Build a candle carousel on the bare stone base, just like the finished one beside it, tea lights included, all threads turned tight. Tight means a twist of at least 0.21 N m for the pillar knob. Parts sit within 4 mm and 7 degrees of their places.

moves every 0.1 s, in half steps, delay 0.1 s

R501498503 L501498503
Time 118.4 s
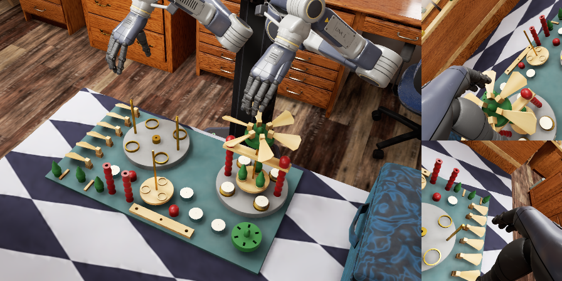C545 R452682510500600500434500425096t515488623i521606624m504606625r487607622l472604602e527676543 L540668456500600500566500575096t515512623i521394624m504394625r488393622l472396602e621662484

R499498502
R496492500497500501500
R489482496492502502500e488500493
R481470489486502503500e479502488
R474460484481502505500e468500483
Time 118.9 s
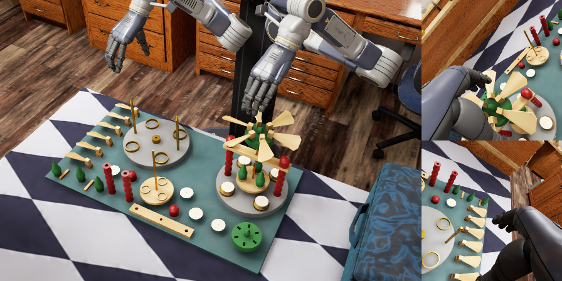C545 R451680509499600498433498425096t515488623i521606624m504606625r487607622l472604602e526676542 L540668456500600501566500575096t515512623i521394624m504394625r488393622l472396602e621662484

R467448480477504507500e465500481
R461434479474504508500e453498477
R459422480470502510500e443496475
R456412480468502514500e437498476
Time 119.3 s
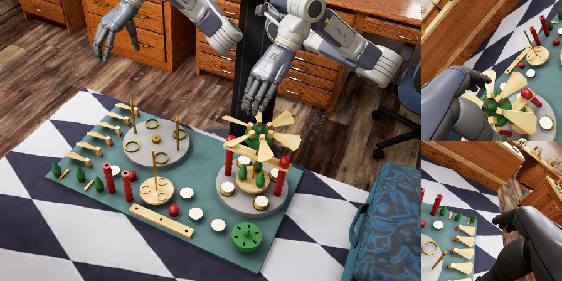C545 R445671504495599484432485428096t515488623i521606624m504606625r487607622l472604602e518675537 L540668456500600501566500575096t515512623i521394624m504394625r488393622l472396602e621662484

R455404485467502515500e427500477
R455396489468500518500e419496479
R460390492469498521500e412494484
R464388497469496524500e406494490
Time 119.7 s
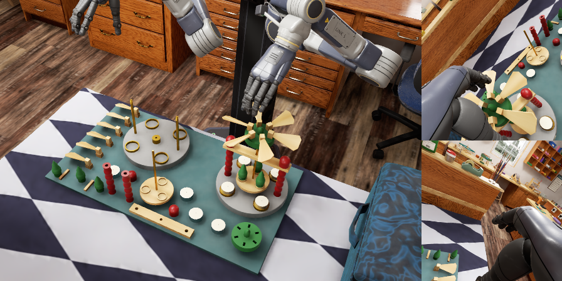C545 R434648498483590459435458436096t515488623i521606624m504606625r487607622l472604602e502674532 L540668456500600500566500575096t515512623i521394624m504394625r488393622l472396602e621662484

R472390500471492525500e397496496
R480394502475490527500e392494505
R490402501481490528500e388492514
R500414500488488528500e388490523
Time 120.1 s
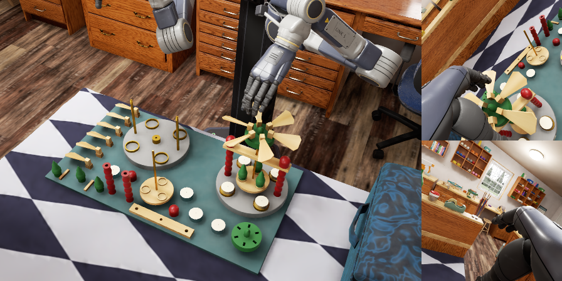C545 R427623496470575441449435444096t515488623i521606624m504606625r487607622l472604602e479672531 L540668456500600501566500575096t515512623i521394624m504394625r488393622l472396602e621662484

R504432498493486526500e389492533
R505452496500484523500e389490545
R502476492509484520500e391486556
R498498492514486515500e398488564
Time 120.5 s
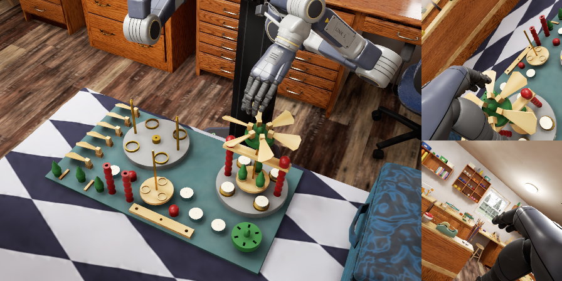C545 R427607495462565434468424443096t515488623i521606624m504606625r487607622l472604602e454669538 L540668456500600501566500575096t515512623i521394624m504394625r488393622l472396602e621662484

R496520495521490512500e404490573
R499536497524496514500e418490574
R507546500525500517500e434486570
R511554502525502520500e448490562
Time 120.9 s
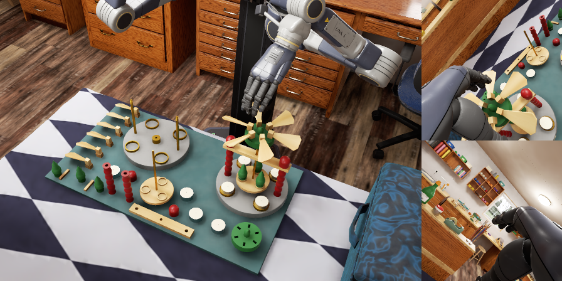C545 R426611493458570442481431430096t515488623i521606624m504606625r487607622l472604602e433666553 L540668456500600500566500575096t515512623i521394624m504394625r488393622l472396602e621662484

R511562502527502521500e459488557
R508568502528504519500e462488554
R501572505527504514500e469488551
R497576510526504511500e474494547
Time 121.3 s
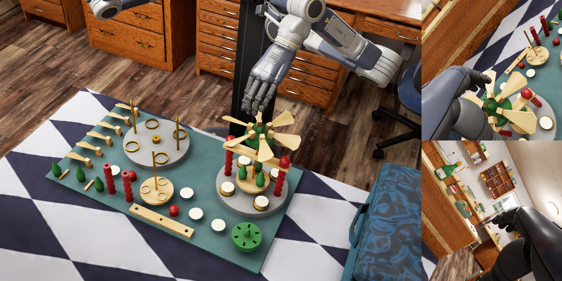C545 R428625493445573459489445417096t515488623i521606624m504606625r487607622l472604602e423663566 L540668456500600500566500575096t515512623i521394624m504394625r488393622l472396602e621662484

R492574514527504509500e478494545
R491572515525504508500e482492541
R490566517522504506500e485494536
R487558518520504502500e490496529
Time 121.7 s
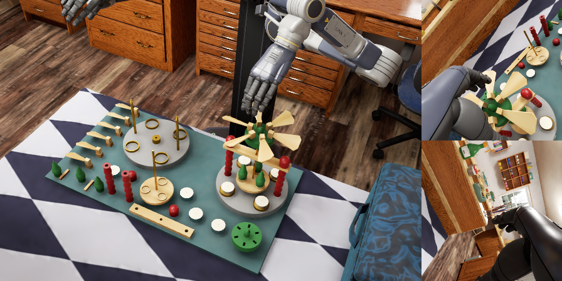C545 R426642496438574475490461408096t515488623i521606624m504606625r487607622l472604602e418662576 L540668456500600500566500575096t515512623i521394624m504394625r488393622l472396602e621662484

R490548517516504500500e490494529
R491540515513504501500e494492522
R494526513509502501500e496496514
R497514510504502500500e499498506
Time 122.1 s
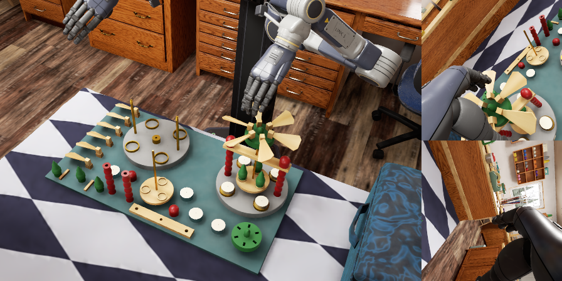C545 R423654500436575487488474404096t515488623i521606624m504606625r487607622l472604602e416660582 L540668456500600500566500575096t515512623i521394624m504394625r488393622l472396602e621662484

R499506506
hold
hold
hold
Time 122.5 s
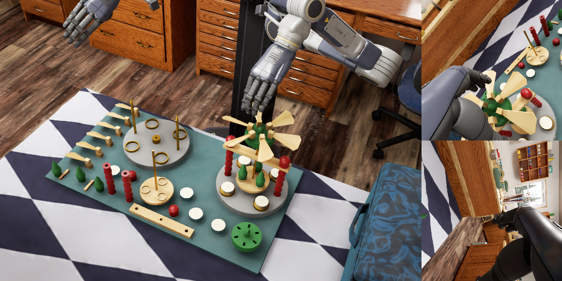C545 R423656501435576490487476404096t515488623i521606624m504606625r487607622l472604602e415660584 L540668456500600501566500575096t515512623i521394624m504394625r488393622l472396602e621662484

hold
hold
R501498505
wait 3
R499500506501500498500
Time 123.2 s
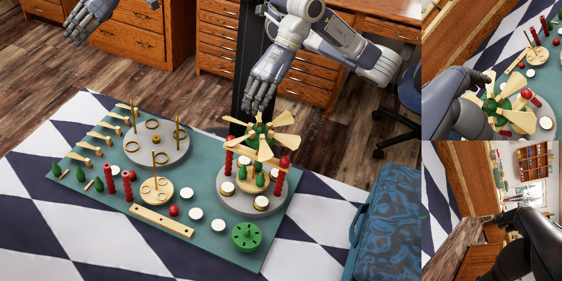C545 R423656501435576490487475404096t515488623i521606624m504606625r487607622l472604602e415660584 L540668456500600500566500575096t515512623i521394624m504394625r488393622l472396602e621662484

R491506518501502491500e497498517
R484516537501508479500e490498540
R480526560501514468500e487500560
R480532579500516461500e488508574
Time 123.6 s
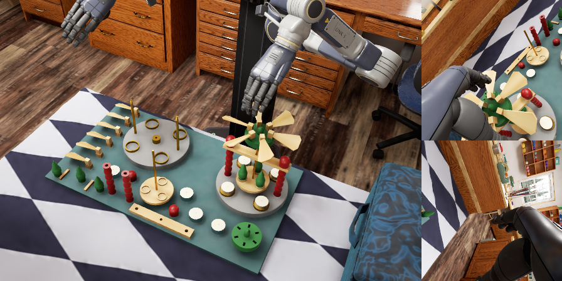C545 R421658506444582493480478404096t515488623i521606624m504606625r487607622l472604602e414660588 L540668456500600501566500575096t515512623i521394624m504394625r488393622l472396602e621662484

R484532593500520453500e492508586 L500500504
R490528597499522451500e498504597
R501524594498522452500e504506594
R511516586500520458500e509504582
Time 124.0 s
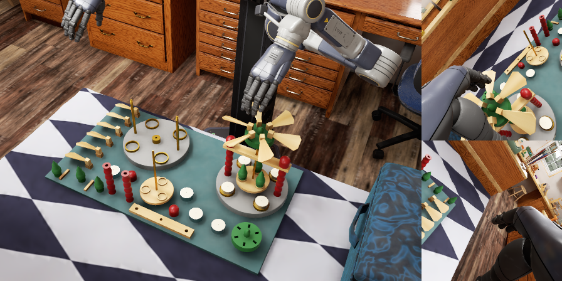C545 R419666527475597499460489409096t515488623i521606624m504606625r487607622l472604602e412661607 L540668456500600501566500575096t515512623i521394624m504394625r488393622l472396602e621662484

R515510572500516465500e511504567
R513506552499512474500e511502551
R509504531500508484500e507498530
hold
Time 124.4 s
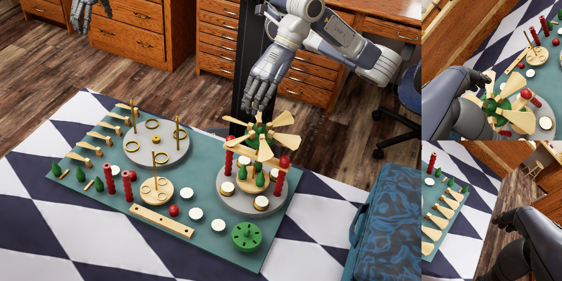C545 R423669541499600499448499414096t515488623i521606624m504606625r487607622l472604602e414662623 L540668456500600500566500575096t515512623i521394624m504394625r488393622l472396602e621662484

R501498503
hold
hold
L501498503
L490498501500502500500
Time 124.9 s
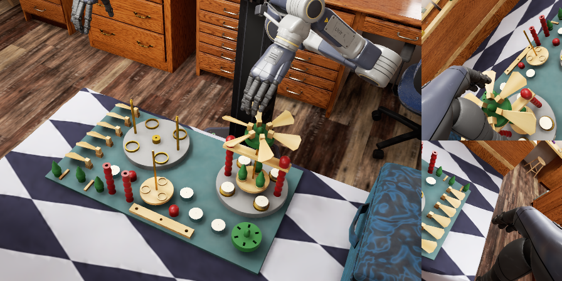C545 R423669541500600500448500415096t515488623i521606624m504606625r487607622l472604602e415662625 L540668456500600501566500575096t515512623i521394624m504394625r488393622l472396602e621662484

L469500497500508500500
L441502497500516500500e455498459
L424502498500520500500e438500448
L422502502499518502500
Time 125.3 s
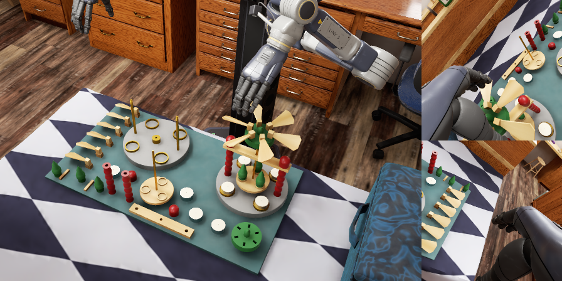C545 R423669541500600500448500415096t515488623i521606624m504606625r487607622l472604602e415662624 L533668456500600501571499571096t515512623i521394624m504394625r488393622l472396602e616661479

L439502505497514501500
L466502505498508499500
L490500505
L501498503
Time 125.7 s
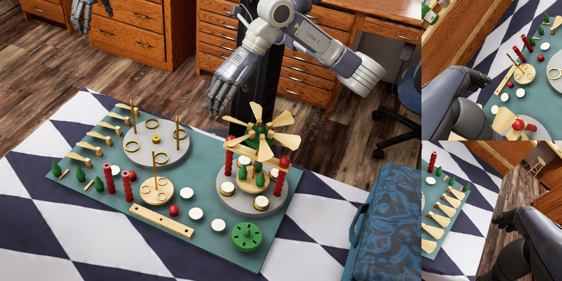C545 R423669541500600500448500415096t515488623i521606624m504606625r487607622l472604602e415662624 L519669456501600500578499563096t515512623i521394624m504394625r488393622l472396602e605660472

hold
hold
hold
hold
L502498504
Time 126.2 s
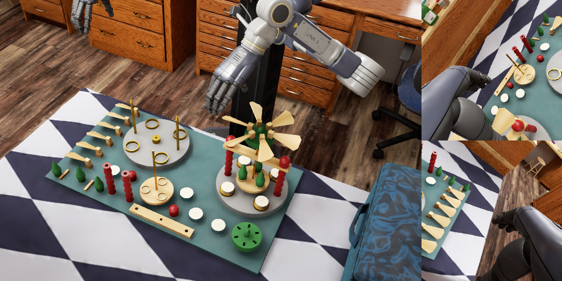C545 R423669541500600500448500415096t515488623i521606624m504606625r487607622l472604602e415662624 L519669456501600500578500563096t515512623i521394624m504394625r488393622l472396602e605660471

hold
hold
hold
R502494501e500496500 L501492503e499500497
R502482501e500482500 L501480503e499488497
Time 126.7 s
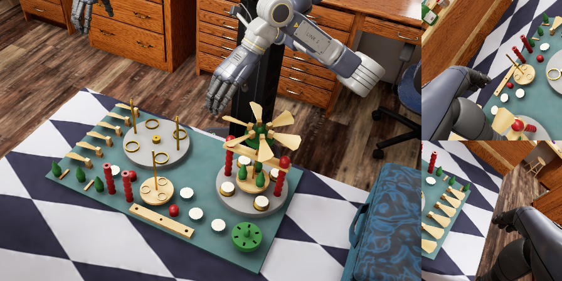C545 R423669541500600500448500415096t515488623i521606624m504606625r487607622l472604602e415662624 L519669456501600500578500563096t515512623i521394624m504394625r488393622l472396602e605660471

R501466503e498468499 L502466501e498470499
R501454503e499458497 L502454501e499458497
R503446502e499452495 L502446504e497452498
R502454501e498458496 L501454503e498458499
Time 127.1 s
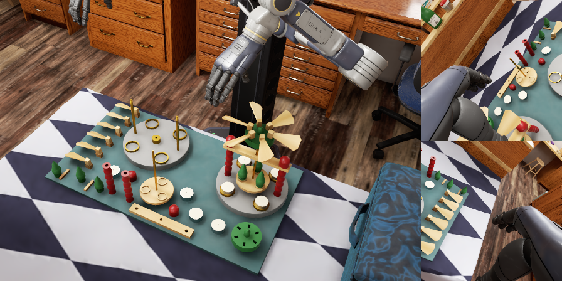C545 R423660541500600500448500415096t515488623i521606624m504606625r487607622l472604602e415655624 L519660456501600500578500563096t515512623i521394624m504394625r488393622l472396602e605654471

R501460503e500462500 L502460501e503464499
R501458503e500458500 L502458501e500460500
R502462501e498464499 L501462503e498464499
R502462501e498464499 L501462503e498464499
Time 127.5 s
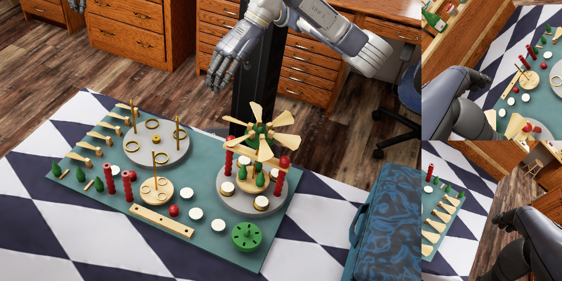C545 R423651541500600500448500415096t515488623i521606624m504606625r487607622l472604602e415645624 L520651456501600500578500563096t515512623i521394624m504394625r488393622l472396602e605644471

R501462503e500462500 L501462503e501462498
R501460503e500460500 L502460501e501460498
R501464503e500462500 L502464501e503462499
R503474502e501472503 L501474503e504472500
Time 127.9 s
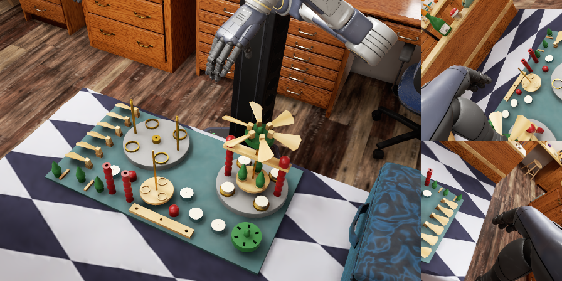C545 R423642541500600500448500415096t515488623i521606624m504606625r487607622l472604602e415637624 L519642456501600500578500563096t515512623i521394624m504394625r488393622l472396602e605636471

Le500486500
hold
hold
L502496501
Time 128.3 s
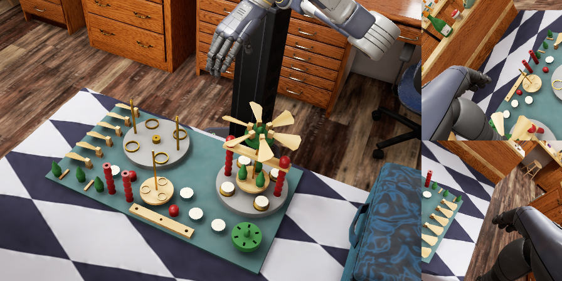C545 R423640541500600500448500415096t515488623i521606624m504606625r487607622l472604602e415633624 L519640456501600500578500563096t515512623i521394624m504394625r488393622l472396602e605632471

hold
R501498503
B501500507
B503499518
B505498531
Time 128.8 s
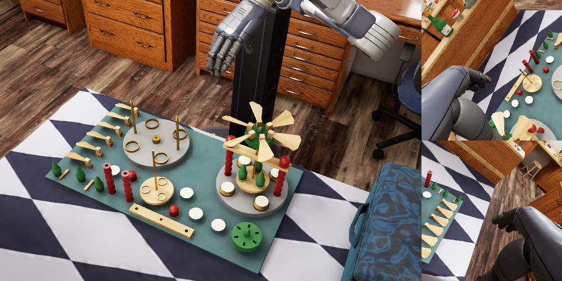C545 R423640541500600500448500415096t515488623i521606624m504606625r487607622l472604602e414633623 L520640456501600500578500563096t515512623i521394624m504394625r488393622l472396602e606632472

B506498543
B508497553
B509497561
B510497568
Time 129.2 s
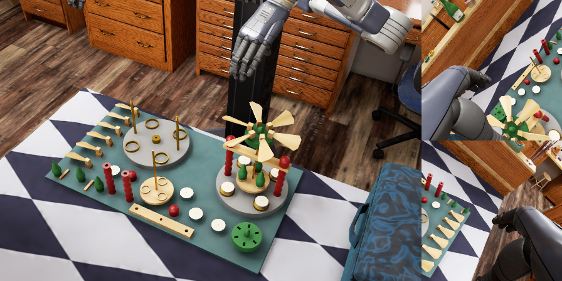C545 R427640524500600500460500409096t515488623i521606624m504606625r487607622l472604602e408633606 L534640453501600500569499572096t515512623i521394624m504394625r488393622l472396602e617632479

B511497572
B511496574
B511496573
B511497571
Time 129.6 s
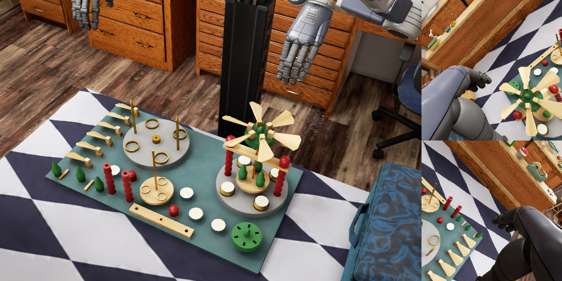C545 R439640498500600500481500402096t515488623i521606624m504606625r487607622l472604602e403633574 L559640452501600500551500586096t515512623i521394624m504394625r488393622l472396602e634632496

B510497566
B508497558
B507498549
B506498539
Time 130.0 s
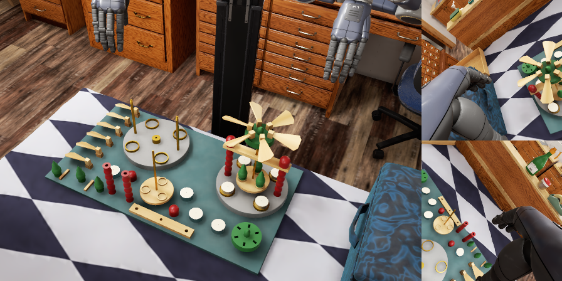C545 R455640477500600500501500400096t515488623i521606624m504606625r487607622l472604602e404633544 L582640456500600500533499594096t515512623i521394624m504394625r488393622l472396602e647632515

B504498527
B502499514
hold
hold
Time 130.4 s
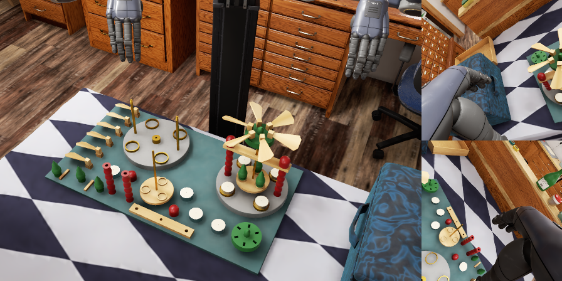C545 R463640469500600500510500400096t515488623i521606624m504606625r487607622l472604602e406633531 L591640459500600500525500597096t515512623i521394624m504394625r488393622l472396602e651632524

hold
hold
hold
Rm500499500
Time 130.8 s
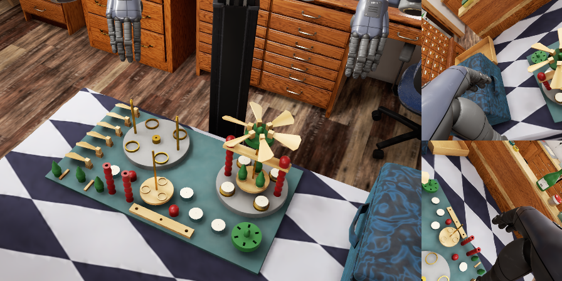C545 R463640469500600500510500400096t515488623i521606624m504606625r487607622l472604602e406633531 L591640459500600500524500597096t515512623i521394624m504394625r488393622l472396602e651632523

Ri498500500m500485500r500492501l500499501
Ri496500500m500453485r500462496l502480507
Ri495500500m501444465r502437471l505448499
Ri496500500m502456453r502445450l507437472
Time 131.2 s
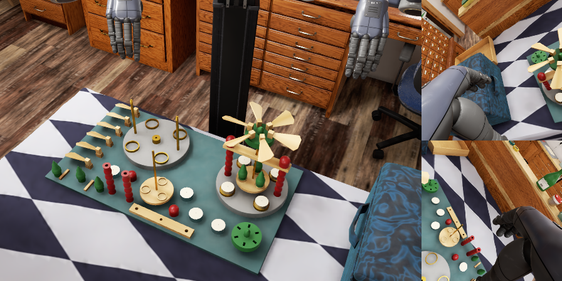C545 R463640469500600500510500400087t515488623i518605624m504574620r487583622l473593607e406633531 L591640459500600500524500597096t515512623i521394624m504394625r488393622l472396602e651632523

Rm502481463r502471451l505457452
Rr501494471
Rl500500480
Rr501501497
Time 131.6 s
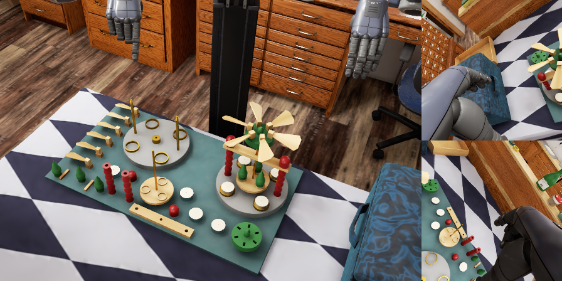C545 R463640469500600500510500400072t515488623i515605624m506544575r490540568l478539563e406633531 L591640459500600500524500597096t515512623i521394624m504394625r488393622l472396602e651632523

R492494502500496500500t500508501i500487501m500500499r500501498l501500498
R479484504500490500500t500512501i500483501
R460492504500486500500t500513501i500485501
R440516499500486500500t500513500i500487500
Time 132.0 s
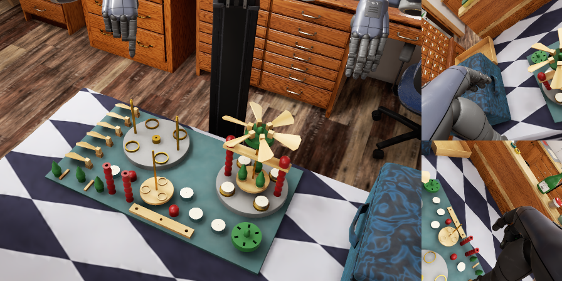C545 R460638469500600500515500401055t515497624i515591625m506544574r490540566l479539560e406634532 L592640459500600500524500597096t515512623i521394624m504394625r488393622l472396602e651632523

R434544493500488500500t500513500i500493500
R442570488500488500500t500513500i500495500e497566540
R453586485500490500500t500505500i500495500e501572540
R463592487500492500500t500504500e507574535
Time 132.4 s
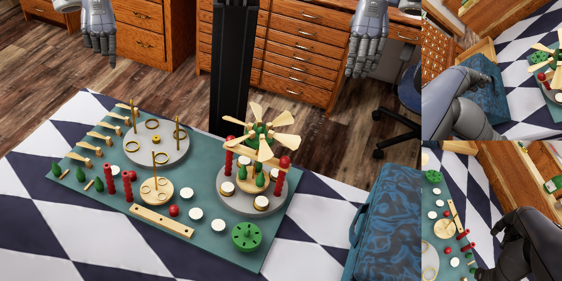C545 R446650467500600501524500403036t515512624i515582625m506544574r490540566l479539560e404646539 L591640459500600500524500597096t515512623i521394624m504394625r488393622l472396602e651632523

R473594491499492502500t500498500i499500500e514574532
R480594490499494502500t500510499i500490499m500500499r500500499l500500499e517568529
R487596487500496500500t500502500i500499500m500499500r500499500e521562524
R489598487t500509499i501490499m500500499r500500499e523560523
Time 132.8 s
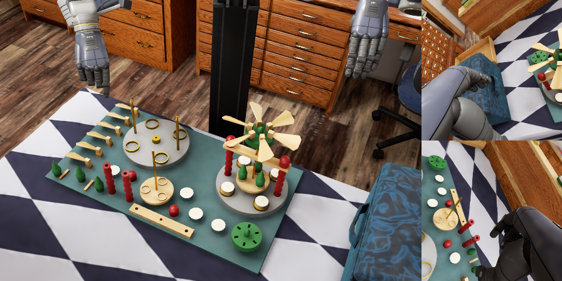C545 R441672464500600501530501404029t515516624i515576625m506544574r490540566l479539559e407662547 L591640459500600500524500597096t515512623i521394624m504394625r488393622l472396602e651632523

R494600487497498501500t500498500i500504500m500500501r500500501e528558524
R496598488497498501500l500500501
R497598486500498500500
R497598486
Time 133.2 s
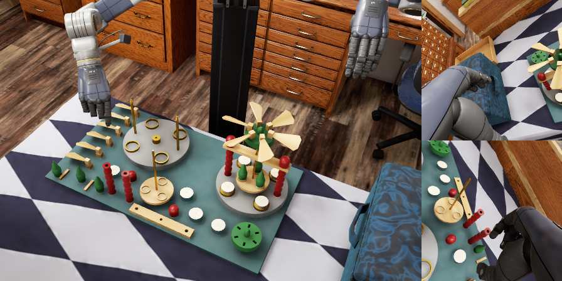C545 R439691461500600500531500405027t515517624i515576625m506543574r490540566l479539559e413675552 L591640459500600500524500597096t515512623i521394624m504394625r488393622l472396602e651632523

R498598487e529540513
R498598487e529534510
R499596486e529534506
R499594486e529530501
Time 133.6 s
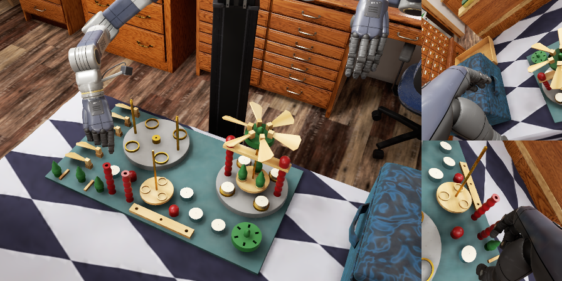C545 R439717457500600501531500405030t515516624i515578625m506544575r490540566l478539560e420684555 L591640459500600500524500597096t515512623i521394624m504394625r488393622l472396602e651632523

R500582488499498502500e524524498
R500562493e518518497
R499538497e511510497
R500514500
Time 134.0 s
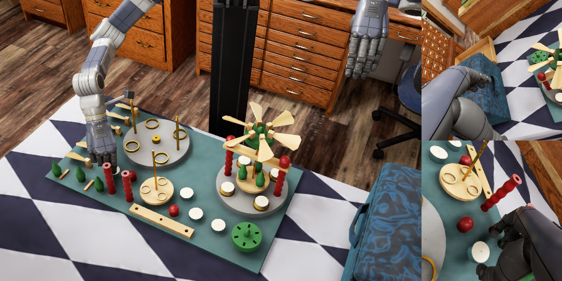C545 R439732454500600500532500405030t515516624i515578625m506544575r490540566l478539560e425689555 L591640459500600500524500597096t515512623i521394624m504394625r488393622l472396602e651632523

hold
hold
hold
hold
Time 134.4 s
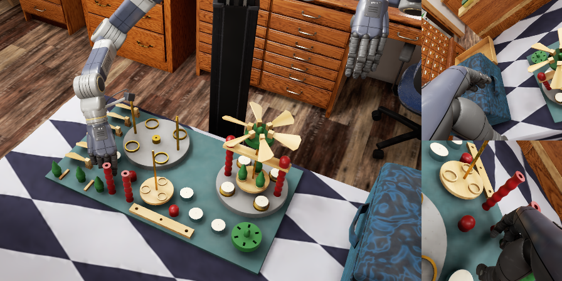C545 R439734454500600500532500405030t515516624i515578625m506544575r490540566l478539560e426690555 L591640459500600500524500597096t515512623i521394624m504394625r488393622l472396602e651632523

hold
R500480507500496500500
R500460516500490500500
R497458531500482500500
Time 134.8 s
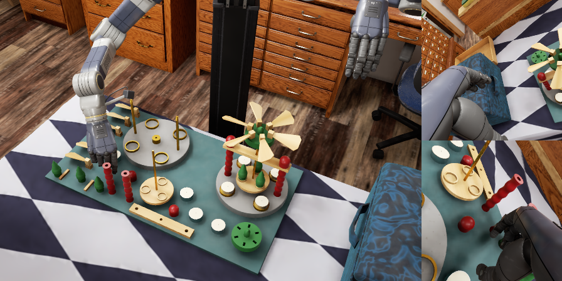C545 R439731455500600500535500406030t515516624i515578625m506544575r490540566l478539560e426689555 L591640459500600500524499597096t515512623i521394624m504394625r488393622l472396602e651632523

R495470546500476500500
R493498554500476500500
R494524552501476498500
R498536538501482498500e508508526
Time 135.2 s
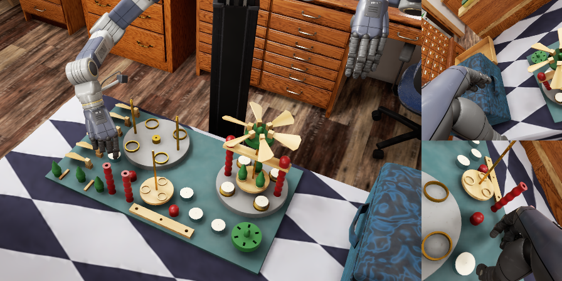C545 R438728465499600500550500413030t515516624i515578625m506544575r490540566l478539560e424688561 L591640460500600500524500597096t515512623i521394624m504394625r488393622l472396602e651632523

R498536522500492500500e507506516
R499520509500498500500
R501506503
hold
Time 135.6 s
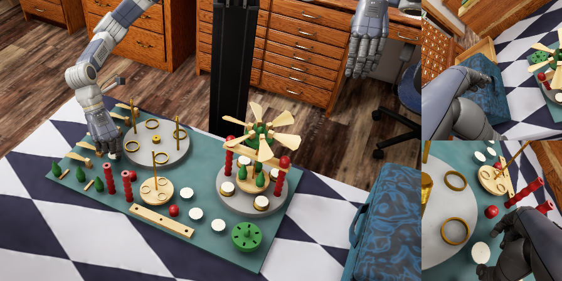C545 R437734469500600500555500417030t515516624i515578625m506544575r490540566l478539560e426690565 L591640459500600500524500597096t515512623i521394624m504394625r488393622l472396602e651632523

hold
R498510503
R498522503
R501526503
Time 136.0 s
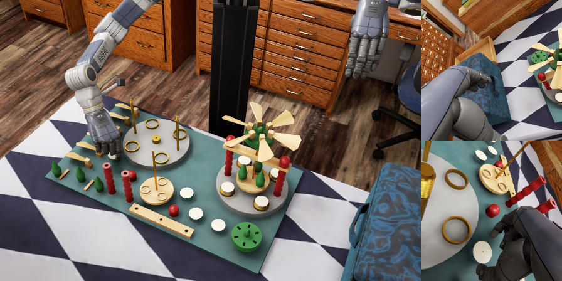C545 R437735469500600500555500417030t515516624i515578625m506544575r490540566l478539560e426690565 L591640459500600500524500597096t515512623i521394624m504394625r488393622l472396602e651632523

R501522503
hold
R499502502
Rt500504500i500496500
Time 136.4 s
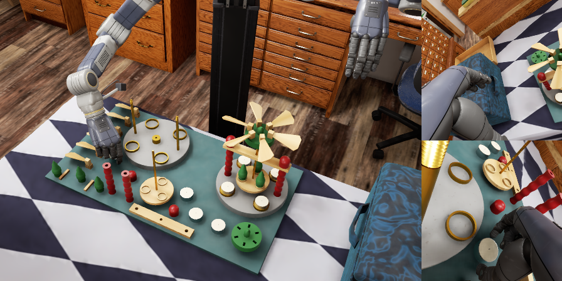C545 R437740469500600500555500417030t515516624i515578625m506544575r490540566l478539560e428692565 L591640459500600500524500597096t515512623i521394624m504394625r488393622l472396602e651632523

Rt500510500i500489500
Rt500504500i500496500m500500499r500500499l501500499
hold
Rt500501500i500499500
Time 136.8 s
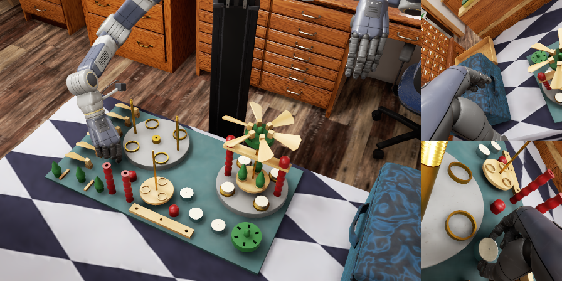C545 R437740469500600500555500417022t515521624i515572625m506543574r490540566l479539560e428692565 L591640459500600500524500597096t515512623i521394624m504394625r488393622l472396602e651632523

Rt500506499i500494499m500500499r500500499l500500499
Rt501510498i501489498m500500497r500500497l500500497
Rt501510498i501489498m500500497
R501496503t501510498m500500497r500500497
R501480503500498500500i501490498m500500497r500500497l501501498
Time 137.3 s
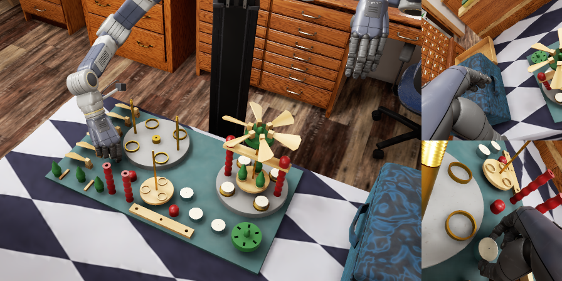C545 R437740469500600500555500417019t515523624i515571625m506544571r490540563l479539557e428692565 L591640459500600500524500597096t515512623i521394624m504394625r488393622l472396602e651632523

R503462502m500500497l501501498
R514442508500496500500m500500497r500500497l501501498
R527434517500494500500m500500497r500501497l500500498
R544456524500492500500e496494511
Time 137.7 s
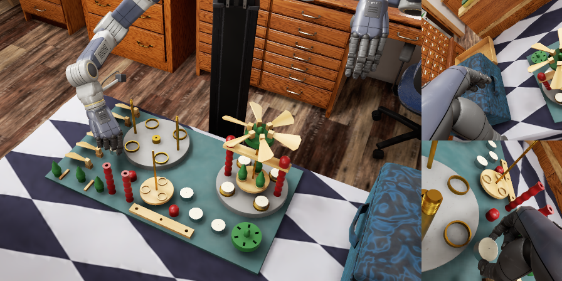C545 R439730470500600500557500418019t515523624i515571625m506544567r490540560l479540554e426690565 L591640459500600500524499597096t515512623i521394624m504394625r488393622l472396602e651632523

R554488530500490500500m500500497r500501497l500500498e509504517
R547512526500492500500
R531522519501494498500
R514516511t500510498m500501498r500501499l500501499
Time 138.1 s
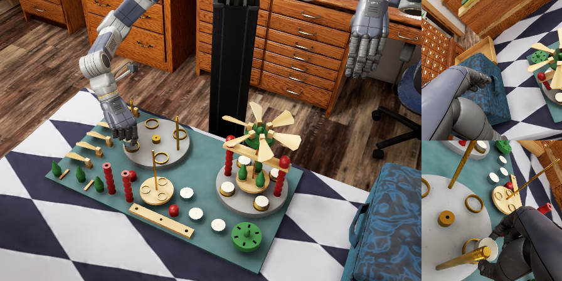C545 R449728476499600500562500422019t515523624i515571625m506544564r490541557l479540552e428691569 L592640460500600500524500597096t515512623i521394624m504394625r488393622l472396602e651632523

R502506504
hold
Rr499501499l500501499
hold
R500504500
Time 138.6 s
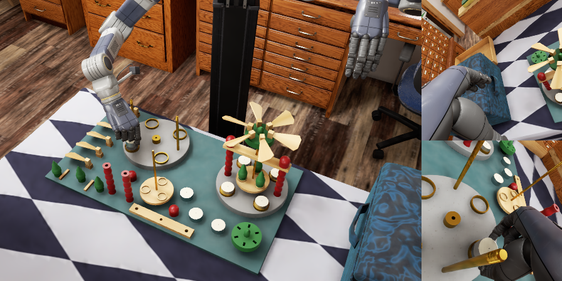C545 R450730476500600501563500422020t515523624i515571625m506545563r490542556l478542551e429692570 L591640459500600500524500597096t515512623i521394624m504394625r488393622l472396602e651632523

R498508499
R497510501
R499510502
R501510503
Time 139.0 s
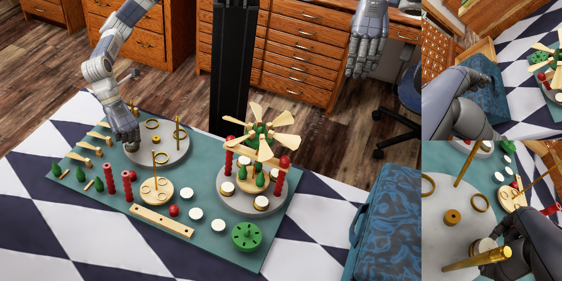C545 R450732476500600501563500422020t515523624i515571625m506545563r490542556l478542551e430692570 L591640459500600500524500597096t515512623i521394624m504394625r488393622l472396602e651632523

R501510503
R499510502
R499508502
R499504502
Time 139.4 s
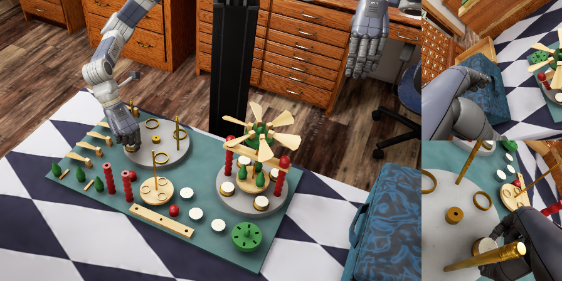C545 R450734476500600501563500422020t515523624i515571625m506545563r490542556l478542551e431693570 L591640459500600500524500597096t515512623i521394624m504394625r488393622l472396602e651632523

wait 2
Rt501507499i501493499
R499500502t500502500i500498500
Rt500499500i500501500
Rt500498500i500502500
Rt500497500i500503500
Rt500496500i500504500m500500501r500500501
Rt500495500i500505500m500499505r500497503l500499501
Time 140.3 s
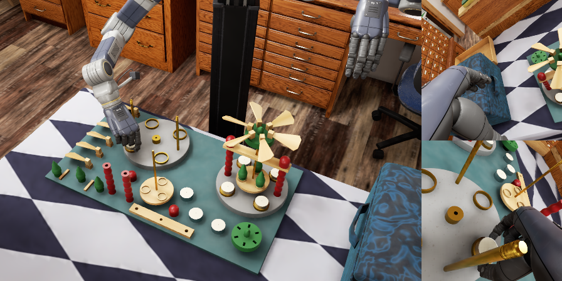C545 R450734476500600501563500422024t515520624i515573625m506545563r490542556l478542551e431693570 L591640459500600500524500597096t515512623i521394624m504394625r488393622l472396602e651632523

R502496501i500504500m500499506r500498506l501498505
R503480499m500500507r500499504l500498504
R507460497497502501500m500500506r500500503l501498506
R519440488498506499500m500500505r500501504
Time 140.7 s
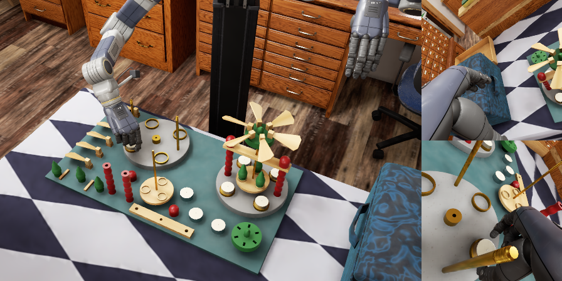C545 R450733476500600501563500422030t515516624i515578625m506544568r490540560l478540554e430693570 L591640459500600500524500597096t515512623i521394624m504394625r488393622l472396602e651632523

R534430479500510500500l501500504
R550434467500510500500m500500502r500501503l501500502
R564444457500512500500r500500502e476482432
R572454450500514500500l500500501
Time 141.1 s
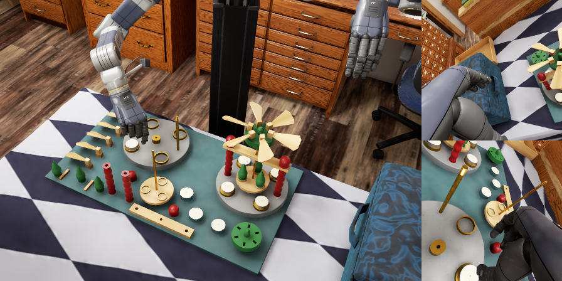C545 R459717469500600500557500418030t515516624i515578625m506544574r490541565l479539559e427690563 L591640459500600500524500597096t515512623i521394624m504394625r488393622l472396602e651632523

R575464449500516500500
R578480449500518500500r500499501
R580492445498520499500
R576506441498522499500
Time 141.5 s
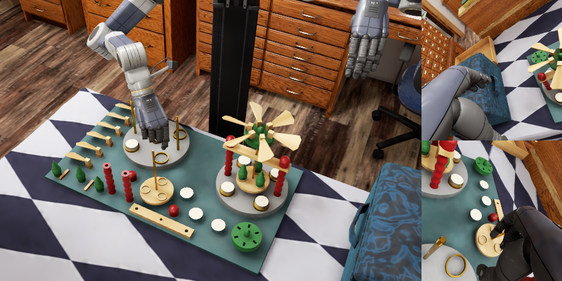C545 R476711457500600501546501411030t515516624i515578625m506544574r490540566l479539560e425688544 L591640459501600500524500597096t515512623i521394624m504394625r488393622l472396602e651632523

R566520437498522499500
R553540436498520499500e536498437
R538556437497518501500e534500451
R526570446497514501500e536508468
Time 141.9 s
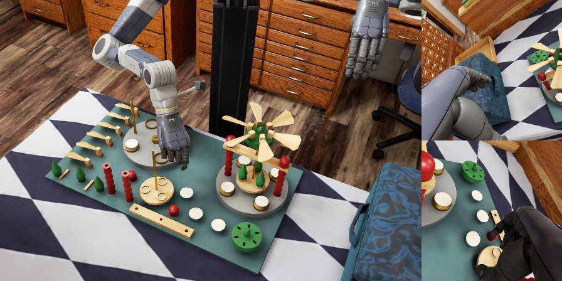C545 R489716445500600501533501406030t515516624i515578625m506544574r490540566l479539560e433687528 L592640459500600500524500597096t515512623i521394624m504394625r488393622l472396602e651632523

R517576461498512499500e534512483
R510566476498508499500
R503548488500504500500
R499526495500502500500
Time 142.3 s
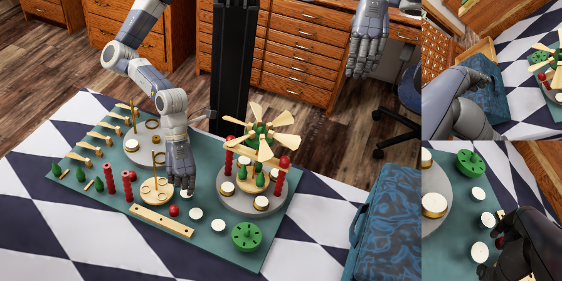C545 R494731435500600500525500403030t515516624i515578625m506544574r490540566l479539560e440689523 L592640459500600500524500597096t515512623i521394624m504394625r488393622l472396602e651632523

hold
hold
R498500503
hold
hold
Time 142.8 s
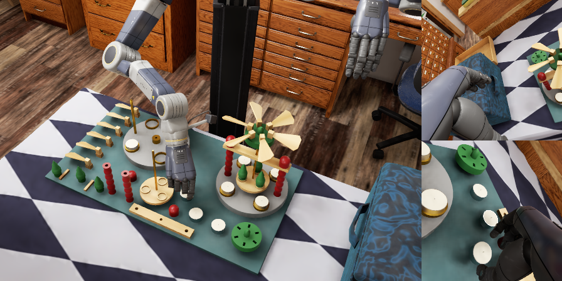C545 R494734434500600500524500403030t515516624i515578625m506544574r490540566l479539560e441690523 L592640459500600500524500597096t515512623i521394624m504394625r488393622l472396602e651632523

R499510502
R496522502
R498524503
R499520502
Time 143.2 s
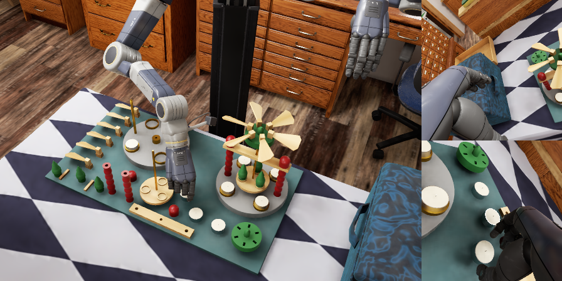C545 R494736434500600500524500403030t515516624i515578625m506544574r490540566l479539560e442690523 L592640459500600500524500597096t515512623i521394624m504394625r488393622l472396602e651632523

hold
R499502502
hold
Rt500508500i500492500
Rt501502500i501498500
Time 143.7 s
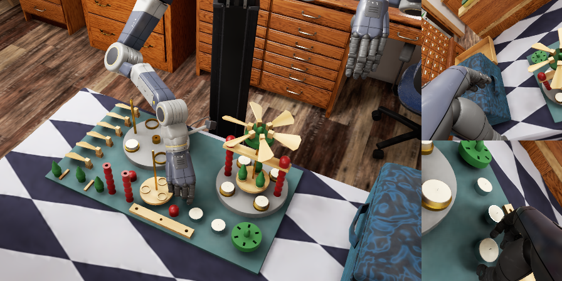C545 R494740434500600500524500403030t515516624i515578625m506544574r490540566l479539560e442691524 L592640459500600500524500597096t515512623i521394624m504394625r488393622l472396602e651632523

Rt501507500i501494500m500500498r500501498l500500498
Rt500503500i500496500m500500501r500501500l501500500
Ri500496500m500500501
Rt500499500i500501500m500500501r500500501l500500501
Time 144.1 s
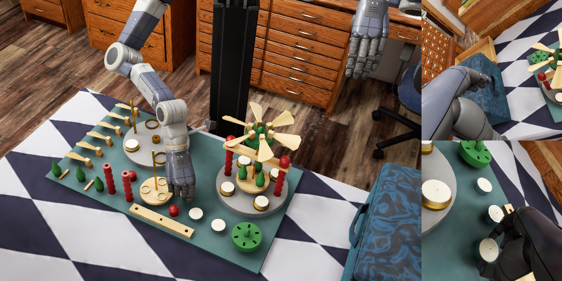C545 R494739434500600500524500403021t515521624i515572625m506543574r490541565l479539559e442691524 L592640459500600500524500597096t515512623i521394624m504394625r488393622l472396602e651632523

Rt500504499i500497499m500500499
Rt501508499i501492499m500500497r500500497l500500497
Rt501511498i501489498m500500497
Rm500500497r500500497
R498492503t501511498i501489498m500500497r500500497l501501497
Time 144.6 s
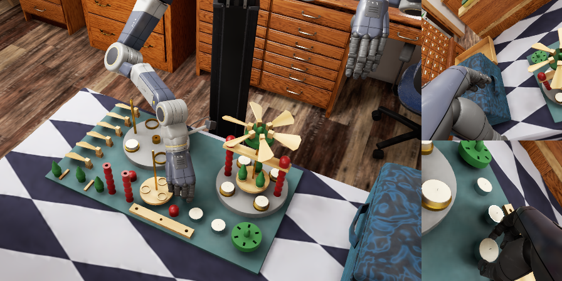C545 R494739434500600500524500403020t515523624i516571625m506544572r490541564l479539558e442691524 L592640459500600500524500597096t515512623i521394624m504394625r488393622l472396602e651632523

R497476505m500500497
R494456510500502500500t500511498m500500497r500500497
R492434521m500500497r500500497l500500498e481488500
R488422532500504500500e475488506
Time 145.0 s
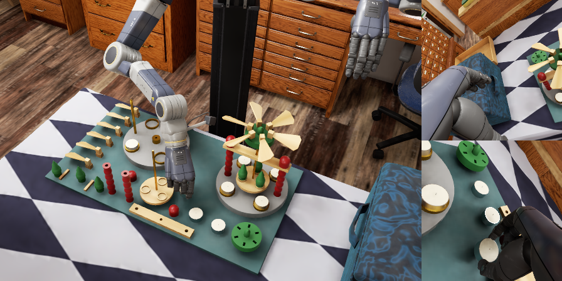C545 R494736435500600500524500403019t515523624i515571625m506544569r490541561l479540555e441691524 L592640459500600500524500597096t515512623i521394624m504394625r488393622l472396602e651632523

R485422545500506500500m500500497r500501497l500500498e478494513
R479438555500508500500e482504526
R469460563500510500500e485512545
R457490567502512501500m500501498r500501498l500501499e490524567
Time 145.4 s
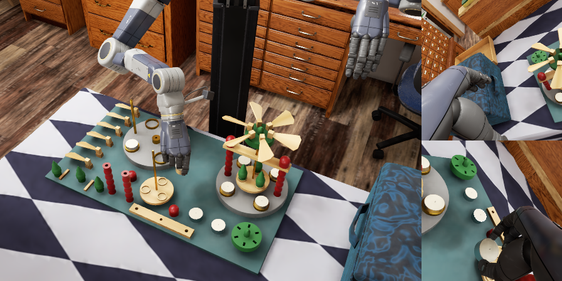C545 R490719444500600499519499402019t515523624i515571625m506544565r490541558l479540553e436690528 L592640459500600500524500597096t515512623i521394624m504394625r488393622l472396602e651632523

R444518566502512501500e499532586
R442538561500512500500e509534597
R451548554500510500500
R464548544502506501500
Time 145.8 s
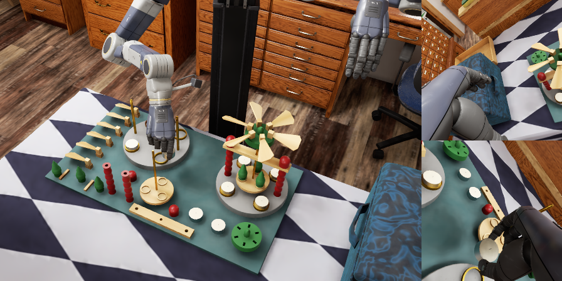C545 R479721458500600499510499400020t515523624i515571625m506545563r490542556l478541551e436696547 L592640459500600500524500597096t515512623i521394624m504394625r488393622l472396602e651632523

R480538530
R490524517
R496510507
hold
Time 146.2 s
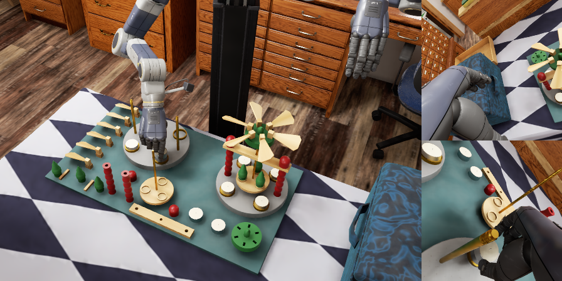C545 R474729465500600500507500400020t515523624i515571625m506545563r490542556l478541551e440700559 L592640459500600500524500597096t515512623i521394624m504394625r488393622l472396602e651632523

R499500502
hold
R501502503
R501506503
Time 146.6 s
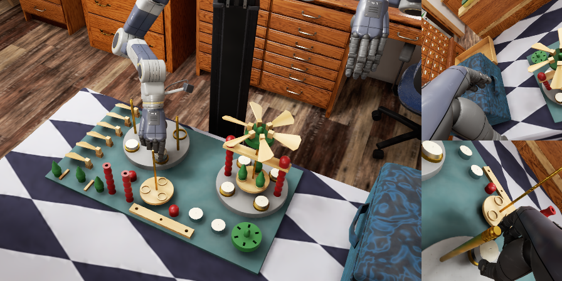C545 R473730465499600500507500400020t515523624i515571625m506545563r490542556l478541551e440700559 L592640459500600500524500597096t515512623i521394624m504394625r488393622l472396602e651632523

R499510502
R498510503
R499510502
R499510502
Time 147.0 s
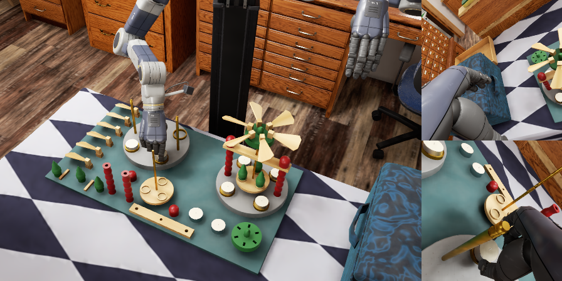C545 R474732465499600500507500400020t515523624i515571625m506545563r490542556l478541551e440700560 L592640459500600500524500597096t515512623i521394624m504394625r488393622l472396602e651632523

R499510502
R499508502
hold
hold
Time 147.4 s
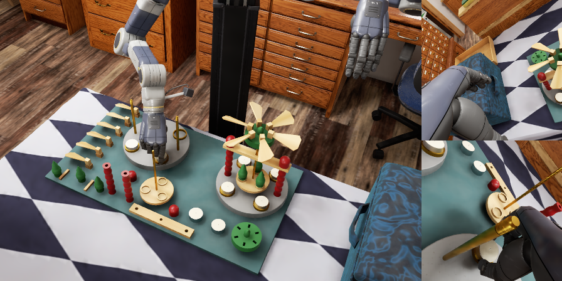C545 R473734465499600500507500400020t515523624i515571625m506545563r490542556l478541551e441700561 L592640459500600500524500597096t515512623i521394624m504394625r488393622l472396602e651632523

Rt501506499i501494499
R499500502t500501500i500499500
Rt500499500i500501500
Rt500497500i500503500
Rt500496500i500504500
Rt500494500i500506500m500499502r500499502l500500502
Rm500499506r500499504
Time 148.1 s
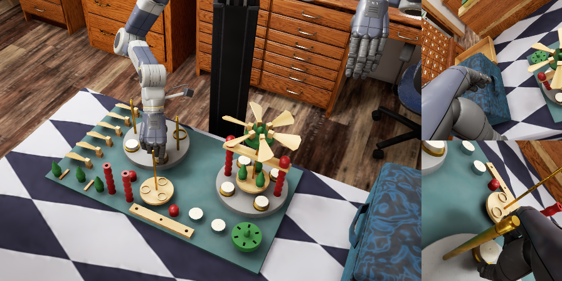C545 R473734465499600500507500400025t515519624i515574625m506545563r490542556l478541551e441700561 L592640459500600500524500597096t515512623i521394624m504394625r488393622l472396602e651632523

R501494503t500497500m500498507l500498505
R504480498500498500500m500499507r500499506l500499503
R509466489499492502500m500500505l500500503
R524460468499482506500m500501504r500499504l500500503
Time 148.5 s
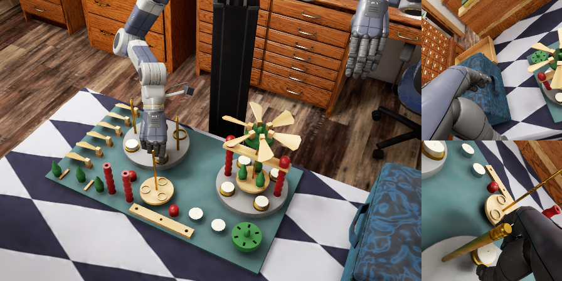C545 R474731464499600500508500400030t515515624i515578625m506543571r490540562l478540556e441700560 L592640459500600500524500597096t515512623i521394624m504394625r488393622l472396602e651632523

R541460448498474511500l501500502
R555470433497470512500r500500502l501499503e469460388
R559482426496468511500l501500501
R558494423495468509500
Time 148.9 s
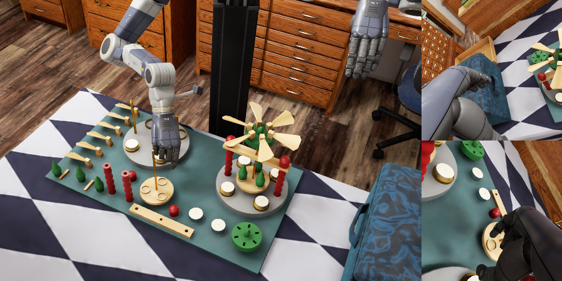C545 R484724451491600498528500404031t515515624i515578625m506544574r490540565l479539559e435694541 L592640459501600500524500597096t515512623i521394624m504394625r488393622l472396602e651632523

R555506424495468509500l500500501
R551516423494468510500
R545524422491466511500
R533532422492468509500e528462435
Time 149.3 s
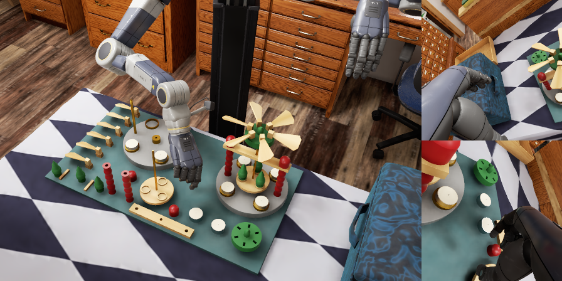C545 R494725436486599493548501412031t515515624i515578625m506544574r490540566l479539560e437685520 L592640459500600500524500597096t515512623i521394624m504394625r488393622l472396602e651632523

R524536426492470509500e530466443
R515532444491476506500e529478459
R508526463493484503500
R501516482
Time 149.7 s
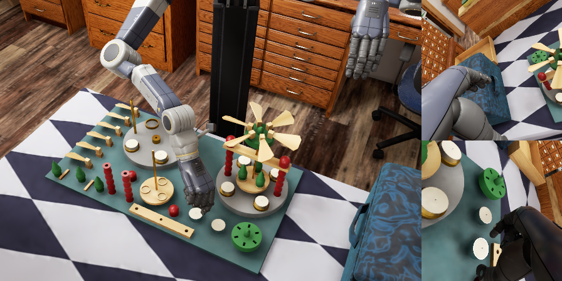C545 R501733418481597484567501426031t515515624i515578625m506544574r490540566l479539560e444678507 L592640459500600500524500597096t515512623i521394624m504394625r488393622l472396602e651632523

R497506498497498501500
hold
R498500503
R499502502
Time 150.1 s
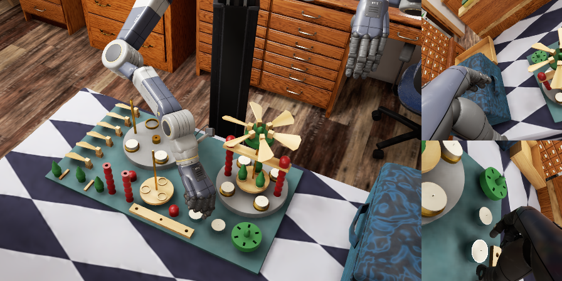C545 R501734417481597482569500427031t515515624i515578625m506544574r490540566l479539560e446678506 L592640459500600500524500597096t515512623i521394624m504394625r488393622l472396602e651632524

R498512503
R497522505
R498524503
R498520503
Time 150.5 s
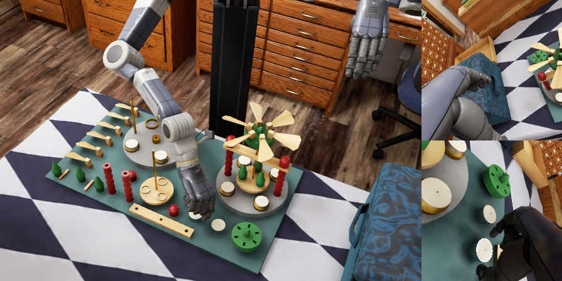C545 R501737417481597482569500427031t515515624i515578625m506544574r490540566l479539560e446679507 L592640459500600500524500597096t515512623i521394624m504394625r488393622l472396602e651632524

R498510503
hold
hold
Rt501509500i500492500
Rt501502500i500498500
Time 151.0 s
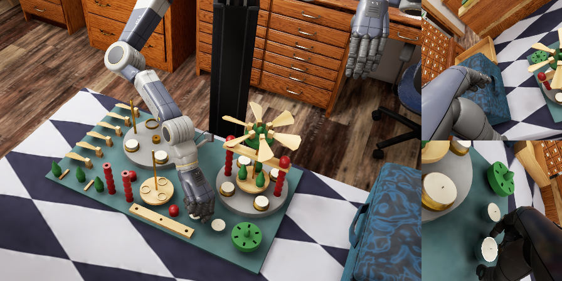C545 R501740417481597482569500427030t515515624i515578625m506544574r490540566l479539560e447680507 L592640459500600500524500597096t515512623i521394624m504394625r488393622l472396602e651632524

Rt500507499i500494499m500500499r500500499l500500498
Rt500503500i500495500m499500500r499500500l500500499
Ri500496500
Rt500499500i500501500m500500501r500500501l500500501
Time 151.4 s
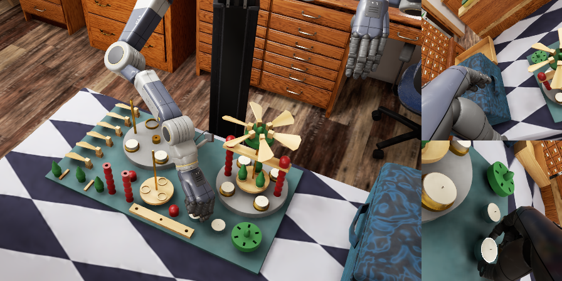C545 R501740417481597482569500427022t515521624i515572625m506544574r490540565l479539559e447680507 L592640459500600500524500597096t515512623i521394624m504394625r488393622l472396602e651632524

Rt500503499i500497499m500500499r500501500l501500500
Rt501508498i501492498m501500497r500500497l501500497
Rt501510498i501490498l501500497
Rm500500497r500500497
R501490503500498500500t500510499i501490499m500500497r500500497l501500498
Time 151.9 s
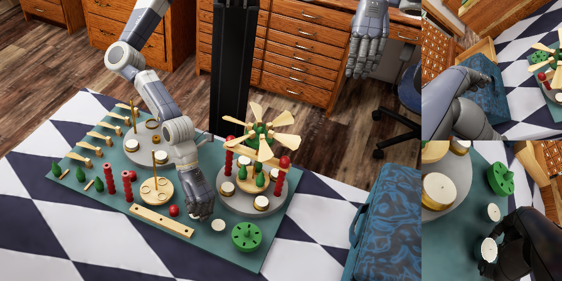C545 R501740417481597482569500427020t515522624i516571625m507544571r490540563l479539557e447680507 L592640459500600500524500597096t515512623i521394624m504394625r488393622l472396602e651632524

R500474504500494500500m500500497l500500498
R494452513500486500500i501490498m500500497r500500497l500500498
R490432529500478500500i501489498m500500497r500501497l500500498
R481424547501476498500e448482520
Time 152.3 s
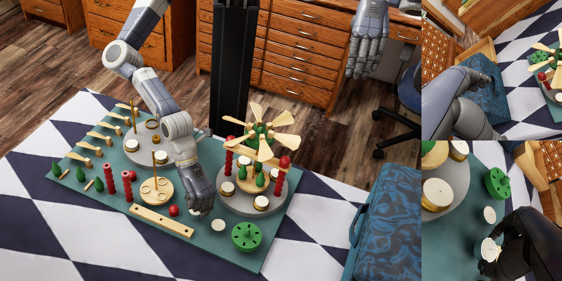C545 R501734418482597481573500431019t515523624i515571625m507544568r490540561l479540555e444678507 L592640459500600500524500597096t515512623i521394624m504394625r488393622l472396602e651632524

R471430567501476498500t501511498i501490498m500500497r500501497l500501498e440488534
R464446583500480500500e441498551
R460458590502484501500
R456466592503486499500m500501498r500501499l500501499
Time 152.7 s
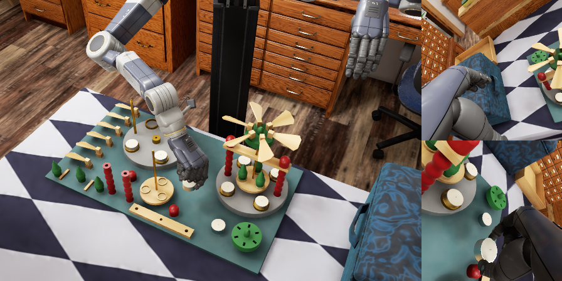C545 R495719431486596477583499445019t515523624i515571625m506544565r490541557l478540552e432677516 L592640459500600500524500597096t515512623i521394624m504394625r488393622l472396602e651632523

R453468593503486499500
R452464590502482501500
R452460588502480501500r499501499l500501499e459490571
R450460587503478499500e461484572
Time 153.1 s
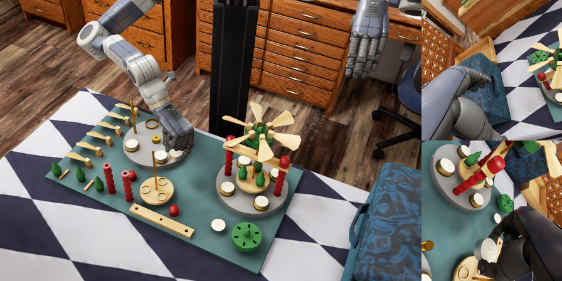C545 R485711451488596476589500455020t515523624i515571625m506545563r490542557l478541552e422678533 L592640459500600500524500597096t515512623i521394624m504394625r488393622l472396602e651632523

R448458586503474499500e466484571
R451466589502470501500e476490574
R455484594502468501500e486496581
R464510595503466499500e498506585
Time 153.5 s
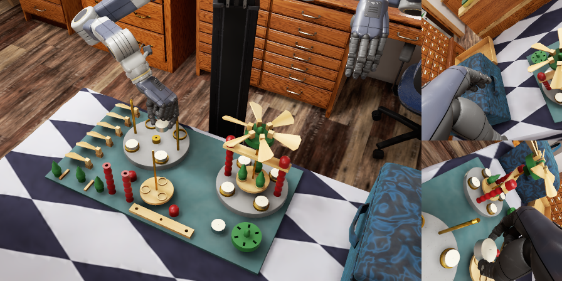C545 R475703470493596474596500474020t515523624i515571625m506545563r489542556l478542551e414676549 L591640459500600500524500597096t515512623i521394624m504394625r488393622l472396602e651632523

R475536592503466499500e510514583
R482556587503468499500e520518580
R486570578502468501500e524516573
R483578567502470501500e523512558
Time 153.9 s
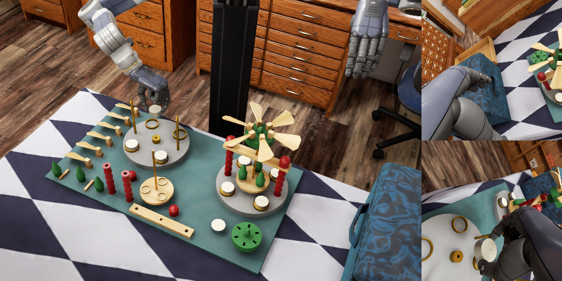C545 R468709490500597474600500498020t515523624i515571625m506545563r489542556l478542551e416679569 L591640459500600500524500597096t515512623i521394624m504394625r488393622l472396602e651632523

R477578554503472499500e518506544
R479568539501476498500e512504526
R481550524500484500500
R487530513502490501500
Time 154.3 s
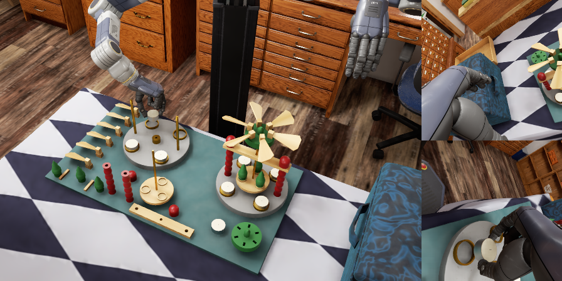C545 R465724501505597475598499518020t515523624i515571625m506545563r489542556l478542551e421680580 L592640459500600500524500597096t515512623i521394624m504394625r488393622l472396602e651632523

hold
hold
hold
hold
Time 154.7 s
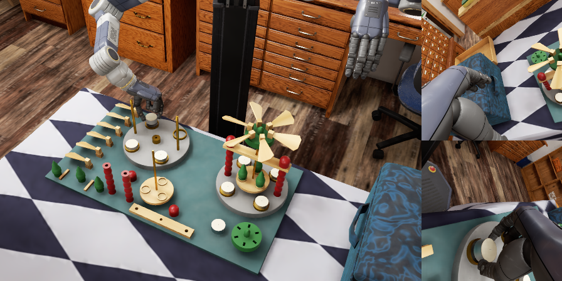C545 R463730503507597476597499524020t515523624i515571625m506545563r489542556l478542551e421681580 L591640459500600500524500597096t515512623i521394624m504394625r488393622l472396602e651632523

hold
hold
R500500500
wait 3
R500500500
R500504500
R502508501
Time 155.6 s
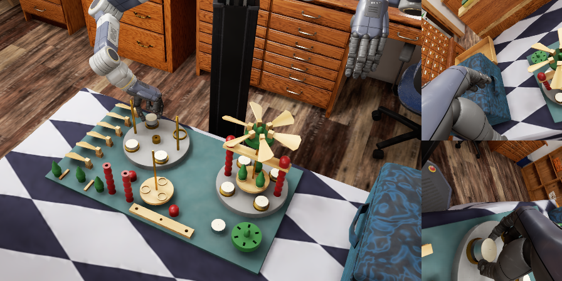C545 R463730503506597476597499524020t515523624i515571625m506545563r489542556l478542551e421681579 L591640459500600500524500597096t515512623i521394624m504394625r488393622l472396602e651632523

R502510501
R500510500
R501510503
R501510503
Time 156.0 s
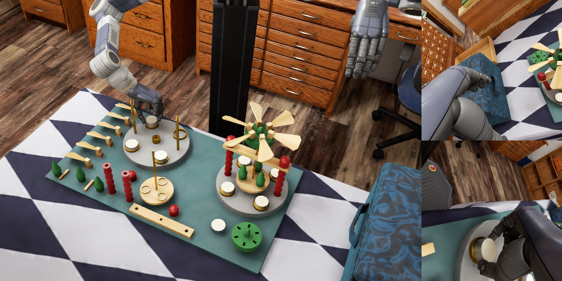C545 R463733502506597476597499524020t515523624i515571625m506545563r489542556l478542551e421681579 L591640459500600500524500597096t515512623i521394624m504394625r488393622l472396602e651632523

R499510502
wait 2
R499500502t500507499i501493499
R499498502t500502500i500498500
Rt500499500i500501500
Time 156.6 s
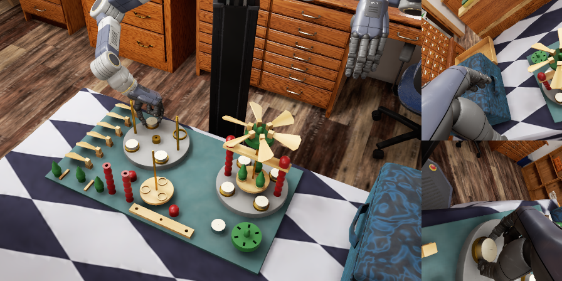C545 R463734502506597476597499524021t515522624i515571626m506545563r489542556l478542551e422682579 L591640459500600500524500597096t515512623i521394624m504394625r488393622l472396602e651632523

Rt500498500i500502500
Rt500497500i500503500
Rt500496500i500504500m500500501
Rt500495500i500505500m500499505r501498503l500500503
R502496501m500499506r500498506l500499504
R503478502m500500506r500499505l501497506
R506454501m500500506r500500503l501499503
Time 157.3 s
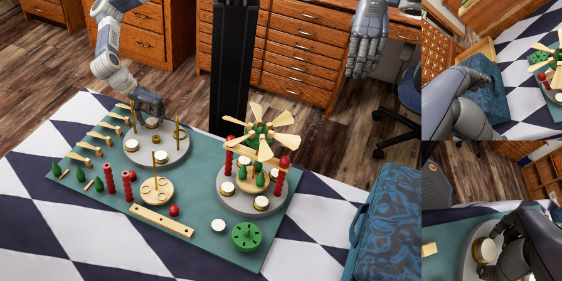C545 R463734502506597476597499524029t515516624i515577626m506544567r490541558l478542553e422682579 L591640459500600500524500597096t515512623i521394624m504394625r488393622l472396602e651632523

R510428495497502501500m500500505r500501504
R515408486m500500504l500500502
R522404471498502499500r500500502e467478450
R525410454498504499500r500500502e465474430
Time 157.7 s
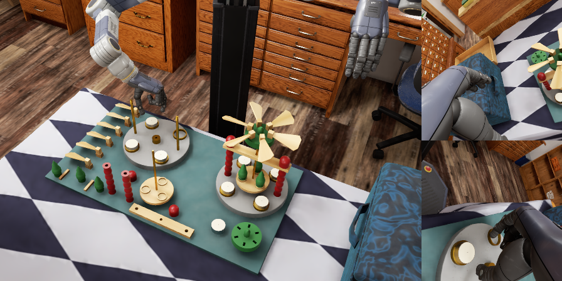C545 R465719501506597475597500523030t515515624i515578626m506544573r490541564l478541557e418679577 L591640460500600500524500597096t515512623i521394624m504394625r488393622l472396602e651632523

R527424437497506498500l501500501e470476414
R529438422495506497500e478476405
R530456411494508499500r500499501e488478399
R530470404494508499500l500499501e497478400
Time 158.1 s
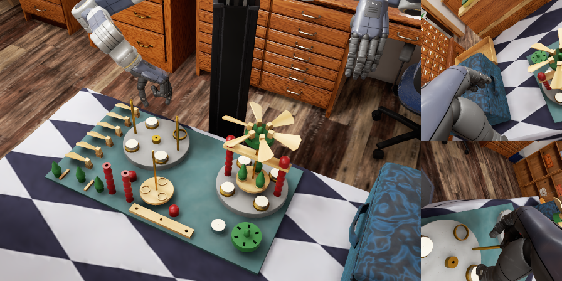C545 R471702487506596472598499519030t515515624i515578626m506544574r490541565l479540559e412673558 L591640459500600500524500597096t515512623i521394624m504394625r488393622l472396602e651632523

R529478401494508499500
R531482399493510500500
R534486401491510499500
R537488403491510499500e524478418
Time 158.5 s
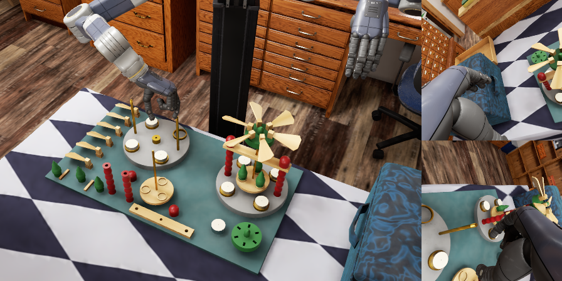C545 R478696465504595469599500513030t515515624i515578626m506544574r490540566l478539559e413669537 L591640459501600500524500597096t515512623i521394624m504394625r488393622l472396602e651632523

R544492405491512499500e529476422
R549496408491512499500e537484427
R554508411490512501500e543490433
R554520414490512501500e548494436
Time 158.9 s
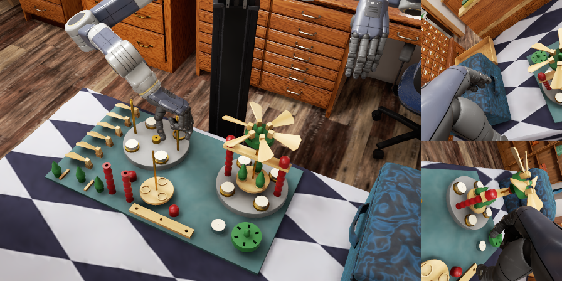C545 R488694443502593464600500505030t515515624i515578626m506544574r490540566l478539559e420664519 L591640459501600500524500597096t515512623i521394624m504394625r488393622l472396602e651632523

R552530414490510501500e554500442
R551538416491510499500e559502445
R549550422493510500500
R547562430492508502500
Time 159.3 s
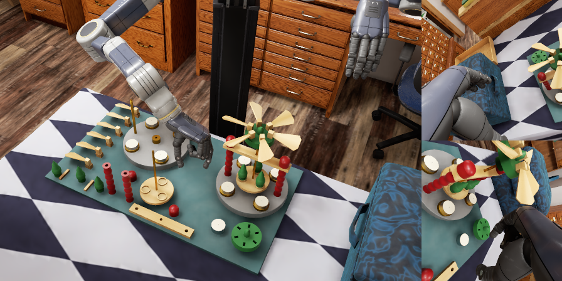C545 R499699426499591459600500498030t515515624i515578626m506544574r490540566l478539559e432663505 L592640459500600500524500597096t515512623i521394624m504394625r488393622l472396602e651632523

R543578444493506500500
R538590460495506501500
R533598476495506501500
R528598489495504501500e549532497
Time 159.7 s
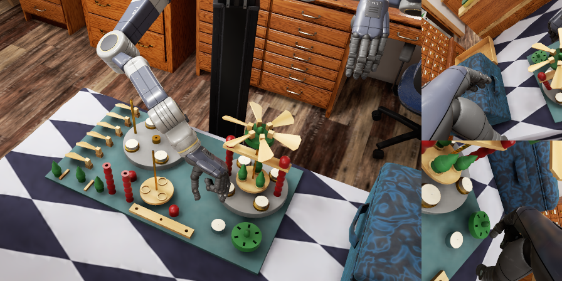C545 R511716410496589456600500492030t515515624i515578626m506544574r490540566l478539559e447667498 L592640459500600500524500597096t515512623i521394624m504394625r488393622l472396602e651632523

R518582497
R509558501497502501500
R502530504
R500508504
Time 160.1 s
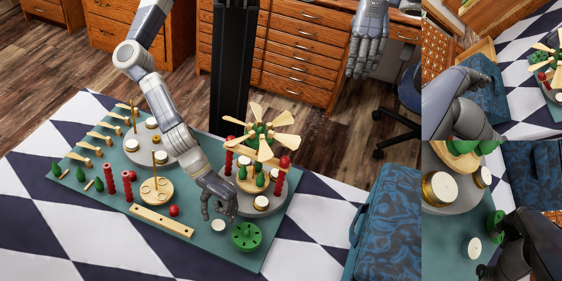C545 R516733408495588454599500489030t515515624i515578626m506544574r490540566l478539559e456673498 L592640459500600500524500597096t515512623i521394624m504394625r488393622l472396602e651632523

R498500503
hold
hold
hold
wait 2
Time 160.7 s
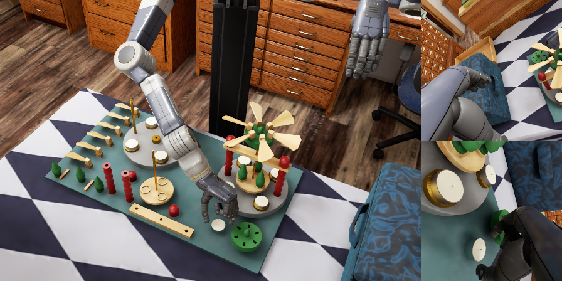C545 R516735408495588453599500489030t515515624i515578626m506544574r490540566l478539559e456674498 L592640459500600500524500597096t515512623i521394624m504394625r488393622l472396602e651632523

hold
R498508503
R498520503
R500524504
R500520504
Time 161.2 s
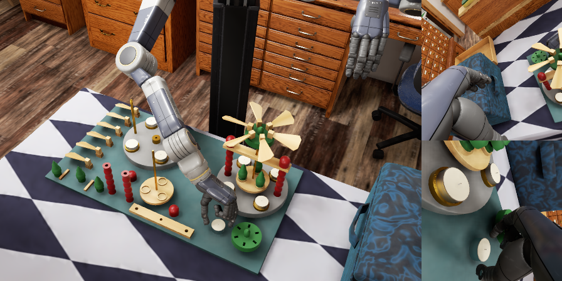C545 R516738409495588453599500489030t515515624i515578626m506544574r490540566l478539559e457675499 L592640459500600500524500597096t515512623i521394624m504394625r488393622l472396602e651632523

R499510502
hold
hold
Rt500504500i500495500
Rt500508500i500492500
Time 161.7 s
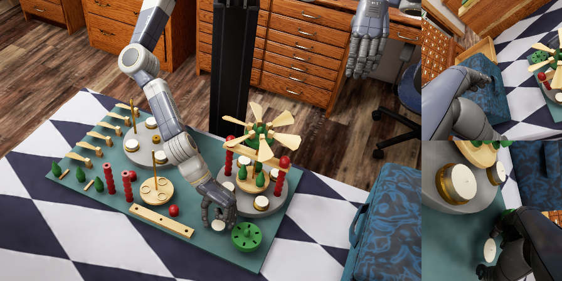C545 R516740408495588453599500489030t515515624i515578626m506544574r490540566l478539559e458676499 L592640459500600500524500597096t515512623i521394624m504394625r488393622l472396602e651632523

Rt500505499i500495499r500500499
Rt500502500i500497500r500501500
R498498503
Rt500504500i500494500r500500499
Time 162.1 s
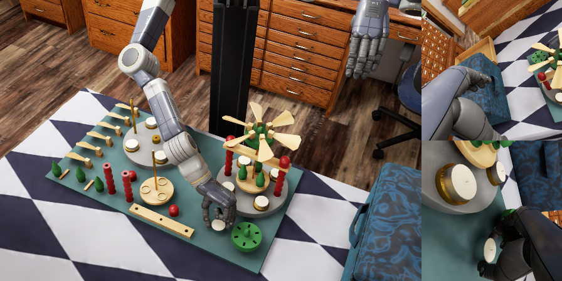C545 R516740408495588453599500489022t515520624i515572625m506544574r490540566l478539559e458676499 L592640459500600500524500597096t515512623i521394624m504394625r488393622l472396602e651632523

Rt501509499i501490498m500500497r500500497l501500498
Rt501512498i502488497
R498496503m500500497r500500497l501501497
R495482504t501513498i501489498m500500497r500500497
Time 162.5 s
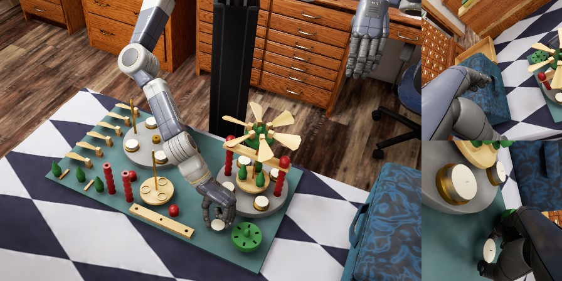C545 R516740409495588453599500489020t515521624i515569625m507544572r490540564l479539558e458676499 L592640459500600500524500597096t515512623i521394624m504394625r488393622l472396602e651632523

R491464506m500500497l501500497
R483442513500498500500m500500497r500500497l500500498e462480501
R474426519500496500500i501488497m500500497l500500498e450476505
R466416526500494500500m500500497r500501497l500500498e444476511
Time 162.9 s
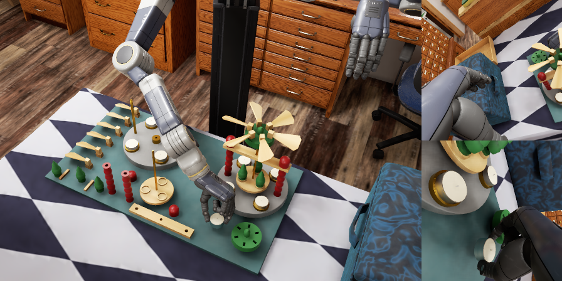C545 R515733410495588453599500490020t515522625i515570626m507544568r490540561l479540555e453674500 L592640459500600500524500597096t515512623i521394624m504394625r488393622l472396602e651632523

R461414533501494498500e441478516
R455418543501492498500m500500497r500501497l500501498e440480522
R452426553500490500500
R450438563500488500500
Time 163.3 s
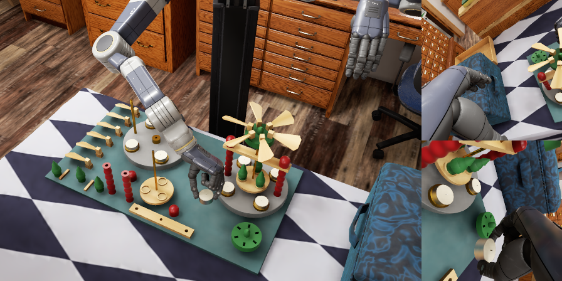C545 R506714417498588453600500495020t515522625i515569625m507544565r490541558l479540553e439669504 L592640459500600500524500597096t515512623i521394624m504394625r488393622l472396602e651632523

R447452573500486500500t500512497m500501499r499501499l500501499
R443462578502486501500e445500556
R444466581503488499500e449500561
R446468582501488498500e455502564
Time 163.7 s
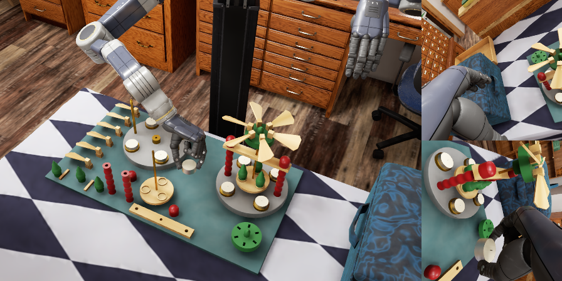C545 R495703432502588453600500504020t515522624i515569625m507545563r490542556l478541551e426669515 L592640459500600500524500597096t515512623i521394624m504394625r488393622l472396602e651632523

R448470583500488500500
R450474587502490501500
R455478590503490499500
R465490593501488498500e478512578
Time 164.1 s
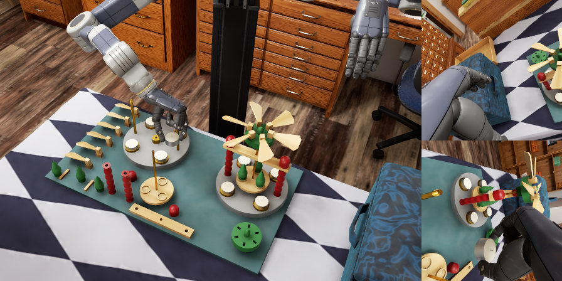C545 R483697450505588453599501512020t515522624i515569625m507545563r490542556l478541551e416670531 L591640459500600500524500597096t515512623i521394624m504394625r488393622l472396602e651632523

R474502597500484500500e485514580
R487516599502482501500e497522578
R499528598503480499500e507528577
R509546585501480498500e516532570
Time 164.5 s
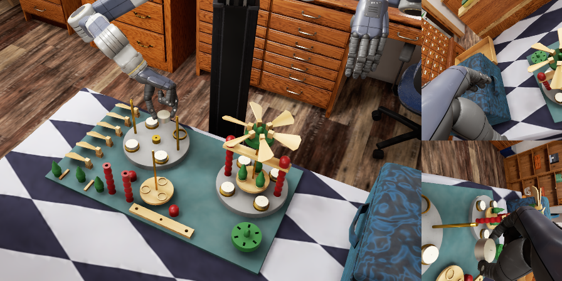C545 R477696468510588453598501521020t515522624i515569625m507545563r490542556l478541551e413674549 L591640459500600500524500597096t515512623i521394624m504394625r488393622l472396602e651632523

R517562573500482500500e523534566
R522578556500486500500e528534554
R523586540503490499500
R524586526503492499500
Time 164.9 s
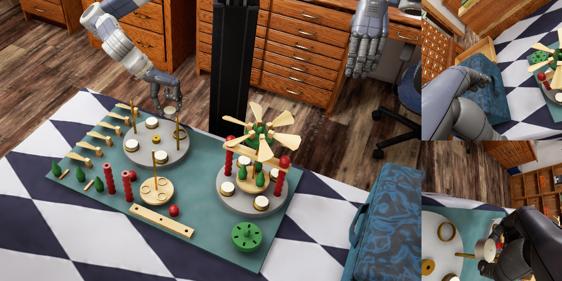C545 R481710487517588455593500536020t515522624i515569625m507545563r490542556l478541551e418682564 L591640459500600500524500597096t515512623i521394624m504394625r488393622l472396602e651632523

R522580518500494500500
R517562510
R510540506500498500500
R505520503
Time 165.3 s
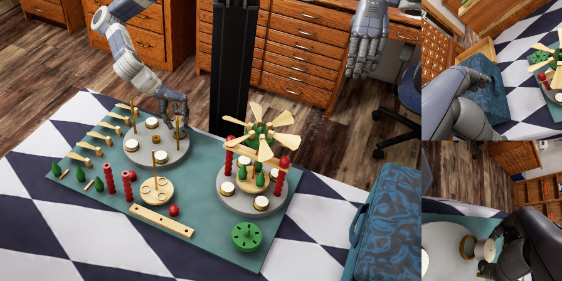C545 R486727491519588457592500540020t515522624i515569625m507545563r490542556l478541551e424687570 L592640459500600500524499597096t515512623i521394624m504394625r488393622l472396602e651632523

hold
hold
hold
R499500502
R499506502
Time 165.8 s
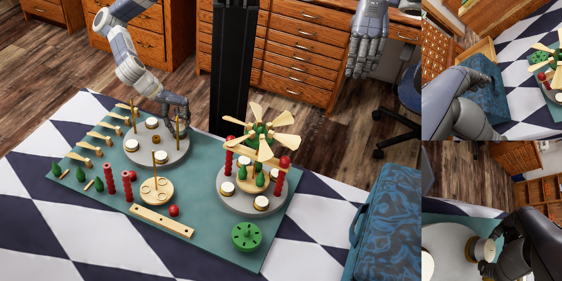C545 R486730491519588457592500540020t515522624i515569625m507545563r490542556l478541551e425688570 L592640459500600500524500597096t515512623i521394624m504394625r488393622l472396602e651632523

R501510503
R502510501
R500510500
R499510502
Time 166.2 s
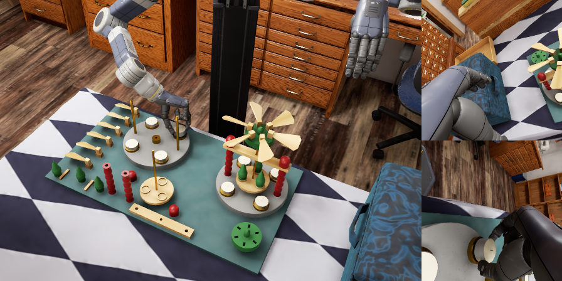C545 R486732491519588457592500540020t515522624i515569625m507545563r490542556l478541551e425688570 L592640459500600500524500597096t515512623i521394624m504394625r488393622l472396602e651632523

R499510502
R499510502
hold
hold
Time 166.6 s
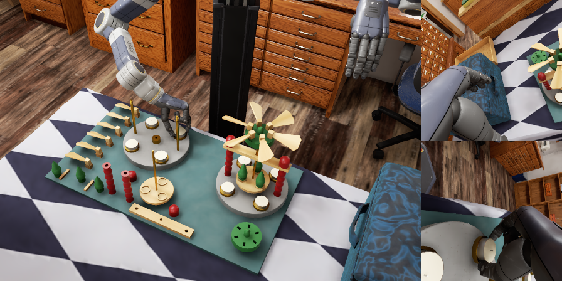C545 R486734491519588457592500540020t515522624i515569625m507545563r490542556l478541551e426689570 L592640459500600500524500597096t515512623i521394624m504394625r488393622l472396602e651632523

hold
Li499500500m500508500r500502501
Li497500500m500530494r500525500l501510505
Li495500500m501553474r501555484l504540505
Li495500500m502552453r502560458l507562484
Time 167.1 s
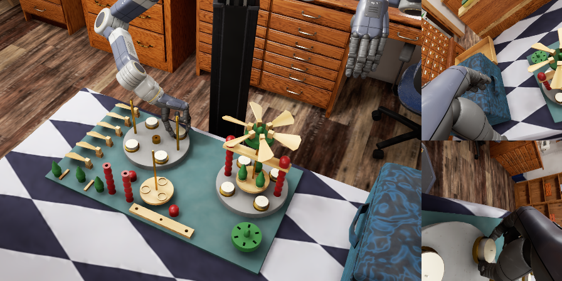C545 R486734491519588457592500540020t514522624i515569625m507545563r490542556l478541551e426689570 L592640459500600500524500597096t515512623i520394624m504404625r488399623l472397603e651632523

Lm502532456r502540445l506553458
Lm501511474r501514461l503526457
Lm501502491r501502483l500504471
Lr501500496l500500492
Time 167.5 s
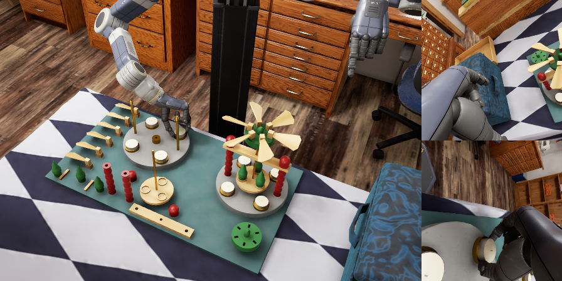C545 R486734491519588457592500540020t514522624i515569625m507545563r490542556l478541551e426689570 L592640459500600500524500597072t515512623i515395624m506456577r490460571l479462571e651632523

Lm500500499l501500498
Rt500509499i501492499r500501500 L496498500t500499500i500501500r500500499l501500498
R499500502t500502500i500498500r500501500 L482498487501494505500
R499498502t500499500i500501500r500499500 L466500470502488508500
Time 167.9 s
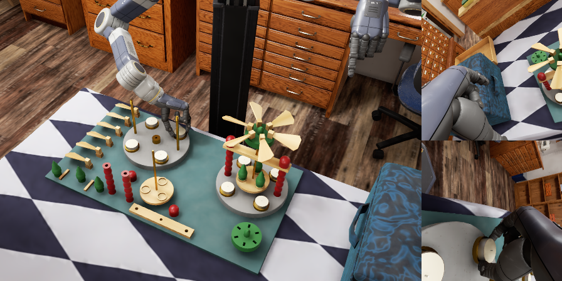C545 R486734491519588457592500540020t514522624i515569625m507545563r490542556l478541551e426689570 L591640459500600500524500597071t515512623i515395624m506457574r490460567l479461562e650632523

Rt500498500i500502500r500499500 L447514456502486508500l500500499
Rt500497500i500503500 L431528449501486510500
Rt500496500i500505500m500500501 L425538450501488510500e466498444
Rt501495500i501507500m500499505r500498503l500499504 L424542452501488510500
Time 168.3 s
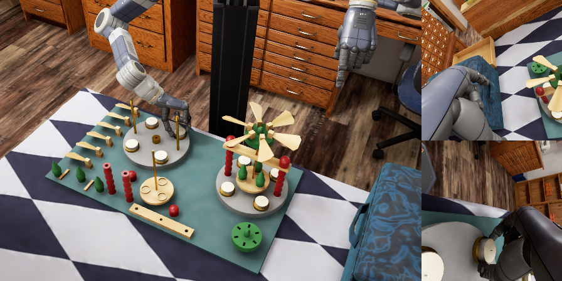C545 R486734491519588457592500540024t514519624i514572625m507545563r490542556l478541551e426689570 L580643450493600502515499599070t515511623i515396624m506457574r490460566l479461560e645630512

Rt501497500m500498507r500499506l500499503 L425542454499488509500
R501494503500502500500m500498508l501498506 L420542459499490509500
R501476503502506501500m500500506r500500503l501499504 L416540465500490507500
R502454504503512502500r500500502l500500503 L412534472499492506500e443504447
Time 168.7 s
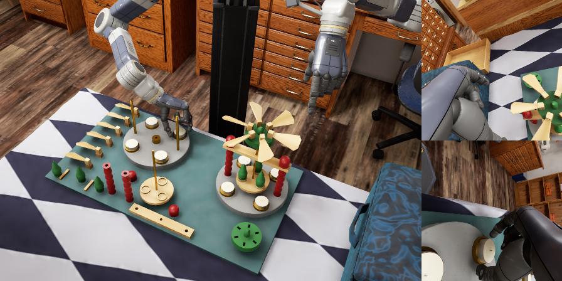C545 R486734491519588457592500540030t515515624i515579625m507543570r490540561l478540555e425689570 L563653439486599502506499600070t515511623i515396624m506457574r490460566l479461560e636632500

R505428503506522501500m500501502r500500502l500500502e497490501 L405526483499494506500e438498448
R505410503506532501500r500500502e487492494 L404524493500494504500e431498451
R505404503508534502500r500500502e482492484 L404526496498494503500e429502455
R503402502509534501500r500500502l501500501e483490471 L407530495498496503500e428506461
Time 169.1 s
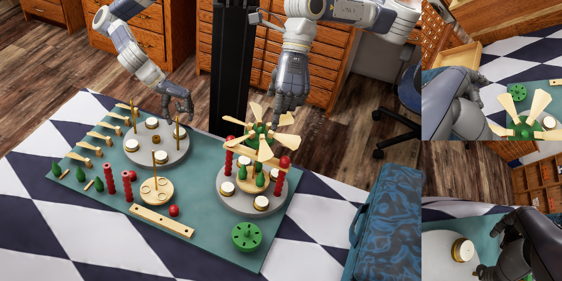C545 R487719492511590458597500524031t515515624i515579625m507544573r490540564l478539558e424686570 L542660434482598502501498600070t515511623i515396624m506457574r490460566l479461560e622632488

R504404500509536501500 L411542493500496504500
R501408498509536501500m500500501 L417552487500494504500
R496412495510536499500 L423558484500494504500e430522476
R492418493510536499500 L427562482499494506500
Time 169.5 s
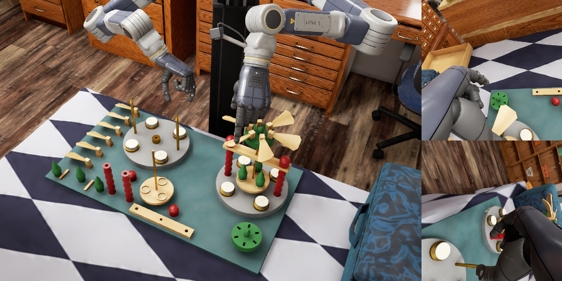C545 R487698492499593463600500497031t515515624i515579625m507544574r490540566l479539559e419683562 L521669431480598501497498600070t515511623i515396624m506457574r490460566l479461560e606635480

R488426488508536498500 L432564477499494506500
R483436485508536498500 L433568476499494506500
R482448484509536496500 L436572478499492506500e433530495
R481456481509536496500 L438574483499492506500
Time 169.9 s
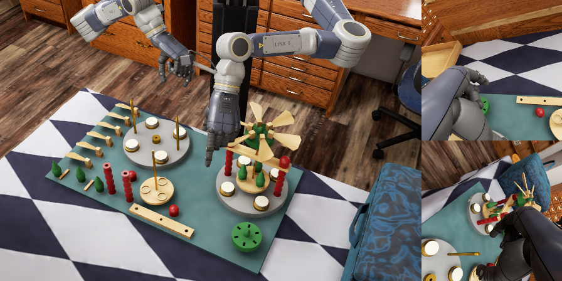C545 R484683490492595470596500474031t515515624i515579625m507544574r490540566l479539559e413674550 L507682427476597500493498600070t515511623i515396624m506457574r490460566l479461560e591642477

R481462481508534495500 L439576489499492506500
R481466481508534495500 L441578497499492506500
R481472481508536495500e488464481 L444578508499492506500
R484476481508536495500e486466485 L446580516498492508500
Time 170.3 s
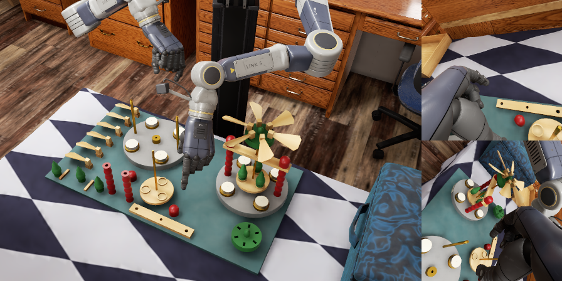C545 R478673485488597481584500446031t515515624i515579625m507544574r490540566l479539559e410666544 L491701423472596498487498599070t515511623i515396624m506457574r490460566l479461560e576650478

R483480482506536494500 L450580528498492508500
R483482482506536494500 L455576536499490506500e452532522
R483484482506534494500 L464566541499492506500e460528520
R483488482506534494500 L472554539499494506500e470526519
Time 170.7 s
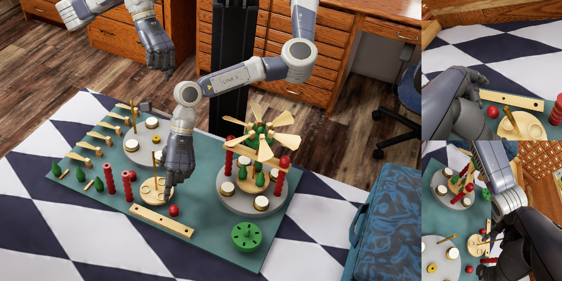C545 R474669481488599490566500425031t515515624i515579625m507544574r490540566l479539559e408660541 L479719428468595495480498598070t515511623i515396624m506457574r490460566l479461560e564658482

R484490483504536493500 L481542535500494504500
R484492483502536492500 L488530528499496502500
R481496481502534492500 L495514516
R479500480502534492500
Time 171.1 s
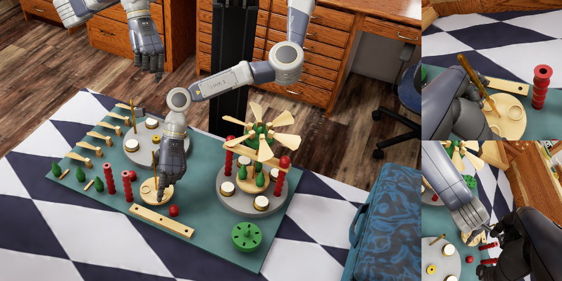C545 R470667477492600496546500411031t515515624i515579625m507544574r490540566l479539559e407657539 L473729435465594494476498597070t515511623i515396624m506457574r490460566l479461560e559663485

R478504478502534492500
R478508475502532492500
R482508480501526494500
R487508487499518497500
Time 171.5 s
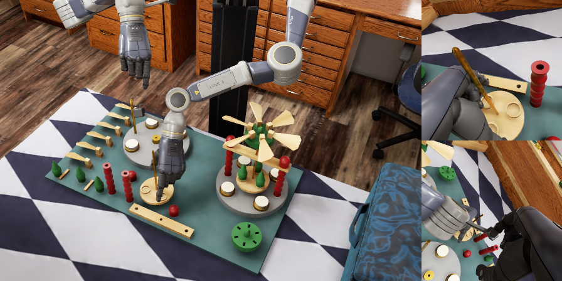C545 R465668471498600500518500402031t515515624i515579625m507544574r490540566l479539559e408658538 L473730436465594493476498597070t515511623i515396624m506457574r490460566l479461560e559663486

R494504494500508500500 L503498502
R500500500500502500500
hold
hold
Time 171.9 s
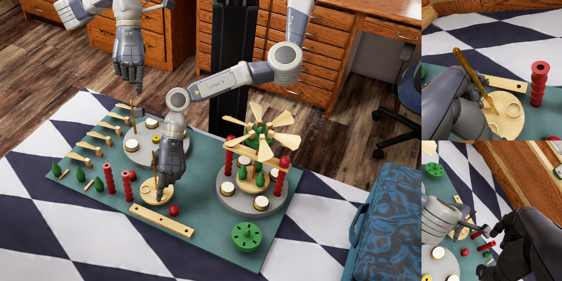C545 R463669469500600500510500400031t515515624i515579625m507544574r490540566l479539559e408658538 L473730436465594493476498597070t515511623i515396624m506457574r490460566l479461560e559663486

hold
hold
R506498501
L503498502
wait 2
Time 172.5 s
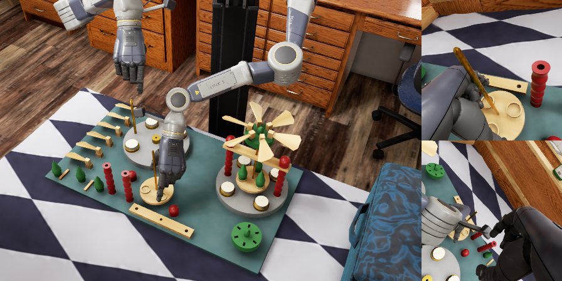C545 R463669469500600500510500401031t515515624i515579625m507544574r490540566l479539559e408658538 L473730436465594493476498597070t515511623i515396624m506457574r490460566l479461560e559664486

hold
hold
hold
hold
R503498502
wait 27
Li501499500m500500502
Li503499500m499497517
Lt500501500i506499501m499480540
Li507499501m499456547
Lm501446534
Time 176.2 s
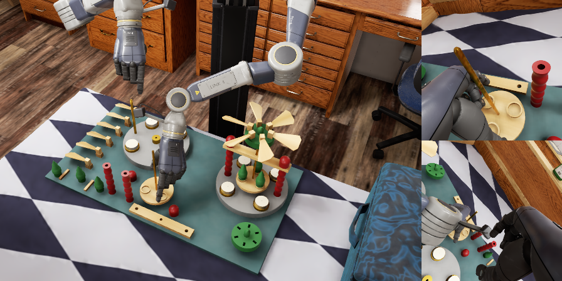C545 R463669469500600500510500401031t515515624i515579625m507544574r490540566l479539559e408658537 L473730436465594493476498597072t515512623i518395624m505454593r490460566l479461560e559664486

Lm501459513
Li501500500m501475501
hold
L502500501t500499500i501499500m500495499
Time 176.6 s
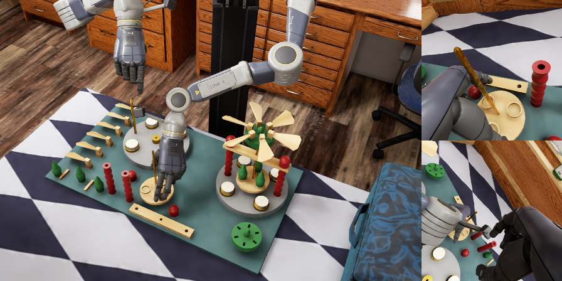C545 R463669469500600500510500401031t515515624i515579625m507544574r490540566l479539559e408658537 L473730436465594493476498597096t515512623i523396625m506400626r490460566l479461560e559664486

L502514501
L503532502499500502500
L503538502
L502536501
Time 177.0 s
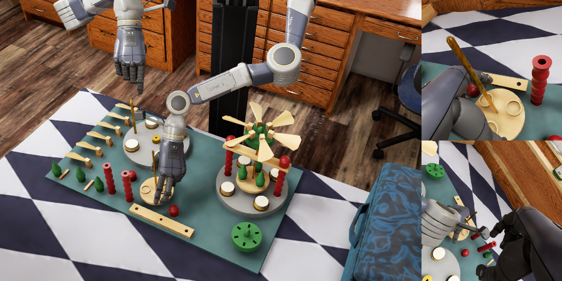C545 R463669469500600500510500401031t515515624i515579625m507544574r490540566l479539559e408658537 L473734435465593493476498597096t515511623i524395625m506395625r490460566l479461560e558665487

L502522501
hold
hold
Lt500490501i500509501m500507500
Li500513501m500512500
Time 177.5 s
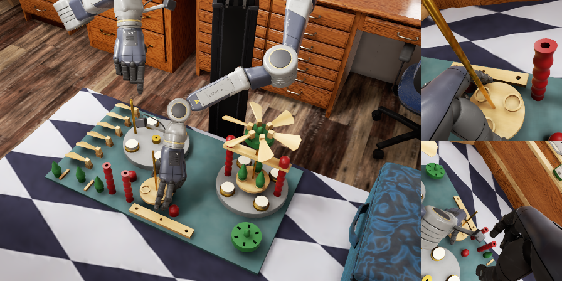C545 R463669469500600500510500401031t515515624i515579625m507544574r490540566l479539559e408658537 L473739435465593493476498597096t515511623i524395624m506395625r490460566l479461560e557668488

Lt500491501i500506500m500512500
Li499500500m500499500
Lt500488502i499504502m500499500r500500498l500499498
Lt500481502i499509502m500503500r500500497l501500497
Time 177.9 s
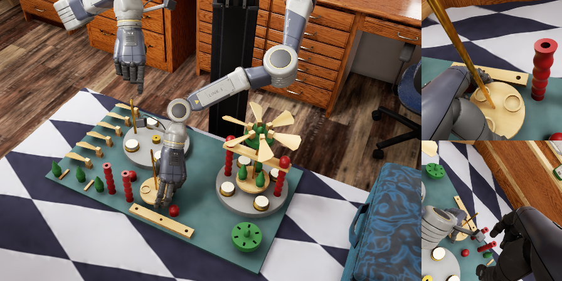C545 R463669469500600500510500401031t515515624i515579625m507544574r490540566l479539559e408658537 L473739435465593493476498597089t515505624i524400625m506402625r490460566l479461560e557668488

L503494502t500480502i499512502m501507500r500500497l501500497
L502482501t501480501i499513502m501509500r500500497l501500497
L503470499500498500500r500500497
L505468499500494500500r500500497l501500497e501484491
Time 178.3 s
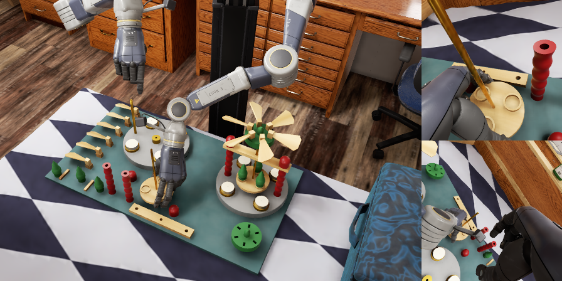C545 R463669469500600500510500401031t515515624i515579625m507544574r490540566l479539559e408658537 L473738436465593493476498597088t515503624i524400625m506401625r490460563l479461557e557667488

Re497494501 L515474502500488500500m500507500r500500497l500500498e505486491
L539486512500480500500e521498492
L561496523500476500500r500499497l500500498e540510492
L577506539500474500500e552518494
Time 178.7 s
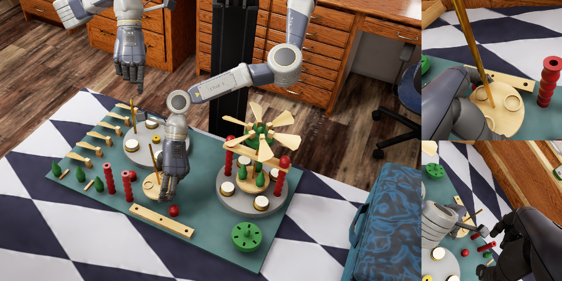C545 R463669469500600500510500401031t515515624i515579625m507544574r490540566l479539559e408657538 L477733436466593490467498594087t515503624i524400625m506402625r490460560l479461554e560665486

L578508557500476500500e557522499
L568502574500482500500r499499499l500499499e552522503
L555498587500486500500e543522507
L545492595500490500500e532522510
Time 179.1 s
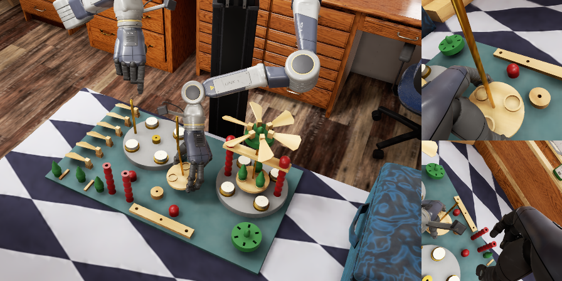C545 R463669469500600500510500401031t515515624i515579625m507544574r490540566l479539559e408657538 L493734447468593484452499587087t515503624i524400625m506402625r490459557l479461552e573670485

L539488598501492498500i498513502r500499499l500499499e523520509
L531486600501492498500e507520511
L519486600500492500500e491522515
L502484602500490500500r500498499l500499499e468524518
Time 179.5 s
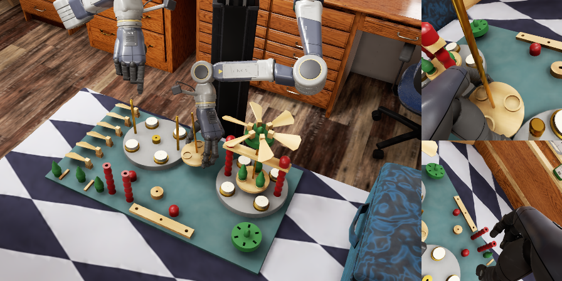C545 R463669469500600500510500401031t515515624i515579625m507544574r490540566l479539559e408657538 L501731468469593481445499584087t515503624i524400625m506402625r490458556l478459551e578674488

L477482596503488499500e440522522
L448484578503486499500e412512526
L425486555501484498500e397500531
L410488532500484500500e392488535
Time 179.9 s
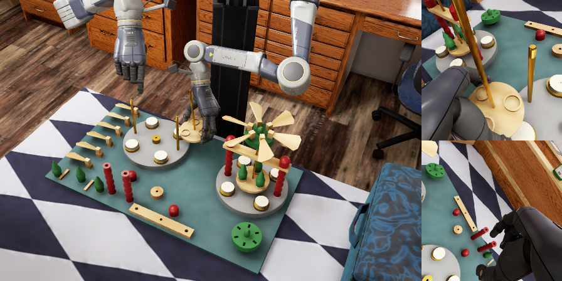C545 R463669469500600500510500401031t515515624i515579625m507544574r490540566l479539559e408657538 L496728488471593479438498578087t515503624i524400625m506402625r490457556l478458550e565678492

L406490513500484500500e396478537
L407492500500480500500e400470542
L419496491499476502500
L447504480499474502500
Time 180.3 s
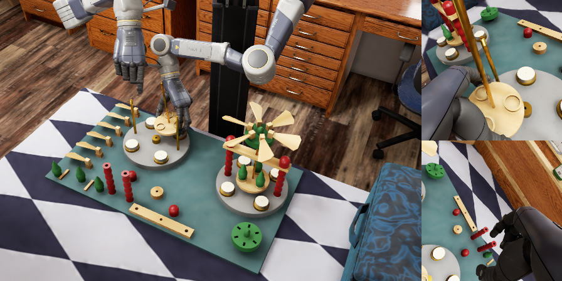C545 R463669469500600500510500401031t515515624i515579625m507544574r490540566l479539559e408657538 L476726491475593475427499568087t515503624i524400625m506402625r490457556l478458550e541674501

L474508473501476503500
L495506474501482503500
L507504481499488502500
L508502491
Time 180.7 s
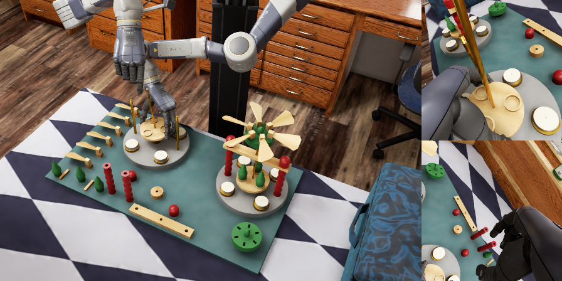C545 R463669469500600500510500401031t515515624i515579625m507544574r490540566l479539559e408657537 L468727486479593471417498555087t515503624i524400625m506402625r490457556l478458550e531670508

hold
hold
hold
L502500501495500504500
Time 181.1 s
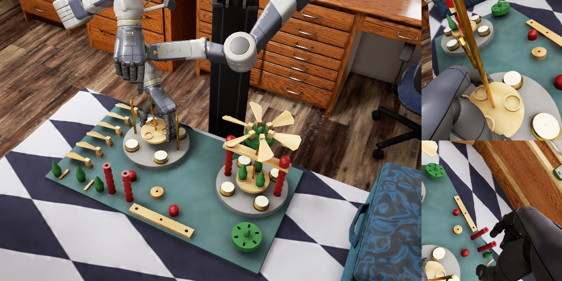C545 R463669469500600500510500401031t515515624i515579625m507544574r490540566l479539559e408657538 L469728484480593470415498552087t515503624i524400625m506402625r490457556l478458550e531670508

L502500501493500508500
L502500501492500509500
L501500503490500508500t502481501
L501500503
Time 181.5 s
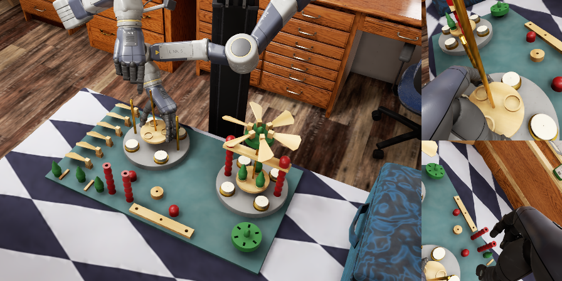C545 R463669469500600500510500401031t515515624i515579625m507544574r490540566l479539559e408657538 L468728484475591466415497552087t515503624i524400625m506402625r490457556l478458550e533671507

hold
hold
hold
L502500501499500502500
L503504499
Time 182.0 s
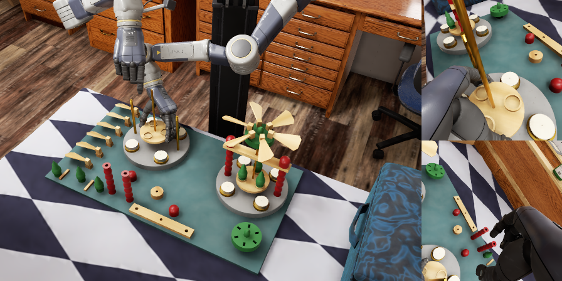C545 R463669469500600500510500401031t515515624i515579625m507544574r490540566l479539559e408657538 L468728484474589464415496552087t515503624i524400625m506402625r490457556l478458550e533672507

L504508500501500503500
L503508502
L503508502
L502510501
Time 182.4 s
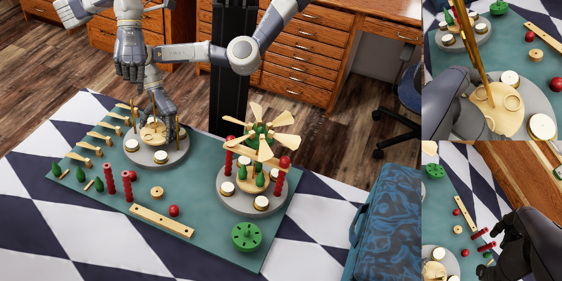C545 R463669469500600500510500401031t515515624i515579625m507544574r490540566l479539559e408657538 L468730484473589464415495552087t515503624i524400625m506402625r490457556l478458550e534673507

L502510501
L502510504
L503510502
L502508501
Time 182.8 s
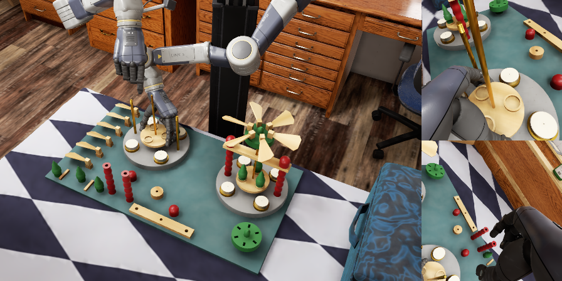C545 R463669469500600500510500401031t515515624i515579625m507544574r490540566l479539559e408657538 L468732484473589464415495552087t515503624i524400625m506403625r490457556l478458550e533674508

L502504501
hold
hold
hold
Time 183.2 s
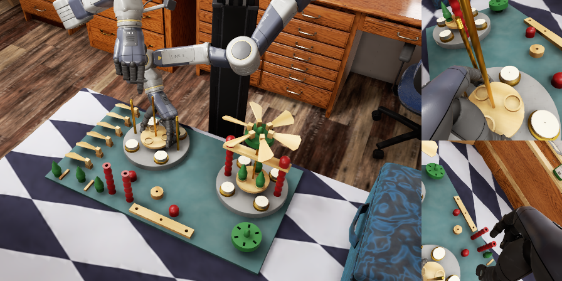C545 R463669469500600500510500401031t515515624i515579625m507544574r490540566l479539559e408657538 L468734484473589464415495552087t515504624i524400625m506403625r490457556l478458550e533674509

Rt500495501i501507501m499500509
Rt500485501i504514501m498508529
Rt500477500i506522500m499536547
Rt500478498i506520498m500559540
Ri505513497m501548521
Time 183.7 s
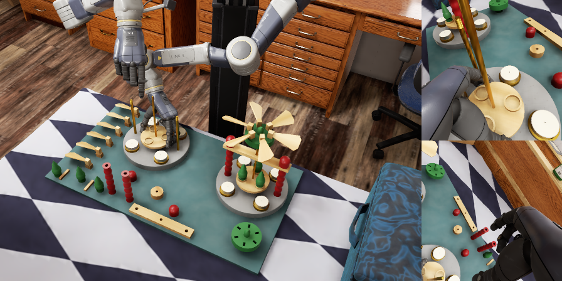C545 R463669469500600500510500401067t515497625i520598626m504561614r490540566l479539559e408657538 L468734484473589464415495552087t515504624i524400625m506403625r490457556l478458550e533674509

Rm502532504 Lt500481501
Rm501513500
hold
hold
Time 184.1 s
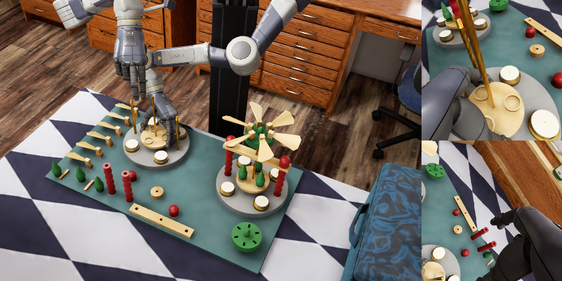C545 R463669469500600500510500401096t515488623i523602626m506605626r490540566l479539559e408657538 L468734484473589464415495552087t515504624i524400625m506403625r490457556l478458550e533674509

Lt501489502i499508502m501503501
L501498503t500498500i500501500m500501500
Lt500501500i500499500m500499500
L502498501t500502500i500498500m500497500
Lt500503500m500496500
Lt501506499i499496499m500494500r500501501l500501501
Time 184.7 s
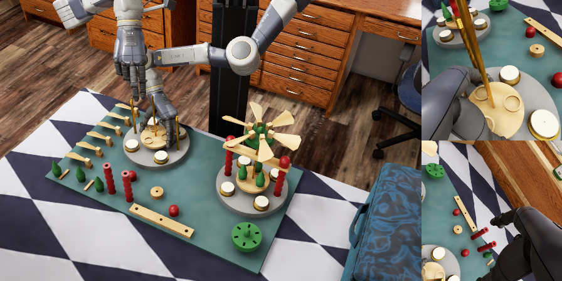C545 R463669469500600500510500401096t515488623i523602626m506606626r490540566l479539559e408657538 L468734484473589464415495552092t514506624i524397625m506401625r490457556l478458550e533674509

Lt501506499m500494500r500501502l501503503
L502496501t500504499m500496500r500502506l500501504
L501486503500502500500t500501500i500500501r500501504l501502504
R500496500500502500500t500509502i500498500m500496500 L501476505501506498500r500502507l501501505
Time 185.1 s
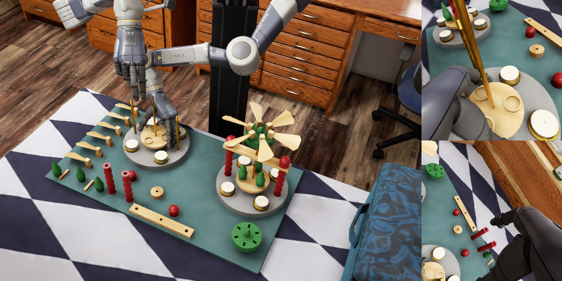C545 R463669469500600500510500401096t515488623i523602626m506606626r490540566l479539559e408657538 L468733484472589464415495553096t515512623i523394624m506394625r490458559l478460554e533674509

R486488489499508497500t500517502i500490500m500488500 L500474507502510497500r500501505l501501504e502486485
R467482473500516496500 L500474507502512497500l500500503
R447498456500524493500t500511500m500489500 L498470511505516496500r500500502
R433522445500528493500t500508499i501494499m500489500 L497466512506522494500l500500501
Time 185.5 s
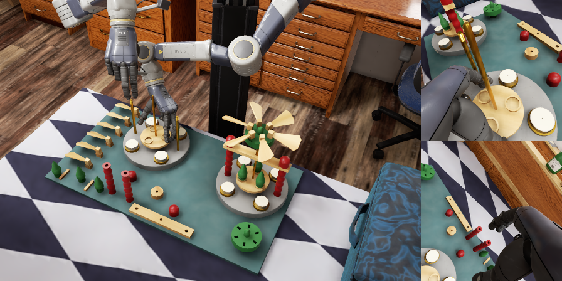C545 R458667465503600500501500400075t515504625i523592626m506596626r490540566l479539559e408656537 L467727485472590468420496559096t515512623i523396625m506394625r490460565l479461558e534672506

R431546449498528492500t500509500i501490500m500488500 L501462514507526492500
R438564456498528492500t500511500i500489500m500488500e508536521 L504462516507530492500
R448576459498530492500t500511500i500489500m500488500 L507462519505532491500
R454582460496530491500t500509500i500489500m500489500 L512464519506534490500
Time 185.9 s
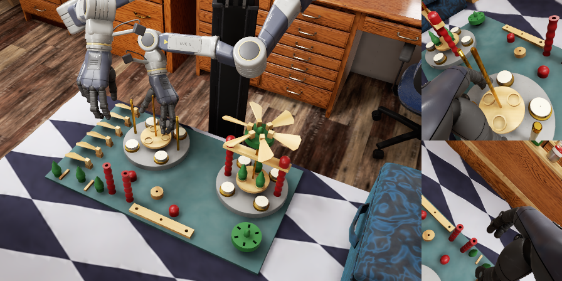C545 R443679453510600499479501402052t515514625i524581626m506582626r490540566l479539559e409662540 L467719489471593479434497575096t515512623i523397625m506394625r490460566l478461559e537670501

R464588462495526492500t500502499i500498499m500497499 L516472519507534488500
R471592466496522495500t500500499i500497500m500497500e524546507 L521478520506534487500e523486477
R480596471498518496500t500501500i500498500m500498500e525542508 L525482520504534489500e525486473
R483600478497512498500t500506499i500494499m500495499r500500499l500500499e527542509 L528486519504534489500
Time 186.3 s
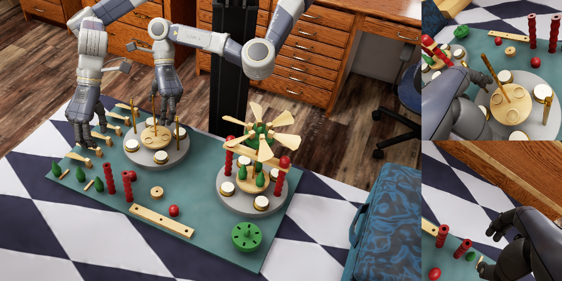C545 R435699444515599495461501408041t515519624i524575625m506575625r490540566l479539559e414673542 L471714493476597490456498590096t515512623i523397625m506394625r490460566l478461559e542668496

R487600483498508499500t500500501i500499500m500499500r500500501l500499500e527540509 L531492519503534488500
R488594486498506499500t500504499i500497499m500497499r500500499l500500499e526536507 L535496519503534488500
R493576489t500499501i500501501m500501501r500500501l500500501e522528502 L541494518501536487500
R497552493499502502500e516518500 L546490514501536487500
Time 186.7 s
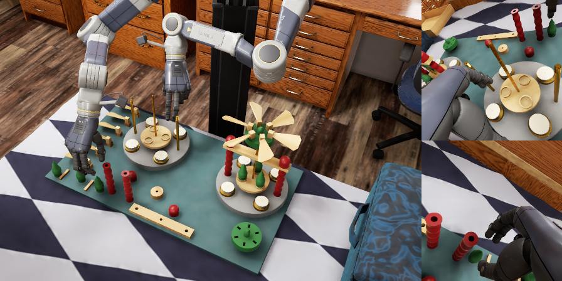C545 R432721440516598493456501410034t515522624i524571625m506571625r490540565l479539559e420681544 L478712498483599498481498598096t515512623i523397625m506394625r490460566l478461559e549666491

R499524497e507508500 L555480505501534487500
R502506501t500499500 L568468496498532487500
L577454486497528489500
L578442475498524492500e582462468
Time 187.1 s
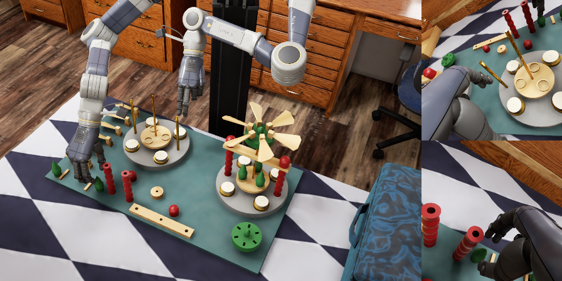C545 R431726439516599493456500410036t515521625i524572626m506572626r490540566l478539560e422684544 L492707498493600501507500600096t515512623i523397625m506394625r490460566l478461559e561663484

L576434467500518493500e586452470
L572430462500512496500e584426474
L569430460499506497500e586402477
L568430457e589422493
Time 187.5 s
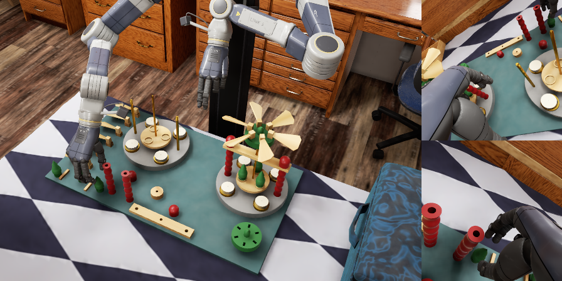C545 R431726439516599493456500410036t515521625i524572626m506572626r490540566l478539560e422684544 L507694491497600501519500598096t515512623i523397625m506394625r490460566l478461559e580651478

L568430457e592452506
L569432455e593464516
L571436456
L576442459
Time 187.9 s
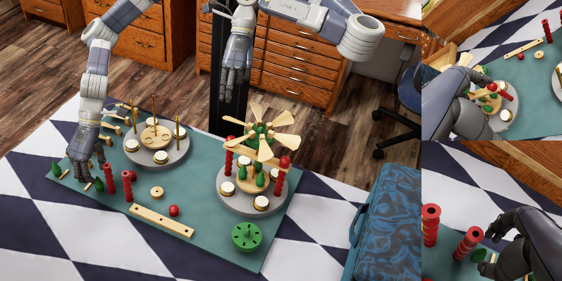C545 R431726439516599493455500410036t515521625i524572626m506572626r490540566l478539560e422684545 L524677480498600501519500598096t515512623i523397625m506394625r490460566l478461559e600638479

L582448461
L588452462
L593460465e592504560
L598470470e589510570
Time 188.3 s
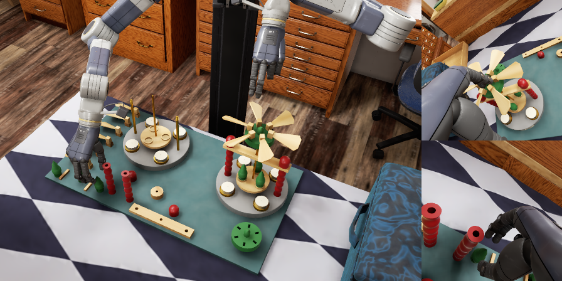C545 R431726439516599493456500410036t515521625i524572626m506572626r490540566l478539560e422683545 L542666471498600501519500598096t515512623i523397625m506394625r490460566l478461559e621636488

L603482476e582524580
L605494481e577536589
L605504484e567540594
L605510484499502497500
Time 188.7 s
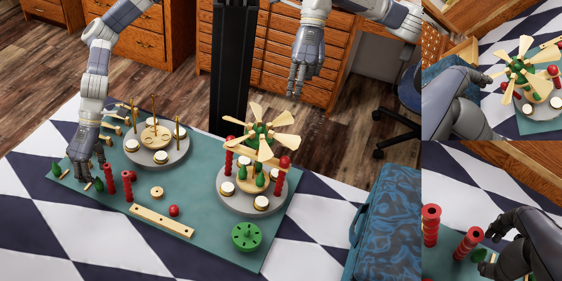C545 R431726439516599493456500410036t515521625i524572626m506572626r490540566l478539560e422684545 L565663466497600501519500598096t515512623i523397625m506394625r490460566l478461559e640641506

L604514483499504497500
L593518481
L556512489498502499500
L517504499
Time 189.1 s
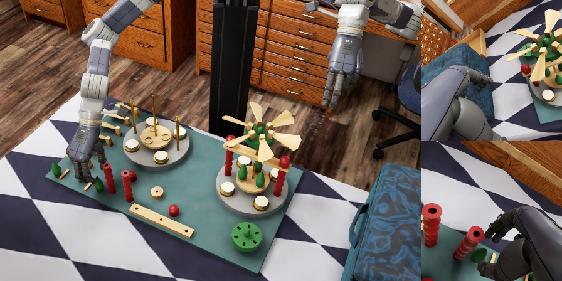C545 R432726439515599493456500410036t515521625i524572626m506572626r490540566l478539560e422684544 L586666462498600500521500598096t515512623i523397625m506394625r490460566l478461559e649651526

hold
hold
hold
hold
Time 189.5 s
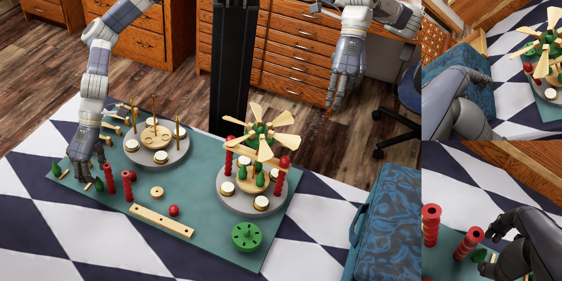C545 R431726439515599493455500410036t515521625i524572626m506572626r490540566l478539560e422684544 L587666462499600500522500598096t515512623i523397625m506394625r490460566l478461559e650653528

R499498502
R497498501 L498498503
hold
hold
hold
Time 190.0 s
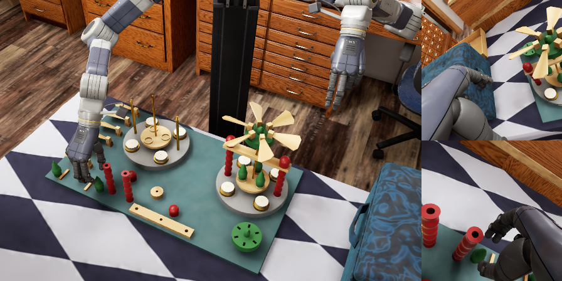C545 R431726439515599493455500410036t515521625i524572626m506572626r490540566l478539560e422684544 L586666462499600500522500598096t515512623i523397625m506394625r490460566l478461559e650652528

L517510491501504498500
L530518485499506497500e503512518
L522512490e504508516
L508504498
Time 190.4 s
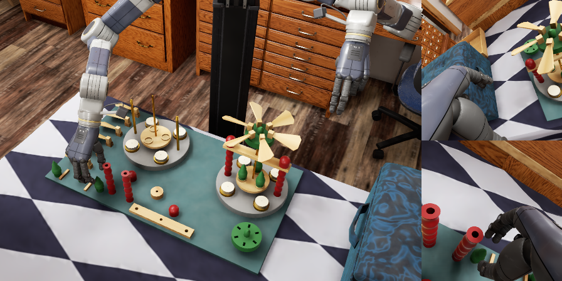C545 R431726439515599493456500410036t515521625i524572626m506572626r490540566l478539560e422684544 L590669460500600500524500597096t515512623i523397625m506394625r490460566l478461559e650654530

hold
hold
hold
hold
R501514503
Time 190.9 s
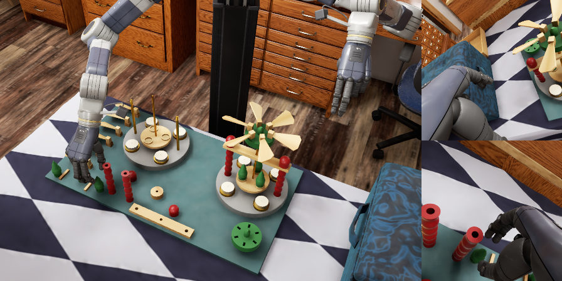C545 R431726439515599493455500410036t515521625i524572626m506572626r490540566l478539560e422684544 L591669459500600500524500597096t515512623i523397625m506394625r490460566l478461559e650654530

R500530500
R500538500
R501540503
R501536503
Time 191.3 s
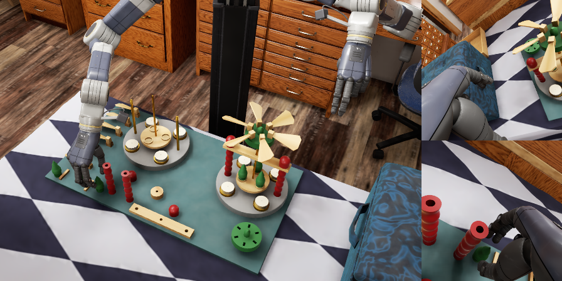C545 R431731439516599493455500410036t515521625i524572626m506572626r490540566l478539560e423686545 L591669459500600500524500597096t515512623i523397625m506394625r490460566l478461559e650654530

R501528503
R499514502
hold
hold
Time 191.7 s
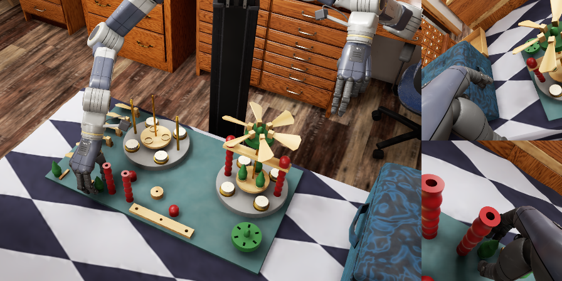C545 R431738439515599493456500410036t515521625i524572626m506572626r490540566l478539560e425688545 L591669459500600500524500597096t515512623i523397625m506394625r490460566l478461559e650654530

Rt500505500i500494500m500495500
Rt500512500i500488500m500488500
Rt501505499i500497499m500497499r500500499l500500499
Rt500502500i500496500m500497500r501500500
Rt500502499i500496499m500498499
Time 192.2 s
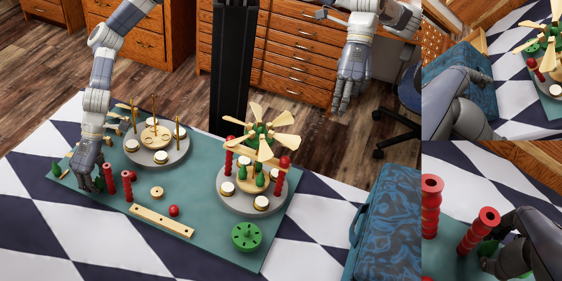C545 R431738439515599493456500410021t515528625i524565626m506564626r490540566l478539560e425688545 L591669459500600500524500597096t515512623i523397625m506394625r490460566l478461559e650654530

Rt500506499i499493499m500494499r500500499
Rt501511497i499492498m500493498r499500497l501500497
Ri499494498
R501496503m500496499r500500497
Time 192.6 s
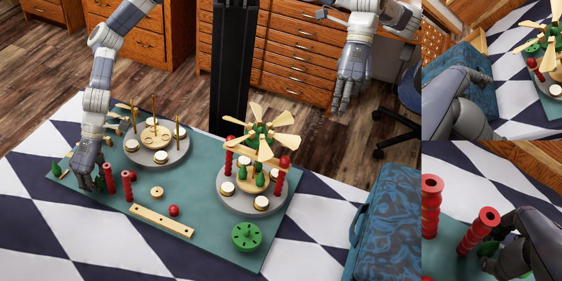C545 R431738439515599493455500410020t515528624i524563626m506562625r490540565l478539559e425688545 L591669459500600500524500597096t515512623i523397625m506394625r490460566l478461559e650654530

R501484503500496500500t501511498r500500497l501501498e488490500
R499466506498492499500l501501498e480482502
R498446520500482500500m500496498r500500497l500501498
R500434535500472500500t502511497i499494498r500500497l500500498
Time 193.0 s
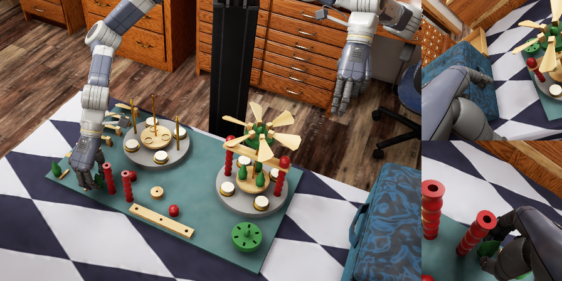C545 R431735439516599493457500410019t515529624i524563625m506562625r490540562l479540556e423686546 L591669459500600500524500597096t515512623i523397625m506394625r490460566l478461559e650654530

R505434550500468500500i499493498m500495498l500500498
R513438564500466500500r500501497l500501498
R528448570501464498500l500501498e483482551
R540462569501464498500e488486547
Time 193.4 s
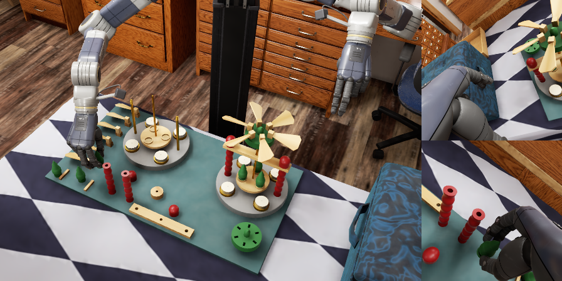C545 R432720450516599496480500402019t515529624i524563625m507562625r490540558l479540553e418682554 L591669459500600500524500597096t515512623i523397625m506394625r490460566l478461559e650654530

R555478564500464500500e497496540
R568492562500464500500r500501499l500501499e504502535
R575506557501464498500
R576518553501464498500
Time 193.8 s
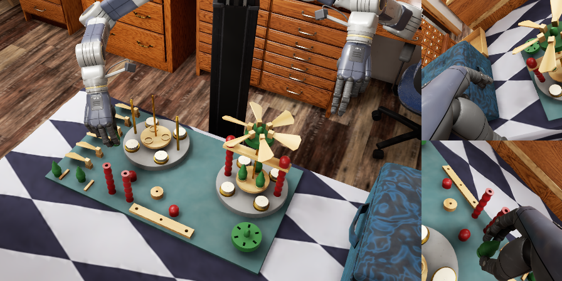C545 R444714464517599501508499400019t515529624i524563625m507562625r490541557l478541551e417680565 L591669459500600500524500597096t515512623i523397625m506394625r490460566l478461559e650654530

R570526547501466498500r499502499
R561530542500470500500
R544528531500476500500
R527520521501484498500
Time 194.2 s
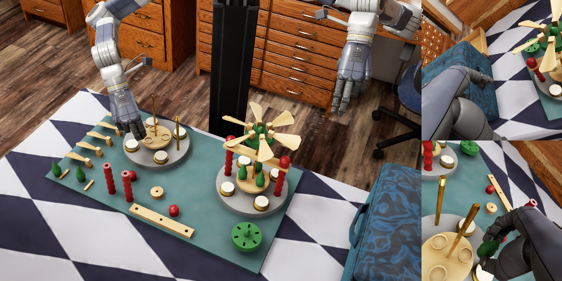C545 R459720475516599505533500406019t515529624i524563625m507562625r490543555l478542551e421684570 L591669459500600500524500597096t515512623i523397625m506394625r490460566l478461559e650654530

R514510511
hold
R499498502500500500500
hold
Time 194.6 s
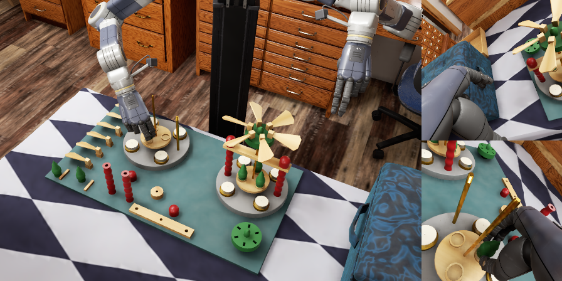C545 R463723478516598507540500408019t515529624i524563625m507562625r490543555l478542551e422684571 L591669459500600500524500597096t515512623i523397625m506394625r490460566l478461559e650654530

hold
hold
R499500502500500504500
R499502502497500510500
R501504503497500510500
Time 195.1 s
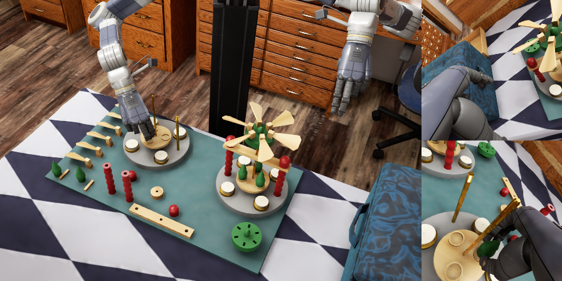C545 R463723478515599507540500408019t515529624i524563625m507562625r490543555l478542551e421684571 L591669459500600500524500597096t515512623i523397625m506394625r490460566l478461559e650654530

R501508503
R499510502499500502500
R499510502
R502510501
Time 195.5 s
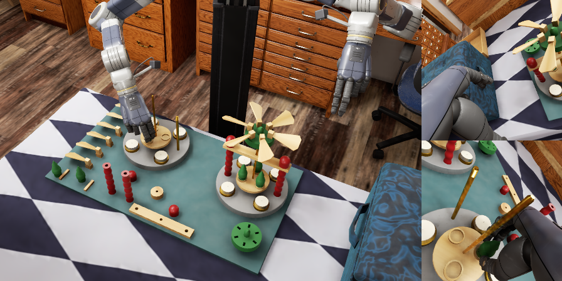C545 R462725478510599505540501408019t515529624i524563625m507562625r490543555l478542551e422685571 L591669459500600500524500597096t515512623i523397625m506394625r490460566l478461559e650654530

R502508501
hold
hold
R499498502i499494498
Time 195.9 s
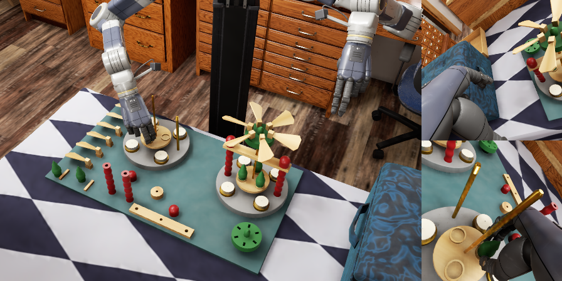C545 R463726478510599505540501408019t515529624i524563625m507562625r490543555l478542551e422685572 L591669459500600500524500597096t515512623i523397625m506394625r490460566l478461559e650654530

R499496502t501505499i499497499m500498499
Rt500499500i500501500m500501500
Rt500498500i500502500m500502500
Rt500497500i500503500m500503500
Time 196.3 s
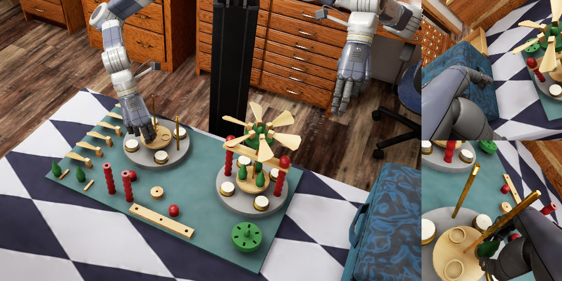C545 R463726478510599505540501408020t515528624i524564625m507563625r490543555l478542551e422685572 L591669459500600500524500597096t515512623i523397625m506394625r490460566l478461559e650654530

Rt500496500i500504500m500504500
Rt500494500i500507500m500508500r500499502l500499501
R499496502t500496500r500498506l501497503e493494496
R494486499i499504500r500498505l501498506
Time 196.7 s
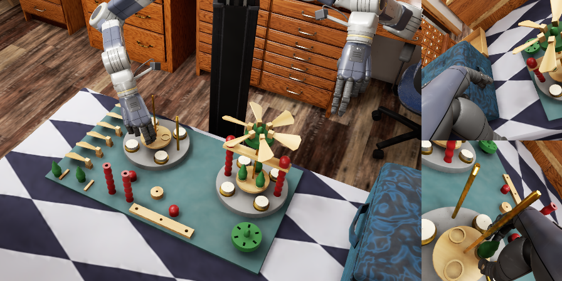C545 R463726478510599505540501408032t515523624i525570625m507569625r490543556l478542551e422685572 L591669459500600500524500597096t515512623i523397625m506394625r490460566l478461559e650654530

R487474494499502502500r500497504l500499503
R466466479498506503500r500498504l500500502
R446464465498508503500l500500502
R434472455498508503500
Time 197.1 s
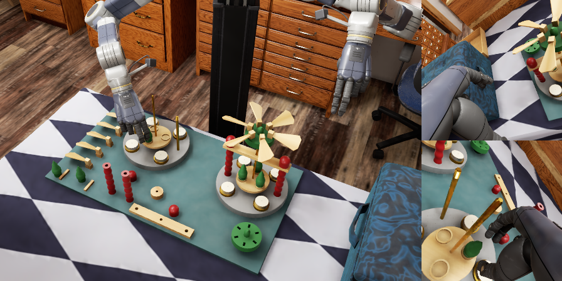C545 R457720474509600504537500407036t515521624i524572625m507572625r490539563l478540555e419683569 L591669459500600500524500597096t515512623i523397625m506394625r490460566l478461559e650654530

R425482450499506506500r500500502
R422492448499506506500l500500502
R422502448497506505500r500501501e484478465
R422512451497508505500r500501501e487482467
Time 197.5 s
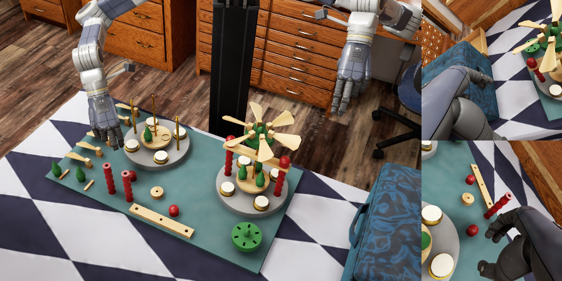C545 R440717462506600503532501405036t515521624i524572625m507572625r490539565l478540558e415678561 L591669459500600500524500597096t515512623i523397625m506394625r490460566l478461559e650654530

R421518452497508505500l501500501e493488465
R424524456497508505500e497492466
R429528462497508505500e498494468
R446526474497508505500l500499501
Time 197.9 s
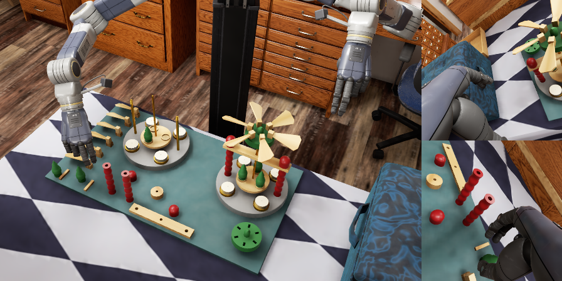C545 R423722451502600501527501404036t515521624i524572625m507572625r490540566l479540559e413674553 L591669459500600500524500597096t515512623i523397625m506394625r490460566l478461559e650654530

R464520483
R484510492499502502500
hold
R501500503
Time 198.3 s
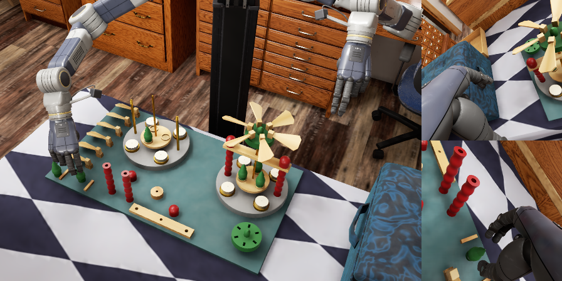C545 R416726448501600500524500403036t515521624i524572625m507572625r490540566l478539560e413674549 L591669459500600500524500597096t515512623i523397625m506394625r490460566l478461559e650654530

hold
R501502503
R502514501
R503528499
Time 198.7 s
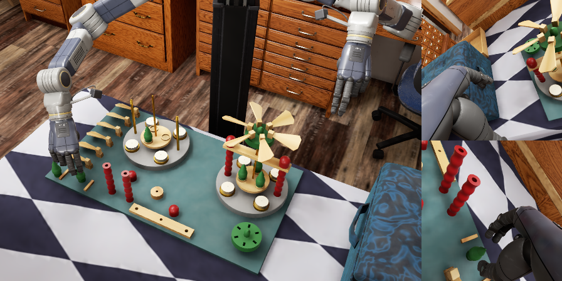C545 R416726448500600500524500403036t515521624i524572625m507572625r490540566l478539560e413675550 L591669459500600500524500597096t515512623i523397625m506394625r490460566l478461559e650654530

R503536499
R501540503
R499536502499500502500
R499528502
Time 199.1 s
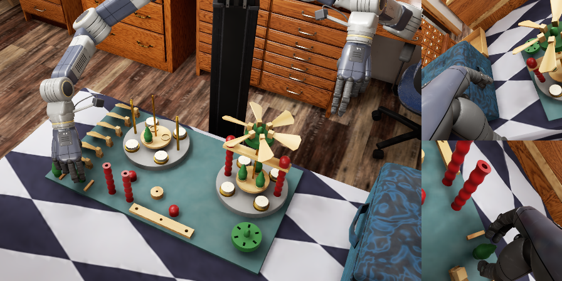C545 R416735447500600500524500403036t515521624i524572625m507572625r490540566l478539560e416678549 L591669459500600500524500597096t515512623i523397625m506394625r490460566l478461559e650654530

R501514503
hold
hold
Rt500504500i500496500m500496500
Rt500512500i500488500m500488500
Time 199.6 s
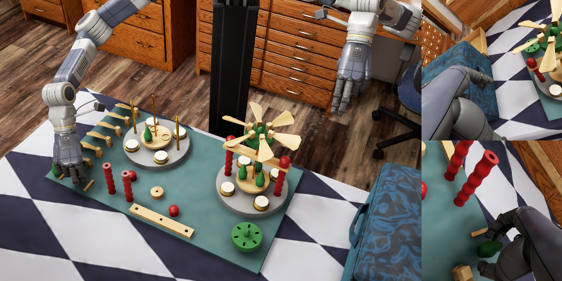C545 R416738447500600500524500403036t515521624i524572625m507572625r490540566l478539560e417680549 L591669459500600500524500597096t515512623i523397625m506394625r490460566l478461559e650654530

Rt500504500i500498500m500498500l501500499
Rt500502500i500498500m500498500l501500500
Rt500501499i500498499m499499499
Rt501506499i500494499m499495499r500500499l500500499
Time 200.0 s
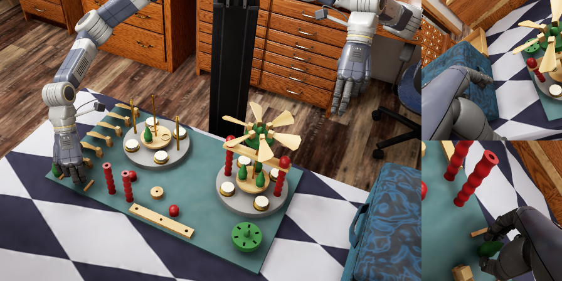C545 R416738447500600500524500403023t515528625i524566626m507566625r490540566l479539560e417679549 L591669459500600500524500597096t515512623i523397625m506394625r490460566l478461559e650654530

Rt501510498i499493499m499493499r500500497l500500497
Rt501512497m500494498l501500497
R499496502t500507498i499496499m500497499r500500497
R500482504m500497499r500500497l501501497
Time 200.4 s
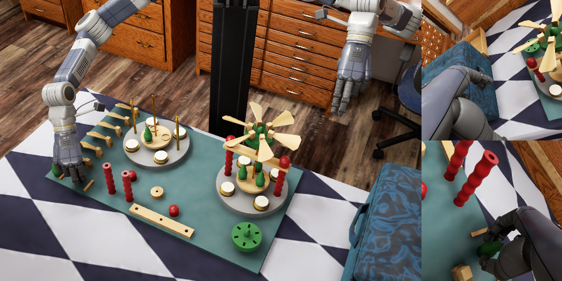C545 R416737447500600500524500403019t515529624i524564625m506564625r490540563l479539557e417679549 L591669459500600500524500597096t515512623i523397625m506394625r490460566l478461559e650654530

R500464507e489484507
R500442516500502500500r500500497e482476515
R500422523500504500500r500501497l500500498e479472523
R501410529500506500500e479470527
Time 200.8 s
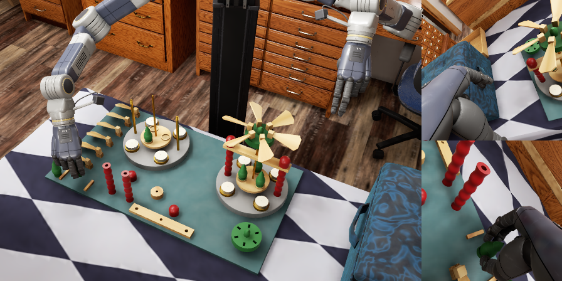C545 R416730449500600500523500403020t515529624i523564625m506564625r490540560l479540555e415676551 L591669459500600500524500597096t515512623i523397625m506394625r490460566l478461559e650654530

R503402530500506500500e478468524
R505400531500508500500t501509498i500496499m500496498r500501498l500501498e479466523
R508402533501510498500t501510498i500495499m500495498e479462523
R512404535501512498500e480462521
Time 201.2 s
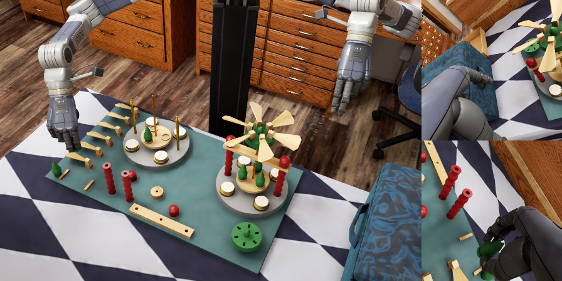C545 R417709455499600500518500402020t515529624i524563625m506564625r490541558l479540553e410670557 L591669459500600500524500597096t515512623i523397625m506394625r490460566l478461559e650654530

R518406536500516500500t501511497r499501499l500501499e482462517
R526408539500522500500i499495498e485460517
R535412542501526498500r500501499e487460511
R546420544501530498500e486458508
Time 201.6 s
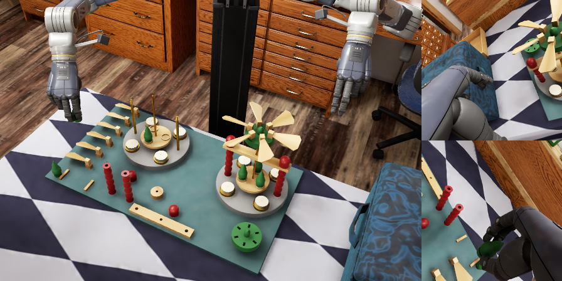C545 R421688463500600499505499400019t515530624i524563625m506564625r490542556l478541551e406661562 L591669459500600500524500597096t515512623i523397625m506394625r490460566l478461559e650654530

R560428543500534500500
R574444540500536500500
R584464539501534498500
R586494543501532498500
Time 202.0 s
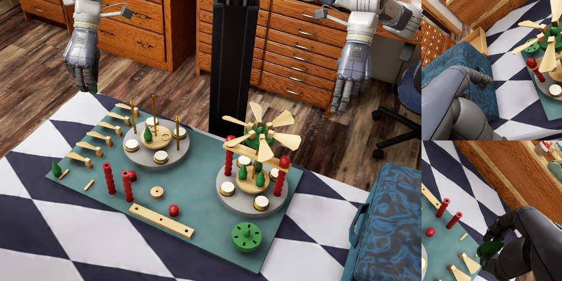C545 R433673473499600499480499402019t515530624i524563625m506564625r490542556l478541551e403652562 L591669460500600500524500597096t515512623i523397625m506394625r490460566l478461559e650654530

R583520548501530498500e501482452
R576542553501528498500e501494456
R565556555501524498500
R555568552501522498500e505506461
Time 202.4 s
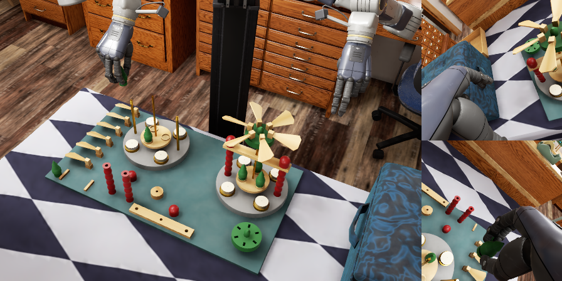C545 R451676483499600500458499409019t515530624i524563625m506564625r490542556l478541551e403649553 L591669459500600500524500597096t515512623i523397625m506394625r490460566l478461559e650654530

R546576547500522500500e507498453
R538586534500526500500e514502438
R531594521501532498500e521516426
R524596507501534498500e531542433
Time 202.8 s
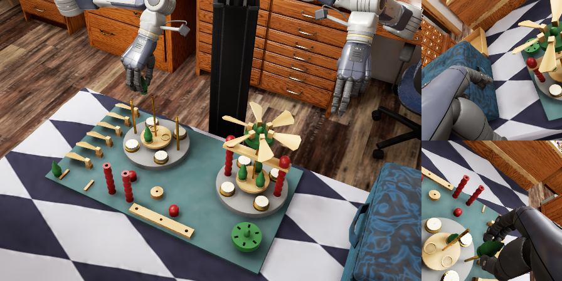C545 R462693493499600499442499418019t515530624i524563625m506564625r490542556l478541551e405650542 L591669460500600500524500597096t515512623i523397625m506394625r490460566l478461559e650654530

R515594498500534500500e536562452
R509586494500532500500e535562470
R505574491500530500500e530552481
R502554492500522500500
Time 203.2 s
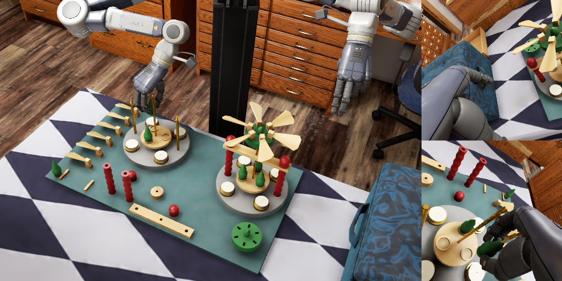C545 R466714493500600500424500436019t515530624i524563625m506564625r490542556l478541551e412661531 L591669459500600500524500597096t515512623i523397625m506394625r490460566l478461559e650654530

R501536494500514500500
R499520497501508498500
hold
R499498502500500500500
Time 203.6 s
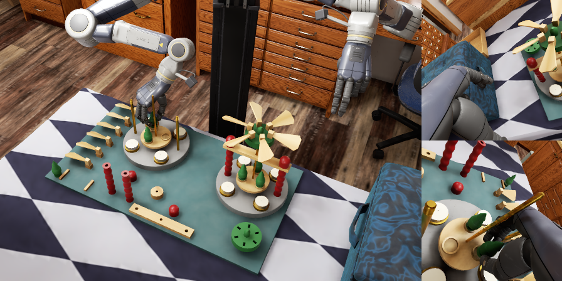C545 R466723491500600500416500446019t515530624i524563625m506564625r490542556l478541551e416668530 L591669459500600500524500597096t515512623i523397625m506394625r490460566l478461559e650654530

hold
hold
R499504502
R499508502
R499510502
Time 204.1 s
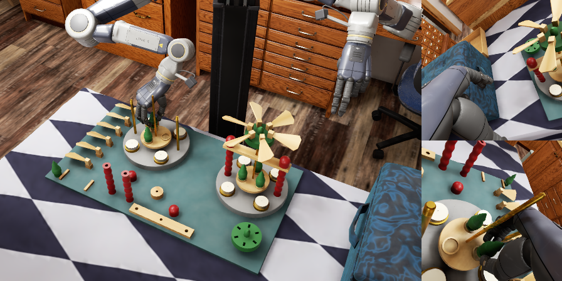C545 R466723491500600500416500446019t515530624i524563625m506564625r490542556l478541551e416668530 L591669459500600500524500597096t515512623i523397625m506394625r490460566l478461559e650654530

R499510502
R501510503
R501508503
R499504502
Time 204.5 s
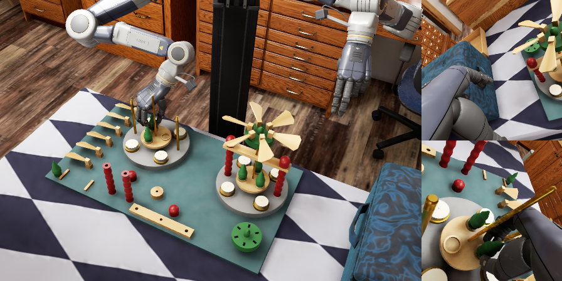C545 R466725491500600500416500446019t515530624i524563625m506564625r490542556l478541551e416669531 L591669459500600500524500597096t515512623i523397625m506394625r490460566l478461559e650654530

hold
hold
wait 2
R499500502
hold
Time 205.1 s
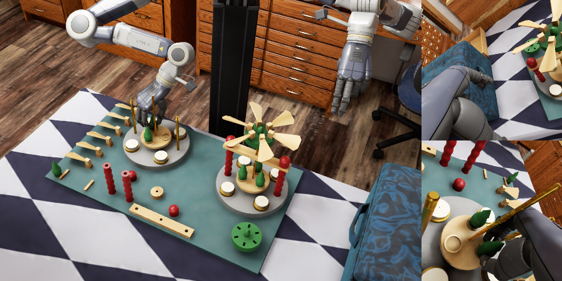C545 R466726491500600500416500446019t515530624i524563625m506564625r490542556l478541551e416669531 L591669459500600500524500597096t515512623i523397625m506394625r490460566l478461559e650654530

hold
hold
R499498502t501506499i499497500m500497499
R499496502t500501500i500499500m500499500
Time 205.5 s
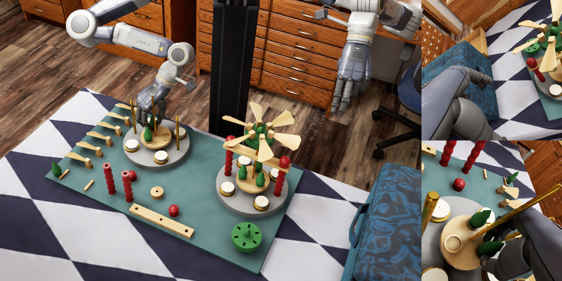C545 R466726491500600500416500446019t515530624i524563625m506564625r490542556l478541551e416669531 L591669459500600500524500597096t515512623i523397625m506394625r490460566l478461559e650654530

Rt500499500i500501500m500501500
Rt500498500i500503500m500503500
Rt500497500i500504500m500504500
Rt500494500i500506500m500507500r500499502l500499501
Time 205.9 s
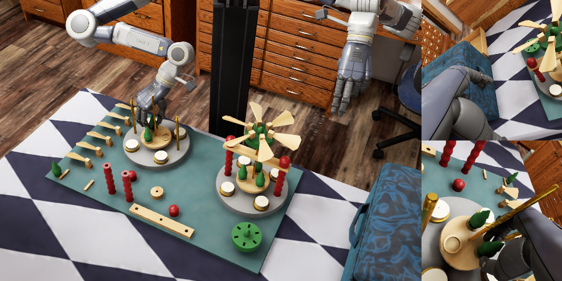C545 R466726491500600500416500446023t515527624i524566625m506566625r490542556l478541551e416669531 L591669459500600500524500597096t515512623i523397625m506394625r490460566l478461559e650654530

Ri500505500r500499504l500499503
R499496502i500504500
R499480502r500499506l501499505
R499462502
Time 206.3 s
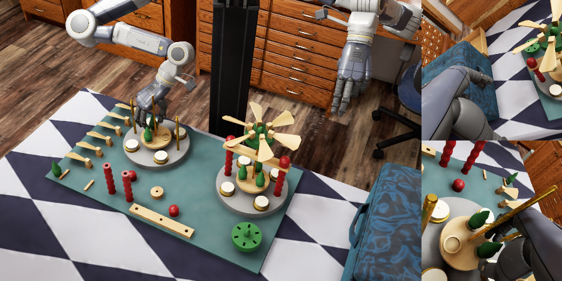C545 R466725491500600500416500446034t515522624i524571625m506572625r490541560l478540554e416668531 L591669459500600500524500597096t515512623i523397625m506394625r490460566l478461559e650654530

R501448503r500499505l500500503e498486487
R501442503r500500502l500500502e496470476
R499444502r500500502l500500502e493454470
R499450502e495456474
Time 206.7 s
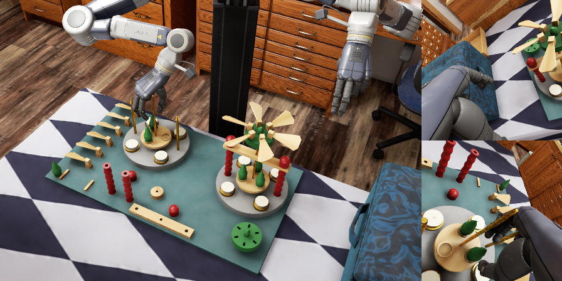C545 R466713491500600500416500446035t515522624i524572625m506572625r490540565l478540558e415665528 L591669459500600500524500597096t515512623i523397625m506394625r490460566l478461559e650654530

R501470503e499474483
Rl500499501
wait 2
Rt500499500i499502500m500499500
Rt500492502i498510502m500492496
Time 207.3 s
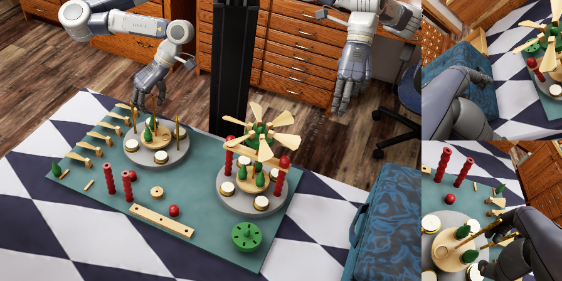C545 R466708491500600500416500446035t515522624i524572625m506572625r490540566l478539559e414659524 L591669459500600500524500597096t515512623i523397625m506394625r490460566l478461559e650654530

Rt500480502i496522502m499475477
Rt500471499i494526499m500474462
Rt500474497i494523496m500483460
Ri495514496m501494475
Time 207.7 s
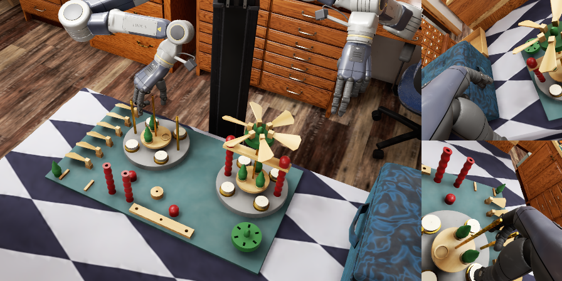C545 R466708491500600500416500446052t515504626i520592627m505549604r490540566l478539560e414659524 L591669459500600500524500597096t515512623i523397625m506394625r490460566l478461559e650654530

Ri497507498m501498489
Rm500499494
Rm500500495
hold
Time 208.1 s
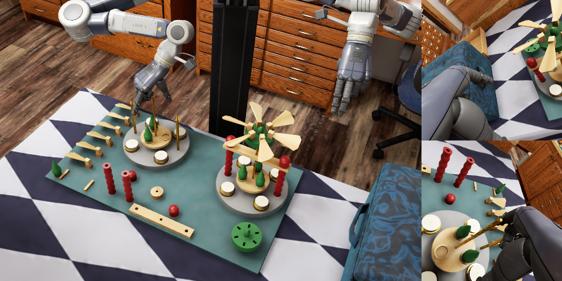C545 R466708491500600500416500446071t515488623i515606623m506543579r490540566l478539560e414659524 L591669459500600500524500597096t515512623i523397625m506394625r490460566l478461559e650654530

R490490501502502501500t500508501i500492502e494482499
R473472498505506503500t500512502i500488502e484446495
R449464495512512507500t500513501i500489501e476412497
R428468492519518511500t500512500i500488500e477396503
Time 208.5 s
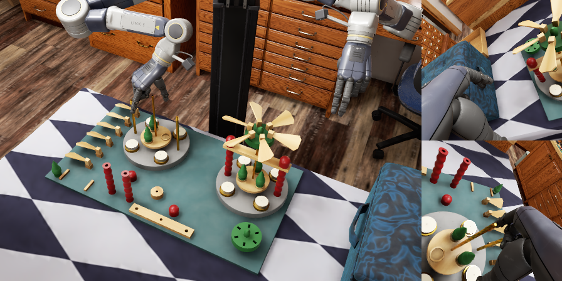C545 R463706491499600502415500447061t515495624i515599625m506544574r490540566l478539560e412653524 L591669459500600500524500597096t515512623i523397625m506394625r490460566l478461559e650654530

R426480476523522512500t500510500i500489500e494398491
R445496452526524511500t500511500i500488500e518420462
R474510438526522511500t500513500i500489500e545446429
R508522432523520509500i500489500e565470411
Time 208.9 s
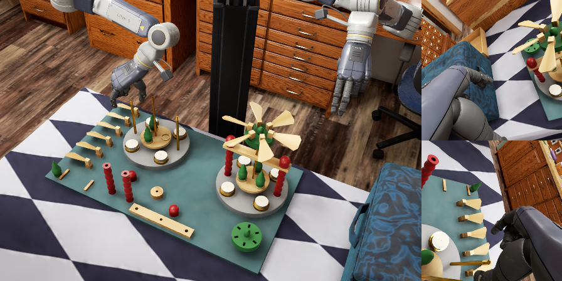C545 R448701485492598520408500462041t515508625i515584626m506544574r490540566l478539560e411632521 L591669460500600500524500597096t515512623i523397625m506394625r490460566l478461559e650654530

R539534447519516507500t500509500i500495500e580482406
R566544472514512504500t500502500i500495500e590486412
R568544499510510503500t500502500e581492432
R549536520508508502500t501500500e555504459
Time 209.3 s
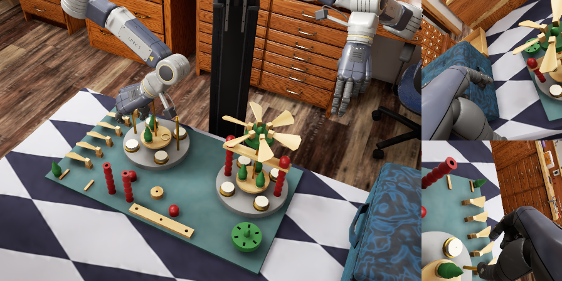C545 R456709474491593536403500474025t515519625i515575626m506544574r490540566l478539560e428627501 L591669459500600500524500597096t515512623i523397625m506394625r490460566l478461559e650654530

R524522522t500506499i500493499m500500499r500500499l501500499
R506510513t500502500i500498500m501500500r500500501l501500500
R500502504500500500500i499500500m500500501
Ri500503500m500500501
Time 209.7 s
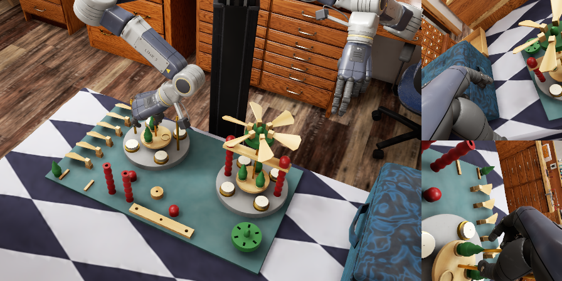C545 R463714477491591539403500477019t515522624i515570625m506543574r490540565l479539559e436628496 L591669459500600500524500597096t515512623i523397625m506394625r490460566l478461559e650654530

hold
R499508502
R498522503
R496534502
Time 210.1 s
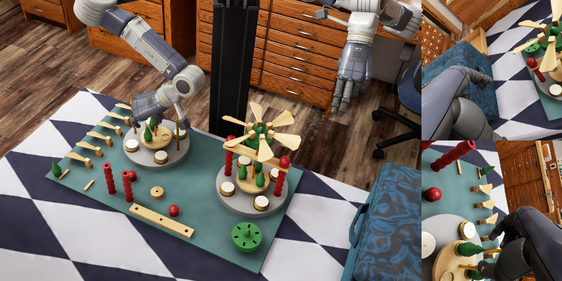C545 R463714477491591540403500477022t515521625i515572625m506543575r490540566l479539559e436629496 L591669459500600500524500597096t515512623i523397625m506394625r490460566l478461559e650654530

R497540501
R499538502
R499532502
R499522502
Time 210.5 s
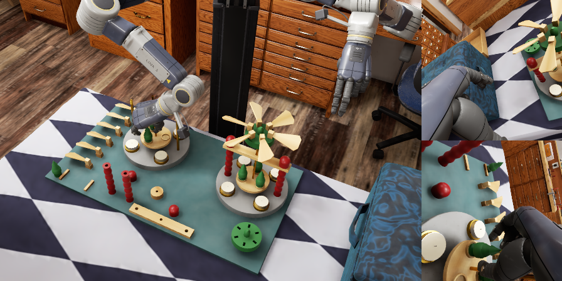C545 R463723477491591540403500477022t515521625i515573625m506543575r490540566l479539560e437634495 L591669459500600500524500597096t515512623i523397625m506394625r490460566l478461559e650654530

hold
hold
Rt500505500i499497500
Rt500512500i500489500
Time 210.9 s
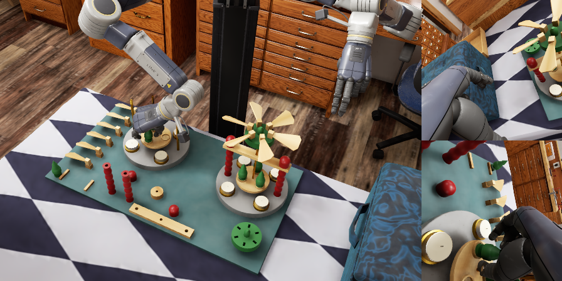C545 R463726477491591540403500477022t515521625i515573625m506543575r490540566l479539560e438637495 L591669459500600500524500597096t515512623i523397625m506394625r490460566l478461559e650654530

hold
Rt500506500i500493500
Rt500502499i500498499
Rt501506498i501494498m500500498r500500498l500500499
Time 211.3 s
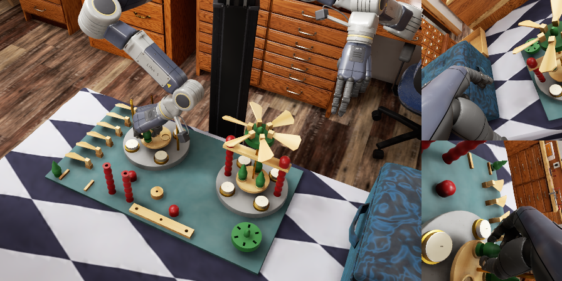C545 R463726477491591540403500477011t515529625i515566626m506543575r490540566l479539560e437636495 L591669459500600500524500597096t515512623i523397625m506394625r490460566l478461559e650654530

Rt501511497i501490497m500500497r500500497l500500497
Rt501512496i501489497
R501500503t501512497i501488497m500500497r500500497
R502500501500490500500m500500497r500500497l501501497e508492495
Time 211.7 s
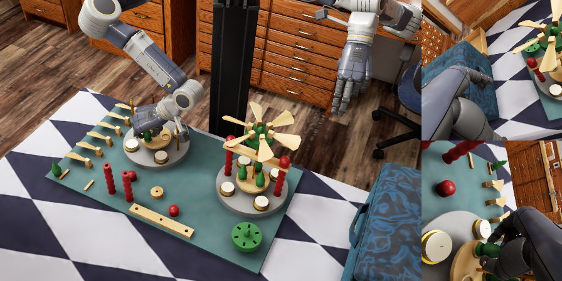C545 R463726477491591540403500477010t515529625i515565625m506544573r491540564l479539558e437636495 L591669459500600500524500597096t515512623i523397625m506394625r490460566l478461559e650654530

R505500499500480500500i502488497m500500497
R508498498500472500500t501512497i502489497m500500497r499500497
R508498498500466500500m500500497r499500497l500500498
R510498499500466500500
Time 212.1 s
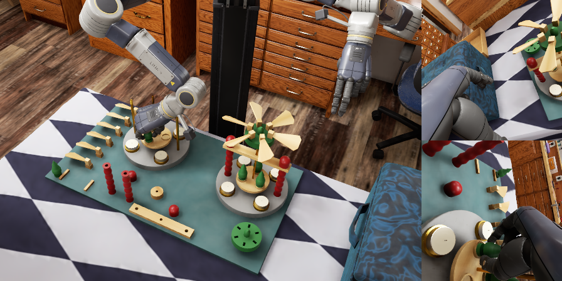C545 R464726477485591538406500465010t515529624i515565625m507544569r491540561l479540554e439635494 L591669459500600500524500597096t515512623i523397625m506394625r490460566l478461559e650654530

R510500499500466500500m500500497r500501497l500500498
R507500500498472499500e507488497
R504500500498480499500m500500497l500501499
R503498502500488500500
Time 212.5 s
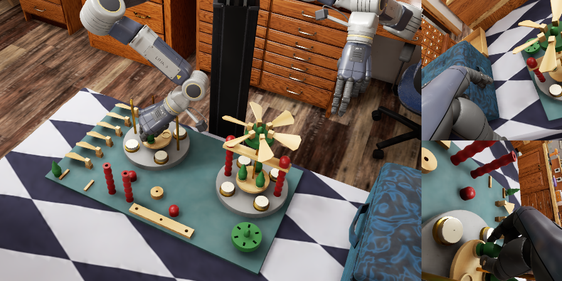C545 R465726476477591534417500444010t515530624i515565625m507544566r490540558l479540552e440632493 L591669459500600500524500597096t515512623i523397625m506394625r490460566l478461559e650654530

Rm500501498r500501499l500501499
R499500502
hold
Rr499501499l500501500
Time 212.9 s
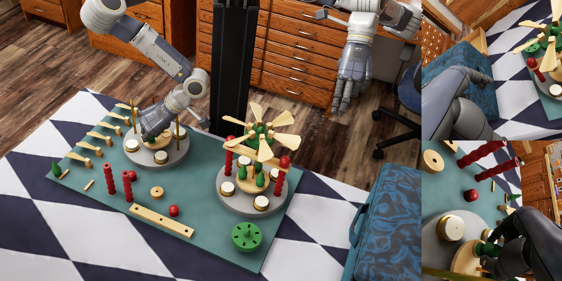C545 R466726476474591532421500438010t515530624i515565625m507545563r490542557l478541551e441632493 L591669459500600500524500597096t515512623i523397625m506394625r490460566l478461559e650654530

Re484522507
Re471548517
Re468558523
Re471560525
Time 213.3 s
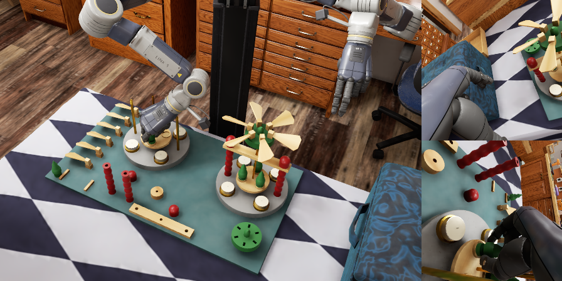C545 R466726476475591532421500438010t515530624i515565625m507545563r489542556l478542551e438637495 L591669459500600500524500597096t515512623i523397625m506394625r490460566l478461559e650654530

Re479554523
hold
hold
hold
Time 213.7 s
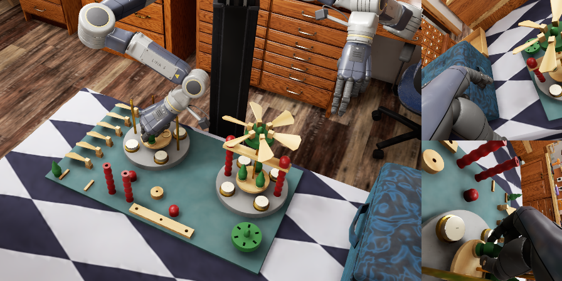C545 R466726476475591532421500438010t515530624i515565625m507545563r489542556l478542551e433647499 L591669459500600500524500597096t515512623i523397625m506394625r490460566l478461559e650654530

R499498502t501510497i501490497r500501500
R499496502t500504499i500496499
Rt500499500i500501500r500499500
Rt500498500i500502500r500499500
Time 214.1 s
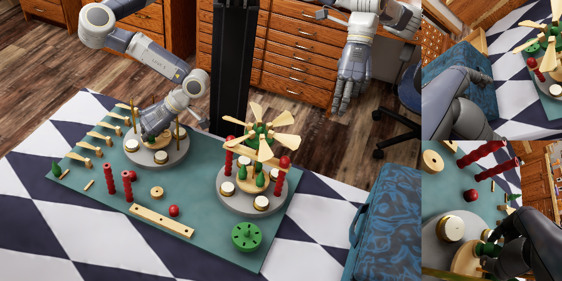C545 R466726476475591532421500438011t515529624i515565625m507545563r490543556l478542551e433647499 L591669459500600500524500597096t515512623i523397625m506394625r490460566l478461559e650654530

Rt500497500i500503500
Rt500496500i500504500
Rt500494500i500505500m500499504r500500503l501498502
R499496502m500498507r500499504l500499502
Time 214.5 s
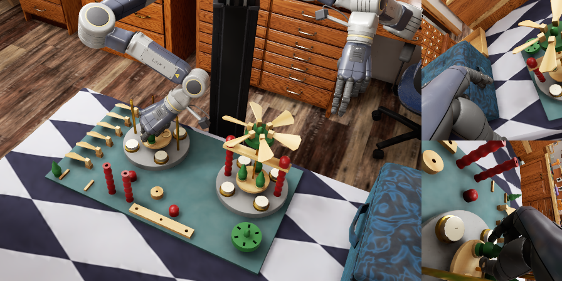C545 R466726476475591532421500438015t515526624i515569625m507545563r490542556l478542551e433647499 L591669459500600500524500597096t515512623i523397625m506394625r490460566l478461559e650654530

R501480498m500499509r501497505l501498506
R501458494r500499506l500500504e499466495
R498440485500498500500m500501504l500499502e497444493
R492428472500496500500r500501503l500500502e490446501
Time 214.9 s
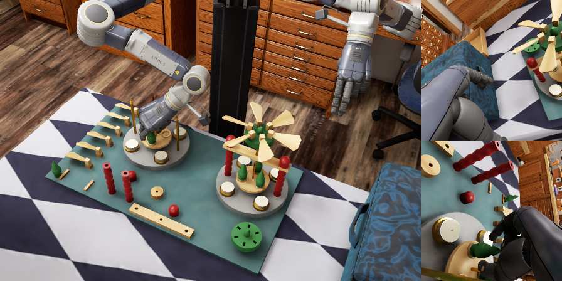C545 R466723475475591532421500438021t515522624i515572625m507543571r490540561l478540555e433643498 L591669459500600500524500597096t515512623i523397625m506394625r490460566l478461559e650654530

R475428457500496500500m500500502r500500502
R456436445500496500500r500500502
R439456438500494500500l501500502
R425478434500494500500
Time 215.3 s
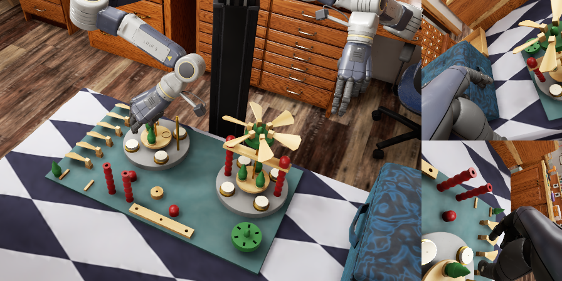C545 R461706465474591531423500436021t515521624i515572625m507543574r490540565l478540558e430632500 L591669459500600500524500597096t515512623i523397625m506394625r490460566l478461559e650654530

R416494438500494500500e478484522
R413502447498494499500e477488523
R407508465498494499500e471498529
R400516479497494501500l500499500e468500534
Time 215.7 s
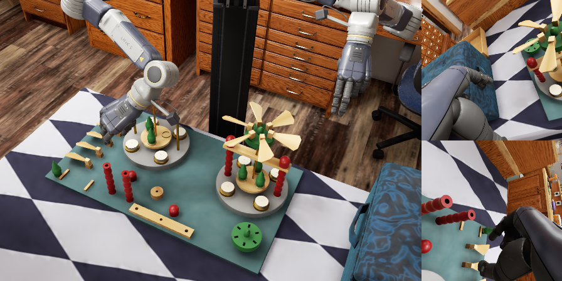C545 R443704451473591531426501433021t515521624i515572625m507543574r490540566l479540559e424628505 L591669459500600500524500597096t515512623i523397625m506394625r490460566l478461559e650654530

R399526493497494501500
R400532500500492500500
R403536502500492500500e470518538
R406542504497494501500e477520530
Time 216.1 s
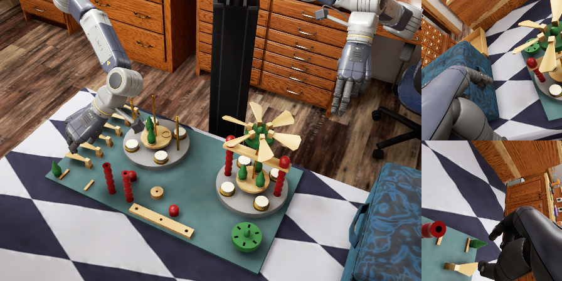C545 R421709448471591529430501429021t515521624i515572625m507543574r490540566l479539559e416630514 L591669459500600500524500597096t515512623i523397625m506394625r490460566l478461559e650654530

R415552509497494501500e480524530
R427558517500494500500e484532526
R448552520500496500500e489530519
R471538520e492518516
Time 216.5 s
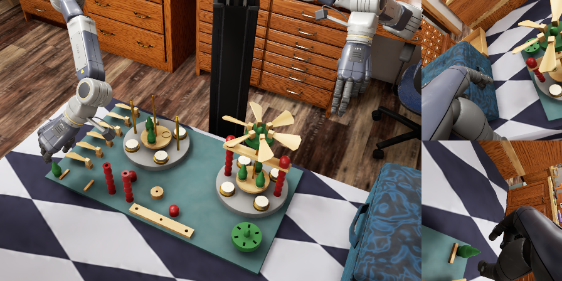C545 R404719449470591528433500426021t515521624i515572625m507543574r490540566l479539559e411635521 L591669459500600500524500597096t515512623i523397625m506394625r490460566l478461559e650654531

R490520513
hold
hold
hold
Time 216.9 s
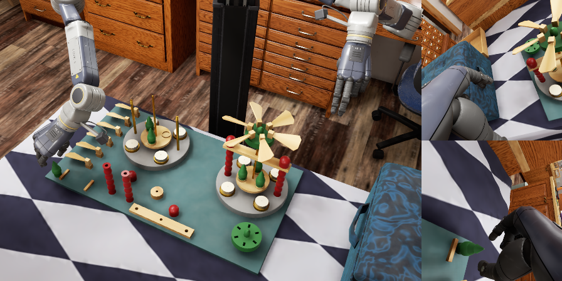C545 R398726452470591527434500425021t515521624i515572625m507543574r490540566l479539559e410638523 L591669459500600500524500597096t515512623i523397625m506394625r490460566l478461559e650654531

hold
hold
R499514502
R499530502
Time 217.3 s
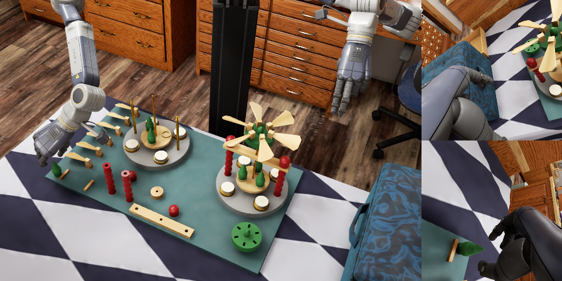C545 R398726452470591527434500425021t515521624i515572625m507543574r490540566l479539559e410638523 L591669459500600500524500597096t515512623i523397625m506394625r490460566l478461559e650654531

R502538501500498500500
R500538500
R499534502
R501528503
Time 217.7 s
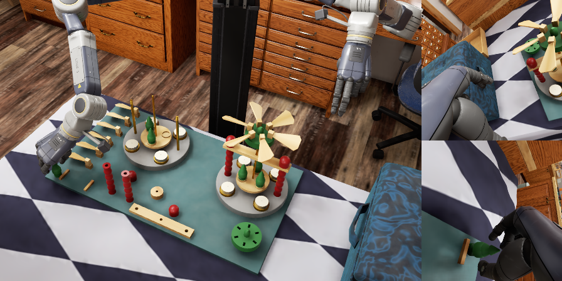C545 R398735451470591527434501425021t515521624i515572625m507543574r490540566l479539559e412643522 L591669459500600500524500597096t515512623i523397625m506394625r490460566l478461559e650654531

R501514503e505508491
R501504503
hold
Rt500505500i500496500
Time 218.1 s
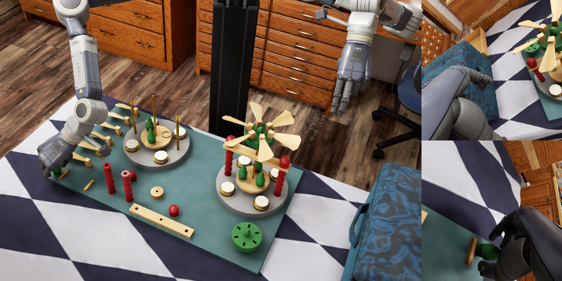C545 R398738452469591527434500425021t515521624i515572625m507543574r490540566l479539559e412646521 L591669459500600500524500597096t515512623i523397625m506394625r490460566l478461559e650654530

Rt500512500i500488500
Rt500504499i500496499r500500499
Rt500502500i500498500r500500499
Rt501502499i501496499
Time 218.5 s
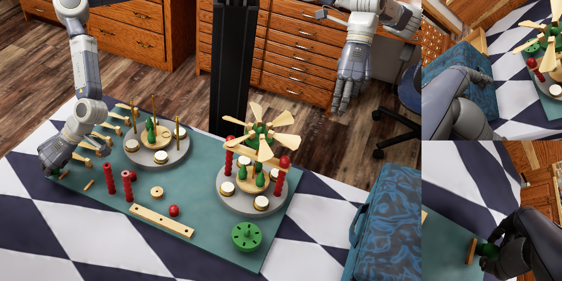C545 R398738452469591527434500425012t515527624i515566625m507543574r490540566l479539559e412645521 L591669459500600500524500597096t515512623i523397625m506394625r490460566l478461559e650654530

Rt501508499i501491499m500500498r500500499l500501499
Rt501512497i501488497m500500497r500500497l501500497
Rt501512497i501489497m500500497l501501497
R502496501t501512497i502489497m500500497r500500497
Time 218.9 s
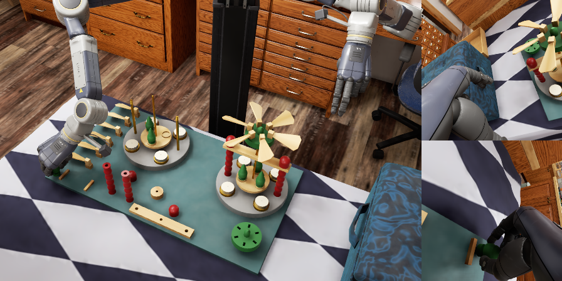C545 R398738452469591527434500425010t515529624i515564625m507543572r490540564l479539558e412645521 L591669459500600500524500597096t515512623i523397625m506394625r490460566l478461559e650654530

R504482500t500508498i501492498m500500497r500500497l501501498
R507462500t500504499i501495499m500500497l500500498
R514438497m500500497r500500497l500500498e495462501
R524420491500498500500r500501498l500501498e497448498
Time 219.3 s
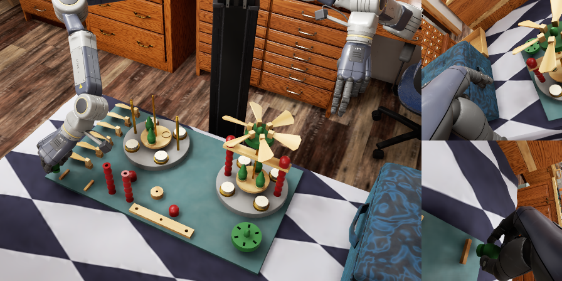C545 R399732451469591527434500425010t515529624i515564625m507544569r490540561l479540555e412643521 L591669459500600500524500597096t515512623i523397625m506394625r490460566l478461559e650654530

R531408484500494500500l500501499e497446498
R534404479500492500500t501505499r500502499e503446495
R536406471500488500500t501507499i501494499e508448491
R540410461500484500500t501505499i500495499m500501499e512452488
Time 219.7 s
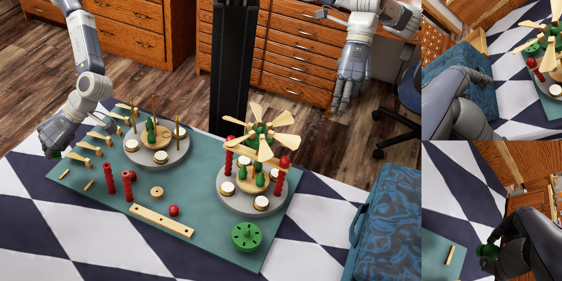C545 R406712447468591525438500421010t515528624i516564625m507544567r490541559l479541553e411631521 L591669459500600500524500597096t515512623i523397625m506394625r490460566l478461559e650654530

R541416452500480500500e516462482
R543424444500476500500e521466477
R543432437500472500500
R543440428500468500500
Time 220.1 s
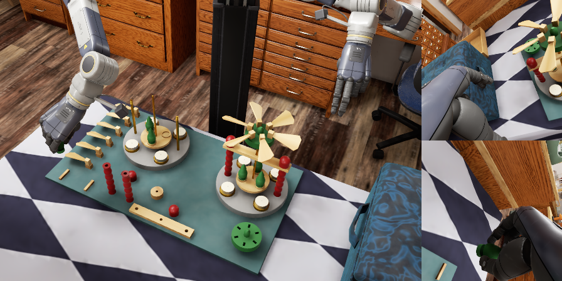C545 R415694435464591519452500412011t515529624i515564626m507544566r490542559l479541553e415622518 L591669459500600500524500597096t515512623i523397625m506394625r490460566l478461559e650654530

R544450424500466500500
R543460425500464500500e528498465
R545468434498464499500t500506499i501494498m499500501r500500501e526498469
R546472444498464499500t500507498i501493498m499500500r499500500
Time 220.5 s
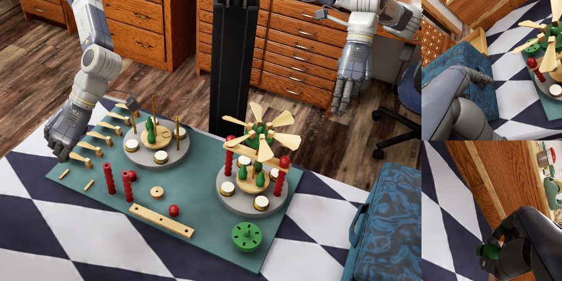C545 R425684418460591510477501403011t515529624i515564626m507544566r490542559l479541553e420620511 L591669459500600500524500597096t515512623i523397625m506394625r490460566l478461559e650654530

R546480455500462500500t500508498i501492498m500500499r499500499l500500499
R547484465500462500500t500507498i501493498m500500498
R549490476498464499500t500505499i501494499
R550496486498464499500i501495499m500499500
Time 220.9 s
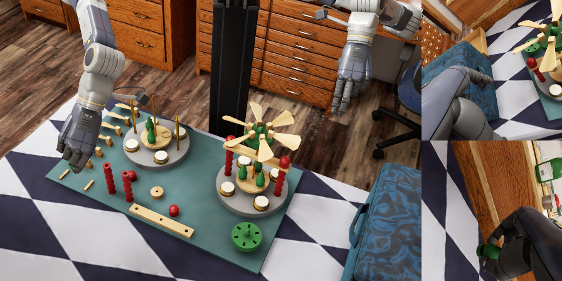C545 R436680407459591499505501400010t515529624i515564625m506545565r490542558l478541553e424621506 L591669459500600500524500597096t515512623i523397625m506394625r490460566l478461559e650654531

R553502497500464500500m500500501r500500501l501500501e500506500
R553506509500464500500m500500502
R553512520498464499500
R556518531498464499500
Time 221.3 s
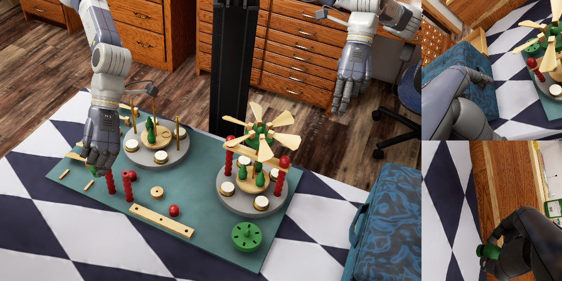C545 R448681407461591487533501406011t515529624i516564626m506544566r490542559l479541553e423623507 L591669459500600500524500597096t515512623i523397625m506394625r490460566l478461559e650654530

R557520544500464500500
R557522556500464500500e480506521
R558520570500464500500
R555520583501466498500t501506499
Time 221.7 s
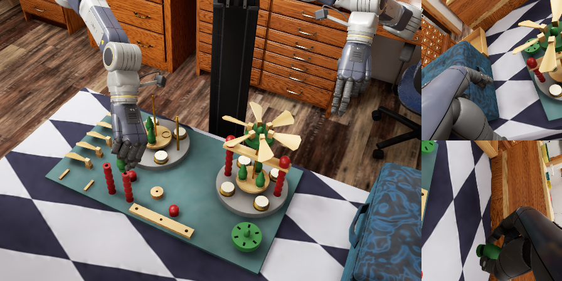C545 R461686417466591476558500418011t514529624i516564626m506544567r490542559l479541554e419625511 L591669459500600500524500597096t515512623i523397625m506394625r490460566l478461559e650654530

R550518591501472498500i500494498e472506539
R543516596500478500500t501507499i501493498e476496539
R535512601500482500500t501508498i501492498m500500499r500500499l500500499e477500542
R531510603503484499500t501509498i501491498m500500498r500501498e474500547
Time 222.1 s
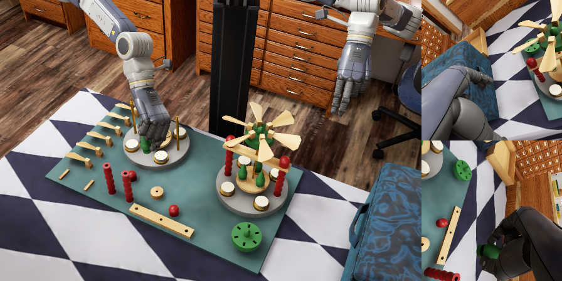C545 R472690437472591470573500432010t515529624i515564625m506544567r490542559l479541554e412625520 L591669459500600500524500597096t515512623i523397625m506394625r490460566l478461559e650654530

R527508603503488499500t501510497i501490497m500500497l500501498e475498548
R523508605501490498500t501511497i501488497r500501498e478502552
R520512606500492500500m500501498
R517518604502492501500l500500499
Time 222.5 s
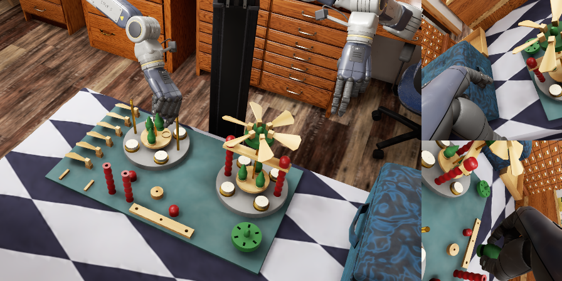C545 R477691459475591467579500439010t515529624i515564625m507544564r490543557l478542552e406626532 L591669459500600500524500597096t515512623i523397625m506394625r490460566l478461559e650654530

R513532599502490501500
R509546594500486500500
R500564577501484498500t500507498i501492497
R495574558503486499500t500504499i501495498m500499501l501500501e494538548
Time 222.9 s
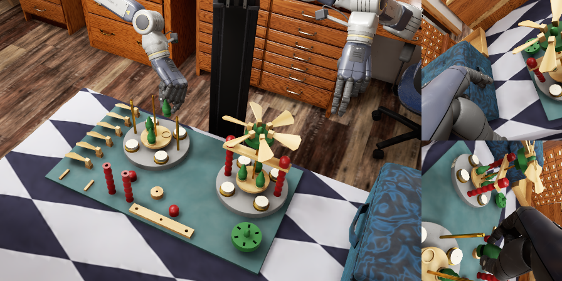C545 R480700480478591465585500447010t515529624i515564626m507545563r490543556l478542551e402633546 L591669459500600500524500597096t515512623i523397625m506394625r490460566l478461559e650654530

R496548533502490501500m500499502r500499501
R498516511t501507499l501499502
Rt501505499i501496499m500500502r500499501
Rr500500501
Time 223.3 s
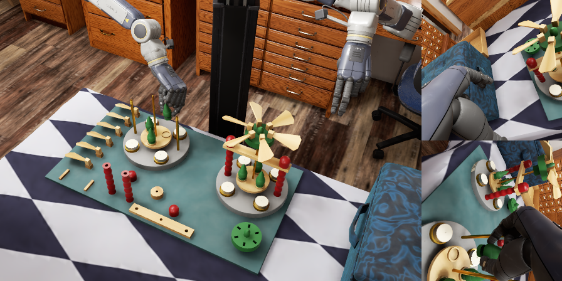C545 R479709486480591465588501452010t515529624i515564625m507544564r490542557l479541552e401639553 L591669459500600500524500597096t515512623i523397625m506394625r490460566l478461559e650654530

Ri500495499m500500502r500500501l500500501
Rt500505499i500495499r500500501
R496520502500498500500
R489556503500492500500
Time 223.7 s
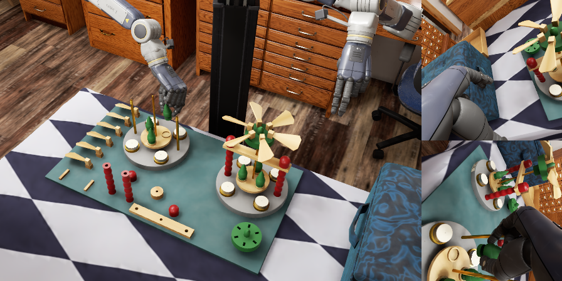C545 R479709486480591465588501452010t515529624i515564625m507544566r490542559l478541553e401639553 L591669459500600500524500597096t515512623i523397625m506394625r490460566l478461559e650654530

R483570501500488500500
R485556498500490500500
R489534498
hold
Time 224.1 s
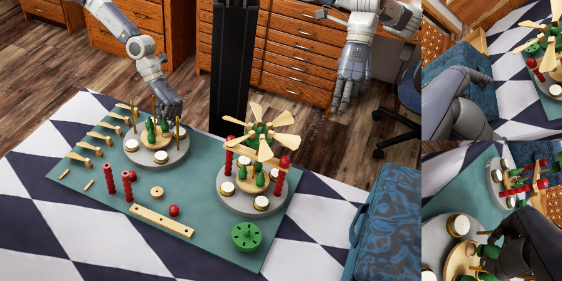C545 R476722486482591464591501458010t515529624i515565625m507544566r490542559l478541553e402643553 L591669459500600500524500597096t515512623i523397625m506394625r490460566l478461559e650654530

hold
hold
hold
R502502504496500502500
R506502506494500506500
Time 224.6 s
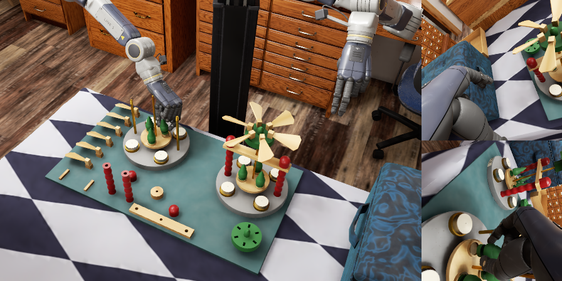C545 R476723486482591464591501458010t515529624i515565625m507544566r490542559l478541553e402643553 L591669459500600500524500597096t515512623i523397625m506394625r490460566l478461559e650654530

R506502509495500509500
R505502508495500509500
hold
hold
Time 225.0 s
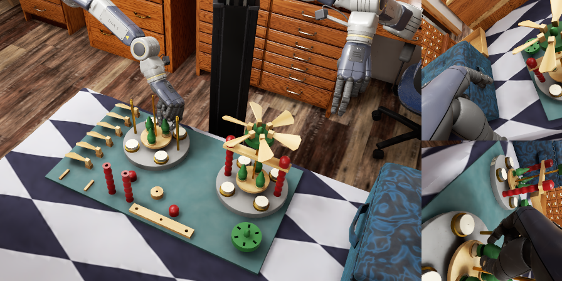C545 R477724487477589460591504458010t515529624i515565625m507544566r490542559l478541553e403650557 L591669459500600500524500597096t515512623i523397625m506394625r490460566l478461559e650654530

hold
R501500503
R501504503
R500508504
R501510503
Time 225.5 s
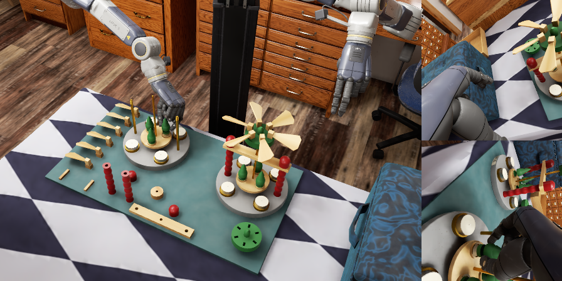C545 R477724487477589460591504458010t515529624i515565625m507544566r490542559l478541553e403651557 L591669459500600500524500597096t515512623i523397625m506394625r490460566l478461559e650654530

R501510503
R501510503
R499506502
hold
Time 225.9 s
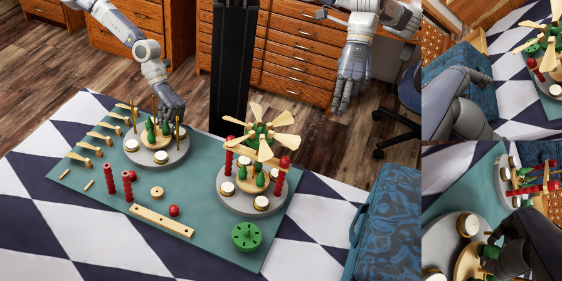C545 R477726487477589460591504458010t515529624i515565625m507544566r490542559l478541553e403653558 L591669459500600500524500597096t515512623i523397625m506394625r490460566l478461559e650654530

hold
Rt500504499
R499496502t500502500i500498500
Rt500499500i500501500
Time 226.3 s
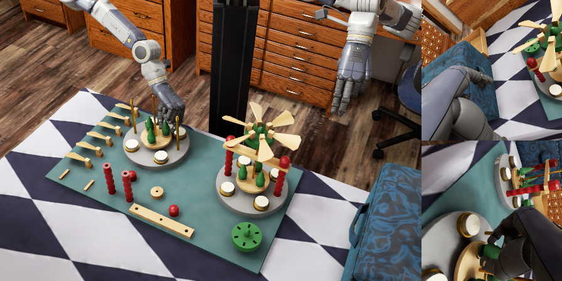C545 R477727487477589460591504458010t514529624i515565625m507544566r490542559l478541553e403654558 L591669459500600500524500597096t515512623i523397625m506394625r490460566l478461559e650654530

Rt500498500i500502500
Rt500497500i500503500
Rt500496500i500504500
Rt500494500i500505500m500500502r500500502l500500502
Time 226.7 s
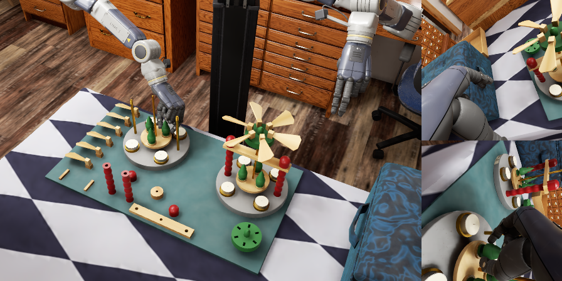C545 R477726487477589460591504458014t514527624i515567626m507544567r490542559l478541553e403653558 L591669459500600500524500597096t515512623i523397625m506394625r490460566l478461559e650654530

R502496501i500504500m500498504r500498503l501498503
R502476501t501497500m500500506r500498504
R502456501m500500505r500498503l501499504
R503444502r500500502
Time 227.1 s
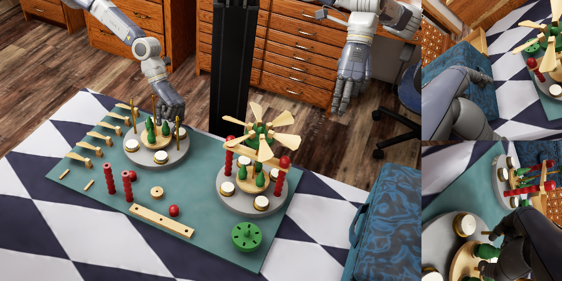C545 R477724487477589460591504458021t514522624i515572626m507543570r490540562l479539556e403651557 L591669459500600500524500597096t515512623i523397625m506394625r490460566l478461559e650654530

R502446501m500500502r500500502l500500502
R502466501r500500502l500500501
Rr500500502l500500501
hold
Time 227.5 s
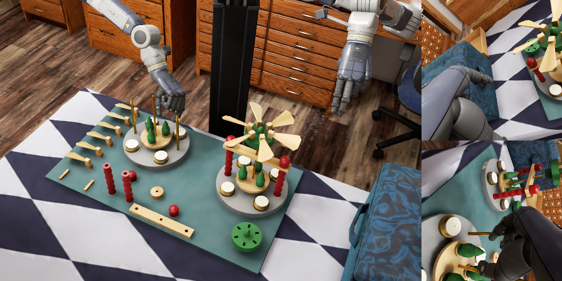C545 R478714487477589460591504458021t515521624i515572626m507543574r490540565l479539559e401643555 L591669459500600500524500597096t515512623i523397625m506394625r490460566l478461559e650654530

hold
Rt500499500i500502500m500500501
Rt500492502i501510502m499501512
Rt500480501i502521501m498513533
Rt500472499i505525499m497543547
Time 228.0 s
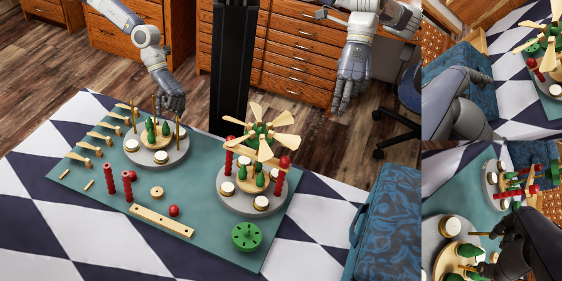C545 R478714487477589460591504458029t515517626i515578627m506543581r490540566l479539560e401643555 L591669459500600500524500597096t515512623i523397625m506394625r490460566l478461559e650654530

Rt500474497i507523497m498557539
Ri507514497m502550518
hold
Rm502511499
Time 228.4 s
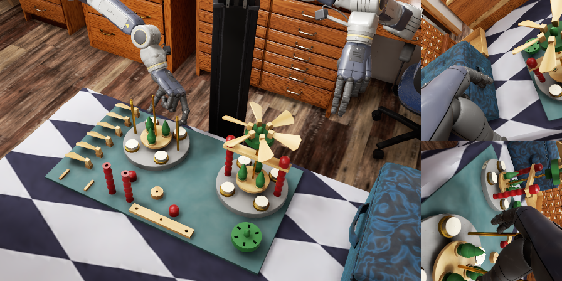C545 R478714487477589460591504458096t515489623i523604624m505600626r490540566l479539560e401643555 L591669459500600500524500597096t515512623i523397625m506394625r490460566l478461559e650654530

Ri500501500
R505490499501502498500t500508501i500487501m500490500
R515474495508508495500t500511501i500483501m500488500
R530462481511516493500t500514501m500488500
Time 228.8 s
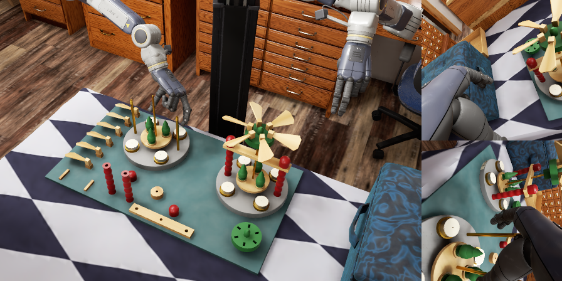C545 R478712486477589461590504457092t515492624i524598625m506601625r490540566l479539560e401642554 L591669459500600500524500597096t515512623i523397625m506394625r490460566l478461559e650654530

R549458457515520490500t500513500i500488500m500488500
R547466437520522486500t500513500i500487500m500488500
R525476424520524486500t500513500i500487500m500488500
R494486417517524484500t500513500i500488500m500488500
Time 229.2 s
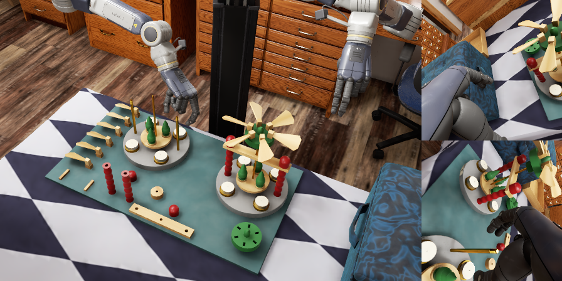C545 R487705476480595477583504444060t515508624i524580625m506585625r490540566l479539560e405642536 L591669459500600500524500597096t515512623i523397625m506394625r490460566l478461559e650654530

R466496414515522483500t500511500i500495500m500488500
R443502416515522483500t500509500i500496500m500493500
R428506422515524483500t500502500i500498500m500495500e502502497
R420506431513524482500t500503500m500497500e500512504
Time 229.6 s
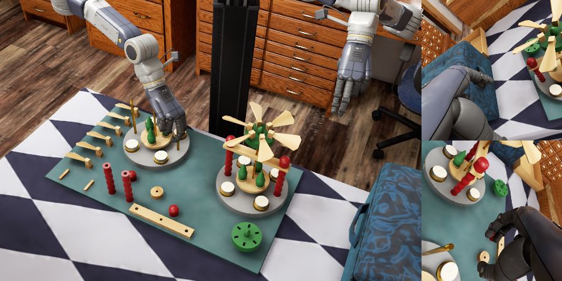C545 R479705457489599493571503430037t515521624i524572625m506573625r490540566l479539560e407640529 L591669459500600500524500597096t515512623i523397625m506394625r490460566l478461559e650654530

R414506441514524480500t500501500m500498500e498524511
R406506450512524479500t500506499i499497500m500497499r500501498l500500498e500534512
R404506458512524479500t500501500i499500500m500499500r500501500l501500500e500532512
R404508465511524478500t500505499i500498499m500497499r500500499l500500499e503532507
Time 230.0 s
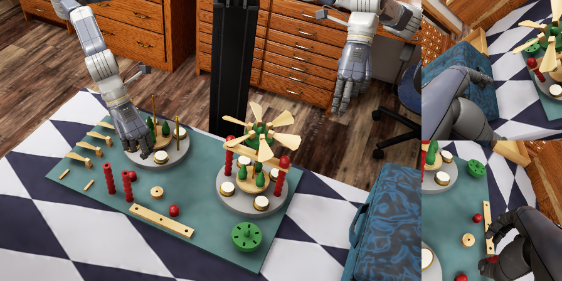C545 R460706444504600504558501418031t515524624i523570625m506570625r490540565l479539559e407645531 L591669459500600500524500597096t515512623i523397625m506394625r490460566l478461559e650654530

R406512469511524478500t500499500i500501500m500501500r500500501l500500501e506532501
R420516477509522482500e507528500
R446516486507516485500i500501501m500502501r500500501e508522495
R469512493503510490500
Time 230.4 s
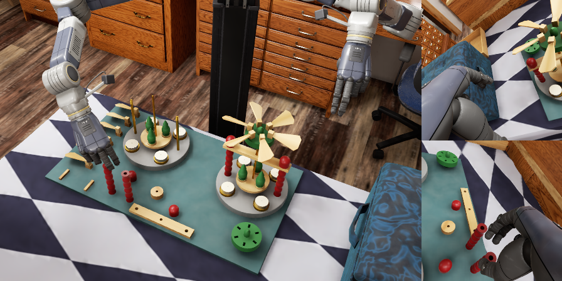C545 R442709438521597510543500410031t515524624i523570625m506570625r490540566l478539559e408651532 L591669459500600500524500597096t515512623i523397625m506394625r490460566l478461559e650654530

R488504497
hold
hold
hold
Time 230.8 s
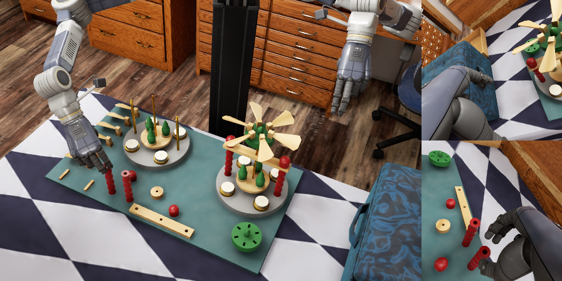C545 R440710437524596510540500409032t515524624i523570626m506571625r490540566l478539560e409653532 L591669459500600500524500597096t515512623i523397625m506394625r490460566l478461559e650654530

hold
R502514501
R502528501
R501532503
R501526503
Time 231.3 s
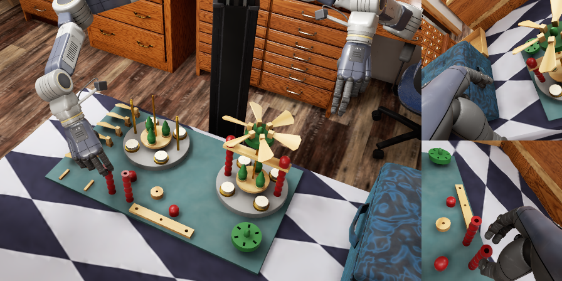C545 R440714437524597510540500409032t515524624i523570626m506571625r490540566l478539560e409655531 L591669459500600500524500597096t515512623i523397625m506394625r490460566l478461559e650654530

R501514503
hold
hold
Rt500503501i500495500m500495500
Rt500504501i500494500
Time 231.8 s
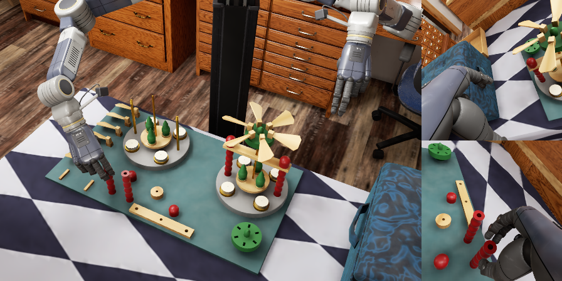C545 R440717437524597510540500409032t515524624i523570626m506571625r490540566l478539560e410658531 L591669459500600500524500597096t515512623i523397625m506394625r490460566l478461559e650654530

Ri500494500m500495500
Rt500506500i500494500m500494500
Rt500506500i500494500m500495500
Rt500506500i500494500m500494500
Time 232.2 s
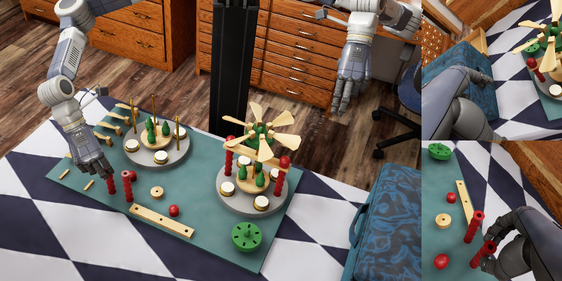C545 R440717437524597510540500409021t515528625i523563626m506565626r490540566l478539560e410658531 L591669459500600500524500597096t515512623i523397625m506394625r490460566l478461559e650654530

Rt500501500i500498500m500494500
Ri500499499m500494499
Rt501508498i499495499m500498499
Rt501515496i499493498m500497498r500500498l501500498
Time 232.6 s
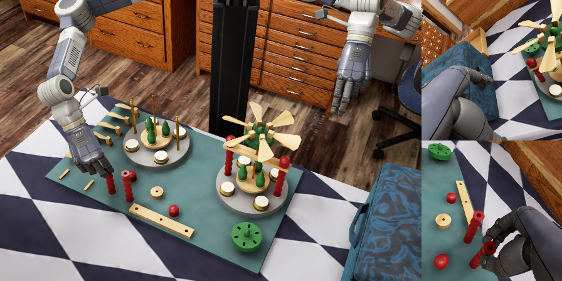C545 R440717437524597510540500409015t515529625i524560626m506559626r490540566l478539560e410657531 L591669459500600500524500597096t515512623i523397625m506394625r490460566l478461559e650654530

R499498502t501517495i499492498m500497498r500500497
R499486502i499491497m500495497l501501497
R501470503r500500497l501500497
R501460505r500500497e491472504
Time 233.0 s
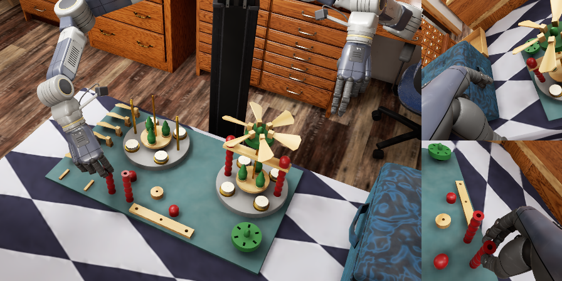C545 R440716437524597510541500409012t514532625i524560626m506560625r490540563l479539557e410657531 L591669459500600500524500597096t515512623i523397625m506394625r490460566l478461559e650654530

R503454511500502500500l500500498
R511450528t503514496r500500497l500500498
R520450552500504500500
R530468574500506500500t503515496i498491497r500501497l500501498
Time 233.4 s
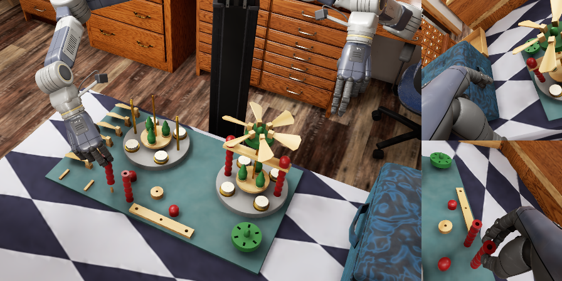C545 R441707440524597510540500408012t514532625i525560626m506559625r490540560l479539555e407651535 L591669459500600500524500597096t515512623i523397625m506394625r490460566l478461559e650654530

R538490588500504500500t503517495i498490497m499494498l500501498e481486575
R548504587500504500500t503519494i497489496m499493497e486486569
R560510578500506500500i497488496r499501498l500501498e492488556
R580508558501506498500m500493497e495484523
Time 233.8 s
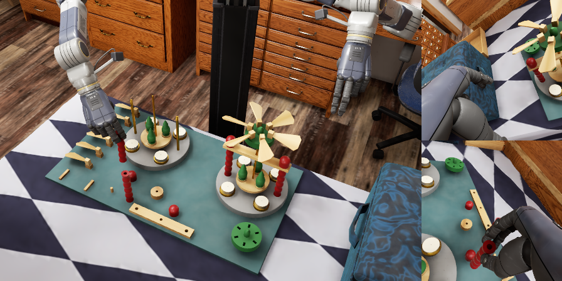C545 R449703458524597509536500407012t515532625i525560626m506559625r490541558l479540552e403647551 L591669460500600500524500597096t515512623i523397625m506394625r490460566l478461559e650654530

R593500535501506498500
R598488515500506500500r500502499l500501500
R598474503500506500500
R584450500501508498500
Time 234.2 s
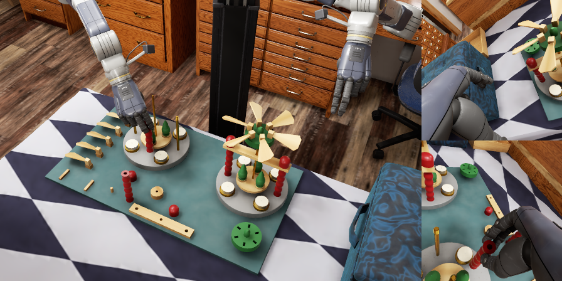C545 R468703466524597508531500405012t515532625i524560626m506559625r490542556l478541551e402643550 L591669459500600500524500597096t515512623i523397625m506394625r490460566l478461559e650654530

R564428502501508498500t503517495i498489496m500494498e506456452
R541412506500506500500t503518494i498488496
R523404512500504500500t503519493m500493497
R514414523501504498500
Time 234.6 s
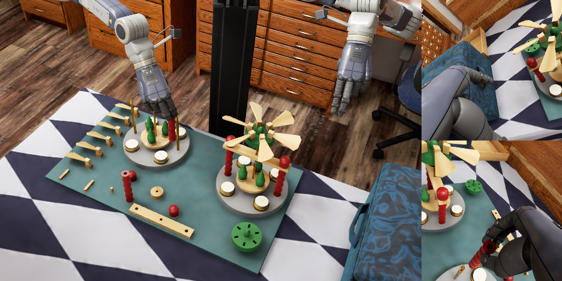C545 R483689466525597506526500404012t515532625i524560626m506559625r490543556l478542551e403634540 L591669459500600500524500597096t515512623i523397625m506394625r490460566l478461559e650654530

R511434532501504498500t503519494e498462515
R506466536e497474521
R504492535
R503502523t503516495i497489496m499494497
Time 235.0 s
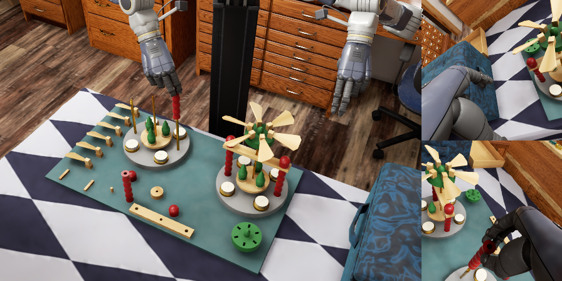C545 R485675472525597506524500403012t515532625i525560626m507559625r490543556l478542551e403626543 L591669459500600500524500597096t515512623i523397625m506394625r490460566l478461559e650654530

R500502507500500500500t502514496i498490497m499496498
hold
hold
R515492498500494500500i498490496
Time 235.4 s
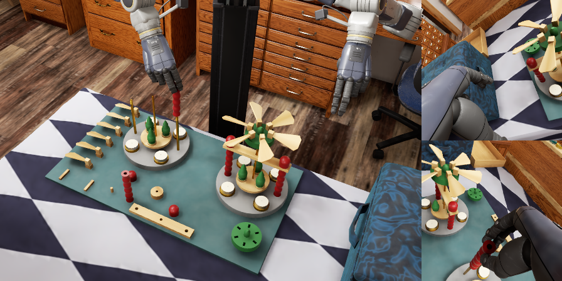C545 R485675475525597506524500403012t515532625i524560626m506559625r490543556l478542551e403626545 L591669459500600500524500597096t515512623i523397625m506394625r490460566l478461559e650654530

R533490492500488500500
R555506482500478500500
R572522473498470499500e524514418
R573522472498470499500
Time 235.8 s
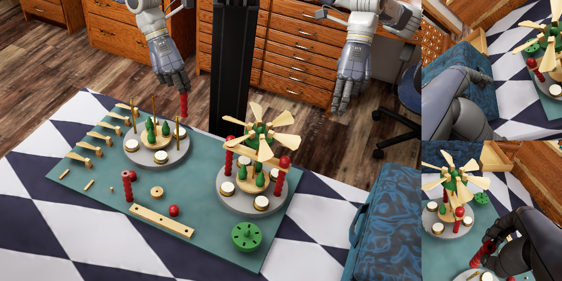C545 R492675473524597509533500406012t515532625i525560626m506559625r490543556l478542551e405627536 L591669460500600500524500597096t515512623i523397625m506394625r490460566l478461559e650654530

R562508474498474499500t503516495i497489496m500495498
R539480482498480499500t503518494i497488496m500494498
R511456490498486499500t503516495i498489496m500495498
R473458507499486497500t503514496i498490497m500496499
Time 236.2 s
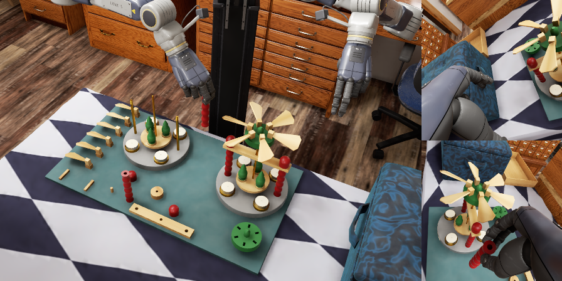C545 R505677467523597513550500413012t515532625i524560626m506559625r490543556l478542551e411629521 L591669459500600500524500597096t515512623i523397625m506394625r490460566l478461559e650654530

R441476520499482497500e471522552
R421498530498480499500t503515495m500496498e468534565
R418516535500480500500t502514496e471548571
R439524528501484498500t502515495i498489496e485544552
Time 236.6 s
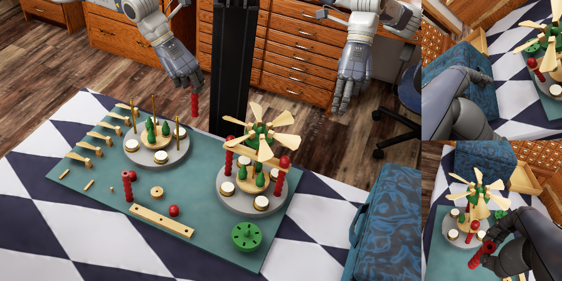C545 R498670469522596515560498420012t515532625i524560626m506559626r490543556l478542551e406633531 L591669459500600500524500597096t515512623i523397625m506394625r490460566l478461559e650654531

R464520518500488500500t502517495i498488496m500495498
R482514510t502515495m500496498
Rt502514496i499489497
hold
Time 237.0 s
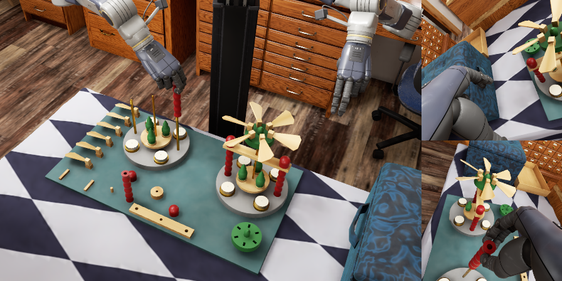C545 R485675474521596517569498427012t515532625i524560626m506559625r490543556l478542551e404640540 L591669459500600500524500597096t515512623i523397625m506394625r490460566l478461559e650654531

Ri498489496
hold
R501500503
R501502503
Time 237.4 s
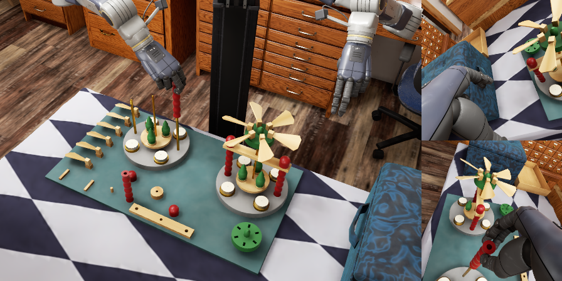C545 R485675474521596517569498427012t515532625i524560626m506559625r490543556l478542551e404640540 L591669459500600500524500597096t515512623i523397625m506394625r490460566l478461559e650654531

R500506504
R498510503
R499510502
R499510502
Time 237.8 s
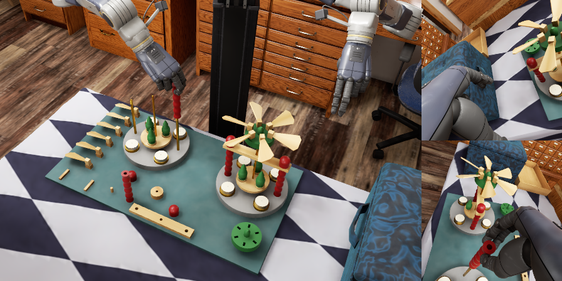C545 R485676474521596517569498427012t515532625i524560626m506559625r490543556l478542551e404641540 L591669459500600500524500597096t515512623i523397625m506394625r490460566l478461559e650654531

R501510503
R501510503
R501510503
R499510502
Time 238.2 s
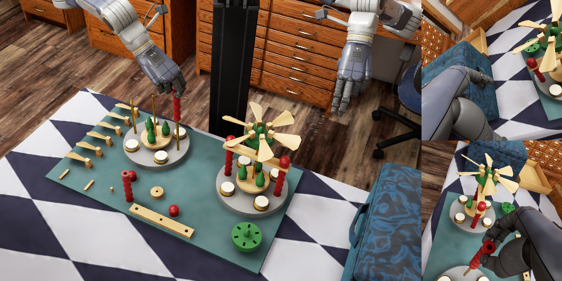C545 R485679474521596517569498427012t515532625i524560626m506559625r490543556l478542551e404643540 L591669459500600500524500597096t515512623i523397625m506394625r490460566l478461559e650654531

R499510502
R499510502m500497499
R499510502t502516495i498489496m500496499
R499498502t502518494i498488496
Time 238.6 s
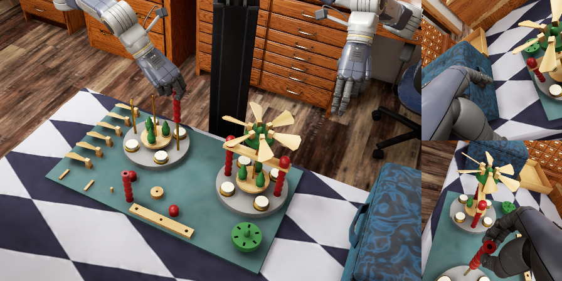C545 R485681474521596517569498427012t515532625i524560626m506559625r490543556l478542551e404644540 L591669460500600500524500597096t515512623i523397625m506394625r490460566l478461559e650654531

hold
Rm500495498
hold
hold
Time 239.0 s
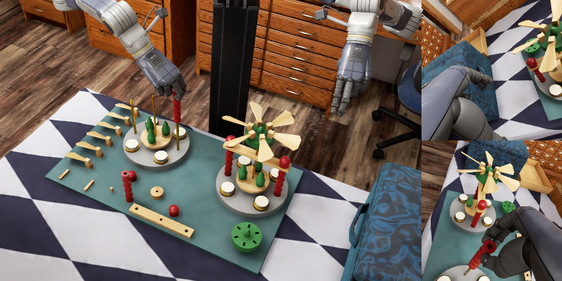C545 R485681474521596517569498427012t515533625i525560626m507559625r490543556l478542551e404644540 L591669459500600500524500597096t515512623i523397625m506394625r490460566l478461559e650654531

hold
Rt502513496i497489496m499496498
R499500502
hold
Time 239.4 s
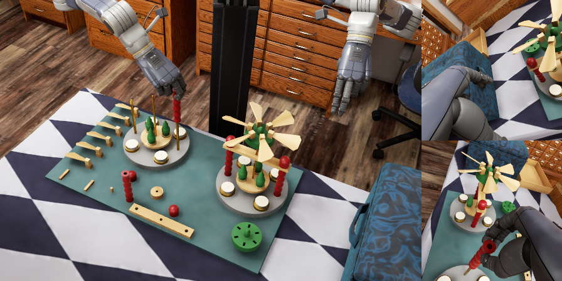C545 R485681474521596517569498427012t515532625i524560626m506559625r490543556l478542551e404644540 L591669459500600500524500597096t515512623i523397625m506394625r490460566l478461559e650654531

Rt503514496m500497499
R502500501
hold
R501500503
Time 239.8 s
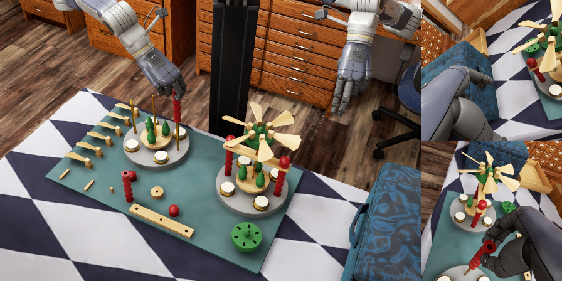C545 R485681474521596517569498427012t515532625i524560626m506559625r490543556l478542551e404644540 L591669459500600500524500597096t515512623i523397625m506394625r490460566l478461559e650654531

R500502504
hold
R498500503t502515496
Rt503517495i498488496m500496499
R497502501t503519494i498487495m500495498
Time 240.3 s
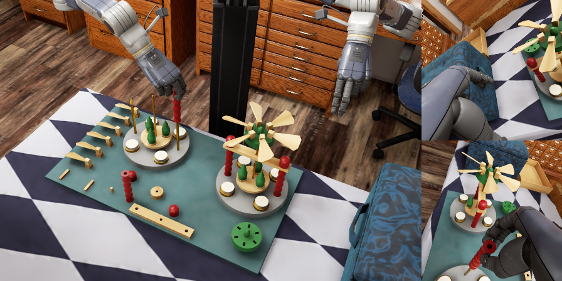C545 R485681474521596517569498427012t515532625i524560626m506559625r490543556l478542551e404644540 L591669459500600500524500597096t515512623i523397625m506394625r490460566l478461559e650654531

hold
hold
hold
R502506501
R501508503
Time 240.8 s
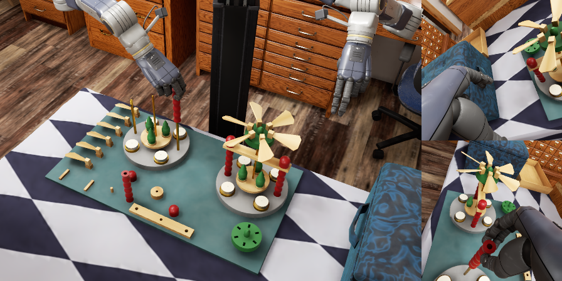C545 R485681474521596517569498427012t515532625i525559626m506558625r490543556l478542551e404644541 L591669459500600500524500597096t515512623i523397625m506394625r490460566l478461559e650654531

hold
R499500502
hold
hold
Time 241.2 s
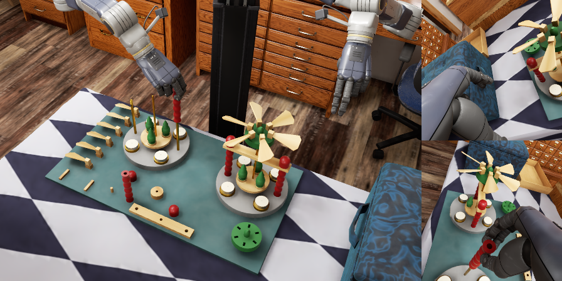C545 R485681474521596517569498427012t515532625i525560626m506558625r490543556l478542551e404644540 L591669460500600500524500597096t515512623i523397625m506394625r490460566l478461559e650654531

hold
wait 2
R499498502
R499496502
R499496502t503517495i497488496m500496499
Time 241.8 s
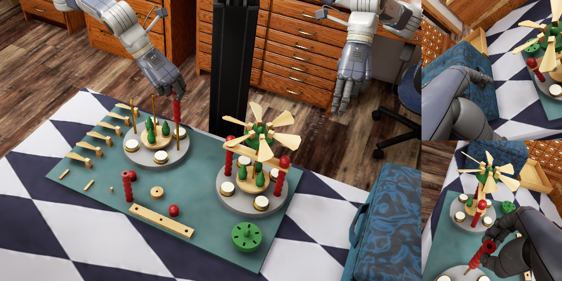C545 R485681474521596517569498427012t515532625i525560626m506558625r490543556l478542551e404644540 L591669459500600500524500597096t515512623i523397625m506394625r490460566l478461559e650654531

Rt503514496i497489496m500498499
hold
R501498503
hold
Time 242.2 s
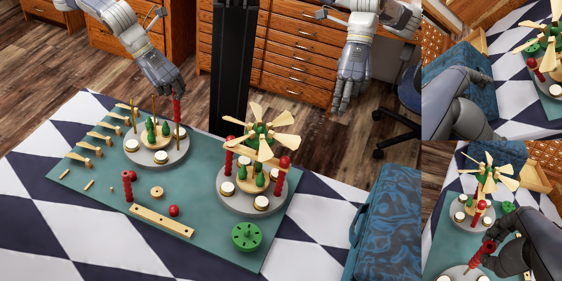C545 R485681474521596517569498427012t515532625i524560626m507559625r490543556l478542551e404644540 L591669459500600500524500597096t515512623i523397625m506394625r490460566l478461559e650654531

hold
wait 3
R498502503
R498506503
R501510503
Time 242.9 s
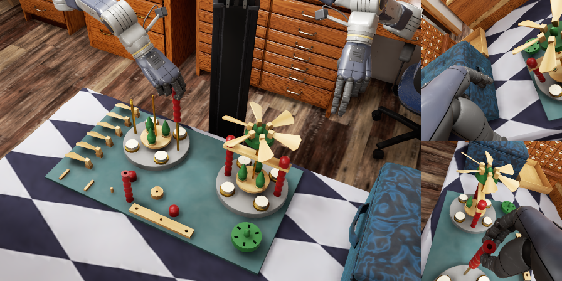C545 R485681474521596517569498427012t515532625i524560626m507559625r490543556l478542551e404644541 L591669459500600500524500597096t515512623i523397625m506394625r490460566l478461559e650654531

R501508503
R501504503
hold
hold
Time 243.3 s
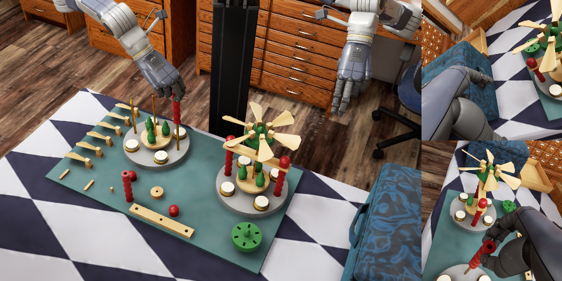C545 R485683474521596517569498427012t515532625i524560626m507559625r490543556l478542551e404645541 L591669459500600500524500597096t515512623i523397625m506394625r490460566l478461559e650654531

R502520501
R502544501
R499562502e507530504
R499570502501500503500e505526503
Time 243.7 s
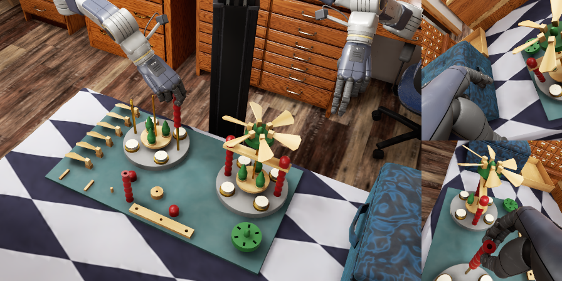C545 R485687474521596517569498427012t515532625i524560626m507559625r490543556l478542551e405648541 L591669459500600500524500597096t515512623i523397625m506394625r490460566l478461559e650654531

R501572503t503515496m500497499e508532502
R502570501t503517495i498487496m500496499e510536503
R499562502t503518494e509530505
R501550503i497487495m499496498
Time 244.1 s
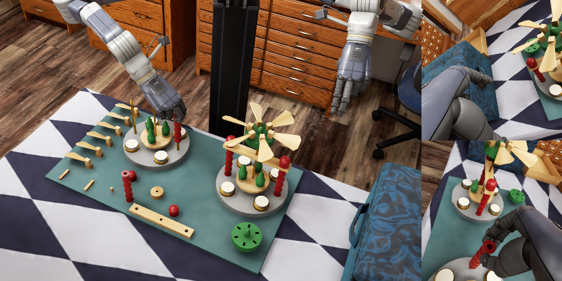C545 R485704474520596518569499427012t515532625i524560626m507559625r490543556l478542551e406655542 L591669459500600500524500597096t515512623i523397625m506394625r490460566l478461559e650654531

R501534503m499495498
R499522502
R499510502
hold
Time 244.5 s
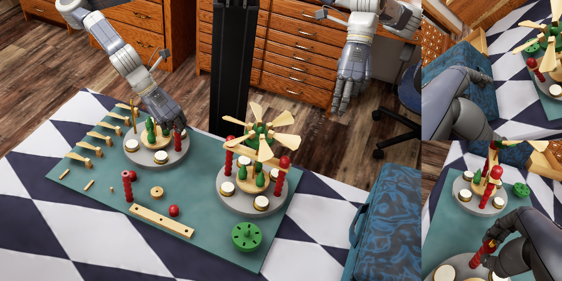C545 R485712474520596518569499427012t515532625i524560626m506558625r490543556l478542551e407660543 L591669459500600500524500597096t515512623i523397625m506394625r490460566l478461559e650654531

Rt504519494i498486495
hold
Rt503515496i498489497m500497499
Rt500505499i499497499m500499500
R501498503t499499500i499501500m500501500
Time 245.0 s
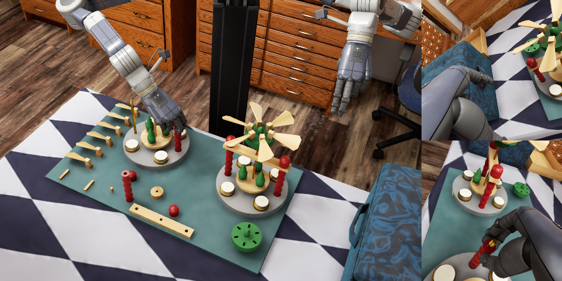C545 R485712474520596517569499427012t516532625i524560626m506558625r490543556l478542551e408660543 L591669459500600500524500597096t515512623i523397625m506394625r490460566l478461559e650654531

Rt500498500i499502500m500502500
Rt500497500i499503500m500504500
R499498502t500496500i500504500m500505500
Rt500492499i500509499m500510500r500498504l501498503
Rt500494499i500507499l500499503
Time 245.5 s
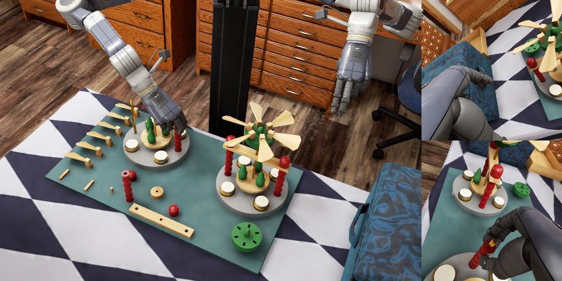C545 R485712474520596518569499427019t515528625i523563626m506562625r490543556l478542551e408660543 L591669459500600500524500597096t515512623i523397625m506394625r490460566l478461559e650654531

R500496500r500498507l501498505
R497486498t500499500r500500504l500499503
R492474490499502502500r500500504l500500502
R479464473496506507500r500500502l500500502
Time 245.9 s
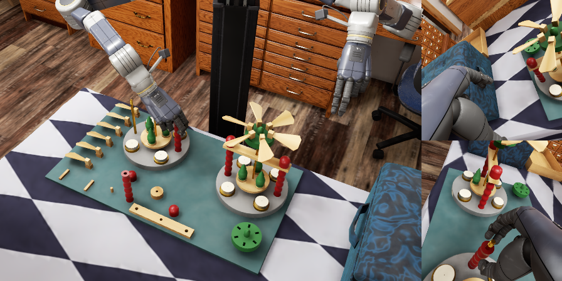C545 R485712474520596518569499427032t515523624i523570625m506570625r490541561l478540555e407659543 L591669459500600500524500597096t515512623i523397625m506394625r490460566l478461559e650654531

R464460455492510509500r500500502e493466481
R452468441492512509500r500500502e496470479
R447478433492512509500l500500501e501478475
R446492430492512509500r500499501l500500501e505482468
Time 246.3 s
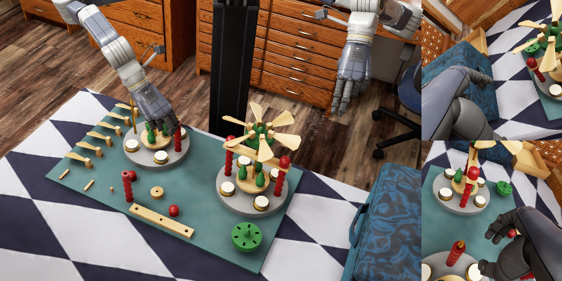C545 R477703464515598512564500423033t515523624i523570625m506570625r490541565l478540558e406653540 L591669459500600500524500597096t515512623i523397625m506394625r490460566l478461559e650654531

R446502427493514512500r500499501
R446510427493514512500
R447516428491514511500l501500501
R450522432491512511500
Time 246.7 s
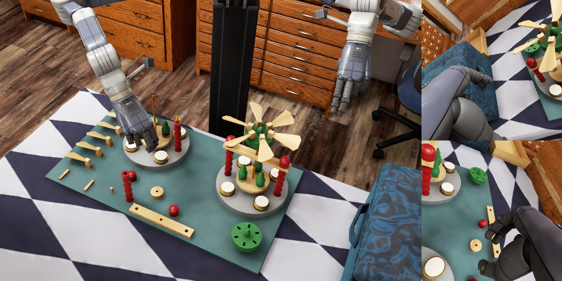C545 R465704447508600506556501417033t515523624i523570625m506570625r490540566l478540559e408650533 L591669459500600500524500597096t515512623i523397625m506394625r490460566l478461559e650654531

R453526439493510512500l501499501e515502467
R463524452495508509500e513498471
R476518469
R489510487499502502500
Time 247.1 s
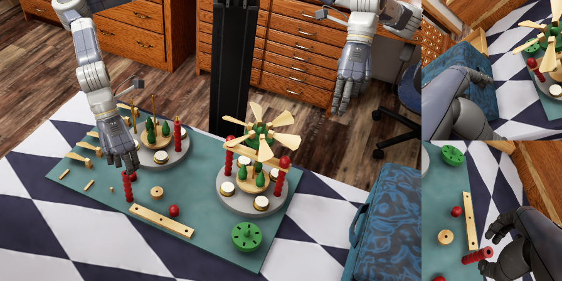C545 R455709433501600501549500413033t515523624i523570625m506570625r490540566l479539560e411651526 L591669459500600500524500597096t515512623i523397625m506394625r490460566l478461559e650654531

hold
hold
hold
hold
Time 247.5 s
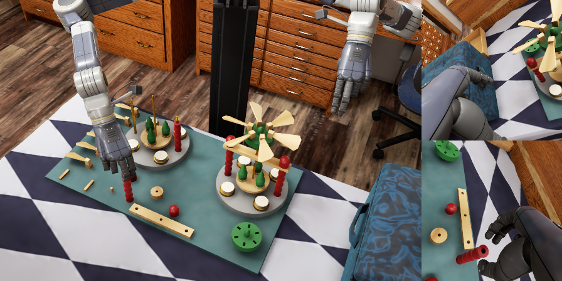C545 R454710431500600501548501412033t515523624i523570625m506570625r490540566l479539560e412652525 L591669459500600500524500597096t515512623i523397625m506394625r490460566l478461559e650654531

R499514502
R499528502
R501530503
R502524501
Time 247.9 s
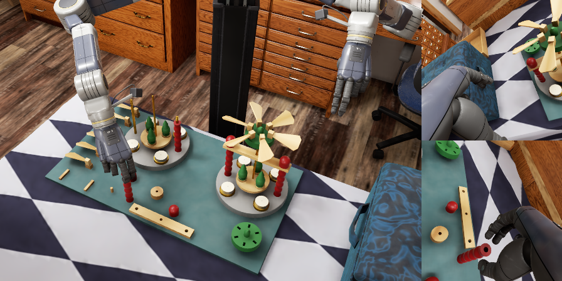C545 R453714431500600501548501412033t515523624i523570625m506570625r490540566l479539560e412654525 L591669459500600500524500597096t515512623i523397625m506394625r490460566l478461559e650654531

R500514500
R499504502
hold
Rt500504500i500497500m500495500
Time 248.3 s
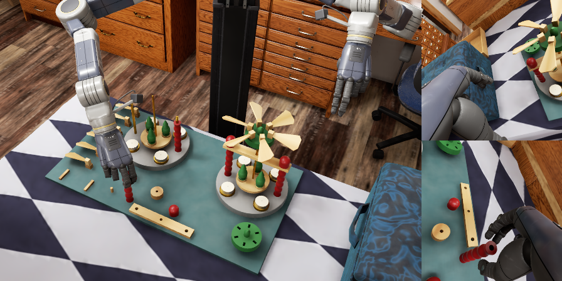C545 R453717430500600501548501412033t515523624i523570625m506570625r490540566l479539560e413656525 L591669459500600500524500597096t515512623i523397625m506394625r490460566l478461559e650654531

Rt500505500i500496500
Rt500505500i500496500m500495500
Rt500505500i500496500m500495500
Rt500504500i500496500m500495500
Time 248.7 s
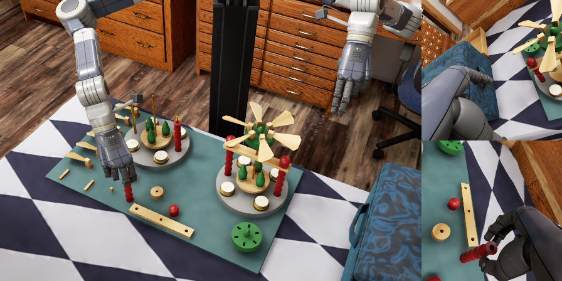C545 R454717431500600501548500412023t515528624i523567625m506565625r490540566l479539560e413656525 L591669459500600500524500597096t515512623i523397625m506394625r490460566l478461559e650654531

Rt500504500i500496500m500495500
Rt500504500i500496500m500494500
Rt500504500i500496500m500494500
Rt500499500i500495500m500499500
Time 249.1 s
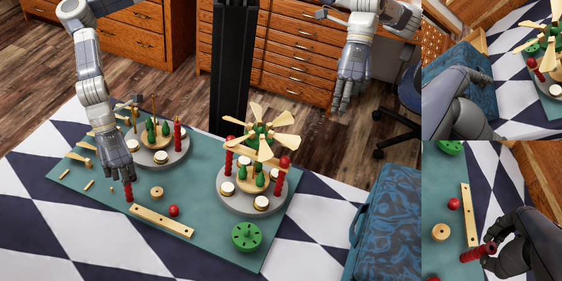C545 R454717431500600501548500412015t515531625i523563625m506560626r490540566l479539560e413656525 L591669459500600500524500597096t515512623i523397625m506394625r490460566l478461559e650654531

Rt500507498i500498499m500497498r500500499l500500499
Rt501514495i499496498m500495496r500500497l500500498
Rt502518495i499496498m500494497l501500497
R501496503t501515495i499494498m500494497r500500497
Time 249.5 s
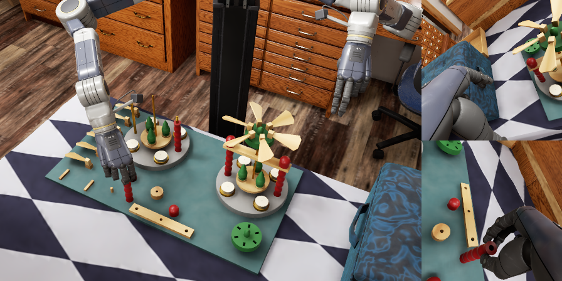C545 R454717431500600501548501412012t515532624i524562625m506558625r490540565l479539558e413656525 L591669459500600500524500597096t515512623i523397625m506394625r490460566l478461559e650654531

R501484503i499493498m500493497r500500497l501501497
R499472502i499492498r500500497
R498464503500496500500t501514496r500500497l500500498
R499458506500490500500m499492497r500500497l500500498e494478499
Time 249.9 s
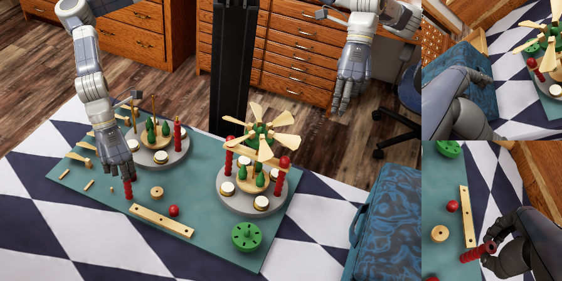C545 R453713431500600500549500413012t515533624i524562625m506559625r490540561l479540555e413655525 L591669459500600500524500597096t515512623i523397625m506394625r490460566l478461559e650654531

R499446513500482500500t501515495l500500498e492474502
R500436523500474500500t501516495i498492497r500501497l500501498e491478506
R503432537500468500500l500501498e489482514
R504432547500466500500e488480516
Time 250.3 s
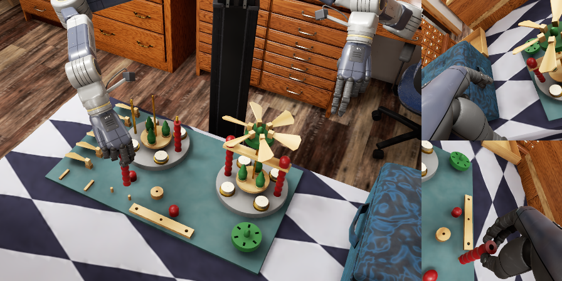C545 R453701434500600500562500422012t515533624i524561625m506558625r491540558l479540553e411650526 L591669459500600500524500597096t515512623i523397625m506394625r490460566l478461559e650654531

R506436552500464500500e487476518
R505440557501464498500r499501499l500501499
R504446559501466498500
R504452563500466500500
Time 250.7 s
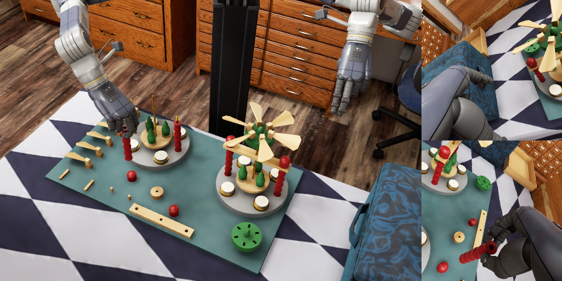C545 R454687446500600500581500441012t515533624i523562625m506558625r490541557l478541551e407645531 L591669459500600500524500597096t515512623i523397625m506394625r490460566l478461559e650654531

R504458568502464501500r500502499
R503462572503464499500e491490523
R499466579501466498500e488490535
R495470586500466500500e489490538
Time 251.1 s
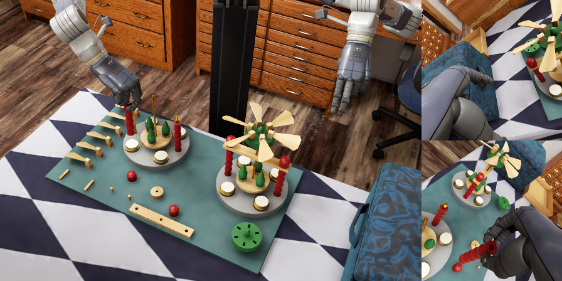C545 R455678461500600500594500465012t515533624i523562625m506558625r490543556l478542551e405643537 L591669459500600500524500597096t515512623i523397625m506394625r490460566l478461559e650654531

R493474589502464501500e491496539
R491480593503466499500e492502544
R489490587503468499500e494508545
R489502580502470501500e497508540
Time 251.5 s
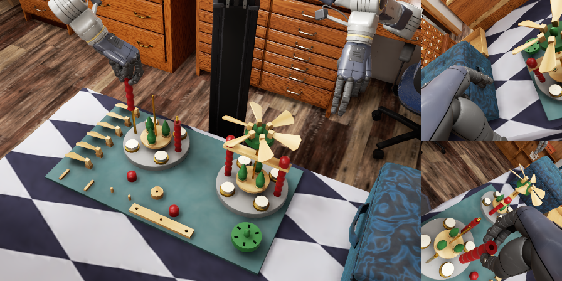C545 R453673481500600500600500491012t515533624i523562625m506558625r490543556l478542551e402642547 L591669459500600500524500597096t515512623i523397625m506394625r490460566l478461559e650654531

R490508559500476500500
R492510540501484498500
R498506520
hold
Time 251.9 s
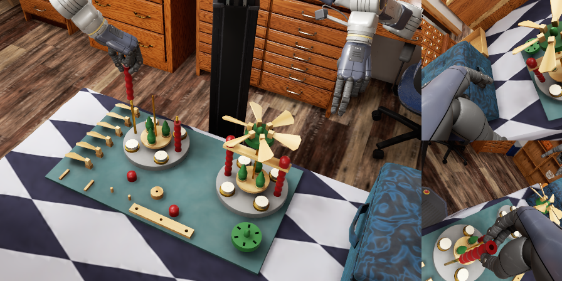C545 R451675492500600500600500507012t515533624i523562625m506558625r490543556l478542551e402645555 L591669459500600500524500597096t515512623i523397625m506394625r490460566l478461559e650654531

R501500503502500501500
hold
hold
hold
hold
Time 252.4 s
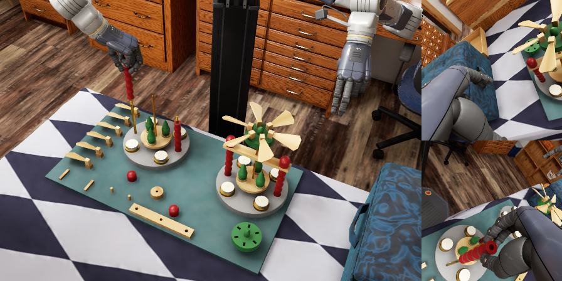C545 R451675492500600500600500507012t515533624i523562625m506558625r490543556l478542551e402645555 L591669459500600500524500597096t515512623i523397625m506394625r490460566l478461559e650654531

R503500499
R503504499
R502508501
R501510503
R499510502
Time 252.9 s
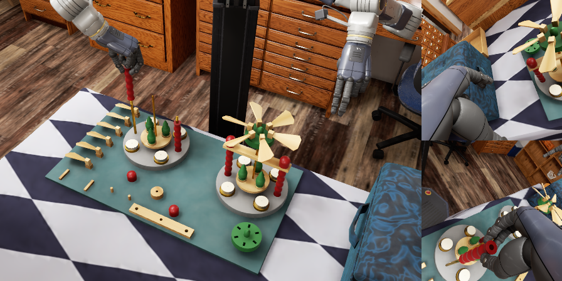C545 R451676492500600501600500507012t515533624i523562625m506558625r490543556l478542551e402646555 L591669459500600500524500597096t515512623i523397625m506394625r490460566l478461559e650654531

R499510502
R502510501
R502510501
R501510503
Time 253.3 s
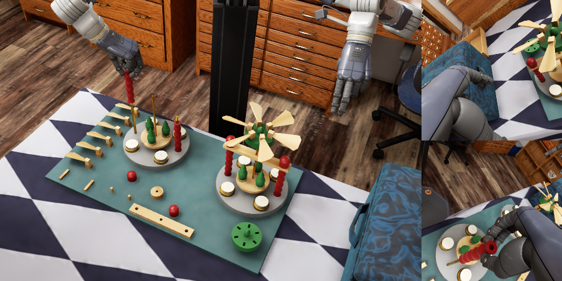C545 R451679492500600501600500507012t515533624i523562625m506558625r490543556l478542551e402647555 L591669459500600500524500597096t515512623i523397625m506394625r490460566l478461559e650654531

R501510503
R501510503e500502504
R501510503e500498500
R499506502
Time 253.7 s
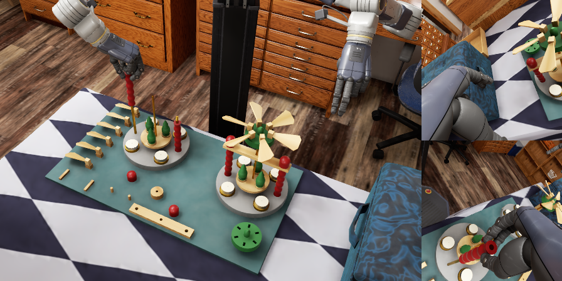C545 R451681492500600500600500507012t515533624i523562625m506558625r490543556l478542551e403649556 L591669459500600500524500597096t515512623i523397625m506394625r490460566l478461559e650654531

Rt500516495i499491497m500493497
R501500503
hold
hold
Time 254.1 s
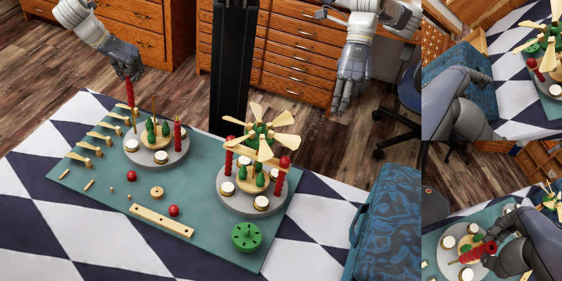C545 R451682492500600500600500507012t515533624i523561625m506558625r490543556l478542551e403649556 L591669459500600500524500597096t515512623i523397625m506394625r490460566l478461559e650654531

hold
R502522501
R500546500
R499560502
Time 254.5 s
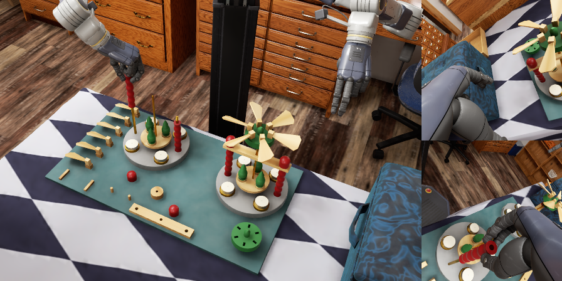C545 R451684492500600501600500507012t515533624i524561625m506558625r490543556l478542551e403650556 L591669459500600500524500597096t515512623i523397625m506394625r490460566l478461559e650654531

R498568503e509532508
R499572502499500497500e510532511
R499572502e512532507
R499562502e511528504
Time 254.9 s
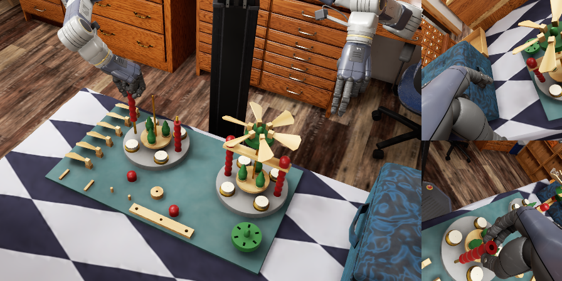C545 R451699492501600501600499507012t515533624i524561625m506558625r490543556l478542551e405657559 L591669459500600500524500597096t515512623i523397625m506394625r490460566l478461559e650654531

R499550502e508522502
R502534501
R501520503
R501508503
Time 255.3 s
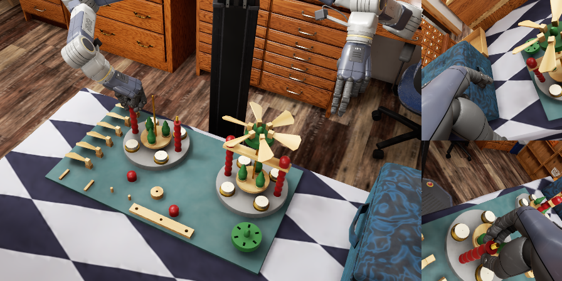C545 R451711492501600501600499507012t515533624i524561625m506558625r490543556l478542551e407663559 L591669459500600500524500597096t515512623i523397625m506394625r490460566l478461559e650654531

R499502502
hold
hold
R502498501t501512496i499494498m500495498
Rt500504499i500498499m500498499
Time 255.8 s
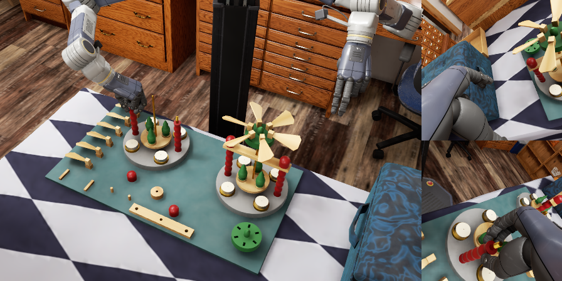C545 R451712492501600500600499507012t514533624i524561625m506558625r490543556l478542551e407663560 L591669459500600500524500597096t515512623i523397625m506394625r490460566l478461559e650654531

R499498502t500499500i500501500m500501500
Rt500498500i500502500m500502500
Rt500497500i500503500m500503500
Rt500496500i500504500m500504500
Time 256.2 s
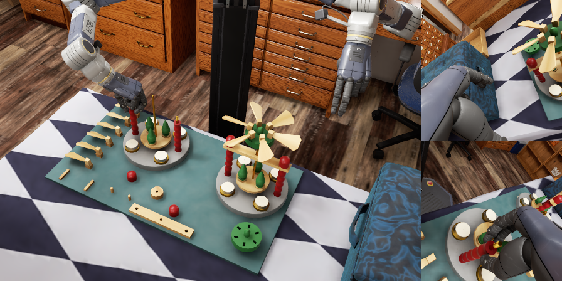C545 R451712492501600500600499507016t514531624i524563625m506560626r490543556l478542551e407663560 L591669459500600500524500597096t515512623i523397625m506394625r490460566l478461559e650654531

Rt500493500i500508500m500510500r500498504l500500503
R502496501i500505500r500499504l500499503
R502480501r500498507l501498506
R501464503t501498500i500501500l500499504
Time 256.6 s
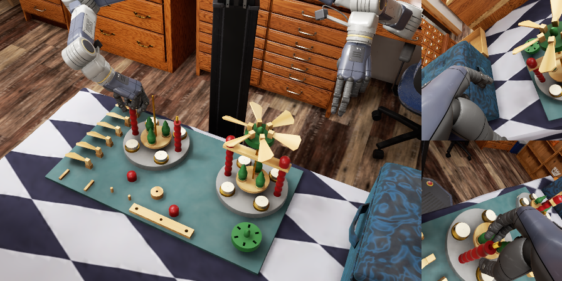C545 R451711491501600501600499507030t514524624i524570625m506569626r490541559l478541554e407663560 L591669459500600500524500597096t515512623i523397625m506394625r490460566l478461559e650654531

R501474503r500500504l500500503
Rr500500502l500500502
Rr500500502
Rr500500502
Rl500500501
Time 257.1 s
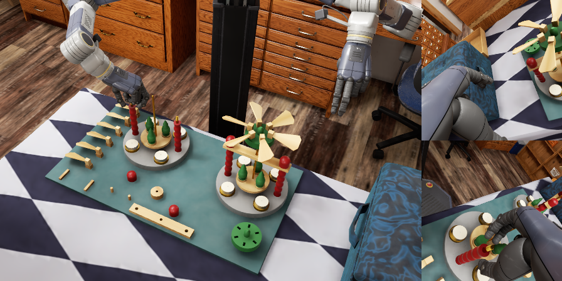C545 R451707491501600500600499507032t515523624i524570625m506571626r490541565l478540558e406661559 L591669459500600500524500597096t515512623i523397625m506394625r490460566l478461559e650654531

Rt500496501i500505502m500496497r500500501
Rt499486502i497517503m499483486
Rt500474501i495527501m499476470l501499501
Rt500470498i495528497m500478456
Rt501477497i494519496m501489467
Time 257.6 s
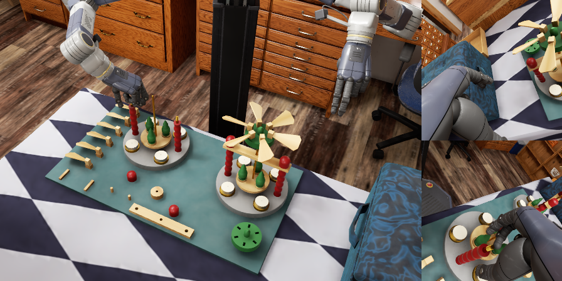C545 R451707492501600500600499507045t514510626i522587628m505554611r490541566l478540559e406661559 L591669459500600500524500597096t515512623i523397625m506394625r490460566l478461559e650654531

Rm501497482
Rm501499494
Rm500500495
hold
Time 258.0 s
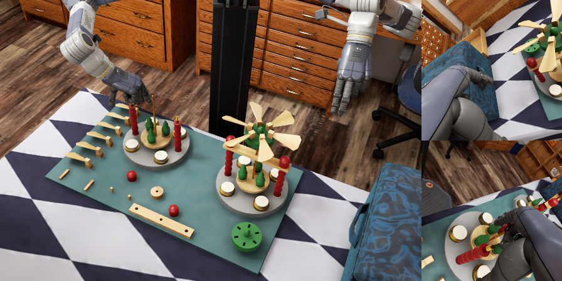C545 R451707491501600500600499507071t515488623i516605624m506543578r490541566l479539560e406661559 L591669459500600500524500597096t515512623i523397625m506394625r490460566l478461559e650654531

R499498502t499506502i499494502m500501498
R496486500500506500500t499517502i499484502
R491474495502516501500i500484501
R489464487503526499500t500512500i500489500e493482503
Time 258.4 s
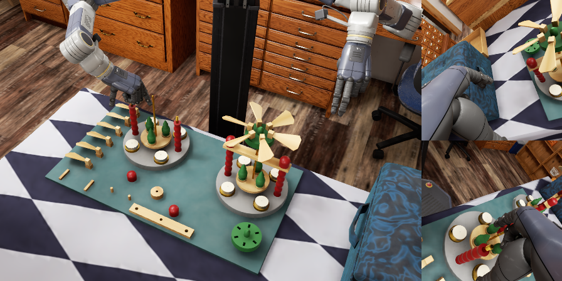C545 R450706491501600500600499505063t515493624i515599626m506543574r490541566l479539560e406661560 L591669459500600500524500597096t515512623i523397625m506394625r490460566l478461559e650654531

R486460477503532499500t500508499i500492499e492478502
R486464468503536499500t500510500i500488500
R492470460503536499500t500513500i500488500
R495476455503536499500t500512500i500490500
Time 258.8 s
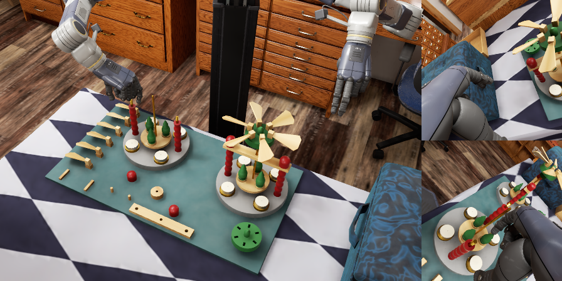C545 R448698486502600503598499482040t515509624i515583625m506544574r490541566l479539560e405657560 L591669459500600500524500597096t515512623i523397625m506394625r490460566l478461559e650654531

R497482451503536499500t500503500i500497500
R499488448500536500500t500498500i500498500e498488476
R500494446500536500500t500498500e497486477
R503500445503536499500t501506499i501493499m500500499r500500499l500500499
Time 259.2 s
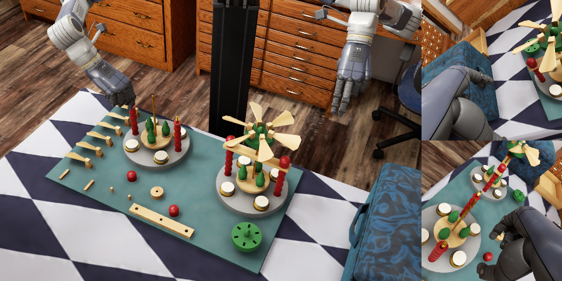C545 R447694475503600504589499455027t515517625i515575625m506544574r490541566l479539560e404655555 L591669459500600500524500597096t515512623i523397625m506394625r490460566l478461559e650654531

R505504445501536498500t500502500i500498500m500500501r500499500l500501500
R506508443501536498500t500504500i500496500m499500500l500501500
R509514442501536498500t500501500i500502500m500500501r500500501l500500501
R512520442501536498500t500501500i500502500e506498464
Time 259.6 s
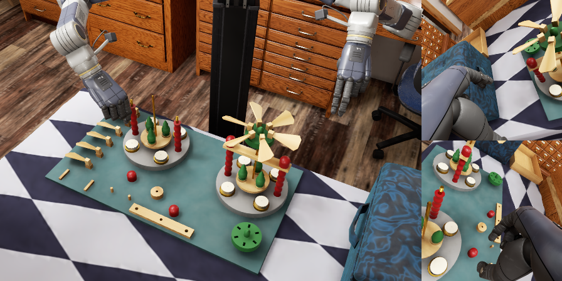C545 R448695462505600505574500432023t515519624i515572625m506543574r490540566l479540559e405654549 L591669459500600500524500597096t515512623i523397625m506394625r490460566l478461559e650654531

R514524443501536498500e507496462
R515528444501536498500e509502461
R519532446499536497500e511504462
R519534449499536497500
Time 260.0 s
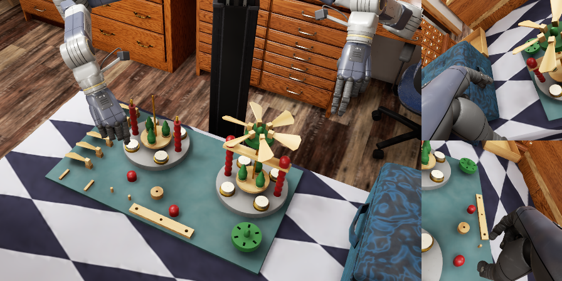C545 R451700449508600505552500415023t515520624i516573625m506544575r490540566l479539560e406654540 L591669459500600500524500597096t515512623i523397625m506394625r490460566l478461559e650654531

R522538452501536498500
R522542455501536498500
R524546456498536499500
R526548457499536497500
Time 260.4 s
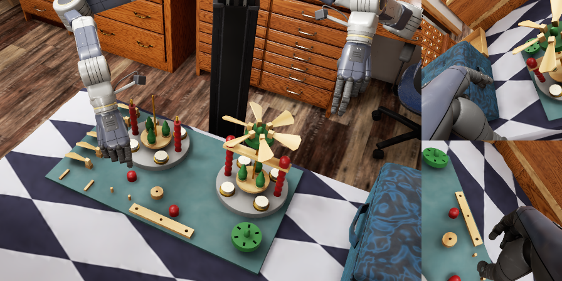C545 R456709437512599504527500404023t515520624i516574625m506544575r490540566l479539560e410656532 L591669459500600500524500597096t515512623i523397625m506394625r490460566l478461559e650654531

R528550461499536497500
R526550464499536497500
R523550465499538497500e536526459
R522548467499538497500
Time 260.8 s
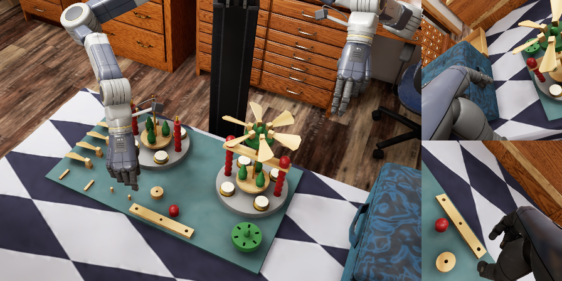C545 R462720428514599500500500400023t515520624i516574625m506544575r490540566l479539560e417662523 L591669459500600500524500597096t515512623i523397625m506394625r490460566l478461559e650654531

R523546470499536497500
R521542473498536499500
R519540476498536499500
R513532482498530499500
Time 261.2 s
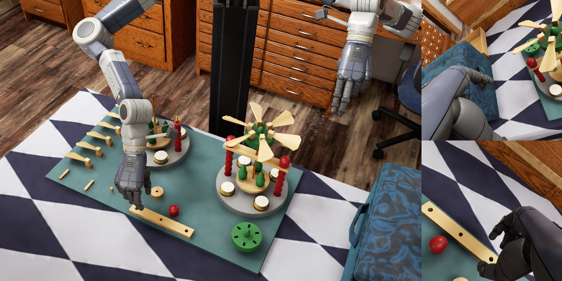C545 R466730421515599497475501403023t515520624i516574625m506544575r490540566l479539560e426668515 L591669459500600500524500597096t515512623i523397625m506394625r490460566l478461559e650654531

R508522491498520499500
R505510496498512499500
hold
hold
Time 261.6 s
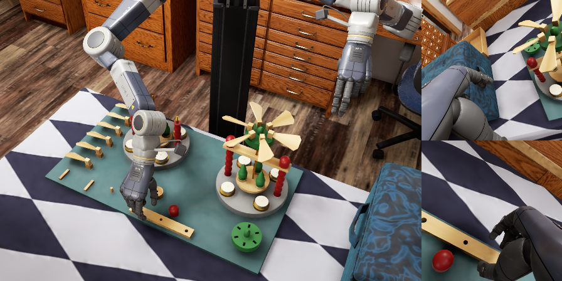C545 R469736417515599493456500410023t515520624i516574625m506544575r490540566l479539560e432672512 L591669459500600500524500597096t515512623i523397625m506394625r490460566l478461559e650654531

hold
R497510501
R497522501
R499524502e507504497
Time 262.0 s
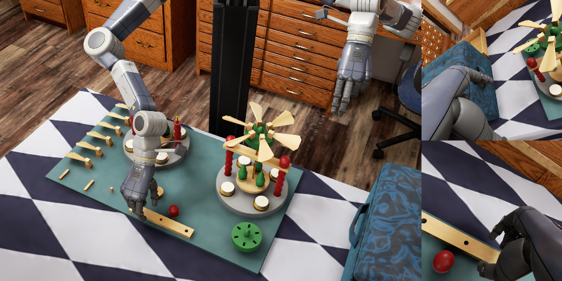C545 R469737417515599492456500410023t515520624i516574625m506544575r490540566l479539560e433672512 L591669459500600500524500597096t515512623i523397625m506394625r490460566l478461559e650654531

R501520503e507502497
R501510503e504500498
Re503502499
hold
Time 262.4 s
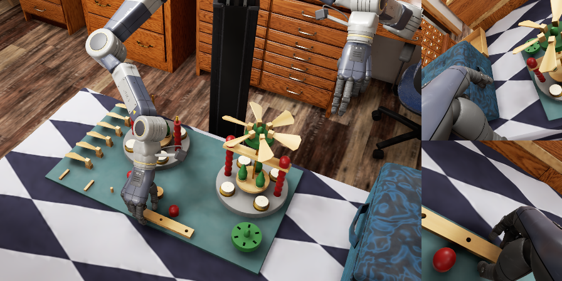C545 R469741417515599492456500410023t515520624i516574625m506544575r490540566l479539560e434673511 L591669460500600500524500597096t515512623i523397625m506394625r490460566l478461559e650654531

R499506502t500504500i499496500
Rt500511500i500489500
Ri500488500
Rt500504499i500497499m500500499r500500499l500500499
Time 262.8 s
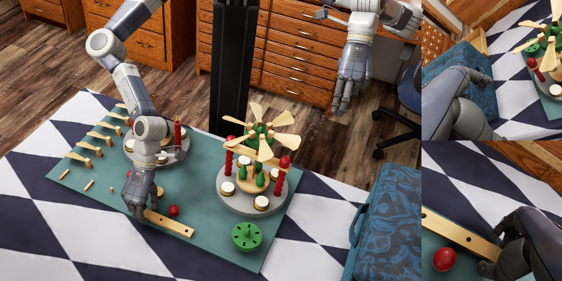C545 R469741417516599493456500410021t515521625i515570625m506544575r490540566l479539560e434673511 L591669460500600500524500597096t515512623i523397625m506394625r490460566l478461559e650654531

Rt501510498i501493498m500500498r500500498l500500498
Rt501516496i502487496m500500497r500500497l501500497
R498504503t501520495i502485495m500500497r500500497
R497490505m500500497r500500497l501501497
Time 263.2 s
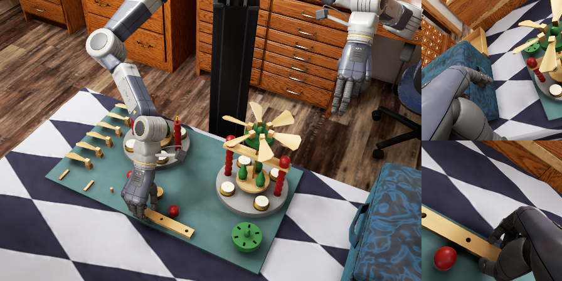C545 R469741417516599493456500410013t515526624i516564625m506544573r490540565l478539559e434673511 L591669460500600500524500597096t515512623i523397625m506394625r490460566l478461559e650654531

R495472509i502486496m500500497r500500497
R495446520t501514496i502487496m500500497r500500497l500500498
R492426537t501509498i501492498m500500497r500500497l500500498e462480524
R490418552t501507498i501492498m500500497l500500498e455476531
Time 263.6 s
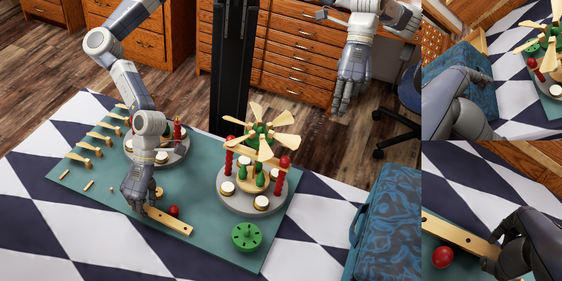C545 R469735419515599493456500410010t515528624i515564625m506544569r490540561l479540555e431672513 L591669459500600500524500597096t515512623i523397625m506394625r490460566l478461559e650654531

R488422563t501509498i501490497m500500497r500501497l500501498e454478538
R487428572t501511497i502489497m500500497l500501498e455480543
R487432576t501514496i502487496m500500497l500501498
R487432579t502515496i503486496r499501498
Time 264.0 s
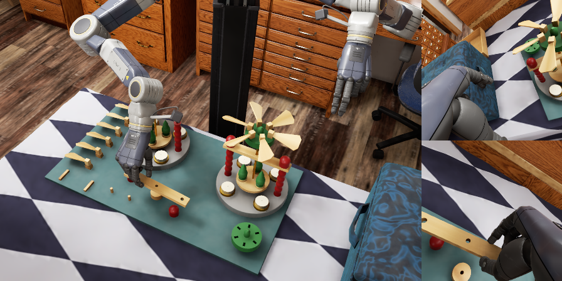C545 R466718432515599492456499410011t515528624i515564625m507544566r491541558l479541553e420667522 L591669459500600500524500597096t515512623i523397625m506394625r490460566l478461559e650654531

R486434581t502517496i503484495m500501498l500501499
R486436581r499501499e467478550
R488438582r500502499e467474550
R488442586e471476555
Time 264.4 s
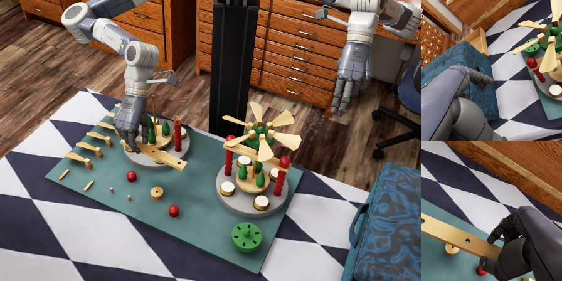C545 R463703449515598491456499410011t515528624i516564625m507545563r490542556l478542551e412664534 L591669459500600500524500597096t515512623i523397625m506394625r490460566l478461559e650654531

R487444588e475480560
R488448589e477482565
R489454592e482482569
R495468590e490490571
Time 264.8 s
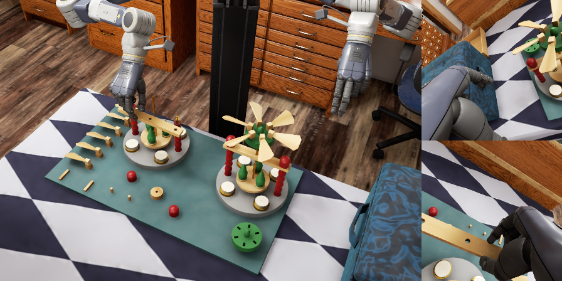C545 R460691467515598492456499410011t515528624i516564625m507545563r490543556l478542551e407660548 L591669459500600500524500597096t515512623i523397625m506394625r490460566l478461559e650654531

R500484584e496496568
R505496566e502504555
R508506545e504508535
R505506522t503513496i501487496
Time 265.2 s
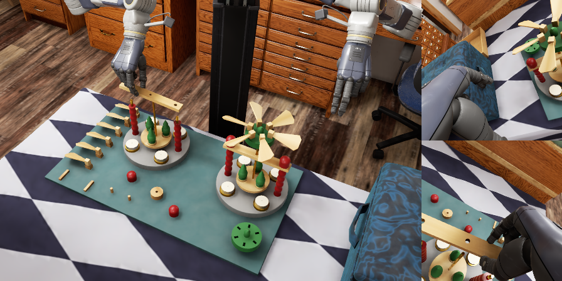C545 R459687485515599492456499410011t515528624i516564625m507545563r490543556l478542551e406659563 L591669460500600500524500597096t515512623i523397625m506394625r490460566l478461559e650654531

Rt502508498i500492498
Rt502506498i500493498
hold
R500500504501500498500i501493498m500500501r500500501
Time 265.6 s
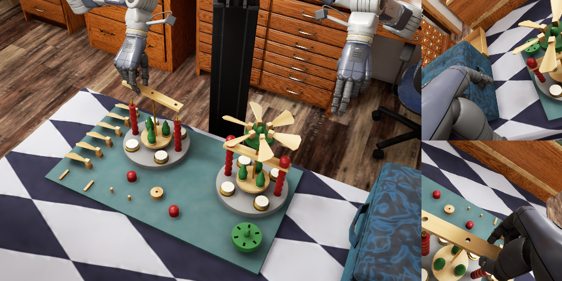C545 R460688487515599492456500410012t516528624i515564625m507545563r490543556l478542551e406659565 L591669459500600500524500597096t515512623i523397625m506394625r490460566l478461559e650654531

R500500504497500493500
R498500503495500490500
R498500503494498487500
R498500503494498487500
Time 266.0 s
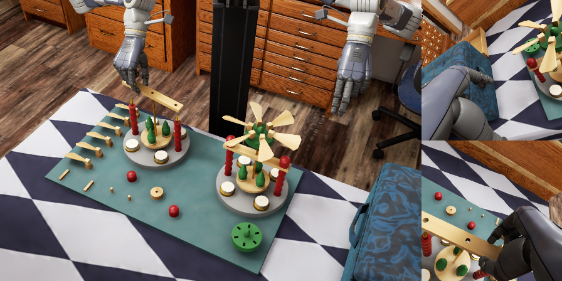C545 R460688488519598491456500410012t516527624i515564625m507545563r490543557l478542551e407661569 L591669459500600500524500597096t515512623i523397625m506394625r490460566l478461559e650654531

hold
hold
hold
hold
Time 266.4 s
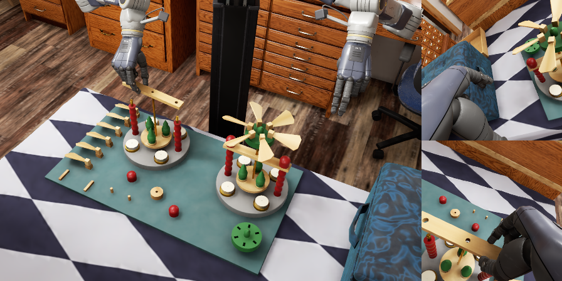C545 R460688488525596489457501410012t516527624i515564625m507545563r490543557l478542551e409663575 L591669460500600500524500597096t515512623i523397625m506394625r490460566l478461559e650654531

R501500503t500507499
R501502503498502499500
R501506503
R501510503
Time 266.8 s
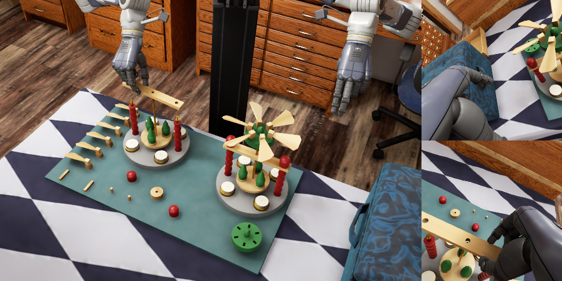C545 R460688488525596488456500410012t516527624i515564625m507545563r490543557l478542551e409664575 L591669459500600500524500597096t515512623i523397625m506394625r490460566l478461559e650654531

R500510500
R500510500
R501510503
R501510503499500502500
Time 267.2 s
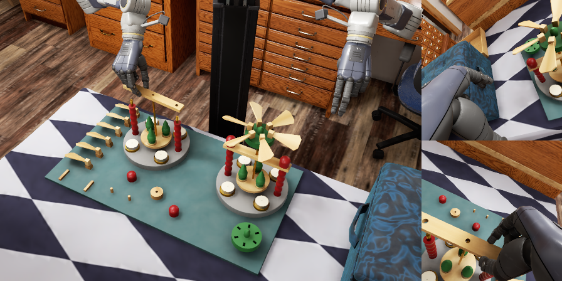C545 R460691488525596488456500410012t516527624i515564625m507545563r490543557l478542551e410665576 L591669459500600500524500597096t515512623i523397625m506394625r490460566l478461559e650654531

R499510502
R499510502
R501510503
R499510502
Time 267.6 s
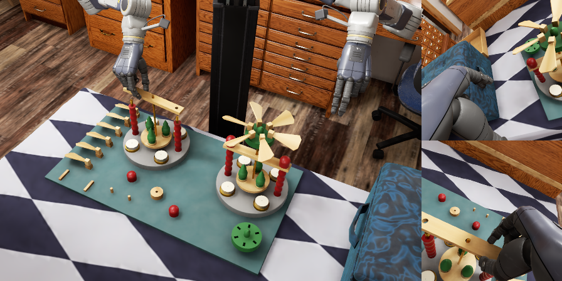C545 R460693488525596488456500410012t516527624i515564625m507545563r490543557l478542551e411667577 L591669459500600500524500597096t515512623i523397625m506394625r490460566l478461559e650654531

R499510502
R499510502
R499510502t499508498
R501510503
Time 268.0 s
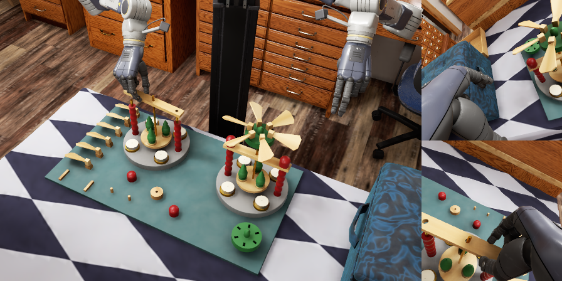C545 R460696488525596487456500410012t516527624i515564625m507545563r490543557l478542551e412668579 L591669459500600500524500597096t515512623i523397625m506394625r490460566l478461559e650654531

R501510503
R499510502
R499510502
R499510502
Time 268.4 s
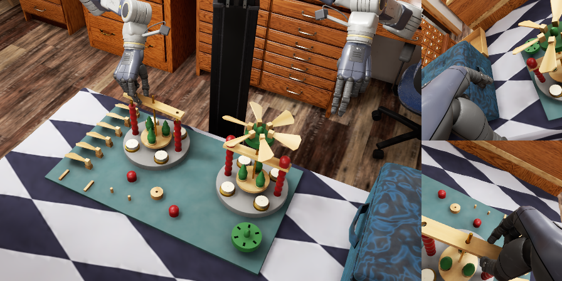C545 R460698488525596487456500410012t514528624i515564625m507545563r490543557l478542551e413669580 L591669459500600500524500597096t515512623i523397625m506394625r490460566l478461559e650654531

R499510502
R501510503
R501510503t502507498
R499510502e498496503
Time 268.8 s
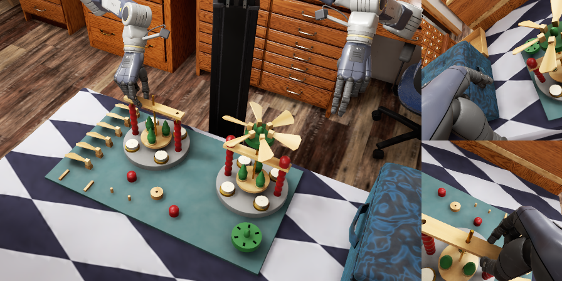C545 R460701488525596488456500410012t514528624i515564625m507545563r490543557l478542551e414670581 L591669459500600500524500597096t515512623i523397625m506394625r490460566l478461559e650654531

R501510503e496492502
R499510502e497494501
R499510502e499496502
R501510503e499496502
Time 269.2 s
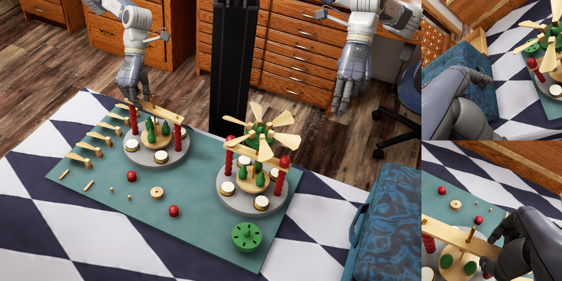C545 R460703488525596488456500410012t515528624i515564625m507545563r490543557l478542551e414669582 L591669459500600500524500597096t515512623i523397625m506394625r490460566l478461559e650654531

R501510503e497496501
R499510502e497496501
R499510502e497496501
R499512502t500509498i501492498e499496502
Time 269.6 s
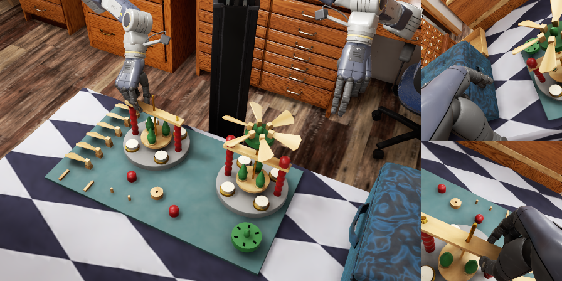C545 R460705488525596487456499410012t515527624i515564625m507545563r490543557l478542551e414668582 L591669459500600500524500597096t515512623i523397625m506394625r490460566l478461559e650654531

R499508502t500507499i501493499e499496502
R501504503
Ri501493498
R499498502t500510498i501490497
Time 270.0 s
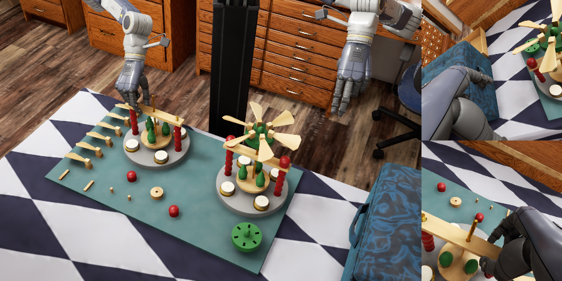C545 R460707488525596487456499410012t515528624i515564625m507545563r490543557l478542551e413667583 L591669459500600500524500597096t515512623i523397625m506394625r490460566l478461559e650654531

Rr500500499
Rt501510498m500500499
R502500501
hold
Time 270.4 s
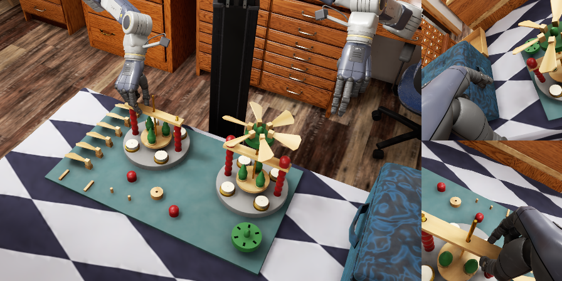C545 R460707488525596488456500410011t515528624i515564625m507545564r490543556l478542551e413667583 L591669459500600500524500597096t515512623i523397625m506394625r490460566l478461559e650654531

R501500503
Rt501507498i501493498
Rt500504499i500496499
R501498503t500501500i500499500e491488495
R501496503t500499500i500501500e488482493
Rt500497500i500502500
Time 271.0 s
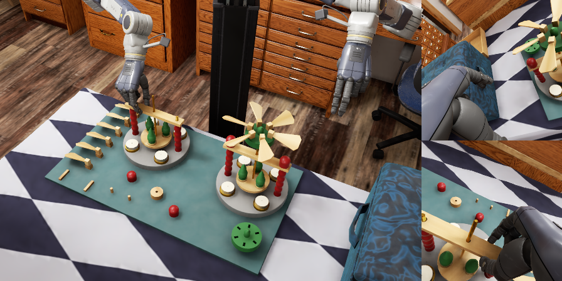C545 R460707488525596488456500410012t515527624i515565625m507545563r490543556l478542551e413666582 L591669459500600500524500597096t515512623i523397625m506394625r490460566l478461559e650654531

Rt500496500i500504500
Rt500494500i500507500m500499502r500499502l500499501
Rm500499506r500497503l501498503
Rr500498506l501497504
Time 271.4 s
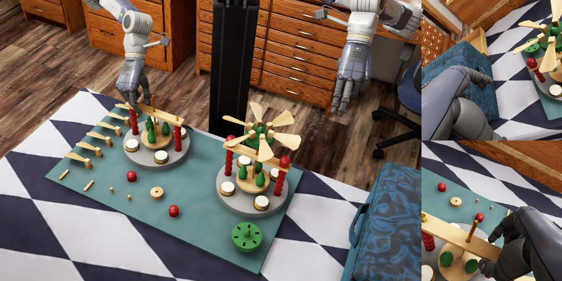C545 R460707488525596488456500410019t515523624i515569625m507545563r490543556l478542551e412665582 L591669459500600500524500597096t515512623i523397625m506394625r490460566l478461559e650654531

R498496499500498500500m500500506r500499504l501499505
R499486495502494501500m500500506r500500503l500499504e483478482
R497476486502488504500r500500502e472460469
R494472471501480505500m499500504r500500502l500500502e469452455
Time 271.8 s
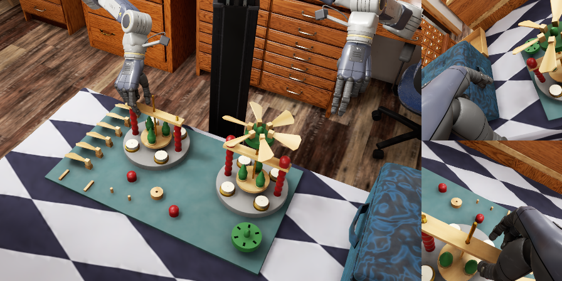C545 R460705487525596489458500409023t515520624i515573625m507544571r490541562l479539557e410663580 L591669459500600500524500597096t515512623i523397625m506394625r490460566l478461559e650654531

R493476458503474507500i500501500r500500502e468452448
R492480448502470508500r500500502l501500502e473450440
R487486443501468510500r500500502
R485498444501466510500l500500501
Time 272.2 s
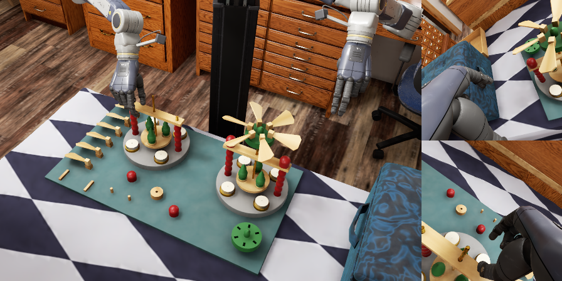C545 R458700478521598495476500403024t515520624i515574625m506544574r490541564l479539559e404652569 L591669459500600500524500597096t515512623i523397625m506394625r490460566l478461559e650654531

R482508445499466509500r500500501
R482518445499468509500
R484530446499468509500
R486544445499468509500
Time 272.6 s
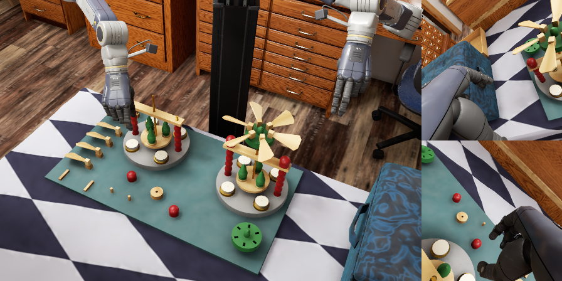C545 R455701467515599500498500400024t515520624i515574625m506544574r490541566l478539560e402645557 L591669459500600500524500597096t515512623i523397625m506394625r490460566l478461559e650654531

R492558448497468510500e509512442
R497570454497466510500
R502578466497466510500
R503580479497468510500
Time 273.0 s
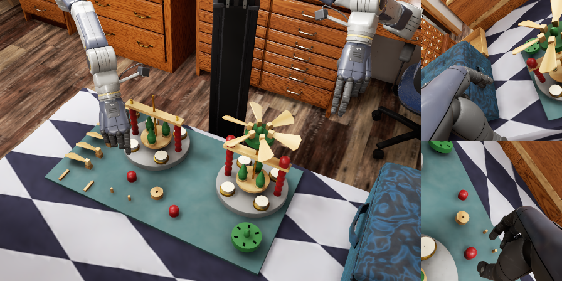C545 R452715453507600503527501404024t515520624i515574625m506544574r490540566l478539560e404648544 L591669459500600500524500597096t515512623i523397625m506394625r490460566l478461559e650654531

R503572490495472509500
R503552499496478507500e512526488
R502532504497486505500e507514492
R501512503e502506497
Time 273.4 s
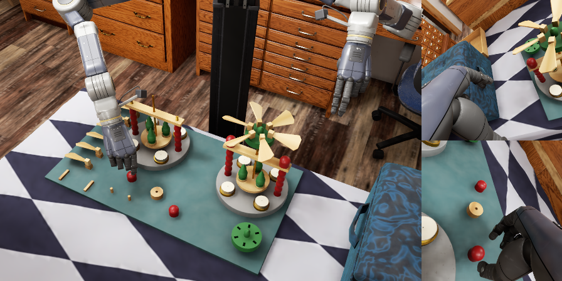C545 R453730450501600501546501411024t515520624i515574625m506544574r490540566l478539560e407656539 L591669459500600500524500597096t515512623i523397625m506394625r490460566l478461559e650654531

R502502501
R502498501
hold
hold
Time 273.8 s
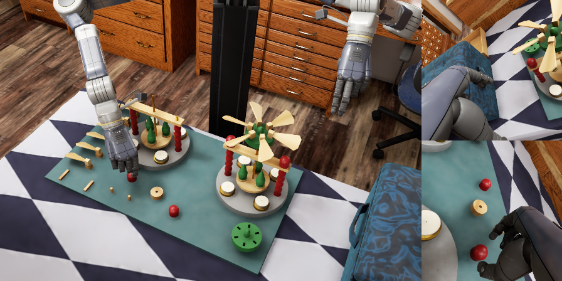C545 R453732450500600500548500413024t515520624i515574625m506544574r490540566l478539560e408657539 L591669459500600500524500597096t515512623i523397625m506394625r490460566l478461559e650654531

R499516502
R500532500
R502536501
R500530500
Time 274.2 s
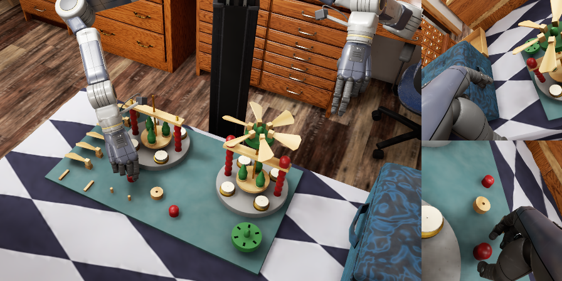C545 R453737450500600500548500412024t515520624i515574625m506544574r490540566l478539560e408659539 L591669459500600500524500597096t515512623i523397625m506394625r490460566l478461559e650654531

R499518502
R501504503
hold
Rt500505500i500496500
Rt500512500i500488500
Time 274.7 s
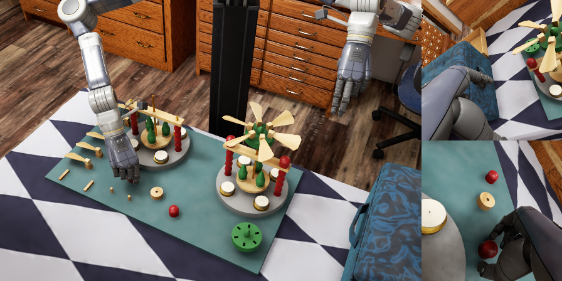C545 R453740450500600500548500413024t515520624i515574625m506544574r490540566l478539560e410662538 L591669459500600500524500597096t515512623i523397625m506394625r490460566l478461559e650654531

hold
Rt500505499i500495499m500500499
Rt501508498i501493498m500500497r500500498l501500498
Rt501511497i502489497r500500497
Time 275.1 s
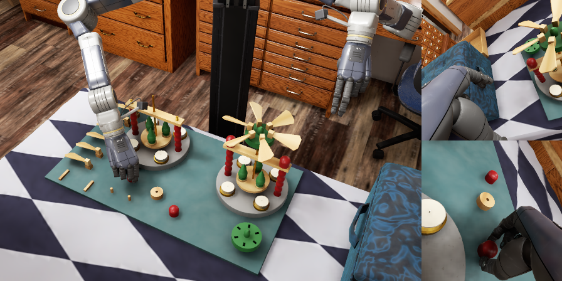C545 R453740450500600500548500412012t515528625i515567626m506544574r490540566l478539560e410662538 L591669459500600500524500597096t515512623i523397625m506394625r490460566l478461559e650654531

R500496500t501511497m500500497l501500497
R500484500500496500500t501511497i501489497m500500497r500500497
R499470502500490500500m500500497r500500497l501500497
R502452504500482500500m500500497e492476498
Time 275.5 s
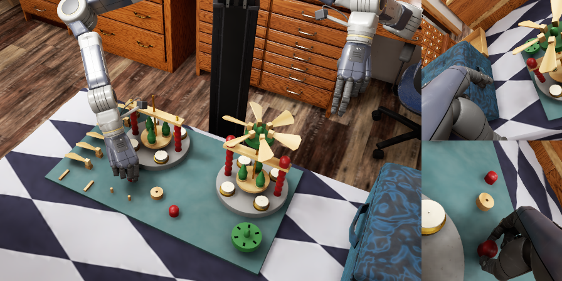C545 R453739450500600500549500413010t515529624i516566625m506544571r490540563l479539557e409661538 L591669459500600500524500597096t515512623i523397625m506394625r490460566l478461559e650654531

R507436504500472500500m500500497r500500497l500500498e491472495
R516424508500466500500i502489497m500500497l500500498e492472493
R526418511500464500500e494472491
R535418516500464500500t500511497m500500497r499501498l500501498e494466487
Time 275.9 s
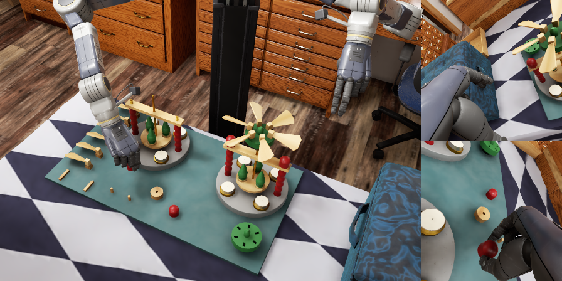C545 R454726450500600500565500424010t515529624i515566625m506544567r491540559l479539554e408655538 L591669459500600500524500597096t515512623i523397625m506394625r490460566l478461559e650654531

R540420519501464498500e496468484
R544426524501464498500e499472483
R547432531500462500500m500501498r500501499l500501499e500476484
R548442536500462500500e502476480
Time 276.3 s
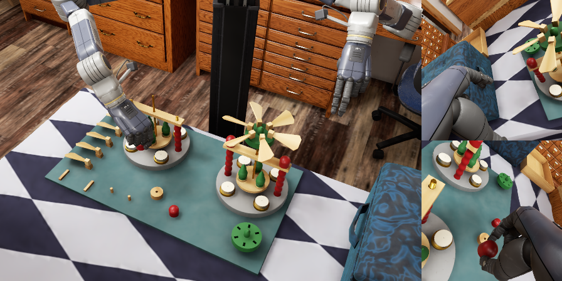C545 R463708454500600500584500445010t515529624i515566625m506544564r490541557l479540552e406648535 L591669459500600500524500597096t515512623i523397625m506394625r490460566l478461559e650654531

R551454540500464500500
R554464546501464498500r500501499l500501499
R555474552501464498500
R552488553500466500500
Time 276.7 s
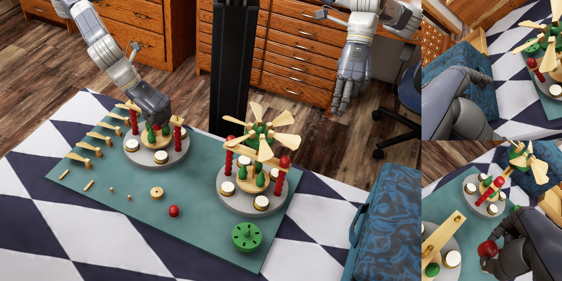C545 R474697463500600500596500472011t515529624i515566625m506545562r490542557l478541551e407644532 L591669459500600500524500597096t515512623i523397625m506394625r490460566l478461559e650654531

R549500551500470500500e509502482
R537508539502476501500e508504484
R524510526500484500500e503502490
R512508514501492498500e504506493
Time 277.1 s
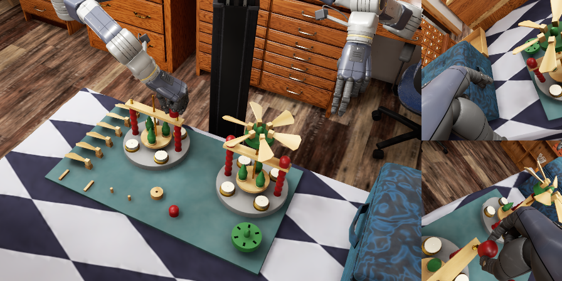C545 R485697473499600500600501495011t515529624i515566625m506545562r490542556l478542551e408645529 L591669459500600500524500597096t515512623i523397625m506394625r490460566l478461559e650654531

R503502507e502504497
hold
hold
hold
R497502501
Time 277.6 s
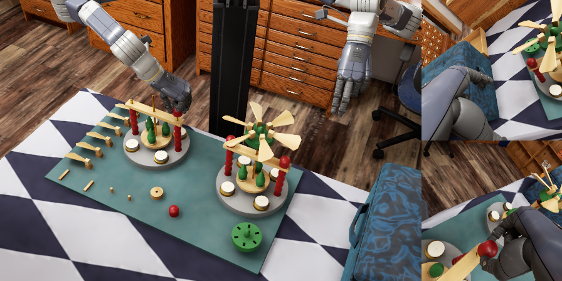C545 R486698475500600500600500498011t515529624i515566625m506545562r490542556l478542551e408645529 L591669459500600500524500597096t515512623i523397625m506394625r490460566l478461559e650654531

R497506501
R497510501
R497510501
R499510502
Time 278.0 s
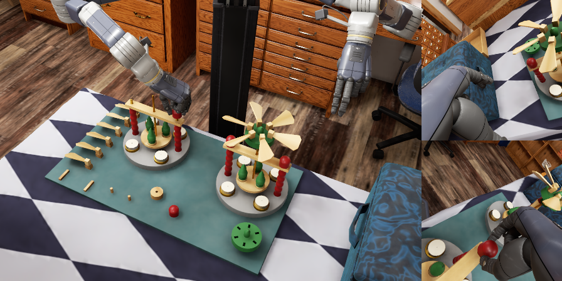C545 R486699475500600501600500498011t515529624i515566625m506545562r490542556l478542551e408646529 L591669459500600500524500597096t515512623i523397625m506394625r490460566l478461559e650654531

R501510503
R501510503
R499510502
R499506502
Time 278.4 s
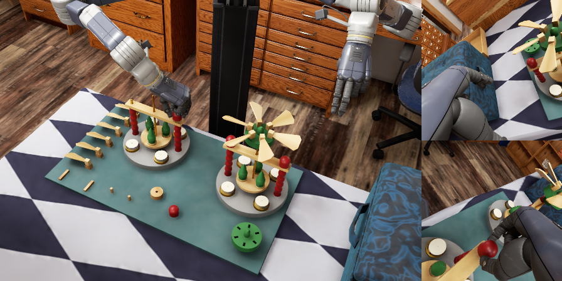C545 R486702475500600501600500498011t515529624i515566625m506545562r490542556l478542551e409648529 L591669459500600500524500597096t515512623i523397625m506394625r490460566l478461559e650654531

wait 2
Rt501507498i501493498
R499498502t500501500i500499500
Rt500499500i500501500
Rt500497500i500502500
Rt500496500i500503500
Rt500493500i500506500m500500502r500499501l500499501
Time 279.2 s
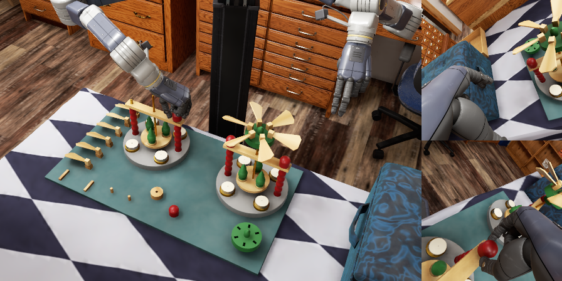C545 R486702475500600501600500498014t515527624i515568625m506545562r490542556l478542551e409648529 L591669459500600500524500597096t515512623i523397625m506394625r490460566l478461559e650654531

Rm500499506r500497503
R500496500m500498507r500498506l501498505
R501486494500502500500t500498500m500499508l501499504
R500478484500508500500m500500506l501498504
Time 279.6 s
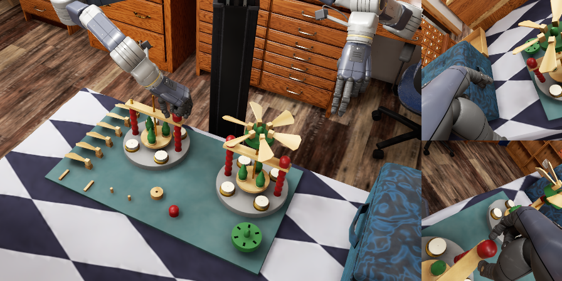C545 R486702474500600501600500498022t515521624i515574626m506543569r490540560l478540554e409648529 L591669459500600500524500597096t515512623i523397625m506394625r490460566l478461559e650654531

R501478456500516500500t500499500r500500502l501499503e507482476
R501484428500526500500m500500502r500500502e517484461
R499498413500530500500r500500502l500500502e521492457
R498512410498532499500m500500501r500500502e523498458
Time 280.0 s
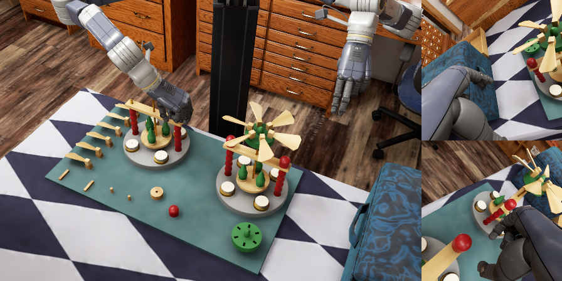C545 R486698462500600501599500483023t515520624i515574626m506543573r490540563l479539557e411645524 L591669459500600500524500597096t515512623i523397625m506394625r490460566l478461559e650654531

R498528415497534501500r500500502l500500501
R498542419499534502500l500500501
R499554425498534499500
R501562428498534499500e534526467
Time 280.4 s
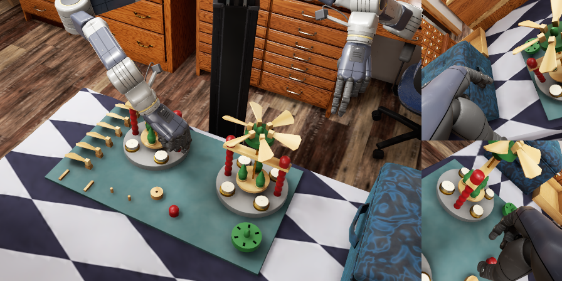C545 R486704445500600501592501462023t515520624i515574626m506543574r490540565l479539559e416646515 L591669459500600500524500597096t515512623i523397625m506394625r490460566l478461559e650654531

R504566432497532501500e538522464
R504568435497530501500e542528465
R501572440499528502500e545534469
R498574450499526502500e543530472
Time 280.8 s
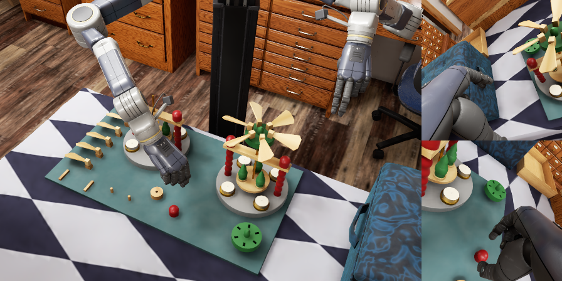C545 R487720427500600501579500438023t515520624i515574626m506543574r490540566l479539559e425652508 L591669459500600500524500597096t515512623i523397625m506394625r490460566l478461559e650654531

R496562467497520501500
R495542481497514501500
R495522492
hold
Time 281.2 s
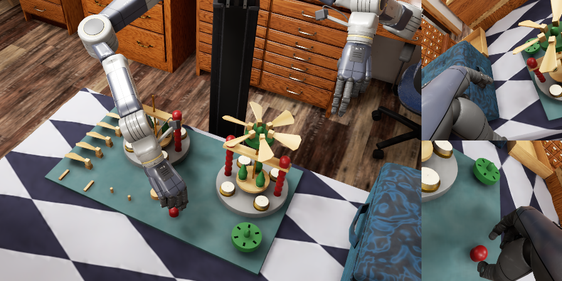C545 R486732420500600500569501428023t515520624i515574626m506543574r490540566l479539559e432658503 L591669459500600500524500597096t515512623i523397625m506394625r490460566l478461559e650654531

hold
hold
R499516502
R500532500
R502536501
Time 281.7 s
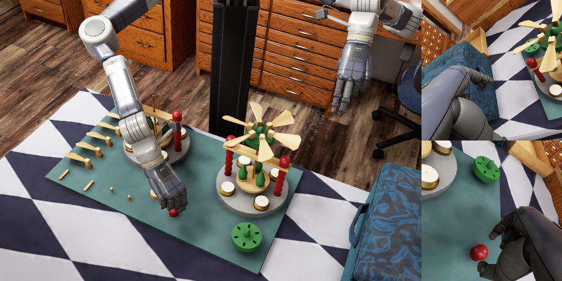C545 R486734420500600500569500428023t515520624i515574626m506543574r490540566l479539559e433659503 L591669459500600500524500597096t515512623i523397625m506394625r490460566l478461559e650654531

R501530503
R499516502
hold
hold
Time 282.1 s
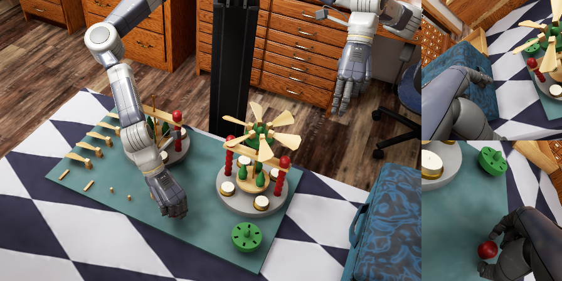C545 R486740420500600500569500428023t515520624i515574626m506543574r490540566l479539559e436663503 L591669459500600500524500597096t515512623i523397625m506394625r490460566l478461559e650654531

Rt500504500i499495500
Rt500512500i500488500
Rt500504499i500496499
Rt500501500i500497500
Rt501500500i500497499
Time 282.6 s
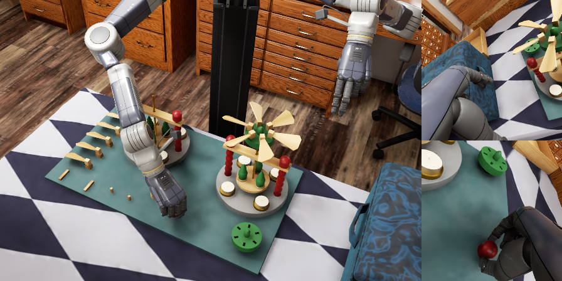C545 R486740420500600500569500428014t515526624i515567626m506543574r490540566l479539559e436663503 L591669459500600500524500597096t515512623i523397625m506394625r490460566l478461559e650654531

Rt501506499i501492499m500500499r500500499
Rt501511498i501488497m500500497r500500497l501501498
Rt500501500i500499500m500500501r500500501l500500501
Rt500505499i500496499m500501500r499500500l500501500
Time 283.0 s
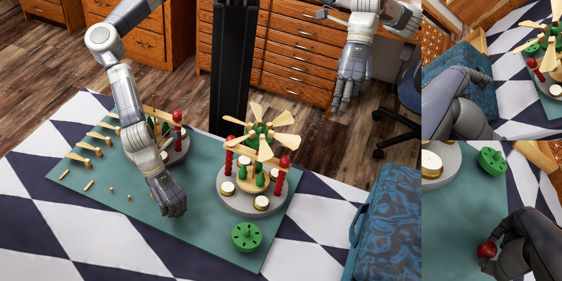C545 R486740420500600500569500428012t515527624i515564625m506543573r490540565l479539559e436663503 L591669459500600500524500597096t515512623i523397625m506394625r490460566l478461559e650654531

Rt500509498i501492498m500500498r500501498l500501498
R501496503t501511497i502490497r500500497l501500497
R498482503501496498500t501511497i502489497m500500497r500500497l501501497
R496464507500490500500m500500497r500500497l501501498
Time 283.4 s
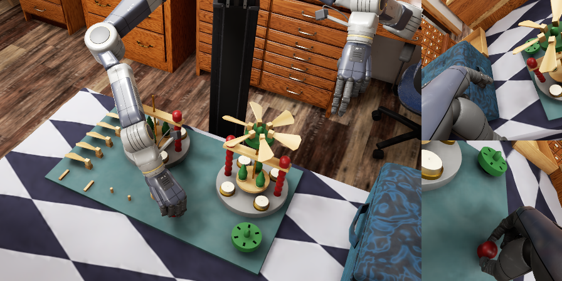C545 R486740420500600500569500428011t515528624i515564625m506544571r490541563l479540557e436663503 L591669459500600500524500597096t515512623i523397625m506394625r490460566l478461559e650654531

R491444515500482500500m500500497l500500498e479472504
R487428525500472500500m500500497r500500497l500500498e473468507
R480422537500466500500e466470514
R474426550501464498500m500500497r500501497l500501498e462476524
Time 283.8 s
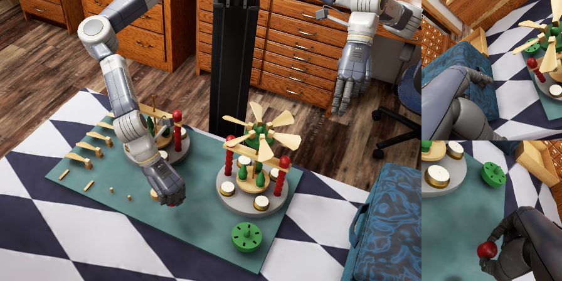C545 R484728422500600500579500438011t515528624i516564625m506544568r490540560l479540554e431658505 L591669459500600500524500597096t515512623i523397625m506394625r490460566l478461559e650654531

R470430561501464498500e459474529
R468436569500462500500
R465442570500462500500t502510498m500501498r500501498l500501498
R463448569503464499500
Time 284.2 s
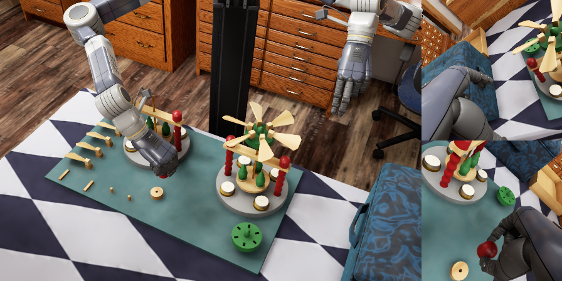C545 R478713435500600499593500463011t515528624i516564625m506544565r490541557l478541552e421652512 L591669459500600500524500597096t515512623i523397625m506394625r490460566l478461559e650654531

R464454567503462499500
R465458565503462499500e477480526
R464464563502464501500e479476523
R464470563502464501500
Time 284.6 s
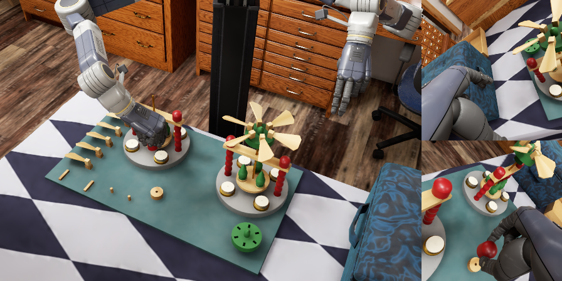C545 R470703449500600500600500490011t516528624i516564625m506545564r490542556l478542551e414649519 L591669459500600500524500597096t515512623i523397625m506394625r490460566l478461559e650654531

R463474564502462501500
R465476565501462498500
R466480568501462498500e483490532
R467486574502464501500e483486532
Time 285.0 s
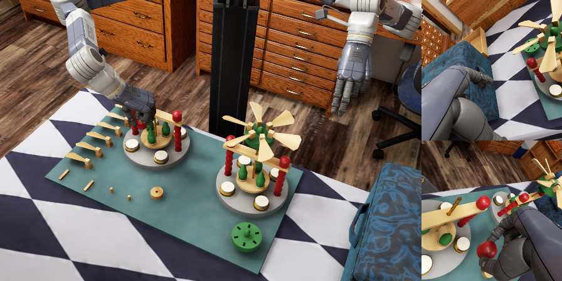C545 R462696463500600500598500519011t516528624i516564625m506545564r490542556l478542551e410646526 L591669459500600500524500597096t515512623i523397625m506394625r490460566l478461559e650654531

R467492581502464501500e482492541
R471498583502464501500e484498542
R476504579502464501500e487504541
R478510571502468501500e490504536
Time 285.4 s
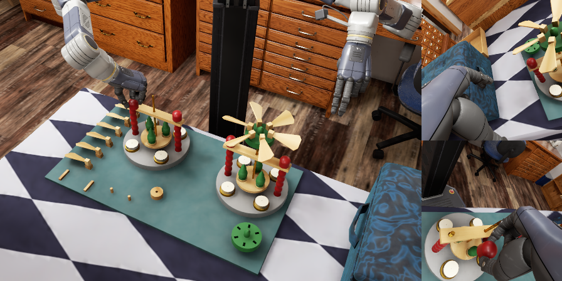C545 R455695480500600500589500546011t516528624i516564625m506545564r490542556l478542551e406645535 L591669459500600500524500597096t515512623i523397625m506394625r490460566l478461559e650654531

R485514552503476499500e493504526
R491512534503484499500e497502512
R497506517500492500500
R500502507
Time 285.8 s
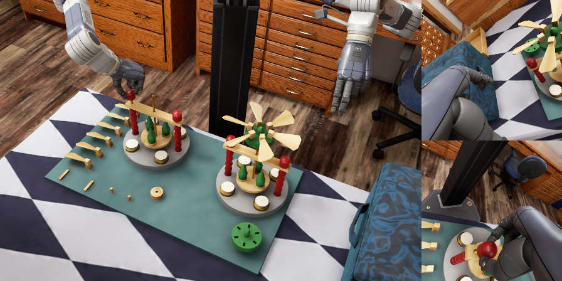C545 R451697492500600500579500562011t516528624i516564625m506545564r490542556l478542551e404645542 L591669459500600500524500597096t515512623i523397625m506394625r490460566l478461559e650654531

hold
hold
hold
R501502498
R501508498
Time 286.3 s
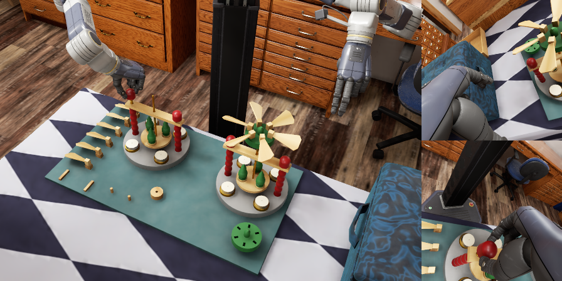C545 R451698493500600500578500563011t516528624i516564625m506545564r490542556l478542551e404646542 L591669459500600500524500597096t515512623i523397625m506394625r490460566l478461559e650654531

R502510501
R502510501
R502510501
R501510503
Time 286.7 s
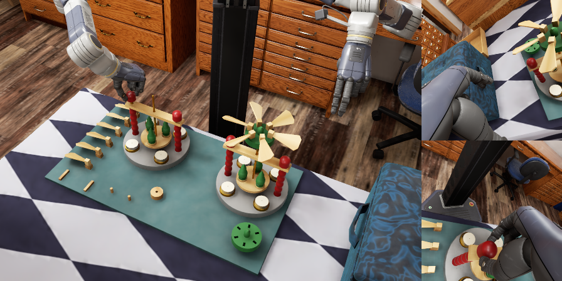C545 R451700492500600500578500563011t516528624i516564625m506545564r490542556l478542551e404647542 L591669459500600500524500597096t515512623i523397625m506394625r490460566l478461559e650654531

R501510503
R499510502
hold
hold
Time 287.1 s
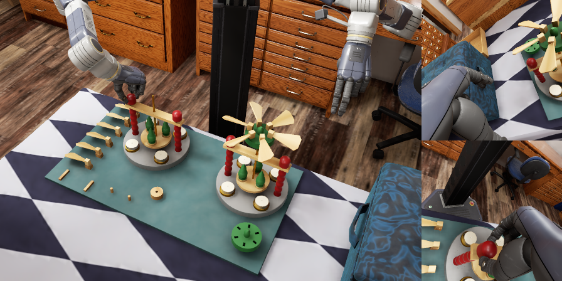C545 R451702492500600500578500563011t516528624i516564625m506545563r490542556l478542551e404648542 L591669459500600500524500597096t515512623i523397625m506394625r490460566l478461559e650654531

Rt501508498i501492498m500500499r499501500
R502498501t500503499i500497499m500500499r500501500
Rt500499500i500501500m500500501r500499500
Rt500498500i500502500m500500501r500499500
Rt500497500i500503500
Rt500496500i500504500
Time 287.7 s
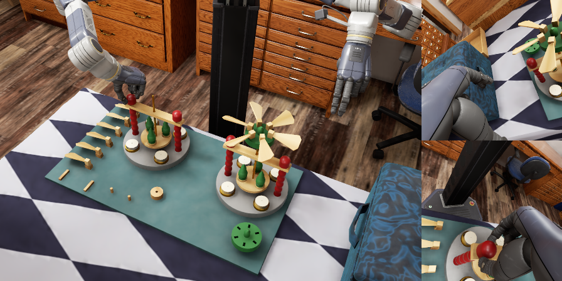C545 R451702492500600500578500563014t516526624i516566625m506545564r490541556l478542551e405648542 L591669459500600500524500597096t515512623i523397625m506394625r490460566l478461559e650654531

Rt500494500i500507500m500499504r500499502l500498504
R498496503t499496500m500499507r500499506l500499503
R500488504500504500500m500499507r500499505l501498506
R502480504500510500500i499502500m500500506
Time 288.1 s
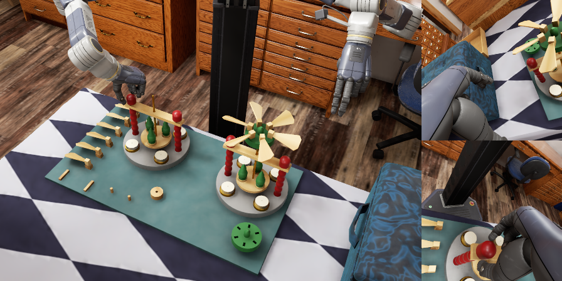C545 R451701492500600500578500562022t516521624i516572625m507544569r490540560l478540554e404648542 L591669459500600500524500597096t515512623i523397625m506394625r490460566l478461559e650654531

R504476505500516500500m500500504r500500505l500500503
R504476505500522500500l500500502e494488517
R508478507500526500500l500500502e495490520
R512480507500528500500t500495500i500504500r500500502e495498527
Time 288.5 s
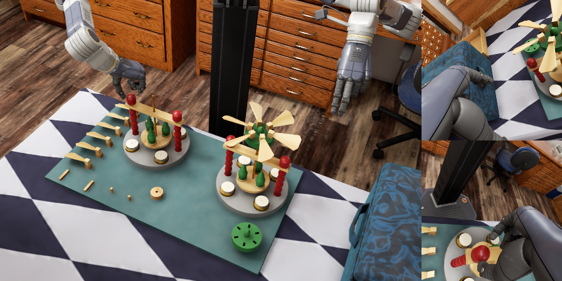C545 R452697493500600500586500551023t515520624i515574625m507543574r490540565l478540558e403646545 L591669459500600500524500597096t515512623i523397625m506394625r490460566l478461559e650654531

R515484507500532500500t500494500i500505500e496502530
R518488509500534500500i500505500l500499501e496502533
R520492510500534500500e497502531
R524496510498534499500e499504532
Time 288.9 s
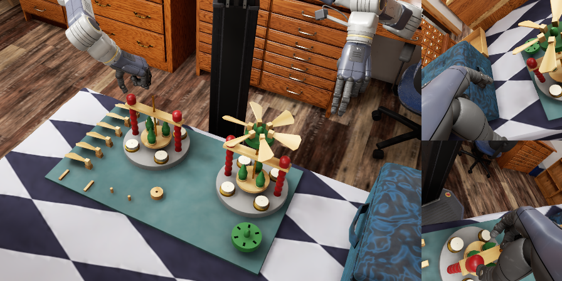C545 R456693494499600501596500528031t515515624i515579625m507544574r490540566l478539559e402646552 L591669459500600500524500597096t515512623i523397625m506394625r490460566l478461559e650654531

R526498511498534499500e500506535
R526502511500536500500e501508538
R528506512500536500500e503508534
R530506511498536499500e504506533
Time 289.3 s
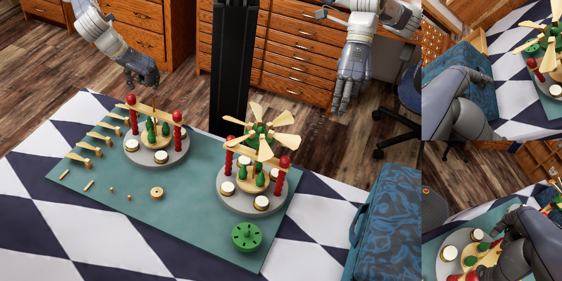C545 R461694496500600501600500501032t515514624i515579625m507544574r490540566l478539560e402647560 L591669459500600500524500597096t515512623i523397625m506394625r490460566l478461559e650654531

R528506508498536499500e503504530
R526504507500536500500
R524502503500536500500
R522502502500536500500
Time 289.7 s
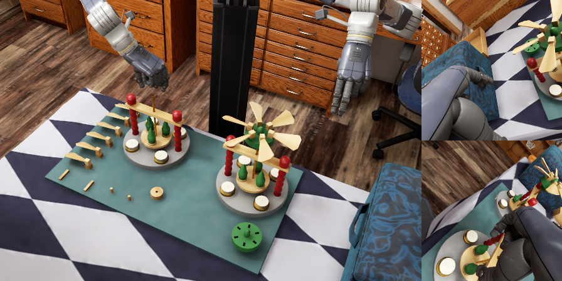C545 R468695497500600501596501473032t515514624i515579625m507544574r490540566l478539560e403648566 L591669459500600500524500597096t515512623i523397625m506394625r490460566l478461559e650654531

R522500499498536499500
R518498497498536499500e500488512
R516496493500536500500
R514494492500536500500
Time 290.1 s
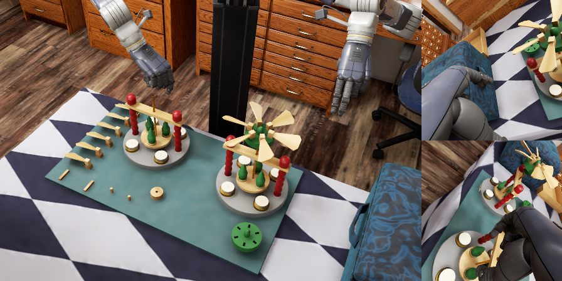C545 R472695496500600500585500448032t515514624i515579625m507544574r490540566l478539560e403647570 L591669459500600500524500597096t515512623i523397625m506394625r490460566l478461559e650654531

R513492489500538500500
R510492487500538500500
R509490485498536499500
R509486482498536499500
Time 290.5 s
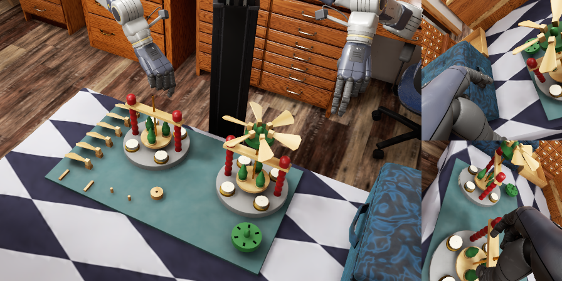C545 R475694493500600500567500426032t515514624i515579625m507544574r490540566l478539560e402644568 L591669459500600500524500597096t515512623i523397625m506394625r490460566l478461559e650654531

R505482480500536500500
R500478477500538500500
R498470473500538500500
R493462470500536500500
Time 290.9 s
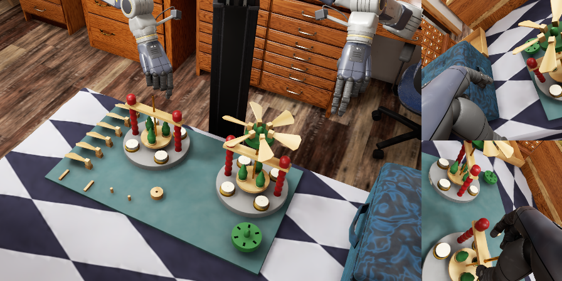C545 R475689488500600500544500410032t515514624i515579625m507544574r490540566l478539560e402643561 L591669459500600500524500597096t515512623i523397625m506394625r490460566l478461559e650654531

R481446463500532500500e498464457
R471430455500528500500e497450463
R463426449500524500500e501450468
R460432450500520500500
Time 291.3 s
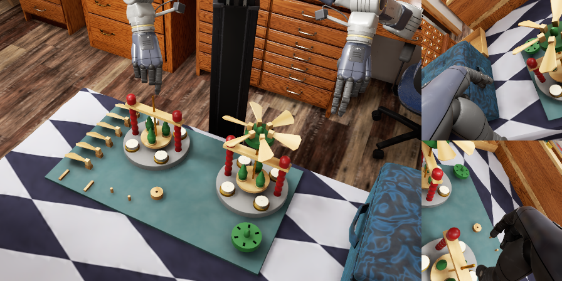C545 R471676479500600500521500402032t515514624i515579625m507544574r490540566l478539560e401636552 L591669459500600500524500597096t515512623i523397625m506394625r490460566l478461559e650654531

R462460458500516500500
R470488468500512500500
R483498482
hold
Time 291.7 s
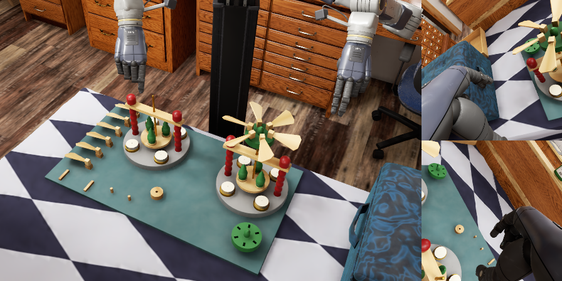C545 R463669470500600501510501401032t515514624i515579625m507544574r490540566l478539560e402631547 L591669459500600500524500597096t515512623i523397625m506394625r490460566l478461559e650654531

hold
hold
hold
R500498500
R500490500e501486498 L499490502
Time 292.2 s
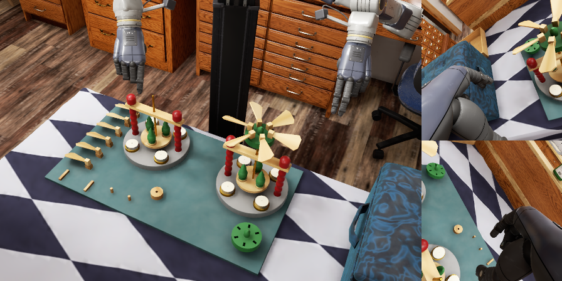C545 R463669469500600500510500401032t515514624i515579625m507544574r490540566l478539560e402631547 L591669459500600500524500597096t515512623i523397625m506394625r490460566l478461559e650654531

R499476502e500476500 L499474502e500478496
R500460504e500464500 L501460503e499462497
R500450504e501456498 L501450503e499454497
R501452503e501456498 L501452503e499456497
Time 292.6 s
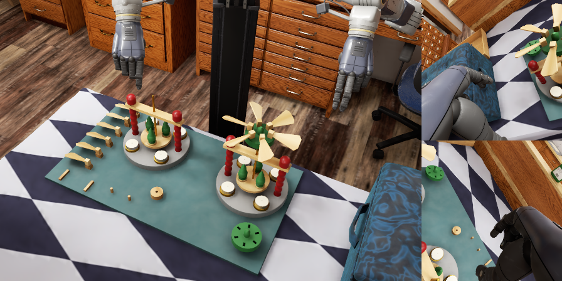C545 R463665469500600500510500401032t515514624i515579625m507544574r490540566l478539560e402626547 L591665459500600500524500597096t515512623i523397625m506394625r490460566l478461559e650649530

R500456500e499458497 L499456502e499458497
R502460501e501460498 L499460502e498460499
R501458503e501458498 L501458503e500458500
R501458503e500460500 L501458503e500458500
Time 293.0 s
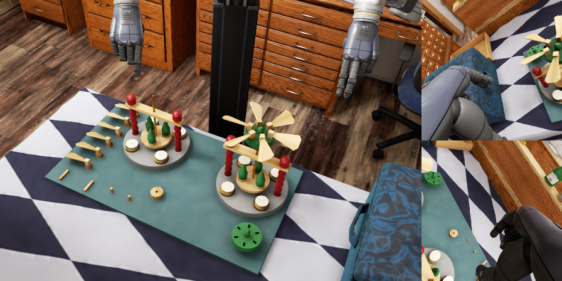C545 R463654469500600500510500401032t515514624i515579625m507544574r490540566l478539560e402616547 L591654459500600500524500597096t515512623i523397625m506394625r490460566l478461559e650639530

R499464502e500462500 L501464503e499462502
R501478503e500472500 L499478502e498474503
R501492503
L501498503
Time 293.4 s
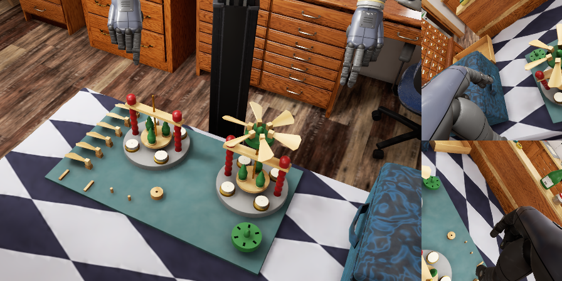C545 R463646469500600500510500401032t515514624i515579625m507544574r490540566l478539560e402608547 L591646459500600500524500597096t515512623i523397625m506394625r490460566l478461559e650631531

hold
hold
hold
B500501498
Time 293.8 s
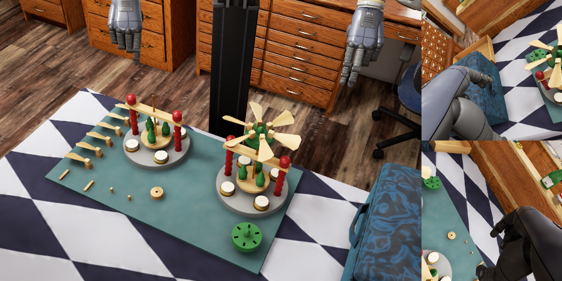C545 R463646469500600500510500401032t515514624i515579625m507544574r490540566l478539560e402608547 L591646459500600500524500597096t515512623i523397625m506394625r490460566l478461559e650631531

B501504490
B501509477
B502515463
R503498502 B503520451
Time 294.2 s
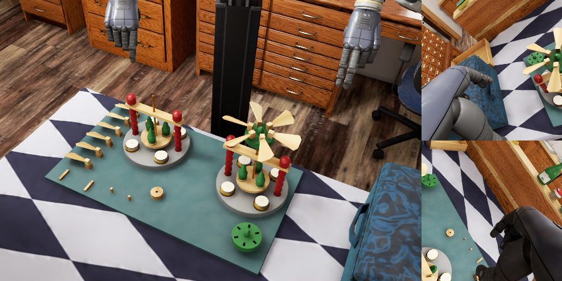C545 R460646472500600500506500400032t515514624i515579625m507544574r490540566l478539560e403608551 L587646456500600500529500596096t515512623i523397625m506394625r490460566l478461559e650631526

B505524441
B505527434
B506528430
B506529428
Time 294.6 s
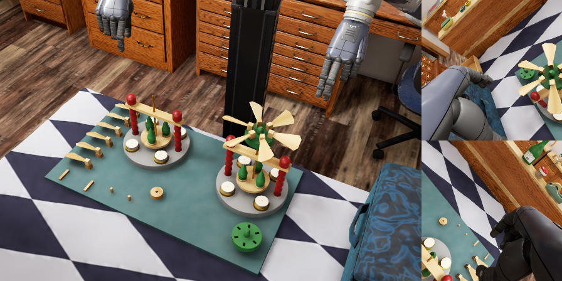C545 R453646484500600500487500401032t515514624i515579625m507544574r490540566l478539560e411608571 L575646444500600500546500589096t515512623i523397625m506394625r490460566l478461559e650631503

B506528428
B505527432
B505525439
B504521447
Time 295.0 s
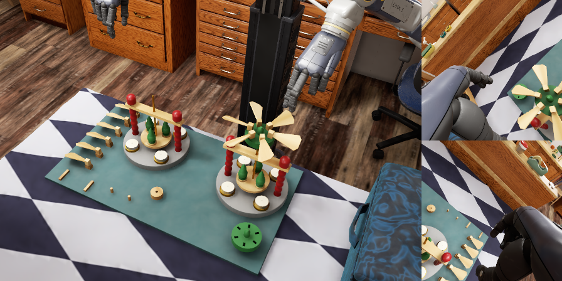C545 R447646498500600500466500406032t515514624i515579625m507544574r490540566l478539560e425608593 L558646433500600500564500576096t515512623i523397625m506394625r490460566l478461559e643631474

B503517457
B502512470
B501506484
hold
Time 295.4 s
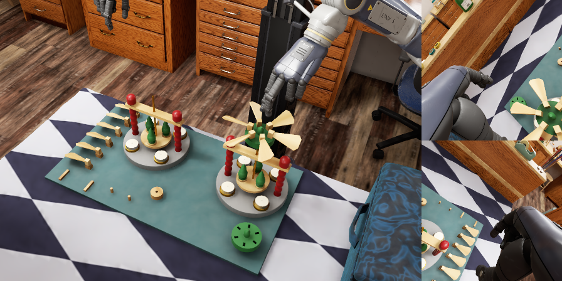C545 R446646506500600500455500411032t515514624i515579625m507544574r490540566l478539560e436608605 L548646429500600500573500568096t515512623i523397625m506394625r490460566l478461559e636631458

hold
hold
hold
hold
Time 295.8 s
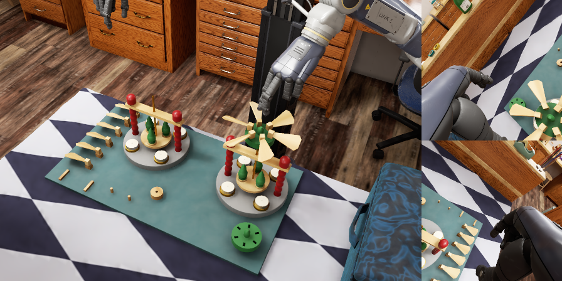C545 R445646507500600500455500411032t515514624i515579625m507544574r490540566l478539560e437608606 L547646430500600500573500568096t515512623i523397625m506394625r490460566l478461559e636631457

R502494497500492500500t500504500i500497500
R501488494500482500500t500505500i500495500
R499486486500474500500t500505500
R499486478500468500500r500500499
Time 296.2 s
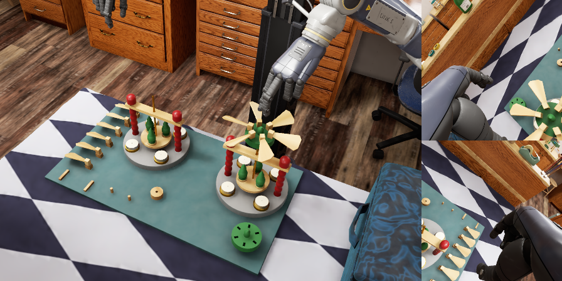C545 R445645506500600501463501407027t515518624i515576625m507544574r490540566l478539560e436608606 L547646429500600500573500568096t515512623i523397625m506394625r490460566l478461559e636631457

R500492465500466500500t500507499i501493499m500500498r500500498l501501498
R499500455498466499500t500501500i500498500m500500501r499500500l501500500
R500518453498466499500t500505500i500494500m500500499r500500499l501500499e486516457
R501538456500466500500t500497501i500503501m500500502r500500501l500500501e488526458
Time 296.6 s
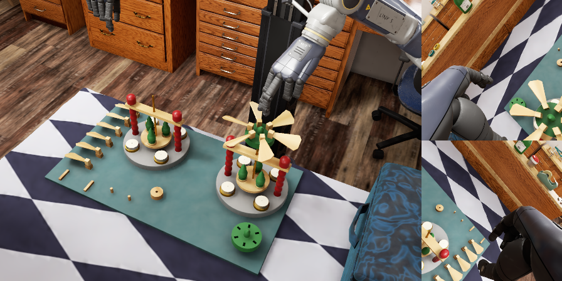C545 R445644497501600500488500401020t515522624i515571625m507543573r490540565l479539559e434611599 L547646429500600500573500568096t515512623i523397625m506394625r490460566l478461559e636631457

R505560465499466502500e494548464
R510580476499464502500e499558474
R517592491499464502500e506558487
R522596502498466499500e511562497
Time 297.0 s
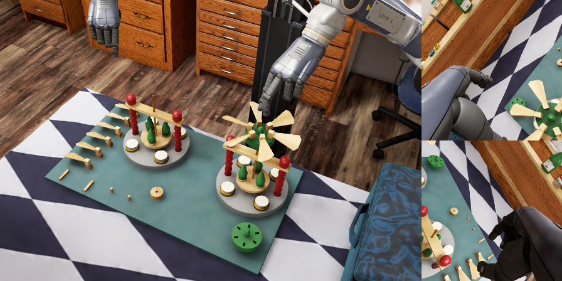C545 R446660490500600501515501401023t515520625i515574626m507543575r490540566l479539559e432620591 L547646429500600500573500568096t515512623i523397625m506394625r490460566l478461559e636631457

R521596508498468499500e514560499
R517598510499466502500e517558499
R512596512499466502500e518554494
R508590510500468500500e515548490
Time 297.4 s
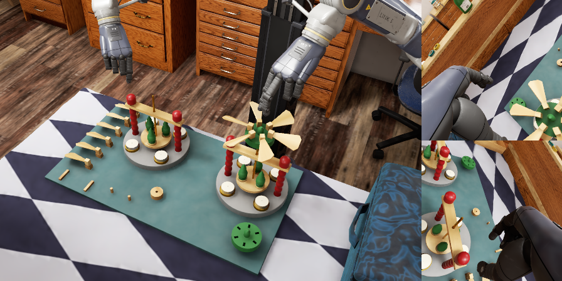C545 R450682491500600500540500409024t515520625i515574626m507543575r490540566l479539559e436633591 L547646429500600500573500568096t515512623i523397625m506394625r490460566l478461559e636631457

R505572508500474500500e512536488
R503550507499482502500
R502524504
R501506503500498500500
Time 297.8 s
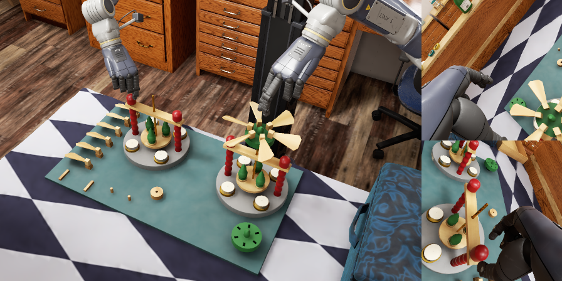C545 R451696492500600500555500417024t515520625i515574626m507543575r490540566l479539559e439642589 L547646429500600500573500568096t515512623i523397625m506394625r490460566l478461559e636631457

R501498503
hold
hold
hold
R502510501t500501500i500498500
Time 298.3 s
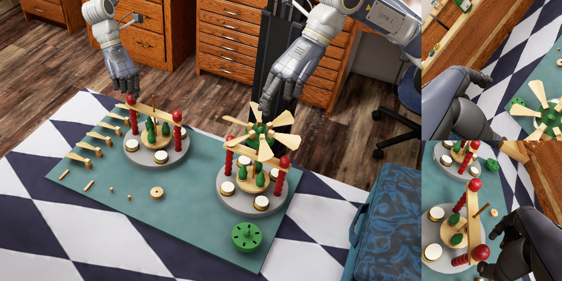C545 R451696492500600500556500417024t515520625i515574626m507543575r490540566l479539559e439642589 L547646429500600500573500568096t515512623i523397625m506394625r490460566l478461559e636631457

R502522501
R502526501
R502522501500494500500t500501500
R501514503500462500500
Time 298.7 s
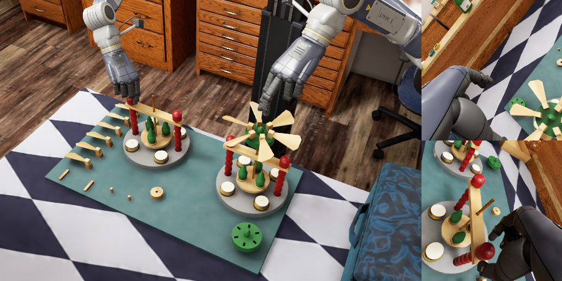C545 R451700492500600500556500417022t515521625i515572626m507543575r490540566l479539559e440644589 L547646429500600500573500568096t515512623i523397625m506394625r490460566l478461559e636631457

R501504503500426500500e484486434
R500498500500412500500
R501498498499410502500
R502498501500408500500e492472404
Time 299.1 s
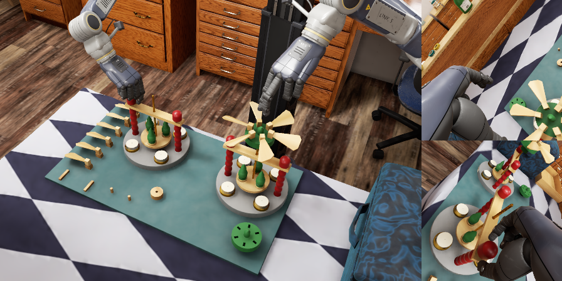C545 R451702492500600500591500458021t515521625i515572626m507543575r490540566l479539559e438643577 L547646429500600500573500568096t515512623i523397625m506394625r490460566l478461559e636631457

R502498504500408500500
R501498503500410500500e508470406
R501500503500410500500t500505500i500495500
R502500501500410500500t500509500i500491500e519472414
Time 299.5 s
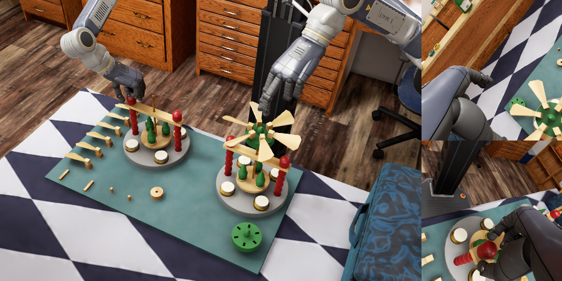C545 R451702492500600500596500527021t515521625i515572626m507543575r490540566l479539559e437637557 L547646429500600500573500568096t515512623i523397625m506394625r490460566l478461559e636631457

R502498501500416500500t500506499i500495499m500500499r500500499
R499498502500448500500t500503500i500497500r500501500
R501500503500482500500t500502499i500497499
Rt500507499i501492499m500500499r500500499l500500499
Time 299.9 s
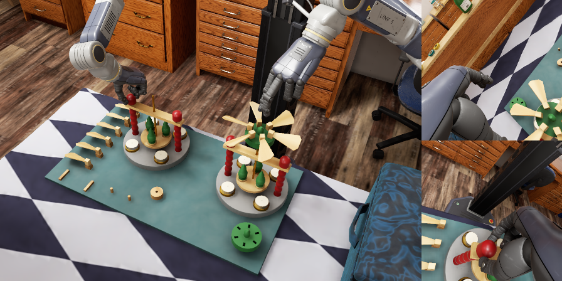C545 R451702492500600500572499569013t515527625i515566626m507544574r490540566l479539559e441632543 L547646429500600500573500568096t515512623i523397625m506394625r490460566l478461559e636631457

Rt500511497i501488497m500500497r500500497l501500497
Rt500512497i501488497
Rt501512497i502488497m500500497r500500497
R501500503499524502500m500500497r500500497l501500498
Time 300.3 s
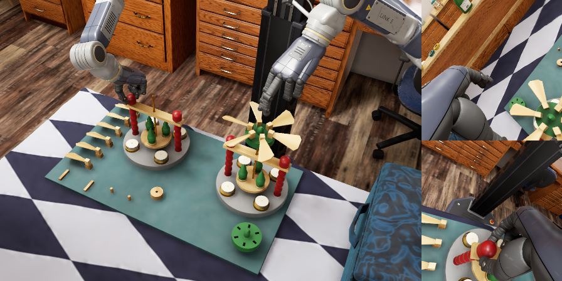C545 R451702492500600500572500569011t515528624i515565625m507544572r490540563l479539557e441632543 L547646429500600500573500568096t515512623i523397625m506394625r490460566l478461559e636631457

R501500503499564502500m500500497l500500498e485514545
R500500504498590499500m500500497r500500497l500500498
R500500504498598499500m500500497r500500497l500500498e482528587
R500500504500600500500
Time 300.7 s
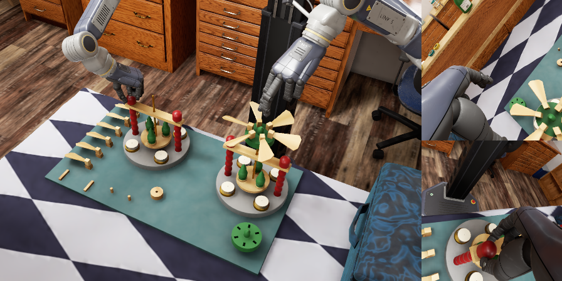C545 R451702492500600500597500526011t514528624i516564626m507544568r490540560l479539555e438635552 L547646429500600500573500568096t515512623i523397625m506394625r490460566l478461559e636631457

R501500503500602500500m500500497r500501497l500501498e496530600
R501500503500602500500
R500500504500600500500e513526599
R500500504499598502500t505512497i501489497m500501498r499501499l500501499
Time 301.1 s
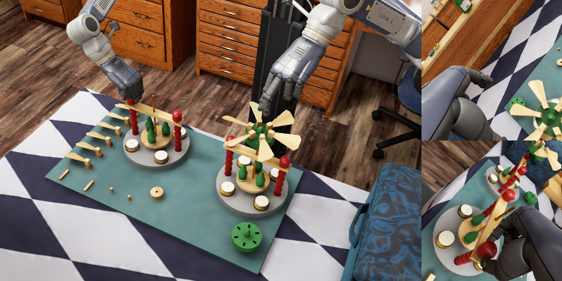C545 R451702492500600501591501459011t513528624i516564626m507544565r490541557l479540552e437642574 L547646429500600500573500568096t515512623i523397625m506394625r490460566l478461559e636631457

R502500504499596502500e519512581
R502500504500594500500e526522565
R502502504500588500500r500502499l500501499e534538548
R502502504499584502500
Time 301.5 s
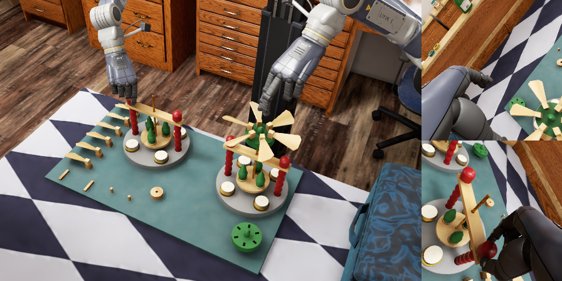C545 R451702492500600501532501405011t514528624i516564626m507545563r490542556l478541552e441646591 L547646429500600500573500568096t515512623i523397625m506394625r490460566l478461559e636631457

R504500505499584502500
R503500502500586500500
R503500502502592501500
R503500502501596503500
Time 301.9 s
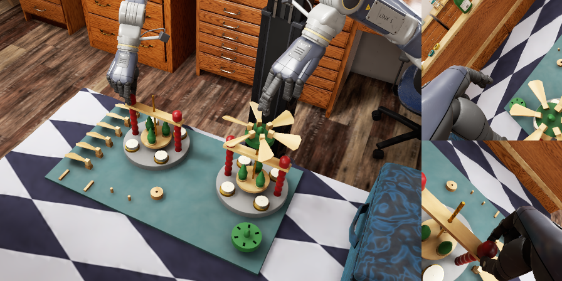C545 R451702492501600500468500405011t515529624i516564626m507545563r490543556l478542551e450657596 L547646429500600500573500568096t515512623i523397625m506394625r490460566l478461559e636631457

R502500501501600503500
R502500501502602501500t504510498i501489497
R502500501502602501500t501505499i500495499e529530405
R503500502503598502500t499500500i500501500
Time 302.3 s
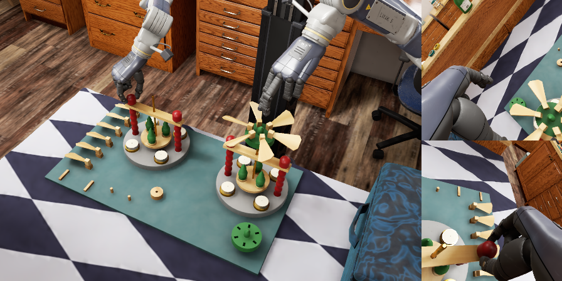C545 R451702492501600499411501454011t515528624i515564626m507545563r490543556l478542551e464672583 L547646429500600500573500568096t515512623i523397625m506394625r490460566l478461559e636631457

R503500502503540502500t500499500i500502500
R502500504502458501500t500497500i500503500e493496538
R500500504502412501500t501496500i501503500
R500498507500400500500t500494500i500506500m500499504r500499502l500499501e473472587
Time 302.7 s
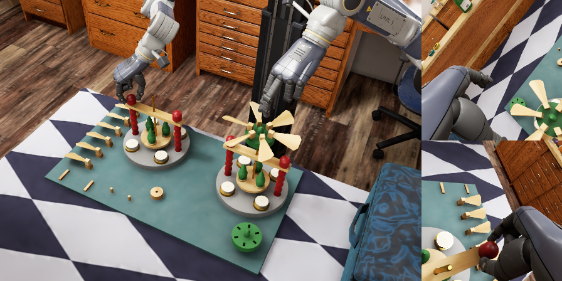C545 R451702492501600500409501459015t514526624i515567626m507545563r490543556l478542551e465673576 L547647429500600500573500568096t515512623i523397625m506394625r490460566l478461559e636631457

R500498504500398500500t501496500m500499506r500498506l501498505
R501500503500398500500m499500507r500498504l500498504e442436565
R502502501500402500500m499500506r500497504l501498504
R500500500498406499500m500500505r500498504l501499504
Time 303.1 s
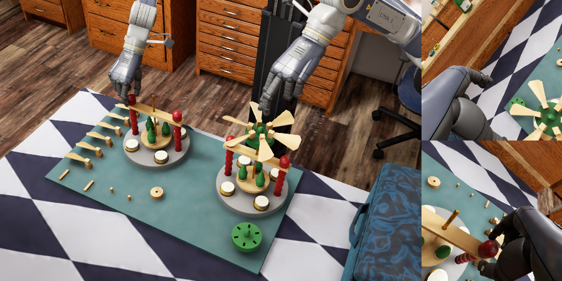C545 R451702492500600501463501407022t515522624i515573626m506544569r490541560l478540555e456664593 L547646429500600500573500568096t515512623i523397625m506394625r490460566l478461559e636631457

R499498502498410499500i500499499m500500502
R499498502500412500500m500500502
R497498501500414500500m500500502r500500502l500500502
R500496500498410499500
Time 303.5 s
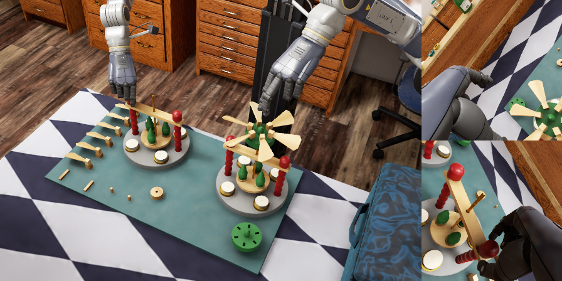C545 R451703493499600501529501404021t515521624i515572625m506544573r490539564l479539558e443648594 L547646429500600500573500568096t515512623i523397625m506394625r490460566l478461559e636631457

R503496499498406499500r500501501
R503498499498402499500r500501501
R502498501500400500500
R502498501500400500500e485468397
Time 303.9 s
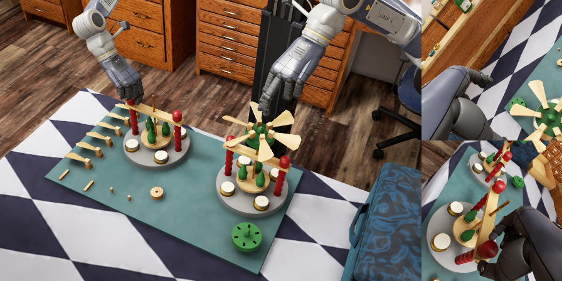C545 R451702492500600500585500448021t515521624i515572625m506544574r490540566l479539560e439644581 L547646429500600500573500568096t515512623i523397625m506394625r490460566l478461559e636631457

R502498501500400500500
R502500501500400500500
R502500501500400500500t500504500i500498500e513468398
R501498503500400500500t500511500i500490500
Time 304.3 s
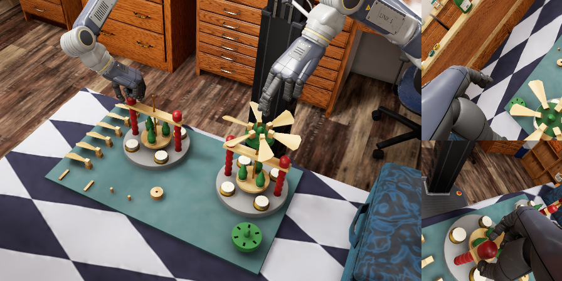C545 R451702492500600500598500521021t515521624i515572625m506544574r490540566l479539560e438638559 L547646429500600500573500568096t515512623i523397625m506394625r490460566l478461559e636631457

R501498503500406500500
R501500503500442500500t500502500i500499500
Rt500505498i501497499m500500498r500500498l500500498
Rt500509497i501493498m500500497r500500497l501500497
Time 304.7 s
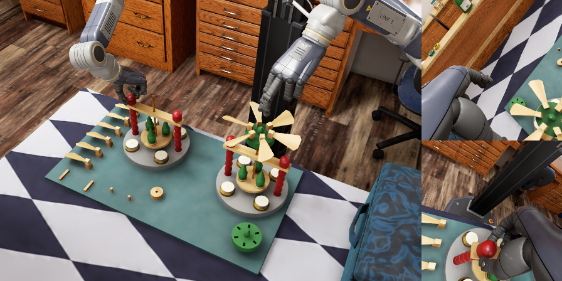C545 R451702492501600500572500569013t515527625i515567625m506544574r490540566l479539560e441633543 L547646429500600500573500568096t515512623i523397625m506394625r490460566l478461559e636631457

Rt501510497i501492498
R501498503500500500500t501511497i501490497m500500497r500500497l501501497
R501498503m500500497r500500497e500492496
Ri501491498m500500497l501500498
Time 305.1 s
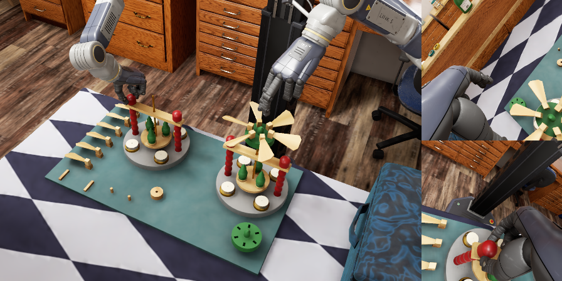C545 R451702492501600500572499569011t515529624i516566625m506544571r490540562l479539556e441633543 L547646429500600500573500568096t515512623i523397625m506394625r490460566l478461559e636631457

Rm500500497r500500497l500500498
R501498503500506500500m500500497l500500498
R501498503499520502500
R502498504499546502500t502511498m500500497r500501498l500501498
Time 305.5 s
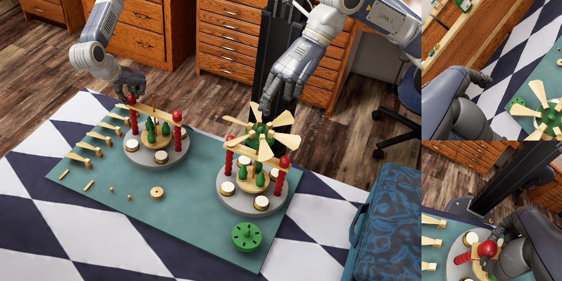C545 R451702492500600500573500568011t515529624i516566625m507544567r490540559l479540554e441632543 L547646429500600500573500568096t515512623i523397625m506394625r490460566l478461559e636631457

R500500504500580500500e483520562
R500500504500602500500
R500500504500608500500m500501498r499501498l500501499e487532602
R501500503498608499500
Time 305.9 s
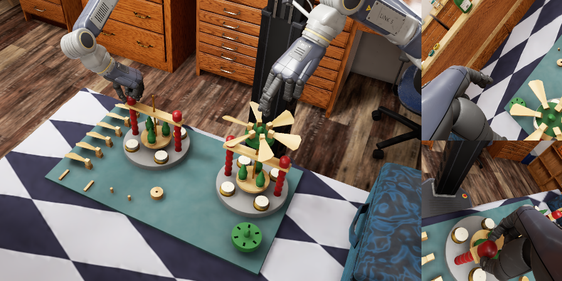C545 R451702492499600501600501509011t514529624i516566625m507544564r491541558l479541552e438637556 L547646429500600500573500568096t515512623i523397625m506394625r490460566l478461559e636631457

R502500504497608501500e505532611
R502500504499608502500t503511497r500502499
R501500503500608500500e519524596
R501500503500602500500
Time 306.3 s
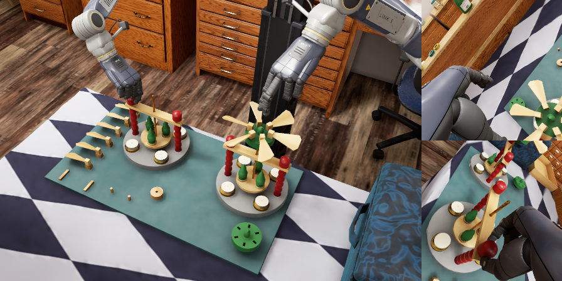C545 R451702492499600501581501441011t514529624i516566625m507545563r490542556l478541551e438644580 L547646429500600500573500568096t515512623i523397625m506394625r490460566l478461559e636631457

R502500504500594500500e533532562
R503500502499588502500e540544545
R503500502499586502500
R503500502499586502500
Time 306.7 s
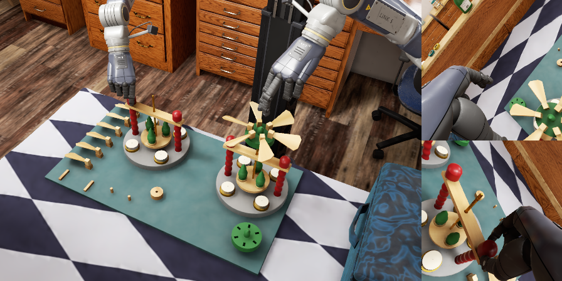C545 R451702492500600501512501401011t515529624i515566625m507545563r490543556l478541551e445650594 L547646429500600500573500568096t515512623i523397625m506394625r490460566l478461559e636631457

R504500500499590502500
R503500499499600502500
R503500499502608501500
R502500501502610501500e552560417
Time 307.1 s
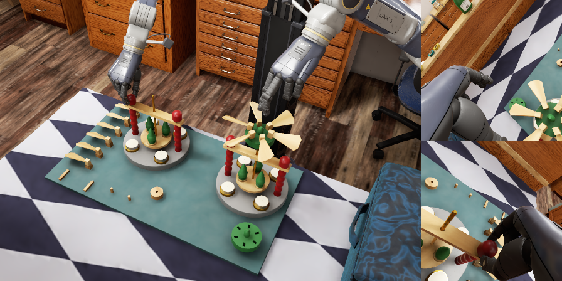C545 R451702492501600500443501418011t515529624i516566625m507545563r490543556l478541551e457665593 L547646429500600500573500568096t515512623i523397625m506394625r490460566l478461559e636631457

R500500500501608503500t501505499i500495499
R500500500501608503500t500501500i500500501e518518396
R502500501t500499500i500502500
R502500501502476501500t501498500i501503500
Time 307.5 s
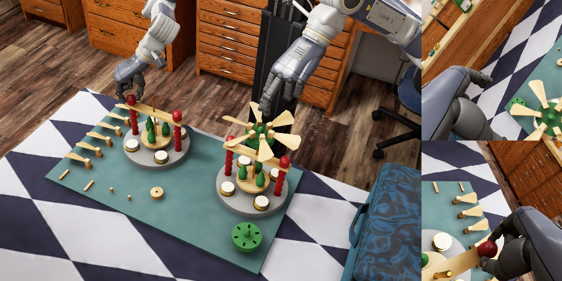C545 R451702492501600499402501481013t514528624i515567626m507545563r490543556l478541551e466674574 L547646429500600500573500568096t515512623i523397625m506394625r490460566l478461559e636631457

R500500504502420501500t501496500i500504500e492492572
R500498507502402501500t501494500i500504500m500499503r500499502l500499502
R500498504500398500500t500495500m500500506r500496503l500499504e461460579
R501500503500398500500t500497500m500500506r500499505l500499503
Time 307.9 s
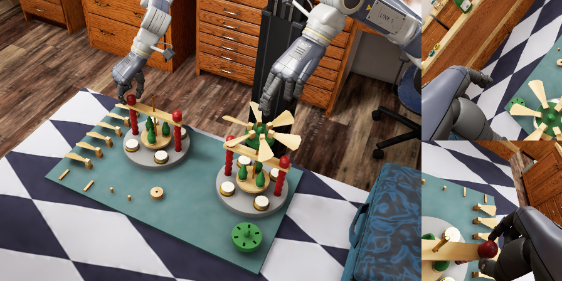C545 R451703492501600501428501431019t515523625i516571626m507544564r490543557l478541552e464672584 L547646429500600500573500568096t515512623i523397625m506394625r490460566l478461559e636631457

R502500501500400500500i500501500m500500506r500499503l501499505
R502500501498404499500m500499505r500501505l501499504
R501500503498408499500m500499504r500499505l501499504
R498498503500410500500m500500503r500499505l500500502
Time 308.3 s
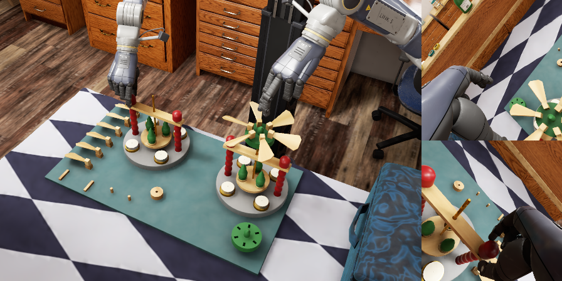C545 R451703492500600501493501400021t515521624i516572625m507544572r490541562l479539558e451658595 L547646429500600500573500568096t515512623i523397625m506394625r490460566l478461559e636631457

R499496502500410500500r500500502l500500501
R500496500498408499500r500500501l500500501
R501498498498406499500
R503498499498402499500
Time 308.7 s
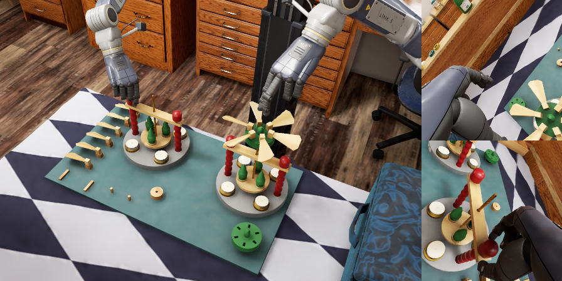C545 R451703493499600501558501419022t515521624i516572625m507544574r490540566l478539559e441647590 L547646429500600500573500568096t515512623i523397625m506394625r490460566l478461559e636631457

R502498501498400499500e478472405
R502498501500400500500
R502498501500400500500
R502500501500400500500e501466393
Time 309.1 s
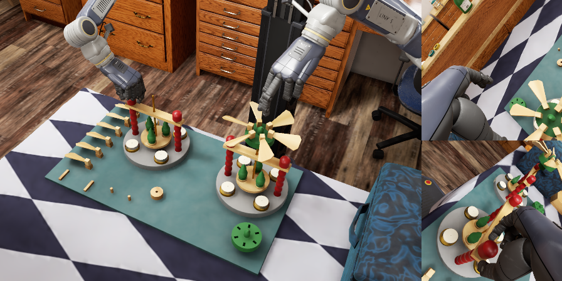C545 R451703492500600500598500482022t515521624i516572625m507544574r490540566l479539560e437642570 L547646429500600500573500568096t515512623i523397625m506394625r490460566l478461559e636631457

R501500503500400500500t500504500i499497500
R501498503500400500500t500511500i500489500
R502498501500404500500t500505499i500496499l500500499e523472420
R502498501500438500500t500502500i500498500l501500500
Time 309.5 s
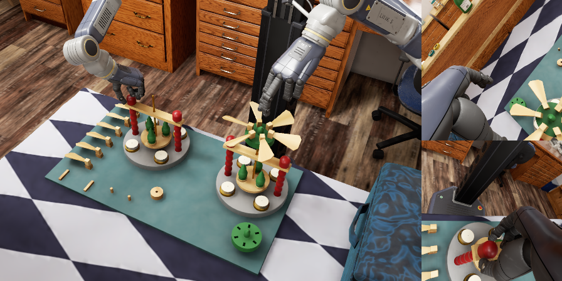C545 R451702492500600500584500555013t515527625i515567626m507544574r490540566l479539560e440636549 L547646429500600500573500568096t515512623i523397625m506394625r490460566l478461559e636631457

R501500503500478500500t500502499i500497499
Rt500507499i501491499m500500499r500500499l500500499
R500500504t501512497i502487497m500500497r500500497l500500497
Rt501513497
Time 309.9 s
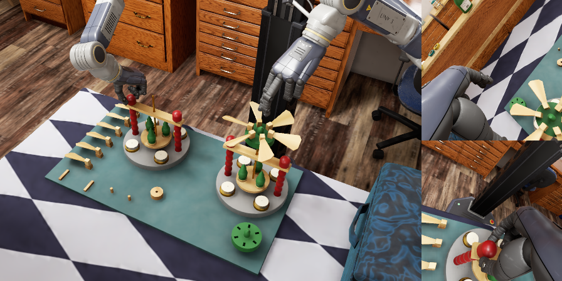C545 R451702492500600500572500569012t515527624i515565625m507544574r490540565l479539559e441633543 L547646429500600500573500568096t515512623i523397625m506394625r490460566l478461559e636631457

Rm500500497r500500497
R501500503499520502500m500500497r500500497l501501498
R500500504499560502500i501488497m500500497l501501498
R500500504500588500500m500500497r500500497l501501498e482522569
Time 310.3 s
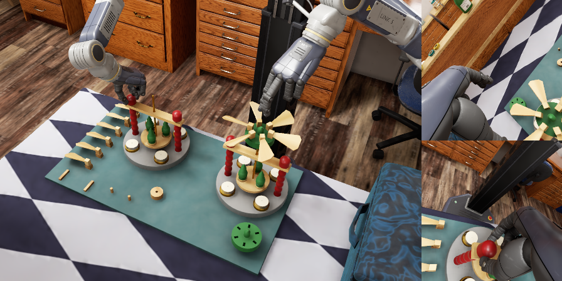C545 R451703492499600500580501560011t514528624i516564625m507544570r490540562l479540556e441634544 L547646429500600500573500568096t515512623i523397625m506394625r490460566l478461559e636631457

R500500504500598500500i501489497m500500497r500500497l500500498
R501500503498600499500e490530594
R501500503498602499500t505512497m500500497r500501497l500500498
R501500503500602500500e504530601
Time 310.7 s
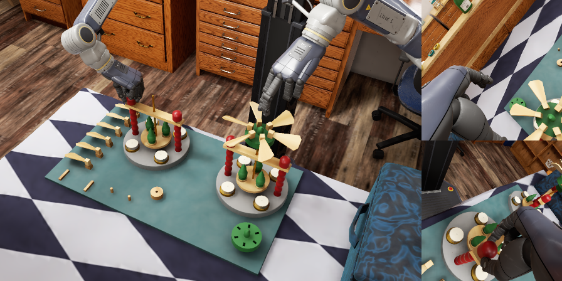C545 R451703492500600500599500489011t513528624i515564625m507544566r491540559l479540553e437639562 L547646429500600500573500568096t515512623i523397625m506394625r490460566l478461559e636631457

R500500504500600500500m500500497l500501498
R500500504499598502500e519524593
R501500503499598502500t503511497m500501498r499501499
R502500504500596500500e530528567
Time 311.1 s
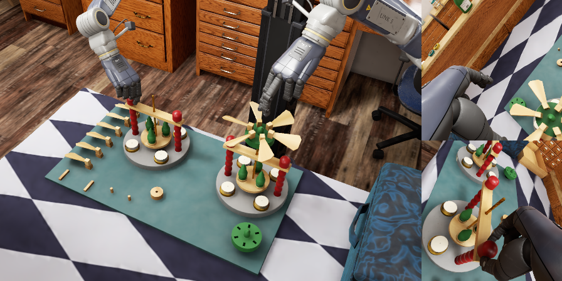C545 R451703492500600501571501430011t515529624i515565625m507544564r491541557l479541552e440646584 L547646429500600500573500568096t515512623i523397625m506394625r490460566l478461559e636631457

R502500504500590500500e540542550
R502502504499588502500r500502499l500501500
R502502504499588502500
R502500501499590502500
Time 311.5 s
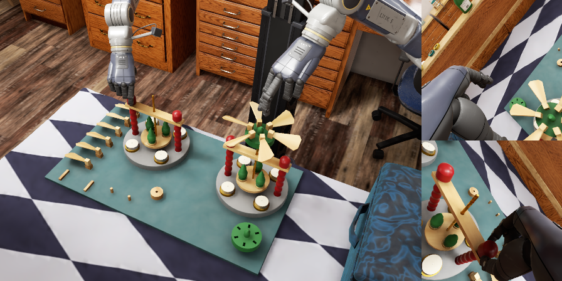C545 R451703492500600501501501400011t515529624i515565625m507545562r490543556l478542551e447653595 L547646429500600500573500568096t515512623i523397625m506394625r490460566l478461559e636631457

R502500501502594501500
R502500501502600501500
R502500501501602503500
R502500501501600503500t502509498i501490497e542544418
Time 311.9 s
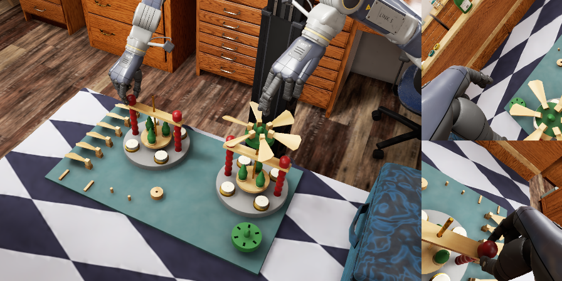C545 R451703492501600500434501425011t515529624i515565625m507545562r490543556l478542551e461668590 L547646429500600500573500568096t515512623i523397625m506394625r490460566l478461559e636631457

R501500503502600501500t501504499i500496499
R501500503502596501500t500499500i500501500e508508406
R503500502501532503500t500499500i500503500
R503500502501452503500t500497500i500504500e497498543
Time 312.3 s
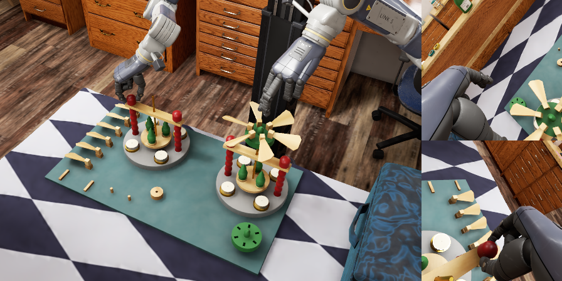C545 R451703492501600500401501483013t515527624i515566625m507545562r490543556l478542551e467675572 L547646429500600500573500568096t515512623i523397625m506394625r490460566l478461559e636631457

R500498504500410500500t500496500i500504500
R499498506500400500500t500495500i500505500m500499504r500498504l501498502e477476584
R500498504500398500500m500498507l500499503
R502500501500398500500m500498508r500498507l501498505e438438563
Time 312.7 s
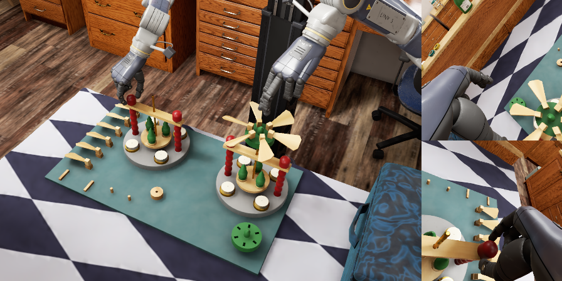C545 R451703492500600501432501427020t514523624i515571625m507544564r490542557l478541552e465673586 L547646430500600500573500568096t515512623i523397625m506394625r490460566l478461559e636631457

R502500501500400500500m499499507r500500504l500499504
R501500503500402500500m499500505r500500503
R501498503499406497500r500500502l500500502
R499498502499410497500r500500502
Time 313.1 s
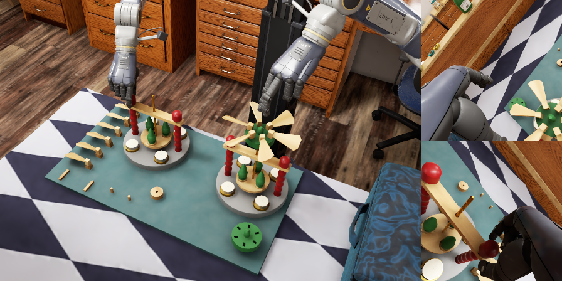C545 R451703493499600502500502400021t515522624i515573625m506543573r490541563l478540557e451657596 L547646429500600500573500568096t515512623i523397625m506394625r490460566l478461559e636631457

R498496499498410499500m500501501r500500502l500500502
R501496498498408499500r500500502
R501496498498404499500
R502498501498400499500r500499501l501500501
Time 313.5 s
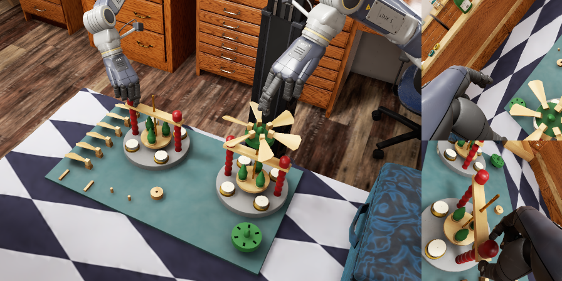C545 R451703492500600501564501423021t515522624i515573625m506543574r490541565l478540559e441647588 L547646429500600500573500568096t515512623i523397625m506394625r490460566l478461559e636631457

R502498501498400499500r500499501
R502498501500400500500e486466396
R502498501499400502500
R502500501500400500500e505464398
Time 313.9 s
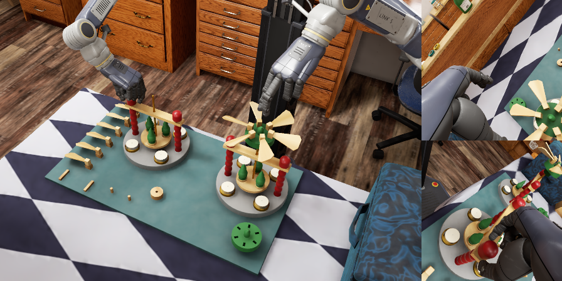C545 R451703492500600500599500489021t515522624i515573625m506544574r490540566l479540559e438642568 L547646429500600500573500568096t515512623i523397625m506394625r490460566l478461559e636631457

R501500503500400500500t500506500i500493500
R501498503500400500500t500503500i500495500
R501498503500416500500t501505499i501495499m500500499r500500499l500500499e518474431
R501498503500456500500t500503500i500495500m500500501r499500500l500499500
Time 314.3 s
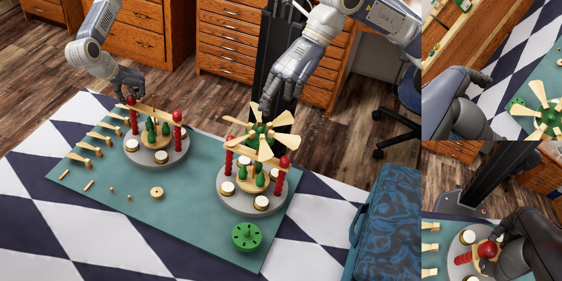C545 R451703492500600500584500554016t515525624i515569625m506544574r490540566l479540560e440636547 L547646429500600500573500568096t515512623i523397625m506394625r490460566l478461559e636631457

hold
Rm500500501
R501500503499500502500t501501500i500499499
Rt501505499i501495498m500500498r501501498l500501499
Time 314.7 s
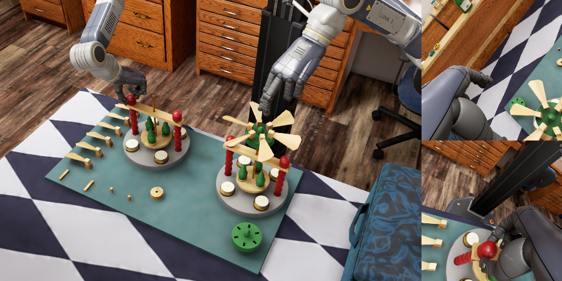C545 R451703492500600500572500569013t514527624i515566626m506543575r489540566l479539560e441633543 L547646429500600500573500568096t515512623i523397625m506394625r490460566l478461559e636631457

R499500502500500500500t501510498i501491497m500500497r501500497l501500497
Rt501510497i501490497
Rt501510497i501489497m500500497r500500497l501501497
R501500503500516500500m500500497r500500497l501501497
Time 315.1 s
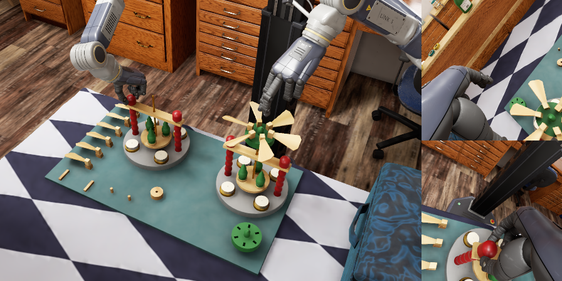C545 R451703492500600500572500569011t515528624i515565625m506544572r490540563l479539557e441633543 L547646429500600500573500568096t515512623i523397625m506394625r490460566l478461559e636631457

R501500503500556500500m500500497
R501500503500588500500m500500497r500500497l500500498e483522567
R501500503498598499500m500500497l500500498
R501500503497600501500
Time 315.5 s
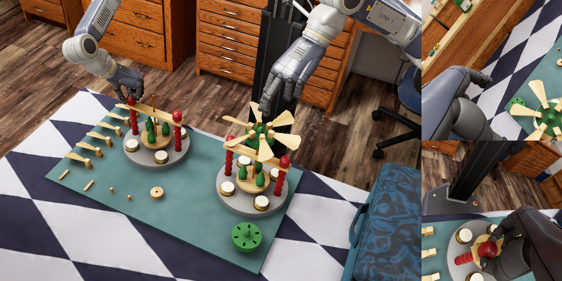C545 R451703492500600500596500529011t514528624i515565625m506544568r491540560l479540554e439636551 L547646429500600500573500568096t515512623i523397625m506394625r490460566l478461559e636631457

R500500504500600500500m500500497r500501498l500501498e497532598
R501500503500600500500
R501500503500600500500t502510498m500500497r499501498e514528597
R501500503500600500500
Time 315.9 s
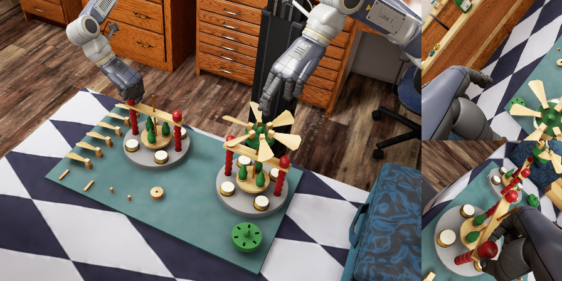C545 R451703492499600500589501454011t514528623i515565625m506544565r491541558l479541552e438644573 L547646429500600500573500568096t515512623i523397625m506394625r490460566l478461559e636631457

R501500503500600500500m500501498r499501499l500501499
R501500503500598500500e522516567
R501500503500590500500
R502500504500584500500r500502499
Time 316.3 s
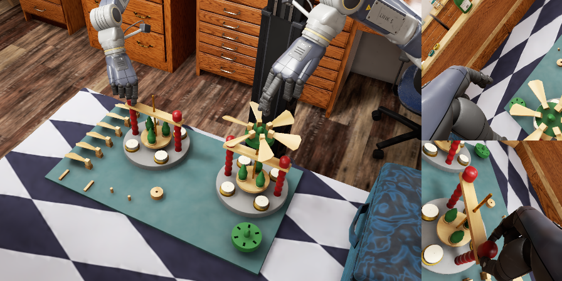C545 R451703492500600501534501406011t514528624i515565625m506545563r490542557l478542551e443649591 L547646429500600500573500568096t515512623i523397625m506394625r490460566l478461559e636631457

R502502504500584500500
R502500504500586500500
R501500503502592501500
R502500501502598501500
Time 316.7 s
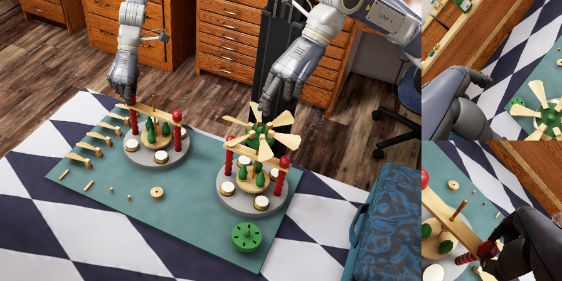C545 R451703492500600500470500405011t514529624i515565625m506545563r490543556l478542551e451657596 L547646429500600500573500568096t515512623i523397625m506394625r490460566l478461559e636631457

R502500501502600501500
R501500503502600501500t502509498e547550419
R501502503502602501500t501505499i501495499
R501502503502602501500t500501500i500501500e513514401
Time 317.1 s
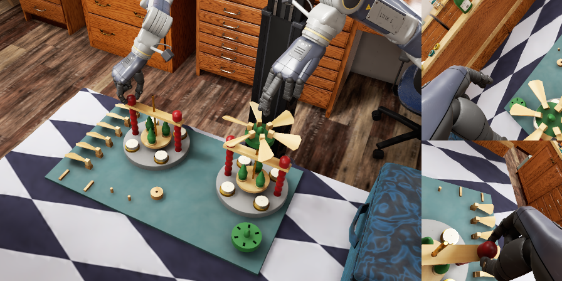C545 R451703492501600499412500452012t514528624i515564625m506545563r490543556l478542551e464672584 L547646429500600500573500568096t515512623i523397625m506394625r490460566l478461559e636631457

R502500504502548501500t500499500i500502500
R502500504503466502500t501498500i500503500
R501502505503414499500t501496500i500504500e489490575
R501500505501400498500
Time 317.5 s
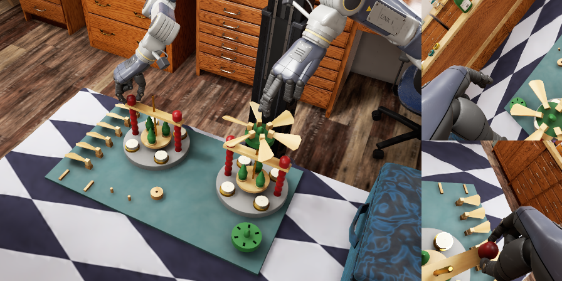C545 R451703492500600500408500461015t514526624i515567625m506545563r490543556l478542551e466674576 L547646429500600500573500568096t515512623i523397625m506394625r490460566l478461559e636631457

R501500505500400500500t501497500i500503500m500499504r500498503l500499503e458456577
R501502503500398500500t501498500i500502500m500498507r500499503
R501502503503400499500i500502500m500499509r500498507l501498506
R501502503501406498500r500500504l500499503
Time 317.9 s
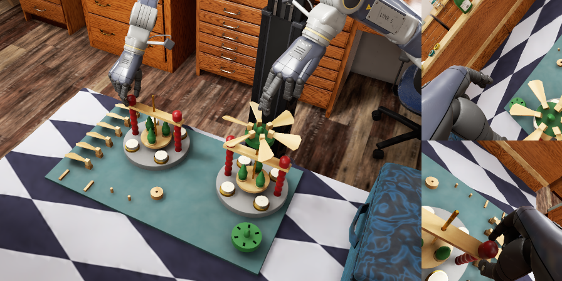C545 R451703492500600501461500408019t515522624i515571625m506543568r490542559l478541553e457665593 L547646429500600500573500568096t515512623i523397625m506394625r490460566l478461559e636631457

R501500503500408500500t500499500m500501505r500499502l500500503
R499498502500410500500m500500502r500500502l500500502
R497498501499412497500m500500502
R500498500499410497500r500500502
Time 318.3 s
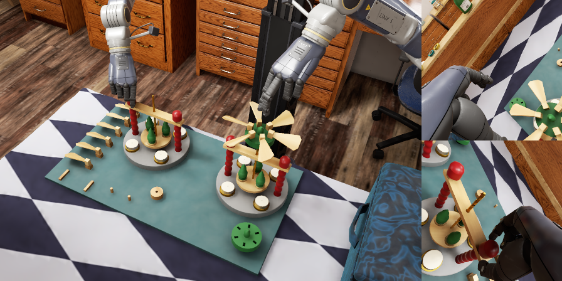C545 R451703493499600501529501404021t515522624i515572625m507543573r490541563l478540557e444649594 L547646429500600500573500568096t515512623i523397625m506394625r490460566l478461559e636631457

R502498501498404499500r500500502l500500501
R502498501498400499500
R503498499500400500500e481474404
R502498501500400500500r500499501l501499501
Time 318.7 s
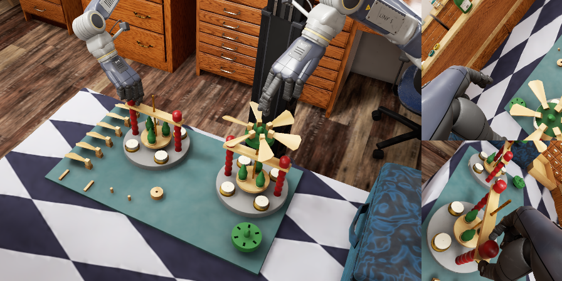C545 R451703492500600500585500448021t515521624i515572625m507543574r490541565l478540559e439645581 L547646429500600500573500568096t515512623i523397625m506394625r490460566l478461559e636631457

R502498501500400500500e494466394
R502498501500400500500
R501498503500400500500t500504500i500497500
R501500503500400500500t500511500i500489500e520470409
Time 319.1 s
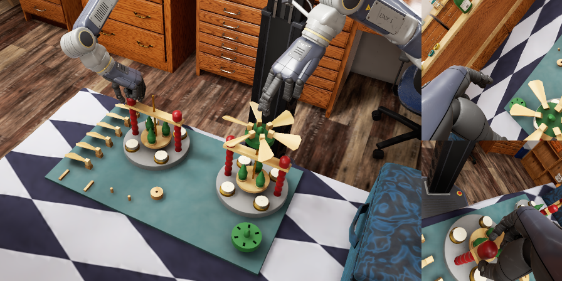C545 R451703492500600500598500522021t515521624i515572625m507543574r490540566l479539560e438638558 L547646429500600500573500568096t515512623i523397625m506394625r490460566l478461559e636631457

R501500503499408502500t500503500i500497500
R499498502499442502500t500501500i500499500
R501498503500480500500t500501499i500498499
Rt501507499i501492499m500500499r500500499l500500499
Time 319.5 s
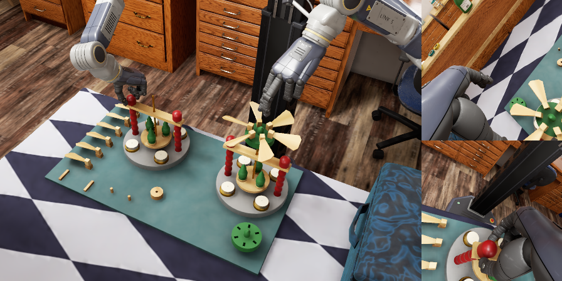C545 R451703492500600500572500569015t515526624i515568625m507543574r490540566l479539560e441633543 L547646429500600500573500568096t515512623i523397625m506394625r490460566l478461559e636631457

Rt501511498i502488498m500500497r500500497l501500497
Rt500508498i501492498
Rt500505499i500496499m500500497r500500497
R501500503500522500500m500500497r500500497l500500497
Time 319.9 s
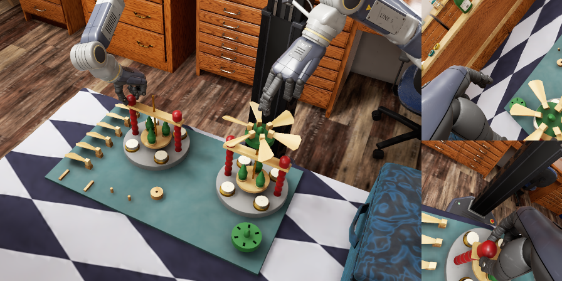C545 R451703492500600500572500569012t515527624i515565625m507543571r490540563l479539557e441633543 L547646429500600500573500568096t515512623i523397625m506394625r490460566l478461559e636631457

R501500503500564500500m500500497e487514541
R500500504500592500500m500500497r500501498l500501498
R500500504500600500500t502506499i501495499e482526587
R500500504500600500500t502506499i501494499m500501498r500501498l500501499
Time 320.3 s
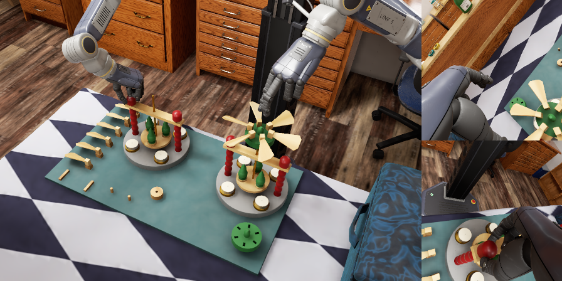C545 R451703492500600500597500525011t514528624i515565625m507543568r490540560l479539554e439636552 L547646429500600500573500568096t515512623i523397625m506394625r490460566l478461559e636631457

R501500503498600499500t503507498i501493498m500501498l500501499e497530601
R501500503497600501500t503508498i501492498m500500497r500501498l500501498
R501500503499600502500t503509498i501491498m500500497r500501498
R501500503500600500500t502510497i501490497l500501498e518522590
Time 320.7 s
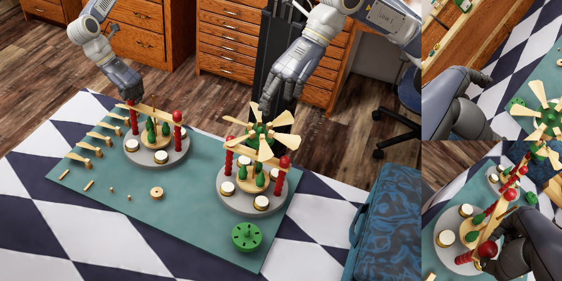C545 R451703492499600500587501451011t514528624i515565625m507544565r490541558l478541553e438643574 L547646429500600500573500568096t515512623i523397625m506394625r490460566l478461559e636631457

R501500503500598500500m500501498r499501498
R502500504500594500500e528526566
R502500504499590502500t503510498e538542549
R502500504499588502500
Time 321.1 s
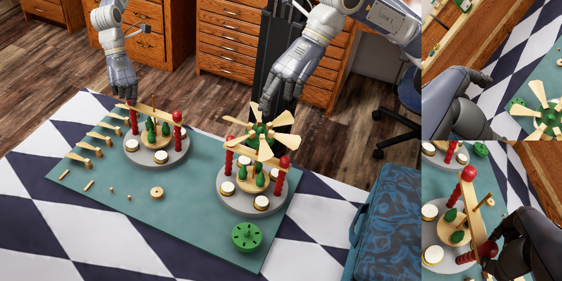C545 R451703492500600501532501405011t514529623i515565625m507545563r490542557l478542551e442648592 L547646429500600500573500568096t515512623i523397625m506394625r490460566l478461559e636631457

R502500504499588502500
R502500501500590500500
R502500501502594501500
R502498501501598503500
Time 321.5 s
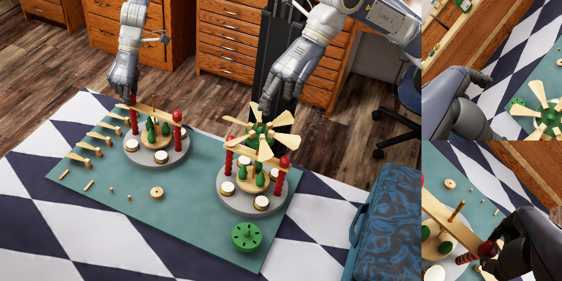C545 R451703492501600500464501407011t515529624i515565625m507545563r490542556l478542551e453660596 L547646429500600500573500568096t515512623i523397625m506394625r490460566l478461559e636631457

R502498501501600503500
R502500501502602501500t501508498i501492498r500501499e543544414
R502500501502602501500t501503499i501497499
R502500501501592503500t500499500i500501500r500499500
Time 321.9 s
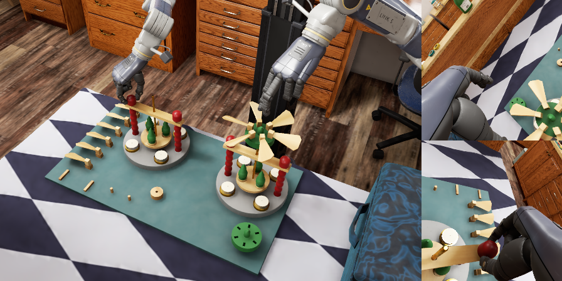C545 R451703492502600500410501457011t514528624i515565625m507545563r490543556l478542551e466674582 L547646429500600500573500568096t515512623i523397625m506394625r490460566l478461559e636631457

R502500504502524504500t501498500i500502500r500499500e499500474
R502498504503444502500t501497500i500504500
R500498504502406501500t501496500i500504500e485486582
R501498505500400500500t500496500i500504500m500499505r500499504l500499501
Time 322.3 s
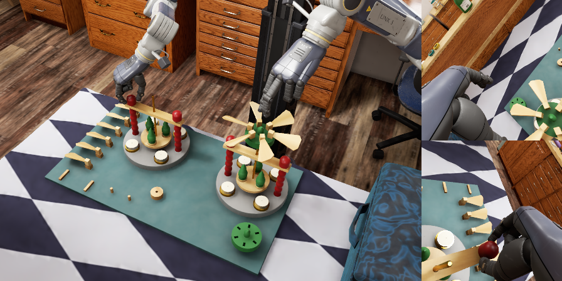C545 R451703492500600501407500464015t515526624i515567625m507545563r490542556l478542551e467675577 L547647429500600500573500568096t515512623i523397625m506394625r490460566l478461559e636631457

R500500504500400500500t500497500i500503500m500498507l501498505e454454575
R502500501500398500500m500498508r500499507l500499504
R502500501500402500500m499500506l500499503
R499500502499406497500t500499500m499501505r500500504l500500502
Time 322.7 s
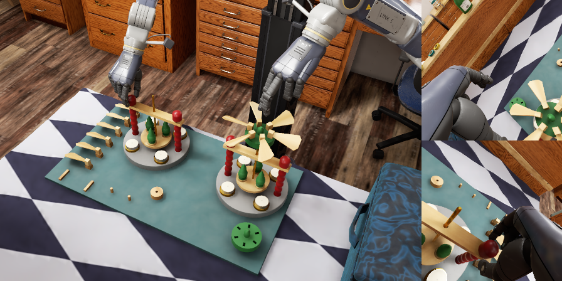C545 R451703492500600501466501406020t515522624i515572625m507543570r490541562l478540555e458665593 L547646429500600500573500568096t515512623i523397625m506394625r490460566l478461559e636631457

R499500502499408497500r500500502
R499498502498412499500m500500502r500500502l501500502
R500496500498412499500
R500496500498406499500l500500502
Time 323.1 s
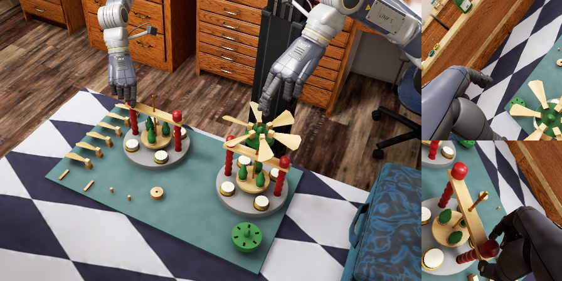C545 R451704493500600501533501406021t515522624i515572625m506543574r490540565l478540557e444650594 L547646429500600500573500568096t515512623i523397625m506394625r490460566l478461559e636631457

R503498499500402500500r500500501
R503498499500402500500
R502498501498400499500e481472404
R502498501498400499500
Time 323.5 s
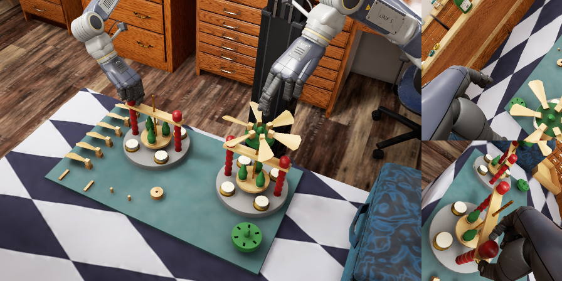C545 R451703492500600501588501453021t515522624i515572625m506543574r490540566l478540559e439645579 L547646429500600500573500568096t515512623i523397625m506394625r490460566l478461559e636631457

R502498501500400500500l501499501
R502498501500400500500e505464395
R501498503499400502500t500506500i500495500
R501498503499400502500t500511500i500490500
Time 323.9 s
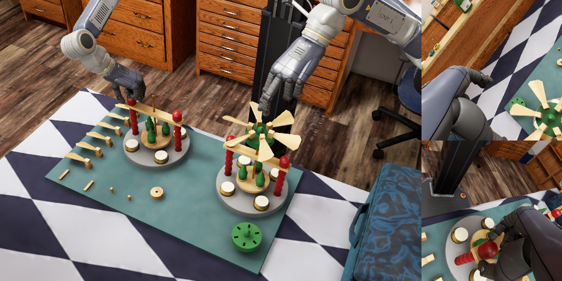C545 R451703492500600500596500527021t515522624i515572625m506543574r490540566l479539560e438638557 L547646429500600500573500568096t515512623i523397625m506394625r490460566l478461559e636631457

R501500503500416500500i500490500e520476428
R501500503500456500500t500503500i500498500m500500499r500500499l500500499
R501500503500488500500t500506498i501495498m500500497r500500497l500500498
Rt500509497i502492497l501500497
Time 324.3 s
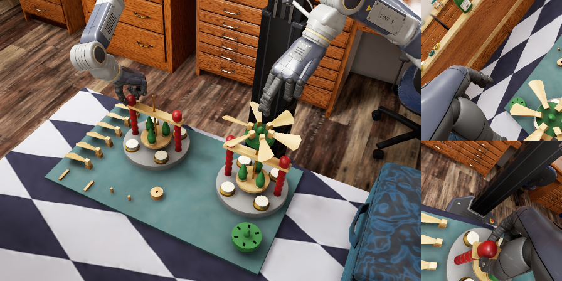C545 R451703492500600500572500569013t516527625i515567626m506543574r490540566l479539559e441633543 L547646429500600500573500568096t515512623i523397625m506394625r490460566l478461559e636631457

Rm500500497r500500497
Rt500512497i501490498m500500497r500500497l501501497
Rm500500497r500500497
R501498503500510500500m500500497r500500497l500500498
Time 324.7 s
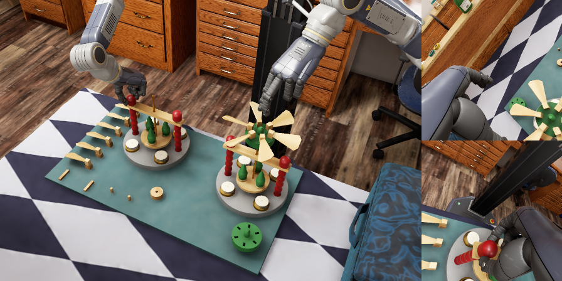C545 R451703492500600500572500569012t516528624i516566625m506543570r490540562l479539556e441633543 L547646429500600500573500568096t515512623i523397625m506394625r490460566l478461559e636631457

R501498503500526500500m500500497r500500497l500500498
R501500503499556502500
R501500503499588502500m500500497r500501497l500501498e482522569
R500500504500604500500
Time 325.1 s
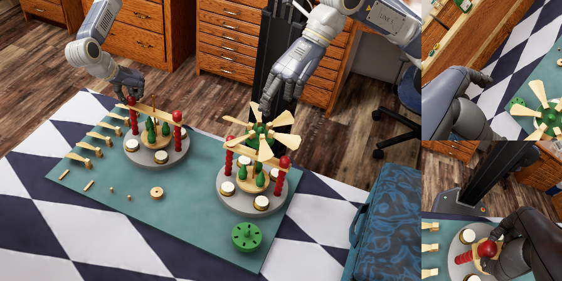C545 R451703492499600500590501543011t513528624i515565625m506543566r490540559l479540553e440635548 L547646429500600500573500568096t515512623i523397625m506394625r490460566l478461559e636631457

R500500504498608499500e489534603
R500500504498608499500t504511498m500501498r500501498l500501499
R501500503500608500500e509532608
R501500503500608500500
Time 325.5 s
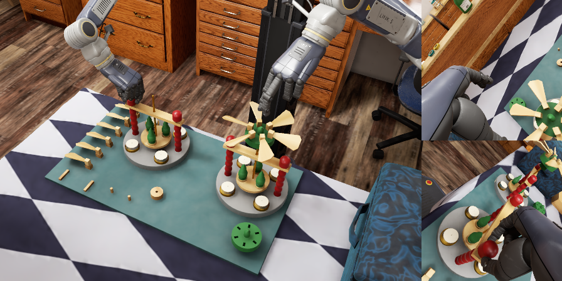C545 R451703492500600500596500473010t513529624i515565625m506544564r490541557l479541552e438642570 L547646429500600500573500568096t515512623i523397625m506394625r490460566l478461559e636631457

R501500503499608502500t504510497m500501499r499502499l500501499e524524596
R502500504499602502500
R502500504500594500500e539540559
R503500502500590500500
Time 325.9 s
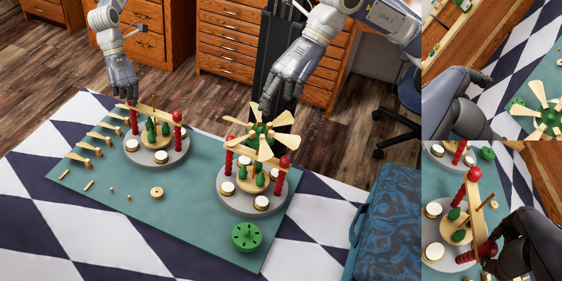C545 R451703492500600501547501412011t514529624i515566625m506545563r490543556l478542551e442648590 L547646429500600500573500568096t515512623i523397625m506394625r490460566l478461559e636631457

R502500501499590502500e550556521
R502500501499590502500
R502500501499598502500
R502500501501606503500
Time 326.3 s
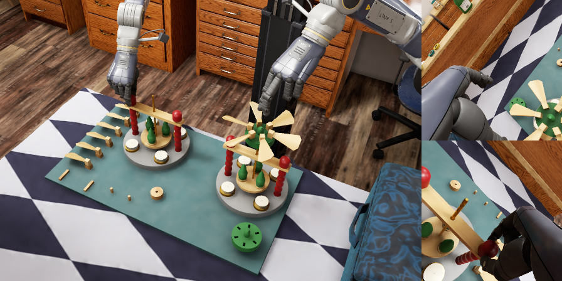C545 R451703492501600500480501402011t514529624i515566625m506545562r490543556l478542551e453660596 L547646429500600500573500568096t515512623i523397625m506394625r490460566l478461559e636631457

R502500501501608503500e562564428
R500500500502608501500t503507499i501493498
R502500501502608501500t501503500i500498500e523524400
R501500503501594503500t500500499i500501500
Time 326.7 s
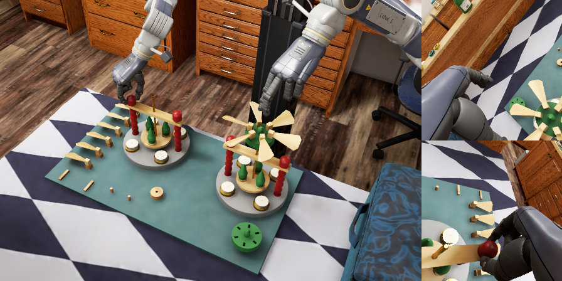C545 R451703492502600499410501456012t514528624i515565625m506545562r490543556l478542551e467674582 L547646429500600500573500568096t515512623i523397625m506394625r490460566l478461559e636631457

R501500503501520503500t500498500i500503500
R501500503502442501500t500497500i500504500e496496549
R500498504502408501500t500496500i500505500
R501498505502400501500t501496500m500499505r500498504l501498503e470472580
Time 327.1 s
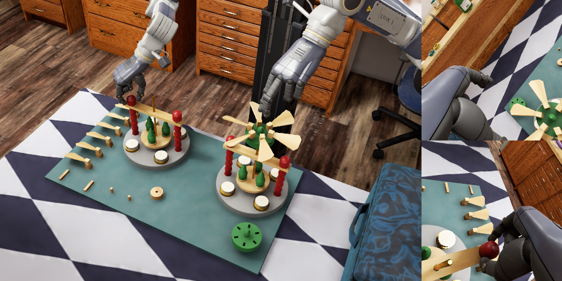C545 R451704492501600500411501454016t514526624i515569625m506545562r490543556l478542551e468675578 L547646429500600500573500568096t515512623i523397625m506394625r490460566l478461559e636631457

R502500504500398500500m500498507l500499503
R501500503500398500500t501498500i500501500m500499508r500498507l501498506
R500500500500400500500m500500506r500500504l500499503
R501500503500402500500m500500505r500500503
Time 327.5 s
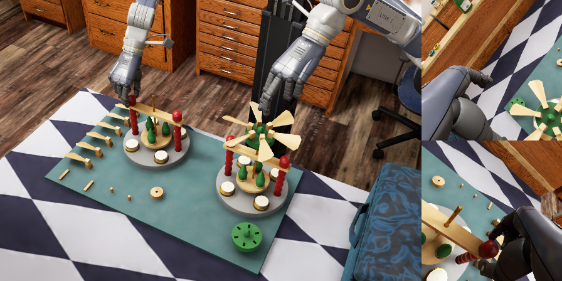C545 R451704492500600501467501405020t515523624i515572625m506544570r490541561l478540555e459667593 L547646429500600500573500568096t515512623i523397625m506394625r490460566l478461559e636631457

R500498504498404499500m500500502r500500502l500500502
R499498502498406499500m500500502r500500502
R498498499498406499500t500499501r500500502
R501498498498406499500r500500502l501500502
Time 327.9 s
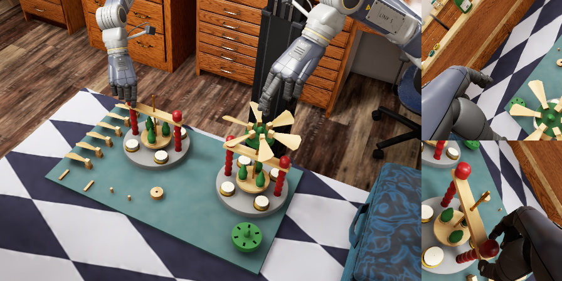C545 R451704493499600501538501408021t515522624i515572625m506544573r490541564l478540558e445651593 L547646429500600500573500568096t515512623i523397625m506394625r490460566l478461559e636631457

R503498499498404499500
R502498501500400500500r500499501
R502498501500398500500e478464398
R502498501500400500500
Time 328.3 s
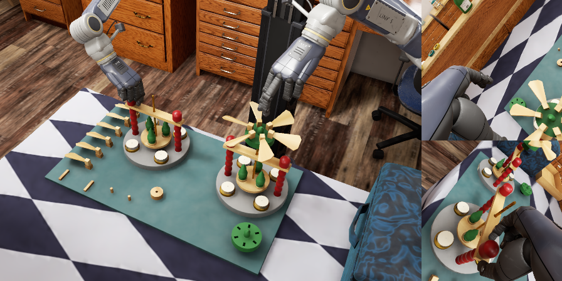C545 R451704492500600500591501458022t515521625i515572625m506544574r490541566l479540559e439646577 L547646429500600500573500568096t515512623i523397625m506394625r490460566l478461559e636631457

R502498501500400500500
R502498501500400500500t500502500e507464396
R501498503500400500500t500506500i500491500l500499500
R501498503500400500500t500506500i500489500
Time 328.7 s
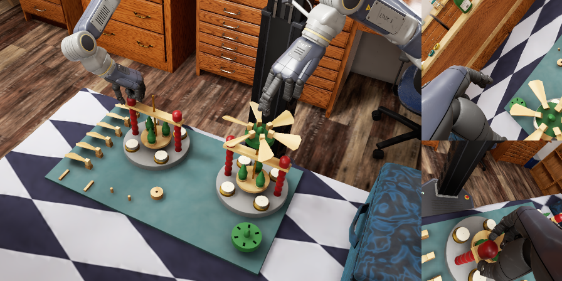C545 R451704492500600500594500533021t515522625i515572625m506544574r490540566l479540559e438638555 L547646429500600500573500568096t515512623i523397625m506394625r490460566l478461559e636631457

R501498503500428500500t500506500i500495500e517478440
R501500503500468500500t500503500
Rt500505498i501495498
Rt500508497i501489497m500500497r500501498l501501498
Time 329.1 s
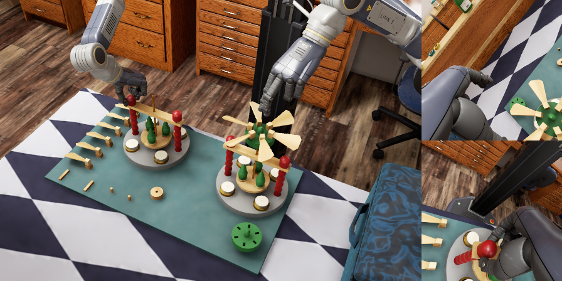C545 R451703492500600500572500570013t515527625i515567626m506544574r490540566l478539559e442634543 L548646429500600500573500568096t515512623i523397625m506394625r490460566l478461559e636631457

Rt501511497i502486497r500500497
Rm500500497l501501497
R499498502499510502500i502488497m500500497r500500497
R499498502499548502500t502509498i501490497m500500497r500500497l501500498
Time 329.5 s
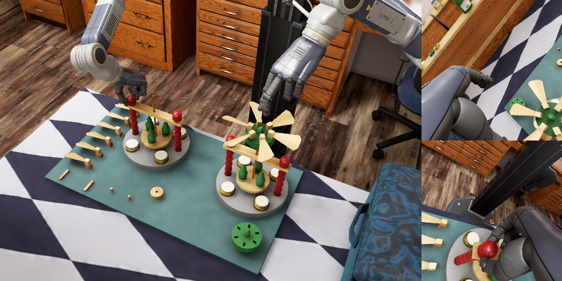C545 R451704492500600500573500569012t514527624i516565626m507544571r490540563l479540557e442634543 L547646429500600500573500568096t515512623i523397625m506394625r490460566l478461559e636631457

R498500503500584500500t502508498i501491497m500500497l500500498e483522560
R498500503500598500500t502509498i501490497m500500497r500500497l500500498
R498500503500600500500t502511498i501489497m500500497l500500498e488530593
R500500504498602499500m500500497r500501497l500501498
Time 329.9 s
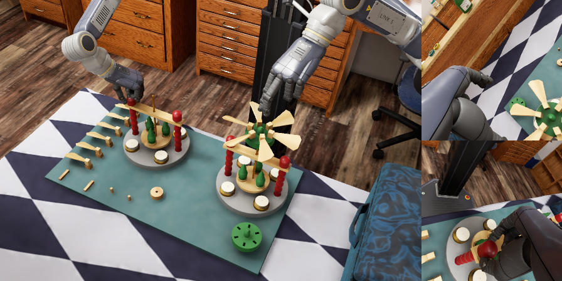C545 R451704492499600501599500514012t514527624i515565625m507544567r490540560l479540554e439638555 L547646429500600500573500568096t515512623i523397625m506394625r490460566l478461559e636631457

R500500504497602501500i502488497m500500497l500501498e504534605
R500500504499600502500t502511497m500500497r500501498l500501498
R500500504500600500500m500501498r500501498
R500500504500602500500e524524587
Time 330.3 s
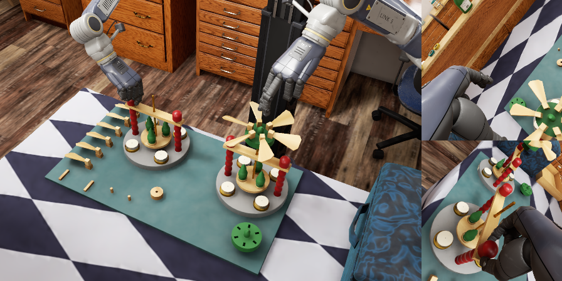C545 R451704492499600501581501442011t514528624i515565626m507544564r490541557l478541552e439645577 L547646429500600500573500568096t515512623i523397625m506394625r490460566l478461559e636631457

R501500505500600500500
R502500504500596500500t502509498r500502499l500501499e543544556
R502500504500594500500
R502500504499594502500e557560518
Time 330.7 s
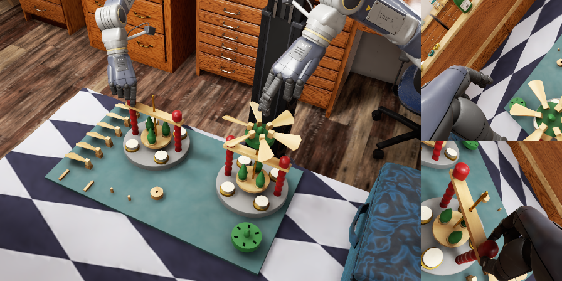C545 R451704492500600501520501402012t514529624i515566626m507545563r490543556l478542551e446652593 L547646429500600500573500568096t515512623i523397625m506394625r490460566l478461559e636631457

R502500504499594502500
R501500503499598502500
R501500503500600500500
R502498501500602500500e558556432
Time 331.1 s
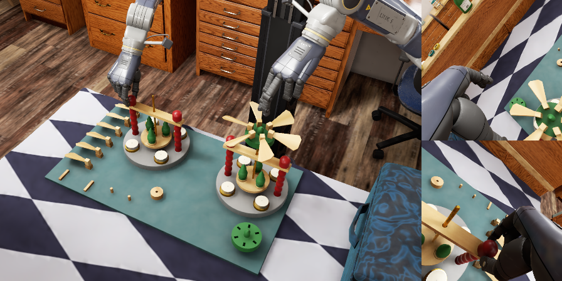C545 R451704492501600500450500414012t515528624i515565626m507545563r490543555l478542551e460667594 L547646429500600500573500568096t515512623i523397625m506394625r490460566l478461559e636631457

R502500501502602501500t502508498i501489497
R501500503502602501500t501504499i500496499e520520409
R502500504501596503500t500501500i500501500
R503500502501532503500t500499500i500503500
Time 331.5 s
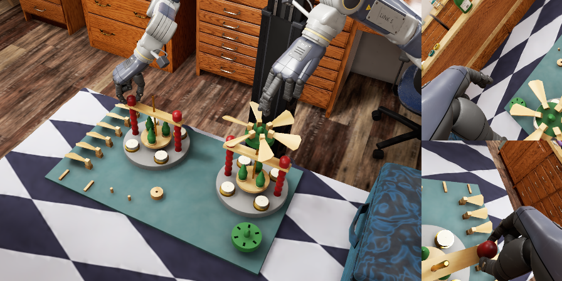C545 R451704492501600500404501473013t515527624i515565626m507545563r490543555l478542551e469676578 L547646429500600500573500568096t515512623i523397625m506394625r490460566l478461559e636631457

R502500501502450501500t500498500i500504500e499500544
R500498504500406500500t501496500i501504500e491492581
R499498506500396500500t500495500i500505500m500499504r500498504l500498503
R502498504500394500500m500498507e454458575
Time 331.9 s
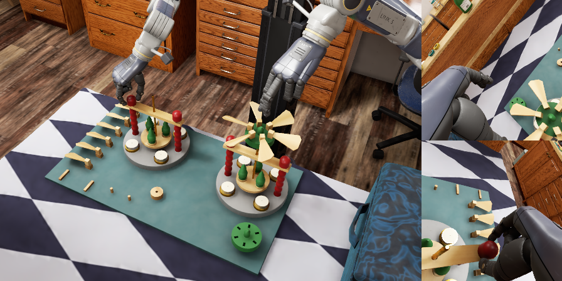C545 R451704492500600500415501448017t515525625i515569626m507545563r490543555l478542551e469676582 L547646429500600500573500568096t515512623i523397625m506394625r490460566l478461559e636631457

R502500501500396500500t500498500m500498508r500498507l501498506
R501500503500398500500m499500506l501500504
R501500503498402499500m499501504l501500502
R499498502498406499500m500501503r500500502l500500502
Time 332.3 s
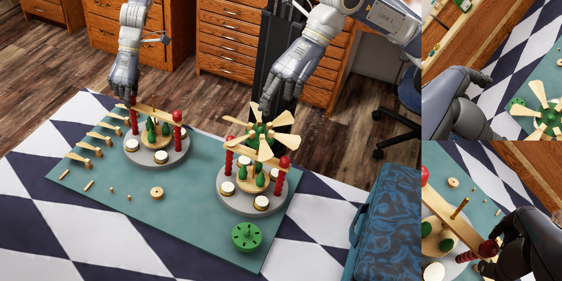C545 R451704493499600501486501401021t515521625i515572626m506543572r490541563l479540556e457664595 L547646429500600500573500568096t515512623i523397625m506394625r490460566l478461559e636631457

R499496502498406499500r500500502
R500496500498404499500
R501498498499400497500r500500502l500500502
R503498499501396498500
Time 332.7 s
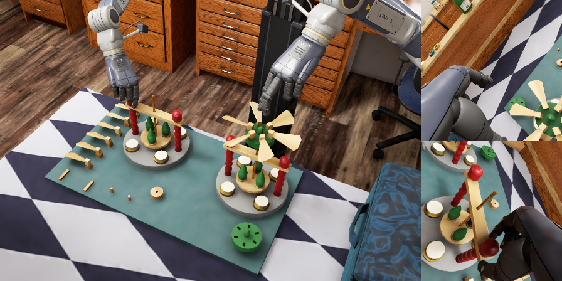C545 R450704493499600501555501416022t515521625i515573626m507544574r490541565l478540558e444651591 L547646429500600500573500568096t515512623i523397625m506394625r490460566l478461559e636631457

R504498500500394500500r500499501
R502498501498396499500l501499501e480466397
R502498501498396499500
R502498501500396500500t501508500i500492500e499460390
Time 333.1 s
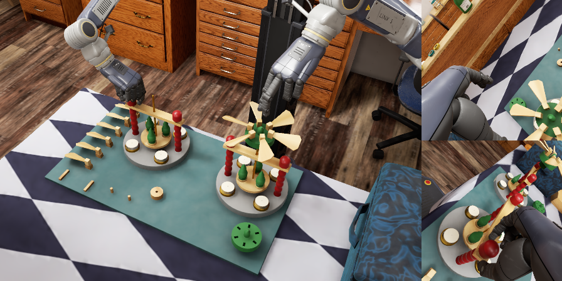C545 R451704492500600500598500481022t515521625i515573626m507544574r490540566l479539560e439644570 L547646429500600500573500568096t515512623i523397625m506394625r490460566l478461559e636631457

R502498501499396502500t501503500i500497500
R501498503500418500500t501507499i501493499m500500499r500500499l500501498
R501498503500460500500t500505500i500494500m500500501r499500500l500501500
R501500503500490500500t500504500i500495500
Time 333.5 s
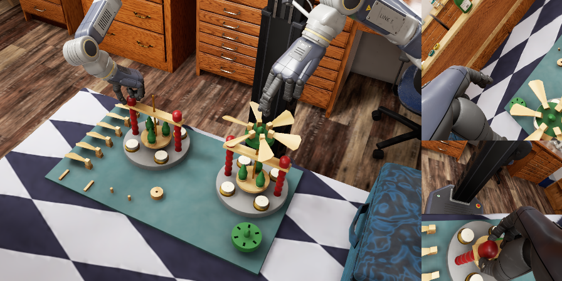C545 R451704492500600500589500546013t516527624i516567625m507544573r490540566l479539559e440637550 L547646429500600500573500568096t515512623i523397625m506394625r490460566l478461559e636631457

Rt499499500i499500500r500500501l500500501
Rt500504498i501496498m500500499r500500499l500500499
R499500502499518502500t500509497i501492497m500500497r500500497l500500497
R499500502499556502500t501511497i501490497l501500497e488512547
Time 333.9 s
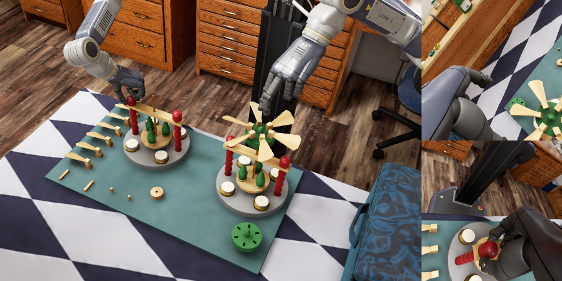C545 R451704492500600500589500546012t515528624i515565625m507544574r490540566l479540559e440637549 L547646429500600500573500568096t515512623i523397625m506394625r490460566l478461559e636631457

R500500504500586500500t501509498m500500497r500500497
R500498504500596500500t501509498i501490497m500500497r500500497l501501498e494530592
R501498503498598499500t502509498m500500497l501500498
R501500503498598499500m500500497r500500497l500500498e511534598
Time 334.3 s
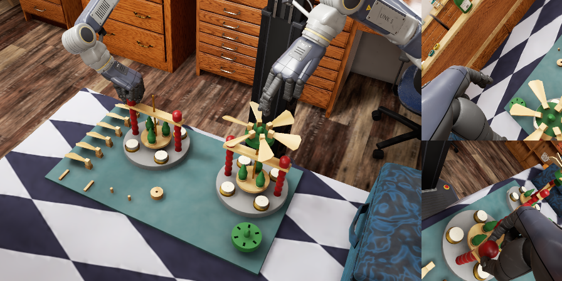C545 R451704492499600501599501484010t514529624i515565625m507544570r490540562l479540556e438642564 L547646429500600500573500568096t515512623i523397625m506394625r490460566l478461559e636631457

R499498502500598500500m500500497r500500497l500500498
R499498502500596500500
R499498502499594502500t504509498m500500497r500501497l500501498e526522577
R500498504499592502500
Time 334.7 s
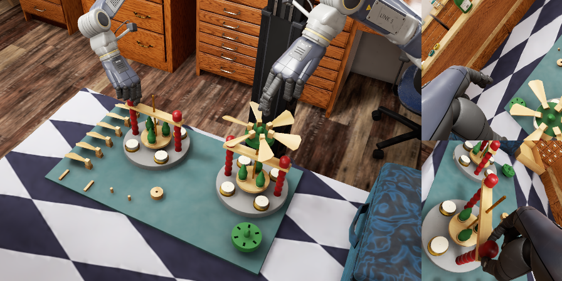C545 R451704492500600501562501421010t513529624i516565625m507544567r490540559l479540554e442649585 L547646429500600500573500568096t515512623i523397625m506394625r490460566l478461559e636631457

R500500504500590500500m500500497l500501498
R501500503500588500500
R499500502500590500500t506509498m500501498r500501499
R498500503500594500500
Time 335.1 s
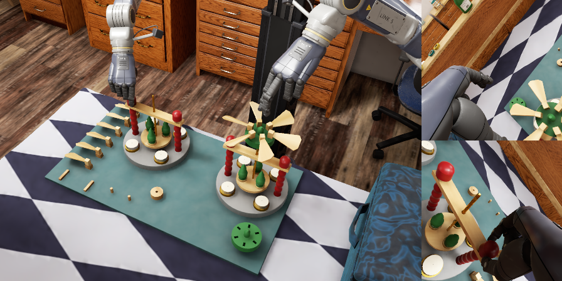C545 R451704492500600501507501400011t512529624i516566625m507544564r490540557l478541552e448655596 L547646429500600500573500568096t515512623i523397625m506394625r490460566l478461559e636631457

R493500503501598503500
R490498505501600503500t502508498r500502499
R495500504502598501500t501507498i501493498r500501500e554556434
R497500505502598501500t499503500i500498500
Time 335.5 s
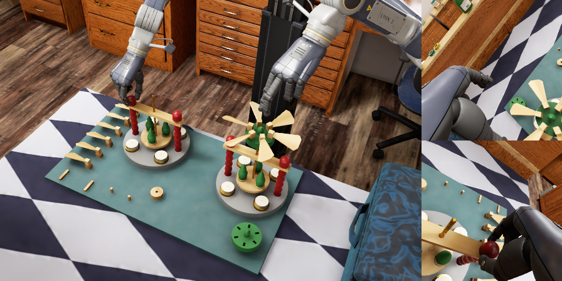C545 R452704492501600499432500426010t517530624i516565625m507545563r490542556l478541551e463670591 L547646429500600500573500568096t515512623i523397625m506394625r490460566l478461559e636631457

R495500509502584501500t499499500i500501500r500499500
R497502510502512501500t500498500i500502500r500499500e499502490
R500502504502436501500t499497500i500503500e477482554
R499500506502402501500t499497500i500503500
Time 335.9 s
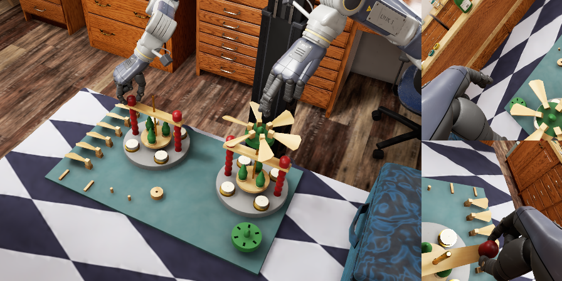C545 R451704492501600500414501449013t517528624i516567625m507545563r490541556l478541551e468675580 L547646429500600500573500568096t515512623i523397625m506394625r490460566l478461559e636631457

R500498504500400500500t500497500e447448568
R502498501497436501500
Rt500498500m500500501r500500501
Rt500498500i500501500m500499505r500499502l500499504
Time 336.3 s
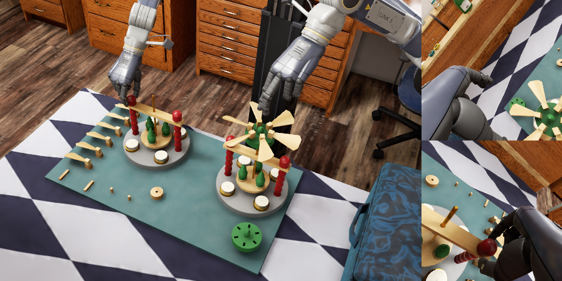C545 R451704493500600500454500411018t516524624i516570625m507545563r490541556l478541551e460667593 L547646429500600500573500568096t515512623i523397625m506394625r490460566l478461559e636631457

Rt499498500m500498507r500499506l500499503
Rt499498500i499502500m500498508r500499505l501498504
Rm499500506l501499504
Rm499501504r500500502l501499504
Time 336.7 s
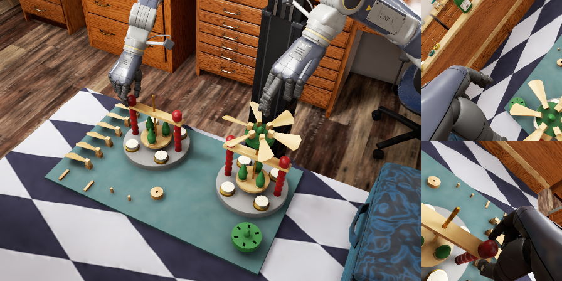C545 R451704493500600500455500411020t515522624i515571625m507543571r491540562l479540555e460667594 L547646429500600500573500568096t515512623i523397625m506394625r490460566l478461559e636631457

R499498502m500500502r500500502l500500504
R498498499t500508500i500493500m500500502r499500504
Rt500511500i501489500
Ri501489500
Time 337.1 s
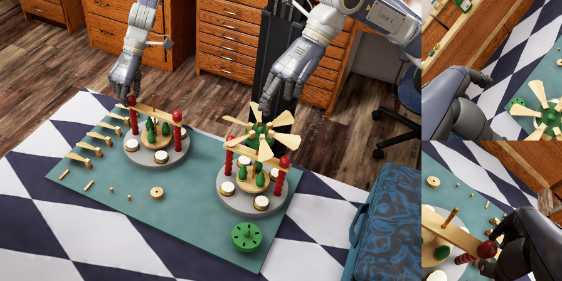C545 R451704492500600500455500411016t515525624i515569625m506543574r490540565l479539560e460667593 L547646429500600500573500568096t515512623i523397625m506394625r490460566l478461559e636631457

Rt500506498i501494498m500500499r500501500l500500499
Rt502520493i503482493m500500497r500500497l500500497
R501500503t504533485i505470485l501500497
Rt504535484i505468484m500500497r500500497
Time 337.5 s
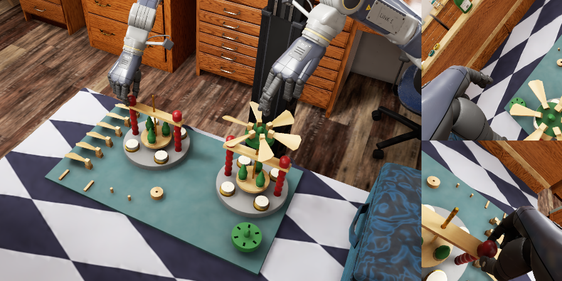C545 R451704492500600500455500411010t515528624i516565625m506543573r490540565l478539559e460667593 L547646429500600500573500568096t515512623i523397625m506394625r490460566l478461559e636631457

Rt504536484i505466484m500500497r500500497l501501498
Rm500500497l501501498
Rm500500497r500500497l500500498
Rm500500497r500500497l500500498
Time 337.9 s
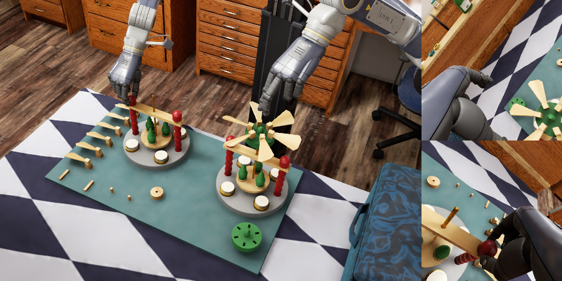C545 R451704492500600500455500411009t515530624i517564625m506543569r490540561l479540555e460667594 L547646429500600500573500568096t515512623i523397625m506394625r490460566l478461559e636631457

hold
Rm500500497r500501497l500501498
R501498503501506498500
R501498503501520498500
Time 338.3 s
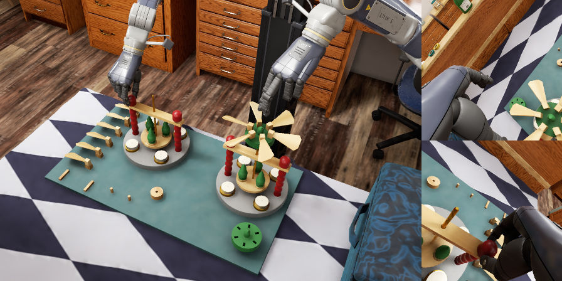C545 R451704492500600500454500411009t515530624i516564625m506543566r490540558l478541553e460667594 L547646429500600500573500568096t515512623i523397625m506394625r490460566l478461559e636631457

R501498503500530500500t505535483m500501498r500501499l500501498
R501498503499534502500
R500498504500526500500
R498498503500512500500t510535484m500501499r500501499
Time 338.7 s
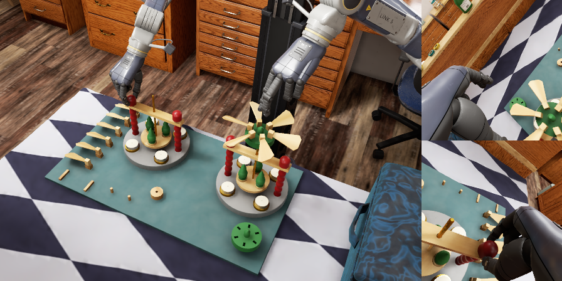C545 R451704492500600500436500423009t511530623i517564625m506544563r490542557l478542551e464671590 L547646429500600500573500568096t515512623i523397625m506394625r490460566l478461559e636631457

R498498503502504501500
hold
Rt512536483r500501499
R497498505500508500500
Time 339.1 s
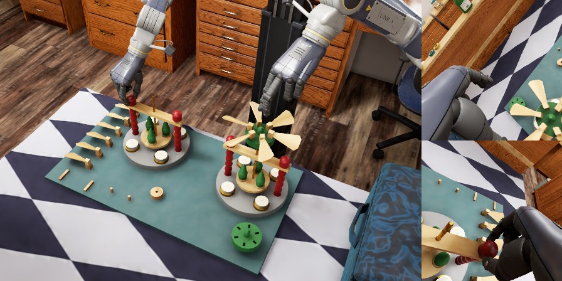C545 R451704492500600500434500425009t511530623i517564625m506545563r490542556l478542551e465672589 L547646429500600500573500568096t515512623i523397625m506394625r490460566l478461559e636631457

R497498505500522500500e504506486
R499498506500532500500t513536483i504467483
R499498506500534500500
R499498506502528501500t516536483
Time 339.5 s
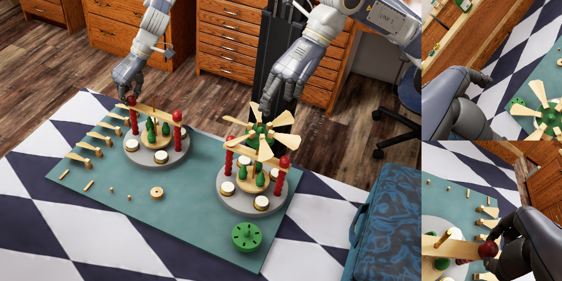C545 R451704492500600500425500434009t509531623i518564625m506545563r490543556l478542551e466673586 L547646429500600500573500568096t515512623i523397625m506394625r490460566l478461559e636631457

hold
Rt518536483
hold
hold
R499498506500488500500t518536482
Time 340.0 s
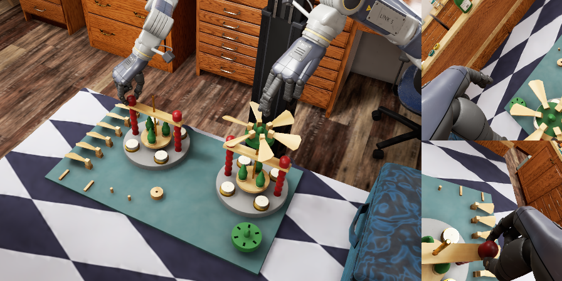C545 R451704492500600500418500443009t510530623i518564625m506545563r490543556l478542551e468675584 L547646429500600500573500568096t515512623i523397625m506394625r490460566l478461559e636631457

R499498506500474500500
R499498506501468498500
R500498504501470498500t513529489i502473489e479482520
R501498503500482500500t503510497i500491497
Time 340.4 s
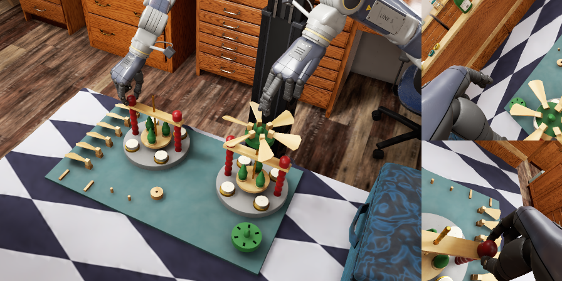C545 R451704492500600500430500428010t514530624i517564625m506545563r490543556l478542551e466673587 L547646429500600500573500568096t515512623i523397625m506394625r490460566l478461559e636631457

Rt496499500i499501500
Rt495498500i498502500
Rt497497500i500502500
Rt498496500i500503500
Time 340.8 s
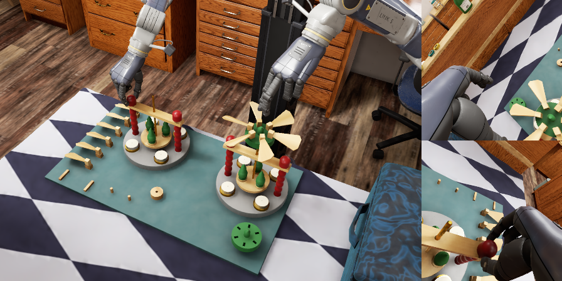C545 R451703492500600500434500425013t512528624i518567625m506545563r490543556l478542551e464671589 L547646429500600500573500568096t515512623i523397625m506394625r490460566l478461559e636631457

Rt501494500i498506500m500499505r500498504l500498504
Rt502495500i498505500m500498507r500499503l500499503
Rt503497500i498501500m500499508r500498507l501498506
Rm500500506r500499504
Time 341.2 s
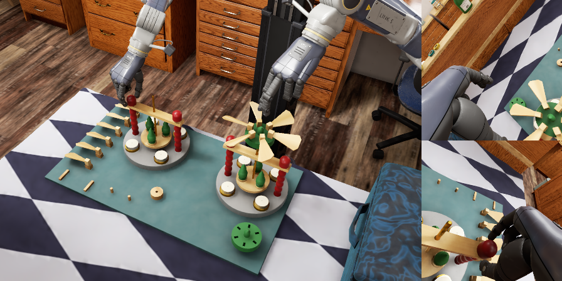C545 R451704493500600500434500425021t513522624i516572625m506543568r490542559l478540554e464671589 L547646429500600500573500568096t515512623i523397625m506394625r490460566l478461559e636631457

Ri499499500m500500505l500500503
Rr500500502l500500502
Rr500500502l500500502
R501500503500496500500i500501500l501499502
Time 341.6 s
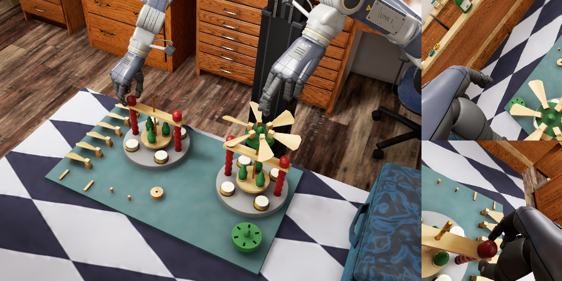C545 R451704492500600500434500425020t514522624i515571625m506543574r490541563l478540558e464671589 L547646429500600500573500568096t515512623i523397625m506394625r490460566l478461559e636631457

R499500502500470500500r500500502
R499498502500450500500
R498498503500464500500r500500502
hold
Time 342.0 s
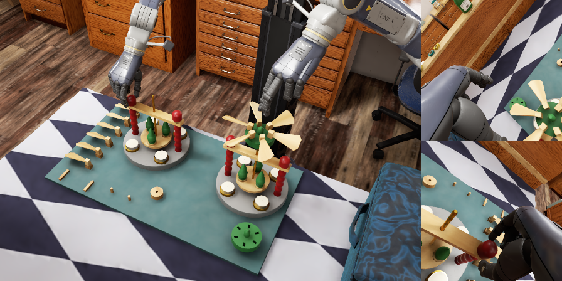C545 R451703492500600501453501412021t514522624i516572625m506543574r490540565l479539559e461668592 L547646429500600500573500568096t515512623i523397625m506394625r490460566l478461559e636631457

R501500503498498499500
hold
hold
hold
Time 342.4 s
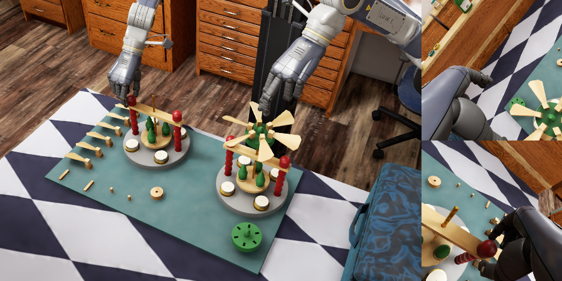C545 R451704492500600500456500410021t514522624i516572625m506543574r490540566l479539559e460667594 L547646429500600500573500568096t515512623i523397625m506394625r490460566l478461559e636631457

Rt501503500i500496500
Rt501511500i500488500
Ri500489500
Rt500504500i500495499r500500499
Rt501515495i502485494m500500498r500500498l500501498
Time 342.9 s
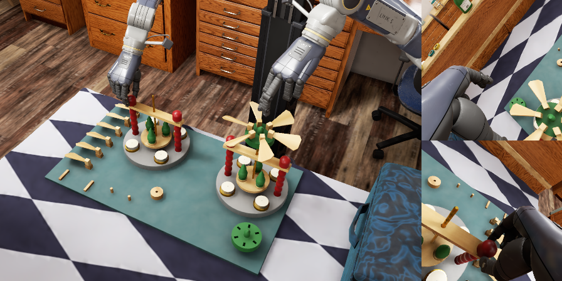C545 R451704492500600500455500410011t515528624i515566626m506543574r490540566l479539559e460667594 L547646429500600500573500568096t515512623i523397625m506394625r490460566l478461559e636631457

Rt503529489i505472487m500500497r500500497
Rt504536483i506465482r500500497l501500497
Rt504535484m500500497r500500497l501500498
Rt504536483i507465482m500500497r500500497l501501498
Rt504535484m500500497r499500497l500500498
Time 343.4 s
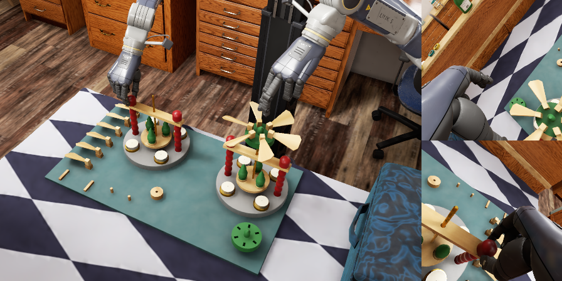C545 R450704493500600500455500411009t516530624i517564625m507543570r491540562l479539556e460667594 L547646429500600500573500568096t515512623i523397625m506394625r490460566l478461559e636631457

Rm500500497r499500497l500500498
R502498501
Rm500500497r500501497l500501498
R502498501500502500500
R501498503500514500500m500500497l500501498
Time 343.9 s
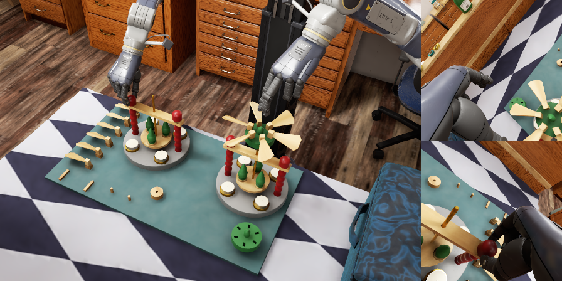C545 R451704492500600500455500411009t515530624i515564625m507544567r490540559l479540554e460667594 L547646429500600500573500568096t515512623i523397625m506394625r490460566l478461559e636631457

R501498503500526500500e511514486
R501498503500532500500m500501498r500501499
R501498503500532500500
R498498503499520502500
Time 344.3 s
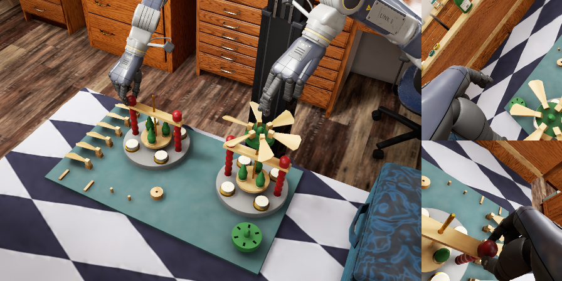C545 R451704492501600500441501419008t512530624i515564625m507544564r490541557l478541552e463670591 L547646429500600500573500568096t515512623i523397625m506394625r490460566l478461559e636631457

Rt510535484m500501499r500501499l500501499
hold
hold
R498498503502514501500t511536483i506465483
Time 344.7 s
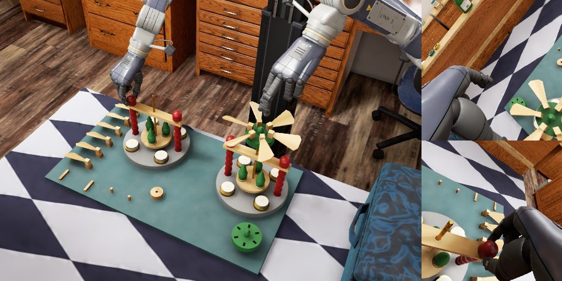C545 R451704492500600499435500424009t510530623i516564625m507545563r490542556l478542551e465672590 L547646429500600500573500568096t515512623i523397625m506394625r490460566l478461559e636631457

R497498505502530501500
R499498506500534500500
R499498506500532500500t514536483i505466483
R499498506502520501500
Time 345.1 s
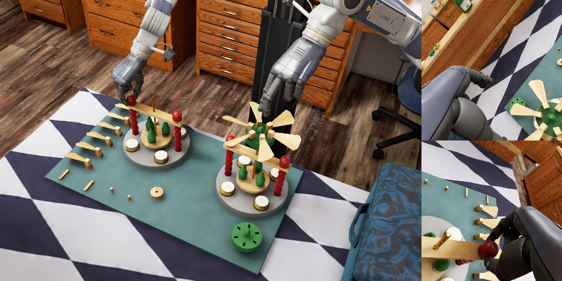C545 R451704492500600500423500436008t508531623i517563625m507545562r490543556l478542551e467674586 L547646429500600500573500568096t515512623i523397625m506394625r490460566l478461559e636631457

hold
Rt518536483
R498498508500502500500
Rt520536482
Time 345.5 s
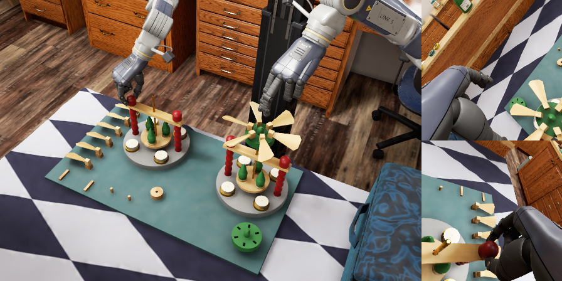C545 R451704492500600500418500443008t507531623i518563625m507545562r490543556l478542551e468675584 L547646429500600500573500568096t515512623i523397625m506394625r490460566l478461559e636631457

hold
R498498508503500499500
R499498506503488499500e486490508
R499498506500476500500t521537482
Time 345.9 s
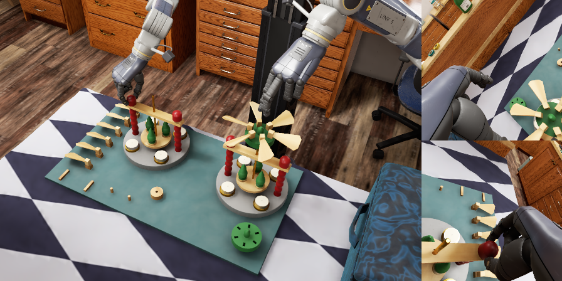C545 R451704492500600500419500441008t508531623i518563625m507545562r490543556l478542551e468675584 L547646429500600500573500568096t515512623i523397625m506394625r490460566l478461559e636631457

R499498506500470500500
R500498504500470500500t515529489i503473489
R501498503500482500500t503511497i500490497
R501498503500494500500t497500499i501500500
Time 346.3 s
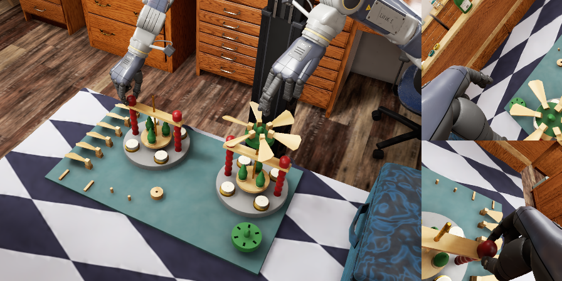C545 R451704492500600500434500425010t513530624i516564625m507545562r490543556l478542551e465672589 L547646429500600500573500568096t515512623i523397625m506394625r490460566l478461559e636631457

Rt496499499i501502500
Rt498497500i502503500
Rt499497500i501503500
Rt503493500i500507500m500499505r500500503l500498504
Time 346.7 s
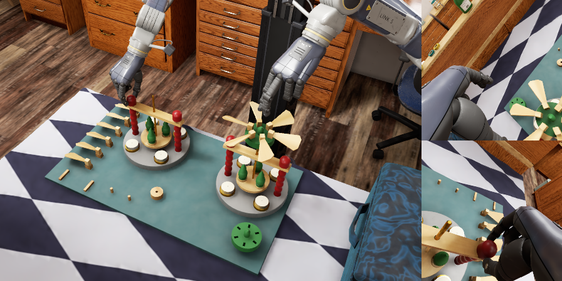C545 R451704493500600500434500425014t509527623i517567625m507545562r490543556l478542551e465672589 L547646429500600500573500568096t515512623i523397625m506394625r490460566l478461559e636631457

Rt504495501i498505500m500498507r500499504l500499503
Rt505497501i498502500m500499508r500498507l501498506
Ri498499500m500499507r500499504
Rr500500504l500500503
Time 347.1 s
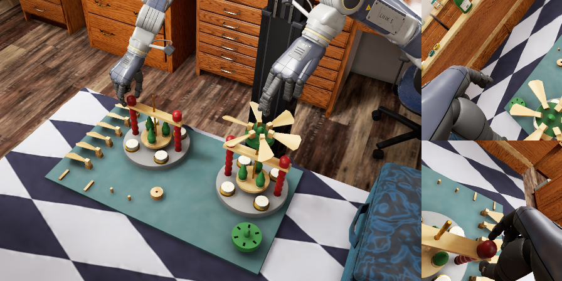C545 R451704492500600500434500425021t513522624i516572625m507544570r490541561l478540556e465672589 L547646429500600500573500568096t515512623i523397625m506394625r490460566l478461559e636631457

Rm500500503r500500502l500500502
Rr500500502l500500502
Rr500500502
Rr500500502
R501500503500494500500t501499500i500501500r500499501
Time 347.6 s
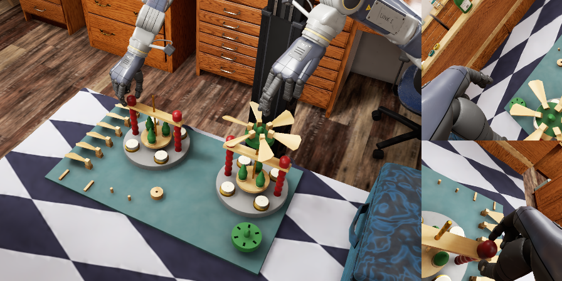C545 R451704492500600500434500425020t514522624i515571625m507543574r490541565l478540559e465672589 L547646429500600500573500568096t515512623i523397625m506394625r490460566l478461559e636631457

R501500503500460500500e469472524
R501498503500432500500
R498498503500452500500
hold
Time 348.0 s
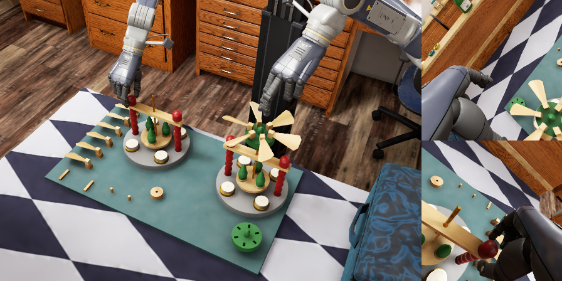C545 R451704492500600500461500408022t515521624i515572625m507544574r490540566l478540559e459666594 L547646429500600500573500568096t515512623i523397625m506394625r490460566l478461559e636631457

R502498501500506500500
R502498501500516500500
R502498501498512499500
hold
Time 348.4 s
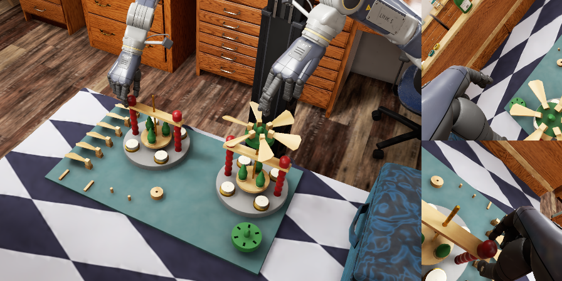C545 R451704492500600500457501410022t515521624i515572625m507544574r490540566l478540559e459666594 L547646429500600500573500568096t515512623i523397625m506394625r490460566l478461559e636631457

hold
hold
hold
hold
Rt500505500i500496500
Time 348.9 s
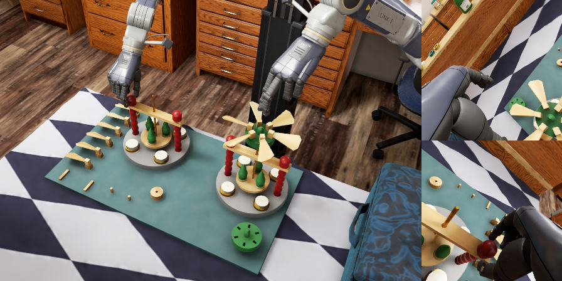C545 R451704492501600500457500410022t515521624i515572625m507544574r490540566l478540559e459667594 L547646429500600500573500568096t515512623i523397625m506394625r490460566l478461559e636631457

Rt500512500i501488500
Rt500510498i501491498r500500499
Rt500502500i500498500r499500500
Rt501508498i501490498
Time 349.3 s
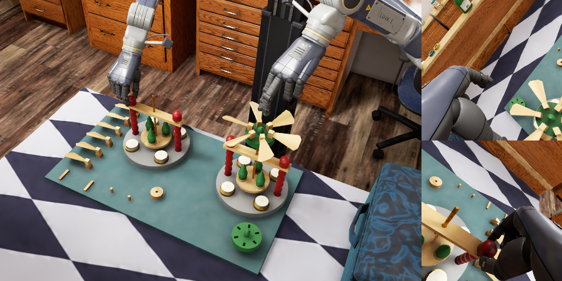C545 R451704492501600500457500410011t515528624i516566625m507544574r490540565l478540559e459667594 L547646429500600500573500568096t515512623i523397625m506394625r490460566l478461559e636631457

Rt502523493i503476492m500500497r500501498l501500498
Rt504536484i506464483r500500497
Rt504537482i507464481m500500497l501500497
Rt504538482i507463481m500500497r500500497
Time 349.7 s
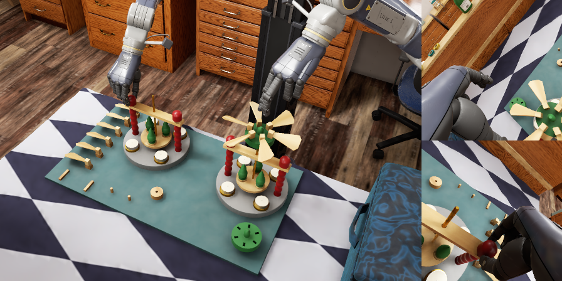C545 R451704492501600500457500410009t516530624i515564625m507544571r490540563l479540557e459667594 L547646429500600500573500568096t515512623i523397625m506394625r490460566l478461559e636631457

R501498503t504537483m500500497r500500497l500500498
Ri507463481m500500497l500500498
Rm500500497r500500497l500500498
Rt503536483i506464482m500500497l500501498
Rt503535484i506465483m500500497r500501497l500501498
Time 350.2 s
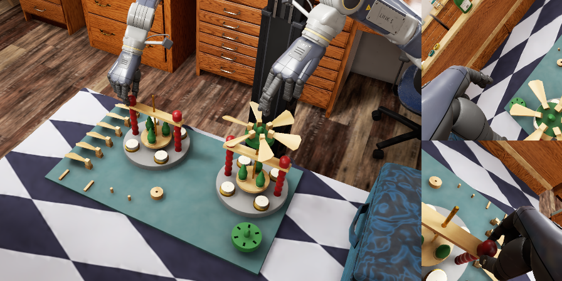C545 R451704492501600500456500410009t516530624i516564625m507544567r490540560l479540554e460667594 L547646429500600500573500568096t515512623i523397625m506394625r490460566l478461559e636631457

hold
R501498503502502501500t503533485i506466484m500501498l500501498
R501498503502514501500m500501498r500501499
R501498503500528500500t503533486i506467484
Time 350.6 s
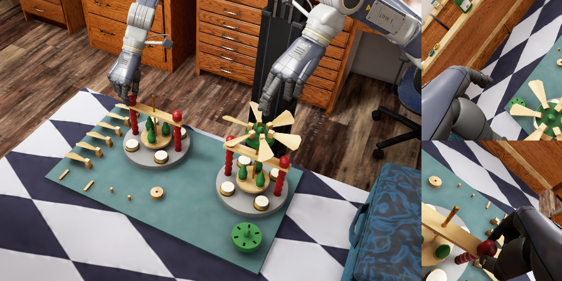C545 R451704492500600500456500410009t516530624i516564625m507544565r490541558l478541552e460667594 L547646429500600500573500568096t515512623i523397625m506394625r490460566l478461559e636631457

R500498504500534500500t504532486r500501499
R498498503500532500500
R497498505499520502500i506468485r500501499
hold
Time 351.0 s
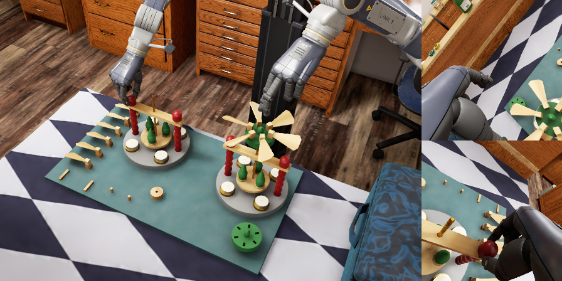C545 R451704492501600500437501422009t511530624i515564625m507545563r490542556l478542551e464671590 L547646429500600500573500568096t515512623i523397625m506394625r490460566l478461559e636631457

Rt510533486i506468485r499501499
hold
R497498505500502500500
R497498505500514500500e497502489
R496498507502528501500t511534486
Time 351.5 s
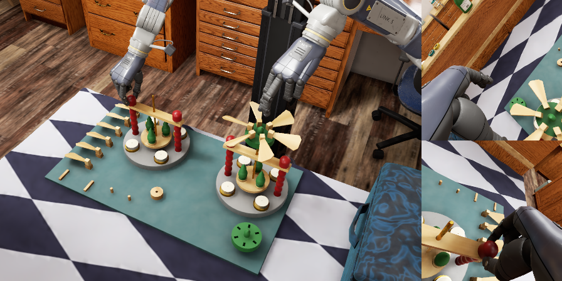C545 R451704492500600500435500424009t511530624i516564625m507545563r490543556l478542551e465672589 L547646429500600500573500568096t515512623i523397625m506394625r490460566l478461559e636631457

R496498507502534501500
R498498508500534500500
R498498508500522500500t514533486
hold
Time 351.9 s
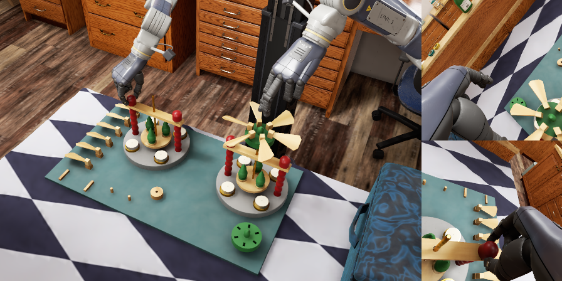C545 R451704492500600499420500440009t508531623i516564625m507545563r489543556l478542551e468674585 L547646429500600500573500568096t515512623i523397625m506394625r490460566l478461559e636631457

Rt518533486i505469486
hold
R498498508503500499500
R498498508503488499500t519532486i505470486
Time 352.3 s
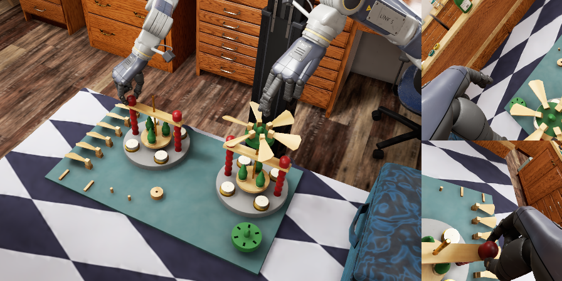C545 R451704492500600499419500442009t508530623i516564625m507545563r489543556l478542551e468675584 L547646429500600500573500568096t515512623i523397625m506394625r490460566l478461559e636631457

R498498508502476501500
R498498508500470500500i505471487
R499498506500470500500t513525491i503478491e481482524
R500498504500482500500t503509498i501492498
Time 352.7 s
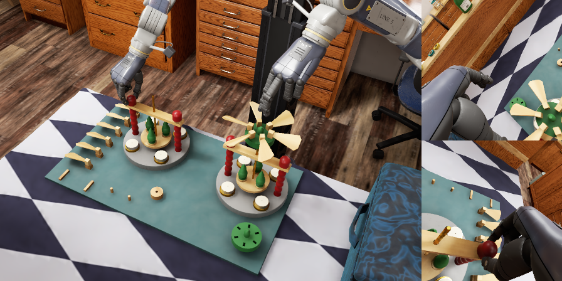C545 R451704492500600500431500427010t512530624i515564625m507545563r489543556l478542551e466673588 L547646429500600500573500568096t515512623i523397625m506394625r490460566l478461559e636631457

Rt497500500i501500500
Rt497498499i501502500
R500500504t497497500i500502500
Rt498496500i500503500
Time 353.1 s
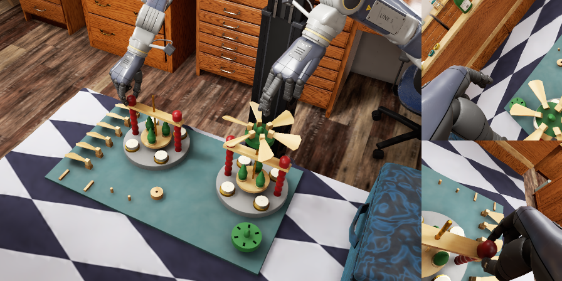C545 R451703492500600500435500424013t511528624i516567626m507545563r489543556l478542551e465671590 L547646429500600500573500568096t515512623i523397625m506394625r490460566l478461559e636631457

Rt502493500i500506500m500499505r500499504l501498502
Rt504495500i500506500m500498507r500499503l501498505
Rt504498500i499502500m499498508r500498507l500499504
Rt503500500m499500506r500499504l500499503
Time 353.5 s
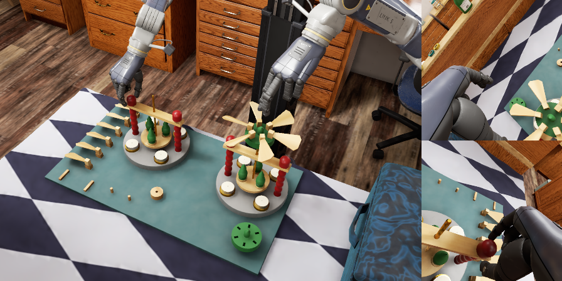C545 R450704493500600500435500424020t512522624i516572626m507544567r490542558l478540553e465672590 L547646429500600500573500568096t515512623i523397625m506394625r490460566l478461559e636631457

Rm499501504l500500502
Rm500500502r500500502
Rm500500502l501500502
Rr500500502
Rm500501501r500500502l501500502
R502496501t501498501i500502500r500500502
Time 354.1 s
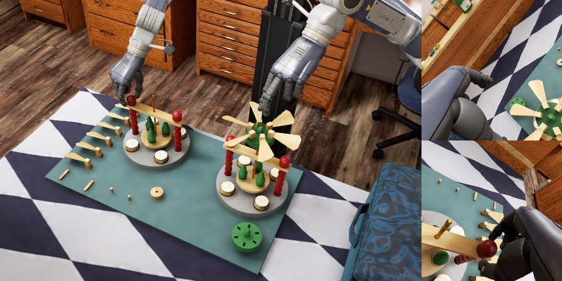C545 R451704493500600500435500424020t514522624i515572626m506543574r490541564l478539558e465672590 L547646429500600500573500568096t515512623i523397625m506394625r490460566l478461559e636631457

R504480498500494500500l500500502
R510462495500488500500l500500501
R522450487500478500500t500499500
R536444480500470500500
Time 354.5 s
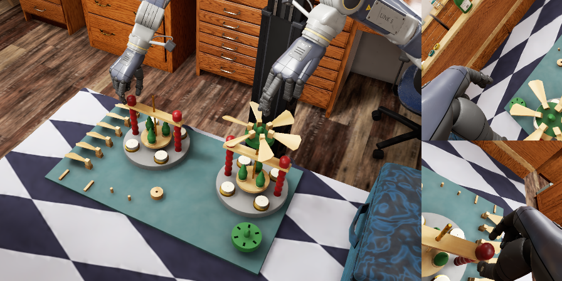C545 R452699492500600500438500421023t515520625i515574626m506544574r490541566l478539560e462670588 L547646429500600500573500568096t515512623i523397625m506394625r490460566l478461559e636631457

R547450472500468500500e459472468
R558462470500466500500e464474462
R565476469500464500500e476482462
R570490470500464500500e485488463
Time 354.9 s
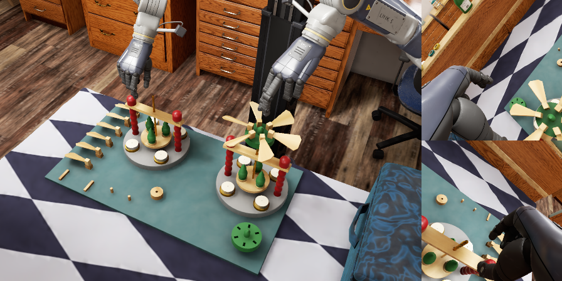C545 R462689486500600501459500409024t515520625i515574626m506544574r490541566l478539560e454665581 L547646429500600500573500568096t515512623i523397625m506394625r490460566l478461559e636631457

R569504471498466499500e492492467
R564516476499466497500
R556526478500466500500
R550532479498468499500
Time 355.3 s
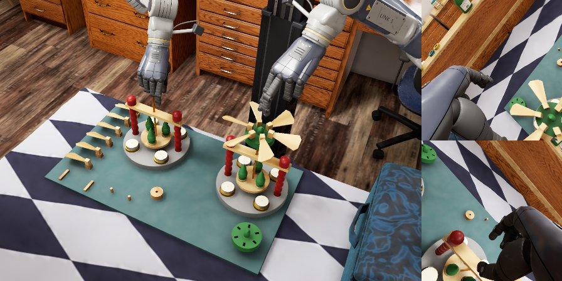C545 R477689479500600501485501401024t515520625i515574626m506544574r490541566l478539560e452663574 L547646429500600500573500568096t515512623i523397625m506394625r490460566l478461559e636631457

R540530484498474499500
R526522492500482500500
R513512498500490500500
hold
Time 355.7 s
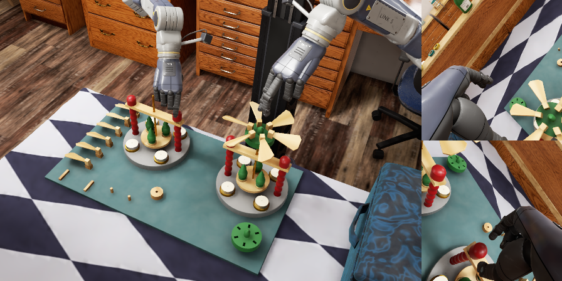C545 R485696475500600501505501400024t515520625i515574626m506544574r490541566l478539560e452663571 L547646429500600500573500568096t515512623i523397625m506394625r490460566l478461559e636631457

R501498503498500499500
R501498503
R499500502t500502500i500498500
R499510502
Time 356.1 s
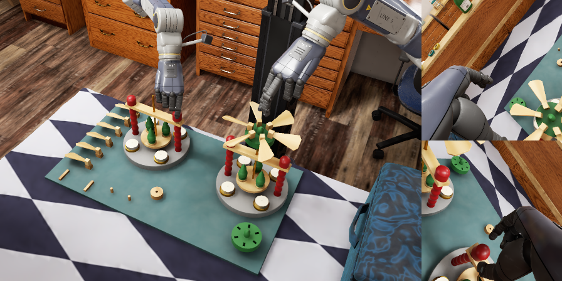C545 R486696475500600500507500400024t515520625i515574626m506544574r490541566l478539560e453663571 L547646429500600500573500568096t515512623i523397625m506394625r490460566l478461559e636631457

R500522504i500499500
R500526504
R501522503500494500500
R501514503500460500500
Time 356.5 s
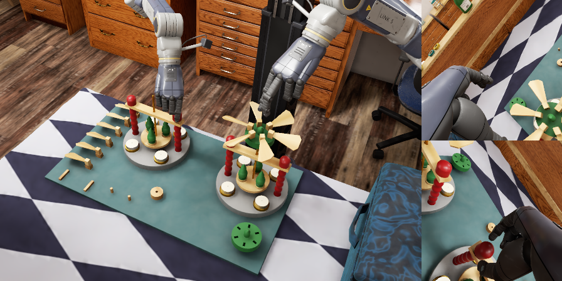C545 R486700475500600500507500400022t515521625i515573626m506544574r490541566l478539560e454665572 L547646429500600500573500568096t515512623i523397625m506394625r490460566l478461559e636631457

R501506503500426500500
R496500502500412500500
R497498501500408500500
R500496500498404499500
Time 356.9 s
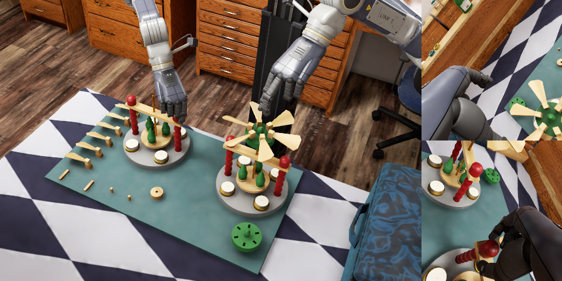C545 R486703475499600501551501414022t515521625i515573626m506544574r490541566l478539560e446656569 L547646429500600500573500568096t515512623i523397625m506394625r490460566l478461559e636631457

R502496501499398497500
R502496501499394497500
R502496501498394499500e513462398
R502498501500394500500
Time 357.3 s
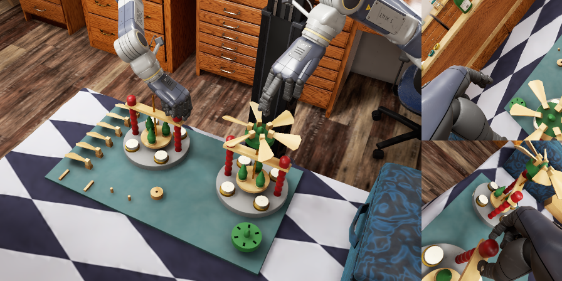C545 R485703475500600501596500473022t515521625i515573626m506544574r490541566l478539560e444648553 L547646429500600500573500568096t515512623i523397625m506394625r490460566l478461559e636631457

R501498503500394500500
R502498504500394500500t500508500i500492500e546458401
R501500503500394500500t500503499i500497499
R499498502500414500500t500507498i500492498m500500498r500500499l501500499
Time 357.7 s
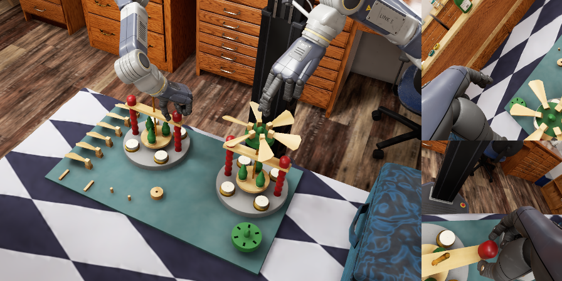C545 R486702475500600500586500552020t515523625i515572626m506544574r490541566l478539560e452639531 L547646429500600500573500568096t515512623i523397625m506394625r490460566l478461559e636631457

R500498504500458500500t500505500i500494500m500500501r500499500l501500500
Rt500502501i500498501m500500501
Rt500498500i500502500m500500501r500500501
R498502503500500500500t501503498i501497498m500500498r500500499l500500499
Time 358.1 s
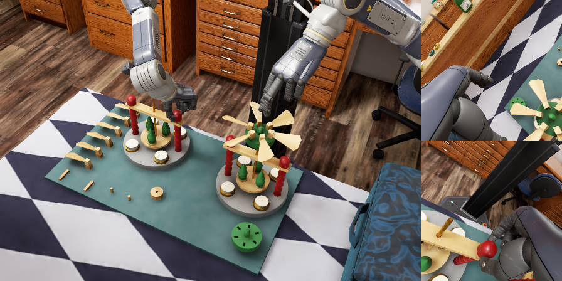C545 R486702475500600500559500581012t515527625i515566626m506544574r490540566l479539559e458636523 L548646429500600500573500568096t515512623i523397625m506394625r490460566l478461559e636631457

Rt501508497i501493497m500500497r500500497l500500497
Rt501509498i501491498m500500497
R501498503499520502500i501491498m500500497r500500497
R501498503499562502500m500500497r500500497l501501498e467514543
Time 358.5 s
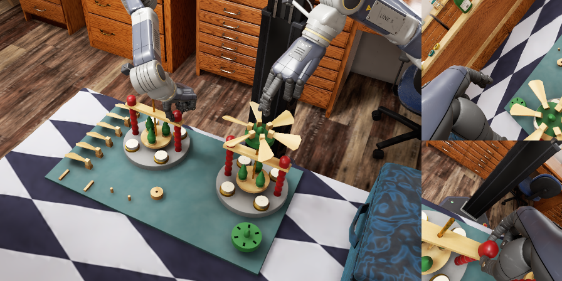C545 R486702475500600500559500581011t516529623i516565624m506544572r490540564l479539557e458636523 L547646429500600500573500568096t515512623i523397625m506394625r490460566l478461559e636631457

R500500504498594499500t500509498i501491498m500500497l501501498
R498500503498606499500m500500497r500500497l501501498e451534589
R499498502500608500500t501509498m500500497r500501497l500500498
R499500502500606500500e469538601
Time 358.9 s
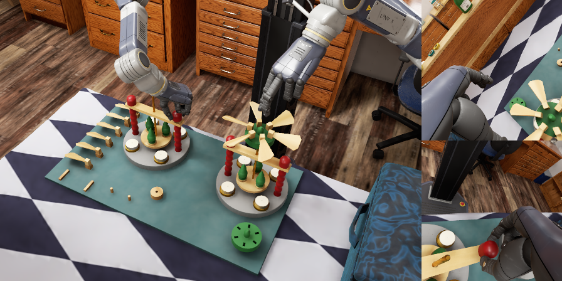C545 R486702475499600500595501531010t514529624i516565625m506544568r490540561l479540555e449642537 L547646429500600500573500568096t515512623i523397625m506394625r490460566l478461559e636631457

R499500502498606499500m500500497r500501497l500500498
R499500502500606500500e486532597
R499500502500604500500
R499500502500596500500m500501498r500501499l500501499
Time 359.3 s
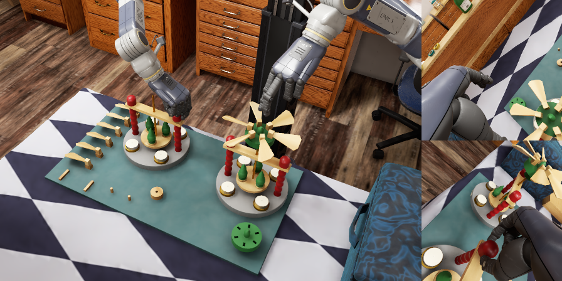C545 R486702475500600501588501452010t515529624i516565625m506544565r490541557l479540552e443650559 L547646429500600500573500568096t515512623i523397625m506394625r490460566l478461559e636631457

R499500502500590500500
R499500502500588500500
R499500502499588502500r499501499l500501499
R499500502499594502500
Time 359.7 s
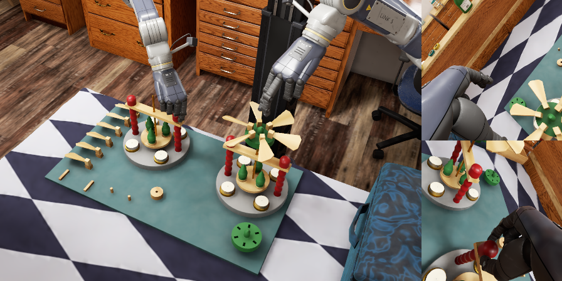C545 R486702475500600501536501407011t515529624i516565625m506545563r490542557l478541552e446656571 L547646429500600500573500568096t515512623i523397625m506394625r490460566l478461559e636631457

R499500502500602500500
R497500501500606500500
R497500501501608503500t502508498r500501500e568540438
R498500503501608503500t501504499i500496499
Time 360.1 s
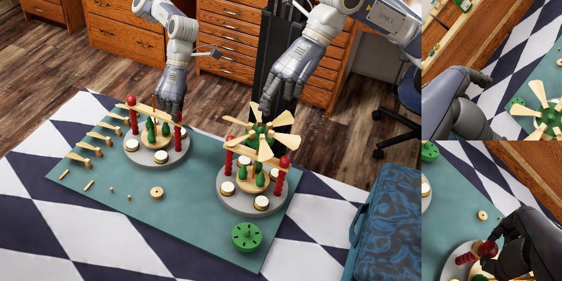C545 R486702475501600500472501404011t515529624i516565625m506545563r489542556l478542551e462671568 L547646429500600500573500568096t515512623i523397625m506394625r490460566l478461559e636631457

R498500503501606503500t499500500i500501500r500499500e547504411
R498500503500550500500t499499500i500502500r500499500
R499498502500464500500t500498500i500503500
R497498505500410500500t501496500i500504500e461496572
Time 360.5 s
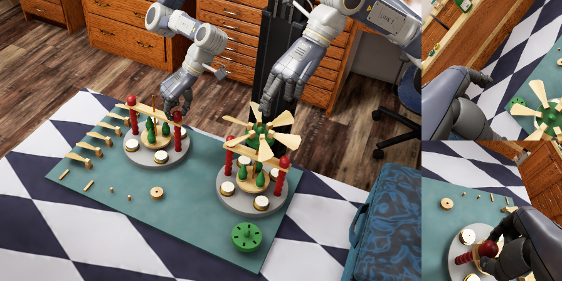C545 R486703475500600500414500449013t514527624i516567625m506545563r490542556l478542551e471673555 L548646429500600500573500568096t515512623i523397625m506394625r490460566l478461559e636631457

R499500506500394500500i500503500
R501500503500392500500e434464563
R502498501498392499500t500498500i500501500m500499504r500499502l501499503
R501500503498394499500t500498500i500501500m500498507r500499506l500499503
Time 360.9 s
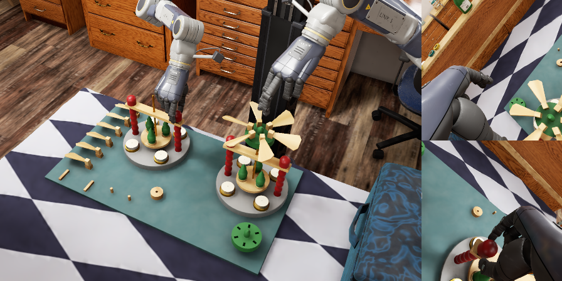C545 R486703475500600501471501404018t515524624i516570625m506545563r490542556l478542551e460670569 L547646430500600500573500568096t515512623i523397625m506394625r490460566l478461559e636631457

R501500503498400499500i499502500m500498508l501498506
R501498503499406497500m500500506l500499503
R499496502499410497500m500501504r500500502l500500503
R499496502498410499500m500500502r500500502l500500502
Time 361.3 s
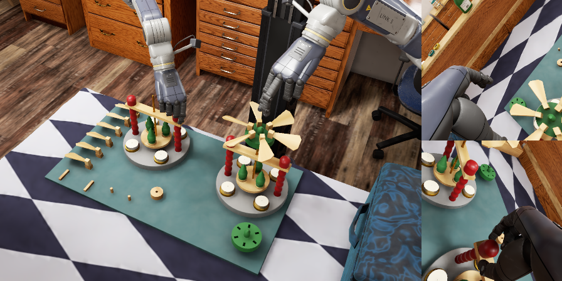C545 R486703475499600501545502411020t515522624i515572625m506543571r490541562l478540556e445655570 L547646429500600500573500568096t515512623i523397625m506394625r490460566l478461559e636631457

R499496502498404499500m500500502r500500502
R500498500499398497500r500500502
R502498501499394497500r500500502l501500501
R502498501498392499500r500500502e522462394
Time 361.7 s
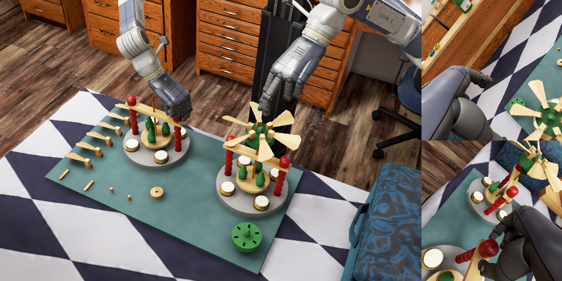C545 R485703475500600501593501463020t515522624i515572625m507543574r490541564l478540558e443647556 L547646429500600500573500568096t515512623i523397625m506394625r490460566l478461559e636631457

R502498501499394502500
R501498503499394502500t500502500i500498500l500499501
R501498503500394500500t500510500i500490500e552464406
R501498503500398500500i500489500
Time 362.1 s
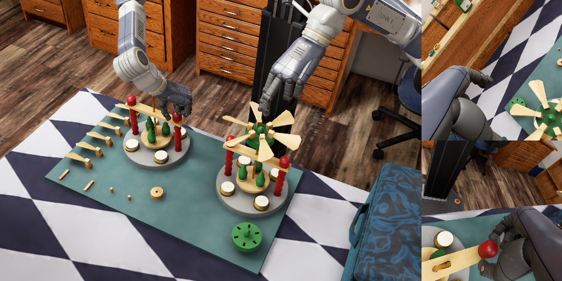C545 R486703475500600500590500543020t515522624i515572625m507543574r490541566l479540559e450640534 L547646429500600500573500568096t515512623i523397625m506394625r490460566l478461559e636631457

R501498503500434500500t500503500i500497500
Rt500506498i501495498m500500498r500500498l501500498
R497500505t500510497i502491497m500500497r500500497
R497500505500500500500l501501497
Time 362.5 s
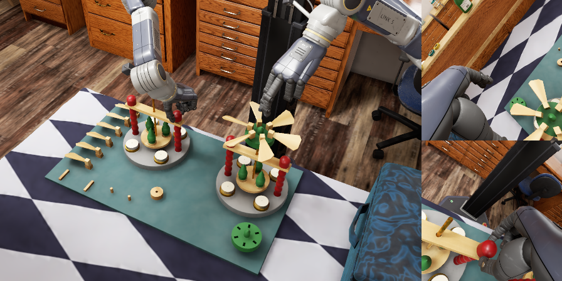C545 R486702475500600500559500581012t516527624i515566625m507543574r490540566l479539559e458635523 L548646429500600500573500568096t515512623i523397625m506394625r490460566l478461559e636631457

Rt500510498m500500497r500500497
R500500504500506500500t501510498i501491498m500500497r500500497l501500498
R500500504499542502500m500500497l500500498e477508526
R500500504499582502500m500500497r500500497l500500498
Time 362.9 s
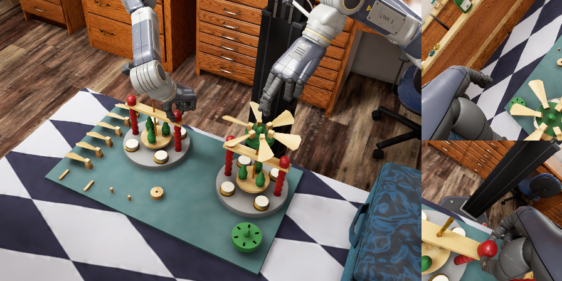C545 R486702475500600500560500580011t515529624i516565625m507543570r490540562l479540556e458636523 L547646429500600500573500568096t515512623i523397625m506394625r490460566l478461559e636631457

R498500503500602500500e450530579
R498500503498606499500m500500497r500501497l500501498
R500500504498606499500e460536602
R500500504500606500500t504510498m500500497r500501498l500501498
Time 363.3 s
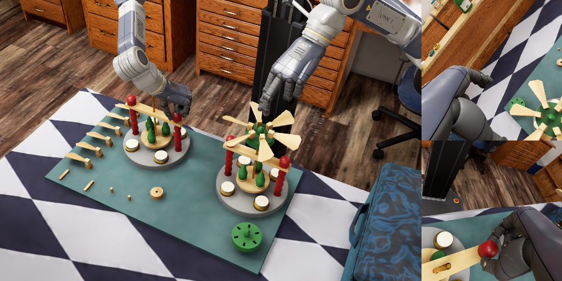C545 R486703475499600500598501521010t513529624i515565625m507543567r490540559l479540554e447642540 L547646429500600500573500568096t515512623i523397625m506394625r490460566l478461559e636631457

R500500504500604500500
R500500504500602500500e490526590
R500502504500598500500m500501499r500501499l500501499e507538577
R501502503499592502500
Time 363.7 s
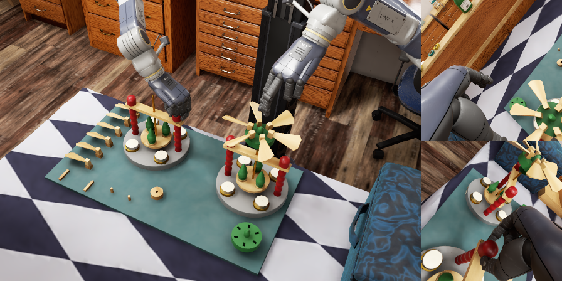C545 R486702475500600501583501445010t514530624i515566625m507543564r490541557l478541552e442649561 L547646429500600500573500568096t515512623i523397625m506394625r490460566l478461559e636631457

R502502504499590502500e529546545
R502502504499590502500r499501499
R501500503499592502500
R501500503499598502500
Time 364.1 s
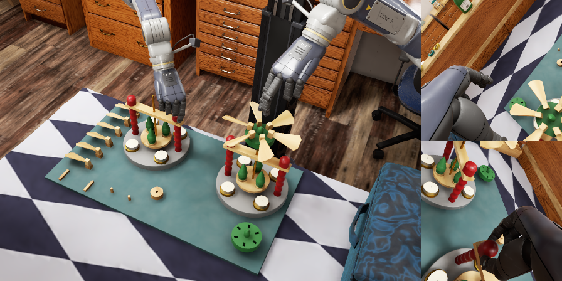C545 R486703475500600501528501404010t514530624i515566625m507544563r490542556l478542551e448659572 L547646429500600500573500568096t515512623i523397625m506394625r490460566l478461559e636631457

R502500501499604502500
R502500501501608503500e575550449
R501500503502608501500t502507498i501493498
R499502502501606503500t500502500i500498500e547512414
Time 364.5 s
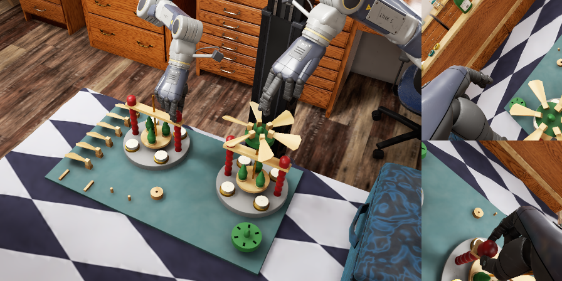C545 R486702475501600500453501412011t515529624i515566625m507544563r489543556l478542551e465673567 L547646429500600500573500568096t515512623i523397625m506394625r490460566l478461559e636631457

R501500503501586503500t500499500i500501500
R501500503501508503500t500498500i500503500
R500500504502432501500t501497500i500504500e476500555
R499498506500400500500t500495500i500505500m500500501r500500501e455490578
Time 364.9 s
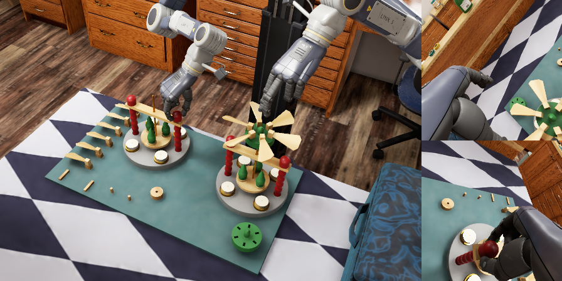C545 R486703475501600500417500444013t514527624i515567625m507544563r489543556l478542551e472675557 L548647429500600500573500568096t515512623i523397625m506394625r490460566l478461559e636631457

R499498506499392502500t500495500m500499505r500498503l500500503
R501500503499390502500m500498507r500498506l501498505e431456552
R502500501500392500500m500499507r500499504l501498506
R501500503500400500500m499500506l500499503
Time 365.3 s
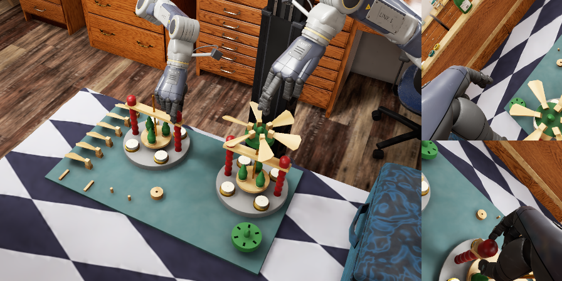C545 R486703475500600500481500402020t514522624i515572625m507543567r490541559l478541554e460669571 L547646430500600500573500568096t515512623i523397625m506394625r490460566l478461559e636631457

R499500502500404500500r500500502l500500502
R499498502501406498500m500501503l500500502
R499496502499408497500
R500498500498404499500r500500502
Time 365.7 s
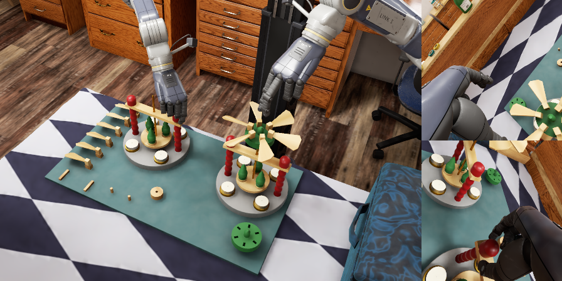C545 R486703476499600501553502415021t515522624i515572625m506543573r490541562l478540557e445654569 L547646429500600500573500568096t515512623i523397625m506394625r490460566l478461559e636631457

R502498501498398499500r500500502
R502496501499394497500l501499501
R502498501501392498500r500500502
R502498501500392500500e526458392
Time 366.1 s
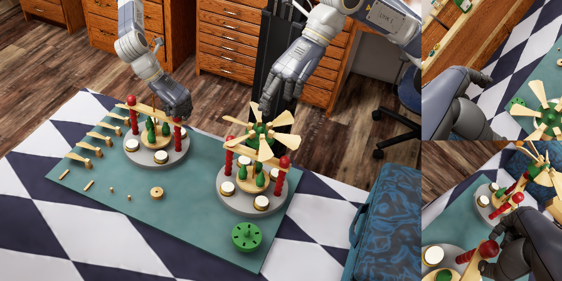C545 R486703475500600500597500475021t515522624i515572625m507544574r490541565l478540559e444648553 L547646429500600500573500568096t515512623i523397625m506394625r490460566l478461559e636631457

R502498501498394499500
R501498503500394500500t501509500i500492500
R501498503499394502500t501502500i500498500e555460409
R501500503499418502500t501507499i501494499m500500499r500500499l500500499
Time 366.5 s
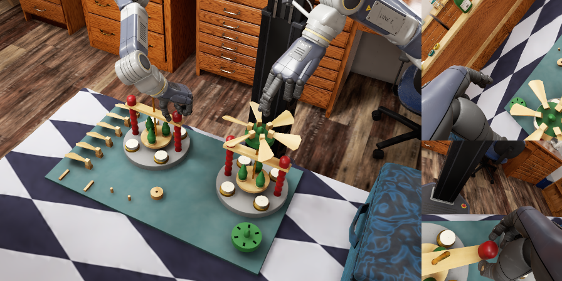C545 R486703475500600500584500554019t515523624i515571625m507544574r490541566l479539560e452640531 L547646429500600500573500568096t515512623i523397625m506394625r490460566l478461559e636631457

R500500504500462500500t499500500i500495500m499500500r501500500l501500500
Rt500499500i500496500l501500500
Rt499500500i499502500m500500501r500500501
R498500503t500506499i500498499m501500500r499500500
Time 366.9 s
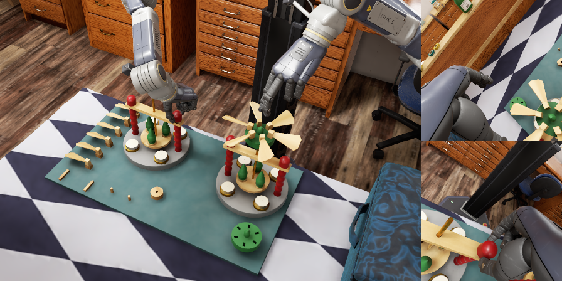C545 R486703475500600500559500581014t515525625i515566626m506544574r490540566l479539559e458636523 L548646429500600500573500568096t515512623i523397625m506394625r490460566l478461559e636631457

R499500502500508500500t501510498i501493498m500500497r499500497l500500498
R501498503500520500500t501512497i501490497r500500497
R501498503500544500500t501506499i501494499m500500497r500500497l500500497
R501500503499576502500t500505499i500495499m500500497r500500497l500500497e461522556
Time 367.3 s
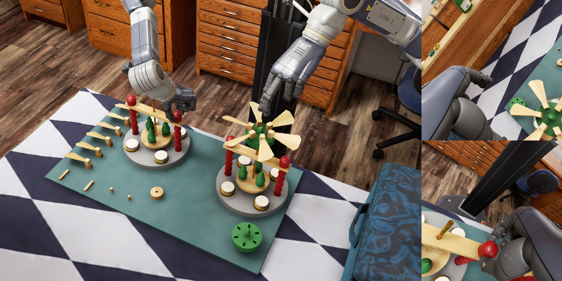C545 R486703475500600500565500576012t515528624i515566625m506544572r490540564l479539558e457636524 L547646429500600500573500568096t515512623i523397625m506394625r490460566l478461559e636631457

R500500504499596502500t501505499m500500497
R499498506498602499500t501506499m500500497r500500497l500501498e454534591
R500500504498604499500t503507499i501494499m500500497r500501497l501501498
R501500503498604499500t502508498i501493498m500500497l501501498
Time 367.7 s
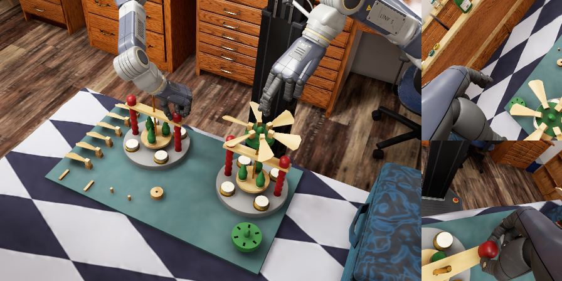C545 R486703475499600500598501520011t514528624i515565625m506544568r490540561l479540555e447643540 L547646429500600500573500568096t515512623i523397625m506394625r490460566l478461559e636631457

R499500502500602500500t502509498i501491498m500500497r500501497l500501498e484532596
R499500502500602500500t502510497m500500497l500500498
R500500504500600500500m500501498r500501498l500501498
R500500504500592500500t502509498m500501498e503520558
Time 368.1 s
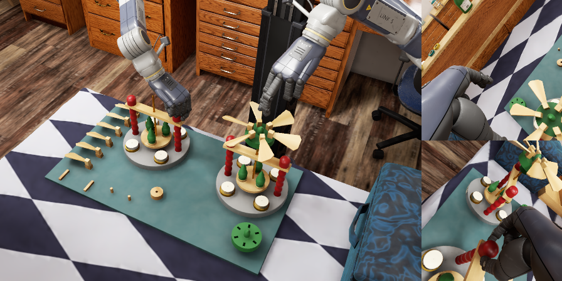C545 R486703475499600501583501444010t514529624i515565625m507544565r490541558l479541552e443650561 L547646429500600500573500568096t515512623i523397625m506394625r490460566l478461559e636631457

R501500503500586500500i502489497r500501499l500501499
R501500503500588500500
R501500503500590500500
R501500503499594502500
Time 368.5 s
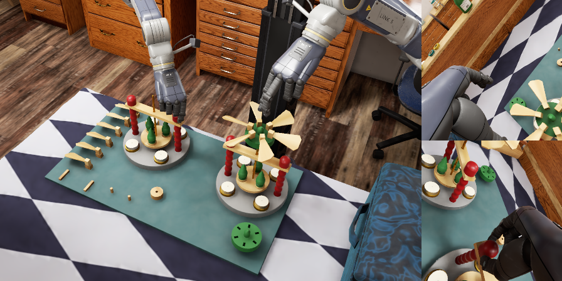C545 R486703475500600501529501404011t514529624i515565625m507545563r490542556l478542551e446657571 L547646429500600500573500568096t515512623i523397625m506394625r490460566l478461559e636631457

R499500502501600503500
R499500502502604501500
R500500504502604501500t502508498i501492498r500501499e566536437
R500500504502604501500t501504499i500497499r500501500
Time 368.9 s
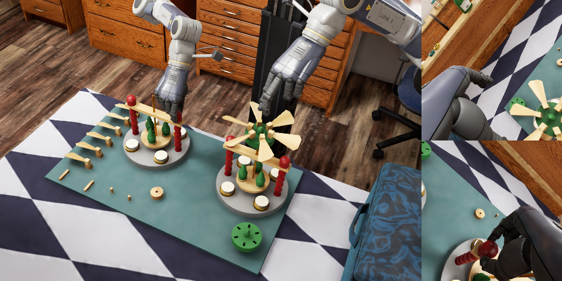C545 R486703475501600500456500410011t515529624i516565625m507545563r490542556l478542551e462671567 L547646429500600500573500568096t515512623i523397625m506394625r490460566l478461559e636631457

R500500504502598501500t500499500i500501500r500499500e545504415
R500500504501532503500t500499500i500502500r500499500
R500500504501448503500t500497500i500503500e477498542
R499500506500404500500t500496500i500504500
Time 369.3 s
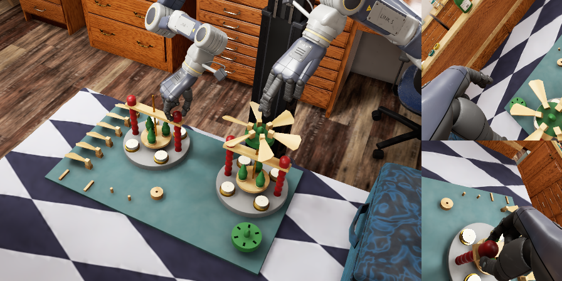C545 R486703475500600500415500447013t514527624i516567625m507545563r490542556l478542551e471674555 L548647429500600500573500568096t515512623i523397625m506394625r490460566l478461559e636631457

R499500506501394498500t500494500i500504500m500499504r500499502l500499503e444478574
R501500503500392500500t500496500m500499506r500499506
R502500501500392500500i500502500m500500507r500499505l501498506e420438536
R502500501501398498500m500500506
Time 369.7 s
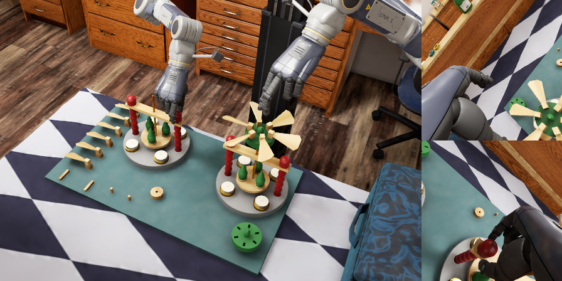C545 R486703475500600501475501403020t514522624i516571625m507544566r490541558l478541553e459669570 L547646430500600500573500568096t515512623i523397625m506394625r490460566l478461559e636631457

R501500503501406498500i499501500m500500505r499501504l500500503
R500498504499410497500m500499504l500500502
R498496503499410497500l500500502
R500496500499410497500r500500502l501499502
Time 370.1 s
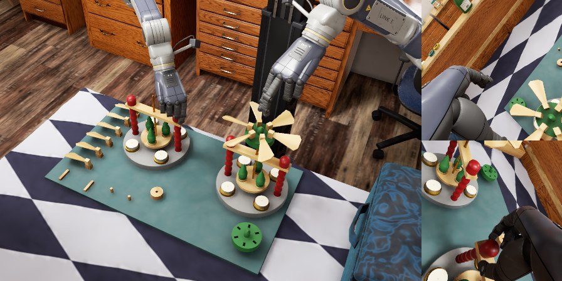C545 R486703476499600502546502411021t514522624i515572625m507544573r490541564l478540557e444653569 L547646429500600500573500568096t515512623i523397625m506394625r490460566l478461559e636631457

R503498499499404497500
R502498501498398499500r500499501
R502498501498394499500r500499501
R502498501498392499500e524464395
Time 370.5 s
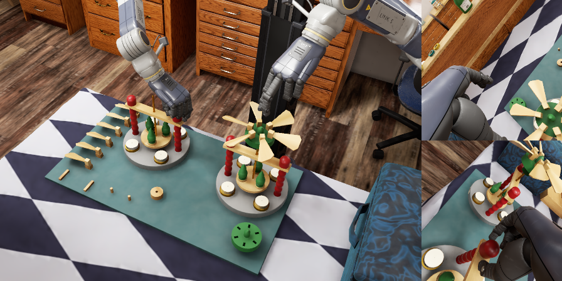C545 R486703475499600501594501465021t514522624i515572625m507543574r490541566l479539559e443647556 L547646429500600500573500568096t515512623i523397625m506394625r490460566l478461559e636631457

R502498501500394500500
R499498502500394500500t500504500i500497500
R501498503500394500500t501511500i501489500e553462404
R500498504500402500500t501504500i501496500r500500499
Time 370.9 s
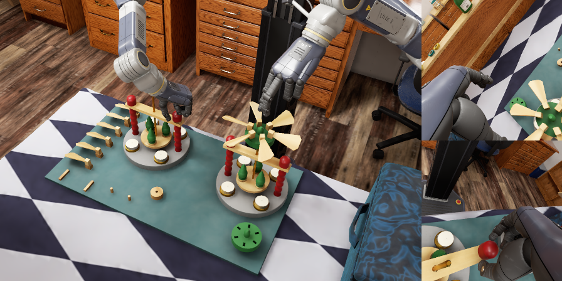C545 R486703475500600500590500544020t514522624i515572625m507543574r490540566l479539559e450640533 L547646429500600500573500568096t515512623i523397625m506394625r490460566l478461559e636631457

R500498504500438500500i500499500r501500500
R500500504t500501500i500498500
Rt499507499i500493499m500500499r500500499l500500499
Rt500512497i501489497m500500497r499500497l500500497
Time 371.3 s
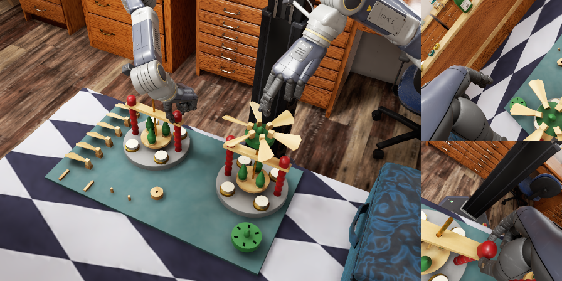C545 R486703475500600500559500581015t516526625i515567625m507543574r491540566l479539559e457635523 L548646429500600500573500568096t515512623i523397625m506394625r490460566l478461559e636631457

Rt500509498i501493498
Rt501509498i501492498m500500497r500500497
Rm500500497r500500497l501501498
R500500504m500500497l501501498
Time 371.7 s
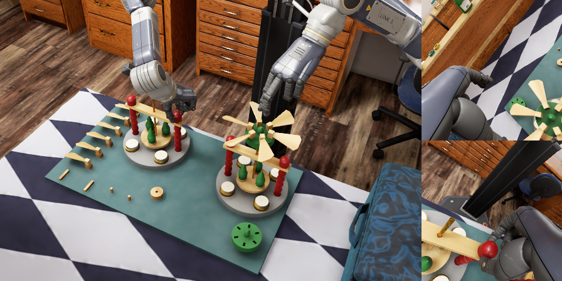C545 R486703475500600500559500580012t515527624i515565625m507543571r490540563l479539557e458635523 L547646429500600500573500568096t515512623i523397625m506394625r490460566l478461559e636631457

Rm500500497r500500497l501501498
Rt501510498i501492498m500500497r500500497l500500498
R500500504m500500497l500500498
Rm500500497r500501497l500500498
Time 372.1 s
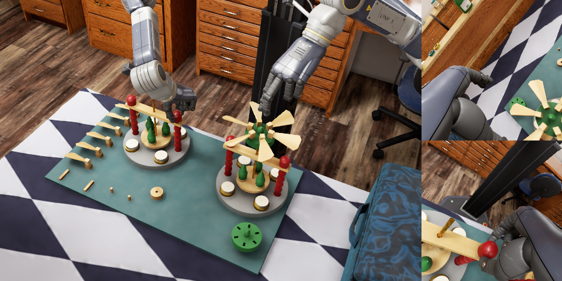C545 R486703475500600500559500580012t515527624i515565625m507543567r490540559l479540554e457635523 L547646429500600500573500568096t515512623i523397625m506394625r490460566l478461559e636631457

R500500504500524500500t501512497i502490497l500501498
R500500504500566500500t501513497i502489497m500501498e466516545
R500500504500596500500r500501499
R498500503500606500500t503513497l500501499e450534591
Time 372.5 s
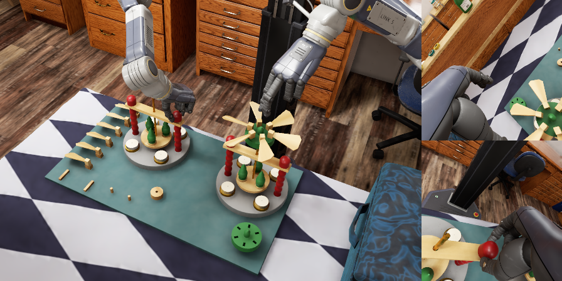C545 R486703475499600500582500557011t513528624i516564625m507544564r490541557l478541552e454637528 L547646429500600500573500568096t515512623i523397625m506394625r490460566l478461559e636631457

R498500503498606499500t504512497m500501499r499501499
R500500504497606501500e465534605
R498500503499606502500
R498500503500604500500
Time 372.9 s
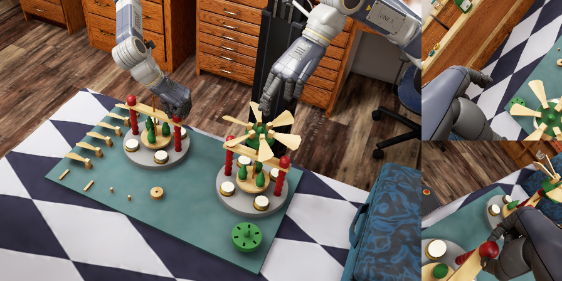C545 R486703475499600500598501480011t513529624i516565625m507545563r490542556l478542551e444645549 L547646429500600500573500568096t515512623i523397625m506394625r490460566l478461559e636631457

R498500503500600500500t505511497r500501500
R498500503500596500500e512538568
R498500503499592502500
R500500504499588502500
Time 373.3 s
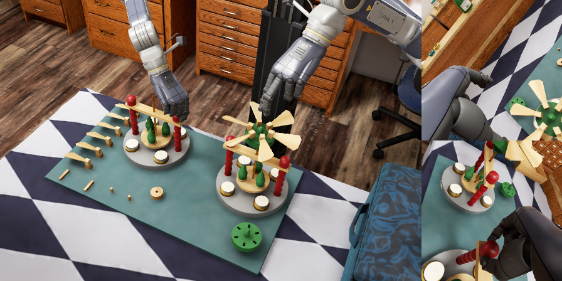C545 R486703475500600501558501418011t515530624i515566625m507545563r490542556l478542551e443652567 L547646429500600500573500568096t515512623i523397625m506394625r490460566l478461559e636631457

R500500504499588502500e548560525
R498500503499594502500t503509498i501488497
R498500503499602502500
R498498503501606503500e577558462
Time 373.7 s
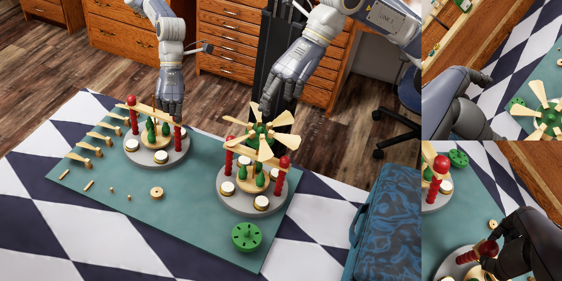C545 R486703475501600500492500400011t516530624i515566625m507545563r490543556l478542551e454664572 L547646429500600500573500568096t515512623i523397625m506394625r490460566l478461559e636631457

R498498503501608503500t501509498
R498500503501608503500t500504499i501494499e555522421
R497500505501608503500t499500500i500501500
R500498504501552503500t499499500i500502500
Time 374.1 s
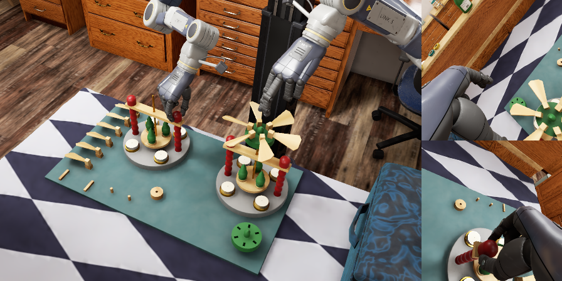C545 R486703475501600500422501438011t517529624i515566625m507545563r490543556l478542551e469674561 L547646429500600500573500568096t515512623i523397625m506394625r490460566l478461559e636631457

R501498503500462500500t500498500i500504500e484500530
R498500503500408500500t501496500i500504500
R499498506500394500500t500494500i500504500m500499503r500499502l500499502e449484577
R501498503498392499500t499495500m500498507r501497503l500499503
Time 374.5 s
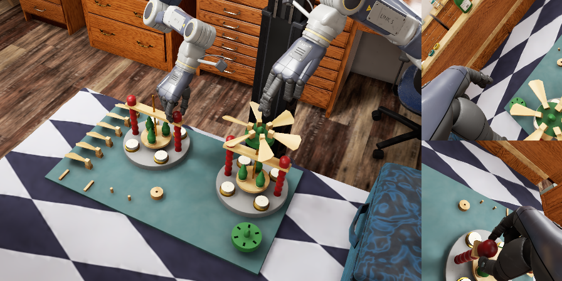C545 R486703475500600501435501424016t517527624i515569625m507545563r490543556l478542551e468674563 L547646429500600500573500568096t515512623i523397625m506394625r490460566l478461559e636631457

R502500501498392499500m500499508r500498506l501498506e420442543
R502500501498396499500m499499507r500499504l500499504
R501498503498402499500t499499500m499500505r500500503l500500503
R501498503498406499500m500500502r500500502l500500502
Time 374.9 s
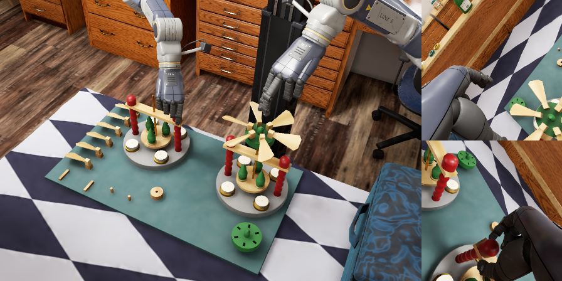C545 R486704476499600501519501402021t516522624i515572625m506543571r490540562l478540556e452663572 L547646429500600500573500568096t515512623i523397625m506394625r490460566l478461559e636631457

R499498502499408497500m500501502r500500502
R499496502499410497500r500500502
R500496500498404499500r500500502l501500501
R502498501498396499500m500500501r500500502
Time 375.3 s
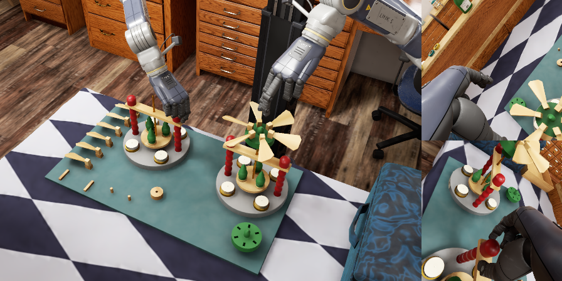C545 R485703476499600501578501437022t515521624i515572625m506544574r490540564l478540558e443650565 L547646429500600500573500568096t515512623i523397625m506394625r490460566l478461559e636631457

R502498501498394499500
R502498501500394500500r500500501l500499501
R502498501500394500500e531458390
R501498503500394500500t500504500i500497500
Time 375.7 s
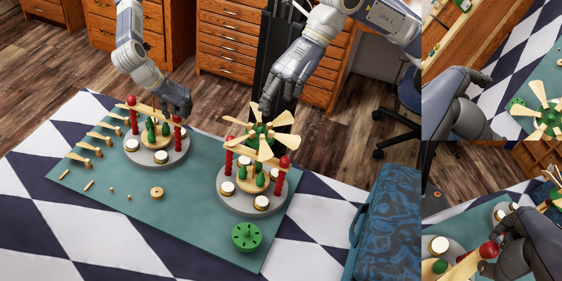C545 R486703476499600500599500514022t515521624i515572625m506543574r490540566l479539559e446645545 L547646429500600500573500568096t515512623i523397625m506394625r490460566l478461559e636631457

R499498502500394500500t500511500i501489500
R501498503500398500500t500505499i500496499m500500499e555466416
R501498503500434500500t500501500i500498500m499500500
R500500504500476500500t499501499i500498499
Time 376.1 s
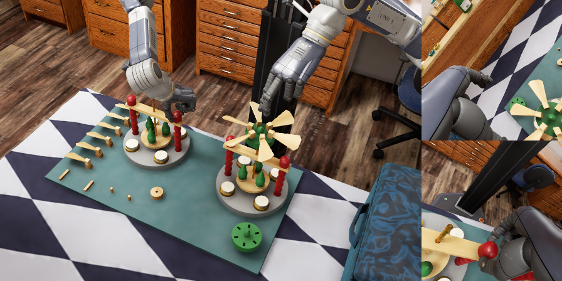C545 R486703475500600500563500578014t516526625i515566625m506544574r490540566l478539559e456636525 L547646429500600500573500568096t515512623i523397625m506394625r490460566l478461559e636631457

Rt499507499i500493499m500500499r500500499
R497500505t500512498i501489498m501500497r500500497l501500497
R498500503500506500500t501514497i501488497
R501500503499540502500m500500497r500500497
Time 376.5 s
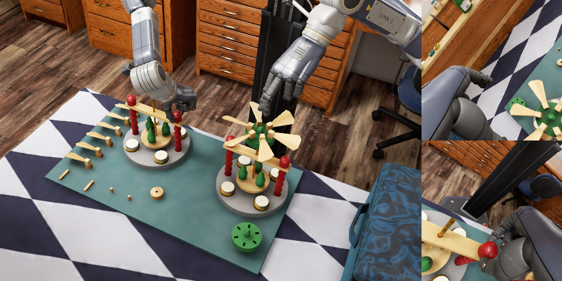C545 R486703475500600500559500581012t515527624i515565625m506543572r490540564l479539558e457635523 L547646429500600500573500568096t515512623i523397625m506394625r490460566l478461559e636631457

R500500504499578502500m500500497r500500497l501501497e459522557
R500500504500596500500m500500497
R500500504498602499500m500500497r500500497e454536591
R498500503498602499500t504512497m500500497r500500497l500500498
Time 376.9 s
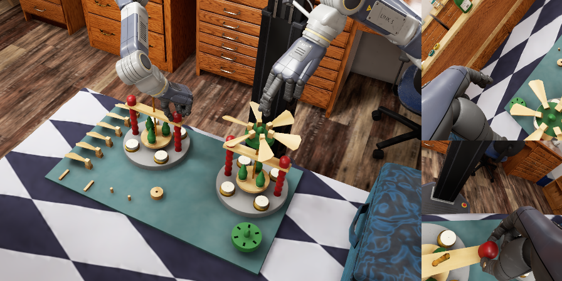C545 R486703475499600500594501534011t513528624i515564625m507544568r490540561l479540555e450640534 L547646429500600500573500568096t515512623i523397625m506394625r490460566l478461559e636631457

R498500503500602500500e472534597
R498500503500602500500m500500497r500501498l500500498
R498500503498602499500e487526591
R498500503497596501500
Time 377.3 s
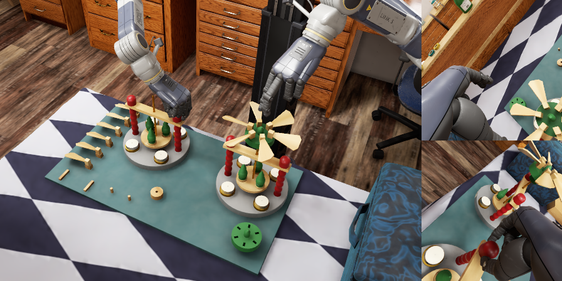C545 R486703475500600501591501458010t514529624i515565625m507544565r491540558l479540553e443648555 L547646429500600500573500568096t515512623i523397625m506394625r490460566l478461559e636631457

R498500503499590502500t504510498m500501498r499501499l500501499
R498500503500588500500
R500500504500586500500
R500502504499586502500t502509498r500501499l500501499
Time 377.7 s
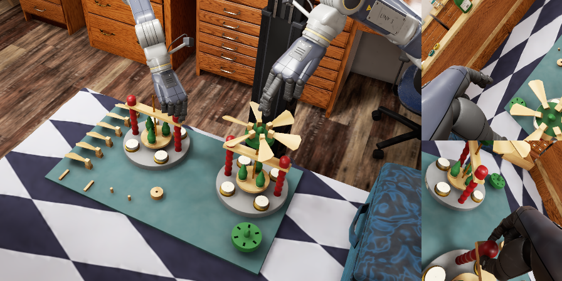C545 R486703475501600501544500410010t515530624i515566625m507545563r490541557l479541552e443652569 L547646429500600500573500568096t515512623i523397625m506394625r490460566l478461559e636631457

R500500504501594503500
R500500504501600503500
R498500503499602502500
R498500503499602502500t501506498i501492498r500501500e570548446
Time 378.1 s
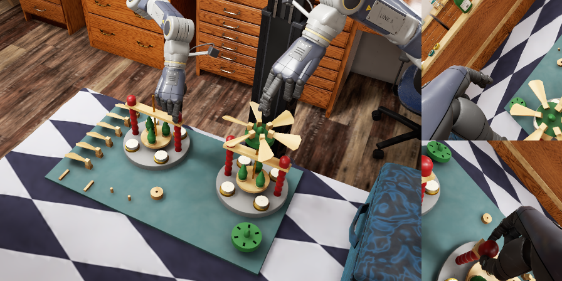C545 R486703475501600500474501404010t516530624i515566625m507545563r490542556l478542551e456666571 L547646429500600500573500568096t515512623i523397625m506394625r490460566l478461559e636631457

R498500503501602503500t500502500i500498500r500501500
R500500504501578503500t500499500i500501500r500499500
R500500504502500501500t500498500i500503500r500499500e501498498
R498500503502428501500t500497500i500504500e462484552
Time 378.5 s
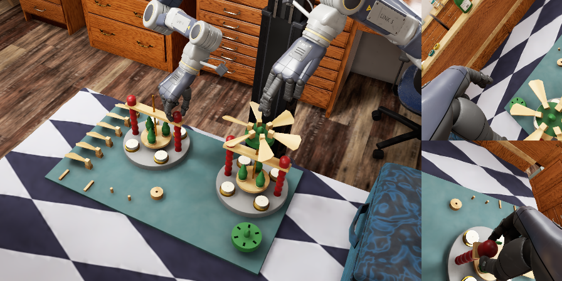C545 R486703475501600500424500435013t515528624i515567626m507545563r490542556l478542551e469674559 L547646429500600500573500568096t515512623i523397625m506394625r490460566l478461559e636631457

R497498505500402500500t500494500i500505500m500500501r500500501l500500501
R500498504498398499500t500494500i500504500m500499505r500500503l501498503e431456552
R502500504498396499500t500496500m500498507r500499504l501498505
R501500503500398500500m500498508r500499507l500499503
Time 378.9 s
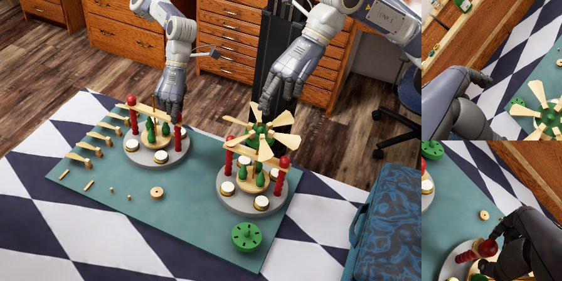C545 R486703476500600501486501401021t515522624i515572625m507544566r490541558l479540553e458668570 L547646430500600500573500568096t515512623i523397625m506394625r490460566l478461559e636631457

R499498502500404500500m500500506l500499502
R499498502498410499500m500501504r500500504l500500503
R500498500498412499500m500501502r500500502
R500496500498410499500m499500502r500500502l500500503
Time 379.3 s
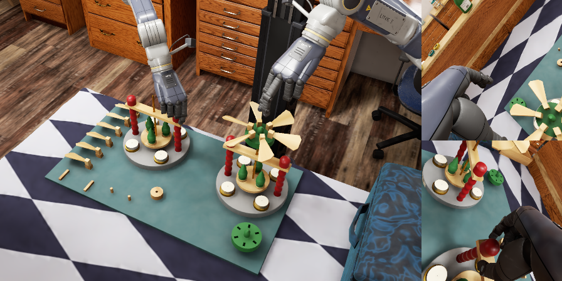C545 R486704476499600501554502416021t515521624i515573625m507543573r490540564l478539557e443652569 L547646429500600500573500568096t515512623i523397625m506394625r490460566l478461559e636631457

R502496501499408497500
R502498501499402497500
R502498501498398499500l501500501
R502498501498398499500e522468401
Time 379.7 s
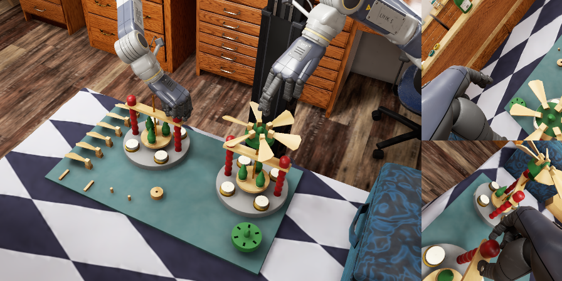C545 R485704476500600501596501473021t515521624i515573625m506543574r490540566l478539559e442646556 L547646429500600500573500568096t515512623i523397625m506394625r490460566l478461559e636631457

R502498501500400500500
R501498503500400500500t500501500i500499500
R501498503500398500500t500509500i500491500e550464406
R501498503499398502500t500503500i500497500
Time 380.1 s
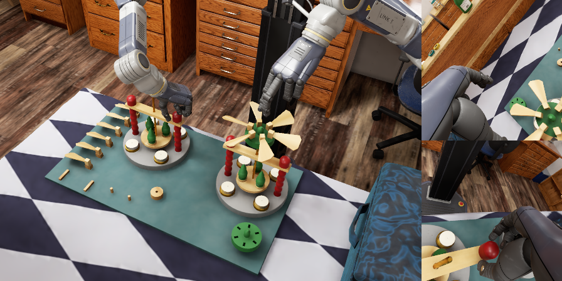C545 R486703475500600500588500548021t515522624i515572625m506543574r490540566l479539559e449640535 L547646429500600500573500568096t515512623i523397625m506394625r490460566l478461559e636631457

R501498503499426502500t500507499i501493499m500501498r500500498l500500499
R500500504500468500500t499500500i500494500m500501500r499500500l500500501
Rt499500500i500495500
Ri499501500r500500501l500500501
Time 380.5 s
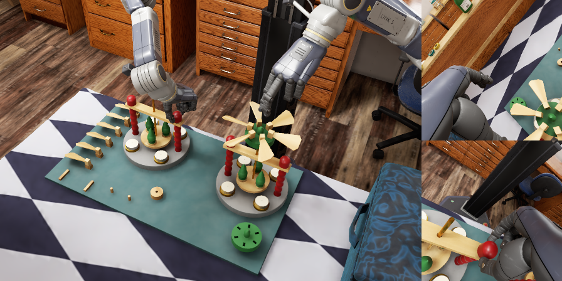C545 R486703475500600500559500581013t515526624i515565626m506544573r490540565l479539559e457635523 L548646429500600500573500568096t515512623i523397625m506394625r490460566l478461559e636631457

Rt500506499i500497499r500500499l500500499
R499500502500528500500t501511498i501493498m500500497r500500497l500500497e487502513
R501500503500568500500t501512497i501490497l501500497
R500500504500594500500r500500497
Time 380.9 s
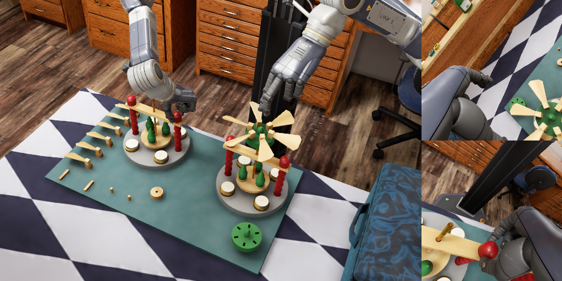C545 R486703475500600500571500570012t514528624i515565625m506544573r490540564l479539558e456635524 L547646429500600500573500568096t515512623i523397625m506394625r490460566l478461559e636631457

R498498503500600500500t502512497i501489497m500500497r500500497l501501497e453530586
R498498503498600499500m500500497
R500500504498602499500m500500497r500500497e464530598
R500498504500602500500t504511498m500500497r500501497l500500498
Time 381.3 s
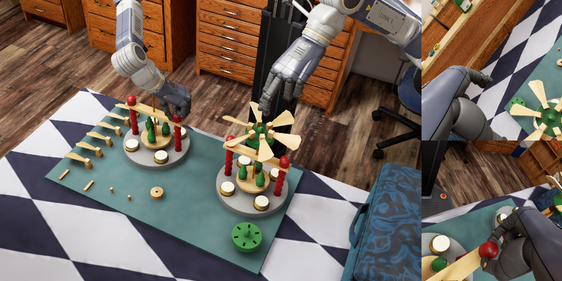C545 R486703475500600500599500512011t513529624i515565625m506544570r490540561l479540555e446642542 L547646429500600500573500568096t515512623i523397625m506394625r490460566l478461559e636631457

R498498503499602502500
R498500503499598502500m500500497r500501497l500500498
R500500504500592500500e508534568
R500500504500588500500t503510498m500500497r500501498l500501498
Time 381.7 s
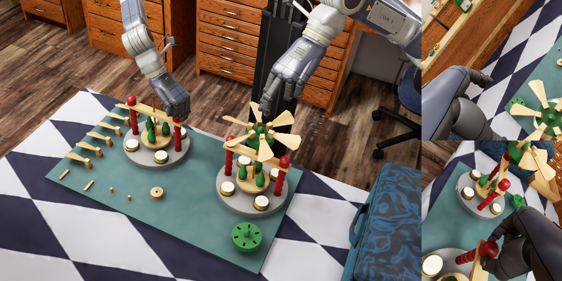C545 R486703475500600501574501433010t514529624i515565625m506544566r490541558l479540553e442648562 L547646429500600500573500568096t515512623i523397625m506394625r490460566l478461559e636631457

R500500504499588502500e527544540
R500500504499588502500
R500500504499594502500m500501499r500501499l500501499
R500500504501600503500
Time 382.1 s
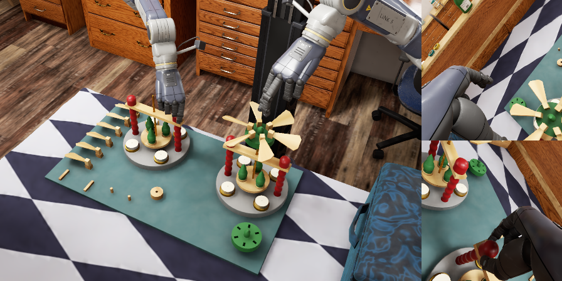C545 R486703475501600500515500401010t514530624i515566626m506544564r490542557l478541551e448658572 L547646429500600500573500568096t515512623i523397625m506394625r490460566l478461559e636631457

R498498503501602503500
R498498503501602503500t501507498i501491498e569546448
R500500504501602503500t500502499i500497499
R500500504501588503500t499500500i500501500
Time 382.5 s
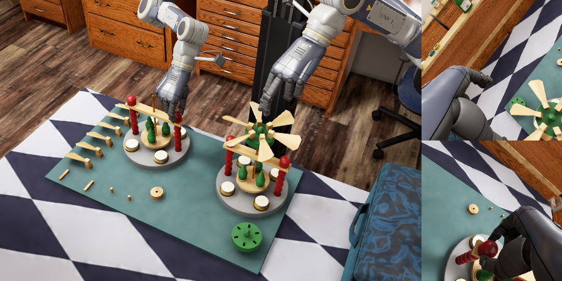C545 R486703475501600500442501419011t515529625i515566626m506545563r490543556l478542551e464672567 L547646429500600500573500568096t515512623i523397625m506394625r490460566l478461559e636631457

R500498504501516503500t500498500i500503500e507502485
R500498504500438500500t500497500i500503500e466490545
R497500505500404500500t500496500i500504500
R500500504500398500500t500494500i500504500m500499505r500499504l500500503e435460554
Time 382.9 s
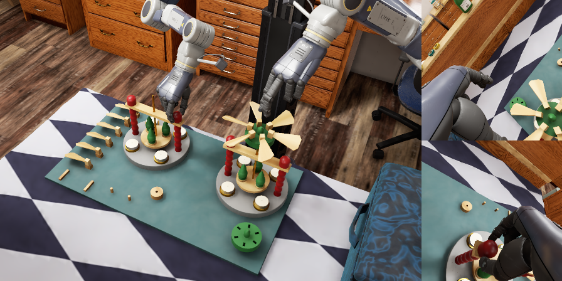C545 R486703475500600501446501416015t515527625i515569626m506545563r490543556l478542551e466673564 L547646429500600500573500568096t515512623i523397625m506394625r490460566l478461559e636631457

R501498503500398500500m500498507r500499503l500499504
R501500503500398500500m500498508r500498507l501498506
R501500503499402497500m500500506r500500504l501499503
R501498503499408497500m500500502r500499503l500499502
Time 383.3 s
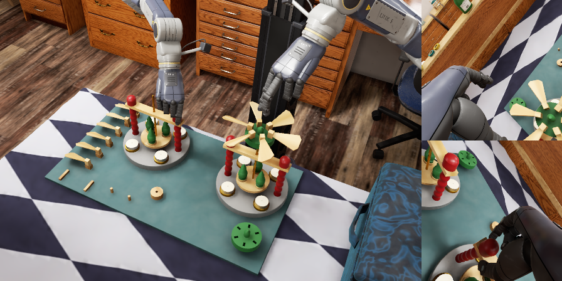C545 R486704476499600501520502402021t515522625i515572626m506543570r490541561l478540555e451662572 L547646429500600500573500568096t515512623i523397625m506394625r490460566l478461559e636631457

R499498502498412499500m500500502r500500502l500500502
R500496500498412499500m500500502
R500496500499408497500r500500502
R502498501499404497500r500500502l500500501
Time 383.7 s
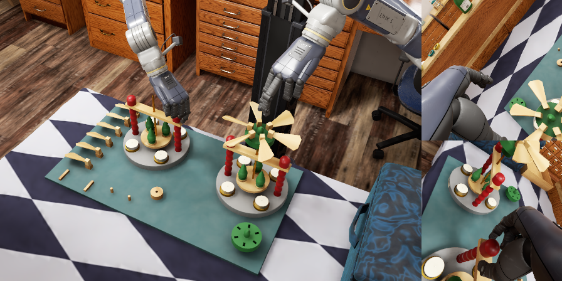C545 R485703476499600501577501436021t515521625i515573626m506543573r490541564l478540558e442649565 L547646429500600500573500568096t515512623i523397625m506394625r490460566l478461559e636631457

R502498501498400499500
R502498501498398499500e519466399
R502498501500398500500r500500501l501499501
R502498501500398500500
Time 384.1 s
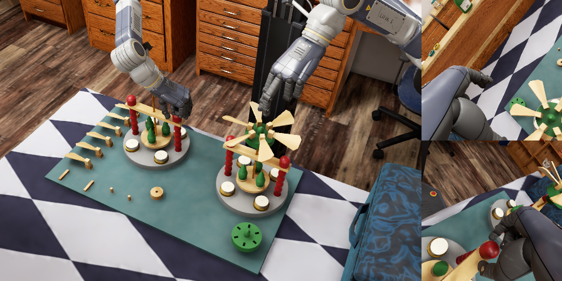C545 R486703476500600500600500508022t515521625i515573626m506543574r490541565l478540558e445644547 L547646429500600500573500568096t515512623i523397625m506394625r490460566l478461559e636631457

R501498503500400500500t500508500i500491500e548464405
R500500504499400502500t500503499i500497499
R498500503500418500500t501508499i501492499m500500499r500500498l500500499
R501498503500458500500t500504500i500494500m500500501r499500500l500500501
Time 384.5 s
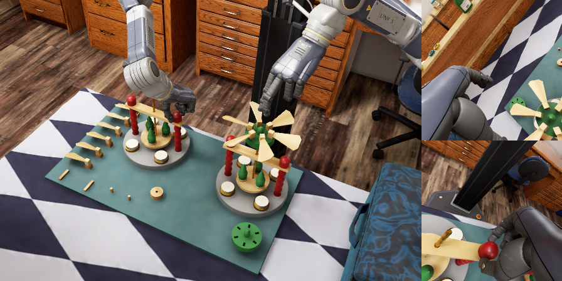C545 R486703475500600500573500569015t515526624i515568626m506543574r490540566l479539559e454637527 L547646429500600500573500568096t515512623i523397625m506394625r490460566l478461559e636631457

Rt500498500i500497500
Rt499500500i500501500r500500501l500500501
Rt500505498i501497498m500501499r500500499l500500499
R498500503500520500500t500508498i501494498m500500497r500500497l501500497
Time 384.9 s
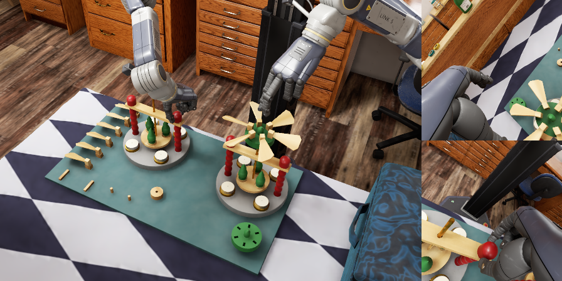C545 R486703475500600500559500581014t515525624i515566625m506543575r490540566l479539560e458635523 L547646429500600500573500568096t515512623i523397625m506394625r490460566l478461559e636631457

R499500502500560500500t500506499i500496499e469514540
R501500503500590500500t501505499i500496499m500500497r500500497l501500497
R500500504498600499500i500495499m500500497r500500497e449530584
R499500506498602499500t503506499i501494499m500500497l500500498
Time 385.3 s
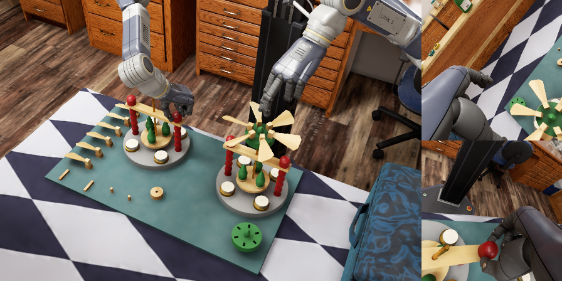C545 R486703475499600500590500543012t514527624i515565625m507544571r490540563l479539557e452639531 L547646429500600500573500568096t515512623i523397625m506394625r490460566l478461559e636631457

R498498503500602500500t503507499i501493499m500500497r500500497l500500498
R499498502500602500500t502508499i501491498m500500497l500501498e474530597
R499500502499602502500t502509498i501490497m500500497r500501497l501501498
R498500503499600502500m500500497r500501497l500501498
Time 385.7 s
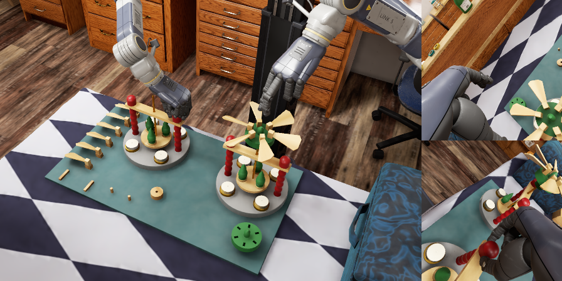C545 R486703476499600501594501467011t515529624i515565625m507544567r490540560l479540554e443646552 L547646429500600500573500568096t515512623i523397625m506394625r490460566l478461559e636631457

R498500503498596499500m500500497l500501498e508538575
R498502503498592499500t501507498r500501498e522546560
R498500503499590502500m500501498l500501499
R498500503501588503500
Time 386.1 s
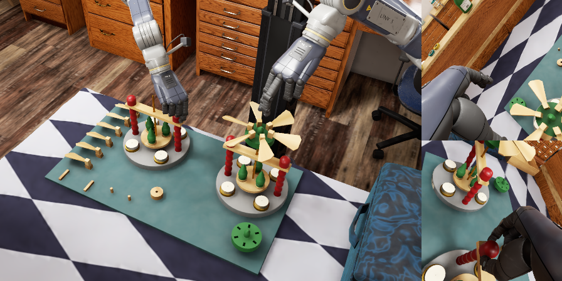C545 R486704476501600501549500413010t515529624i515566625m507544564r490541557l478541552e444654569 L547646429500600500573500568096t515512623i523397625m506394625r490460566l478461559e636631457

R498500503499594502500r500501499l500501499
R498500503499600502500
R498500503502602501500
R498500503502602501500t501505499i501491498
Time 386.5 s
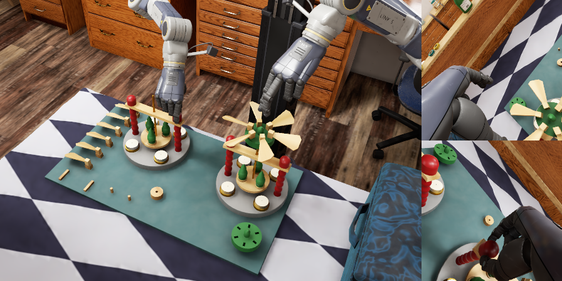C545 R486703475501600500479500402011t515529624i515566625m507545563r490542556l478542551e456667572 L547646429500600500573500568096t515512623i523397625m506394625r490460566l478461559e636631457

R497500505501602503500t500502499i500497499e560528436
R497500505501592503500t500499500i500501500
R499500506501524503500t499498500i500502500
R500500504500444500500t499498500i500503500e475496541
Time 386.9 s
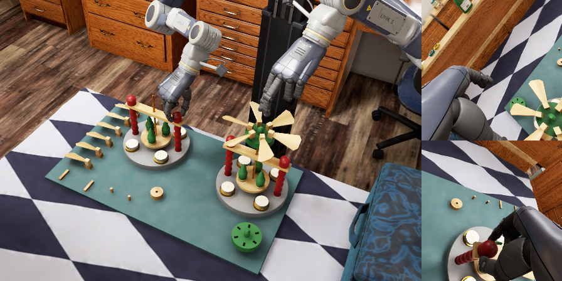C545 R486704475500600500423500436013t515528624i515567625m507545563r490542556l478542551e470674560 L547646429500600500573500568096t515512623i523397625m506394625r490460566l478461559e636631457

R498498503500406500500t500496500i500504500
R500498504500398500500t500496500i500503500m500500502r500499502l500499501e436464555
R502500504500398500500t500496500m500499506l501498503
R502500501498398499500i500501500m500498507r500499506l501498506
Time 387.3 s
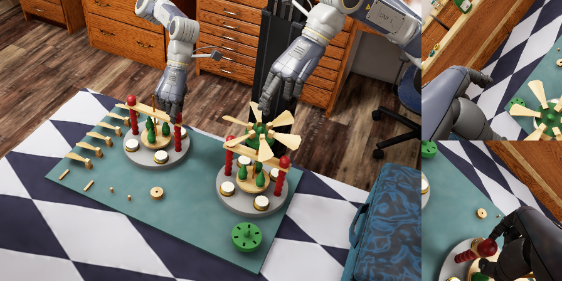C545 R486704476499600501480501402019t515524624i515571625m507545564r490542557l478542551e462671570 L547646430500600500573500568096t515512623i523397625m506394625r490460566l478461559e636631457

R502500501499400497500m500500506r500499504
R501498503501404498500i500501500m500500505
R499496502499406497500r500500502l500500502
R500496500499408497500r500500502l500500502
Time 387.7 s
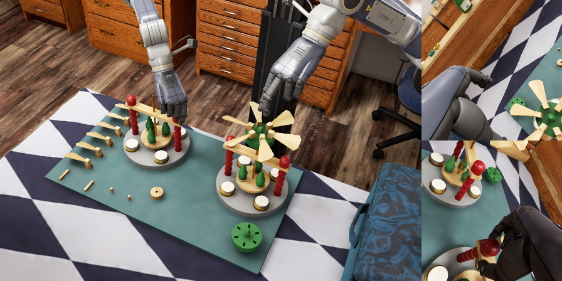C545 R486704476499600502552502414020t515522624i515572625m507543572r490540562l479540557e446656570 L547646429500600500573500568096t515512623i523397625m506394625r490460566l478461559e636631457

R501496498498406499500m500500501
R503496499498402499500m500500501r500500502
R502496501499398497500r500500502l500499501
R502498501499398497500e519464399
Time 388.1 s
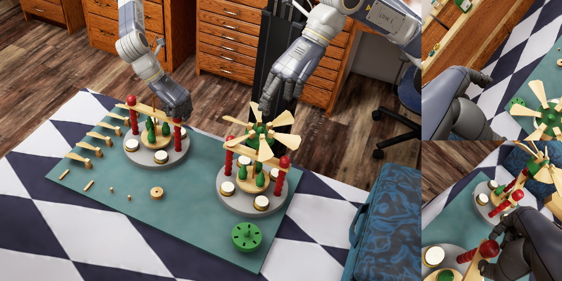C545 R486704476499600501596501471020t515522624i515572625m507543573r490541564l479540559e443648557 L547646429500600500573500568096t515512623i523397625m506394625r490460566l478461559e636631457

R502498501498398499500r500500502
R501498503499398502500
R501500503499400502500t500507500i500493500e546462404
R501500503500400500500t500501500i500499500
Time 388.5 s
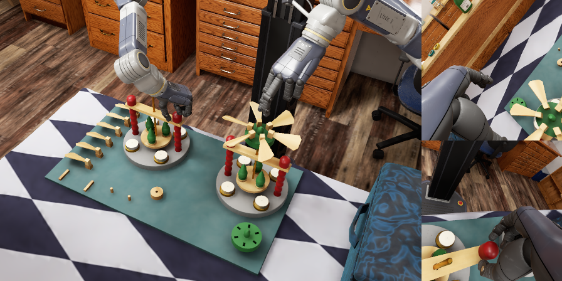C545 R486704475500600500588500547020t515522624i515572625m507543574r491540566l478539559e450641535 L547646429500600500573500568096t515512623i523397625m506394625r490460566l478461559e636631457

R499498502500422500500t500505499i500495499m500500499r500500498l501500499
R498498503500464500500t500498500i500496500m499500501r499500500l501500500
R498498503500492500500t500498501i500497501
Rt500497501i500498501r500500501l500500501
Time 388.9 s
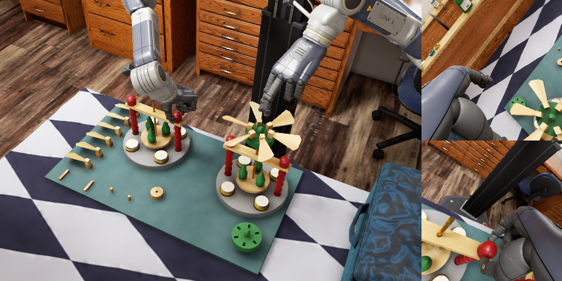C545 R486703475500600500559500581014t515525623i515566625m506543574r490540565l479539559e458636523 L548646429500600500573500568096t515512623i523397625m506394625r490460566l478461559e636631457

R500500504i500495500
Rt500505500i500495499m500500499
Rt501510498i501491497m500500497r500500498l500501498
Rt501513497i502489496r500500497l501500497
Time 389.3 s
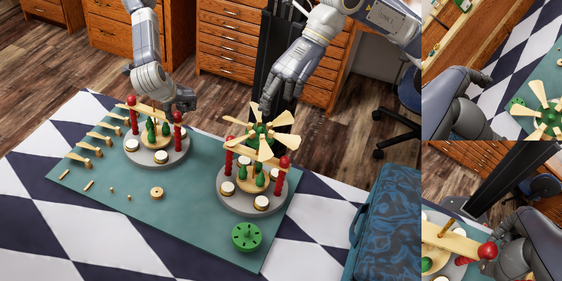C545 R486703476500600500559500581013t515525624i515564626m506543574r490540566l479539560e458636523 L547646429500600500573500568096t515512623i523397625m506394625r490460566l478461559e636631457

Rm500500497
R498500503499526502500i501489497m500500497r500500497l501500497
R498500503499568502500m500500497r500500497e463516545
R498498503498594499500m500500497l500500498
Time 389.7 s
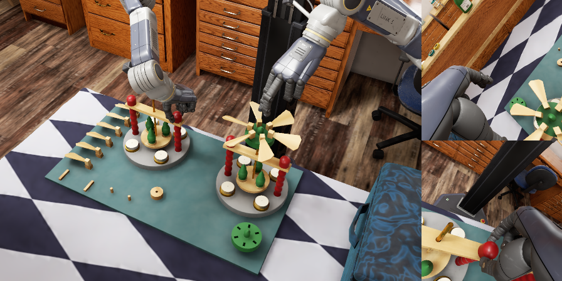C545 R486704475499600500571501571011t515527624i516563625m506543570r490540562l479539556e456637525 L548646429500600500573500568096t515512623i523397625m506394625r490460566l478461559e636631457

R498498503498600499500m500500497r500500497l500500498
R499498502500602500500e460534593
R499500502500602500500t503509498m500500497r500500497l500501498
R498500503498602499500e476530598
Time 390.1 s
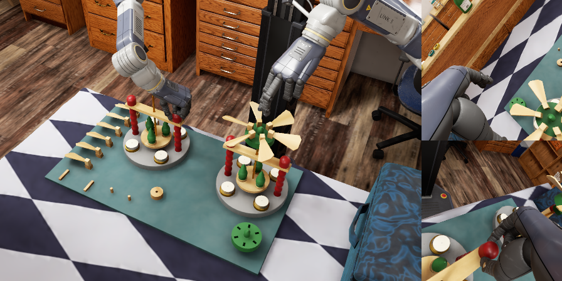C545 R486704475499600501600501502011t514528624i515564625m506543567r491540559l479539554e446644543 L547646429500600500573500568096t515512623i523397625m506394625r490460566l478461559e636631457

R498498503498602499500m500500497r499501498l500501498
R497498505500600500500
R497500505499594502500
R497500505499588502500m500501499r500501499l500501499
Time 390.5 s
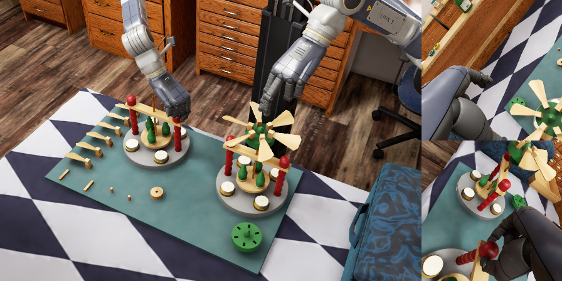C545 R486704475500600501574501433010t514529624i515565625m506543564r490541557l478541552e443650563 L547646429500600500573500568096t515512623i523397625m506394625r490460566l478461559e636631457

R497500505500586500500
R500500504500586500500
R500500504499592502500t502507499m500501500r500502499
R497500505499598502500
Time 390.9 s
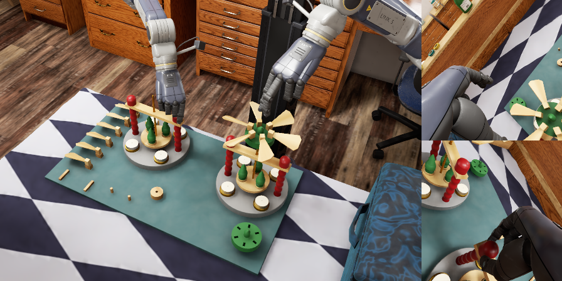C545 R486704475501600501517501401011t515529624i515565626m506544563r490542556l478542551e447657572 L547646429500600500573500568096t515512623i523397625m506394625r490460566l478461559e636631457

R497498505502602501500e575564473
R500498504502602501500t500506498i501490497
R500500504501602503500t499502499i500496499e562534432
R499500506501594503500t499500500i500501500r500499500
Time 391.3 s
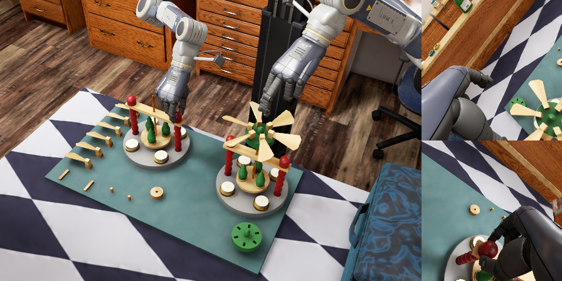C545 R486704475501600500444501417011t516528624i515565625m506545563r490543556l478542551e463671567 L547646429500600500573500568096t515512623i523397625m506394625r490460566l478461559e636631457

R499498506501526503500t500498500i500502500
R501500505501446503500t501497500i500503500e473492540
R499500506500406500500t501496500i500504500
R500498504500398500500t500496500i500506500m500500502r500499502l500499501e433460557
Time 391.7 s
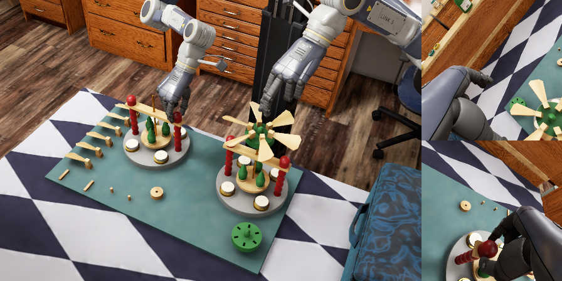C545 R486704475500600501444501417016t515526624i515568626m506545563r490542556l478542551e466673563 L547646429500600500573500568096t515512623i523397625m506394625r490460566l478461559e636631457

R501498503500398500500t500497500i500504500m500498507r500498506l501498505
R502500501500398500500m500498507r500500505l500499504
R502500501499402497500m500499508r500499504l500499503
R501498503499408497500r500500502l500500502
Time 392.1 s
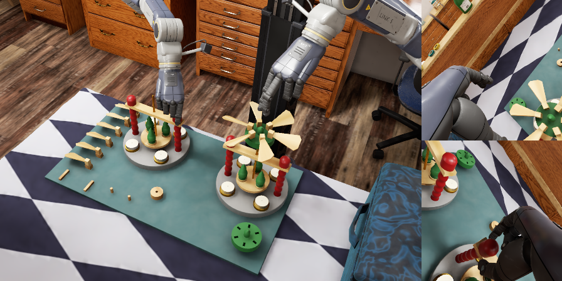C545 R486704476499600501518501402020t515522624i515573626m506543569r490541561l478540555e451662572 L547646429500600500573500568096t515512623i523397625m506394625r490460566l478461559e636631457

R499496502498410499500m500500502r500500502
R500498500498412499500m500500502r500500502
R500496500498410499500r500500502l500500502
R502496501500404500500r500500502
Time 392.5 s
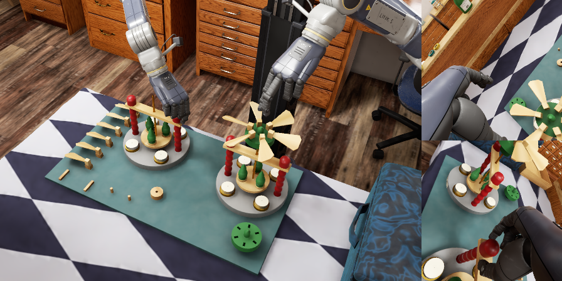C545 R485704476499600501576501435021t515522624i515573626m506543573r490541563l478540556e442649565 L547646429500600500573500568096t515512623i523397625m506394625r490460566l478461559e636631457

R503498502500400500500r500500502
R502498501499398497500l501500501e521470400
R502498501501398498500l501500501
R502498501500398500500
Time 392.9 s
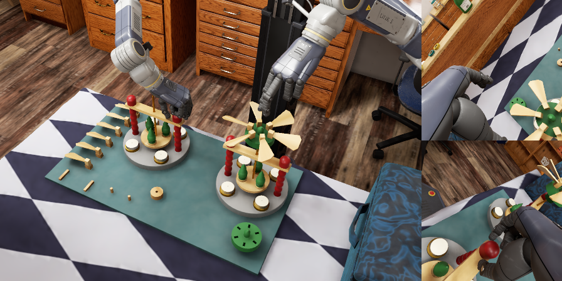C545 R486704475500600500600500506021t515522624i515573626m506543574r490541565l478540558e444644547 L547646429500600500573500568096t515512623i523397625m506394625r490460566l478461559e636631457

R501500503499398502500t500505501i500492500l500499501e548466405
R500500504499400502500t499502501i500495500
R500498504500416500500t500505500i501493499m500501499r500500499l500500499
R501498503500454500500t500504500i500494500m500501500r500499500l501500500
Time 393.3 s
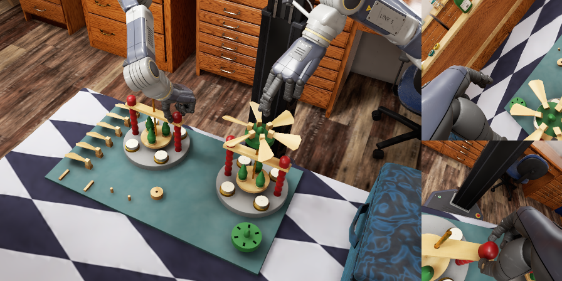C545 R486704475500600500569500573016t515525625i515568626m506543574r490541566l479539559e454637527 L547646429500600500573500568096t515512623i523397625m506394625r490460566l478461559e636631457

Rt500506500
Rt499500500i500496500m500500501l500500501
Rt500504499i501497499
R498500503500516500500t501509497i501493497m500500498r500501498l500501498e492498509
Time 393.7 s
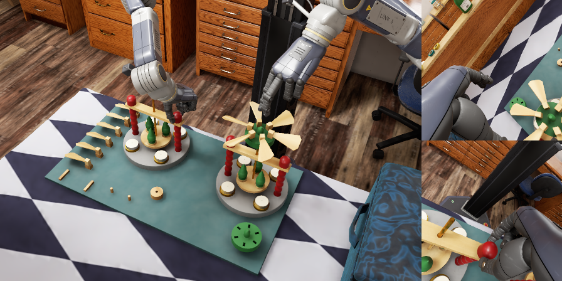C545 R486703475500600500559500581013t515526625i515564626m506544574r490540566l479539559e457635523 L547646429500600500573500568096t515512623i523397625m506394625r490460566l478461559e636631457

R498500503500556500500t502513496i502490496m500500497r500500497
R498500503500588500500t502512497i501490497l501500497e453524565
R500500504498600499500t503512497i501489497m500500497r500500497l501500498
R500498504498602499500m500500497r500500497l500500498e455532594
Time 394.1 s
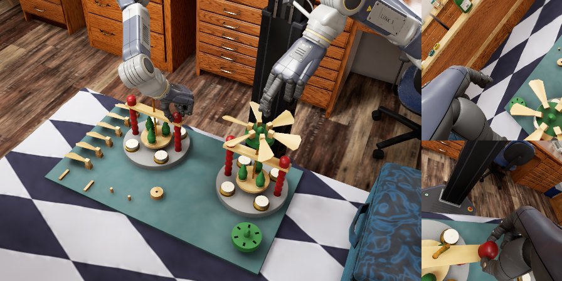C545 R486704475499600500589501545011t513528624i516564625m506544571r491540563l479540557e451638531 L547646429500600500573500568096t515512623i523397625m506394625r490460566l478461559e636631457

R498498503500602500500t505512497m500500497l500500498
R499500502500602500500t506511498m500500497r500500497l500500498e472530597
R500500500497604501500
R497498501497602501500t508511498m500500497r500501497l500501498
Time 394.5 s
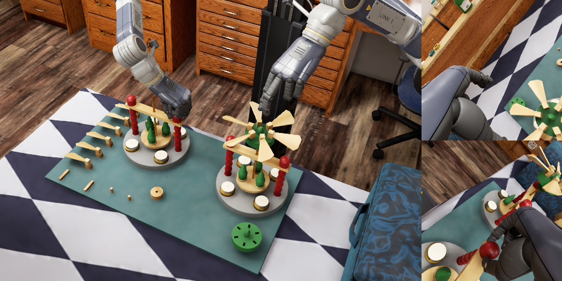C545 R486704476500600501595501470011t512528624i516564625m507544568r491540560l479540554e443645551 L547646429500600500573500568096t515512623i523397625m506394625r490460566l478461559e636631457

R495498497497596501500e503530572
R491500495499590502500t502509497m500500497l500501498e517538557
R489500496499590502500t498504499r499501499l500501498
R488498497498590503500t498505499i501491498m500501498r499501499
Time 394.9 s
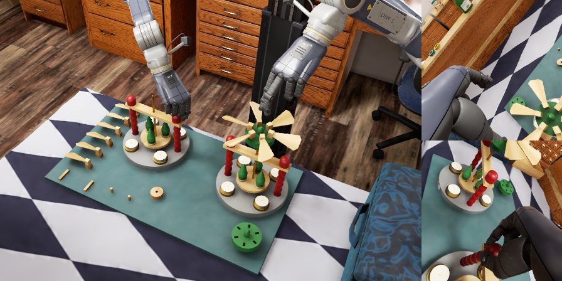C545 R487704476501600502553501415001t519536622i516561624m507544565r491541557l479541552e443652568 L548646429500600500573500568096t515512623i523397625m506394625r490460566l478461559e636631457

R488498500498594503500l500501499
R484498500498600503500m500501499r500501499
R482498503500604504500t498492502i498503501m500500502r500500501l500499502
R482498506502606504500t498491502i498506501m500499508r500499507l501498506
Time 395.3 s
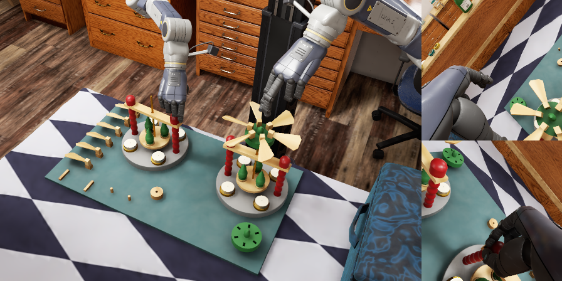C545 R488704475502600500484500401000t517540622i517559625m507545563r490542556l478542551e455665572 L548646429500600500573500568096t515512623i523397625m506394625r490460566l478461559e636631457

R481500507502606504500t499483502i497515500e562534439
R479502508501602505500i496516500m500500506r500499505l500499504e546514427
R478500510501550505500i496517500m500500505r500500502
R481500512502476504500i496516500r500500502l500500502
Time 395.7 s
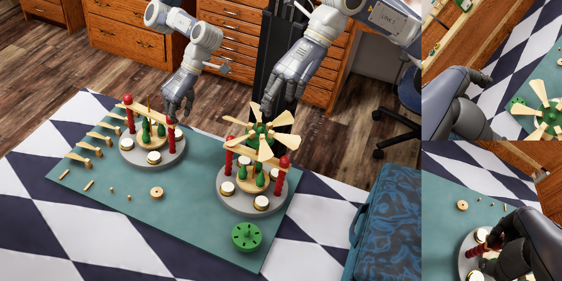C545 R488703474501600499424501435018t515524624i517569625m507544571r490540563l478540557e469674560 L548646429500600500573500568096t515512623i523397625m506394625r490460566l478461559e636631457

R484500511501432503500i496511499r500500502e465492554
R488498509499420502500i495509499r500500502e451478554
R493498508501418503500l501500501e444466543
R498500503501418503500i497501500e439454531
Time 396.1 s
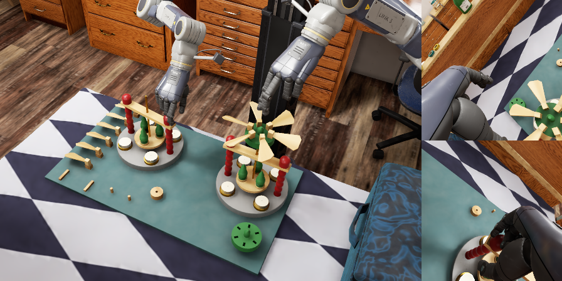C545 R486703476501600500464500407025t515522624i514580624m507544574r490540565l478540559e463672568 L547646430500600500573500568096t515512623i523397625m506394625r490460566l478461559e635631457

R500500500500440500500i499496501
R500498500500474500500i501492501
Ri502492501
hold
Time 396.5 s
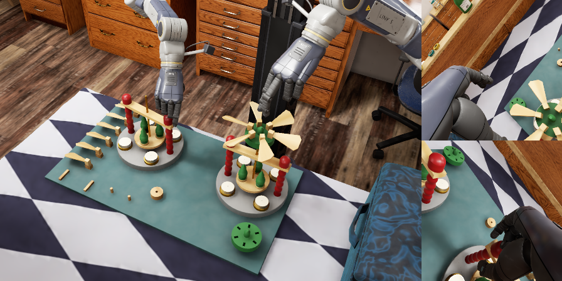C545 R486703475500600500498500400023t515521624i514576625m507544574r490540566l479540559e454665572 L547646429500600500573500568096t515512623i523397625m506394625r490460566l478461559e636631457

hold
hold
R475500492
R455500482t500503500i500494500
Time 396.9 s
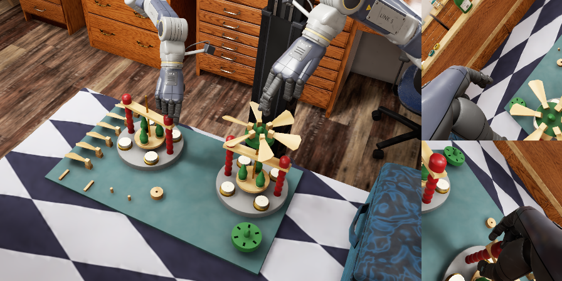C545 R486703475500600500498500400022t515521624i515573626m507544574r490540566l479540559e454665572 L547646429500600500573500568096t515512623i523397625m506394625r490460566l478461559e636631457

R466498487t500511500i501488500
Ri500491500
Rt500506500i500496499
Rt500507497i501488496m500500499r500500499
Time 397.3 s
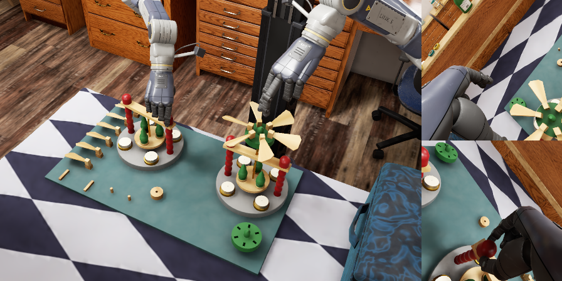C545 R479703472500600500498500400011t515528625i515566626m507544574r490540566l479540559e452663571 L547646429500600500573500568096t515512623i523397625m506394625r490460566l478461559e636631457

Rt502521492i504474490m500500497r500500497l500500498
Rt504533485i507463482
Rt504533485i507463481m500500497r500500497l500500497
Rt505535484i508462480m500500497r500500497
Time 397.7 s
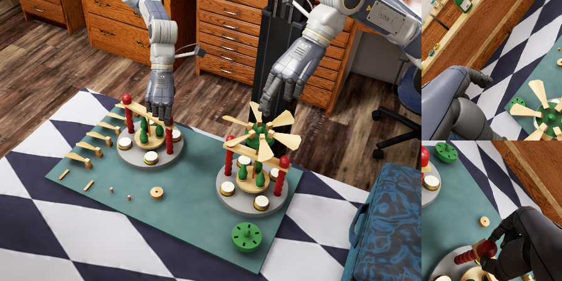C545 R479704472500600500498500400009t515530624i515564625m507544572r490540563l479540557e452663571 L547646429500600500573500568096t515512623i523397625m506394625r490460566l478461559e636631457

Rm500500497l501501498
Rm500500497r500500497l501501498
Rm500500497l501501498
Rm500500497r500501497l500500498
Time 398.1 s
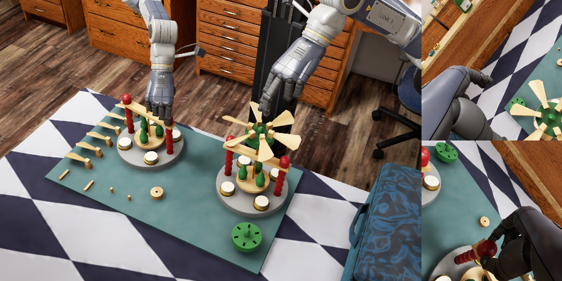C545 R479704472500600500498500400009t515530624i515564625m507544568r490540560l479540555e452663571 L547646429500600500573500568096t515512623i523397625m506394625r490460566l478461559e636631457

hold
Ri507463481m500500497r500501498l500500498
R500498504500502500500t504533485r500501498
R500498504500514500500
R500498504500528500500m500501498r499501499l500501499
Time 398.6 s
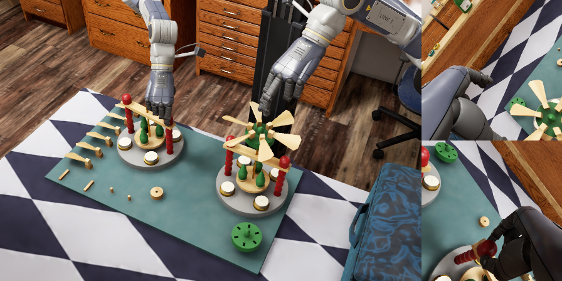C545 R479703472500600500497500400009t515530624i516564625m507544564r490541557l479541552e452663572 L547646429500600500573500568096t515512623i523397625m506394625r490460566l478461559e636631457

R500498504500532500500
R500498504500532500500t506534485r499501499
R497498505500520500500
R497498505500508500500t510533485
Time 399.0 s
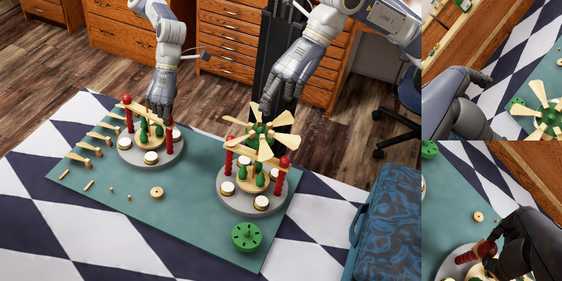C545 R480704472500600500476500403009t511531623i517564626m507545562r490542556l478542551e457667570 L547646429500600500573500568096t515512623i523397625m506394625r490460566l478461559e636631457

hold
Rt511533485i505464482
R497498505500504500500
R497498505502516501500e503502490
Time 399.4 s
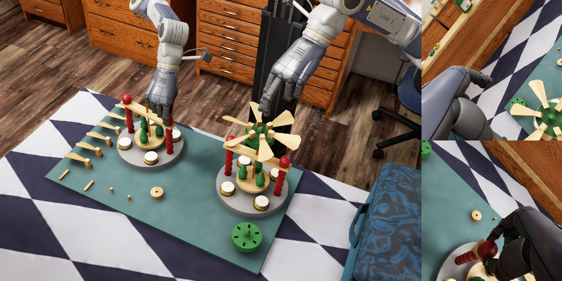C545 R480704472501600500473500404009t511531623i517564626m507545562r490543556l478542551e458668570 L547646429500600500573500568096t515512623i523397625m506394625r490460566l478461559e636631457

R497498505502528501500t512533485
R497498505500534500500
R497498505500532500500
R497498505502522501500t514533485
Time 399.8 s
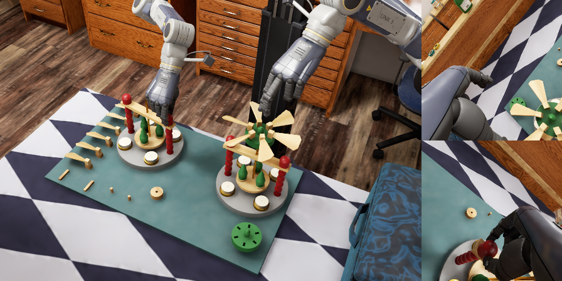C545 R480704472501600500458500409009t510531623i517564626m507545562r490543556l478542551e460670568 L547646429500600500573500568096t515512623i523397625m506394625r490460566l478461559e636631457

hold
hold
R499498506499488502500
R499498506499474502500t516533485i505465483e479488515
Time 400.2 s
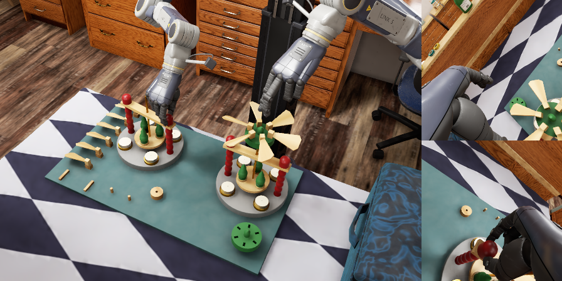C545 R480704472500600500450500413009t510531623i517564626m507545562r490543556l478542551e462671566 L547646429500600500573500568096t515512623i523397625m506394625r490460566l478461559e636631457

R497498505500468500500
R499498506501470498500t511525490i503472489
R500498504500482500500t502509498i501490498
Rt497500500i501500500
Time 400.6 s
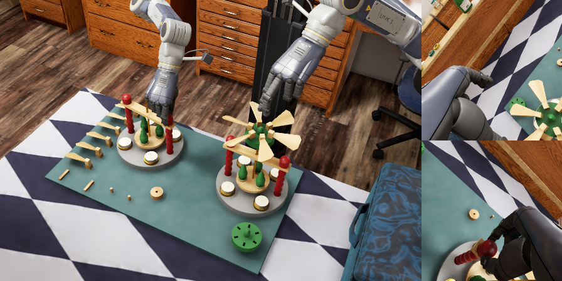C545 R479703472500600500471500404009t515530624i516565626m507545562r490543556l478542551e458668570 L547646429500600500573500568096t515512623i523397625m506394625r490460566l478461559e636631457

Rt496498500i500502500
Rt497497499i501502499
Rt499496499i501503499
Rt501493500i499505499m500499505r500500503l500499501
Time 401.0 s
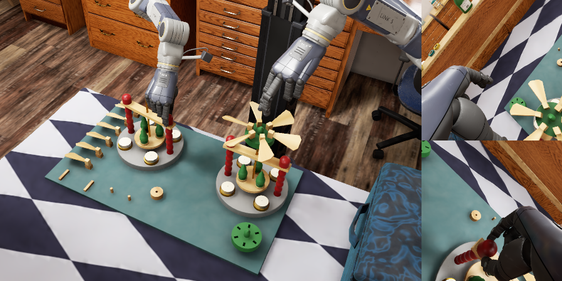C545 R480703473500600500473500404013t512528624i517568626m507545562r490543556l478542551e457668570 L547646429500600500573500568096t515512623i523397625m506394625r490460566l478461559e636631457

Rt502495501i498505500m500498507r500499504l501498506
Rt503497501i498502500m499499508r500498507l500499504
Ri499499500m499500506r500499504l500499503
Rm499500505r500501503l500500502
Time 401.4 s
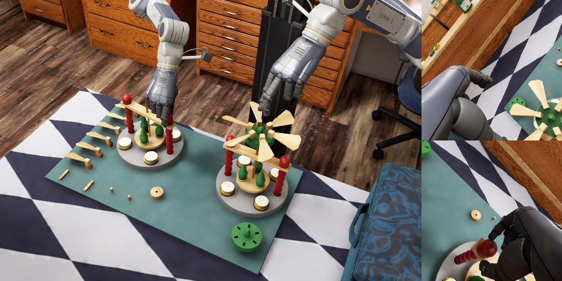C545 R479703473500600500473500404021t513522624i516573625m507543569r490542560l478540555e457668570 L547646429500600500573500568096t515512623i523397625m506394625r490460566l478461559e636631457

Rm500500502r500500502
Rm500500502
R501500503500496500500t500499500i499501500r500500502l501500502
R501500503500472500500r500500502
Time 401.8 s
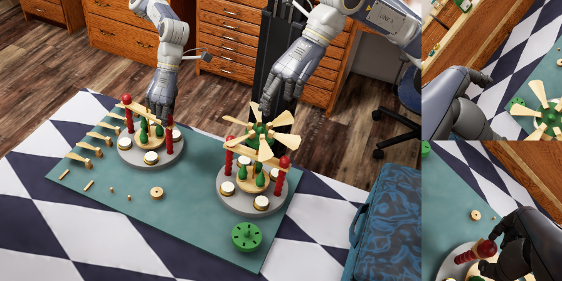C545 R479703473500600500473500404020t515522624i516572625m506543573r490541563l478540557e457668570 L547646429500600500573500568096t515512623i523397625m506394625r490460566l478461559e636631457

R498498503500450500500
R498498503500462500500r500499501
Rl500499501
hold
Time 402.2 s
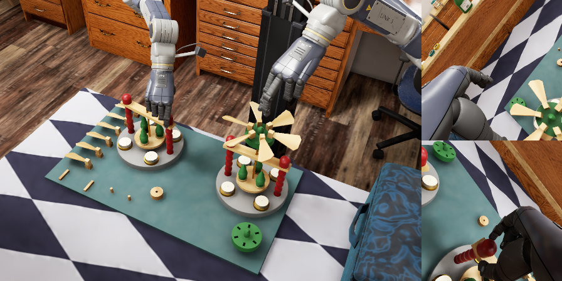C545 R479703473500600500498500400022t515521624i515573625m506543574r490541566l479540559e452663572 L547646429500600500573500568096t515512623i523397625m506394625r490460566l478461559e636631457

hold
hold
hold
R502498501
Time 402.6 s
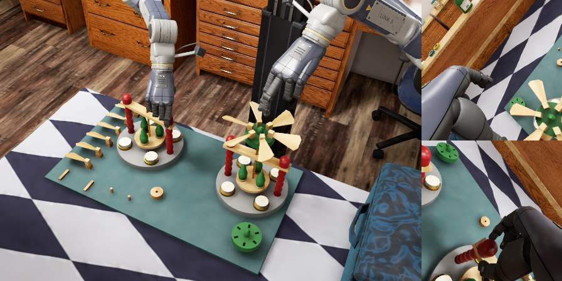C545 R479703473500600500498500400022t515521624i515573625m506543574r490540566l478539560e452663572 L547646429500600500573500568096t515512623i523397625m506394625r490460566l478461559e636631457

hold
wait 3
R499498502t500504500i500496500
Rt501512500i501488500
hold
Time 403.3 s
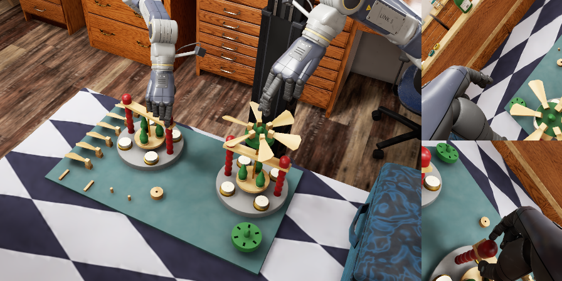C545 R480703472500600500498500400021t515522624i515572625m506543574r490540566l478539560e452663571 L547646429500600500573500568096t515512623i523397625m506394625r490460566l478461559e636631457

Rt501508498i501491498r500500499l501500499
Rt502519493i503480492m500500497r500500497l501501498
Rt504533485i506468484l501500497
Rt504535484i506465483m500500497r500500497l501500497
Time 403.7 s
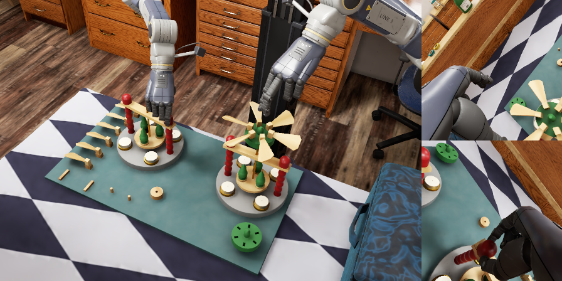C545 R479703472500600500498500400010t515529624i515565625m506544573r490540565l479539559e452663571 L547646429500600500573500568096t515512623i523397625m506394625r490460566l478461559e636631457

Rt504536484i507465483m500500497r500500497l501500497
Rm500500497
Rm500500497r500500497l500500498
Rm500500497l500500498
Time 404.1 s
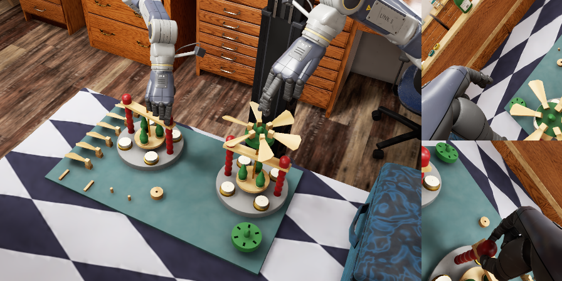C545 R479703472500600500498500400009t516530624i515565625m506544570r490540562l479539556e452663571 L547646429500600500573500568096t515512623i523397625m506394625r490460566l478461559e636631457

hold
Rm500500497r500501497l500501498
R501498503500502500500
R501498503500514500500m500500497
R501498503500526500500e513512494
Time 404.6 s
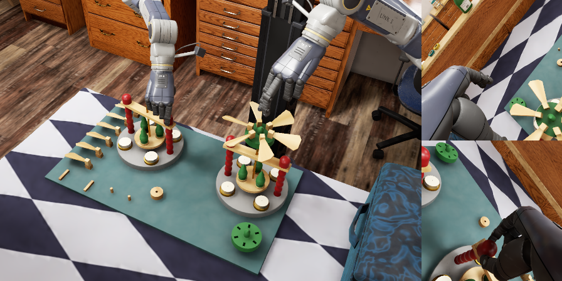C545 R479703472500600500498500400009t516530624i515565625m506544565r490541558l479540553e452663571 L547646429500600500573500568096t515512623i523397625m506394625r490460566l478461559e636631457

R501498503500532500500m500501498r500501499l500501499
R498498503500532500500
R498498503500520500500
Rr499501499l500501499
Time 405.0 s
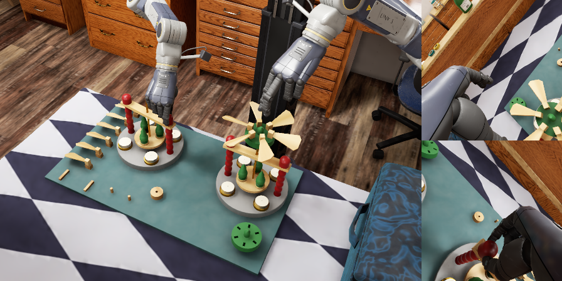C545 R480703472500600500476500403009t511531623i515564625m506544563r490542557l478541551e456667570 L547646429500600500573500568096t515512623i523397625m506394625r490460566l478461559e636631457

hold
Rt510535483r500501499
R497498505499502502500
R497498505499514502500
R497498505500528500500t511535483
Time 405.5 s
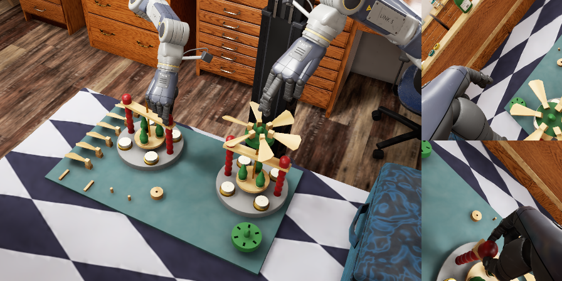C545 R480703472500600500473500404008t510531623i516564625m506545562r490543556l478542550e457667570 L547646429500600500573500568096t515512623i523397625m506394625r490460566l478461559e636631457

R497498505500534500500
R495498504502532501500
R494498506502520501500t515535484
hold
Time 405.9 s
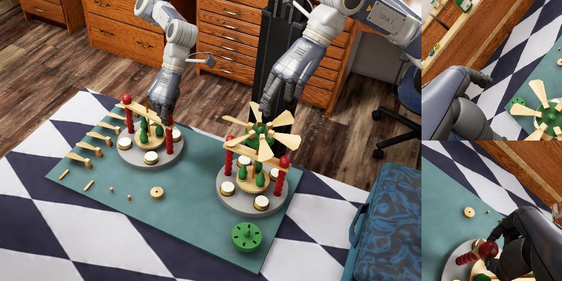C545 R480703472500600500453500412008t507531623i517564625m506545562r490543556l478542550e462671567 L548646429500600500573500568096t515512623i523397625m506394625r490460566l478461559e636631457

Rt517535483
R496498507
R496498507502500501500t518535483i505467484e490494497
R497498505502488501500e484490504
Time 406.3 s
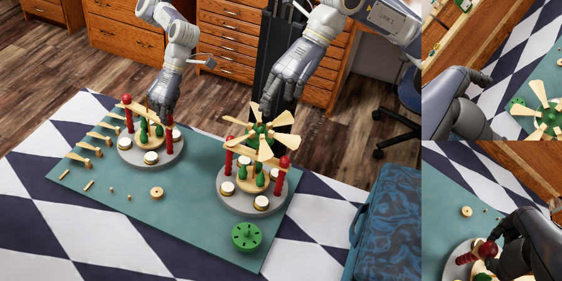C545 R480703472500600500451500413008t508531623i517564625m506545562r490543556l478542550e462671567 L547646429500600500573500568096t515512623i523397625m506394625r490460566l478461559e636631457

R497498505500474500500
R497498505500468500500t517536483
R500498504500470500500t513528489i503474489
R500498504500482500500t503510497i501490497
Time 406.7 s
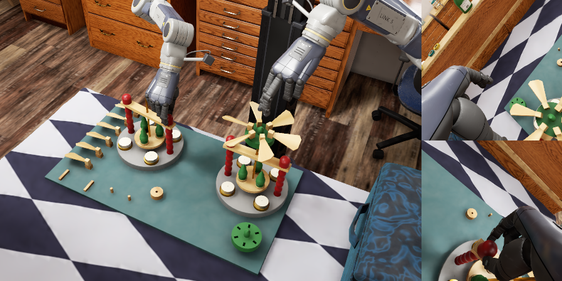C545 R480703472500600500466500406009t512531623i517564625m506545562r490543556l478542550e459669569 L547646429500600500573500568096t515512623i523397625m506394625r490460566l478461559e636631457

Rt496500500i499500500
Rt495498500i498502500
Rt497497500i499502500
Rt499496499i500503499
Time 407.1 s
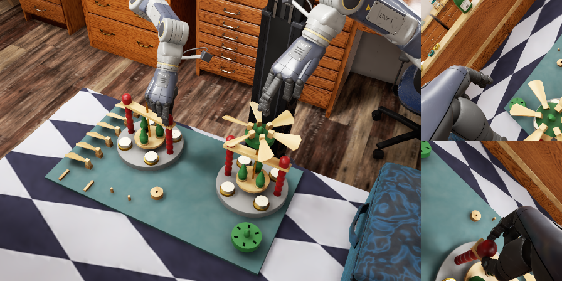C545 R480703473500600500473500404012t511529624i517567625m506545562r490543556l478542550e457668570 L547646429500600500573500568096t515512623i523397625m506394625r490460566l478461559e636631457

Rt502493500i499506500m500499505r500500503l500498504
Rt503494500i498506500m500499506r500499503l500499503
Rt503497501i498502500m500501507r500498507l501498506
Rt503499501i499499500m500500506r500499503l501499502
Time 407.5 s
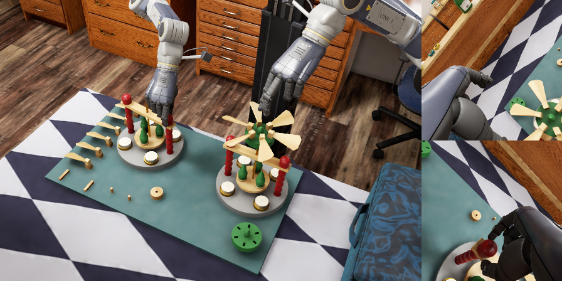C545 R480703473500600500473500404018t511524623i517571625m506544565r490543557l478541552e457668570 L547646429500600500573500568096t515512623i523397625m506394625r490460566l478461559e636631457

Rm500500505l501498503
Rm500499504r500500502l501499503
Rm500500502
hold
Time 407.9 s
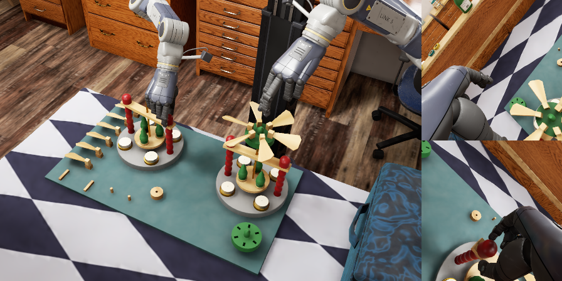C545 R480703473500600500473500404021t515522625i515572625m506544573r490541562l479539557e457668570 L547646429500600500573500568096t515512623i523397625m506394625r490460566l478461559e636631457

Rm500500501r500500502l500500501 Li499498499m500507500
Li496498499m499533494
Rr500500502l500501501 Li494498499m499555473
Lt500501500i493497498m500552456
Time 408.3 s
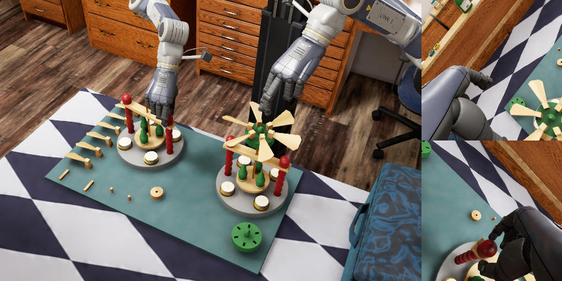C545 R480703473500600500473500404021t515522625i515572625m506543574r490541564l479538559e457668570 L547646429500600500573500568095t515512623i522398625m506405625r490460566l478461559e636631457

Rr500499501 Lm501529460
Lm500509478
Lm501502493
Lm500501494
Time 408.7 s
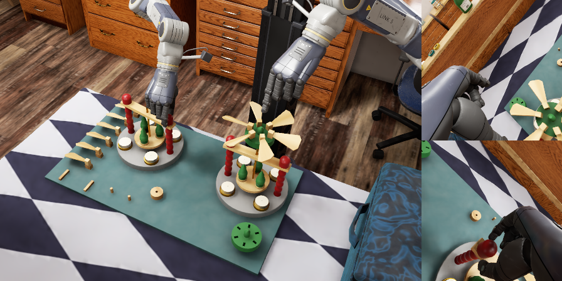C545 R480703473500600500473500404021t515522625i515572625m506543574r490541566l479539560e457668570 L547646429500600500573500568071t515513623i516398625m506456582r490460566l478461559e636631457

R501496503t500498500i499502500 L500496500t500496501i500503500
R497480505 L492488486503506502500t500488501i500511500
R490460508500502500500i500502500 L482482468504514505500t500487501
R476442521502504501500e476478502 L472498446508520507500t500487501
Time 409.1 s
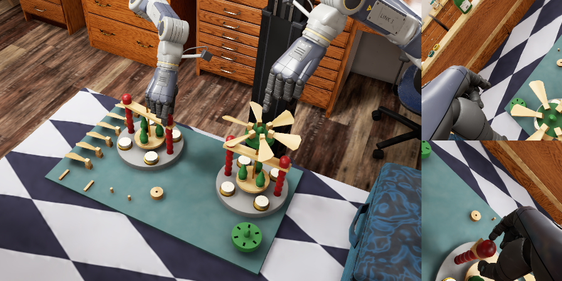C545 R480703473500600500473500404022t515521625i515573625m506543574r490540566l479539560e457667570 L547646428500600500574500568066t515510624i515402626m506457575r490460566l478461559e635631456

R463430534500506500500e471474513 L462522431509524508500t500488500i500508499
R454428545500508500500 L462548435510528506500t500487500i500512500
R448430551500508500500 L468568445510528506500t500489500i500513500
R445434553501508498500 L479582454512528507500t500489500i500512500
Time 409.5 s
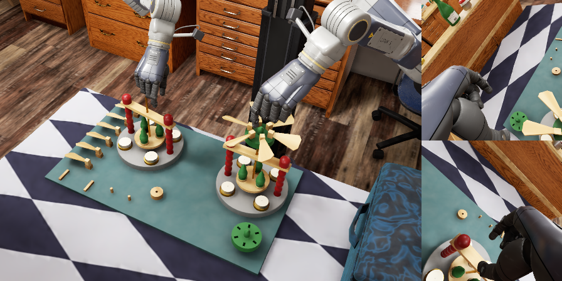C545 R472687479500600500469500405023t515520625i515574625m506543574r490540566l479539560e452663573 L539650414495599509585500552040t515492625i515416625m506457574r490460566l478461559e627634452

R444438555501510498500 L490586459512528507500t500490500i500511500e465532495
R443442559500512500500e482474541 L495590466509522505500t500491500i500505500e469528497
R443448564502512501500 L498594473507516504500t500493500i500505500e468532502
R444462569502512501500 L498596480503512502500t500498499i500505499e472532504
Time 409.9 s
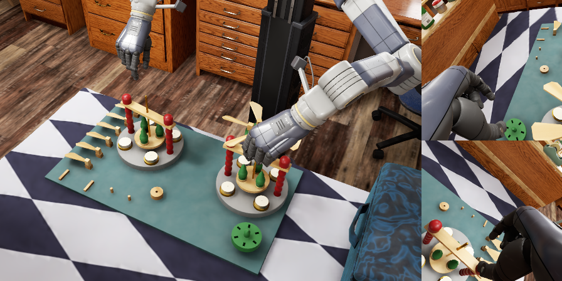C545 R459673491500600500462500408023t515520625i515574625m506543574r490540566l479539560e448658582 L536669404493598519594500534021t515479625i515429625m506457574r490460566l478461559e620641451

R446476570500510500500 L498594485502508501500t500499500i500503500e474530505
R456494557500506500500 L499594490502506501500t500496499i500504499e471530506
R470506538500504500500 L499596490502506501500t501490498i501508498m500500498r500500498l501499498e468526506
R486508520 L497598489t500498500i500501500m500499500r499500500l500500501e465524504
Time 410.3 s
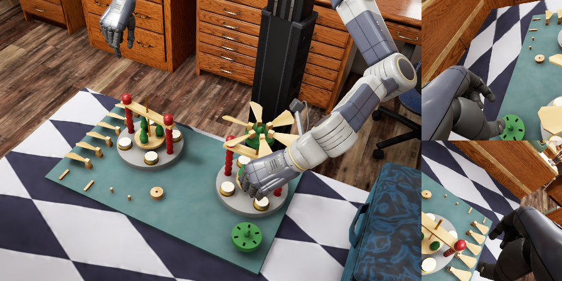C545 R447668505500600500455500411023t515520625i515574625m506543574r490540566l479539560e450657595 L535691401493597523596500527016t515476624i516432625m506457574r490460566l478461559e614649452

L497596489500502500500t500495499i500506499m500499499r500500499l500500499e463522503
L498594492500504500500t499505501i499495501m500500501r500500501l500500502e460518501
L498588492i499496501m500500501e456514499
L499568495r500500501
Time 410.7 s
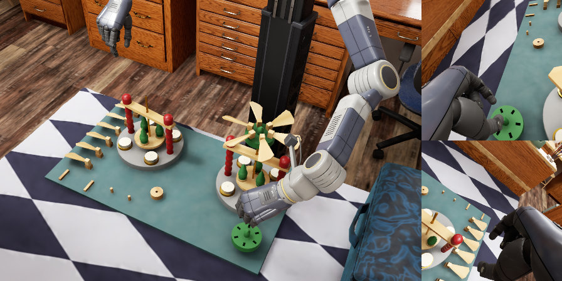C545 R445669507500600500454500411023t515520625i515574625m506543574r490540566l479539560e452658598 L535710398494597525597500524009t515471623i516437624m506456573r490460565l478461559e605653453

L498546499500500500500
L502524501
hold
hold
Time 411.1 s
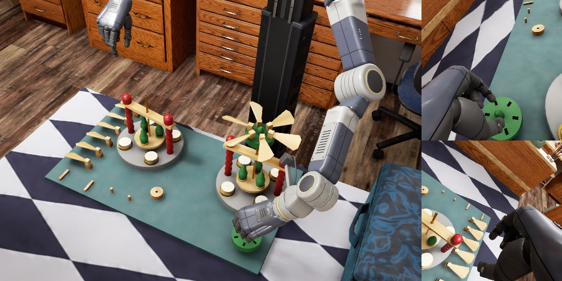C545 R445669507500600500454500411023t515520625i515574625m506543574r490540566l479539560e452658598 L534724397494597526597500523016t515475624i515432625m506456574r490460566l479461560e599655452

hold
hold
hold
L499514502
L500528500
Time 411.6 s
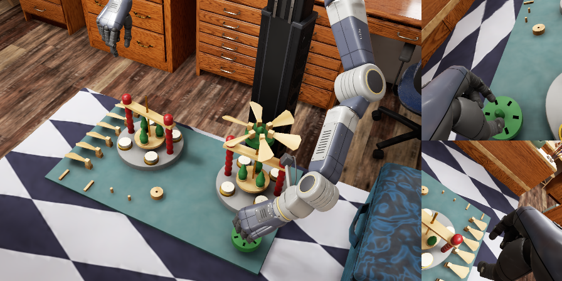C545 R445669507500600500454500411023t515520625i515574625m506543574r490540566l479539560e452658598 L534724397494597525597500523016t515475624i515432625m506456574r490460566l479461560e599655452

L501532503
L501528503
L501516503
hold
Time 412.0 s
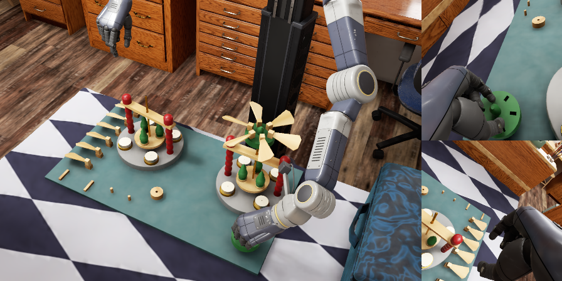C545 R445669507500600500454500411023t515520625i515574625m506543574r490540566l479539560e452658598 L534731397494597525597500523016t515475624i515432625m506456574r490460566l479461560e594656452

Lt500499500
Lt500496500i500504500
Li500505500
Lt500496500i500506500
Lt500502500i500506499
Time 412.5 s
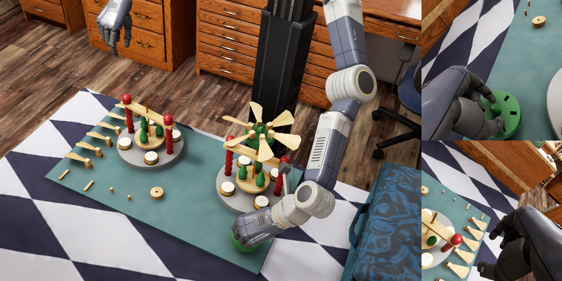C545 R445669507500600500454500411023t515520625i515574625m506543574r490540566l479539560e452658598 L534731397494597525597500523013t515473624i515433626m506457574r490460566l479461560e593655452

Li501507499
Li501506500
hold
Li500504500
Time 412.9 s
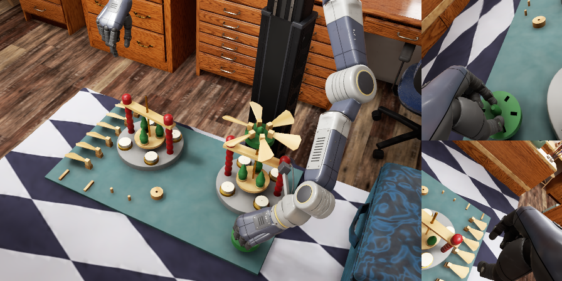C545 R445669507500600500454500411023t515520625i515574625m506543574r490540566l479539560e452658598 L534731397494597525597500523009t515473624i516440625m506456574r490460566l479461560e593655452

Lt500498500i500503499
Lt501493499i501506498m500500498r500500498l500500498
Lt501489498i502510496m500500497r500500497l501500497
Lt501490497
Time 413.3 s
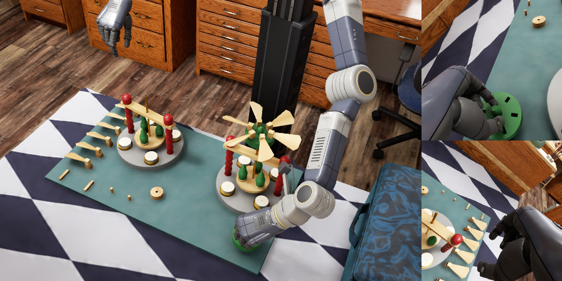C545 R445669507500600500454500411023t515520625i515574625m506543574r490540566l479539560e452658598 L534731397494597525597500523007t516472624i516443625m506456573r490460565l478461559e593655452

L503498502t500490498i501510497m500500497r500500497l501499497
L503484499m500500497r500500497
L499462497t500494499i500506498m500500497l500500498
L492436498499498502500t501497500i501504499m500500497r500500497l500500498
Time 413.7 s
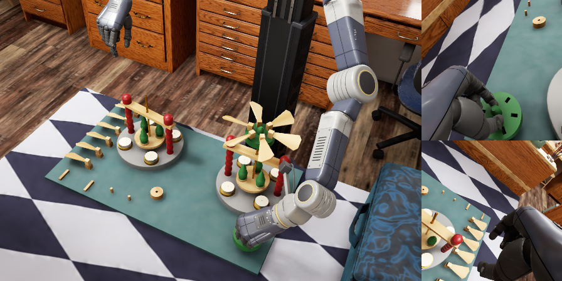C545 R445669507500600500454500411023t515520625i515574625m506543574r490540566l479539560e452658598 L534729396494597525597500523005t515470624i516444625m506456570r490460561l479460556e594655452

L485418502500496500500m500500497r500499498l500500498e535484493
L467414520500496500500t501495499i501505498m500500497
L448420539500494500500t501493498i501506498m500500497r500499498l500499498
L438436556500494500500t501491497i501507497
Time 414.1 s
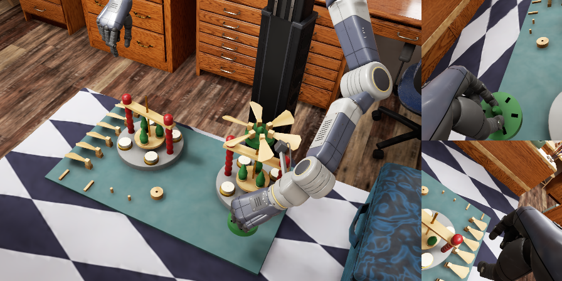C545 R446669507500600500454500411023t515520625i515574625m506543574r490540566l479539560e452658598 L528712399493597525597500526006t515471624i516444625m506456566r490459559l479460554e602653452

L433450565500494500500i501508497m500499498r499499498e508502502
L432458571502494501500t500490497i501510496m500499498l500499499
L432460574502494501500r500499499l500499499
L435462577502494501500t501490498r500499499
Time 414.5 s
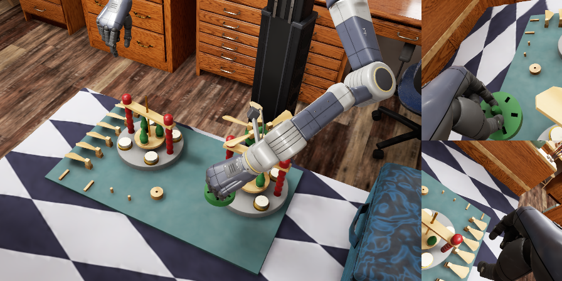C545 R445669507500600500454500411023t515520625i515574625m506543574r490540566l479539560e452658598 L513702413492597524595500531006t515471624i516444625m506455564r490458557l478459552e604654453

L436462578502494501500e485496493
L438464579500492500500e482492491
L440464580500492500500e475494492
L443464582502492501500e469498493
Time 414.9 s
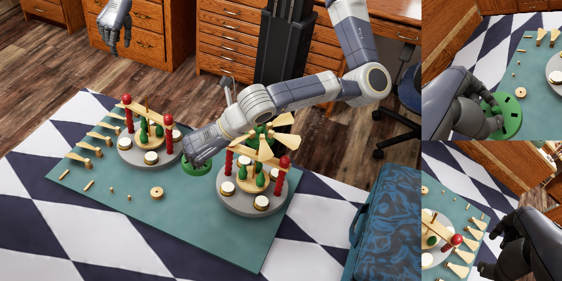C545 R445669507500600500454500411023t515520625i515574625m506543574r490540566l479539560e452658598 L500695427491597524594500535006t515471624i516444625m506455563r490457556l478458551e602654452

L447464585502490501500e463496492
L447464585500490500500
L447464585500490500500
L447462585502490501500
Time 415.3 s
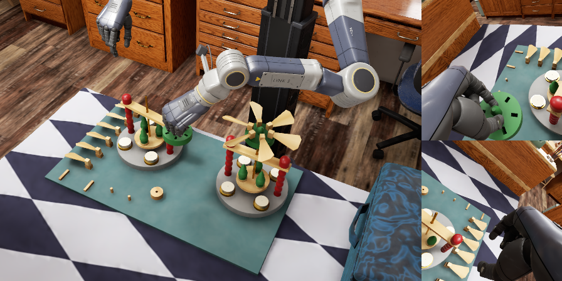C545 R445669507500600500454500411023t515520625i515574625m506543574r490540566l479539560e452658598 L486686448490597523591500542006t515471624i516444625m506455563r490457556l478458551e594653450

L448462583502488501500e434486493
L449464584500488500500
L450468587500488500500
L451478585500488500500
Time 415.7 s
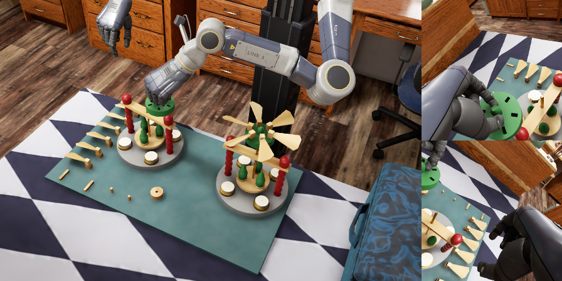C545 R445669507500600500454500411023t515520625i515574625m506543574r490540566l479539560e452658598 L473678467488597523587500549006t515471624i516444625m506455563r490457556l478458551e579651449

L455490578500490500500e428490515
L468500560e447492515
L481506540502498501500e468498514
L493504519t501491498i501508498r500499499
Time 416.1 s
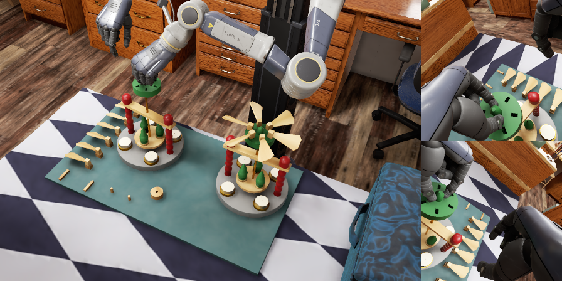C545 R445669507500600500454500411023t515520625i515574625m506543574r490540566l479539560e452658598 L464677482487597522584499555006t515471624i516444625m506455563r490457556l478458551e564649452

Lt501495499i501505499
Lt501496499i501504499m500500501r500500501l501501501
Lm500501502r500501502
Lt500496499m500501503r500501503l501501502
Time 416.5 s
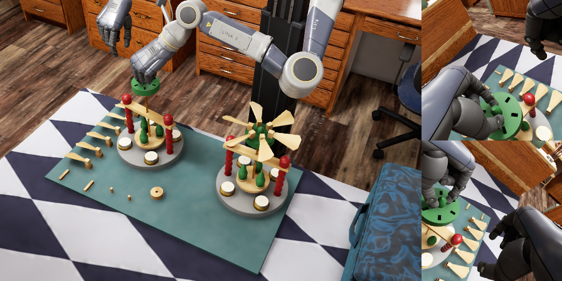C545 R445669507500600500454500411023t515520625i515574625m506543574r490540566l479539560e452658598 L463677483486596522584499555006t516471624i516444626m506455564r490457557l478459552e562649453

hold
hold
L504500498
hold
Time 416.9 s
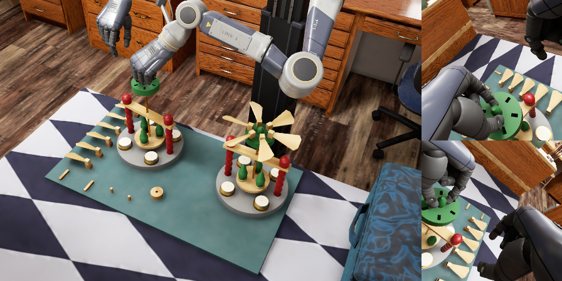C545 R445669507500600500454500411023t515520625i515574625m506543574r490540566l479539560e452658598 L463677483486596522584499555006t515471624i517444625m506456566r490458559l479459553e562649453

hold
L503498502
hold
L503498499498498499500
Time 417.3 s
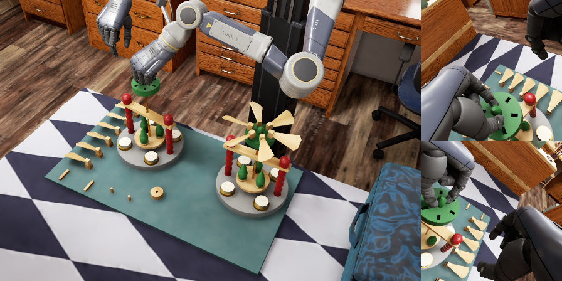C545 R445669507500600500454500411023t515520625i515574625m506543574r490540566l479539560e452658598 L463677483486596522584499555006t515471624i517444625m506456566r490458559l479459553e562649453

L500498496498496499500
L499502495497496501500
L501506498
L503510502500498500500
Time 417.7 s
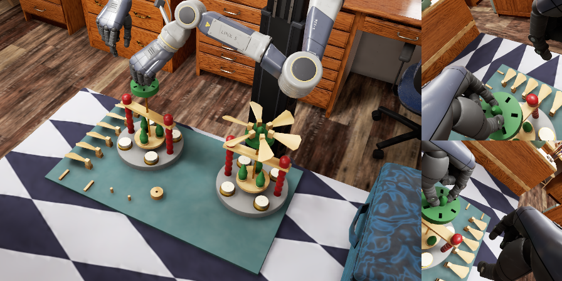C545 R445669507500600500454500411023t515520625i515574625m506543574r490540566l479539560e452658598 L463678482486597521582500557006t515471624i517444625m506456566r490458559l479459553e562649453

L503510499
L503510499
L503508499
L503508502
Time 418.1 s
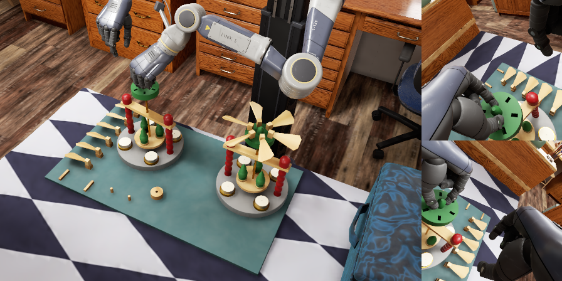C545 R445669507500600500454500411023t515520625i515574625m506543574r490540566l479539560e452658598 L463681482486597521582500557006t515471624i517444625m506456566r490458559l479459553e562650454

L503510502
L503510502
L503510499
L503510499
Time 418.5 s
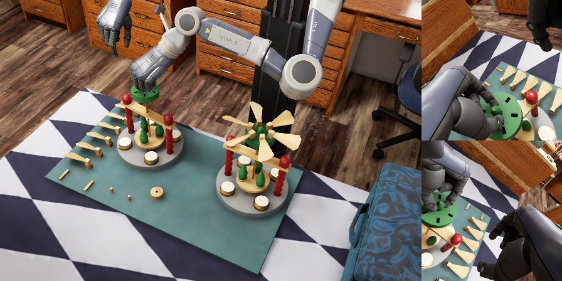C545 R445669507500600500454500411023t515520625i515574625m506543574r490540566l479539560e452658598 L463683482486597521582500557006t515471624i517444625m506456566r490458559l479459553e563652455

L503508499
hold
hold
R490488485t501503500i500499500 Lt501496499i500504499m500500501
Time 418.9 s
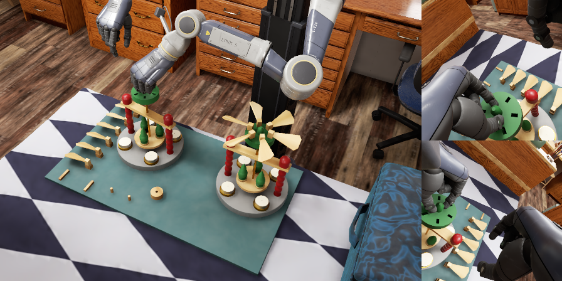C545 R445669507500600500454500411023t515520625i515574625m506543574r490540566l479539560e452658598 L463684482486597521582500557006t515471624i517444625m506456566r490458559l479459553e563652455

R477480465t501506500i500495500 L503498502t500498500i500502500
R462496442500498500500t500506500 L503498499t500501500i500499500m500500499
R450518428t500505500i500495500 Lt500502500i500498500m500500499
R449542430t500504500i500495500 Lt500503500i500497500
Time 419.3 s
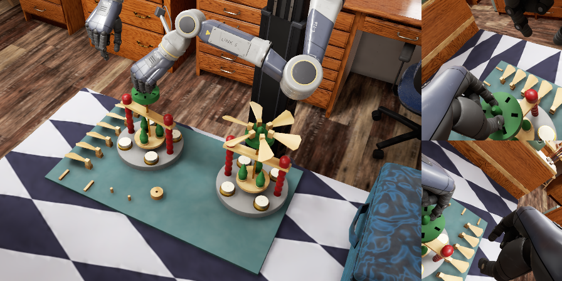C545 R438668498501600500455501411016t515525625i515570625m506543574r490540566l479539560e447654591 L463684482486597521582500557007t515472624i516443626m506456566r490458559l479459553e563652455

R455560435t500503500i500495500e495504462 Lt500504500i500496500
R466570437t501509498i501492498m500500499r500500499l500500499e498506461 Lt500507500i499490500m500500502r500500502l500500502
R471572436499498502500t500501500i500498500m499500500r499500500l500499500 L503496502i499490500m500501505
R476576436i499500500m499500500 L509484494
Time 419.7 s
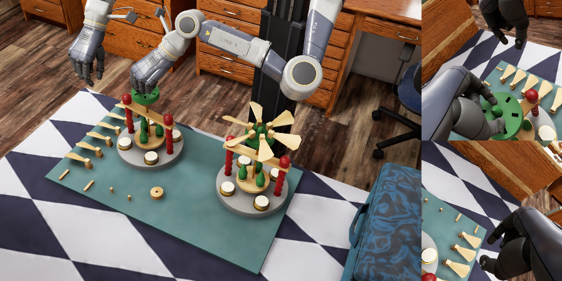C545 R429681482501600501455501411006t516532624i516563625m506543574r490540565l479539559e445654581 L463684482486597521582500557016t515477624i516436626m506456567r490458560l479459554e563652455

R477578437m500500501r500500501l500500501 L519472484498500499500t500499500i499497500m500500505r500500502l500500502
R482584445 L542466465497498498500t500496500m500500502e528484477
R486590454 L563466449495496497500t500499500i500496500m500500502r500500502e550486472
R486594461 L578468440495496497500m500500502r500500502l500500502e567492475
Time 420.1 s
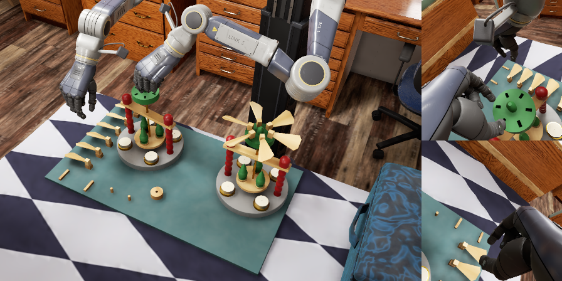C545 R423700469501600501456501410010t515529625i515565625m506543575r490540566l478539560e446657571 L469679476487597519581500558018t515477624i515431626m506457572r490458562l478459557e567651452

R488596469 L582472437496498495500i500497500e573494479
R488598477 L584474439494498494500r500500502e575494484
R488594481 L584476439493496496500t500501500r500501501l500501501e578494491
R491576488 L585480441493496496500e580494495
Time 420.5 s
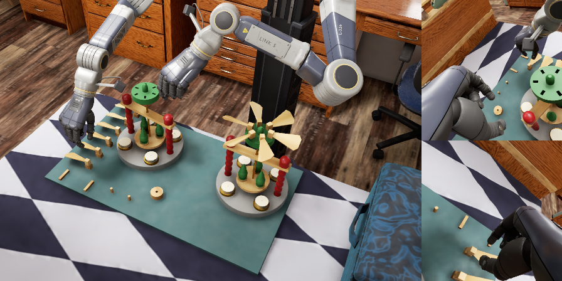C545 R420721462501600501456501410010t515529625i515565625m506543575r490540566l479539560e450659562 L487672462489598514580500560021t515478624i515428626m506457574r490458564l478459558e583649448

R497554493 L588482443494496494500r500501501e578492498
R500528500 L589482446492496493500l501501501e577492504
L589484449492496493500r500501501e577494512
L591486450494496494500e577494519
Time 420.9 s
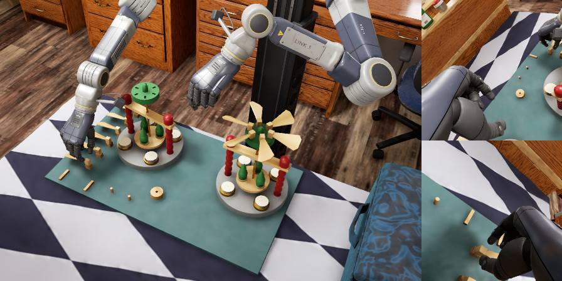C545 R419731460500600500456501410010t515529625i515565625m506543575r490540566l479539560e452660557 L507669449493599509578500563021t515479624i515428626m506457574r490459565l478461559e601648448

L593488451494494494500e579494524
R502498501 L594490452492494493500e577494530
L593494454494496494500e575496538
L591500457494496494500e573502546
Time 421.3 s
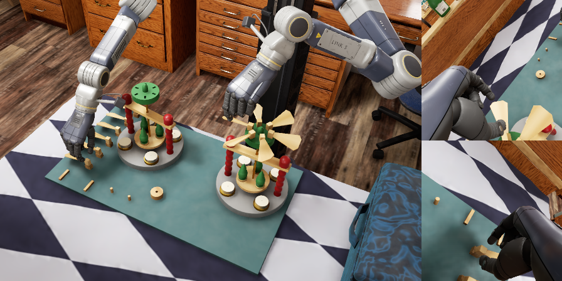C545 R419731460500600500456500410010t515529625i515565625m506543575r490540566l479539560e453660557 L528666438497600504575500566021t515479624i515428626m506457574r490460566l479461560e620647454

L589506461494496494500e563504550
L571510471e548506545
L549512481497498498500e531506533
L524508491e513504517
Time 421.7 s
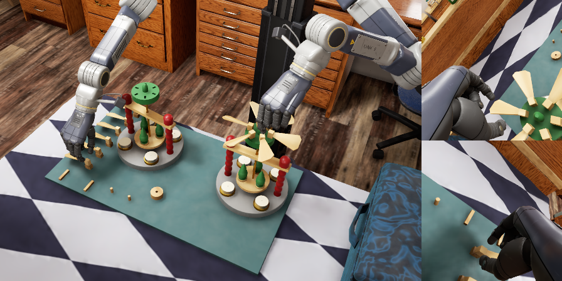C545 R419731460500600500456500410010t515529625i515565625m506543575r490540566l479539560e453660557 L546668430499600500574500568021t515479624i515428626m506457574r490460566l479461560e634648465

L507502500
hold
hold
hold
hold
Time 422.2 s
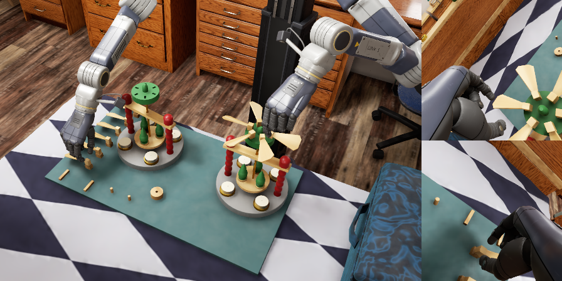C545 R419731460500600500456500410010t515529625i515565625m506543575r490540566l479539560e453660557 L548669429500600499573501568021t515479624i515428626m506457574r490460566l479461560e636649468

L500498504
hold
L500498504
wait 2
R500510500
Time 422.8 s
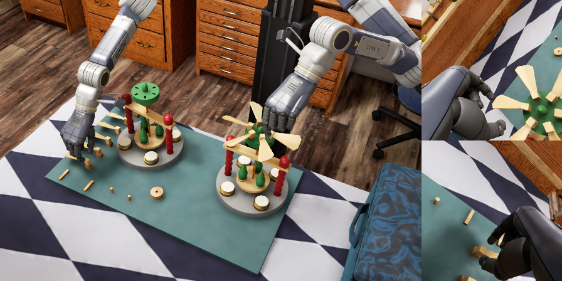C545 R419731460500600500456500410010t515529625i515565625m506543575r490540566l479539560e453660557 L547669429500600499573500568021t515479624i515428626m506457574r490460566l479461560e636649468

R500522500
R500524500
R502520501500498500500
R501512503
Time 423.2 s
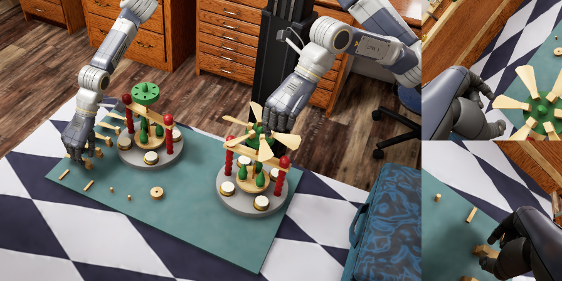C545 R419734460500600500456500410010t515529625i515565625m506543575r490540566l479539560e454661555 L547669429500600499573501568021t515479624i515428626m506457574r490460566l479461560e636649468

R501502503500500500500
hold
R502498501t500505500i501497500
Rt500506500i501496500
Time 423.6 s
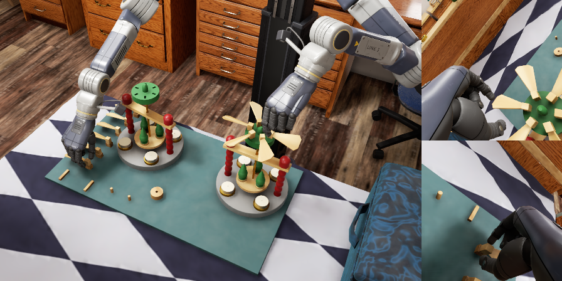C545 R419736460500600501456501410010t515529625i515565625m506543575r490540566l479539560e454661554 L547669429500600499573501568021t515479624i515428626m506457574r490460566l479461560e636649468

hold
Rt500505500i500496500
Rt500505500i500496500
Rt500503500i500496500
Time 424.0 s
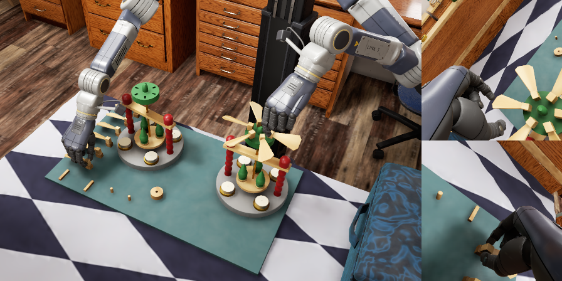C545 R419736460500600501456501410002t515535625i516561625m506543575r490540566l479539560e454661554 L547669429500600499573500568021t515479624i515428626m506457574r490460566l479461560e636649468

Rt500503499i500498499m500500499l500500499
Rt500508497i501494498m500500498r500500498l500500498
Rt501512495i502490496m500500497r500500497l501500497
Rm500500497
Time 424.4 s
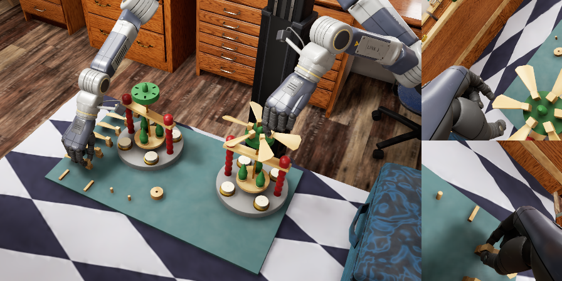C545 R419736460500600501456501410000t515536625i516560625m506544574r490540566l478539559e454661554 L547669429500600499573501568021t515479624i515428626m506457574r490460566l479461560e636649468

R501496503t501511496i502489496m500500497r500500497l501501497
R501484503m500500497r500500497
R501468503m500500497l500500498
R501456505m500500497r500500497l500500498
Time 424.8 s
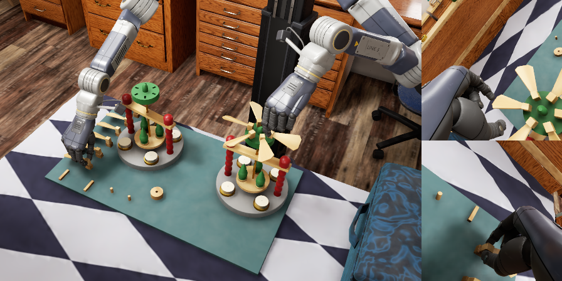C545 R419736460500600501456501410000t515537624i516559625m506544571r490540563l479540556e454661554 L547669429500600500573500568021t515479624i515428626m506457574r490460566l479461560e636649468

R505446508e483490520
R513426510m500500497r500500497l500501498e481488528
R520410514e481490531
R528404519502500501500m500500497r500501498l500501498e483490532
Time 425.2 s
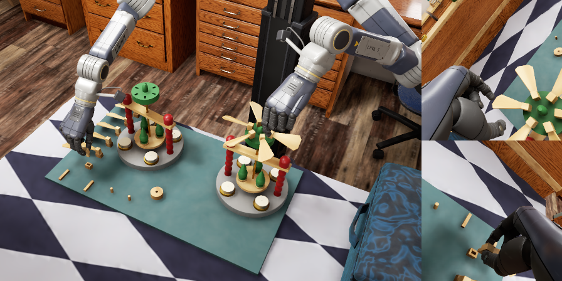C545 R420723461500600500456500410000t515537624i517559625m506544567r490540559l479540554e451659560 L547669429500600500573500568021t515479624i515428626m506457574r490460566l479461560e636649468

R537404524e487490529
R548406529m500501498l500501498e490492529
R555412533m500501498r499501499e492492525
R558418535502500501500e490492520
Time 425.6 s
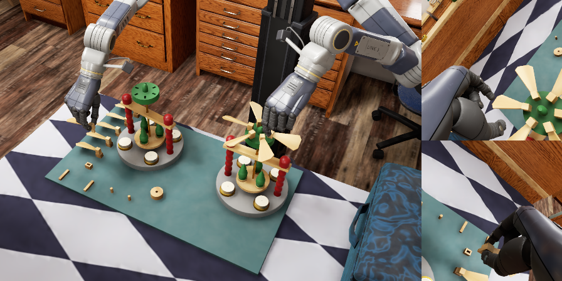C545 R428702466499600501456500410000t515537624i517559625m507544564r491541557l478541552e448658567 L547669429500600499573500568021t515479624i515428626m506457574r490460566l479461560e636649468

R562420537503500502500e491490515
R566424542503498502500r500502499e491490511
R569430544503498502500e492492509
R570450550503500502500e498498511
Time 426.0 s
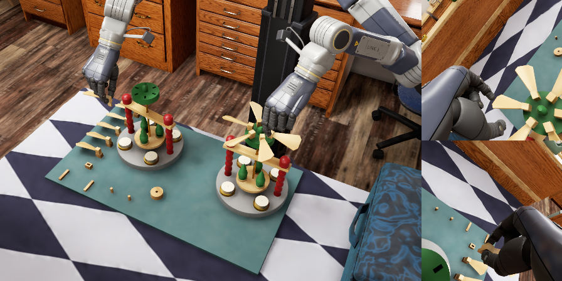C545 R441684474497600502456500410000t515537624i517559625m507545563r490542556l478542551e446656572 L547669429500600499573500568021t515479624i515428626m506457574r490460566l479461560e636649468

R568468550e504504512
R554490542e509510512
R538506530
R518508516
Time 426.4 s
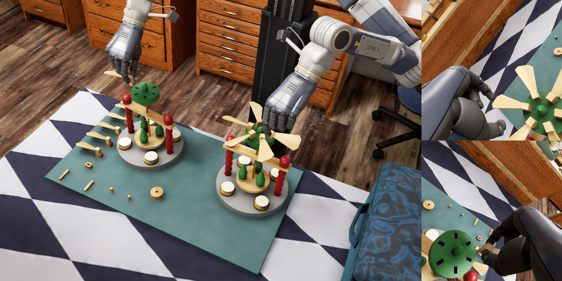C545 R454676483496600502456500410000t515537624i517559625m507545563r490543556l478542551e447657575 L547669429500600500573500568021t515479624i515428626m506457574r490460566l479461560e636649468

R506502506502498501500
hold
hold
R502500501500502500500
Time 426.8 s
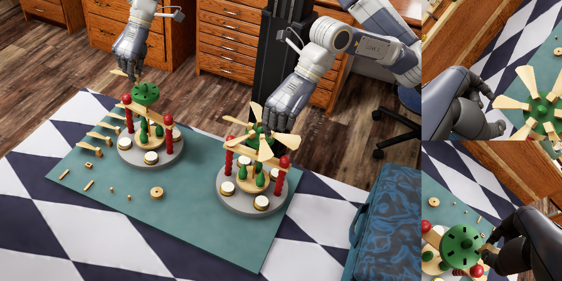C545 R457677486495600503457501410000t515537624i517559625m507545563r490543556l478542551e448658576 L547669429500600500573500568021t515479624i515428626m506457574r490460566l479461560e636649468

R501504503496504502500
R501506505492506505500
R501508505494504506500
R501510503
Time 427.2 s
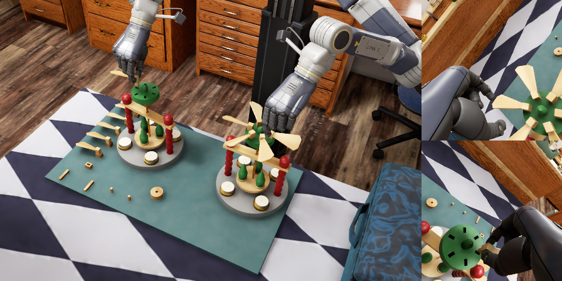C545 R457678486494600501454498411000t515537624i517559625m507545563r490543556l478542551e449660578 L547669429500600499573500568021t515479624i515428626m506457574r490460566l479461560e636649468

R502510501
R499510502t502511497
R499510502
R501512503
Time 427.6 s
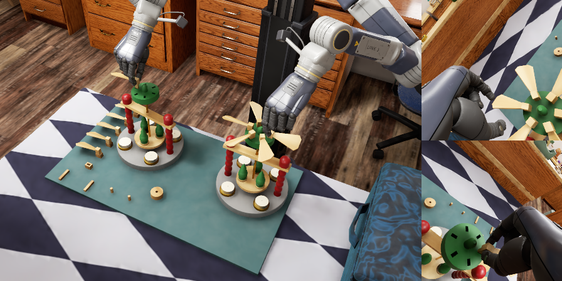C545 R457681486492600500454496411000t515537624i517559625m507545563r490543556l478542551e450661579 L547669429500600499573500568021t515479624i515428626m506457574r490460566l479461560e636649468

R501498503500500500500
hold
hold
hold
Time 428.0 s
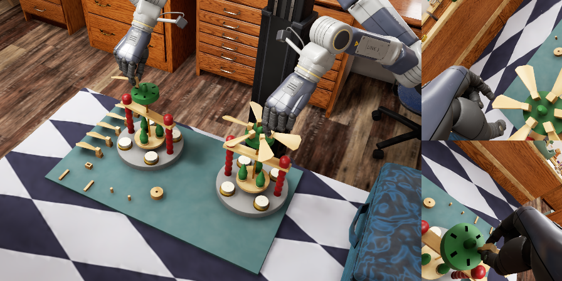C545 R457681486492600500454496411000t516537624i517559625m507545563r490543556l478542551e451661579 L547669429500600499573500568021t515479624i515428626m506457574r490460566l479461560e636649468

hold
hold
R501494503
R501490503
hold
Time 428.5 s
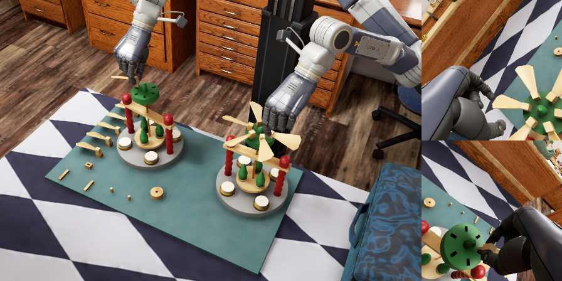C545 R457680486492600500454496411000t516537624i517559625m507545563r490543556l478542551e450661579 L547669429500600499573501568021t515479624i515428626m506457574r490460566l479461560e636649468

hold
hold
R502500501504500505500
R502500501507500511500
R502500501507498516500
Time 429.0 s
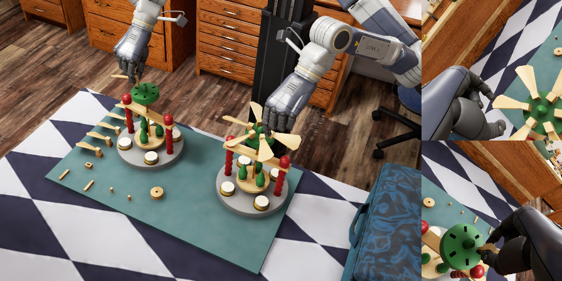C545 R457680486491600501454497411000t516537624i517559625m507545563r490543556l478542551e450661578 L547669429500600499573501568021t515479624i515428626m506457574r490460566l479461560e636649468

R503502502507498516500
R503502502508498514500
R502500501506498513500
hold
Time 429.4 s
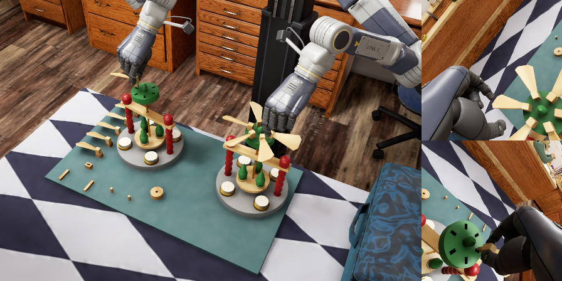C545 R457680486479598506456496410000t516537624i517559625m507545563r490543556l478542551e448659573 L547669429500600499573500568021t515479624i515428626m506457574r490460566l479461560e636649468

hold
R501498503
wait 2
R501502503
R501504503499500502500
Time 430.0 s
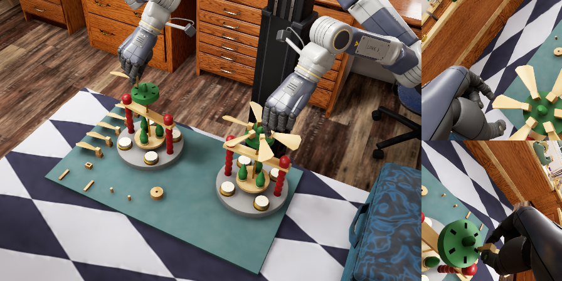C545 R457680486476597508456496410000t516537624i517559625m507545563r490543556l478542551e448658572 L547669429500600499573501568021t515479624i515428626m506457574r490460566l479461560e636649468

R501506503
R501508503
R501510503
R501510503
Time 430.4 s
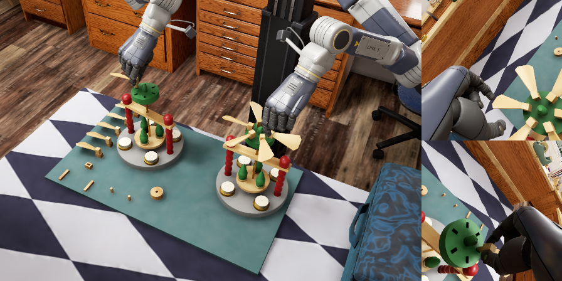C545 R457681486476597507456496410000t516537624i517559625m507545563r490543556l478542551e448659573 L547669429500600499573500568021t515479624i515428626m506457574r490460566l479461560e636649468

R501510503
R501510503
R502510501
R502508501
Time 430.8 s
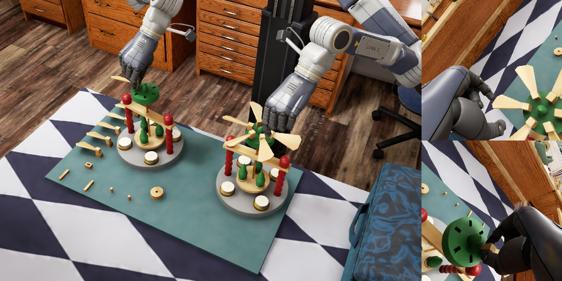C545 R457684487475597507456496410000t516537624i517559625m507545563r490543556l478542551e449660574 L547669429500600499573500568021t515479624i515428626m506457574r490460566l479461560e636649468

hold
hold
Rt502507498i500494498
R501500503t500501500i500499500
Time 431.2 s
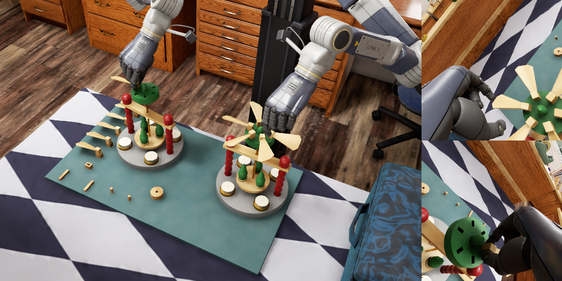C545 R457685486475597507456495410000t515537624i517559625m507545563r490543556l478542551e449660574 L547669429500600499573501568021t515479624i515428626m506457574r490460566l479461560e636649468

Rt500499500i500501500
Rt500497500i500502500
Rt500496500i500503500
hold
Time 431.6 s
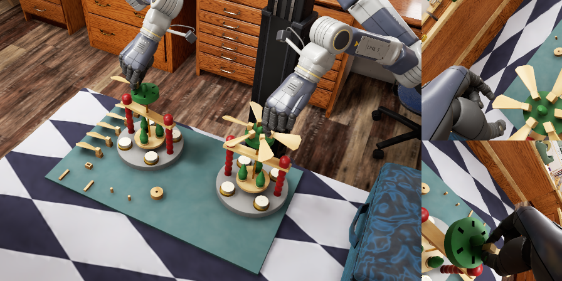C545 R457685486476597507456496410003t515535624i516561625m507545563r490543556l478542551e449660574 L547669429500600500573500568021t515479624i515428626m506457574r490460566l479461560e636649468

Rt501497500i500501500
R501498503t501497500i500499500
R500484504499500497500e492490498
R499464506497500493500t501497500i500500499e487486499
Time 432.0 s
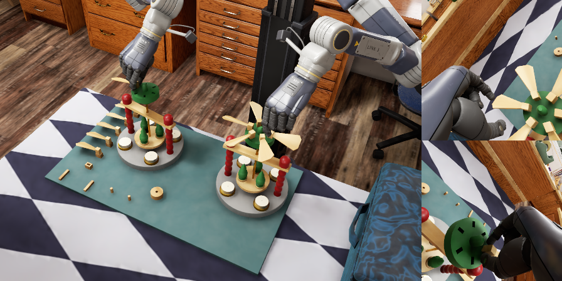C545 R457685487476597507456496410006t515533624i516563625m507545563r490543556l478542551e449660574 L547669429500600499573501568021t515479624i515428626m506457574r490460566l479461560e636649468

R498442515493500484500t500497500i500501500m500499504r500499504l500499503e489486507
R493426524490500478500i499502500e489488519
R482420538489498472500m500499508r500498507l501498506e493488535
R468426549488498469500i499501500l500499504e499494548
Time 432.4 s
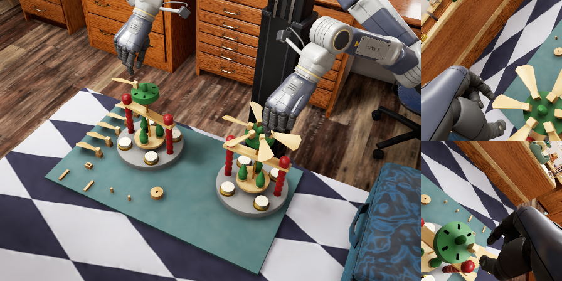C545 R456671490489599502456497410010t515529624i516564625m507544566r490542559l478541553e447657576 L547669429500600500573500568021t515479624i515428626m506457574r490460566l479461560e636649468

R452454553487500471500r500500503l500500503e514508562
R439488550487500471500m500500502r500500502l500500502
R434526540487500471500m500500502r500500502
R435560526489500472500m500500502
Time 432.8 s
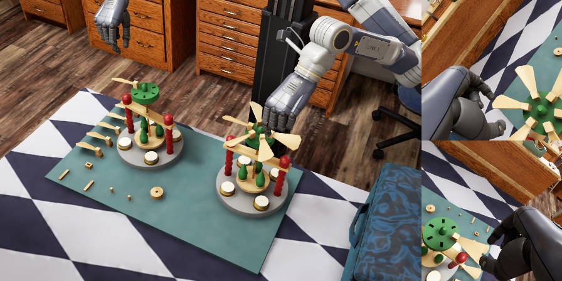C545 R446664500512599492456498410010t515529624i515564625m507543571r490541564l478540557e450659589 L547669429500600499573501568021t515479624i515428626m506457574r490460566l479461560e636649468

R445582514489498472500m500500502l500500501
R458594503488500474500r500499501
R473598498491500480500m499500501e544532501
R485600493493500484500e537526497
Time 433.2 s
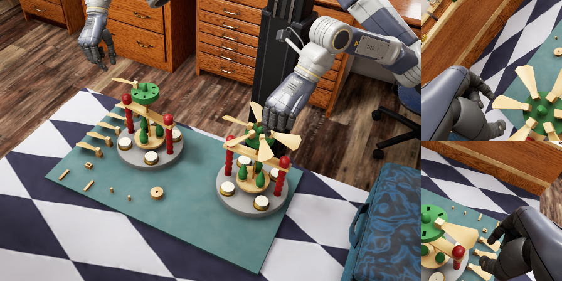C545 R435682502532593484456499410010t515529624i515564625m507543573r490540565l478540559e462669595 L547669429500600499573500568021t515479624i515428626m506457574r490460566l479461560e636649468

R494600491494500487500l501499501e537526489
R498602492496500491500e533524487
R502602489497500493500e527518486
R504600489497500493500e522516483
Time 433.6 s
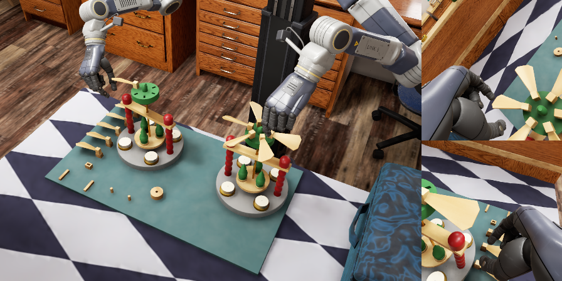C545 R434705499541589480456500410010t515529624i515564625m506543574r490540566l479539560e470674593 L547669429500600499573501568021t515479624i515428626m506457574r490460566l479461560e636649468

R504598489498500496500e516512482
R506592490498502496500e511508481
R507572492e505506484
R505550496498500499500
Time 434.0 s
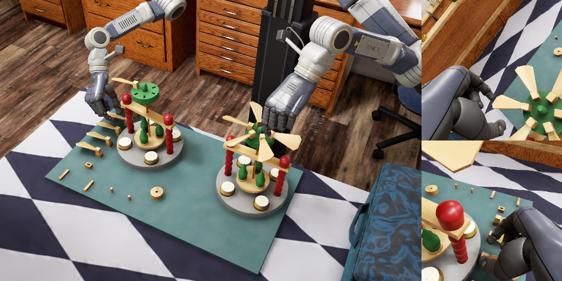C545 R435726497545587479456501410010t515529624i515564625m506543574r490540566l479539560e474677589 L547669429500600499573500568021t515479624i515428626m506457574r490460566l479461560e636649468

R501524498
R502506501
hold
hold
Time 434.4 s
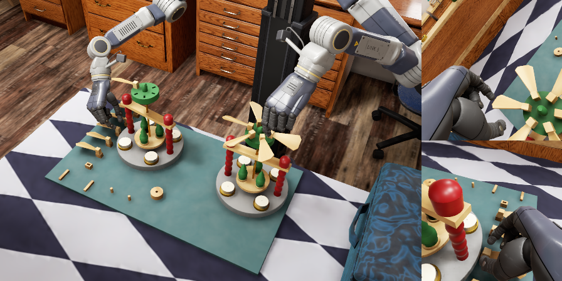C545 R436731496545586478456500410010t515529624i515564625m506543574r490540566l479539560e474677587 L547669429500600499573501568021t515479624i515428626m506457574r490460566l479461560e636649468

hold
hold
R500498500
hold
R500498500
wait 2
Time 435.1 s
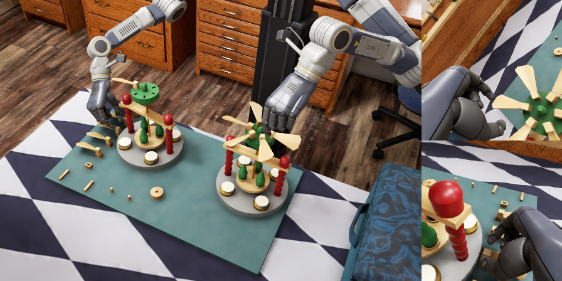C545 R436731496545587478456500410010t515529624i515564625m506543574r490540566l479539560e474677587 L547669429500600499573500568021t515479624i515428626m506457574r490460566l479461560e636649468

hold
R500510500
R501522498
R501524498
R502520501
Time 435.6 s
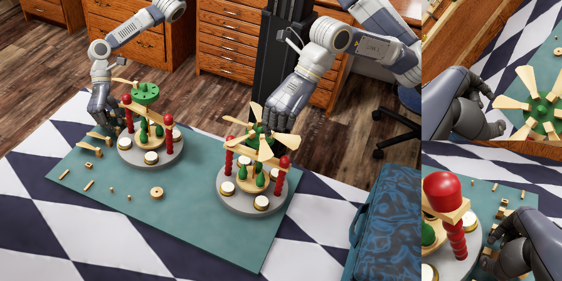C545 R435733495545587478456500410010t515529624i515564625m506543574r490540566l479539560e474677586 L547669429500600499573501568021t515479624i515428626m506457574r490460566l479461560e636649468

R501510503500500500500
hold
hold
Rt500504500i500497500
Rt500505500i501496500
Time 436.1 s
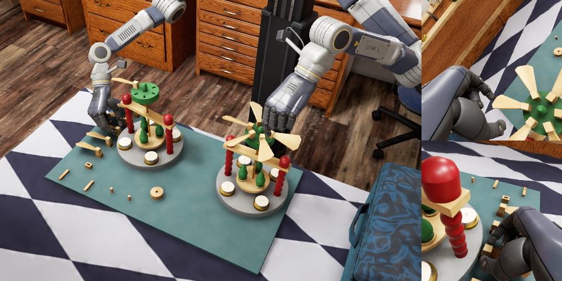C545 R436736495545586478456500410010t515529624i515564625m506543574r490540566l479539560e474677586 L547669429500600499573501568021t515479624i515428626m506457574r490460566l479461560e636649468

hold
Rt499504500i500496500
Rt500504500i500496500
Rt500504500i500496500
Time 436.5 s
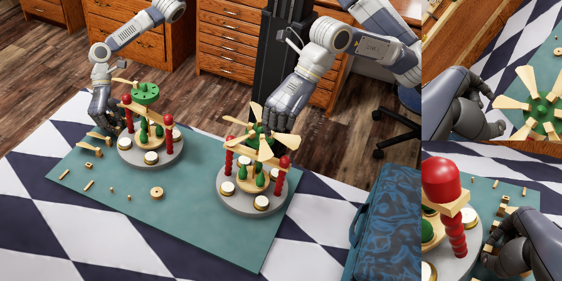C545 R436736495545587478456500410003t515534624i516560625m506543574r490540566l479539560e474677586 L547669429500600499573500568021t515479624i515428626m506457574r490460566l479461560e636649468

Rt500501500i500499500
Rt500504498i500495498l500500499
Rt501509497i502491497m501500497r500500497l500500498
Rt501511496i502489496l501500497
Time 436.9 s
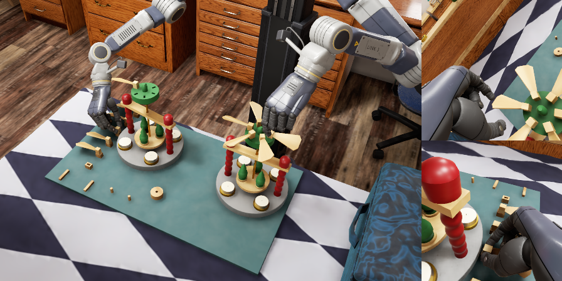C545 R436736495545587478456500410001t515535624i516558625m506543574r490540566l479539559e474677586 L547669429500600499573500568021t515479624i515428626m506457574r490460566l479461560e636649468

Rm500500497r500500497
R499486502t501511497m500500497r500500497l501501497
R499470502m500500497r500500497
R498458503500502500500m500500497r500500497l500500498
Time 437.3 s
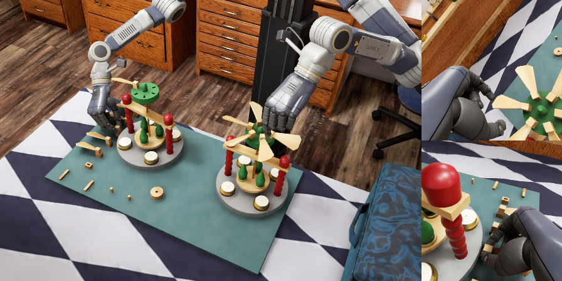C545 R435735495545586478456500410000t515536624i516558625m506543570r490540562l479539556e474677586 L547669429500600499573500568021t515479624i515428626m506457574r490460566l479461560e636649468

R495448504500504500500m500500497r500500497l500500498
R493430503500508500500e493494515
R491414504501512498500m500500497r500501497l500501498
R490404505501514498500
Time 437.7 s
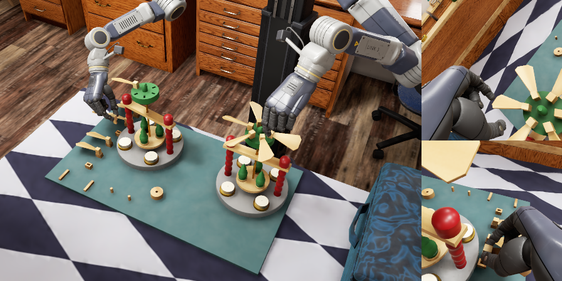C545 R434721495544587476452501412000t515536624i516558625m506543567r490540559l479540553e474677589 L547669429500600499573500568021t515479624i515428626m506457574r490460566l479461560e636649468

R490398505500514500500
R492396505500514500500m500501498r499501499l500501499
R495396504500516500500e472482511
R497396505501518498500
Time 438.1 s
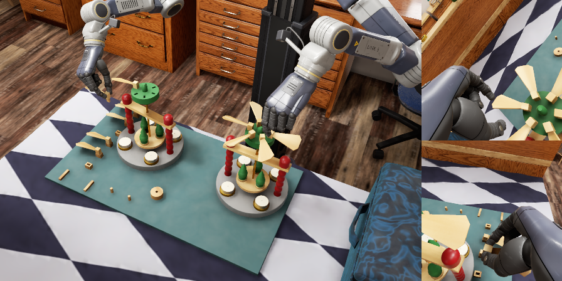C545 R432698496541587472442501418000t515536624i516558625m507544564r490541557l478541552e472675591 L547669429500600499573500568021t515479624i515428626m506457574r490460566l479461560e636649468

R500396507501518498500m500501499r500502499l500501499
R508396507500520500500
R514398508500526500500e464476502
R526402507501530498500
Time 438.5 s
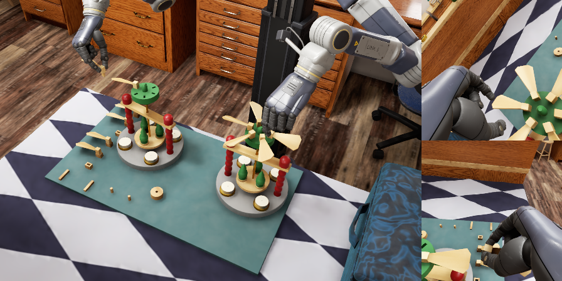C545 R432675497536587466430501428001t515536624i516558625m507545563r490543556l478542551e465671592 L547669429500600499573500568021t515479624i515428626m506457574r490460566l479461560e636649468

R542406504501532498500
R559422498501534498500
R575442492501534498500
R583476482501534498500
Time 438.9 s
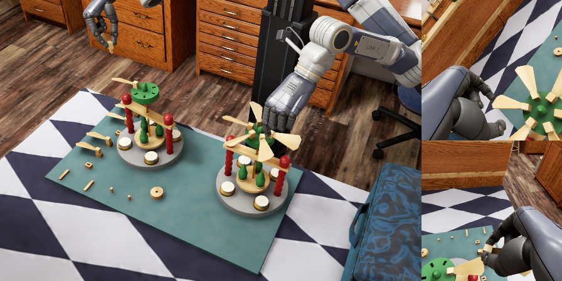C545 R442657497527587459414502448001t515536624i516558625m507545563r490543556l478542551e457666590 L547669429500600499573501568021t515479624i515428626m506457574r490460566l479461560e636649468

R584510476501534498500e493502446
R572542478501534498500e514518457
R554564484501534498500e536532471
R537574492499534497500e550538491
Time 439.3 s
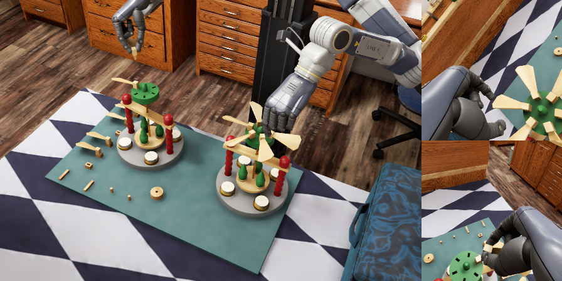C545 R458661492516587454404503472001t515536624i516558625m507545563r490543556l478542551e456667579 L547669429500600499573500568021t515479624i515428626m506457574r490460566l479461560e636649468

R522576499500532500500e555536505
R511562502500524500500e545528511
R505544503500516500500
R501522503
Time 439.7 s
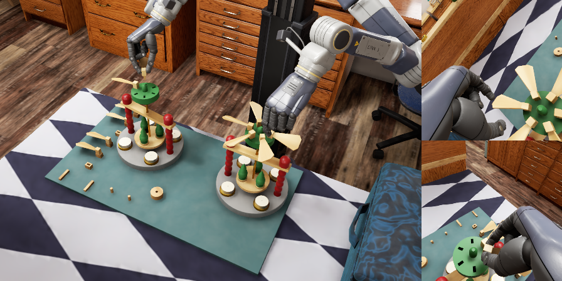C545 R463676491507587452400504493001t515536624i516558625m507545563r490543556l478542551e468675579 L547669429500600499573501568021t515479624i515428626m506457574r490460566l479461560e636649468

R501506503
hold
hold
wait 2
R498500503
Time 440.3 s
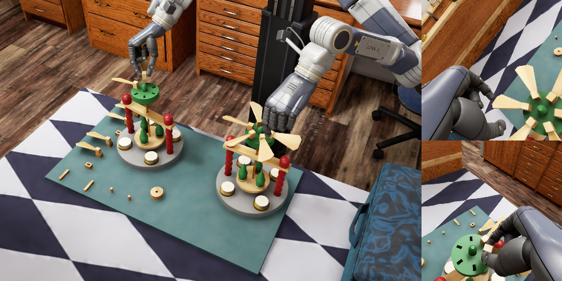C545 R463678491506587452400504495001t515536624i516558625m507545563r490543556l478542551e470676580 L547669429500600499573500568021t515479624i515428626m506457574r490460566l479461560e636649468

hold
hold
hold
R502502504500504500500
R501504505500508500500
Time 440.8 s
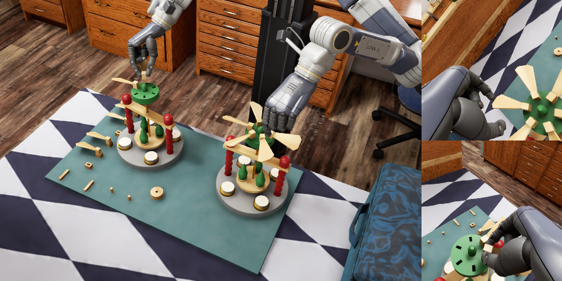C545 R462678491506587452400504495001t515536624i516558625m507545563r490543556l478542551e470676581 L547669429500600499573500568021t515479624i515428626m506457574r490460566l479461560e636649468

R502508504500506500500
R502510504
R501510503
R499510502
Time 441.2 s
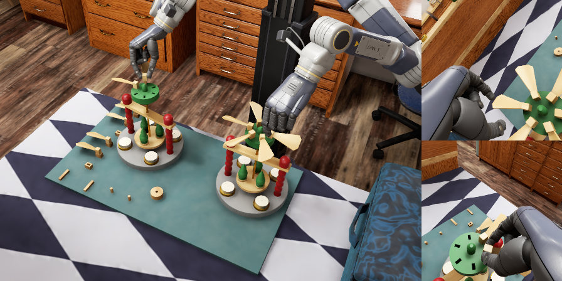C545 R463680492504587452400504499001t515536624i516558625m507545563r490543556l478542551e471677581 L547669429500600500573500568021t515479624i515428626m506457574r490460566l479461560e636649468

R501510503
R501510503
R502510501t502511497
R502510501
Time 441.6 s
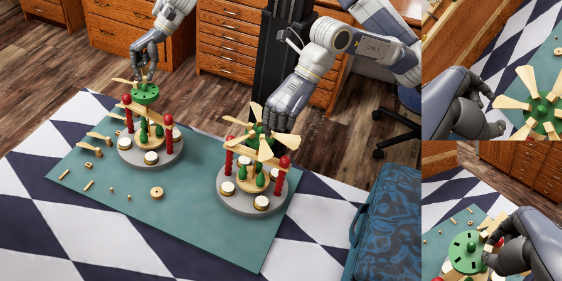C545 R463682491504587452400504499001t515536624i516558625m507545563r490543556l478542551e473677582 L547669429500600499573500568021t515479624i515428626m506457574r490460566l479461560e636649468

R501508503
R501504503
hold
hold
hold
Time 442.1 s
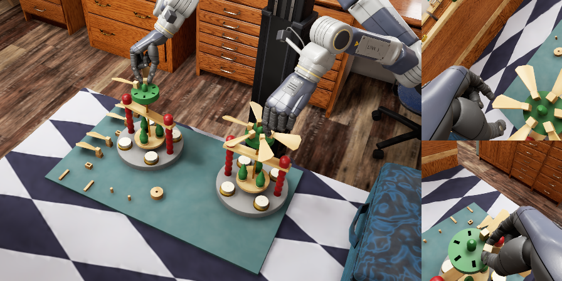C545 R463684491504587452400504499001t515536624i516558625m507545563r490543556l478542551e474678583 L547669429500600499573501568021t515479624i515428626m506457574r490460566l479461560e636649468

hold
Re520508498
Re547520496
Re565524493
Re569522490
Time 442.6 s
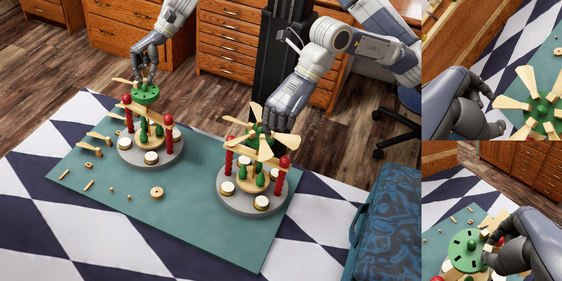C545 R463684491504587452400504499001t516536624i516558625m507545563r490543556l478542551e479680583 L547669429500600499573500568021t515479624i515428626m506457574r490460566l479461560e636649468

Re565518490
Re558512489
Re540508492
hold
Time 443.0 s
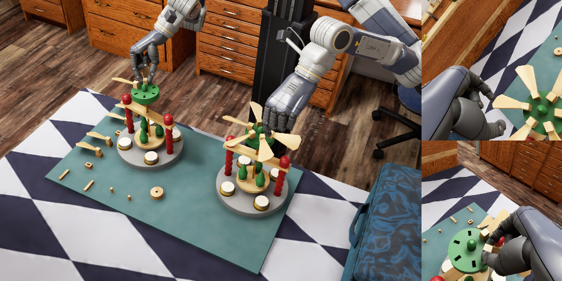C545 R463684491504587452400504499001t516536624i516558625m507545563r490543556l478542551e493684581 L547669429500600499573501568021t515479624i515428626m506457574r490460566l479461560e636649468

hold
hold
Rt501505498i501495498
R499498502t501500500i500499500
Rt500498500i500501500
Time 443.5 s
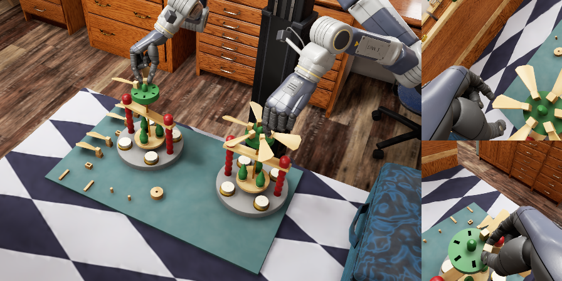C545 R463684491504587452400504499001t516536624i516558625m507545563r490543556l478542551e495684580 L547669429500600499573501568021t515479624i515428626m506457574r490460566l479461560e636649468

R500498504t500497500i500503500
Rt500496500i500504500
hold
Rt500497500i499502500m500500502r500498502l500499501
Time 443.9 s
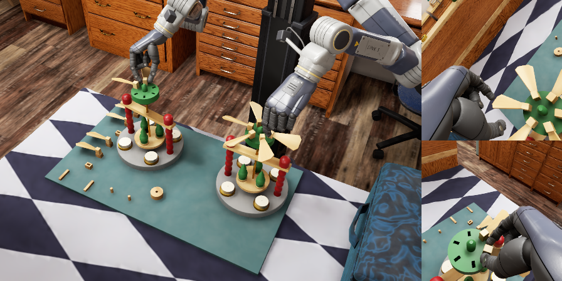C545 R463683491504587452400504499007t516532624i516562625m507545563r490543556l478542551e495684580 L547669429500600500573500568021t515479624i515428626m506457574r490460566l479461560e636649468

R501498503m500498507r500498506l501498505
R497490505500496500500m500499504r500500505l500498504
R492478509500492500500m500499507r500499503l501498504
R479468523500484500500m500501504r500500502l500499504
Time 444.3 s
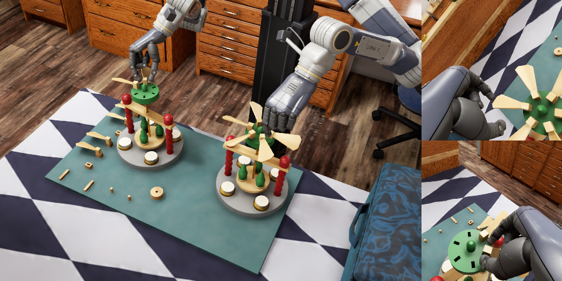C545 R462682492505588452400504497008t516530624i515563625m507544568r490541561l478540555e494684580 L547669429500600500573501568021t515479624i515428626m506457574r490460566l479461560e636649468

R465462535500474500500t500499500i500501500r500500502l501499504
R447464545499468502500m500500502r500500502l500500503
R432474550499466502500m499500502r500500502
R426500542497464501500r500500502e479490534
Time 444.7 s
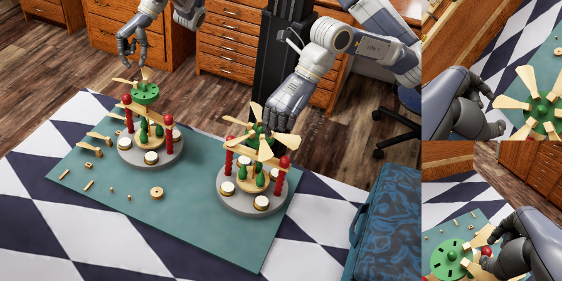C545 R453675499514587454403503477010t515529624i516564625m507544572r490541563l478539559e492683583 L547669429500600500573501568021t515479624i515428626m506457574r490460566l479461560e636649468

R425526527497462501500m500500502r500500502e479490534
R429550513497462501500e482490526
R438566498499464502500r500499501e475488522
R448578482499464502500
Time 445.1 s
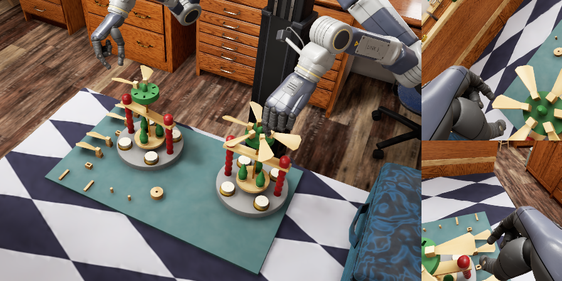C545 R437682504527587458413503450010t515529624i516564625m507544574r490541565l478539559e487681590 L547669429500600499573501568021t515479624i515428626m506457574r490460566l479461560e636649468

R459586471497464501500
R470592461497464501500
R481596454499466502500
R491598453499468502500
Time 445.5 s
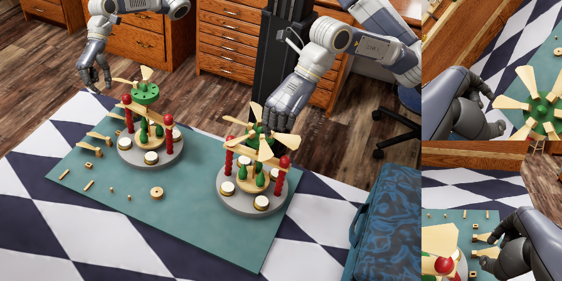C545 R429701497537587466430502429010t515529624i516564625m507544574r490540566l478539559e478678592 L547669429500600499573501568021t515479624i515428626m506457574r490460566l479461560e636649468

R500598453499468502500
R507594457499470502500e456482464
R512588461499474502500e462484458
R513570471499480502500
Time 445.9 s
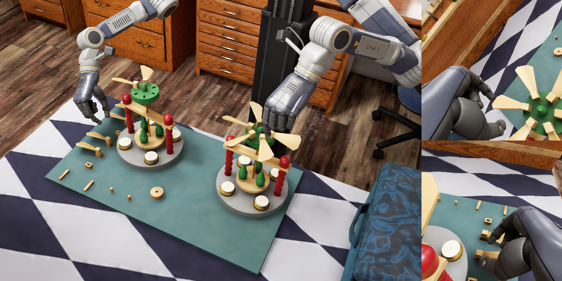C545 R428722488543587475448501415010t515529624i516564625m507544574r490540566l478539559e467674586 L547669429500600499573500568021t515479624i515428626m506457574r490460566l479461560e636649468

R512548479500486500500
R508524491
R505506499
hold
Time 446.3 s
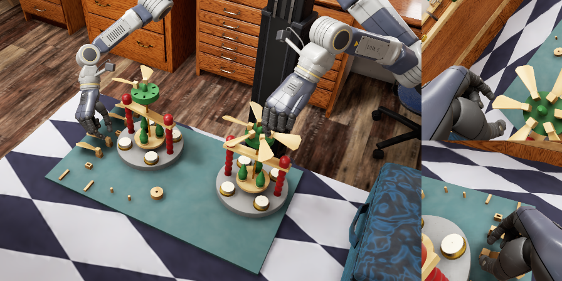C545 R429731484545587478456501410010t515529624i516564625m507544574r490540566l478539559e463672579 L547669429500600499573500568021t515479624i515428626m506457574r490460566l479461560e636649468

hold
hold
hold
R503500499
hold
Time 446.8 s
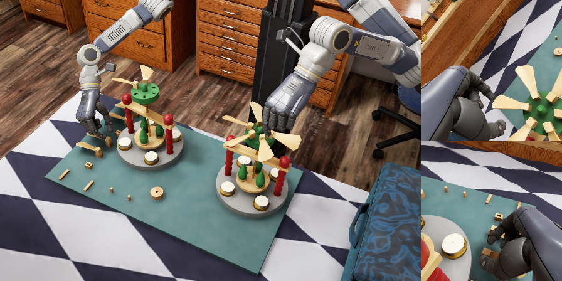C545 R430731484545587478455501411010t515529624i516564625m507544574r490540566l478539559e464672579 L547669429500600499573500568021t515479624i515428626m506457574r490460566l479461560e636649468

hold
hold
R503510499500498500500
R501522498
R500524500
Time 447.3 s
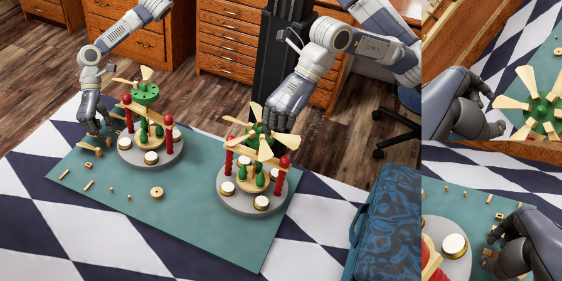C545 R430732484545587479456501410010t515529624i516564625m507544574r490540566l478539559e464672578 L547669429500600499573501568021t515479624i515428626m506457574r490460566l479461560e636649468

R502520501
hold
R502502501
hold
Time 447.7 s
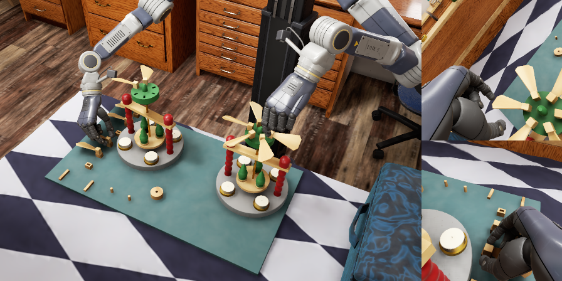C545 R430737483545587479456501410010t515529624i516564625m507544574r490540566l478539559e464673576 L547669429500600499573500568021t515479624i515428626m506457574r490460566l479461560e636649468

Rt500505500i500496500
hold
Ri500495500
Rt499504500i500495500
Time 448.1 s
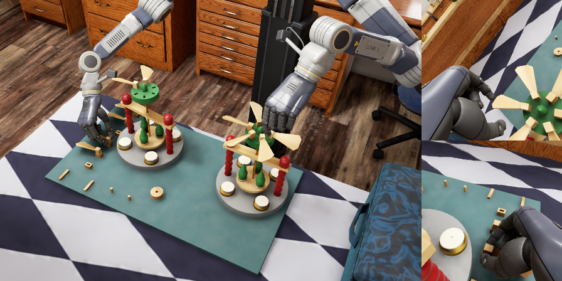C545 R430737483545587479456501410005t516532624i516562625m507544574r490540566l478539559e464673576 L547669429500600499573500568021t515479624i515428626m506457574r490460566l479461560e636649468

Rt499504500i500495500
Ri500498500
Rt501503499i501496499
Rt501507497i501492497m500500497r500501498l501500498
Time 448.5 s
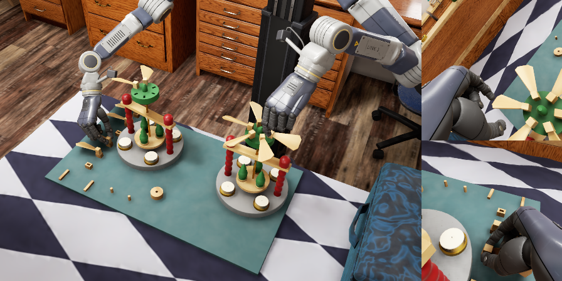C545 R430737483545587479456501410002t515535625i516559626m507544574r490540566l478539559e464673576 L547669429500600499573501568021t515479624i515428626m506457574r490460566l479461560e636649468

Rt501511496i502488495r500500497
Ri502489496m500500497l501501497
R501490503t501511496i502489496m500500497r500500497
R501478503m500500497r500500497l501501498
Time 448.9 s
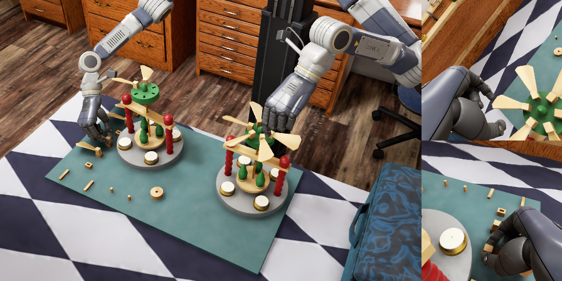C545 R430737483545587479456501410000t515535624i516558625m507544571r490540563l479540557e464673576 L547669429500600499573500568021t515479624i515428626m506457574r490460566l479461560e636649468

R499466502500496500500m500500497l500500498
R497456501500492500500t501511497m500500497r500500497l500500498
R497442498497484501500e471480501
R499426495497474501500m500500497r500501497l500501498
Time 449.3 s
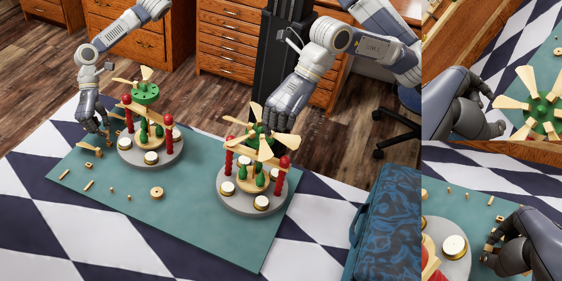C545 R430728483546587481460501408000t515535624i516558625m507544568r490540560l479540554e462672578 L547669429500600499573501568021t515479624i515428626m506457574r490460566l479461560e636649468

R498412492499470502500
R501406487499466502500m500500497l500501498
R505404480499464502500m500500497r499501498l500501498
R511404474499464502500e449444460
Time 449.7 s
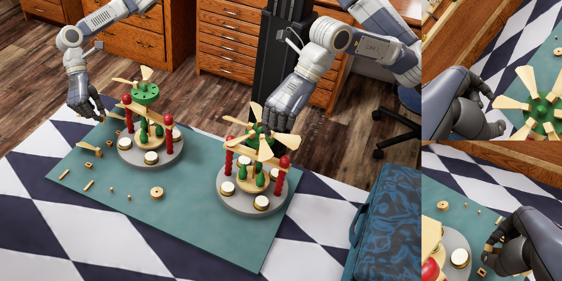C545 R429709481548587491483499401000t515536624i516558625m507544565r490541557l478541552e453664575 L547669429500600499573500568021t515479624i515428626m506457574r490460566l479461560e636649468

R518404471499464502500e454442456
R524404472498466499500m500501499r500502499e463446452
R538410476498466499500e475454457
R553420485497466501500e484464465
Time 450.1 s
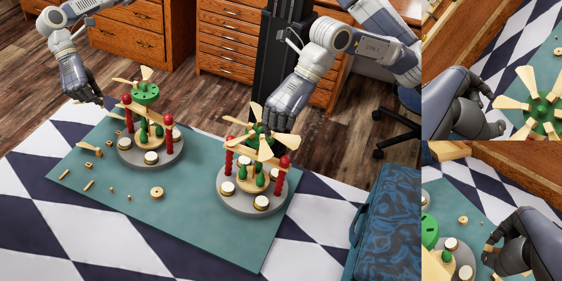C545 R434688475548588503510498401001t515536624i516558625m507545562r490543556l478542551e444652566 L547669429500600499573500568021t515479624i515428626m506457574r490460566l479461560e636649468

R566438495497464501500e492476474
R571458506497464501500
R568478515497466501500
R558496521497470501500
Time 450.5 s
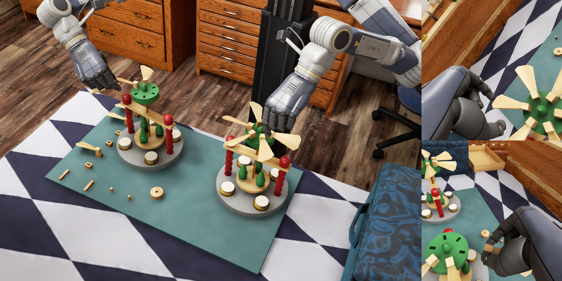C545 R448676475545588514537496407001t515536624i516558625m507545562r490543556l478542551e442647561 L547669429500600499573500568021t515479624i515428626m506457574r490460566l479461560e636649468

R544508520500474500500
R531510519500480500500
R518508513498488499500
hold
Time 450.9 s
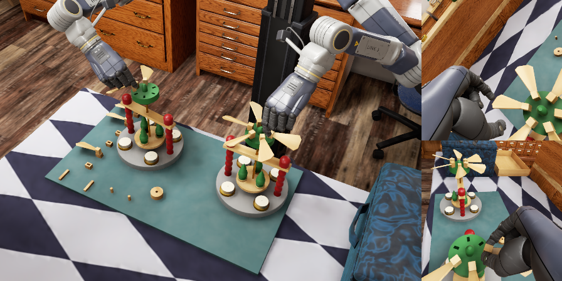C545 R456678479541589521553496415001t515536624i516558625m507545562r490543556l478542551e443649560 L547669429500600499573500568021t515479624i515428626m506457574r490460566l479461560e636649468

hold
hold
Rt502511497
hold
R500498504
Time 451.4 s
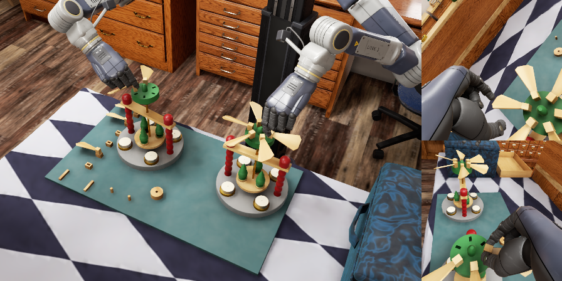C545 R457678479541589521554495416001t515536624i516558625m507545562r490543556l478542551e443649560 L547669429500600499573500568021t515479624i515428626m506457574r490460566l479461560e636649468

hold
hold
hold
R502502501502500501500
R502506501503502502500
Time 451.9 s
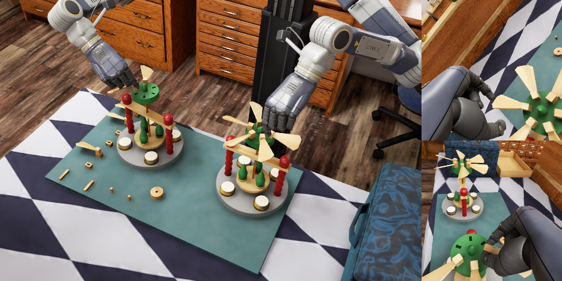C545 R456678479541589521554495416001t516536624i516558625m507545562r490543556l478542551e443649560 L547669429500600499573500568021t515479624i515428626m506457574r490460566l479461560e636649468

R501508503503502502500
R501510503
R501510503
R502510501
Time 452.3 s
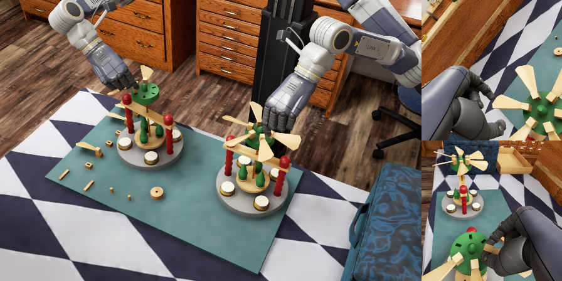C545 R456680479540589523553498415001t516536624i516558625m507545562r490543556l478542551e443650560 L547669429500600499573500568021t515479624i515428626m506457574r490460566l479461560e636649468

R502510501
R502510501
R501510503
R501510503
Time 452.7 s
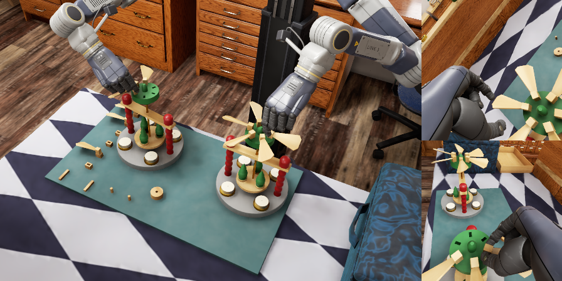C545 R457682479540589523553498415001t516536624i516558625m507545562r490543556l478542551e444651560 L547669429500600499573500568021t515479624i515428626m506457574r490460566l479461560e636649468

R501506503
hold
hold
R500498504500512500500
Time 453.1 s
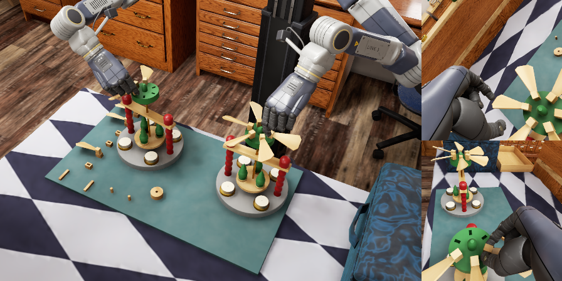C545 R457684479540589523553498415001t516536624i516558625m507545562r490543556l478542551e444651560 L547669429500600499573500568021t515479624i515428626m506457574r490460566l479461560e636649468

R498500508500524500500e503514534
R496500514500530500500e505518545
R495500516500534500500
R496500514500536500500
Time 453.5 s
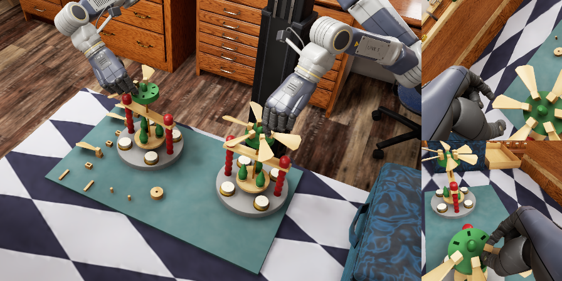C545 R456684480543589517540498408001t516536624i516558625m507545562r490543556l478542551e445654566 L547669429500600500573500568021t515479624i515428626m506457574r490460566l479461560e636649468

R499498513500536500500
R499498513500534500500
R499500513500534500500
R501500514500536500500
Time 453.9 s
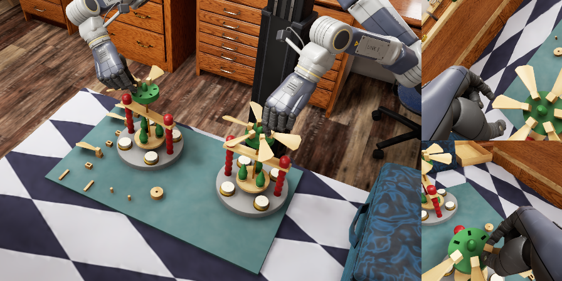C545 R456684482546589506516498401001t516536624i516558625m507545562r490543556l478542551e450660576 L547669429500600499573500568021t515479624i515428626m506457574r490460566l479461560e636649468

R501500514500536500500e527524537
R503498514500534500500e527522533
R503498514500534500500e535524528
R503500514500534500500e539524524
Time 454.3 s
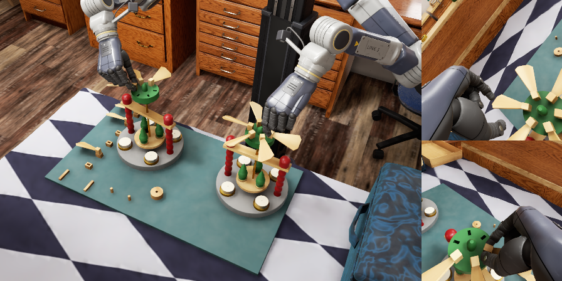C545 R456684485546588492486498401001t516536624i516558625m507545562r490543556l478542551e456666585 L547669429500600499573500568021t515479624i515428626m506457574r490460566l479461560e636649468

R504500512500534500500e540526519
R504500512500536500500e542526516
R506500513502534501500
R505498510499528502500
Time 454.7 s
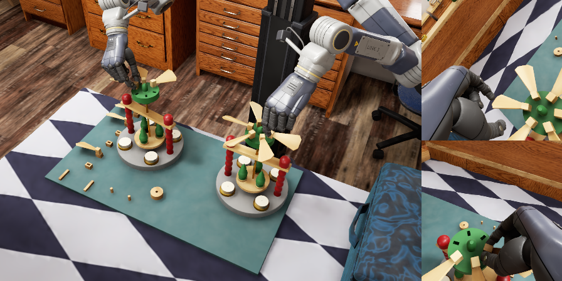C545 R456684487542588479459498409001t516536624i516558625m507545562r490543556l478542551e466672589 L547669429500600500573500568021t515479624i515428626m506457574r490460566l479461560e636649468

R505498508499522502500
R504498505500512500500t502512496i501490497
hold
hold
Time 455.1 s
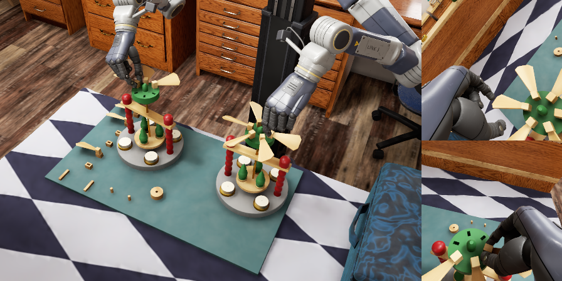C545 R457684488537589472445497417001t516536624i516558625m507545562r490543556l478542551e473676590 L547669429500600499573501568021t515479624i515428626m506457574r490460566l479461560e636649468

R501500503500500500500
hold
hold
hold
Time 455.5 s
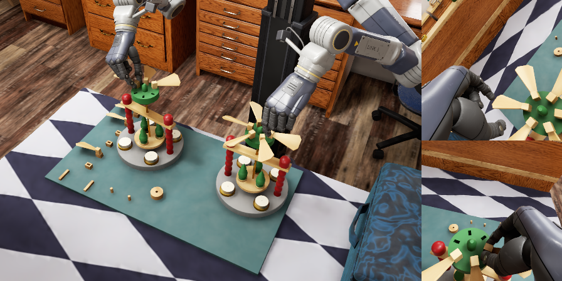C545 R457684488537589472444498417001t516536624i516558626m507545562r490543556l478542551e473676590 L547669429500600499573500568021t515479624i515428626m506457574r490460566l479461560e636649468

hold
R499498502t502510497
R501496503t501504499i501495499
Rt500499500i500501500
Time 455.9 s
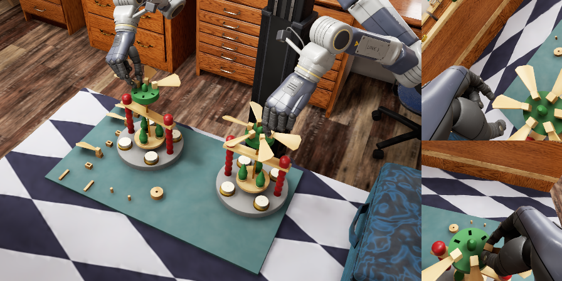C545 R457684488537589472444498417001t516536624i516558626m507545562r490543556l478542551e473676590 L547669429500600499573501568021t515479624i515428626m506457574r490460566l479461560e636649468

R501498503t500498500i500502500
Rt500497500i500503500
Rt500496500i499504500
hold
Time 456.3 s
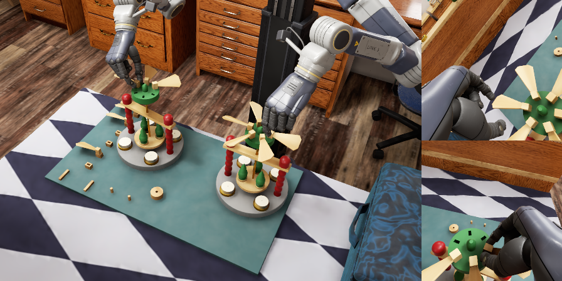C545 R457683488537589472444498417004t516534624i516561626m507545562r490543556l478542551e473676590 L547669429500600499573500568021t515479624i515428626m506457574r490460566l479461560e636649468

R501496503m500499504r500498504l500499503
R501480503502500501500t499499500
R500458504t499498500i500501499m500499508r500498507l501498506
R499430509501498503500m499499504r500500504l500499503
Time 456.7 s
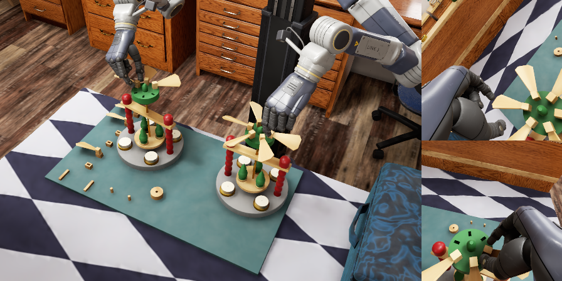C545 R457683488537589473444498417008t516531624i515564626m507545564r490542557l478541552e471675590 L547669429500600499573500568021t515479624i515428626m506457574r490460566l479461560e636649468

R496410514502496504500r500500504l500500503e424452491
R491406518504496505500m500499504r500500502l500500502e421442492
R483414525504496505500m500499504r500500502e432444492
R466434533506494506500r500500502e449450504
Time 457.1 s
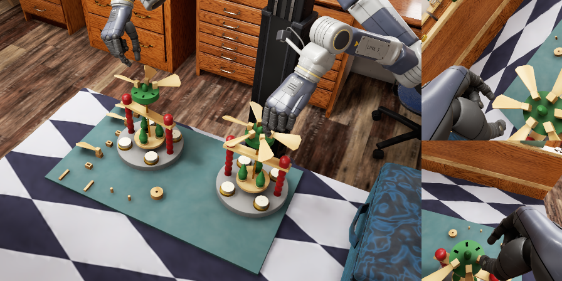C545 R455664490535590475446498416010t515529624i515565625m506543570r490541563l478540557e457666588 L547669429500600499573501568021t515479624i515428626m506457574r490460566l479461560e636649468

R452460541506492509500m500501502l501500501
R443500545507492511500r500499501
R442534546509492512500r500499501
R455558540506492509500l500499501
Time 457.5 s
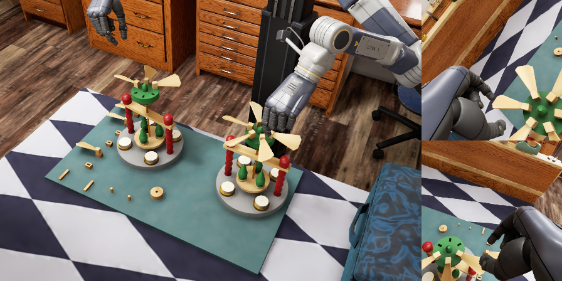C545 R445656499530594482451499413010t515529624i515565625m507543573r490541565l479540558e450658591 L547669429500600499573501568021t515479624i515428626m506457574r490460566l479461560e636649468

R470574534504496505500e543532529
R487588522504498505500e554540523
R496598514502498504500e564546513
R504602509501498503500e569548506
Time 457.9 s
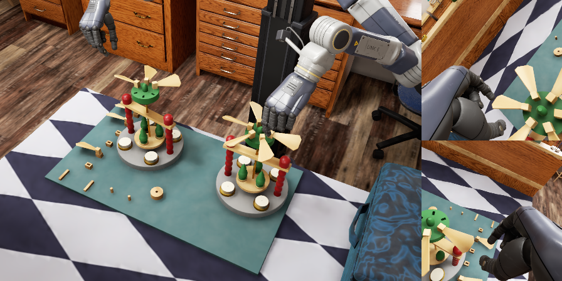C545 R438669506526596486454500411010t515529624i515565625m507543574r490540566l479539559e459665597 L547669429500600499573500568021t515479624i515428626m506457574r490460566l479461560e636649468

R505604508e570544500
R507602504501500503500e569538495
R510602503e566532491
R510602503502500501500e563528489
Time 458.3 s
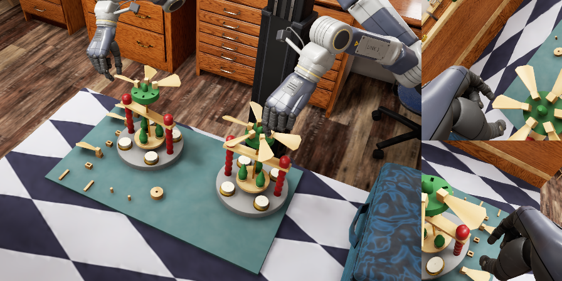C545 R438695507525596487455500411010t515529624i515565625m507543574r490540566l479539559e475675598 L547669429500600499573500568021t515479624i515428626m506457574r490460566l479461560e636649468

R511602502e556522485
R511600502501498503500e550518483
R511594502e543514484
R509576501
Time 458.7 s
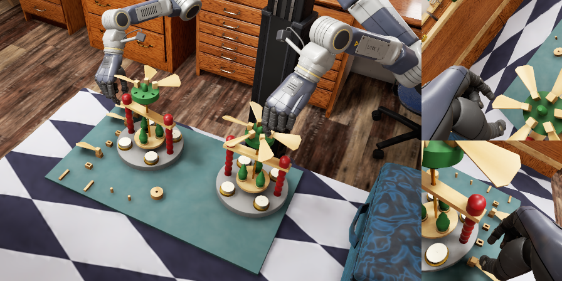C545 R440715507524596488455500410010t515529624i515565625m507543574r490540566l479539559e488680595 L547669429500600499573500568021t515479624i515428626m506457574r490460566l479461560e636649468

R506552501
R503526502
hold
hold
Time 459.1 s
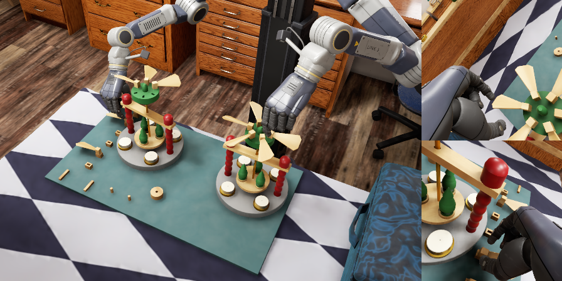C545 R442731507524596488456500410010t515529624i515565625m507543574r490540566l479539559e493682593 L547669429500600499573500568021t515479624i515428626m506457574r490460566l479461560e636649468

R502498501
R502500501
R502512501
R500522500500498500500
R500524500
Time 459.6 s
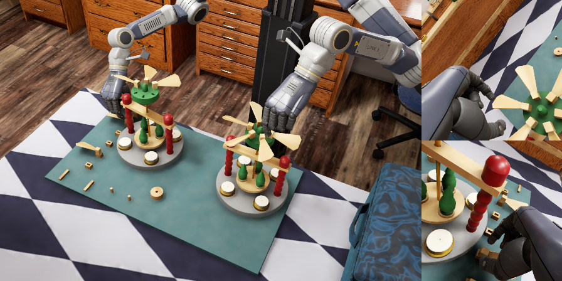C545 R442732507523597488456500410010t515529624i515565625m507543574r490540566l479539559e493682592 L547669429500600499573501568021t515479624i515428626m506457574r490460566l479461560e636649468

R501520503
R501512503
hold
hold
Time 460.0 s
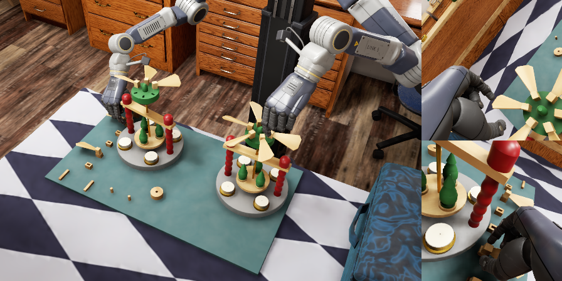C545 R442736507524596489457500410010t515529624i515565625m507543574r490540566l479539559e493682592 L547669429500600499573500568021t515479624i515428626m506457574r490460566l479461560e636649468

Rt500504500i500497500
Rt500505500
Ri500496500
Rt500504500i501496500
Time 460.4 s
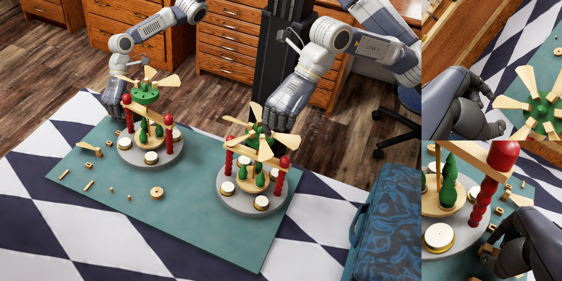C545 R441736507524597489457500410005t515533624i515563625m507543574r490540566l479539559e493682592 L547669429500600499573500568021t515479624i515428626m506457574r490460566l479461560e636649468

Rt500504500
Rt500504500i501496500
Rt500501500i499500500
Rt500504498i500496498r500500499
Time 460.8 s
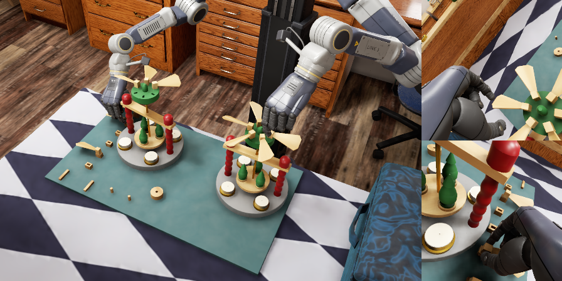C545 R441736507524597489457500410001t515536625i516560626m507543574r490540566l479539559e493682592 L547669429500600499573500568021t515479624i515428626m506457574r490460566l479461560e636649468

Rt500508497i501492497m500500497r500500497l501501498
Rt501511496i502489496
R502496501m500500497r500500497l501501497
R501484503m500500497r500500497
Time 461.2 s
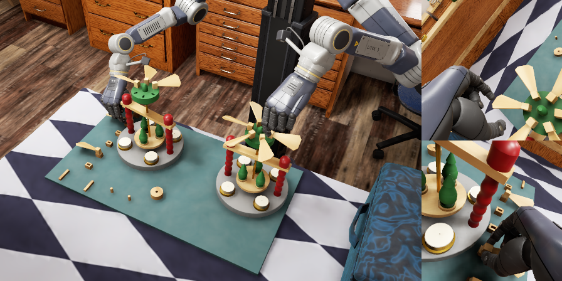C545 R441736507524597489457500410000t515536624i516559625m507544571r490540563l479540558e493682592 L547669429500600499573500568021t515479624i515428626m506457574r490460566l479461560e636649468

R501470503m500500497l500500498
R496456500500496500500t501509497m500500497r500500497l500500498
R490444497500488500500m500500497l500500498
R483426490501480503500m500500497r500500497l500501498e419472521
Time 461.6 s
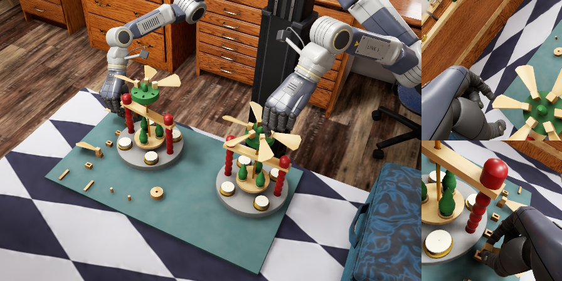C545 R441729507524597489459500409000t515537624i516559625m507544568r490540560l479540555e491681593 L547669429500600499573501568021t515479624i515428626m506457574r490460566l479461560e636649468

R476410481501474503500e396460517
R474404470499468502500m500500497r500501498l500501498e386450499
R472404462499466502500e386442480
R471404455498466503500e394438466
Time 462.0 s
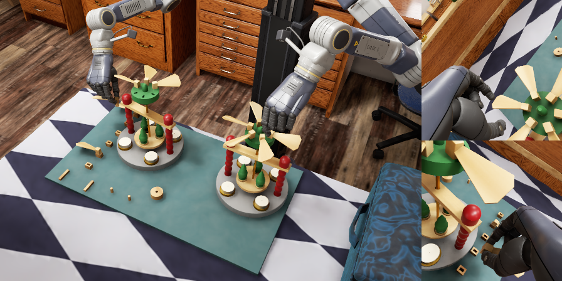C545 R435709501523597495480500402000t515537624i516559625m507544565r490541558l478541553e470673595 L547669429500600499573501568021t515479624i515428626m506457574r490460566l479461560e636649468

R479404450498464503500m500501498r499501499l500501498e406436455
R498404452498464503500e423438449
R520406456496464502500e441444450
R547418461496464502500r500501499e458456454
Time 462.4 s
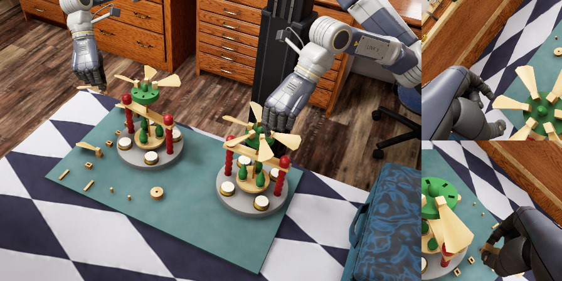C545 R433688490522598500507499400000t515537624i516559625m507545562r490542557l478542551e449659586 L547669429500600499573500568021t515479624i515428626m506457574r490460566l479461560e636649468

R570436465498464503500e473468456
R582460468498464503500e485482458
R587482473497468501500e495494462
R571500482497476501500
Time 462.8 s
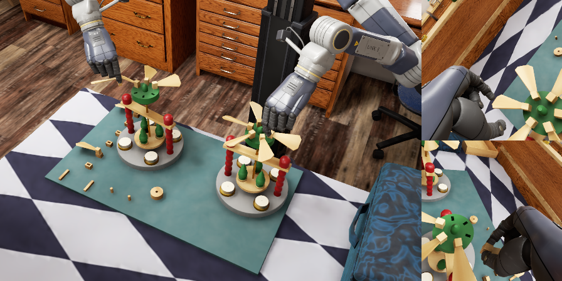C545 R448676483519598504535497406000t515537624i516559625m507545562r490542556l478542551e443652576 L547669429500600499573501568021t515479624i515428626m506457574r490460566l479461560e636649468

R546510493499484502500
R522510499500492500500
R506504501
hold
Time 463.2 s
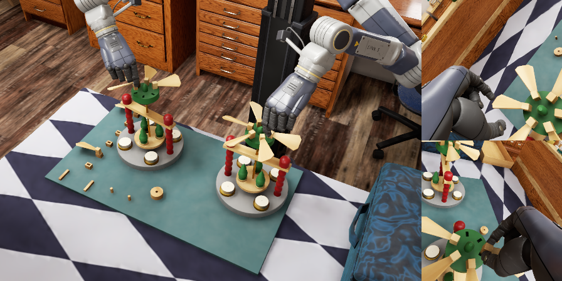C545 R457678481518598506544497410000t515537624i516559625m507545562r490542556l478542550e443653572 L547669429500600499573500568021t515479624i515428626m506457574r490460566l479461560e636649468

hold
hold
R498502503498504499500
R498506503497506498500
R498508503
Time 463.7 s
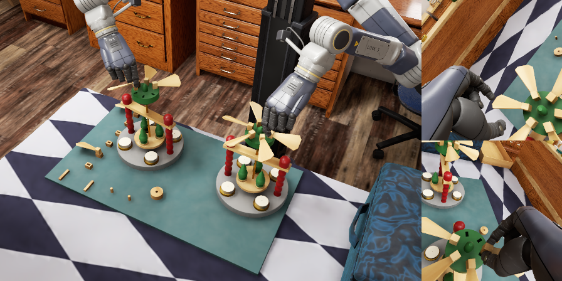C545 R457678481518598505543497410000t515537624i516559625m507545562r490542556l478542550e444653573 L547669429500600499573500568021t515479624i515428626m506457574r490460566l479461560e636649468

R499510502
R500510500
R502510501
R502510501
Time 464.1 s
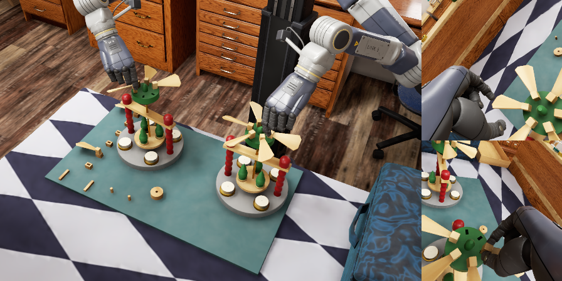C545 R456680481519598504542495409000t515537624i516559625m507545562r490542556l478542550e445655574 L547669429500600499573501568021t515479624i515428626m506457574r490460566l479461560e636649468

R501510503
R501510503
R501510503
R502506501
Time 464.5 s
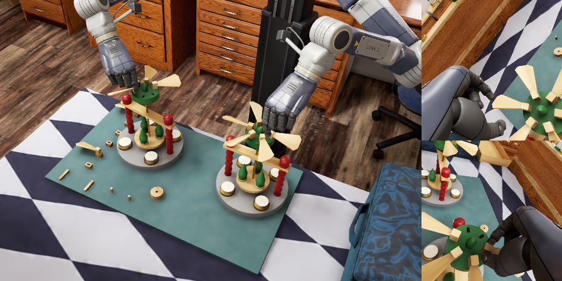C545 R456683480519598504542495409000t515537624i516559625m507545562r490542556l478542550e446656574 L547669429500600499573500568021t515479624i515428626m506457574r490460566l479461560e636649468

hold
hold
hold
R499498506499512502500
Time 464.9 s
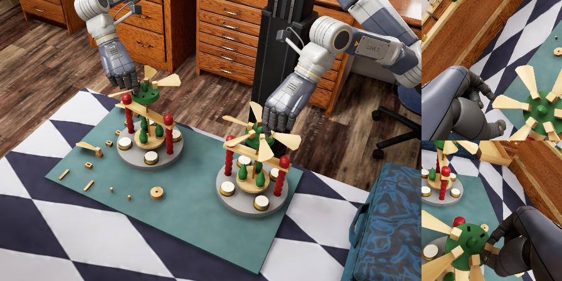C545 R456684480519598504542495409000t515537624i516559625m507545562r490542556l478542550e446656574 L547669429500600499573500568021t515479624i515428626m506457574r490460566l479461560e636649468

R499498509499524502500
R498498511500532500500e513514529
R499500513500534500500e515514530
R499500513500536500500
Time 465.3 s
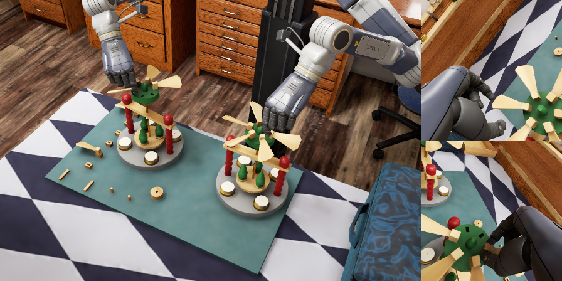C545 R456683481519598501527495404000t515537624i516559625m507545562r490542556l478542550e448659578 L547669429500600500573500568021t515479624i515428626m506457574r490460566l479461560e636649468

R500500512500536500500
R502498513500536500500
R502498513500536500500
R502498513500536500500
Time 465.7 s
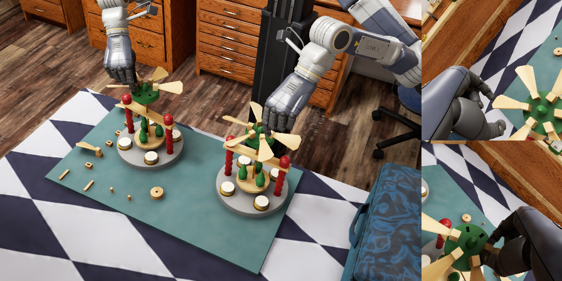C545 R456684484518598495496495400000t515537624i516559625m507545562r490542556l478542550e453663584 L547669429500600500573500568021t515479624i515428626m506457574r490460566l479461560e636649468

R504500512500536500500
R504500512500536500500
R504498512500536500500e523516505
R504498512500536500500e521516501
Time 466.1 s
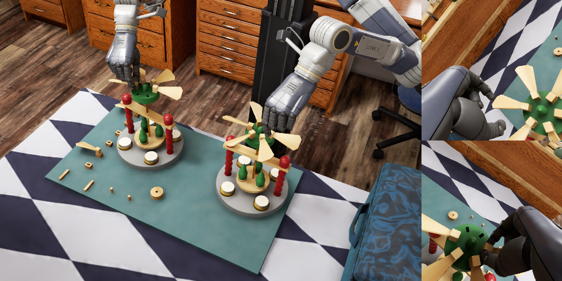C545 R456683486516598490468495405000t515537624i516559625m507545562r490542556l478542550e459668586 L547669429500600499573500568021t515479624i515428626m506457574r490460566l479461560e636649468

R505500510502536501500e524518496
R506500509502530501500e520516494
R505500508500522500500e515512495
R503500507500512500500e507506497
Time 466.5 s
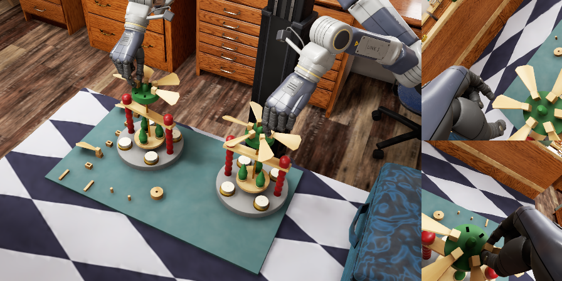C545 R457683488513598486446495416000t515537624i516559625m507545562r490542556l478542550e465672586 L547669429500600499573500568021t515479624i515428626m506457574r490460566l479461560e636649468

R502498504500504500500
hold
hold
Rt501507498i501493498r500501500
R501498503t500502499i500498499r500501500
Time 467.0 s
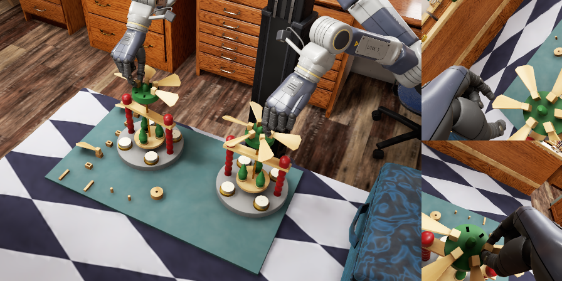C545 R457683488512598486443495418000t515537624i516559625m507545562r490542556l478542550e466673586 L547669429500600499573500568021t515479624i515428626m506457574r490460566l479461560e636649468

Rt500499500i500501500r500499500
Rt500498500i500502500r500499500
Rt500498500i500502500
R499498502
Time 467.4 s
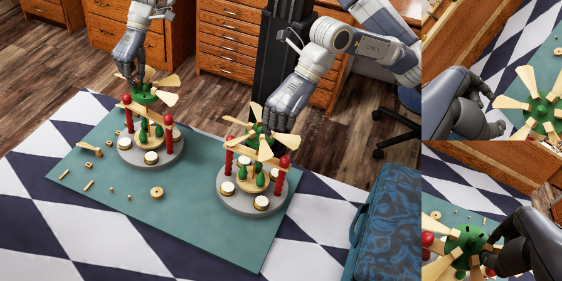C545 R457683488512598486443495418003t515535624i516561625m507545562r490542556l478542550e466673586 L547669429500600499573500568021t515479624i515428626m506457574r490460566l479461560e636649468

Ri500501500
R501496503t500497500m500500502r500498502l500499501
R497486501498500499500t500497500i499501500m500499507r500499506l501498505
R489474496498498496500t500496501i499502501m500499505r500499505l500498504
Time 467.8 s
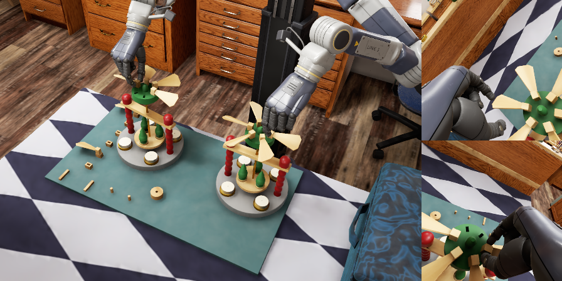C545 R457683488513598486443495418006t515533624i516562625m507545563r490541557l478541551e465673586 L547669429500600499573500568021t515479624i515428626m506457574r490460566l479461560e636649468

R468468488496494491500m499499507r500500504l501498506
R443468478494492487500i500502500m499500505r500500502
R426486467490490482500t500499500m499500505r500500502l501500504
R418512462489490479500m500500502r500500502l500500502
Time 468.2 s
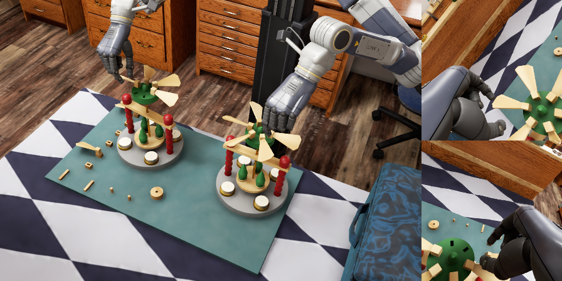C545 R448676483521596483447497415010t515529625i515565625m506543571r490540562l479539557e458668583 L547669429500600499573501568021t515479624i515428626m506457574r490460566l479461560e636649468

R418536465489490479500m500500502r500500502l500500502
R425556469491492480500r500500502e484486481
R436570475493494484500r500500502
R448580482495494490500m500500501
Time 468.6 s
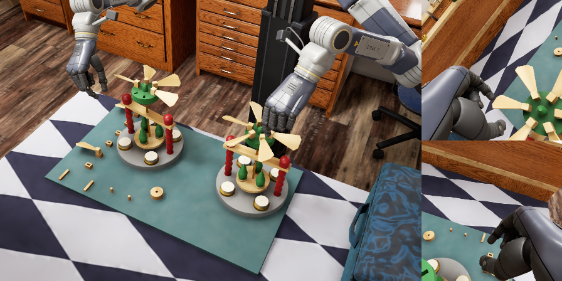C545 R432685475537590479453499412010t515529625i515565625m506543573r490540565l479539560e453664579 L547669429500600499573501568021t515479624i515428626m506457574r490460566l479461560e636649468

R465590488495496492500
R478598494497498493500
R487600499
R495600501498500499500
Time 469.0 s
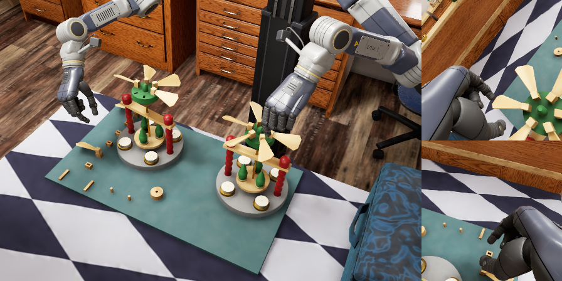C545 R424705472544587478455500410010t515529625i515565625m506543574r490540566l479539560e454665573 L547669429500600499573501568021t515479624i515428626m506457574r490460566l479461560e636649468

R499598502e511508478
R502592504500500500500
R502572504
R503550502
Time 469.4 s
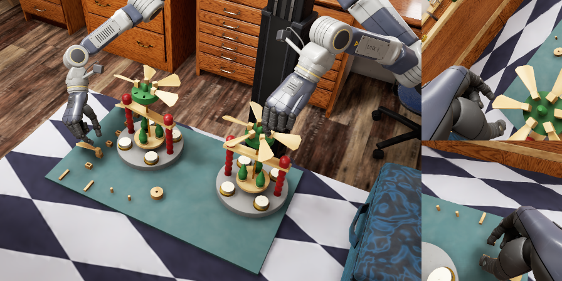C545 R424726472545587478456500410010t515529625i515565625m506543574r490540566l479539560e457667568 L547669429500600499573501568021t515479624i515428626m506457574r490460566l479461560e636649468

R501524503
R501504503500500500500
hold
R502498501
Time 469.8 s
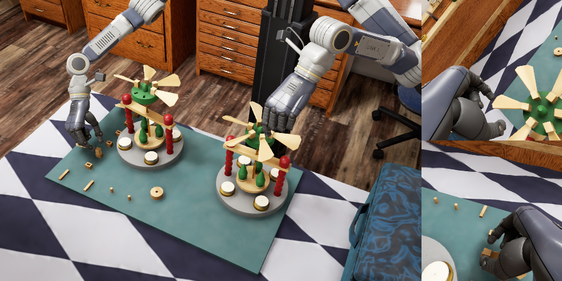C545 R424731472545587478456500410010t515529625i515565625m506543574r490540566l479539560e458668566 L547669429500600499573500568021t515479624i515428626m506457574r490460566l479461560e636649468

R502500501
R502508501
R501518498500498500500
R501522498
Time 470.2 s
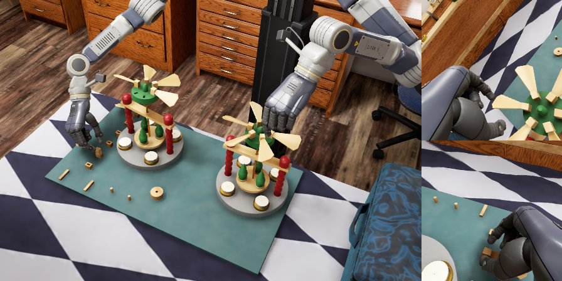C545 R424733472545587478456500410010t515529625i515565625m506543574r490540566l479539560e458668565 L547669429500600499573501568021t515479624i515428626m506457574r490460566l479461560e636649468

R502520501
R501512503
hold
hold
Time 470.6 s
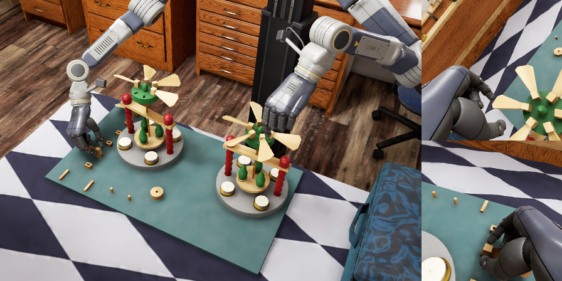C545 R424737472545587479457500410010t515529625i515565625m506543574r490540566l479539560e458667562 L547669429500600499573500568021t515479624i515428626m506457574r490460566l479461560e636649468

Rt500505500i500497500
hold
Rt500505500i500496500
Rt500505500i500496500
Rt500505500i500496500
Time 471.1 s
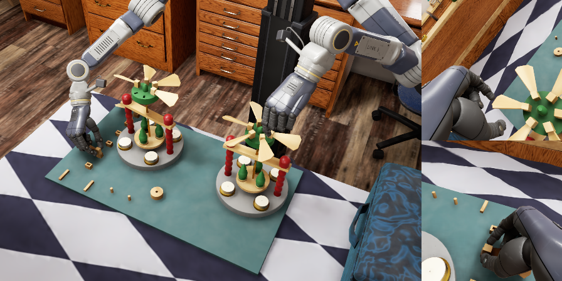C545 R424736472545587479457500410004t515533625i515563625m506543574r490540566l479539560e458667562 L547669429500600499573500568021t515479624i515428626m506457574r490460566l479461560e636649468

Rt500505500i500496500
Rt500502499i500499500
Rt501506498i501495499m500500499r500500499l500500499
Rt501510496i502491497m500500497r500500497l501500497
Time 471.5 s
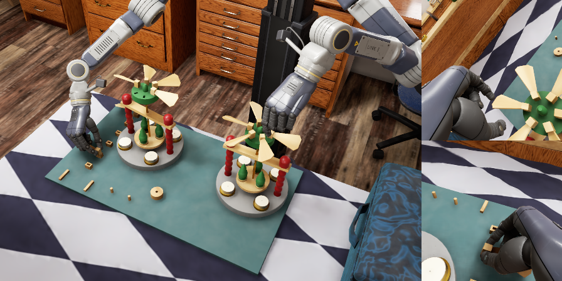C545 R424736472545587479457500410001t515536625i515560626m506543574r490540566l479539560e458667562 L547669429500600499573501568021t515479624i515428626m506457574r490460566l479461560e636649468

Rt501512496i502489496
R502496501t501511496m500500497r500500497
R502484501t501512496i501489496m500500497r500500497l501500497
R499470502m500500497
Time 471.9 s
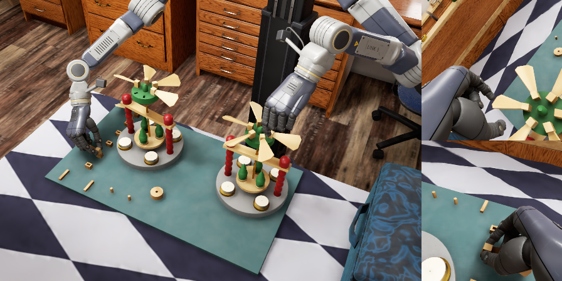C545 R424736472545587479457500410000t515537624i516559625m506543571r490540563l479539557e458667562 L547669429500600499573500568021t515479624i515428626m506457574r490460566l479461560e636649468

R497458501500496500500m500500497r500500497
R497448498500492500500m500500497r500500497l500500498
R497430493502484501500
R499414490501476503500m500500497r500501498l500501498e464466494
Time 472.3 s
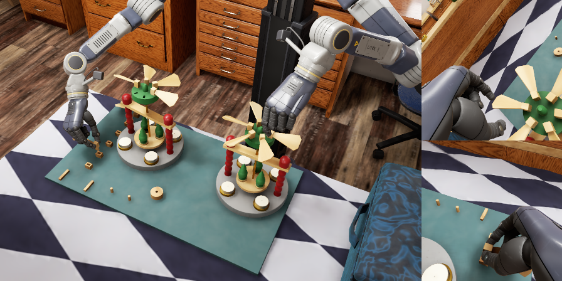C545 R424728471546587480459500409000t515537624i516559625m506544568r491540560l480539554e457666564 L547669429500600499573501568021t515479624i515428626m506457574r490460566l479461560e636649468

R503402488501472503500e460458490
R510398487501472503500m500500497r499501498e464456483
R519398488499468502500m500501498r499501499l500501499e471456482
R528400492499466502500
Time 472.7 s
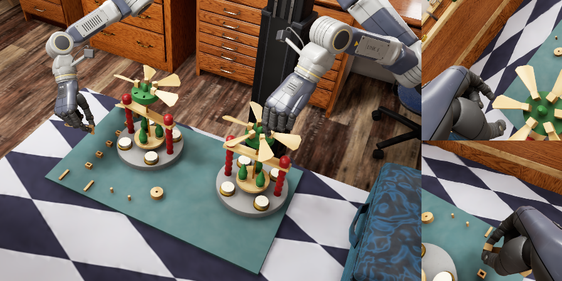C545 R424707469546588490478500402000t515537624i516559625m506544565r490541558l479540552e449658563 L547669429500600499573500568021t515479624i515428626m506457574r490460566l479461560e636649468

R539402493501466503500
R549406497500466504500m500501499r500501499l500501499
R561420504498466503500
R572434513499466502500e490482497
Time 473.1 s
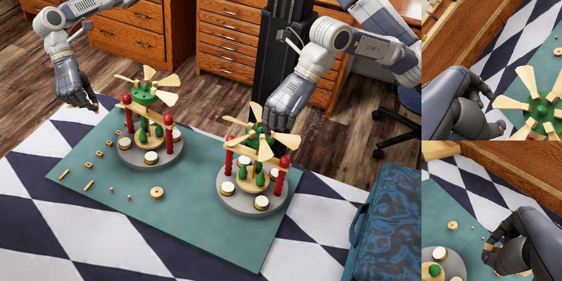C545 R432686467545589501504500400000t515537624i516559625m507545563r490542557l479541552e444650559 L547669429500600499573500568021t515479624i515428626m506457574r490460566l479461560e636649468

R577450523499466502500
R576468529499464502500
R567490536499466502500
R553504539499470502500
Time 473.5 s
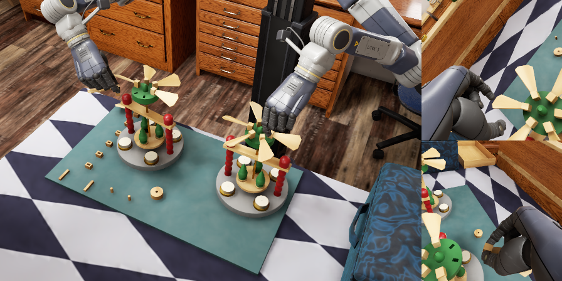C545 R448675472541590512530499405000t515537624i516559625m507546563r490542556l478542551e443649560 L547669429500600499573500568021t515479624i515428626m506457574r490460566l479461560e636649468

R538512534499478502500
R524514526500484500500
R511508516
R503502507
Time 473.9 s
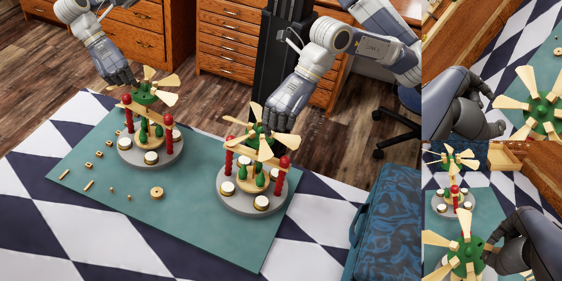C545 R457677479537591519547499412000t515537624i516559625m507546563r490542556l478542551e445652562 L547669429500600499573500568021t515479624i515428626m506457574r490460566l479461560e636649468

hold
hold
R501500503498500499500
R498504503497500498500
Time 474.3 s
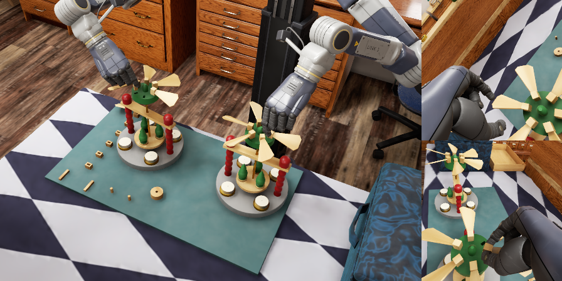C545 R457677480537591519548499412000t515537624i516559625m507546563r490542556l478542551e445653562 L547669429500600499573500568021t515479624i515428626m506457574r490460566l479461560e636649468

R496508502496500495500
R496508502
R499510502
R502510501e497498501
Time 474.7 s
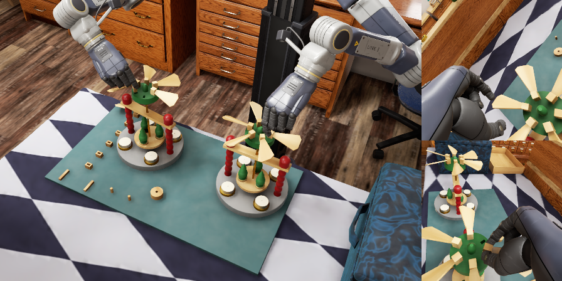C545 R456679480539590517548496412000t515537624i516559625m507546563r490542556l478542551e446654563 L547669429500600499573500568021t515479624i515428626m506457574r490460566l479461560e636649468

R502510501
R501510503
R501510503
R501510503
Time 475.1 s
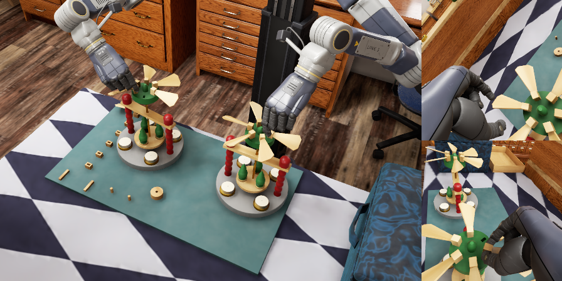C545 R457682480539590517548496412000t515537624i516559625m507546563r490542556l478542551e446654563 L547669429500600499573501568021t515479624i515428626m506457574r490460566l479461560e636649468

R499510502
hold
hold
hold
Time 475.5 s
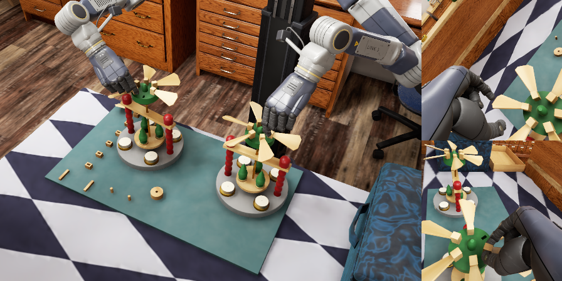C545 R456683480539590517548496412000t515537624i516559625m507546563r490542556l478542551e446655563 L547669429500600499573500568021t515479624i515428626m506457574r490460566l479461560e636649468

Re491488504
Re477470512
Re469458516
R501500503e467450515
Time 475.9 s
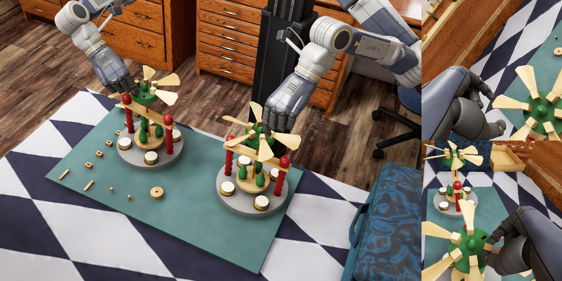C545 R456683480539590517548496412000t515537624i516559625m507546563r490542556l478542551e444652565 L547669429500600499573501568021t515479624i515428626m506457574r490460566l479461560e636649468

Re469448512
Re472446508
Re475444503
Re478444501
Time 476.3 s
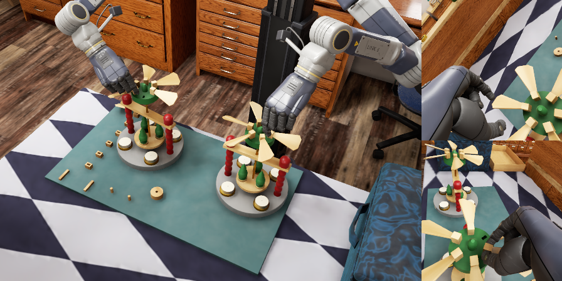C545 R456684480539590517548496412000t515537624i516559625m507546563r490542556l478542551e437640568 L547669429500600499573500568021t515479624i515428626m506457574r490460566l479461560e636649468

Re480442498
Re484442492
Re489452491
hold
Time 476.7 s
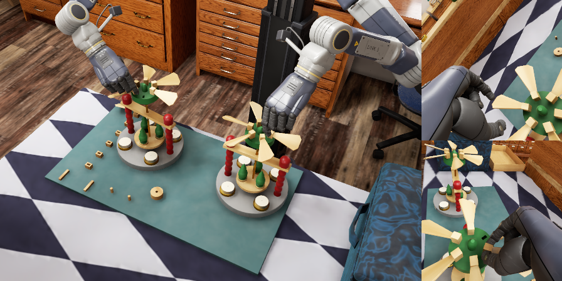C545 R456684480539590517548496412000t515537624i516559625m507546563r490542556l478542551e432627568 L547669429500600499573500568021t515479624i515428626m506457574r490460566l479461560e636649468

hold
hold
hold
R501496503t501506498i501494498
Rt500501500i500499500
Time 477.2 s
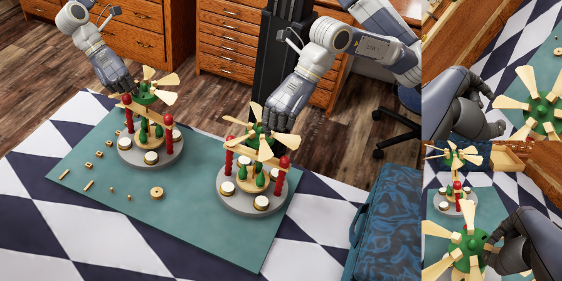C545 R456684480539590517548496412000t515537624i516559625m507546563r490542556l478542551e432625568 L547669429500600499573500568021t515479624i515428626m506457574r490460566l479461560e636649468

Rt500499500i500501500
Rt500497500i500503500
Rt500496500i500504500
hold
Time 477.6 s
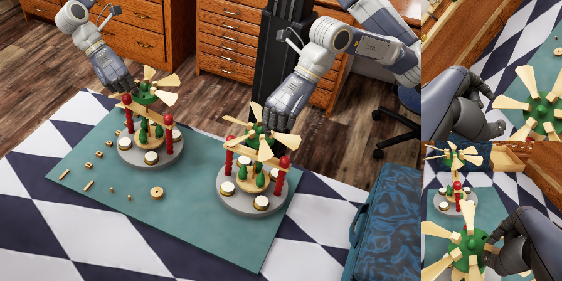C545 R456683480539590517548496412002t515535625i516561625m507546563r490542556l478542551e432624568 L547669429500600499573500568021t515479624i515428626m506457574r490460566l479461560e636649468

Rt500496500i499501500m500499503r500499502l500499502
R501496503r500499504l500499503
R501486503499502502500m500499507l501497504e497484505
R497476505498508503500m500499504r500499506l501499505
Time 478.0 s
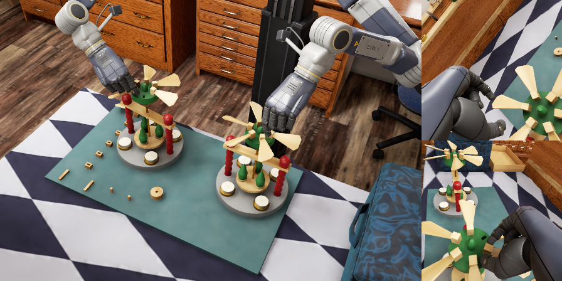C545 R456683480539590517548496412008t515531624i515564625m507545565r490541558l478541553e432624568 L547669429500600499573500568021t515479624i515428626m506457574r490460566l479461560e636649468

R490468513497514505500m500498505l500500503
R479462520497520510500t500499500i500501500m500499504r500500504l500500503
R454464533496524511500r500500502
R434468547497526510500r500500502l501499502e501470564
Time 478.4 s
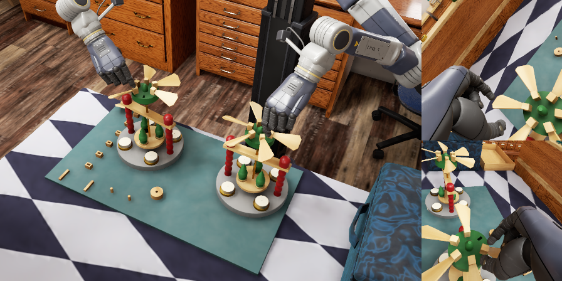C545 R454677482536593512539497408008t515530624i515564625m507542570r490540564l478540557e430619575 L547669429500600499573500568021t515479624i515428626m506457574r490460566l479461560e636649468

R426482556498524511500t500499500m500500502r500500502e505470569
R428502562498524511500m499501502e511488567
R442528565500526512500l500500501e516502570
R460550567499528513500e520506571
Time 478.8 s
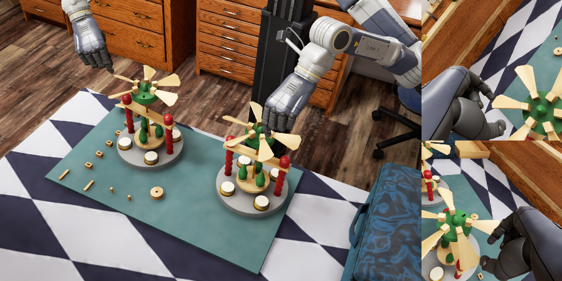C545 R438673493530595503520497402010t515529624i515565625m507543573r490540566l479539559e432614591 L547669429500600500573500568021t515479624i515428626m506457574r490460566l479461560e636649468

R482570564500528512500e522510565
R499578556502526513500
R514584550502524513500
R527582544502524513500
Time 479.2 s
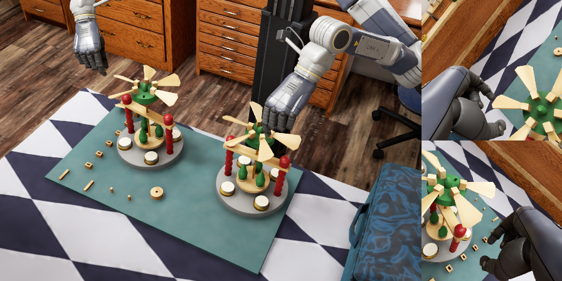C545 R432688506521598498499498400010t515529624i515565625m506543574r490540566l479539560e436615605 L547669429500600499573501568021t515479624i515428626m506457574r490460566l479461560e636649468

R535576535503520511500e501482503
R539570528502516508500e486464473
R537558520501514505500e485474467 Le500498500
R529542513501512505500e498518492
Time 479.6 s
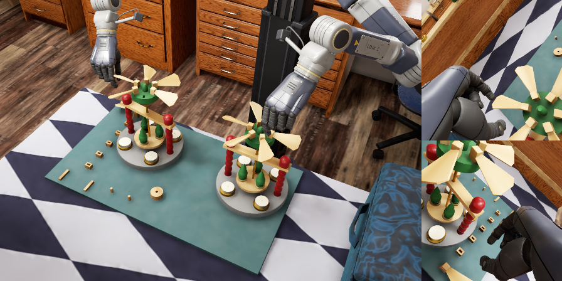C545 R438706514513599497484499401010t515529624i515565625m506543574r490540566l479539560e437612607 L547669429500600499573501568021t515479624i515428626m506457574r490460566l479461560e636649468

R521534508501510505500e519566530
R514532508501510505500e534590544
R515530509501510505500
R517538510501514505500
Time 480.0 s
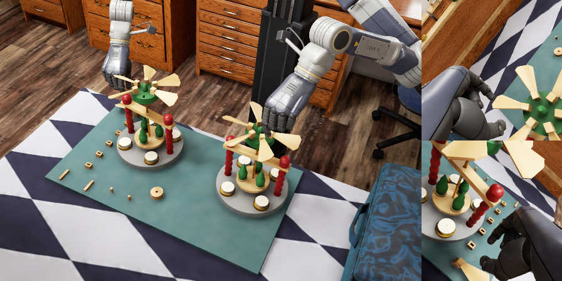C545 R443714517509600497476499403010t515529624i515565625m506543574r490540566l479539560e440623611 L547669429500600499573500568021t515479624i515428626m506457574r490460566l479461560e636649468

R520560510504522509500
R519568507504524512500e586622517
R514552504505520510500e566584503
R507530504505514508500
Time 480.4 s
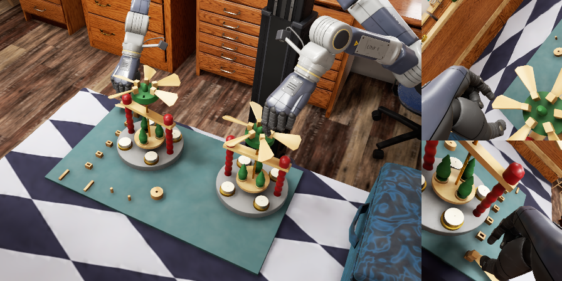C545 R447726518503600498462500408010t515529624i515565625m506543574r490540566l479539560e456648617 L547669429500600499573500568021t515479624i515428626m506457574r490460566l479461560e636649468

R502514504
hold
hold
hold
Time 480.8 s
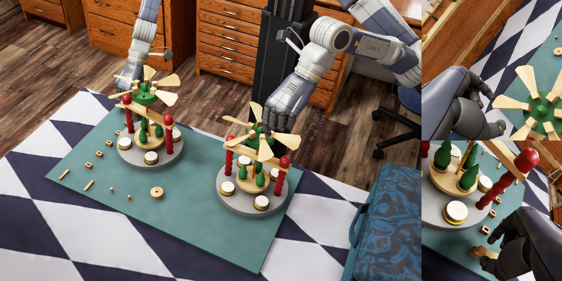C545 R448731519500600500456500410010t515529624i515565625m506543574r490540566l479539560e462655617 L547669429500600499573500568021t515479624i515428626m506457574r490460566l479461560e636649468

R501510498
R501524498
R500526500
R499520502
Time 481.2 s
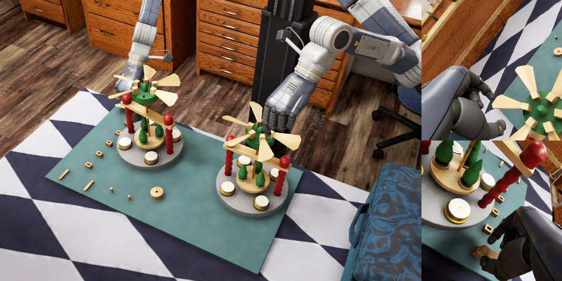C545 R448734518500600500456500410010t515529624i515565625m506543574r490540566l479539560e462656616 L547669429500600499573500568021t515479624i515428626m506457574r490460566l479461560e636649468

R502510501
R502502501
hold
Rt500504500i500496500
Rt500505500i500495500
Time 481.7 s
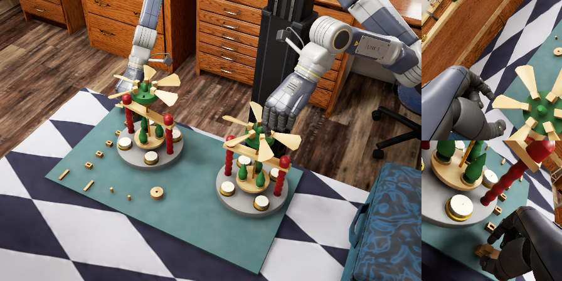C545 R447736518500600500456500410010t515529624i515565625m506543574r490540566l479539560e463657615 L547669429500600499573501568021t515479624i515428626m506457574r490460566l479461560e636649468

Ri500495500
Rt500504500i500495500
Rt501504500i501495500
Rt501504500i501494500
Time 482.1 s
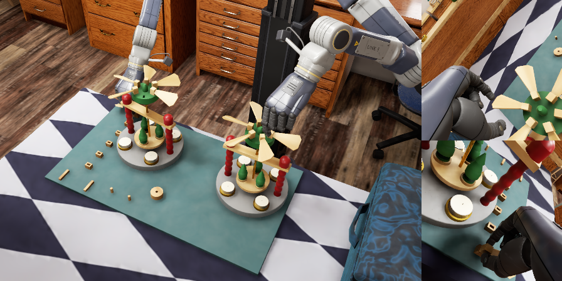C545 R447736518500600500456500410002t515534624i516559626m506544574r490540566l479539560e463657615 L547669429500600499573500568021t515479624i515428626m506457574r490460566l479461560e636649468

Rt500502499i500497499
Rt500506498i501493497m500500499r500500499l500500499
Rt501510496i502489495m501500497r500500497l501500497
Rt501512496i502488496
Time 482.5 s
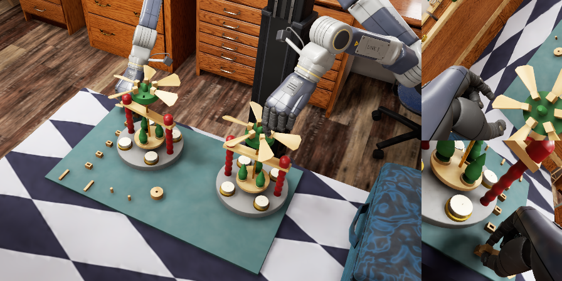C545 R447736518500600500456500410001t515535624i516558626m506544574r490540566l479539559e463657615 L547669429500600499573500568021t515479624i515428626m506457574r490460566l479461560e636649468

R502498501m500500497r500500497
R501484503m500500497r500500497l501500497
R501470503m500500497
R504456500m500500497r500500497
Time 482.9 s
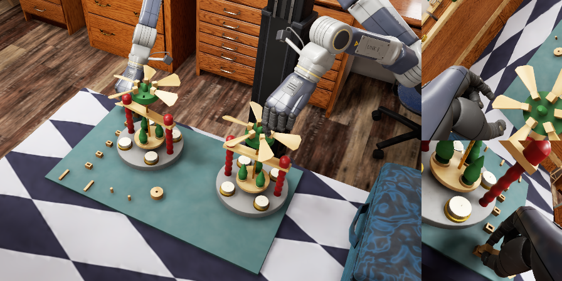C545 R447734518500600500456500410000t515535624i516558626m506544570r490540562l479539556e463657616 L547669429500600499573500568021t515479624i515428626m506457574r490460566l479461560e636649468

R505446499m500500497r500500497l500500498
R510426495500498500500
R515408490500496500500m500500497r500501497l500501498
R517400487500494500500
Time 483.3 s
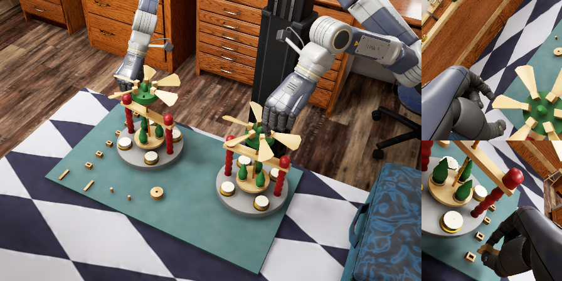C545 R449720517500600500457500410000t515535624i516557626m506544567r491540559l479539553e460652618 L547669429500600499573501568021t515479624i515428626m506457574r490460566l479461560e636649468

R517396484500492500500e456452492
R515396483500488500500m500501498r499501499l500501499
R514398480500484500500
R510402476502476501500
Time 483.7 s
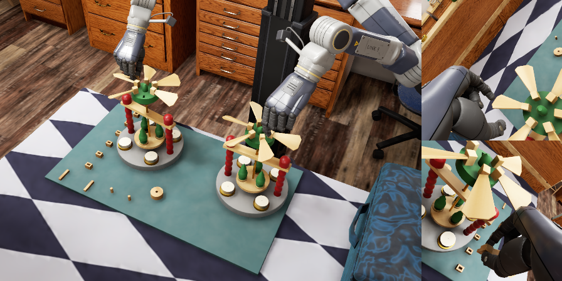C545 R452697514499600500464500407001t515535624i516557626m507545564r490541557l479540552e451642617 L547669429500600499573500568021t515479624i515428626m506457574r490460566l479461560e636649468

R508408472502468501500m500500499r500501499l500501499
R506426471500466500500
R503444472500464500500
R501454471500464500500
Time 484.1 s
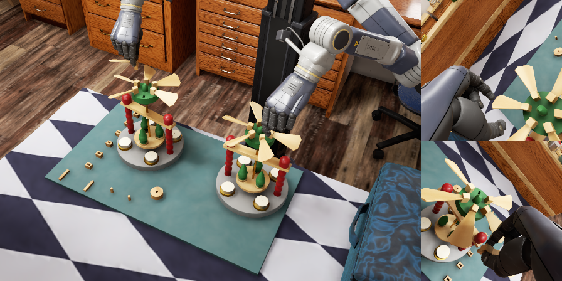C545 R453680508498600501484501401001t515535624i516557626m507545563r490542556l478541551e441626610 L547669429500600499573500568021t515479624i515428626m506457574r490460566l479461560e636649468

R503462472499464502500
R504470474499462502500
R504474474500462500500
R506478475499464502500e486494461
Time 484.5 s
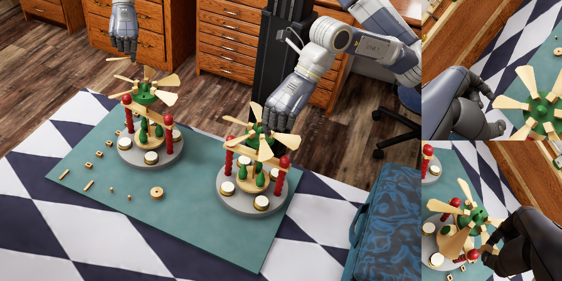C545 R454671501497600500516501401001t515535624i516557626m507545563r490542556l478542551e436619604 L547669429500600499573501568021t515479624i515428626m506457574r490460566l479461560e636649468

R507482476499464502500e487498459
R507486476499464502500e488502458
R509490477499462502500
R509492477499462502500
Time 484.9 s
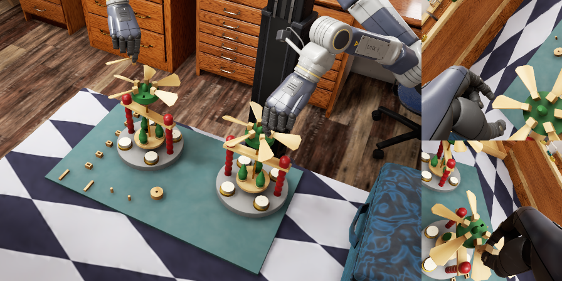C545 R455667495496600499543501410001t515535624i516557626m507545563r490542556l478542551e433618595 L547669429500600499573501568021t515479624i515428626m506457574r490460566l479461560e636649468

R509494477499464502500
R509496477499464502500
R509498477499462502500
R509500477499462502500e495502450
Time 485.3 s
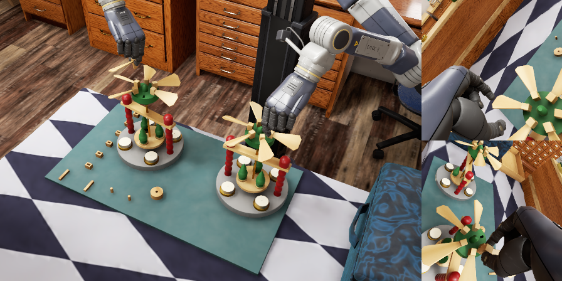C545 R457666489495600497567501426001t515535624i516557626m507545563r490542556l478542551e432621586 L547669429500600499573501568021t515479624i515428626m506457574r490460566l479461560e636649468

R511504478499464502500
R510508480498464503500
R510510480499464502500
R511512481499464502500
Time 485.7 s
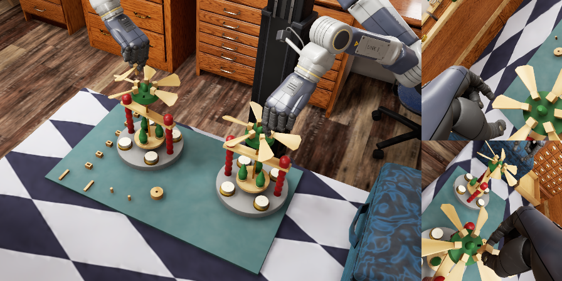C545 R459668484495600495585501448001t515535624i516557626m507545563r490542556l478542551e431622575 L547669429500600499573500568021t515479624i515428626m506457574r490460566l479461560e636649468

R511516481497464501500e504502451
R510520483497464501500
R511522486499464502500
R512524488499466502500
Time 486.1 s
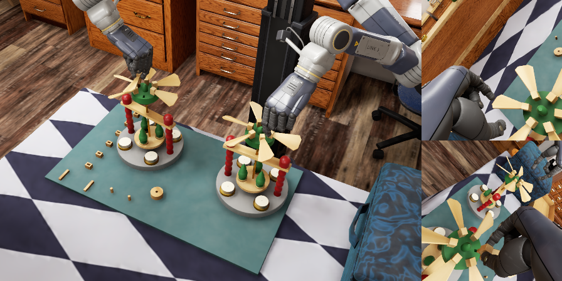C545 R461672479496600492596501474001t515535624i516557626m507545563r490542556l478542551e432624564 L547669429500600499573500568021t515479624i515428626m506457574r490460566l479461560e636649468

R508524491497470501500
R506520494497476501500
R505516499499484502500
R503508502500492500500
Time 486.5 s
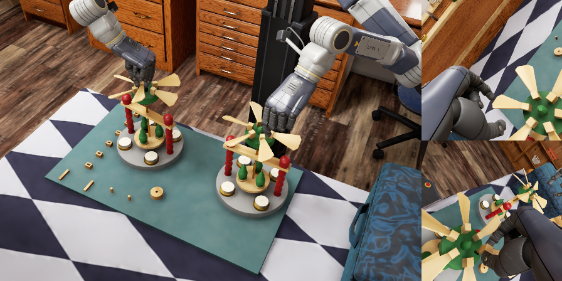C545 R463677477498600490600502495001t515535624i516557626m507545563r490542556l478542551e434626556 L547669429500600499573500568021t515479624i515428626m506457574r490460566l479461560e636649468

hold
hold
hold
R500502500500502500500
R501506498498504499500t502511497r500501500
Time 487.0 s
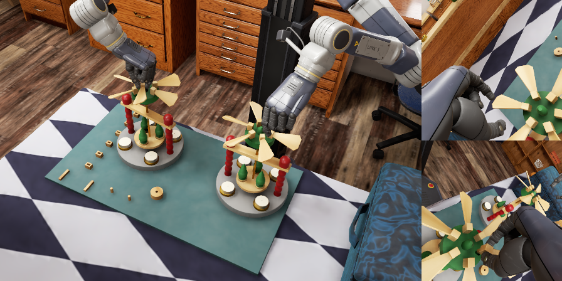C545 R463677477498600491600502497001t515535624i516557626m507545563r490542556l478542551e435627555 L547669429500600499573501568021t515479624i515428626m506457574r490460566l479461560e636649468

R501508498498504499500
R499508502
R501510503
R501510503
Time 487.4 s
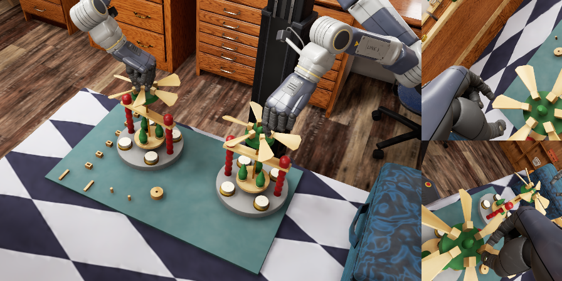C545 R463680476498599490600501494001t515535624i516557626m507545563r490543556l478542551e435628555 L547669429500600499573500568021t515479624i515428626m506457574r490460566l479461560e636649468

R502510501
R502510501e500498496
R499510502
R499508502
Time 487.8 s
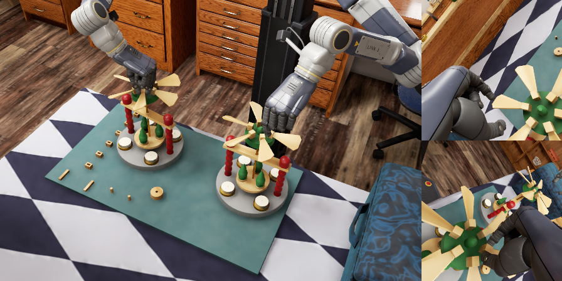C545 R463682476498599490600501494001t515535624i516557626m507545563r490543556l478542551e435629555 L547669429500600499573500568021t515479624i515428626m506457574r490460566l479461560e636649468

R501506503
hold
hold
R501496503t502509498i502491497
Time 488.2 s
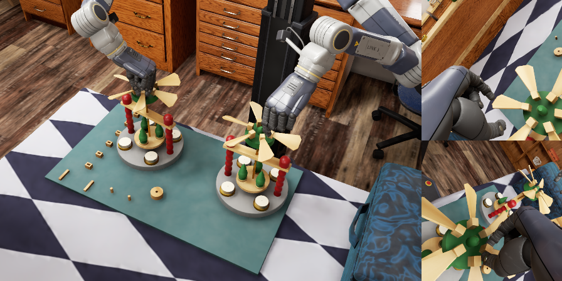C545 R463683476498599490600501494001t515535624i516557626m507545563r490543556l478542551e435629555 L547669429500600499573501568021t515479624i515428626m506457574r490460566l479461560e636649468

Rt501503499i501496499
Rt500499500i500501500
Rt500498500i499502500
Rt500497500i499503500
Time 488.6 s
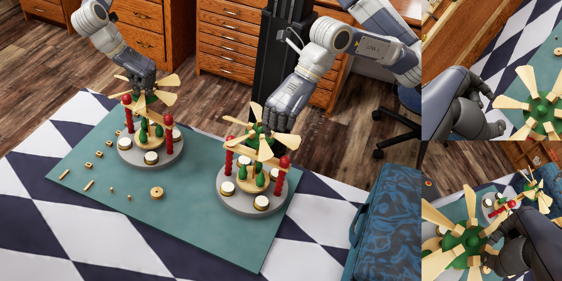C545 R463683476498599490600501494003t515534624i516559626m507545563r490543556l478542551e435629555 L547669429500600499573500568021t515479624i515428626m506457574r490460566l479461560e636649468

Rt500496500i499504500
Rt500496500i499505500m500501503r500498504l500499501
R501496503t500498500m500500505r500499503l500498505
R503480507500504500500i500502500m500499505r500497504l500499504
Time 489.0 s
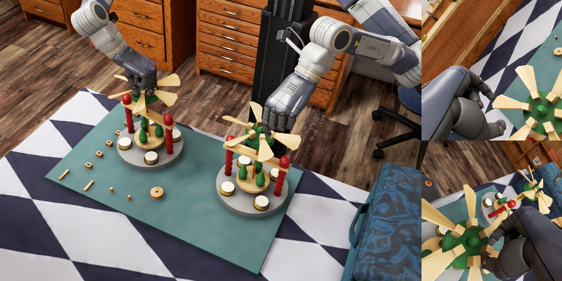C545 R463683476498599490600501494009t515530625i515563626m507545564r490542558l478541551e435629555 L547669429500600499573500568021t515479624i515428626m506457574r490460566l479461560e636649468

R505464515500510500500t500498500i500502500m500498507r500499505l500500505
R513460536501520498500t500489500i500510500l501499504
R524466561501530498500t500485500i500515500m500500505r500500504l501499504e485492575
R532482582502534501500e488496600
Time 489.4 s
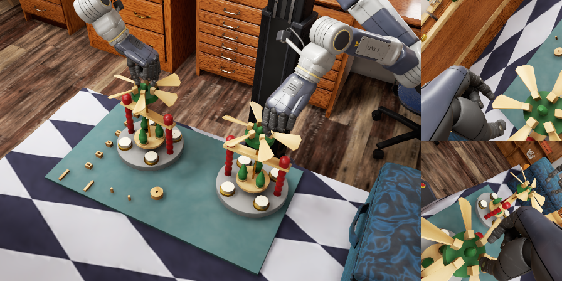C545 R465676481498600491599501483017t515524625i515570626m507543572r490540563l478539557e434628561 L547669429500600500573500568021t515479624i515428626m506457574r490460566l479461560e636649468

R535498593503534499500r500500502e499506607
R532508590501534498500l500500501e509512608
R528510582501534498500e517512604
R521510569501534498500e522508591
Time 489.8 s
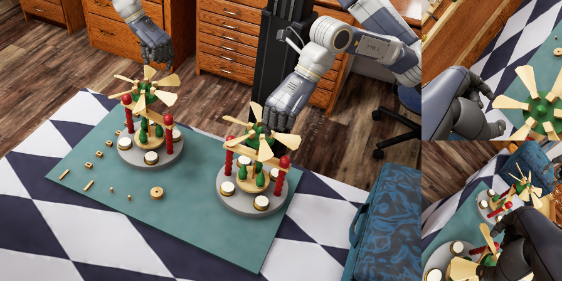C545 R472676501495600493591501458032t515515624i515580626m507544574r490540566l479539559e433628584 L547669429500600499573501568021t515479624i515428626m506457574r490460566l479461560e636649468

R514510558501534498500e525502578
R509508547504534498500
R506506541504536498500
R500506535501536498500m500500501
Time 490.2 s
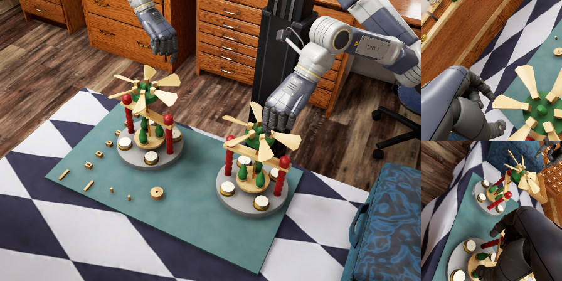C545 R475678513495600496576501435032t515514624i515580626m507544574r490540566l479539560e438629603 L547669429500600499573500568021t515479624i515428626m506457574r490460566l479461560e636649468

R497504531500534500500
R496504526501534498500
R494502522501534498500
R490502517501536498500
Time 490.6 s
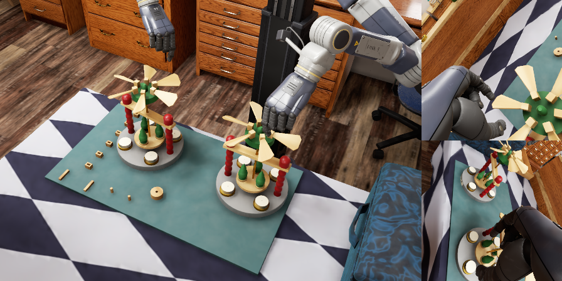C545 R474679519496600497555500417032t515514624i515580626m507544574r490540566l479539560e445629615 L547669429500600499573500568021t515479624i515428626m506457574r490460566l479461560e636649468

R488502516501536498500e522494530
R486500515501534498500
R483496516500534500500
R477494514500536500500
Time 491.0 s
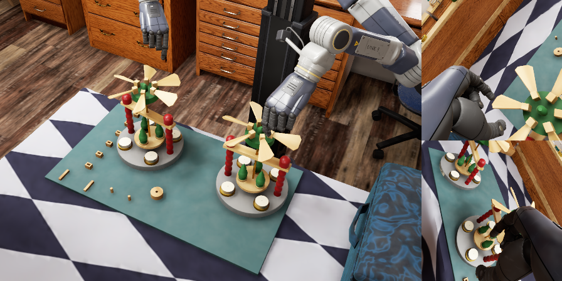C545 R471679522496600499531500405032t515514624i515580626m507544574r490540566l479539560e450629623 L547669429500600499573500568021t515479624i515428626m506457574r490460566l479461560e636649468

R474490512501536498500
R469486509499534497500
R463482508499534497500
R452474506500536500500
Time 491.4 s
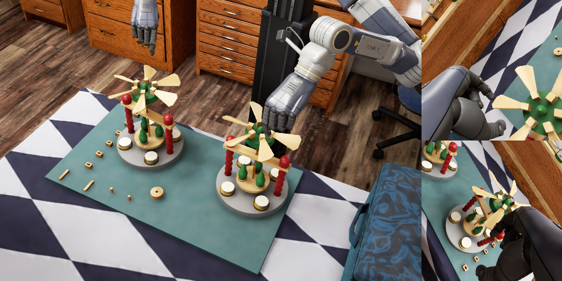C545 R465677524498600500507500400032t515514624i515580626m507544574r490540566l479539560e455630627 L547669429500600499573501568021t515479624i515428626m506457574r490460566l479461560e636649468

R442466503500536500500
R431458498501534498500e482478491
R419452495501534498500e474466489
R412458496498534499500
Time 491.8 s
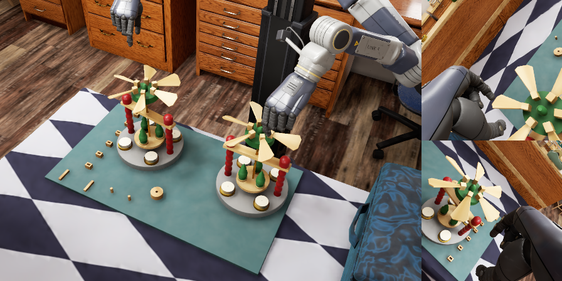C545 R450669524499600501477500403032t515514624i515580626m507544574r490540566l479539560e454627628 L547669429500600499573501568021t515479624i515428626m506457574r490460566l479461560e636649468

R411468500498532499500
R430486504500524500500
R454500507500516500500
R475502506499510502500
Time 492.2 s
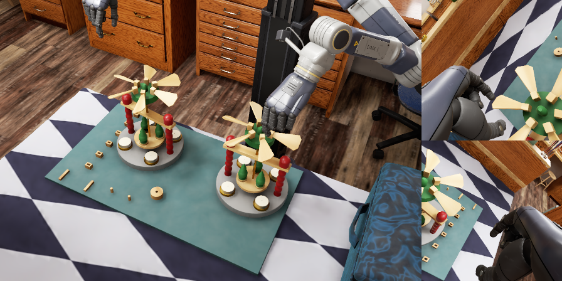C545 R432664524500600500457501410032t515514624i515580626m507544574r490540566l479539560e451623625 L547669429500600499573500568021t515479624i515428626m506457574r490460566l479461560e636649468

hold
hold
hold
hold
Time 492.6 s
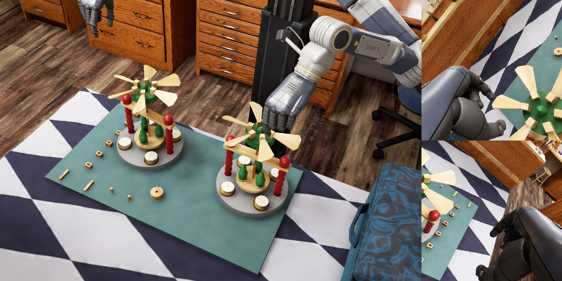C545 R430664524500600500454500411032t515514624i515580626m507544574r490540566l479539560e451624625 L547669429500600499573501568021t515479624i515428626m506457574r490460566l479461560e636649468

hold
R503500502
R504500500
hold
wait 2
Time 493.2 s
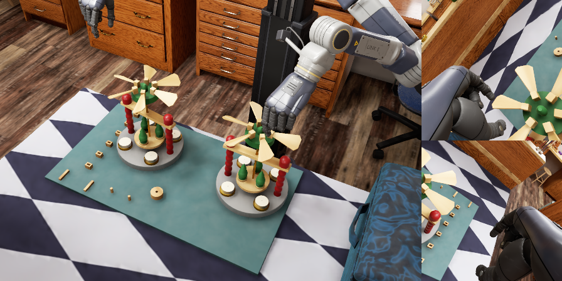C545 R431664524500600500454500411032t515514624i515580626m507544574r490540566l479539560e451624625 L547669429500600499573500568021t515479624i515428626m506457574r490460566l479461560e636649468

hold
hold
hold
hold
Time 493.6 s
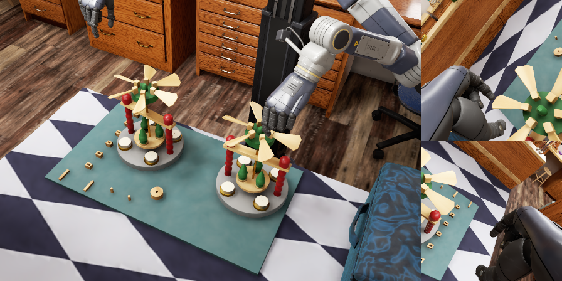C545 R431664524500600500454500411032t515514624i515580626m507544574r490540566l479539560e451624625 L547669429500600499573500568021t515479624i515428626m506457574r490460566l479461560e636649468

hold
hold
hold
hold
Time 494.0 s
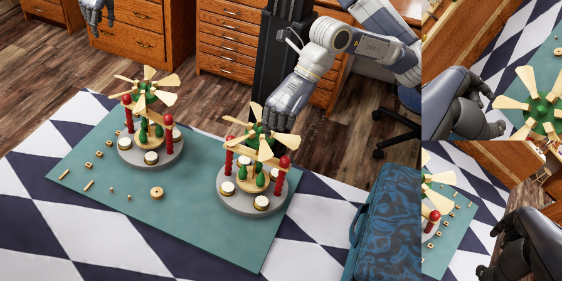C545 R431664524500600500454500411032t515514624i515580626m507544574r490540566l479539560e451624625 L547669429500600499573500568021t515479624i515428626m506457574r490460566l479461560e636649468

done
